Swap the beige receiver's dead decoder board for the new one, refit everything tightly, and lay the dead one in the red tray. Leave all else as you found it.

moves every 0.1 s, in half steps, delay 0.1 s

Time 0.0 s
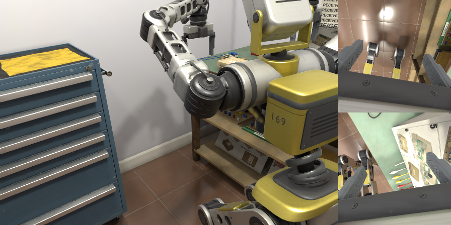C527 R636568531500600500591500542110e677527473 L526574520499600500591500542110e487532460

hold
R500496500 L500496500
R500484500e500484500 L500484500e500484500
R500468500e500468500 L500468500e500466500
R500454500e500456500 L500454500e500456500
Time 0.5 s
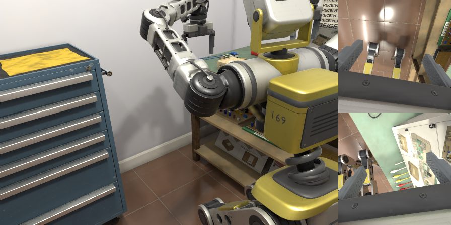C527 R636566531500600500591500542110e677526473 L526572520500600500591500542110e487530460

R500446500e497452500 L500446500e503454500
R500450500e498454499 L500450500e503456500
R500456500e498456499 L500456500e501458498
R500460500e500460500 L500460500e500460500
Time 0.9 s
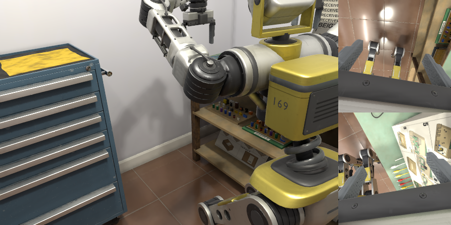C527 R636555531500600500591500542110e677516473 L526561520499600500591500542110e488521460

R500462500e502460501 L500462500e500460500
R500460500e500460500 L500460500e500458500
R500460500e500460500 L500460500e500460500
R500462500e500460500 L500462500e500462500
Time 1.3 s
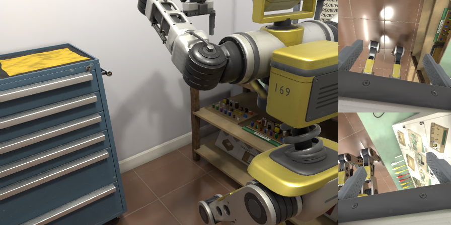C527 R636546531500600500591500542110e677508473 L526552520499600500591500542110e488512460

R500472500e504466501 L500472500e496464502
R500486500e504478501 L500486500e494476501
hold
hold
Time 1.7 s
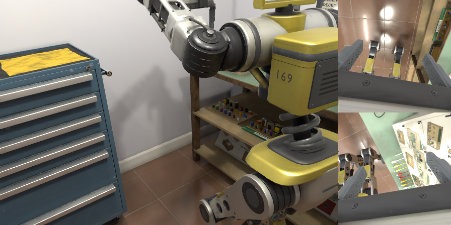C527 R636541531500600500591500542110e678500473 L526547520499600500591500542110e487505460

hold
hold
L500498500
hold
L506500499501498496500
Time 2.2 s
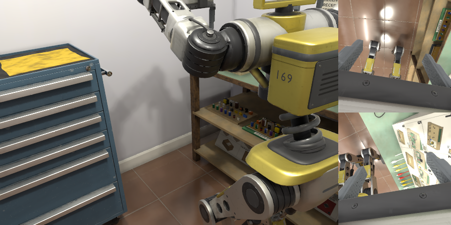C527 R636541531500600500591500542110e678501473 L526547520500600500591500542110e487505460

L516502499500494490500
L524502498499488484500e494502498
L531502499499484479500e492500494
L540500497499480472500e488502493
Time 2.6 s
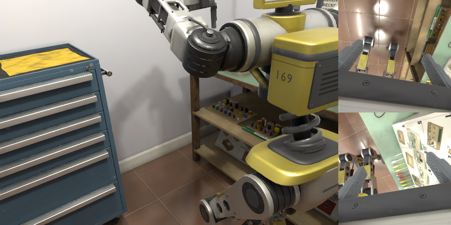C527 R636541531500600500591500542110e678500473 L530548519508600500588493547110e486505460

L549496495497474465500e484506495
L556490495493470460500e482506494
L562482494488464456500e480508493
R500500500 L566474492483460450500e477508490
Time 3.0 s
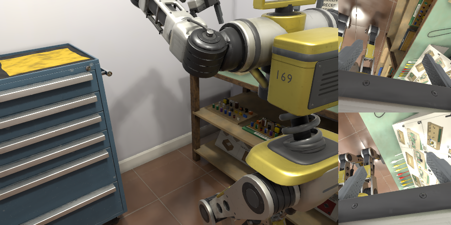C527 R636541531500600500591500542110e677501473 L541547518534594501572474564110e483506459

L568462494477454445500e474508485
L565452497470450440500e472510487
L561438499463446437500e471512485
L552426504454444432500e469514484
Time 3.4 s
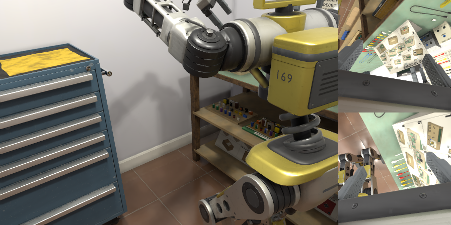C527 R636541531500600500591500542110e678500473 L555538517568573503531467589110e478508456

L542416511443442429500e469516484
L527408521434442425500e469516481
L508404529424442422500e469516479
L487408538414444418500e467518477
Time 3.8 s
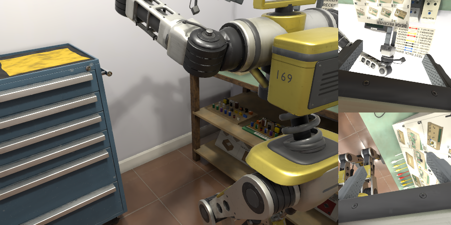C527 R636541531500600500591500542110e678500473 L563520520593533516481507598110e472510453

L467418547407446414500e465518476
L445434556400450414500
L429454561395452410500
L413480562392454408500
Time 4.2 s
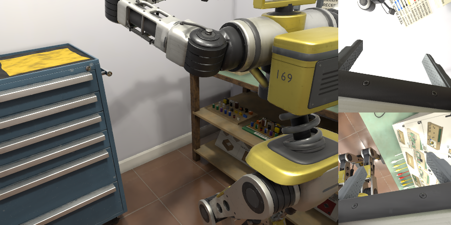C527 R636541531500600500591500542110e678500473 L554504531590495544477581554110e465514448

L404510558388458405500
L400538550388458403500
L401568538387458404500
L407594520388458405500
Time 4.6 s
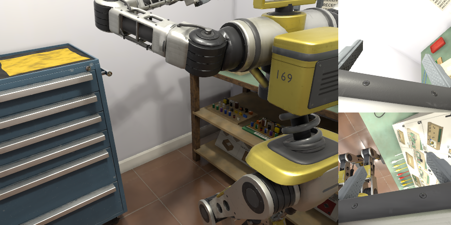C527 R636541531500600500591500542110e678500473 L534508542563492578539589478110e459518442

L416614502391456412500
L426620484400454427500
L435612473413452449500
L442604464423454469500
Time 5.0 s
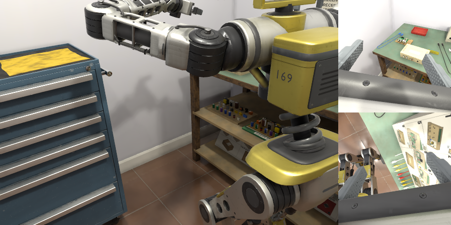C527 R636541531500600500591500542110e678500473 L517531542539528588587520455110e454521435

L448598453430458480500
L452590441433460482500e498500493
L458582430435462486500e496502492
L465572421440464490500e498500493
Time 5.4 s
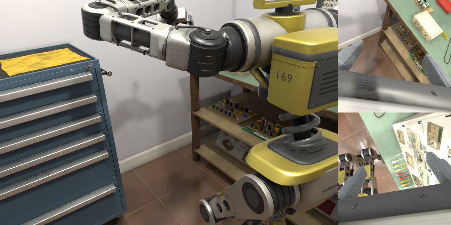C527 R636541531500600500591500542110e678500473 L506551531520565573598488484110e453521432

L470560417442468494500e498498493
L474550415445470496500e498500496
L476542416451472498500
L479534419454476501500
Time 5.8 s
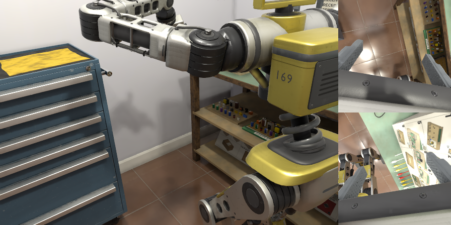C527 R636541531500600500591500542110e677501473 L499564513510589544597482514110e452522431

L482524424459478501500
L485516431463482502500
L486510439468484503500e498504499
L488506446472488504500
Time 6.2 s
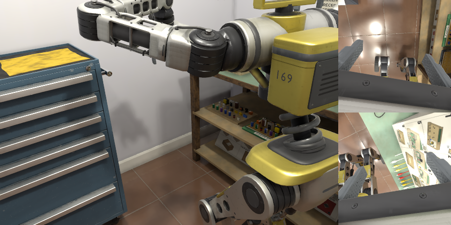C527 R636541531500600500591500542110e677500473 L495568497504598518594490533110e451521429

L491504456476490505500
L492502464482492504500
L495502474488494503500
L496500485492496501500
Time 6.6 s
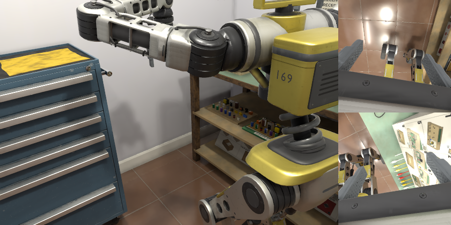C527 R636541531500600500591500542110e678500473 L494569488500600503591499541110e451521428

L498500493
hold
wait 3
R503502500499502502500
R506508499499504504500
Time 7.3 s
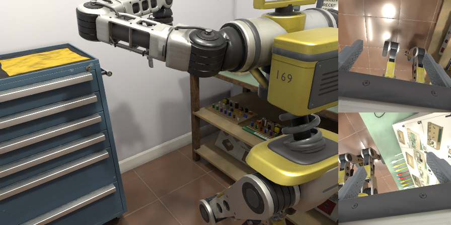C527 R636541531500600500591500542110e678500473 L493569486500600500591500542110e451521428

R510514500500508507500
R513518500498510509500
R514524498497512510500
R511530498496514512500
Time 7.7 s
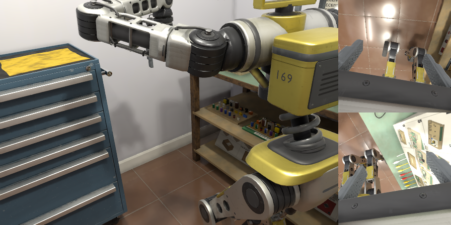C527 R638544531495600499593505537110e680504473 L493569486500600500591500542110e451521428

R507536498494516515500
R501542498492516517500e522556504
R493546500492514517500e520564510
R483550502491512518500e515564514
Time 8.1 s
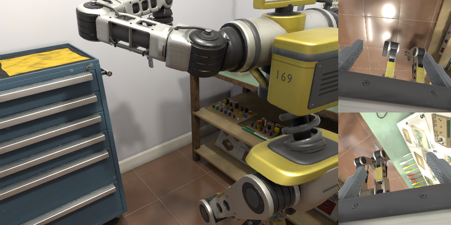C527 R640551530484599496595516526110e685514472 L493569486500600500591500542110e451521428

R470552503488510519500e509568522
R456552502488508519500e503572530
R443550502488504516500e495568536
R430544502488500513500
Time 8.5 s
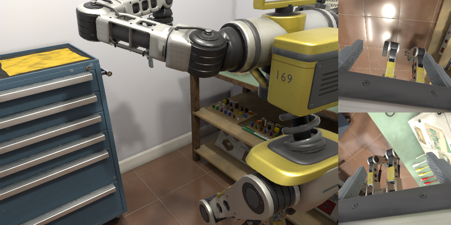C527 R634562531470595491594531517110e687529477 L493569486500600500591500542110e451521428

R419540501489496512500e476560552
R408530498491494508500e468548556 Le502496501
R404524495494492505500e461532561
R396514491494488501500e452524567
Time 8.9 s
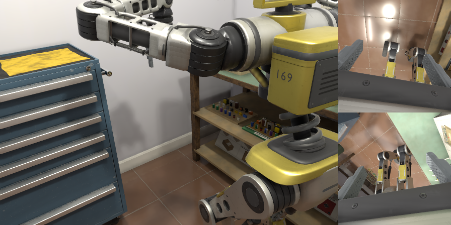C527 R618571531463591482590540516110e682541487 L493569486500600500591500542110e451520428

R398508488498486496500e442510569
R406502484500486493500e443498562
R410498482504486491500e437490560
R420496482507486488500e440478553 L500500500
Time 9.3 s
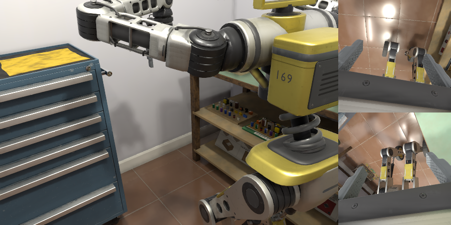C527 R596573528467591477589538523110e671544501 L493569486500600500591500542110e451521428

R429494481509488484500e441468545 Le500500500
R440492483512488484500e442460537
R449492484515490484500e447456530
R457492487515492484500e452456524
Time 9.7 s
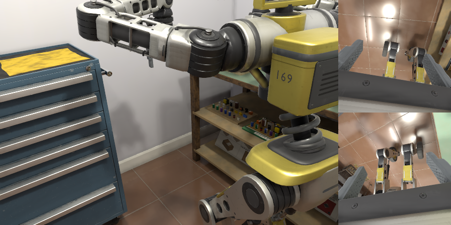C527 R581572525479596480590526534110e658538512 L493569486500600500591500542110e451521428

R466492489516494485500e454454518
R475494493516496485500e460458513
R481494496515498486500e467460507
R487494498511498488500e471470505
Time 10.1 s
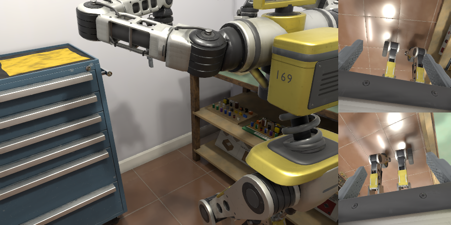C527 R573570522492599491591511541110e648528516 L493569486500600500591500542110e451521428

R491496498510498490500e478476503
R493496500508500493500e484478501
R496498499505500496500
hold
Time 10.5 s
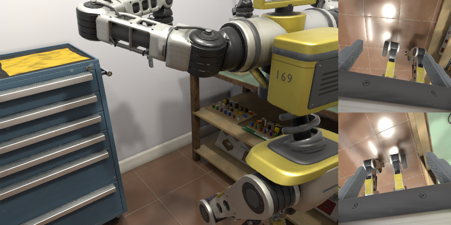C527 R571569522499600499591501542110e642522517 L493569486500600500591500542110e451521428

hold
hold
B506500503
B520500511
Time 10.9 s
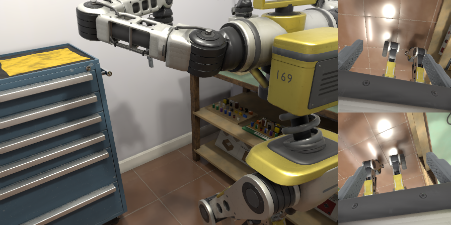C527 R570569522500600500591500542110e642522517 L493569486500600500591500542110e451521428

B536501520
B547501526
B550501527
B543501524
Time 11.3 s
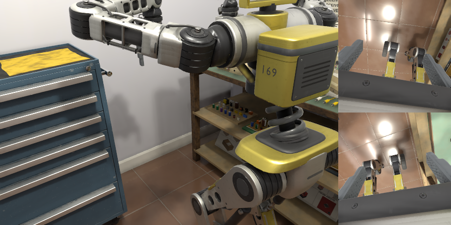C527 R557569536500600500588500547110e631522532 L482569495500600500588500548110e445521433

B529501516
B512500506
B507500500
B514500498
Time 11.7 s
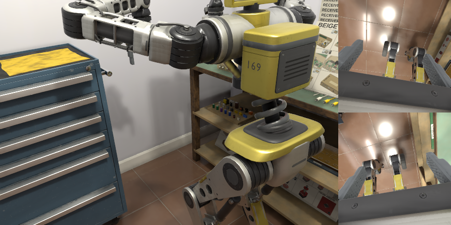C527 R547569545500600500586500551110e619522547 L474569502500600500586500551110e438521439

B527500498
B539500498
B549500497
B557500497
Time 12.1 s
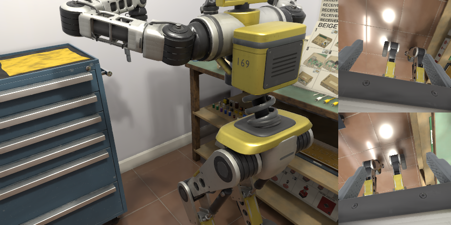C527 R542569555500600500586500550110e615522555 L468569513500600500586500550110e433521448

B562500496
B566499496
B568499496
B568500496
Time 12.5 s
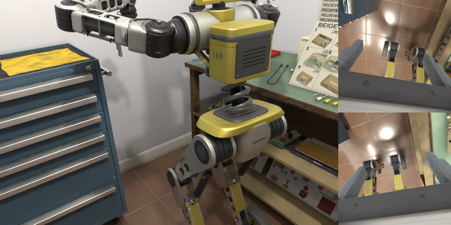C527 R530569579500600500587500549110e603522576 L456569537500600500587500549110e420521472

B565500496
B561500496
B556500496
B549500497
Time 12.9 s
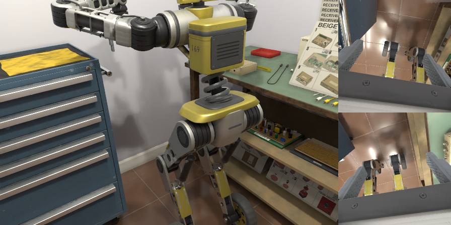C527 R517569603500600500588500548110e591522600 L443569562500600500588500548110e406521498

B540500498
B529500498
B518500498
B508500499
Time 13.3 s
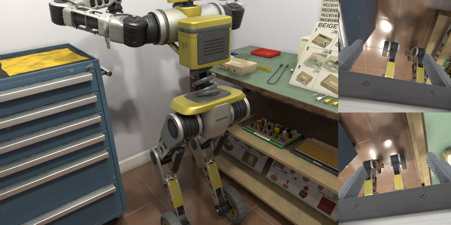C527 R510569617500600500588500548110e583522615 L436569577500600500588500548110e398521515

B501500496
B498500488
B498500477
L502500501 B499500468
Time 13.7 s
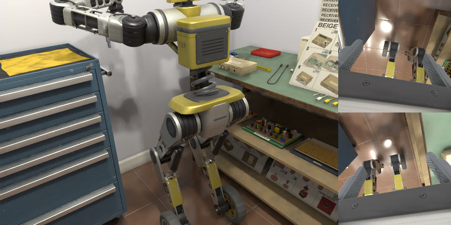C527 R513569618500600500589500545110e584522616 L437569579500600500589500546110e397521518

R502500501 B499500459
B498500451
L502500501 B497500444
B497500437
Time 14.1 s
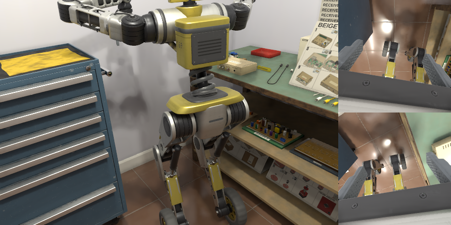C527 R527569617500600500594500534110e596522607 L447569589500600500594500534110e399521532

L500500500500502500500 B497500431
R501500498 L500500500 B497500426
B496500423
B495501420
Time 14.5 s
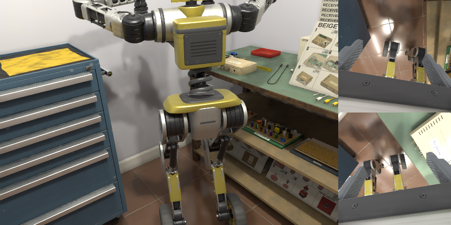C527 R550569612500600500599500513110e615522589 L466569601500600500599500513110e407521555

B495501418
R500500500 L500500500 B496500417
R502500501 B496500417
B496500419
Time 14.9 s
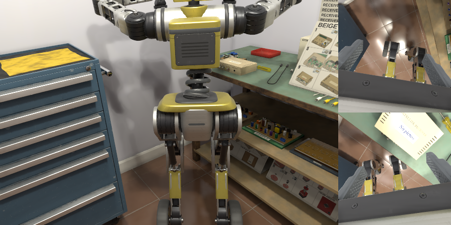C527 R575569600500600500599500489110e632522562 L490569610500600500599500488110e422521579

B496501422
B496500425
B496500430
B497500436
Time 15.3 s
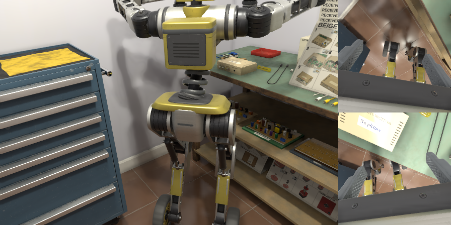C527 R595569583500600500594500466110e642522533 L515569612500600500594500466110e441521598

B497501442
R499500502 B497500449
R499500502 B498500457
B498500466
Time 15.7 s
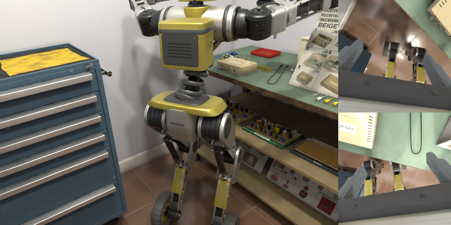C527 R606569569500600500587500451110e644522510 L532569610500600500587500451110e459521610

L499500502 B499500475
R497500500 L497500500 B499500485
R499500502 L497500500500498500500 B500500494
hold
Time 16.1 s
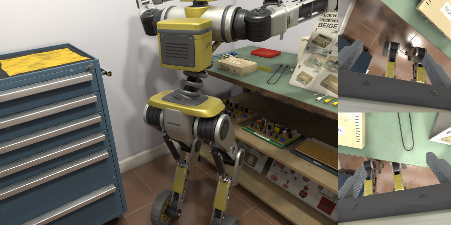C527 R610569563500600500584500446110e644522500 L539569609500600500584500445110e467521614

hold
hold
hold
L510518510500522487460
L521538519501546476460
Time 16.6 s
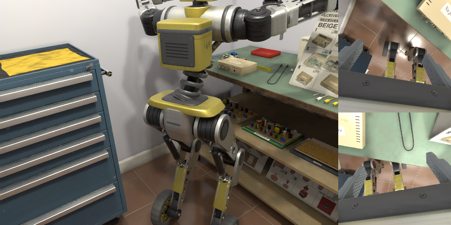C527 R610569563500600500584500446110e644522500 L539569609500600500584500446110e467521614

L525546524502556471460
R495504504500502500480 L525544524500556470460
R473522525500508500500 L524542521500554470460
R447542550500514500500 L524542521500554470469
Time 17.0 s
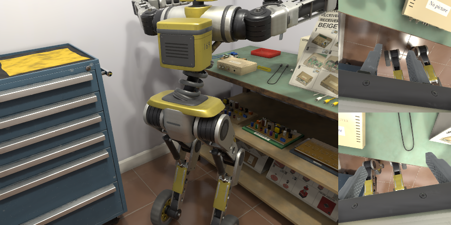C527 R610569563500600500584500445093e644522500 L544578613519598496557486419030e461529614

R433554562500518500500 L523544523501556468500e482532497
R432556564500518500500 L521542521501556468500e487532498
R433554562500518500500 L521540519503556470500
R433552562502518501500 L522542517500556470500
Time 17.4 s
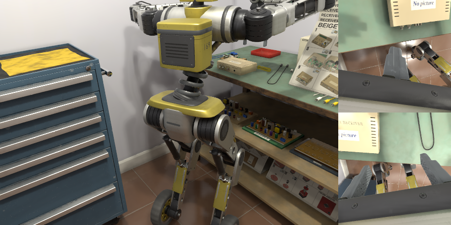C527 R597580575500600500577500436090e638524516 L548587618536592485517478404000e457537614

R433554562502518501500e452520574 L522542517500556470500
R433554562503520500500e446522572 L520542517503556470500
R433554562501520498500e441526568 L520542517503554470500
R432554564500518500500e432528566 L520542517500554470500
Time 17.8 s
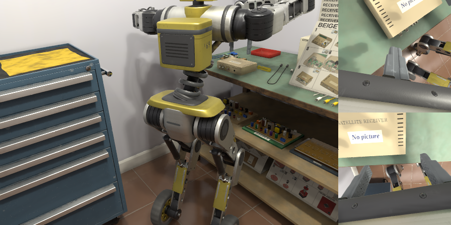C527 R583591588500600500567500426090e628529532 L553596621546583468472479406000e460546614

R433554565502518501500 L517540518500556470500
R438550558502518501500 L515542516503556470500
R461530535 L515540516503556470500
R488510513 L515540516502552471500
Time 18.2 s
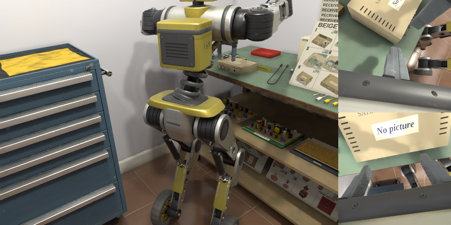C527 R569602601500600499556500417090e613536546 L557605625546573449434489426000e471555615

L510524510502532481500
L503510502502512494500
hold
hold
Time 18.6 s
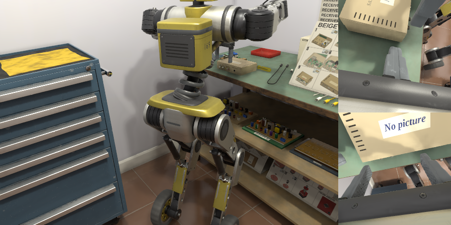C527 R567604603500600500555500417090e611537547 L559610627541567438417500445000e483560614

R500524500 L507516490
R498546499 L514530478
R498550499 L515530474
R500538500 L514518478
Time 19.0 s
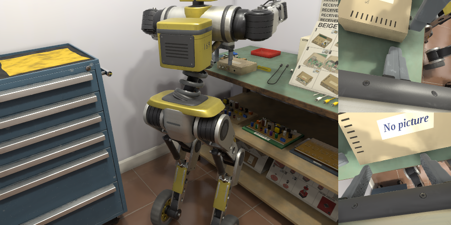C527 R567609603500600500555500417090e611539547 L560613625541567438417500445000e483562614

R498530499 L508508486
R500524500
R500514500
hold
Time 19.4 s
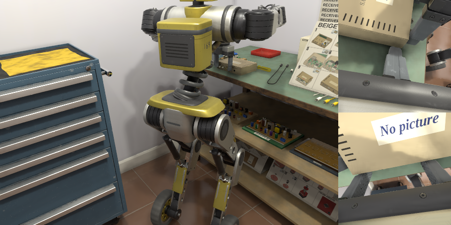C527 R567615603500600500555500417090e610543547 L562616622541567438417500445000e483563613

hold
R500500500500500500460
R500500500500500500460
R500500500500500500460
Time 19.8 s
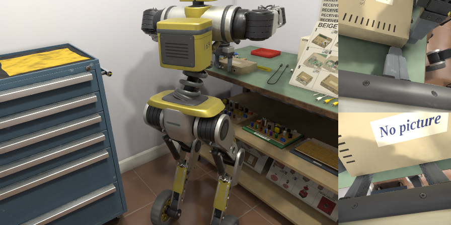C527 R567616603500600500555500417074e610544547 L562616622541567438417500445000e483563613

R499500502500500500460
R500500500500500500460
R500500500500500500460
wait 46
R500502500 L504500495
R500504500 L506500492e500494503
R500508500e495494504 L507502490
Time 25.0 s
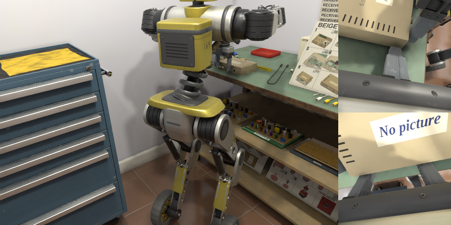C527 R567616603500600500555500417074e610544547 L562616621541567438417500445000e483563613

R500510500e495496504 L506500492
Re500506500 L503498492
R500510500500500500500 L504494495
L505488496
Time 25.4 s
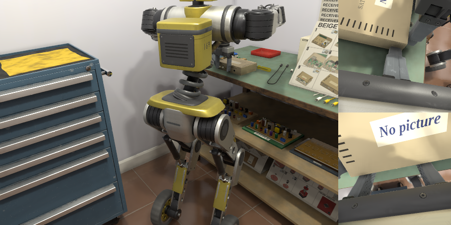C527 R567616603500600500555500417074e609543548 L563616620541568439417500444000e483562614

L504486495
L504486495
L501490498
hold
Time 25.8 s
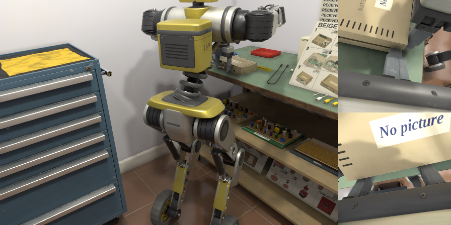C527 R567616603500600500555500417074e610543548 L563613620541567439417500445000e482562614

hold
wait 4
L500502503
hold
hold
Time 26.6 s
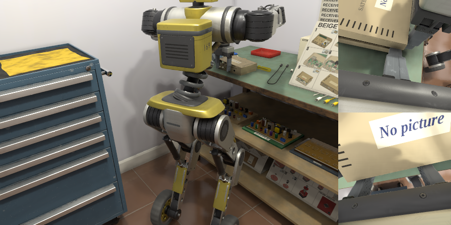C527 R567616603500600500555500417074e610543548 L563613620541567438417500445000e482562614

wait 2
L499504502
L499508502
R500504500 L499512502
R500500500500500500516 L502512501
hold
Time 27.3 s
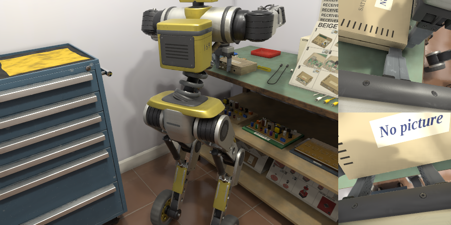C527 R567616603500600500555500417074e610543548 L563614620541567438417500445000e482562614

hold
R500500500
R500494500 L499502502
R500466500 L490502513
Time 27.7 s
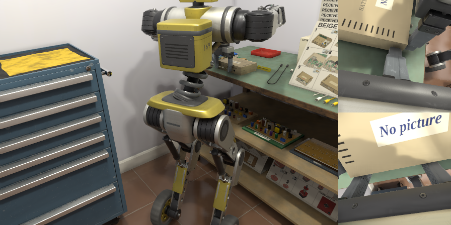C527 R567616603500600500555500417090e610543548 L563615620541567438417500445000e483563614

R503438500500496500500 L485502524502500501540
R508442496500488500500 L493498522512500507540
R514464491499480502500 L506496515524500515540
R528482486500466500500e525484484 L519496512538500526537e516454509
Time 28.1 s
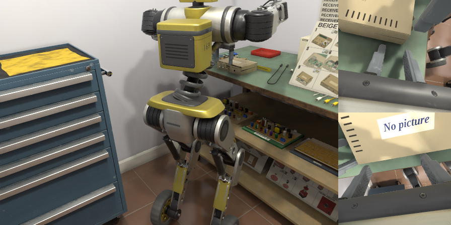C527 R568606602500600500560500420090e611539547 L562615624538572442417500445042e483562614

R536494479500454500480e531488479 L524496511547500533500e530444510
R543500477500444500500e538494473 L529490512552500534500e544440508
R547502475500438500500e540500470 L528490513553500535500e552448501
R548500473500436500500e540500467 L526488515553500535500e566450495
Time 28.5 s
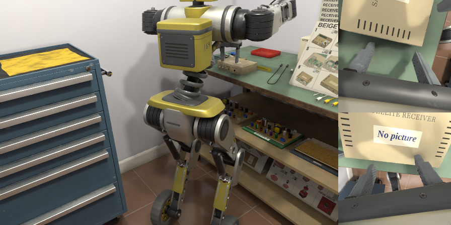C527 R576604598500600500584500446070e618536542 L567613627519594471417500445070e489551616

R548500473500436500500e536496469 L525488514550500533500
R548500473500436500500e534496468 L516490509531500521500
R548500473498436499500 L505496504512500507500
R548500473498436499500
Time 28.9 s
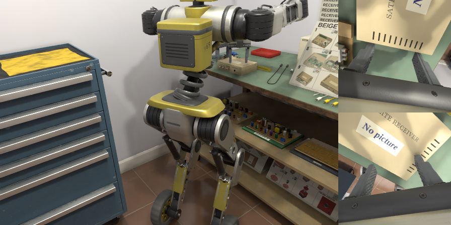C527 R586604592500600501600500491070e626536535 L571611629500600500417500445070e501543614

R545500474500436500500 L500500500500500500500
R548500473500436500500
R547502475500440500500
R534506481500454500500
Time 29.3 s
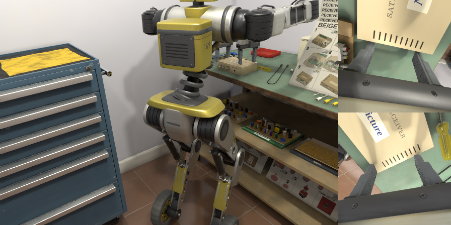C527 R596604587500600500593500537070e633536527 L571611629500600500417500445070e501543614

R521514489500468500500
R509528494498482499500e502508497
R505540496e499514504
R503530500e499510504
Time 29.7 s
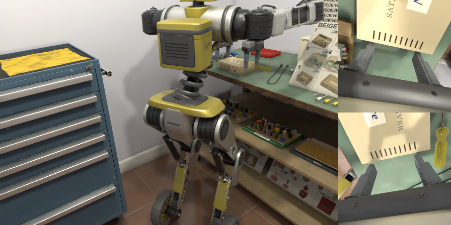C527 R600608584500600500583500555070e636538523 L571611629500600500417500445070e501543614

R500512500500500500500
R499500502
hold
hold
hold
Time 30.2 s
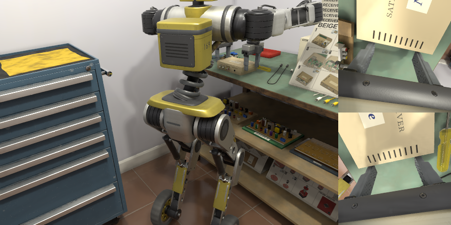C527 R600611584500600500583500555070e636539524 L571611629500600500417500445070e501543614

L500500497
hold
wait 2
R499500504 L502500497
R498500506 L505500494
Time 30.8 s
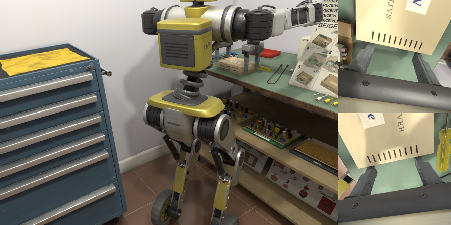C527 R600611584500600500583500555070e636539524 L571611629500600500417500445070e501542614

R497500508 L509500492
R498500509 L508500493
hold
R498498506 L504498495
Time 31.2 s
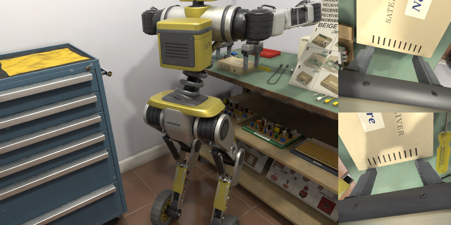C527 R600611585500600499583500555070e635539525 L572611628500600501417500445070e502543614

R498486506 L505486494
R498472506 L505474494
R498464506 L505466494
R496466505 L505468494
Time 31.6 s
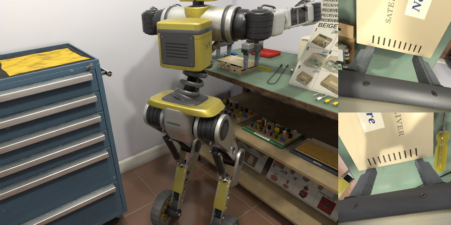C527 R600609586500600499583500556070e635538525 L572609628499600501417500445070e502541614

R496478505 L505480494
hold
hold
hold
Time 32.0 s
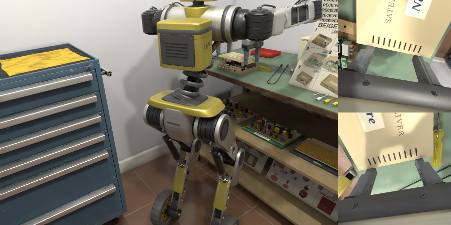C527 R600604586500600499583500555070e635536524 L572604628500600501417500445070e502539614

R511498468 L517498458
R525498434 L531500423
R533498417e542494421 L540498405
R530500417502500501500e536492419 L538500406
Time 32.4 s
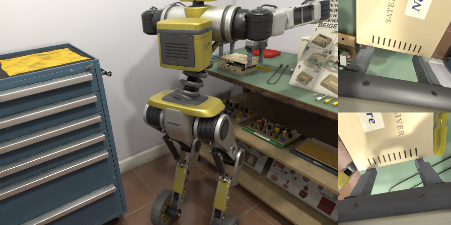C527 R604604576500600499583500556070e639536518 L576604619500600501417500445070e504539614

R530500417e531494416 L537500405e537498488
R531500416e527498408 L537500405e541496486
R531498416 L537498405e546494479
R530500417 L537502405
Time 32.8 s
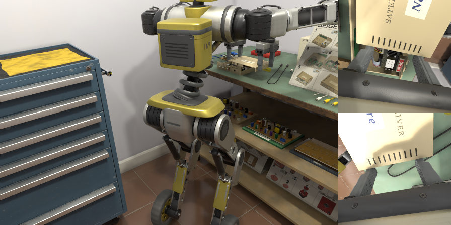C527 R611605558500600500583500556070e646535500 L583604600499600501417500444070e511539611

R530498417 L538500406
R529500419 L536502409
R523506437 L530504425
R515512456 L521512446
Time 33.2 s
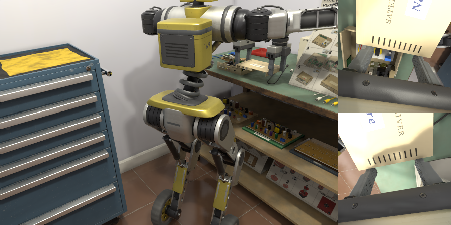C527 R618605540500600500583500556070e648536479 L589605583499600501417500445070e521539605

R509522474 L515524464
R504534485 L511534473
R500544493502500501500 L508542483
R498546499 L506546489e508520493
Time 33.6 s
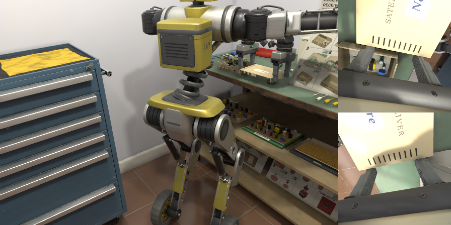C527 R620611534501600499583500556070e647538470 L591610577499600501417500445070e525542602

R498536503 L503538492
R498524503 L502524494
R501510498 L499512502498500499500
R506502492 L495504506
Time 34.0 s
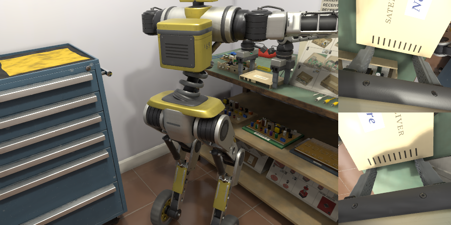C527 R620617534500600500583500556070e647541471 L592617576500600501417500445070e526545601

R506500492 L494500508
hold
hold
hold
R500466497e500486493 L499464502
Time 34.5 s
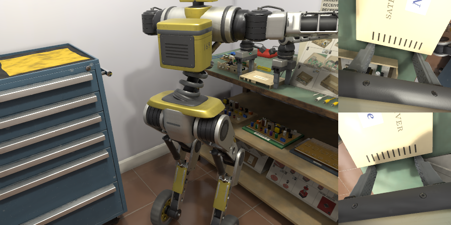C527 R621617533500600500583500556070e647541469 L591617577500600500417500445070e525546602

R498436499500500500460e496478485 L499430504500496500460
R494438505503500502460e496482489 L497432508500490500460
R489462512505500504460e498492499 L494460515500480500470
R484478521508502506473e500494503 L489482532500464500500
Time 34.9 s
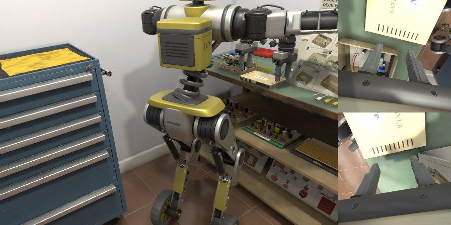C527 R620608533499600501583500556041e646538467 L590607578500600500419500442030e524540603

R475488533511502508500 L482492547499446502500
R458498559522500514500 L477498557499430502500
R442504579531500521500 L474502568500420500500
R435504589535500524500 L471502571500416500500
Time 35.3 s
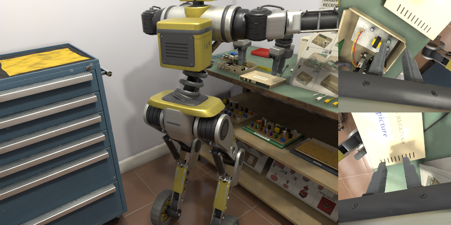C527 R615605541493599511583500555030e647538470 L587604587500600500446500416029e518539607

R433504592537500523500 L472502569500416500500e463498519
R433504592537500523500 L472502569500416500500e468492516
R434502590536500525500e501518548 L474502571500416500500
R434500590536500525500 L473502572500414500500
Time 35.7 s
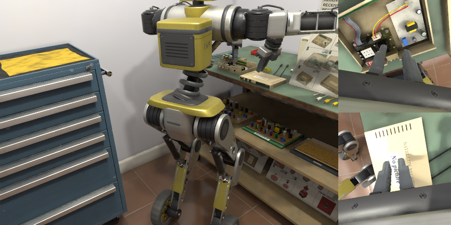C527 R601606560477591535583500555014e648541479 L581605602500600500505500400029e510538611

R434500590537500523500 L474500568500420500500
R434500590537500523500 L484500541500450500500
R439498584535500524500 L495500514
R461498551524500515500
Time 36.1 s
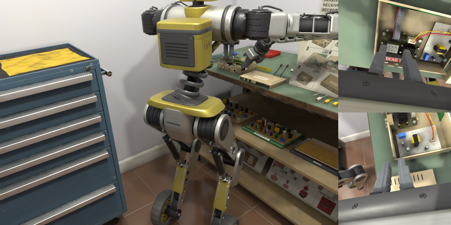C527 R587606579462573557583500555014e647548490 L576605615500600500555500416029e505539613

R487500518
hold
R500500500
R499502502
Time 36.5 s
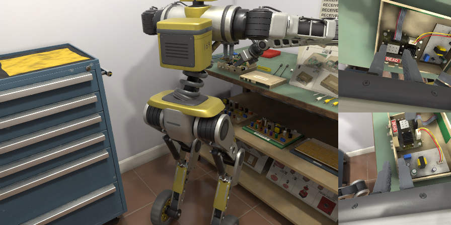C527 R582606586458564564583500555014e646552494 L576605615500600500555500417029e505539613

R495508506
R492514514
R491518518
R492516517
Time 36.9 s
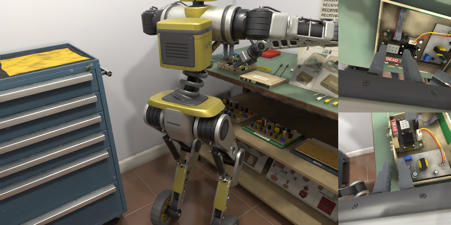C527 R581607588458564564583500555014e645554496 L576605615500600500555500417029e505539613

R496510509
R498504503
hold
R500500500500500500486
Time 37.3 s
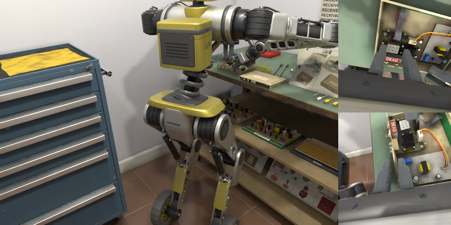C527 R580609590458564564583500555014e644556498 L576605615500600500555500417029e505539613

hold
hold
hold
R498500499 L498500499
R489500492 L489502492
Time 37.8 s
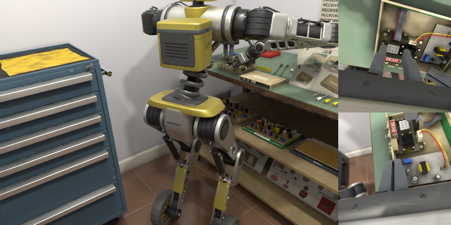C527 R580609590458564564583500555002e644556498 L576605615500600500555500416029e505539613

R478500486 L478504486
R472500481 L473504482
R472500481 L473504482
R472500481 L474504481
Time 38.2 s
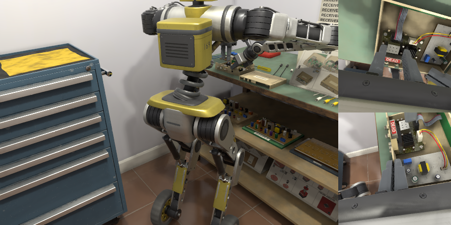C527 R575609587458564564584500555002e644558498 L572606612501600500555500416029e501539614

R472500481 L476504482
R472500481 L484502488
R473500482 Le497492500
R483504490
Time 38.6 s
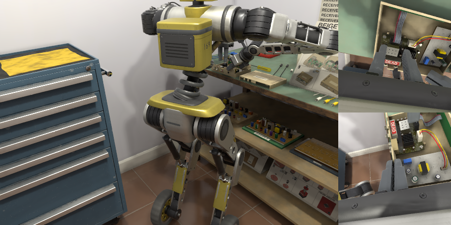C527 R570609583458564564584500555002e643562497 L568606609501600500555500417029e497539616

R494506498
R498508499
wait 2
L502518501
L502536501
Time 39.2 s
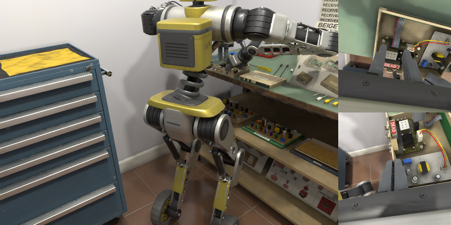C527 R568609582458564564583499555002e643563497 L568606609500600500555500417029e497538615

L502536501
L500526503500502500500
L499514502
hold
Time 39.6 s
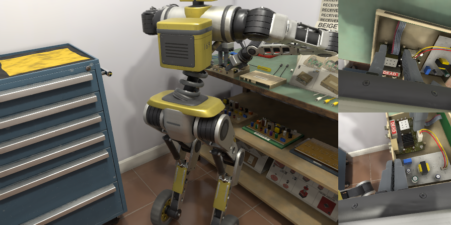C527 R568609582458564564583499555002e643563497 L568613609500600500555500416029e498541615

L500500500
L500500500500500500471
hold
hold
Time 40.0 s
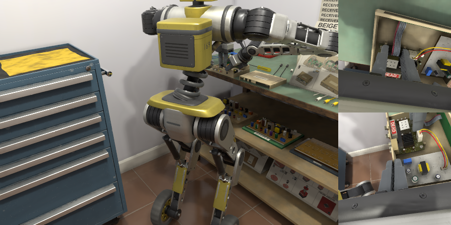C527 R568609582458564564583499555002e643563497 L568613609500600500554500416023e498542615

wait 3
L500492500
L500486500
L503482502
L506486505
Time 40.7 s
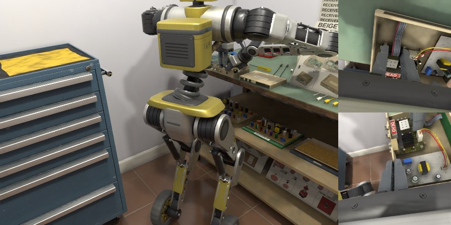C527 R568609582458563565583499555002e643563497 L568613609500600500554500416023e497541615

L515496516
L521508526499500502500
L522514527498500506500
L520516520497500508500
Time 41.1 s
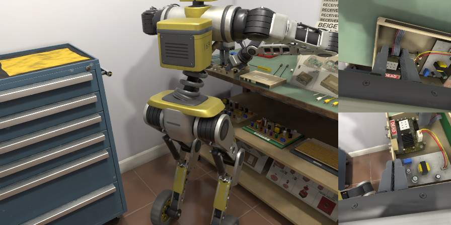C527 R568609582458564564583499555002e643563497 L570611613500600499554500416023e500541615

L519516514496500509500
L519514512494500508500
L511510506496500505500
L503504502500500500500
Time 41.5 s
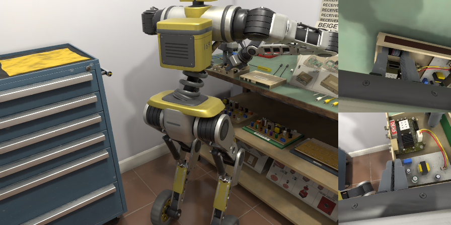C527 R568609582458564564583499555002e643563497 L575614616493600496554500416023e508544612

L497504500507500490500
L496504499512498481500
L492504497514498478500e450488517
L492504494514500478500e456488515
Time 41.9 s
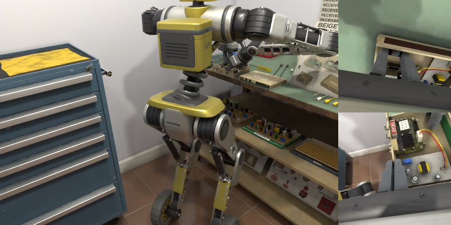C527 R568609582458564564583499555002e643563497 L574615616499600500555500416023e505544613

Re500498503 L492502494514500478500
L492500497513500480510
L494500498508500486506
L497498498
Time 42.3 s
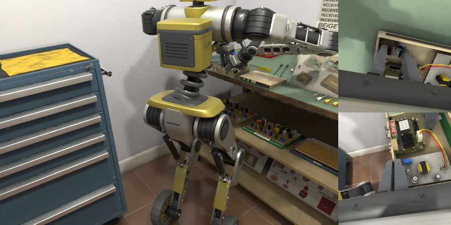C527 R568609582458564564583499555002e643563497 L573615615515598510555500416033e495541616

L497480498500500500500
L494462495498500503500
L491462488494500511500
L493472480490500517500
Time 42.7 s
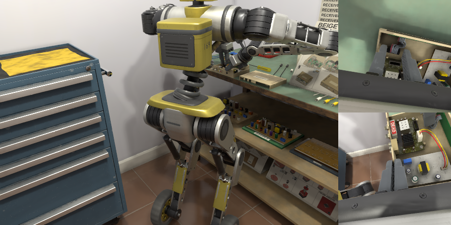C527 R568609582458564564583499555002e643563497 L572611614517598511555500416029e493540616

L495478474488500519500
L495484471490500513492
L496494469505500494500
L497500468520500470500
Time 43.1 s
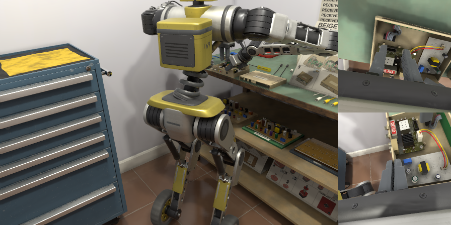C527 R568609582458564564583499555002e643563497 L570606609506600504555500416020e497537615

L497502465529500459500
L499500464527500458500
L502498474516500472500
L500500490506500489500
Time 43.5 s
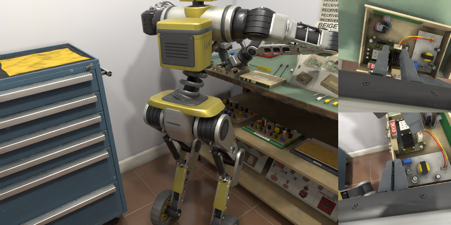C527 R568609582458564564583499555002e643563497 L570606602531593521555501416021e488538617

hold
hold
hold
hold
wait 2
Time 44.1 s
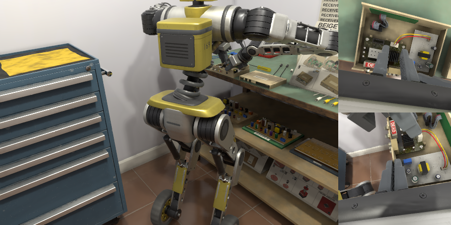C527 R568609582458564564583499555002e643563497 L570606601535591523555500416021e487538617

L500500503
hold
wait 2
L503510502
L508522506501500498500
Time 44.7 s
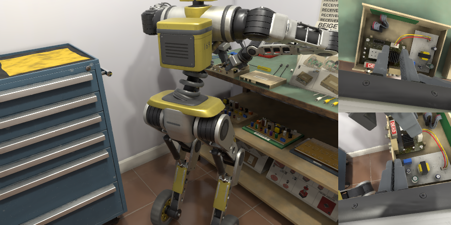C527 R568609582458564564583499555002e643563497 L570606601535591523555500416021e487538617

L511526506
L509522504
L506518505e508504499
L505516504
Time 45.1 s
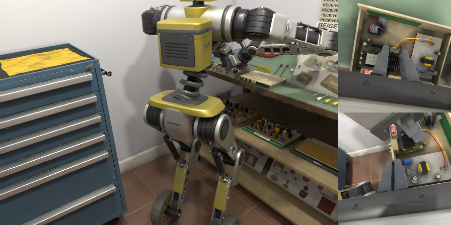C527 R568609582458564564583499555002e643563497 L572611602536590524555500416021e489541617

L505510504
hold
hold
L498500499500500500479
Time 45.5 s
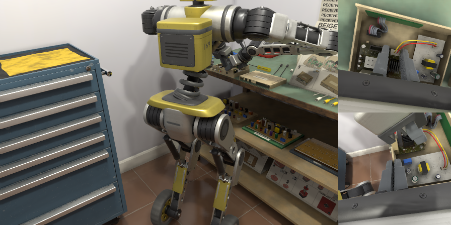C527 R568609582458564564583499555002e643563497 L573613603536590524555500416021e490542617

hold
hold
hold
hold
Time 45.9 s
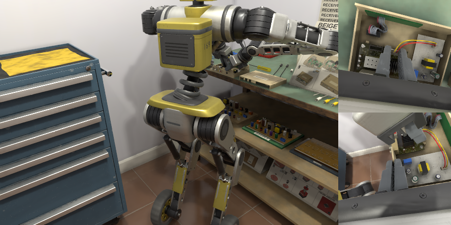C527 R568609582458564564583499555002e643563497 L573613602536590524555500416015e489542617

hold
L500492500
L500486503
L505482504501502498500
L510484507503504492500
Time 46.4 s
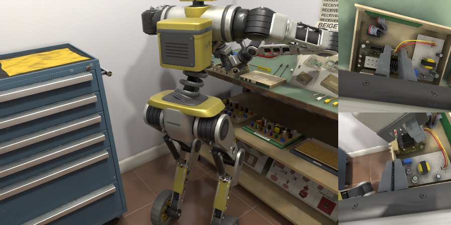C527 R568609582458563565583499556002e643563497 L572612603535591523555500416015e489541617

L521496516509512484500
L530508523511520478500
L528512519510518480500
L517514510508512486500
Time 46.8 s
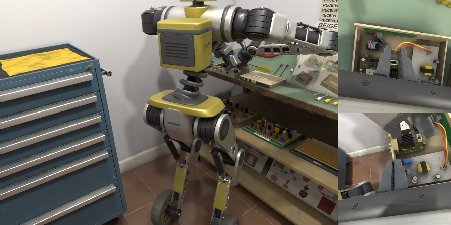C527 R568609582458564564583499555002e643563497 L577611606548584525546500411015e487543617

L506518505507504490500
L502520501503500492510
L500512500501500496506
hold
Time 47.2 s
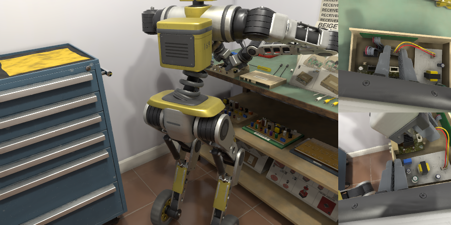C527 R568609582458564564583499555002e643563497 L579615607554580526543500410025e485547617

hold
L498498499
L489482494
L479468491498498506500e486468505
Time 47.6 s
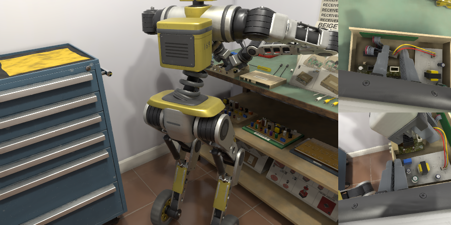C527 R568609582458564564583499555002e643563497 L578614607554580526543500410021e485547617

L479470491490496520500e508454503
L486480495480492533500e534452501
L494484498473488545500
L494486498470488553500
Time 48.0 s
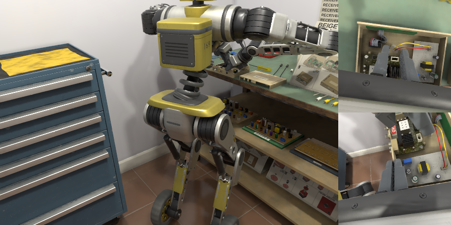C527 R568609582458564564583499555002e643562497 L575608605539590520547499412021e486540617

L495484494469488554500
L493482492469488551500
L495488494480492533500
L498496496
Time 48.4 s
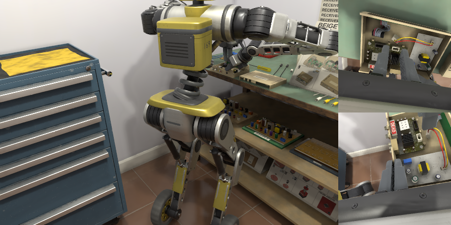C527 R568609582458564564583499555002e643562497 L574605605502600501555500416021e501535614

L498500499499500502500
hold
hold
L499498502514530485495
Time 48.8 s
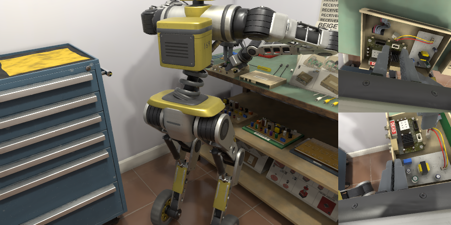C527 R568609582458564564583499555002e643562497 L573605604500600500555500417021e503535614

L499496502526562472500
L497492500534576468500e443484512
L498494499539574472500e451484508
L498494499545572477500
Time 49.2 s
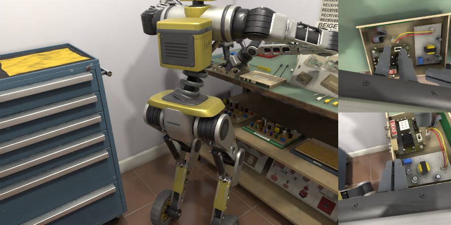C527 R568609582458564564583499555002e643563497 L573604604521597515516511402016e495533616

L496494499551570479500
L496496499553566483500
L496498499558564486500
L493500500567564491500
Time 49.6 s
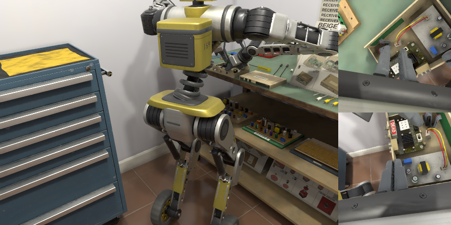C527 R568609582458564564583499555002e643563497 L572603604547583532472548417016e487532617

L488500496576564495500e485506504
L480500493583562500500e488514503
L473500489590560503500e472552504
L465500486596552505500e451594498
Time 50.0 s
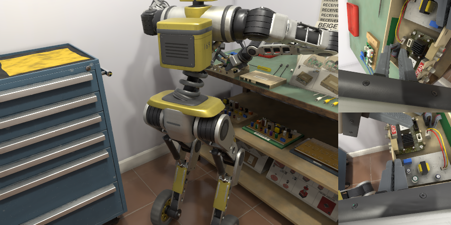C527 R568609582458564564583499555002e643563497 L569603603567559545446580475016e483534617

L460498483600544508500e439604491
L458498483600536513500e434600480
L459500484600530518500e432588474
L465502486599524525500e436576469
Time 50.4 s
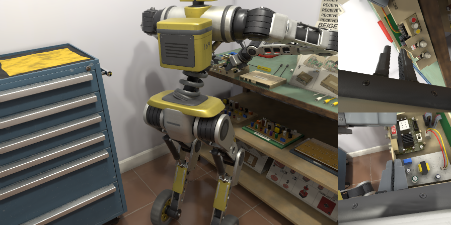C527 R568609582458564564583499555002e643563497 L560603599580528553443566549016e471553615

L470504487598518529500e449558471
L471514488595514534500e465546473
L476522489592510537500e475540476
L483528492589506542500e489534482
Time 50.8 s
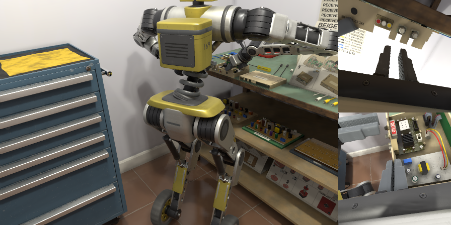C527 R568609582458564564583499555002e643563497 L553605596583508555444504583016e461567609

L489530494585504544500e490530483
L495528496575504544500e500522487
L498524499569502542500
L502520501564500541500
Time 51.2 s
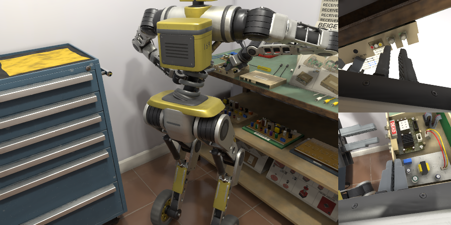C527 R568609582458564564583499555002e643563497 L551610595583501555456441568016e459573606

L502520501559500537500e500514493
L500514500536500525500e492512491
L500506500514500511500
L500500500
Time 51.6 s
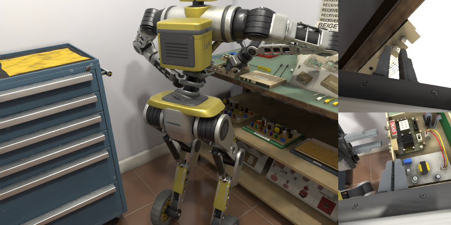C527 R568609582458564564583499555002e643563497 L551614595583500555472413542016e459575604

hold
hold
hold
L510500507
L520498513498500499500
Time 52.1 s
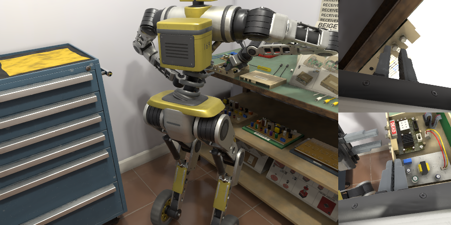C527 R568609582458564564583499555002e643563497 L552614595583500555473413541016e459575604

L525498514
L523498513
L514500508
L505500504500500500484
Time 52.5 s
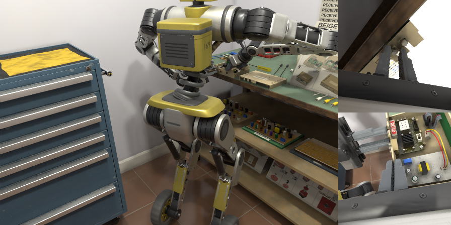C527 R568609582458564564583499555002e643563497 L556613598583500555472414542016e462576605

hold
L500500500
hold
L500500500494500495500
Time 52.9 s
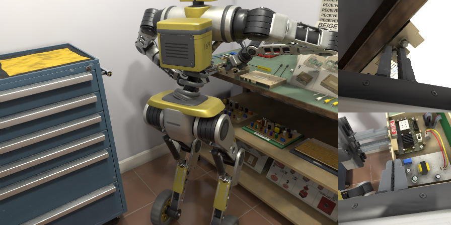C527 R568609582458564564583499555002e643563497 L557614598583500555472414542012e462576605

L500500500462500474500
L500500500426500452500e488506493
L500500500409500438500
L500500500404500435500
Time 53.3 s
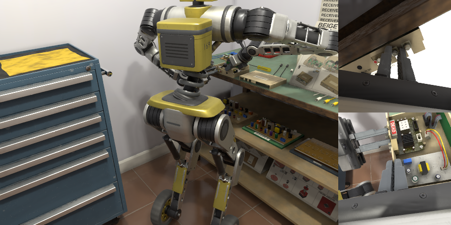C527 R568609582458564564583499555002e643563497 L557613597584500555455442568012e461576604

L499500502404500435500e487508490
L499502502404500438500
L500502500404498438500
L500502500404498438500e488510489
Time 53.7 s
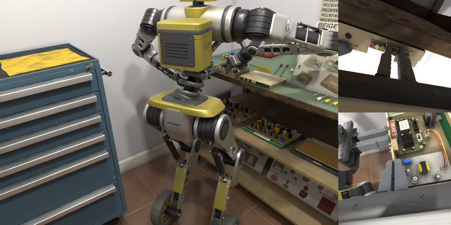C527 R568609582458564564583499555002e643563497 L557613598584500555447522582012e458578602

L500502500403500436500
L500502500403500436500
L500502500404500438500e490506490
L500500500404500438500
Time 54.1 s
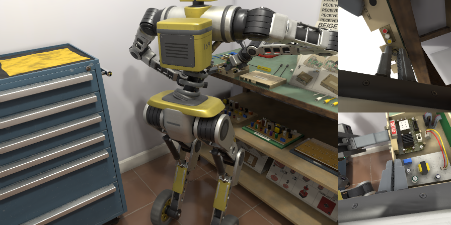C527 R568609582458564564583499555002e643563497 L557613598583500555474588540012e455581599

L500500500404500438500
L500500500404500438500e492508491
L500500500404500438500
L500500500404500438500e493506492
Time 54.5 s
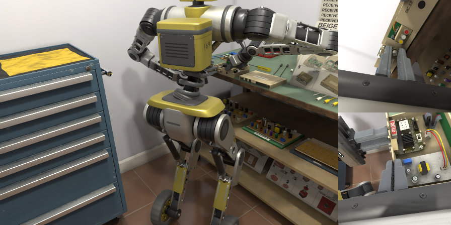C527 R568609582458564564583499555002e643563497 L557613598584500555518594473012e453582597

L500500500406498436500
L500500500406498436500
L500500500404500438500e492504491
L499502502403500436500
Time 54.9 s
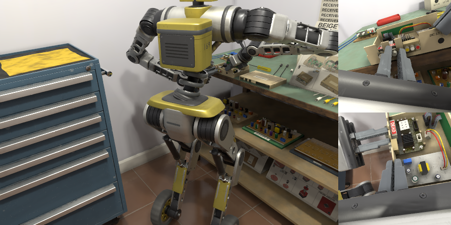C527 R568609582458564564583499555002e643563497 L557613597583500555551539423012e451584595

L499502502404500435500e493504492
L500502500406500436500
L500502500404500438500
L500502500409500441500e493504492
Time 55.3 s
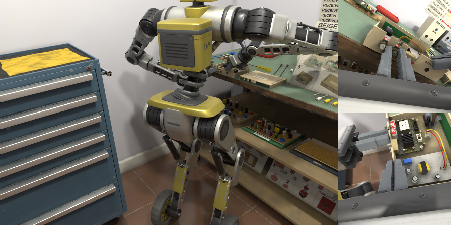C527 R568609582458564564583499555002e643563497 L557613597583500555550457424012e450585593

L500502500442500464500
L500502500478500486500
hold
hold
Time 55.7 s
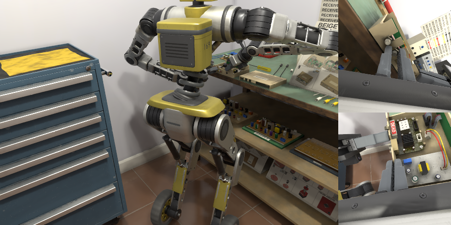C527 R568609582458564564583499555002e643563497 L556613598584499555536425445012e449586592

L500500500499500502510
L500500500499500502504
L498500499
L491500496
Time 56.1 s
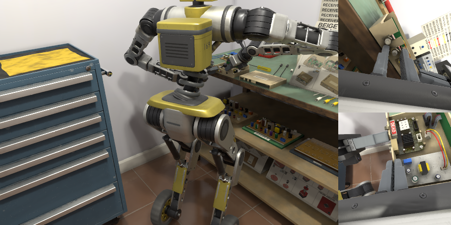C527 R568609582458564564583499555002e643563497 L556614597584500555536424445016e448586592

L484500491508500503500
L488500493541500526500
L495500496577500551500
L500500500594500564500e509494512
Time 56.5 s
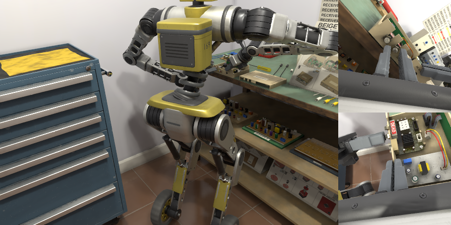C527 R568609582458564564583499555002e643563497 L554614596583500555545442432016e447585591

L500500500598500566500
L503500500599500565500
L500500500599500565500e510494510
L500500500599500568500
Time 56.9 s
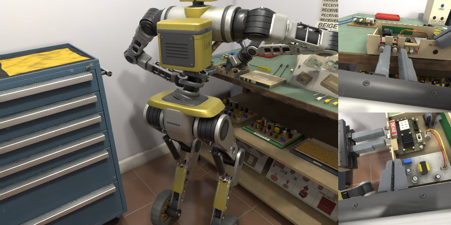C527 R568609582458564564583499555002e643563497 L554614596583500555554524419016e448584593

L502500501599500568500
L500500500598500566500e509494512
L500500500598500566500
L500500500598500566500
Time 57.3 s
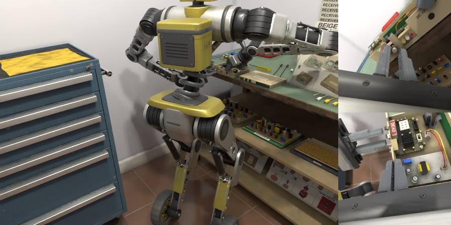C527 R568609582458564564583499555002e643563497 L554614596583500555524590464016e450583595

L500500500599500565500e510492510
L500500500599502565500
L502500501599502568500
L499502502599500568500e512494511
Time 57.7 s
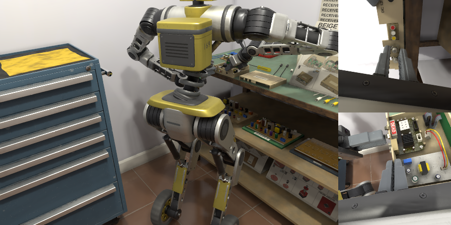C527 R568609582458564564583499555002e643562497 L554614596584500555478591534016e452581598

L499500502599500565500
L502500501599500565500
L501500498598500566500e513494510
L501500498598500566500
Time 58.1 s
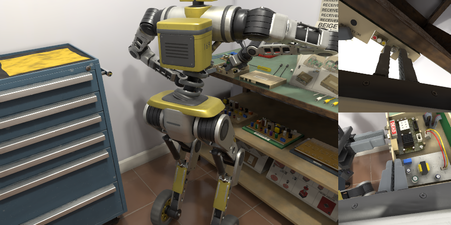C527 R568609582458564564583499555002e643563497 L554614596583500555447527580016e454580600

L500500500598500566500
L499500502599500565500e513490512
L500500500598502566500
L502500501599502568500
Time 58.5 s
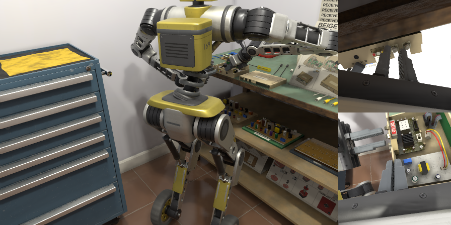C527 R568609582458564564583499555002e643563497 L554613596583500555454444569016e457578602

L502500501593500563500e516492512
L510500507558500539500
L517500510522500514500
L512500507
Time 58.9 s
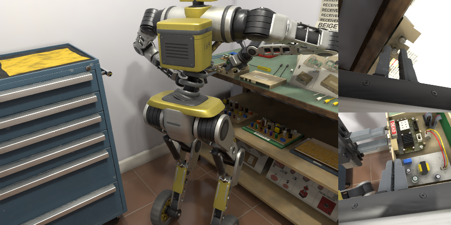C527 R568609582458564564583499555002e643563497 L555613597583500555482406527016e460576604

hold
hold
L500500500500500500484
hold
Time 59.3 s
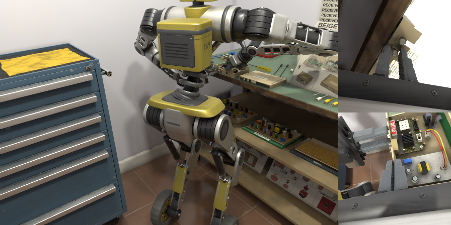C527 R568609582458564564583499555002e643563497 L556613597583500555482405527013e461576605

hold
hold
L500500503494500495500
L499500502458500473500
L499500502423500449500
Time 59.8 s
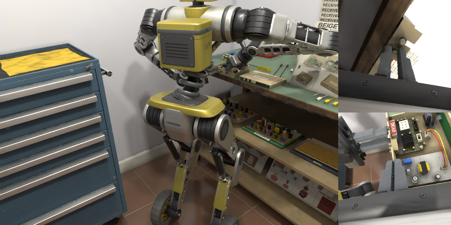C527 R568609582458564564583499555002e643563497 L556613597583500555481406528012e461577604

L500500500406500436500e487508490
L500500500402498434500
L500500500401498435500
L499502502400500434500e487508490
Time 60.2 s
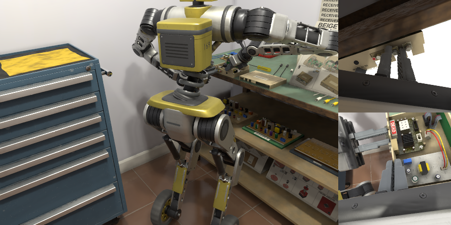C527 R568609582458564564583499555002e643563497 L556613597583500555451455574012e458578602

L499502502400500434500
L500502500401500435500
L500502500401498435500e491508488
L500502500400498434500
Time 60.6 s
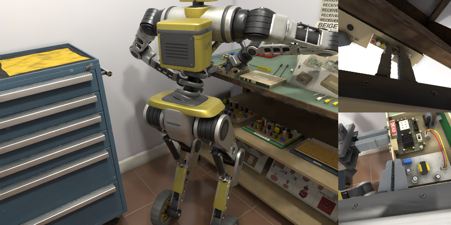C527 R568609582458564564583499555002e643563497 L556613597584500555450539577012e455580600

L500502500400500434500
L500502500400500434500e490508490
L500500500401500435500
L500500500401500435500
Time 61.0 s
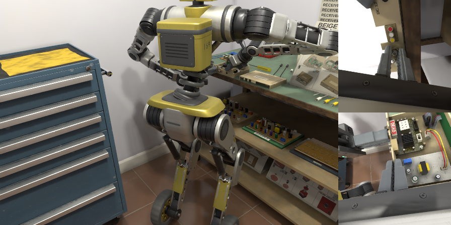C527 R568609582458564564583499555002e643563497 L556613597583500555484596524012e453582597

L500500500401500435500e493506490
L500500500400498434500
L500500500401498432500e494506491
L500500500402500434500
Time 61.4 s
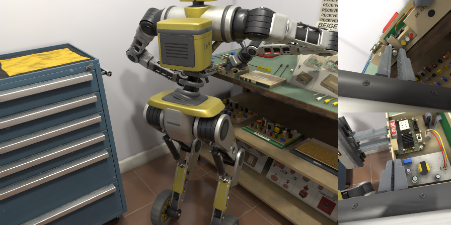C527 R568609582458564564583500555002e643563497 L556614597583500555530583454012e451583595

L500500500402500434500
L500500500400500434500e492506491
L500500500400500434500
L500500500401500435500
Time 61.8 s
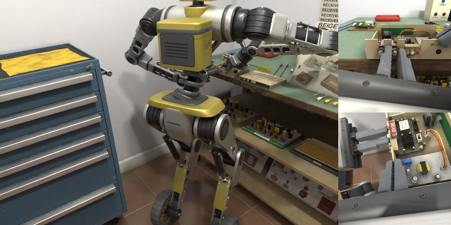C527 R568609582458564564583499555002e643563497 L556613597583500555555511417012e449585593

L500500500401500435500e494504491
L500500500407500437500
L500500500440500460500
hold
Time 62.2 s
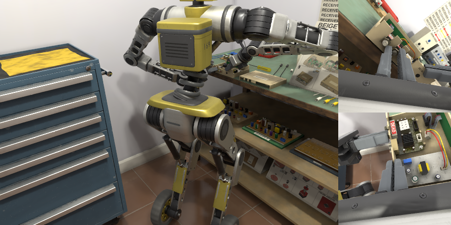C527 R568609582458564564583499555002e643563497 L556613597583500555541433438012e448586590

hold
L500500500500500500500
hold
L500500500500500500510
L500500500500500500504
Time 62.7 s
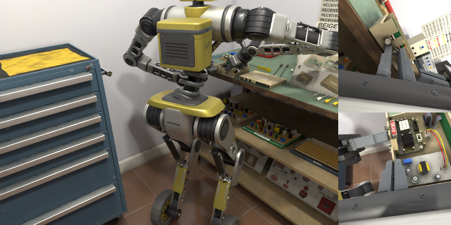C527 R568609582458564564583499555002e643563497 L556613597583500555536424445012e447586590

hold
L492500494
L484500491506500505500
L486502492539500527500
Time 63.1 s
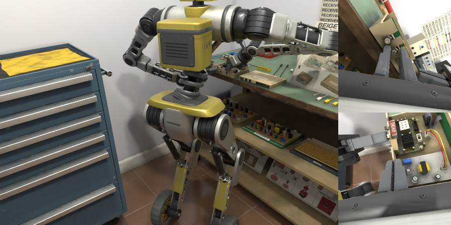C527 R568609582458564564583499555002e643563497 L555613596583500555536425445016e447586590

L495502496577500551500e504494511
L500500500596500562500
L502500501598500566500
L500500500598500566500
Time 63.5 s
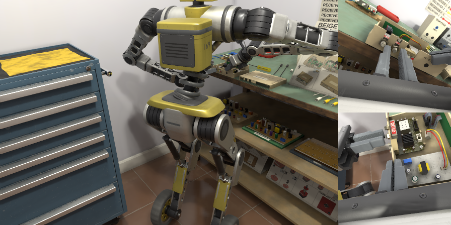C527 R568609582458564564583499555002e643563497 L554613596583500555554481418016e447585591

L500500500598502566500e508492513
L502500501599502568500
L502500501600500566500
L500500500599500565500e510494510
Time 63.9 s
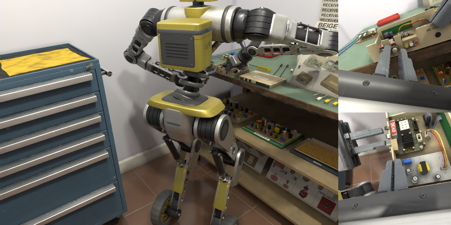C527 R568609582458564564583499555002e643563497 L554613596584500555542563435016e448584593

L500500500598500566500
L500500500598500566500
L500500500599500565500e510494510
L500500500599500565500
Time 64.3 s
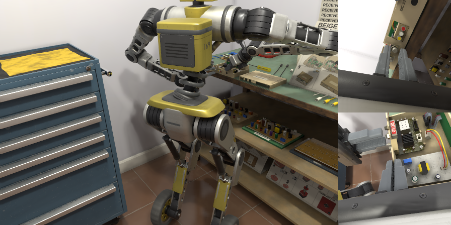C527 R568609582458564564583499555002e643563497 L554613596583500555501600499016e449583595

L502500501599500568500
L500502500599500568500e509494512
L500500500598502566500
L500500500598500566500
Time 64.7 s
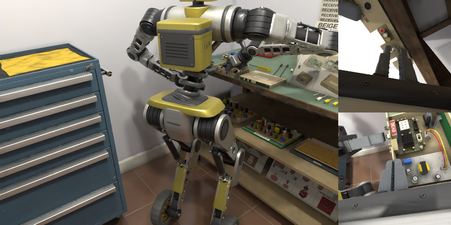C527 R568609582458564564583499555002e643563497 L554614596583500555458565563016e452581597

L499500502599500565500e510492510
L500500500599502565500
L502500501599502565500
L500500500598500566500e514494511
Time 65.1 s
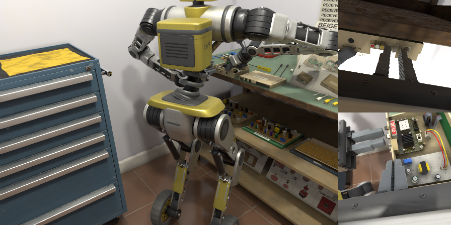C527 R568609582458564564583499555002e643563497 L554613596584500555446484583016e453580599

L502500501599500568500
L501500498599500568500
L502500501591500562500e514492511
L510500507558500539500
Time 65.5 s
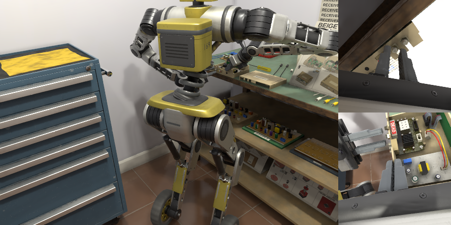C527 R568609582458564564583499555002e643563497 L554613596583500555472414543016e456579601

L516500512522500514500
L512500507
hold
hold
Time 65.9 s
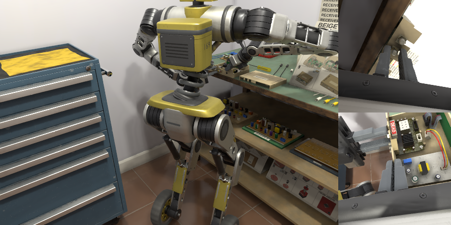C527 R568609582458564564583499555002e643563497 L556613597583500555482405527016e459578603

L499500502500500500484
hold
L500500500
hold
L500500500494500495500
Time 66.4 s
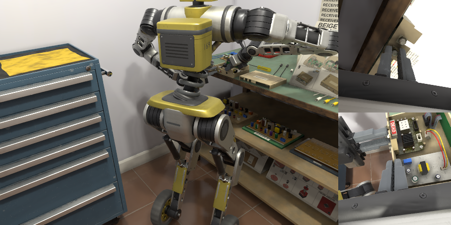C527 R568609582458564564583500555002e643563497 L556613597583500555482405527012e459578603

L502500501461500473500
L502500501423500449500
L502500501406500436500e490508490
L500500500402500434500
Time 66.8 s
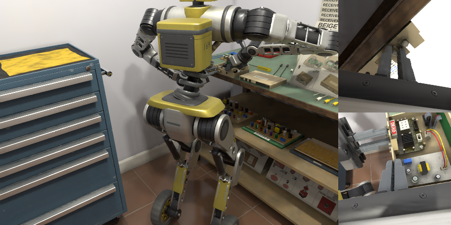C527 R568609582458564564583499555002e643563497 L556613597583500555466422552012e457579602

L500500500402500434500
L500502500400500434500e490508490
L500502500400500434500
L500502500401500435500
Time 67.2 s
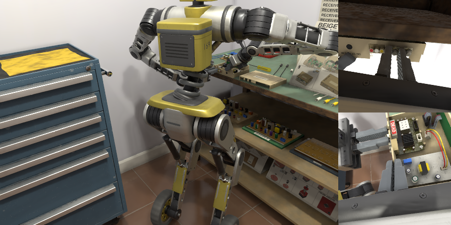C527 R568609582458564564583499555002e643563497 L556613597584500555445497584012e455580599

L500502500401500435500e493508490
L500502500400500434500
L503502500400500434500
L501502498400500434500e492506491
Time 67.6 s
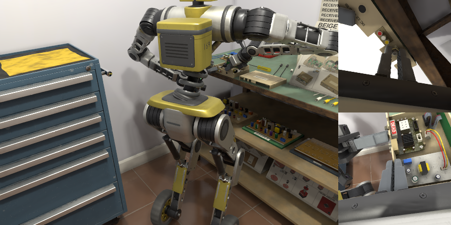C527 R568609582458564564583499555002e643563497 L556613597583499555463575556012e453582597

L501500498401500435500
L501500498401500435500
L501500498400500434500e493506490
L501500498401500432500
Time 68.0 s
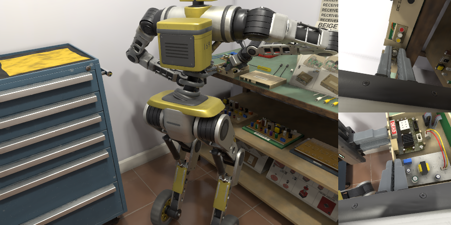C527 R568609582458564564583500555002e643563497 L556613597583500556508599488012e450584594

L501500498402500434500
L501500498402500434500e493506492
L501500498402500434500
L502500501400500434500
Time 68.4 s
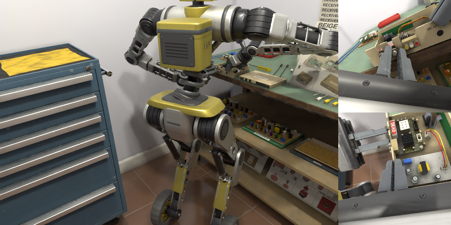C527 R568609582458564564583499555002e643563497 L556613597583500556547553429012e449585592

L502500501400502434500e493504492
L500500500402502434500
L500500500402500434500
L500500500407500437500e497504490
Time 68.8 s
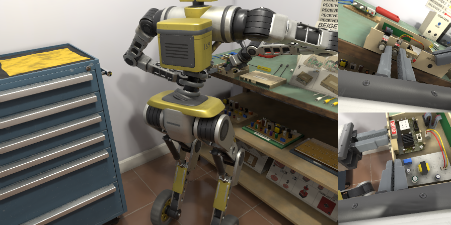C527 R568609582458564564583499555002e643563497 L556613597583500555552469421012e447587590

L502500501442500461500
L503500500478500486500
hold
hold
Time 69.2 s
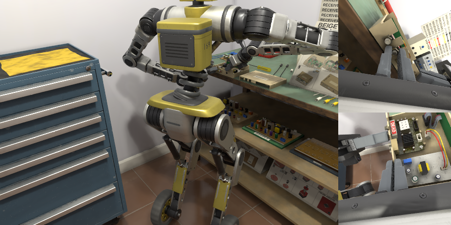C527 R568609582458564564583500555002e643563497 L556613597583500555536425445012e447587589

L500500500500500500510
L500500500500500500504
L497500498
L489500492
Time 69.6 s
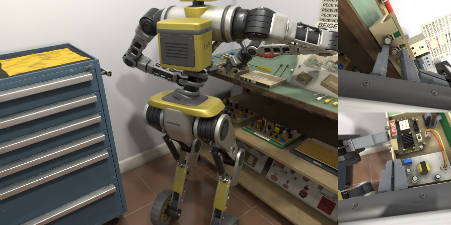C527 R568609582458564564583500555002e643563497 L556613597583500555536424446016e447587589

L484502491524500515500
L491502496560500540500
L498500499588502559500e504494511
L500500500598502566500
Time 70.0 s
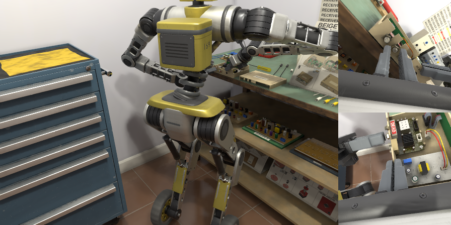C527 R568609582458564564583499555002e643563497 L554614596583500555545442432016e445587588

L500500500598500566500
L500500500599500565500e508494509
L502500501599500565500
L502500501598500566500
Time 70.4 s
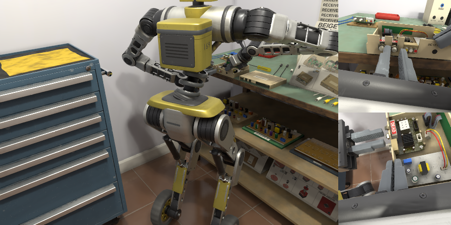C527 R568609582458564564583500555002e643563497 L554613596583500555553525419016e446585591

L500500500598500566500e507494510
L500500500600500566500
L500500500600500566500
L500500500598500566500e509494512
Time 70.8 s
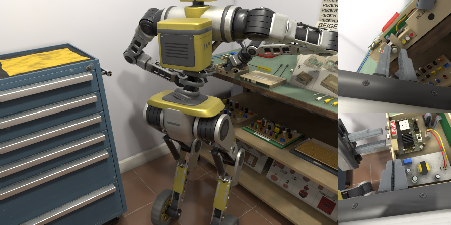C527 R568609582458564564583500555002e643563497 L554614596583500555524590464016e448584593

L500500500598500566500
L502500501598500566500
L500500500598500566500e510494510
L500500500599502565500
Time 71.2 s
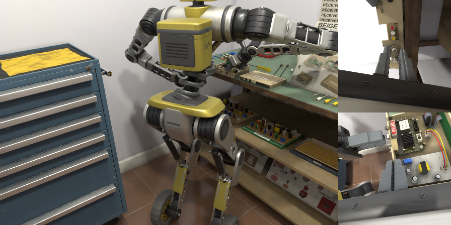C527 R568609582458564564583500555002e643563497 L554614596583500555477591534016e449583595

L500500500599502565500
L500502500599500568500e510494510
L500500500599500568500
L502500501599500565500
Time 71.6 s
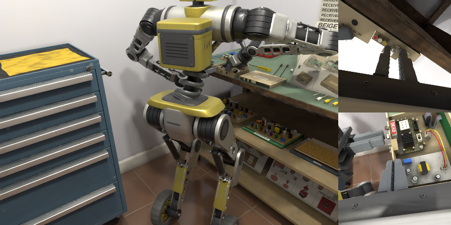C527 R568609582458564564583499555002e643563497 L554614596583500555447527580016e451582597

L500500500599500565500e512494511
L500500500598500566500
L500500500598500566500
L500500500598500566500
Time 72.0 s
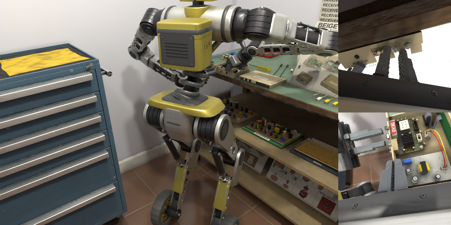C527 R568609582458564564583500555002e643563497 L554613596583500555454444569016e453580599

L506500505579502552500e514492511
L516500509538502526500e519494512
L516500509510500507500
hold
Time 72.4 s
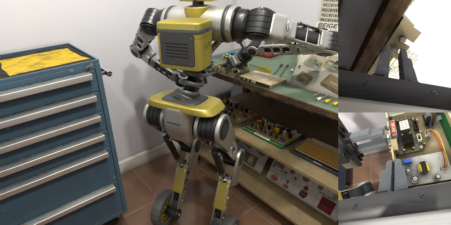C527 R568609582458564564583500555002e643563497 L555613597584500555482406527016e456579601

hold
hold
L500500503500500500484
hold
hold
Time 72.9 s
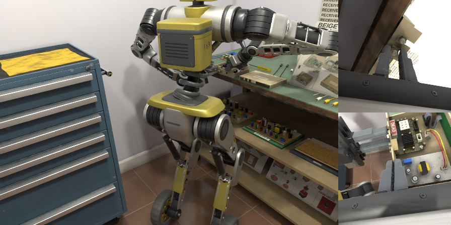C527 R568609582458564564583500555002e643563497 L556613597583500555482405527012e457579601

L500500500
L500500500478500486500
L499500502440500460500
L499500502412500441500
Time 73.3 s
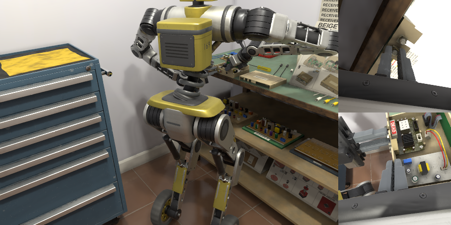C527 R568609582458564564583500555002e643563497 L556613597584500555479408532012e456579601

L499500502402498434500e492508491
L499502502400498434500
L499502502400500434500
L500502500400500434500
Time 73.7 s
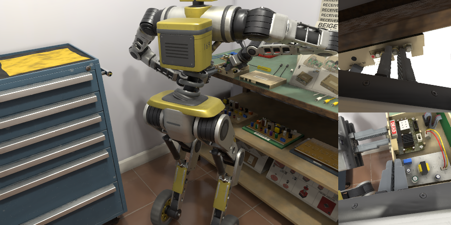C527 R568609582458564564583500555002e643563497 L556613597583500555448466578012e454581599

L500502500401500435500e493506490
L500502500401498435500
L500502500400500434500
L500502500400500434500e493506492
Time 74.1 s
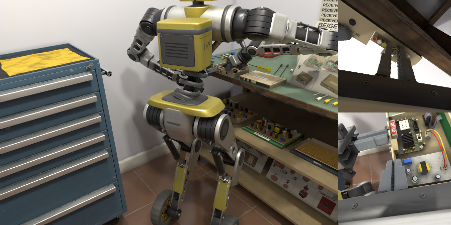C527 R568609582458564564583500555002e643563497 L556613597583500555452550572012e452583596

L500502500400500434500
L501502498400500434500
L501500498400500434500e493506490
L501500498401500435500
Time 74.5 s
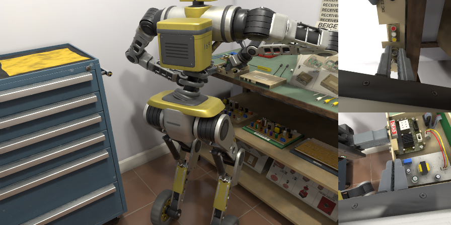C527 R568609582458564564583499555002e643563497 L556613597583500555491599514012e450584594

L501500498402500434500
L501500498401500432500e494506491
L501500498400500434500
L500500500401500435500
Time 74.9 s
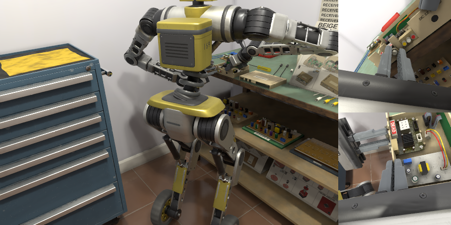C527 R568609582458564564583499555002e643563497 L556614597583500555536576446012e448586592

L500500500402500434500e493506492
L500500500423500446500
L502500501461500473500
hold
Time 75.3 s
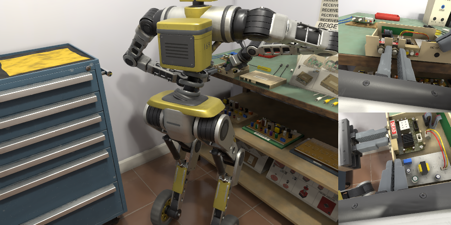C527 R568609582458564564583499555002e643563497 L556614597583500555555506417012e447587590

hold
L492500497
L488500493
L486500492
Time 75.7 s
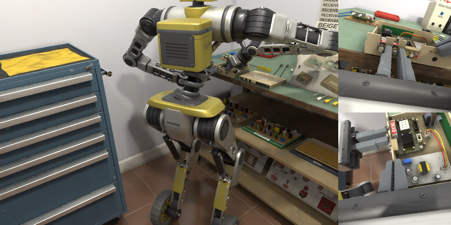C527 R568609582458564564583500555002e643563497 L556614597583500555555500417012e447587590

L489500494
L485498504499500502500
L481496516496500505500
L474494528494500508500
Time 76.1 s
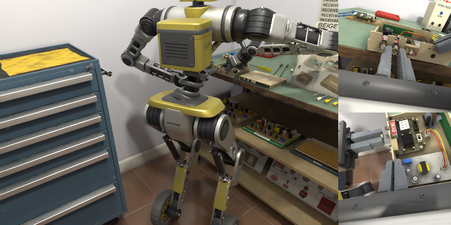C527 R568609582458564564583500555002e643563497 L553613596583500555555500417012e444585589

L470494540494500511500
L467496553490500517500
L467498563483500525500
L474498563477500533500
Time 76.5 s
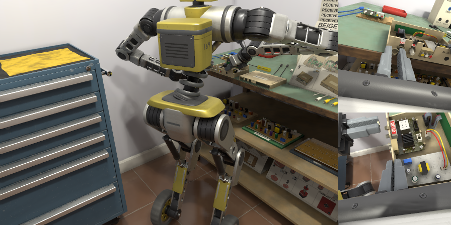C527 R568609582458564564583500555002e643563497 L546612604583511555555500417012e438576592

L483498555474500538500e490428530
L498498539474500538500e511442536
L509502524474498538500
L515504516474498538500
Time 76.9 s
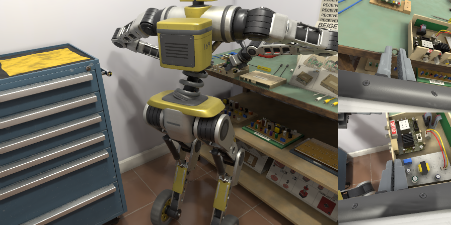C527 R568609582458564564583500555002e643563497 L543612616576540551555500417012e435562597

L520504517473500539500
L521506519471500541500
L522506517470500543500
L525508517467500547500
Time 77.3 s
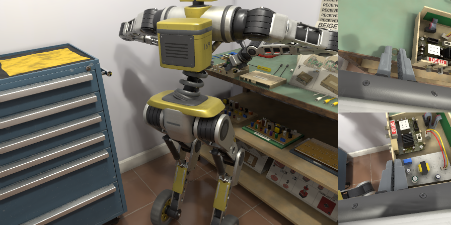C527 R568609582458564564583500555002e643563497 L547612620561568541556500417012e444556606

L530508520463500555500
L531508519462500557500
L528508513464500551500e618476527
L523512513469500544500
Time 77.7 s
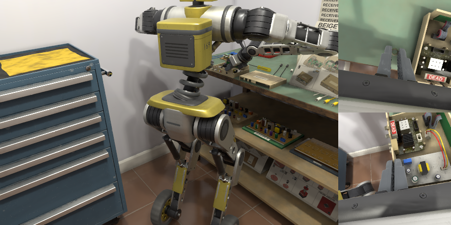C527 R568609582458564564583500555002e643563497 L553614625529594520555501417012e466551615

L520514513471500541500
L514512508479500527500
L506504502492500511500
hold
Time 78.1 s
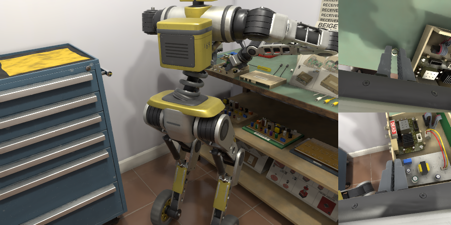C527 R568609582457564564583500555002e643563497 L557616627501600500555500416012e486549616

hold
L499506502
L500510500
L500510500
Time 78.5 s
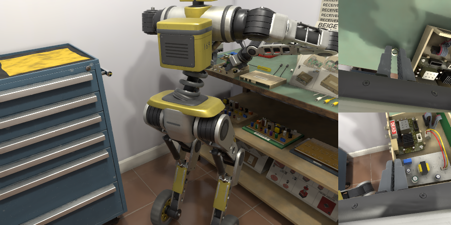C527 R568609582458564564583500555002e643563497 L557616627500600500555500416012e487549616

L502508501500500500510
L500506500500500500506
L500502500
hold
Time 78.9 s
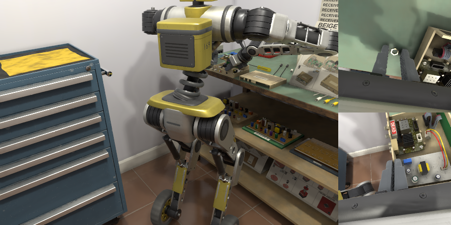C527 R568609582458564564583500555002e643563497 L557618627500600500555500416021e487550616

hold
hold
L500492500
L500484500500504500500
L499482502504524495500
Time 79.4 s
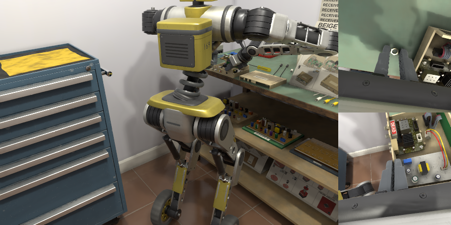C527 R568609582458564564583500555002e643563497 L557618627500600500555500416018e487550616

L497486500510546490500
L494490498522558481500
L491490496534560475497e427490500
L486492495546558472500e418492496
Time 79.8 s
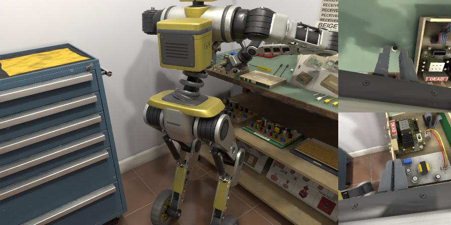C527 R568609582457564564583500555002e643563497 L557614627509599507529504405018e481549617

L485492494556556472500e417500490
L483494490563558480500e430506487
L481494488568560489500
L476494485576562500500
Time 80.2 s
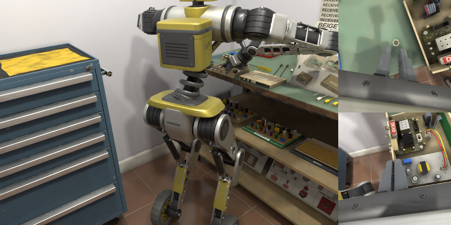C527 R568609582458564564583499555002e643563497 L553613625535587535492540409015e464548615

L472494481581560506500
L468496476584554511500
L465496473589548515500
L468494473593544520500
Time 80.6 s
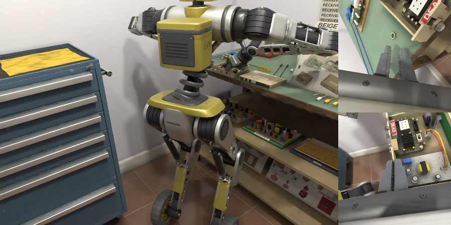C527 R568609582458564564583500555002e643563497 L547612621554561558458580456015e454553611

L469494474595538527500
L479496474595534537500
L491500476595530547500e506542489
L501502473596530552500e504544485
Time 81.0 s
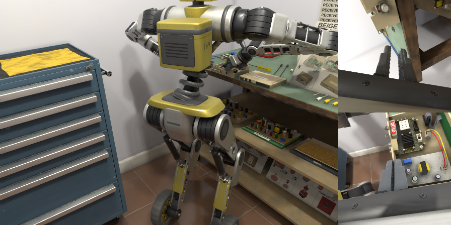C527 R568609582458564564583499555002e643563497 L541611614565527571439574528015e452560608

L508504466597530558500e501540486
L514504465594528561500e504532488
L517506468591524562500e508522493
L520506470588520562500e508520493
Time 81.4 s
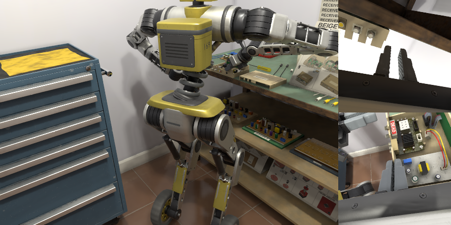C527 R568609582458564564583500555002e643563497 L542611608574507567432508573015e452568606

L521508473587516564500e513512500
L521508473586516562500e511510498
L522506474585516560500e508510499
L516506482561510541500
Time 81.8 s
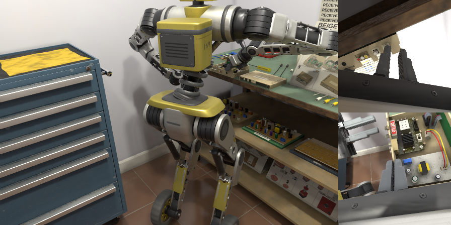C527 R568609582457564564583500555002e643563497 L546613601581501559456435561015e455571605

L508502493528504519500
hold
hold
L510500507
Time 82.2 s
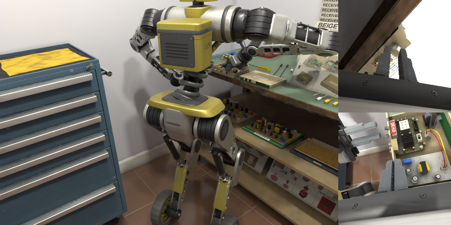C527 R568609582457564564583500555002e643563497 L548613599583500555473413541015e455572605

L519500512
L524500515498500499500
L520498513
L513498510
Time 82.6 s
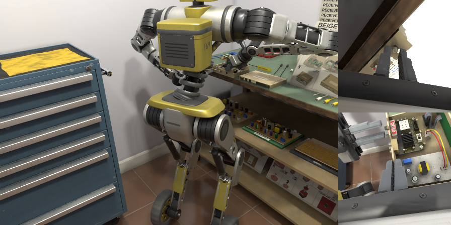C527 R568609582457564564583500555002e643563497 L551613601583500555472413542015e457572606

L505500504500500500485
hold
hold
hold
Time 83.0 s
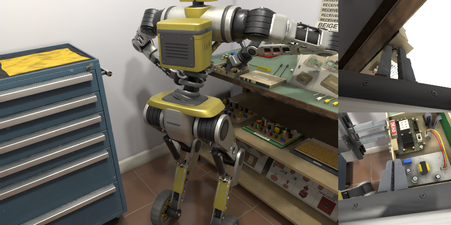C527 R568609582457564564583500556002e643563498 L553613602583500555472414542012e458572606

L500500500494500495500
L500500500462500474500
L500500500428500453500e489504494
L500500500412500441500
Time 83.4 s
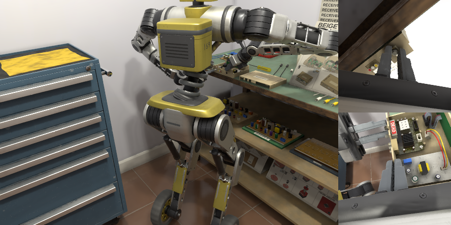C527 R568609582458564564583500556002e643563498 L553613602583500555462427557012e458573605

L500500500409500438500
L500500500409500438500e489506492
L500500500409500438500
L500500500407500437500
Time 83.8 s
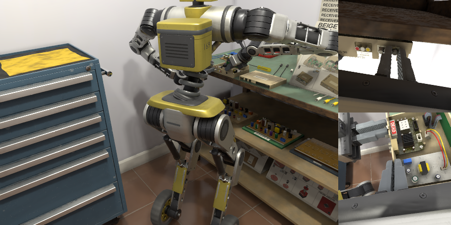C527 R568609582457564564583500556002e643563498 L553613602583500555445498583012e455574604

L500500500407500437500e490506493
L500500500407500440500
L501500498407500440500
L501500498409500438500e492508491
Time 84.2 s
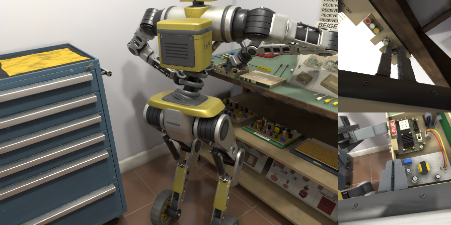C527 R568609582457564564583500556002e643563497 L553613602584500555461572558012e453576602

L501500498409500438500
L501500498407500437500
L501500498407500437500e495504494
L501500498409500438500
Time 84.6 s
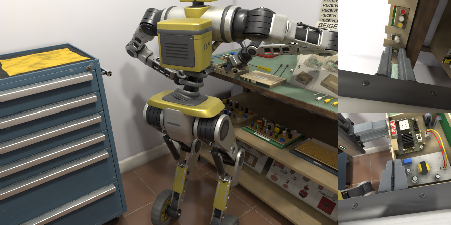C527 R568609582457564564583500556002e643563497 L553613602583500555503600496012e450578599

L501498498409500438500
L501498498409500438500
L501498498409500438500e494504495
L501498498407500437500
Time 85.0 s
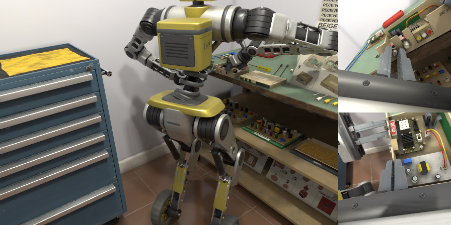C527 R568609582457564564583500556002e643562497 L553613602583500556542566437012e449579597

L500498500407500437500
L500498500409500438500e493504492
L500498500409500438500
L500500500410500437500
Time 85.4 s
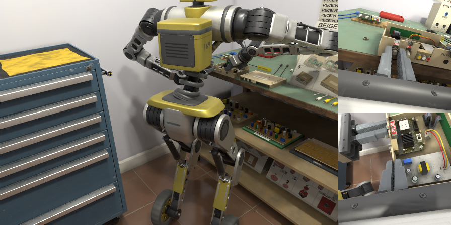C527 R568609582457563564583500556002e643563497 L553613602583501555555490417012e448580596

L500500500415500440500e496504495
L500500500445500463500
L500498500480500487500
hold
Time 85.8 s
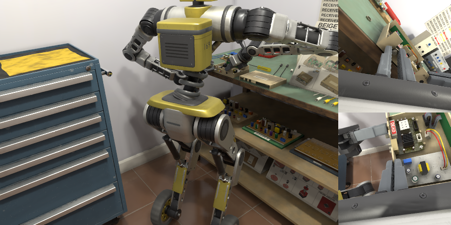C527 R568609582457564564583500556002e643563497 L553613602583500555543436436012e447581595

hold
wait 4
L500498500500500500510
L500498500501500498504
L495500496
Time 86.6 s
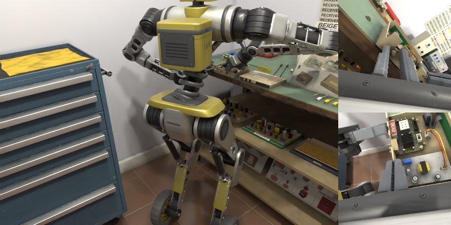C527 R568609582457564564583500556002e643563497 L553613602583500555542436436022e447581595

L487502490
L484502491521500516500
L491502496560500540500
L498502499588500559500e505496506
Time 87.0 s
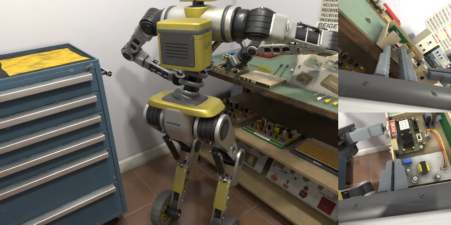C527 R568609582457564564583499556002e643563498 L550613601583500555547447429016e445580594

L500500500596500565500
L500500500598500566500
L500500500598500566500e507494510
L502500501599500565500
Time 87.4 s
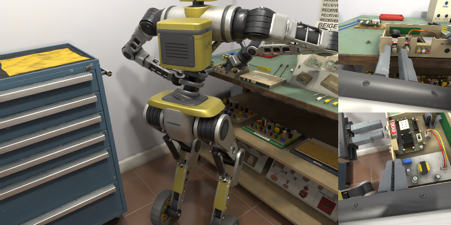C527 R568609582457564564583500556002e643563498 L550613600583500555553529420016e446579595

L503500500599500565500
L500500500599500568500e508494509
L500500500599500568500
L500500500598500566500
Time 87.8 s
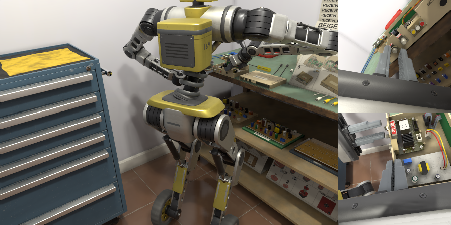C527 R568609582457564564583500556002e643563498 L550613600583500555522592468016e448578597

L500500500598500566500e508494509
L500500500598500566500
L502500501599502565500
L500500500598502566500e510492510
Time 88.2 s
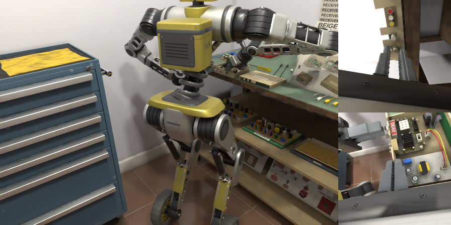C527 R568609582457564564583500556002e643563498 L550613600583500555475589538016e449577599

L500500500599500568500
L500500500599500565500
L500502500599500565500e511494508
L502500501598500566500
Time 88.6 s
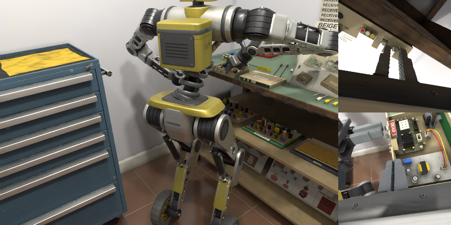C527 R568609582457564564583500556002e643563498 L550613600583500555446523581016e451576601

L502500501599500568500
L500500500599502568500e512492511
L500500500599502565500
L500500500599500565500
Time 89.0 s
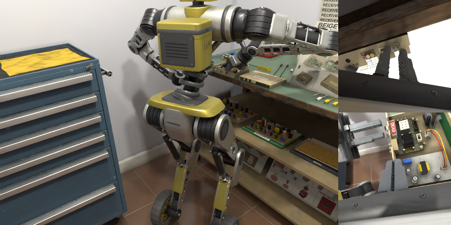C527 R568609582457564564583499556002e643563497 L550613600584500555456439567016e453574603

L500500500598500566500e516492509
L505500504576500552500
L513500510538500526500
L514502511
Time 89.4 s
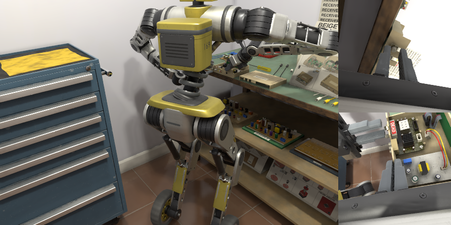C527 R568609582457564564583500556002e643563498 L551613601583500555490402516016e456572605

hold
L503500502500500500500
hold
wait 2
L500502500500500500484
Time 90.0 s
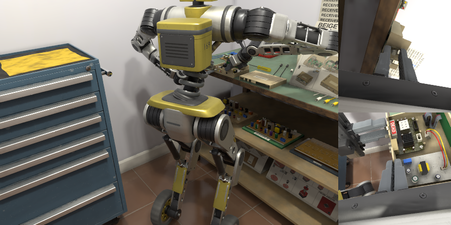C527 R568609582457564564583500556002e643563498 L553613602583500555491401514016e457573605

hold
hold
hold
L502500501494500495500
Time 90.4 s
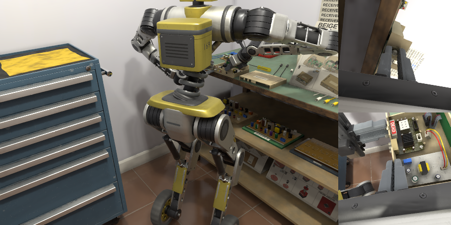C527 R568609582457564564583500556002e643563498 L553613602583500555491401514012e457573605

L502500501461500473500
L500500500424500448500e490506493
L500500500406500436500
L500500500401500435500
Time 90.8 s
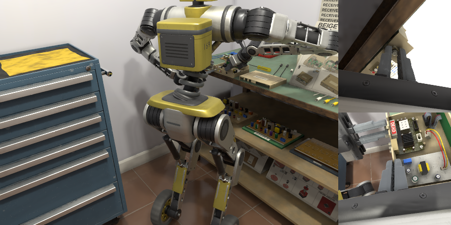C527 R568609582458564564583500556002e643563498 L553613602583500555468419548012e456573605

L500500500400500434500e489508492
L500500500401498432500
L500500500402498434500
L500500500401500435500e492506491
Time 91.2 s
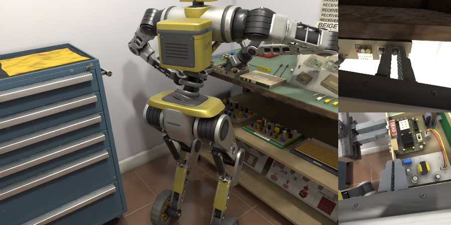C527 R568609582458564564583500556002e643563498 L553613602583500555445493583012e454575602

L500500500401500435500
L501500498401500435500
L501500498402500434500e492506491
L501500498401500432500
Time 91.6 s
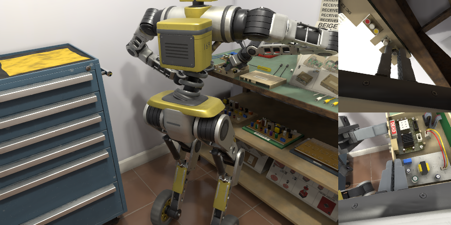C527 R568609582457564564583500556002e643563498 L553613602583500555461571558012e451577600

L501500498400500434500
L501500498401500435500e493506492
L501500498402500434500
L501500498401500432500
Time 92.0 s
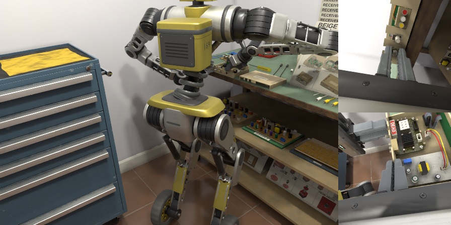C527 R568609582457564564583500556002e643562498 L553613602583500555505600492012e449578598

L501500498400500434500e493504492
L501498498401500435500
L501498498402500434500
L501498498402500434500e495506494
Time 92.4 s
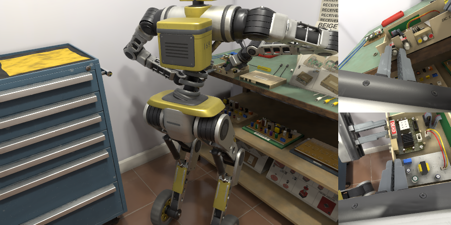C527 R568609582457564564583500556002e643562497 L553613602583500555546556431012e448579596

L500500500402500434500
L500500500402500434500
L500500500401500432500e495504494
L500498500407500437500
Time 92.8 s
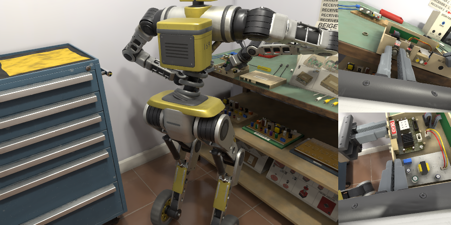C527 R568609582457564564583500556002e643563497 L553613602583500555553473420012e446581594

L502498501442500461500
L500500500478500486500
L500500500
hold
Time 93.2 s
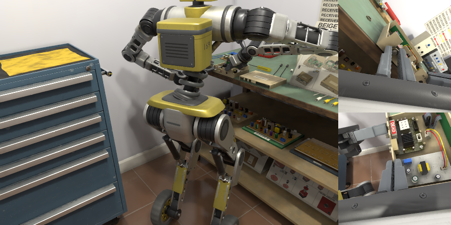C527 R568609582457564564583500556002e643563497 L553613602583500555542436436012e446581593

L500500500500500500510
L500500500500500500504
hold
L492500494
L484500491506500505500
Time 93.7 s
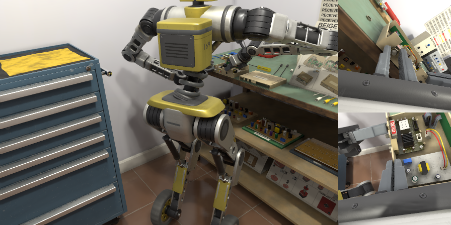C527 R568609582457564564583500556002e643563498 L553613602583500555542436436016e446581593

L486502492539500527500
L495502496577500551500e502494507
L500500500596500562500
L502500501599500565500
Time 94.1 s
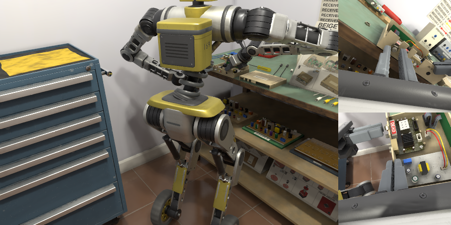C527 R568609582457564564583500556002e643563498 L550613600583500555552465422016e444580594

L500500500599500568500e506494509
L500500500599500568500
L502500501598500566500
L502500501598500566500e508496509
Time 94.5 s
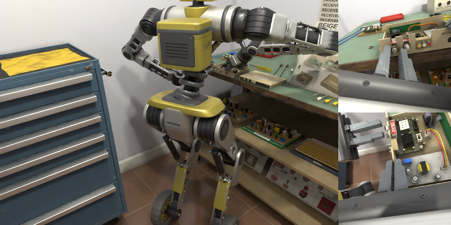C527 R568609582457564564583500556002e643562498 L550613600583500555548550428016e446579595

L500500500598500566500
L500500500598500566500
L500500500598502566500e508494509
L500500500599502565500
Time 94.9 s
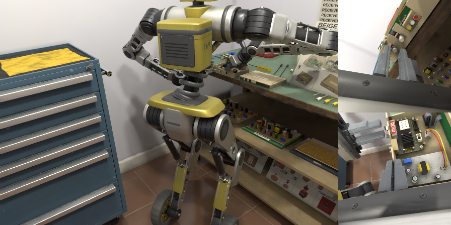C527 R568609582457564564583500556002e643563498 L550613601583500556510598485016e447579597

L500500500600500566500
L500500500600500566500e511494508
L502500501598500566500
L502500501598500566500
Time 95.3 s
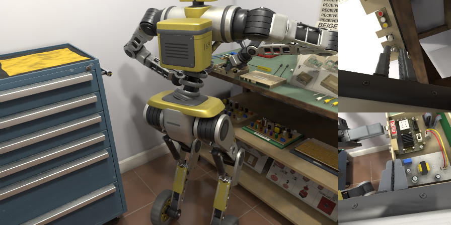C527 R568609582457564564583500556002e643563498 L550613600583500555465577553016e449577599

L500502500598500566500e508496509
L500500500599500565500
L500500500599500565500
L500500500599500568500e510492510
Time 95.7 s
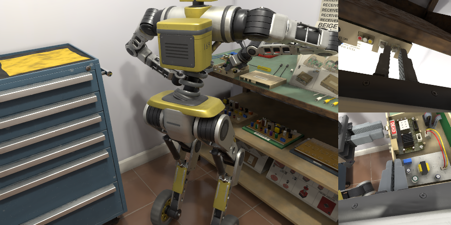C527 R568609582457564564583500556002e643563498 L550613601583500555445501583016e450576600

L500500500599500568500
L502500501598502566500
L500502500598502566500e510490510
L502500501591500562500
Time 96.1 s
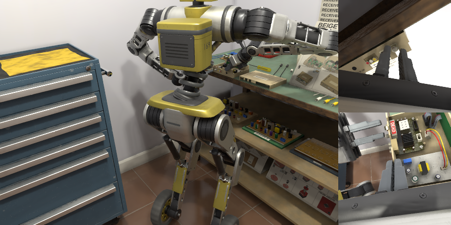C527 R568609582457564564583500556002e643563498 L550613600583500555464424554016e452575602

L511500506558500539500
L516500512522500514500
L513500510503500502500
hold
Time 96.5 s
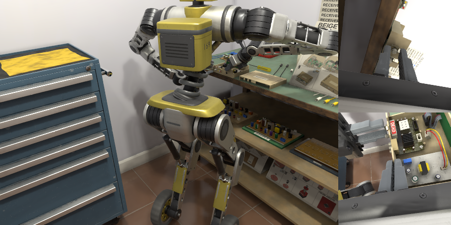C527 R568609582457564564583500556002e643563498 L552613602583500555490402514016e455574604

hold
hold
L500500500500500500484
hold
hold
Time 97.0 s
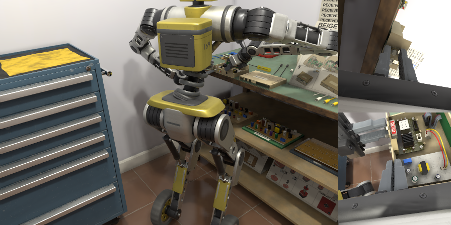C527 R568609582457564564583500556002e643563498 L553613602583500555491401514012e455574604

hold
L500500500478500486500
L500500500440500460500e495504496
L500500500412500441500
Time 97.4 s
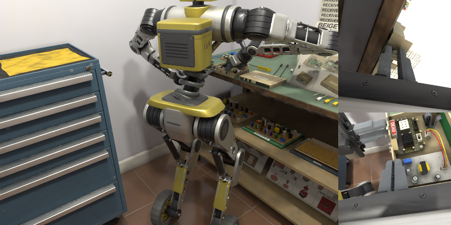C527 R568609582457564564583500556002e643562498 L553613602583500555483405526012e455574604

L500500500402500434500
L500500500402500434500e490508490
L500500500401500435500
L500500500401500435500
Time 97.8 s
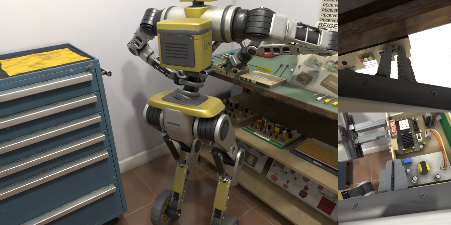C527 R568609582457564564583500556002e643563498 L553613602584500555449461577012e453576602

L500500500401498435500e493506492
L500500500401498435500
L500500500401500432500
L500500500401500432500e492506491
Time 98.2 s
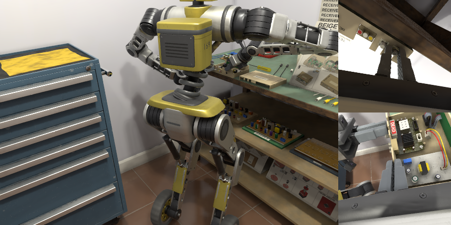C527 R568609582457564564583500556002e643562498 L553613602583500555451545574012e451577600

L501500498401500435500
L501500498401500435500
L501500498401500432500e493506492
L501500498401500432500
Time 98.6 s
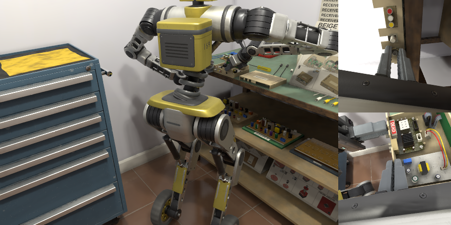C527 R568609582457564564583500556002e643562498 L552613602584500555488597519012e449579598

L501500498401500435500
L501500498401500435500e493506492
L501500498401500435500
L501500498401500435500
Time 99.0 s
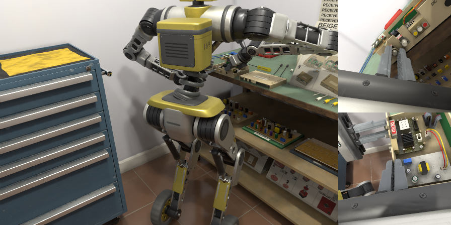C527 R568609582457564564583500556002e643562497 L552613602583500555533580450012e447580596

L501498498401500432500e495504494
L500498500401500432500
L500500500402500434500
L500500500402500434500e495504494
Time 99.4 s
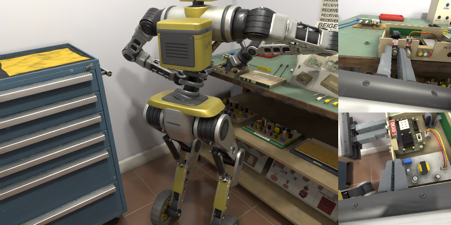C527 R568609582457564564583500556002e643563497 L553613602583500555555505417012e446581594

L500500500402500434500
L500500500423500449500
L500500500461500475500
hold
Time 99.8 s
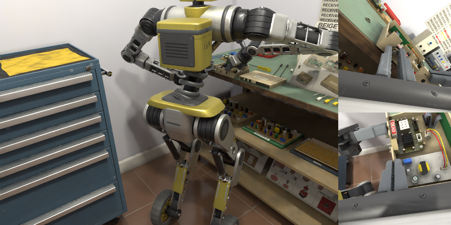C527 R568609582457564564583500556002e643562498 L553613602583500555543437435012e445582592

L500500500498500499500
hold
hold
L500500500500500500510
L500498500500500500504
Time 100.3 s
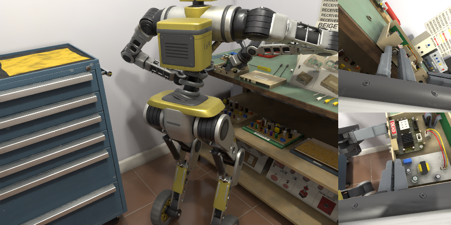C527 R568609582457564564583500556002e643562498 L552613602583500555542436436012e445582592

L495500496
L486500492
L484502491522500514500
L494500495560500540500e501494506
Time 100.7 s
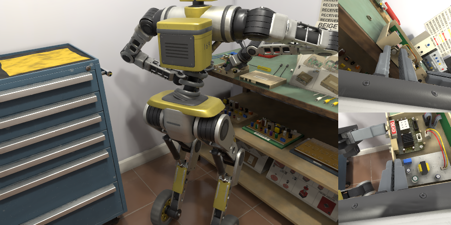C527 R568610582457564564583500556002e643562498 L551613601583500555542436436016e444582592

L498500499588500559500e507494510
L500500500599500565500
L500502500599500568500
L502500501598500566500
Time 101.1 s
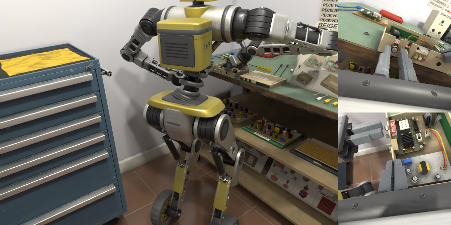C527 R568610582457564564583500556002e643562498 L550613600583500555555497417016e444581593

L500500500598502566500e507492510
L500500500598502566500
L502500501599500565500
L500500500599500565500e508496509
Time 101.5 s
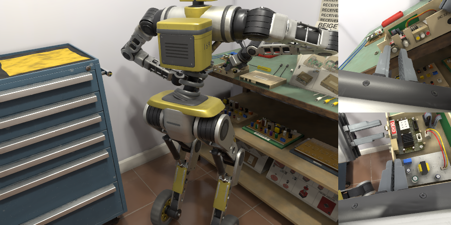C527 R568610582457564564583500556002e643562498 L550613600584500555536575444016e445580595

L500500500599500568500
L502500501599500568500
L500500500599500565500
L500500500599500565500e510494510
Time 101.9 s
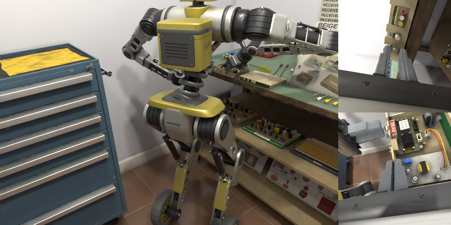C527 R568610582457564564583500556002e643563498 L550613600583500555492599512016e446579596

L500500500598500566500
L502500501598500566500
L500502500598500566500
L500500500600502566500e510494510
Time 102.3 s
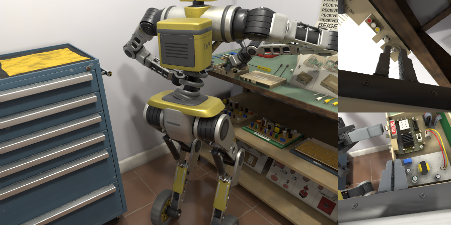C527 R568610582457564564583500556002e643562498 L550613600583500555453553571016e448578598

L500500500599502568500
L502500501598500566500
L500500500599500565500e511494508
L500500500599500565500
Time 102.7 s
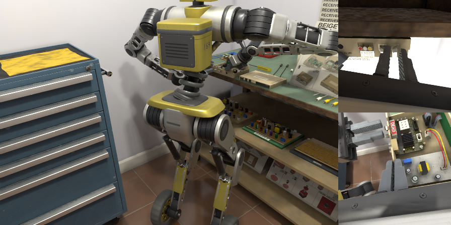C527 R568610582457564564583500556002e643563498 L550613600583500555448469579016e449577599

L502500501598500566500
L502500501598500566500e510492510
L505500504579502552500
L513500510539500527500
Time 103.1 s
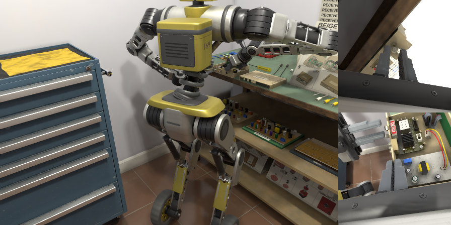C527 R568609582457564564583500556002e643562498 L550613600583500555479407531016e452575601

L516502509510500507500
hold
L502500501
hold
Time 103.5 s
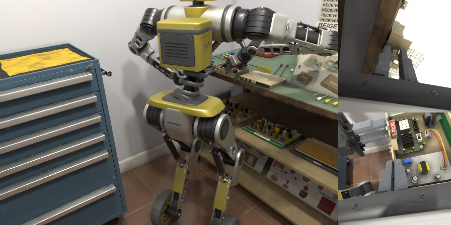C527 R568609582457564564583500556002e643562498 L553613602583500555491401514016e454575602

hold
L500500500500500500484
hold
hold
hold
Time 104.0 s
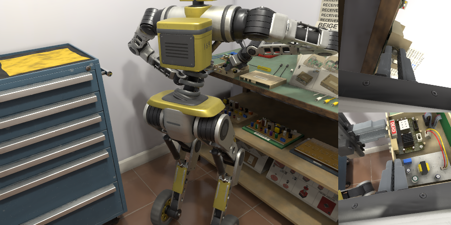C527 R568609582457564564583500556002e643562498 L552613602583500555490401514012e453575602

L500500500480500487500
L500500500443500462500
L500500500417500444500e492506494
L500500500409500438500
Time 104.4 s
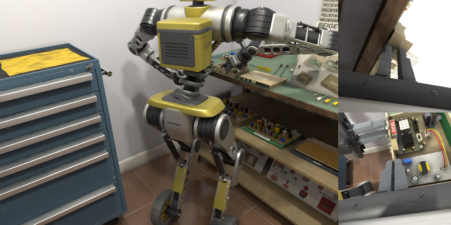C527 R568609582457564564583500556002e643562498 L552613602583500555479408532012e453576602

L500500500406500439500
L500500500406500439500e492504491
L500500500407500437500
L500500500407498437500
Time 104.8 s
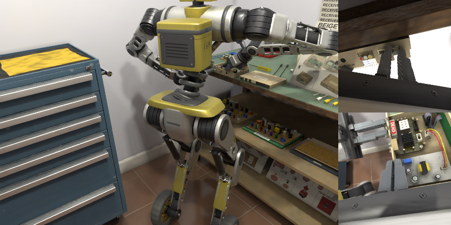C527 R568609582457564564583500556002e643562498 L552613602584500555449465578012e451577600

L500500500406500439500e495506494
L501500498407500437500
L501500498407500437500
L501500498407500437500e493504492
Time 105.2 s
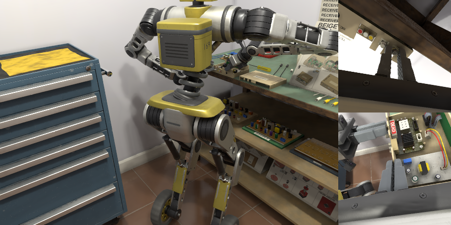C527 R568610582457564564583500556002e643562498 L552613602583500555451545574012e449578598

L501500498406500439500
L501500498404500438500
L501500498406500436500e495506494
L501500498407500437500
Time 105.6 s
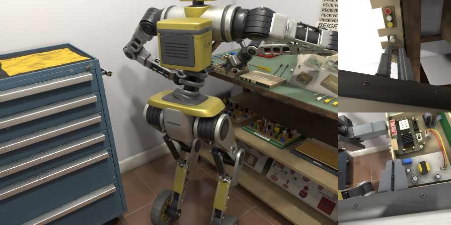C527 R568609582457564564583500556002e643562498 L552613602583500555485596522012e447579596

L501500498407500437500
L501500498407500437500
L501498498407500437500e495502496
L501498498407500437500
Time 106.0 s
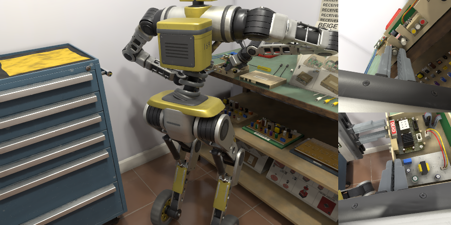C527 R568609582457564564583500556002e643562498 L552613602583500556529585456012e446581594

L501498498407500437500
L501500498407500437500
L500500500427502450500e495500496
L500500500464502475500
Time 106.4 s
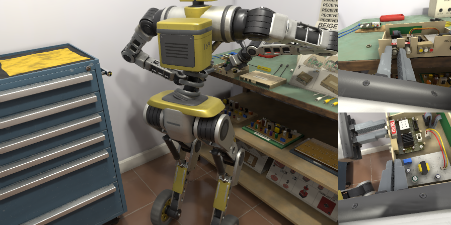C527 R568609582457564564583500556002e643563497 L552613602583500556555519419012e445582592

hold
hold
L494498495
L489498492
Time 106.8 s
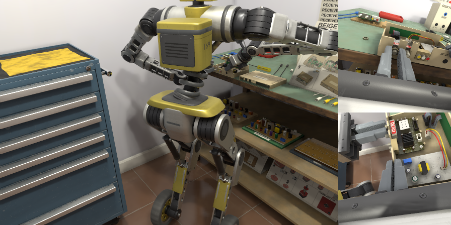C527 R568609582457564564583500556002e643562497 L552613602584500555555500416012e445582593

L487500490
L488500493
L484500505499500502500
L478498519496500505500
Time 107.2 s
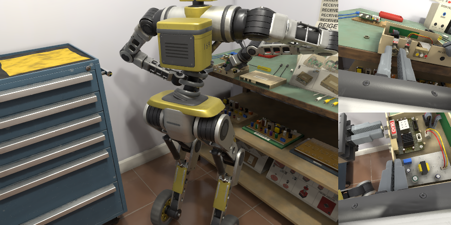C527 R568610582457564564583500556002e643562498 L550613600584500555555500416012e443581592

L473494529495500506500
L471494538494500511500
L476496542488500519500
L482498544483498525500
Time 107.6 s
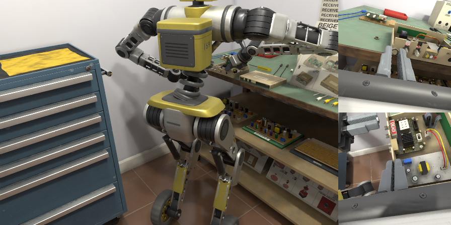C527 R568610582457564564583500556002e643562498 L544612606583506555555500416012e438574593

L490498540477498533500
L497498533474500538500e498444526
L503498522473500539500e509448532
L505502514473500539500
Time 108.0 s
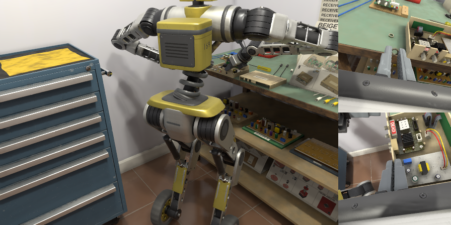C527 R568610582457564564583500556002e643562498 L542612614579533552555500417012e434563596

L506504509473500539500
L507506510473500539500
L507506508470500543500
L508506506469500544500
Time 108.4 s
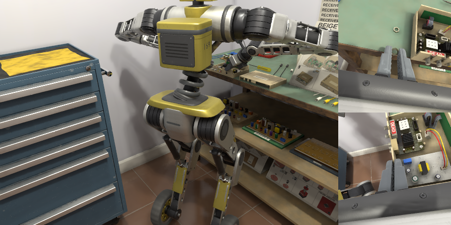C527 R568610582457564564583500556002e643562498 L543612617565563543555500417012e440556603

L511508508467500550500
L513508510462500557500e597464548
L517508510462500554500
L520510510465500549500
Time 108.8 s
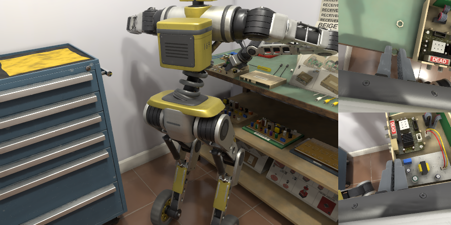C527 R568610582457564564583500556002e643562498 L545613619537590525555501417012e455549612

L520514510469500544500
L522514511473500539500
L515510506483500525500
L506504502493500510500
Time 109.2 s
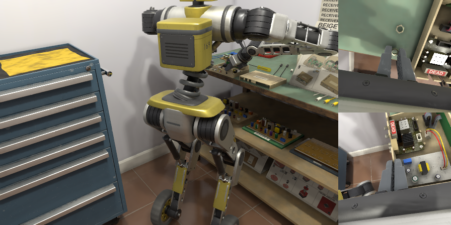C527 R568610582457564564583500556002e643562498 L550616622504600503555500416012e476547617

hold
hold
hold
hold
hold
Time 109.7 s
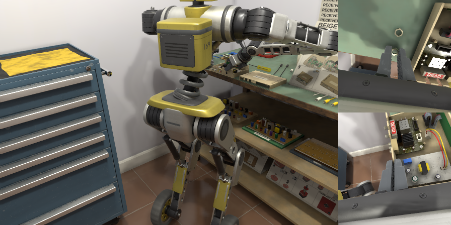C527 R568610582457564564583500556002e643562498 L550616622500600500555500416012e480547617

L500502500
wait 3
L502504501
L502508501
L500510500
L500508500500500500510
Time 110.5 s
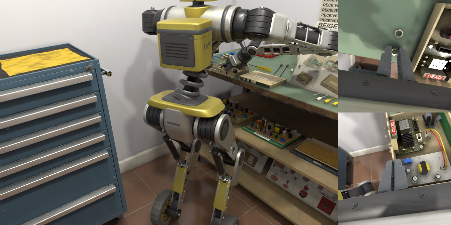C527 R568610582457564564583500556002e643562498 L551617622500600500555500416012e480548617

L500506500500500500506
hold
hold
hold
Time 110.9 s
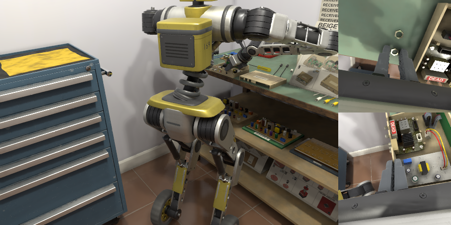C527 R568610582457564564583500556002e643562498 L551618622500600500555500416018e480549617

hold
hold
R503502500
R503500500500500500512
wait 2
R502498501
R503496500 L500496500
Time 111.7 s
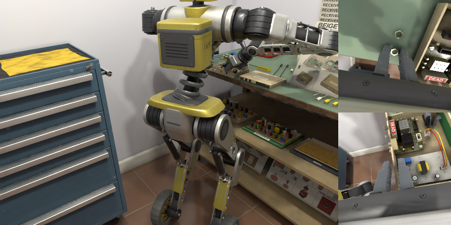C527 R568610582457564564583500556014e643562497 L551618622500600500555500416018e480549617

R510486487498502499500 L500474500
R518474476497506500526 L500448500500500500516
R526470485494520501500 L501434496501506496500
R533474503488538499500 L503432490500514490500e479468501
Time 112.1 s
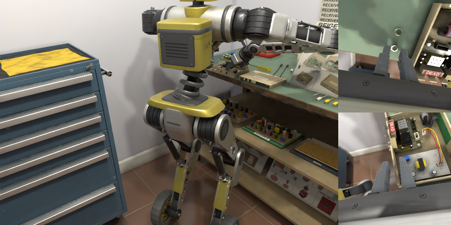C527 R570606579459565564584500554034e644560494 L551613622500600500555500416025e479546617

R547474521480566497500 L504422481500532477500e456468499
R560466530474590498500e480506576 L507412470499546464500e436474494
R565462530471602498500e470498603 L508406463500554457500
R565462527471604498500e463486612 L509402462500556457500
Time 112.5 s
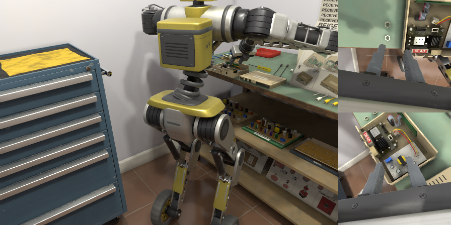C527 R580600582489574566599504512040e642561501 L552596618516599498535493407034e470540617

R559472522475596503500 L509400459500556457500
R553482520478590509500 L507400458500556457500
R551494519480594517500e467488560 L505402456500556457500
R550502520482600524500e479454551 L504400458500556457500
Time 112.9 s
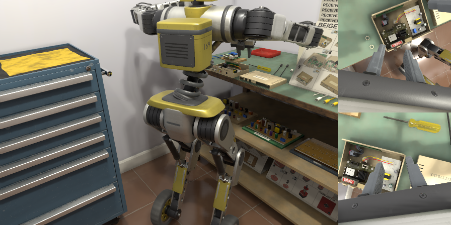C527 R593594587527585544583503444040e635560520 L553575609543589486491489401034e458538614

R549504522483602525500e482432547 L504400458500558457500
R549504522486602525500e484432538 L503404460500554460500
R545510524493602525500e485460526 L502440474499534474500
R542520524502600527500e490496513
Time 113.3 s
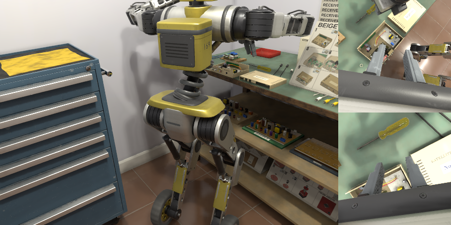C527 R603595591531594509522502402040e630548530 L554554600558573465450498413034e454538613

R541528529509600527500 L501500498
R541532531515602526500
R542534534515602526500
R540532533513596525500
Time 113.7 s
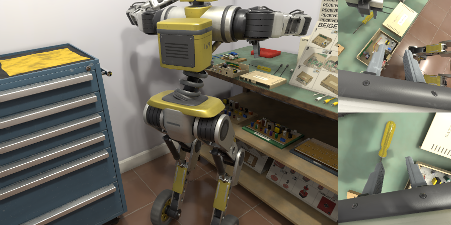C527 R612600597513599497448504414040e629551531 L554551599559571461445500416034e454538613

R527520521509562514500
hold
hold
hold
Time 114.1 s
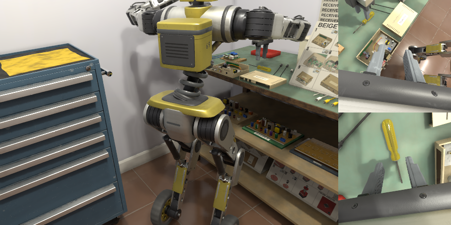C527 R618604602500600500415500447040e628555531 L554551599559571461446500416034e454538613

R500526500
R500550500
R500556497e497518498
R500546500
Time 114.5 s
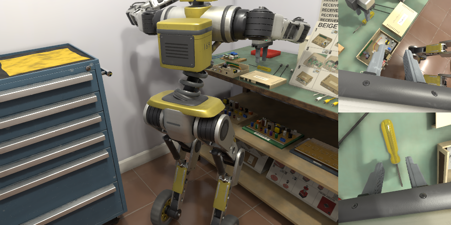C527 R618610602500600500415500447040e628557530 L554551599559571461446500416034e454538613

R500536500
R500526500
R500512500
hold
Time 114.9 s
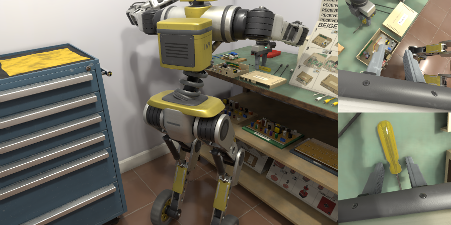C527 R618617602500600500415500447040e627560530 L554551599559571461446500416034e454538613

hold
R500500500500500500460
hold
hold
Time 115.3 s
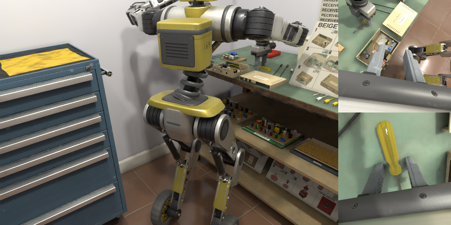C527 R618618602500600500416500446036e627560530 L554551599559571461446500416034e454538613

hold
hold
hold
R500472500
R500444500500498500500
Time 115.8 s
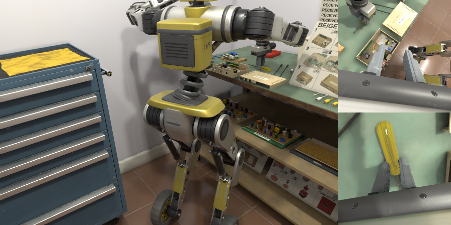C527 R618618602500600500416500446018e627560530 L554551599559571461446500416034e454538613

R497432498498488499500
R491438496495476496500
R480442493493450490500
R468444489491424486500e498460513
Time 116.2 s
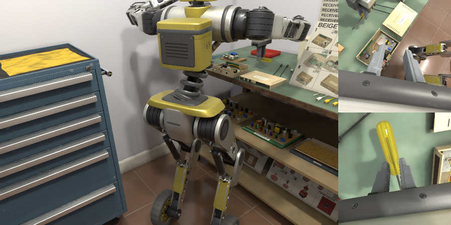C527 R616604601502600499423501436018e628555531 L554551599559571461446500416034e454538613

R464444485489406482500
R461442485489400479500
R458444489493396477500
R459446491500394477500e508458496
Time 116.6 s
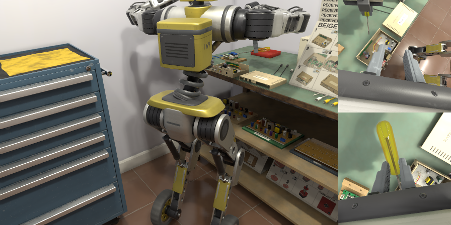C527 R608592598519598499483502402018e628547533 L554551599559571461446500416034e454538613

R460446493504396478500
R458448493507396478500
R457456497512396481500
R460464500517396488500
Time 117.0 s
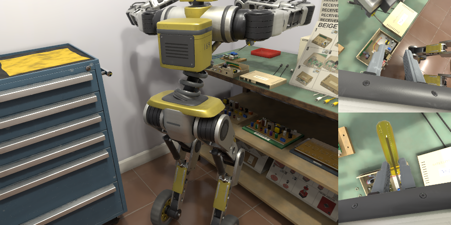C527 R599581597528594522557502418018e630539531 L554551599559571461446500416034e454538613

R463474502521396496500e541498443
R463480502524394501500
R463484499526394502500
R462484497526396505500
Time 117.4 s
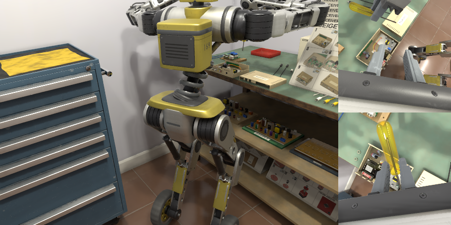C527 R591575597502587550598508483018e638539520 L554551599559571461446500416034e454539613

R464484495526400505500
R465484493525402504500
R463486489526404502500
R456486485524408501500
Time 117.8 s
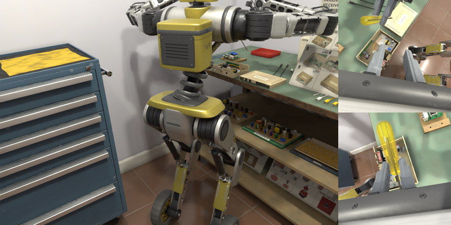C527 R583572596460576551584507554018e643546509 L554551599559571461446500416034e454538613

R439490479519434502500e492516514 L508508496
R418494473509464502500e490500523 L514518491
R437498477503486500500e494500515 L520526487
R473500489e497502508 L521526486
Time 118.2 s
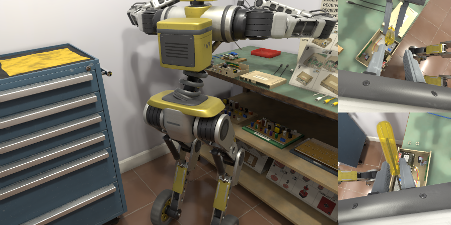C527 R569570591441571538555500584018e642549511 L556554598559571461446500416034e455539613

L522524487
L520524487
L514516491
hold
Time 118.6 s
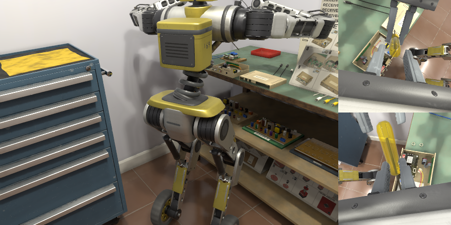C527 R568570590441571538554500584018e641549512 L560559595559571461446500416034e458540614

hold
hold
hold
L510512493
L520524487
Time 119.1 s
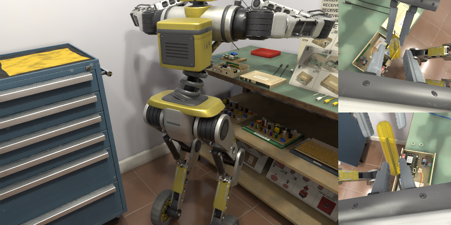C527 R568570590441571538554500584018e641549512 L561559595559571462446500416034e459541614

L525530484
L521528486
L517522488
L512514491
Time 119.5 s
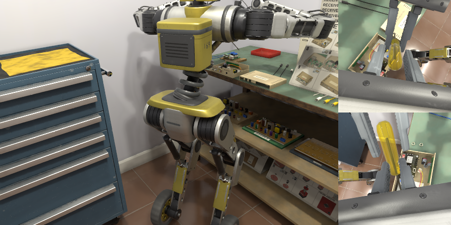C527 R568570590441571538554500584018e641549512 L566565592559571461446500416034e462543615

L508508496
hold
hold
L500500500500500500466
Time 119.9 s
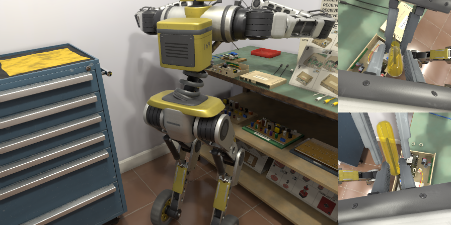C527 R568570590441571538554500584018e641549512 L567567591559571461446500416034e464544615

hold
hold
hold
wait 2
R500500500502500501518
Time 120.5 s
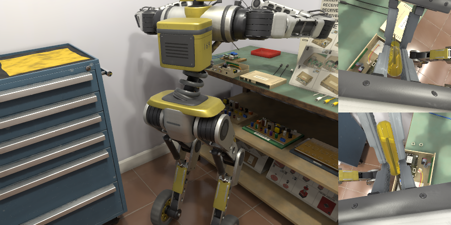C527 R568570590441571538555500584018e641549512 L567567591559571461446500416019e464544615

hold
R500500500500500500500
hold
R510486493
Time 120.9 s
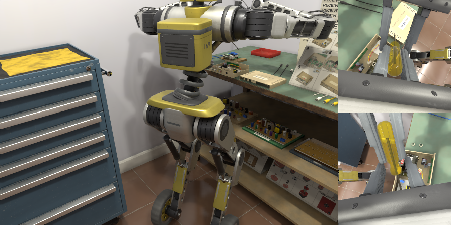C527 R568570590441571539555500584036e641550512 L567567591559571461446500416019e464544615

R529464482
R539456472 L500498500
R534464468
R527476458 L502502501507514500500
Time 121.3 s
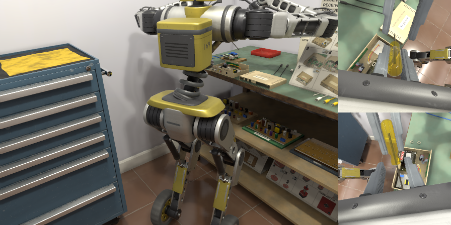C527 R574564586441571539555500584036e643547508 L567567591559571461446500416019e464544615

R526484442 L504508501520536503500e537492508
R523492437 L509512502528552506500e560482510
R518502446500502500500 L510512503532558507500
R512512461500504500478 L509512504535558507500
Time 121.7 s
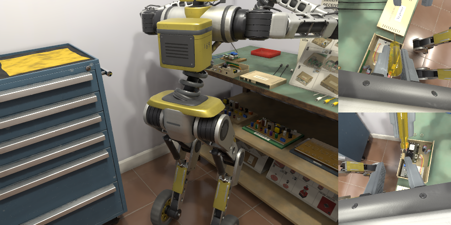C527 R579561574441571539555500584036e646546496 L568568591546578458424509435019e471542617

R506522472500508503500 L508512506535558507500
R500540483502514504500 L510512507532558507500
R493566492503522502500e501514458 L511514508532558507500
R490586497505530504500 L511514508534556505500
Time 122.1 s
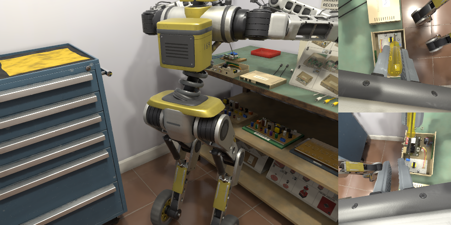C527 R580567569443569545562500579014e647548486 L570571593524590463404516477019e485539617

R488596496504534505500 L510510510534556505500
R488596496504532505500 L510510510534558505500e548472489
R488588499505528504500 L512510511534558505500
R485572506505522504500 L512510511534556505500
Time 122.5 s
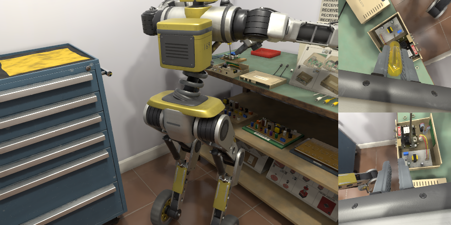C527 R577588569453566559578500562014e647554479 L572573595507598480403512522019e497534615

R482556517503514502500 L513510510531552506500
R476552535 L511518508522540504500
R465560553 L505530506513524502500
R467552550 L502530504507510500500
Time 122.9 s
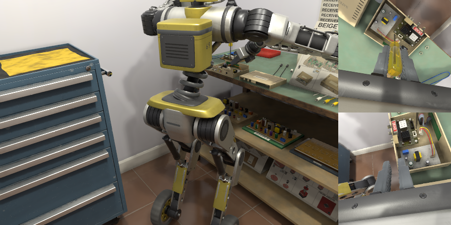C527 R573600574457564564583500555014e644564482 L575577597500600498416501554019e504532613

R482526527
L501502498
L500500500500500500500
L500500500
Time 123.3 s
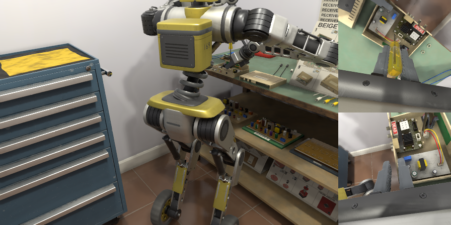C527 R569605579457564564583500555014e641571490 L575580597500600500418500557019e505533613

hold
hold
hold
L500498500
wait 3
R496508509
R490514517
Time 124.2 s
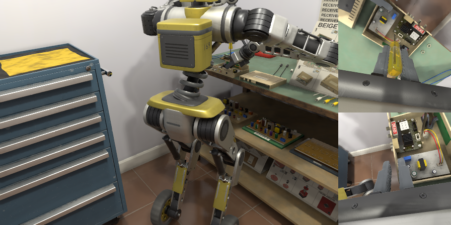C527 R569605579458564564583500555014e641571490 L575579597500600500418500557019e505533613

R487518520
R488516519
R494510511
R498504503
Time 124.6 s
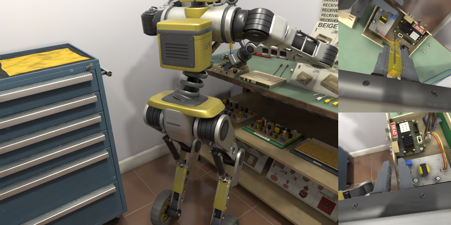C527 R567609583458564564583500555014e639574494 L575579597500600500418500557019e505533613

hold
R500500500500500500486
hold
hold
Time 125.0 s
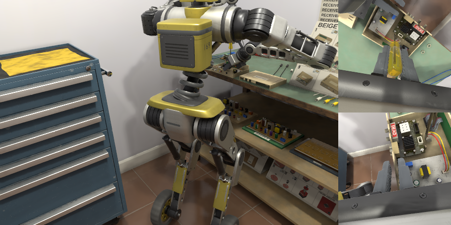C527 R567609583457564564583500555003e638574495 L575579597500600500418500557019e505533613

hold
R500502500
R500506500
R500508500
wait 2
L499514502500498500500
L499528504500496500500
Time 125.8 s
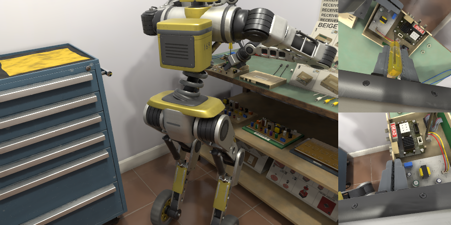C527 R567609583458564564583500556002e638574495 L575579597500600500418500557019e505533613

L499536504500494500500
L499534502
L500524500500498500500
L500516500
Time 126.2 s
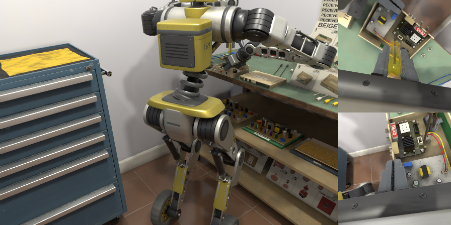C527 R567609583458564564583500556002e638574495 L575586597500600500416500554019e504536613

L502508501
L500504500
L500502500
Le500492500
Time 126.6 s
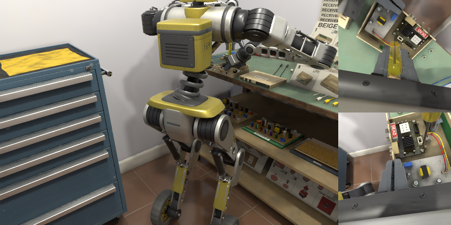C527 R567609583458564564583500556002e638574495 L575588597500600500416500554019e504538613

hold
hold
hold
hold
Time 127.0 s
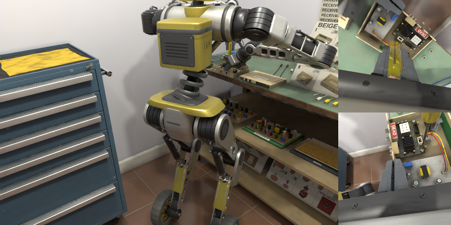C527 R567609583458564564583500556002e638574495 L575588597500600500416500554019e504537613

L500502503
L500506503
hold
hold
hold
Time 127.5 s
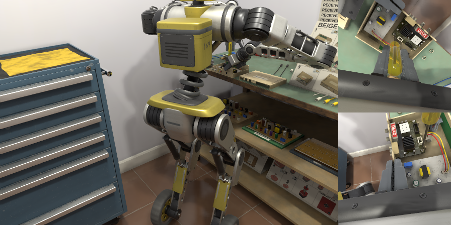C527 R567609583457564564583500556002e638574495 L575589598500600500416500554019e504537613

L500502500500452500500
L501502498500406500500
L501502498500388500500
L503502500499386502500e504496498
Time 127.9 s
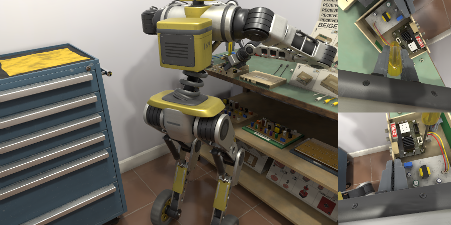C527 R567609583457564564583500556002e638574495 L575589598500600501401500513019e504538613

L502502501497386500500
L502500501500386500500
L500500500500386500500
L502500501500384500500e500494500
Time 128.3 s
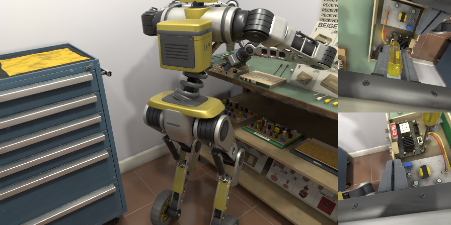C527 R567609583457564564583500556002e639574495 L575590598499600500424500435019e505537613

L502500501500384500500
L502500501500386500500
L500500500500386500500
L499500502500386500500e500496500
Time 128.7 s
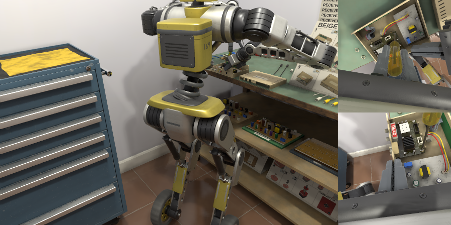C527 R567609583457564564583500556002e638574495 L575589598499600500498500400019e505537613

L499500502500386500500
L500500503500386500500
L500500500500386500500
L500500500500384500500e500492500
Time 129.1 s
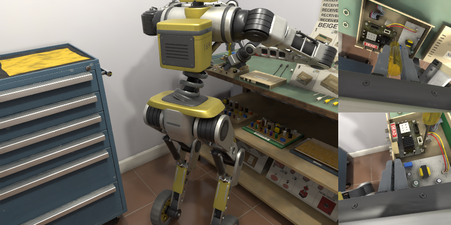C527 R567609583457564564583500556002e638574495 L575589598500600500573500432019e504537613

L500500500500384500500
L499500502500386500500
L499502502500386500500
L500500500500394500500
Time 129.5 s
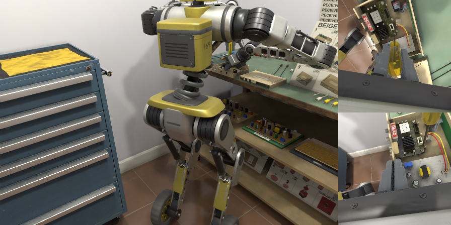C527 R567609583457564564583500556002e638574495 L575589598500600500600500509019e504536613

L502496501500432500500
L502492501500482500500
L502492501500542500500e501488498
L500498500500588500500
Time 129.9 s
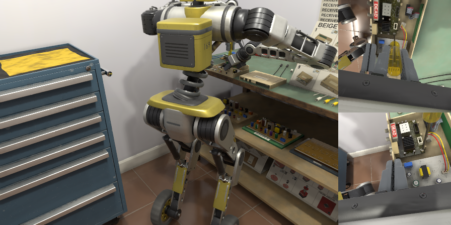C527 R567609583457564564583500556002e638574495 L575588598500600500590500543019e504536613

L500500500500608500500
L500500500500612500500
L502500501500614500500e503500500
L502500501500614500500
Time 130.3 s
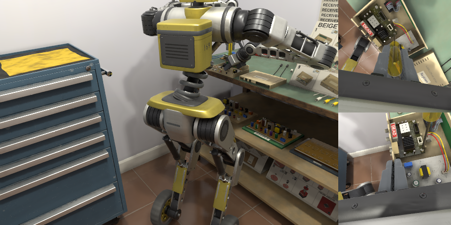C527 R567609583457564564583500556002e639574495 L575588598500600500594500466019e504536613

L500502500500614500500
L500502500500614500500
L500500500501614498500e500498500
L500500500501612498500
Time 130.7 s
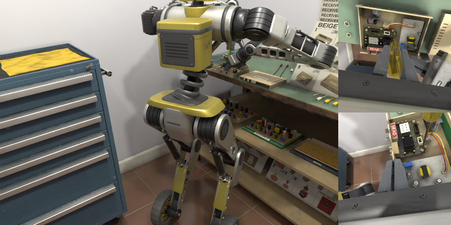C527 R567609583457564564583500556002e638574495 L575588598500600500538500408019e505537613

L500500500500612500500
L500500500500614500500
L500500500500614500500e500500500
L500500500500614500500
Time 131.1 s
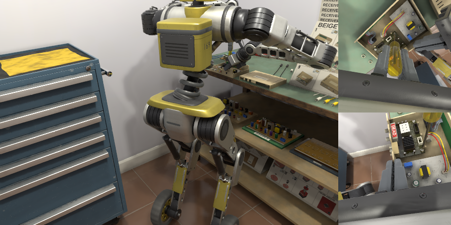C527 R567609583457564564583500556002e638574495 L575588598500600500457500410019e505537613

L500500500500614500500
L500500500500606500500e497498500
L500502500500566500500
L502506501500524500500
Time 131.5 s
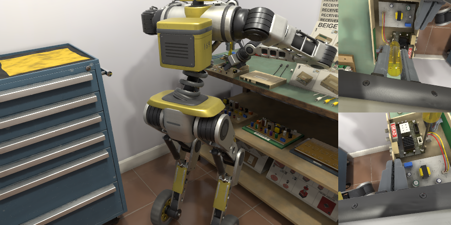C527 R567609583457564564583500556002e638574495 L575588598500600500406500465019e505537613

hold
hold
hold
L500500500500454500500
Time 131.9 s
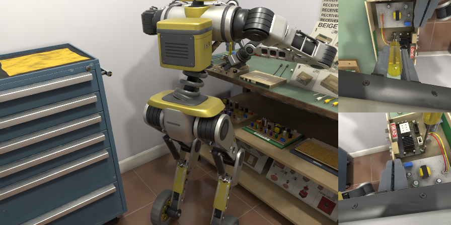C527 R567609583457564564583500556002e638574495 L575589598500600500405500469019e505537613

L500502500500408500500
L499502502500388500500
L499502502500388500500e500496500
L500502500499386502500
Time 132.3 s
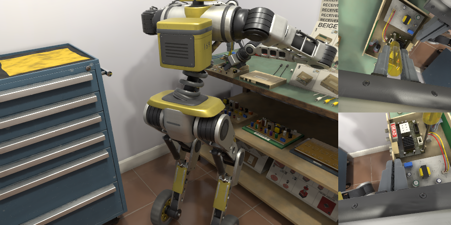C527 R567609583457564564583500556002e638574495 L575589598500600500442500419019e505538613

L500500500499386502500
L500500500499386502500e497496500
L500500500500388500500
L500500500500388500500
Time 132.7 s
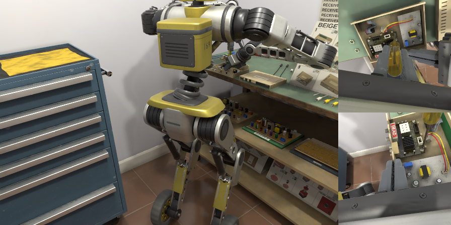C527 R567609583457564564583500556002e638574495 L575589598500600500521500402019e505537613

L500500500500386500500
L502500501498386499500e500496500
L502500501498386499500
L500500500498386499500
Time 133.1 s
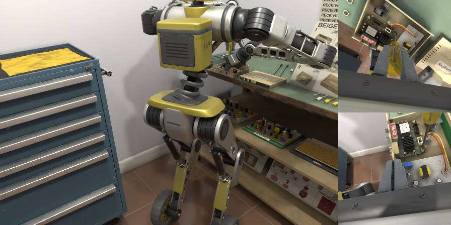C527 R567609583457564564583500556002e638574495 L575589598500600500586500450019e505537613

L500500500500386500500e497494500
L500500500500388500500
L500500500500394500500
L500496500500432500500
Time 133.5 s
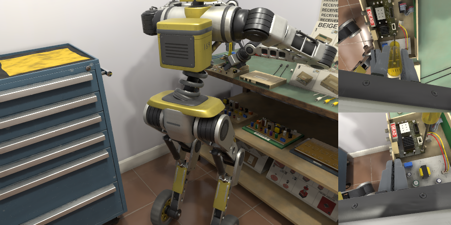C527 R567609583457564564583500556002e638574495 L575589598500600500596500529019e504536613

L502492501498482499500
L500492503498542499500
L500498503500588500500
L500502500500610500500e500500500
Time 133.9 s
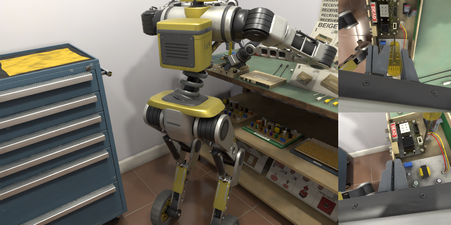C527 R567609583457564564583500556002e638574495 L575588598500600500596500527019e504536613

L501500498500614500500
L500500500501614498500
L502502501500612500500
L502500501500612500500e500500500
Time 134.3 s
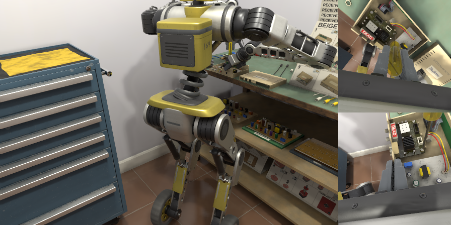C527 R567609583457564564583500556002e638574495 L575588598500600500585500447019e504536613

L500500500500614500500
L500500500500614500500
L500500500500614500500e497498500
L500500500500614500500
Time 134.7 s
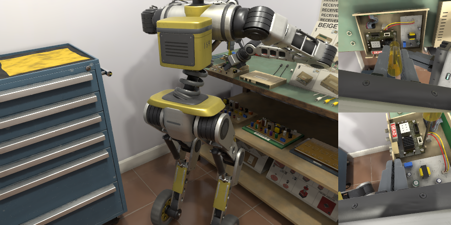C527 R567609583457564564583500556002e638573494 L575588598500600500518500402019e505537613

L500500500501614498500
L500500500500612500500
L500500500500612500500
Re500502500 L500500500500614500500e500496500
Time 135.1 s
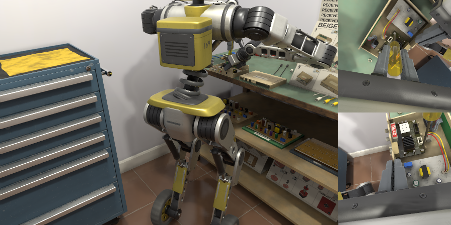C527 R567609583457564564583500556002e638573494 L575588598500600500440500420019e505537613

L500502500500606500500
L500504500500568500500
L500506500
hold
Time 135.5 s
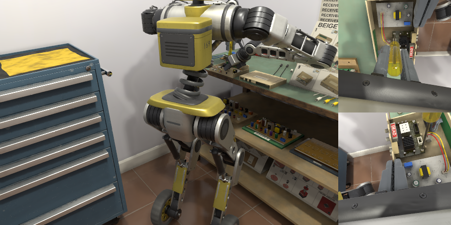C527 R567609583457564564583500556002e638573495 L575589598499600500405500469019e505537613

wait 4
L500502503
hold
hold
hold
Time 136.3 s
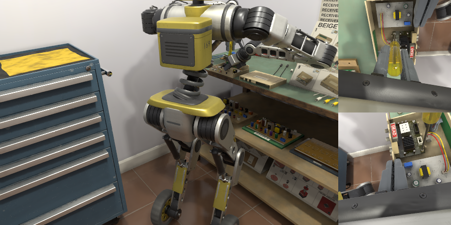C527 R567609583457564564583500556002e638573495 L575589598500600500405500469019e505538613

L500502500500454500500
L502502501500408500500
Re502502501 L502502501500388500500e500496500
L502502501500388500500
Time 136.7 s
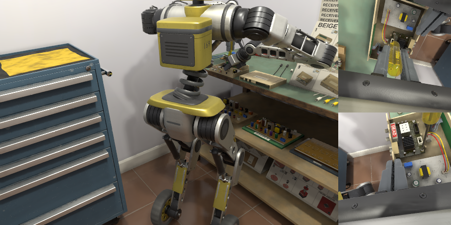C527 R567609583457564564583500556002e638573495 L575589598500600500426499433019e505538613

L502502501502388501500
L502500501500386500500
L499500502500386500500e500496500
L499500502500386500500
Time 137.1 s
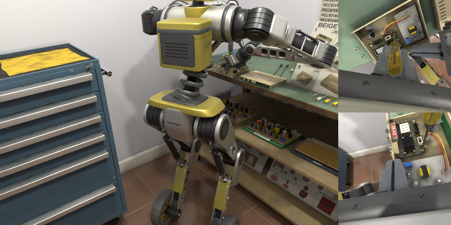C527 R567609583457564564583500556002e639573495 L575589598500600500500500400019e505538613

L502500501500386500500
L502500501502388501500
L500500500502388501500e497494500
L499500502501386498500
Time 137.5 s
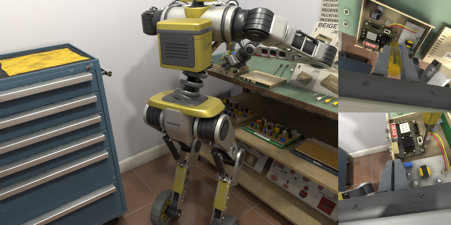C527 R567609583457564564583500556002e639573495 L575589598499600500574501433019e505538613

L499500502500386500500
L500500503500386500500e500496500
L500500500500386500500
L500500500502394501500
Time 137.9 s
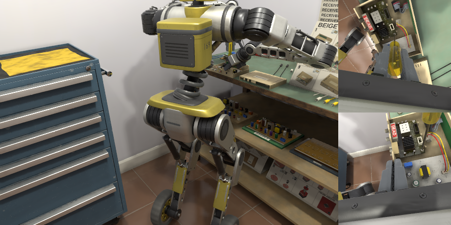C527 R567609583457564564583500556002e639573495 L575589598500600500600500510019e504537613

L502496501502434501500
L502492501500482500500
L500492503501542498500
L499498502501588498500e500494500
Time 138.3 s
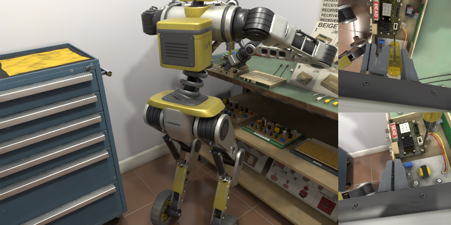C527 R567609583457564564583500556002e639573495 L575588598500600500590500543019e505537613

L500500500500610500500
L502500501500612500500
L503500500500614500500
L501500498500614500500e500502500
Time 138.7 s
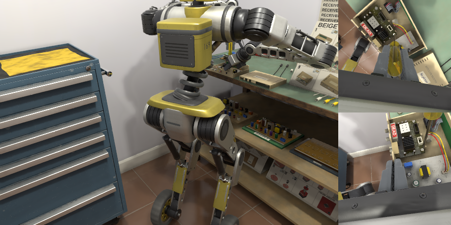C527 R567609583457564564583500556002e639573495 L575588598500600500594500466019e504536613

L500500500500614500500
L500502500500612500500
L500502500500612500500e497498500
L500500500500614500500
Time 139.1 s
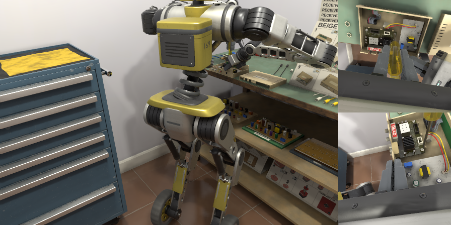C527 R567609583457564564583500556002e639573495 L575588598500600500539500408019e505537613

L500498500500614500500
L500500500500614500500
L500500500500614500500e497498500
L500500500500614500500
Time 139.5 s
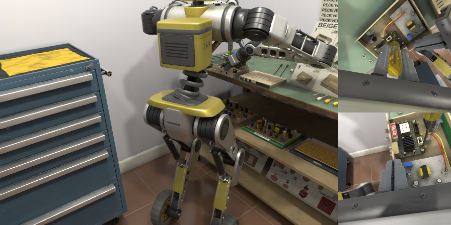C527 R567609583457564564583500556002e639573495 L575588598500600500457500410019e505538613

L500500500501612498500
L500502500501604498500
L500504500500568500500
L500506500
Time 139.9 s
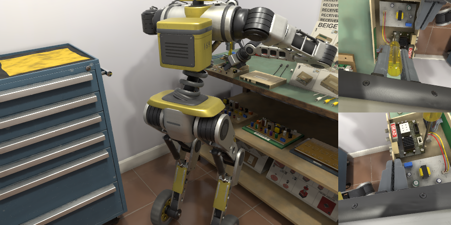C527 R567609583457564564583500556002e639573495 L575588598500600501406500465019e504538613

hold
hold
hold
L502502501500454500500e497494500
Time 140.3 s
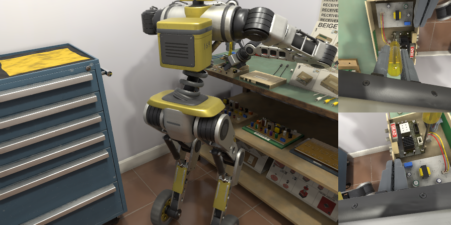C527 R567609583457564564583500556002e639573495 L575589598500600500405500469019e505538613

L502504501500408500500
L500502503500388500500
L499502502500388500500
L499502502500386500500e497496500
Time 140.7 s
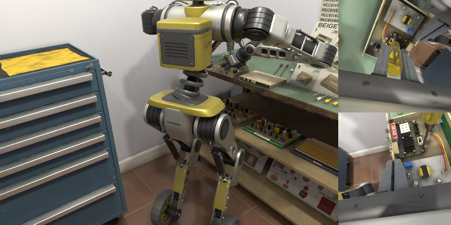C527 R567609583457564564583500556002e639573495 L575589598500600500442500419019e505538613

L500502500500386500500
L502500501499386502500
L502500501499388502500
L500500500500388500500e497494500
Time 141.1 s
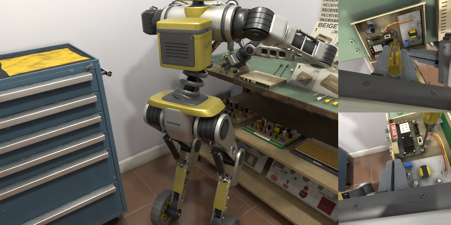C527 R567609583457564564583500556002e639573495 L575589598500600500521500402019e504538613

L500500500500386500500
L500500500500386500500
L502500501500386500500
L500500500500386500500e497494500
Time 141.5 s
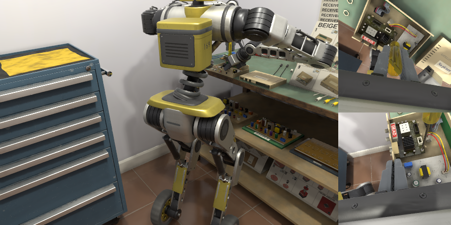C527 R567609583457564564583500556002e639573495 L575589598499600500586501450019e505537613

L500500503498386499500
L499500502500388500500
L500500500500394500500
L500496500501432498500
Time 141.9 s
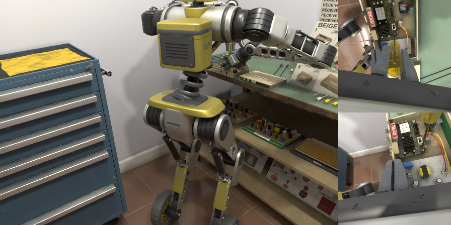C527 R567609583457564564583500556002e639573495 L575589598499600499596501529019e504537613

L502492501501482498500
L502492501500542500500
L502496501500588500500e500494500
L502500501500610500500
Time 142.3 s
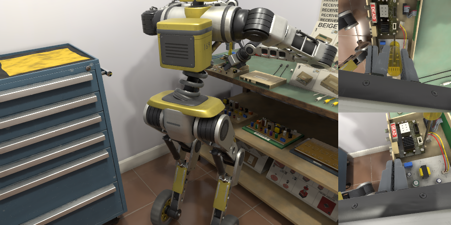C527 R567609583457564564583500556002e639573495 L575588598500600500596500527019e504537613

L500502500500614500500
L500502500500614500500
L500500500500612500500
Re502502501 L500500500500612500500e500496500
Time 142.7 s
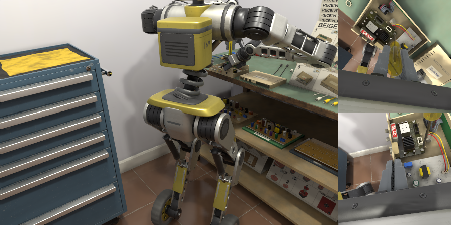C527 R567609583457564564583500556002e638573495 L575588598500600500585500447019e505537613

L503500500500614500500
L502500501500614500500
L500500500500614500500
L500500500498614499500e497498500
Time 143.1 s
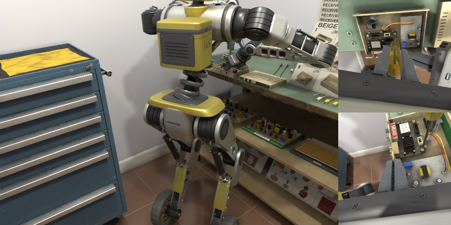C527 R567609583457564564583500556002e639573495 L575588598499600500518500402019e505537613

L500500500498614499500
L500500500501612498500
L500500500501612498500
L500500500500614500500e497498500
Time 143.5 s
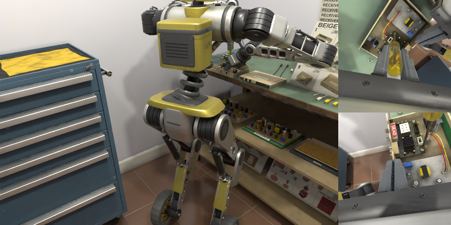C527 R567609583457564564583500556002e639573495 L575588598500600500440500420019e505538613

L500502500500606500500
L500504500500568500500
L500506500
hold
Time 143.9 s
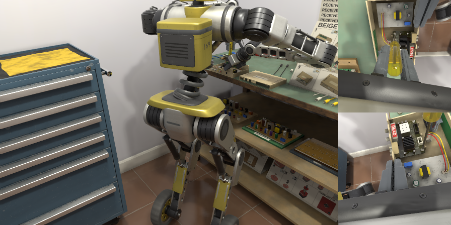C527 R567609583457564564583500556002e639573495 L575588598500600500405500469019e505538613

hold
hold
L500502500500454500500
L500504500500408500500
L499502502500388500500e497496500
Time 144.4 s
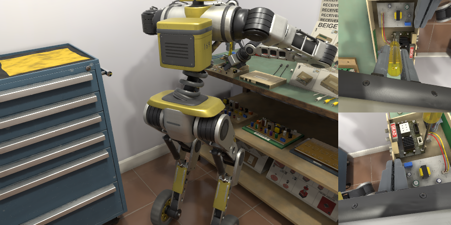C527 R567609583457564564583500556002e639573495 L575589598500600500409500458019e505538613

L499502502500388500500
L502502501499386502500
L502502501499386502500
L500502500500386500500e500496500
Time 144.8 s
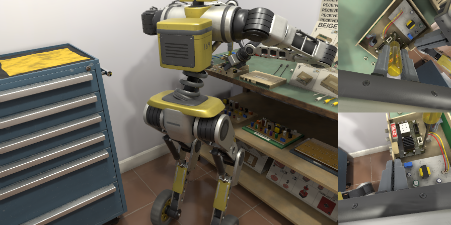C527 R567609583457564564583500556002e639573495 L575589598500600500469500405019e505538613

L500500500500388500500
L500500500500388500500
L502500501500386500500
L500500500500386500500e497496500
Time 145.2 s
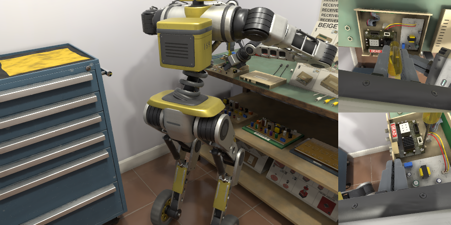C527 R567609583457564564583500556002e639573495 L575589598500600500550500413019e505538613

L499500502498386499500
L499500502498386499500
L502500501500386500500
L502500501500386500500e497494500
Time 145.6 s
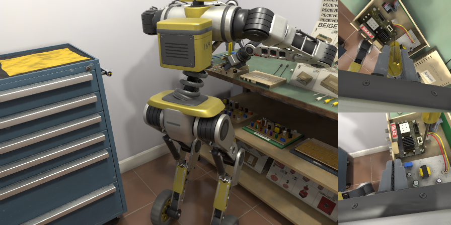C527 R567609583457564564583500556002e639573495 L575589598500600500598500479019e504538613

L500500500500394500500
L500496500501434498500
L502492501501484498500
L502492501500542500500
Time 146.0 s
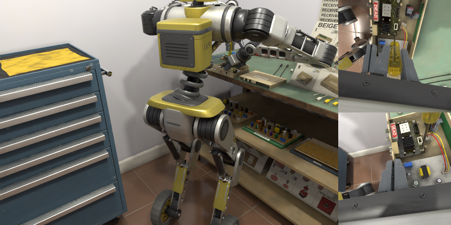C527 R567609583457564564583500556002e639573495 L575589598500600500589500546019e504537613

L502496501500588500500
L500500500500610500500
L500500500500612500500e500500500
L502502501500612500500
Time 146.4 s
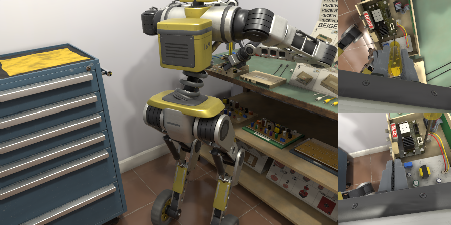C527 R567609583457564564583500556002e639573495 L575588598500600500600500496019e504538613

L502500501500614500500
L500502500500614500500e497498500
L500500500500614500500
L500500500500612500500
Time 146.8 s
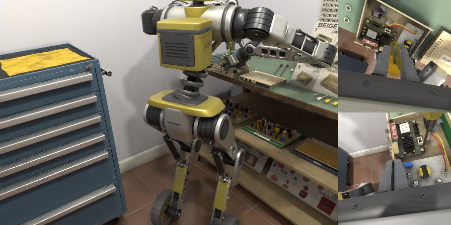C527 R567609583457564564583500556002e639573495 L575588598500600500565500424019e505538613

L501500498500612500500
L500500500500614500500e497498500
L500500500500614500500
L500500500500614500500
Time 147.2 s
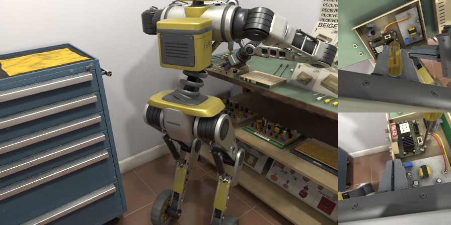C527 R567609583457564564583500556002e639573495 L575588598500600500487500401019e505538613

L500502500500614500500
L500500500498614499500e497500500
L500500500498606499500
L500502500501566498500
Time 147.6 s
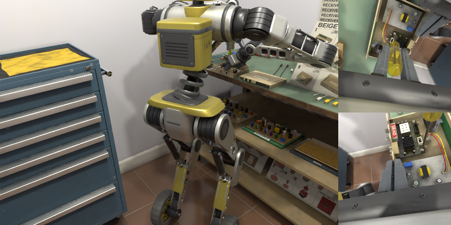C527 R567609583457564564583500556002e639573495 L575588598500600500418499443019e505538613

L500506500501524498500
L500506500500504500500
hold
hold
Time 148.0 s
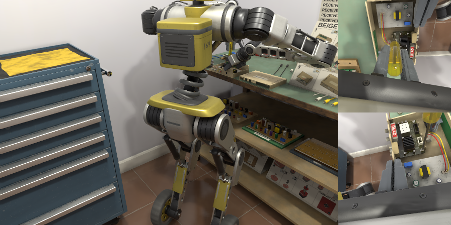C527 R567609583457564564583500556002e639573495 L575589598500600500405500470019e505539613

hold
L502500501500454500500
L502502501500408500500e502498501
L499502502500388500500
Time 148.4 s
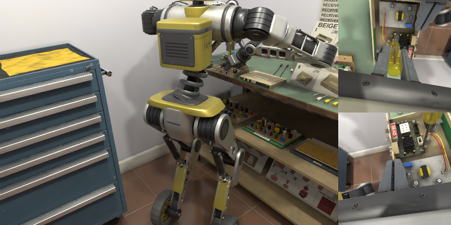C527 R567609583457564564583500556002e639573495 L575589598500600500414500449019e505539613

L499502502500386500500
Re502502501 L499502502499386502500e500496500
Re498508499 L502502501499386502500
L500500500499386502500
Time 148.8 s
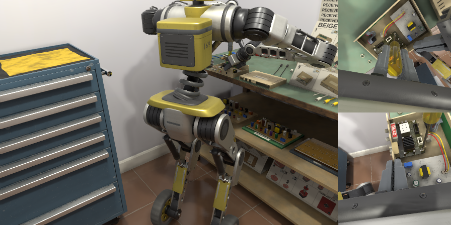C527 R567609583457564564583500556002e639573495 L575589598500600500480500402019e504539613

L500500500500388500500
L500500500500388500500
L500500500500386500500e497498500
L500500500500386500500
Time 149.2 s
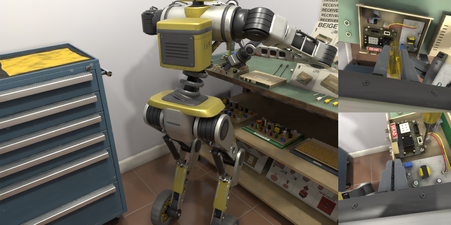C527 R567609583457564564583500556002e639573495 L575589598500600500558500419019e505539613

L500500500500386500500
L500500503498386499500e500498500
L500500503498386499500
L500500500500388500500
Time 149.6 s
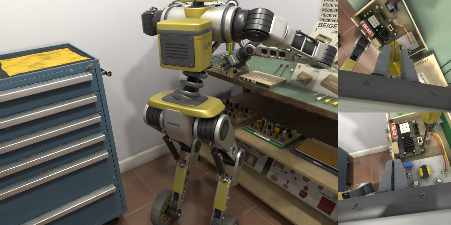C527 R567609583457564564583500556002e639574495 L575589598500600500599500489019e505538613

L500500500500394500500
L500496500501432498500
L502492501500482500500
L502492501500542500500e500492500
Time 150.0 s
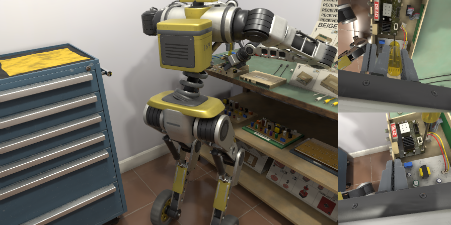C527 R567609583457564564583500556002e639574495 L575589598500600500588500548019e504538613

L502498501500588500500e497492500
L500500500501610498500
L502502501500614500500
L502500501500614500500
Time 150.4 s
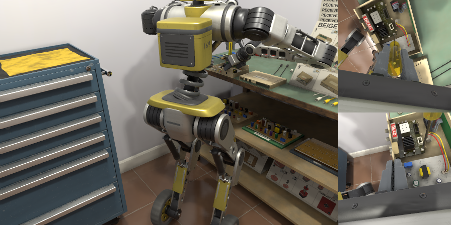C527 R567609583457564564583500556002e638573495 L575588598500600500599500486019e504537613

L500500500500614500500
L500500500500614500500e497496500
L500500500500612500500
L500500500500612500500
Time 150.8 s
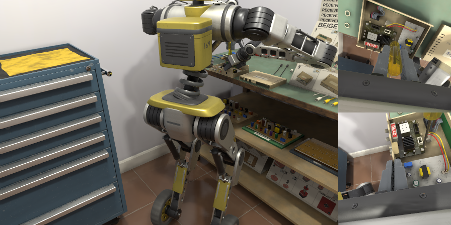C527 R567609583457564564583500556002e638573495 L575588598500600500556500417019e505538613

L501502498500614500500
L501500498500614500500
Re500502503 L500500500500614500500e500494500
L499500502500614500500
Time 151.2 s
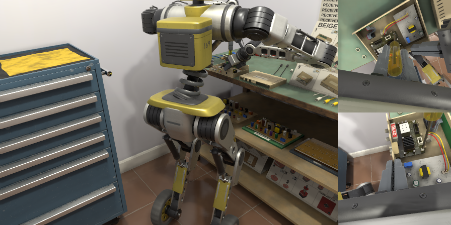C527 R567609583457564564583500556002e638573495 L575588598500600500477500403019e505539613

L499498502501612498500
L500500500498612499500
L500502500500606500500
L500504500500568500500
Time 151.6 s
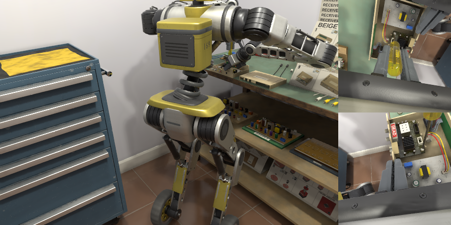C527 R567609583457564564583500556002e639573495 L575588598500600500413500451019e505538613

L500506500
L500504500500504500500
hold
hold
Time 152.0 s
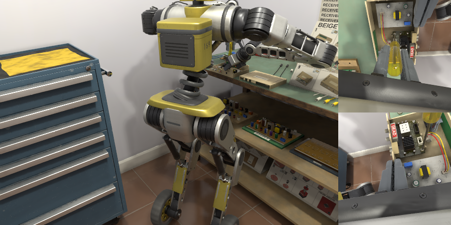C527 R567609583457564564583500556002e639573495 L575589598500600500405500470019e505539613

L502502501500452500500e502494501
L502502501500406500500
L500502500500388500500
L500502500500388500500e499498502
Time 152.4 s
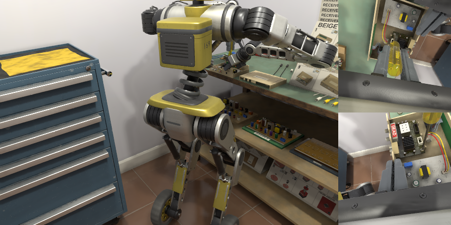C527 R567609583457564564583500556002e639573495 L575589598500600500426500432019e505539613

L502502501500388500500
L500500503500386500500
L500500503500386500500
L500500503500386500500e499498502
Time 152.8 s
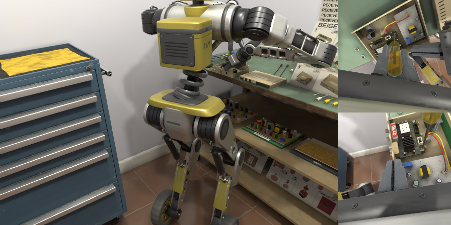C527 R567609583457564564583500556002e639573495 L575589598500600500500500400019e505539613

L502500501500386500500
L500500500500388500500
L500500500500388500500e499498502
L500500500500386500500
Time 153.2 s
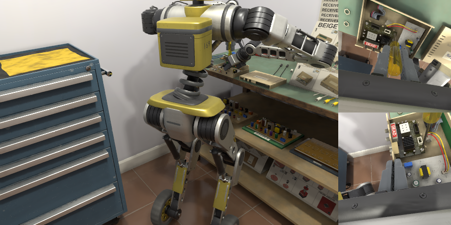C527 R567609583457564564583500556002e639573495 L575589598500600500574500433019e505539613

L500500500500386500500
Re500502503 L500500500500386500500e497496500
L500500500500386500500
L500500500500394500500
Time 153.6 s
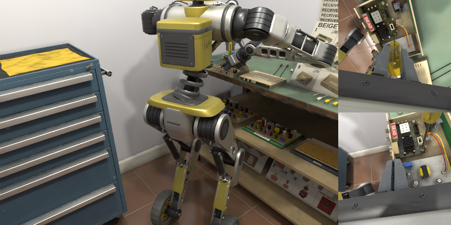C527 R567609583457564564583500556002e639573495 L575589598500600500600500510019e505538613

L500496500500434500500
L502492501500482500500
L502492501500542500500
L502498501500588500500
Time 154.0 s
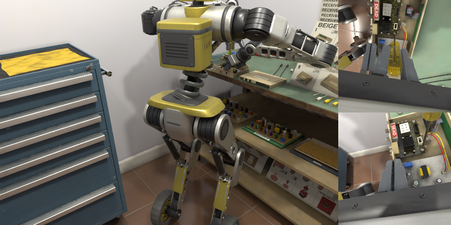C527 R567609583457564564583500556002e639573495 L575588598500600500590500543019e505538613

L499500502500610500500e497496500
L500500500500614500500
L500500500498614499500
L502502501498612499500
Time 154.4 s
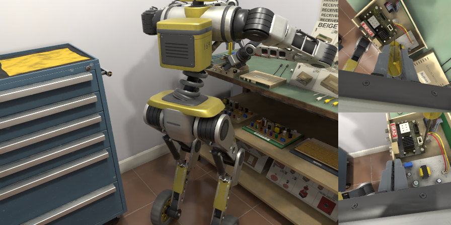C527 R567609583457564564583500556002e639573495 L575588598500600500594500466019e505538613

L502500501501612498500e497496500
L500500500501614498500
L500500500500614500500
L500500500500614500500
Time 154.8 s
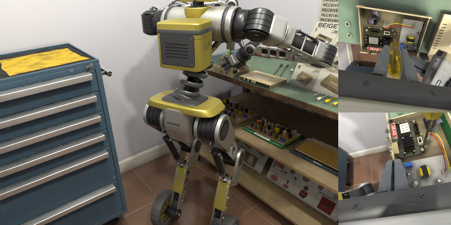C527 R567609583457564564583500556002e639573495 L575588598500600500538500408019e504538613

L501500498500614500500e503498500
Re497506498 L500500500500612500500
L500500500500612500500
L500500500500614500500e497498500
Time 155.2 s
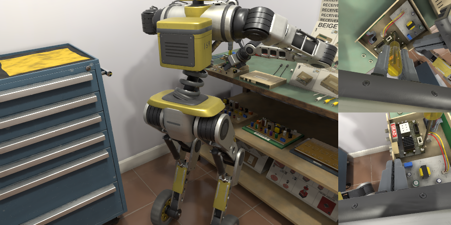C527 R567609583457564564583500556002e639573495 L575588598500600500458500409019e505538613

L500500500501614498500
L500502500501606498500
L500504500500566500500
L500506500500526500500
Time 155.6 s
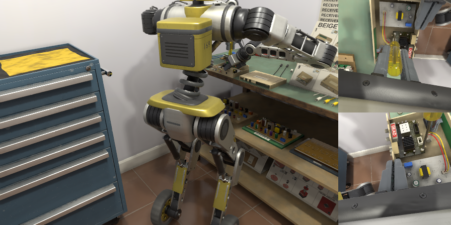C527 R567609583457564564583500556002e639573495 L575588598500600500406500465019e505539613

hold
hold
hold
L500502500500452500500
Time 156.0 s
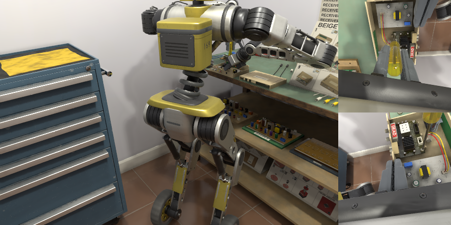C527 R567609583457564564583500556002e639573495 L575589598500600500405500470019e505539613

L500502500500406500500e499498502
L499502502499388502500
L500502503499388502500
L502502501499386502500e502500501
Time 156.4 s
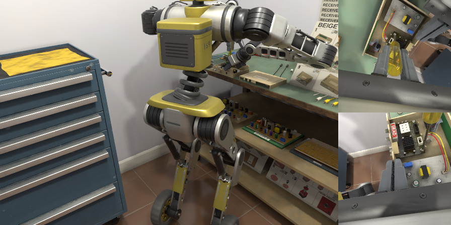C527 R567609583457564564583500556002e639573495 L575589598500600500442500419019e504539613

L500502500500386500500
L500500500500388500500
L500500500500388500500e502498501
L502500501499386502500
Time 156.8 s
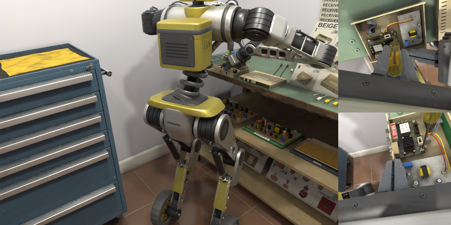C527 R567609583457564564583500556002e639573495 L575589598500600500520500402019e504539613

L500500500500386500500
L500500500500386500500e499500502
L499500502498386499500
L499500502498386499500e499498502
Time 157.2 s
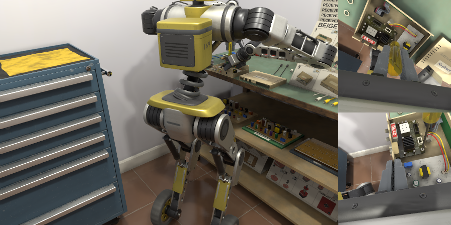C527 R567609583457564564583500556002e639573495 L575589598499600501586501450019e505539613

L500500500500388500500
L500500500500388500500
L500500500500394500500e502498501
L499492502500432500500
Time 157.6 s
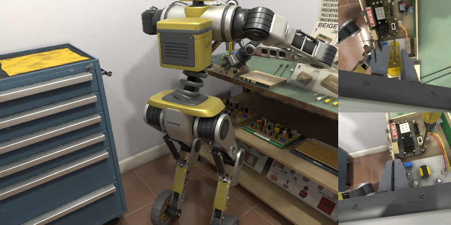C527 R567609583457564564583500556002e639573495 L575589598500600500596500529019e504539613

L499482502500482500500
L497480508500542500500
L493482512500590500500
L491482516500612500500
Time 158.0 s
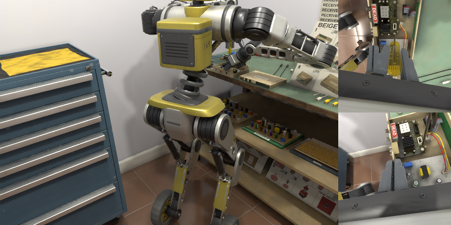C527 R567609583457564564583500556002e639573495 L574586599500600500596500527019e504538613

L491480516500614500500e488488503
L490480517500614500500e488486503
L490482517500616500500e488490503
L491488516500616500500e488496503
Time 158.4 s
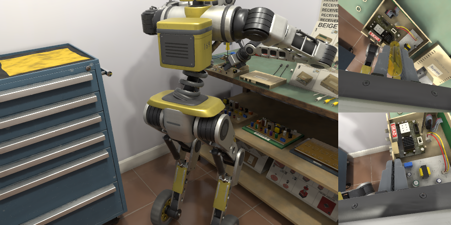C527 R567609583457564564583500556002e639573495 L572581602500600500584500446019e502536614

L491492516500614500500e490500503
L491498516500614500500e490504503
L491500516500616500500e490502503
L491500516500616500500e490500503
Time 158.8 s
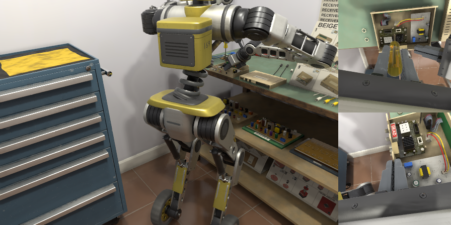C527 R567609583457564564583500556002e638573495 L570580605500600500516500401019e499536615

L489500514501616498500e488502503
L489500514501614498500e488504503
L490500517500614500500e489500502
L490500517500616500500e488500503
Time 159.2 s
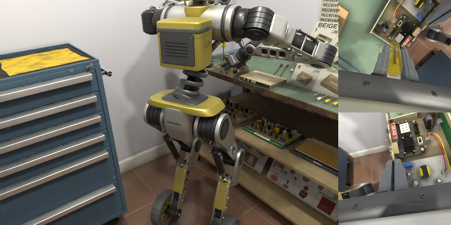C527 R567609583457564564583500556002e638573495 L568580609500600500437500423019e497536615

L489500514500616500500e486502502
L489498514501614498500e490500503
L491502516500614500500e486504502
L490498517500616500500
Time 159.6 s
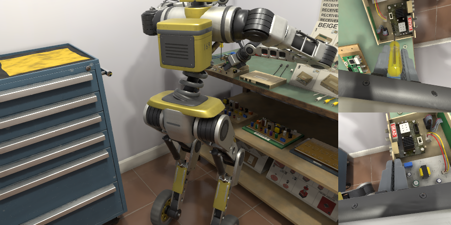C527 R567609583457564564583500556002e639574495 L565580612500600500400500496019e494537616

L488502516500608500500
L494500511500568500500
L498502503500526500500
hold
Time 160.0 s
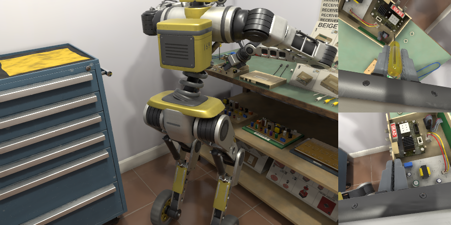C527 R567609583457564564583500556002e639574495 L564580614500600500416500555019e493537616

hold
L500514500500464500500
L500528500500428500500
L500534500500414500500e496510502
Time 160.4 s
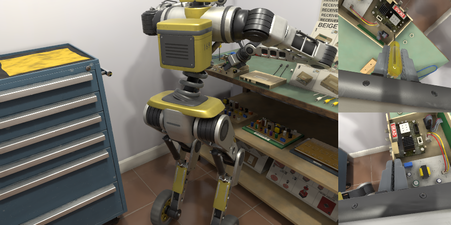C527 R567609583457564564583500556002e639574495 L564582614500600500408500540019e492538616

L500532500500420500500
L500522500500448500500
L500516500
L500508500
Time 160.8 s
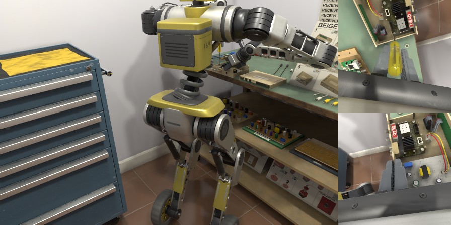C527 R567609583457564564583500556002e639573495 L564588614500600500400500494019e492540616

L500506500
hold
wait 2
L502502501
L502506501
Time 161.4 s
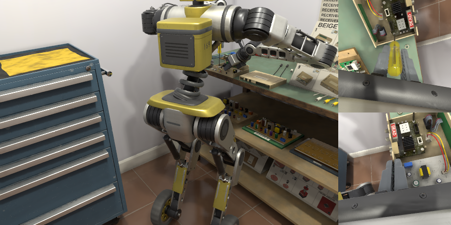C527 R567609583457564564583500556002e639573495 L564589614500600500400500494019e492541616

hold
hold
L500504500500452500500
L500504500500406500500
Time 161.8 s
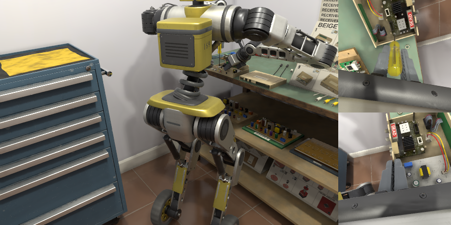C527 R567609583457564564583500556002e639573495 L564589614500600500400500494019e492541616

L499504502500386500500
L500504503499386502500e500500500
L502504501499384502500
L500504500499384502500
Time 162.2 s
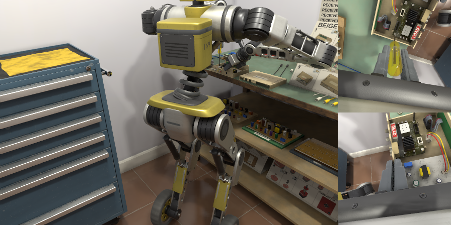C527 R567609583457564564583500556002e639573495 L564589614500600500430500428019e492542616

L500504500500384500500
L499504502500384500500e497500500
L499504502500384500500
L499504502499384502500
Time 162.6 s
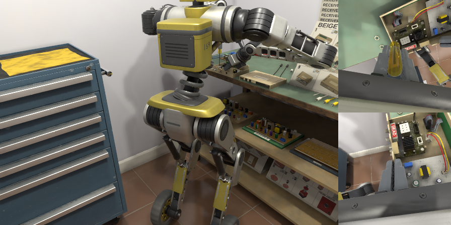C527 R567609583457564564583500556002e639574495 L564589614500600500507500400019e492542616

L499504502499384502500
L500504500499384502500e500498500
L500504500500386500500
L499502502500386500500
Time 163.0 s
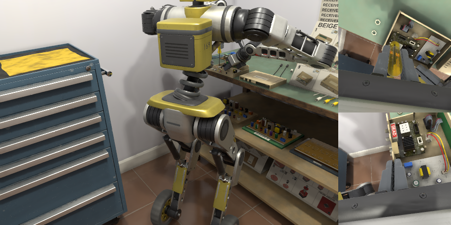C527 R567609583457564564583500556002e639573495 L564589615500600500579500439019e492542616

L499500502500386500500
L499500502500384500500
L500500500500384500500
L500500500500386500500e497498500
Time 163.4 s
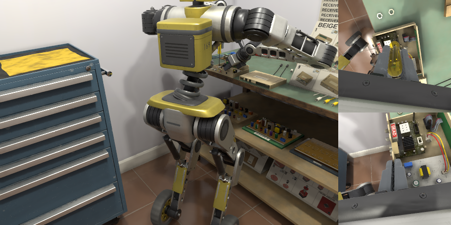C527 R567609583457564564583500556002e639573495 L564589615500600500598500519019e492544616

L500500500500386500500
L500498500500394500500
L502496501500432500500
L502492501500482500500
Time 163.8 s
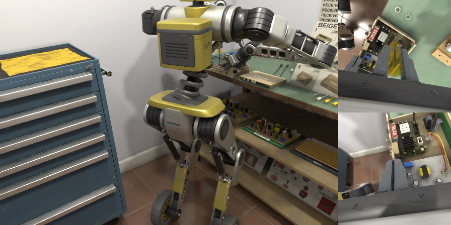C527 R567609583457564564583500556002e639573495 L563589614500600500553500585019e492544616

L500492503502542501500
L500496500502588501500
L500500500500608500500e497492500
L500502500498612499500
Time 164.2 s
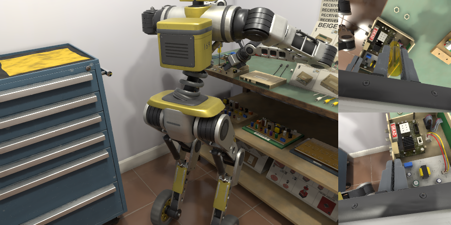C527 R567609583457564564583500556002e639573495 L564588615500600500570500571019e492544616

L502500501500614500500
L502502501500614500500
L502500501500614500500
L500500500500614500500e497494500
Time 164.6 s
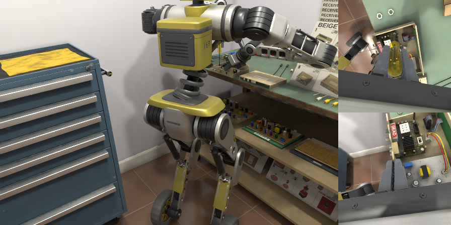C527 R567609583457564564583500556002e638573495 L564588615500600500600500496019e492543616

L500500500500614500500
L500500500500612500500
L500500500500612500500
L501500498500614500500
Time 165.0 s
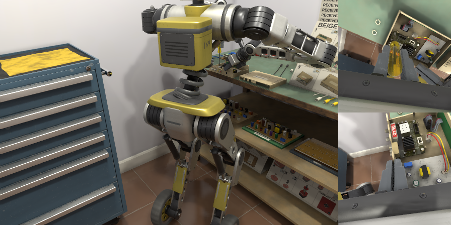C527 R567609583457564564583500556002e638573494 L564588615500600500565500424019e492542616

L501500498500614500500e502490501
L500500500500614500500
L500500503500612500500
L500500500500606500500
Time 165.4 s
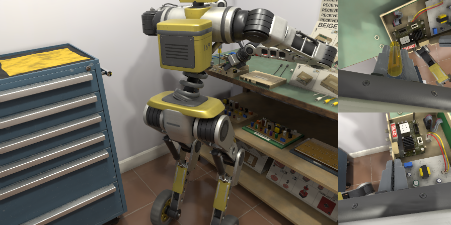C527 R567609583457564564583500556002e639574495 L564588614500600500487500401019e492541616

L500504500500568500500
L500506500
hold
L500502500500500500500
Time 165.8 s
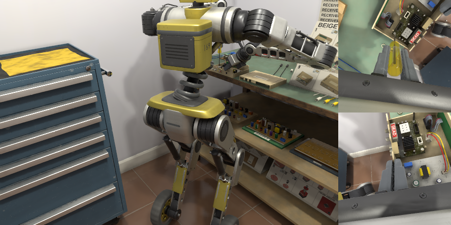C527 R567609583457564564583500556002e639574495 L564589614500600500440500420019e492542616

hold
hold
L500498500
L500496500
hold
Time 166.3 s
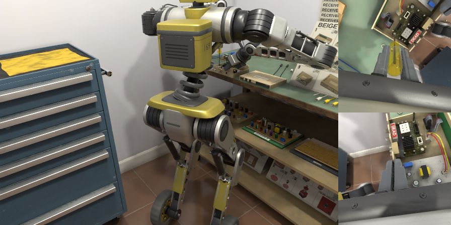C527 R567609583457564564583500556002e639574495 L564589614500600500440500420019e492542616

hold
L502504501
L502506501
hold
hold
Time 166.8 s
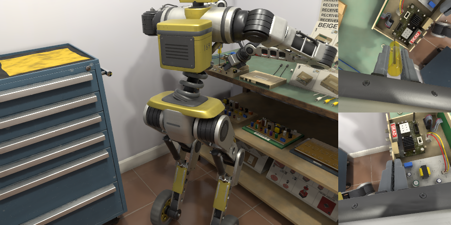C527 R567609583457564564583500556002e639574495 L564589614500600500440500420019e492542616

hold
L500502500500454500500
L500502500500408500500e500498500
L499502502500388500500
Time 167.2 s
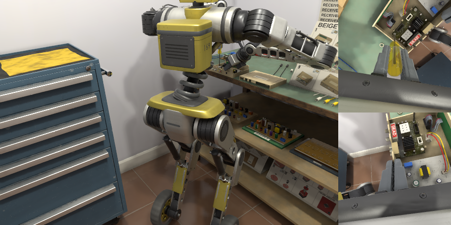C527 R567609583457564564583500556002e639574495 L564589614500600500460500408019e492543616

L499502502500386500500
L499502502500386500500
L502502501500388500500e500498500
L500502503500388500500
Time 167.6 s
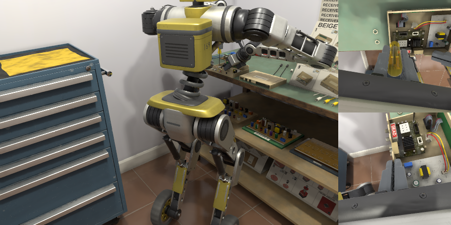C527 R567609583457564564583500556002e639574495 L564589614500600500540500408019e492543616

L499502502500386500500
L499502502500386500500
L500502500500386500500
L500502500500386500500e497498500
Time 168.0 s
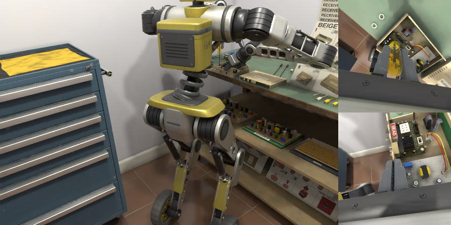C527 R567609583457564564583500556002e639573495 L564589615500600500595500468019e492543616

L500502500500386500500
L499502502500388500500
L499502502499388502500
L500502500499386502500
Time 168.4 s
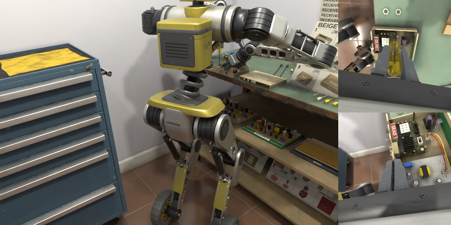C527 R567609583457564564583500556002e639573495 L563589614500600500587500548019e492544616

L500500500500394500500e497498500
L500496500502432501500
L500492500500482500500
L502492501500542500500
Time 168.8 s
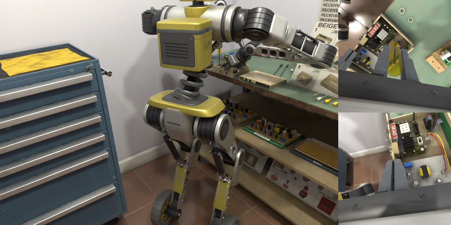C527 R567609583457564564583500556002e639573495 L563589614500600500544500590019e492544616

L502496501500588500500
L502500501500610500500
L500502500500614500500
L500500500500614500500e497494500
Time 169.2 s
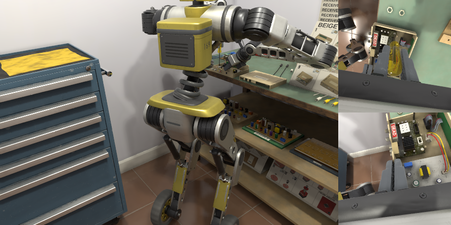C527 R567609583457564564583500556002e639573495 L564588615500600500589500546019e492544616

L502500501500612500500
L502500501500612500500
L500500500500614500500
L500500500500614500500e497494500
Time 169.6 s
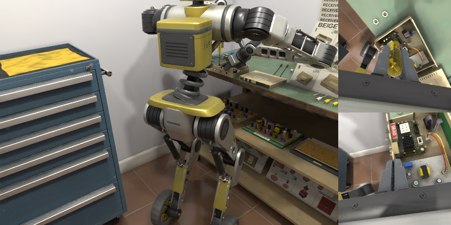C527 R567609583457564564583500556002e638573495 L564588615500600500594500466019e492543616

L500500500500614500500
L502500501500614500500
L503500500498612499500
L501500498498612499500e497496500
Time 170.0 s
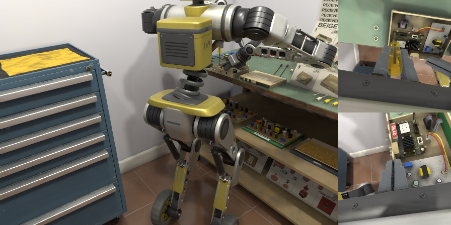C527 R567609583457564564583500556002e638573495 L564588615500600500538500407019e492542616

L500500500501614498500
L500500500501614498500
L500502500500606500500
L500504500500568500500
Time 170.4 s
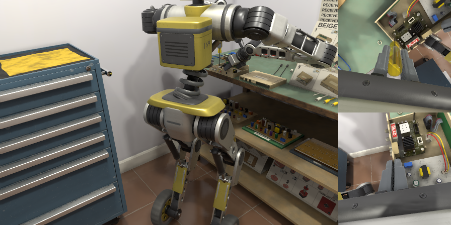C527 R567609583457564564583500556002e638573494 L564588614500600500458500409019e492542616

L500506500
hold
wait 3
L499500502
L499496502
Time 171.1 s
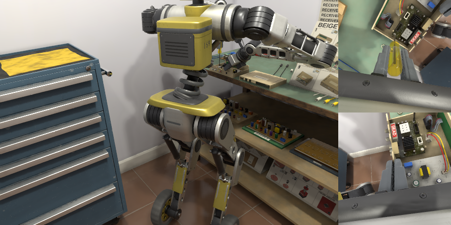C527 R567609583457564564583500556002e638573495 L564589614500600500440500420019e492543616

hold
L502498501
L502502501
L502506501
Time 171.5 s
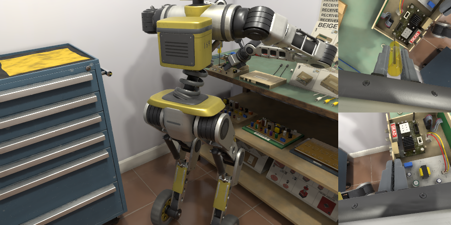C527 R567609583457564564583500556002e638573494 L564588614500600500441500420019e492542616

hold
L500502500
hold
hold
L500502500500454500500e502492501
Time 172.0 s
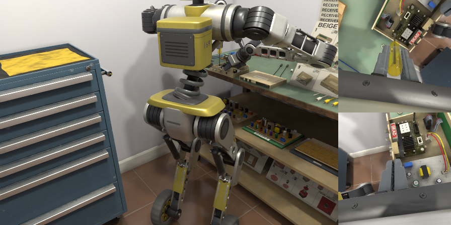C527 R567609583457564564583500556002e638573494 L564589614500600500440500420019e492543616

L500502500500408500500
L499500502499388502500
L500502503499388502500
L500502500499388502500
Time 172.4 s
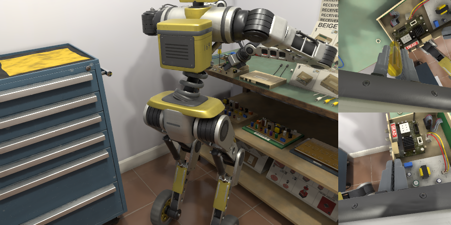C527 R567609583457564564583500556002e639574495 L564589614500600500490500401019e492542616

L500502500500386500500
L500502500500386500500e500498500
L499502502500386500500
L499502502500386500500
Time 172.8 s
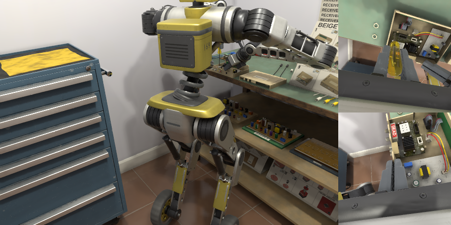C527 R567609583457564564583500556002e639574495 L564589615500600500566500425019e492543616

L499502502500386500500
L500502503499388502500
L500502503499388502500e500500500
L500502500502386501500
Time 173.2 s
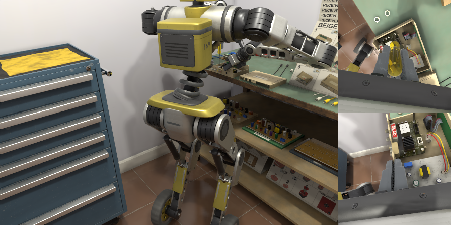C527 R567609583457564564583500556002e639573495 L564589615500600500600500499019e492544616

L500502500502386501500
L499502502500386500500
L499500502500394500500
L500496500502434501500e500496500
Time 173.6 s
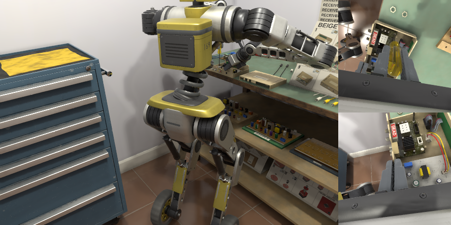C527 R567609583457564564583500556002e639574495 L564589615500600499568500573019e492545616

L500492500502482501500
L499492502500542500500
L500498503500588500500
L502500501500610500500
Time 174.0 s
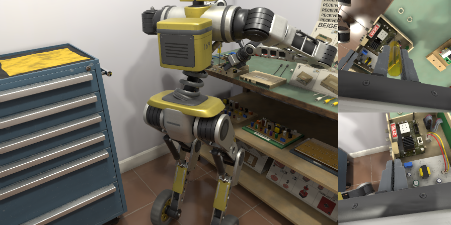C527 R567609583457564564583500556002e639573495 L563588615500600500555500583019e492544616

L503500500500614500500e497492500
L502500501500614500500
L500500500500612500500
L500500500498612499500
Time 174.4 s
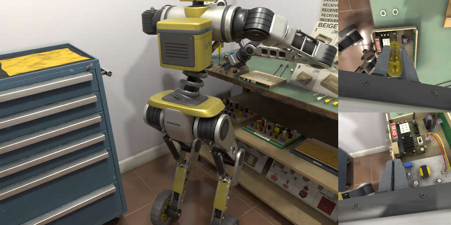C527 R567609583457564564583500556002e639573495 L564588615500600500599500517019e492543616

L500500500498614499500e494494501
L502500501500614500500
L502500501501614498500
L501500498500612500500
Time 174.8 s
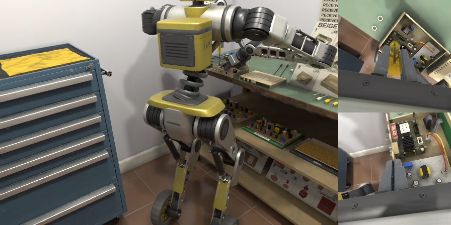C527 R567609583457564564583500556002e638573495 L564588615500600500579500438019e492542616

L500500500500612500500
L500500500500614500500e497494500
L500500500500614500500
L500500500501614498500
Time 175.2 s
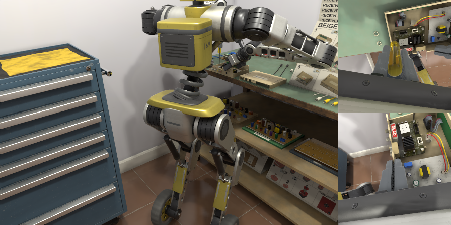C527 R567609583457564564583500556002e638573495 L564588615500600500508500400019e492542616

L500502500500606500500
L500504500500566500500
L501506498500524500500
hold
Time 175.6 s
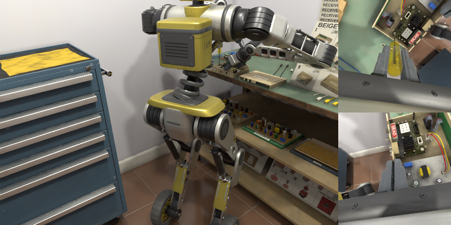C527 R567609583457564564583500556002e638573495 L564588615500600500442500419019e492542616

L500502500500500500500
hold
hold
L502502501500454500500e497496500
L502502501500408500500
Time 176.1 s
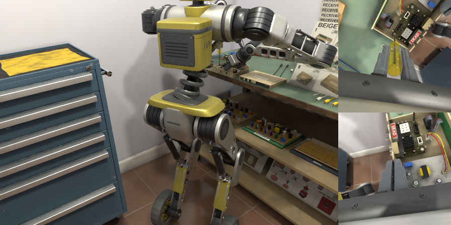C527 R567609583457564564583500556002e638573495 L564589614500600500440500420019e492543616

L500502503500388500500
L499502502500388500500
L499502502500386500500e497500500
L499502502500386500500
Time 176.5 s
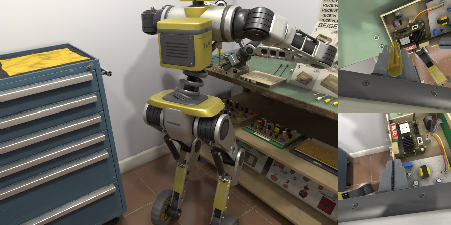C527 R567609583457564564583500556002e638573495 L564589614500600500510500400019e492543616

L500502503499386502500
L502502501499386502500
L500502500500388500500e497500500
L500502500500388500500
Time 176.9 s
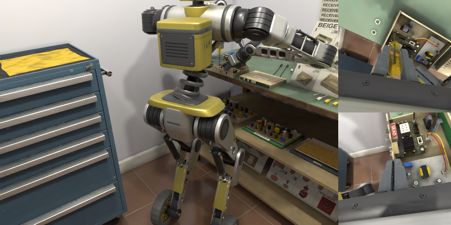C527 R567609583457564564583500556002e638573495 L564589615500600500581500441019e492544616

L499502502500386500500
L500502500500386500500
L500502500500386500500e500504500
L499502502500386500500
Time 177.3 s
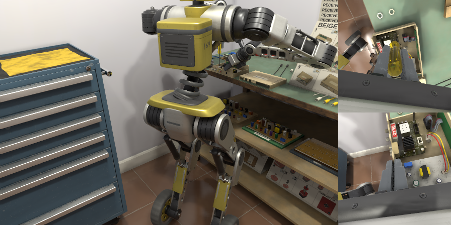C527 R567609583457564564583500556002e638573495 L564589615500600500598500520019e492544616

L499502502500388500500
L500500500500394500500e500502500
L502496501502432501500
L502492501502482501500
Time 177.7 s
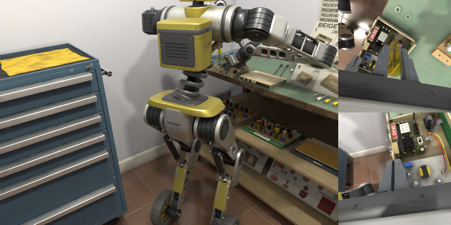C527 R567609583457564564583500556002e639573495 L563589614500600500553500585019e492545616

L500492503500542500500
L499496502500588500500
L500500500500610500500e497494500
L502500501500614500500
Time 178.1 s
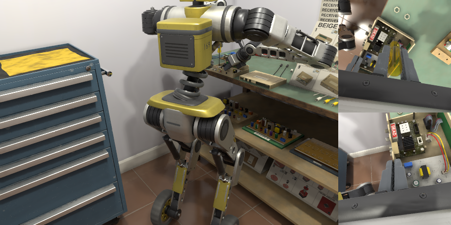C527 R567609583457564564583500556002e639573495 L563588615500600500570500572019e492544616

L502500501500614500500
L502502501500612500500
L500502500500612500500e497496500
L501500498500614500500
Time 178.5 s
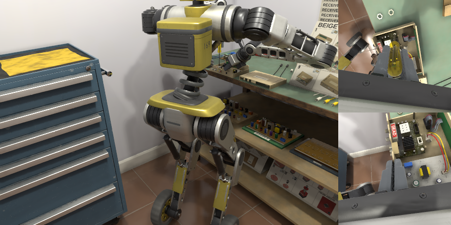C527 R567609583457564564583500556002e638573495 L564588615500600500600500497019e492544616

L500500500500614500500
L500500500500614500500
L500500500500614500500e502490501
L500500500500614500500
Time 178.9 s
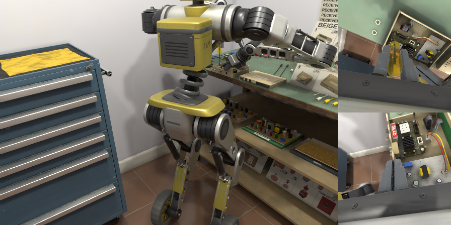C527 R567609583457564564583500556002e638573495 L564588615500600500565500424019e492543616

L502498501500612500500
L502498501500612500500
L501502498500614500500
L500502500500606500500e500496500
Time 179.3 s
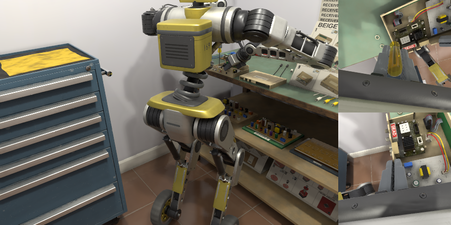C527 R567609583457564564583500556002e639574495 L564588615500600500487500401019e492542616

L500504500500568500500
L500506500
hold
hold
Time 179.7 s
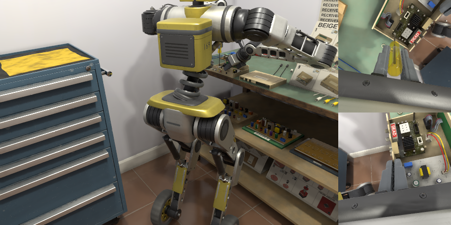C527 R567609583457564564583500556002e639574495 L564589614500600500440500420019e492542616

hold
L500502500500454500500
L500502500500408500500
L499502502500388500500
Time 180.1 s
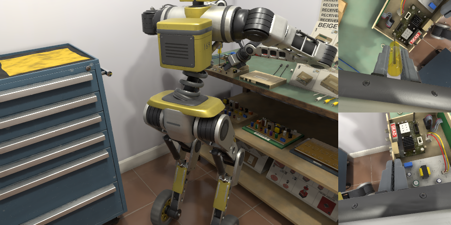C527 R567609583457564564583500556002e639574495 L564589614500600500451500413019e492543616

L499502502500388500500e497498500
L500502503499386502500
L502502501499386502500
L500502500500386500500
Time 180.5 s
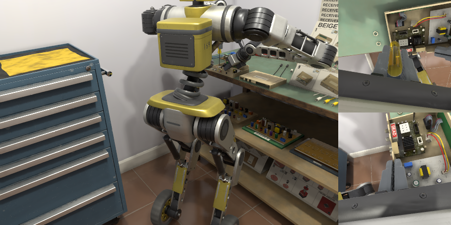C527 R567609583457564564583500556002e639573495 L564589615500600500531500405019e492543616

L500502500500388500500e497500500
L499502502500388500500
L499502502500386500500
L499502502500386500500
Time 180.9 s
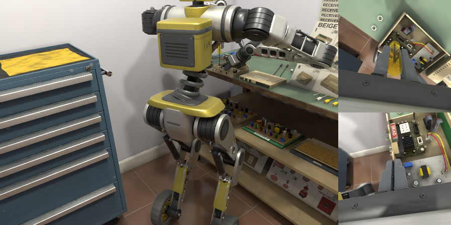C527 R567609583457564564583500556002e639573495 L564589615500600500591500458019e492543616

L500502500500386500500
L500502500500386500500e497500500
L500502500500386500500
L500502503499388502500
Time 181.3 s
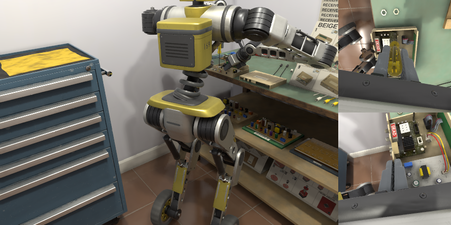C527 R567609583457564564583500556002e639573495 L563589614500600500592500540019e492545616

L502500501499396502500
L500496500502432501500
L500492500502482501500
L499492502500542500500
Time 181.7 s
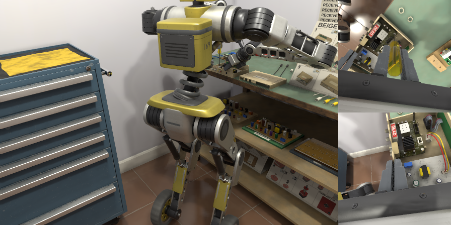C527 R567609583457564564583500556002e639573495 L564589614500600500545500589019e492546616

L502496501500588500500e497492500
L502500501501610498500
L502500501500614500500
L500502500500612500500
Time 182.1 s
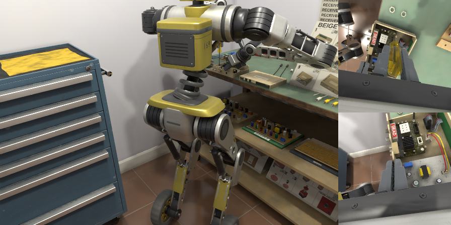C527 R567609584457564564583500556002e638573495 L564588615500600500583500555019e492544616

L500500500500612500500e502492501
L500500500500614500500
L502500501500614500500
L502500501498614499500e500494500
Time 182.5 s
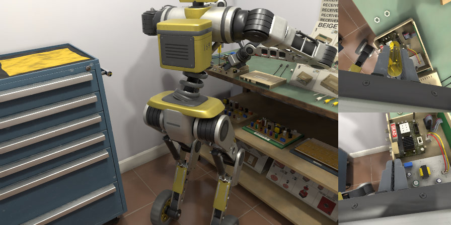C527 R567609583457564564583500556002e639574495 L564588615500600500597500476019e492544616

L500500500500612500500
L500500500500612500500
L501502498500614500500
L501500498500614500500
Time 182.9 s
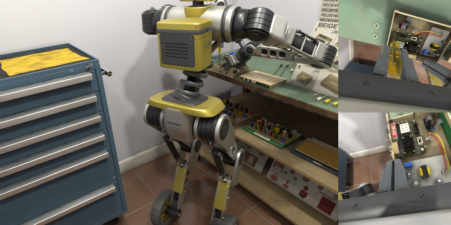C527 R567609583457564564583500556002e639573495 L564588615500600500548500412019e492543616

L500500500500614500500e497494500
L500500500500614500500
L500500500500606500500
L500504500500566500500
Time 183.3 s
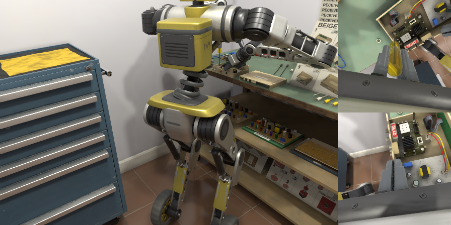C527 R567609584457564564583500556002e639573495 L564588614500600500466500406019e492542616

L500506500500524500500
hold
hold
hold
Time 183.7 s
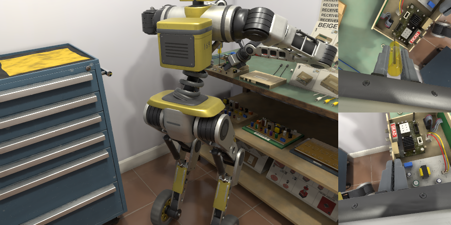C527 R567609584457564564583500556002e639573495 L564589614500600500440500420019e492543616

L502502501500454500500
L500504503500408500500e497500500
L502502501500388500500
L500502500500388500500
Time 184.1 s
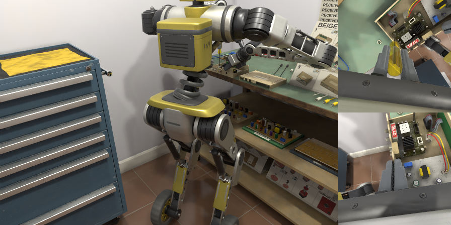C527 R567609584457564564583500556002e639573495 L564589614500600500479500402019e492543616

L500502500500388500500
L499502502500386500500e497502500
L500502503500386500500
L500502503500386500500
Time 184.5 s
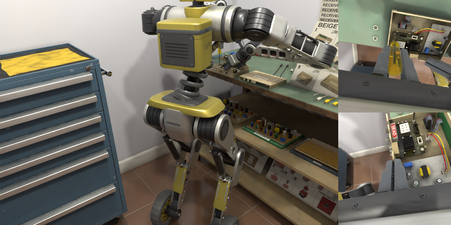C527 R567609584457564564583500556002e639574495 L564589614500600500558500419019e492544616

L499502502500386500500e500502500
L499502502500386500500
L499502502500388500500
L500502500502388501500
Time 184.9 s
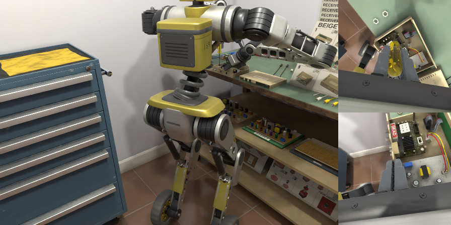C527 R567609584457564564583500556002e639573495 L564589615500600500599500489019e492544616

L500502500502386501500e500498500
L499502502500386500500
L499502502500386500500
L500500500499394502500
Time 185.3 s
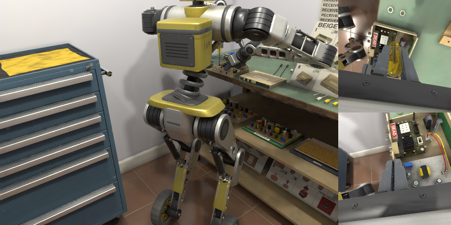C527 R567609584457564564583500556002e638573495 L563589615500600500575500566019e492545616

L500496500500434503500
L500492500502482501500
L500492503500542500500
L500496503500588500500e502490501
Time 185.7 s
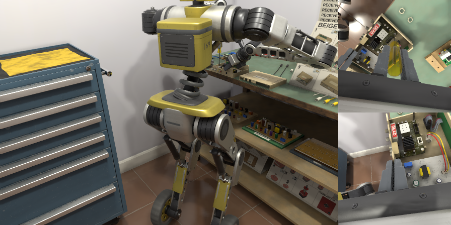C527 R567609584457564564583500556002e638573495 L563588615500600500548500588019e492546616

L502500501500610500500
L500500500500612500500
L500500500498612499500
L502500501498614499500e497492500
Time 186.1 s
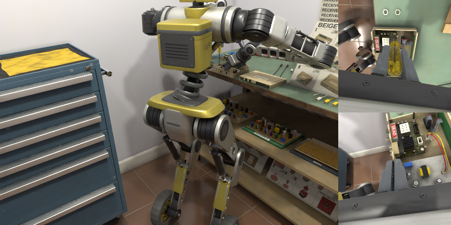C527 R567609584457564564583500556002e639574495 L564588615500600500596500528019e492544616

L502500501500614500500
L503500500501614498500
L501502498500614500500
L500500500500614500500
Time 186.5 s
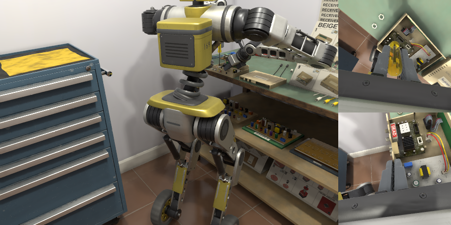C527 R567609584457564564583500556002e639573495 L564588615500600500585500447019e492544616

L500500500500612500500e497492500
L500500500500612500500
L500500500500614500500
L500502500500614500500
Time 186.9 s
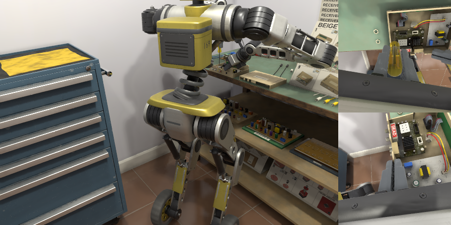C527 R567609584457564564583500556002e638573495 L564588615500600500518500402019e492543616

L500500500500614500500
L500500500500606500500e497496500
L500504500500566500500
L500506500500524500500
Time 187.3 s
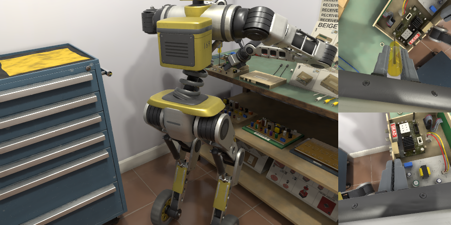C527 R567609584457564564583500556002e638573495 L564588615500600500444500417019e492543616

hold
hold
hold
L502502501500454500500
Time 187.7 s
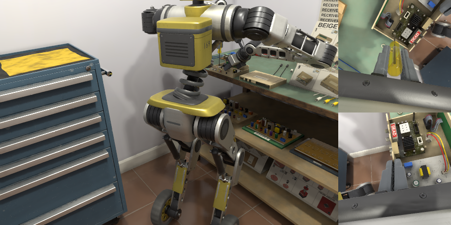C527 R567609584457564564583500556002e638573495 L564589614500600500440500420019e492543616

L502502501500408500500
L502502501500388500500e497502500
L500502500500388500500
L499502502500388500500
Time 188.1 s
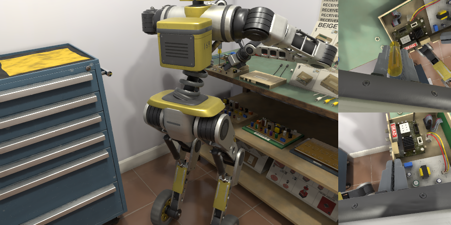C527 R567609584457564564583500556002e638573495 L564589614500600500500500400019e492543616

L499502502500386500500
L500502503500386500500e497498500
L502502501500386500500
L500502500500386500500
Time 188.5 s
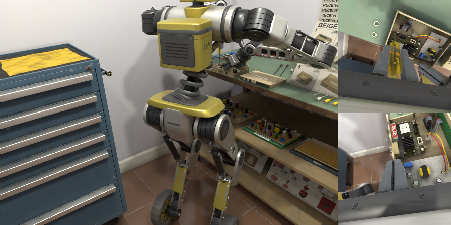C527 R567609584457564564583500556002e639573495 L564589615500600500574500432019e492544616

L500502500500386500500
L499502502500388500500
L499502502500388500500e497500500
L500502500500386500500
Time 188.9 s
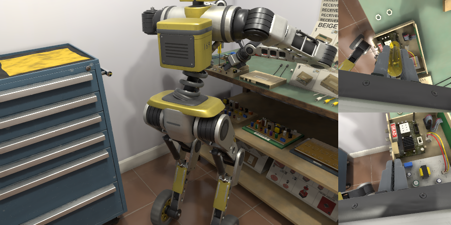C527 R567609584457564564583500556002e639573495 L564589615500600500600500509019e492545616

L500502500500386500500
L500502500500386500500
L500500500500394500500
L502496501500434500500
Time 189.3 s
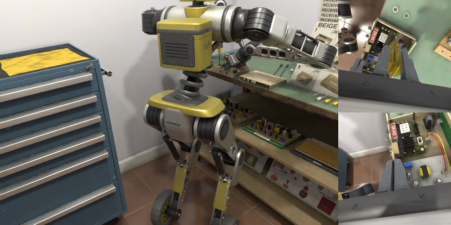C527 R567609584457564564583500556002e639573495 L563589614500600500560500580019e492546616

L502492501500482500500
L502492501500542500500e502484501
L500498500500588500500
L499500502500610500500
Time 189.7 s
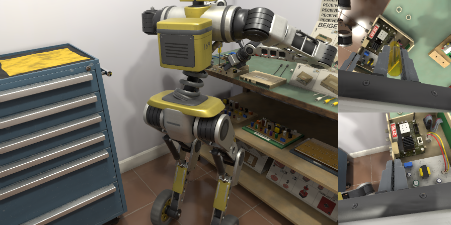C527 R567609584457564564583500556002e639573495 L564588615500600500563500578019e492545616

L502500501500612500500
L502500501500612500500
L502500501500614500500
L500500500500614500500e497494500
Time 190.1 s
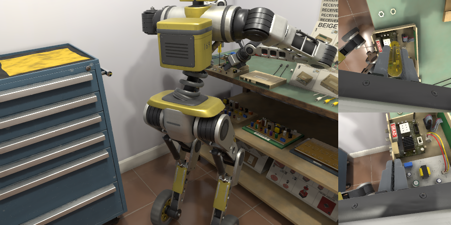C527 R567609584457564564583500556002e639573495 L564588615500600500600500507019e492545616

L500500500500614500500
L500500500500614500500
L502502501500614500500
L503500500500612500500e497494500
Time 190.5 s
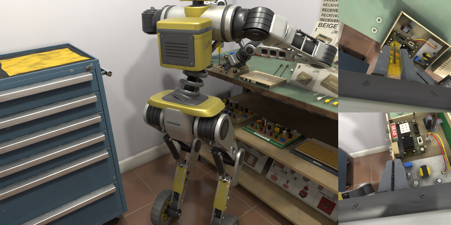C527 R567609584457564564583500556002e638573495 L564588615500600500572500431019e492544616

L501500498500612500500
L500500500500614500500
L500500500500614500500
L500500500498614499500e494492501
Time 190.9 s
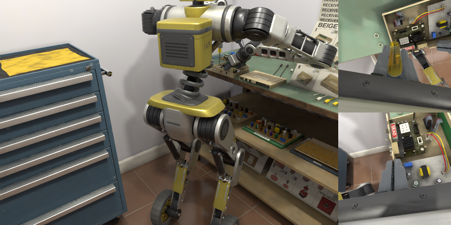C527 R567609584457564564583500556002e638573495 L564588615500600500497500400019e493543616

L500500500498606499500
L499502502500566500500
L500506500501524498500
L500506500
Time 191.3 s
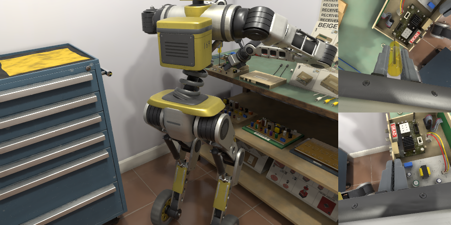C527 R567609584457564564583500556002e638573495 L564588615500600500441500419019e492542616

L500502500500500500500
hold
hold
L502502501500454500500
L502502501500408500500
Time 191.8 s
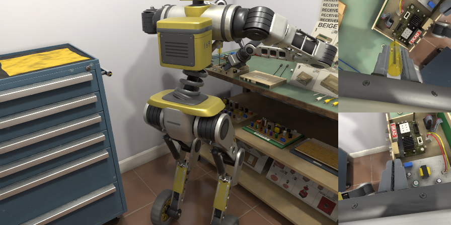C527 R567609584457564564583500556002e638573495 L564589614500600500440500420019e492543616

L500502500500388500500
L500502500500388500500e497500500
L500502500499386502500
L499502502497386500500
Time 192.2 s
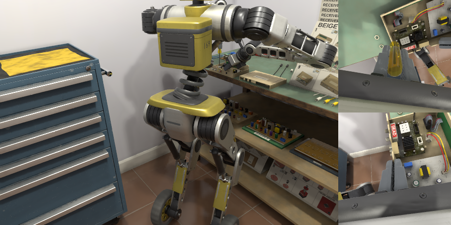C527 R567609584457564564583500556002e638573495 L564589614500600501510501400019e492543616

L499502502500386500500
L500502500500386500500e497502500
L500502500500388500500
L500502500500388500500
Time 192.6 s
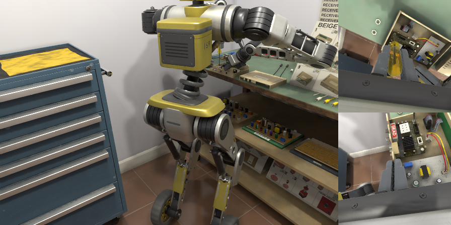C527 R567609584457564564583500556002e638573495 L564589615500600500581500441019e492544616

L500502500500386500500
L502502501498386499500e500502500
L500502503498386499500
L500502500500386500500
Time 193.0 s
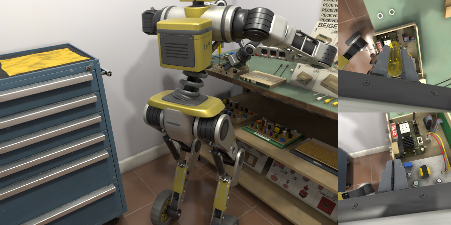C527 R567609584457564564583500556002e639573495 L564589615500600500598500520019e492545616

L500502500500386500500
L500500500500394500500
R500504500 L500490500500434500500
R501500498498500499512 L500482500500476500500
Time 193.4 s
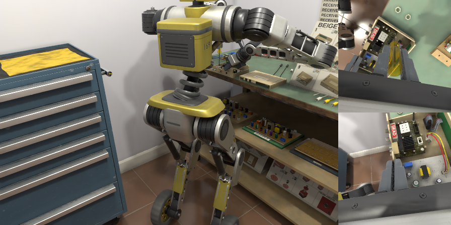C527 R567609584457564564583500556002e639573495 L563589614500600500553500585019e492547616

L502484501e502484501
hold
hold
R501498498 L500496500
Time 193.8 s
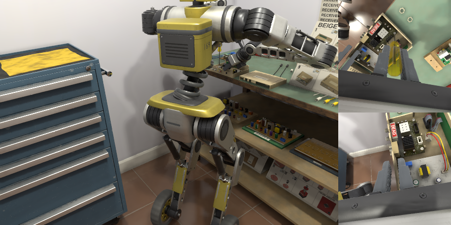C527 R567609583458564564583500556014e639573495 L564586615500600500544500590019e493545616

R508486489 L499476502
R517476478497502500540 L496456502500506500500
R512478484494510501540 L490464507500526500500
R504488501488520503540 L484482515500552500500
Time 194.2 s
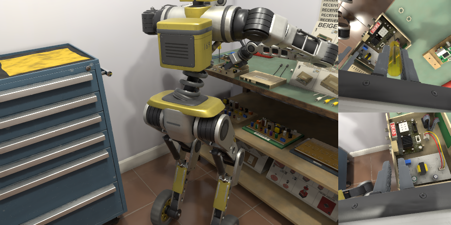C527 R569606581458565564583500555018e640571492 L563582615500600500545500589019e493542616

R494494521472542507540 L475494526500578500500
R490498533458562509534 L469496531501598498500
R487496540453574509500 L465498533501604498500
R487496540451576508500 L462498534503602500500e465492503
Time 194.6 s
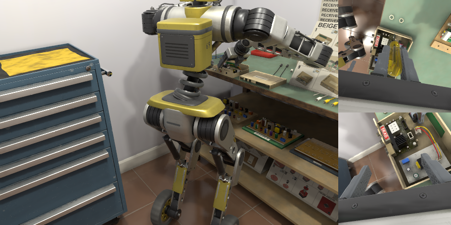C527 R568605584473575560595512528092e636575503 L558579620500600500584500554019e488542617

R485496536451576508500 L451502535512588497500e443494502
R485496534451576508500 L434506538522576491500e411502498
R481494531453576509500e422482594 L419510541530572487500e381508488
R480496530453576509500e433458585 L411510545535572484500
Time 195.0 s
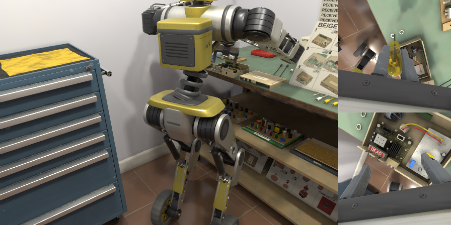C527 R565604592496592538593518468092e620576527 L548579627505600508600496491019e475541617

R480494530451574508500e445430579 L408510546536572482500
R478492529454570508500e451422568 L407510543535574484500
R487494518472546507500e471450538 L409508541535574484500
R497498508 L415506539534570485500
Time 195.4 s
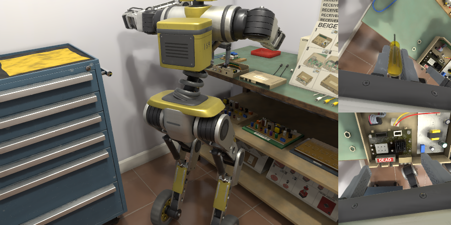C527 R560602598501600504561502421092e607563544 L528582637526593525580494440019e445543608

R502500501 L446502525523544490500
L480500510
hold
hold
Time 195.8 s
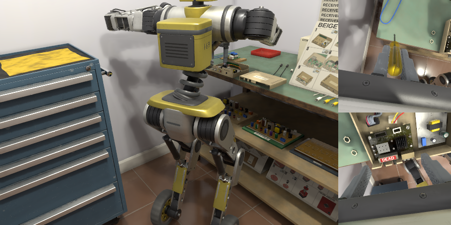C527 R560602599500600500554500416092e606561546 L517582642542586528556500417019e428542596

R503522500
R504542498500498500500
R504544498
R503534500
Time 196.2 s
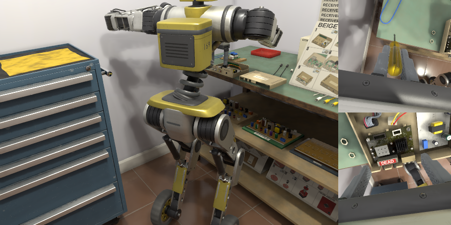C527 R560606599500600500555500417092e606563545 L517583642542587528556500417019e428542596

R502528501 L500500500
R500524500
R500514500
hold
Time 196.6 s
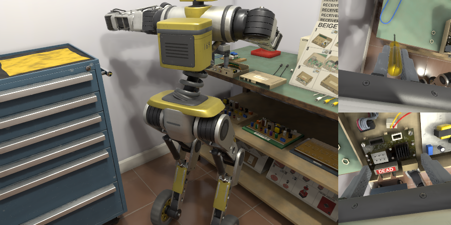C527 R561613599500600500555500417092e606566544 L517583642541587528556500417019e429542597

hold
R500498500500500500460
R500498500500500500460
R500500500500500500460
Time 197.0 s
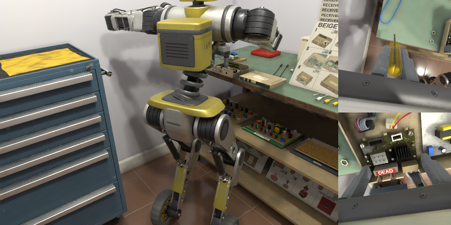C527 R561613599500600500555500417079e606567544 L517583642541587528556500417019e429542597

R500500500500500500490
R500500500500500500490
R500500500500500500490
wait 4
R500492500
R500482500
R500468500
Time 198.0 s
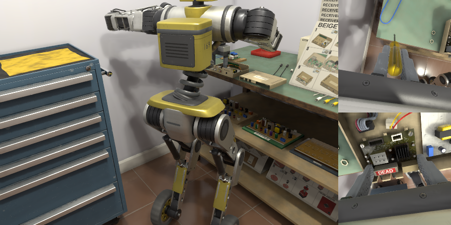C527 R561613599500600500555500417079e606567544 L517583642541587528556500417019e429542597

R499456502
R499450502e503472510
R500450500e507462510
R501468498e505474506
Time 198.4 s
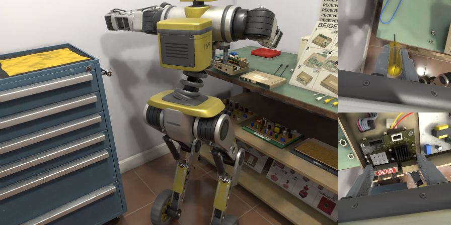C527 R561605599500600500555500417079e607563545 L517583642541587528556500417019e429542597

Re503488502
R500498500
hold
hold
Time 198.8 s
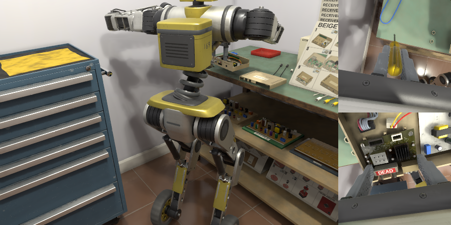C527 R561601599500600500555500417079e608559546 L517583642541587528556500417019e429542597

hold
R500516500 L537496488491514518500
R500532500 L573490477483526535500
R503538500 L592486472482532544500
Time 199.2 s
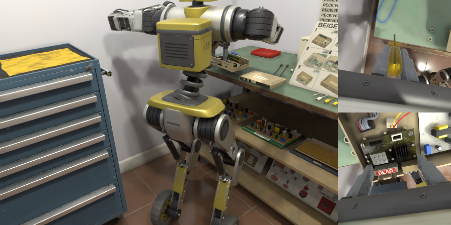C527 R560603599500600500555500417079e608560546 L521582640536591522550501414019e432543600

R501534498 L587484471482532544500e648484572
R500524500 L583482470482532544500
R502514501 L578482474483528540500
R500510500 L550488483489518524500
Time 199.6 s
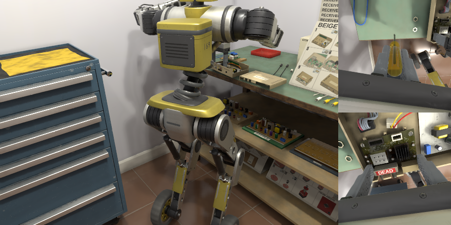C527 R561609599500600500555500417079e607563545 L540579635507600503528501404019e463541615

R498510499 L518494493496506509500
R498510499
R500510500
R502510501
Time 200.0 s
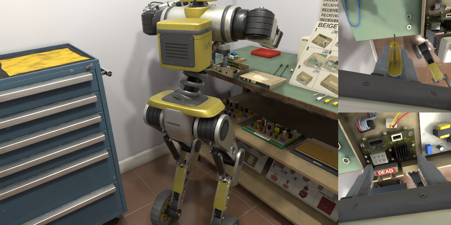C527 R561612599500600500555500417079e607564544 L544577633500600500524500403019e475539617

R500508500
R500504500
hold
hold
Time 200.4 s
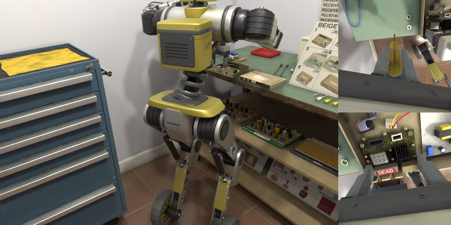C527 R561613599500600500555500417079e607565544 L544577633500600500524500403019e475539617

hold
R500502500500500500513
hold
hold
hold
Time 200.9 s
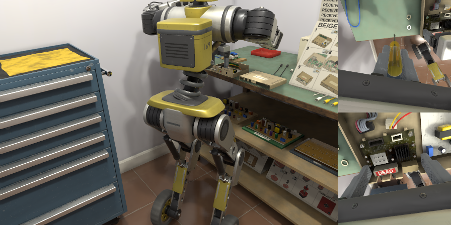C527 R561614599500600500555500417092e607565544 L544578633500600500524500403019e475539617

R498484499
R500458497 L500500500
R504450495505490496500
R508466489512476491500
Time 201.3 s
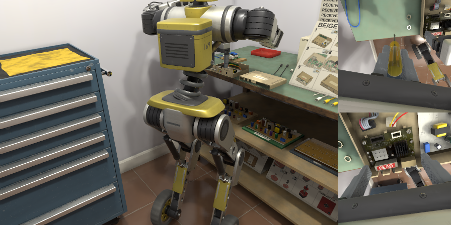C527 R561608599500600501556501417092e607564544 L544578633500600500524500403019e475539617

R511484478518458486500
R517490468529438479500e551484473
R519492462534426475460
R519492462535422477460
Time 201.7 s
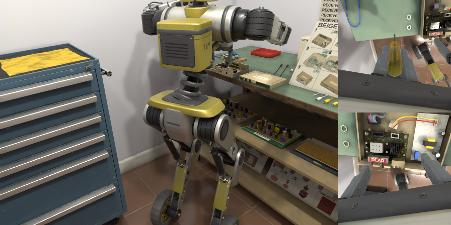C527 R564604594509598520582504443092e614560541 L544578633500600500524500403019e475539617

R514496468535428484460
R511500476535438494460
R509504479532444501465 L514504488502520501500
R509506479531444506500e558504413 L539512465502554501500
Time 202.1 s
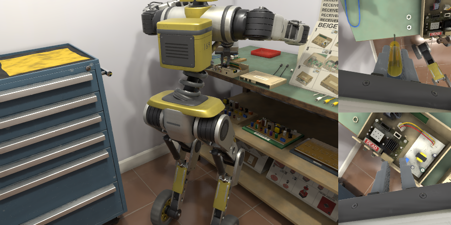C527 R567604587501588548600504491014e628559529 L544578633500600500523500403019e475539617

R509506479532444507500e554500405 L558514446500578500500
R509506479534444505500e549496402 L563506440500584500500
R507506478532444504500e540494405 L562502442500584500500
R507504478531444506500e532486411 L562500442500586500500
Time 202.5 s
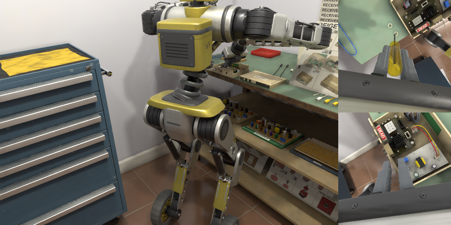C527 R568605583475574562594504533014e640559510 L556580622499600500468500405019e484539617

R504502481525458507500e521484436 L548500456498566499500
R503500492515480504500 L524500478498532499500
R498500499
hold
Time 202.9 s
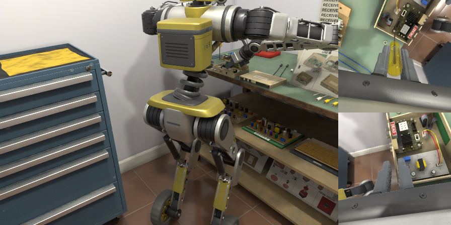C527 R569605580458564564583500555014e645557496 L564580614500600500435500424019e493539616

hold
R494506508
R488514516
R486518519
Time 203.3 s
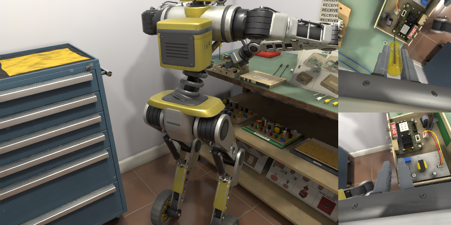C527 R568606581458564564583500555014e644558497 L564580614500600500435500424019e493539616

R488516516
R493510510
hold
hold
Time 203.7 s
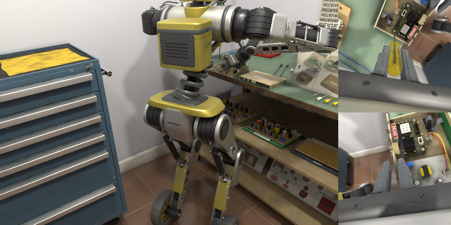C527 R566609584458564564583500555014e642561501 L564580614500600500435500424019e493539616

R500500500500500500486
hold
R500500500
hold
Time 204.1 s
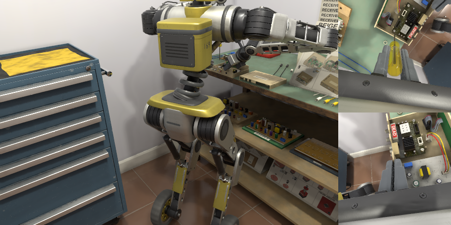C527 R566609584458564564584500555002e642561501 L564580614500600500435500424019e493539616

hold
R500504500
R500508500
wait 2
L499512502500498500500
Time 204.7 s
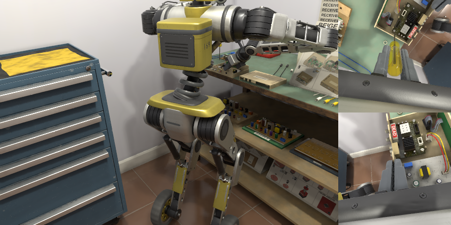C527 R566609584458564564584500555002e642561501 L564580614500600500435500424019e493539616

L499526502500494500500
L499532502500492500500
L500530500500492500500
L500522500
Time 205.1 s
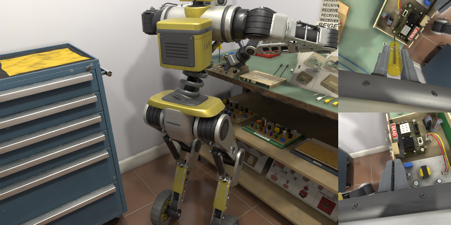C527 R566609584458564564583500555002e642561501 L564584615500600500438500422019e493541616

L500516500
L502508501
L502504501
L500502500
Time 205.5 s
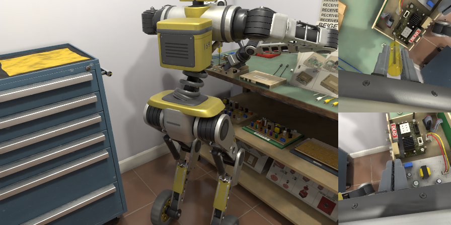C527 R566609584458564564583500555002e642561501 L564588615500600500439500421019e492543616

hold
hold
hold
L502504501
L502506501
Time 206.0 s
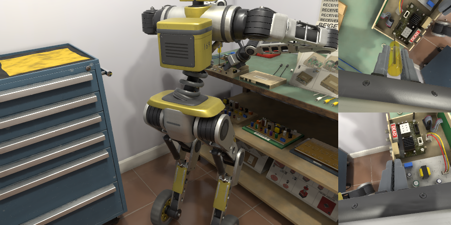C527 R566609584458564564583500555002e642561501 L564588615500600500439500421019e492543616

hold
hold
hold
L500502500500454500500
L500504500500410500500
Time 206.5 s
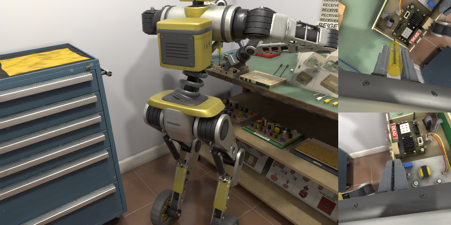C527 R566609584458564564583500555002e642561501 L564589615500600500439500421019e492544616

L499502502500392500500e500502500
L500502503500392500500
L500502503499392502500
L500502503499390502500e500500500
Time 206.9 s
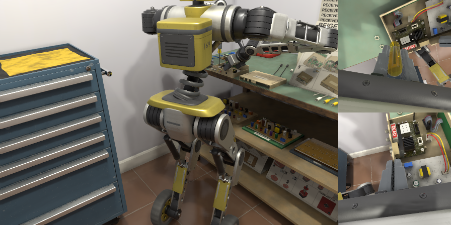C527 R566609584458564564584500555002e642561501 L564589615500600500506500400019e492545616

L499502502502390501500
L499502502502390501500
L499502502500392500500
L499502502500392500500
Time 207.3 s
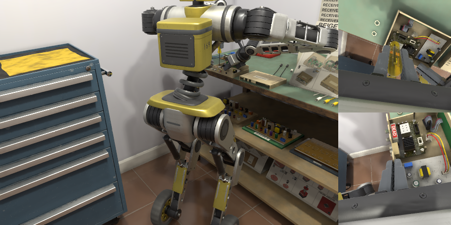C527 R566609584458564564583500555002e642561501 L564589615500600500576500435019e492545616

L499502502502390501500e500502500
L500502500500390503500
L499502502499390502500
L499500502500398500500
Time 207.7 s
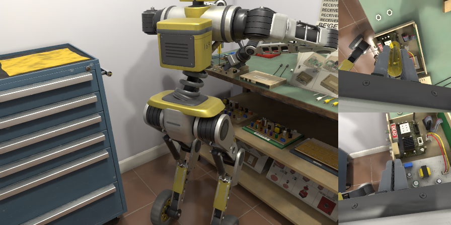C527 R566609584458564564583500555002e642561501 L564589615500600500600500510019e492546616

R500504500 L499492502500436500500e502490501
R500502500498500499512 L500482500502476501500e502484501
R500500500 L500484500
L501492498
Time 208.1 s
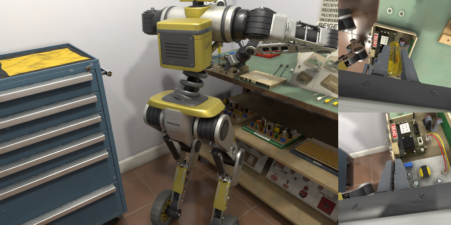C527 R566609584458564564584500555015e642561501 L563587615500600500583500556019e492545616

hold
R501498498 L500496500
R510486487 L500478500
R515476476499502502540 L499458502500504500500e502474501
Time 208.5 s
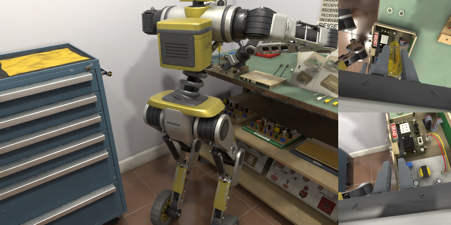C527 R566609584458564564583500555014e642561501 L563586615500600500583500555019e493545616

R513478482494510501540 L492464507500518500500e493474502
R506488499488520503540 L484482515500538500500e488484503
R496496522472542507540 L471494528500564500500e469494504
R489498534458562509534 L462494537500586500500e464494505
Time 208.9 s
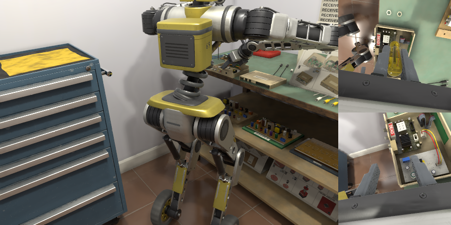C527 R569605581462567564587503549058e644559499 L562580616500600500590500543019e491541617

R488496539453574509500 L459496537500588500500
R487496538453576509500e441498614 L458500536504578498500
R486496535453576509500 L445504536513564492500
R485496534451576508500 L427508540524554485500
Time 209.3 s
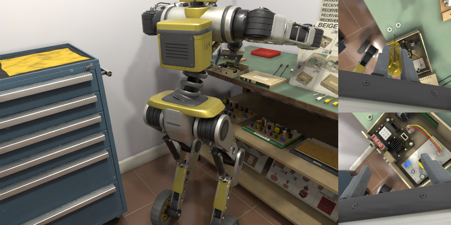C527 R567604588486584552598518497092e634561520 L553579624501600501599499485019e483540617

R484496531450574510500 L416510542529550482500
R481494531453574509500 L414510540530552480500
R481492531453576509500 L414510540530552480500
R481492528456570509500e425482556 L414508540530550480500
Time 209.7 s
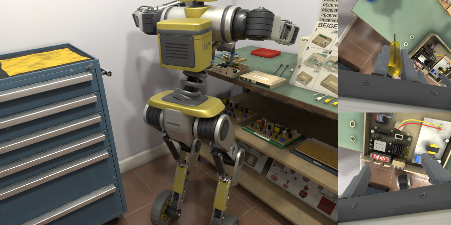C527 R563603595501598522579513440092e618560539 L537581633517597517585495447019e458543614

R487494518471544505500e453486532 L414508540530550480500
L422506536529548482500
L450502523518530489500
L481500508
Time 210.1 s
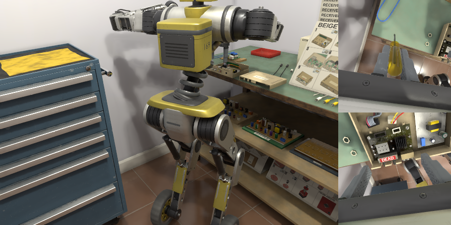C527 R560602599500600499554499416092e608557546 L519583641539588527559499420019e431543599

hold
hold
L500500500500500500500
hold
R500512500
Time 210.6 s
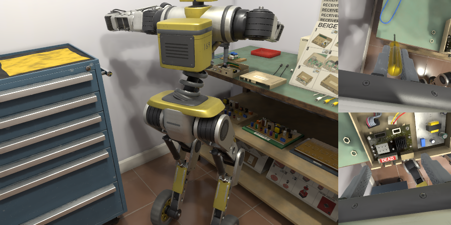C527 R560602599500600500554500416092e608557546 L517583642542587528556500417019e429542596

R502532501
R502544501
R503540500
R501532498
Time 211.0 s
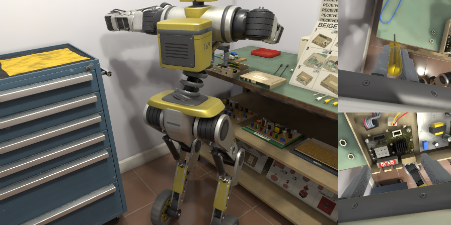C527 R560607599500600500554500416092e608560545 L517583642542587528556500417019e429542596

R500526500
R500518500
hold
R500502500
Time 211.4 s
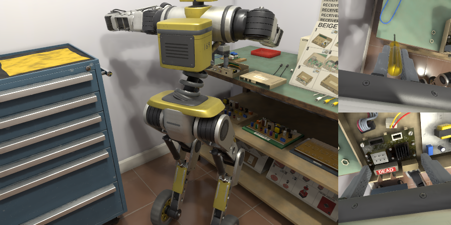C527 R561613599500600500554500416092e607563545 L517583642542587528556500417019e429542596

R498500499500498500460
R498500499500500500460
R500500500500500500460
R500500500500500500490
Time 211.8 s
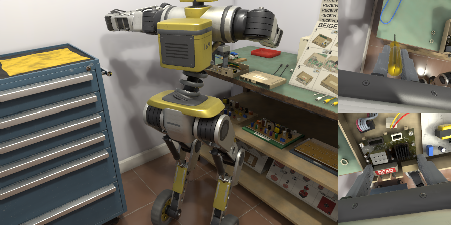C527 R560613599500600500555500416079e607563545 L517583642542587528556500417019e429542596

R500500500500500500490
R500500500500500500490
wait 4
R500492500
R500482500
R499468502
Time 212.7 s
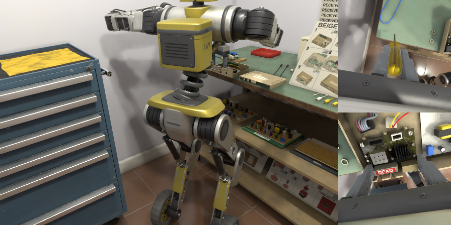C527 R560612599500600500555500416079e607563545 L517583642542587528556500417019e429542596

R500456500
R500448500
R500450500
R500468500
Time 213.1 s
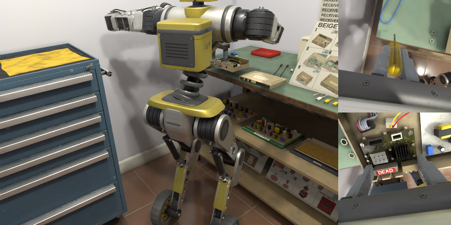C527 R561603599500600500555500416079e608559546 L517583642542587528556500417019e429542596

hold
hold
hold
R500514500 L537494488491514518500
R500530500 L573490477483526535500e608506582
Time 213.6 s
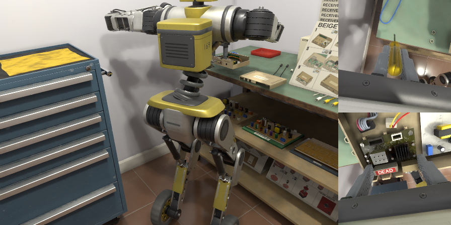C527 R560601599500600500555500416079e608558546 L517583642542587528556500417019e429542596

R503538500 L592486472482532544500e642492590
R501534498e501512496 L587484471482532544500e648484572
R500524500e501504498 L583480473482532544500
R500514500e497504500 L579482475483530540500
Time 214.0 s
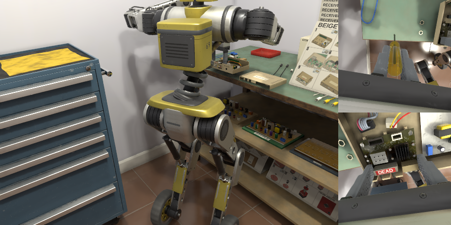C527 R561608599500600500555500416079e608561545 L533580637519598510537502407019e455542613

R500512500e498506499 L550490483491518526500
R500508500 L518496493
R498508499 L500498500500502500500
R500510500
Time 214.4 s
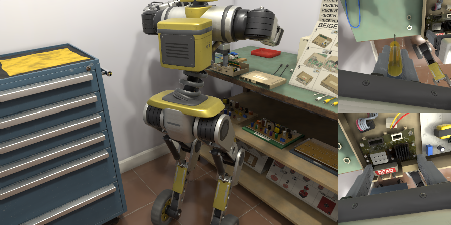C527 R561611599500600500555500416079e608562545 L544578633499600500523500403019e476538617

R500510500 L500500500
R500508500
hold
hold
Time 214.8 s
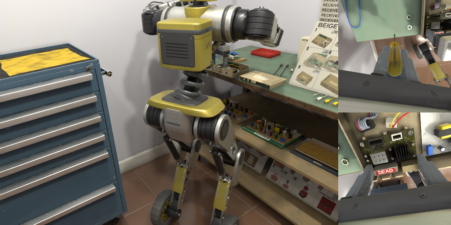C527 R561613599500600500555500416079e607563545 L544578633500600500522500403019e475538617

hold
R500502500500500500513
hold
hold
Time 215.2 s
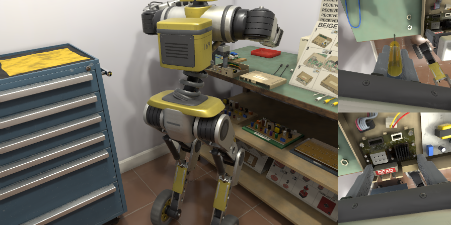C527 R561613599500600500555500416091e607563545 L544578633500600500522500403019e475538617

hold
R500484500
R501458498
R502450494505490496500
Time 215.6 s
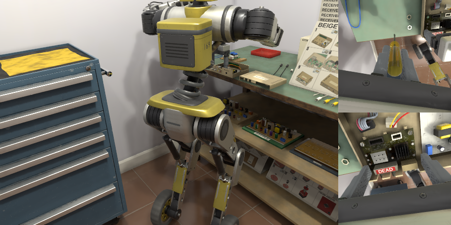C527 R561611599500600500555500416092e607562545 L544578633500600500522500403019e475538617

R507466488510476493500
R511484478518458486500
R517490468529438479500
R519492462537426475460e561480463
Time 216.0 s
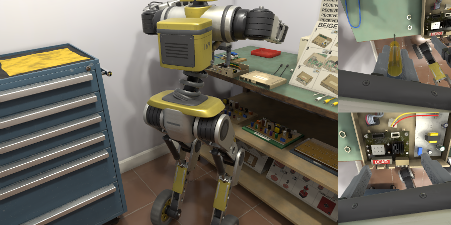C527 R562605596506599511572503431092e612559543 L544578633500600500522500403019e475538617

R519492462537424475460
R514496468535428484460
R511502476532436494460
R510506480532442501466 L514502485500516500500
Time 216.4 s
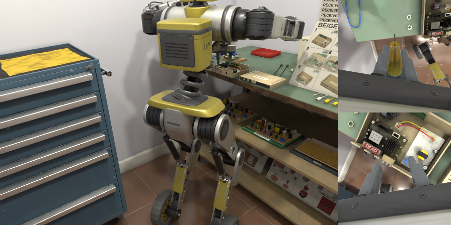C527 R566603588506591542598503480034e625556534 L544578633500600500522500403019e475539617

R507506480532446504500 L537506458500548500500
R507506478531446506500 L554510438500572500500
R509504479531444506500e550498405 L558508433500580500500
R509504479534444505500e542490404 L558506433500580500500
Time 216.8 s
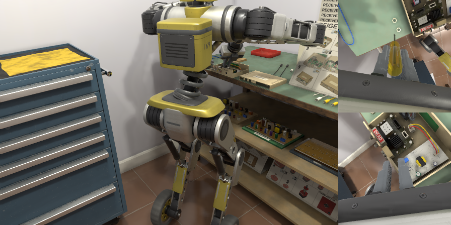C527 R568605584483578560597505522014e637558516 L552579624500600500485500401019e480539617

R507504478534444505500 L556504432500578500500
R504502481526456505500 L556500432500578500500
R502498491 L558500433500580500500
L558500433498580499500e562494487
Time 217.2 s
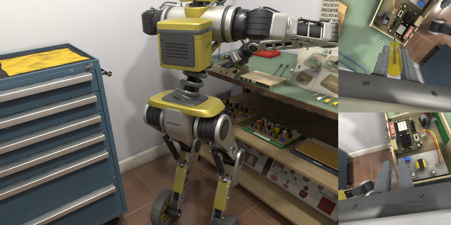C527 R569605580459564564584500554014e645555498 L564580610499600500433500426019e492540616

L558500433498580499500e562494484
R500502500500500500500 L544500448501562498500e549494485
L521500476501530498500
hold
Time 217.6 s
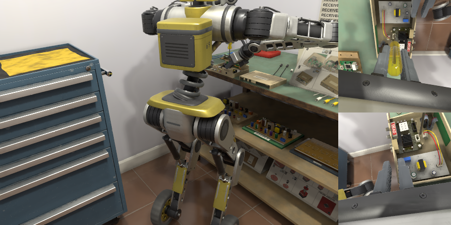C527 R569605580458564564584500555014e645555498 L575580598500600501405500468019e505539613

hold
L500500500
R499504504
R493510512
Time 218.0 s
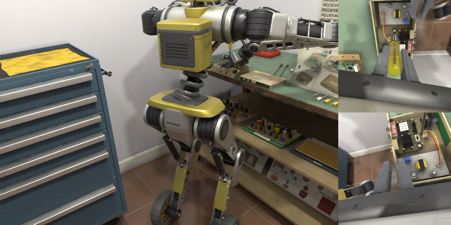C527 R569605580458564564584500555014e645555498 L575580598500600500405500468019e505539613

R488516519
R487518520
R492514514
R495506506
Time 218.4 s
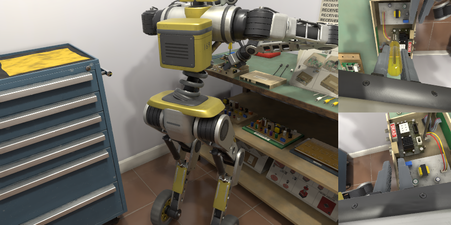C527 R567609584458564564584500555014e643558502 L575580598500600500405500468019e505539613

hold
hold
R500500500500500500486
hold
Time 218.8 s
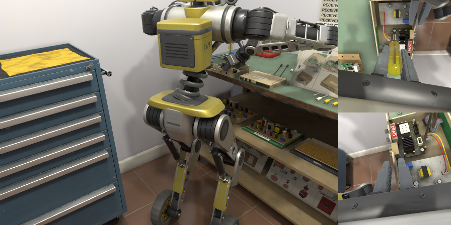C527 R566609584458564564584500555013e643559502 L575580598500600500405500468019e505539613

hold
hold
R500502500
R501506498
R501508498
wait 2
L502514501500496500500
L502526501500492500500
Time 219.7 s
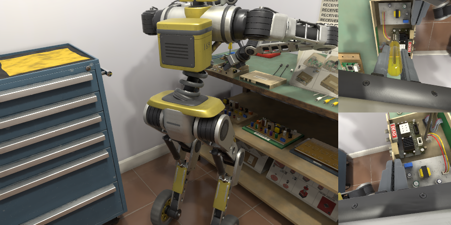C527 R566609584458564564584500555002e643559502 L575580598500600500405500468019e505539613

L500532503499490502500
L499530502499490502500
L500522500500494500500
L500514500
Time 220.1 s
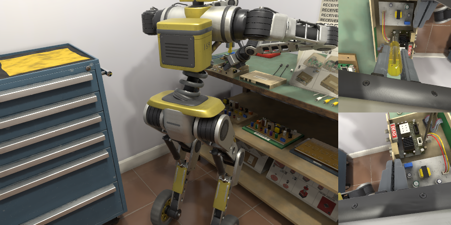C527 R566609584458564564584500555002e643559502 L575586598500600500408499462019e505542613

L500508500
L500506500
hold
hold
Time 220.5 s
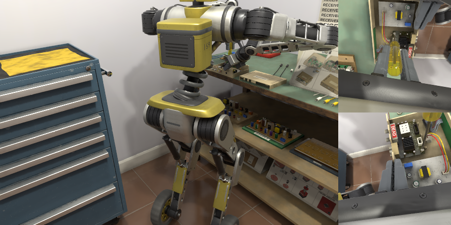C527 R566609584458564564584500555002e643559502 L575588598500600500408500461019e505543613

hold
L502502501
L502506501
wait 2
L500500500
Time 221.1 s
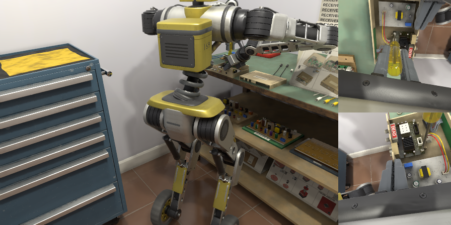C527 R566609584458564565584500555002e643559502 L575588598500600500408500461019e505543613

L500498500
L500496500
hold
L500502500
L500506500
hold
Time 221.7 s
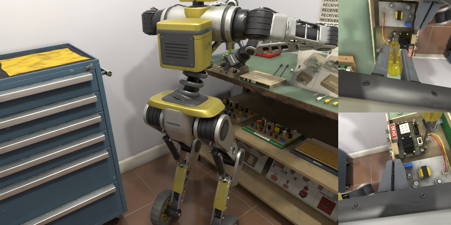C527 R566609584458564565584500555002e643559502 L575588598500600500408500461019e505543613

hold
hold
L500502500500452500500
L502502501500406500500
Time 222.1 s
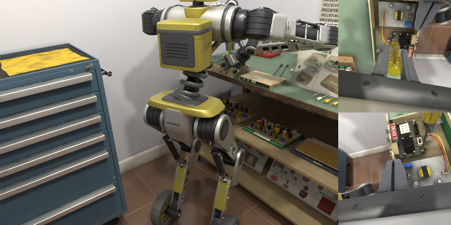C527 R566609584458564565584500555002e643559502 L575589598500600500409500458019e505544613

L502502501500388500500e500500500
L502502501500386500500
L502502501500384500500
L502500501500384500500
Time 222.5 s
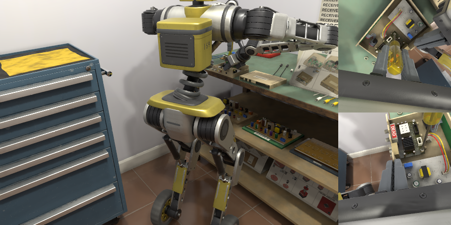C527 R566609584458564564583500555002e643559502 L575589598500600500467500405021e505544613

L500500503500384500500
L500500503500384500500e500502500
L500500503500384500500
L500500500500386500500
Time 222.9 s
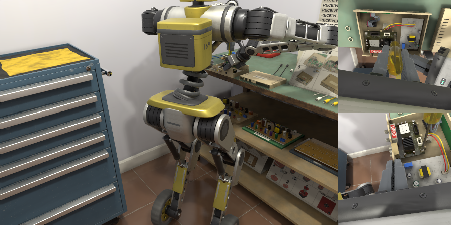C527 R566609584458564564583500555002e643559502 L575589598500600500549500413021e505545613

L500500500500386500500
L500500500500384500500e500500500
L500502500500384500500
L500502500500384500500
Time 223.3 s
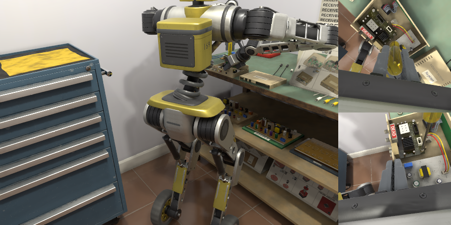C527 R566609584458564564583500555002e643559502 L575589598500600501597500477020e505546613

L501502498498386499500
L501500498498392499500
L501496498498430499500
L502492501498480499500
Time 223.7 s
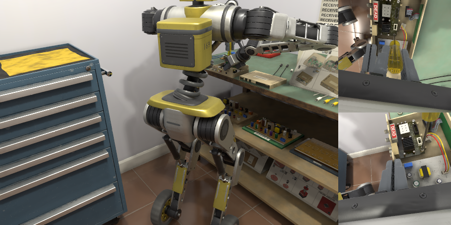C527 R566609584458564564583500555002e643559502 L574589598499600500586500552020e505548612

L502492501500540497500e495488504
L502492501501586498500e495484504
L500498500500610500500e499488502
L502500501500614500500
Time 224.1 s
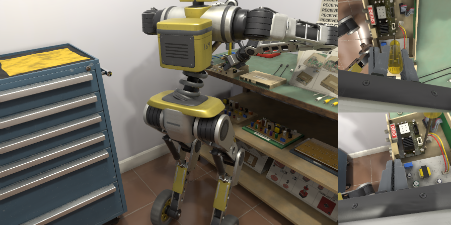C527 R566609584458564565583500555002e643559502 L575587598500600500599500517019e505546613

L502502501500614500500
L500502500500612500500
L500500500500612500500
L500500500500614500500
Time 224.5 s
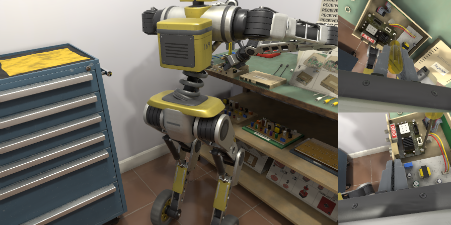C527 R566609584458564565583500555002e643559502 L575588598500600500579500438019e505546613

L501500498500614500500e503490500
L501500498500614500500
L500500500500614500500
L500502500500614500500
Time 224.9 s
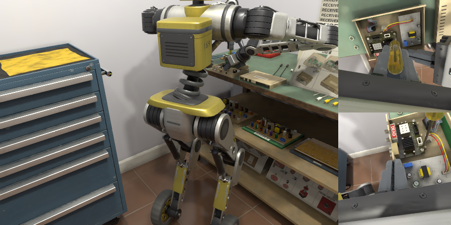C527 R566609584458564565583500555002e643558502 L575588598500600500507500400019e505544613

L500500500500612500500
L500500500500612500500e499488502
L500500500500614500500
L500500500498606499500
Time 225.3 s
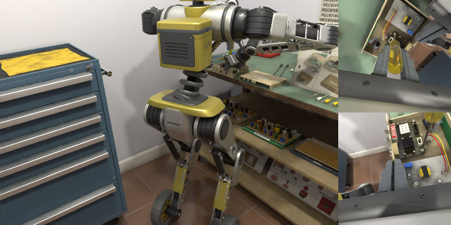C527 R566609584458564565583500555002e643559502 L575588598499600500431500428019e505543613

L500502500498568499500
L500506500
hold
hold
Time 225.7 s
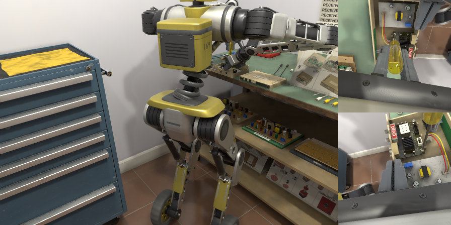C527 R566609584458564565583500555002e643559502 L575588598500600500408500461019e505543613

hold
L499502502
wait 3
L500502503
L500506503
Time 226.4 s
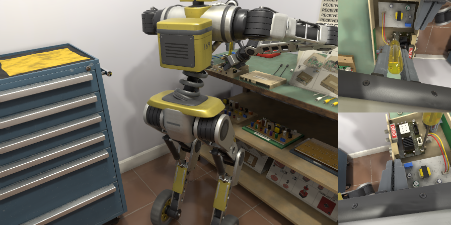C527 R566609584458564565583500555002e643559502 L575589598500600499408500461019e505544613

hold
L502504501503500500500
hold
hold
L500502503
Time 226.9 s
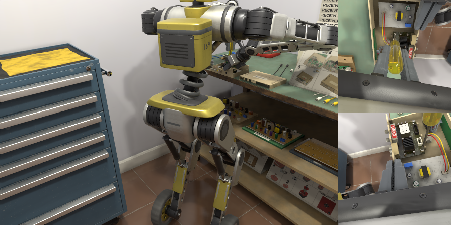C527 R566609584458564565583500555002e643559502 L575589598500600500408499461019e505544613

L500500503
hold
hold
L500502503
L500504503
hold
hold
L500502503
L500500503
hold
hold
L500502503
L500504503
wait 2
L500488503
L500472500
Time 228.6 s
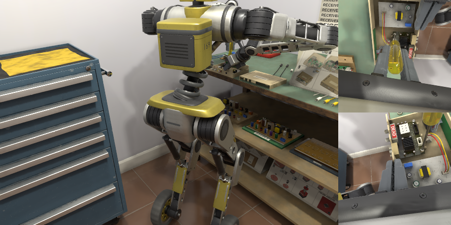C527 R566609584458564565583500555002e643559502 L575589598500600499408500461019e505544613

L500460500
L500462497
L501476498
hold
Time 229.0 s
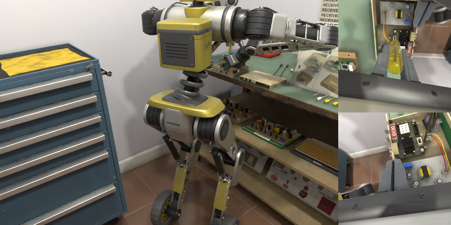C527 R566609584458564565583500555002e643559502 L575582598500600500408500460019e505540613

L500500500
hold
L500502500
L500512500498498499500
L500524500498496499500
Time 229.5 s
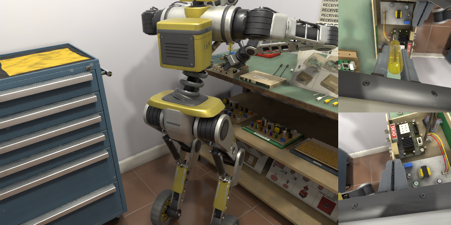C527 R566609584458564565583500555002e643559502 L575581598500600500408500460019e505540613

L500530500499494502500
L500528500500494500500
L500522500
L500514500
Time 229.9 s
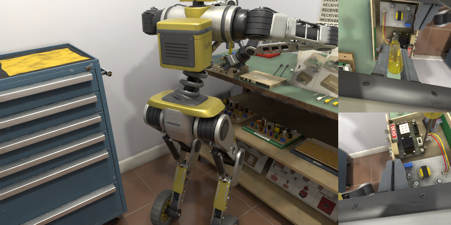C527 R566609584458564565583500555002e643559502 L575587598500600500410500457019e505543613

L502508501
hold
L500502500
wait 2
L500504500
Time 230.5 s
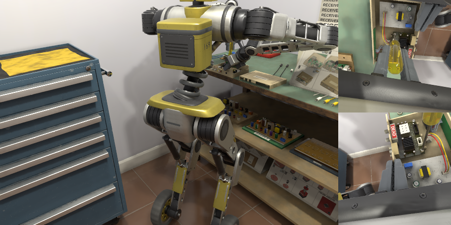C527 R566609584458564565583500555002e643559502 L575589598501600500410500457019e505544613

L499506502
hold
hold
L500504500
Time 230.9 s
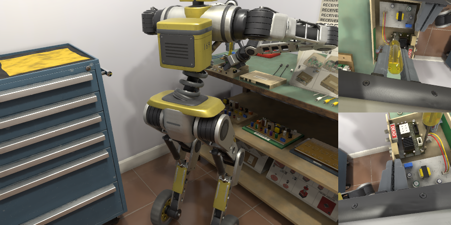C527 R566609584458564565583500555002e643559502 L575589598501600500410501457019e504544613

hold
hold
L500502500
L500500500
hold
hold
L500502500
L500504500
hold
hold
L500502500
L500500500
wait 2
L500502500
L500504500
hold
L500504500499500502500
hold
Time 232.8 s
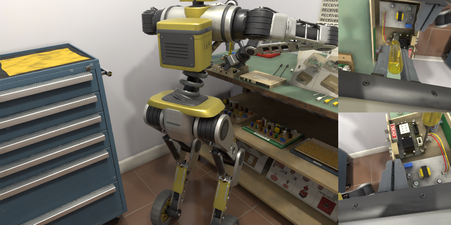C527 R566609584458564565584500555002e643559502 L575589598501600500410501457019e504544613

hold
L500502500
L501500498
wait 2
L498502499
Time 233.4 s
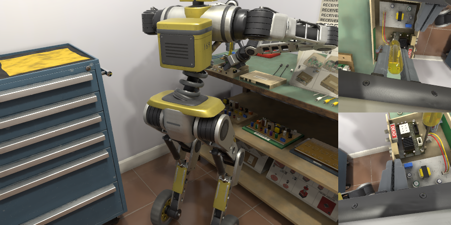C527 R566609584458564565583500555002e643559502 L575589598500600500410500457019e505544613

L498504499
hold
hold
L500488500
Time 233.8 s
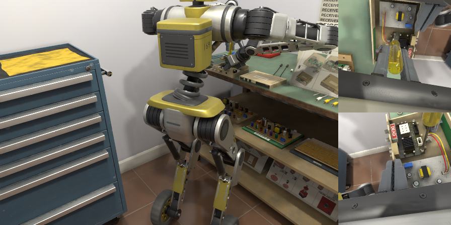C527 R566609584458564565584500555002e643559502 L575589598500600500410500457019e505544613

L500472500e499480502
L502460501
L500462503
L502474501
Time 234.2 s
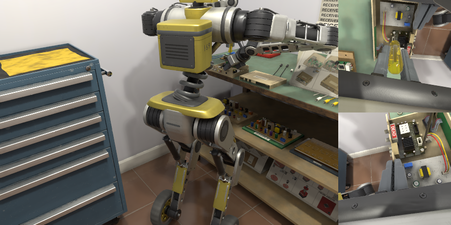C527 R566609584458564565583500555002e643559502 L575583598500600499410500457019e505541613

hold
hold
hold
L499496502
L499494502
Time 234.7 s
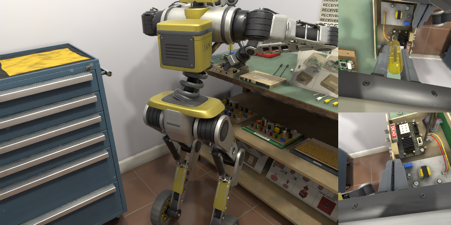C527 R566609584458564565583500555002e643559502 L575581598500600499410500457019e505540613

L500494500
hold
hold
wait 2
L500512503498502499500
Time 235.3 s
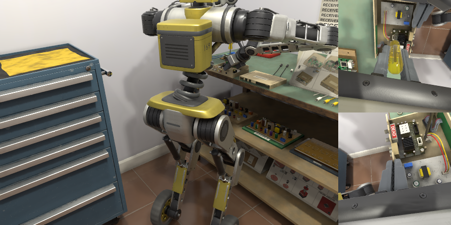C527 R566609584458564565583500555002e643559502 L575580598500600499410500457019e505539613

L499526502498504499500
L499532502498506499500
L499530502500506500500
L499522502
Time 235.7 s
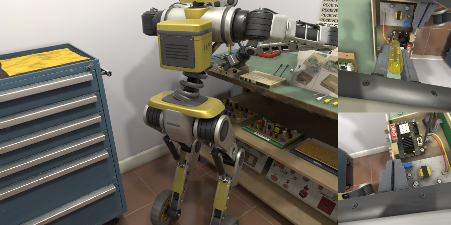C527 R566609584458564565583500555002e643559502 L574584598501600498409500459019e504542613

L500514500
L500508500
L500506500
hold
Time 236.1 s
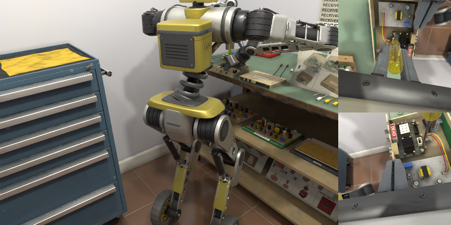C527 R566609584458564565584500555002e643559502 L574587598500600499408500461019e504543613

hold
L502500501
hold
hold
L500504500
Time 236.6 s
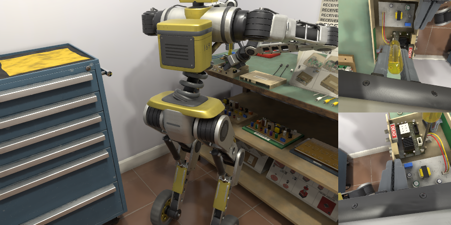C527 R566609584458564565584500555002e643559502 L574588598500600499408500460019e504544613

L502506501
hold
L500502500
hold
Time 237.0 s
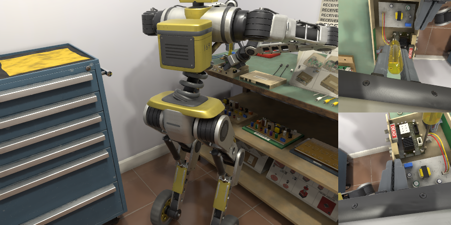C527 R566609584458564565584500555002e643559502 L575589598500600498408500460019e504544613

L500500500
L502500501500492500500
L500502500500454500500
L500502500500412500500
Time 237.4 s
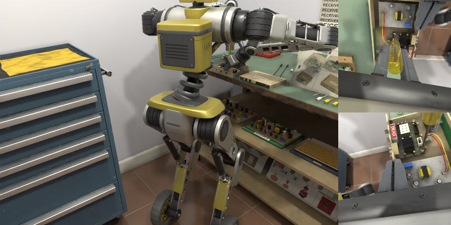C527 R566609584458564565584500555002e643559502 L575589598500600499409500459019e504544613

L500502500500390500500e497500500
L499502502499384502500
L500502500499384502500
L500502500500384500500
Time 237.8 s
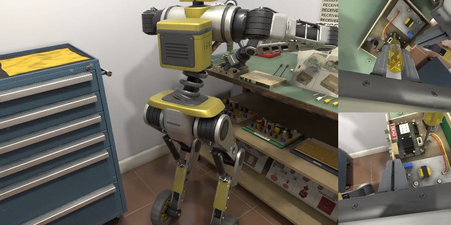C527 R566609584458564565583500555002e643559502 L574589598501600499458500409021e504545613

L500502500500384500500
L500502500500384500500e500500500
L502502501500384500500
L502502501500384500500
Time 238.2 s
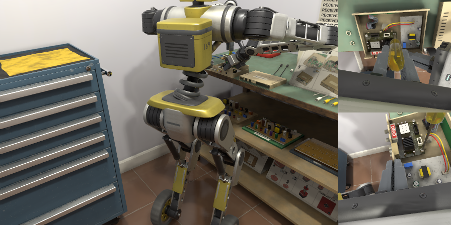C527 R566609584458564565583500555002e643559502 L574589598501600501539500408021e504546613

L500502503500386500500
L499502502499384502500
L500502500499384502500e504502498
L500502500502384501500
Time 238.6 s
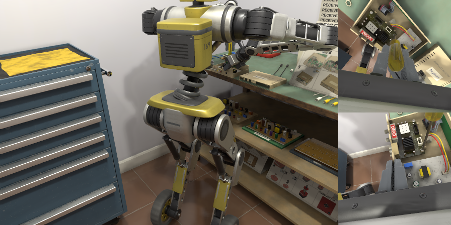C527 R566609584458564565583500555002e643559502 L574589598501600501595500468021e505547613

L499502502502384501500e503496500
L500500503500392500500e504484501
L502492501500432500500
L499484502500480500500
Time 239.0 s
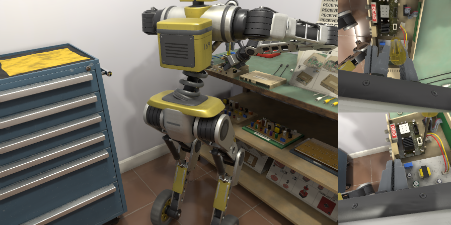C527 R566609584458564565583500555002e643559502 L575589598499600501588500547019e505546613

L494474511500538500500
L491478516500576500500
L493486512500558500500
L498496503500522500500
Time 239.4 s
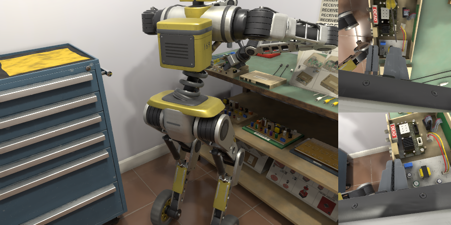C527 R566609584458564565583500555002e643559502 L574585600500600501595500531000e504543613

hold
hold
R500500500500500500500 L500500500
hold
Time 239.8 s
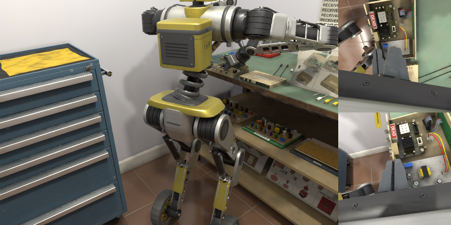C527 R566609584458564565583500555002e643559502 L573584600500600502598500522000e504543613

hold
hold
hold
hold
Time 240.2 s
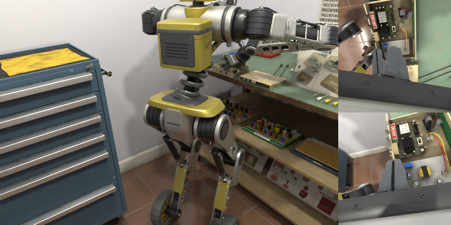C527 R566609584457564564583500555002e643559502 L573584600500600501598500522000e504543613

hold
hold
hold
hold
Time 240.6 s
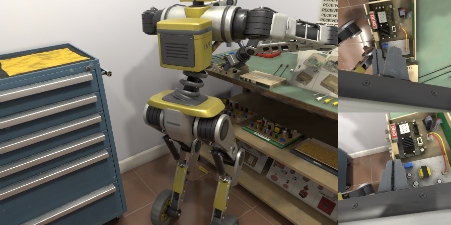C527 R566609584458564564583500555002e643559502 L573584600500600502598500522000e504543613

hold
hold
L498478503500502500540e499478502
Re500500500 L494456505500504500540e493456502
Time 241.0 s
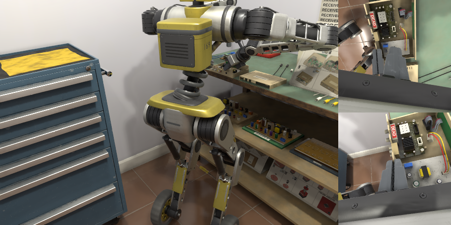C527 R566609584458564564583500555002e643559502 L573584600500600501598500522000e504543613

L487458510500508500540e484462505
L478474519500514500540
L453486539500528500540
L428490558498542499529
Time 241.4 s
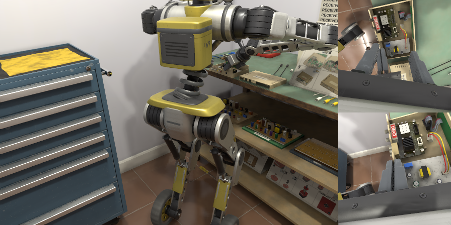C527 R566609584458564564583500555002e643558502 L571577602500600502599500516071e501536614

L415490569497550500500
L415490569499552502500e414490508
L417490570500552500500e416478502
L416490572500552500500e420484497
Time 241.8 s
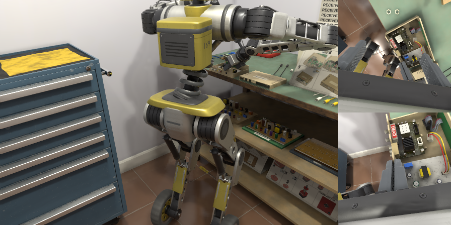C527 R566609584458563565583500555002e643559502 L554575616500600501598500482100e484536617

L414490570500552500500e425494493
L415490569502552501500
L415490569502552501500
L416492572499552502500
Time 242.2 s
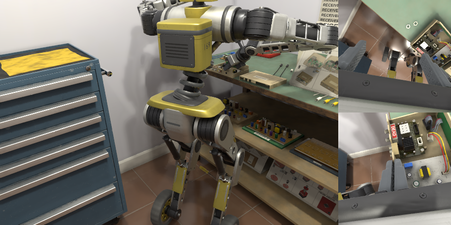C527 R566609584458564565583500555002e643559502 L536572631501600500584500446100e467534616

L416490572499552502500
L420490565500548500500
L450494540502530501500
L482500514
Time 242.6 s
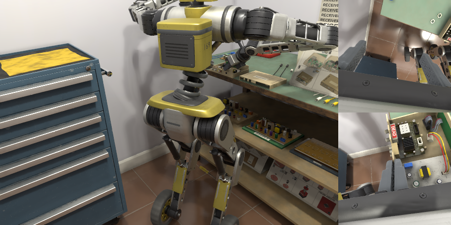C527 R566609584458564565583500555002e643559502 L518570646501600499559499419100e457535613

hold
L501500498500500500500
hold
R500496500
R500494500500500500512 L502500501
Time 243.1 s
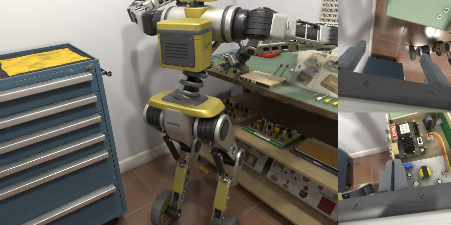C527 R566609584458564565583500555002e643559502 L516570647500600500555500417100e456535613

R500494500
L500500500
hold
R501498498 L496498499501496498460
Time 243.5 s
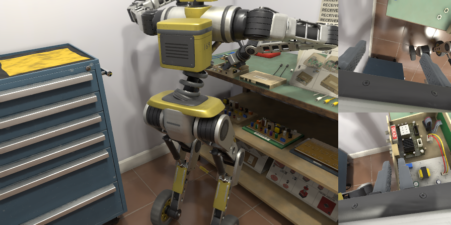C527 R566608584458563565583500555014e643558502 L516570648500600500555500417100e456535613

R510486487 L477482497509480494460
R520470470500500500526 L454466495517462490460
R531456453 L440456493522452487469
R537448445 L439454494522450487500
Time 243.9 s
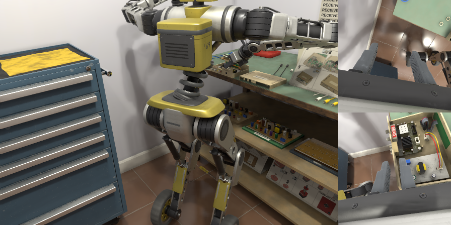C527 R569604580458563565583500555034e645556498 L509565647504600509570503429060e449535610

R541448446494504501500 L441454495522450487500
R545452451487512500500 L439456494521450489500
R554460458476526499500 L439456494521452489500
R565466464464540501500 L439456494522452487500
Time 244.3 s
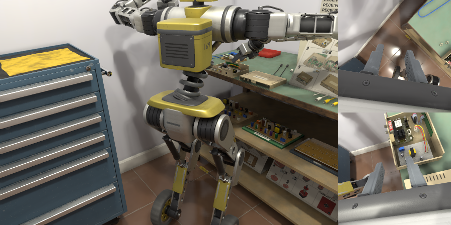C527 R578593568462567563587503549040e648545483 L497556646507596528591505460040e436534602

R574468466456552499500e500454480 L436454494522450487500e475502476
R578466464451556498500e498452493 L439458494521454489500e467498465
R579466459450558500500e498456496 L462476497513472492500e476494472
R578466456449558501500 Le490494487
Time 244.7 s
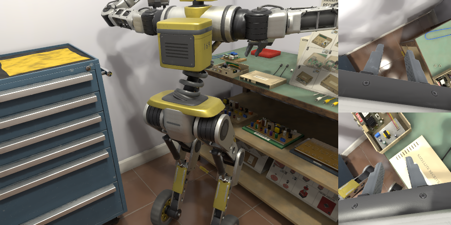C527 R594586561483586549598513512040e648536477 L484547644503589545600500493040e427535595

R579464459448558499500
R577460458448558499500 L502500501499500502500
R574460456450558500500
R568462456453556499500 L500500500
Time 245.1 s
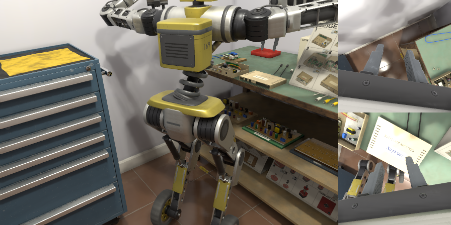C527 R610578551497598519594509466040e647529478 L483546644503589545600500495040e426534593

R543474473468536499500
hold
hold
hold
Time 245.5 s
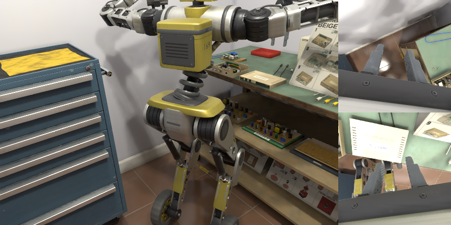C527 R617574546500600501584501446040e647526480 L483546644502589545600500495040e426534593

hold
hold
B500500502
B501500509
B502500519
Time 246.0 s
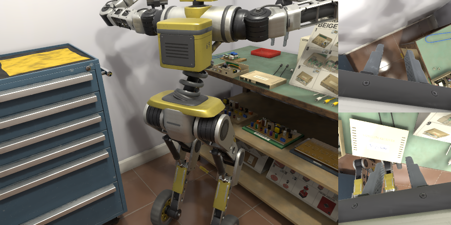C527 R617574547500600501585501447040e647526480 L483546644502589545600500495040e426534593

B504500529
L498500499 B505500539
R499500502 B506500548
R499500502 L497500500 B506500556
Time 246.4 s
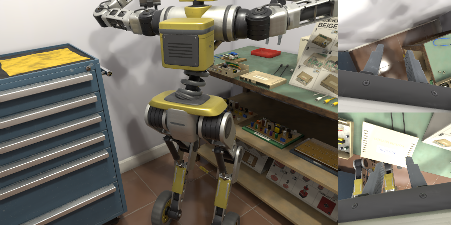C527 R613574557500600501589501455040e649526492 L470546641498589545600500505040e419534587

B507501563
B508501569
R499500502 B509501574
L498500499 B509500578
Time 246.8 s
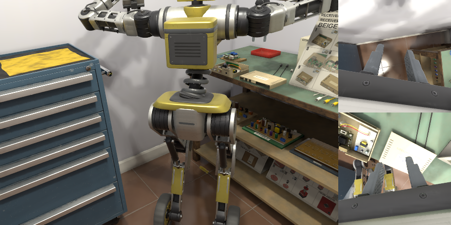C527 R602574577499600501596501473040e650526518 L446546632489589544597500524040e407534569

B510500581
L498500499500498500500 B510501582
B510501582
B509501580
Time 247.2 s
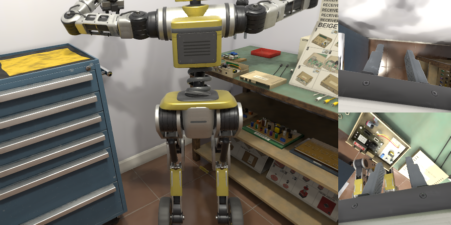C527 R584574599499600501600501497040e644526553 L418546614479589540588500547040e396534544

B509501578
B509501574
B508500569
L502500501 B507500562
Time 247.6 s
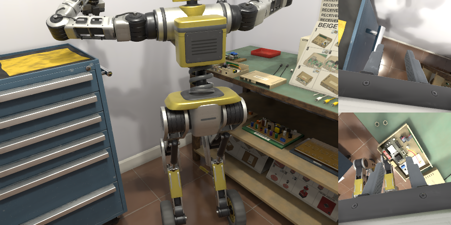C527 R562574614499600501598501520040e631526583 L397546592471589534575500566040e391534518

B506500555
B506500547
B505500539
R503500500 L502500501 B504500529
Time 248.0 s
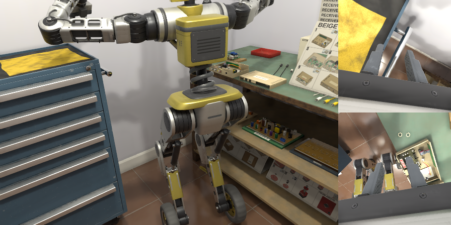C527 R545574622499600500594501535040e617526603 L386546574466589529564500577040e392534499

B502500519
L502500501500502500500 B501500509
L500500503 B500500506
L500500503 B501500511
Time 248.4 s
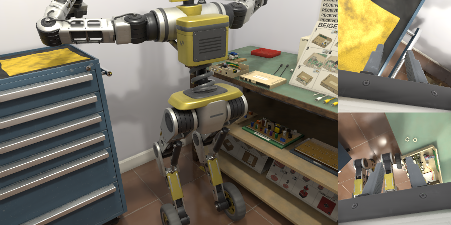C527 R540574623499600500592501539040e611526610 L384546568464589528561500579040e393534492

B502500521
L498500499 B503500532
B503501542
L500500497 B504501550
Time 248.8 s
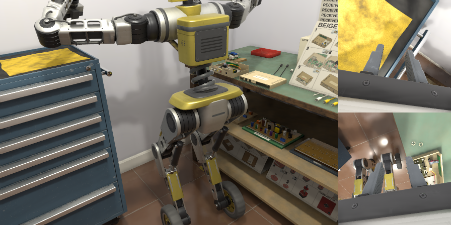C527 R532574625499600500589501546040e606526616 L380546559462589525555500583040e394534485

L500500497 B505500557
B506500564
B506500571
R498500499 L498500499500498500500 B506500576
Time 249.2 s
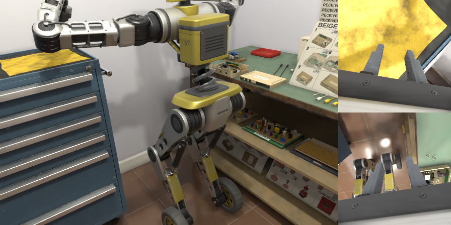C527 R512574627499600500579501561040e587526630 L374546535459589518540500592040e401534466

B506501579
B507501581
R498500499 B507501582
B507500582
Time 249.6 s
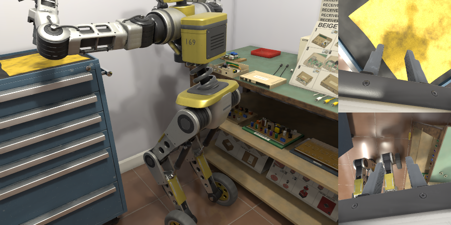C527 R485574624499600500563501578040e558526644 L372546502455589507516500599040e414534442

B507500581
B507500578
B506501574
B506501569
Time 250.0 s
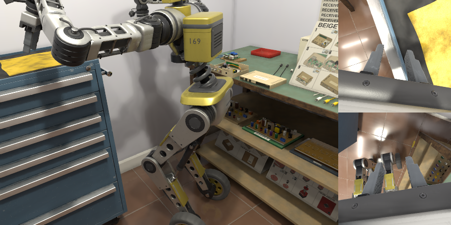C527 R459574615499600500543501590040e525526652 L379546470455589497492500600040e434534421

B505500563
B505500555
R500500503 B504500547
B503500539
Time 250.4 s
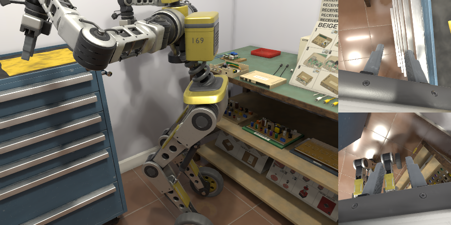C527 R442574604499600499526501597040e498526652 L389546447456589489475500597040e453534408

L499500502 B502500530
R502500501 B502500520
R502500501 B501500509
R502500501 L499500502500502500500
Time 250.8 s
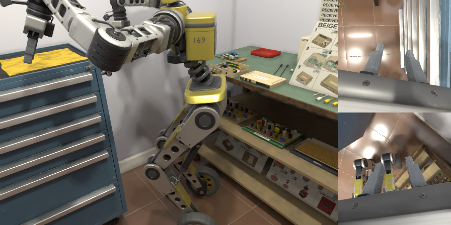C527 R435574599499600499518501598040e486526651 L394546438457589485467500594040e463534404

L500500503
hold
hold
hold
R511544506500506500500
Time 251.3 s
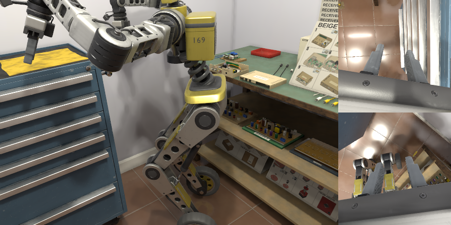C527 R435574599499600499518501598040e486526651 L394546438457589486468500595040e463534403

R519590512500510500500
R525610514500512500500
R525608514500512500500
R525606514500512500500
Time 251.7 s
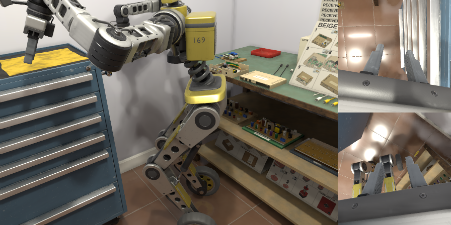C527 R438589601499600499524501597040e489532653 L394546438457589486468500595040e463534403

R525606514500512500500e515530504
R525606514500512500500e509526504
R525606514500512500500
R525606514500512500500
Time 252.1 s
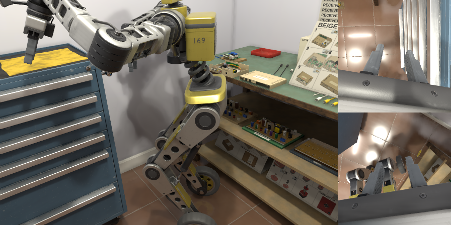C527 R443612604499600500533500595040e492539654 L394546438457589486468500595040e463534404

R525608514500512500500
R523606513500512500500
R525606514500512500500
R525606514500512500500e487538490
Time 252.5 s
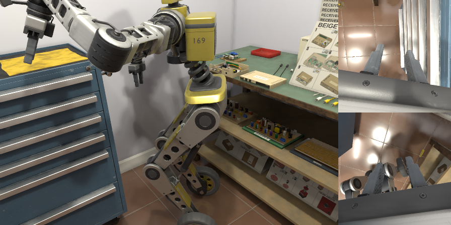C527 R449635606500600500541500591040e492547654 L394546438457589486468500595040e463534404

R528606513500514500504e484538488
R533604513500514500500e487540488
R538602513502514501500e492546487
R543598513502514501500e498548486
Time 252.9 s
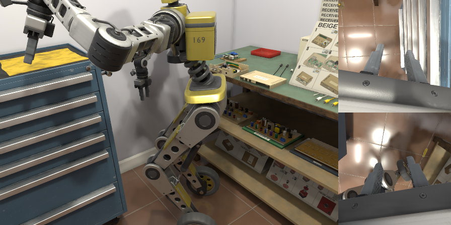C527 R455658609501600500550500587044e489556651 L394546438457589486468500595040e463534403

R550596510500516500500e502550484
R554594511499518502500e508552483
R557592511499518502500
R562592511500516500500
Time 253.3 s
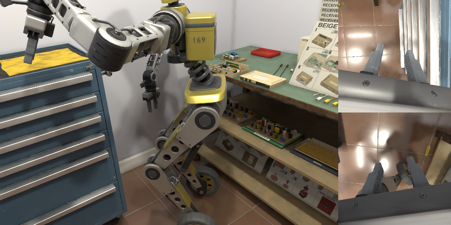C527 R465679612500600500560500580044e489567648 L394546438457589486468500595040e463534403

R561590509500516500500
R561590509500518500500
R562590511500518500500
R562592511502518501500e524564458
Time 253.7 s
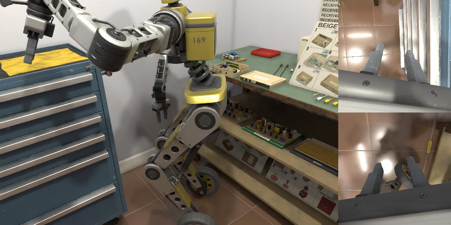C527 R478699614500600500569500572044e493579642 L394546438457589486468500595040e463534403

R560590510502516501500
R558590509500516500500
R557584511500516500500
R537552508500510500500
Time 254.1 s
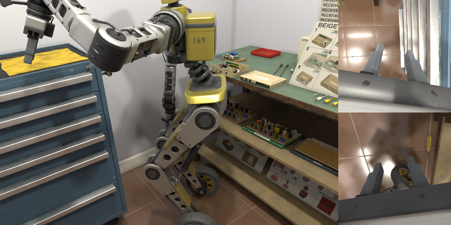C527 R491719616500600500578500563044e499594632 L394546438457589486468500595040e463534403

R514518505
R498502503502502501500
R500500500
hold
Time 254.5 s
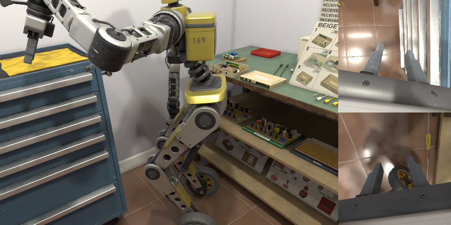C527 R496726617500600500581500559044e502599626 L394546438457589486468500595040e463534403

hold
hold
R499508502e496508499 L500508500e500508500
R499520502e496520499 L500520500e500520500
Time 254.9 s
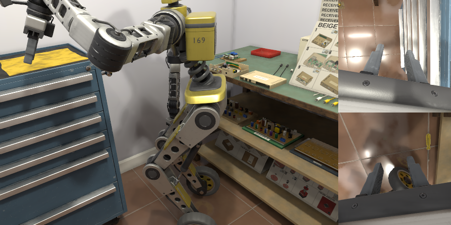C527 R496726617500600500581500558044e502599626 L394546438457589486468500595040e463534403

R498526499e499526502 L500526500e500526500
R500518500e500518503 L500518500e500518500
Re502506501
hold
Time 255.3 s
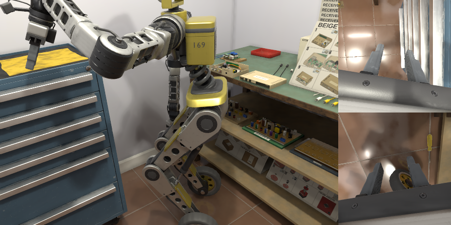C527 R496730617500600500581500559044e501603626 L394550438457589486468500595040e463538403

hold
R501500498
R501500498500498500540
R504494501500478500540
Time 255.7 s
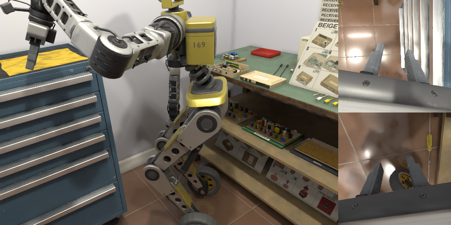C527 R496730617500600500581500559044e502603626 L394550438457589486468500595040e463538403

R512486504500444500540
R518482506500422500517
R518480503498416499500
R518480503500416500500
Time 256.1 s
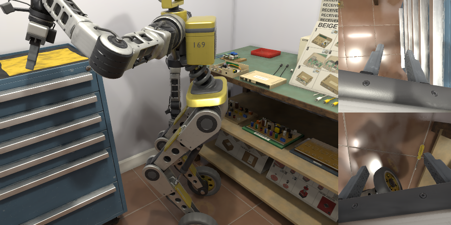C527 R499727618500600500550500587101e502601629 L394550438457589486468500595040e463538403

R519480504500416500500e485482516
R519480504500416500500
R518480506500416500500
R521482506500416500500
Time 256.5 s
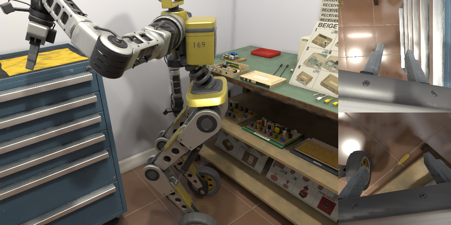C527 R502722618500600500489500599101e499597632 L394550438457589486468500595040e463538403

R518482503498416499500e499484514
R513486502498438499500e506488512
R506492502500472500500e505494506
hold
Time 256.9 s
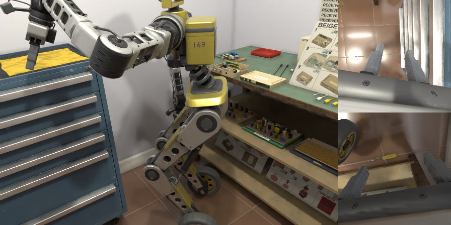C527 R506719619500600499441501581101e499594635 L394550438457589486468500595040e463538403

hold
hold
R500504500500500500500 L500502500
R500512500e500512500 L500510500e499514502
R500522500e499524502 L500522500e497526500
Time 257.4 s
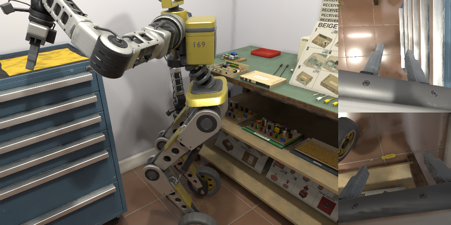C527 R506719619500600500441500581101e499594635 L394551438457589486468500595040e464538403

R500532500e500534503 L500534500e497536500
R500542500e501542498 L500542500e500540500
R500552500e502550494 L500552500e504544498
R498554499e500552493 L500552500e504546498
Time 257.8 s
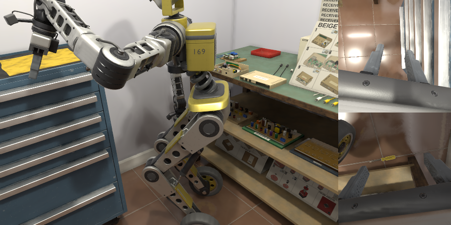C527 R506727619500600500441500581101e499601635 L394559438457589486468500595040e463545403

R500550500e501548496 L500548500e503546500
R503544500e501544498 L500546500e500544500
R502538501e500540503 L500540500e500540500
R500540500e499540502 L500540500e500540500
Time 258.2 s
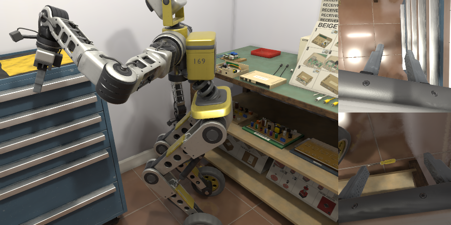C527 R506738619500600500441500581101e499612634 L394570438457589486468500595040e464555403

R499542502e500542500 L500542500e500542500
R500542500e500542500 L500540500e500542500
R500540500e500542500 L500540500e500542500
R500538500e499540502 L500540500e500542500
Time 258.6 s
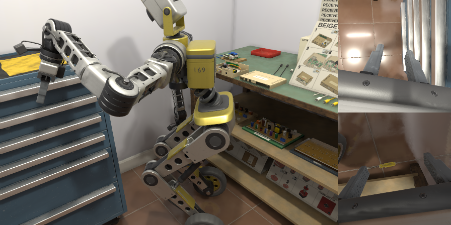C527 R506747619500600500441500581101e499620634 L394578438457589486468500595040e464563403

R500540500e499540502 L500540500e500542500
R500544500e500544500 L500542500e500542500
R500542500e502542501 L500542500e500544500
R500540500e502542501 L500542500e500542500
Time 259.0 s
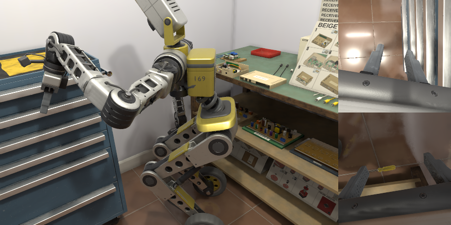C527 R506756619500600500441500581101e499629634 L394587438457589486468500595040e464572403

R500542500e500542500 L500542500e500542500
R500544500e498544499 L500544500e500542500
R501542498e499542502 L500542500e500542500
R500534500e500536507 L500534500e496542502
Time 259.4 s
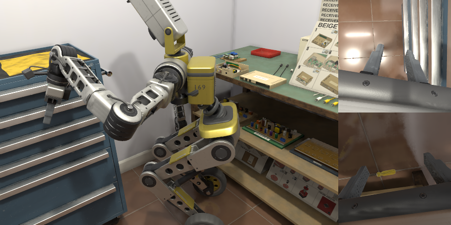C527 R506765619500600500441500581101e499638634 L394596438457589486468500595040e464582403

R500524500e498526509 L500522500e493534502
R499512502e498512506 L500512500
hold
hold
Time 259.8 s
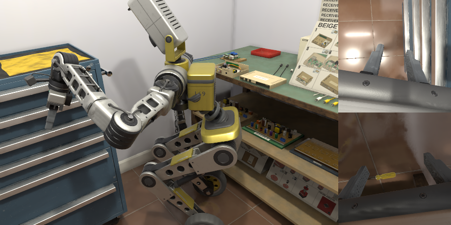C527 R506769619500600500441500581101e499644636 L394600438457589486468500595040e463588404

L500502500
hold
hold
R500506500 L500506500
R500516500e500516500 L500518500e501516498
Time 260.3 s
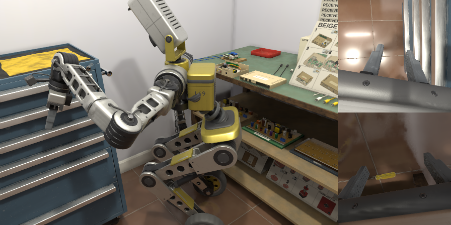C527 R506769619500600500441500581101e499644636 L394600438457589486468500595040e463588404

R500532500e499532502 L500532500e500534500
R500546500e501546498 L500546500e500544500
R500556500e503552490 L500554500e504546498
R501550498e500548493 L500550500e504542498
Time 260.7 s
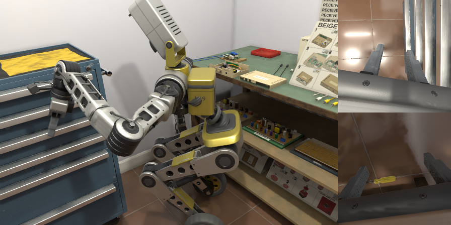C527 R506777619500600500441500581101e499650635 L394608438457589486468500595040e463594403

R500542500e500542500 L500542500e500540500
R499540502e500540503 L500540500e500542500
R500542500e500542500 L500544500e500544500
R501542498e500542500 L500542500e500542500
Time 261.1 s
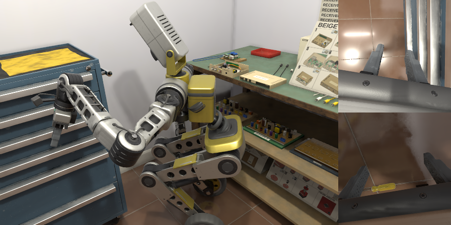C527 R506787619500600500441500581101e499660634 L394618438457589486468500595040e464603403

R500540500e499540502 L500540500e500542500
R500532500e498534509 L500530500e496540502
R500516500e497520510 L500518500e496526502
Le497510500
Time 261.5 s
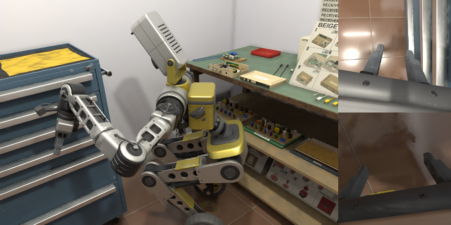C527 R506794619500600500441500581101e499669635 L394626438457589486468500595040e464612403

L500500500
R502502501
hold
R500502500500500500503
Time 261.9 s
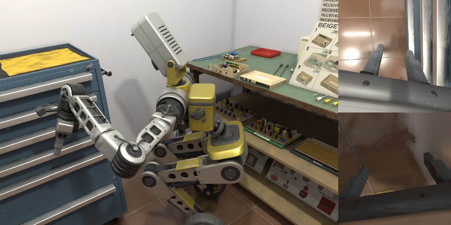C527 R506794619500600500441500581101e499669636 L394626438457589486468500595040e463613403

R518502499504500495500
R544502498507500490500e512506497
R558500496510500487500e522508497
R563500500511500486500e526510495
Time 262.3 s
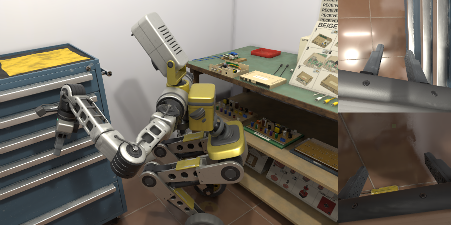C527 R512794619505600503441500581104e500670635 L394626438457589486468500595040e463614403

R561502499511500486500e519512492
R564502498511500486500e516514489
R564500496511500486500e520514487
R562500497511500486500e518514486
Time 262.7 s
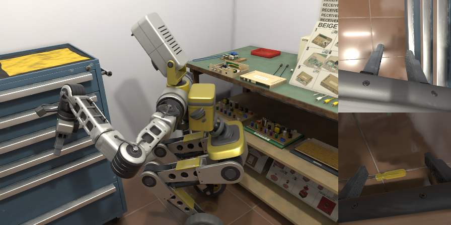C527 R525795619515598511441500581104e504672634 L394626438457589486468500595040e463614403

R544500498508500489500
hold
R503500500
hold
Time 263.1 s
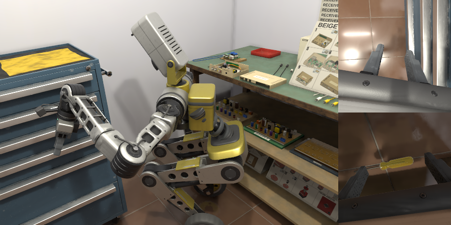C527 R533794618521596516441500581104e507674632 L394626438457589486468500595040e463613403

hold
R508504506
R519510514
R527514518
R527514518501500498500
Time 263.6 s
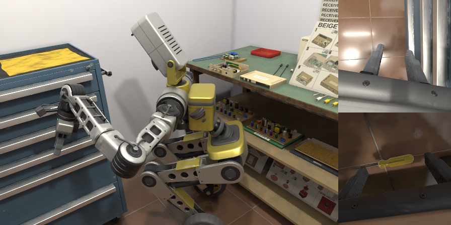C527 R535796620521596516441500581104e508675631 L394626438457589486468500595040e463613403

R528514519
R527514521
R519510514
hold
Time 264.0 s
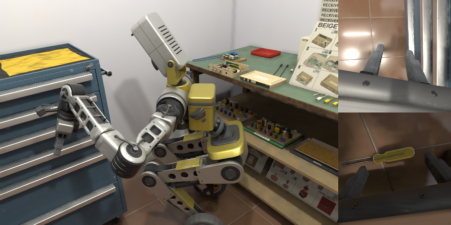C527 R541799624522596516441500581104e512677629 L394626438457589486468500595040e463613403

hold
R500508500500500497500
R502518501498500496500
R500522500495502496500
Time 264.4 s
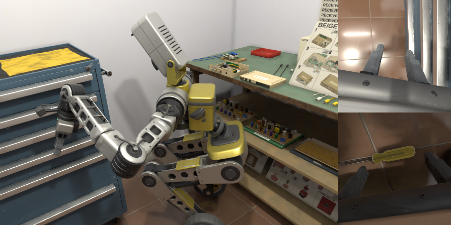C527 R541800624523596516441501581104e512678628 L394626438457589486468500595040e463613403

R501520498494502495500
R500518500495500496500
R499518502495500496500
R500512500
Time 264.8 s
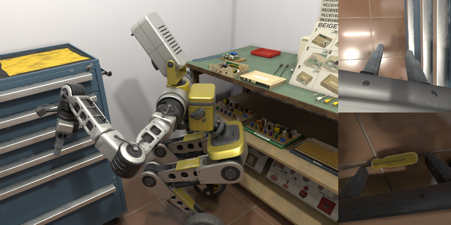C527 R542805624526596512442506581104e511681622 L394626438457589486468500595040e463613403

hold
hold
hold
R500500500500500500465
hold
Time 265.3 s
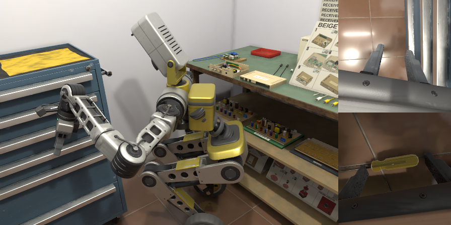C527 R541806624527596511442507581104e510683620 L394626438457589486468500595040e463613403

hold
hold
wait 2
R498496499499500502500
R493492500496498505500
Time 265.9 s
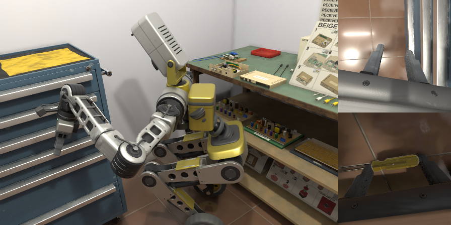C527 R541806624527596511442507581084e510683620 L394626438457589486468500595040e463613403

R477494500495492506500
R461498498494486508500
R452498497493484510500
R451498495493484510500
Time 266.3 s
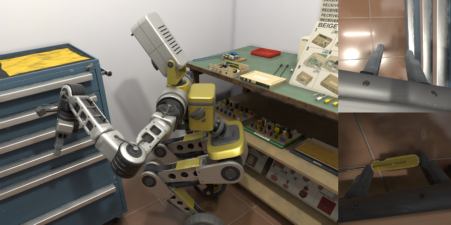C527 R537805624522597509437507578084e510681623 L394626438457589486468500595040e463613403

R451500498491480508500
R451500498492476507500
R453500502494470505500
R453500502494466505500
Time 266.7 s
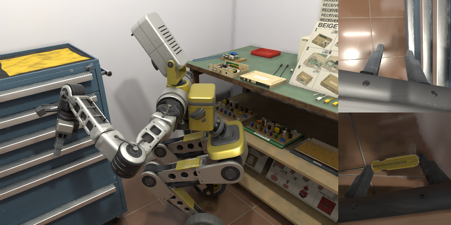C527 R526804623515599506426507567084e507679626 L394626438457589486468500595040e463613403

R454500505492462504500
R454500505493460502500
R454502505495460504500
R456502505495462504500
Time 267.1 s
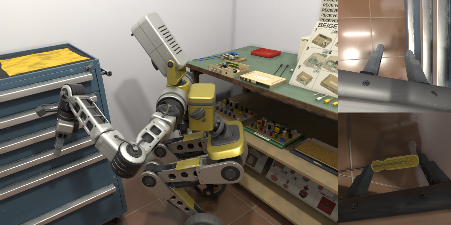C527 R516804624511599504410508544084e502678626 L394626438457589486468500595040e463613403

R470504503496474502500
R482506501499486502500
hold
hold
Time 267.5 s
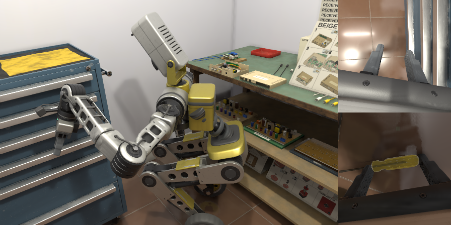C527 R510805625508600504403507525084e498679624 L394626438457589486468500595040e463613403

hold
hold
R500500500500500500512
hold
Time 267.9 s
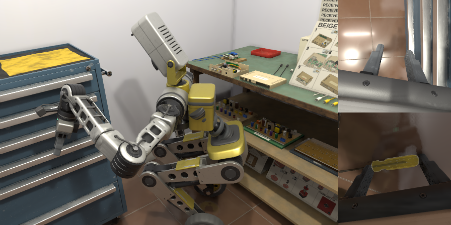C527 R510805625508600504403507524085e498679624 L394626438457589486468500595040e463613403

hold
hold
R500496500
R500480500500502500500
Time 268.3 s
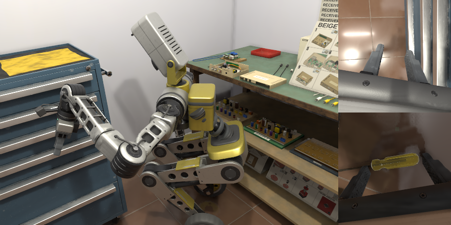C527 R510805625508600504403507524096e498679624 L394626438457589486468500595040e463613403

R502464501500510500500
R504470501502530501500
R507486498500550503500
R511496496500568503500
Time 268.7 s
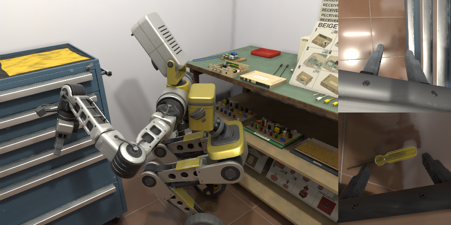C527 R510800625508600503408506538096e497674630 L394626438457589486468500595040e463613403

R512498497502582504460
R514500495502588507460
R514500498502590507468
R514500498502590507500
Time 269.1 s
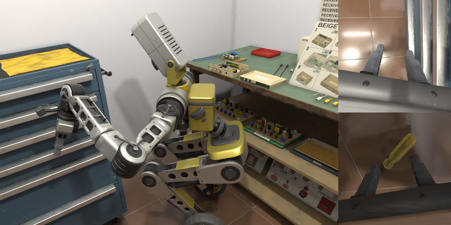C527 R513800624505600500446502584056e507673633 L394626438457589486468500595040e463613403

R512500497501588506500
R514500498502588504500
R511502498502582504500
R508502499502552504500
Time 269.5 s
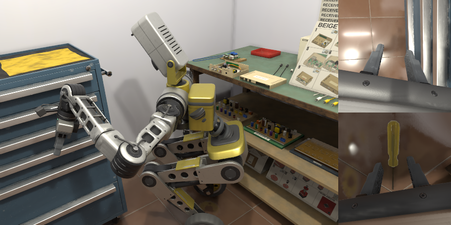C527 R516800623502600500509500600044e518673633 L394626438457589486468500595040e463613403

R503500500
hold
hold
R500520497500502500500
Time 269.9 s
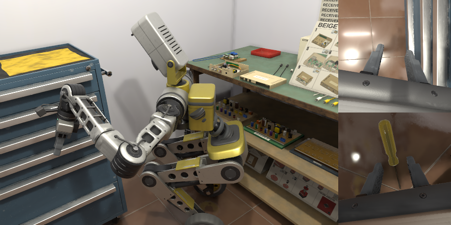C527 R516800623500600500524500597044e523673631 L394626438457589486468500595040e463613403

R498538493
R499540492
R498528499500500500500
R500514500
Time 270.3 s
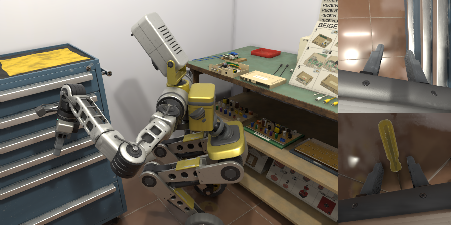C527 R516806622500600500525500597044e520679625 L394626438457589486468500595040e463613403

R497504500
hold
R500500500500500500460
R501500498500500500460
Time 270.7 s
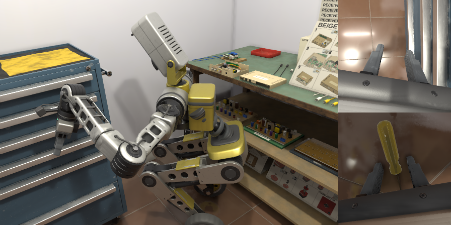C527 R516807622500600500525500597044e519680623 L394626438457589486468500595040e463613403

R500500500500500500469
hold
hold
hold
R501478498
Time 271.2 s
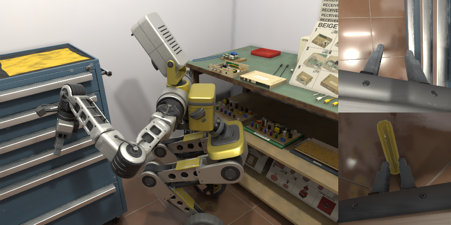C527 R516807622500600500525500597018e519680623 L394626438457589486468500595040e463613403

R501456498
R498444503500498500500
R491444498500494500500
R479438494500482500500
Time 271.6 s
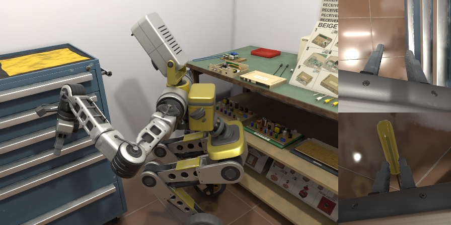C527 R516798622500600500524500597018e523674631 L394626438457589486468500595040e463613403

R469430491500470500500e486446552
R462426491500464500500e477444550
R460424487498462499500e476444545
R502502504503500500500
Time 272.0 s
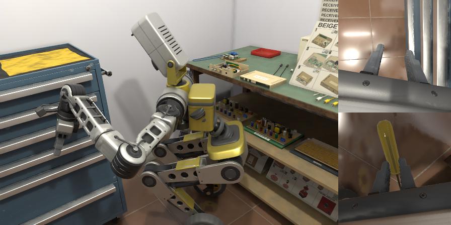C527 R511787621500600501509499600018e522664640 L394626438457589486468500595040e463614403

hold
R500500497
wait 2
R500500500
R498500499
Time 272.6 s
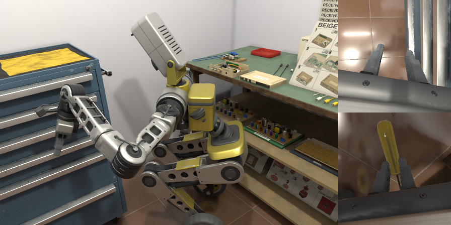C527 R510787620500600501509499600018e522664640 L394626438457589486468500595040e463613403

R494500495499496502500
R487498490497494500500e482498504
R478494486496490502500e470496507
R503502500500500500500
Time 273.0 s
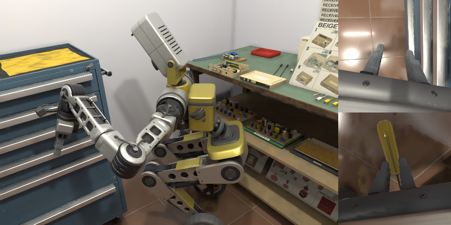C527 R510786619499600500507500600018e522664640 L394626438457589486468500595040e463613403

hold
R501500498
hold
hold
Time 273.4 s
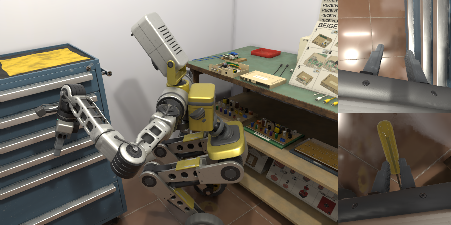C527 R510786619499600500507500600018e522664640 L394626438457589486468500595040e463613403

hold
R496508502500498500500
R483522502500494500500
R467536497498490499500e477532477
R458538496500488497500e473536472
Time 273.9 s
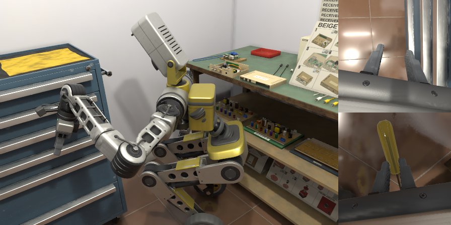C527 R508789619499600500505500600018e520665640 L394626438457589486468500595040e463613404

R465530496500490500500
R481514498
hold
R497500500
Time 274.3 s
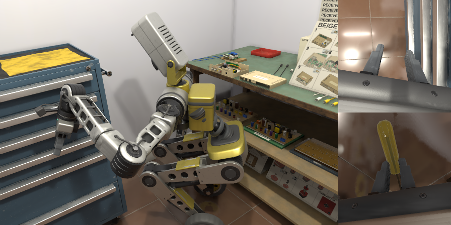C527 R502795618500600500498500600018e516671635 L394626438457589486468500595040e463613403

hold
R500500500
R500498500
R495498496500498500500
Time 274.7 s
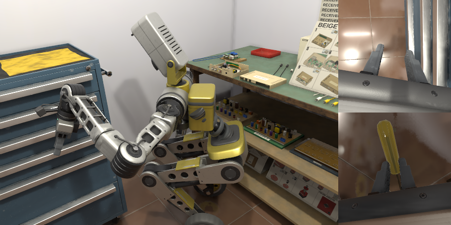C527 R501795618500600500498500600018e516671635 L394626438457589486468500595040e463613403

R486494492499496502500e485498504
R478490486498492503500e471494508
R474486485498490503500e464490511
R474484485497490500500e460486513
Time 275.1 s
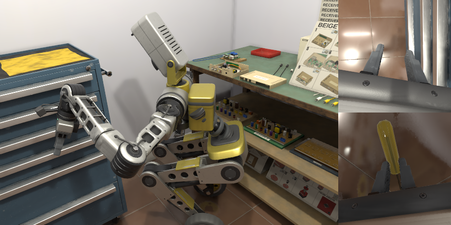C527 R498793616498600499494501600018e513670636 L394626438457589486468500595040e463613403

R477480490497490500500e456482515
R481476496499490502500e454478515
R485474504500490500500e455474516
R492474511501490498500e458472516
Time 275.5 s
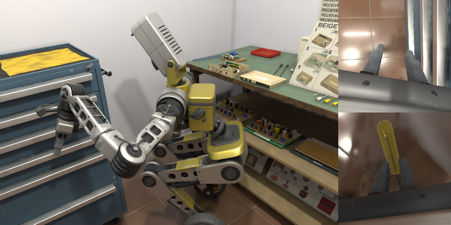C527 R493789615498600497487502599018e504666639 L394626438457589486468500595040e463613403

R500474517501492498500e462470514
R503474520502496497500e466472512
R504478521502498497500e473476509
R505482516502498497500e480482507
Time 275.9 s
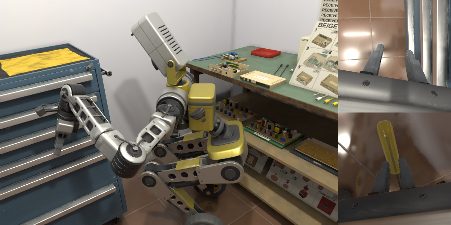C527 R493783618499600499482501598018e496660642 L394626438457589486468500595040e463613403

R503488512e488488506
R501494506e493494502
Re497498500
R500500500
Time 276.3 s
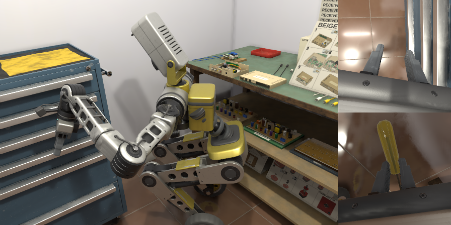C527 R494781620500600500481500598018e493657643 L394626438457589486468500595040e463614403

hold
R500500500502500501500
R500498500 L500498500
R500492500e498492499 L500492500e500494500
R500484500e497484500 L500484500e500484500
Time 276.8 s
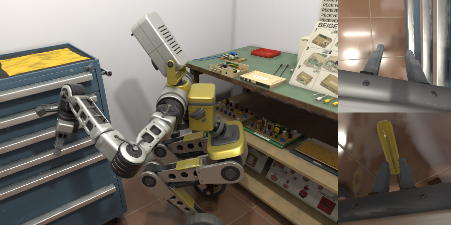C527 R494781620500600500481500598018e493657643 L394626438457589486468500595040e463613403

R498478499e498476499 L500478500e501476498
R500470500e500470500 L500470500e500470500
R500462500e500462500 L500464500e500462500
R500456500e500456503 L500456500e499458502
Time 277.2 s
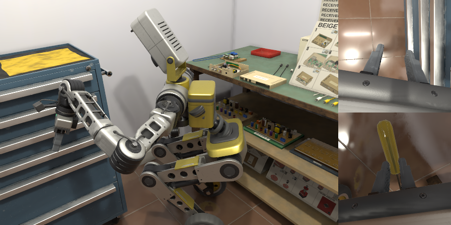C527 R494776620500600500481500598018e493653643 L394621438457589486468500595040e463609403

R500448500e502450507 L500448500e496456502
R502452501e502454504 L500454500e496458502
R502458501e502456501 L500458500e500458500
R500460500e498460499 L500460500e500458500
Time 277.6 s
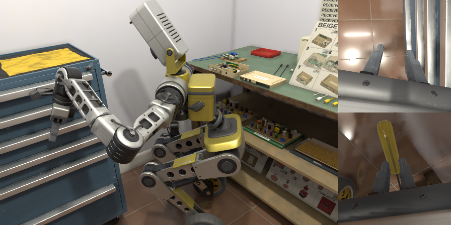C527 R494766621500600500481500598018e493643644 L394611438457589486468500595040e463600404

R498458499e500458500 L500458500e500460500
R498458499e500458500 L500458500e500460500
R500458500e500458500 L500458500e500458500
R500460500e500458500 L500460500e501458498
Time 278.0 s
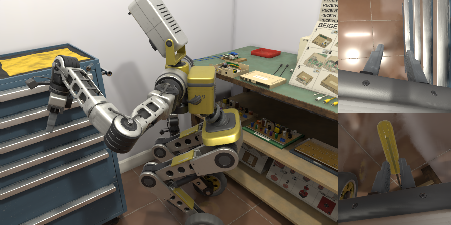C527 R494757620500600500481500598018e493634644 L394602438457589486468500595040e462591404

R500458500e500458500 L500458500e500458500
R500458500e500458500 L500458500e500458500
R500460500e500458500 L500460500e501458498
R500458500e500458500 L500458500e500458500
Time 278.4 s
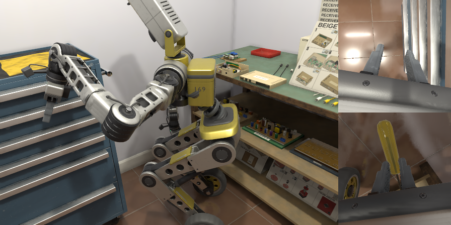C527 R494748620500600500481500598018e493625644 L394593438457589486468500595040e462582404

R500458500e500458500 L501458498e500458500
R502458501e500458500 L500460500e500458500
R500458500e502458501 L500458500e500458500
R500458500e502458501 L500458500e500460500
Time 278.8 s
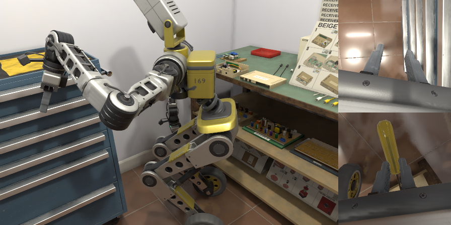C527 R494739621500600500481500598018e493616644 L394584438457589486468500595040e463573404

R500460500e500460500 L500460500e500460500
R500462500e498460499 L500462500e500460500
R500460500e500458500 L500458500e500460500
R500460500e500458500 L500460500e501458498
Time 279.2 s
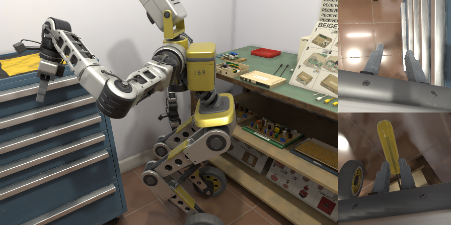C527 R494730621500600500481500598018e493607644 L394575438457589486468500595040e462564404

R500458500e500458500 L500460500e500458500
R500458500e500458500 L500460500e500458500
R500456500e502456501 L500456500e500458500
R500458500e500458500 L500458500e500458500
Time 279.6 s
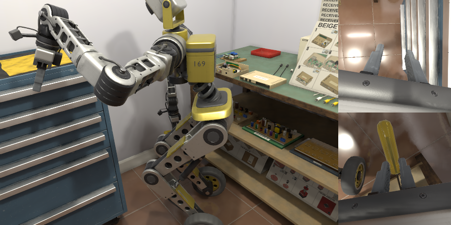C527 R494721620500600500481500598018e493598644 L394566438457589486468500595040e463555404

R500460500e500458500 L500460500e500458500
R500458500e500458500 L500458500e500458500
R500458500e500458500 L500456500e500458500
R500458500e500458500 L500460500e500458500
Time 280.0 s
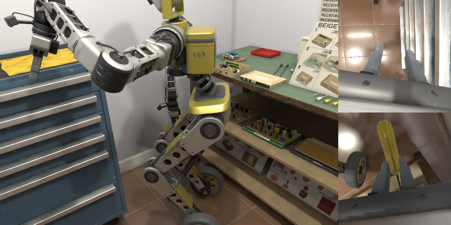C527 R494712620500600500481500598018e493589644 L394557438457589486468500595040e463546404

R500460500e498460499 L500462500e501460498
R500466500e500464497 L500466500e504460498
R500472500e499470494 L500472500e505464496
R500480500e499478494 L500480500e504474498
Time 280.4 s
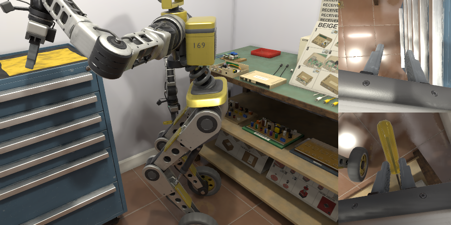C527 R494704621500600500481500598018e493581644 L394549438457589486468500595040e463537404

R500488500 L500488500
hold
hold
hold
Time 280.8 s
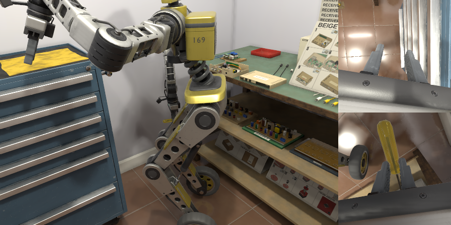C527 R494702620500600500481500598018e493578643 L394546438457589486468500595040e463534403

hold
hold
R491498498
R478494496499500502500
R462488491498502506500e501492506
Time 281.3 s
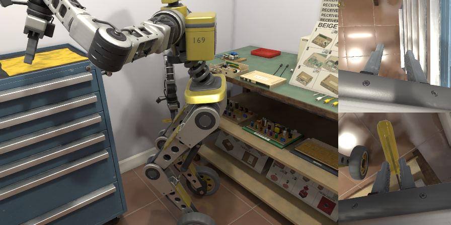C527 R492701620500600500481500598018e493578643 L394546438457589486468500595040e463534403

R444480488498504509500e507490508
R427474487498504509500e506486509
R414466485499504512500e503484510
R406458482498502513500e504484511
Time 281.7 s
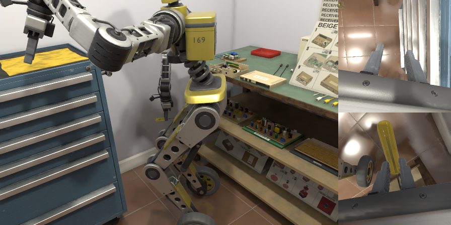C527 R479697618494600499484500599018e493576644 L394546438457589486468500595040e463534403

R399446478498502516500e507484510
R389432474496500519500e509482512
R378412465496496522500e508478513
R364380457495488526500e506472515
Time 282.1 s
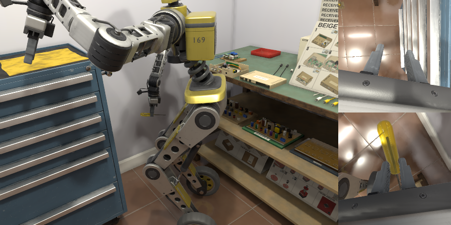C527 R457684613482598497484500599018e494572647 L394546438457589486468500595040e463534403

R355342443493476530500e504462518
R368320433491464531500e504458518
R398320433490458530500e505458516
R430332440489454524500e506460515
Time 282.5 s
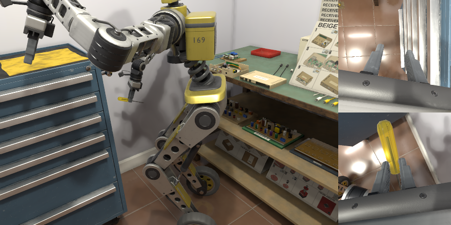C527 R429650600463592486465500594018e495565650 L394546438457589486468500595040e463534403

R454346445488454519500e508464513
R471360448488454516500e508472509
R487374455489456514500e505472506
R499386459489458512500e505476506
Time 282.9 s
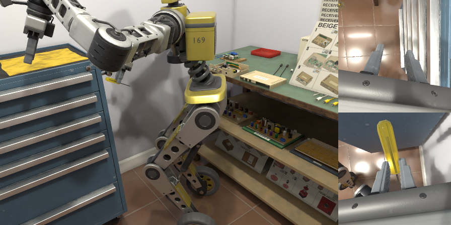C527 R420618589459584466436500577018e496557653 L394546438457589486468500595040e463534403

R506392462488460509500e504480505
R514398465490462507500e502482504
R519406469490462507500e500486503
R523412470490464507500
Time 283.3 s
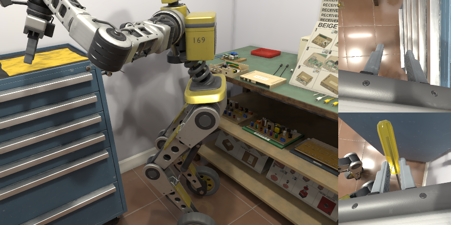C527 R422595581466579449417500555018e497552654 L394546438457589486468500595040e463534403

R526418472489466504500
R528426476490468503500
R530436480490470503500
R528446483493474502500
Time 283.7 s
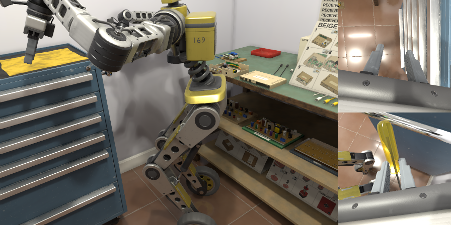C527 R428578576477574436406500533018e497550654 L394546438457589486468500595040e463534403

R524456488494480501500
R519468492494486501500
R512482494497490500500
R505492496
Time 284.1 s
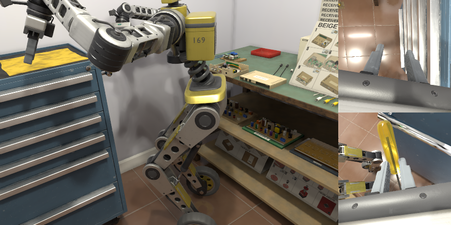C527 R432570574486571431402500520018e496548654 L394546438457589486468500595040e463534403

hold
hold
hold
B500500496
B499500488
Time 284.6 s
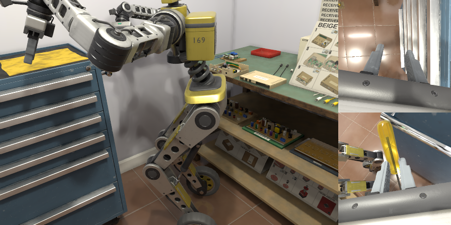C527 R433569573487571431402500519018e495548654 L394546438457589486468500595040e463534403

B498500478
R502500501 B497500468
L499500502 B497500458
B496500449
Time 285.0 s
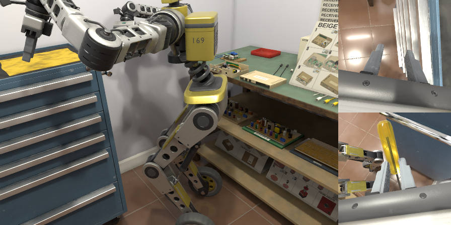C527 R437570579482571432403500526018e504548655 L389546447456589489475500597040e457534406

B495500441
R502500501 B495501434
L500498503 B495501429
B494500424
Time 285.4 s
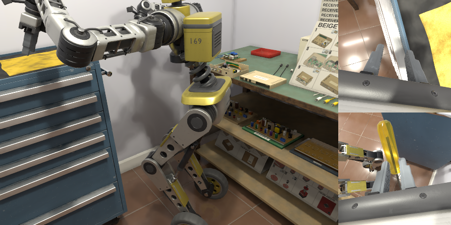C527 R451570591469571436410500543018e528548654 L379546470455589497493500600040e439534417

B493500421
R502500501 B493500418
B494501418
B494501419
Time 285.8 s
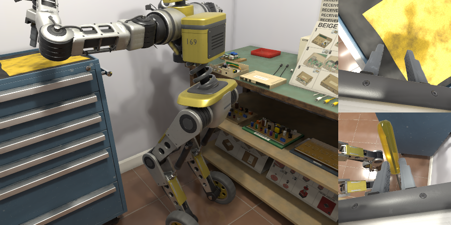C527 R471570603455571445423500563018e560548646 L372546503456589508517500599040e418534437

B494501422
B494500426
B495500430
B495500436
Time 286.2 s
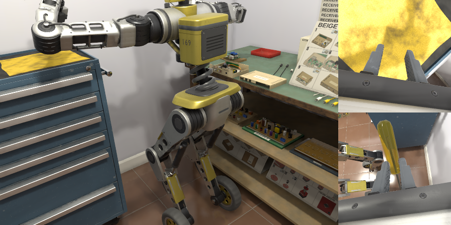C527 R492570610444571457439500579018e589548631 L373546535458589518539500592040e403534460

B496500444
L500500497 B496500453
B497500462
B498500471
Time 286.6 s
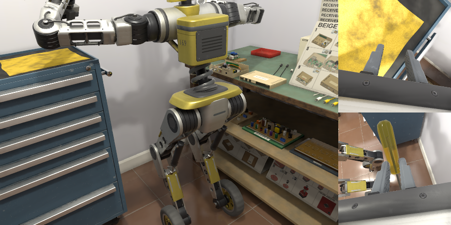C527 R507570612438571466452500588018e608548616 L378546556462589524553500585040e395534479

R497500500 L498500499 B499500481
R497500500 B499500491
L500500497 B499500494
L500500497 B498500488
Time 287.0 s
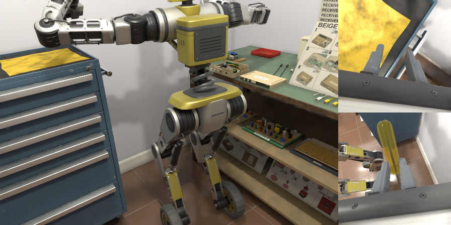C527 R512570612436571469457500590018e614548610 L380546562463589526557500582040e394534486

B497500477
L500500503 B496500466
B495501457
B494501448
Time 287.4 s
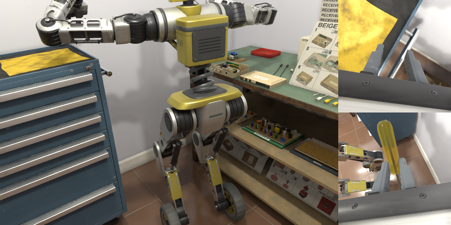C527 R520570611434571474464500593018e620548603 L385546572465589529563500578040e392534493

L502500501 B493500440
R503500500 B492500433
B492501428
B491501424
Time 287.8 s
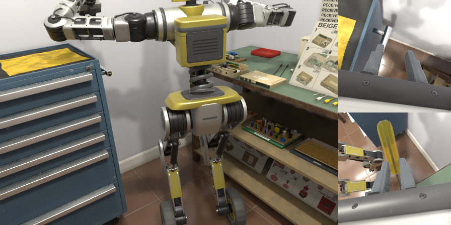C527 R538570607431571487481500598018e634548582 L398546593471589534576500565040e391534513

B491501421
B491500419
B491501418
B490501419
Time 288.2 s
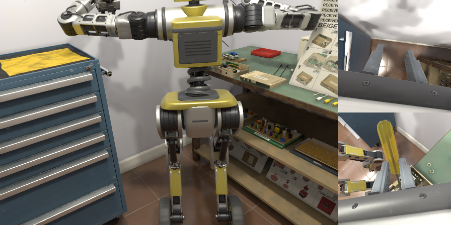C527 R559570597430571504505500600018e647548550 L420546616480589540589500545040e394534540

L500500500 B490501421
B491500425
B492500429
B493500435
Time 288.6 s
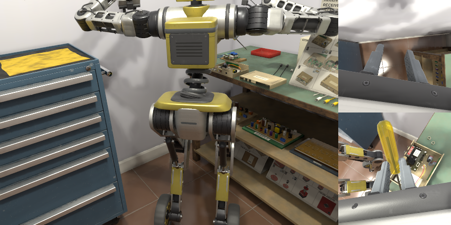C527 R577570582432571520528500596018e652548516 L446546633490589544597500523040e404534565

L498500499 B494501443
B494501451
B495500459
B496500468
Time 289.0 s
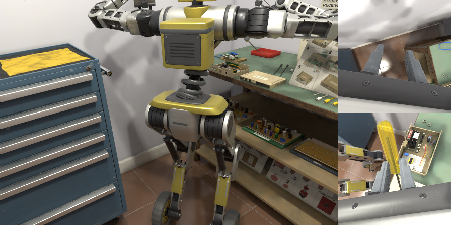C527 R588570569436571530543500590018e650548490 L467546641497589545600500507040e415534582

R499500502 L498500499 B498500479
L497500500 B499500490
L497500500
hold
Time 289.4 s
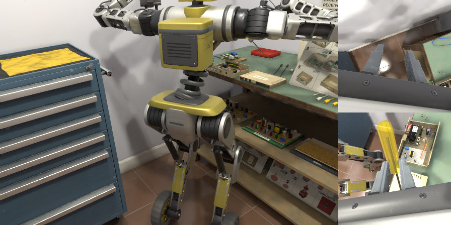C527 R590570565438571534548500588018e649548481 L474546643499589545600500502040e419534588

hold
hold
R477500523 L540502483504530495494
R455500546 L581504466507562490500
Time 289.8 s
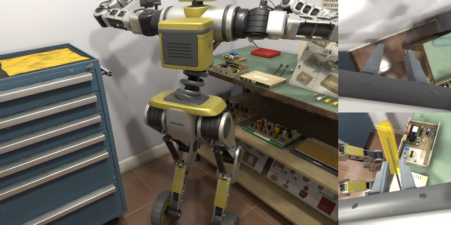C527 R590570565438571534548500588018e649548481 L474546643501589545600499500040e419534588

R444502558 L597506458507576488500
R445502556 L597506455507576488500
R445500556 L596504452507576488500
R445500556 L597504451507576488500
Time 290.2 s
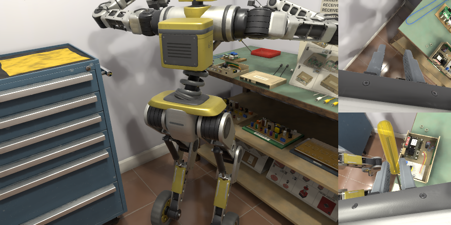C527 R578570577438571533548500588018e648552497 L494547633532585541585493448034e418535586

R447500557e480500576 L597504451507576488500
R448500556 L596504450507578488500
R448500556 L594504448507578488500
R449502551 L591504449508576486500
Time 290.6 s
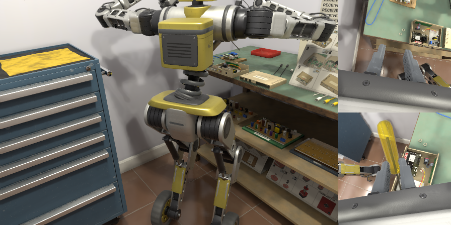C527 R567570589438571533548500588018e643553514 L514548623556580520544491411034e421535590

R467500533 L590504448508576486500e540498540
L588502446507576488500e554494548
L587502445507574488500
L581506449507572488500
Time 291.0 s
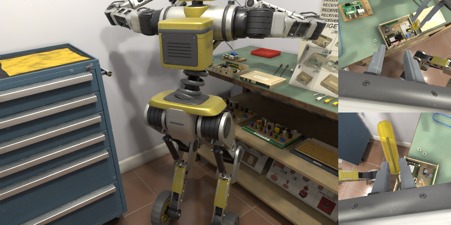C527 R561570595438571534548500588018e639553524 L533549612566574489489495401034e430534599

R500500500 L566508460506556489500
L551514469503538492500
L539522475502520497500
L536532479
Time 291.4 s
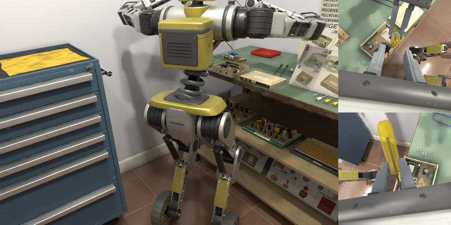C527 R561570595438571534548500588018e639553523 L547551603562571467453500412034e445537608

L534538481
L530536483500500500500
L518522489
hold
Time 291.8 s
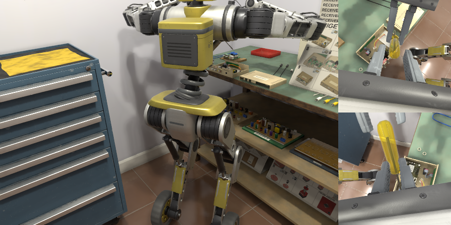C527 R561570595438571534548500588018e639553523 L554559599562571466452500412034e450539611

hold
L499500502
L502502501
L511514496
L520524490e514502505
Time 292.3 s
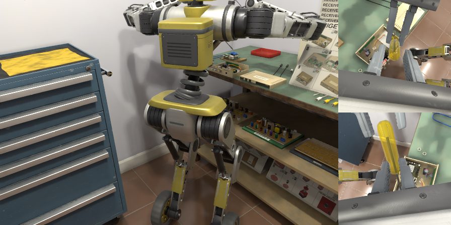C527 R561570595438571534548500588018e639553523 L554559599562571466452500412034e451540611

L524528485e514504505
L524524488498500499500e518504506
L517522490e512506504
L512516494e510506503
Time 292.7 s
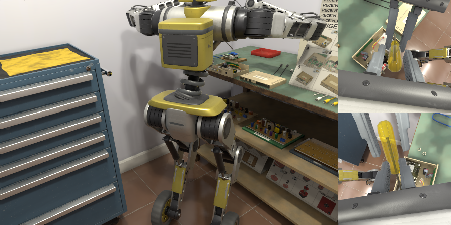C527 R561570595438571534548500588018e639553523 L559565597562571466452500412034e454541612

L508506496
hold
hold
L498500499500500500466
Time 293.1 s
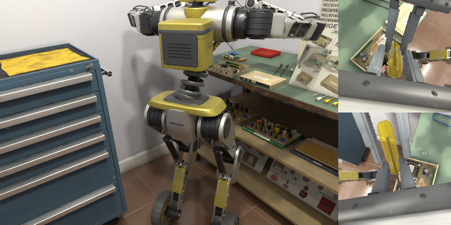C527 R561570595438571534548500588018e639553523 L560566596562570466452500412034e455541612

hold
L500500500
hold
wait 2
R498500499500500500518
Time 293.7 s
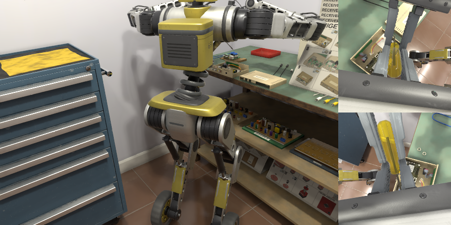C527 R561570595438571534548500588018e639553523 L560566596562570465452499412019e455541612

hold
R500500500
hold
R512488494
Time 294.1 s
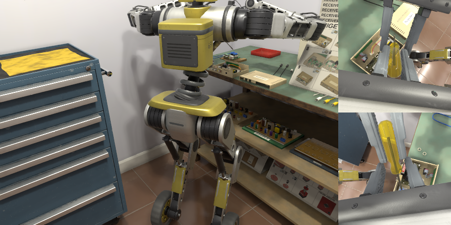C527 R561570595438571534548500588036e639553523 L560566596562570466452500412019e455541612

R530466483
R541456476
R536462472 L500500500
R529476459e521486456 L503504500508514503500
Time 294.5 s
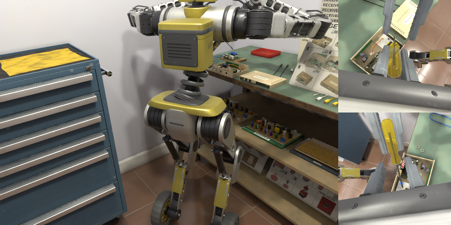C527 R568564591438571534548500588036e642551520 L560566596562570466452500412019e455541612

R526484442e523488443 L511508498521538506500
R526492437e523494437 L518510496531556506500
R521502446499504502500e517500440 L520514497534560508500
R514512458500508503478e511504446 L518512499534560508500
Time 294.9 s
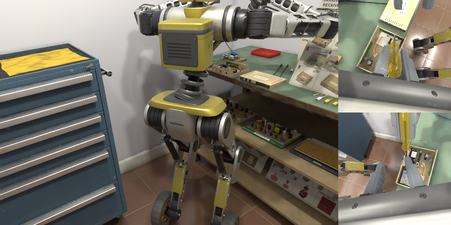C527 R573561580438571534548500587036e646548508 L563568595548578461428510431019e463540615

R509524469502510501500e509506449 L518512499534562508500
R507546478502518501500 L517514500534562508500
R505574484502528504500 L519512502534560508500
R505594484504536505500 L519512504535560507500
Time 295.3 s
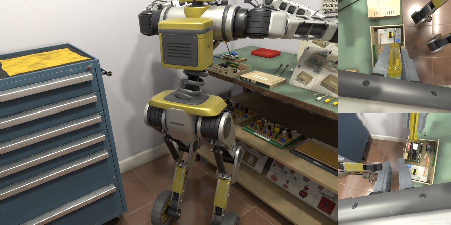C527 R575568574442570542558499581014e648550497 L567571596526590465405517473019e480537616

R506600482506540505500 L519512504534562505500
R503594482506538505500 L519512504532562507500
R500580487504532505500 L521510506534560508500e558472483
R496564499502522504500 L521510506532558507500
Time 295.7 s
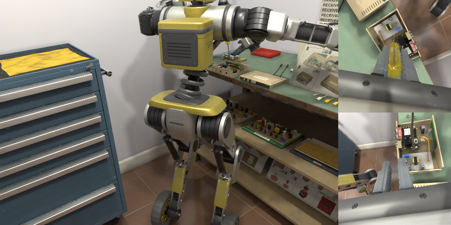C527 R576589570453565559578500562014e647556483 L571574596508598481403512522019e494533614

R490550513502514501500 L520508507529552505500
R479548531 L515516506522540504500
R467558553e479558564 L509530502513524502500
R467552550e477550560 L504530501506510502500
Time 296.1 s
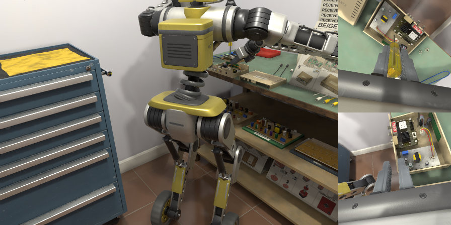C527 R572600574457564564583500555014e645565485 L574577598500600498416501554019e503529611

R482526527e487524530
R496506505e497506508 L500502500
hold
hold
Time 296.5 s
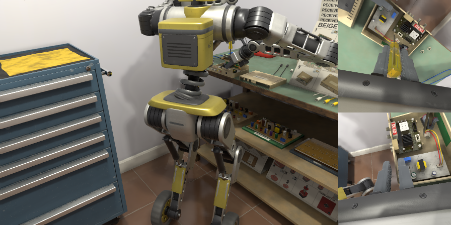C527 R569605580457564564583500555014e642571493 L575580598500600500418500557019e504531610

R497506508
R491514516
R487518518500502500500 L500500500
R488516516
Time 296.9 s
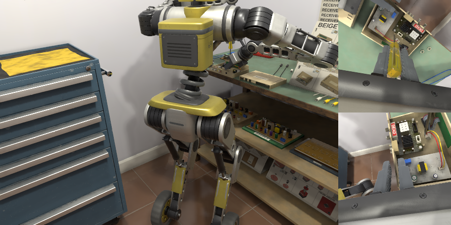C527 R568607582458564564583500555014e641573494 L575580598500600500417500556019e504531610

R493510510
hold
hold
R500500500500500500486
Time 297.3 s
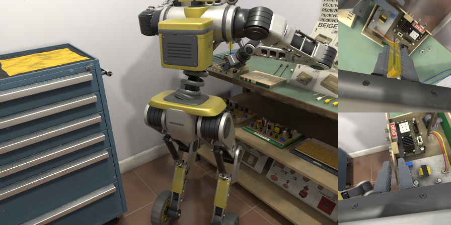C527 R566609583458564564584500555014e640575497 L575580598500600500417500556019e504531610

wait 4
R500504500
R500506500
R500508500
L500500500
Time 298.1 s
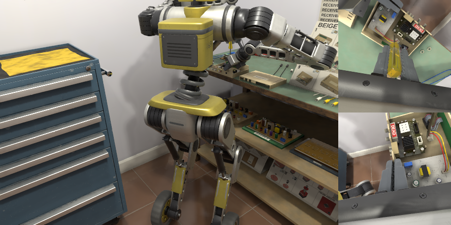C527 R566609583458564564584500555002e640575497 L575580598500600500417500556019e504531610

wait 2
L486502522500458500500
L473504542500414500500
L466504552500396500500e460498513
L466502552500394500500e462494511
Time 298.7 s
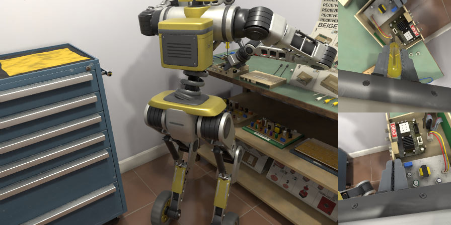C527 R566609583458564564584500555002e640575496 L571580603500600500402500520019e501531612

L466500552500394500500e463496509
L468500549500402500500e470496507
L480500530500438500500e482498504
L494498511500476500500e494496501
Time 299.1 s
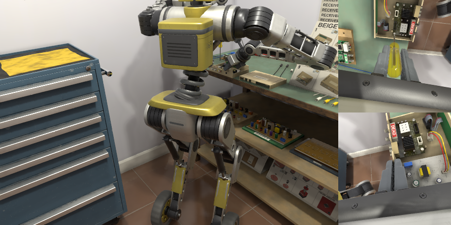C527 R566609583458564564584500555002e640575496 L564580614500600500414500450019e493530614

hold
hold
L500512500
L501524498500498500500
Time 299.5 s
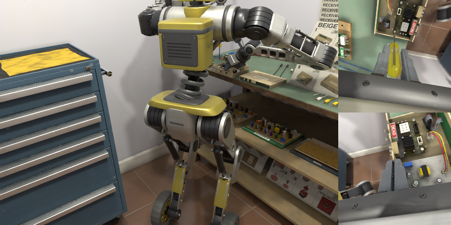C527 R566609583458564564584500555002e640575496 L564580614500600500416500446019e492530614

L501530498
L501528498500498500500
L500522500
L500514500
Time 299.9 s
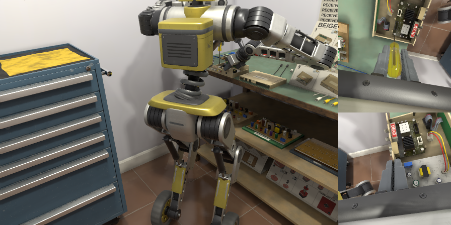C527 R566609583458564564584500555002e640575496 L564586614500600500417500445019e492533614

L502508501
L502506501
hold
hold
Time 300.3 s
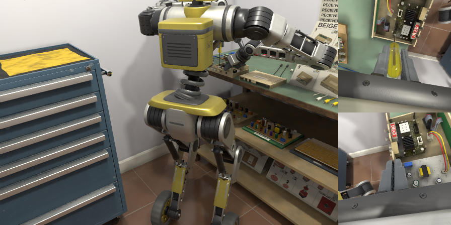C527 R566609583458564564584500555002e640575496 L564588614500600500417500445019e492534614

hold
L500504500
L498506499
hold
hold
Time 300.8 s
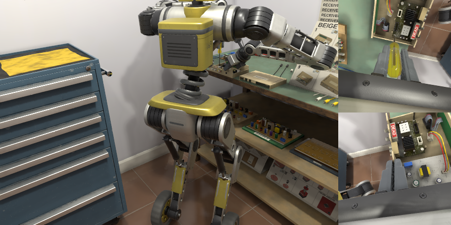C527 R566609583458564564584500555002e640575496 L564589614500600500417500445019e492534614

hold
L502502504499456502500
L502504504499412502500
L503502502500392500500e506494499
L502502504500392500500
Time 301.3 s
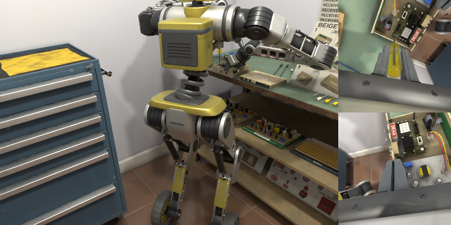C527 R566609583458564564584500555002e640575496 L564589614500600500438500422019e492535614

L501504506500392500500
L499502504500392500500e503494500
L499502504500392500500
L499502504500394500500
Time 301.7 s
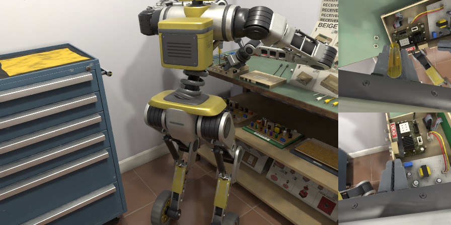C527 R566609583458564564584500555002e640575496 L565589615500600500512500401019e492533614

L498502503499392502500e500498500
L498502503500392500500
L498502503500392500500e496490499
L498502503500392500500
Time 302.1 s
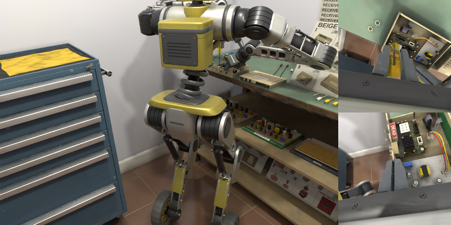C527 R566609583458564564584500555002e640575496 L564589615500600500579500439019e492533614

L496502502500392500500
L497502500500392500500
L497502500500392500500e497494500
L497502500500400500500
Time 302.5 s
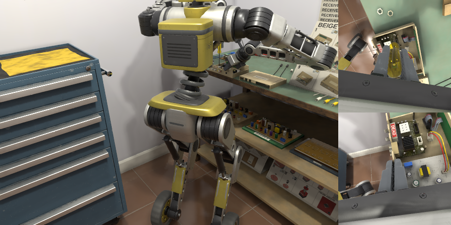C527 R566609583458564564584500555002e640576497 L563589615500600500599500514019e491532614

R500504500 L497492500500438500500
R500500500500500500512 L500482500500476500500
hold
L500494500
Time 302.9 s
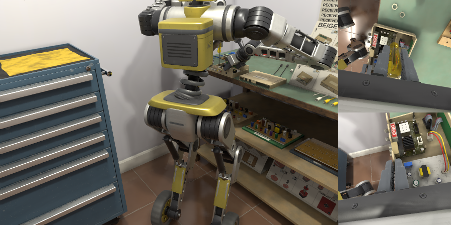C527 R566609583458564564584500555015e640575496 L563587615500600500581500558019e491530614

R500500500
R501498498 L500496500
R508486486 L500476500
R515476476497502500540 L499458502500504500500
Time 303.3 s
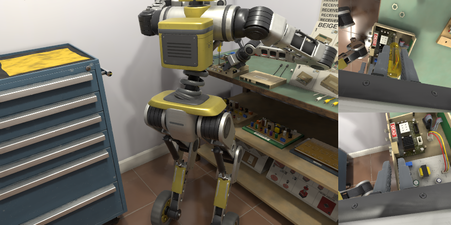C527 R566609583458564564584500555014e640575496 L563586615500600500581500558019e491529614

R515478484494508501540 L494464508500520500500
R507488500488520503540 L486482515500538500500
R496494522474542505540 L474492528500564500500e475500503
R491498536458562509538 L463496535500586500500e469500504
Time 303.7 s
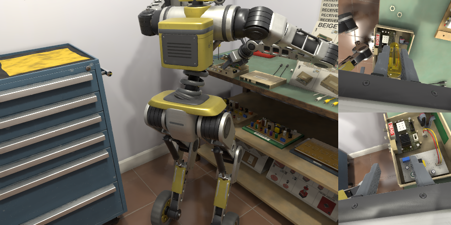C527 R569605580462567564587503549054e641573495 L562580617500600500589500546019e489527614

R487496540453574509500 L461498538501588498500e462500504
R487496538451576508500e432516629 L461498535504580498500
R486496535451576508500e428502621 L446502535515566494500
R487496533451574508500 L429508537522556487500
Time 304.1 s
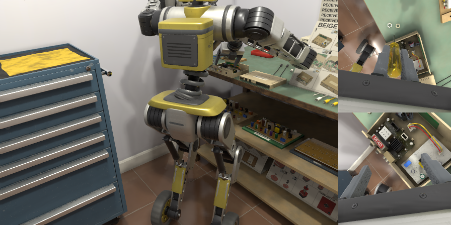C527 R566604588486584552598518498092e629580519 L554579625501600501599499487019e481527615

R484496531450574510500e429478597 L417510540529552482500
R481494531452574511500e447444590 L414510540530552480500
R480494530453574509500e458422581 L413510539530552480500
R481492528454570508500e462422567 L414508538530552480500
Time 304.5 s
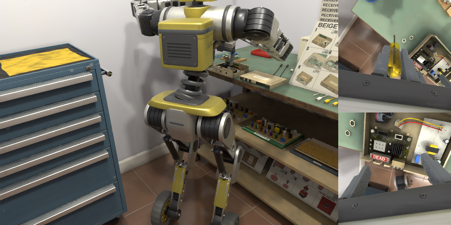C527 R563603595500598521580513441092e615574540 L537581633517597517585495448019e457531612

R488494519472546504500e474450538 L414508538530552480500
L421508535529548482500
R500500500 L449504521518530489500
L481500508507512498500
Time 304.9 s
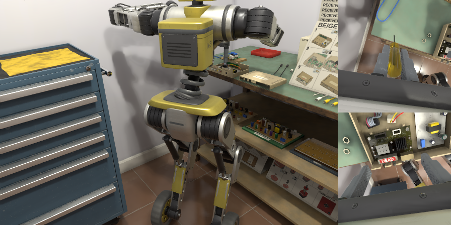C527 R560602599501600500555499416092e610563549 L519583641539588527560498420019e431537599

hold
R502500501499500502500
R500500500
hold
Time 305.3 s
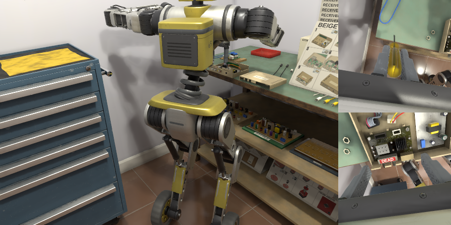C527 R560602599500600500555500417092e610563549 L517583642541587528555500417019e428537597

R500504500
R500522500e507498498
R501540498e511498496
R501542498e508504493
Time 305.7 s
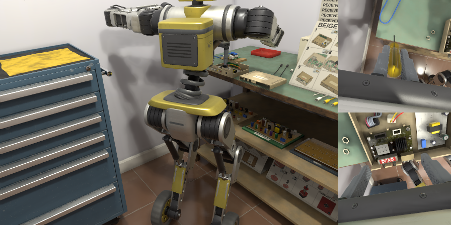C527 R560604599500600499555500417092e610563549 L517583642541587528555500417019e428537597

R498534499 L500500500
R500528500
R500522500
R500514500
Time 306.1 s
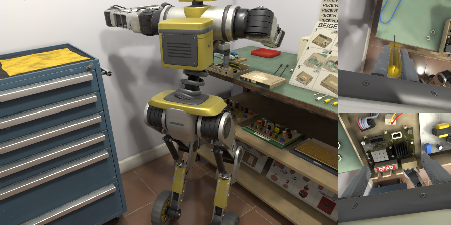C527 R560612599500600499555500417092e611565548 L517583642541587528555500417019e428537597

hold
R500500500
R500500500502500501460
R500500500500500500460
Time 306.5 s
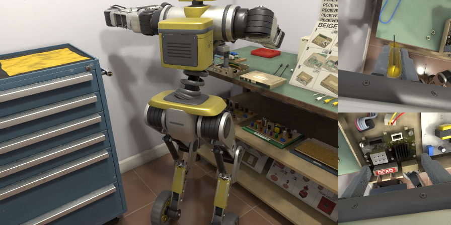C527 R560613599500600499555500417092e611566548 L517583642541587528555500417019e428537597

R500500500500500500460
R500500500500500500490
R500500500500500500490
R500500500500500500490
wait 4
R500494500
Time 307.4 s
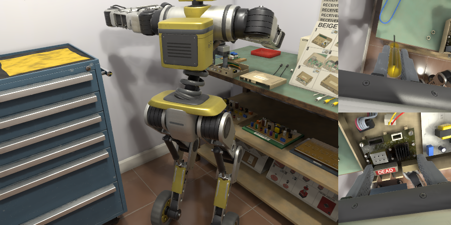C527 R560613599500600500555500417079e611566548 L517583642541587528555500417019e428537597

R500490500
R500488500
R500490500
R500492500
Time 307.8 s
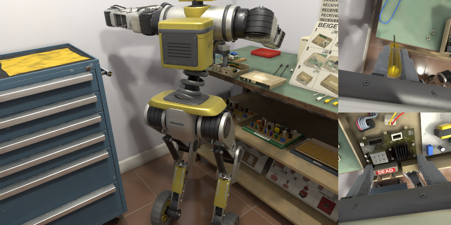C527 R560612599499600500555500417079e611565548 L517583642541587528555500417019e428537597

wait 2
R500498500
hold
R500502500
R500508500
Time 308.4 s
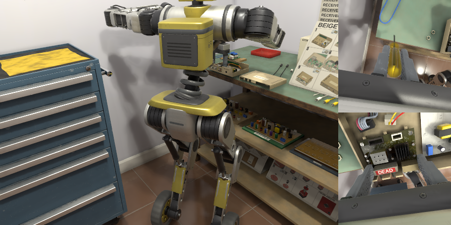C527 R560611599499600500555500417079e611565548 L517583642541587528555500417019e428537597

R500510500
R500508500
R500506500501500498500
hold
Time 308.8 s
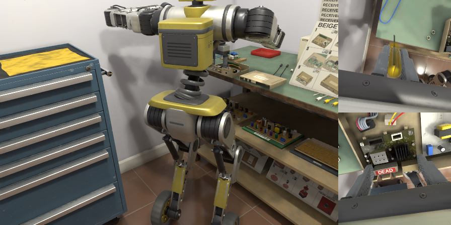C527 R560613599500600500555500417079e611566548 L517583642541587528555500417019e428537597

hold
hold
R500500500500500500513
hold
hold
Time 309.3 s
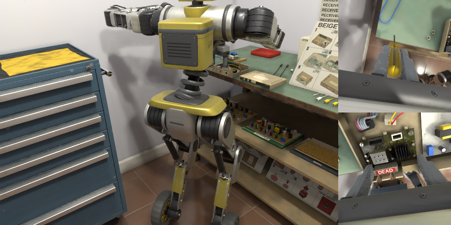C527 R560613599500600500555500417086e611566548 L517583642541587528555500417019e428537597

hold
R501484498
R501458498
R504452495504492498500
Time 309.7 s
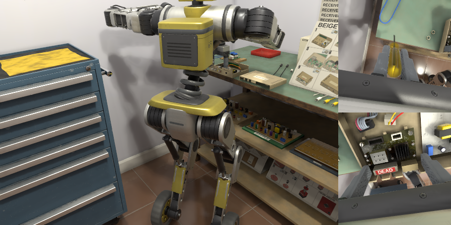C527 R560612599500600500555500417092e611566548 L517583642541587528555500417019e428537597

R506468489510476493500
R513484477519456484500 L520498493496506509500
R517490468529438479500e545480477 L556492482488520526500
R521492463534426475460e554478468 L581486476483528540500
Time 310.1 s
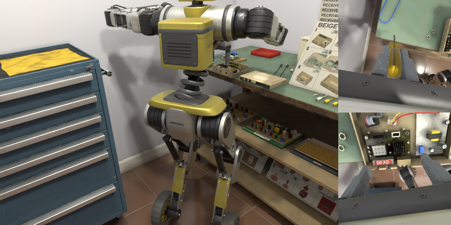C527 R562605596505600509569503427092e614562547 L518583641540588526554500416019e430537599

R521494463535424477460e559480459 L589484475482532544500
R514496468535428484460 L588484474482532544500
R511500476535438494460 L586482472482530544500
R510504480533444503463 L581488463487540533500
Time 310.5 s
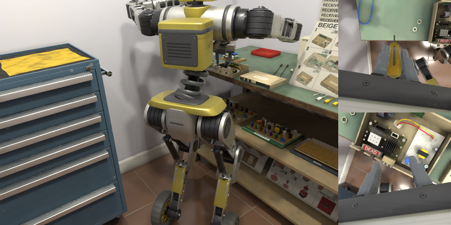C527 R565603589508592538597502474051e627558538 L536580636515599507534502406019e458531613

R509506479532444504500 L570500448495560516500e588486504
R506506479532444504500 L560508435500574503500
R506506479531444506500 L558508431501578498500
R509504479531446506500 L558506431500578500500
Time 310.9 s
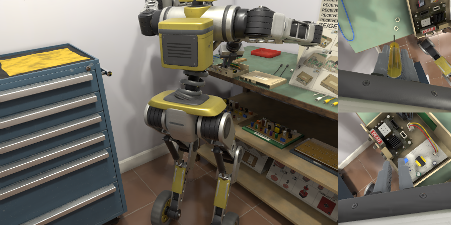C527 R567605585486580558598505517014e639559520 L551579626500600500493500400019e480528615

R508504476534446505500e532480404 L556502432500578500500
R504502481526456505500e522476431 L556502432498576499500
R502498491513478502500 L556500432498576499500
L556500432500578500500
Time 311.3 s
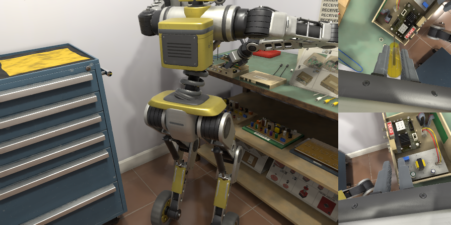C527 R569605580460565564585500553014e646556501 L563580611500600500440500420019e491529614

L555500434501578498500e559496482
L544500448500560497500
R500500500 L522498474498530499500
hold
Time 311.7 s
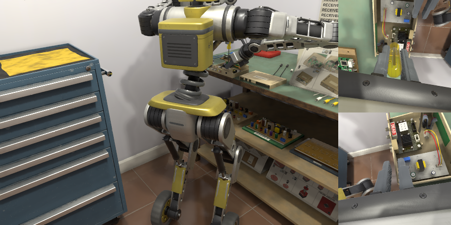C527 R569605580458564564584500555014e647556500 L574580598500600500408500462019e503528610

hold
hold
R494508508
R489516514
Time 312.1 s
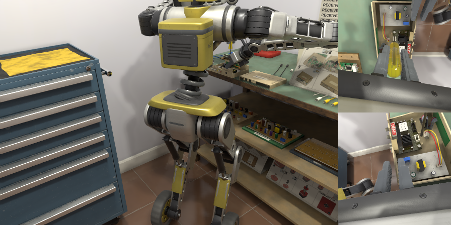C527 R569605580458564564584500555014e647556500 L575580597500600500406500465019e504529610

R487518518
R488516516
R493510510
hold
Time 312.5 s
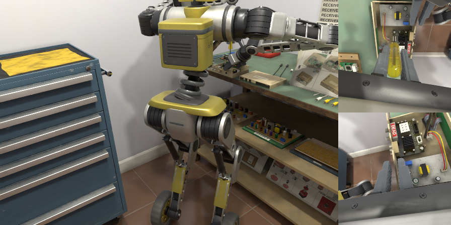C527 R566609583458564564584500555014e645559504 L575580597500600500406500465019e504529610

L500500500
R500500500500500500486
hold
hold
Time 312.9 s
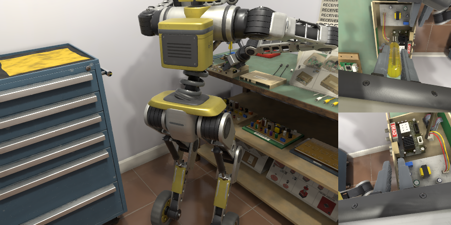C527 R566609583458564564584500555003e645560504 L575580597500600500406500465019e504529610

hold
hold
R500504500
R500506500
R500508500
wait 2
L499514502500498500500
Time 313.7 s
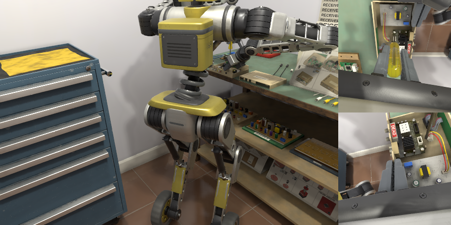C527 R566609583458564564584500555002e645560504 L575580597500600500406500465019e504529610

L497526500
L497532500500496500500
L500530500
L500522500
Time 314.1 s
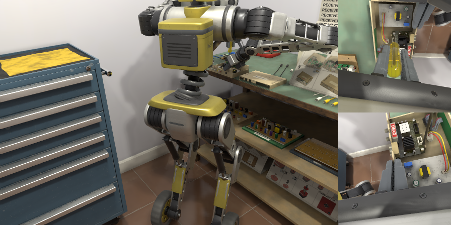C527 R566609583458564564584500555002e645560504 L575585597500600500407500463019e504531611

L500514500
L500508500
L502506501
hold
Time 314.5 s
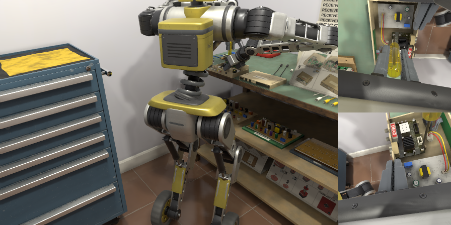C527 R566609583458564564584500555002e645560504 L575588597500600500407500462019e504533611

hold
hold
L499502502
L499506502
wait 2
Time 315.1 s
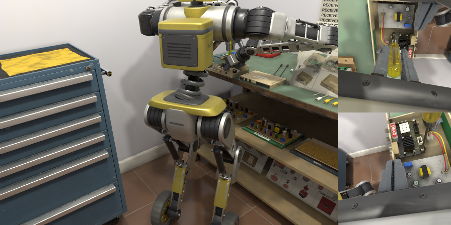C527 R566609583458564564584500555002e645560504 L575589597500600500407500463019e504533611

hold
L502500501500462500500
L502500501500426500500e501490498
L503500502500412500500
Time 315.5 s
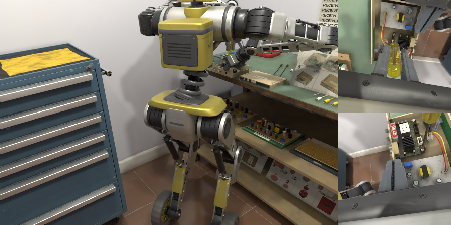C527 R566609583458564564584500555002e645560504 L575589597500600500416500446019e504534611

L503500502499412502500
L502500504500410500500
L500500503500414500500
L500500503500446500500
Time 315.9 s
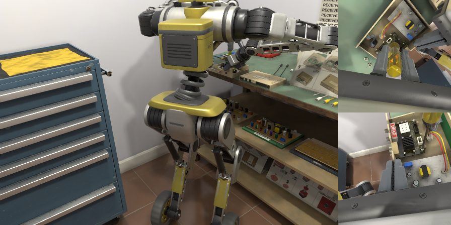C527 R566609583458564564584500555002e645560504 L575589597500600500464500407021e504532611

L502500501500480500500
L502500501500496500500
hold
L502500501500492500500
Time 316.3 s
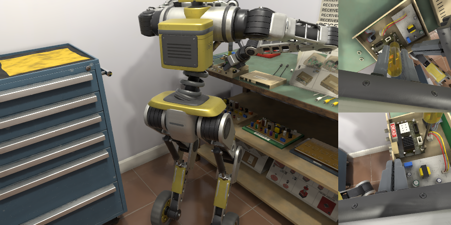C527 R566609583458564564584500555002e645560504 L575589598500600500479500402020e504532611

L502500501500456500500e501488498
L500500503500416500500
L499500504500394500500
L498500503500398500500
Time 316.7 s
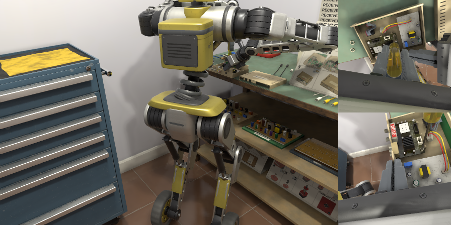C527 R566609583458564564583500555002e645560504 L575589598500600500519500402022e504531610

L499500502500434500500
L499500502500474500500
hold
hold
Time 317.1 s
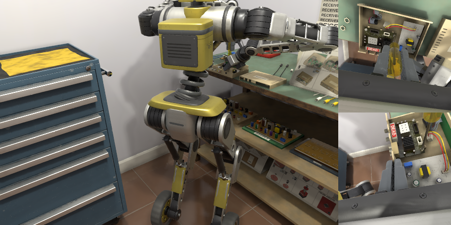C527 R566609583458564564583500555002e645560504 L575589598500600500555500416020e504531611

L499500502499450502500
L499500502499402502500e501488498
L499500502500382500500
L497500500500388500500
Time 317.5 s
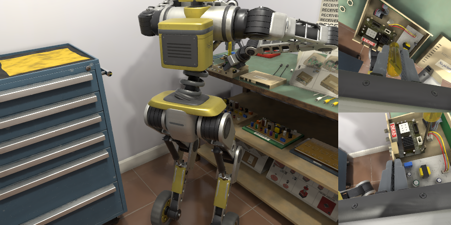C527 R566609583458564564583500555002e645560504 L575589599500600500585500448022e504530610

L497500500500426500500
hold
hold
hold
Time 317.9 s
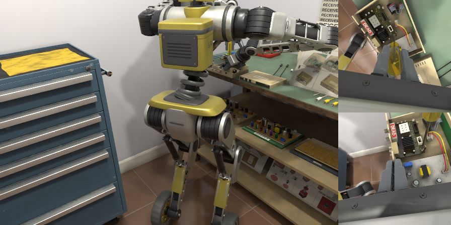C527 R566609583458564564583500555002e645560504 L574589599500600501599500487020e503529610

L500500500500462500500
L499500502500426500500e498490499
L499500502498410499500
L498500499498410499500
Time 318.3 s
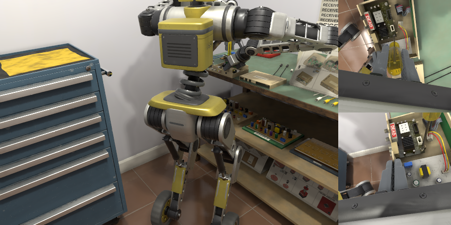C527 R566609583458564564583500555002e645560504 L574589599500600501598500520021e503528610

L500500497498410499500
L501500498500416500500e498490499
L500500500500448500500
L500500500500478500500
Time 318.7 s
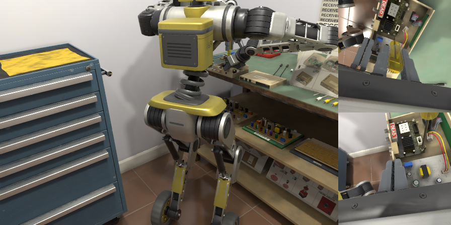C527 R566609583458564564583500555002e645560504 L574589598499600500570501571021e503527610

hold
hold
L500502503500542500500
L502502504500584500500
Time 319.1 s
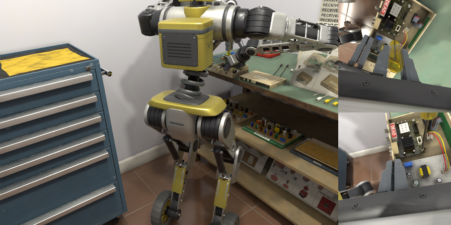C527 R566609583458564564583500555002e645560504 L574589598500600500569500572020e503526610

L503502502501604498500e503504500
L503502502501600498500
L503502502501564498500
L503502502500524500500
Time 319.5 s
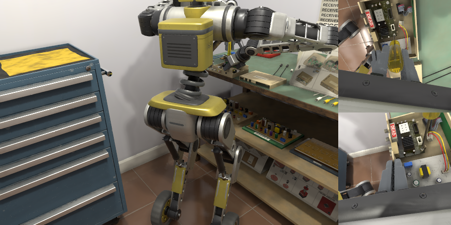C527 R566609583458564564583500555002e645560504 L574589598500600500600500510020e503528610

hold
hold
L502502501501548498500
L504502501501596498500
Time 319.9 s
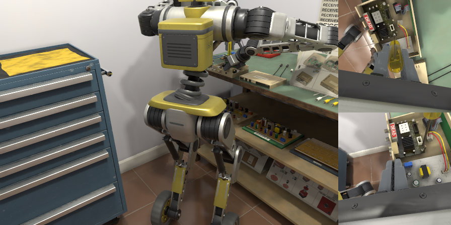C527 R566609583458564564583500555002e645560504 L574589599499600500600501502020e504528610

L504502501501616498500e499508502
L504502501500610497500
L503502500500570497500
L502502501501526498500
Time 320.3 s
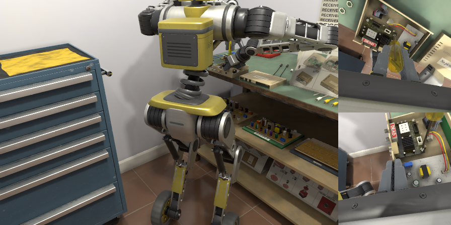C527 R566609583458564564583500555002e645560504 L575589598499600499572500431020e504530610

hold
L502502501501500498500
hold
L495502496508500493500
L490502493511500488500
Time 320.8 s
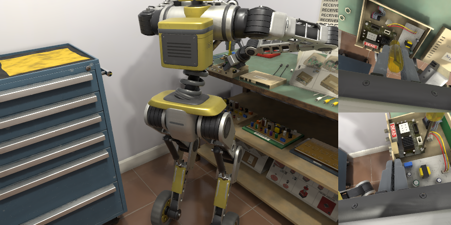C527 R566609583458564564583500555002e645560504 L575589598499600500568500427020e504531610

L492502494
L497502498502506497500
L500502500500544500500e494496501
L499502502500586500500
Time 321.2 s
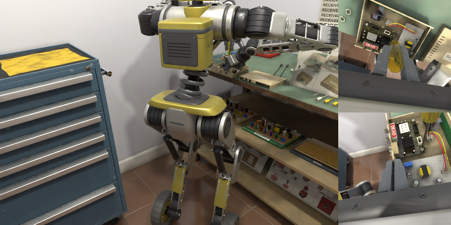C527 R566609583458564564583500555002e645560504 L573589597505600505567500426020e501530612

L499502502500608500500
L499502502500614500500
L500502503500614500500e496508502
L500502503498614499500
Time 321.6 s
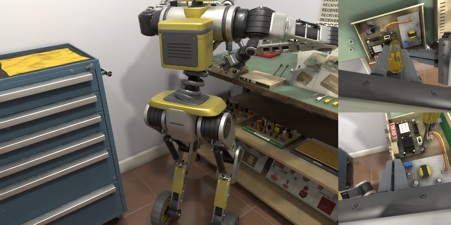C527 R566609583458564564583500555002e645560504 L573589597507600501501501400020e499532612

L500502503500612500500
L502502501500612500500
L503502500500614500500e512506497
L503502500500614500500
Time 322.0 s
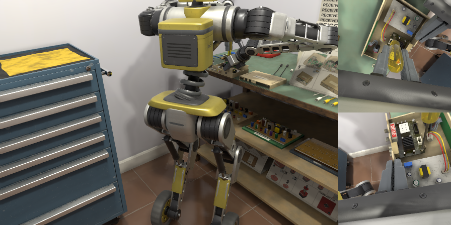C527 R566609583458564564583500555002e645560504 L573589598505600496427501431020e499534612

L503502500499614502500
L503502500497614500500e516508495
L501502498497614500500
L502502497498614499500
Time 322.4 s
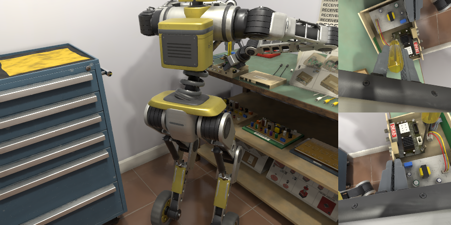C527 R566609583458564564583500555002e645560504 L574589598500600494400500508020e503535611

L502502497500614500500e515498494
L501502498499614502500
L500502497499614502500
L500502497497606500500
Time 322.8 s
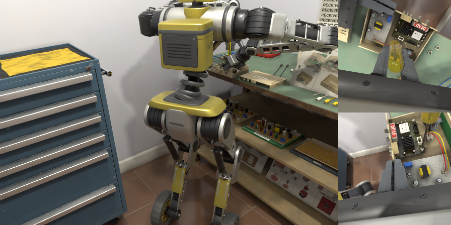C527 R566609583458564564583500555002e645560504 L575589598495600497439500579020e506535610

L500502497499566502500e504498498
L498502499499524502500
hold
hold
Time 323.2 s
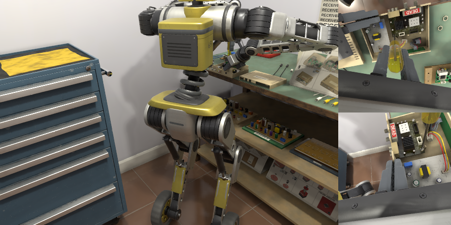C527 R566609583458564564583500555002e645560504 L575589598494600500485499599020e507535610

L499502502499452502500
L499502502499404502500
L498502503499382502500e486498505
L498502503499380502500
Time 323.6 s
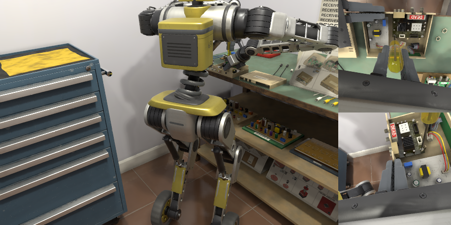C527 R566609583458564564583500555002e645560504 L574589598494600497453500588020e506536610

L496502502499382502500
L497502500500382503500e484496505
L497502500500382503500
L497502500499382502500
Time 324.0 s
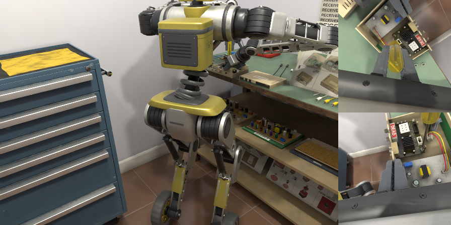C527 R566609583458564564583500555002e645560504 L574589598500600493402501521020e503535611

L497502500499382502500e485490504
L496502499498380503500
L497500498498380503500
L497500498499382502500
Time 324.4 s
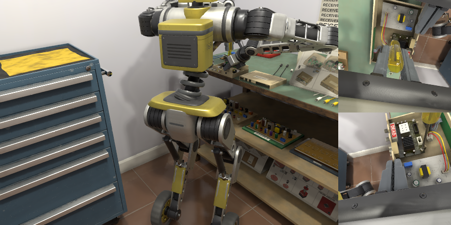C527 R566609583458564564583500555002e645560504 L574589598505600495421501438020e500534612

L500502497499382502500e497488500
L498502499497390500500
L498502499499430502500
L500502500499472502500
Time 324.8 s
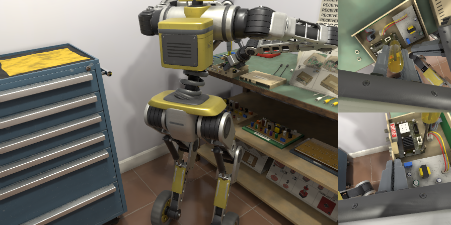C527 R566609583458564564583500555002e645560504 L573589597507600500494501400020e499532612

hold
hold
L500502500499458502500
L500502497499414502500e505488496
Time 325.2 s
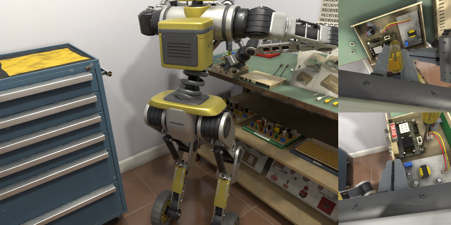C527 R566609583458564564583500555002e645560504 L573589597507600501506500400020e499531612

L500502497500396500500
L501502498499394502500
L501502498499392502500
L501502498499392502500e515490494
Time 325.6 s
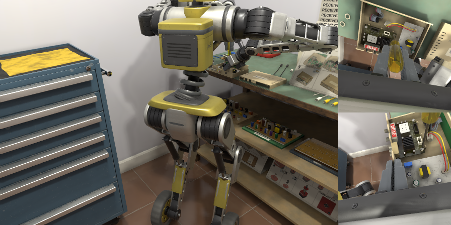C527 R566609583458564564583500555002e645560504 L573589597505600505569500427020e501529611

L501502498499394502500
L501502498499400502500
L500502500499436502500
hold
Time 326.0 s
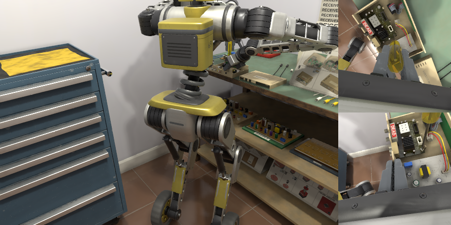C527 R566609583458564564583500555002e645560504 L574589597500600508600500495020e504528610

hold
hold
L500502500499474502500e505492496
L500502500499450502500
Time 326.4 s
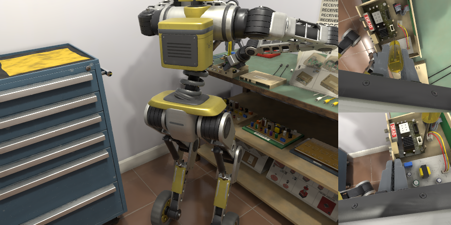C527 R566609583458564564583500555002e645560504 L574589597500600507600500506020e504528610

L500502500499440502500
L500502500499442502500
L500502500499464502500
L500502500499486502500
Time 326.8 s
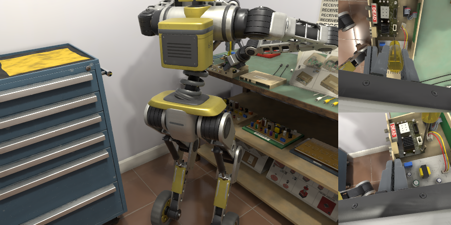C527 R566609583458564564583500555002e645560504 L574589597497600506590500544020e505527609

hold
hold
L500502500499476502500
L500502500499450502500
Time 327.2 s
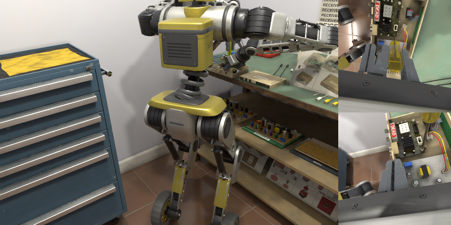C527 R566609583458564564583500555002e645560504 L574589597497600506587500550020e506527609

L500502500499438502500e505494496
L500502500499440502500
L500502500499462502500
hold
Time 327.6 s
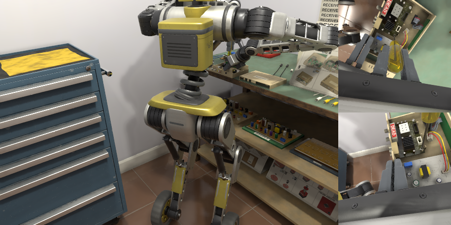C527 R566609583458564564583500555002e645560504 L574589597495600504560500580020e507526609

hold
L500498500500510500500
L500494500500518500500
L500494500500514500500
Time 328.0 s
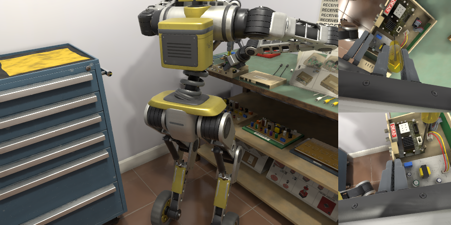C527 R566609583458564564583500555002e645560504 L574589597494600504557500582020e507526608

hold
hold
hold
L502496501
L499488504
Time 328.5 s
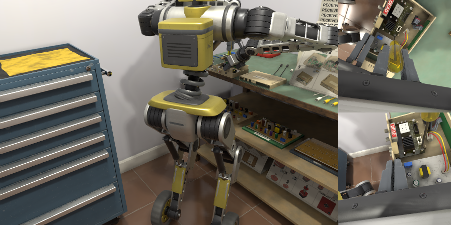C527 R566609583458564564583500555002e645560504 L574588597495600505562500578020e507526608

L486466522500504500500
L473452542500508500500
L466464552498510499500
L465488553499510502500
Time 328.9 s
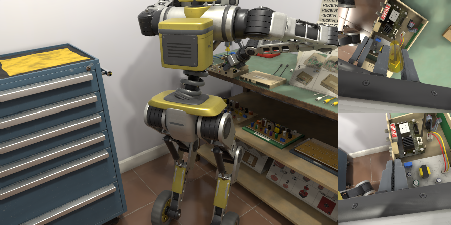C527 R566609583458564564583500555002e645560504 L572582601495600505564499576020e503523609

L466500552499510502500e464500511
L468502549500510500500e468498509
L480500533
hold
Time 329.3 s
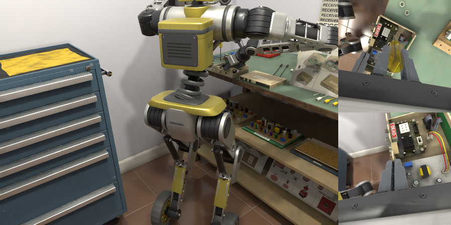C527 R566609583458564564583500555002e645560504 L564580612495600504570500571020e495523612

hold
hold
L500512500500498500500
L500524500500496500500
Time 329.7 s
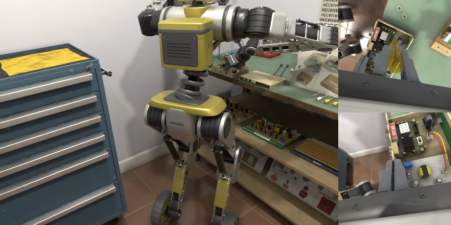C527 R566609583458564564583500555002e645560504 L563580614495600505571500571020e494523612

L500530500499494502500
L500528500499494502500
L502522501
L500514500
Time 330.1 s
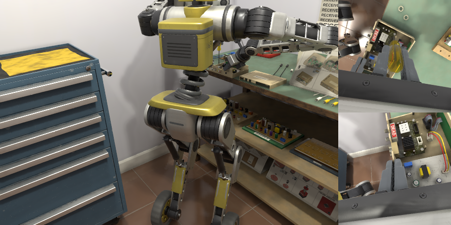C527 R566609583458564564583500555002e645560504 L563585614494600504568501573020e494526613

L500510500
hold
hold
hold
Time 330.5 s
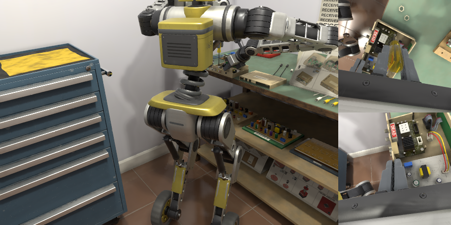C527 R566609583458564564583500555002e645560504 L563588614494600504568501574020e495527613

L500504503
L500506503
L502506501
hold
hold
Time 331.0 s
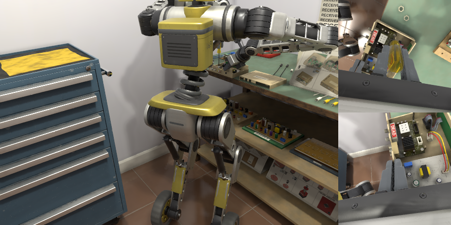C527 R566609583458564564583500555002e645560504 L564589614494600504568501574020e495527613

hold
L498500499500548500500
L497502498501596498500e488500503
L496502499501618498500
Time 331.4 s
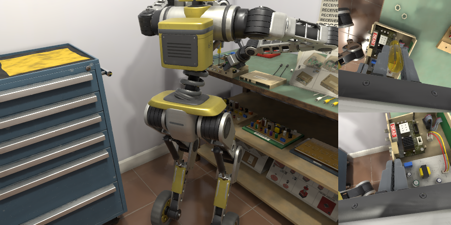C527 R566609583458564564583500555002e645560504 L563589614496600505583501556020e494528613

L497502500500618500500
L499502502499618502500e485506504
L499502502500618500500
L499502502500620500500
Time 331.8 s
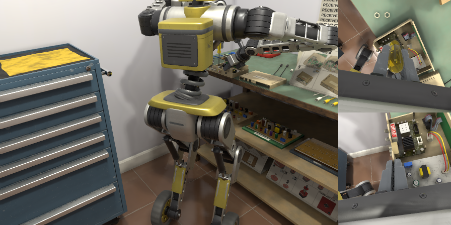C527 R566609583458564564583500555002e645560504 L563589614501600506596501473020e491529614

L498502503500620500500
L498502503500618500500e488508503
L499502502501618498500
L500502503501618498500
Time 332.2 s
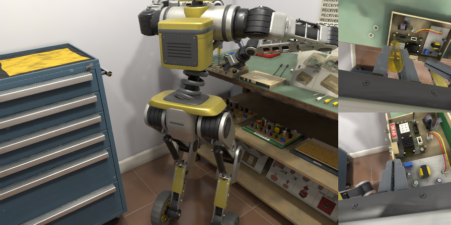C527 R566609583458564564583500555002e645560504 L562589614506600503541500409020e487531615

L500502503500620500500e497506500
L502502504500620500500
L503500502501620498500
L503500502501618498500
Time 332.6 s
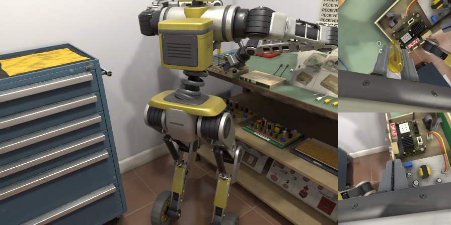C527 R566609583458564564583500555002e645560504 L562589615506600497456500410020e487533615

L503502502501618498500e511504498
L503502502500618497500
L503502502500620497500
L503502500501620498500e517502498
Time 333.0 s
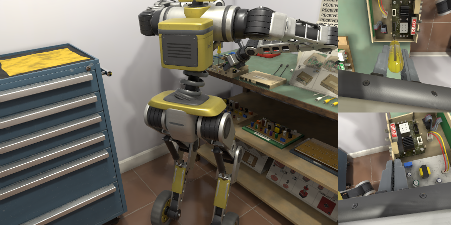C527 R566609583458564564583500555002e645560504 L563589615502600493403500475020e489534615

L503502500501618498500
L503502500498618499500
L503502500498620499500e512502497
L502502497498620499500
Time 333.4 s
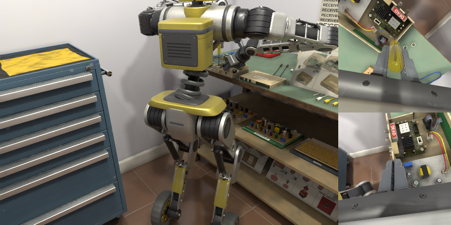C527 R566609583458564564583500555002e645560504 L563589615496600494419500558020e493535614

L502502497500602500500
L501500498500522500500
L499500502498434499500e493498502
L498500503498390499500
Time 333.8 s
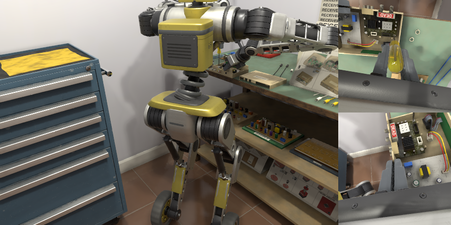C527 R566609583458564564583500555002e645560504 L564589614494600497448500586020e495535614

L498502503500382500500e488496503
L499502502500382500500
L499500502500382500500
L499500502500382500500e483492502
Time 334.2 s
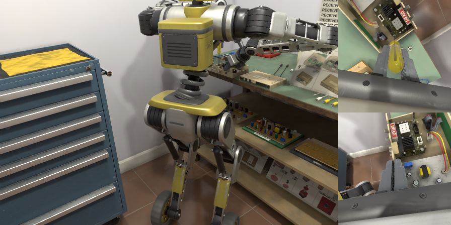C527 R566609583458564564583500555002e645560504 L563589615499600493401500516020e492535614

L497500500500380500500
L497500500500380500500
L498500499499382502500
L500500500499382502500e490488500
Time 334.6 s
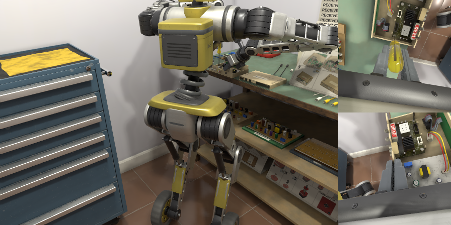C527 R566609583458564564583500555002e645560504 L563589615505600495424501435020e488534615

L498500499499380502500
L500500497500380500500
L500500497500382500500
L501500498499382502500e504486498
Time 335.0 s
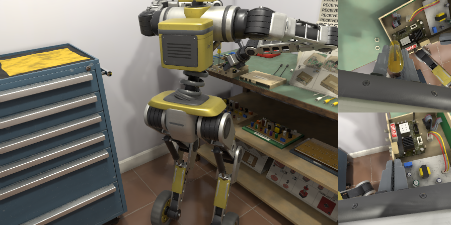C527 R566609583458564564583500555002e645560504 L562589614507600501501501400020e486532615

L501500498497382500500
L501502498499380502500
L501502498500380500500e515490496
L501502498500380500500
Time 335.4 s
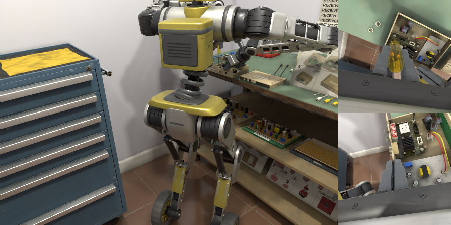C527 R566609583458564564583500555002e645560504 L563589614504600506577501437020e488530615

L503500500498382499500
L503500500497382500500e516488495
L503500500497382500500
L503502500500382500500
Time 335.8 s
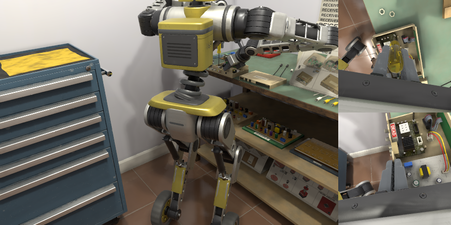C527 R566609583458564564583500555002e645560504 L563589614498600507598501518020e492528614

L502502501500380500500
L502500501500380500500e512496497
L502500501500390500500
L502500501500430500500
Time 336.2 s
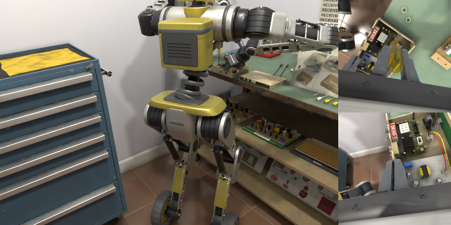C527 R566609583458564564583500555002e645560504 L563589614494600503549500587020e495527613

hold
L502500501500496500500
hold
L500500500500502500500
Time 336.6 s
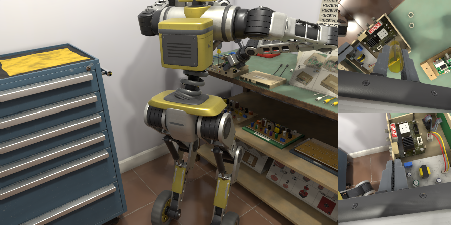C527 R566609583458564564583500555002e645560504 L564589614493600502530500595020e495527613

L500496500500510500500
L500492500498518499500
L500488503
L499484502500504500500
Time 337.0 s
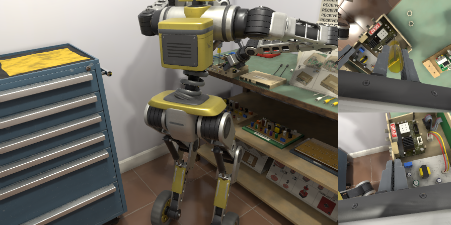C527 R566609583458564564583500555002e645560504 L564588614494600502538501593020e495527613

L500470500
L500460500e499474494
L500470500
hold
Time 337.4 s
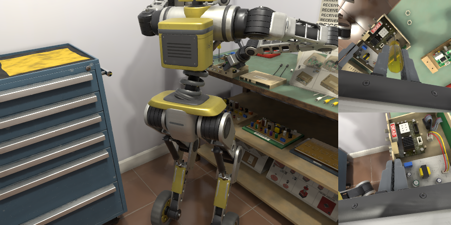C527 R566609583458564564583500555002e645560504 L563581614494600502538500592020e495524612

hold
hold
L486498512500542500500
L471494525500586500500
R502504501 L464494531500602500500
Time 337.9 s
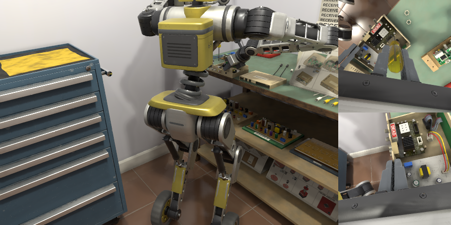C527 R566609583458564564583500555002e645560504 L563580615494600503548500588020e494523612

R502500501498502499512 L465494529500602500500e457502507
L465496529500598500500e454498505
R503498500 L463496529504590498500
R508486486 L446502535514580495500
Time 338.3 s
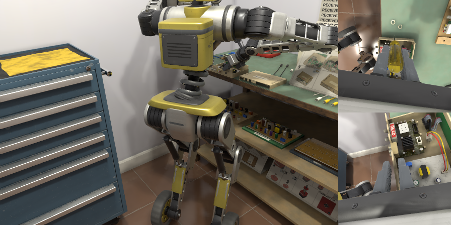C527 R566609583458564564584500555014e645560504 L555579621498600506595500532020e484524614

R515474476497502500540 L430506540522574491500
R512478484494508501540 L419508544527572488500
R504488501488520503540 L416510544530572487500
R496496519472542507538 L416512544530572487500
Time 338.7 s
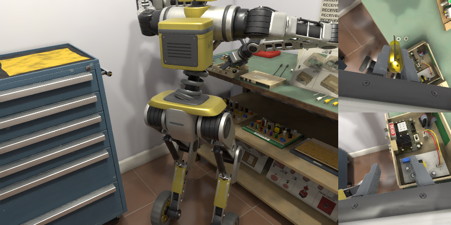C527 R568605580460565564585501552054e646557501 L541580629510598519597495475020e464527614

R490498533458562509500e468514599 L416510544528572486500e370528447
R488498539453572509500e452508619 L415510543528572486500e377528434
R487496538453574509500e441502618 L421508538528566486500e394528432
R486496535451576508500e431498611 L450504523519542492500
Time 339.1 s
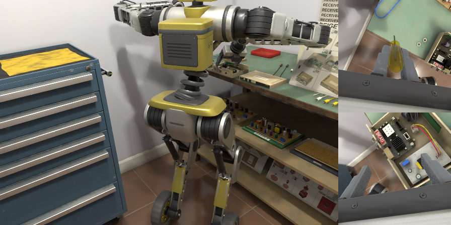C527 R567605586480580557598515513092e640559518 L523582639533590527570496429020e436533603

R485496534451576508500e428496598 L483500510
R483496532453574509500e426496584
R481494531453574509500e428494571
R480492530453574509500
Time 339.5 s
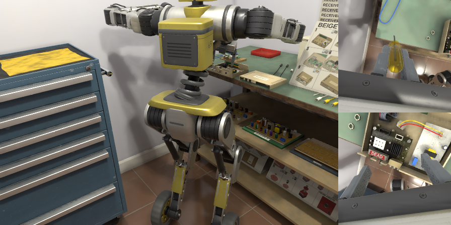C527 R564604593499595530587516453092e625559539 L517583642542587528556500417020e428536597

R479492527456568509500
R487496518471544505500 L500500500
hold
hold
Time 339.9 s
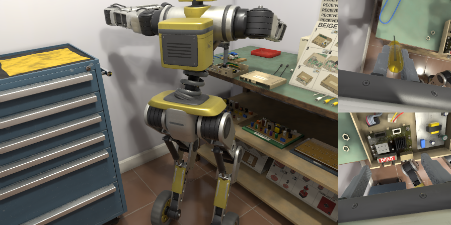C527 R559602599500600500556500417092e612558550 L517583642541587528556500417020e428536597

hold
hold
hold
R502522501
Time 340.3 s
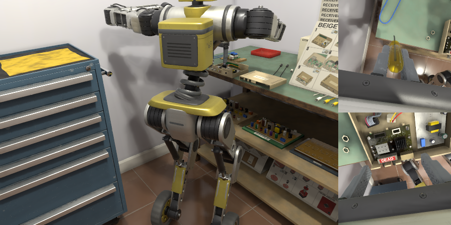C527 R560602599500600500555500417092e612558550 L517583642541587528556500417020e428536597

R503542502
R502544501
R502534501
R500528500
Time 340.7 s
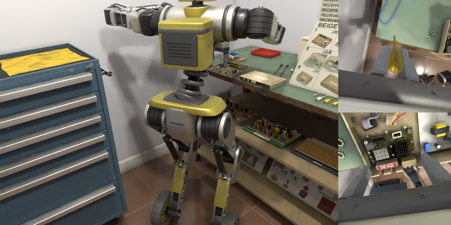C527 R560610599500600500555500417092e611561549 L517583642541587528556500417020e428536597

R500522500
R500512500
hold
hold
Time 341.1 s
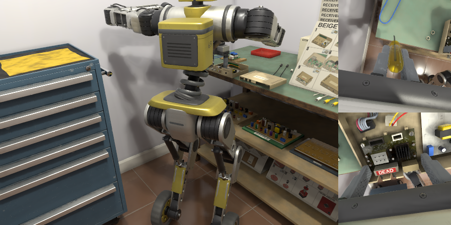C527 R560613599500600500555500417092e611563549 L517583642541587528556500417020e428536597

R500500500500500500460
R500500500500500500460
R500500500500500500460
R500500500500500500490
R500500500500500500490
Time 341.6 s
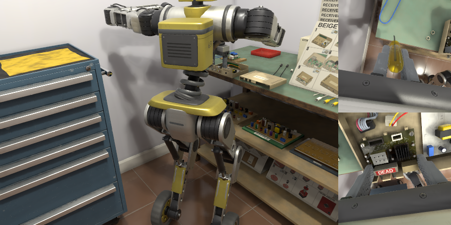C527 R560613599500600500555500417079e611563549 L517583642541587528556500417020e428536597

R500500500500500500490
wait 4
R500496500
R500492500
R500488500
R500488500
hold
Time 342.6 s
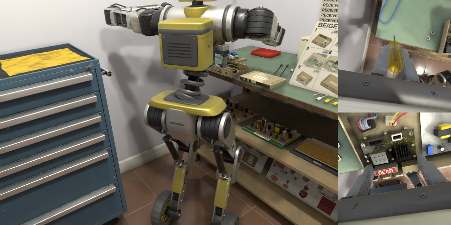C527 R560612599500600500555500417079e611563549 L517583642541587528556500417020e428536597

hold
hold
R500480500
R500460500
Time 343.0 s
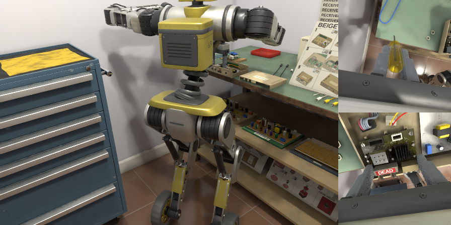C527 R560611599500600500555500417079e611563549 L517583642541587528556500417020e428536597

R500450500
R500456500e504476505
R500472500e505478504
R500490500e502492501
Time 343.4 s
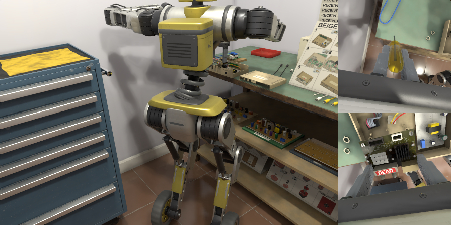C527 R560601599500600500555500417079e612558550 L517583642541587528556500417020e428536597

hold
R500500500
hold
R501498528
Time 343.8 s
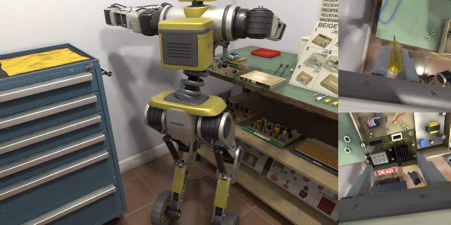C527 R560601599500600500555500417079e612557550 L517583642541587528556500417020e428536597

R502494574
R503492575
R501494538
hold
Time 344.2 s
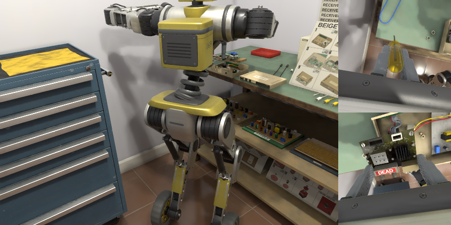C527 R560600611500600499555499417079e605554555 L517583642541587528556500417020e428536597

R500500500
hold
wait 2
R501500498 L500500500500502500500
L501500498 B500500502
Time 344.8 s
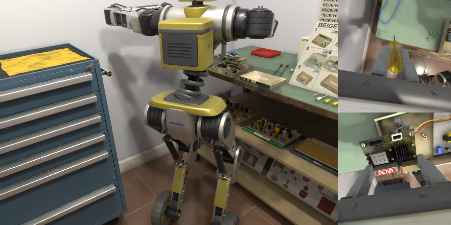C527 R560600611500600500555500417079e605554555 L517583642541587528556500417020e428536597

R501500498 L503500500 B501500504
R502500497500502500500 L504500498 B501500506
R505500496 L507500498500502500500 B502500507
R508498493500502500500 L508500496 B502500509
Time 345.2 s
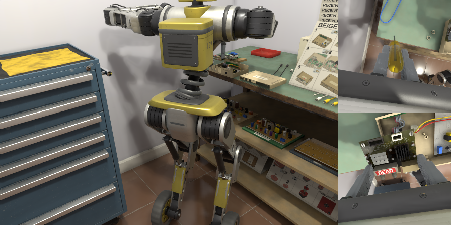C527 R560600611500600500556500417079e605554556 L516583642541587528556500417020e428536597

R509498492500502500500 L512500497500502500500 B502500511
R510500490500504500500 L514500495500504500500 B502500512
R513500490500504500500 L516498495500504500500 B503500513
R514500488500504500500 L521500496500504500500 B503500515
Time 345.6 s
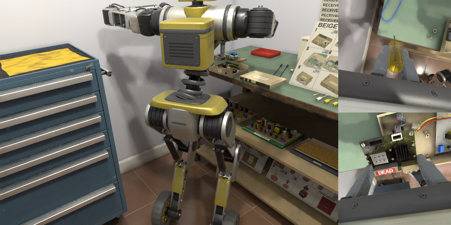C527 R559600611500600500556500417079e606555558 L515583641541587528557500418020e427535596

R517500488500506500500 L522500497500506500500 B503500517
R518500486500506500500 L524500495500506500500 B504500518
R519500484500506500500 L528498493500506500500 B504500519
R523500483500506500500 L530500493500506500500 B504500520
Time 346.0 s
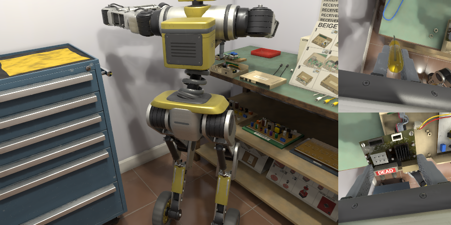C527 R558600612500600500558500418079e608556561 L513583642541587529558500418020e426535595

R524500481500508500500 L532500494501508498500 B504500521
R526500482499508502500e528498486 L535500494501508498500 B505500522
R526500482497508500500 L535500494500508500500 B505500522
R529498482498508499500 L536500492500510500500 B505500523
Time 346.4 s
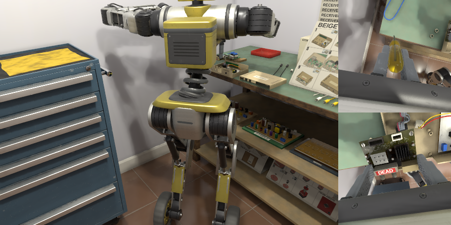C527 R557600612500600500558500419079e611557565 L513583642541587529558500419020e425535594

R529500479500510500500 L538500493500510500500 B504500524
R530500477500510500500 L540500493500508500500 B505500525
R531500479500510500500 L540498493500508500500 B505501525
R531500479500510500500 L540498493500510500500 B505501525
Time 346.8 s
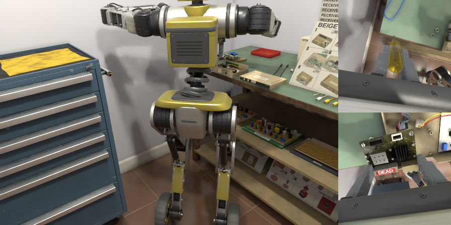C527 R557600612500600500558500419079e614557570 L512583641540587529559500419020e425534594

R531500479500510500500 L540500493500510500500 B505500524
R534500478500508500500 L543500493500510500500e527492521 B505500524
R536500479500510500500 L546500492500510500500 B505500525
R533500477498510499500 L543498493500510500500 B505500525
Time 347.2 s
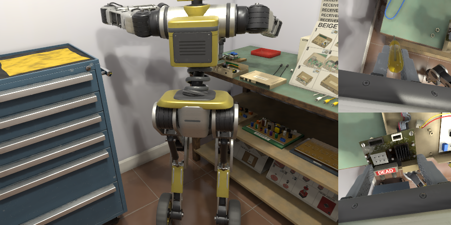C527 R557600613500600500559500419079e617559575 L512583641540587529559500419020e425534593

R531498479498510499500 L542498494500510500500 B505500524
R533500480500510500500 L542500494500510500500 B505500523
R531500479500510500500 L542500494500510500500 B505500522
R530500480500508500500 L540500493501510498500 B504500522
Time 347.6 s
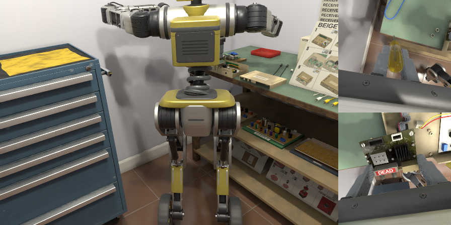C527 R557600612500600500558500419079e619559579 L512583641540587529558500419020e426533593

R529500482500508500500 L539500495501508498500 B504500521
R527500481500508500500 L536500495500508500500 B504500520
R529500482500508500500 L536498495500508500500e525494517 B504500518
R528500483498508499500 L535500497500508500500e524492515 B503500517
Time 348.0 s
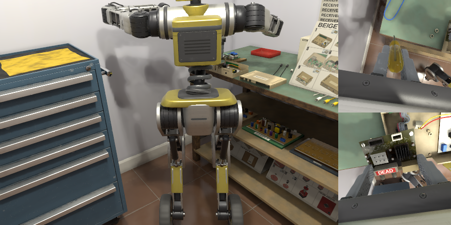C527 R557600612500600500558500419079e622560583 L513583642540587529558500419020e426533593

R524498485498508499500 L532498497500508500500 B503500516
R521500486500508500500 L528500496500508500500 B503500515
R521500486500506500500 L526500495500506500500 B503500513
R520500487500506500500 L525500497500506500500 B502500512
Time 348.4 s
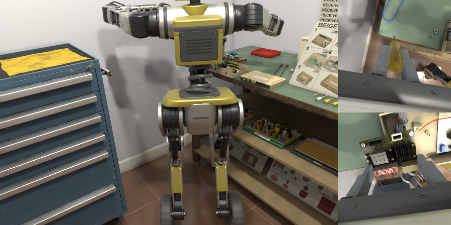C527 R558600612500600500557500418079e623560585 L514583642541587529557500418020e427533593

R517500490500506500500 L524500498500506500500 B502500510
R514500491500504500500e518492489 L521500499 B502500508
R513500492500504500500 L518500499500504500500 B502500507
R512498494 L514498498 B501500505
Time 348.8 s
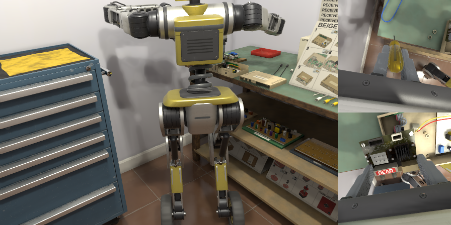C527 R559600612500600500557500418079e625559586 L516583642541587528557500418020e429533593

R509500494500502500500 L511500498500502500500 B500500503
R508500496500502500500 L511500498500502500500
R507500498 L507500500
R504500498500502500500 L504500501500502500500
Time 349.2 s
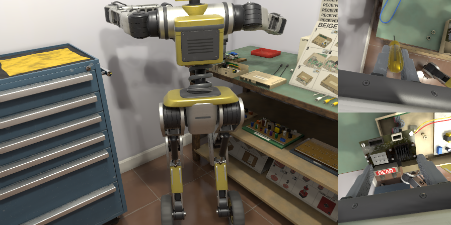C527 R560600611500600500556500417079e626559586 L517583642541587528556500417020e430533593

L503500500
hold
hold
R497502540
R493502582
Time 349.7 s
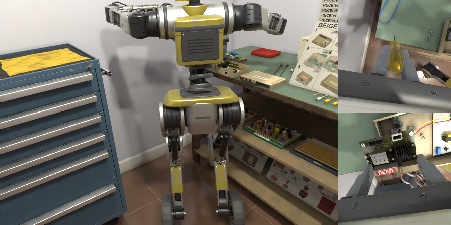C527 R561600611500600500555500416079e627559586 L518583642541587528555500417020e430533594

R492502600
R494502601
R494502601503498500500
R492504597
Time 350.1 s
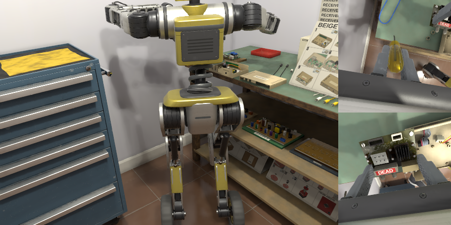C527 R560601630500600499555499416079e619558592 L517583642541587528555500417020e430533594

R494504578
R496508555500498500500
R497516533
R498524519
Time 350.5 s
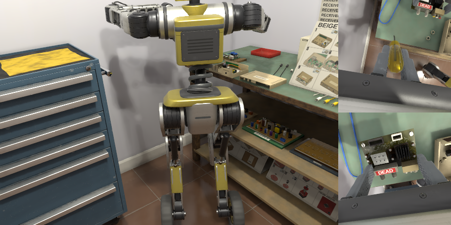C527 R558602646500600499556499417079e610557597 L517583642541587528555500417020e430533594

R500536507
R500544503e500512497
R500546500
R500540500
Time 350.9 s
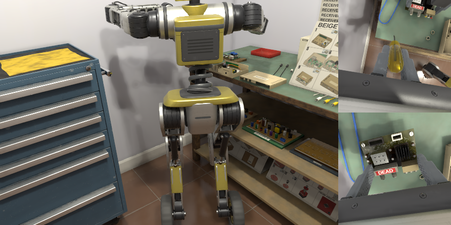C527 R558609649500600499557499418079e608559597 L518583642541587527555500417020e430533594

R500530500
R500518500
R500508500
hold
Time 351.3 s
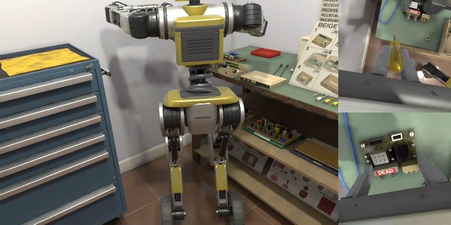C527 R558616649500600499556499417079e608562597 L517583642541587528555500417020e430533594

hold
R500502500500500500513
hold
hold
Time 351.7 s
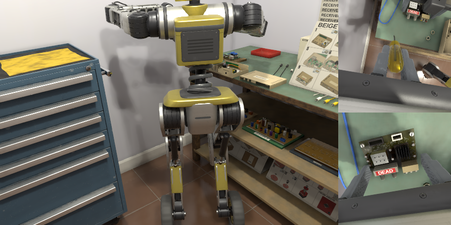C527 R558616649500600500556500417092e608562597 L517583642541587528555500417020e430533594

hold
R500488500
R500466500
R500456503
R501464508
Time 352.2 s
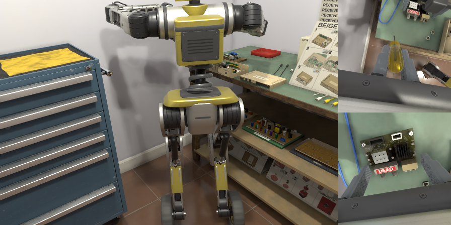C527 R558613649500600500556500417092e608561597 L517583642541587527555500417020e430533594

R501476521
R504480538
R504484538
R503490520
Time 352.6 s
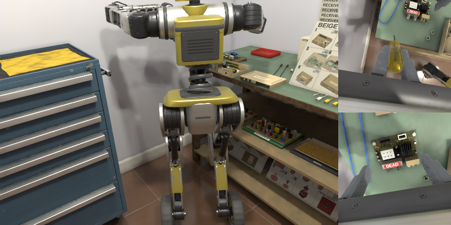C527 R559607653500600499556500417092e606557599 L517583642541587528555500417020e430533594

hold
hold
hold
R500518500500500500460
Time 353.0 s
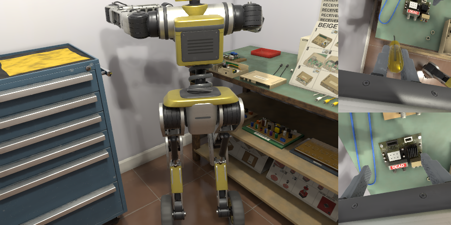C527 R559605656500600499556500417092e604556600 L518583642541587528555500417020e430533594

R500534500500500500460
R500540500500500500460
R498536499500500500468
R498530499
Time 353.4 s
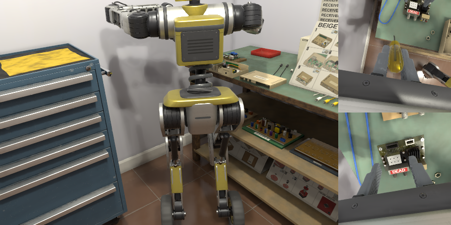C527 R559611656500600499556500417052e604559599 L517583642541587528555500417020e430533594

R500522500
hold
R500504500
R500500500502500501469
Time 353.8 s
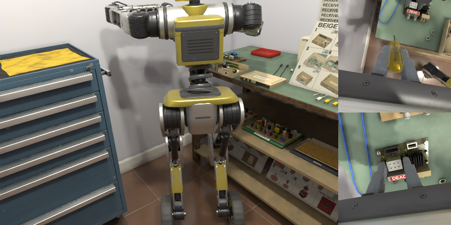C527 R559616656500600499556499417031e603561599 L517583642541587528555500417020e430533594

R500500500
hold
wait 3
R500490500
R500480500e502484504
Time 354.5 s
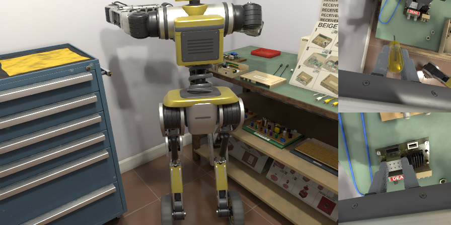C527 R559616656500600500556500417025e604561599 L517583642541587528555500417020e430533594

R502466501
R504458501
R509464502
R518474506
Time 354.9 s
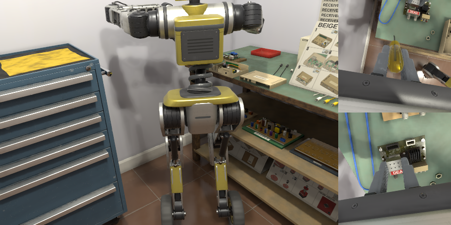C527 R559609656500600500556500417025e605558599 L517583642541587528555500417020e430533594

R533486510498502499500
R549492515
R568496519500502500500
R585500524500504500500
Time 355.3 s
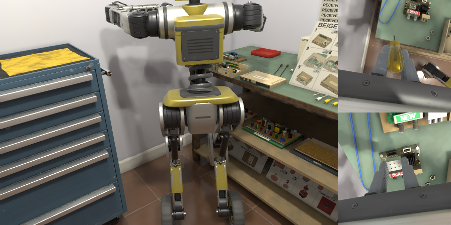C527 R566606658500600500556500417025e607556599 L517583642541587528555500417020e430533594

R592500524
R586500522501502498500
R554500515
R520500507
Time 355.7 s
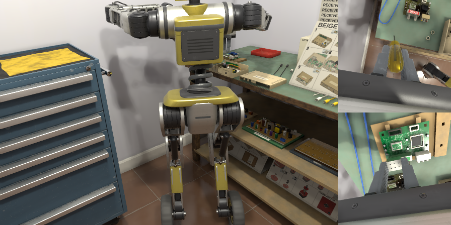C527 R584605663500600500554500416025e613554597 L518583642541587528555500417020e430533594

hold
hold
R505510496500502500500
R511518496500504500500
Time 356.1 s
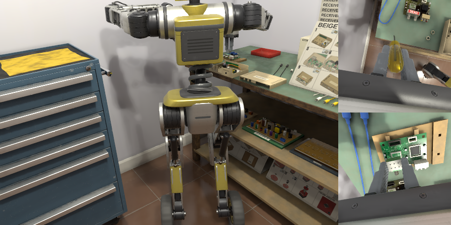C527 R587605663500600500554500416025e613554596 L517583642541587528555500417020e430533594

R510524497
R503522500
R498516499e500502500
R497510500e501498498
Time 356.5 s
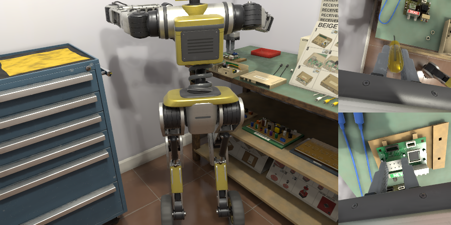C527 R588610663500600500552500415025e614556596 L517583642541587528555500417020e430533594

R500506500
R500508500
R500508500
R500506500
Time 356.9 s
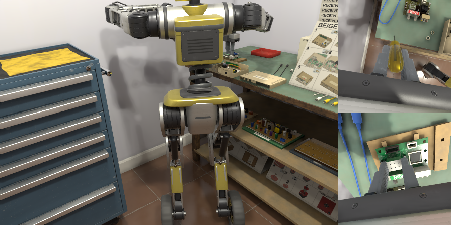C527 R588612663500600500552500415025e614556596 L517583642541587528555500417020e430533594

R500504500
hold
hold
R500500500
R500498500500500500510
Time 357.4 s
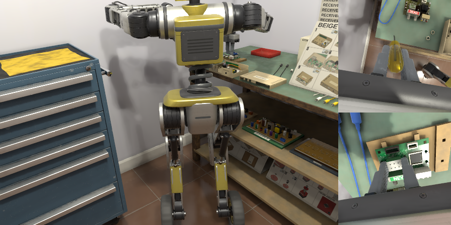C527 R588612663500600500552500415025e614556596 L517583642541587528555500417020e430533594

R500498500500500500506
R500496500
R500482500
R500468500
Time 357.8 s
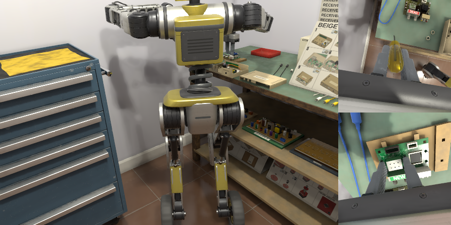C527 R588612663500600500552500415031e614556596 L517583642541587528555500417020e430533594

R497468498
R490478493
R473488482
R456494472500498500495
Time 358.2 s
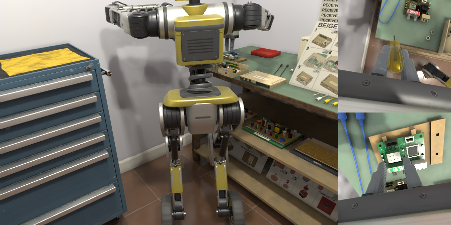C527 R586606662500600500552500415031e615554596 L518583642541587528555500417020e430533594

R439498459500496500500
R427498450499494502500
R421500448499494502500e497504500
R425500453500496500500e493502502
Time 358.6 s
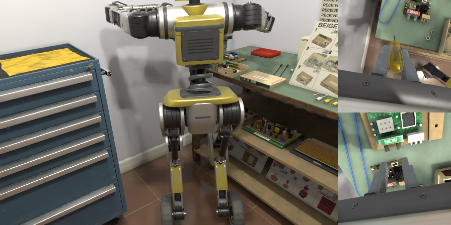C527 R573605653500600500555500417026e615556595 L517583642541587527555500417020e430533594

R455500471500498500500e492504504
R484500488
hold
hold
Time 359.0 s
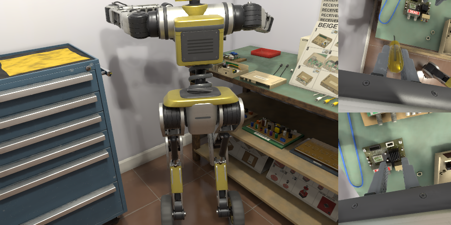C527 R565605647500600500556500417026e614557595 L518583642541587527555500417020e430533594

R500518500
R500534500500498500500
R500540500
R498536499
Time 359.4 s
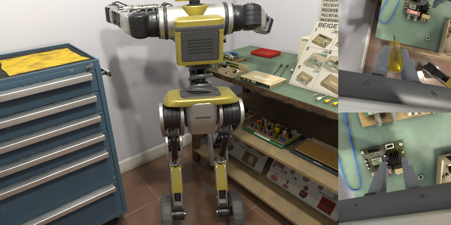C527 R565610648500600500557500418026e614558595 L518583642541587528555500417020e430533594

R498530499
R500522500
hold
hold
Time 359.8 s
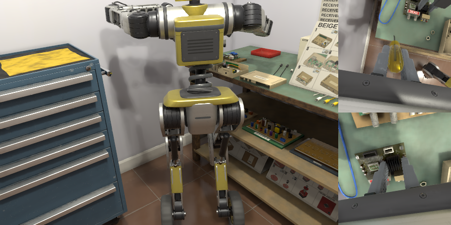C527 R565615647500600500557500418026e613561594 L517583642541587528555500417020e430533594

R500500500500500500474
hold
hold
hold
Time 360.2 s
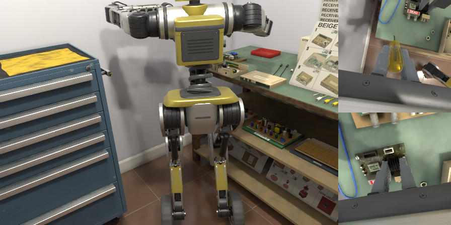C527 R565615647500600500557500418019e613561594 L517583642541587528555500417020e430533594

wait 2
R500490500
R500480500
R502466501
R504458501
R510464503
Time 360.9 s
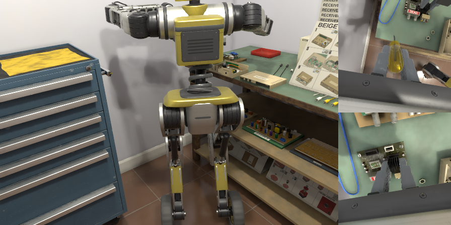C527 R565611647500600500557500418019e614560595 L517583642541587528555500417020e430533594

R519474504
R536486509500502500500
R553492513500504500500
R572498517500506500500
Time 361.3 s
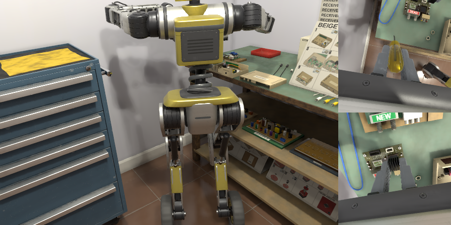C527 R569605649500600500557500418019e616557594 L517583642541587528555500417020e430533594

R587500521500506500500
R593502523500506500500e530486483
R589500522500506500500
R555500514
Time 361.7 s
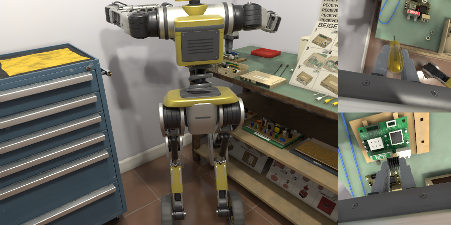C527 R586605653500600500553500415019e622555590 L518583642541587528555500417020e430533594

R519500504
hold
hold
R500512500499500502500
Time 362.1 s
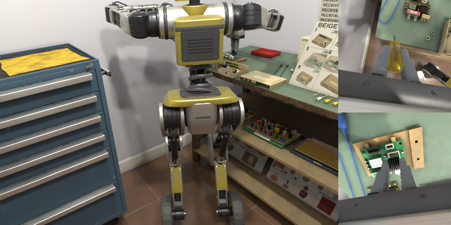C527 R593605654500600500552500414019e624555589 L517583642541587528555500417020e430533594

R498526499
R497528500499500502500
R498522499
R500512500
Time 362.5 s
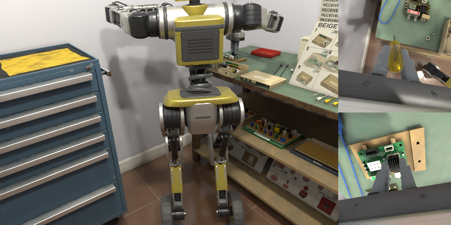C527 R593609654499600499552500414019e624556589 L517583642541587528555500417020e430533594

hold
hold
hold
R500502500
R500506500
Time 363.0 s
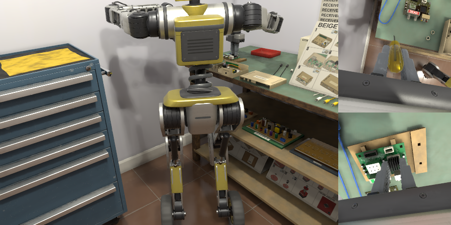C527 R593611654499600499552500414019e624557589 L517583642541587528555500417020e430533594

R500508500
R500508500
hold
hold
R500502500
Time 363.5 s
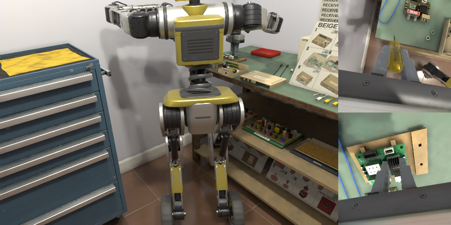C527 R593612654499600499552500414019e623557589 L517583642541587528555500417020e430533594

R500500500500500500510
R500500500500500500507
hold
hold
R500496500
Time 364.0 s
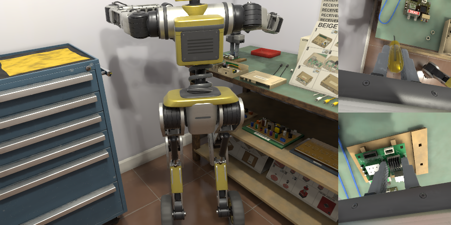C527 R593612655499600499552500414026e623557589 L517583642541587528555500417020e430533594

R500482500
R498468499
R497468498500504500500
R492478497500510500500
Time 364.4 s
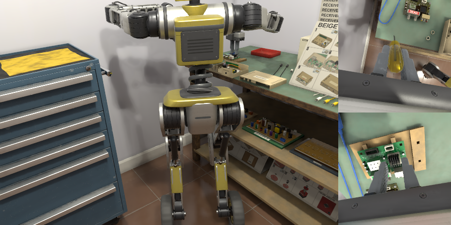C527 R593608654499600499551500414026e624556589 L517583642541587528555500417020e430533594

R476490492500528500500
R459500484500546500487
R446508479498562499500e489510504
R440510477498572499500e485512506
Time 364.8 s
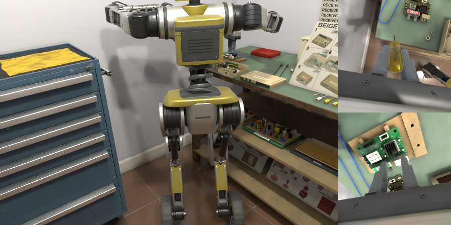C527 R587606652499600500529500404013e623556589 L517583642541587528555500417020e430533594

R435508476501578498500e484512508
R440508477501572498500
R461506485500546500500
R486502495500518500500
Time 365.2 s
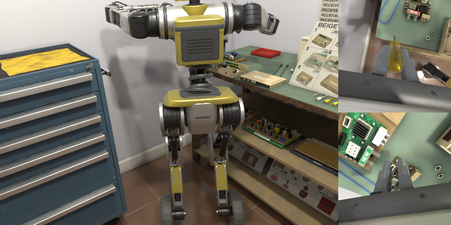C527 R574608647500600500477500403013e620559591 L517583642541587528555500417020e430533594

hold
hold
R500516500
R500532500
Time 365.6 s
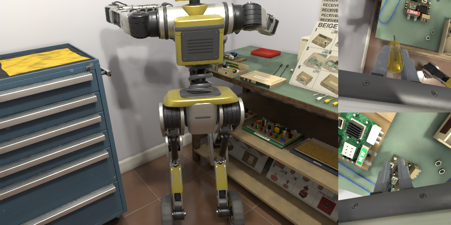C527 R574608647500600500474500403013e619559591 L517583642541587528555500417020e430533594

R501538498
R501532498500502500500
R502526501
R500520500
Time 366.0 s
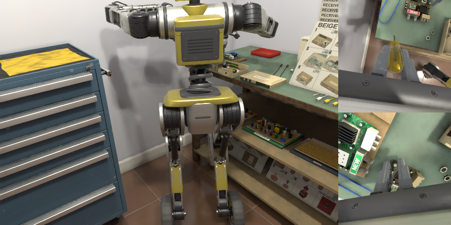C527 R574615647500600500473500404013e619562590 L517583642541587528555500417020e430533594

R500510500
hold
hold
R500500500500500500487
hold
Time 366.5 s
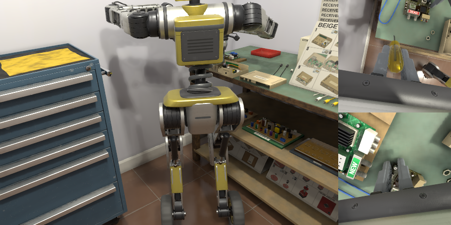C527 R574617647500600500473500404013e618563590 L517583642541587528555500417020e430533594

hold
hold
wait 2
R500490500
R500480500
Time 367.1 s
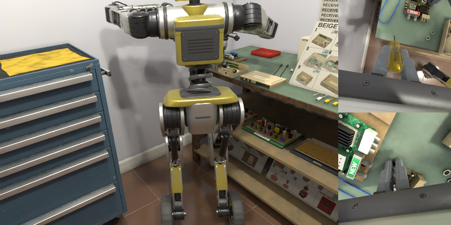C527 R574617647500600500473500404006e618564590 L517583642541587528555500417020e430533594

R502468501
R504464501
R512468501
R520476503
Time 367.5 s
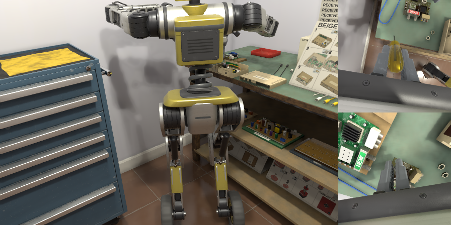C527 R574611647500600500473500404006e619561591 L517583642541587528555500417020e430533594

R536486509500502500500
R552494514
R572498517500504500500
R584500518500506500500e528484483
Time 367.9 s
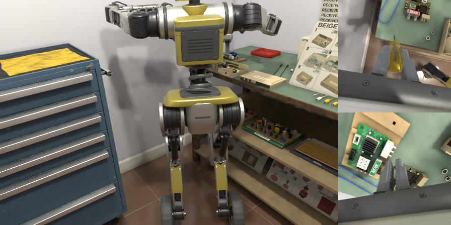C527 R583608649500600500472500404006e622559589 L517583642541587528555500417020e430533594

R591500522500506500500
R587500521500504500500
R553500513
R519500504501502498500
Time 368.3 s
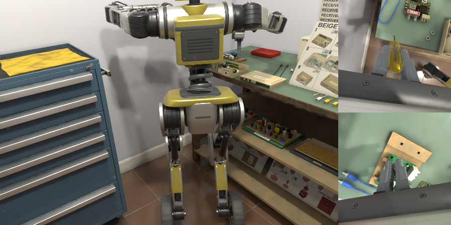C527 R602608653500600499468499405006e627557586 L518583642541587528555500417020e430533594

hold
hold
R500512500
R500524500
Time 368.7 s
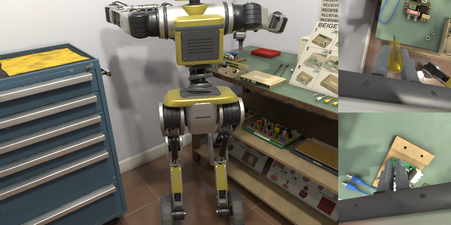C527 R602608653500600500468500405006e627557586 L517583642541587528555500417020e430533594

R500526500
R500520500500502500500
R500510500
hold
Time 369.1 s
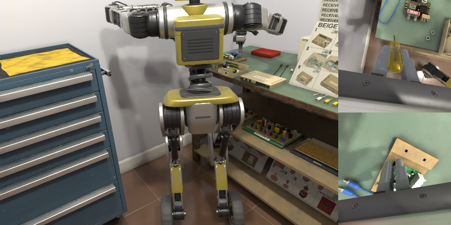C527 R602613653500600500467500406006e627558586 L517583642541587528555500417020e430533594

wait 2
R501502498
R500504500
R500506500
R498506499
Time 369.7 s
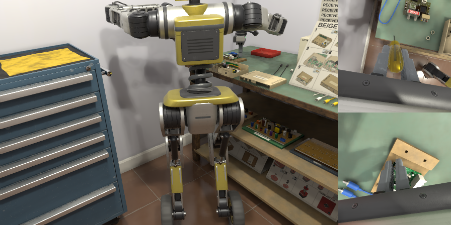C527 R602613653500600500467500406006e627559585 L518583642541587528555500417020e430533594

R500506500
R500504500
hold
hold
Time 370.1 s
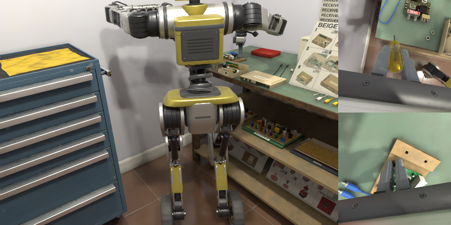C527 R602614653500600500467500406006e627559585 L517583642541587528555500417020e430533594

hold
R500500500500500500510
R500500500500500500506
hold
hold
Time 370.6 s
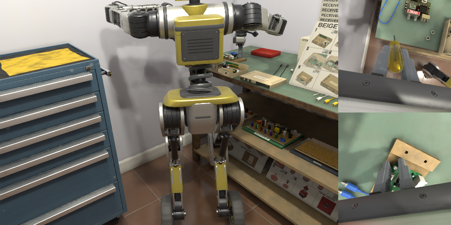C527 R602614653500600500467500406012e627559585 L517583642541587528555500417020e430533594

R500490500
R500472500
R497464500500496500500
R493472502500490500500
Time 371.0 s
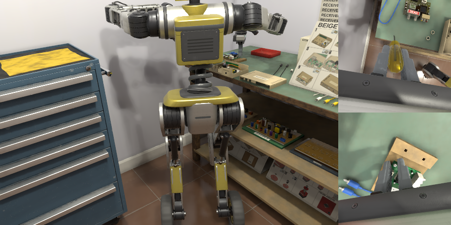C527 R602611653500600500467500406012e627558586 L517583642541587528555500417020e430533594

R481484506500474500500
R460494513500448500500
R445498516500428500500
R440500517500420500500e465492529
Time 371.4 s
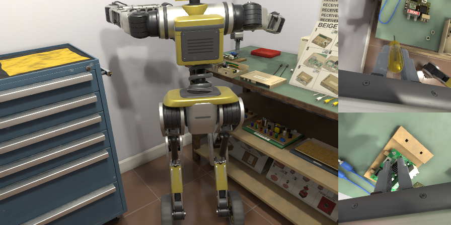C527 R596608655500600500494500400012e625557588 L518583642541587528555500417020e430533594

R437500517500416500500e463490529
R436500519500416500500e458494529
R434500518500416500500e455494529
R437500517500416500500
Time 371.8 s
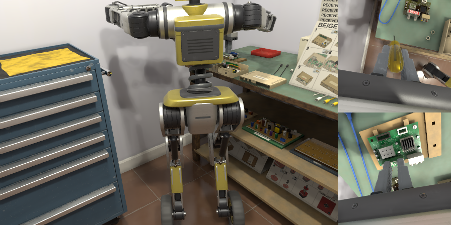C527 R583608659500600500553500415012e617556594 L517583642541587528555500417020e430533594

R437500517500416500500
R437500517500414500500
R437500517500414500500
R437500517500416500500
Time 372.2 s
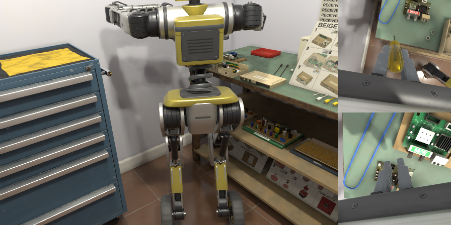C527 R569608663500600500593500462012e606554599 L517583642541587528555500417020e430533594

R451500515500434500500
R476500509500468500500
hold
hold
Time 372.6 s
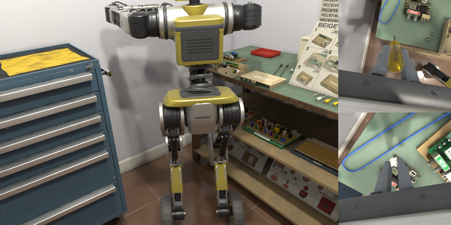C527 R561608665500600500600500499012e597553603 L517583642541587528555500417020e430533594

hold
R500516500
R501532498500498500500
R501536498
R500532500
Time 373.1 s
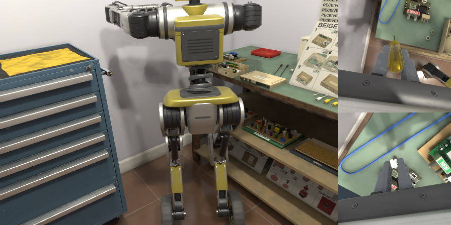C527 R561611665500600500600500499012e597555602 L517583642541587528555500417020e430533594

R500526500
R500520500
hold
hold
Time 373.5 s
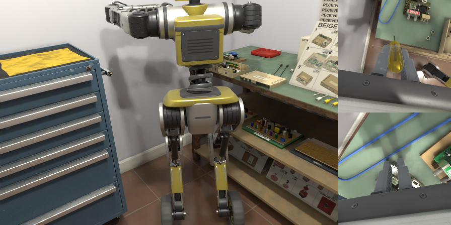C527 R561617665500600500600500500012e596558602 L517583642541587528555500417020e430533594

R500500500
R500500500500500500488
hold
hold
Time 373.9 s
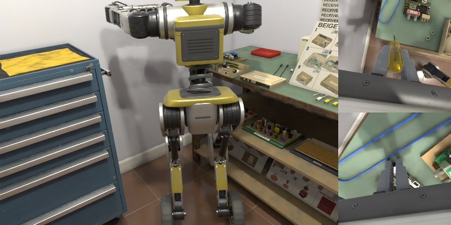C527 R561617665500600500600500500006e596558602 L517583642541587528555500417020e430533594

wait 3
R500490500
R500480500
R502468501e509480502
R506462502e510474503
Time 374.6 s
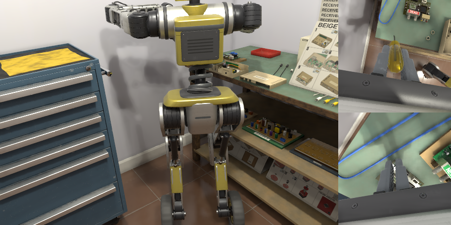C527 R561615665500600500600500500006e596557602 L517583642541587528555500417020e430533594

R512466504500502500500
R521476506
R538488509500502500500
R558494513500504500500
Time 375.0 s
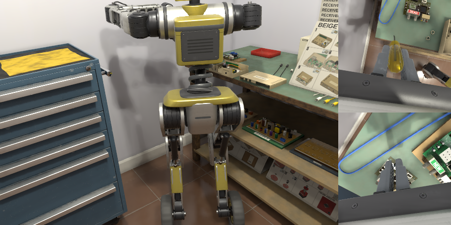C527 R565608666500600500600500499006e598553602 L517583642541587528555500417020e430533594

R577498518500506500500
R589500522500506500500
R593500523500506500500
R586500522500506500500
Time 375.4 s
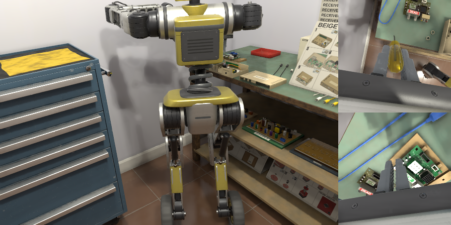C527 R581608670500600500600500495006e603552601 L518583642541587528555500417020e430533594

R555500514
hold
R502500501
hold
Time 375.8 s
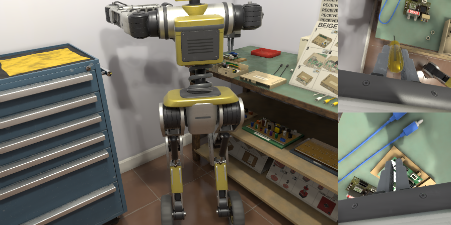C527 R591608672500600500600500493006e603551601 L517583642541587528555500417020e430533594

hold
R498512499
R498524499
R498528499
R499520502
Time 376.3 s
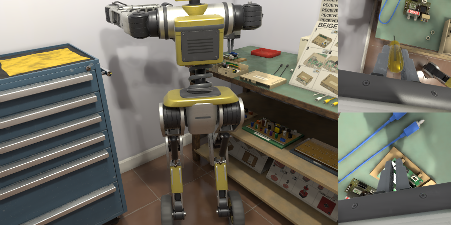C527 R591610672500600500600500493006e603552601 L517583642541587528555500417020e430533594

R500510500
hold
hold
hold
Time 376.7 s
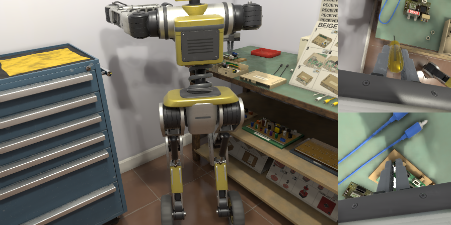C527 R591613672500600500600500493006e602553601 L517583642541587528555500417020e430533594

R500502500
R500506500
R499508502500498500500
R499508502
R500504500
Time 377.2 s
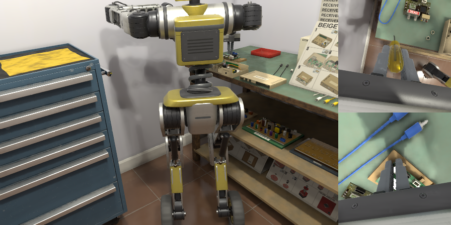C527 R591614672500600500600500493006e602554601 L518583642541587528555500417020e430533594

hold
hold
R500500500500500500510
R500500500500500500506
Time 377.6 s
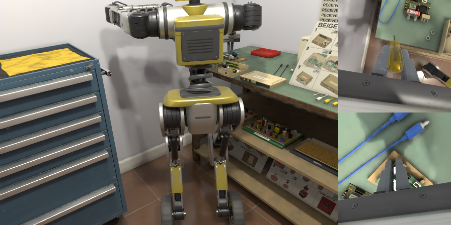C527 R591615672500600500600500494006e602554601 L517583642541587528555500417020e430533594

hold
hold
R500490500
R500472500
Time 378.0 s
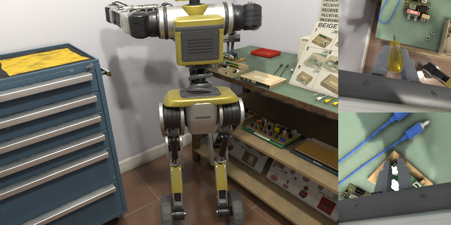C527 R590615672500600500600500494012e602554601 L517583642541587528555500417020e430533594

R500462497500506500540
R498470493500512500540
R495482484500528500540e530496487
R494488468500554500540e547500481
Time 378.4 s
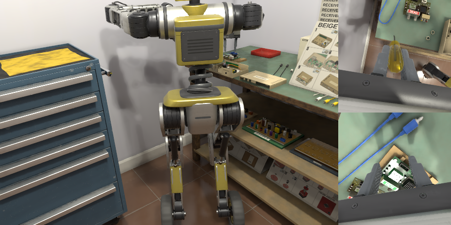C527 R590608671500600500599500487060e604552601 L517583642541587528555500417020e430533594

R491490456500572500533
R489492452500580500500
R487492450499582502500
R489492452499584502500
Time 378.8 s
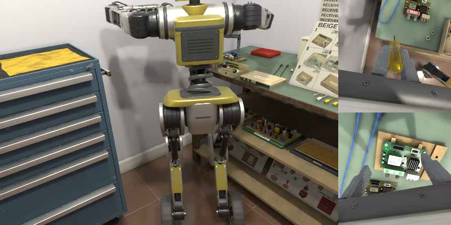C527 R588606662501600500579500439092e614553596 L517583642541587527555500417020e430533594

R492494461500566500500
R496496482500532500500
hold
R500500500
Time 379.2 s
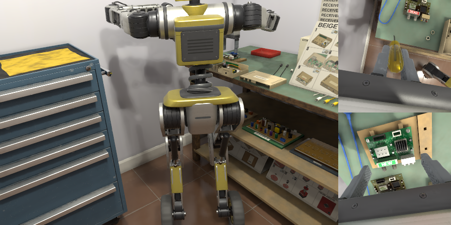C527 R587605656500600500552500414092e620555592 L517583642541587528555500417020e430533594

hold
R500510500
R500528500
R498538499e498508499
R498534499
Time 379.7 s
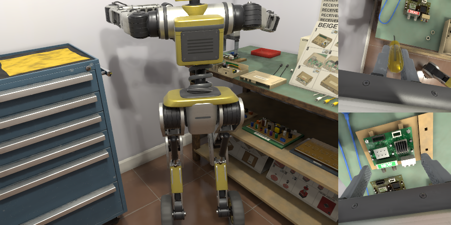C527 R587607656500600500552500415092e620556592 L517583642541587528555500417020e430533594

R500520500
R500510500
hold
hold
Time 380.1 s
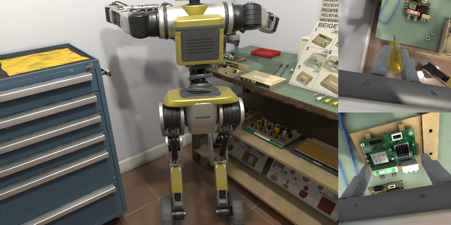C527 R587612656500600500552500415092e620557592 L518583642541587528555500417020e430533594

R500500500500502500460
R500500500500502500460
R500500500500500500460
R500500500500498500490
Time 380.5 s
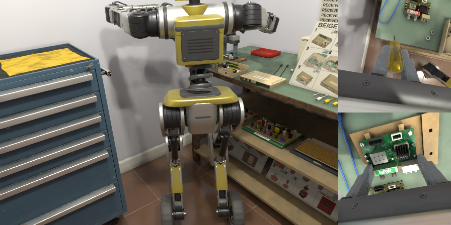C527 R587612656500600500551500414079e620557592 L517583642541587528555500417020e430533594

R500500500500500500490
R500500500500500500490
hold
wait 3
R500488500
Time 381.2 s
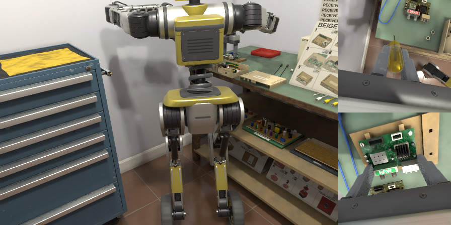C527 R587612656500600500552500414079e620557592 L517583642541587528555500417020e430533594

R500478500
R498464499
R498458496
R494460491
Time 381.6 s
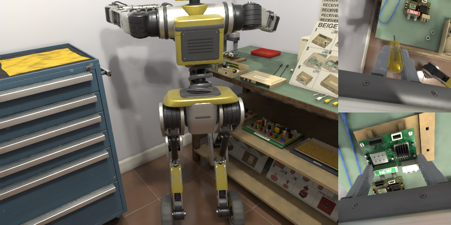C527 R586607655500600500552500415079e620556592 L517583642541587528555500417020e430533594

R489470482
R481482466
R471490453500498500500
R461494435
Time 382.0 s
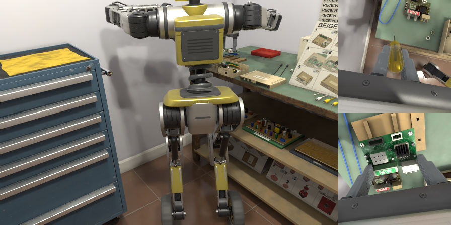C527 R583601650500600500552500415079e622554591 L518583642541587527555500417020e430533594

R454496422499498502500
R448498416499496502500e520502483
R448498416
R448496416498498499500
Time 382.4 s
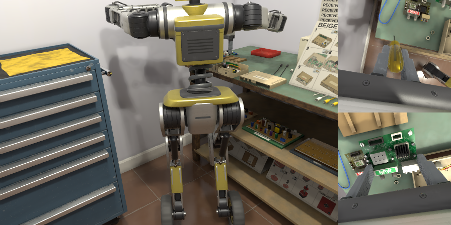C527 R573601634500600501554501416079e627555587 L518583642541587527555500417020e430533594

R448498413498498499500
R447498415499496502500
R452498421499496502500
R470498450
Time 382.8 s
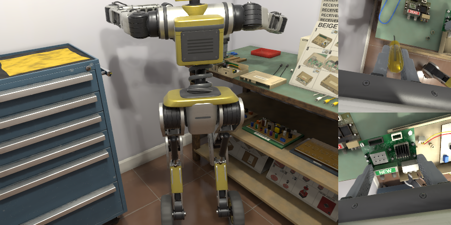C527 R562600616500600501556501417079e627557586 L517583642541587527555500417020e430533594

R489500482
hold
hold
hold
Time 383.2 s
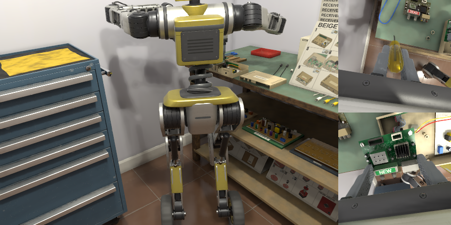C527 R560600611500600500556500417079e626558586 L517583642541587528555500417020e430533594

R499500502
R498500503 L497500500 B500500498
L496500502 B499500496
R498498503500498500500 L496500502500498500500 B499500495
R495498504 L493500502 B498500494
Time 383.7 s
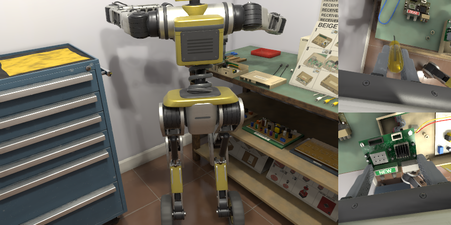C527 R560600611500600500556500417079e626558586 L518583642542587527555500416020e431533594

R492500507500498500500 L490500503500498500500 B498500492
R490500507500498500500 L488500503500498500500 B498500490
R490500510500496500500 L486500505500496500500 B498500488
R489500512500496500500 L484500505500496500500 B497500487
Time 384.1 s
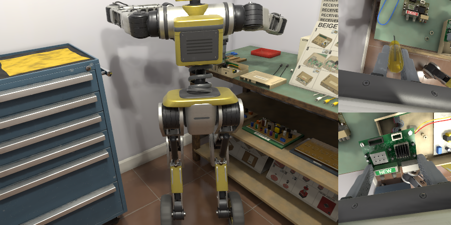C527 R561600611500600500555500416079e626558584 L519583642542587527554500416020e431533595

R486500512500496500500 L482500504500496500500 B497500486
R483498512500494500500 L476498505500494500500 B497500484
R481500516500494500500 L474500508500494500500 B496500483
R478500516500494500500 L472500507500494500500 B496500482
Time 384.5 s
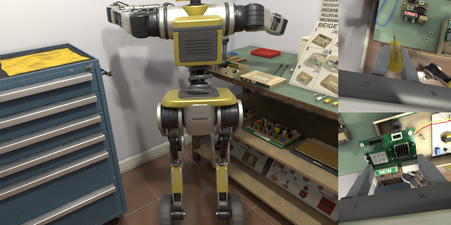C527 R562600611500600500555500416079e626558581 L520583642542587527554500416020e432533596

R478500516500494500500 L471500505500494500500 B496500481
R477500517503492500500 L470500507500492500500 B496500479
R476500519502492501500 L467500507500492500500 B495500478
R473498519500492500500 L464498508500492500500 B495500478
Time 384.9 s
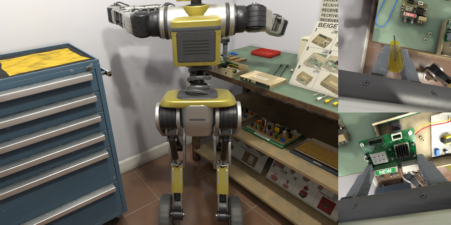C527 R562600611500600500554500416079e625559577 L521583642542587526553500415020e432534597

R471498521500492500500 L461500508500492500500 B495500477
R469500521500490500500 L460500510500490500500e475494483 B495500476
R469500521500490500500 L461500508500490500500 B495500476
R469500521500490500500 L458498509500490500500 B495501476
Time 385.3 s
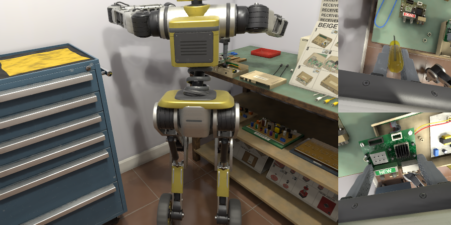C527 R563600610500600500554500416079e623558573 L522583642542587526553500415020e432534598

R469500524502490501500 L456500509500490500500 B495501475
R469500524502490501500 L457500510500490500500 B495500475
R469498524500490500500 L460500507500490500500 B495500475
R467498523500490500500e467488523 L460500507500490500500 B495500475
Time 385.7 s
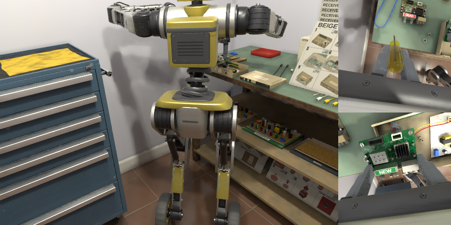C527 R563600611500600500554500416079e620558568 L522583642542587526553500415020e432534599

R466500522501490498500 L456500509500490500500 B494500475
R466500522501490498500 L456500509500490500500 B494500476
R467500523500490500500 L457500507500490500500 B495500476
R467500523502490501500 L457500507500490500500 B495500477
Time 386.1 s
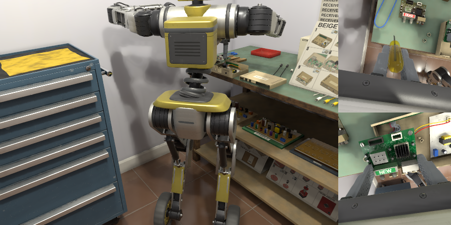C527 R563600610500600500554500416079e617556564 L522583642542587526553500415020e432534599

R469500521502490501500 L458500509499490502500 B495500477
R469498521500492500500 L457498507500490500500 B495500478
R469500521500492500500 L460500507500492500500 B496500479
R470500520500490500500 L460502507500492500500 B496500480
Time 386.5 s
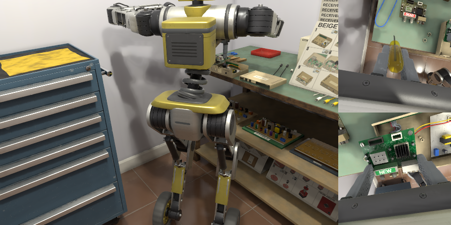C527 R562600611500600500554500416079e613555560 L521583642542587527553500415020e431535599

R470500520500490500500 L462500507500492500500 B496500480
R471498518500492500500 L462500507500492500500 B496500481
R474500518502492501500 L465500506500492500500 B496500483
R475500516502492501500 L468500506500492500500 B497500485
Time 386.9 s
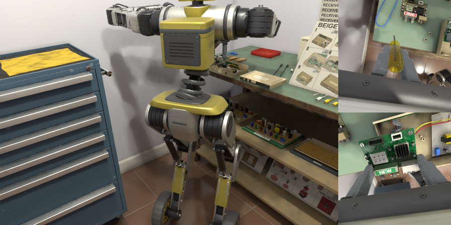C527 R562600611500600500555500416079e608555557 L520583642542587526553500415020e431536599

R476500515500494500500 L469500504500492500500 B497500486
R479498514501494498500 L470500503500494500500 B497500487
R480500513501494498500 L473500502500494500500 B497500488
R480500510500494500500 L478498503500494500500 B498500490
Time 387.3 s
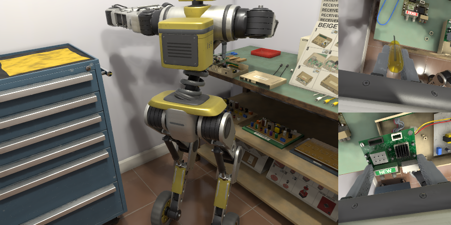C527 R561600611500600501556500417079e605554554 L519583642542587527554500416020e430537598

R483500510 L479500504 B499500492
R486500509500496500500 L480500503500496500500 B499500494
R488500506500496500500 L484500501 B499500495
R489500504 L487498500500496500500 B499500496
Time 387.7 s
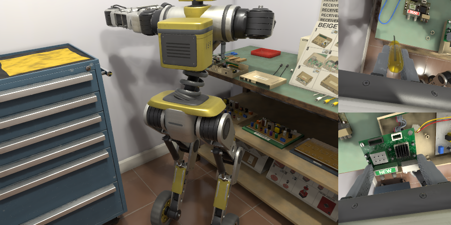C527 R559600612500600500557500418079e602553554 L517583642542587527555500417020e429537597

R492498504500498500500 L490500500
R493498502 L492500501
R494500501500498500500 L493500500
L496500499500498500500
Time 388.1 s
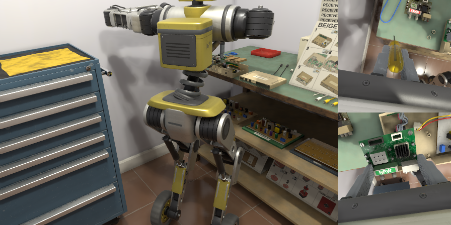C527 R558600612500600500557500418079e600553554 L516583642542587528556500417020e428537596

hold
hold
R505502474500502500500 L537494488494514515500
R507506448 L572488474487526530500
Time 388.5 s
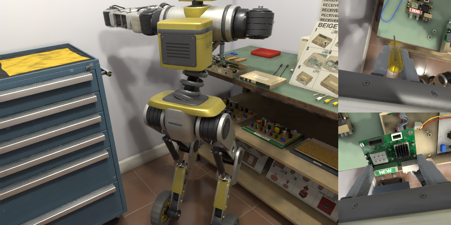C527 R558600612500600500557500418079e600553554 L516583641540587527556500417020e427537596

R513508437500502500500 L590482470484532538500
R510508440500504500500 L587482471483532540500
R505504461 L585480471484532538500e638462549
L579482472486530535500
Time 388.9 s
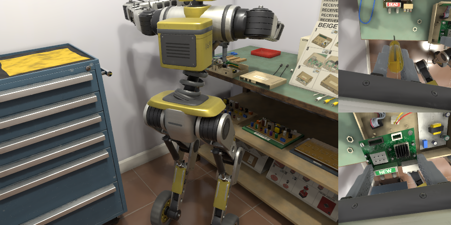C527 R560601599500600501556501417079e609557548 L534579635519598509535502406020e451533610

L549488482491520521500
L518498493497508508500
L500500500
hold
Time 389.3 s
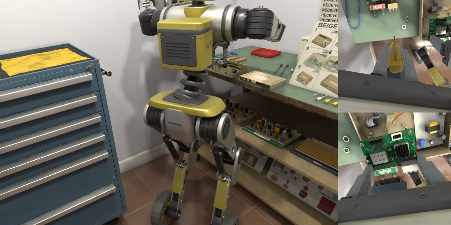C527 R560602599500600500555500417079e610558548 L543577632506600502523500403020e469528614

hold
R499508502
R500520503499500502500
R500528503
R500532500
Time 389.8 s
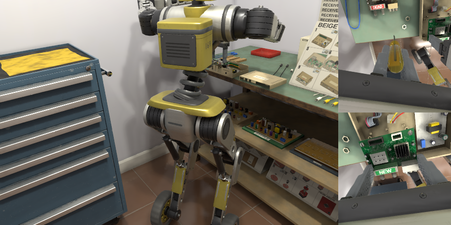C527 R560603599500600500555500417079e610559548 L543577632507600502523501403020e469528614

R500532500
R500528500
R500524500
R498518499
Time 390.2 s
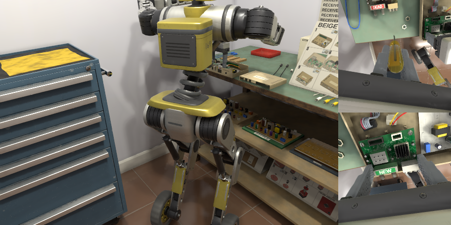C527 R560610599499600500555500417079e609562547 L543578632507600502523501403020e469528614

R498514499
R500512500
R500508500
hold
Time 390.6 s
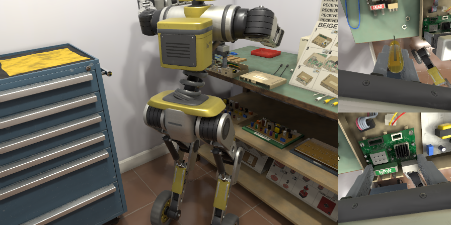C527 R560613599499600500555500417079e609564546 L543578632507600502523501403020e469528614

R500502500
hold
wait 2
R500500500500500500513
hold
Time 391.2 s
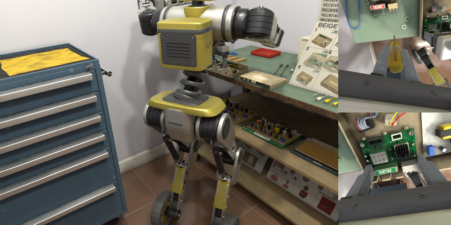C527 R560614599500600500555500417083e609564546 L543578632507600502523501403020e469528614

hold
R500482500
R500454500
R504450495505490496500e513472502
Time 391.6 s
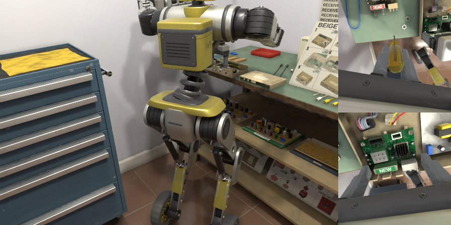C527 R560611599500600500555500417092e609563546 L543578632507600502523500403020e469528614

R508470486512474491500e524474495
R514486475522454484500
R518490466530436477460
R519490462534426475460
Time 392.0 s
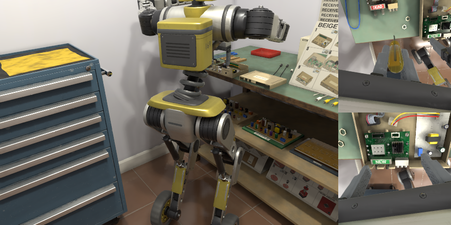C527 R562605595507599513574504433091e614558545 L543578632507600502523500403020e469528614

R518492463537424478460
R514496468536430485463 L508502493500470500500
R511502476534438495500 L522506481500426500500
R510506480532444501500e562500424 L532510471499396502500e532490501
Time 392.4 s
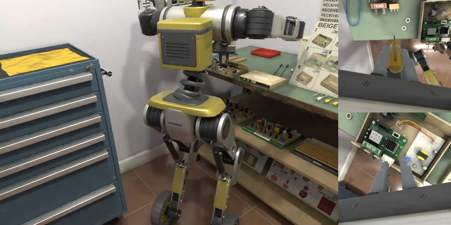C527 R565603588505590543598503482014e626556536 L544578631506600503538500408020e469528614

R509506482532444504500 L533510470499388502500e537486501
R507504480532444504500 L533506470500386500500e536488499
R507506478531446506500 L533502470500386500500e541490499
R507506478531446506500 L535500471500386500500e545488497
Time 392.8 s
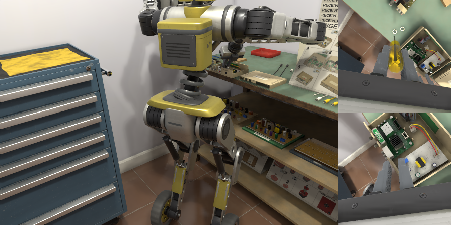C527 R567605584482578560597505524014e639556518 L551580625502600507594501465020e477526614

R507504475532444507500 L533500473500386500500e546488495
R506502482526458505500 L532500471500386500500e545488494
R503500492 L532500471500386500500e543490493
L532500474500386500500e542490491
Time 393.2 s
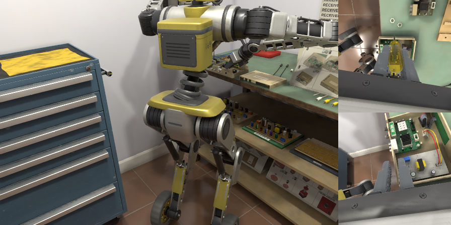C527 R569606580458564565584500555014e646555500 L558580619496600506589501546020e487523613

L532500474500386500500e540492490
R500498500500500500500 L524498481500414500500
L512500491500460500500
R499500502
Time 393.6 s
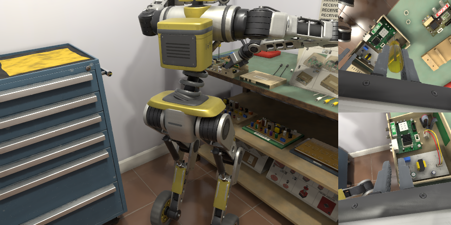C527 R568605580458564564584500555014e646555499 L564580614493600502539501592020e495522611

hold
L500500500501500498500
hold
R499502502 L500498500500500500500
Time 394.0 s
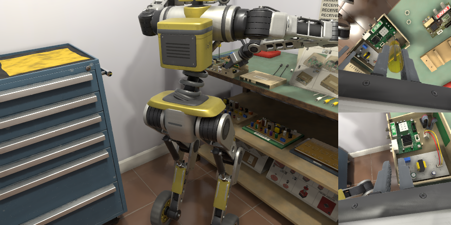C527 R568605580458564564584500555014e646555499 L564580614494600503538500592020e495522611

R495508506
R492514514500498500500
R488518519
R490516517
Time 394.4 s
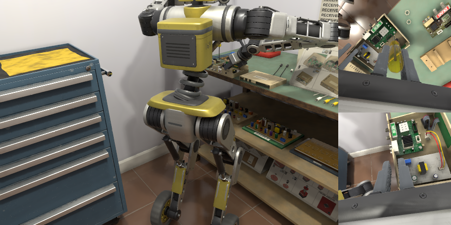C527 R567607582457564564583500555014e645556501 L564579614493600502538500592020e495522611

R494510508
R499502502
R500500500
R500500500500500500486
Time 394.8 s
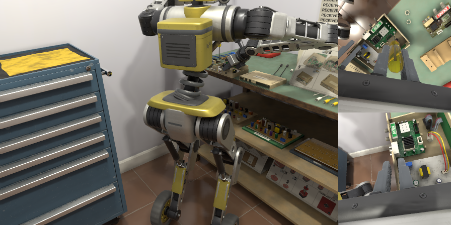C527 R566609583457564564583500556014e644558504 L564579614493600502538500592020e495522611

R500500500
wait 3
R502504501
R502508501
hold
hold
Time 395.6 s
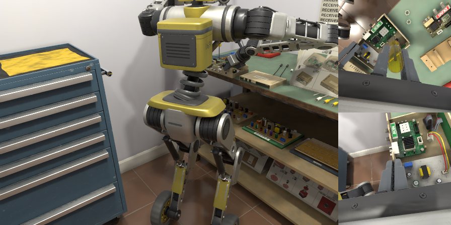C527 R566609583457564564583500556002e644558504 L564579614493600502538500592020e495522611

L500504500500548500500
L498508499500596500500
L497510498502616501500e486506505
L497508500500618500500e486506505
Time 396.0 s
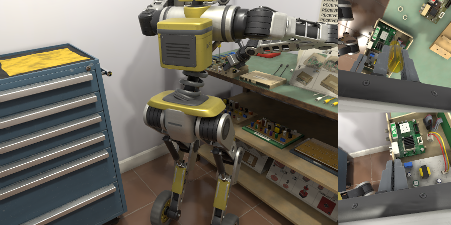C527 R566609583457564564583500556002e644558504 L563581614495600505574500567020e494523612

L497508500500618500500e484508505
L497510500500618500500e481512506
L499508502500618500500e481512506
L499508502500618500500e484514505
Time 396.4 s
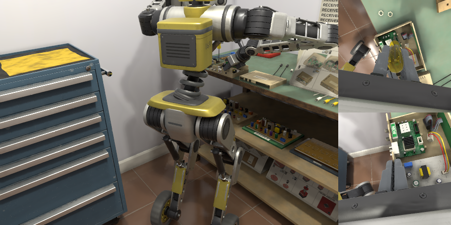C527 R566609583457564564583500556002e644558504 L563582614501600508599500486020e491525613

L499508502500618500500e484516505
L497510500500618500500e486518505
L499510502500618500500e488512503
L499510502500618500500
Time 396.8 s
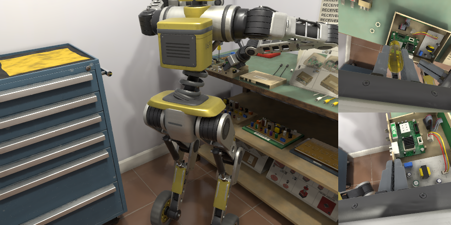C527 R566609583457564564583500556002e644558504 L562584614506600504554500416020e487528614

L500508503500618500500
L500508503500610500500
L500510503500570500500
L500510503
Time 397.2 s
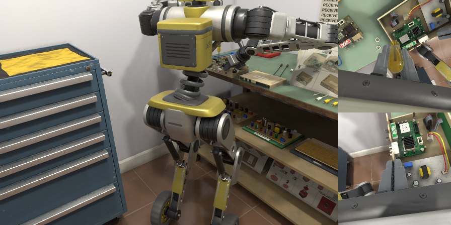C527 R566609583457564564583500556002e644558504 L562586614507600498476500403020e486532615

L500508500
L500506500500500500500
hold
hold
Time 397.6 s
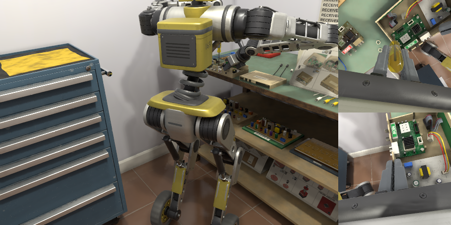C527 R566609583457564564583500556002e644558504 L562588614507600498472500404020e486533615

hold
L500504500
L499506502
L499506502
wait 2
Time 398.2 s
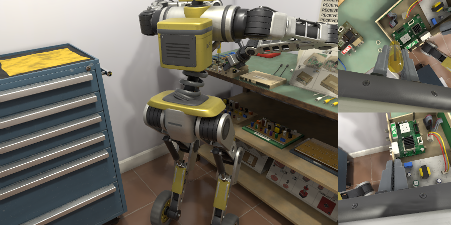C527 R566609583457564564583500556002e644558504 L562588614507600498472500404020e486534615

hold
L502500501500542500500e503498500
L503502502500582500500
L503502502500600500500
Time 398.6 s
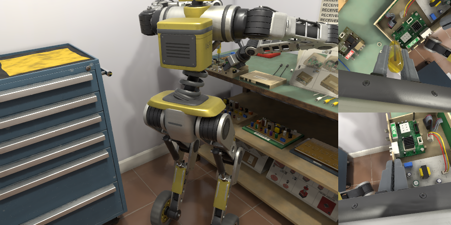C527 R566609583457564564583500556002e644558504 L562589614506600497453500412020e486534615

L502502501501600498500e508502499
L502502501501600498500
L502502501500602500500
L502502501500602500500
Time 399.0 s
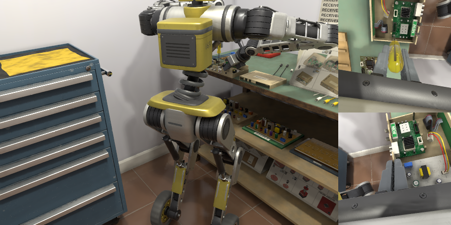C527 R566609583457564564583500556002e644558504 L563589615502600493406500466020e489534615

L503502500500600500500e512500497
L503502500500600500500
L503502500500602500500
L503502500498602499500e514502498
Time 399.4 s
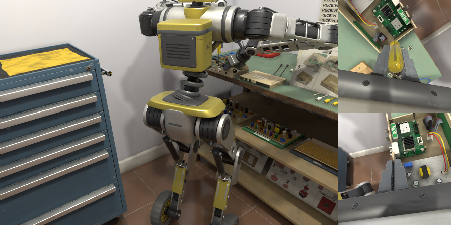C527 R566609583457564564583500556002e644558504 L563589615497600494408500539020e492535614

L503502500498594499500
L500498500498560499500
L500494500500514500500
L499492502500456500500
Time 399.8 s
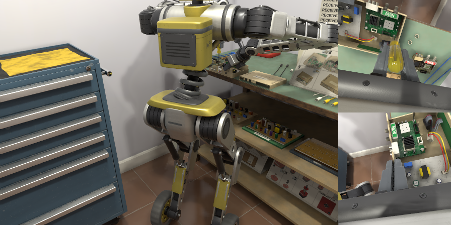C527 R566609583457564564583500556002e644558504 L563589615494600496441500581020e494535614

L499496502500412500500e489494502
L499500502498392499500
L499500502500388500500
L499498502499386502500e483494502
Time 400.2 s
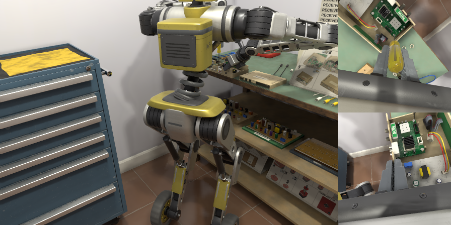C527 R566609583457564564583500556002e644558504 L563588615498600493405501530020e492535614

L498500499499386502500
L497500500500386500500
L498502499500386500500e486494502
L498500499500386500500
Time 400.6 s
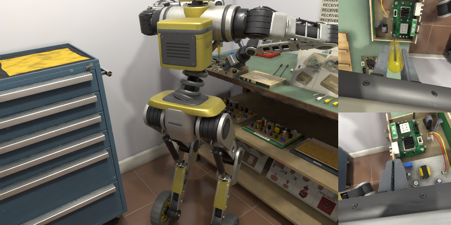C527 R566609583457564564583500556002e644558504 L562588615504600494414501449020e489534615

L498500499500388500500
L500500500498388499500e490488500
L501500498498386499500
L501500498499386502500
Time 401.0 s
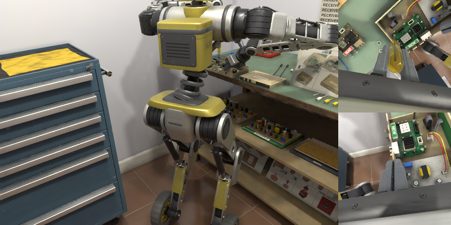C527 R566609583457564564583500556002e644558504 L562588614508600499479501402020e486532615

L501500498499386502500
L501500498500386500500e507486498
L501500498500394500500
L501504498500434500500
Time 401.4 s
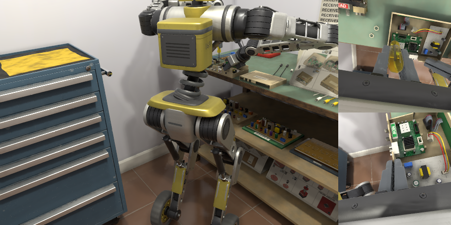C527 R566609583457564564583500556002e644558504 L562588614506600505558501419020e487530614

L500506500500474500500
hold
L500502503
hold
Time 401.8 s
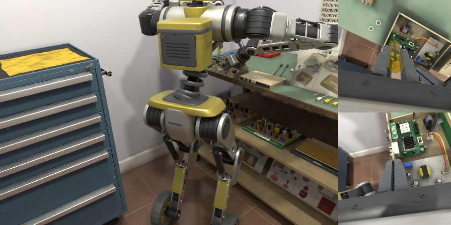C527 R566609583457564564583500556002e644558504 L562588614505600506573501432020e488530614

hold
L500502500500548500500
L499504502500594500500
L499502502498612499500e489506502
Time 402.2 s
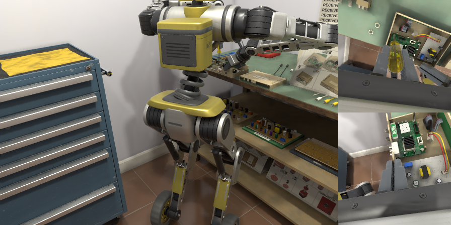C527 R566609583457564564583500556002e644558504 L562589614506600505556501417020e488530614

L499502502500612500500
L500502503500612500500
L500502503500614500500
L500502503500614500500e510506500
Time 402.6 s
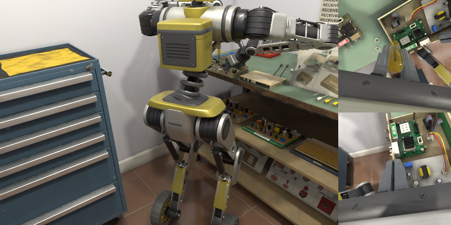C527 R566609583457564564583500556002e644558504 L562589614507600498477500403020e486532615

L502502501500614500500
L502502501500614500500
L502502501500614500500
L502502501500614500500e517504498
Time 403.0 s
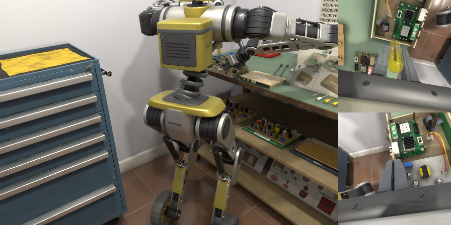C527 R566609583457564564583500556002e644558504 L563589615503600494412500452020e488534615

L502502501500614500500
L503502500500612500500e515496496
L503502500500612500500
L503502500500614500500
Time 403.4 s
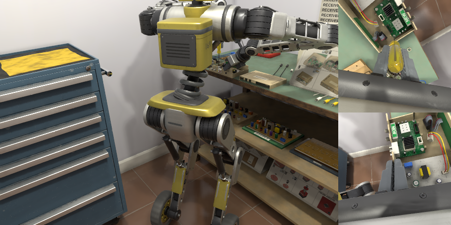C527 R566609583457564564583500556002e644558504 L563589615498600493405500532020e492535614

L501500498498606499500
L500496500498568499500
L500492500500518500500
L500494500500458500500e497490500
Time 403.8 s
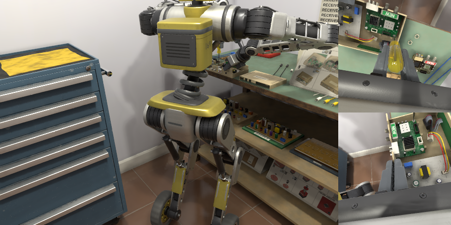C527 R566609583457564564583500556002e644558504 L563588615494600496441500581020e494536614

L500498503500412500500
L498500503500390500500
L499500502500386500500e480496503
L497500500500386500500
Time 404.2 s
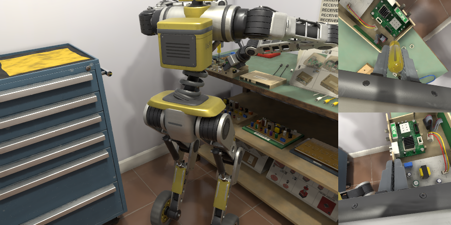C527 R566609583457564564583500556002e644558504 L563588615498600493405500530020e493535614

L498500499500388500500
L497500500498388499500e480494503
L500500500498386499500
L500500500499386502500
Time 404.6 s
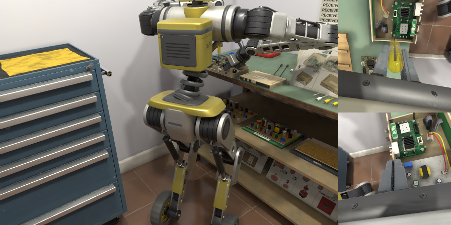C527 R566609583457564564583500556002e644558504 L562588615504600494413501450020e488534615

L498500499499386502500
L498500499500386500500e490488500
L498500499500386500500
L501500498499388502500
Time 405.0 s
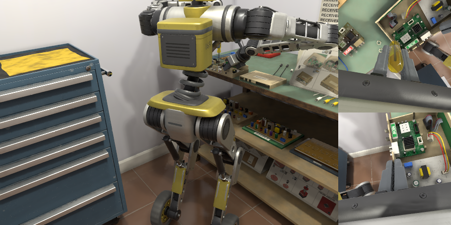C527 R566609583457564564583500556002e644558504 L562588614507600499479501402020e486532615

L501500498498388499500e504486498
L502500497500386500500
L501500498500394500500
L503504500500432500500
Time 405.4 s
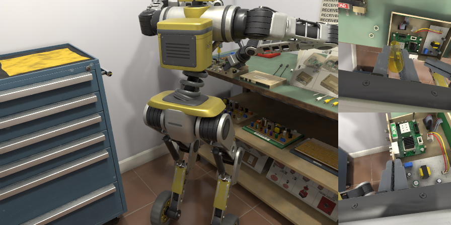C527 R566609583457564564583500556002e644558504 L562588614506600505558501418020e487530614

L500506500
L500506500
hold
hold
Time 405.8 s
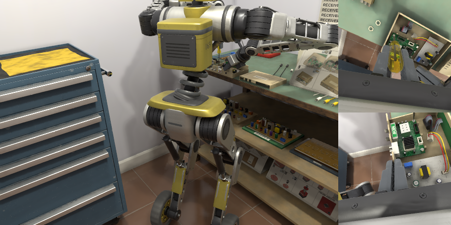C527 R566609583457564564583500556002e644558504 L563589614505600506573501432020e488530614

hold
L499502502500546500500
L498502503500592500500e490508503
L498502503500612500500
L500502503500612500500
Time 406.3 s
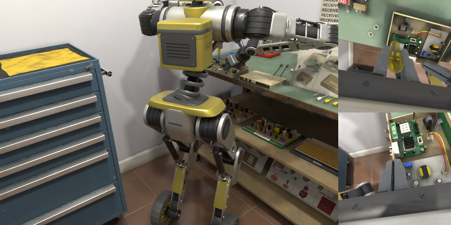C527 R566609583457564564583500556002e644558504 L562589614507600504547500412020e487531615

L500502503500612500500e497506500
L500502503500614500500
L500502503500614500500
L502502501500614500500e513508500
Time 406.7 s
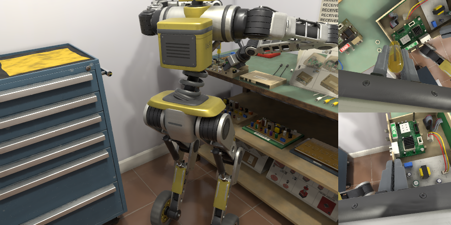C527 R566609583457564564583500556002e644558504 L562589614507600498467500406020e486533615

L502502501501614498500
L502502501501614498500
L503502502500614500500e520502497
L504502501500614500500
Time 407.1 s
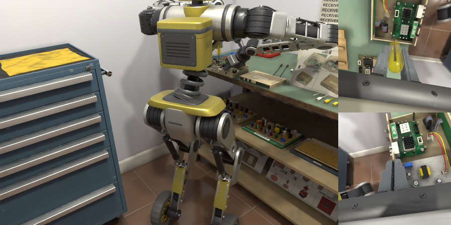C527 R566609583457564564583500556002e644558504 L562589615503600494408500461020e489535615

L503502500500612500500
L503502500500612497500
L503502500498614499500e515498496
L503500500500606500500
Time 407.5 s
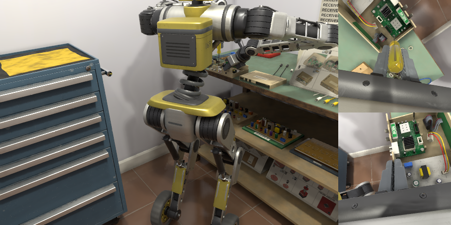C527 R566609583457564564583500556002e644558504 L563589615497600494409500542020e493535614

L501496498500568500500
L500492500498518499500
L499494502498458499500
L499498502500412500500e486496502
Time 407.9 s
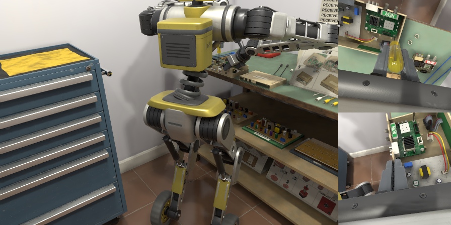C527 R566609583457564564583500556002e644558504 L563588614494600496440500580020e494535614

L499500502500390500500
L499498502500386500500
L499500502500386500500e480494503
L498502499500388500500
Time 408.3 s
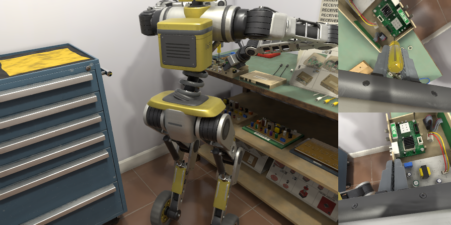C527 R566609583457564564583500556002e644558504 L563588615499600493402500520020e491534614

L497500500499388502500
L497500500499386502500
L500500500500386500500e484488501
L498500499500386500500
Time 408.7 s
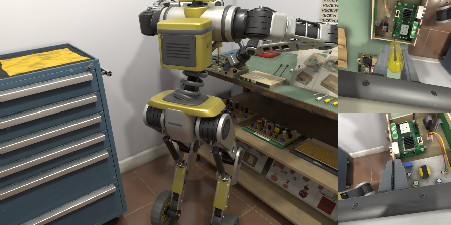C527 R566609583457564564583500556002e644558504 L562588615504600495419500441020e488534615

L500500497498386499500
L500502497498388499500
L501500498499388502500e501486498
L501500498499386502500
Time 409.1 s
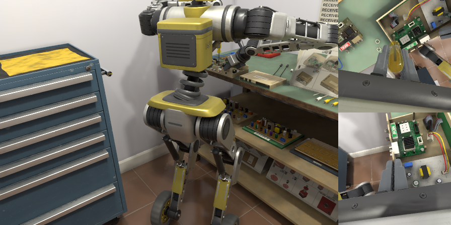C527 R566609583457564564583500556002e644558504 L562588614508600500489501401020e486532615

L501500498500386500500
L501502498500394500500
L502502501500432500500e507490498
L500506500
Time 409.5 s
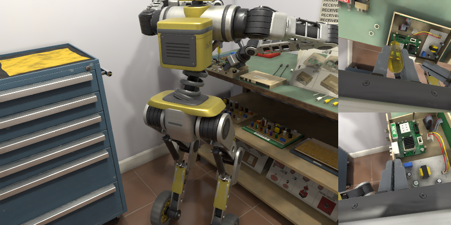C527 R566609583457564564583500556002e644558504 L562588614505600505565501424020e487530614

hold
hold
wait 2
L502500501
L502498501
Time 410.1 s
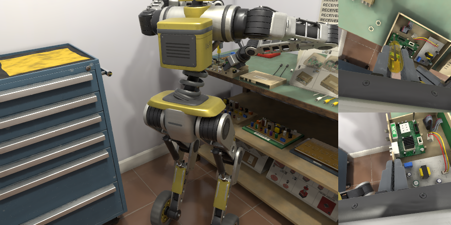C527 R566609583457563564583500556002e644558504 L562588614505600506573501432020e488529614

hold
hold
L502502501
L502504501
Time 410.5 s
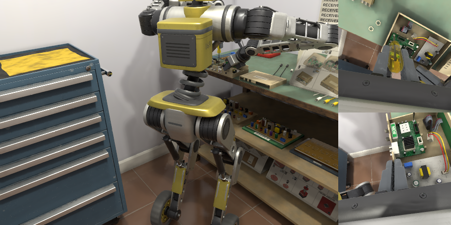C527 R566609583457563564583500556002e644558504 L563588614505600506573501431020e488529614

L500504500
hold
hold
hold
L499502502500546500500
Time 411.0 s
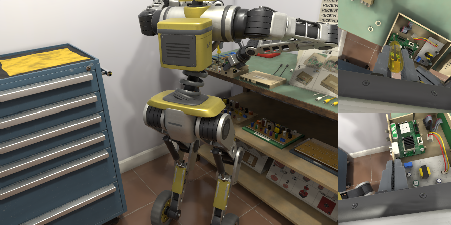C527 R566609583457563564583500556002e644558503 L563589614505600506573501431020e488529614

L499502502500592500500
L498502503500610500500e493510502
L500502503500612500500
L500502503500614500500
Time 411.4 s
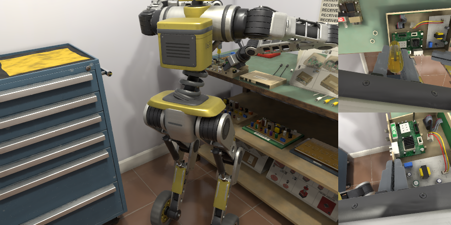C527 R566609583457563564583500556002e644558503 L562589614507600502518500402020e486531615

L500502503500614500500e500506500
L500502503500614500500
L502502501500614500500
L503502502501614498500
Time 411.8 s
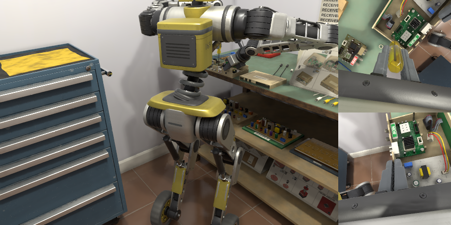C527 R566609583457563564583500556002e644558504 L562589615506600495439500420020e487533615

L502502501501614498500e511502498
L503502502501612498500
L504502501501614498500
L504502501500614500500e522502497
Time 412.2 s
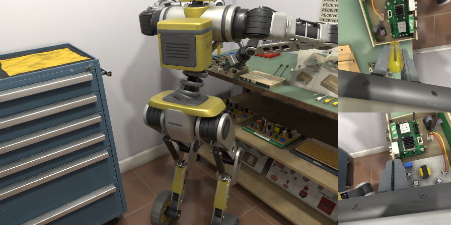C527 R566609583457563564583500556002e644558504 L563589615500600493400500491020e490534614

L503502500498614499500
L503502500500614497500
L503502500500606497500
L503498500498566499500
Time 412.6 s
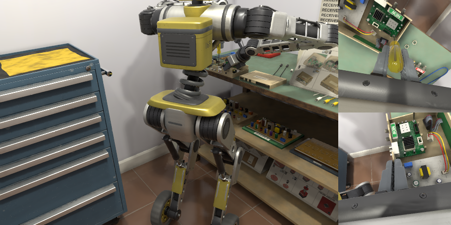C527 R566609583457563564583500556002e644558503 L563589615495600495427500568020e494535614

L503494500498516499500e498490499
L500492500498458499500
L500494503501412498500
L498500503500392500500
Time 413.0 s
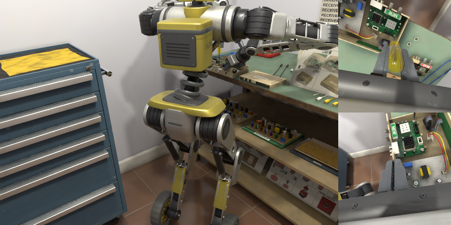C527 R566609583457563564583500556002e644558504 L563588615495600494425500566020e494534614

L497502500499388502500e480496503
L497500500499386502500
L499498502500386500500
L499500502500386500500e483494502
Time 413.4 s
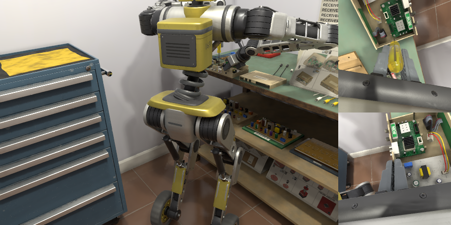C527 R566609583457563564583500556002e644558503 L563588615501600493401500489020e491534614

L498502499499386502500
L498500499499388502500
L498500499500388500500e484490501
L498500499500386500500
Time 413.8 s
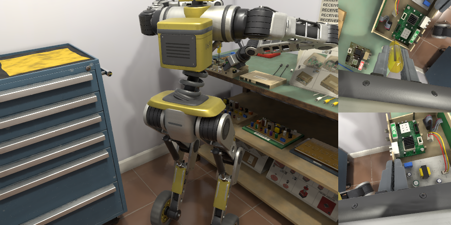C527 R566609583457563564583500556002e644558504 L562588615506600496441500419020e487533615

L500500497499386502500
L501500498499386502500e501488498
L501500498500386500500
L501500498500386500500
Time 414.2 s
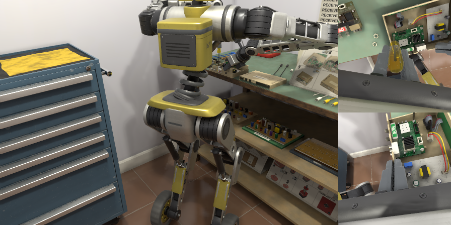C527 R566609583457563564583500556002e644558503 L562588614507600502521501402020e486531615

L501502498500394500500e510488497
L503504500500434500500
L500506500500476500500
hold
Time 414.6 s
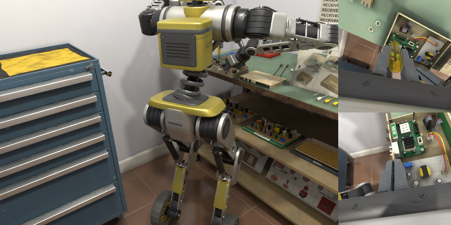C527 R566609583457563564583500556002e644558504 L563588614505600506573501431020e488528614

hold
hold
L499502502500546500500
L499502502500592500500
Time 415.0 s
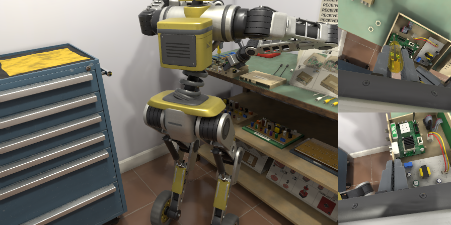C527 R566609583457563564583500556002e644558503 L563589614505600506571501429020e488529614

L499502502500612500500e493512502
L500502503499612502500
L500502503500612500500e497506500
L500502503500614500500
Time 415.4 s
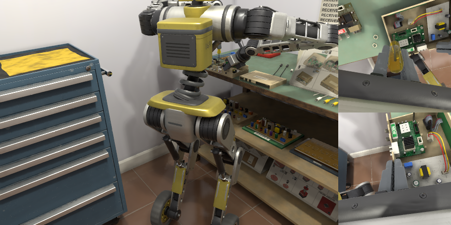C527 R566609583457563564583500556002e644558504 L562589614507600500498500400020e486531615

L500502503500614500500
L500502503500614500500e510508500
L502502501501614498500
L502502501503614500500
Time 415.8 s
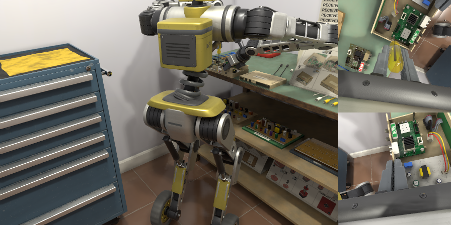C527 R566609583457563564583500556002e644558503 L562589615505600494424500435020e487533615

L503502502501614498500e517502498
L503502502500614500500
L504502501501612498500
L503502500501612498500
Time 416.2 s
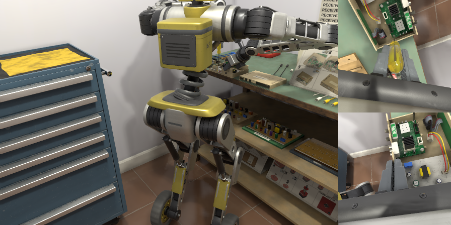C527 R566609583457563564583500556002e644558503 L563589615499600493401500512020e491534614

L503502500501614498500e512498497
L503502500498606499500
L503498500498568499500
L503492500498518499500
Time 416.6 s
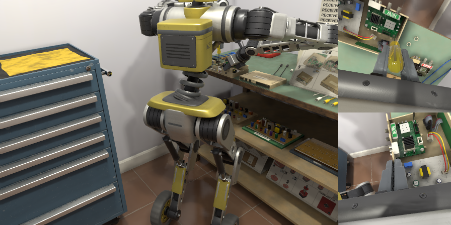C527 R566609583457563564583500556002e644558504 L563589615494600495438500578020e494534613

L500492500500458497500
L499496502501412498500
L498502503500390500500e488494503
L499500502499386502500
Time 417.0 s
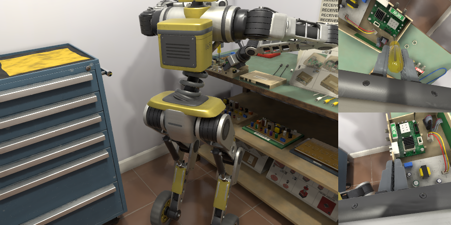C527 R566609583457563564583500556002e644558504 L563588615497600494413500549020e493534614

L497500500499386502500
L497500500500388500500e480496503
L499500502500388500500
L498500499500386500500
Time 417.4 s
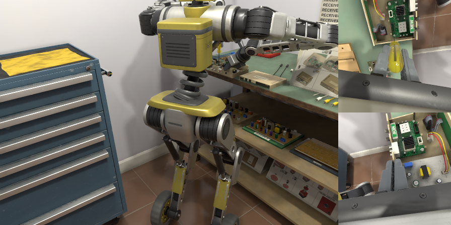C527 R566609583457563564583500556002e644558503 L563588615503600494405500469020e490533614

L498500499500386500500e489492502
L498500499500386500500
L500500497497386500500e493488500
L500502497497386500500
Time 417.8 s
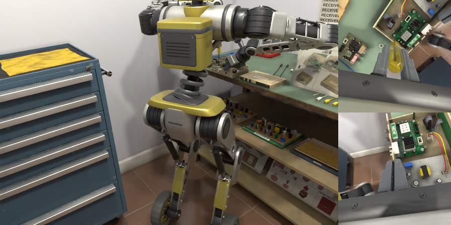C527 R566609583457563564583500556002e644558503 L562588614507600498460501409020e487532615

L501500498500388500500
L500500500500388500500e504486498
L501500498500386500500
L503500500500394500500
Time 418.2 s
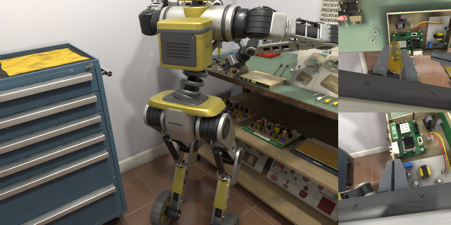C527 R566609583457563564583500556002e644558503 L562588614507600504540501408020e486530614

L501504498500432500500
L500506500
L500506500
hold
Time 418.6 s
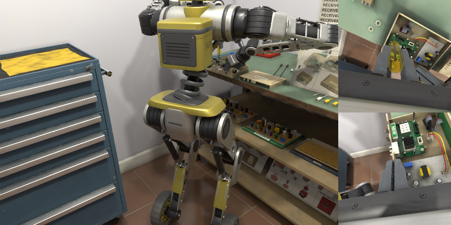C527 R566609583457563564583500556002e644558503 L563589614505600506573501432020e488529614

hold
hold
L500496500
L500494500
L499494502
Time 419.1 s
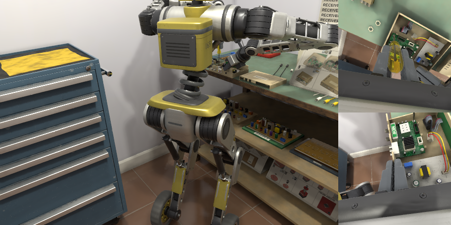C527 R566609583457563564583500556002e644558503 L563589614505600506573501432020e488529614

L499498502
L500502500
L500506500
hold
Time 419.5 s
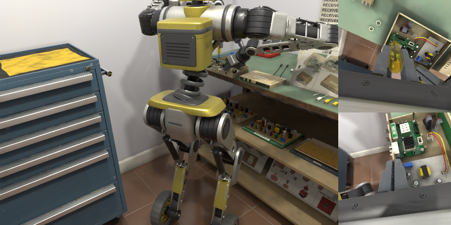C527 R566609583457563564583500556002e644558503 L562588614505600506573501432020e488529614

hold
hold
L499504502499546502500e497502500
L499504502500592500500
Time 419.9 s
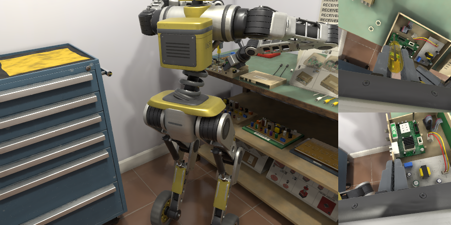C527 R566609583457563564583500556002e644558503 L562589614505600506570501429020e488529614

L499504502500612500500e489506502
L500504503500614500500
L500504503499614502500
L500504503500614500500
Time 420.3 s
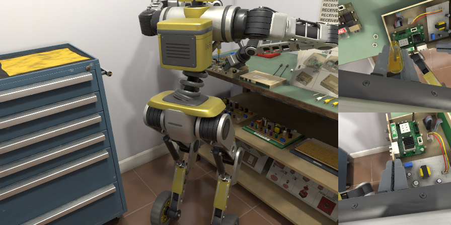C527 R566609583457563564583500556002e644558504 L562589614507600500497501400020e486530614

L500504503500614500500e507508500
L503504502500614500500
L503504502500614500500
L502504501501614498500e516508499
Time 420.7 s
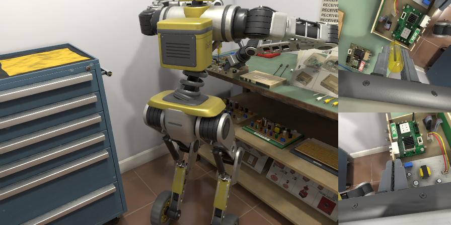C527 R566609583457563564583500556002e644558504 L562589615504600495424500435020e487532615

L502504501501614498500
L503502502500614500500
L504502501500612500500e518498496
L503502500501612498500
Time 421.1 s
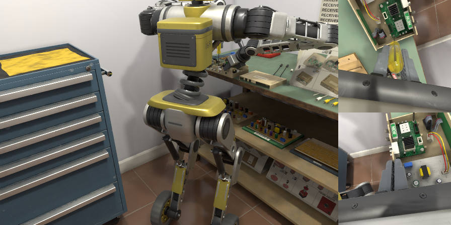C527 R566609583457563564583500556002e644558503 L563589615499600493401500512020e491534614

L503500500501614498500
L503500500498606499500
L503496500498568499500
L501492498498518499500
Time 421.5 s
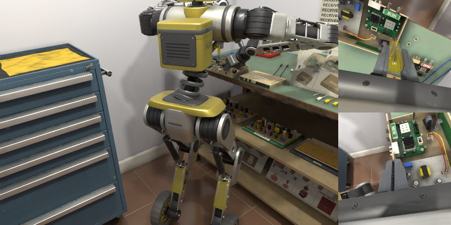C527 R566609583457563564583500556002e644558504 L563589615494600496438500578020e494535614

L500492500500458500500e497490500
L499498502500412500500e489488502
L499500502500390500500
L498500503500386500500
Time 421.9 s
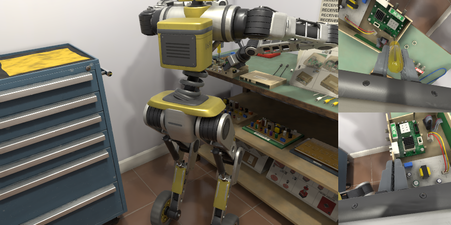C527 R566609583457563564583500556002e644558504 L563588614496600494413500549020e493533614

L499500502500386500500
L498500499500388500500e480496503
L498500499500388500500
L497500500499386502500e482490501
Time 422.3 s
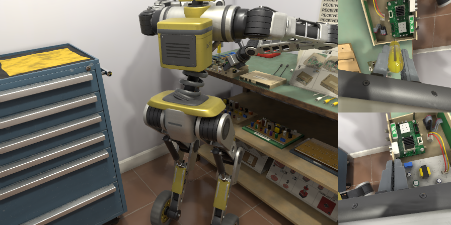C527 R566609583457563564583500556002e644558503 L563588615503600494405501469020e490533614

L498502499499386502500
L498500499500386500500
L498500499500386500500e490488500
L501500498498386499500
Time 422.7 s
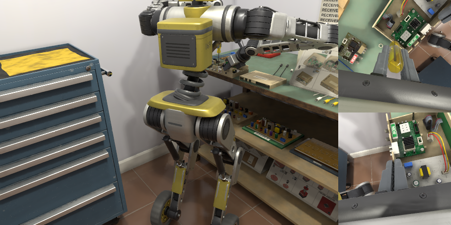C527 R566609583457563564583500556002e644558503 L562588614507600498460501409020e487532615

L501500498500388500500
L501500498499388502500e504490498
L501500498499386502500
L501500498500394500500e510488497
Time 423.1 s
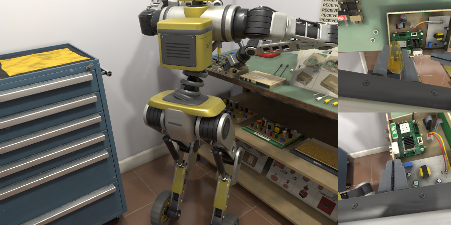C527 R566609583457563564583500556002e644558503 L562588614506600503540501408020e487529614

L501504498500432500500
L500506500
hold
hold
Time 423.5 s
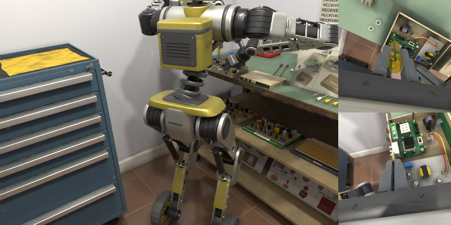C527 R566609583457563564583500556002e644558503 L562589614504600506573501432020e488528614

L500502500
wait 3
L500504503500546500500
L500504503500592500500e492506501
L499504504498612499500
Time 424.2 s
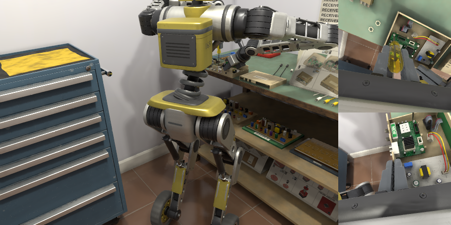C527 R566609583457563564583500556002e644558504 L562589614505600505564501423020e488529614

L500504503498614499500
L500504503501614498500e496510502
L502504501501614498500
L503504502500614500500
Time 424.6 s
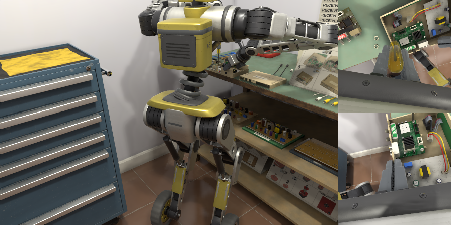C527 R566609583457563564583500556002e644558503 L562589614507600500487500401020e486531615

L503504502500614500500
L503504502498614499500e508508499
L502504501498614499500
L503504500500616500500
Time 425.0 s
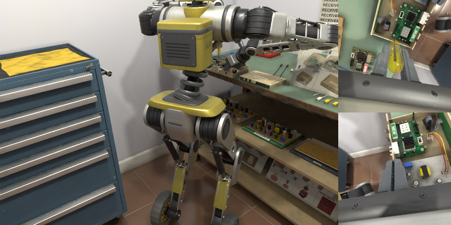C527 R566609583457563564583500556002e644558504 L562589615504600494418500442020e488533615

L503504500501616498500e514504498
L503504500498614499500
L504504501498614499500
L504504498500614500500e515500496
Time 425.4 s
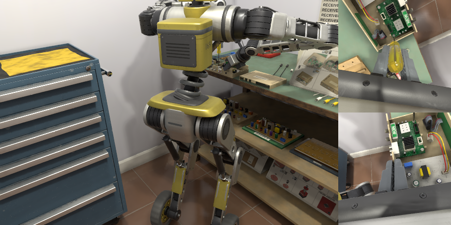C527 R566609583457563564583500556002e644558503 L563589615498600493402500522020e492534614

L504504498498608499500
L501500498498568499500
L501496498498518499500
L500496500500458500500
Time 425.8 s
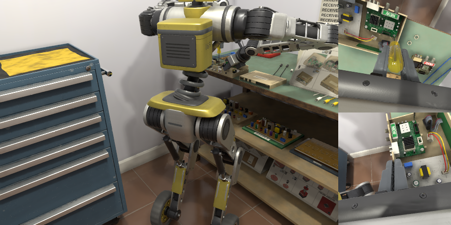C527 R566609583457563564583500556002e644558504 L563589615494600496440500580020e494534613

L499496502500414500500e493494502
L498500503500392500500
L499500502500388500500
L499502502500386500500e483496502
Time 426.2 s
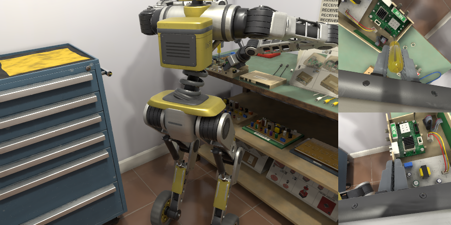C527 R566609583457563564583500556002e644558503 L563588615497600494408500540020e492533614

L497500500500386500500
L497498500500386500500
L498498499497386500500e482490501
L498500499497388500500
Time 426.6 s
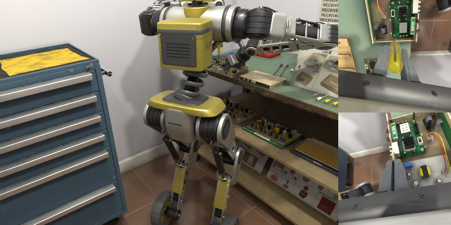C527 R566609583457563564583500556002e644558503 L563588615503600494409501459020e488533614

L498500499500388500500
L501500498500386500500
L501500498499386502500e498486499
L500502497499386502500
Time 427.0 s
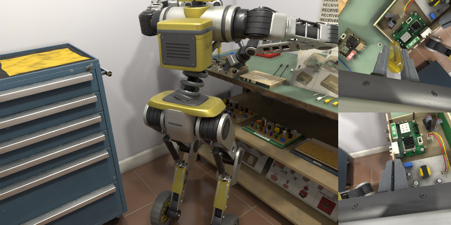C527 R566609583457563564583500556002e644558503 L562588614507600499469501405020e486531615

L501500498500386500500
L501500498500386500500e507488498
L501500498500394500500
L501504498500434500500
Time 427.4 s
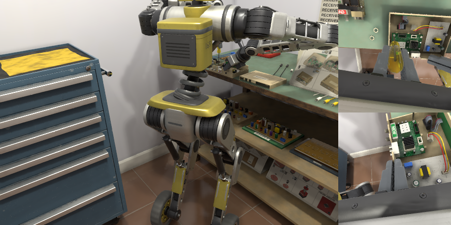C527 R566609583457563564583500556002e644558503 L562588614506600504550501413020e487528614

L500508500500476500500
L499506502498496499500
hold
hold
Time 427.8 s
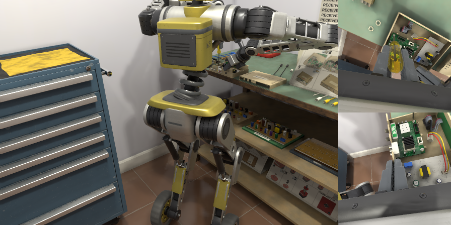C527 R566609583457563564583500556002e644558503 L562589614505600506573500432020e488528614

hold
L500504500500546500500
L499504502500592500500e492504501
L500504503500612500500
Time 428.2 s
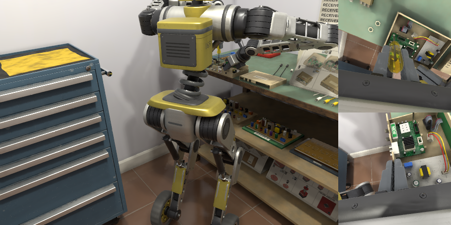C527 R566609583457563564583500556002e644558504 L562589614506600505564500423020e487529614

L500504503500614500500
L500504503500614500500
L500504503500614500500e502510501
L500504503500614500500
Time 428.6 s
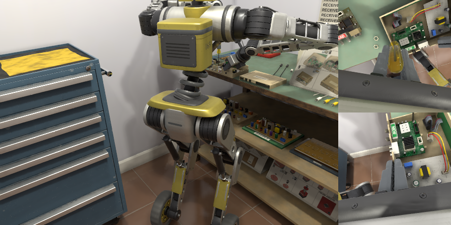C527 R566609583457563564583500556002e644558503 L562589614507600499488500401020e486531615

L503504502500614500500
L503504502500616500500e511506498
L503504502501616498500
L502504501501614498500
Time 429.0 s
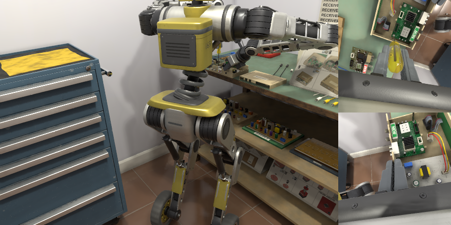C527 R566609583457563564583500556002e644558503 L562589615504600494418500443020e488532614

L504504501500614500500
L504504501500614500500e522502497
L503504500498614499500
L503504500500614497500
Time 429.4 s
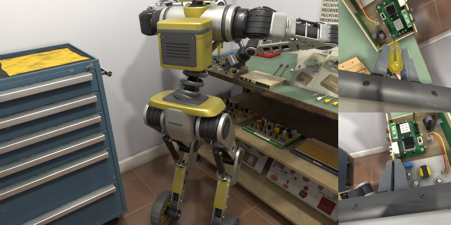C527 R566609583457563564583500556002e644558503 L563589615498600493402499522020e492534614

L504504498498608499500e510502497
L504500498498568499500
L501496498498518499500
L500496500500458500500
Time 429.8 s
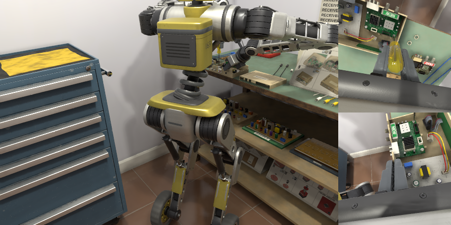C527 R566609583457563564583500556002e644558504 L563589615494600496440500580020e495534613

L499496502500412500500
L499500502500392500500e483494502
L499500502500388500500
L499500502500388500500
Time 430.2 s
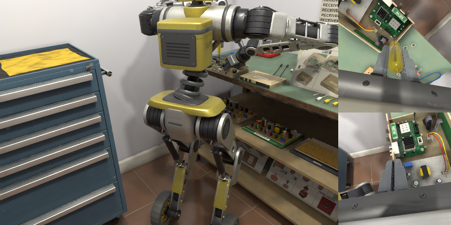C527 R566609583457563564583500556002e644558503 L563588615498600493408500540020e492533614

L497500500500386500500e480494503
L497500500499386502500
L498498499497386500500
L498500499500388500500e484490501
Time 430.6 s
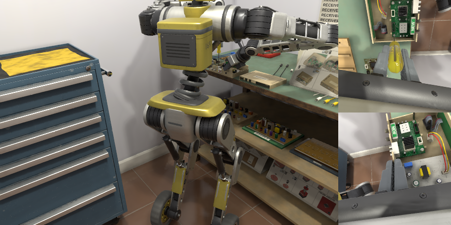C527 R566609583457563564583500556002e644558503 L563588615503600494409500459020e489532614

L498502499500388500500
L501500498500386500500
L501500498499386502500e498488499
L500500497499386502500
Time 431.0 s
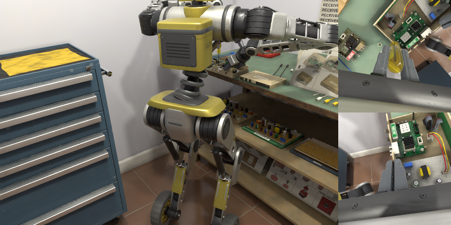C527 R566609583457563564583500556002e644558503 L562588614507600499469501405020e486531615

L500500497500386500500
L501500498500386500500e505484496
L503500500498394499500
L503504500498434499500
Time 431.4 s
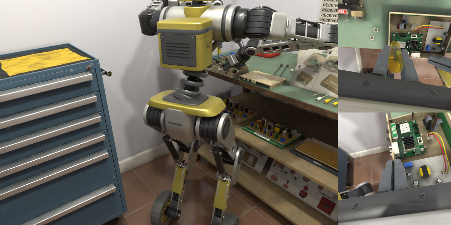C527 R566609583457563564583500556002e644558503 L562588614506600504550501413020e487528614

L500506500500474500500
L500506500
hold
hold
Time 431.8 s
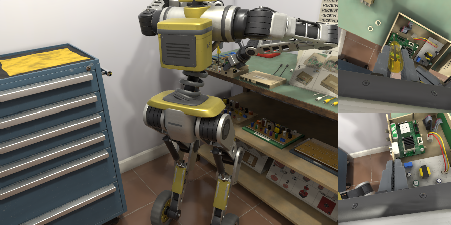C527 R566609583457563564583500556002e644558503 L563589614505600506573500432020e488527614

L499504502500548500500
L498504503500594500500e490508503
L498504503500612500500
L499504504500614500500
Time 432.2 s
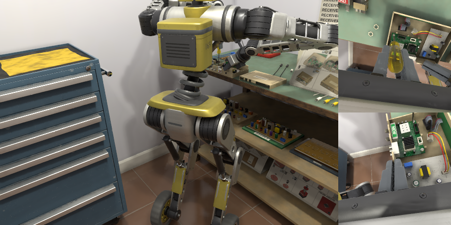C527 R566609583457563564583500556002e644558503 L562589614506600504547500412020e487528614

L500504503500614500500
L500504503500614500500e504508501
L500504503501614498500
L502504504501614498500
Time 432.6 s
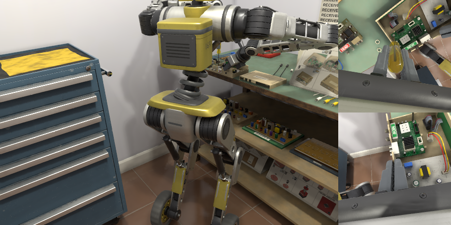C527 R566609583457563564583500556002e644558503 L562589614507600498467500406020e486531615

L503504502500614500500
L503504502500614500500e517502498
L502504501500614500500
L502504501501614498500
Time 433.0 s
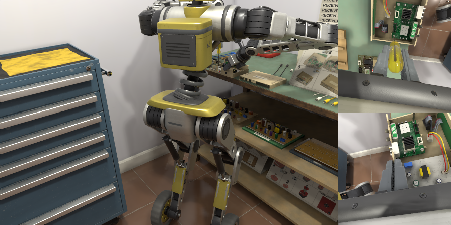C527 R566609583457563564583500556002e644558504 L563589615503600493408500461020e489532614

L503504500501614498500
L504504501500612500500e518500496
L504504501500614500500
L503504500501606498500
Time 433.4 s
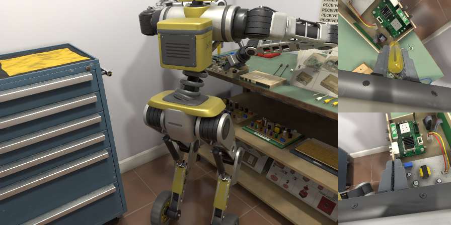C527 R566609583457563564583500556002e644558503 L563589615497600493409500542020e493533614

L500504500501568498500
hold
hold
hold
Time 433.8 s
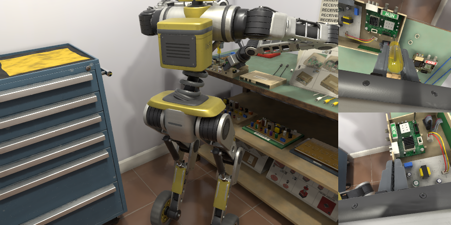C527 R566609584457563564583500556002e644558504 L563589615494600496441500581020e494534614

L500504500500470500500
L499504502500446500500e492496501
L499504502499458502500
L500502503499482502500
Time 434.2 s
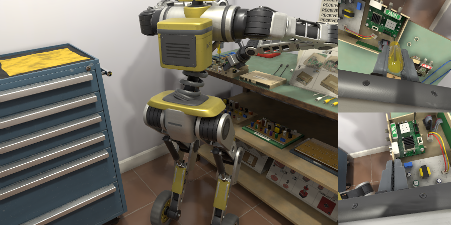C527 R566609584457563564583500556002e644558504 L563589615496600495427500569020e494534614

L500496500
L500484500
L500462500
L502452501
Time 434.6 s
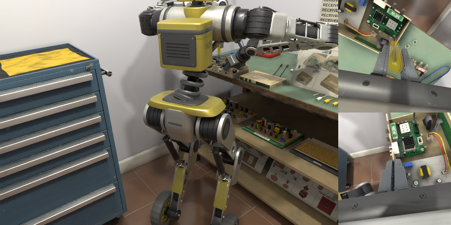C527 R566609584457563564583500556002e644558503 L563588615495600494422500563020e494533614

L502466501
hold
hold
L500500500
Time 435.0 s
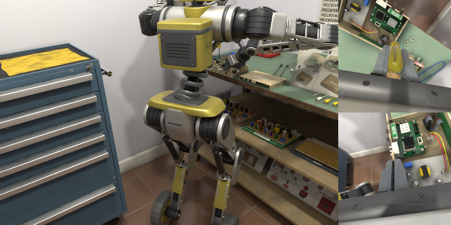C527 R566609584457563564583500556002e644558503 L563581615495600494422500563020e494530613

hold
R500504500
R500500500498500499512
hold
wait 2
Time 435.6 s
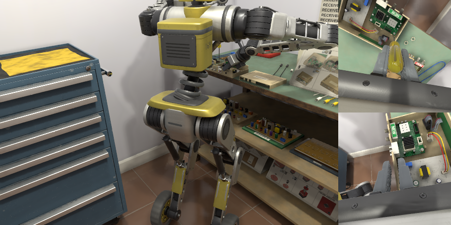C527 R566609584457564564583500556014e644558504 L563581615495600494422500563020e494530613

R502498497
R512484484
R521468469500500500522
R533448450
R539438442 L501498498
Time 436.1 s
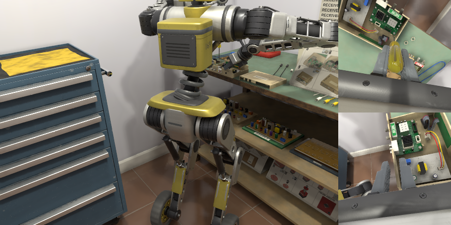C527 R568606580457564564583500556034e646555500 L563581615495600494422500563020e494530613

R535438451500498500500 L501486496498494499500
R524444465498494499500 L499474492491484498500
R515442484497488498500 L496474479480464497500
R510438500497482498500e500442493 L496482469469444494500e475506506
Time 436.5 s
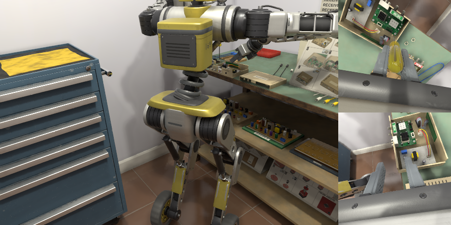C527 R575593570457564563582499557036e649544484 L563578614497600491419502559020e493529613

R506430512495474496500e500448507 L497488468466438495500e460510507
R502420517495470496500e498468516 L497488470468442493500
R500412517495468496500 L499486469468440493500
R500404520495464496500 L498484466465434493500e441518505
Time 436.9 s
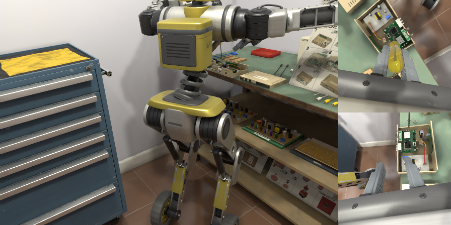C527 R577578571449567553571499570036e648534485 L563575607509595470403515519020e486531615

R497412520495468496500 L498482466460430493500e435514503
R494442518497476498500 L500484467460430493500e433514499
R491470521498486499500 L500484470460430493500
R488486529500490500500 L502482471460430493500
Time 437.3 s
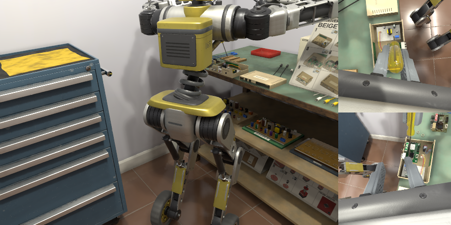C527 R577561575441570539554499584036e647528493 L562571600533584456408518465020e473535615

R477502543 L501482473460430493500
R466520562 L499482474460428493500
R469522557500500500500 L499486482469444494500e442496484
R484512531 L499494492484474498500e473496492
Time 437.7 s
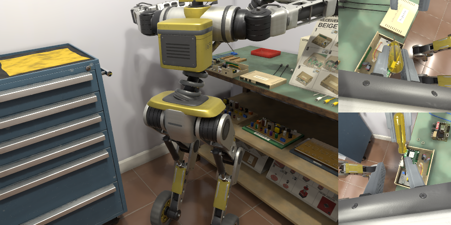C527 R572561585439571536550500587036e645527505 L563567594561568459440506420020e458538613

hold
L501500498
L500500500500500500500
hold
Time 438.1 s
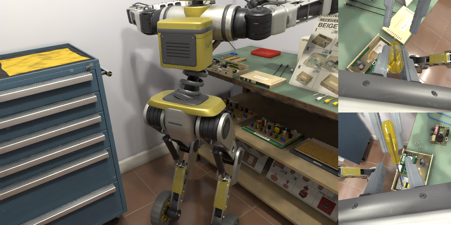C527 R570562588439571536550500587036e644527509 L562567593566565462450500414020e454538612

R495506504
R486520509 L500500500
R476530515
R474530515
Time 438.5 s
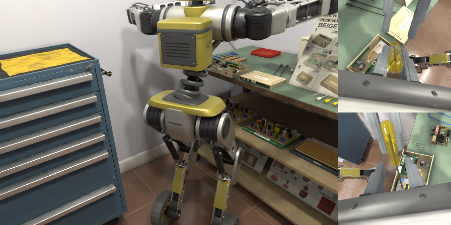C527 R568565590439571536550500586036e643528510 L562567593566565462450500413020e454538612

R478526513
R483520510
R490514507
hold
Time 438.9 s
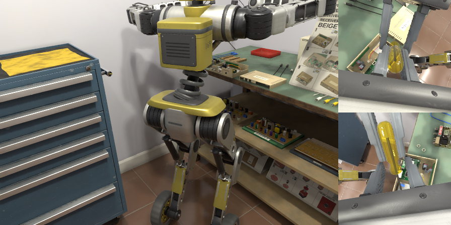C527 R564570592439571536550500587036e642529515 L562567593566565462450500414020e454538612

hold
hold
R500498500500500500464
hold
R500500500
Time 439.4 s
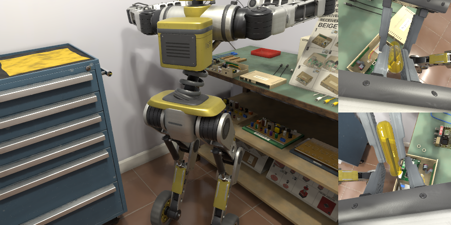C527 R564570592439571536550500586032e641530516 L562567593566565462450500414020e454538612

hold
hold
hold
L500500500500500500513
hold
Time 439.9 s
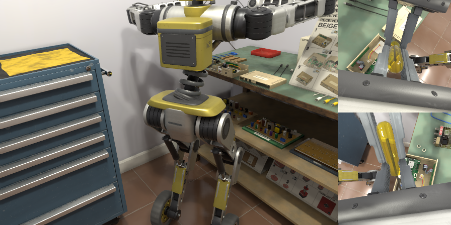C527 R564570593439571536550500586018e641530516 L562567593566565462450500414021e454538612

hold
hold
L496496502502500504500
L490488507507500510500
L490486507508500513500
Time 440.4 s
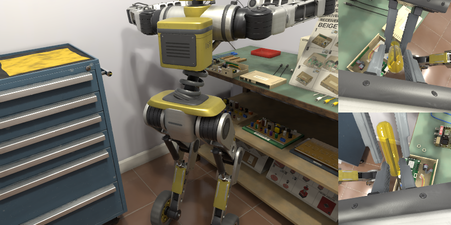C527 R564571592439571536550500586018e641530516 L562566593565566462450500414033e454537612

L495492504504500508500
hold
hold
hold
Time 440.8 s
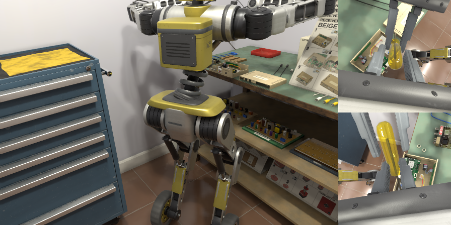C527 R563571592439571536550500586018e641530516 L561565594561571465450500414033e455534612

L508508496
L513516492500500500466
L509514494
hold
hold
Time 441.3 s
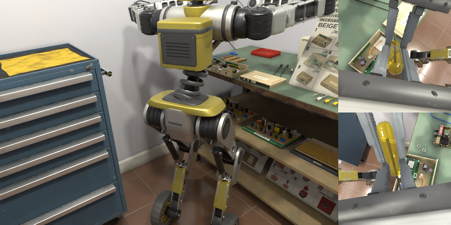C527 R564571593439571536550500586018e641530516 L562567593561571465450500414020e457535612

hold
L503500500
hold
hold
R498498499500500500518
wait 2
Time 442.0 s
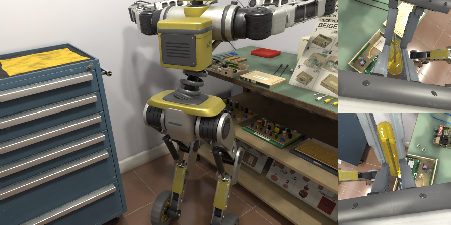C527 R564570592439571536550500586032e641530516 L563567593561571465450500414020e457535612

hold
R512490494
R530466483
R539456475
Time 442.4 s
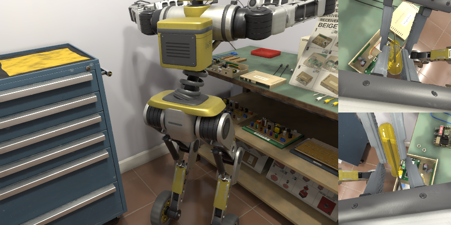C527 R564570592439571536550500586036e642529515 L563567593561571465450500414020e457535612

R536464469
R529476459 L502502501506514502500
R528484443e517494435 L509508502519538504500
R524492438 L514512501530554507500e560488513
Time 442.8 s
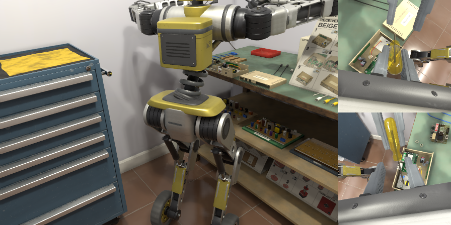C527 R572562585439571536550499586036e645528505 L563567593560572464447502415020e458535613

R518500446499502502500 L514512501534560508500e572484512
R513512460500506503478 L513512502534560508500e572480507
R509524472502510501500 L514514505534560508500
R504544481502516501500 L514512505534558508500
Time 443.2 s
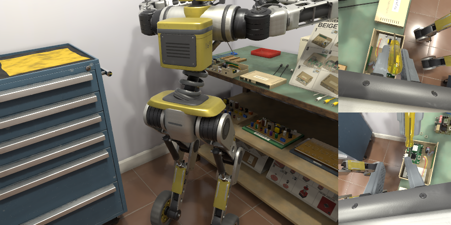C527 R576562574439570538552500585036e648529492 L566569593539583460416514447020e473533615

R500568490502526504500 L514512505532558507500
R498584493504532505500 L514512508532558507500
R495588494505532504500 L514510508531554506500e554480491
R495586494505532504500 L514508508529552505500e548478489
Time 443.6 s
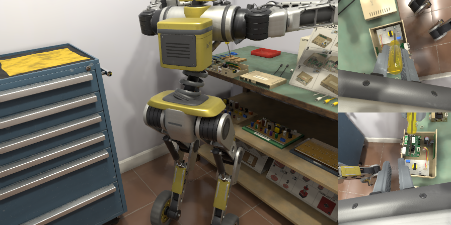C527 R576575571445568549566499575014e648534486 L569572595518594470402516491020e487530614

R495580496504530505500 L513510510531554506500e550482487
R496572499502526504500 L516510509532556507500e548486486
R490558510502518501500 L516510509530554507500e544486485
R481550526503510500500 L516512509525546507500e535488487
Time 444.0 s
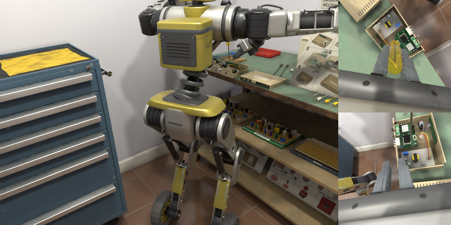C527 R575592570455565561581500559014e649542485 L572574597505599487406509534020e497526612

R469554547 L510524507518530503500e520498493
R465556556 L505532504510516500500
R477536537 L502524501503506500500
R493512512
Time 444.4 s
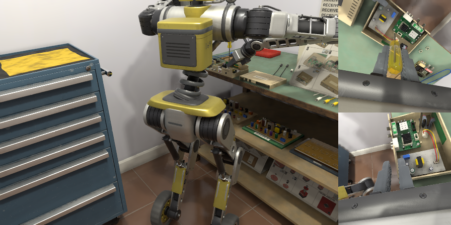C527 R569604579457564564583500556014e646553498 L574579598500600500417500556020e503525610

hold
hold
hold
R499502502
R495508506
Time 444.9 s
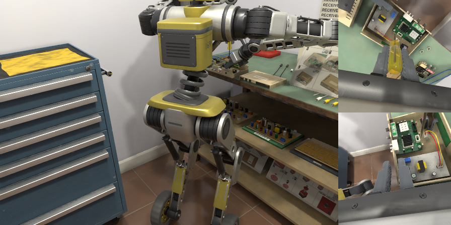C527 R568605580458564564583500556014e646554500 L574580598500600500418500557020e503526610

R490514513
R491516516
R491516516
R493510510
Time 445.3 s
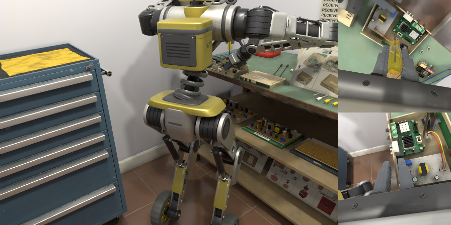C527 R567608582458564564583500556014e644556503 L574580598500600500417500556020e503526610

hold
hold
R501500498500500500486
hold
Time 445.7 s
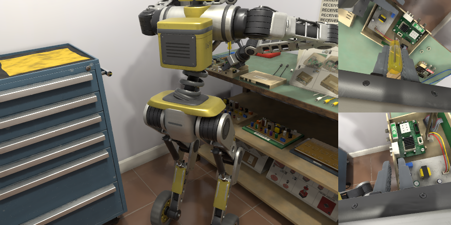C527 R566609584458564564583499556014e644558504 L574580598500600500417500556020e503526610

R500500500
hold
hold
R500504500
R500508500
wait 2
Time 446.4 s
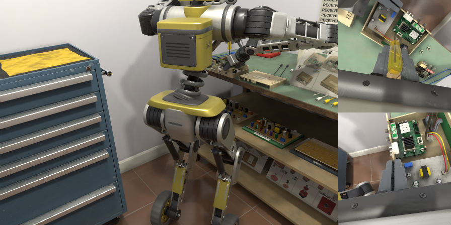C527 R566609584458564564583499556002e644558504 L574580598500600500417500556020e503526610

L500502500500454500500
L501504498500410500500
L500506500500392500500e498492499
L500506500500390500500
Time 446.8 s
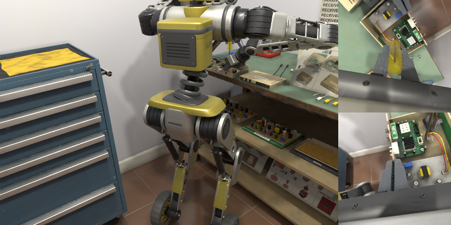C527 R566609584458564564583499556002e644558504 L574580598500600500402500518020e503526610

L500504500499388502500e500488497
L500504500499388502500
L500506500500390500500e500488497
L500506500500390500500
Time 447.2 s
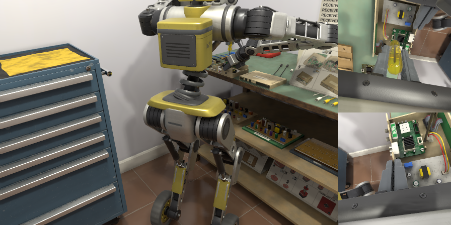C527 R566609584458564564583499556002e644558504 L574581598500600500420500441020e503524610

L498504499500390500500
L500504500500388500500e500488497
L500506500500388500500
L500506500498390499500e500488497
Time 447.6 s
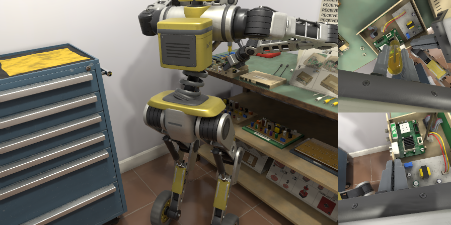C527 R566609584458564564583499556002e644558504 L574583598500600501488501401020e503522609

L500506500497390500500
L500504500499388502500e502484494
L503504500500388500500
L503504500500390500500
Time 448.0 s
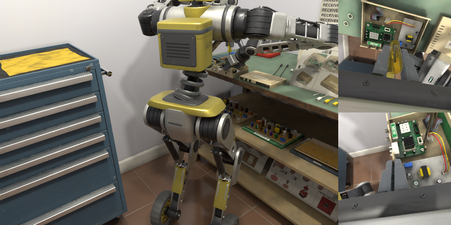C527 R566609584458564564583499556002e644558504 L574584598500600500564500423020e503519608

L500506500500390500500e502484494
L500506500500390500500
L500504500500390500500
L502504501500388500500e504480491
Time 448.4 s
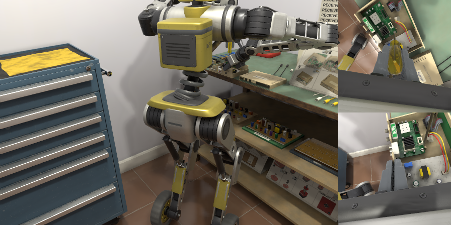C527 R566609584458564564583499556002e644558504 L574585597500600500600500494020e504516607

L502506501500388500500
L502506501500396500500
L500508503500434500500
L500508500
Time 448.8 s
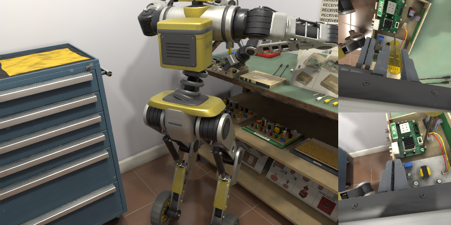C527 R566609584458564564583499556002e644558504 L574586598500600501576500564020e505513605

L500508500
L500506500
hold
hold
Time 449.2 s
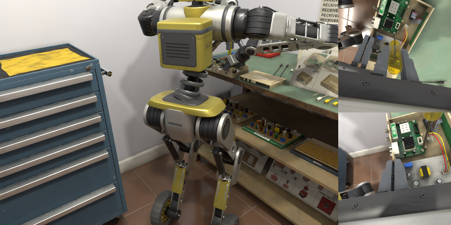C527 R566609584458564564583499556002e644558504 L574587598500600501574500568020e505513605

hold
L500504500
L500506500
hold
hold
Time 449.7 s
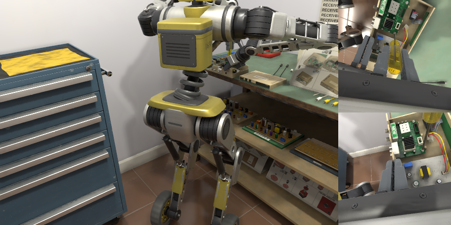C527 R566609584458564564583499556002e644558504 L574588597500600501574500567020e505513605

hold
L500502500500546500500e499504502
L500504500500594500500
L499504502500614500500e496520509
L499502502500616500500
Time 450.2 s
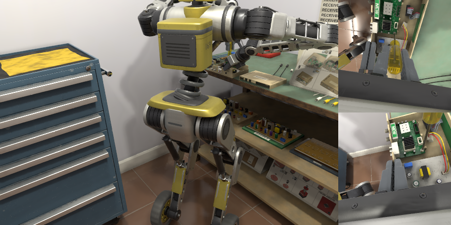C527 R566609584458564564583499556002e644558504 L574588597500600501592500540020e505515606

L499502502500616500500e497518508
L499502502500616500500
L499502502500614500500e498516506
L500502503500614500500
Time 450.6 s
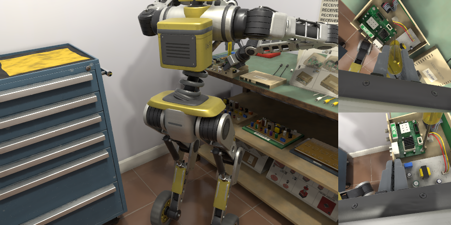C527 R566609584458564564583499556002e644558504 L574588597500600500590500457020e504519608

L500502503500616500500e499514504
L500502503500616500500
L500502500501616498500
L500502500501616498500e498510503
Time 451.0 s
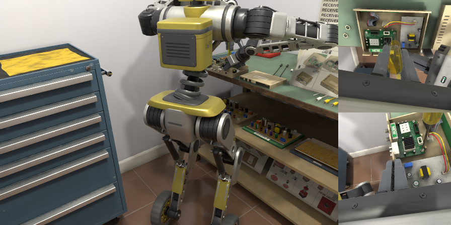C527 R566609584458564564583499556002e644558504 L574588598500600500528500404020e504522609

L502502501501616498500
L502502501500616500500
L502502501500616500500e498514503
L502502501498616499500
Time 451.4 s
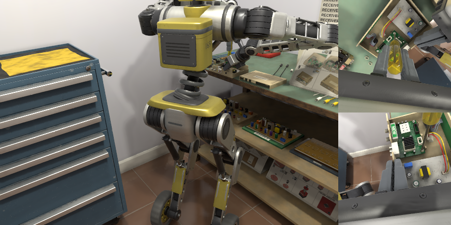C527 R566609584458564564583499556002e644558504 L574588598499600500446500416020e503525610

L502502501498616499500e499508502
L502502501498616499500
L502502501498616499500
L500502500498616499500e499508502
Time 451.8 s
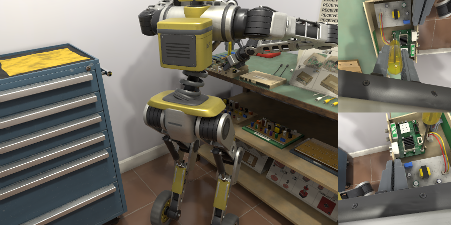C527 R566609584458564564583499556002e644558504 L574588598499600500401499485020e503527610

L501502498501616498500
L501502498501608498500
L500498500500568500500
L500494500497518500500
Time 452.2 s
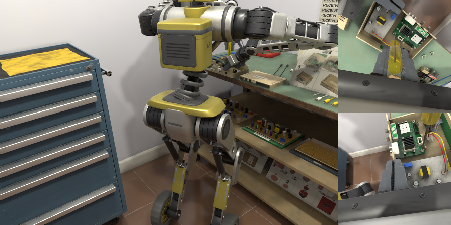C527 R566609584458564564583499556002e644558504 L574589598500600501423499563020e503529610

L500494500497458500500e501488498
L500496500500412500500
L502498501502390501500
L499500502500388500500e501490498
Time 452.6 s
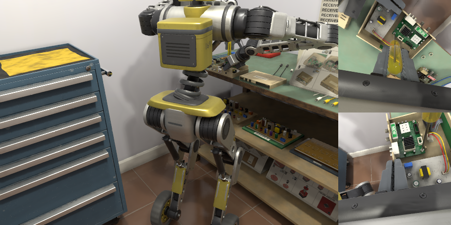C527 R566609584458564564583499556002e644558504 L574588598500600500411500545020e503528610

L499500502500388500500
L500500500500386500500
L501500498499386502500e502490497
L500500500500386500500
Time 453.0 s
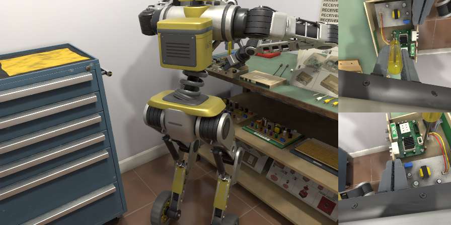C527 R566609584458564564583499556002e644558504 L574588598500600500406500465020e503526610

L499500502500386500500e500486497
L498500499500386500500
L500500500500388500500e501484496
L500500500500388500500
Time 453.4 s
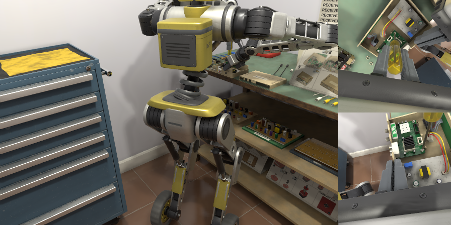C527 R566609584458564564583499556002e644558504 L574587598500600501464501407020e503524609

L500500500498386499500
L501500498498386499500e504484495
L500500500499386502500
L502500501499394502500
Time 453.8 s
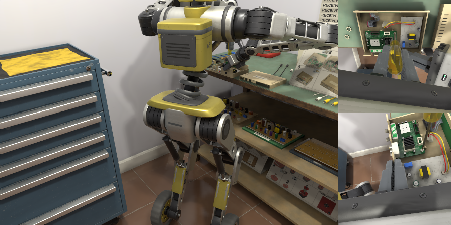C527 R566609584458564564583499556002e644558504 L574588597500600500544500410020e503521609

L502504501500434500500
L500506500500476500500
L500506500500496500500
hold
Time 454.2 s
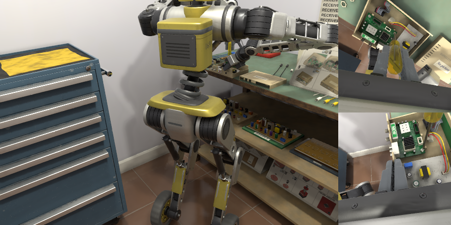C527 R566609584458564564583499556002e644558504 L574588598500600500582500443020e504519608

hold
L498500499
L498498499
hold
hold
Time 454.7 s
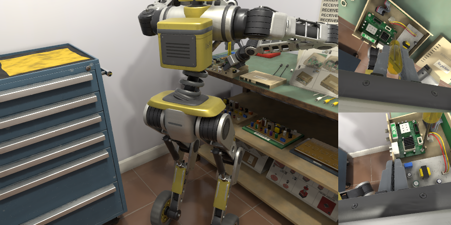C527 R566609584458564564583499556002e644558504 L574588597500600500582500443020e504519608

L500502500
L500504500
hold
hold
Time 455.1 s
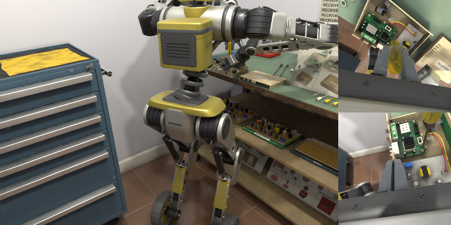C527 R566609584458564564583499556002e644558504 L574588597500600500582500443020e504520608

L500502500
hold
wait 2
L500502503500546500500e500500500
L500502503500592500500
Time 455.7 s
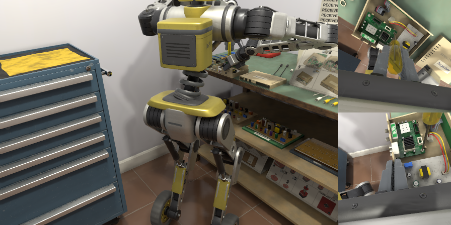C527 R566609584458564564583499556002e644558504 L574588597500600500582500443020e504520608

L500502503500612500500
L499502502500612500500e496514505
L499502502500614500500
L500502500500614500500
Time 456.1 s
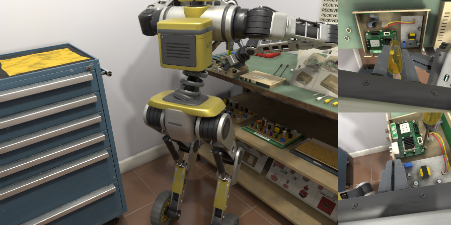C527 R566609584458564564583499556002e644558504 L574589598500600500522500403020e503522609

L502502501500614500500e502508501
L502502501500612500500
L502502501500612500500
L502502501498614499500
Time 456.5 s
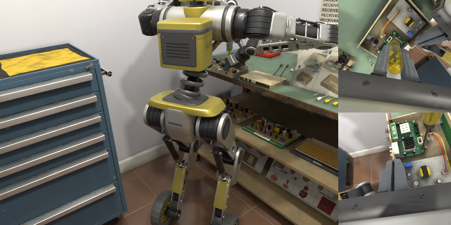C527 R566609584458564564583499556002e644558504 L574589598500600500443500418020e503524610

L500502503498614499500e498510503
L500502500498614499500
L500502500500614500500
L500502500500614500500e499510502
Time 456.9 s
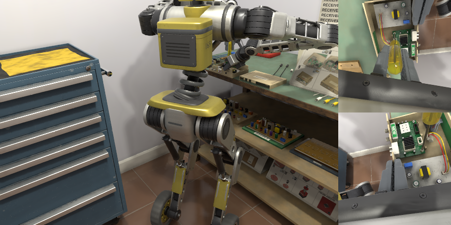C527 R566609584458564564583499556002e644558504 L574589598500600500401500487020e503527610

L500502500500612500500
L500502500500606500500e500502500
L500498500500568500500
L500494500500518500500
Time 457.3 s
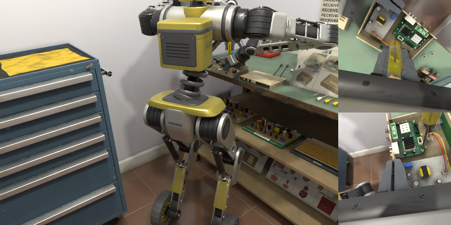C527 R566609584458564564583499556002e644558504 L574589598500600500423500563020e503529610

L500492500499458502500
L500496500499412502500
L500500500500390500500e498490499
L500500500500386500500
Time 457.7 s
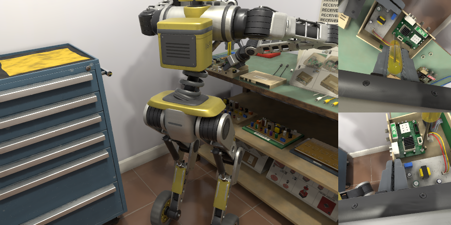C527 R566609584458564564583499556002e644558504 L574588598500600500411500545020e503528610

L499500502500386500500
L499500502500388500500e498490499
L500500500500388500500
L500500500500386500500e500486497
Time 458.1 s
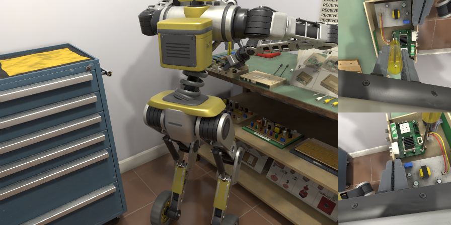C527 R566609584458564564583499556002e644558504 L574588598500600500406500465020e503526610

L500502500499386502500
L500500500499386502500e501484496
L500500500500386500500
L501498498500386500500
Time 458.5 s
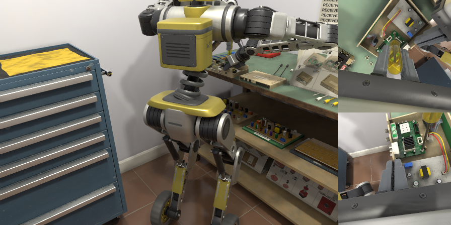C527 R566609584458564564583499556002e644558504 L574588598500600500463500407020e503523609

L500500500500388500500e501484496
L500500500500388500500
L501500498500386500500
L501500498500394500500e501486496
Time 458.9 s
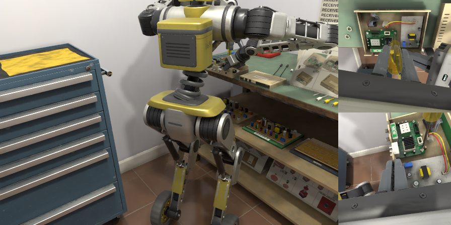C527 R566609584458564564583499556002e644558504 L574588598500600501544501410020e503520608

L502502501498432499500
L500506500
L499506502500496500500
hold
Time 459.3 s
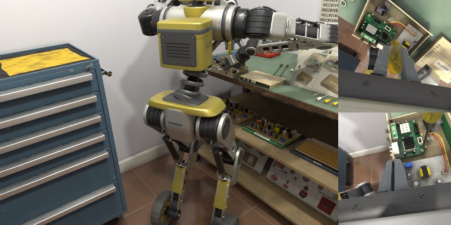C527 R566609584458564564583499556002e644558504 L574588597500600500582500443020e504519608

hold
hold
L502502501500546500500
L502502501500592500500e500512503
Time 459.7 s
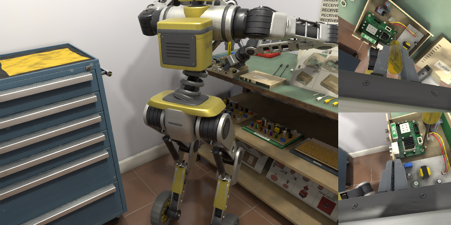C527 R566609584458564564583499556002e644558504 L574588597500600500580500441020e504519608

L502502501500612500500
L500502500500614500500e496514505
L500502500500614500500
L500502500498614499500e496514505
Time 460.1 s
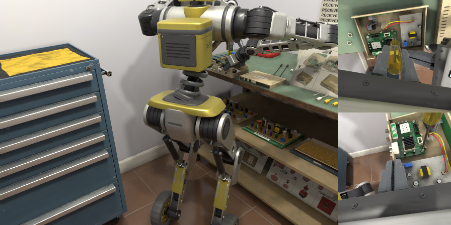C527 R566609584458564564583499556002e644558504 L574589598500600500512501401020e504522609

L500502503498614499500
L502502501498612499500e498510503
L500502500500612500500
L500502500500614500500
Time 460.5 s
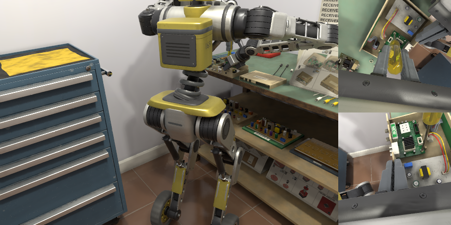C527 R566609584458564564583499556002e644558504 L574589598500600500435500424020e503525610

L500502500500614500500e498514503
L502502501498614499500
L502502501500614500500e499508502
L500502500500612500500
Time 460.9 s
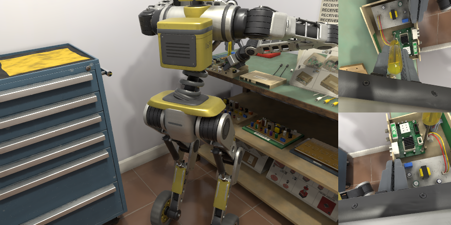C527 R566609584458564564583499556002e644558504 L574589598500600500400500498020e503527610

L500502500500612500500e500504500
L500502500500606500500
L500498500500568500500
L500494500499518502500
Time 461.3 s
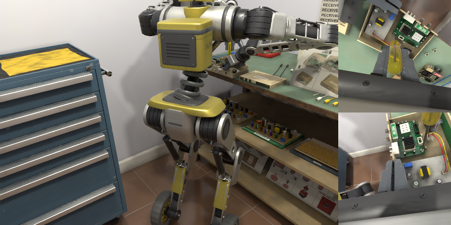C527 R566609584457564564583499556002e644558504 L574589598500600501427500568020e503529610

L500492500499458502500
L500496500500412500500e501488498
L499498502500390500500
L499500502500388500500
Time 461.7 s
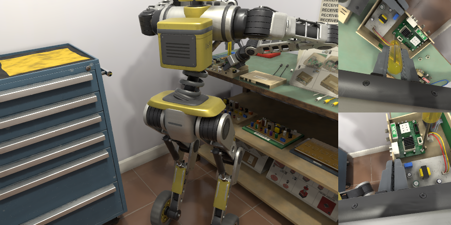C527 R566609584457564564583499556002e644558504 L574588598500600501407500536020e503528610

L500502500500388500500e500488497
L500500500500386500500
L500498500500386500500
L500500500499386502500e502488497
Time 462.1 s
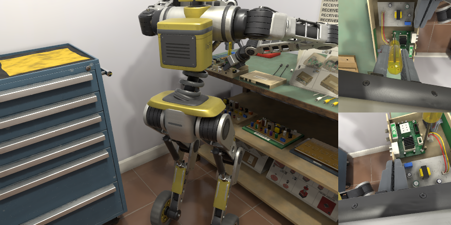C527 R566609584457564564583499556002e644558504 L574588598500600501411500455020e503526610

L500502500499386502500
L500500500500386500500
L500500500500388500500e501482496
L500500500500388500500
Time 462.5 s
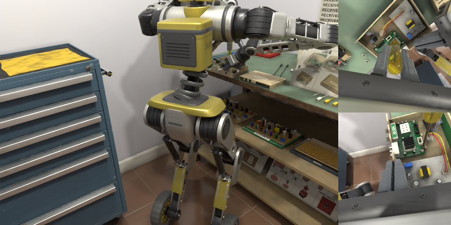C527 R566609584457564564583499556002e644558504 L574588598500600500473500404020e503524609

L500500500500386500500
L501500498498386499500e501486496
L501500498500386500500
L500500500500394500500
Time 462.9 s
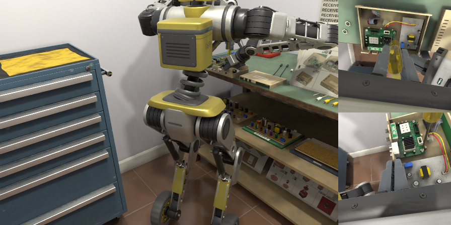C527 R566609584458564564583499556002e644558504 L574588597500600500553500415020e503520608

L500504500500434500500
L502506501500476500500
L502504501500496500500
hold
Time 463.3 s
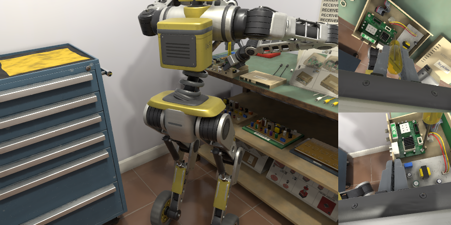C527 R566609584457564564583499556002e644558504 L574588597500600500582500443020e504519608

hold
L500502500500546500500e499502502
L500504500500592500500
L500504500500612500500
L500502503500614500500e496514505
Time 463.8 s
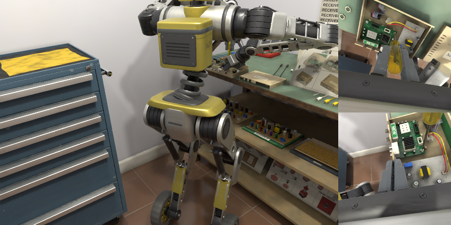C527 R566609584457564564583499556002e644558504 L574589597500600500560501420020e504520608

L500502503498614499500
L500502503498612499500
L502502501500614500500e499508502
L500502500500614500500
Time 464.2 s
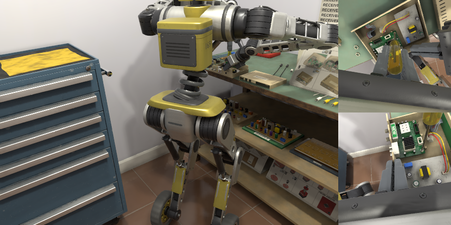C527 R566609584457564564583499556002e644558504 L574589598500600500481500402020e503524609

L500502500501614498500
L500502500498614499500e498512503
L502502501498612499500
L502502501500612500500
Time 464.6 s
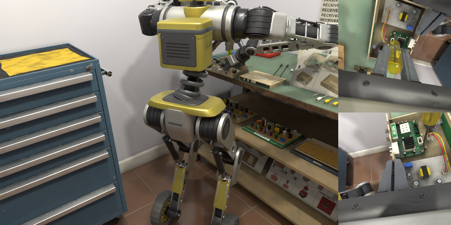C527 R566609584457564564583499556002e644558504 L574589598500600500414500448020e503526610

L500502500500614500500e502508501
L500502500500614500500
L500502500500614500500
L500502500500606500500e502510501
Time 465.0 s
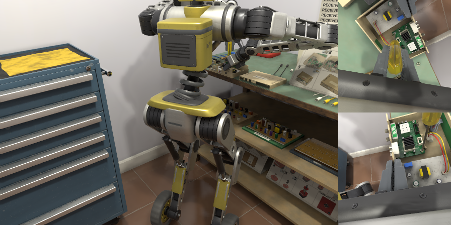C527 R566609584457564564583499556002e644558504 L574589598500600501404500528020e503528610

L500498500500568500500
L500494500500518500500
L500492500499458502500
L500496500499412502500e502486497
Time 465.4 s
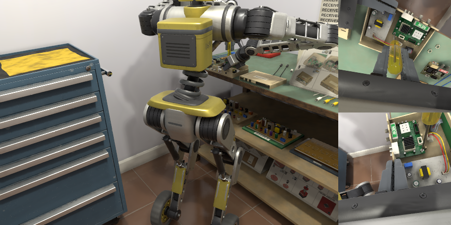C527 R566609584458564564583499556002e644558504 L574588598500600501429500570020e503529610

L502500501500390500500
L499500502500386500500
L499500502500386500500
L500500500500386500500e500486497
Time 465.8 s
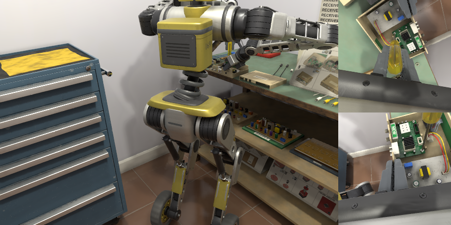C527 R566609584457564564583499556002e644558504 L574588598500600500400500505020e503527610

L500500500500388500500
L500500500500388500500
L500500500500386500500e500486497
L500500500500386500500
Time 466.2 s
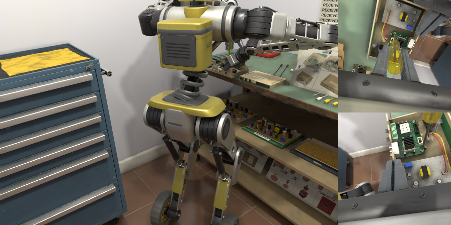C527 R566609584457564564583499556002e644558504 L574588598500600501429500430020e503525610

L500500500499386502500
L501500498497386500500e501486496
L500500500500388500500
L500500500500388500500
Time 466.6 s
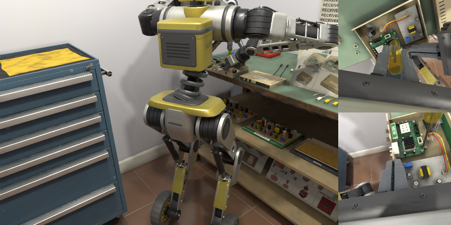C527 R566609584457564564583499556002e644558504 L574588598500600500505500400020e503522609

L500500500500386500500e501484496
L501500498500394500500
L501502498500434500500
L500506500500474500500
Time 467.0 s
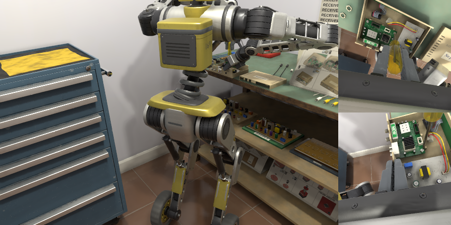C527 R566609584457564564583499556002e644558504 L574588597500600500575500434020e504519608

hold
L500504500
hold
hold
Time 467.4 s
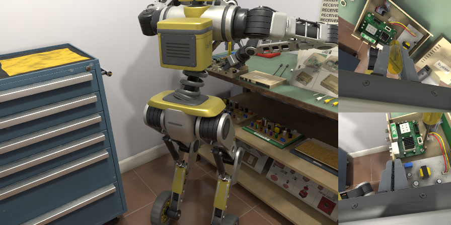C527 R566609584457564564583499556002e644558504 L574589597500600500583500444020e504519608

L500500503500548500500e499504502
L500502503500594500500
L500502503500612500500e496514505
L500502500500612500500
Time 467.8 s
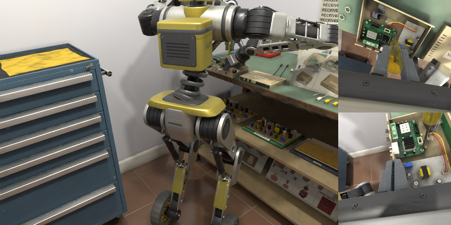C527 R566609584457564564583499556002e644558504 L574589598500600500559500419020e504520608

L500502500500612500500
L502502501498614499500e496514505
L500502503498614499500
L502502501498614499500e498510503
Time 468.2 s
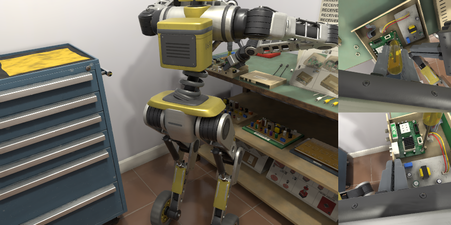C527 R566609584457564564583499556002e644558504 L574589598499600500481500402020e504523609

L500502500501614498500
L500502500501612498500
L502502501498612499500e499508502
L502502501498614499500
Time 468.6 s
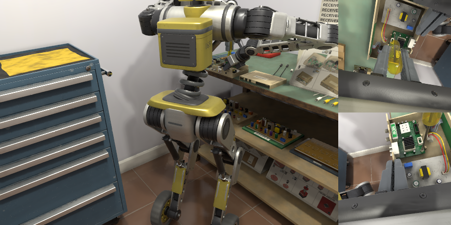C527 R566609584457564564583499556002e644558504 L574589598500600501415500448020e503526610

L502502501500614500500
L500502500500614500500
L500502500500614500500e499508502
L500502500500606500500
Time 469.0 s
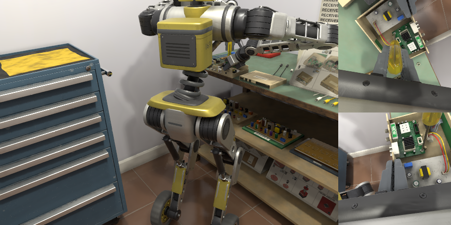C527 R566609584457564564583499556002e644558504 L574589598500600500404500529020e503528610

L500498500500566500500
L500494500500518500500
L500492500500458500500
L500496500499412502500e502484497
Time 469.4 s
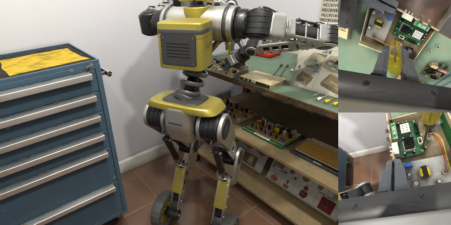C527 R566609584457564564583499556002e644558504 L574588598500600500429500570020e503529610

L502500501500390500500
L500500500500386500500
L500500500500386500500
L499500502500388500500e500486497
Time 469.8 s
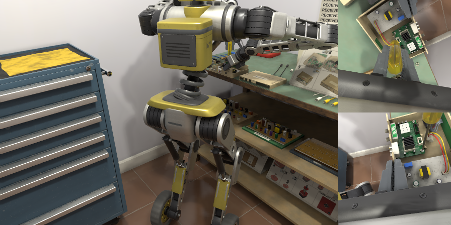C527 R566609584457564564583499556002e644558504 L574588598500600501400500505020e503527610

L500500500500388500500
L500500500500386500500
L500500500498386499500e500486497
L500500500498386499500
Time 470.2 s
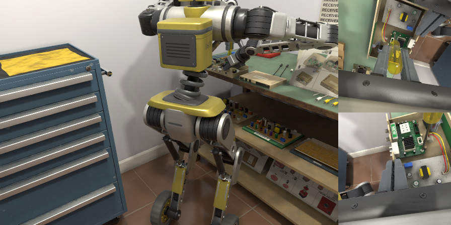C527 R566609584457564564583499556002e644558504 L574588598500600501429500430020e503525610

L498500499499388502500
L500500500499388502500e504486495
L502500501500386500500
L500500500500386500500
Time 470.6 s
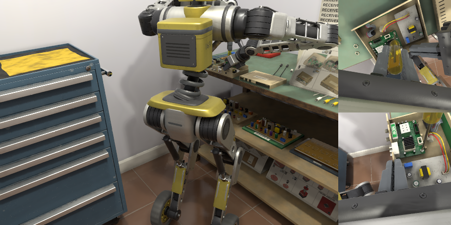C527 R566609584457564564583499556002e644558504 L574588598500600500504500400020e503522609

L500500500500386500500e502482494
L501500498500394500500
L501502498500434500500
L500506500498476499500
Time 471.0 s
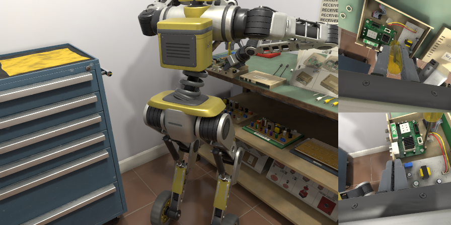C527 R566609584457564564583499556002e644558504 L574588597500600501576501435020e504518608

hold
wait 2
L500500500
L500498500
hold
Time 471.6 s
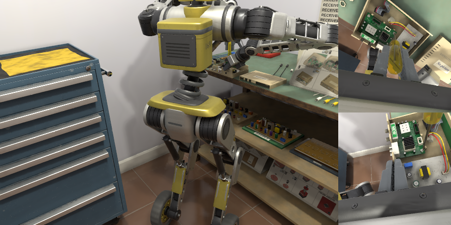C527 R566609584457564564583499556002e644558504 L574588597500600500582500443020e504518608

hold
L499502502
L499504502
L500504500
hold
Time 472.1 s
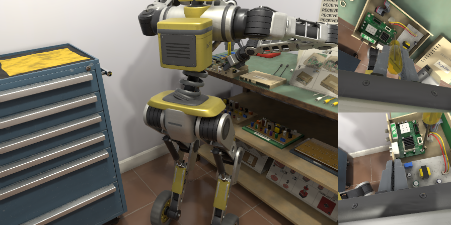C527 R566609584457564564583499556002e644558504 L574589597500600500582500443020e504519608

hold
hold
L499502502500546500500
L500504503500592500500e500510503
L500502503500610500500
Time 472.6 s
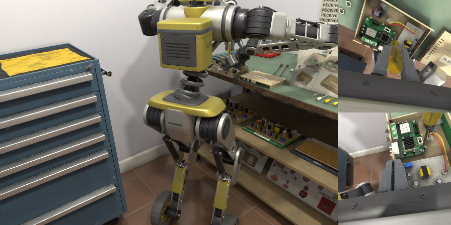C527 R566609584457564564583499556002e644558504 L574589597500600500567500426020e504519608

L502502501502612501500
L500502500501614498500e499514504
L499502502501614498500
L502502501500614500500
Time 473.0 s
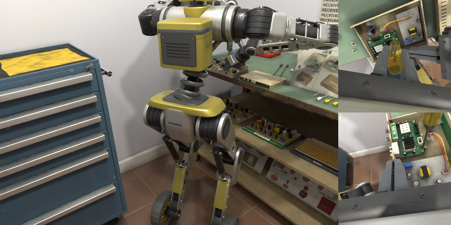C527 R566609584457564564583499556002e644558504 L574589598500600500491500400020e504522609

L502502501500612500500e500512503
L502502501498612499500
L500502500498614499500
L502502501500614500500e499510502
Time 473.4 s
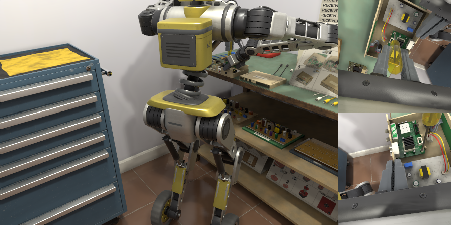C527 R566609584457564564583499556002e644558504 L574589598500600500421500439020e503525610

L500502500500614500500
L500502500498614499500e499506502
L500502500498614499500
L500502500500612500500
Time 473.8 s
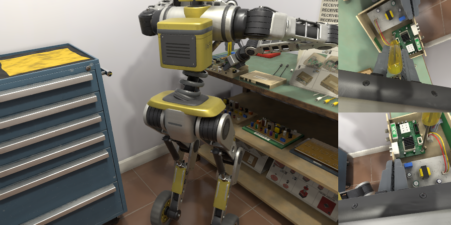C527 R566609584457564564583499556002e644558504 L574589598500600500402500518020e503527610

L501502498500606500500
L500498500499568502500e500500500
L500494500499518502500
L500494500500458500500
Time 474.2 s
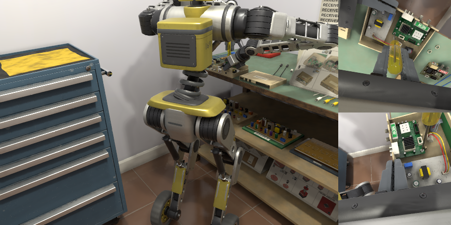C527 R566609584457564564583499556002e644558504 L574589598500600500430500571020e503529610

L499496502500412500500
L499498502500390500500e498490499
L500500500499386502500
L500500500500386500500e500486497
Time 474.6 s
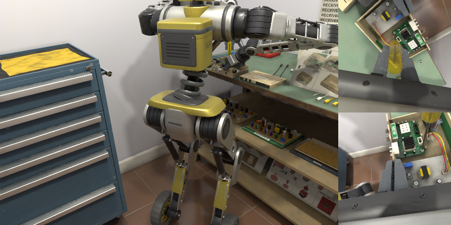C527 R566609584457564564583499556002e644558504 L574588598500600501401500516020e503527610

L500500500500386500500
L498500499500388500500
L500500500500388500500e500486497
L500500500500386500500
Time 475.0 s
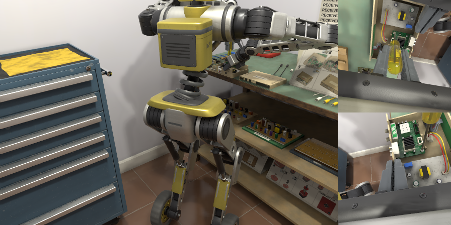C527 R566609584457564564583499556002e644558504 L574588598500600500422500438020e503525610

L500500500500386500500e501484496
L500500500498386499500
L500500500498386499500
L500500500499386502500e504484495
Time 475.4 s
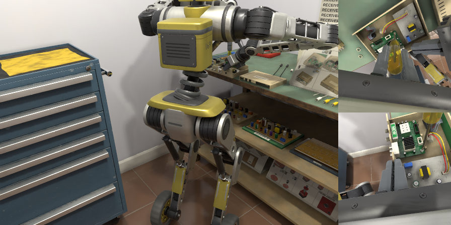C527 R566609584457564564583499556002e644558504 L574588598500600500494500400020e503522609

L500500500499388502500
L503500500500388500500
L501500498500394500500e502484494
L500504500500432500500
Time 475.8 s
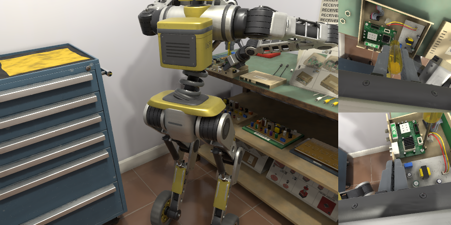C527 R566609584457564564583499556002e644558504 L574588597500600500569500428020e504519608

L500506500
L500506500500496500500
hold
hold
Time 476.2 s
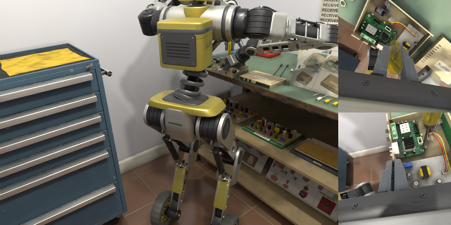C527 R566609584457564564583499556002e644558504 L574589597500600500582500443020e504518608

hold
L500500503500546500500
L500502503500592500500e499514504
L500502503500612500500
L500502500500614500500e496514505
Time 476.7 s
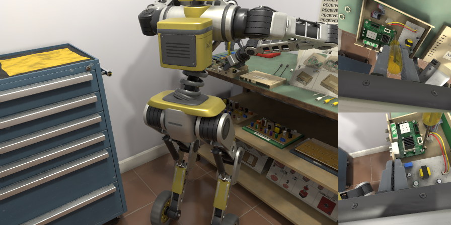C527 R566609584457564564583499556002e644558504 L574589598500600500560500420020e504520608

L500502500500614500500
L500502500500614500500e498512503
L502502501498614499500
L500502503498614499500e496514505
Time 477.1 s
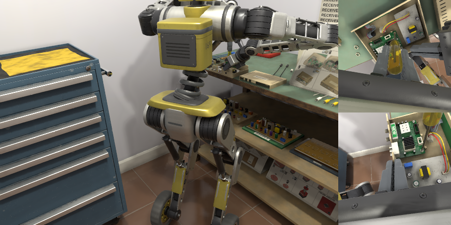C527 R566609584457564564583499556002e644558504 L574589598500600501481500402020e504523609

L500502500498612499500
L500502500501612498500e498510503
L500502500500614500500
L502502501500614500500e499508502
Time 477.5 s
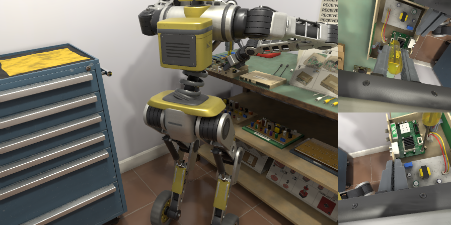C527 R566609584457564564583499556002e644558504 L574589598500600501415500448020e503525610

L502502501500614500500
L502502501500614500500
L500502500500612500500e499510502
L500502500500604500500
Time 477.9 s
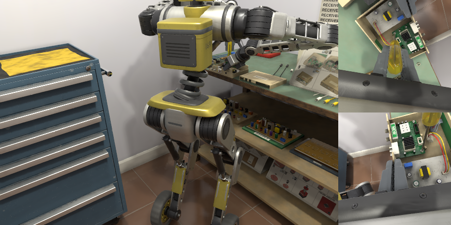C527 R566609584457564564583499556002e644558504 L574589598500600501404500529020e503528610

L500498500500568500500
L500494500499518502500
L500492500499458502500e501490498
L500496500500412500500e498488499
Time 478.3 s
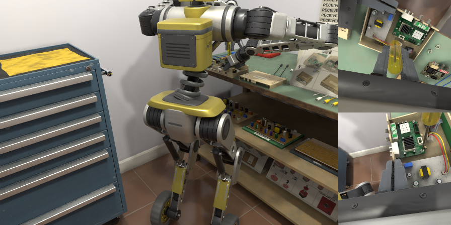C527 R566609584457564564583499556002e644558504 L574589598500600500429500570020e503529610

L499500502500392500500
L499502502500388500500e498490499
L500500500500386500500
L501498498500386500500e500486497
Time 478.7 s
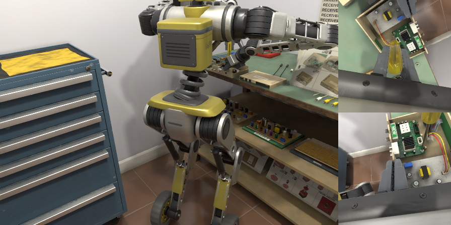C527 R566609584457564564583499556002e644558504 L574588598500600500400500506020e503527610

L500500500500386500500
L500500500500386500500e500486497
L498500499499388502500
L500500500499388502500e501484496
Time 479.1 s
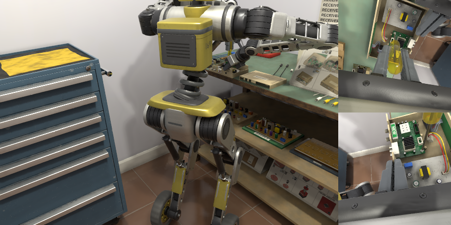C527 R566609584457564564583499556002e644558504 L574588598500600501429501430020e503524610

L500500500500386500500
L500500500500386500500
L500500500500386500500e501484496
L500500500500386500500
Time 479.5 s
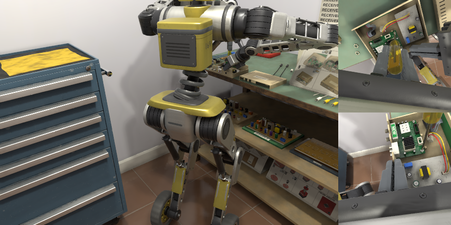C527 R566609584457564564583499556002e644558504 L574588598500600500504500400020e503522609

L503500500500388500500
L501500498498394499500e502484494
L500504500500432500500
L500506500
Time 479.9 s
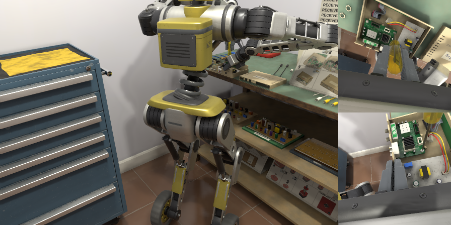C527 R566609584457564564583499556002e644558504 L574588597500600500576500434020e504518608

L502504501500496500500
hold
hold
L500502500500546500500
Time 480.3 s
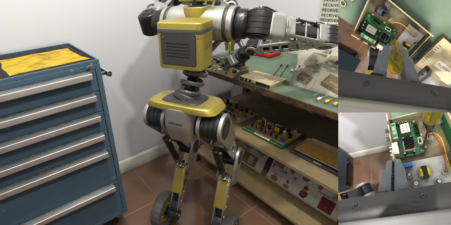C527 R566609584457564564583499556002e644558504 L574589597500600500582500443020e504518607

L499504502500594500500
L499504502498612499500e495516506
L500502503500612500500
L502502501501614498500
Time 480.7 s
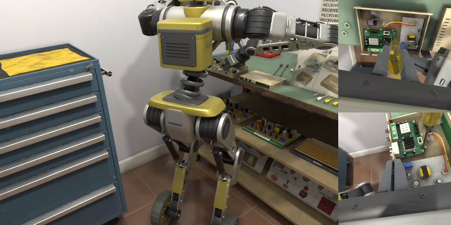C527 R566609584457564564583499556002e644558504 L574589598500600500533500405020e504521609

L502502501501614498500e498510503
L502502501501614498500
L502502501500614500500
L502502501498614499500e496516505
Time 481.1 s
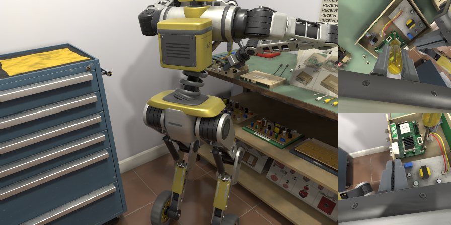C527 R566609584457564564583499556002e644558504 L574589598499600501451500413020e504523609

L502502501498612499500
L500502500500614497500e498510503
L500502500498614499500
L502502501500614500500
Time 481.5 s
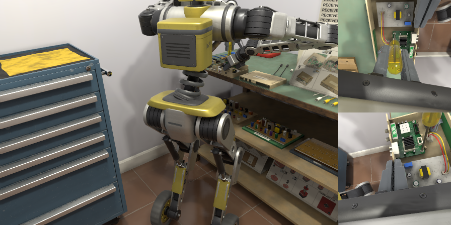C527 R566609584457564564583499556002e644558504 L574589598500600500403500477020e503526610

L502502501500614500500e502510501
L502502501501616498500
L500502500501608498500e499506502
L500502500500570500500
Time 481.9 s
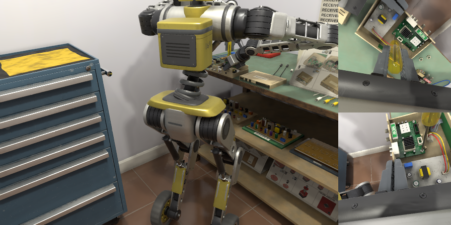C527 R566609584457564564583499556002e644558504 L574589598500600500417500555020e503528610

hold
hold
hold
L500502500500474500500
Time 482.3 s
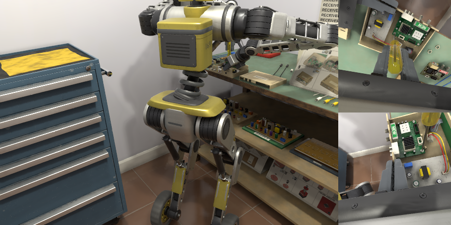C527 R566609584457564564583499556002e644558504 L574589598500600500429500571020e503529610

L500502500500448500500
L500500500500458500500
hold
L502492501
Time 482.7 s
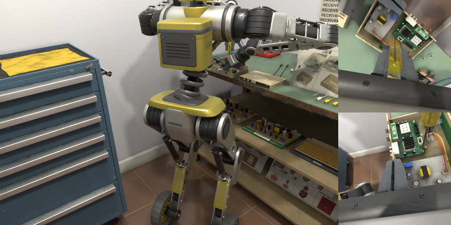C527 R566609584457564564583499556002e644558504 L574589598500600501414500551020e503529610

L502482501e500484497
L500462500
L500452500
L499466502
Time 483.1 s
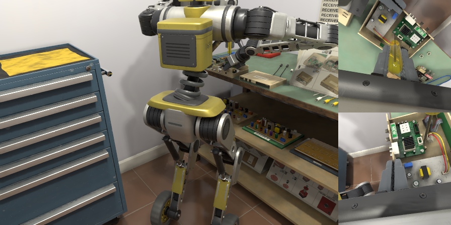C527 R566609584457564564583499556002e644558504 L574584598500600501414500551020e503526610

L500488500
hold
L502500501
L500500503500492500500
L497500508500456500500
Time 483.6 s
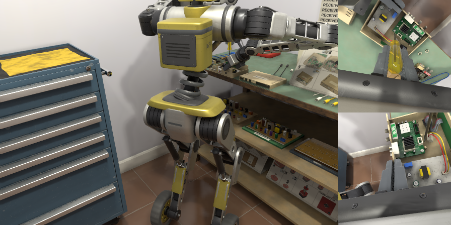C527 R566609584457564564583499556002e644558504 L574581598500600501414500551020e503524610

L492498511500416500500e489490502
L490498513500394500500e487484500
L490498513500390500500e490484500
L490498513497390500500e490486500
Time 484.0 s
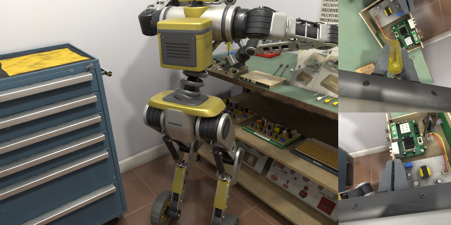C527 R566609584457564564583499556002e644558504 L573580600500600501400500502020e501522610

L490498513498390499500e490486500
L490498513500390500500e490488500
L492498511500392500500e491486498
L492498511499392502500e494488498
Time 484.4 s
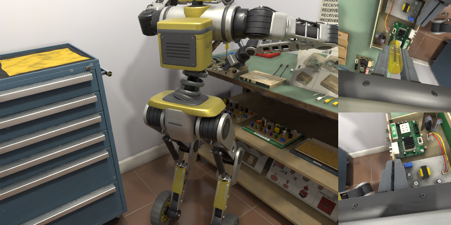C527 R566609584457564564583499556002e644558504 L571580602500600500430500429020e499519610

L490500513499390502500e492484497
L492500514500390500500
L492500511500390500500
L492500511500390500500e492484497
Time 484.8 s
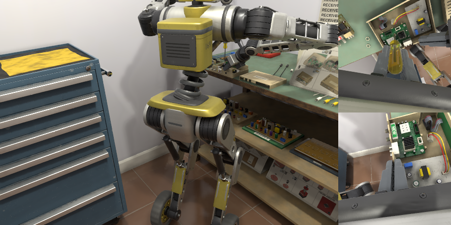C527 R566609584457564564583499556002e644558504 L569580605500600500503500400020e497516609

L493500512500390500500e494482495
L493500512500392500500e495486496
L492500514500392500500e494484495
L493500512498390499500e495482494
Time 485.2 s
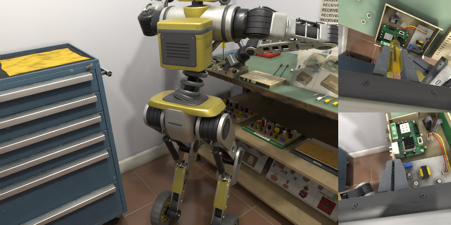C527 R566609584457564564583499556002e644558504 L567580607500600501574501433020e496513609

L495500514500390500500e498482493
L495500514500390500500e498482493
L492500514500390500500e498482493
L492500514498390499500e498484493
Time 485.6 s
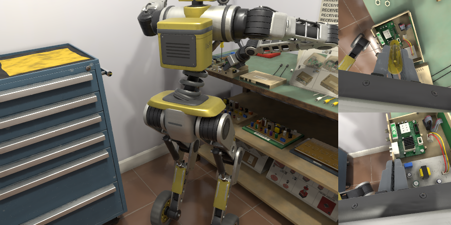C527 R566609584457564564583499556002e644558504 L566580610500600501600500507020e495509607

L494500515500392500500e499482492
L494500515500392500500e500482490
L492500514500398500500e500482490
L494500508500434500500
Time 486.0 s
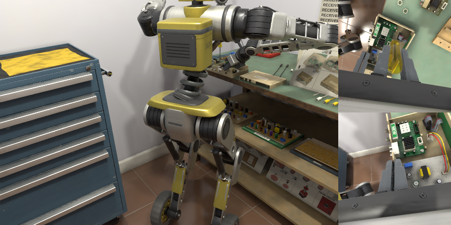C527 R566609584457564564583499556002e644558504 L564580613500600501564500576020e495506605

hold
L500500500
hold
L500502500
L500514500500496500500
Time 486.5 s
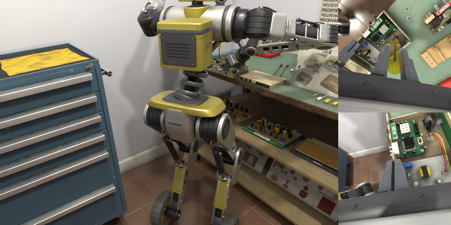C527 R566609584457564564583499556002e644558504 L563580614500600501540499592020e495504605

L497526500500492500500
L497532500497492500500
L499530502500492500500
L500522503
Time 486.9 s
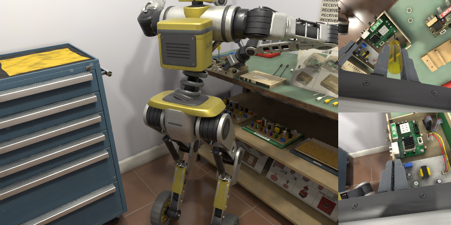C527 R566609584457564564583499556002e644558504 L563584614500600500536500593020e495506605

L500514500500498500500
L500508500
hold
L502502501
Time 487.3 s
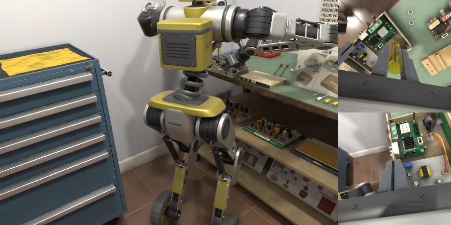C527 R566609584457564564583499556002e644558504 L563588614500600500534500594020e496507606

hold
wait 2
L500504500
L500506500
L500506500
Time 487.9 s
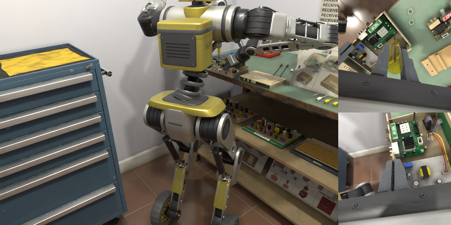C527 R566609584457564564583499556002e644558504 L563588614500600500534500594020e496508606

hold
hold
hold
L500502500500540500500
L500502500500580500500e494512508
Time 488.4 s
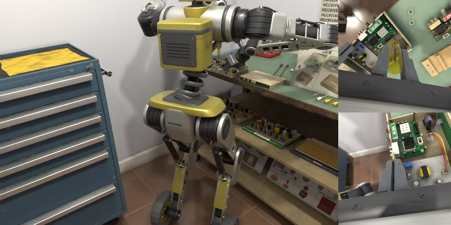C527 R566609584457564564583499556002e644558504 L563589614500600500534500594020e496508606

L500502500500594500500
L500500500500596500500
L500500500500596500500e492514507
L500500500500596500500
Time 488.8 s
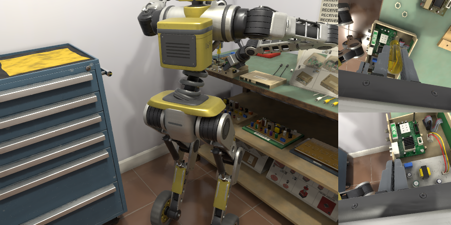C527 R566609584457564564583499556002e644558504 L563589614500600500583500556020e495512608

L500500500500596500500
L499500502500598500500e492514507
L499500502498598499500
L500500500500592500500
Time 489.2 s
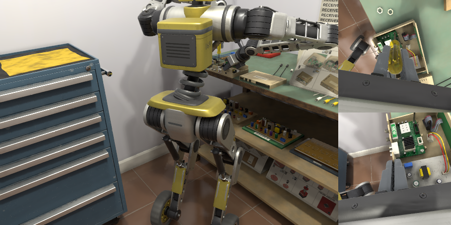C527 R566609584457564564583499556002e644558504 L563589614500600500599500489019e493515610

L500500500500558500500
L500500500500522500500
L500500500500506500500
hold
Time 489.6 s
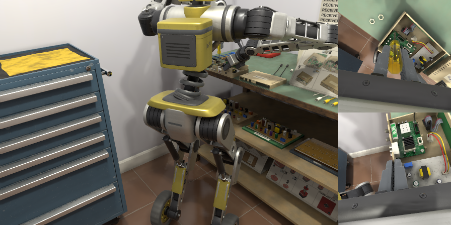C527 R566609584458564564583499556002e644558504 L563589614500600500586500449019e493517611

L500500500500506500500
L500500500500528500500e500498500
L500502500500554500500
L500502500500568500500
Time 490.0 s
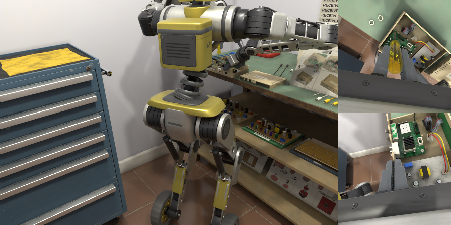C527 R566609584458564564583499555002e644558504 L563589614500600500582500442019e493517611

L499500502500564500500
L499500502500542500500
hold
hold
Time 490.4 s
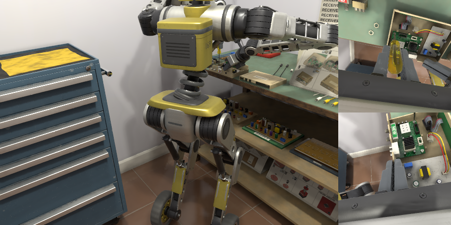C527 R566609584458564564583499555002e644558504 L563589614501600500553500415020e492519612

hold
L500502500500546500500e503500500
L500502500502588501500
L500502500502606501500
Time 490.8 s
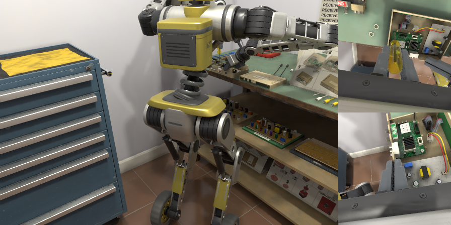C527 R566609584458564564583499555002e644558504 L563589614501600500542500409020e492519612

L500502500500606500500e498512503
L500502500500606500500
L500502500500606500500
L500500500500606500500e500510503
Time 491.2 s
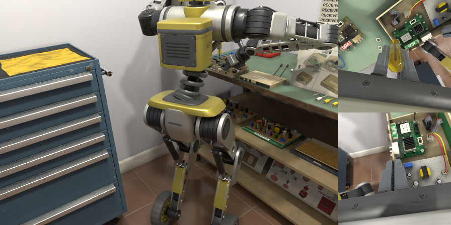C527 R566609584458564564583499555002e644558504 L563589614500600501468501405020e491522612

L500500500499606502500
L500500500499606502500
L500502500499606502500e502508501
L500502500499604502500
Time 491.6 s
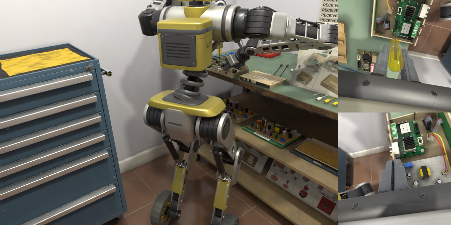C527 R566609584458564564583499555002e644558504 L563589615500600501411500454019e491524613

L501502498499606502500
L498502499497606500500e499508502
L498502499499598502500
L500500500500562500500
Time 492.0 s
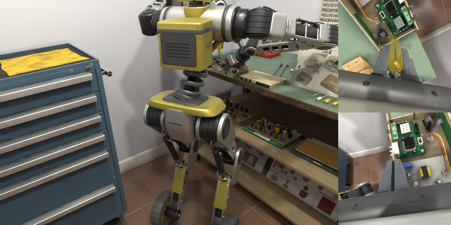C527 R566609584458564564583499555002e644558504 L563589614500600500404500528020e491526613

L498500499499526502500
hold
hold
L500500500502478501500
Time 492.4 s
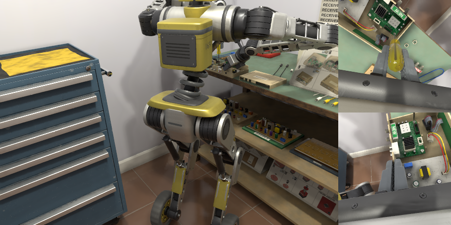C527 R566609584458564564583499555002e644558504 L563589614500600500415500553021e491526613

L500500500500460500500
L499500502499468502500
hold
L500492500
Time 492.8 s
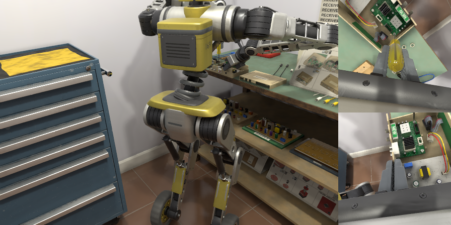C527 R566609584458564564583499555002e644558504 L563589615500600500407500536021e491526613

L500482500
L500462500500500500500
L500452500
L502466501
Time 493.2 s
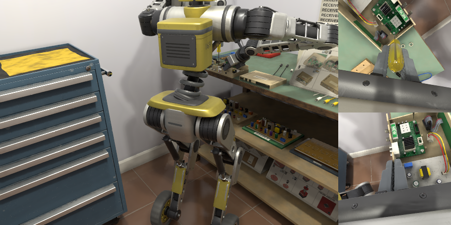C527 R566609584458564564583499555002e644558504 L563585614500600500406500535021e491525613

L500488500
hold
hold
L516496482497486500500e516490495
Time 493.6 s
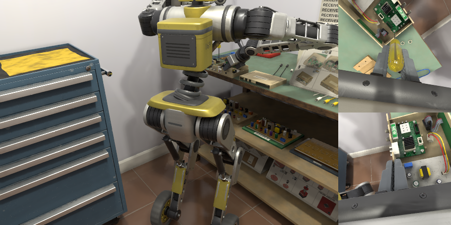C527 R566609584458564564583499555002e644558504 L563581614500600500406500535021e491523613

L531490463493474502500e533484490
L538492453496468502500
L535498451497468500500
L535500447498468499500
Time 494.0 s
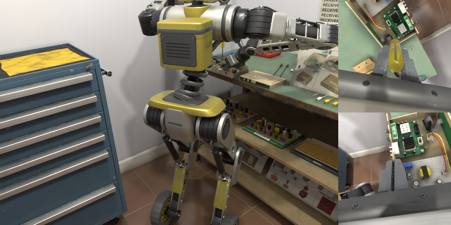C527 R566609584458564564583499555002e644558504 L568579608499600497402500520021e496521611

L533500450500470500500
L520500470500480500500
L507500490
hold
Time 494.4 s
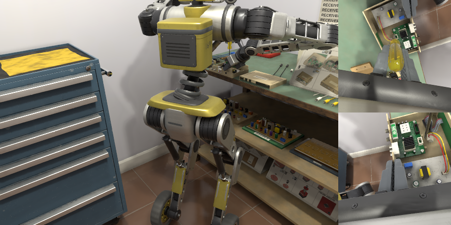C527 R566609584458564564583499555002e644558504 L574579598500600497400500500021e502520609

hold
L500514503499494502500
L500530503499486502500
L500536503499484502500
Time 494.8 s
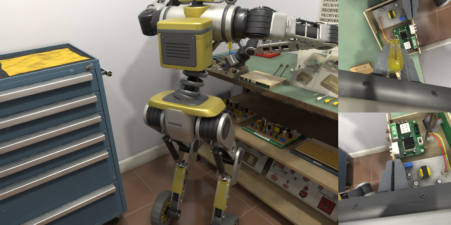C527 R566609584458564564583499555002e644558504 L574580599500600497400500498021e503520609

L499534502500484500500
L500524500
L500516500500496500500
L500508500
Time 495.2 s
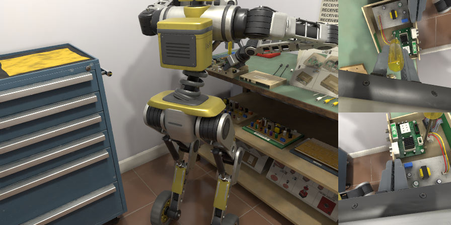C527 R566609584458564564583499555002e644558504 L574587599500600496401500487021e503524610

L500506500e501494498
hold
hold
hold
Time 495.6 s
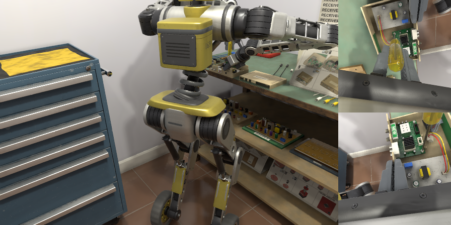C527 R566609584458564564583499555002e644558504 L574588599500600496401499487021e503523609

L500500503
L500502503
L499504502
L499506502
hold
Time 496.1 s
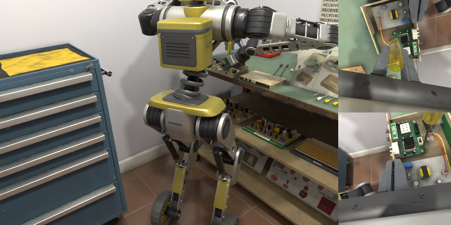C527 R566609584458564564583499555002e644558504 L574589599500600496401499487021e503524609

hold
hold
L503502500500548500500
L504502501501598498500
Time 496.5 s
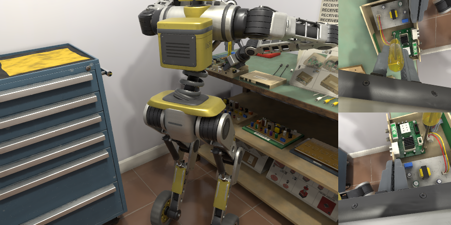C527 R566609584458564564583499555002e644558504 L574589599500600496401499487021e503524610

L504502498501618498500e511512498
L504502498500610500500
L503502500500572500500
L500502500500528500500
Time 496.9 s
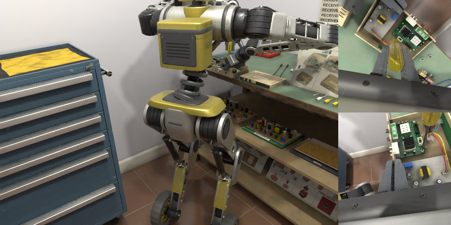C527 R566609584458564564583499555002e644558504 L575589599497600497419499558020e505527609

L500502500
hold
L500502500500496500500
L499502502500476500500e498490499
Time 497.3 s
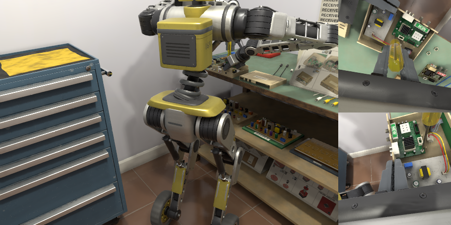C527 R566609584458564564583499555002e644558504 L575589599497600498426499567019e505527609

L499502502500458500500
L499502502500466500500
L500500500500486500500
L500492500
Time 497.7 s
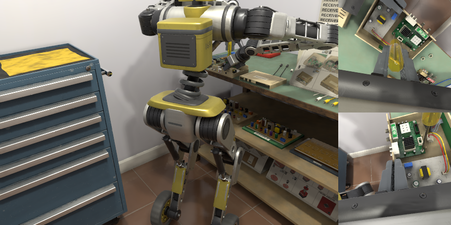C527 R566609584458564564583499555002e644558504 L575589599498600497414499550019e505526609

L502482501
L502460501
L501446498
L501458498
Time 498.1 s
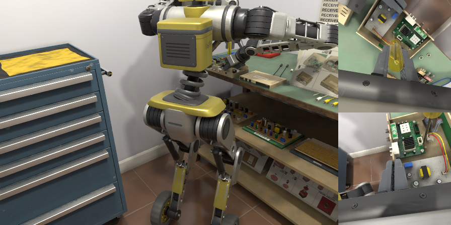C527 R566609584458564564583499555002e644558504 L575585599498600497413499549019e504524609

hold
hold
hold
R501504498 L500500500
R501500498497500500512
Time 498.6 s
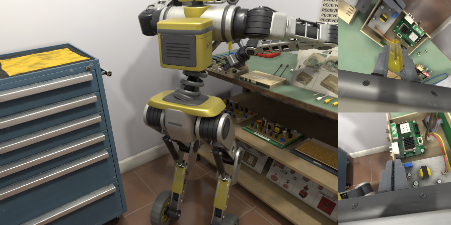C527 R566609584458564564583499555002e644558504 L575580599498600497413499549019e504522609

hold
hold
hold
R501498498
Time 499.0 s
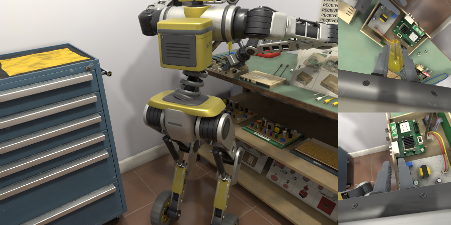C527 R566609583457564564583500555014e644558504 L575580599498600497413499549019e504522609

R511484486
R521468469500500500522
R533450450
R539438439 L498498499497496500500
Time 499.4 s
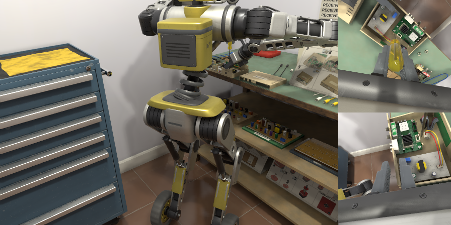C527 R569605579457564564583500555034e645555500 L575580599498600497413499549019e504522609

R534438448500498500500 L490492493484472495500
R524444465500494500500e507446445 L481486488472448491500e451508518
R514444485498488499500e503444472 L477484490463436489500e437508520
R510440500498482496500 L478482489462434491500
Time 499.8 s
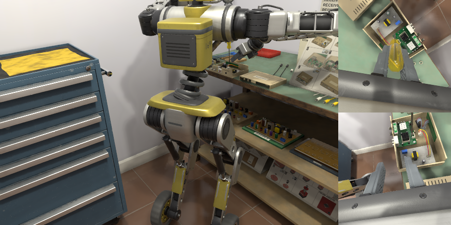C527 R576592569456564563582500558036e649543485 L572578597504599484404508525019e499523611

R507430510496476495500 L481484488464440491500
R502420517495472496500e499470514 L483484490467446490500
R500412520495466496500 L483482492467444490500
R501404518494462495500 L482480494464438491500
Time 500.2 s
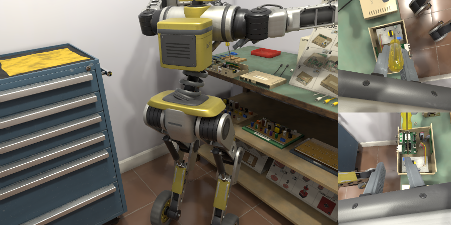C527 R577576572448567552570499571036e648533484 L568574595523591465404516478019e485526614

R498412519495466496500 L482480494462436491500e417514500
R494438518497476498500 L481478496462436491500e416512494
R490468523498486499500 L481478496463434489500e414508488
R487486530500490500500 L481478498463434489500
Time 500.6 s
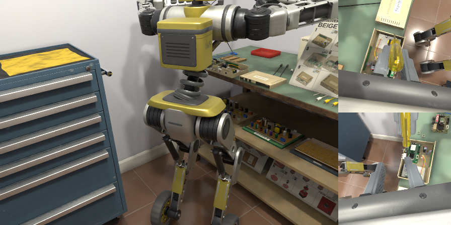C527 R577560576440571538553500585036e648528493 L564570594548578459426510433019e468529614

R479502544500494500500 L486484499470450493500
R469520561 L493492500485476496500
R469524557 L498498499496494499500
R484514531
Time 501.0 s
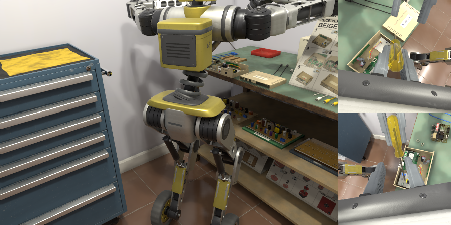C527 R571562586439571535550500587036e645528505 L562567593563568463450500414019e455531611

L500500500
hold
hold
R488512506
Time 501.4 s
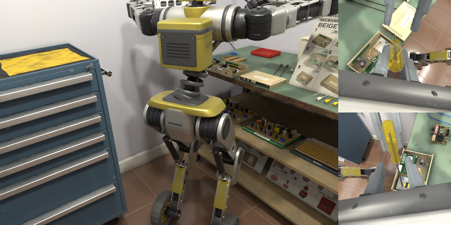C527 R570562588439571536550500586036e644528509 L562567593563568463449500414019e455531611

R479524511
R474530515e491502526
R475530513e490498523
R479522511
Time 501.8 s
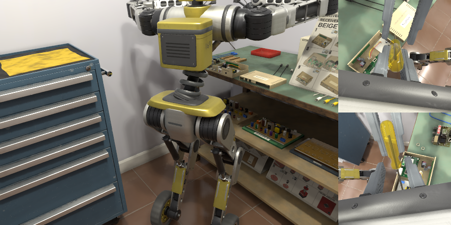C527 R566567591439571536550500586036e643529512 L562567593563568463449500414019e455531611

R487516508
R494508505
hold
R500500500
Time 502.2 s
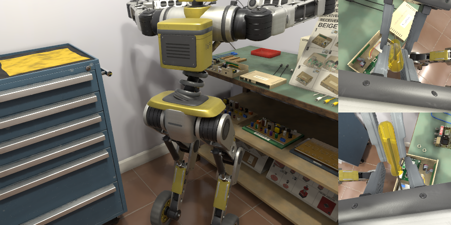C527 R563570592439571536550500586036e641529516 L562567593563568463449500414019e455531611

R501500498500500500464
hold
R500500500
hold
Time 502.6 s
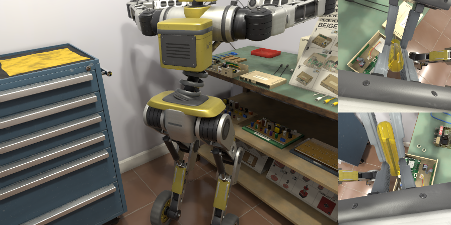C527 R564570592439571536550500586018e641529516 L562567593563568463449500414019e455531611

hold
hold
L502500501500498500514
hold
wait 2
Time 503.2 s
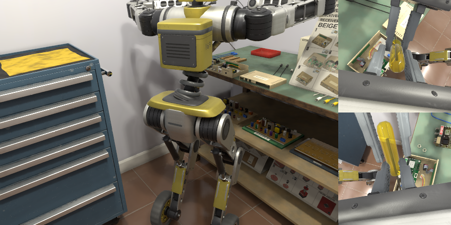C527 R563570592439571536550500587018e641529516 L562567593563568463450500413033e455531611

L488488506
L466464519
L452450527
L454452528
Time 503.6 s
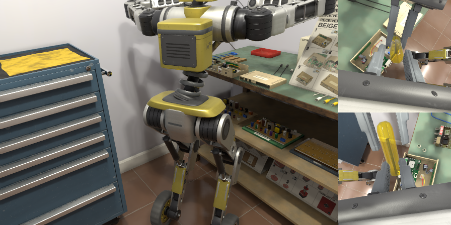C527 R563570592439571536550500587018e641529516 L557562596563568463450500413033e452531610

R510502503496516499500 L466466522e472488487
R527508508491546496500e496446485 L478484516500496503500
R540510510488568493500e490424483 L487496510501494506486
R544510508485574494500e482424491 L493510512500490510500
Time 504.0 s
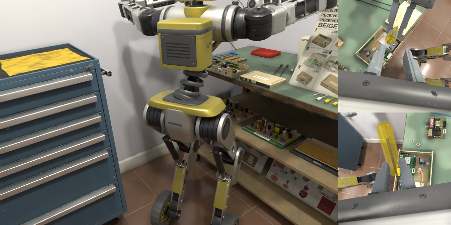C527 R567571593449574545568502574018e641524514 L551556600563569465452499412033e446529607

R545510507483576492500 L498524516499484514500
R548510506483576492500 L501534518500480517500
R552512504480586493500e475478529 L502554527499468527500
R560516503478600493500e468484546 L503582540499452542500
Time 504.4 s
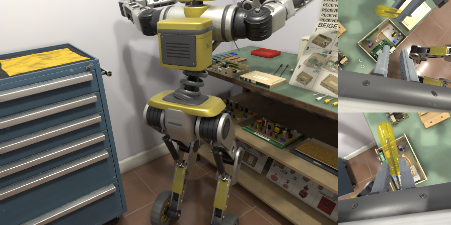C527 R577574595482582555596503526018e636510514 L550562604559576472464494407019e447527608

R564524501477608500500e461484551 L502598547498442549500
R561532499478610509500e464490548 L498598549498440549500
R556540495481612516500e471506545 L498598546500438550500
R555542494482610517500e476516542 L498598546500438550500
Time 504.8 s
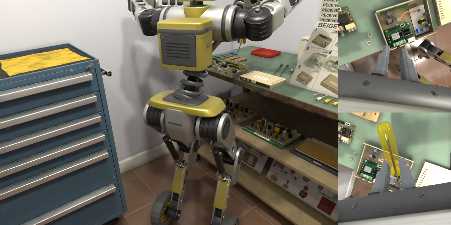C527 R590579595519590539586504450018e630508524 L550582614537593491508488401019e457523611

R553542493482610517500e483522535 L497596543500440550500
R550542493484608518500e490530530 L497594540498442549500
R546544495491608521500e501534518 L498566529501458536500
R544546498502608524500e514538505 L499528512501480516500
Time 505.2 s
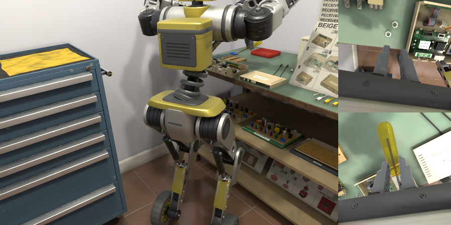C527 R601588593525596508522502403018e626512532 L550602623503600499551498414019e478523614

R542544501507608523500e520534493
R543544503510608523500e524536488
R541544506510602520500e525536484
R536542505508590519500e522532484
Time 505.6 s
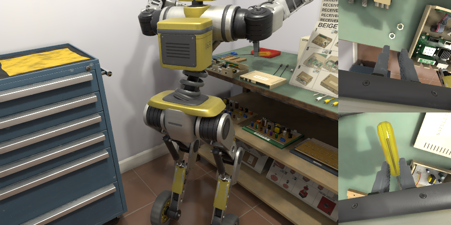C527 R610598594510600498445504416018e629520531 L550604623500600500555500417019e483524614

R525544504508564513500e516528489
R515552504504538508500e508526496
R506560502502516504500
R502562501
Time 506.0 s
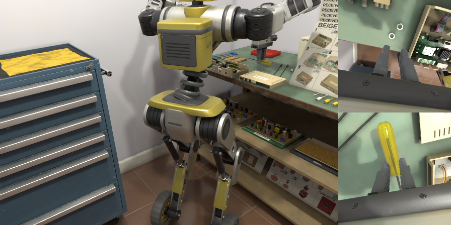C527 R615609594500600500416500446018e633527529 L550604623500600500555500416019e483524614

R500550500
R500532500501500498520
R500514500
R498506499500500500500
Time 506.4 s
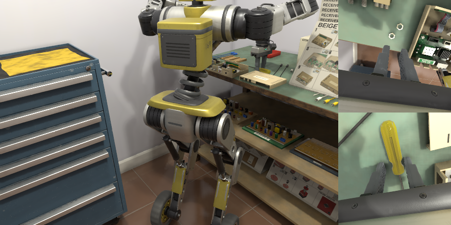C527 R615618595500600500415500447038e632533531 L550604623500600500555500416019e483524614

hold
hold
hold
R500464500
R500430500500498500500
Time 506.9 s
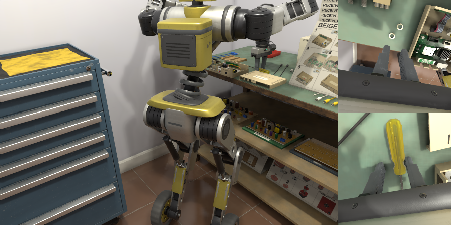C527 R615618594500600500415500447038e632533531 L550604623500600500555500416019e483524614

R497426498500492497500
R493446492496480495500e496464495
R485462486493458490500e490468503
R476470479490436483500e487470508
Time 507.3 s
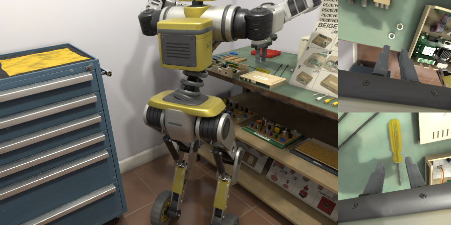C527 R614605594502600500419501441038e633526529 L550604623500600500555500416019e483524614

R468472476489416479500e483468510
R465470473488404476476e480464510
R465470473488402473500e481462506
R465472476492404474500e483464502
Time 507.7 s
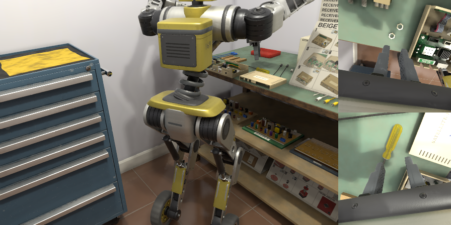C527 R608599589518598498466504406034e630519530 L550604623500600500555500416019e483524614

R463482479501404473500
R460492483509402474500
R458498483514402475500
R456498485515402476500e507478478
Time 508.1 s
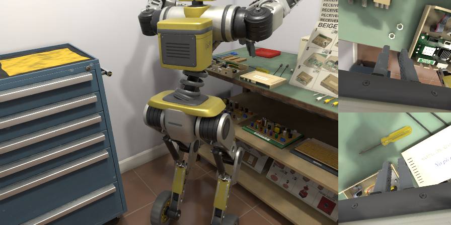C527 R600594584534593517538504407014e628512529 L550604623500600500555500416019e483524614

R452500484519400479500e511482473
R448504483520400483500
R443512482524400491500e555544447
R440518480527400498500e578592421
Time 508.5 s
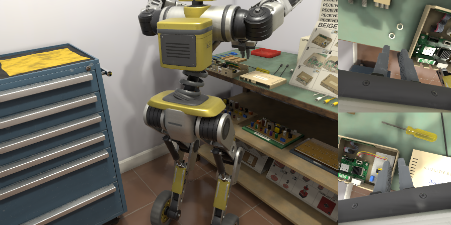C527 R590595581522583551591502458014e631509523 L550604623500600500555500416019e483524614

R440522477529400502500e578610401
R443522477530404503500e556590402
R453518482526422502500e528550436
R464520491517446500500e511526476
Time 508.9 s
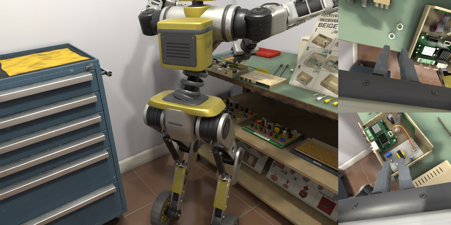C527 R577599576477570567595503530014e645528505 L550603623500600500555500416019e483524614

R469528511509470502500
R471536528503488502500
R482526524502496501500
hold
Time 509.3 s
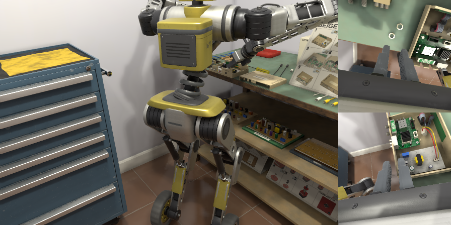C527 R570604577458564564584500554014e645535507 L550604623500600500555500416019e483524614

hold
hold
R495506506
R490514513
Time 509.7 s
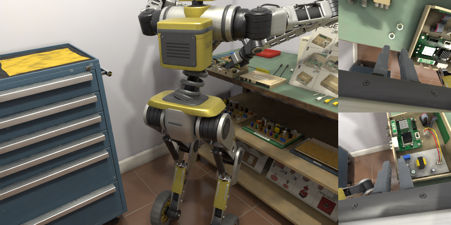C527 R569606578458564564584500555014e645536508 L550604623500600500555500416019e483524614

R486518515500502500500
R489516514
R491510508
hold
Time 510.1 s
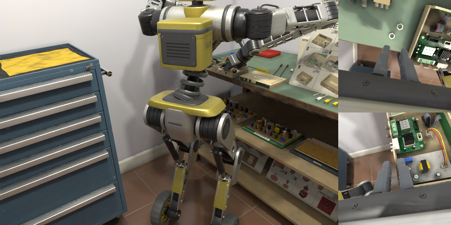C527 R567609581458564565584500554014e644540512 L550604623500600500555500416019e483524614

hold
R502498501500500500486
hold
hold
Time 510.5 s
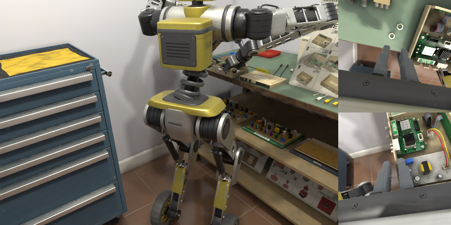C527 R566609582458564565584500554004e643541512 L550604623500600500555500416019e483524614

hold
R498502499
R498504499
R500508500
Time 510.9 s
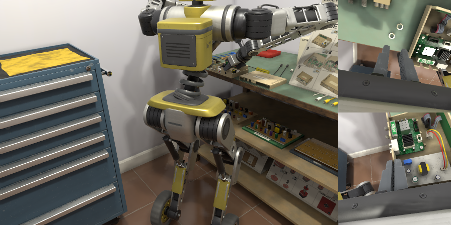C527 R566609582459564565584500554002e643541512 L550604623500600500555500416019e483524614

hold
hold
L501530508
L502558514500498500500
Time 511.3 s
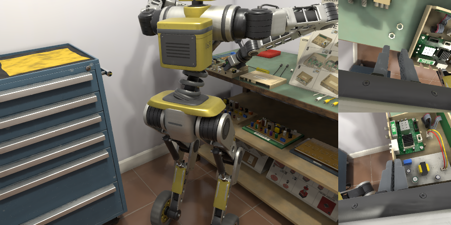C527 R566609582459564565584500554002e643541512 L550604623500600500555500416019e483524614

L502566514
L503554512500498500500
L501538508
L500522503
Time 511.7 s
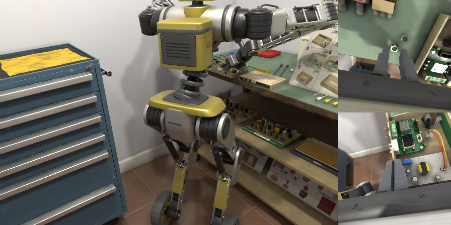C527 R566609582458564565584500554002e643541512 L550617626500600500556500417019e485531615

L500510500
hold
hold
L500500500500500500480
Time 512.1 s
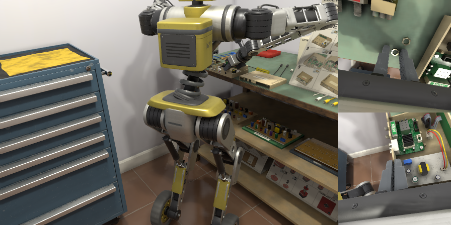C527 R566609582458564565584500554002e643541512 L550619626500600500556500417019e486533615

hold
hold
hold
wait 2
L502490501
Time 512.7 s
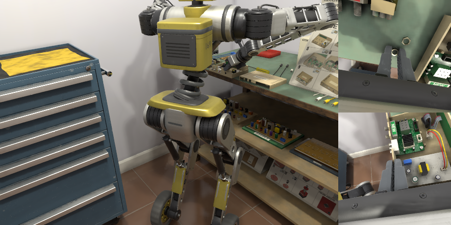C527 R566609582458564565584500554002e643541512 L550619626500600500556500417012e486533615

L500480500501498498500
L498478499507490490500
L493484500516482479500
L488488499529472469500e440470497
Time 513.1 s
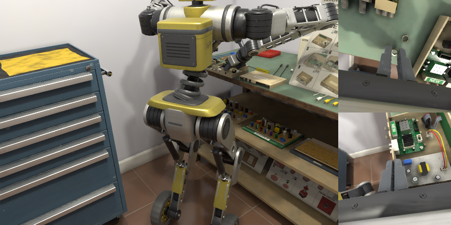C527 R566609582458564565584500554002e643541512 L550615626505600504560501420012e483531615

L486490495537464461500e434476495
L484492491540466457500
L484494491540472460500
L484494491543478463500
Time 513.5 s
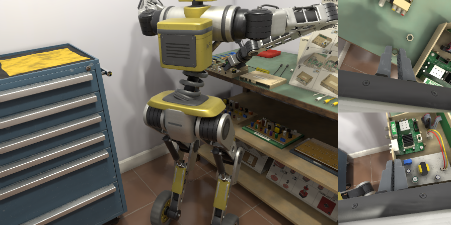C527 R566609582458564565584500554002e643541512 L547613625528590533577500436012e470528614

L483496490548482463500
L480494487552486464500
L478494483555490464500e492578497
L476494479558492463500e495588494
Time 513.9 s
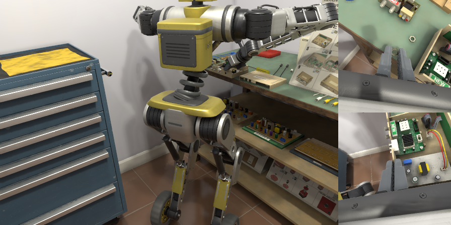C527 R566609582458564565584500554002e644541512 L542612622542563565584499446012e463540614

L479494479555496467500e492604481
L481496476550498470500e485602474
L489500469542508474500e480584470
L501504458534520478500e477564470
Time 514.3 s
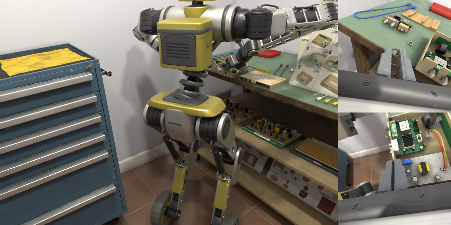C527 R566609582458564565584500554002e643541512 L538611616552524582585499447012e461559610

L513508450525530484500e472548471
L523508447518536486500e471534475
L525508454512536491500e474520481
L523508463508532496500e478510486
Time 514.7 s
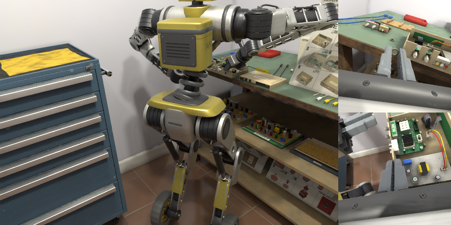C527 R566609582458564565584500554002e644541512 L541612606570504571571499430012e455570605

L521508469505532496500e478504489
L519510472502528497500e480502490
L510506483500518500500
hold
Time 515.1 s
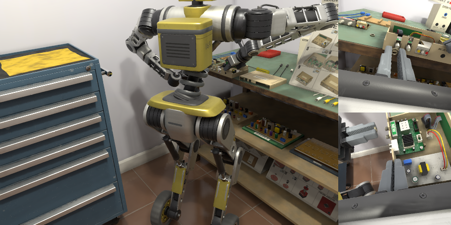C527 R566609582458564565584500554002e643541512 L545614599584500555555500416012e451572602

hold
L503502502
L515502506
L528500513
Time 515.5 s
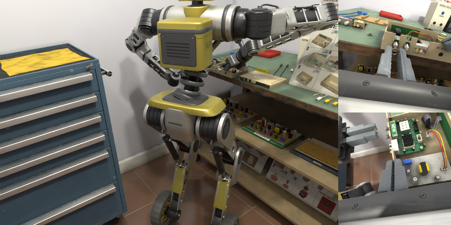C527 R566609582458564565584500554002e643541512 L546614599584500554554500416012e450571602

L526500515
L519500512
L513500510
L510500507
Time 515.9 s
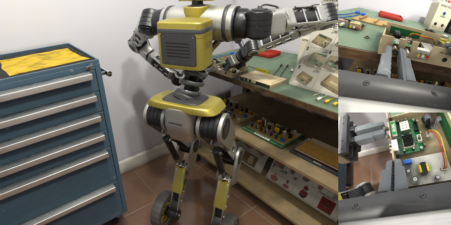C527 R566609582458564565584500554002e643541512 L551614601584500554554500416012e454572603

L506502505
hold
hold
L502500501539500525500
L502500501577500551500e514492511
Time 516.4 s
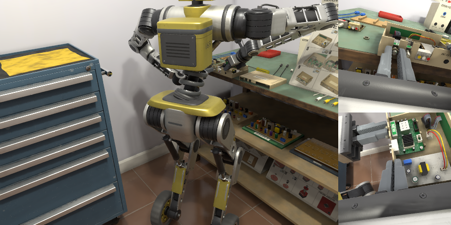C527 R566609582458564565584500554002e643541512 L552614602584500554554500416012e454572603

L502500501593500560500
L502500501594500561500e502500501
L502500501594500561500
L500500500594500561500
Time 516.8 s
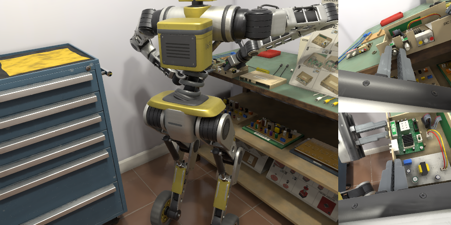C527 R566609582458563565584500554002e644541512 L552614602584500554540567437012e456571604

L500500500594500561500e502500501
L502500501594500561500
L502500501594500561500e500500500
L502500501594500561500
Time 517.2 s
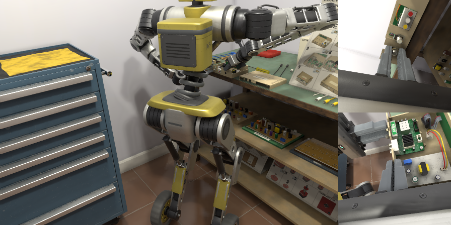C527 R566609582458563565584500554002e644541512 L552614602584500554501600499012e456571605

L500500500594500561500
L500500500594500561500e495504496
L502500501593500563500
L502502501593500563500
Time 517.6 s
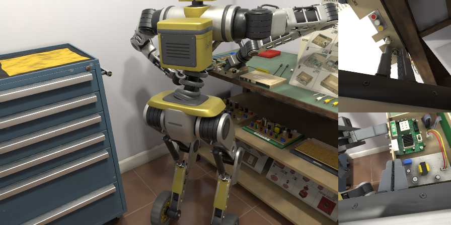C527 R566609582458563565584500554002e644541512 L552613602584500554461569561012e456571605

L502502501594500561500e500500500
L502502501594500561500
L500502500594500561500
L500502500593500563500e498502499
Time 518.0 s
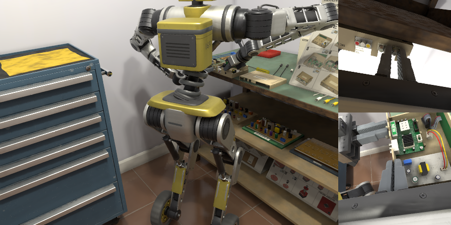C527 R566609582458563565584500554002e644541512 L552613602584500554446493584012e456571605

L502502501593500563500
L502502501594500561500e498502499
L502502501594500561500
L500502500588500559500
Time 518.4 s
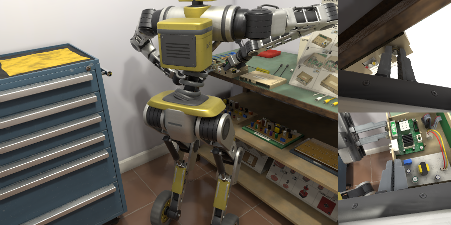C527 R566609582458563565584500554002e644541512 L552613602584500554466422553012e457571605

L500502500557500538500
hold
hold
hold
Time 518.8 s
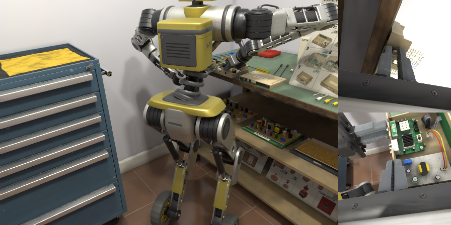C527 R566609582458563565584500554002e644541512 L552613602584499554490401514012e458571605

L502502501499500502510
L502502501499500502504
L497500498500500500500
L486498492
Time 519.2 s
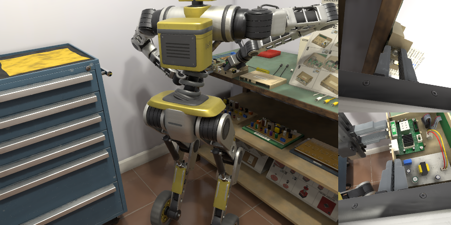C527 R566609582458563565584500554002e644541512 L552614602584500554491401515016e458571605

L484500491478500486500
L491500496439500461500
L498500499411500442500
L500502500401500435500e486510489
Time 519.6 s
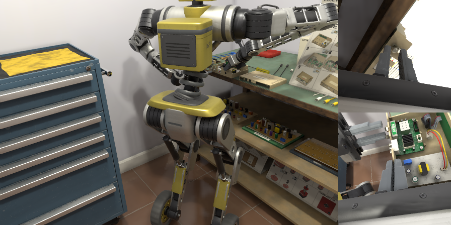C527 R566609582458563565584500554002e644541512 L549614601584500554474413542016e455571604

L500502500401500435500
L500500500401500435500
L500500500401500435500e490508490
L500500500401498435500
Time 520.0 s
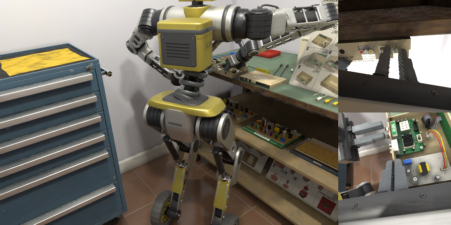C527 R566609582458563565584500554002e644541512 L550614601584500554447482583016e451574601

L500500500401498435500
L500500500400500434500e490506493
L500500503400500434500
L502502501401500435500
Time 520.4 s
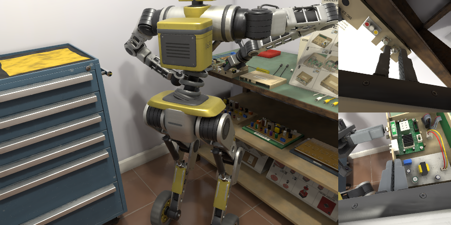C527 R566609582458563565584500554002e644541512 L550613601584500554459564565016e449575599

L500502500401500435500e492506491
L500500500401500435500
L500500500400500437500
L500500500400500437500e492504494
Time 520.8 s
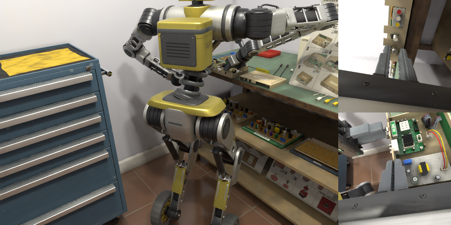C527 R566609582458563565584500554002e644541512 L550614601584500554500600501016e447577597

L500500500401500435500
L499500502400500434500
L499502502400500434500e493504492
L500500500401500435500
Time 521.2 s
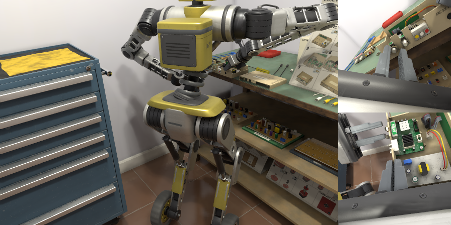C527 R566609582458563565584500554002e644541512 L549614601584500554541565436016e445578595

L501500498401500435500
L500502500400500437500e493506492
L500500500400500437500
L500500500401500435500e495504494
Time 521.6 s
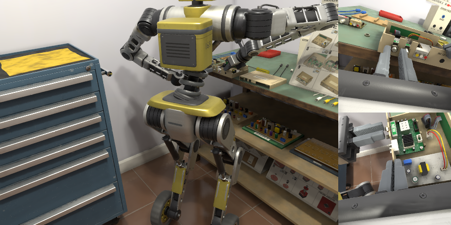C527 R566609582458563565584500554002e644541512 L550614601584500554553484417016e444579594

L503500502423500449500
L510500510461500475500
L513500510488500493500
L508500506
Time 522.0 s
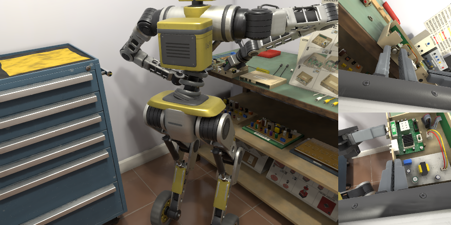C527 R566609582458563565584500554002e644541512 L551613602584500554542436436016e444580593

hold
hold
hold
L500502503500500500484
hold
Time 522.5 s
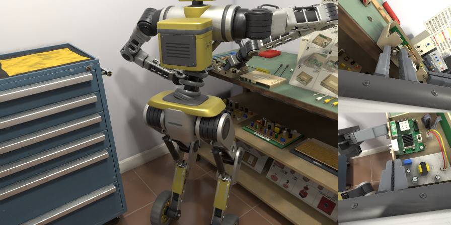C527 R566609582458563565584500554002e644541512 L551613602584500554541436436016e444580593

hold
hold
L500502503506500505500
L500502503542500527500
L500502503578500549500e508496509
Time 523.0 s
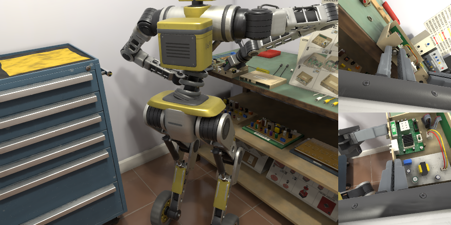C527 R566609582458563565584500554002e644541512 L551613602584500554542437434012e444580593

L500502503596500562500
L502502501599500565500
L500502503600500566500e512492511
L500502503600500566500
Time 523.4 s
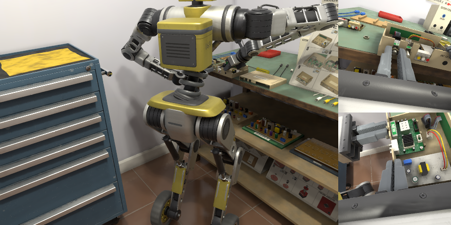C527 R566609582458563565584500554002e644541512 L551613602584500554554508416012e445579594

L500502503599498565500
L502502501599498565500e512494511
L502502501599500565500
L502502501599500565500
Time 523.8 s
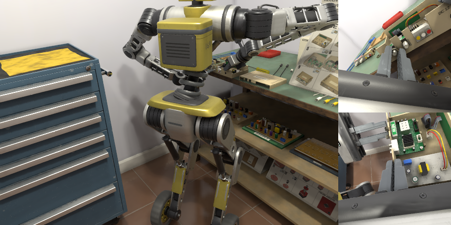C527 R566609582458563565584500554002e644541512 L552613602584499554532582452012e448578597

L502502501599500565500e512492511
L500502503599500565500
L500502503599500565500
L500502503599498565500e512492511
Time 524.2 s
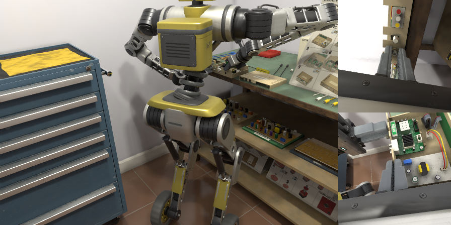C527 R566609582458563565584500554002e644541512 L552613602584499554487597521012e450576599

L502502501600498566500
L502502501599500568500
L502502501598500566500e513490512
L502502501599500565500
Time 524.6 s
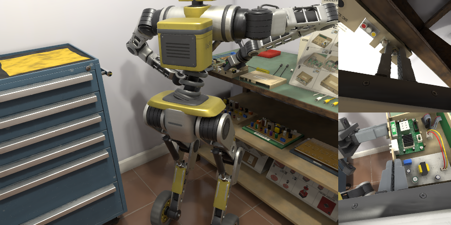C527 R566609582458563565584500554002e644541512 L552613602584500554451543576012e452574601

L502502501599500565500
L502502501599500565500e516490512
L500502503599500565500
L502502501599500565500e519488512
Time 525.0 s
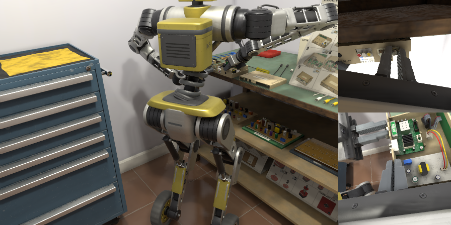C527 R566609582458563565584500554002e644541512 L552613602584500554451459576012e455573603

L502502501599500565500e508496503
L502502501593500563500
L500502503558500539500
L500502503521500516500
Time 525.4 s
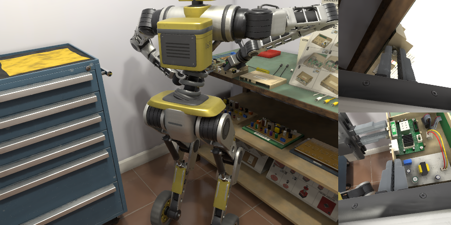C527 R566609582458563565584500554002e644541512 L552613602584500554484404524012e457571605

hold
hold
L500502503500500500510
L500502503500500500504
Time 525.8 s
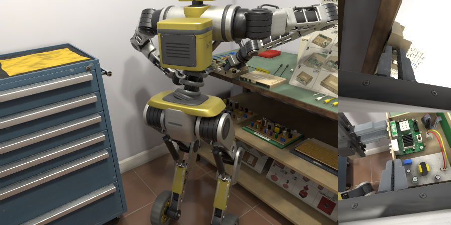C527 R566609582458563565584500554002e644541512 L552613602584500554491401514012e457571605

L500500500498500499500
L493500492
L486500489491500496500
L488500493459500474500
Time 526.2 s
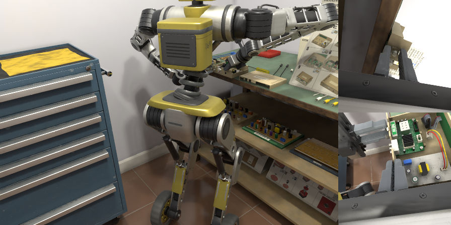C527 R566609582458563565584500554002e644541512 L551614602584500554491401514016e456571605

L495500496423500449500
L498502499404500438500
L500500500401500435500e489508492
L500500500401500435500
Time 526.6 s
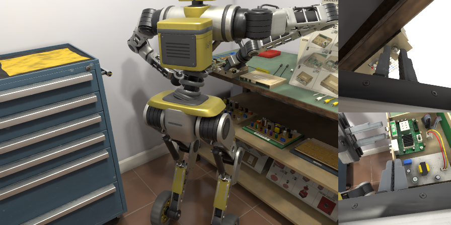C527 R566609582458563565584500554002e644541512 L549614601584500554464426556016e452573602

L502500501401500435500
L500500500400500437500e490508490
L500500500398500436500
L500500500400500434500
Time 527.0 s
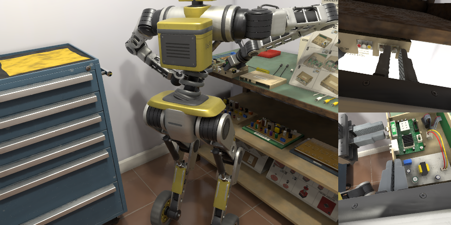C527 R566609582458563565584500554002e644541512 L549614601584500554446503584016e450574600

L500502500401500435500e493506492
L500502500401500435500
L502500501401498435500
L499502502400500437500e492506491
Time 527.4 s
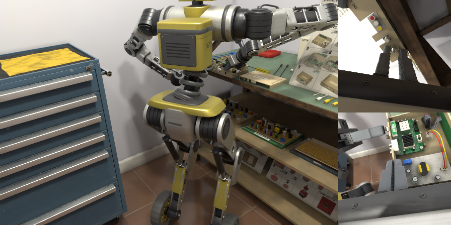C527 R566609582458563565584500554002e644541512 L550614601584499554467579552016e448576598

L500500500400500437500
L500500500401500435500
L500500500400500434500e493506492
L499500502400500434500
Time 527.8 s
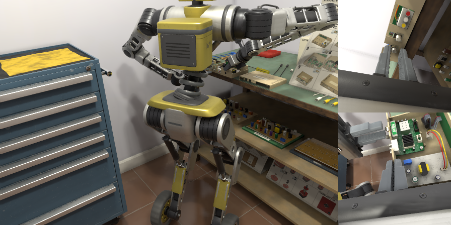C527 R566609582458563565584500554002e644541512 L550614601584500554511598483016e446577596

L500500500400500437500
L500502500400500437500e495504494
L500500500401500435500
L500500500401500435500
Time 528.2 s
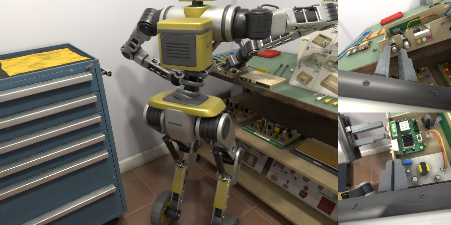C527 R566609582458563565584500554002e644541512 L549614601584500554548547426016e445578595

L500502500401500435500e495504494
L500502500401500435500
L502500501407500440500
L508500506439500461500
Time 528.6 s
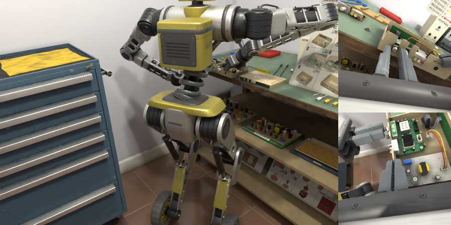C527 R566609582458563565584500554002e644541512 L549614601584500554550463422016e444580593

L514500511
L513500510
hold
hold
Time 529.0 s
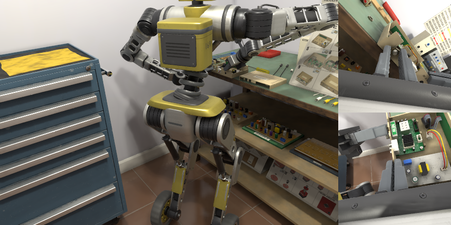C527 R566609582458563565584500554002e644541512 L552614602584500554541436436016e444581593

hold
L500500500500500500484
hold
hold
hold
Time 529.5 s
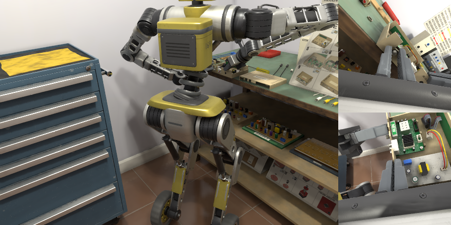C527 R566609582458563565584500554002e644541512 L552613602584500554541436435012e444581593

L500502500522500514500
L500502500560500540500e507494510
L502502501588500559500
L502502501597500564500
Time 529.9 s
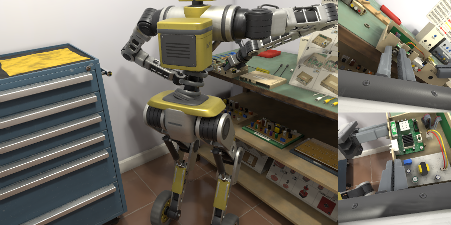C527 R566609582458563565584500554002e644541512 L552613602584500554551465421012e445580593

L500502500599500565500e508494509
L500502500599500565500
L502502501599500565500
L502502501599500565500e510492513
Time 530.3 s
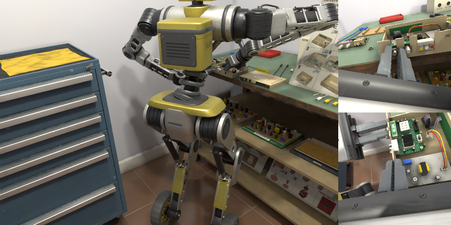C527 R566609582458563565584500554002e644541512 L552613602584499554547549427012e446579595

L500502500598500566500
L500502500598500566500
L502502501599500565500e512492511
L502502501600500566500
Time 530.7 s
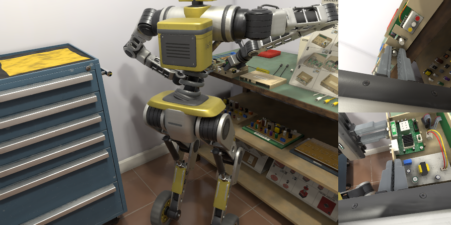C527 R566609582458563565584500554002e644541512 L552613602584500554510598484012e448577597

L502502501600500566500
L500502500599500565500e512492511
L500502500599500565500
L502502501599500565500
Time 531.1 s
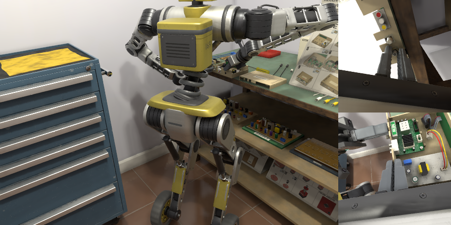C527 R566609582458563565584500554002e644541512 L552613602584500554466577554012e450576600

L502502501599500565500e514490511
L502502501598500566500
L502502501599500568500
L502502501600500566500e516490512
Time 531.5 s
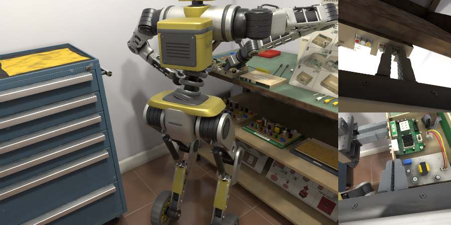C527 R566609582458563565584500554002e644541512 L552613602584500554446501584012e453574602

L502502501599500565500
L502502501599500565500
L502502501599500565500
L502502501599500565500
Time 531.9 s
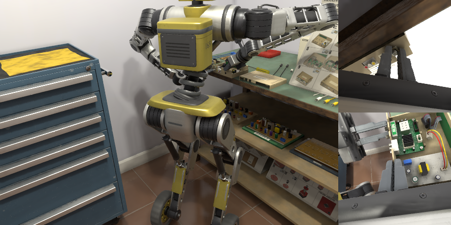C527 R566609582458563565584500554002e644541512 L552613602584499554465424554012e456572604

L502502501576500552500
L502502501538500526500e497500500
hold
hold
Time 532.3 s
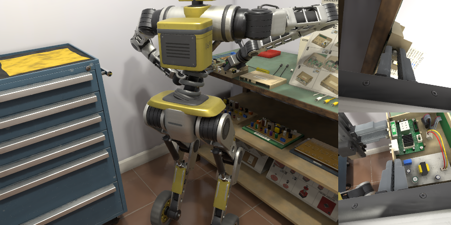C527 R566609582458563565584500554002e644541512 L552614602584499554490401514012e457571605

L502502501499500502500
hold
hold
L502502501498500499510
L502502501498500499504
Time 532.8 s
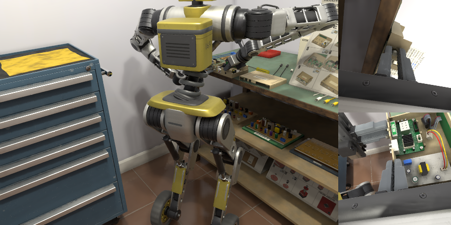C527 R566609582458563565584500554002e644541512 L552614602584500554491401514013e457571605

L497500498
L486498492
L484500491477500487500
L492502494439500461500
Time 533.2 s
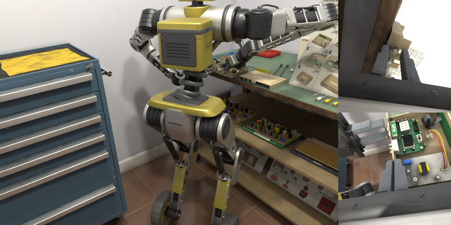C527 R566609582458563565584500554002e644541512 L550614601584500554490402516022e456571604

L498500499412500441500e487508490
L499500502401500435500
L500500500401500435500
L500502500401500435500e489508492
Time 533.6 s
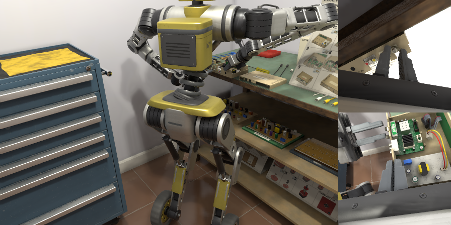C527 R566609582458563565584500554002e644541512 L550614601584500554456442569016e452573602

L500500500401500435500
L500500500400500437500
L500500500400500437500e490506493
L500500500400500434500
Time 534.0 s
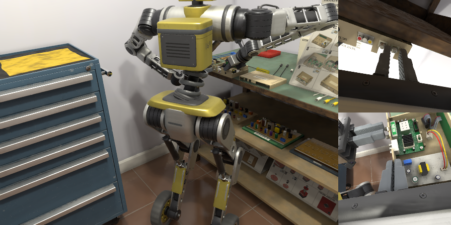C527 R566609582458563565584500554002e644541512 L549614601584500554448525582016e450575600

L500500500400498434500
L500502500400498437500e492506491
L500500500401500435500
L502500501401500435500
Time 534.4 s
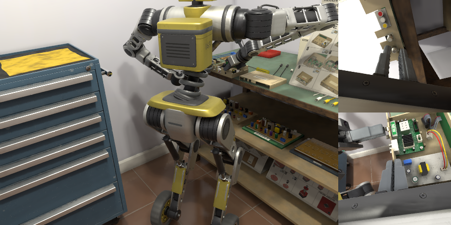C527 R566609582458563565584500554002e644541512 L550614601584500554476590536016e448576598

L499502502401500435500e493506492
L500500500401500435500
L500500500401500435500
L500500500398500436500e493504492
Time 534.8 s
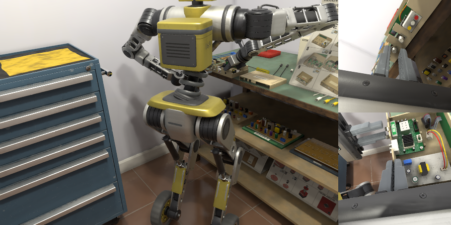C527 R566609582458563565584500554002e644541512 L550614601584500554522591466016e446578596

L500502500398500436500
L502500501401500435500
L500502500401500435500e495506494
L500500500401500435500
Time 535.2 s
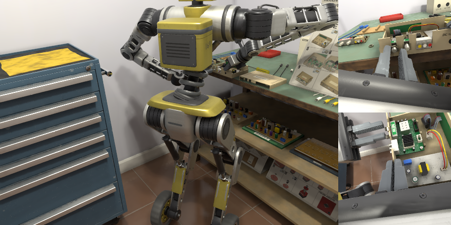C527 R566609582458563565584500554002e644541512 L550614601584500554552527419016e444579594

L500500500401500435500
L500500500401500435500e495504494
L505500504422500451500
L513500510461500475500
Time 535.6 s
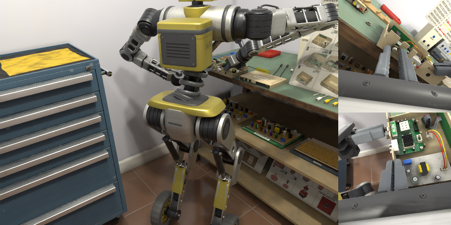C527 R566609582458563565584500554002e644541512 L550614601584500554545445429016e443580592

L513500510488500493500
L508500506498500499500
hold
hold
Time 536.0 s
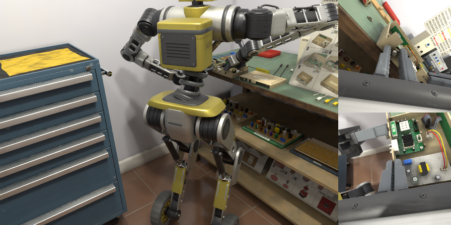C527 R566609582458563565584500554002e644541512 L552614602584500554541435436016e444581593

hold
L500500500500500500484
hold
hold
hold
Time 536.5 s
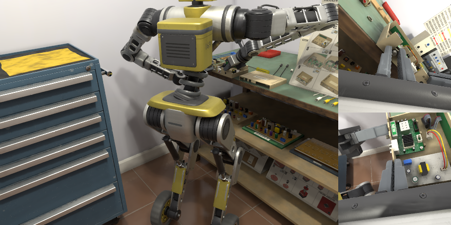C527 R566609582458563565584500554002e644541512 L552614602584500554541436436012e444581593

L500502500522500514500
L502502501557500538500
L502502501582500554500e508494509
L502502501591500559500
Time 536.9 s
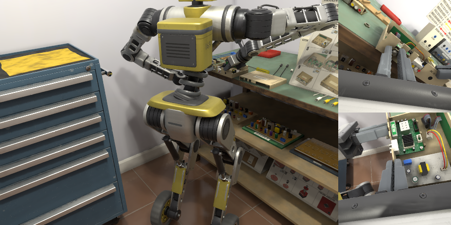C527 R566609582458563565584500554002e644541512 L552614602584500554550463422012e445581593

L502502501594500561500
L502502501593500563500e509492512
L502502501591500562500
L502502501591500562500
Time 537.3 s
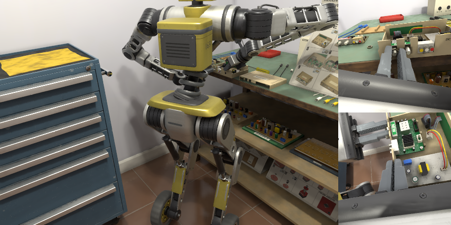C527 R566609582458563565584500554002e644541512 L552614602584500554549543424012e446579595

L502502501593500560500e509492512
L502502501594500561500
L502502501593500563500
L502502501591500562500e510492510
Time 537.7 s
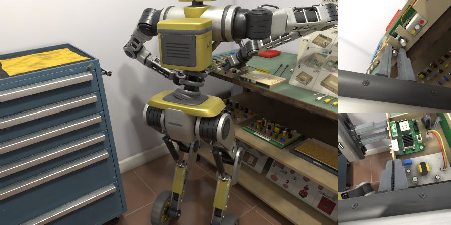C527 R566609582458563565584500554002e644541512 L552613602584499554517595475012e448578597

L502502501591500562500
L502502501591500562500
L502502501591500562500e512492511
L502502501594500561500
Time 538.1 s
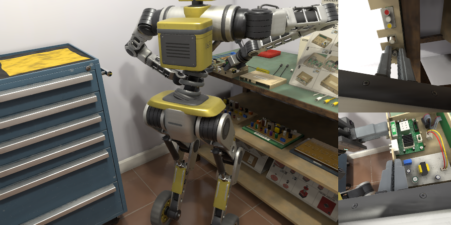C527 R566609582458563565584500554002e644541512 L552613602584500554474588540012e450576599

L502502501594500561500
L502502501591500562500e513490512
L502502501591500562500
L502502501593500563500
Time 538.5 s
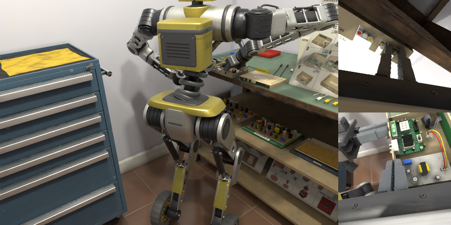C527 R566609582458563565584500554002e644541512 L552613602584500554448525581012e452575601

L502502501574500548500
L502502501536500525500
hold
hold
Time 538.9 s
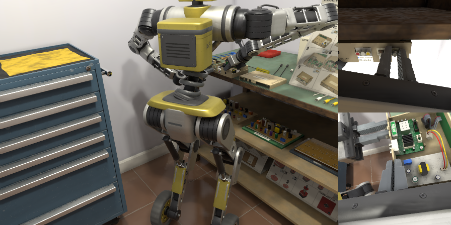C527 R566609582458563565584500554002e644541512 L552614603584500554447476581013e454574602

L502500501502500501510
L502500501502500501503
L501500498
L490500493e496494502
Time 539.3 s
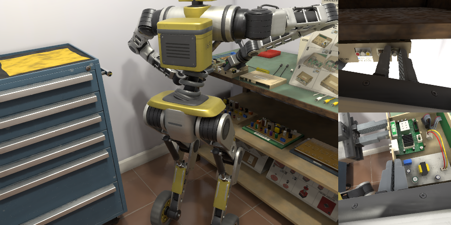C527 R566609582458563565584500554002e644541512 L552614603584500554447475581016e454573602

L477500487495500496504
L472498491472500481500
L473496502444500465500
L474490515427500457500
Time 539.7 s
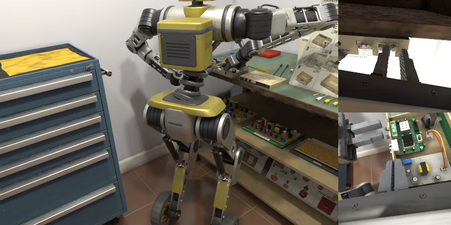C527 R566609582458563565584500554002e644541512 L548613601584500554446492584020e451573602

L472488524421498455500e461470495
L473488532417496454500e462464497
L477490537408494456500e460464493
L481490541400490460500e459458491
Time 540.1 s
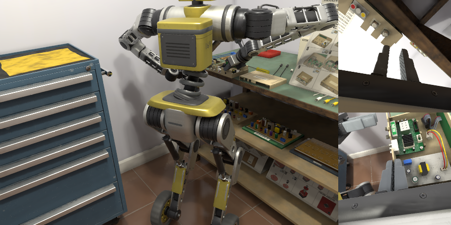C527 R566609582458563565584500554002e644541512 L542611607584505554452556568020e443567600

L487492543394484467500
L499494537394478475500
L508494529399474481500
L519496524410470490500e513462522
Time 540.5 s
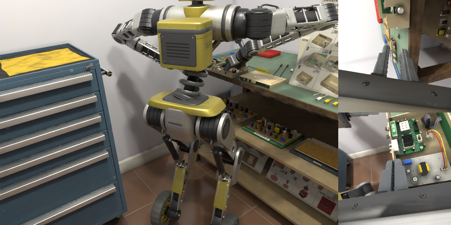C527 R566609582458563565584500554002e644541512 L540609615580529552466594501020e435558599

L525498524420468497500e533462533
L527500523426468504500e543462535
L527502523430464510500e552464537
L529502522433462512500e559460537
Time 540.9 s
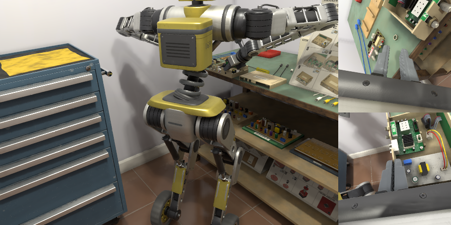C527 R566609582458563565584500554002e644541512 L546608620569557545474577442020e440551604

L528502519434454515500e572458537
L528502519430444520500
L527504518428436526500
L525504514431428531500
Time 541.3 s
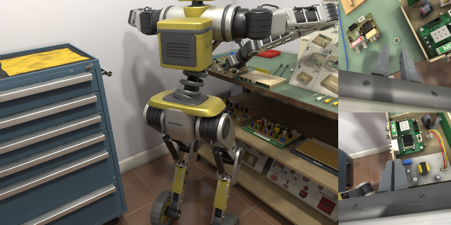C527 R566609582458563565584500554002e644541512 L552609625546583531496537407020e455543612

L523504510438424539500
L521504506445420546500
L516504502456430542500
L508504499476462525500e565498497
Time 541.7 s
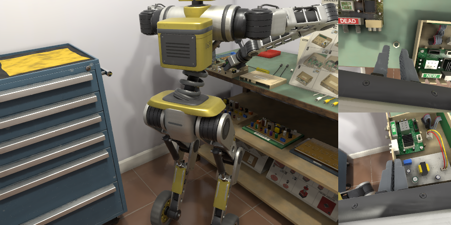C527 R566609582458563565584500554002e644541512 L557609627507600506545502411020e479539615

hold
hold
L499500502500500500500
hold
hold
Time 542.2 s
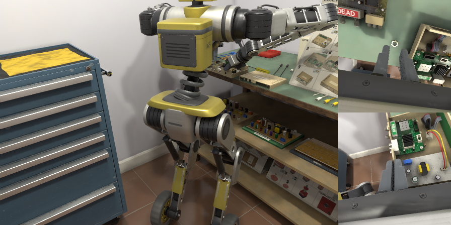C527 R566609582458563565584500554002e644541512 L557610627500600500554500416020e488539615

L502528501500498500500
L502552501
L499550502500498500500
L500528500
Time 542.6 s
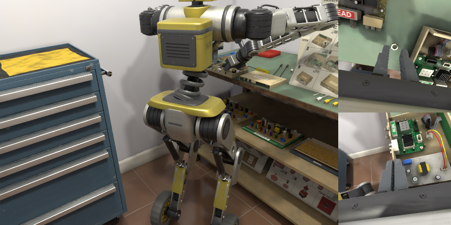C527 R566609582458563565584500554002e644541512 L557615627500600500555500416020e488542615

L500512500
hold
hold
L500500500500500500480
hold
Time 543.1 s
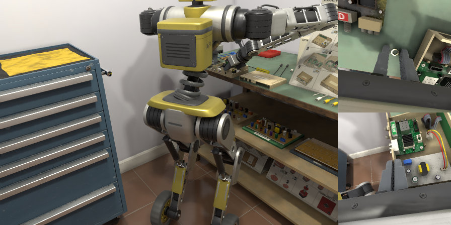C527 R566609582458563565584500554002e644541512 L557619627500600500555500417020e489544615

hold
hold
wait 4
L500490500
L499480502501498498500
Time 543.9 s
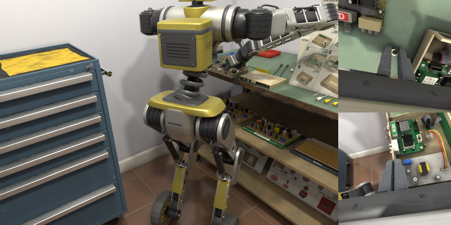C527 R566609582458563565584500554002e644541512 L557619627500600500555500417012e489544615

L497478500507492490500
L494484498516482479500
L490488497528470466500
L485490496540462457500
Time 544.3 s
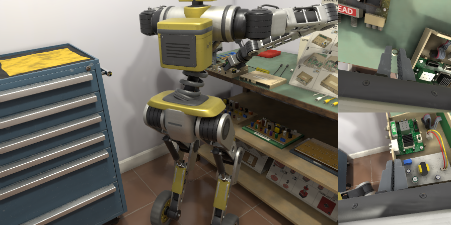C527 R566609582458563565584500554002e644541512 L556615627507600506561501420012e483542615

L482492491547464455500
L481494488548468456500
L476494485549476459500
L470492480552484461500e464548488
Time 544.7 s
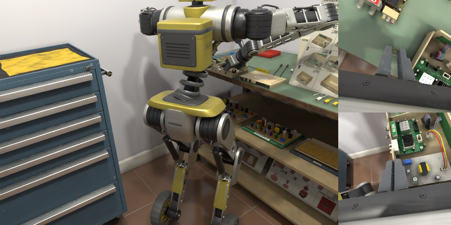C527 R566609582458563565584500554002e644541512 L553613625531586541579501439012e468544615

L462494474556490462500e469558484
L460494470558492463500e476568482
L459494469554492465500e486570479
L463496469551494469500e497566480
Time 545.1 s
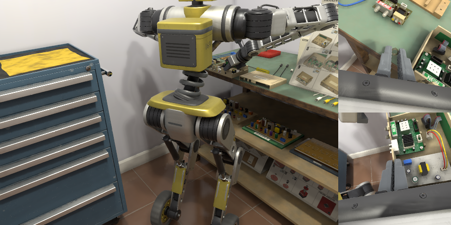C527 R566609582458563565584500554002e644541512 L545611619546552572584500446012e461556611

L478500463543504473500e498564476
L497504450537514478500e492566471
L515504441530524480500e487560468
L528506433522532484500
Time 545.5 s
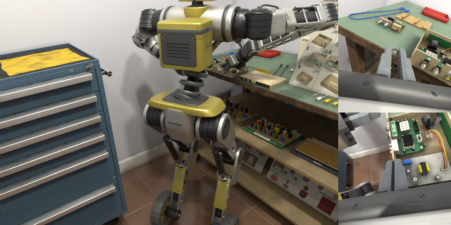C527 R566609582458563565584500554002e644541512 L540611611555517581583499444012e459569606

L531508439516536489500
L527510451510534493500e490512490
L523508463504532495500e483502492
L520510470502532497500e482494497
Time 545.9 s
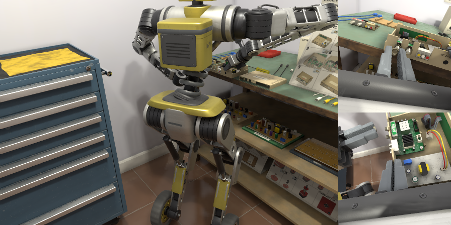C527 R566609582458563565584500554002e644541512 L546612598574502567567500426012e458576603

L514506481501524498500e486494499
L506504492
hold
hold
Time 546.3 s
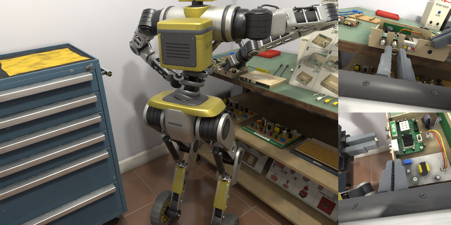C527 R566609582458563565584500554002e644541512 L549614593584500554554500416012e455575602

L502500501
L513500510
L526500519
L525500517
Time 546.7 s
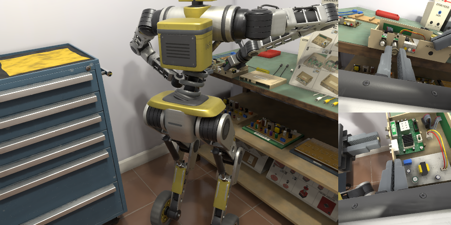C527 R566609582458563565584500554002e644541512 L551614595584500554554500416012e456575602

L517500510
L511500508
L511500508
hold
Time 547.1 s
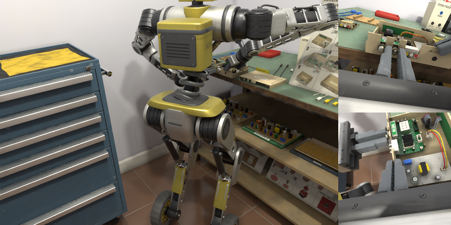C527 R566609582458563565584500554002e644541512 L554614597584500554554500416012e458575603

L503500502
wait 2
L502500501541500526500e512492507
L502500501583500553500
L502500501599500565500e506496505
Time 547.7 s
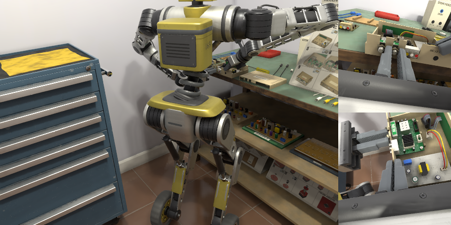C527 R566609582458563565584500554002e644541512 L555614597584500554554513417012e460575604

L502500501600500566500
L502500501600500566500
L502500501600500566500e502498501
L502500501599500565500
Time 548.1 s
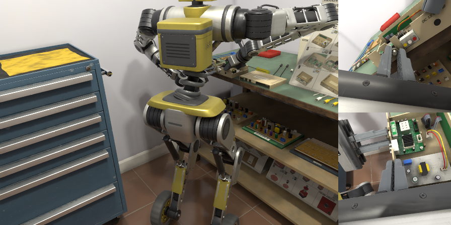C527 R566609582458563565584500554002e644541512 L555614597584500554529584455012e461574605

L502500501599502565500e497502498
L502500501600500566500
L503500500600500566500e497502498
L503500500599500565500
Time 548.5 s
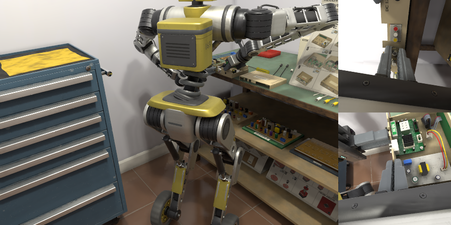C527 R566609582458563565584500554002e644541512 L555613597584500554484595526012e461574605

L503500500599500565500e500500500
L503500500600500566500
L502500501600502566500e500498503
R500508497 L503500500599502565500e496502499
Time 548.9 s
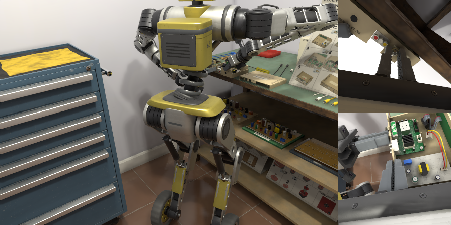C527 R566609582458563565584500554002e644541512 L555613597584500555449538578012e461574605

L503500500599500565500
L503500500600500566500e498502499
L502500501600502566500
L502500501600502566500e498500499
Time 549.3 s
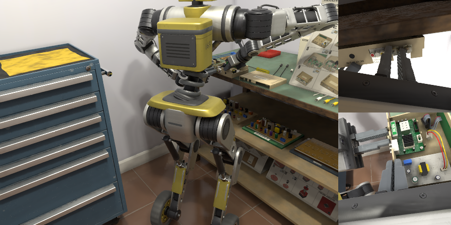C527 R566609582459563566584500554002e644541512 L555613597584500555452453574012e461574605

L502500501594500561500
L500500500558500539500
L500500500522500514500
L502500501503500502500
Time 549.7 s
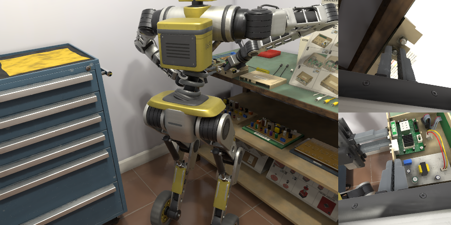C527 R566609582459563566584499554002e644541512 L555613597584500554481406529012e462574605

hold
hold
L502500501500500500510
L502500501500500500504
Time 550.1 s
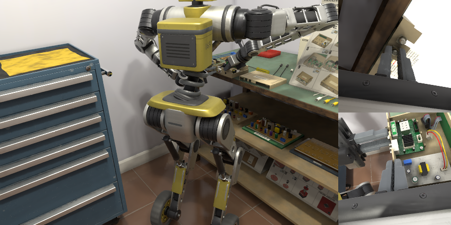C527 R566609582459563566584499554002e644541512 L555613597584500554482405527012e462574605

L500500500
L490502493
L484502488492500497500
L486500492459500474500
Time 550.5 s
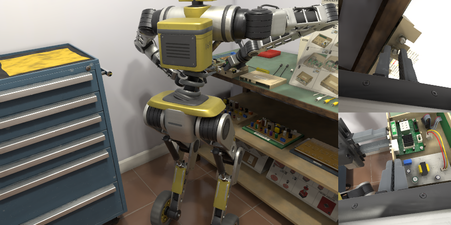C527 R566609582458563565584499554002e644541512 L554614596584500554482406528016e461574605

L494500498423500449500
L500500500404500438500
L502500501401500435500e486510489
L500500500401500435500
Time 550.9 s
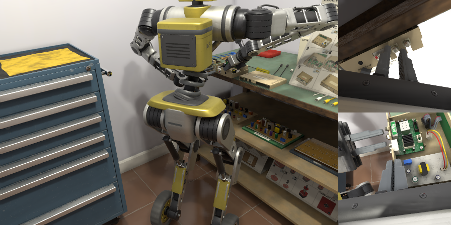C527 R566609582458563565584499554002e644541512 L553613596584500554455446571016e457576602

L500502500401500435500
L500502500401500435500e488508489
L500500500401498435500
L500500500398500436500
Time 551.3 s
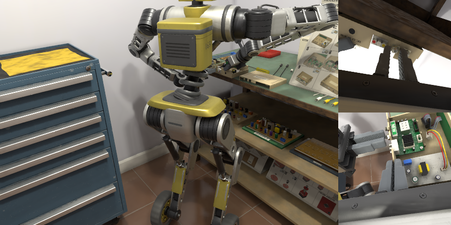C527 R566609582458563565584499554002e644541512 L553613596584499554449529581016e454578600

L500500500398500436500e487508490
L500500500401500435500
L500500500401500435500e492508491
L499502502401500435500
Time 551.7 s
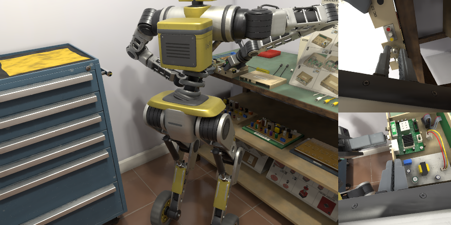C527 R566609582458563565584500554002e644541512 L553613596584500554479592533016e451580597

L500500500401500435500
L500502500400500437500e492506491
L500500500400500437500
L499498502401500435500
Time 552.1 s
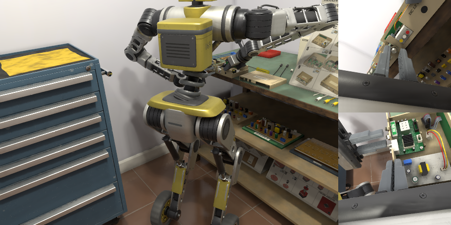C527 R566609582458563565584499554002e644541512 L553614596584500554524589462016e449581595

L500500500400500434500e493506490
L500502500400500434500
L500500500400500437500
L500500500400500437500e493504492
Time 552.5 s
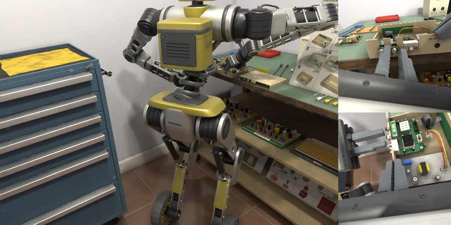C527 R566609582458563565584500554002e644541512 L553614596584500554553522418016e447583593

L500500500401500435500
L500502500401500435500
L502502501407500440500e496506492
L508500506441500463500
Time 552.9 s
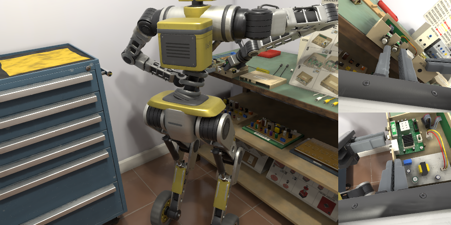C527 R566609582458563565584499554002e644541512 L553614596584500554543440432016e445584591

L513500510478500486500
L511500508
L505500504500500500500
hold
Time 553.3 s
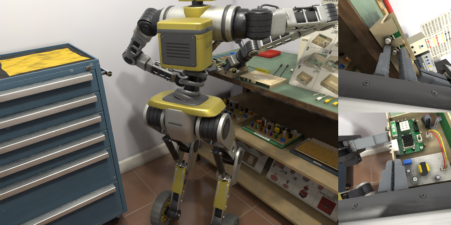C527 R566609582458563565584499554002e644541512 L555613597584500554535425444016e446585591

hold
hold
L500502500500500500484
hold
L500502500
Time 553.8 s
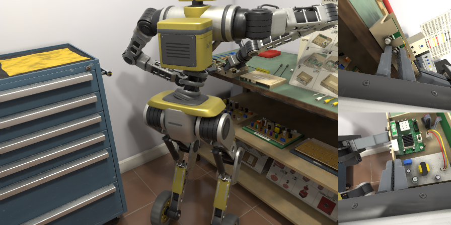C527 R566609582458563565584499554002e644541512 L555613597584500554535425444012e446585591

hold
L500502500506500505500
L500502500539500527500
L502502501577500551500e507494510
L502502501596500562500
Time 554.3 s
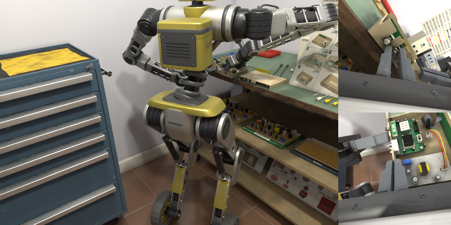C527 R566609582458563565584499554002e644541512 L555613597584500554541435436012e447585591

L502500501600500566500
L502500501600500566500e509490514
L502500501599502565500
L502500501599500565500
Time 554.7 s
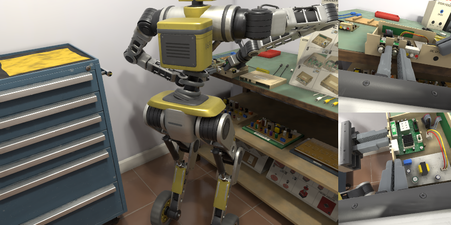C527 R566609582458563565584499554002e644541512 L555614597584500554554514417012e448583593

L502500501600500566500e512492514
L502500501600500566500
L503502500599502565500
L503502500599500565500e513490512
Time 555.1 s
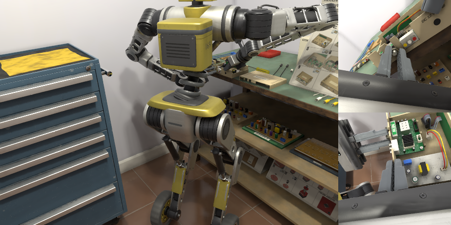C527 R566609582458563565584500554002e644541512 L555614597584500554529585456012e451581596

L501502498599500565500
L503502500598500566500
L503502500598500566500e514490515
L503502500599502568500
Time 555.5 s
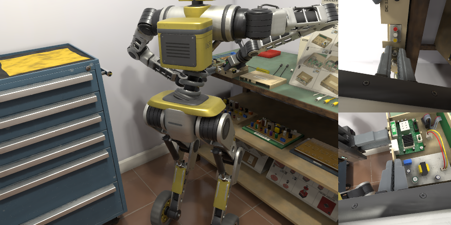C527 R566609582458563565584499554002e644541512 L555613597584499555484595526012e453580598

L503502500600502566500
L500502500599500565500e515488514
L502500501599500565500
L502500501600500566500
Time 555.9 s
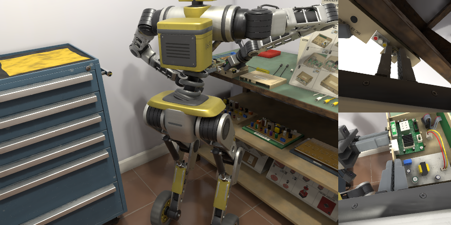C527 R566609582458563566584499554002e644541512 L555614597584500554450538578012e456578601

L502500501600500566500e518488513
L502500501599500565500
L502500501599500565500e522486514
L502500501600502566500
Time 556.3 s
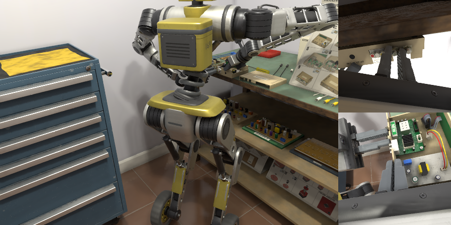C527 R566609582458563565584500554002e644541512 L555614597584500554452453574012e459575603

L503500500594502561500e502496504
L501500498558502539500
L501500498521500516500
hold
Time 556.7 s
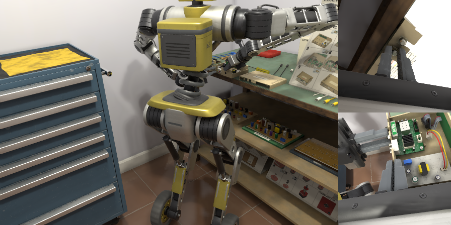C527 R566609582459563566584499554002e644541512 L555614597584500554481406529012e461574604

hold
L501502498500502500510
L501502498500502500504
L500500500
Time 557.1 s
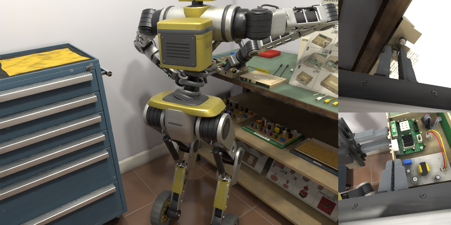C527 R566609582458563565584499554002e644541512 L555614597584500554483405527022e461574604

L491500496
L483500492494500495500
L488500493458498473500
L495500496423498449500
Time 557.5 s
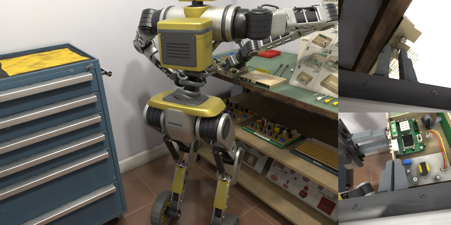C527 R566609582458563565584499554002e644541512 L553614596584500554482406529016e460574604

L500502500404500438500e484510488
L499502502401500435500
L500500500401500435500
L500500500401500435500e487510490
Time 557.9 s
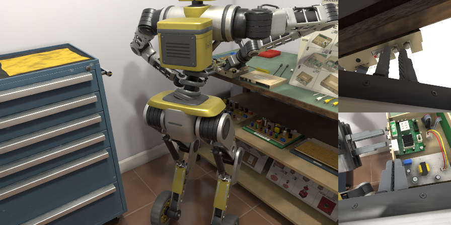C527 R566609582458563565584499554002e644541512 L553614596584500554452455575016e456576601

L500500500401500435500
L500500500401500435500
L500502500398500436500e490506490
L500500500400500434500
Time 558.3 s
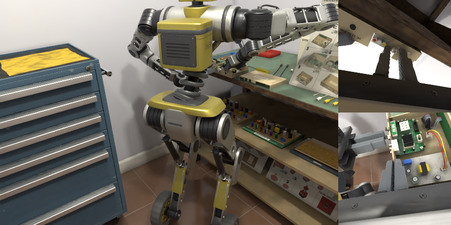C527 R566609582458563565584499554002e644541512 L553614596584500554450539577016e452579599

L502500501401500435500
L500502500400500437500e490508490
L500500500400500437500
L500500500401498435500e492506491
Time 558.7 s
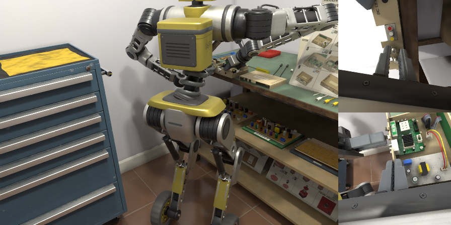C527 R566609582458563565584499554002e644541512 L553614596584500554485596524016e450580597

L499500502401498435500
L500500500401500435500
L500500500401500435500e490506493
L500500500400500434500
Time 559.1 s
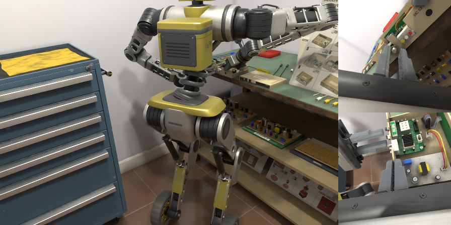C527 R566609582458563565584499554002e644541512 L553614596584500554530584454016e448582594

L500500500400500434500
L500500500401500435500e492504491
L500502500400500437500
L500502500401500435500
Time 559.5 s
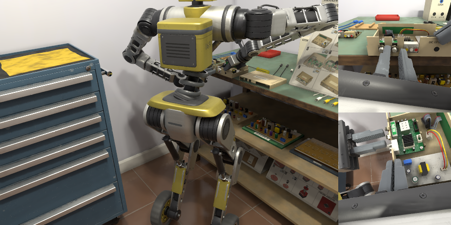C527 R566609582458563565584499554002e644541512 L553614596584500554554511417016e447583592

L500500500401500435500e493504492
L502500501407500440500
L508500506441500463500
L514500508476500485500
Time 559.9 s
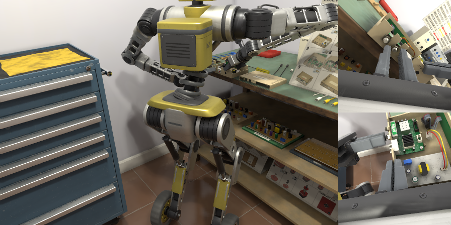C527 R566609582458563565584500554002e644541512 L553614596584500554540433438016e445584590

L514498508
hold
hold
hold
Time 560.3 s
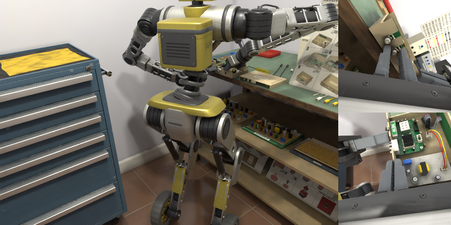C527 R566609582458563565584499554002e644541512 L555613597584500554535424445016e447585590

hold
L500500503500500500484
hold
L502500501
hold
L502500501506500505500
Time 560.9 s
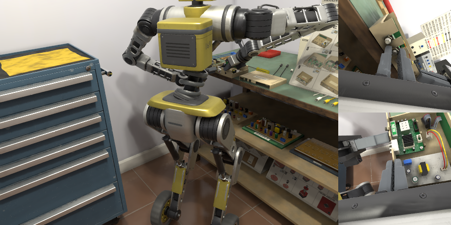C527 R566609582458563565584499554002e644541512 L555614597584500554535424445012e447585590

L502500501542500527500
L502500501578500549500e510492513
L502500501596500562500
L503500502600500566500
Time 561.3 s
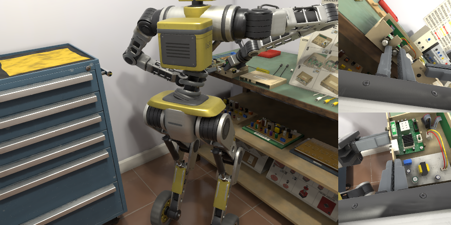C527 R566609582458563565584499554002e644541512 L555614597584500554547451427012e447584591

L502500501600500566500e509492514
L502500501599500565500
L502500501599500565500
L502500501600500566500e512490514
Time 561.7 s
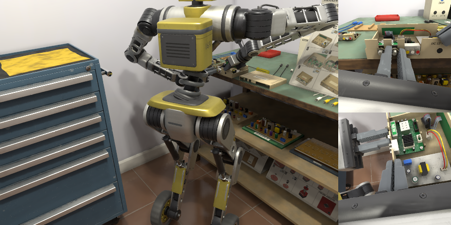C527 R566609582458563565584499554002e644541512 L555614597584500554551535421012e449583594

L503500500600500566500
L503500500599500565500
L503500500599502565500e513492512
L503500500599502565500
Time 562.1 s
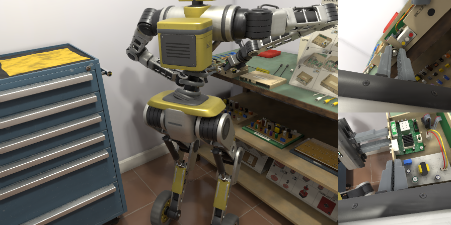C527 R566609582458563565584499554002e644541512 L555614598584500555518594472012e451581596

L503502500599500565500
L503502500599500565500e518490513
L503502500598500566500
L503502500598500566500
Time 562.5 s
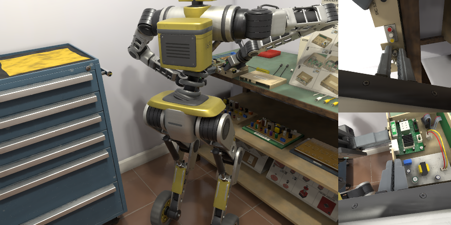C527 R566609582459563566584499554002e644541512 L555613598584499554473586543012e454579599

L503502500600500566500e518490513
L502500501600502566500
L502500501600502566500
L502500501599500565500e519488514
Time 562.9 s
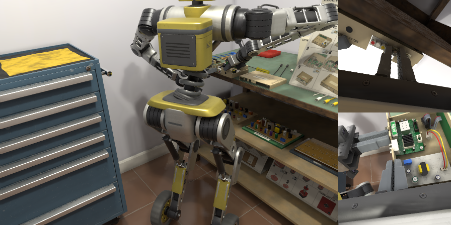C527 R566609582458563565584500554002e644541512 L555614597584500554447517583012e457577602

L502500501599500565500
L502500501600500566500
L502500501600500566500
L502500501594502561500e505496504
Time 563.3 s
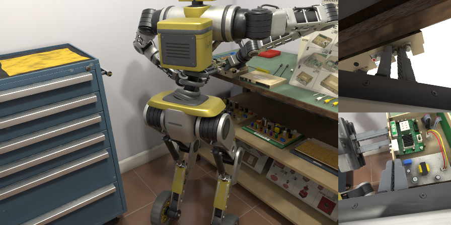C527 R566609582458563565584500554002e644541512 L555614597584500554459435564012e460575604

L502500501558502539500
L503500500522500514500
hold
hold
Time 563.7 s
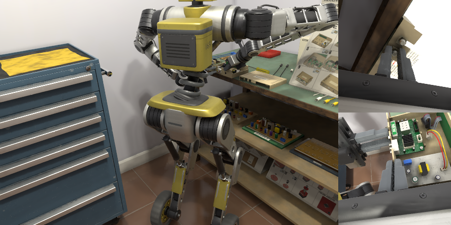C527 R566609582458563566584499554002e644541512 L555614598584500554482405527012e461574605

L502500501498500499510
L502500501498500499504
L500502500
L492502494
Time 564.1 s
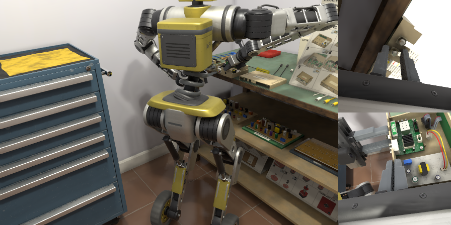C527 R566609582458563565584499554002e644541512 L555613598584500554482405527018e461574605

L484502488492500497500
L487500490459500474500
L495500496423500449500
L500502500404500438500e483508490
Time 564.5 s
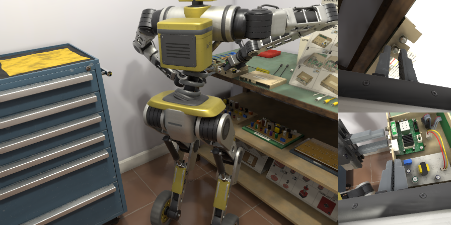C527 R566609582458563565584499554002e644541512 L553614596584500554475411538016e459575604

L499500502401500435500
L499500502401500435500
L500502500401500435500e487508490
L500500500401500435500
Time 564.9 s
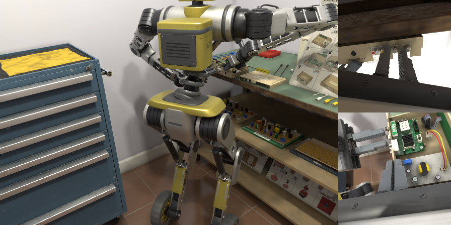C527 R566609582458563565584499554002e644541512 L553614596584500554448476582016e455577601

L502500501401500435500
L500502500400500437500e487508490
L500500500400500437500
L500498500400500434500e490508490
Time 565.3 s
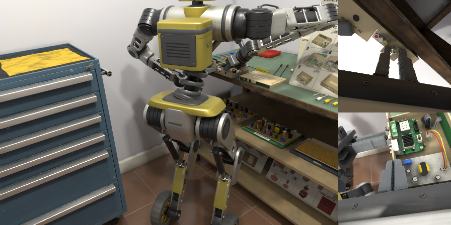C527 R566609582458563565584499554002e644541512 L553614596584500554456558568016e452579599

L500500500400498434500
L500502500401500435500e492508491
L500500500401500435500
L499500502401500435500
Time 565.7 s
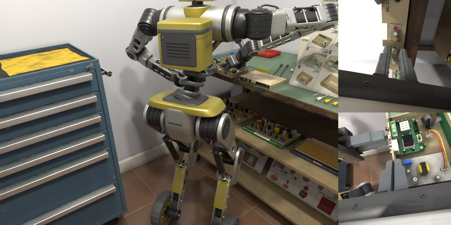C527 R566609582458563565584500554002e644541512 L553614596584500554496600506016e450581596

L500500500400500437500e490504490
L500500500400500437500
L500500500401500435500
L500502500401500435500e493506492
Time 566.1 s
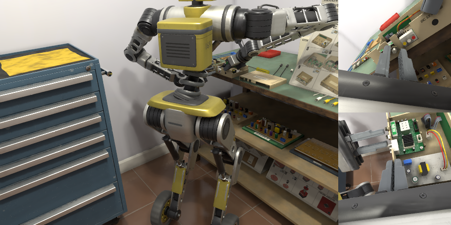C527 R566609582458563565584500554002e644541512 L553613596584500554539570440016e448582594

L500500500400500434500
L500500500398500436500
L500500500400500437500e493506490
L500500500401500435500
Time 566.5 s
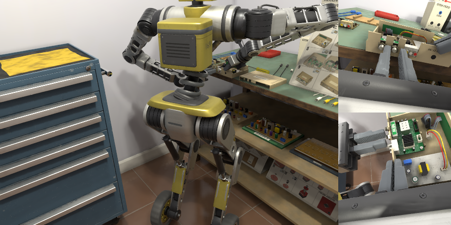C527 R566609582458563565584499554002e644541512 L553614596584500554554489416016e446584592

L502500501407500440500e498506493
L508502506441500463500
L516498512478500486500
hold
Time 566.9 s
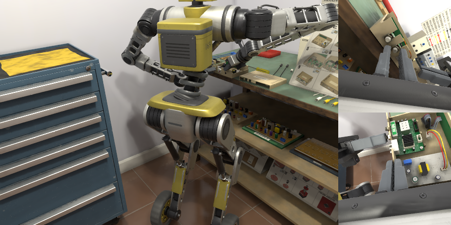C527 R566609582458563565584499554002e644541512 L554614596584500554536426444016e446585590

L504500501500500500500
L500502500
hold
hold
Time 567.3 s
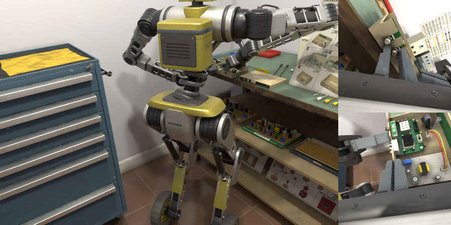C527 R566609582458563565584499554002e644541512 L555614597584500554535424445016e447585591

L500500500
L501502498500500500484
hold
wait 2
L501502498506500505500
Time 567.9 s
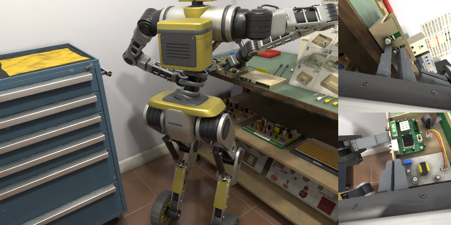C527 R566609582458563565584499554002e644541512 L555614597584500554535425445012e447585591

L501502498538500526500
L501502498575500550500e507492510
L501502498594500561500
L502500501599502565500
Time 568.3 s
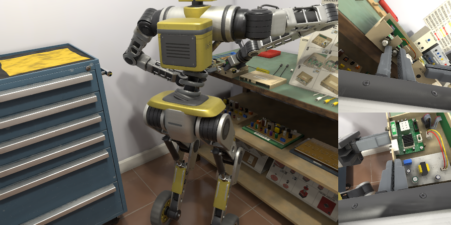C527 R566609582458563565584499554002e644541512 L555614597584500554547449428012e448585591

L503500500596502565500e510492513
L503500500597500564500
L503500500597500564500e512492514
L503500500597502564500
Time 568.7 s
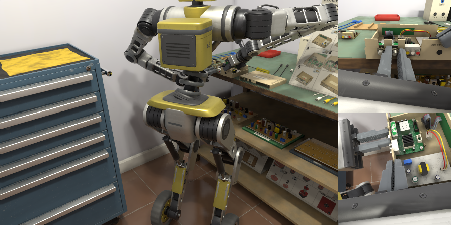C527 R566609582458563565584500554002e644541512 L555614598584500554552532420012e449583594

L503500500597502564500
L503500500597500564500e513492512
L504502498597500564500
L504502498596502565500
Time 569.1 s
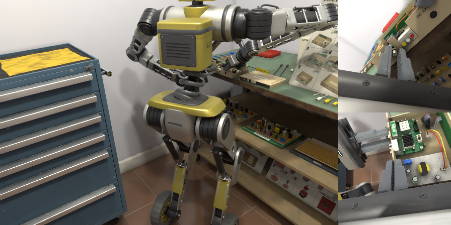C527 R566609582458563565584499554002e644541512 L555614598584500555521592468012e451581596

L504502498594502564500e514490515
L504502498594502564500
L504502498597502564500
L504502498597502564500e516490512
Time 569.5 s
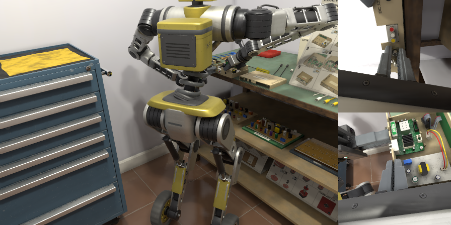C527 R566609582458563565584500554002e644541512 L555613598584500555477590537012e454579599

L504504498596500565500
L503502500596500565500e519488514
L503500500597502564500
L503500500591502559500
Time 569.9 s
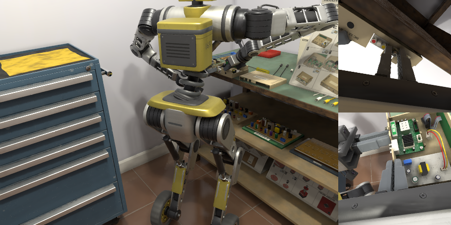C527 R566609582458563565584499554002e644541512 L556614597584500555447527581012e457577601

L503500500558500539500
hold
hold
L503498500503502500500
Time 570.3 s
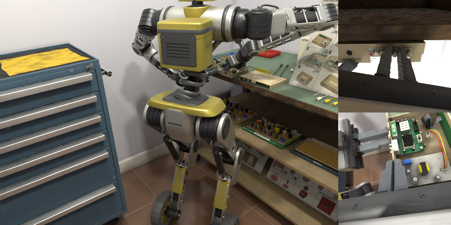C527 R566609582458563565584500554002e644541512 L555614598584501555447476581013e458576602

hold
hold
L503498500500500500510
L503498500500500500503
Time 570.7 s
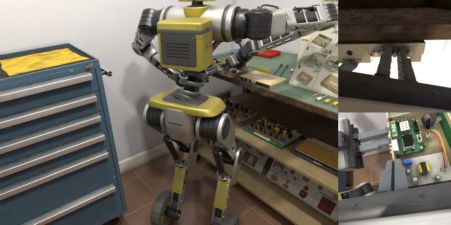C527 R566609582458563565584500554002e644541512 L555614598584500554447476582013e458576602

L503498500497500498500
L503498500479500484500e502498501
L502498497462500474500
L502498497470500480500
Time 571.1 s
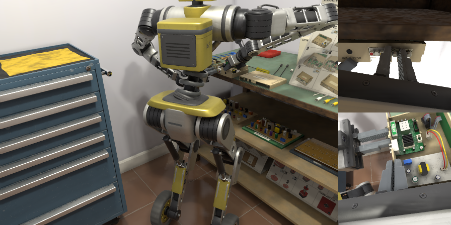C527 R566609582458563565584500554002e644541512 L555614597584500554446483583015e458576602

L500498497487502490500
L490498490
L479496484495500496500
L476490482478502486500
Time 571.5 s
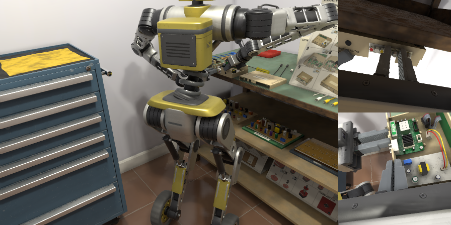C527 R566609582458563565584500555002e644541512 L555614597584500554446500584015e457577602

L480484487458504476500
L486476495447506470500e470478503
L492468497443508469500e471472505
L502464501433510469500e469466504
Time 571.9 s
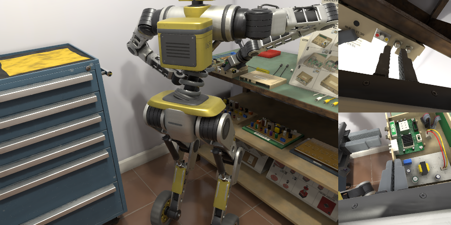C527 R566609582458563565584500555002e644541512 L551610594585501552450529582016e452574601

L510464507422512471500e469460504
L517470510415510476500e475458506
L525476514412504484500e486462509
L535486517404494490500e505468516
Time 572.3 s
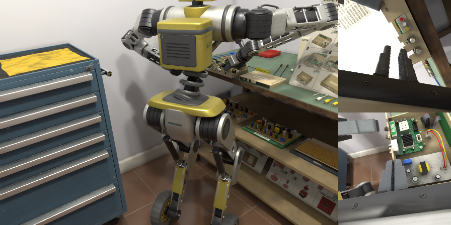C527 R566609582458563565584500555002e644541512 L552603595590510542466577554016e445566602

L541496519398484498500e526468525
L544500518405478506500e549460535
L545502517416474512500
L544502518418468516500
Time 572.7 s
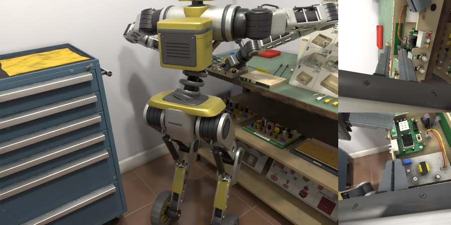C527 R566609582458563565584500555002e644541512 L561601599587535535467594488016e450559607

L540502517414456518500
L535504514413446519500
L524508508418440518500e568476516
L515512506428432516528e566488510
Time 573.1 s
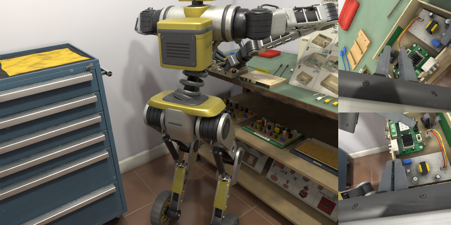C527 R566609582458563565584500555002e644541512 L569602602571564528472563428016e465552613

L512516504436424514500e564502506
L510520503440416513500e566516500
L508522503444406511500e561524496
L503520502454414508500e550524493
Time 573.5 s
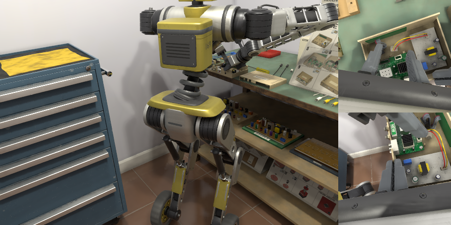C527 R566609582458563565584500555002e644541512 L573604603548584524517518403044e478552614

L502512501475450503500
hold
L500502500500498500500
hold
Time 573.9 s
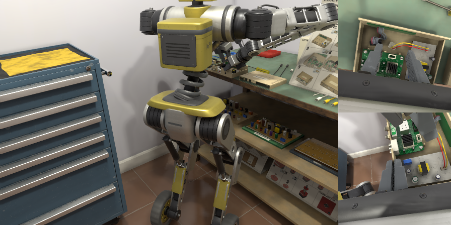C527 R566609582458563565584500555002e644541512 L573607604536591523554500416044e485555613

hold
L504502505492514517477
L506504509486528532500
L511502508483532532500
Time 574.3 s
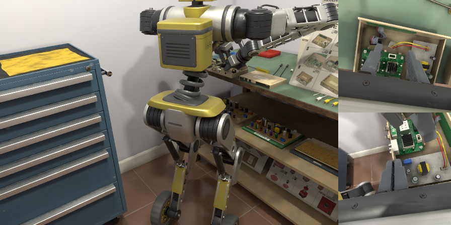C527 R566609582458563565584499555002e644541512 L573608604532593520551501414037e486554613

L508506506485528529500
L506512505491518518500
L503520502496508509500
L500524503
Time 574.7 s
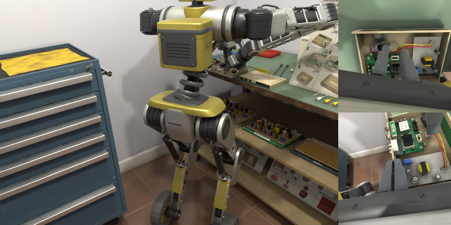C527 R566609582458563565584500555002e644541512 L575609605515599506533500406021e495552612

L503524502
L503522502
L503518502500500500479
L502512501
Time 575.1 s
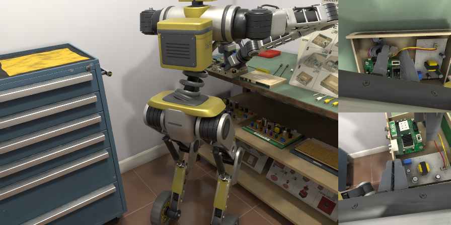C527 R566609582458563565584500555002e644541512 L575614606513599505532500405021e496554612

hold
hold
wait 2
L498492499496498505500
L497480498493494512500
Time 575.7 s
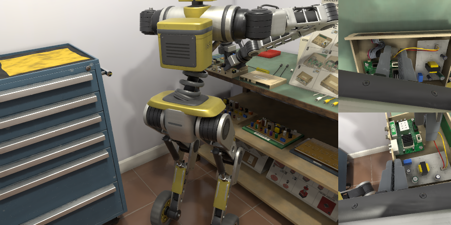C527 R566609582458563565584500555002e644541512 L575614606513599505532500405015e497554611

L495478496487488528500
L492484491481484541500
L490490490477480547500
L487494490477480547500
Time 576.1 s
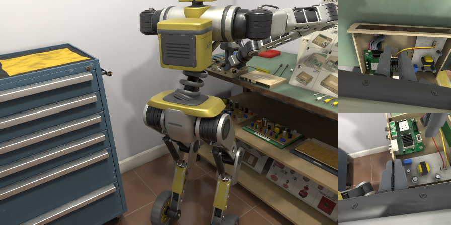C527 R566609582458563565584500555002e644541512 L574611605490599494542498409015e505552609

L487498490477480547500
L489500492479482544500
L493504492487488528500
L497506498
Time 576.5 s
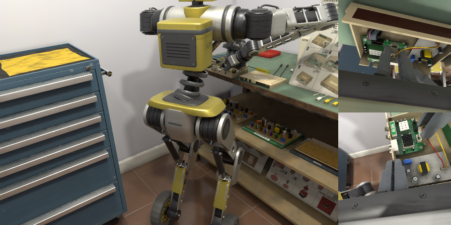C527 R566609582458563565584500555002e644541512 L572610602461589475554500416015e522552600

L498506503
L500504503
hold
hold
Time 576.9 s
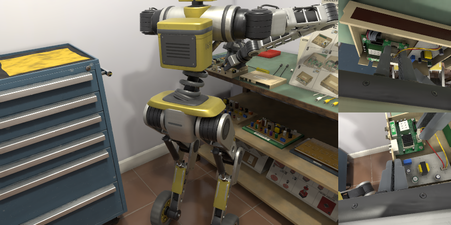C527 R566609582458563565584500555002e644541512 L571611602460588474555500416015e524553598

L500498503510500487500e465490526
L498496503517500475500
L496498502513500480500
L500504500
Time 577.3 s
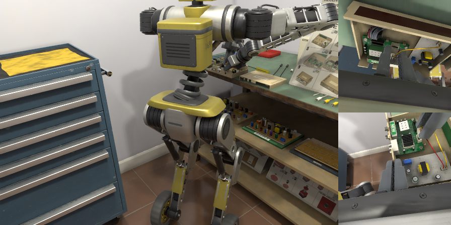C527 R566609582458563565584500555002e644541512 L571610603470594481555500416015e518551603

hold
hold
hold
hold
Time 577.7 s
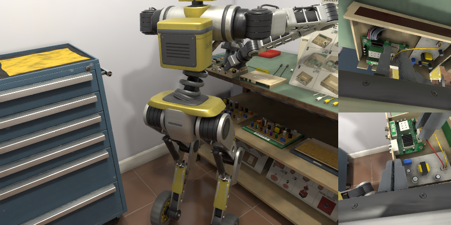C527 R566609582458563565584500555002e644541512 L571611602471594481555500416015e516552604

L502502501
L500506500
L500508500
L500510503
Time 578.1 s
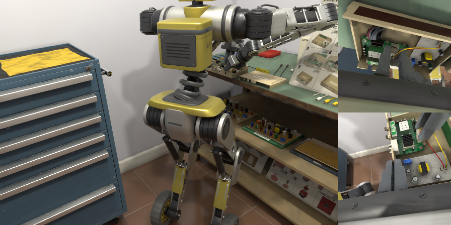C527 R566609582458563565584500555002e644541512 L571611602471594482555500416015e516552604

L500512503
L500512500
L500514500
L500516500
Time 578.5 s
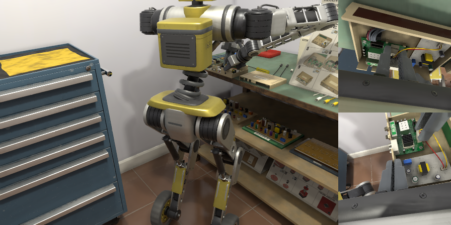C527 R566609582458563565584500555002e644541512 L571612602471594481555500416015e516552604

L502516501
L500512500
hold
hold
L500508500
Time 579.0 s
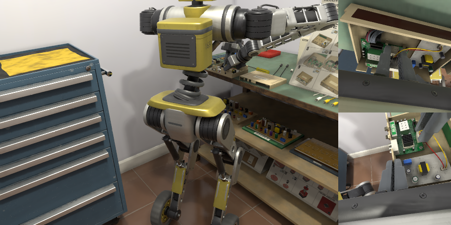C527 R566609582458563565584500555002e644541512 L571613602471594481555500416015e516553604

L500506500
L500502500
L500500500
L500498500
hold
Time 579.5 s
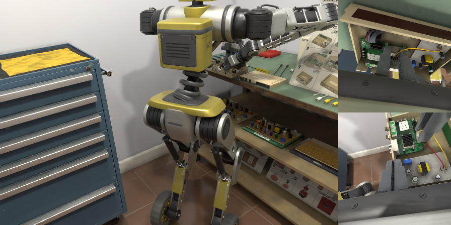C527 R566609582458563565584500555002e644541512 L571613602471594482555500416015e516553604

hold
L500500500500500500510
L500500500500500500506
hold
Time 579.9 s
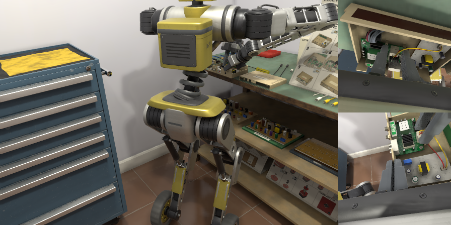C527 R566609582458563565584500555002e644541512 L571613602472594482555500416025e516553604

hold
L503490502
L510470507
L510466510502500497527
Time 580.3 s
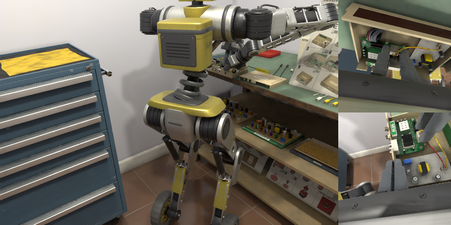C527 R566609582458563565584500555002e644541512 L572611603472594482555500416021e516552604

L505478514506500489500
L494492521515500476500
L488500529526500462500e413492542
L485504534531500453500e393496542
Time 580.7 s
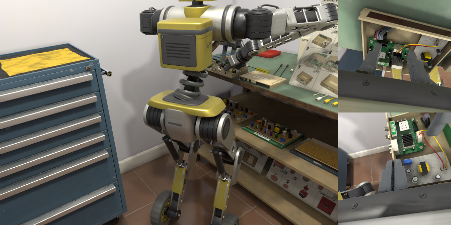C527 R566609582458563565584500555002e644541512 L572607606483598490555501416048e511550607

L485504536533500450500e387502533
L487502528525500461500e413506519
L494498511512500481500
hold
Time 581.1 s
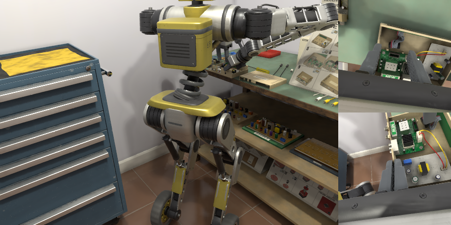C527 R566609582458563565584500555002e644541512 L569607613514599510555500416048e490549614

L500500500500500500500
hold
hold
L501506498507484490485
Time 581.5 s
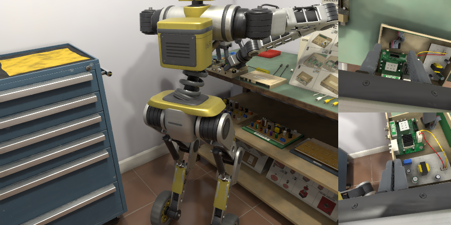C527 R566609582458563565584500555002e644541512 L569607613515598510555500416048e489549614

L500512497513470482500
L500518500511474486500
L502522504505488494500
L505524504501496498500
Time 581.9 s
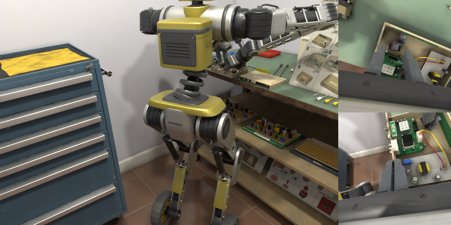C527 R566609582458563565584500555002e644541512 L569610613521596520567500426033e486552614

L506524505
L505522506
L504518505500500500467
L503510502
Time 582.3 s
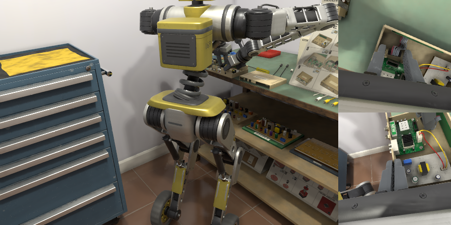C527 R566609582458563565584500555002e644541512 L570614614521596520568500427033e487554613

hold
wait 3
L500490500
L497480498498504503500
L493476492490510513500
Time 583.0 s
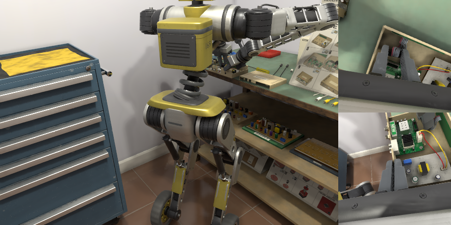C527 R566609582458563565584500555002e644541512 L570614614521596520568500427023e487555613

L488482486483516522500
L484488481477520527500
L483494480475522529500
L488502489486514519500e524488498
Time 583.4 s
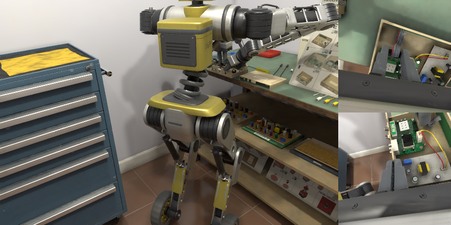C527 R566609582458563565584500555002e644541512 L568610611510599508560501420023e491551613

L495508496e513492500
L500506500499500502500e503498500
Le501504498
hold
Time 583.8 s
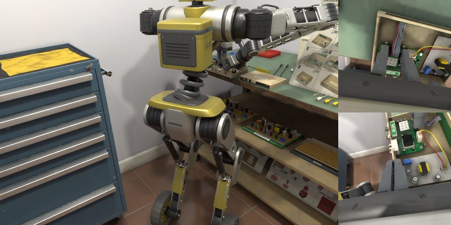C527 R566609582458563565584500555002e644541512 L566611609501600501555500416023e494550613

hold
L500500503510500487500
L500498503515502476500
L500500500512502481500
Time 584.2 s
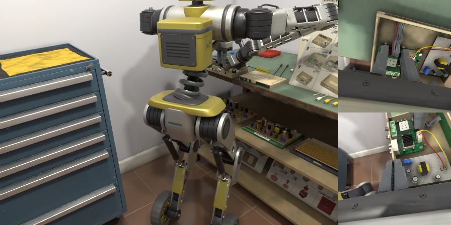C527 R566609582458563565584500555002e644541512 L567611610504600503555500416023e492551613

L500504500
hold
hold
hold
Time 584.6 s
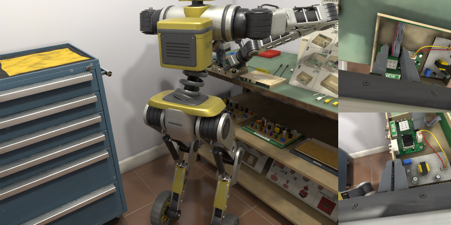C527 R566609582458563565584500555002e644541512 L566611610512599508554500416023e488551614

hold
L500502500
L501506498
L501508498
L502508501
L502512501
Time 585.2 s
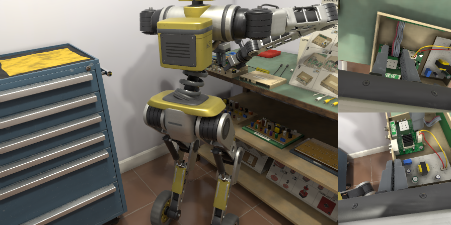C527 R566609582458563565584500555002e644541512 L566612609512599508554500416023e488552614

L502514501
L502516501
L502518501
L502518501
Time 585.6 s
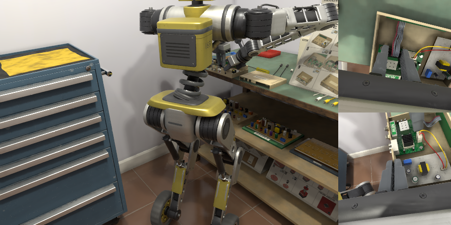C527 R566609582458563565584499554002e644541512 L566613609512599508554500416023e488552614

hold
hold
L500512500
L500508500
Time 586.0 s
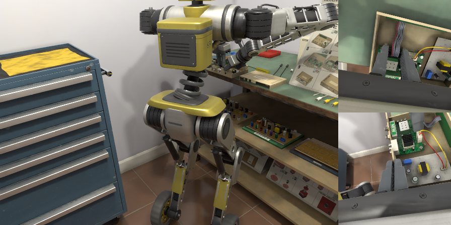C527 R566609582458563565584499554002e644541512 L567613609512599508554500416023e488552613

L500502500
L500498500
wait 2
L500498500500500500510
L500498500500500500506
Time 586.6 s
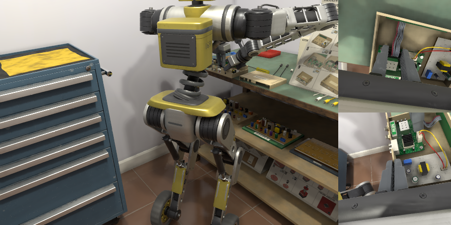C527 R566609582458563565584500555002e644541512 L566613609512599508554500416023e488552614

hold
hold
L500492500
L498474499
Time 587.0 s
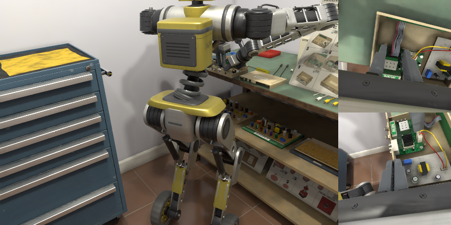C527 R566609582458563565584500555002e644541512 L566613609512599508554500416029e488552614

L497466498499500502531
L500474497498500503500
L512482494493500510500
L527484488487500520500
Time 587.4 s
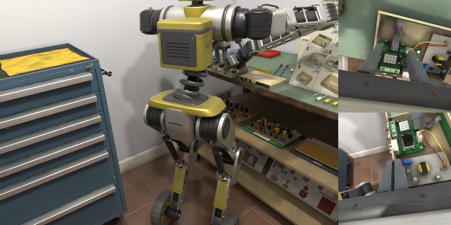C527 R566609582458563565584500555002e644541512 L566607609511599508554500416060e488550614

L528488486487500520500
L516494492
hold
L500500500500500500500
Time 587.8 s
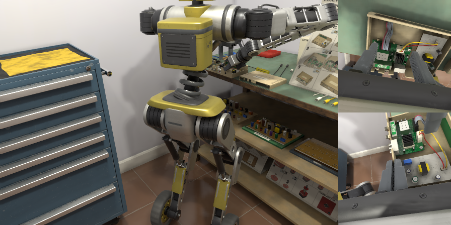C527 R566609582458563565584500555002e644541512 L571605607500600500554500416060e499548612

hold
R500506500
R500502500
R500500500498502499512
hold
R500500500498500499500
hold
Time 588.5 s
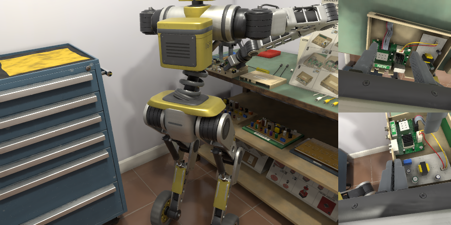C527 R566609582458563565584500554002e644541512 L571605606500600500554500416060e499548612

hold
hold
hold
hold
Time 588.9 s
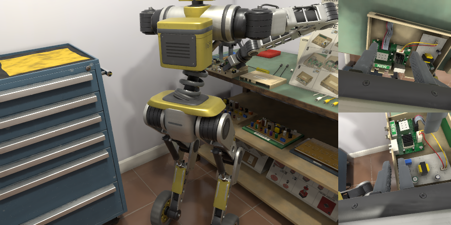C527 R566609582458564565584500554014e643541513 L571605607500600500554500416060e499548612

R506494492
R514480478
R528476466494500498540 L502500497500506500510
R541484459486500492540 L508496489500516500500
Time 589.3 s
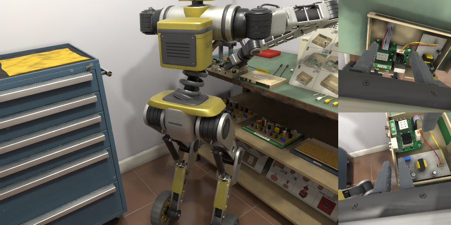C527 R568607579459564564584500554014e644539510 L571605607500600500554500416060e499548612

R557494448478500486540 L518496476500536500500e521488496
R572498434470500480515e492400461 L526496462500560500500
R579498432469500479500e491420448 L531498456500568500500
R572498442472500481500e500458440 L530498457500564500500
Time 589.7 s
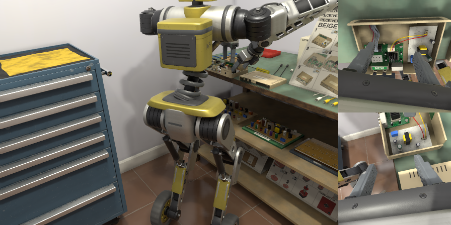C527 R581605567467579552584500554069e645522502 L575604601500600500524500403070e502546611

R564502446473500482500e507490438 L526500462500558500500
R567500441470498480500e508506433 L527498461500560500500
R578498431466498479500e507516425 L531498456500568500500
R585498424464498478500e505530421 L535498451500576500500
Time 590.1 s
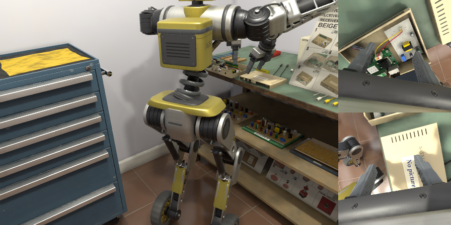C527 R596604554478591535584499555069e645517488 L581604592500600500479500402070e510546608

R588498421463500477500e503540430 L536498449500578500500
R588496421463500477500e501544436 L534498448500580500500
R589494422463500477500e499546444 L534498448500578497500
R567496441472500481500e498534466 L526500462500558497500
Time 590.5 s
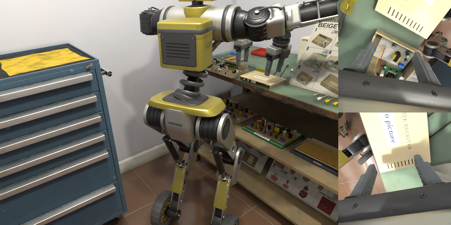C527 R614604538493599510584500555069e646525472 L588603581499600500428500430070e519545603

R533498470484500491500e500516487 L513500482500528500500
Re499500504
hold
hold
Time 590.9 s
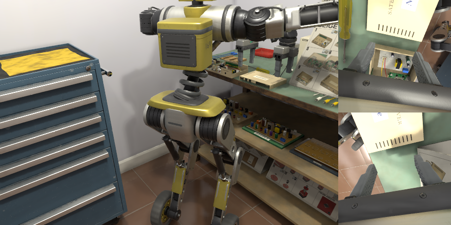C527 R620603532499600500584500555069e646530467 L591603577500600500416500445070e523545600

R502504501 L500502500
R502524504e504512508 L500524503
R502546504501498498500e506522512 L500548503
R502556504e505526516 L502556501500498500500
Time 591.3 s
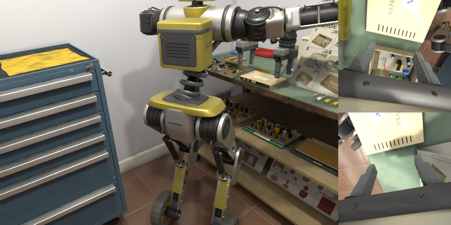C527 R621606533500600500583500555069e646530468 L591606578500600500416500445070e523546600

R502552507e506522519 L502552501
R501542506500500500500e505516516 L500542500
R499530504e503514512 L501530498
R498514503e501510508 L504516495
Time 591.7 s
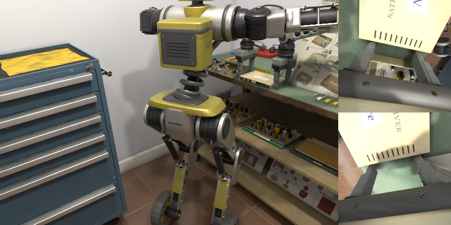C527 R621617534500600500583500556069e647535472 L591617578500600500417500444070e523551599

R496504505e501508506 L505504494
R495500506e502506504 L505498494
R495500506e502506504 L505500494
hold
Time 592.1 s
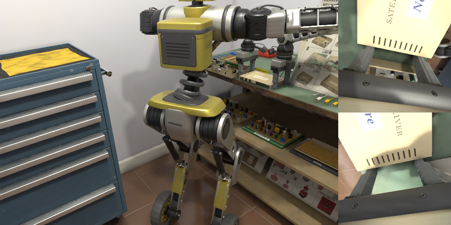C527 R620618535500600500583500556069e648537473 L592618577500600501417500445070e524552598

hold
hold
R496486505 L503486492
R496468505 L503470492
R496450505 L503450492
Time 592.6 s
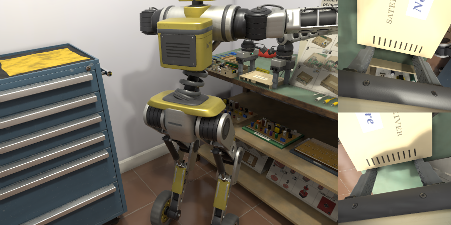C527 R620617535500600499583500556069e648537473 L592617577499600501417500445070e524552598

R495440506 L502438494
R493446510 L501444498
R488460516 L496460505
R481474526 L488476513
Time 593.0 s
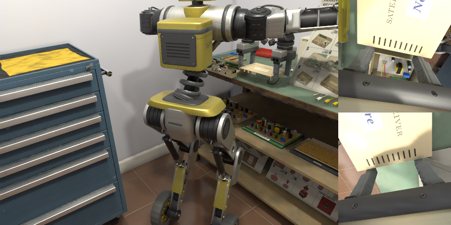C527 R620606535501600500583500556069e647535471 L591606577499600501417500444070e523547600

R472484537 L479484524
R459492551 L467492540
R448496566e501476598 L456496555
R442498574502500501500e495474606 L450498563
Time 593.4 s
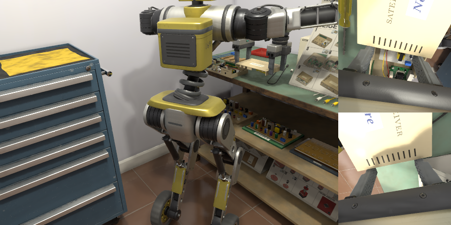C527 R615603542501600499583500555069e648532480 L586603584499600501417500445070e518545604

R440498575 L449498564498502499500
R440498575 L449498564
R440496575 L449498564e440494523
R440498575 L447500563e443490519
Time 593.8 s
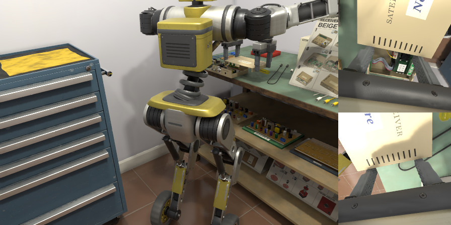C527 R603603556501600499583500555069e646528502 L575603599500600501416500445070e504545610

R440498575 L449498564
R440498575 L450498563
R444496571504500501500e459498574 L453498559
R459500551e469498551 L468502539
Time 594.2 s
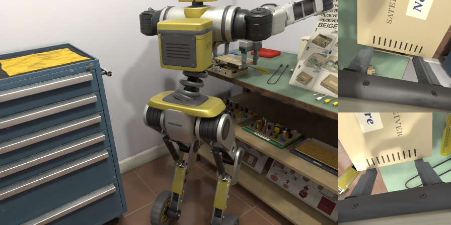C527 R592603571501600499583500555069e639528521 L564603613500600501416500445070e492544614

R475504529e481500528 L485506516
R489504514502500501500 L499506502
hold
L505498494
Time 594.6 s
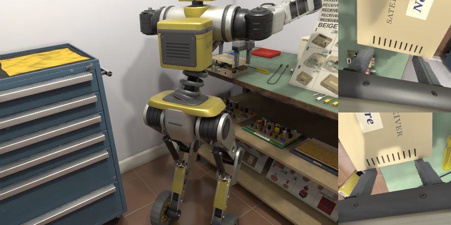C527 R586604577501600499584500555069e634529528 L559604620499600501416500446070e487544615

hold
R496500505 L505500494
R496510505 L506510492
R498520503 L506522492498502499500
R498526503 L508526493
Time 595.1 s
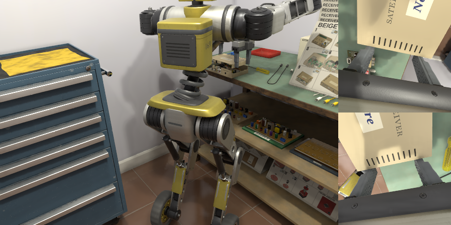C527 R586605577501600499584500555069e634529528 L558605620499600501416500446070e487545615

R498524503 L506526492
R496522505 L505524494
R496518505 L505520494
R496510505 L505512494
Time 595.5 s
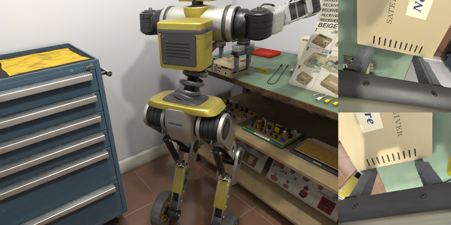C527 R587610577501600499584500554069e634532529 L559610620499600501416500446070e487547614

hold
hold
R500500500 L501500498
R504496495 L498496503
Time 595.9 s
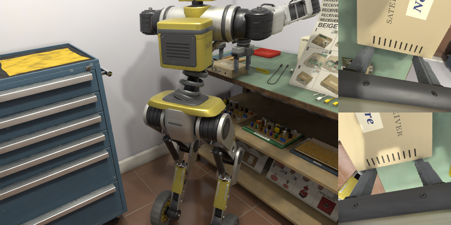C527 R586611577501600499584500554069e634533529 L559611620499600501416500446070e488548614

R504480495502500501500 L496480505
R501466498 L499464502
R494472511 L508470489
R487488520 L514488478
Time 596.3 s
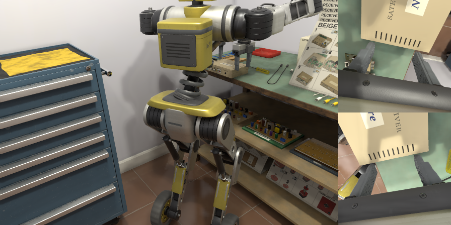C527 R587607577500600500584500554069e635531527 L559607620500600501416500446070e487547615

R485498524 L515500476
R487504520e486500519 L512506481
R493512512e490502513 L507512488
R499516504e495502506 L504514495
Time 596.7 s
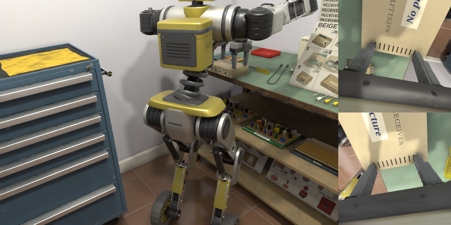C527 R584607581500600500584500554069e632531531 L561607616500600501416500446070e489546614

R500504500 L500502500
R502496497 L499494502
R508492486 L492492514
R517494475 L485492526
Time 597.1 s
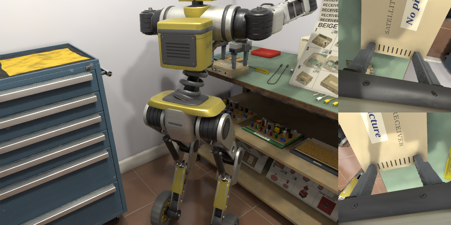C527 R584607581500600500584500554069e632530531 L561607616500600500416500446070e490547614

R515500476 L483500525
R510508483 L490508517
R504522491 L494524508
R502534497 L498534503
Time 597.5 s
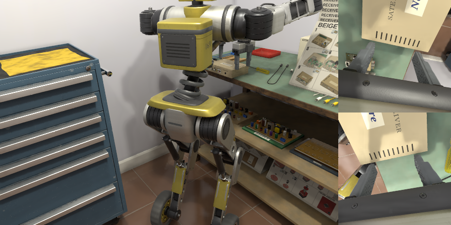C527 R587607576500600500584500554069e635530527 L559607620500600500416500446070e487547615

R500526503 L501526498
R498510506 L504508495
R495500506 L506500492
R495500506 L505500494e507494500
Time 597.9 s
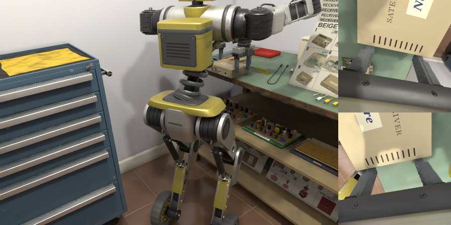C527 R587612577500600500584500554069e635533528 L559611620500600500416500446070e487549614

R495500506 L505500494
R495498506 L505500494498500499500
R495494506 L505494494
R496488505 L505488494
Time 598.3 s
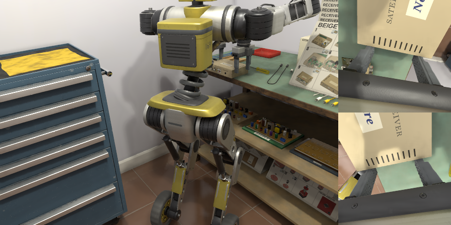C527 R587611577500600499584500554069e634533529 L559611620499600501416500446070e488548614

R496482505 L505482494
R496480505 L505482494
R495486506
hold
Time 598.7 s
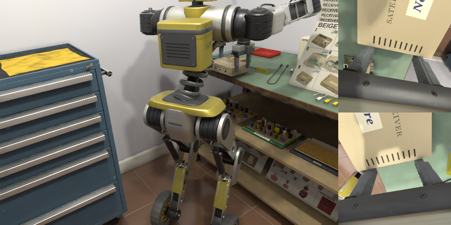C527 R587609577500600499584500554069e634532528 L559609620499600501416500446070e487547615

hold
R515496516 L522498504
R534498528502498501500 L540498513498498499500
R543500530e505500494 L548498516
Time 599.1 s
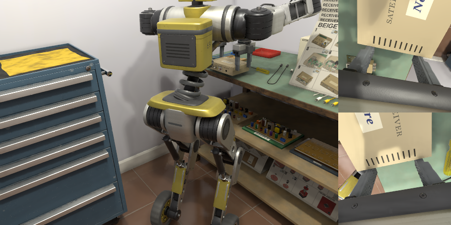C527 R589609579500600499584500554069e635532528 L561609621499600501416500446070e489547614

R537500528e504500495 L544500515
R523502520e501500498 L531504509
R510506513 L519510502
R501510508 L510512497
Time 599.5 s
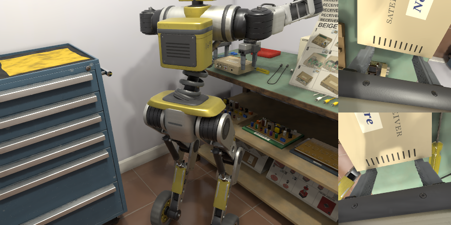C527 R596610582500600499584500555069e635532527 L568610625499600501416500445070e497547613

R498512506 L506512495
L505508494
R496500505
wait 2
R501500498 L500500500
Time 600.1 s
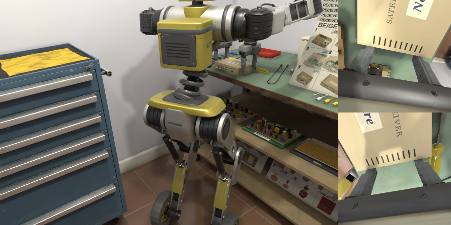C527 R596612583500600499584500555070e635533527 L568611625499600501416500445070e498548612

R506494492 L495494506
R506462492 L494460508
R503432500503502500522 L498426503500496500470
R497436508506510499500 L495426496500490500500
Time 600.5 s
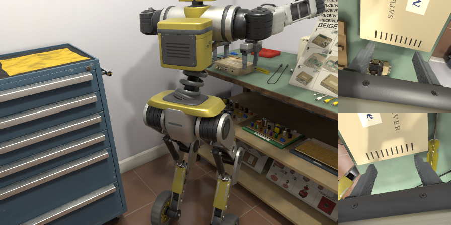C527 R597606582500600500584500555070e637532525 L568606626500600500416500445070e497547613

R495462516508520496500 L492448491500480500500
R490482533515538494500e488480513 L484466485500464500500e481478506
R487492548523556493500e479480524 L477478477500450500500e473482502
R484496558530568490500e471484535 L470482470500436500500
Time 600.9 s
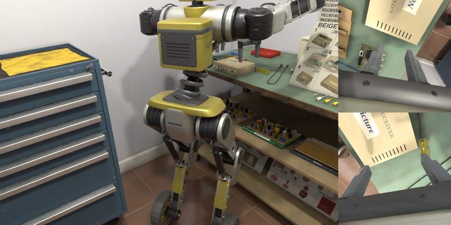C527 R596599587504600509593493536091e636527525 L565595624500600501429501430040e494541614

R483496562533574490500e465492543 L468484466497426500500
R483496562534576488500e457496550 L467484465497422500500
R483494562534576488500e449498554 L465482463499422502500
R484494561534576488500e438500558 L465482463500422500500
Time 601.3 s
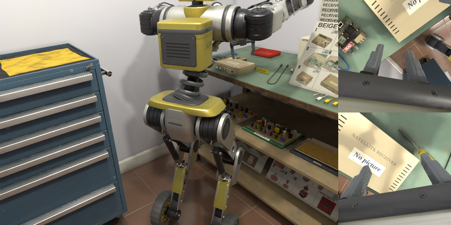C527 R592598600522594525596483480091e628524534 L558592616500600500475500403040e487539615

R485494556533574490500e435506556 L467484465500420500500
R491496536522550494500e455504536 L472486471499434502500
R496500512e483500512 L485492484499464502500
R502500501503502500500e499502502 L496498495
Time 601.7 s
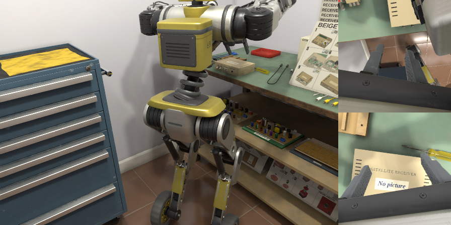C527 R590597609540587529578485439091e616525545 L552589610500600500525500403040e480538615

hold
hold
hold
L462494494500472500500
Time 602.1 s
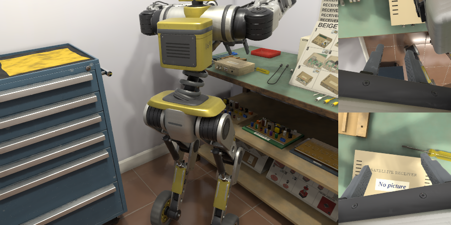C527 R590597610540587529578485439091e616525545 L552589610500600500527500404040e480538615

L423488489500444500500
L404484488500430500500
R500500503503504500500 L405484486498430499500
R513498512510524497500 L408484486498430499500
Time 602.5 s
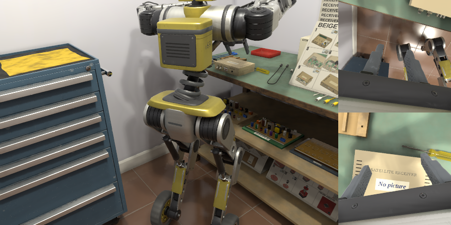C527 R590597610540587530578485439091e616525545 L536586607500600500562500421040e467537615

R526496522515546494500 L412486486499434502500
R532496527519556492500 L444492491499458502500
R533498525522558491500e461512525 L481496498
R533498525523558493500
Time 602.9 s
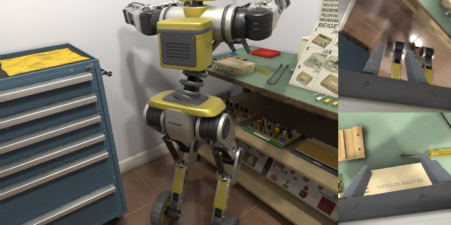C527 R595596614552582524553491416091e612527548 L522584605501600500586500449040e450537610

R529496525520552493500
R518496513512532494500
R506498505505512496500
hold
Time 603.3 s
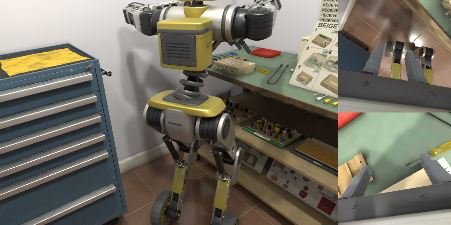C527 R600596618562577515524500403091e605531553 L522584605500600500586500449040e450537610

hold
B500500501
B502500510
B505500525
L497500500 B509500542
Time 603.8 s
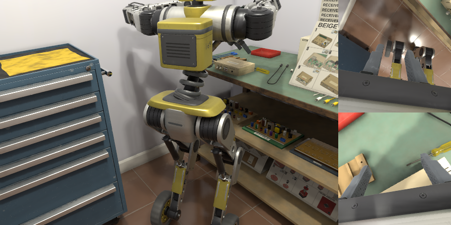C527 R599596619562576516525500403091e604531554 L521584605500600500587500450040e449537610

R496500502 B512501556
L497500500500498500500 B513501565
B514501567
B513501564
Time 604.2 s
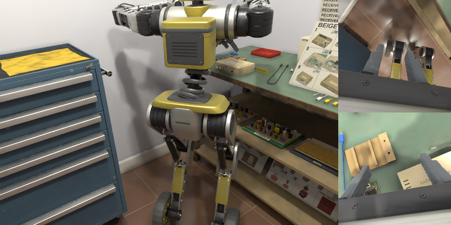C527 R582596634559576526540500408091e597531570 L507584609500600500593500464040e435537601

B511500555
B508500541
L501500498 B505500523
R503500500 L503500500
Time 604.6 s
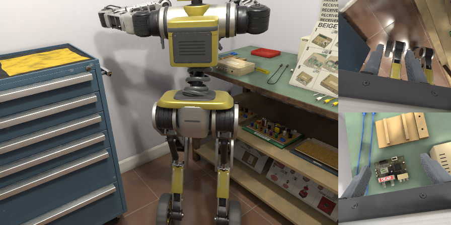C527 R562596647554576535554500416091e587531586 L492584609500600500598500480040e422537590

R503500500
hold
hold
hold
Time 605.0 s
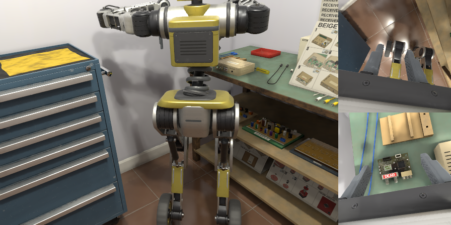C527 R561596647554576536555500417091e586531587 L491584609500600500598500482040e422537590

R490534503500498500500
R484562505500496500500
R488550503
R496516502
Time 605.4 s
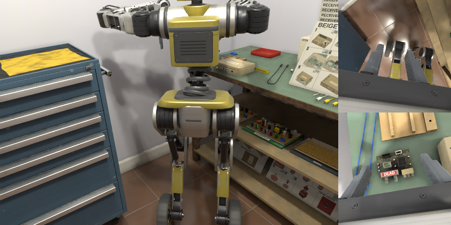C527 R559602648553577536556500417091e584535588 L491584609500600500598500482040e421537590

hold
hold
R498522499
R497542500
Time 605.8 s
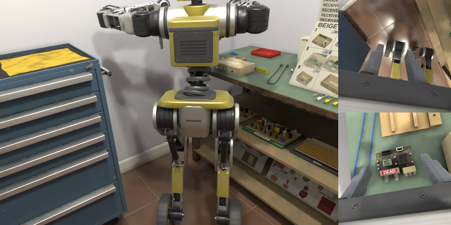C527 R558604648553576537557500418091e583537588 L491584609500600500598500482040e422537590

R497546500
R498534499
R500526500
R500522500e493508500
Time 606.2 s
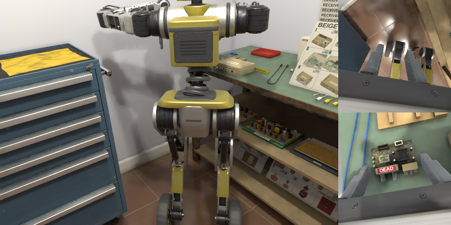C527 R558613648553576536557500418091e581542588 L491584609500600500598500482040e421537590

R500514500
hold
hold
R500500500500498500460
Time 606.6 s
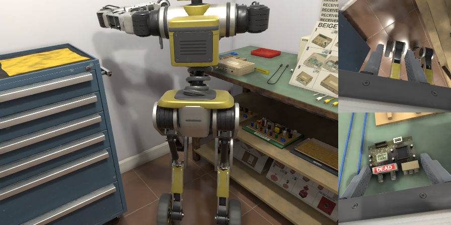C527 R558616648553576537557500418091e580543588 L491584609500600500598500482040e421537590

R500500500500498500460
R500500500500500500460
R500500500500500500490
R500500500500500500490
R500500500500500500490
hold
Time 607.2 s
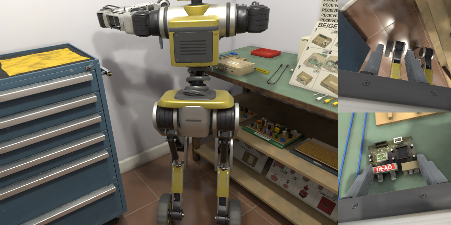C527 R558616648553576537557500418079e581543588 L491584609500600500598500482040e421537590

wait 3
R500480500
R500456500
R500430500
R500422500
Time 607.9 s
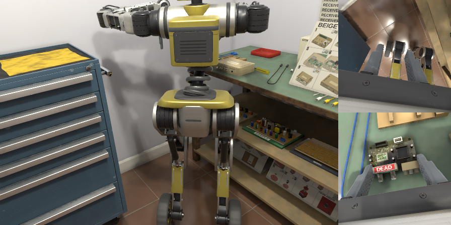C527 R558611648553576537557500418079e582541588 L491584609500600500598500482040e421537590

R500446500e503464500
hold
hold
hold
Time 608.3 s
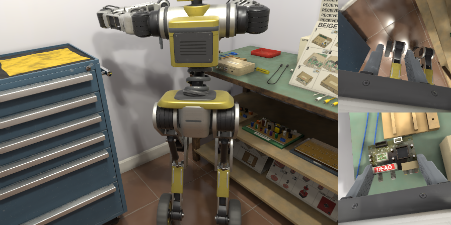C527 R558601648553576537557500418079e583534588 L491584609500600500598500482040e421537590

R542500504
R584500508
R604500511
R600500510e572486484
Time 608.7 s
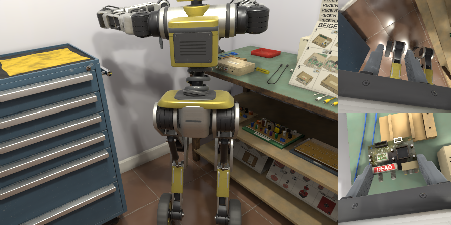C527 R566601649553576537557500418079e590533587 L491584609500600500598500482040e421537590

R600498510500498500500e569486482
R600498510e567488478
R600502510
R600500510
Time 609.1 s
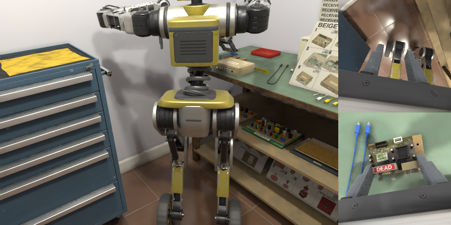C527 R588601651552577537558500418079e606531583 L491584609500600500598500482040e421537590

R601500509
R600498510501498498500e551498473
R600498510e545498474
R600498510500498500500e542502474
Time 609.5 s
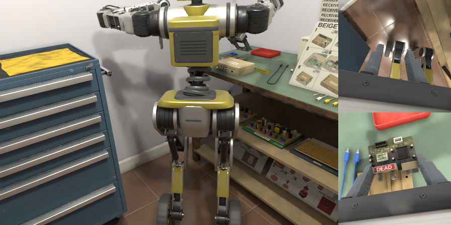C527 R609601653552576538558500419079e618531578 L491584609500600500598500482040e421537590

R600500510e537502475
R593500510
R558500506
R522500501
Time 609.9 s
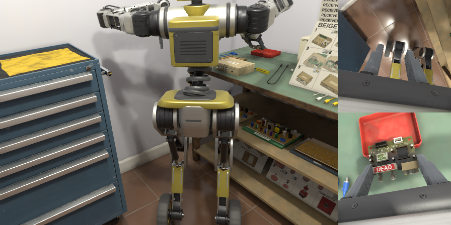C527 R630600656552576538559500419079e625531572 L491584609500600500598500482040e421537590

hold
hold
R524506521
R549514542
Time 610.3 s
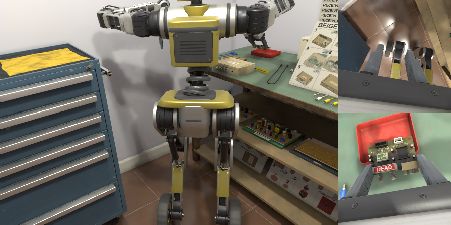C527 R633600656552576538559500419079e626532572 L491584609500600500598500482040e421537590

R557516551
R552514547
R537514533501498498500
R521520519
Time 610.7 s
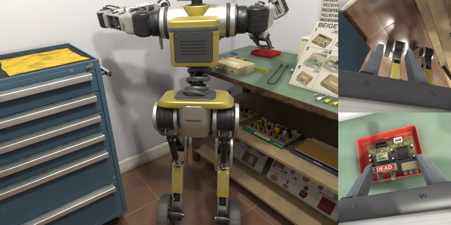C527 R644603665552577538559500419079e621539576 L491584609500600500598500482040e421537590

R508528509
R505534504
R500536503
R500532500
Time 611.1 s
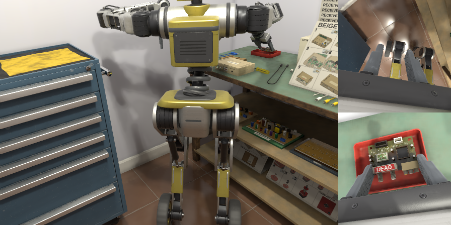C527 R647609668552576538560500420079e617545578 L491584609500600500598500482040e421537590

R500524500
R500516500
hold
hold
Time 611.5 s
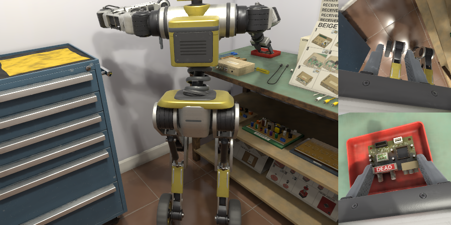C527 R647614668552576539560500420079e615549579 L491584609500600500598500482040e421537590

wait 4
R503502500
hold
hold
hold
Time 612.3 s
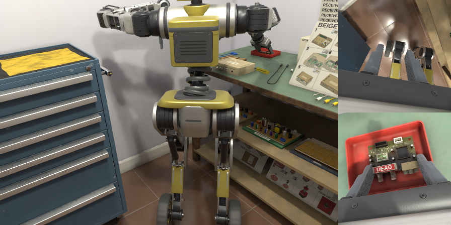C527 R647615668552576539560500420079e615549579 L491584609500600500598500482040e421537590

R500502500500500500513
hold
hold
R500498500
R497484498
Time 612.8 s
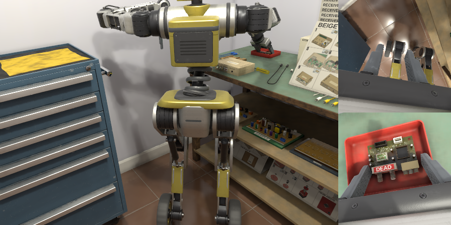C527 R647615668552576539560500420092e615549579 L491584609500600500598500482040e421537590

R495460496e515460496
R490446493e523454493
R486448489e525456487
R478458483
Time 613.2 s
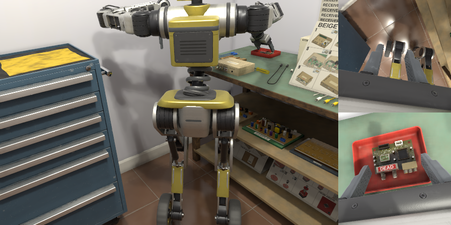C527 R646608667552576539560500420092e618542577 L491584609500600500598500482040e421537590

R468464476
R454466465499500502478
R441464455
R432460451
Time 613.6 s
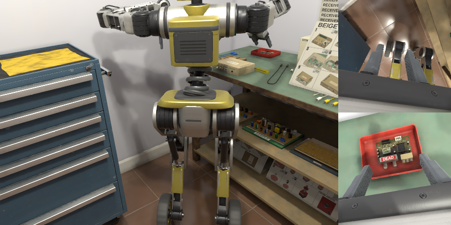C527 R639600662552576539560500420072e624534574 L491584609500600500598500482040e421537590

R429460448e512458484
R427460447e505456486
R428462446
R444470458
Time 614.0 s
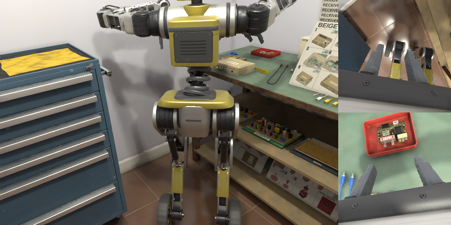C527 R624591651552576539560500420070e628525569 L491584609500600500598500482040e421537590

R473486479
hold
hold
R499500502
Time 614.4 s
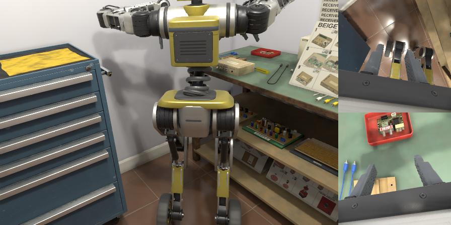C527 R617587645552576539560500420070e628522568 L491584609500600500598500482040e421537590

hold
hold
R499500502
hold
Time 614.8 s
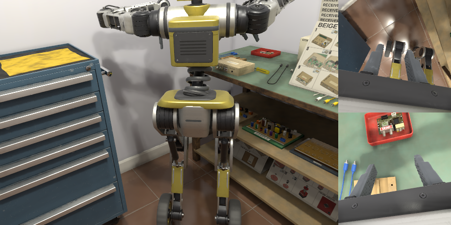C527 R617587645552576539560500420070e628522568 L491584609500600500598500482040e421537590

R499500502
hold
hold
hold
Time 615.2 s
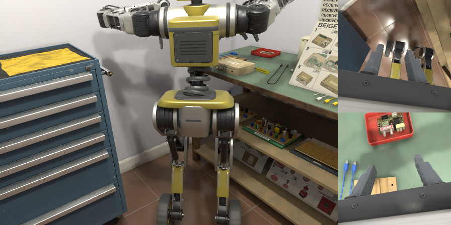C527 R616587646552577539560500420070e627522569 L491584609500600500598500482040e421537590

hold
hold
hold
hold
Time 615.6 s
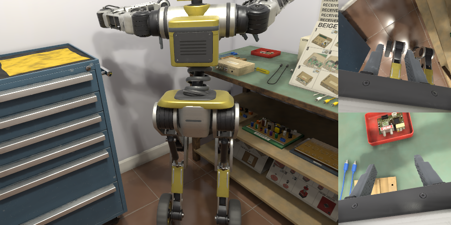C527 R616587646552577539560500420070e627522569 L491584609500600500598500482040e421537590

done
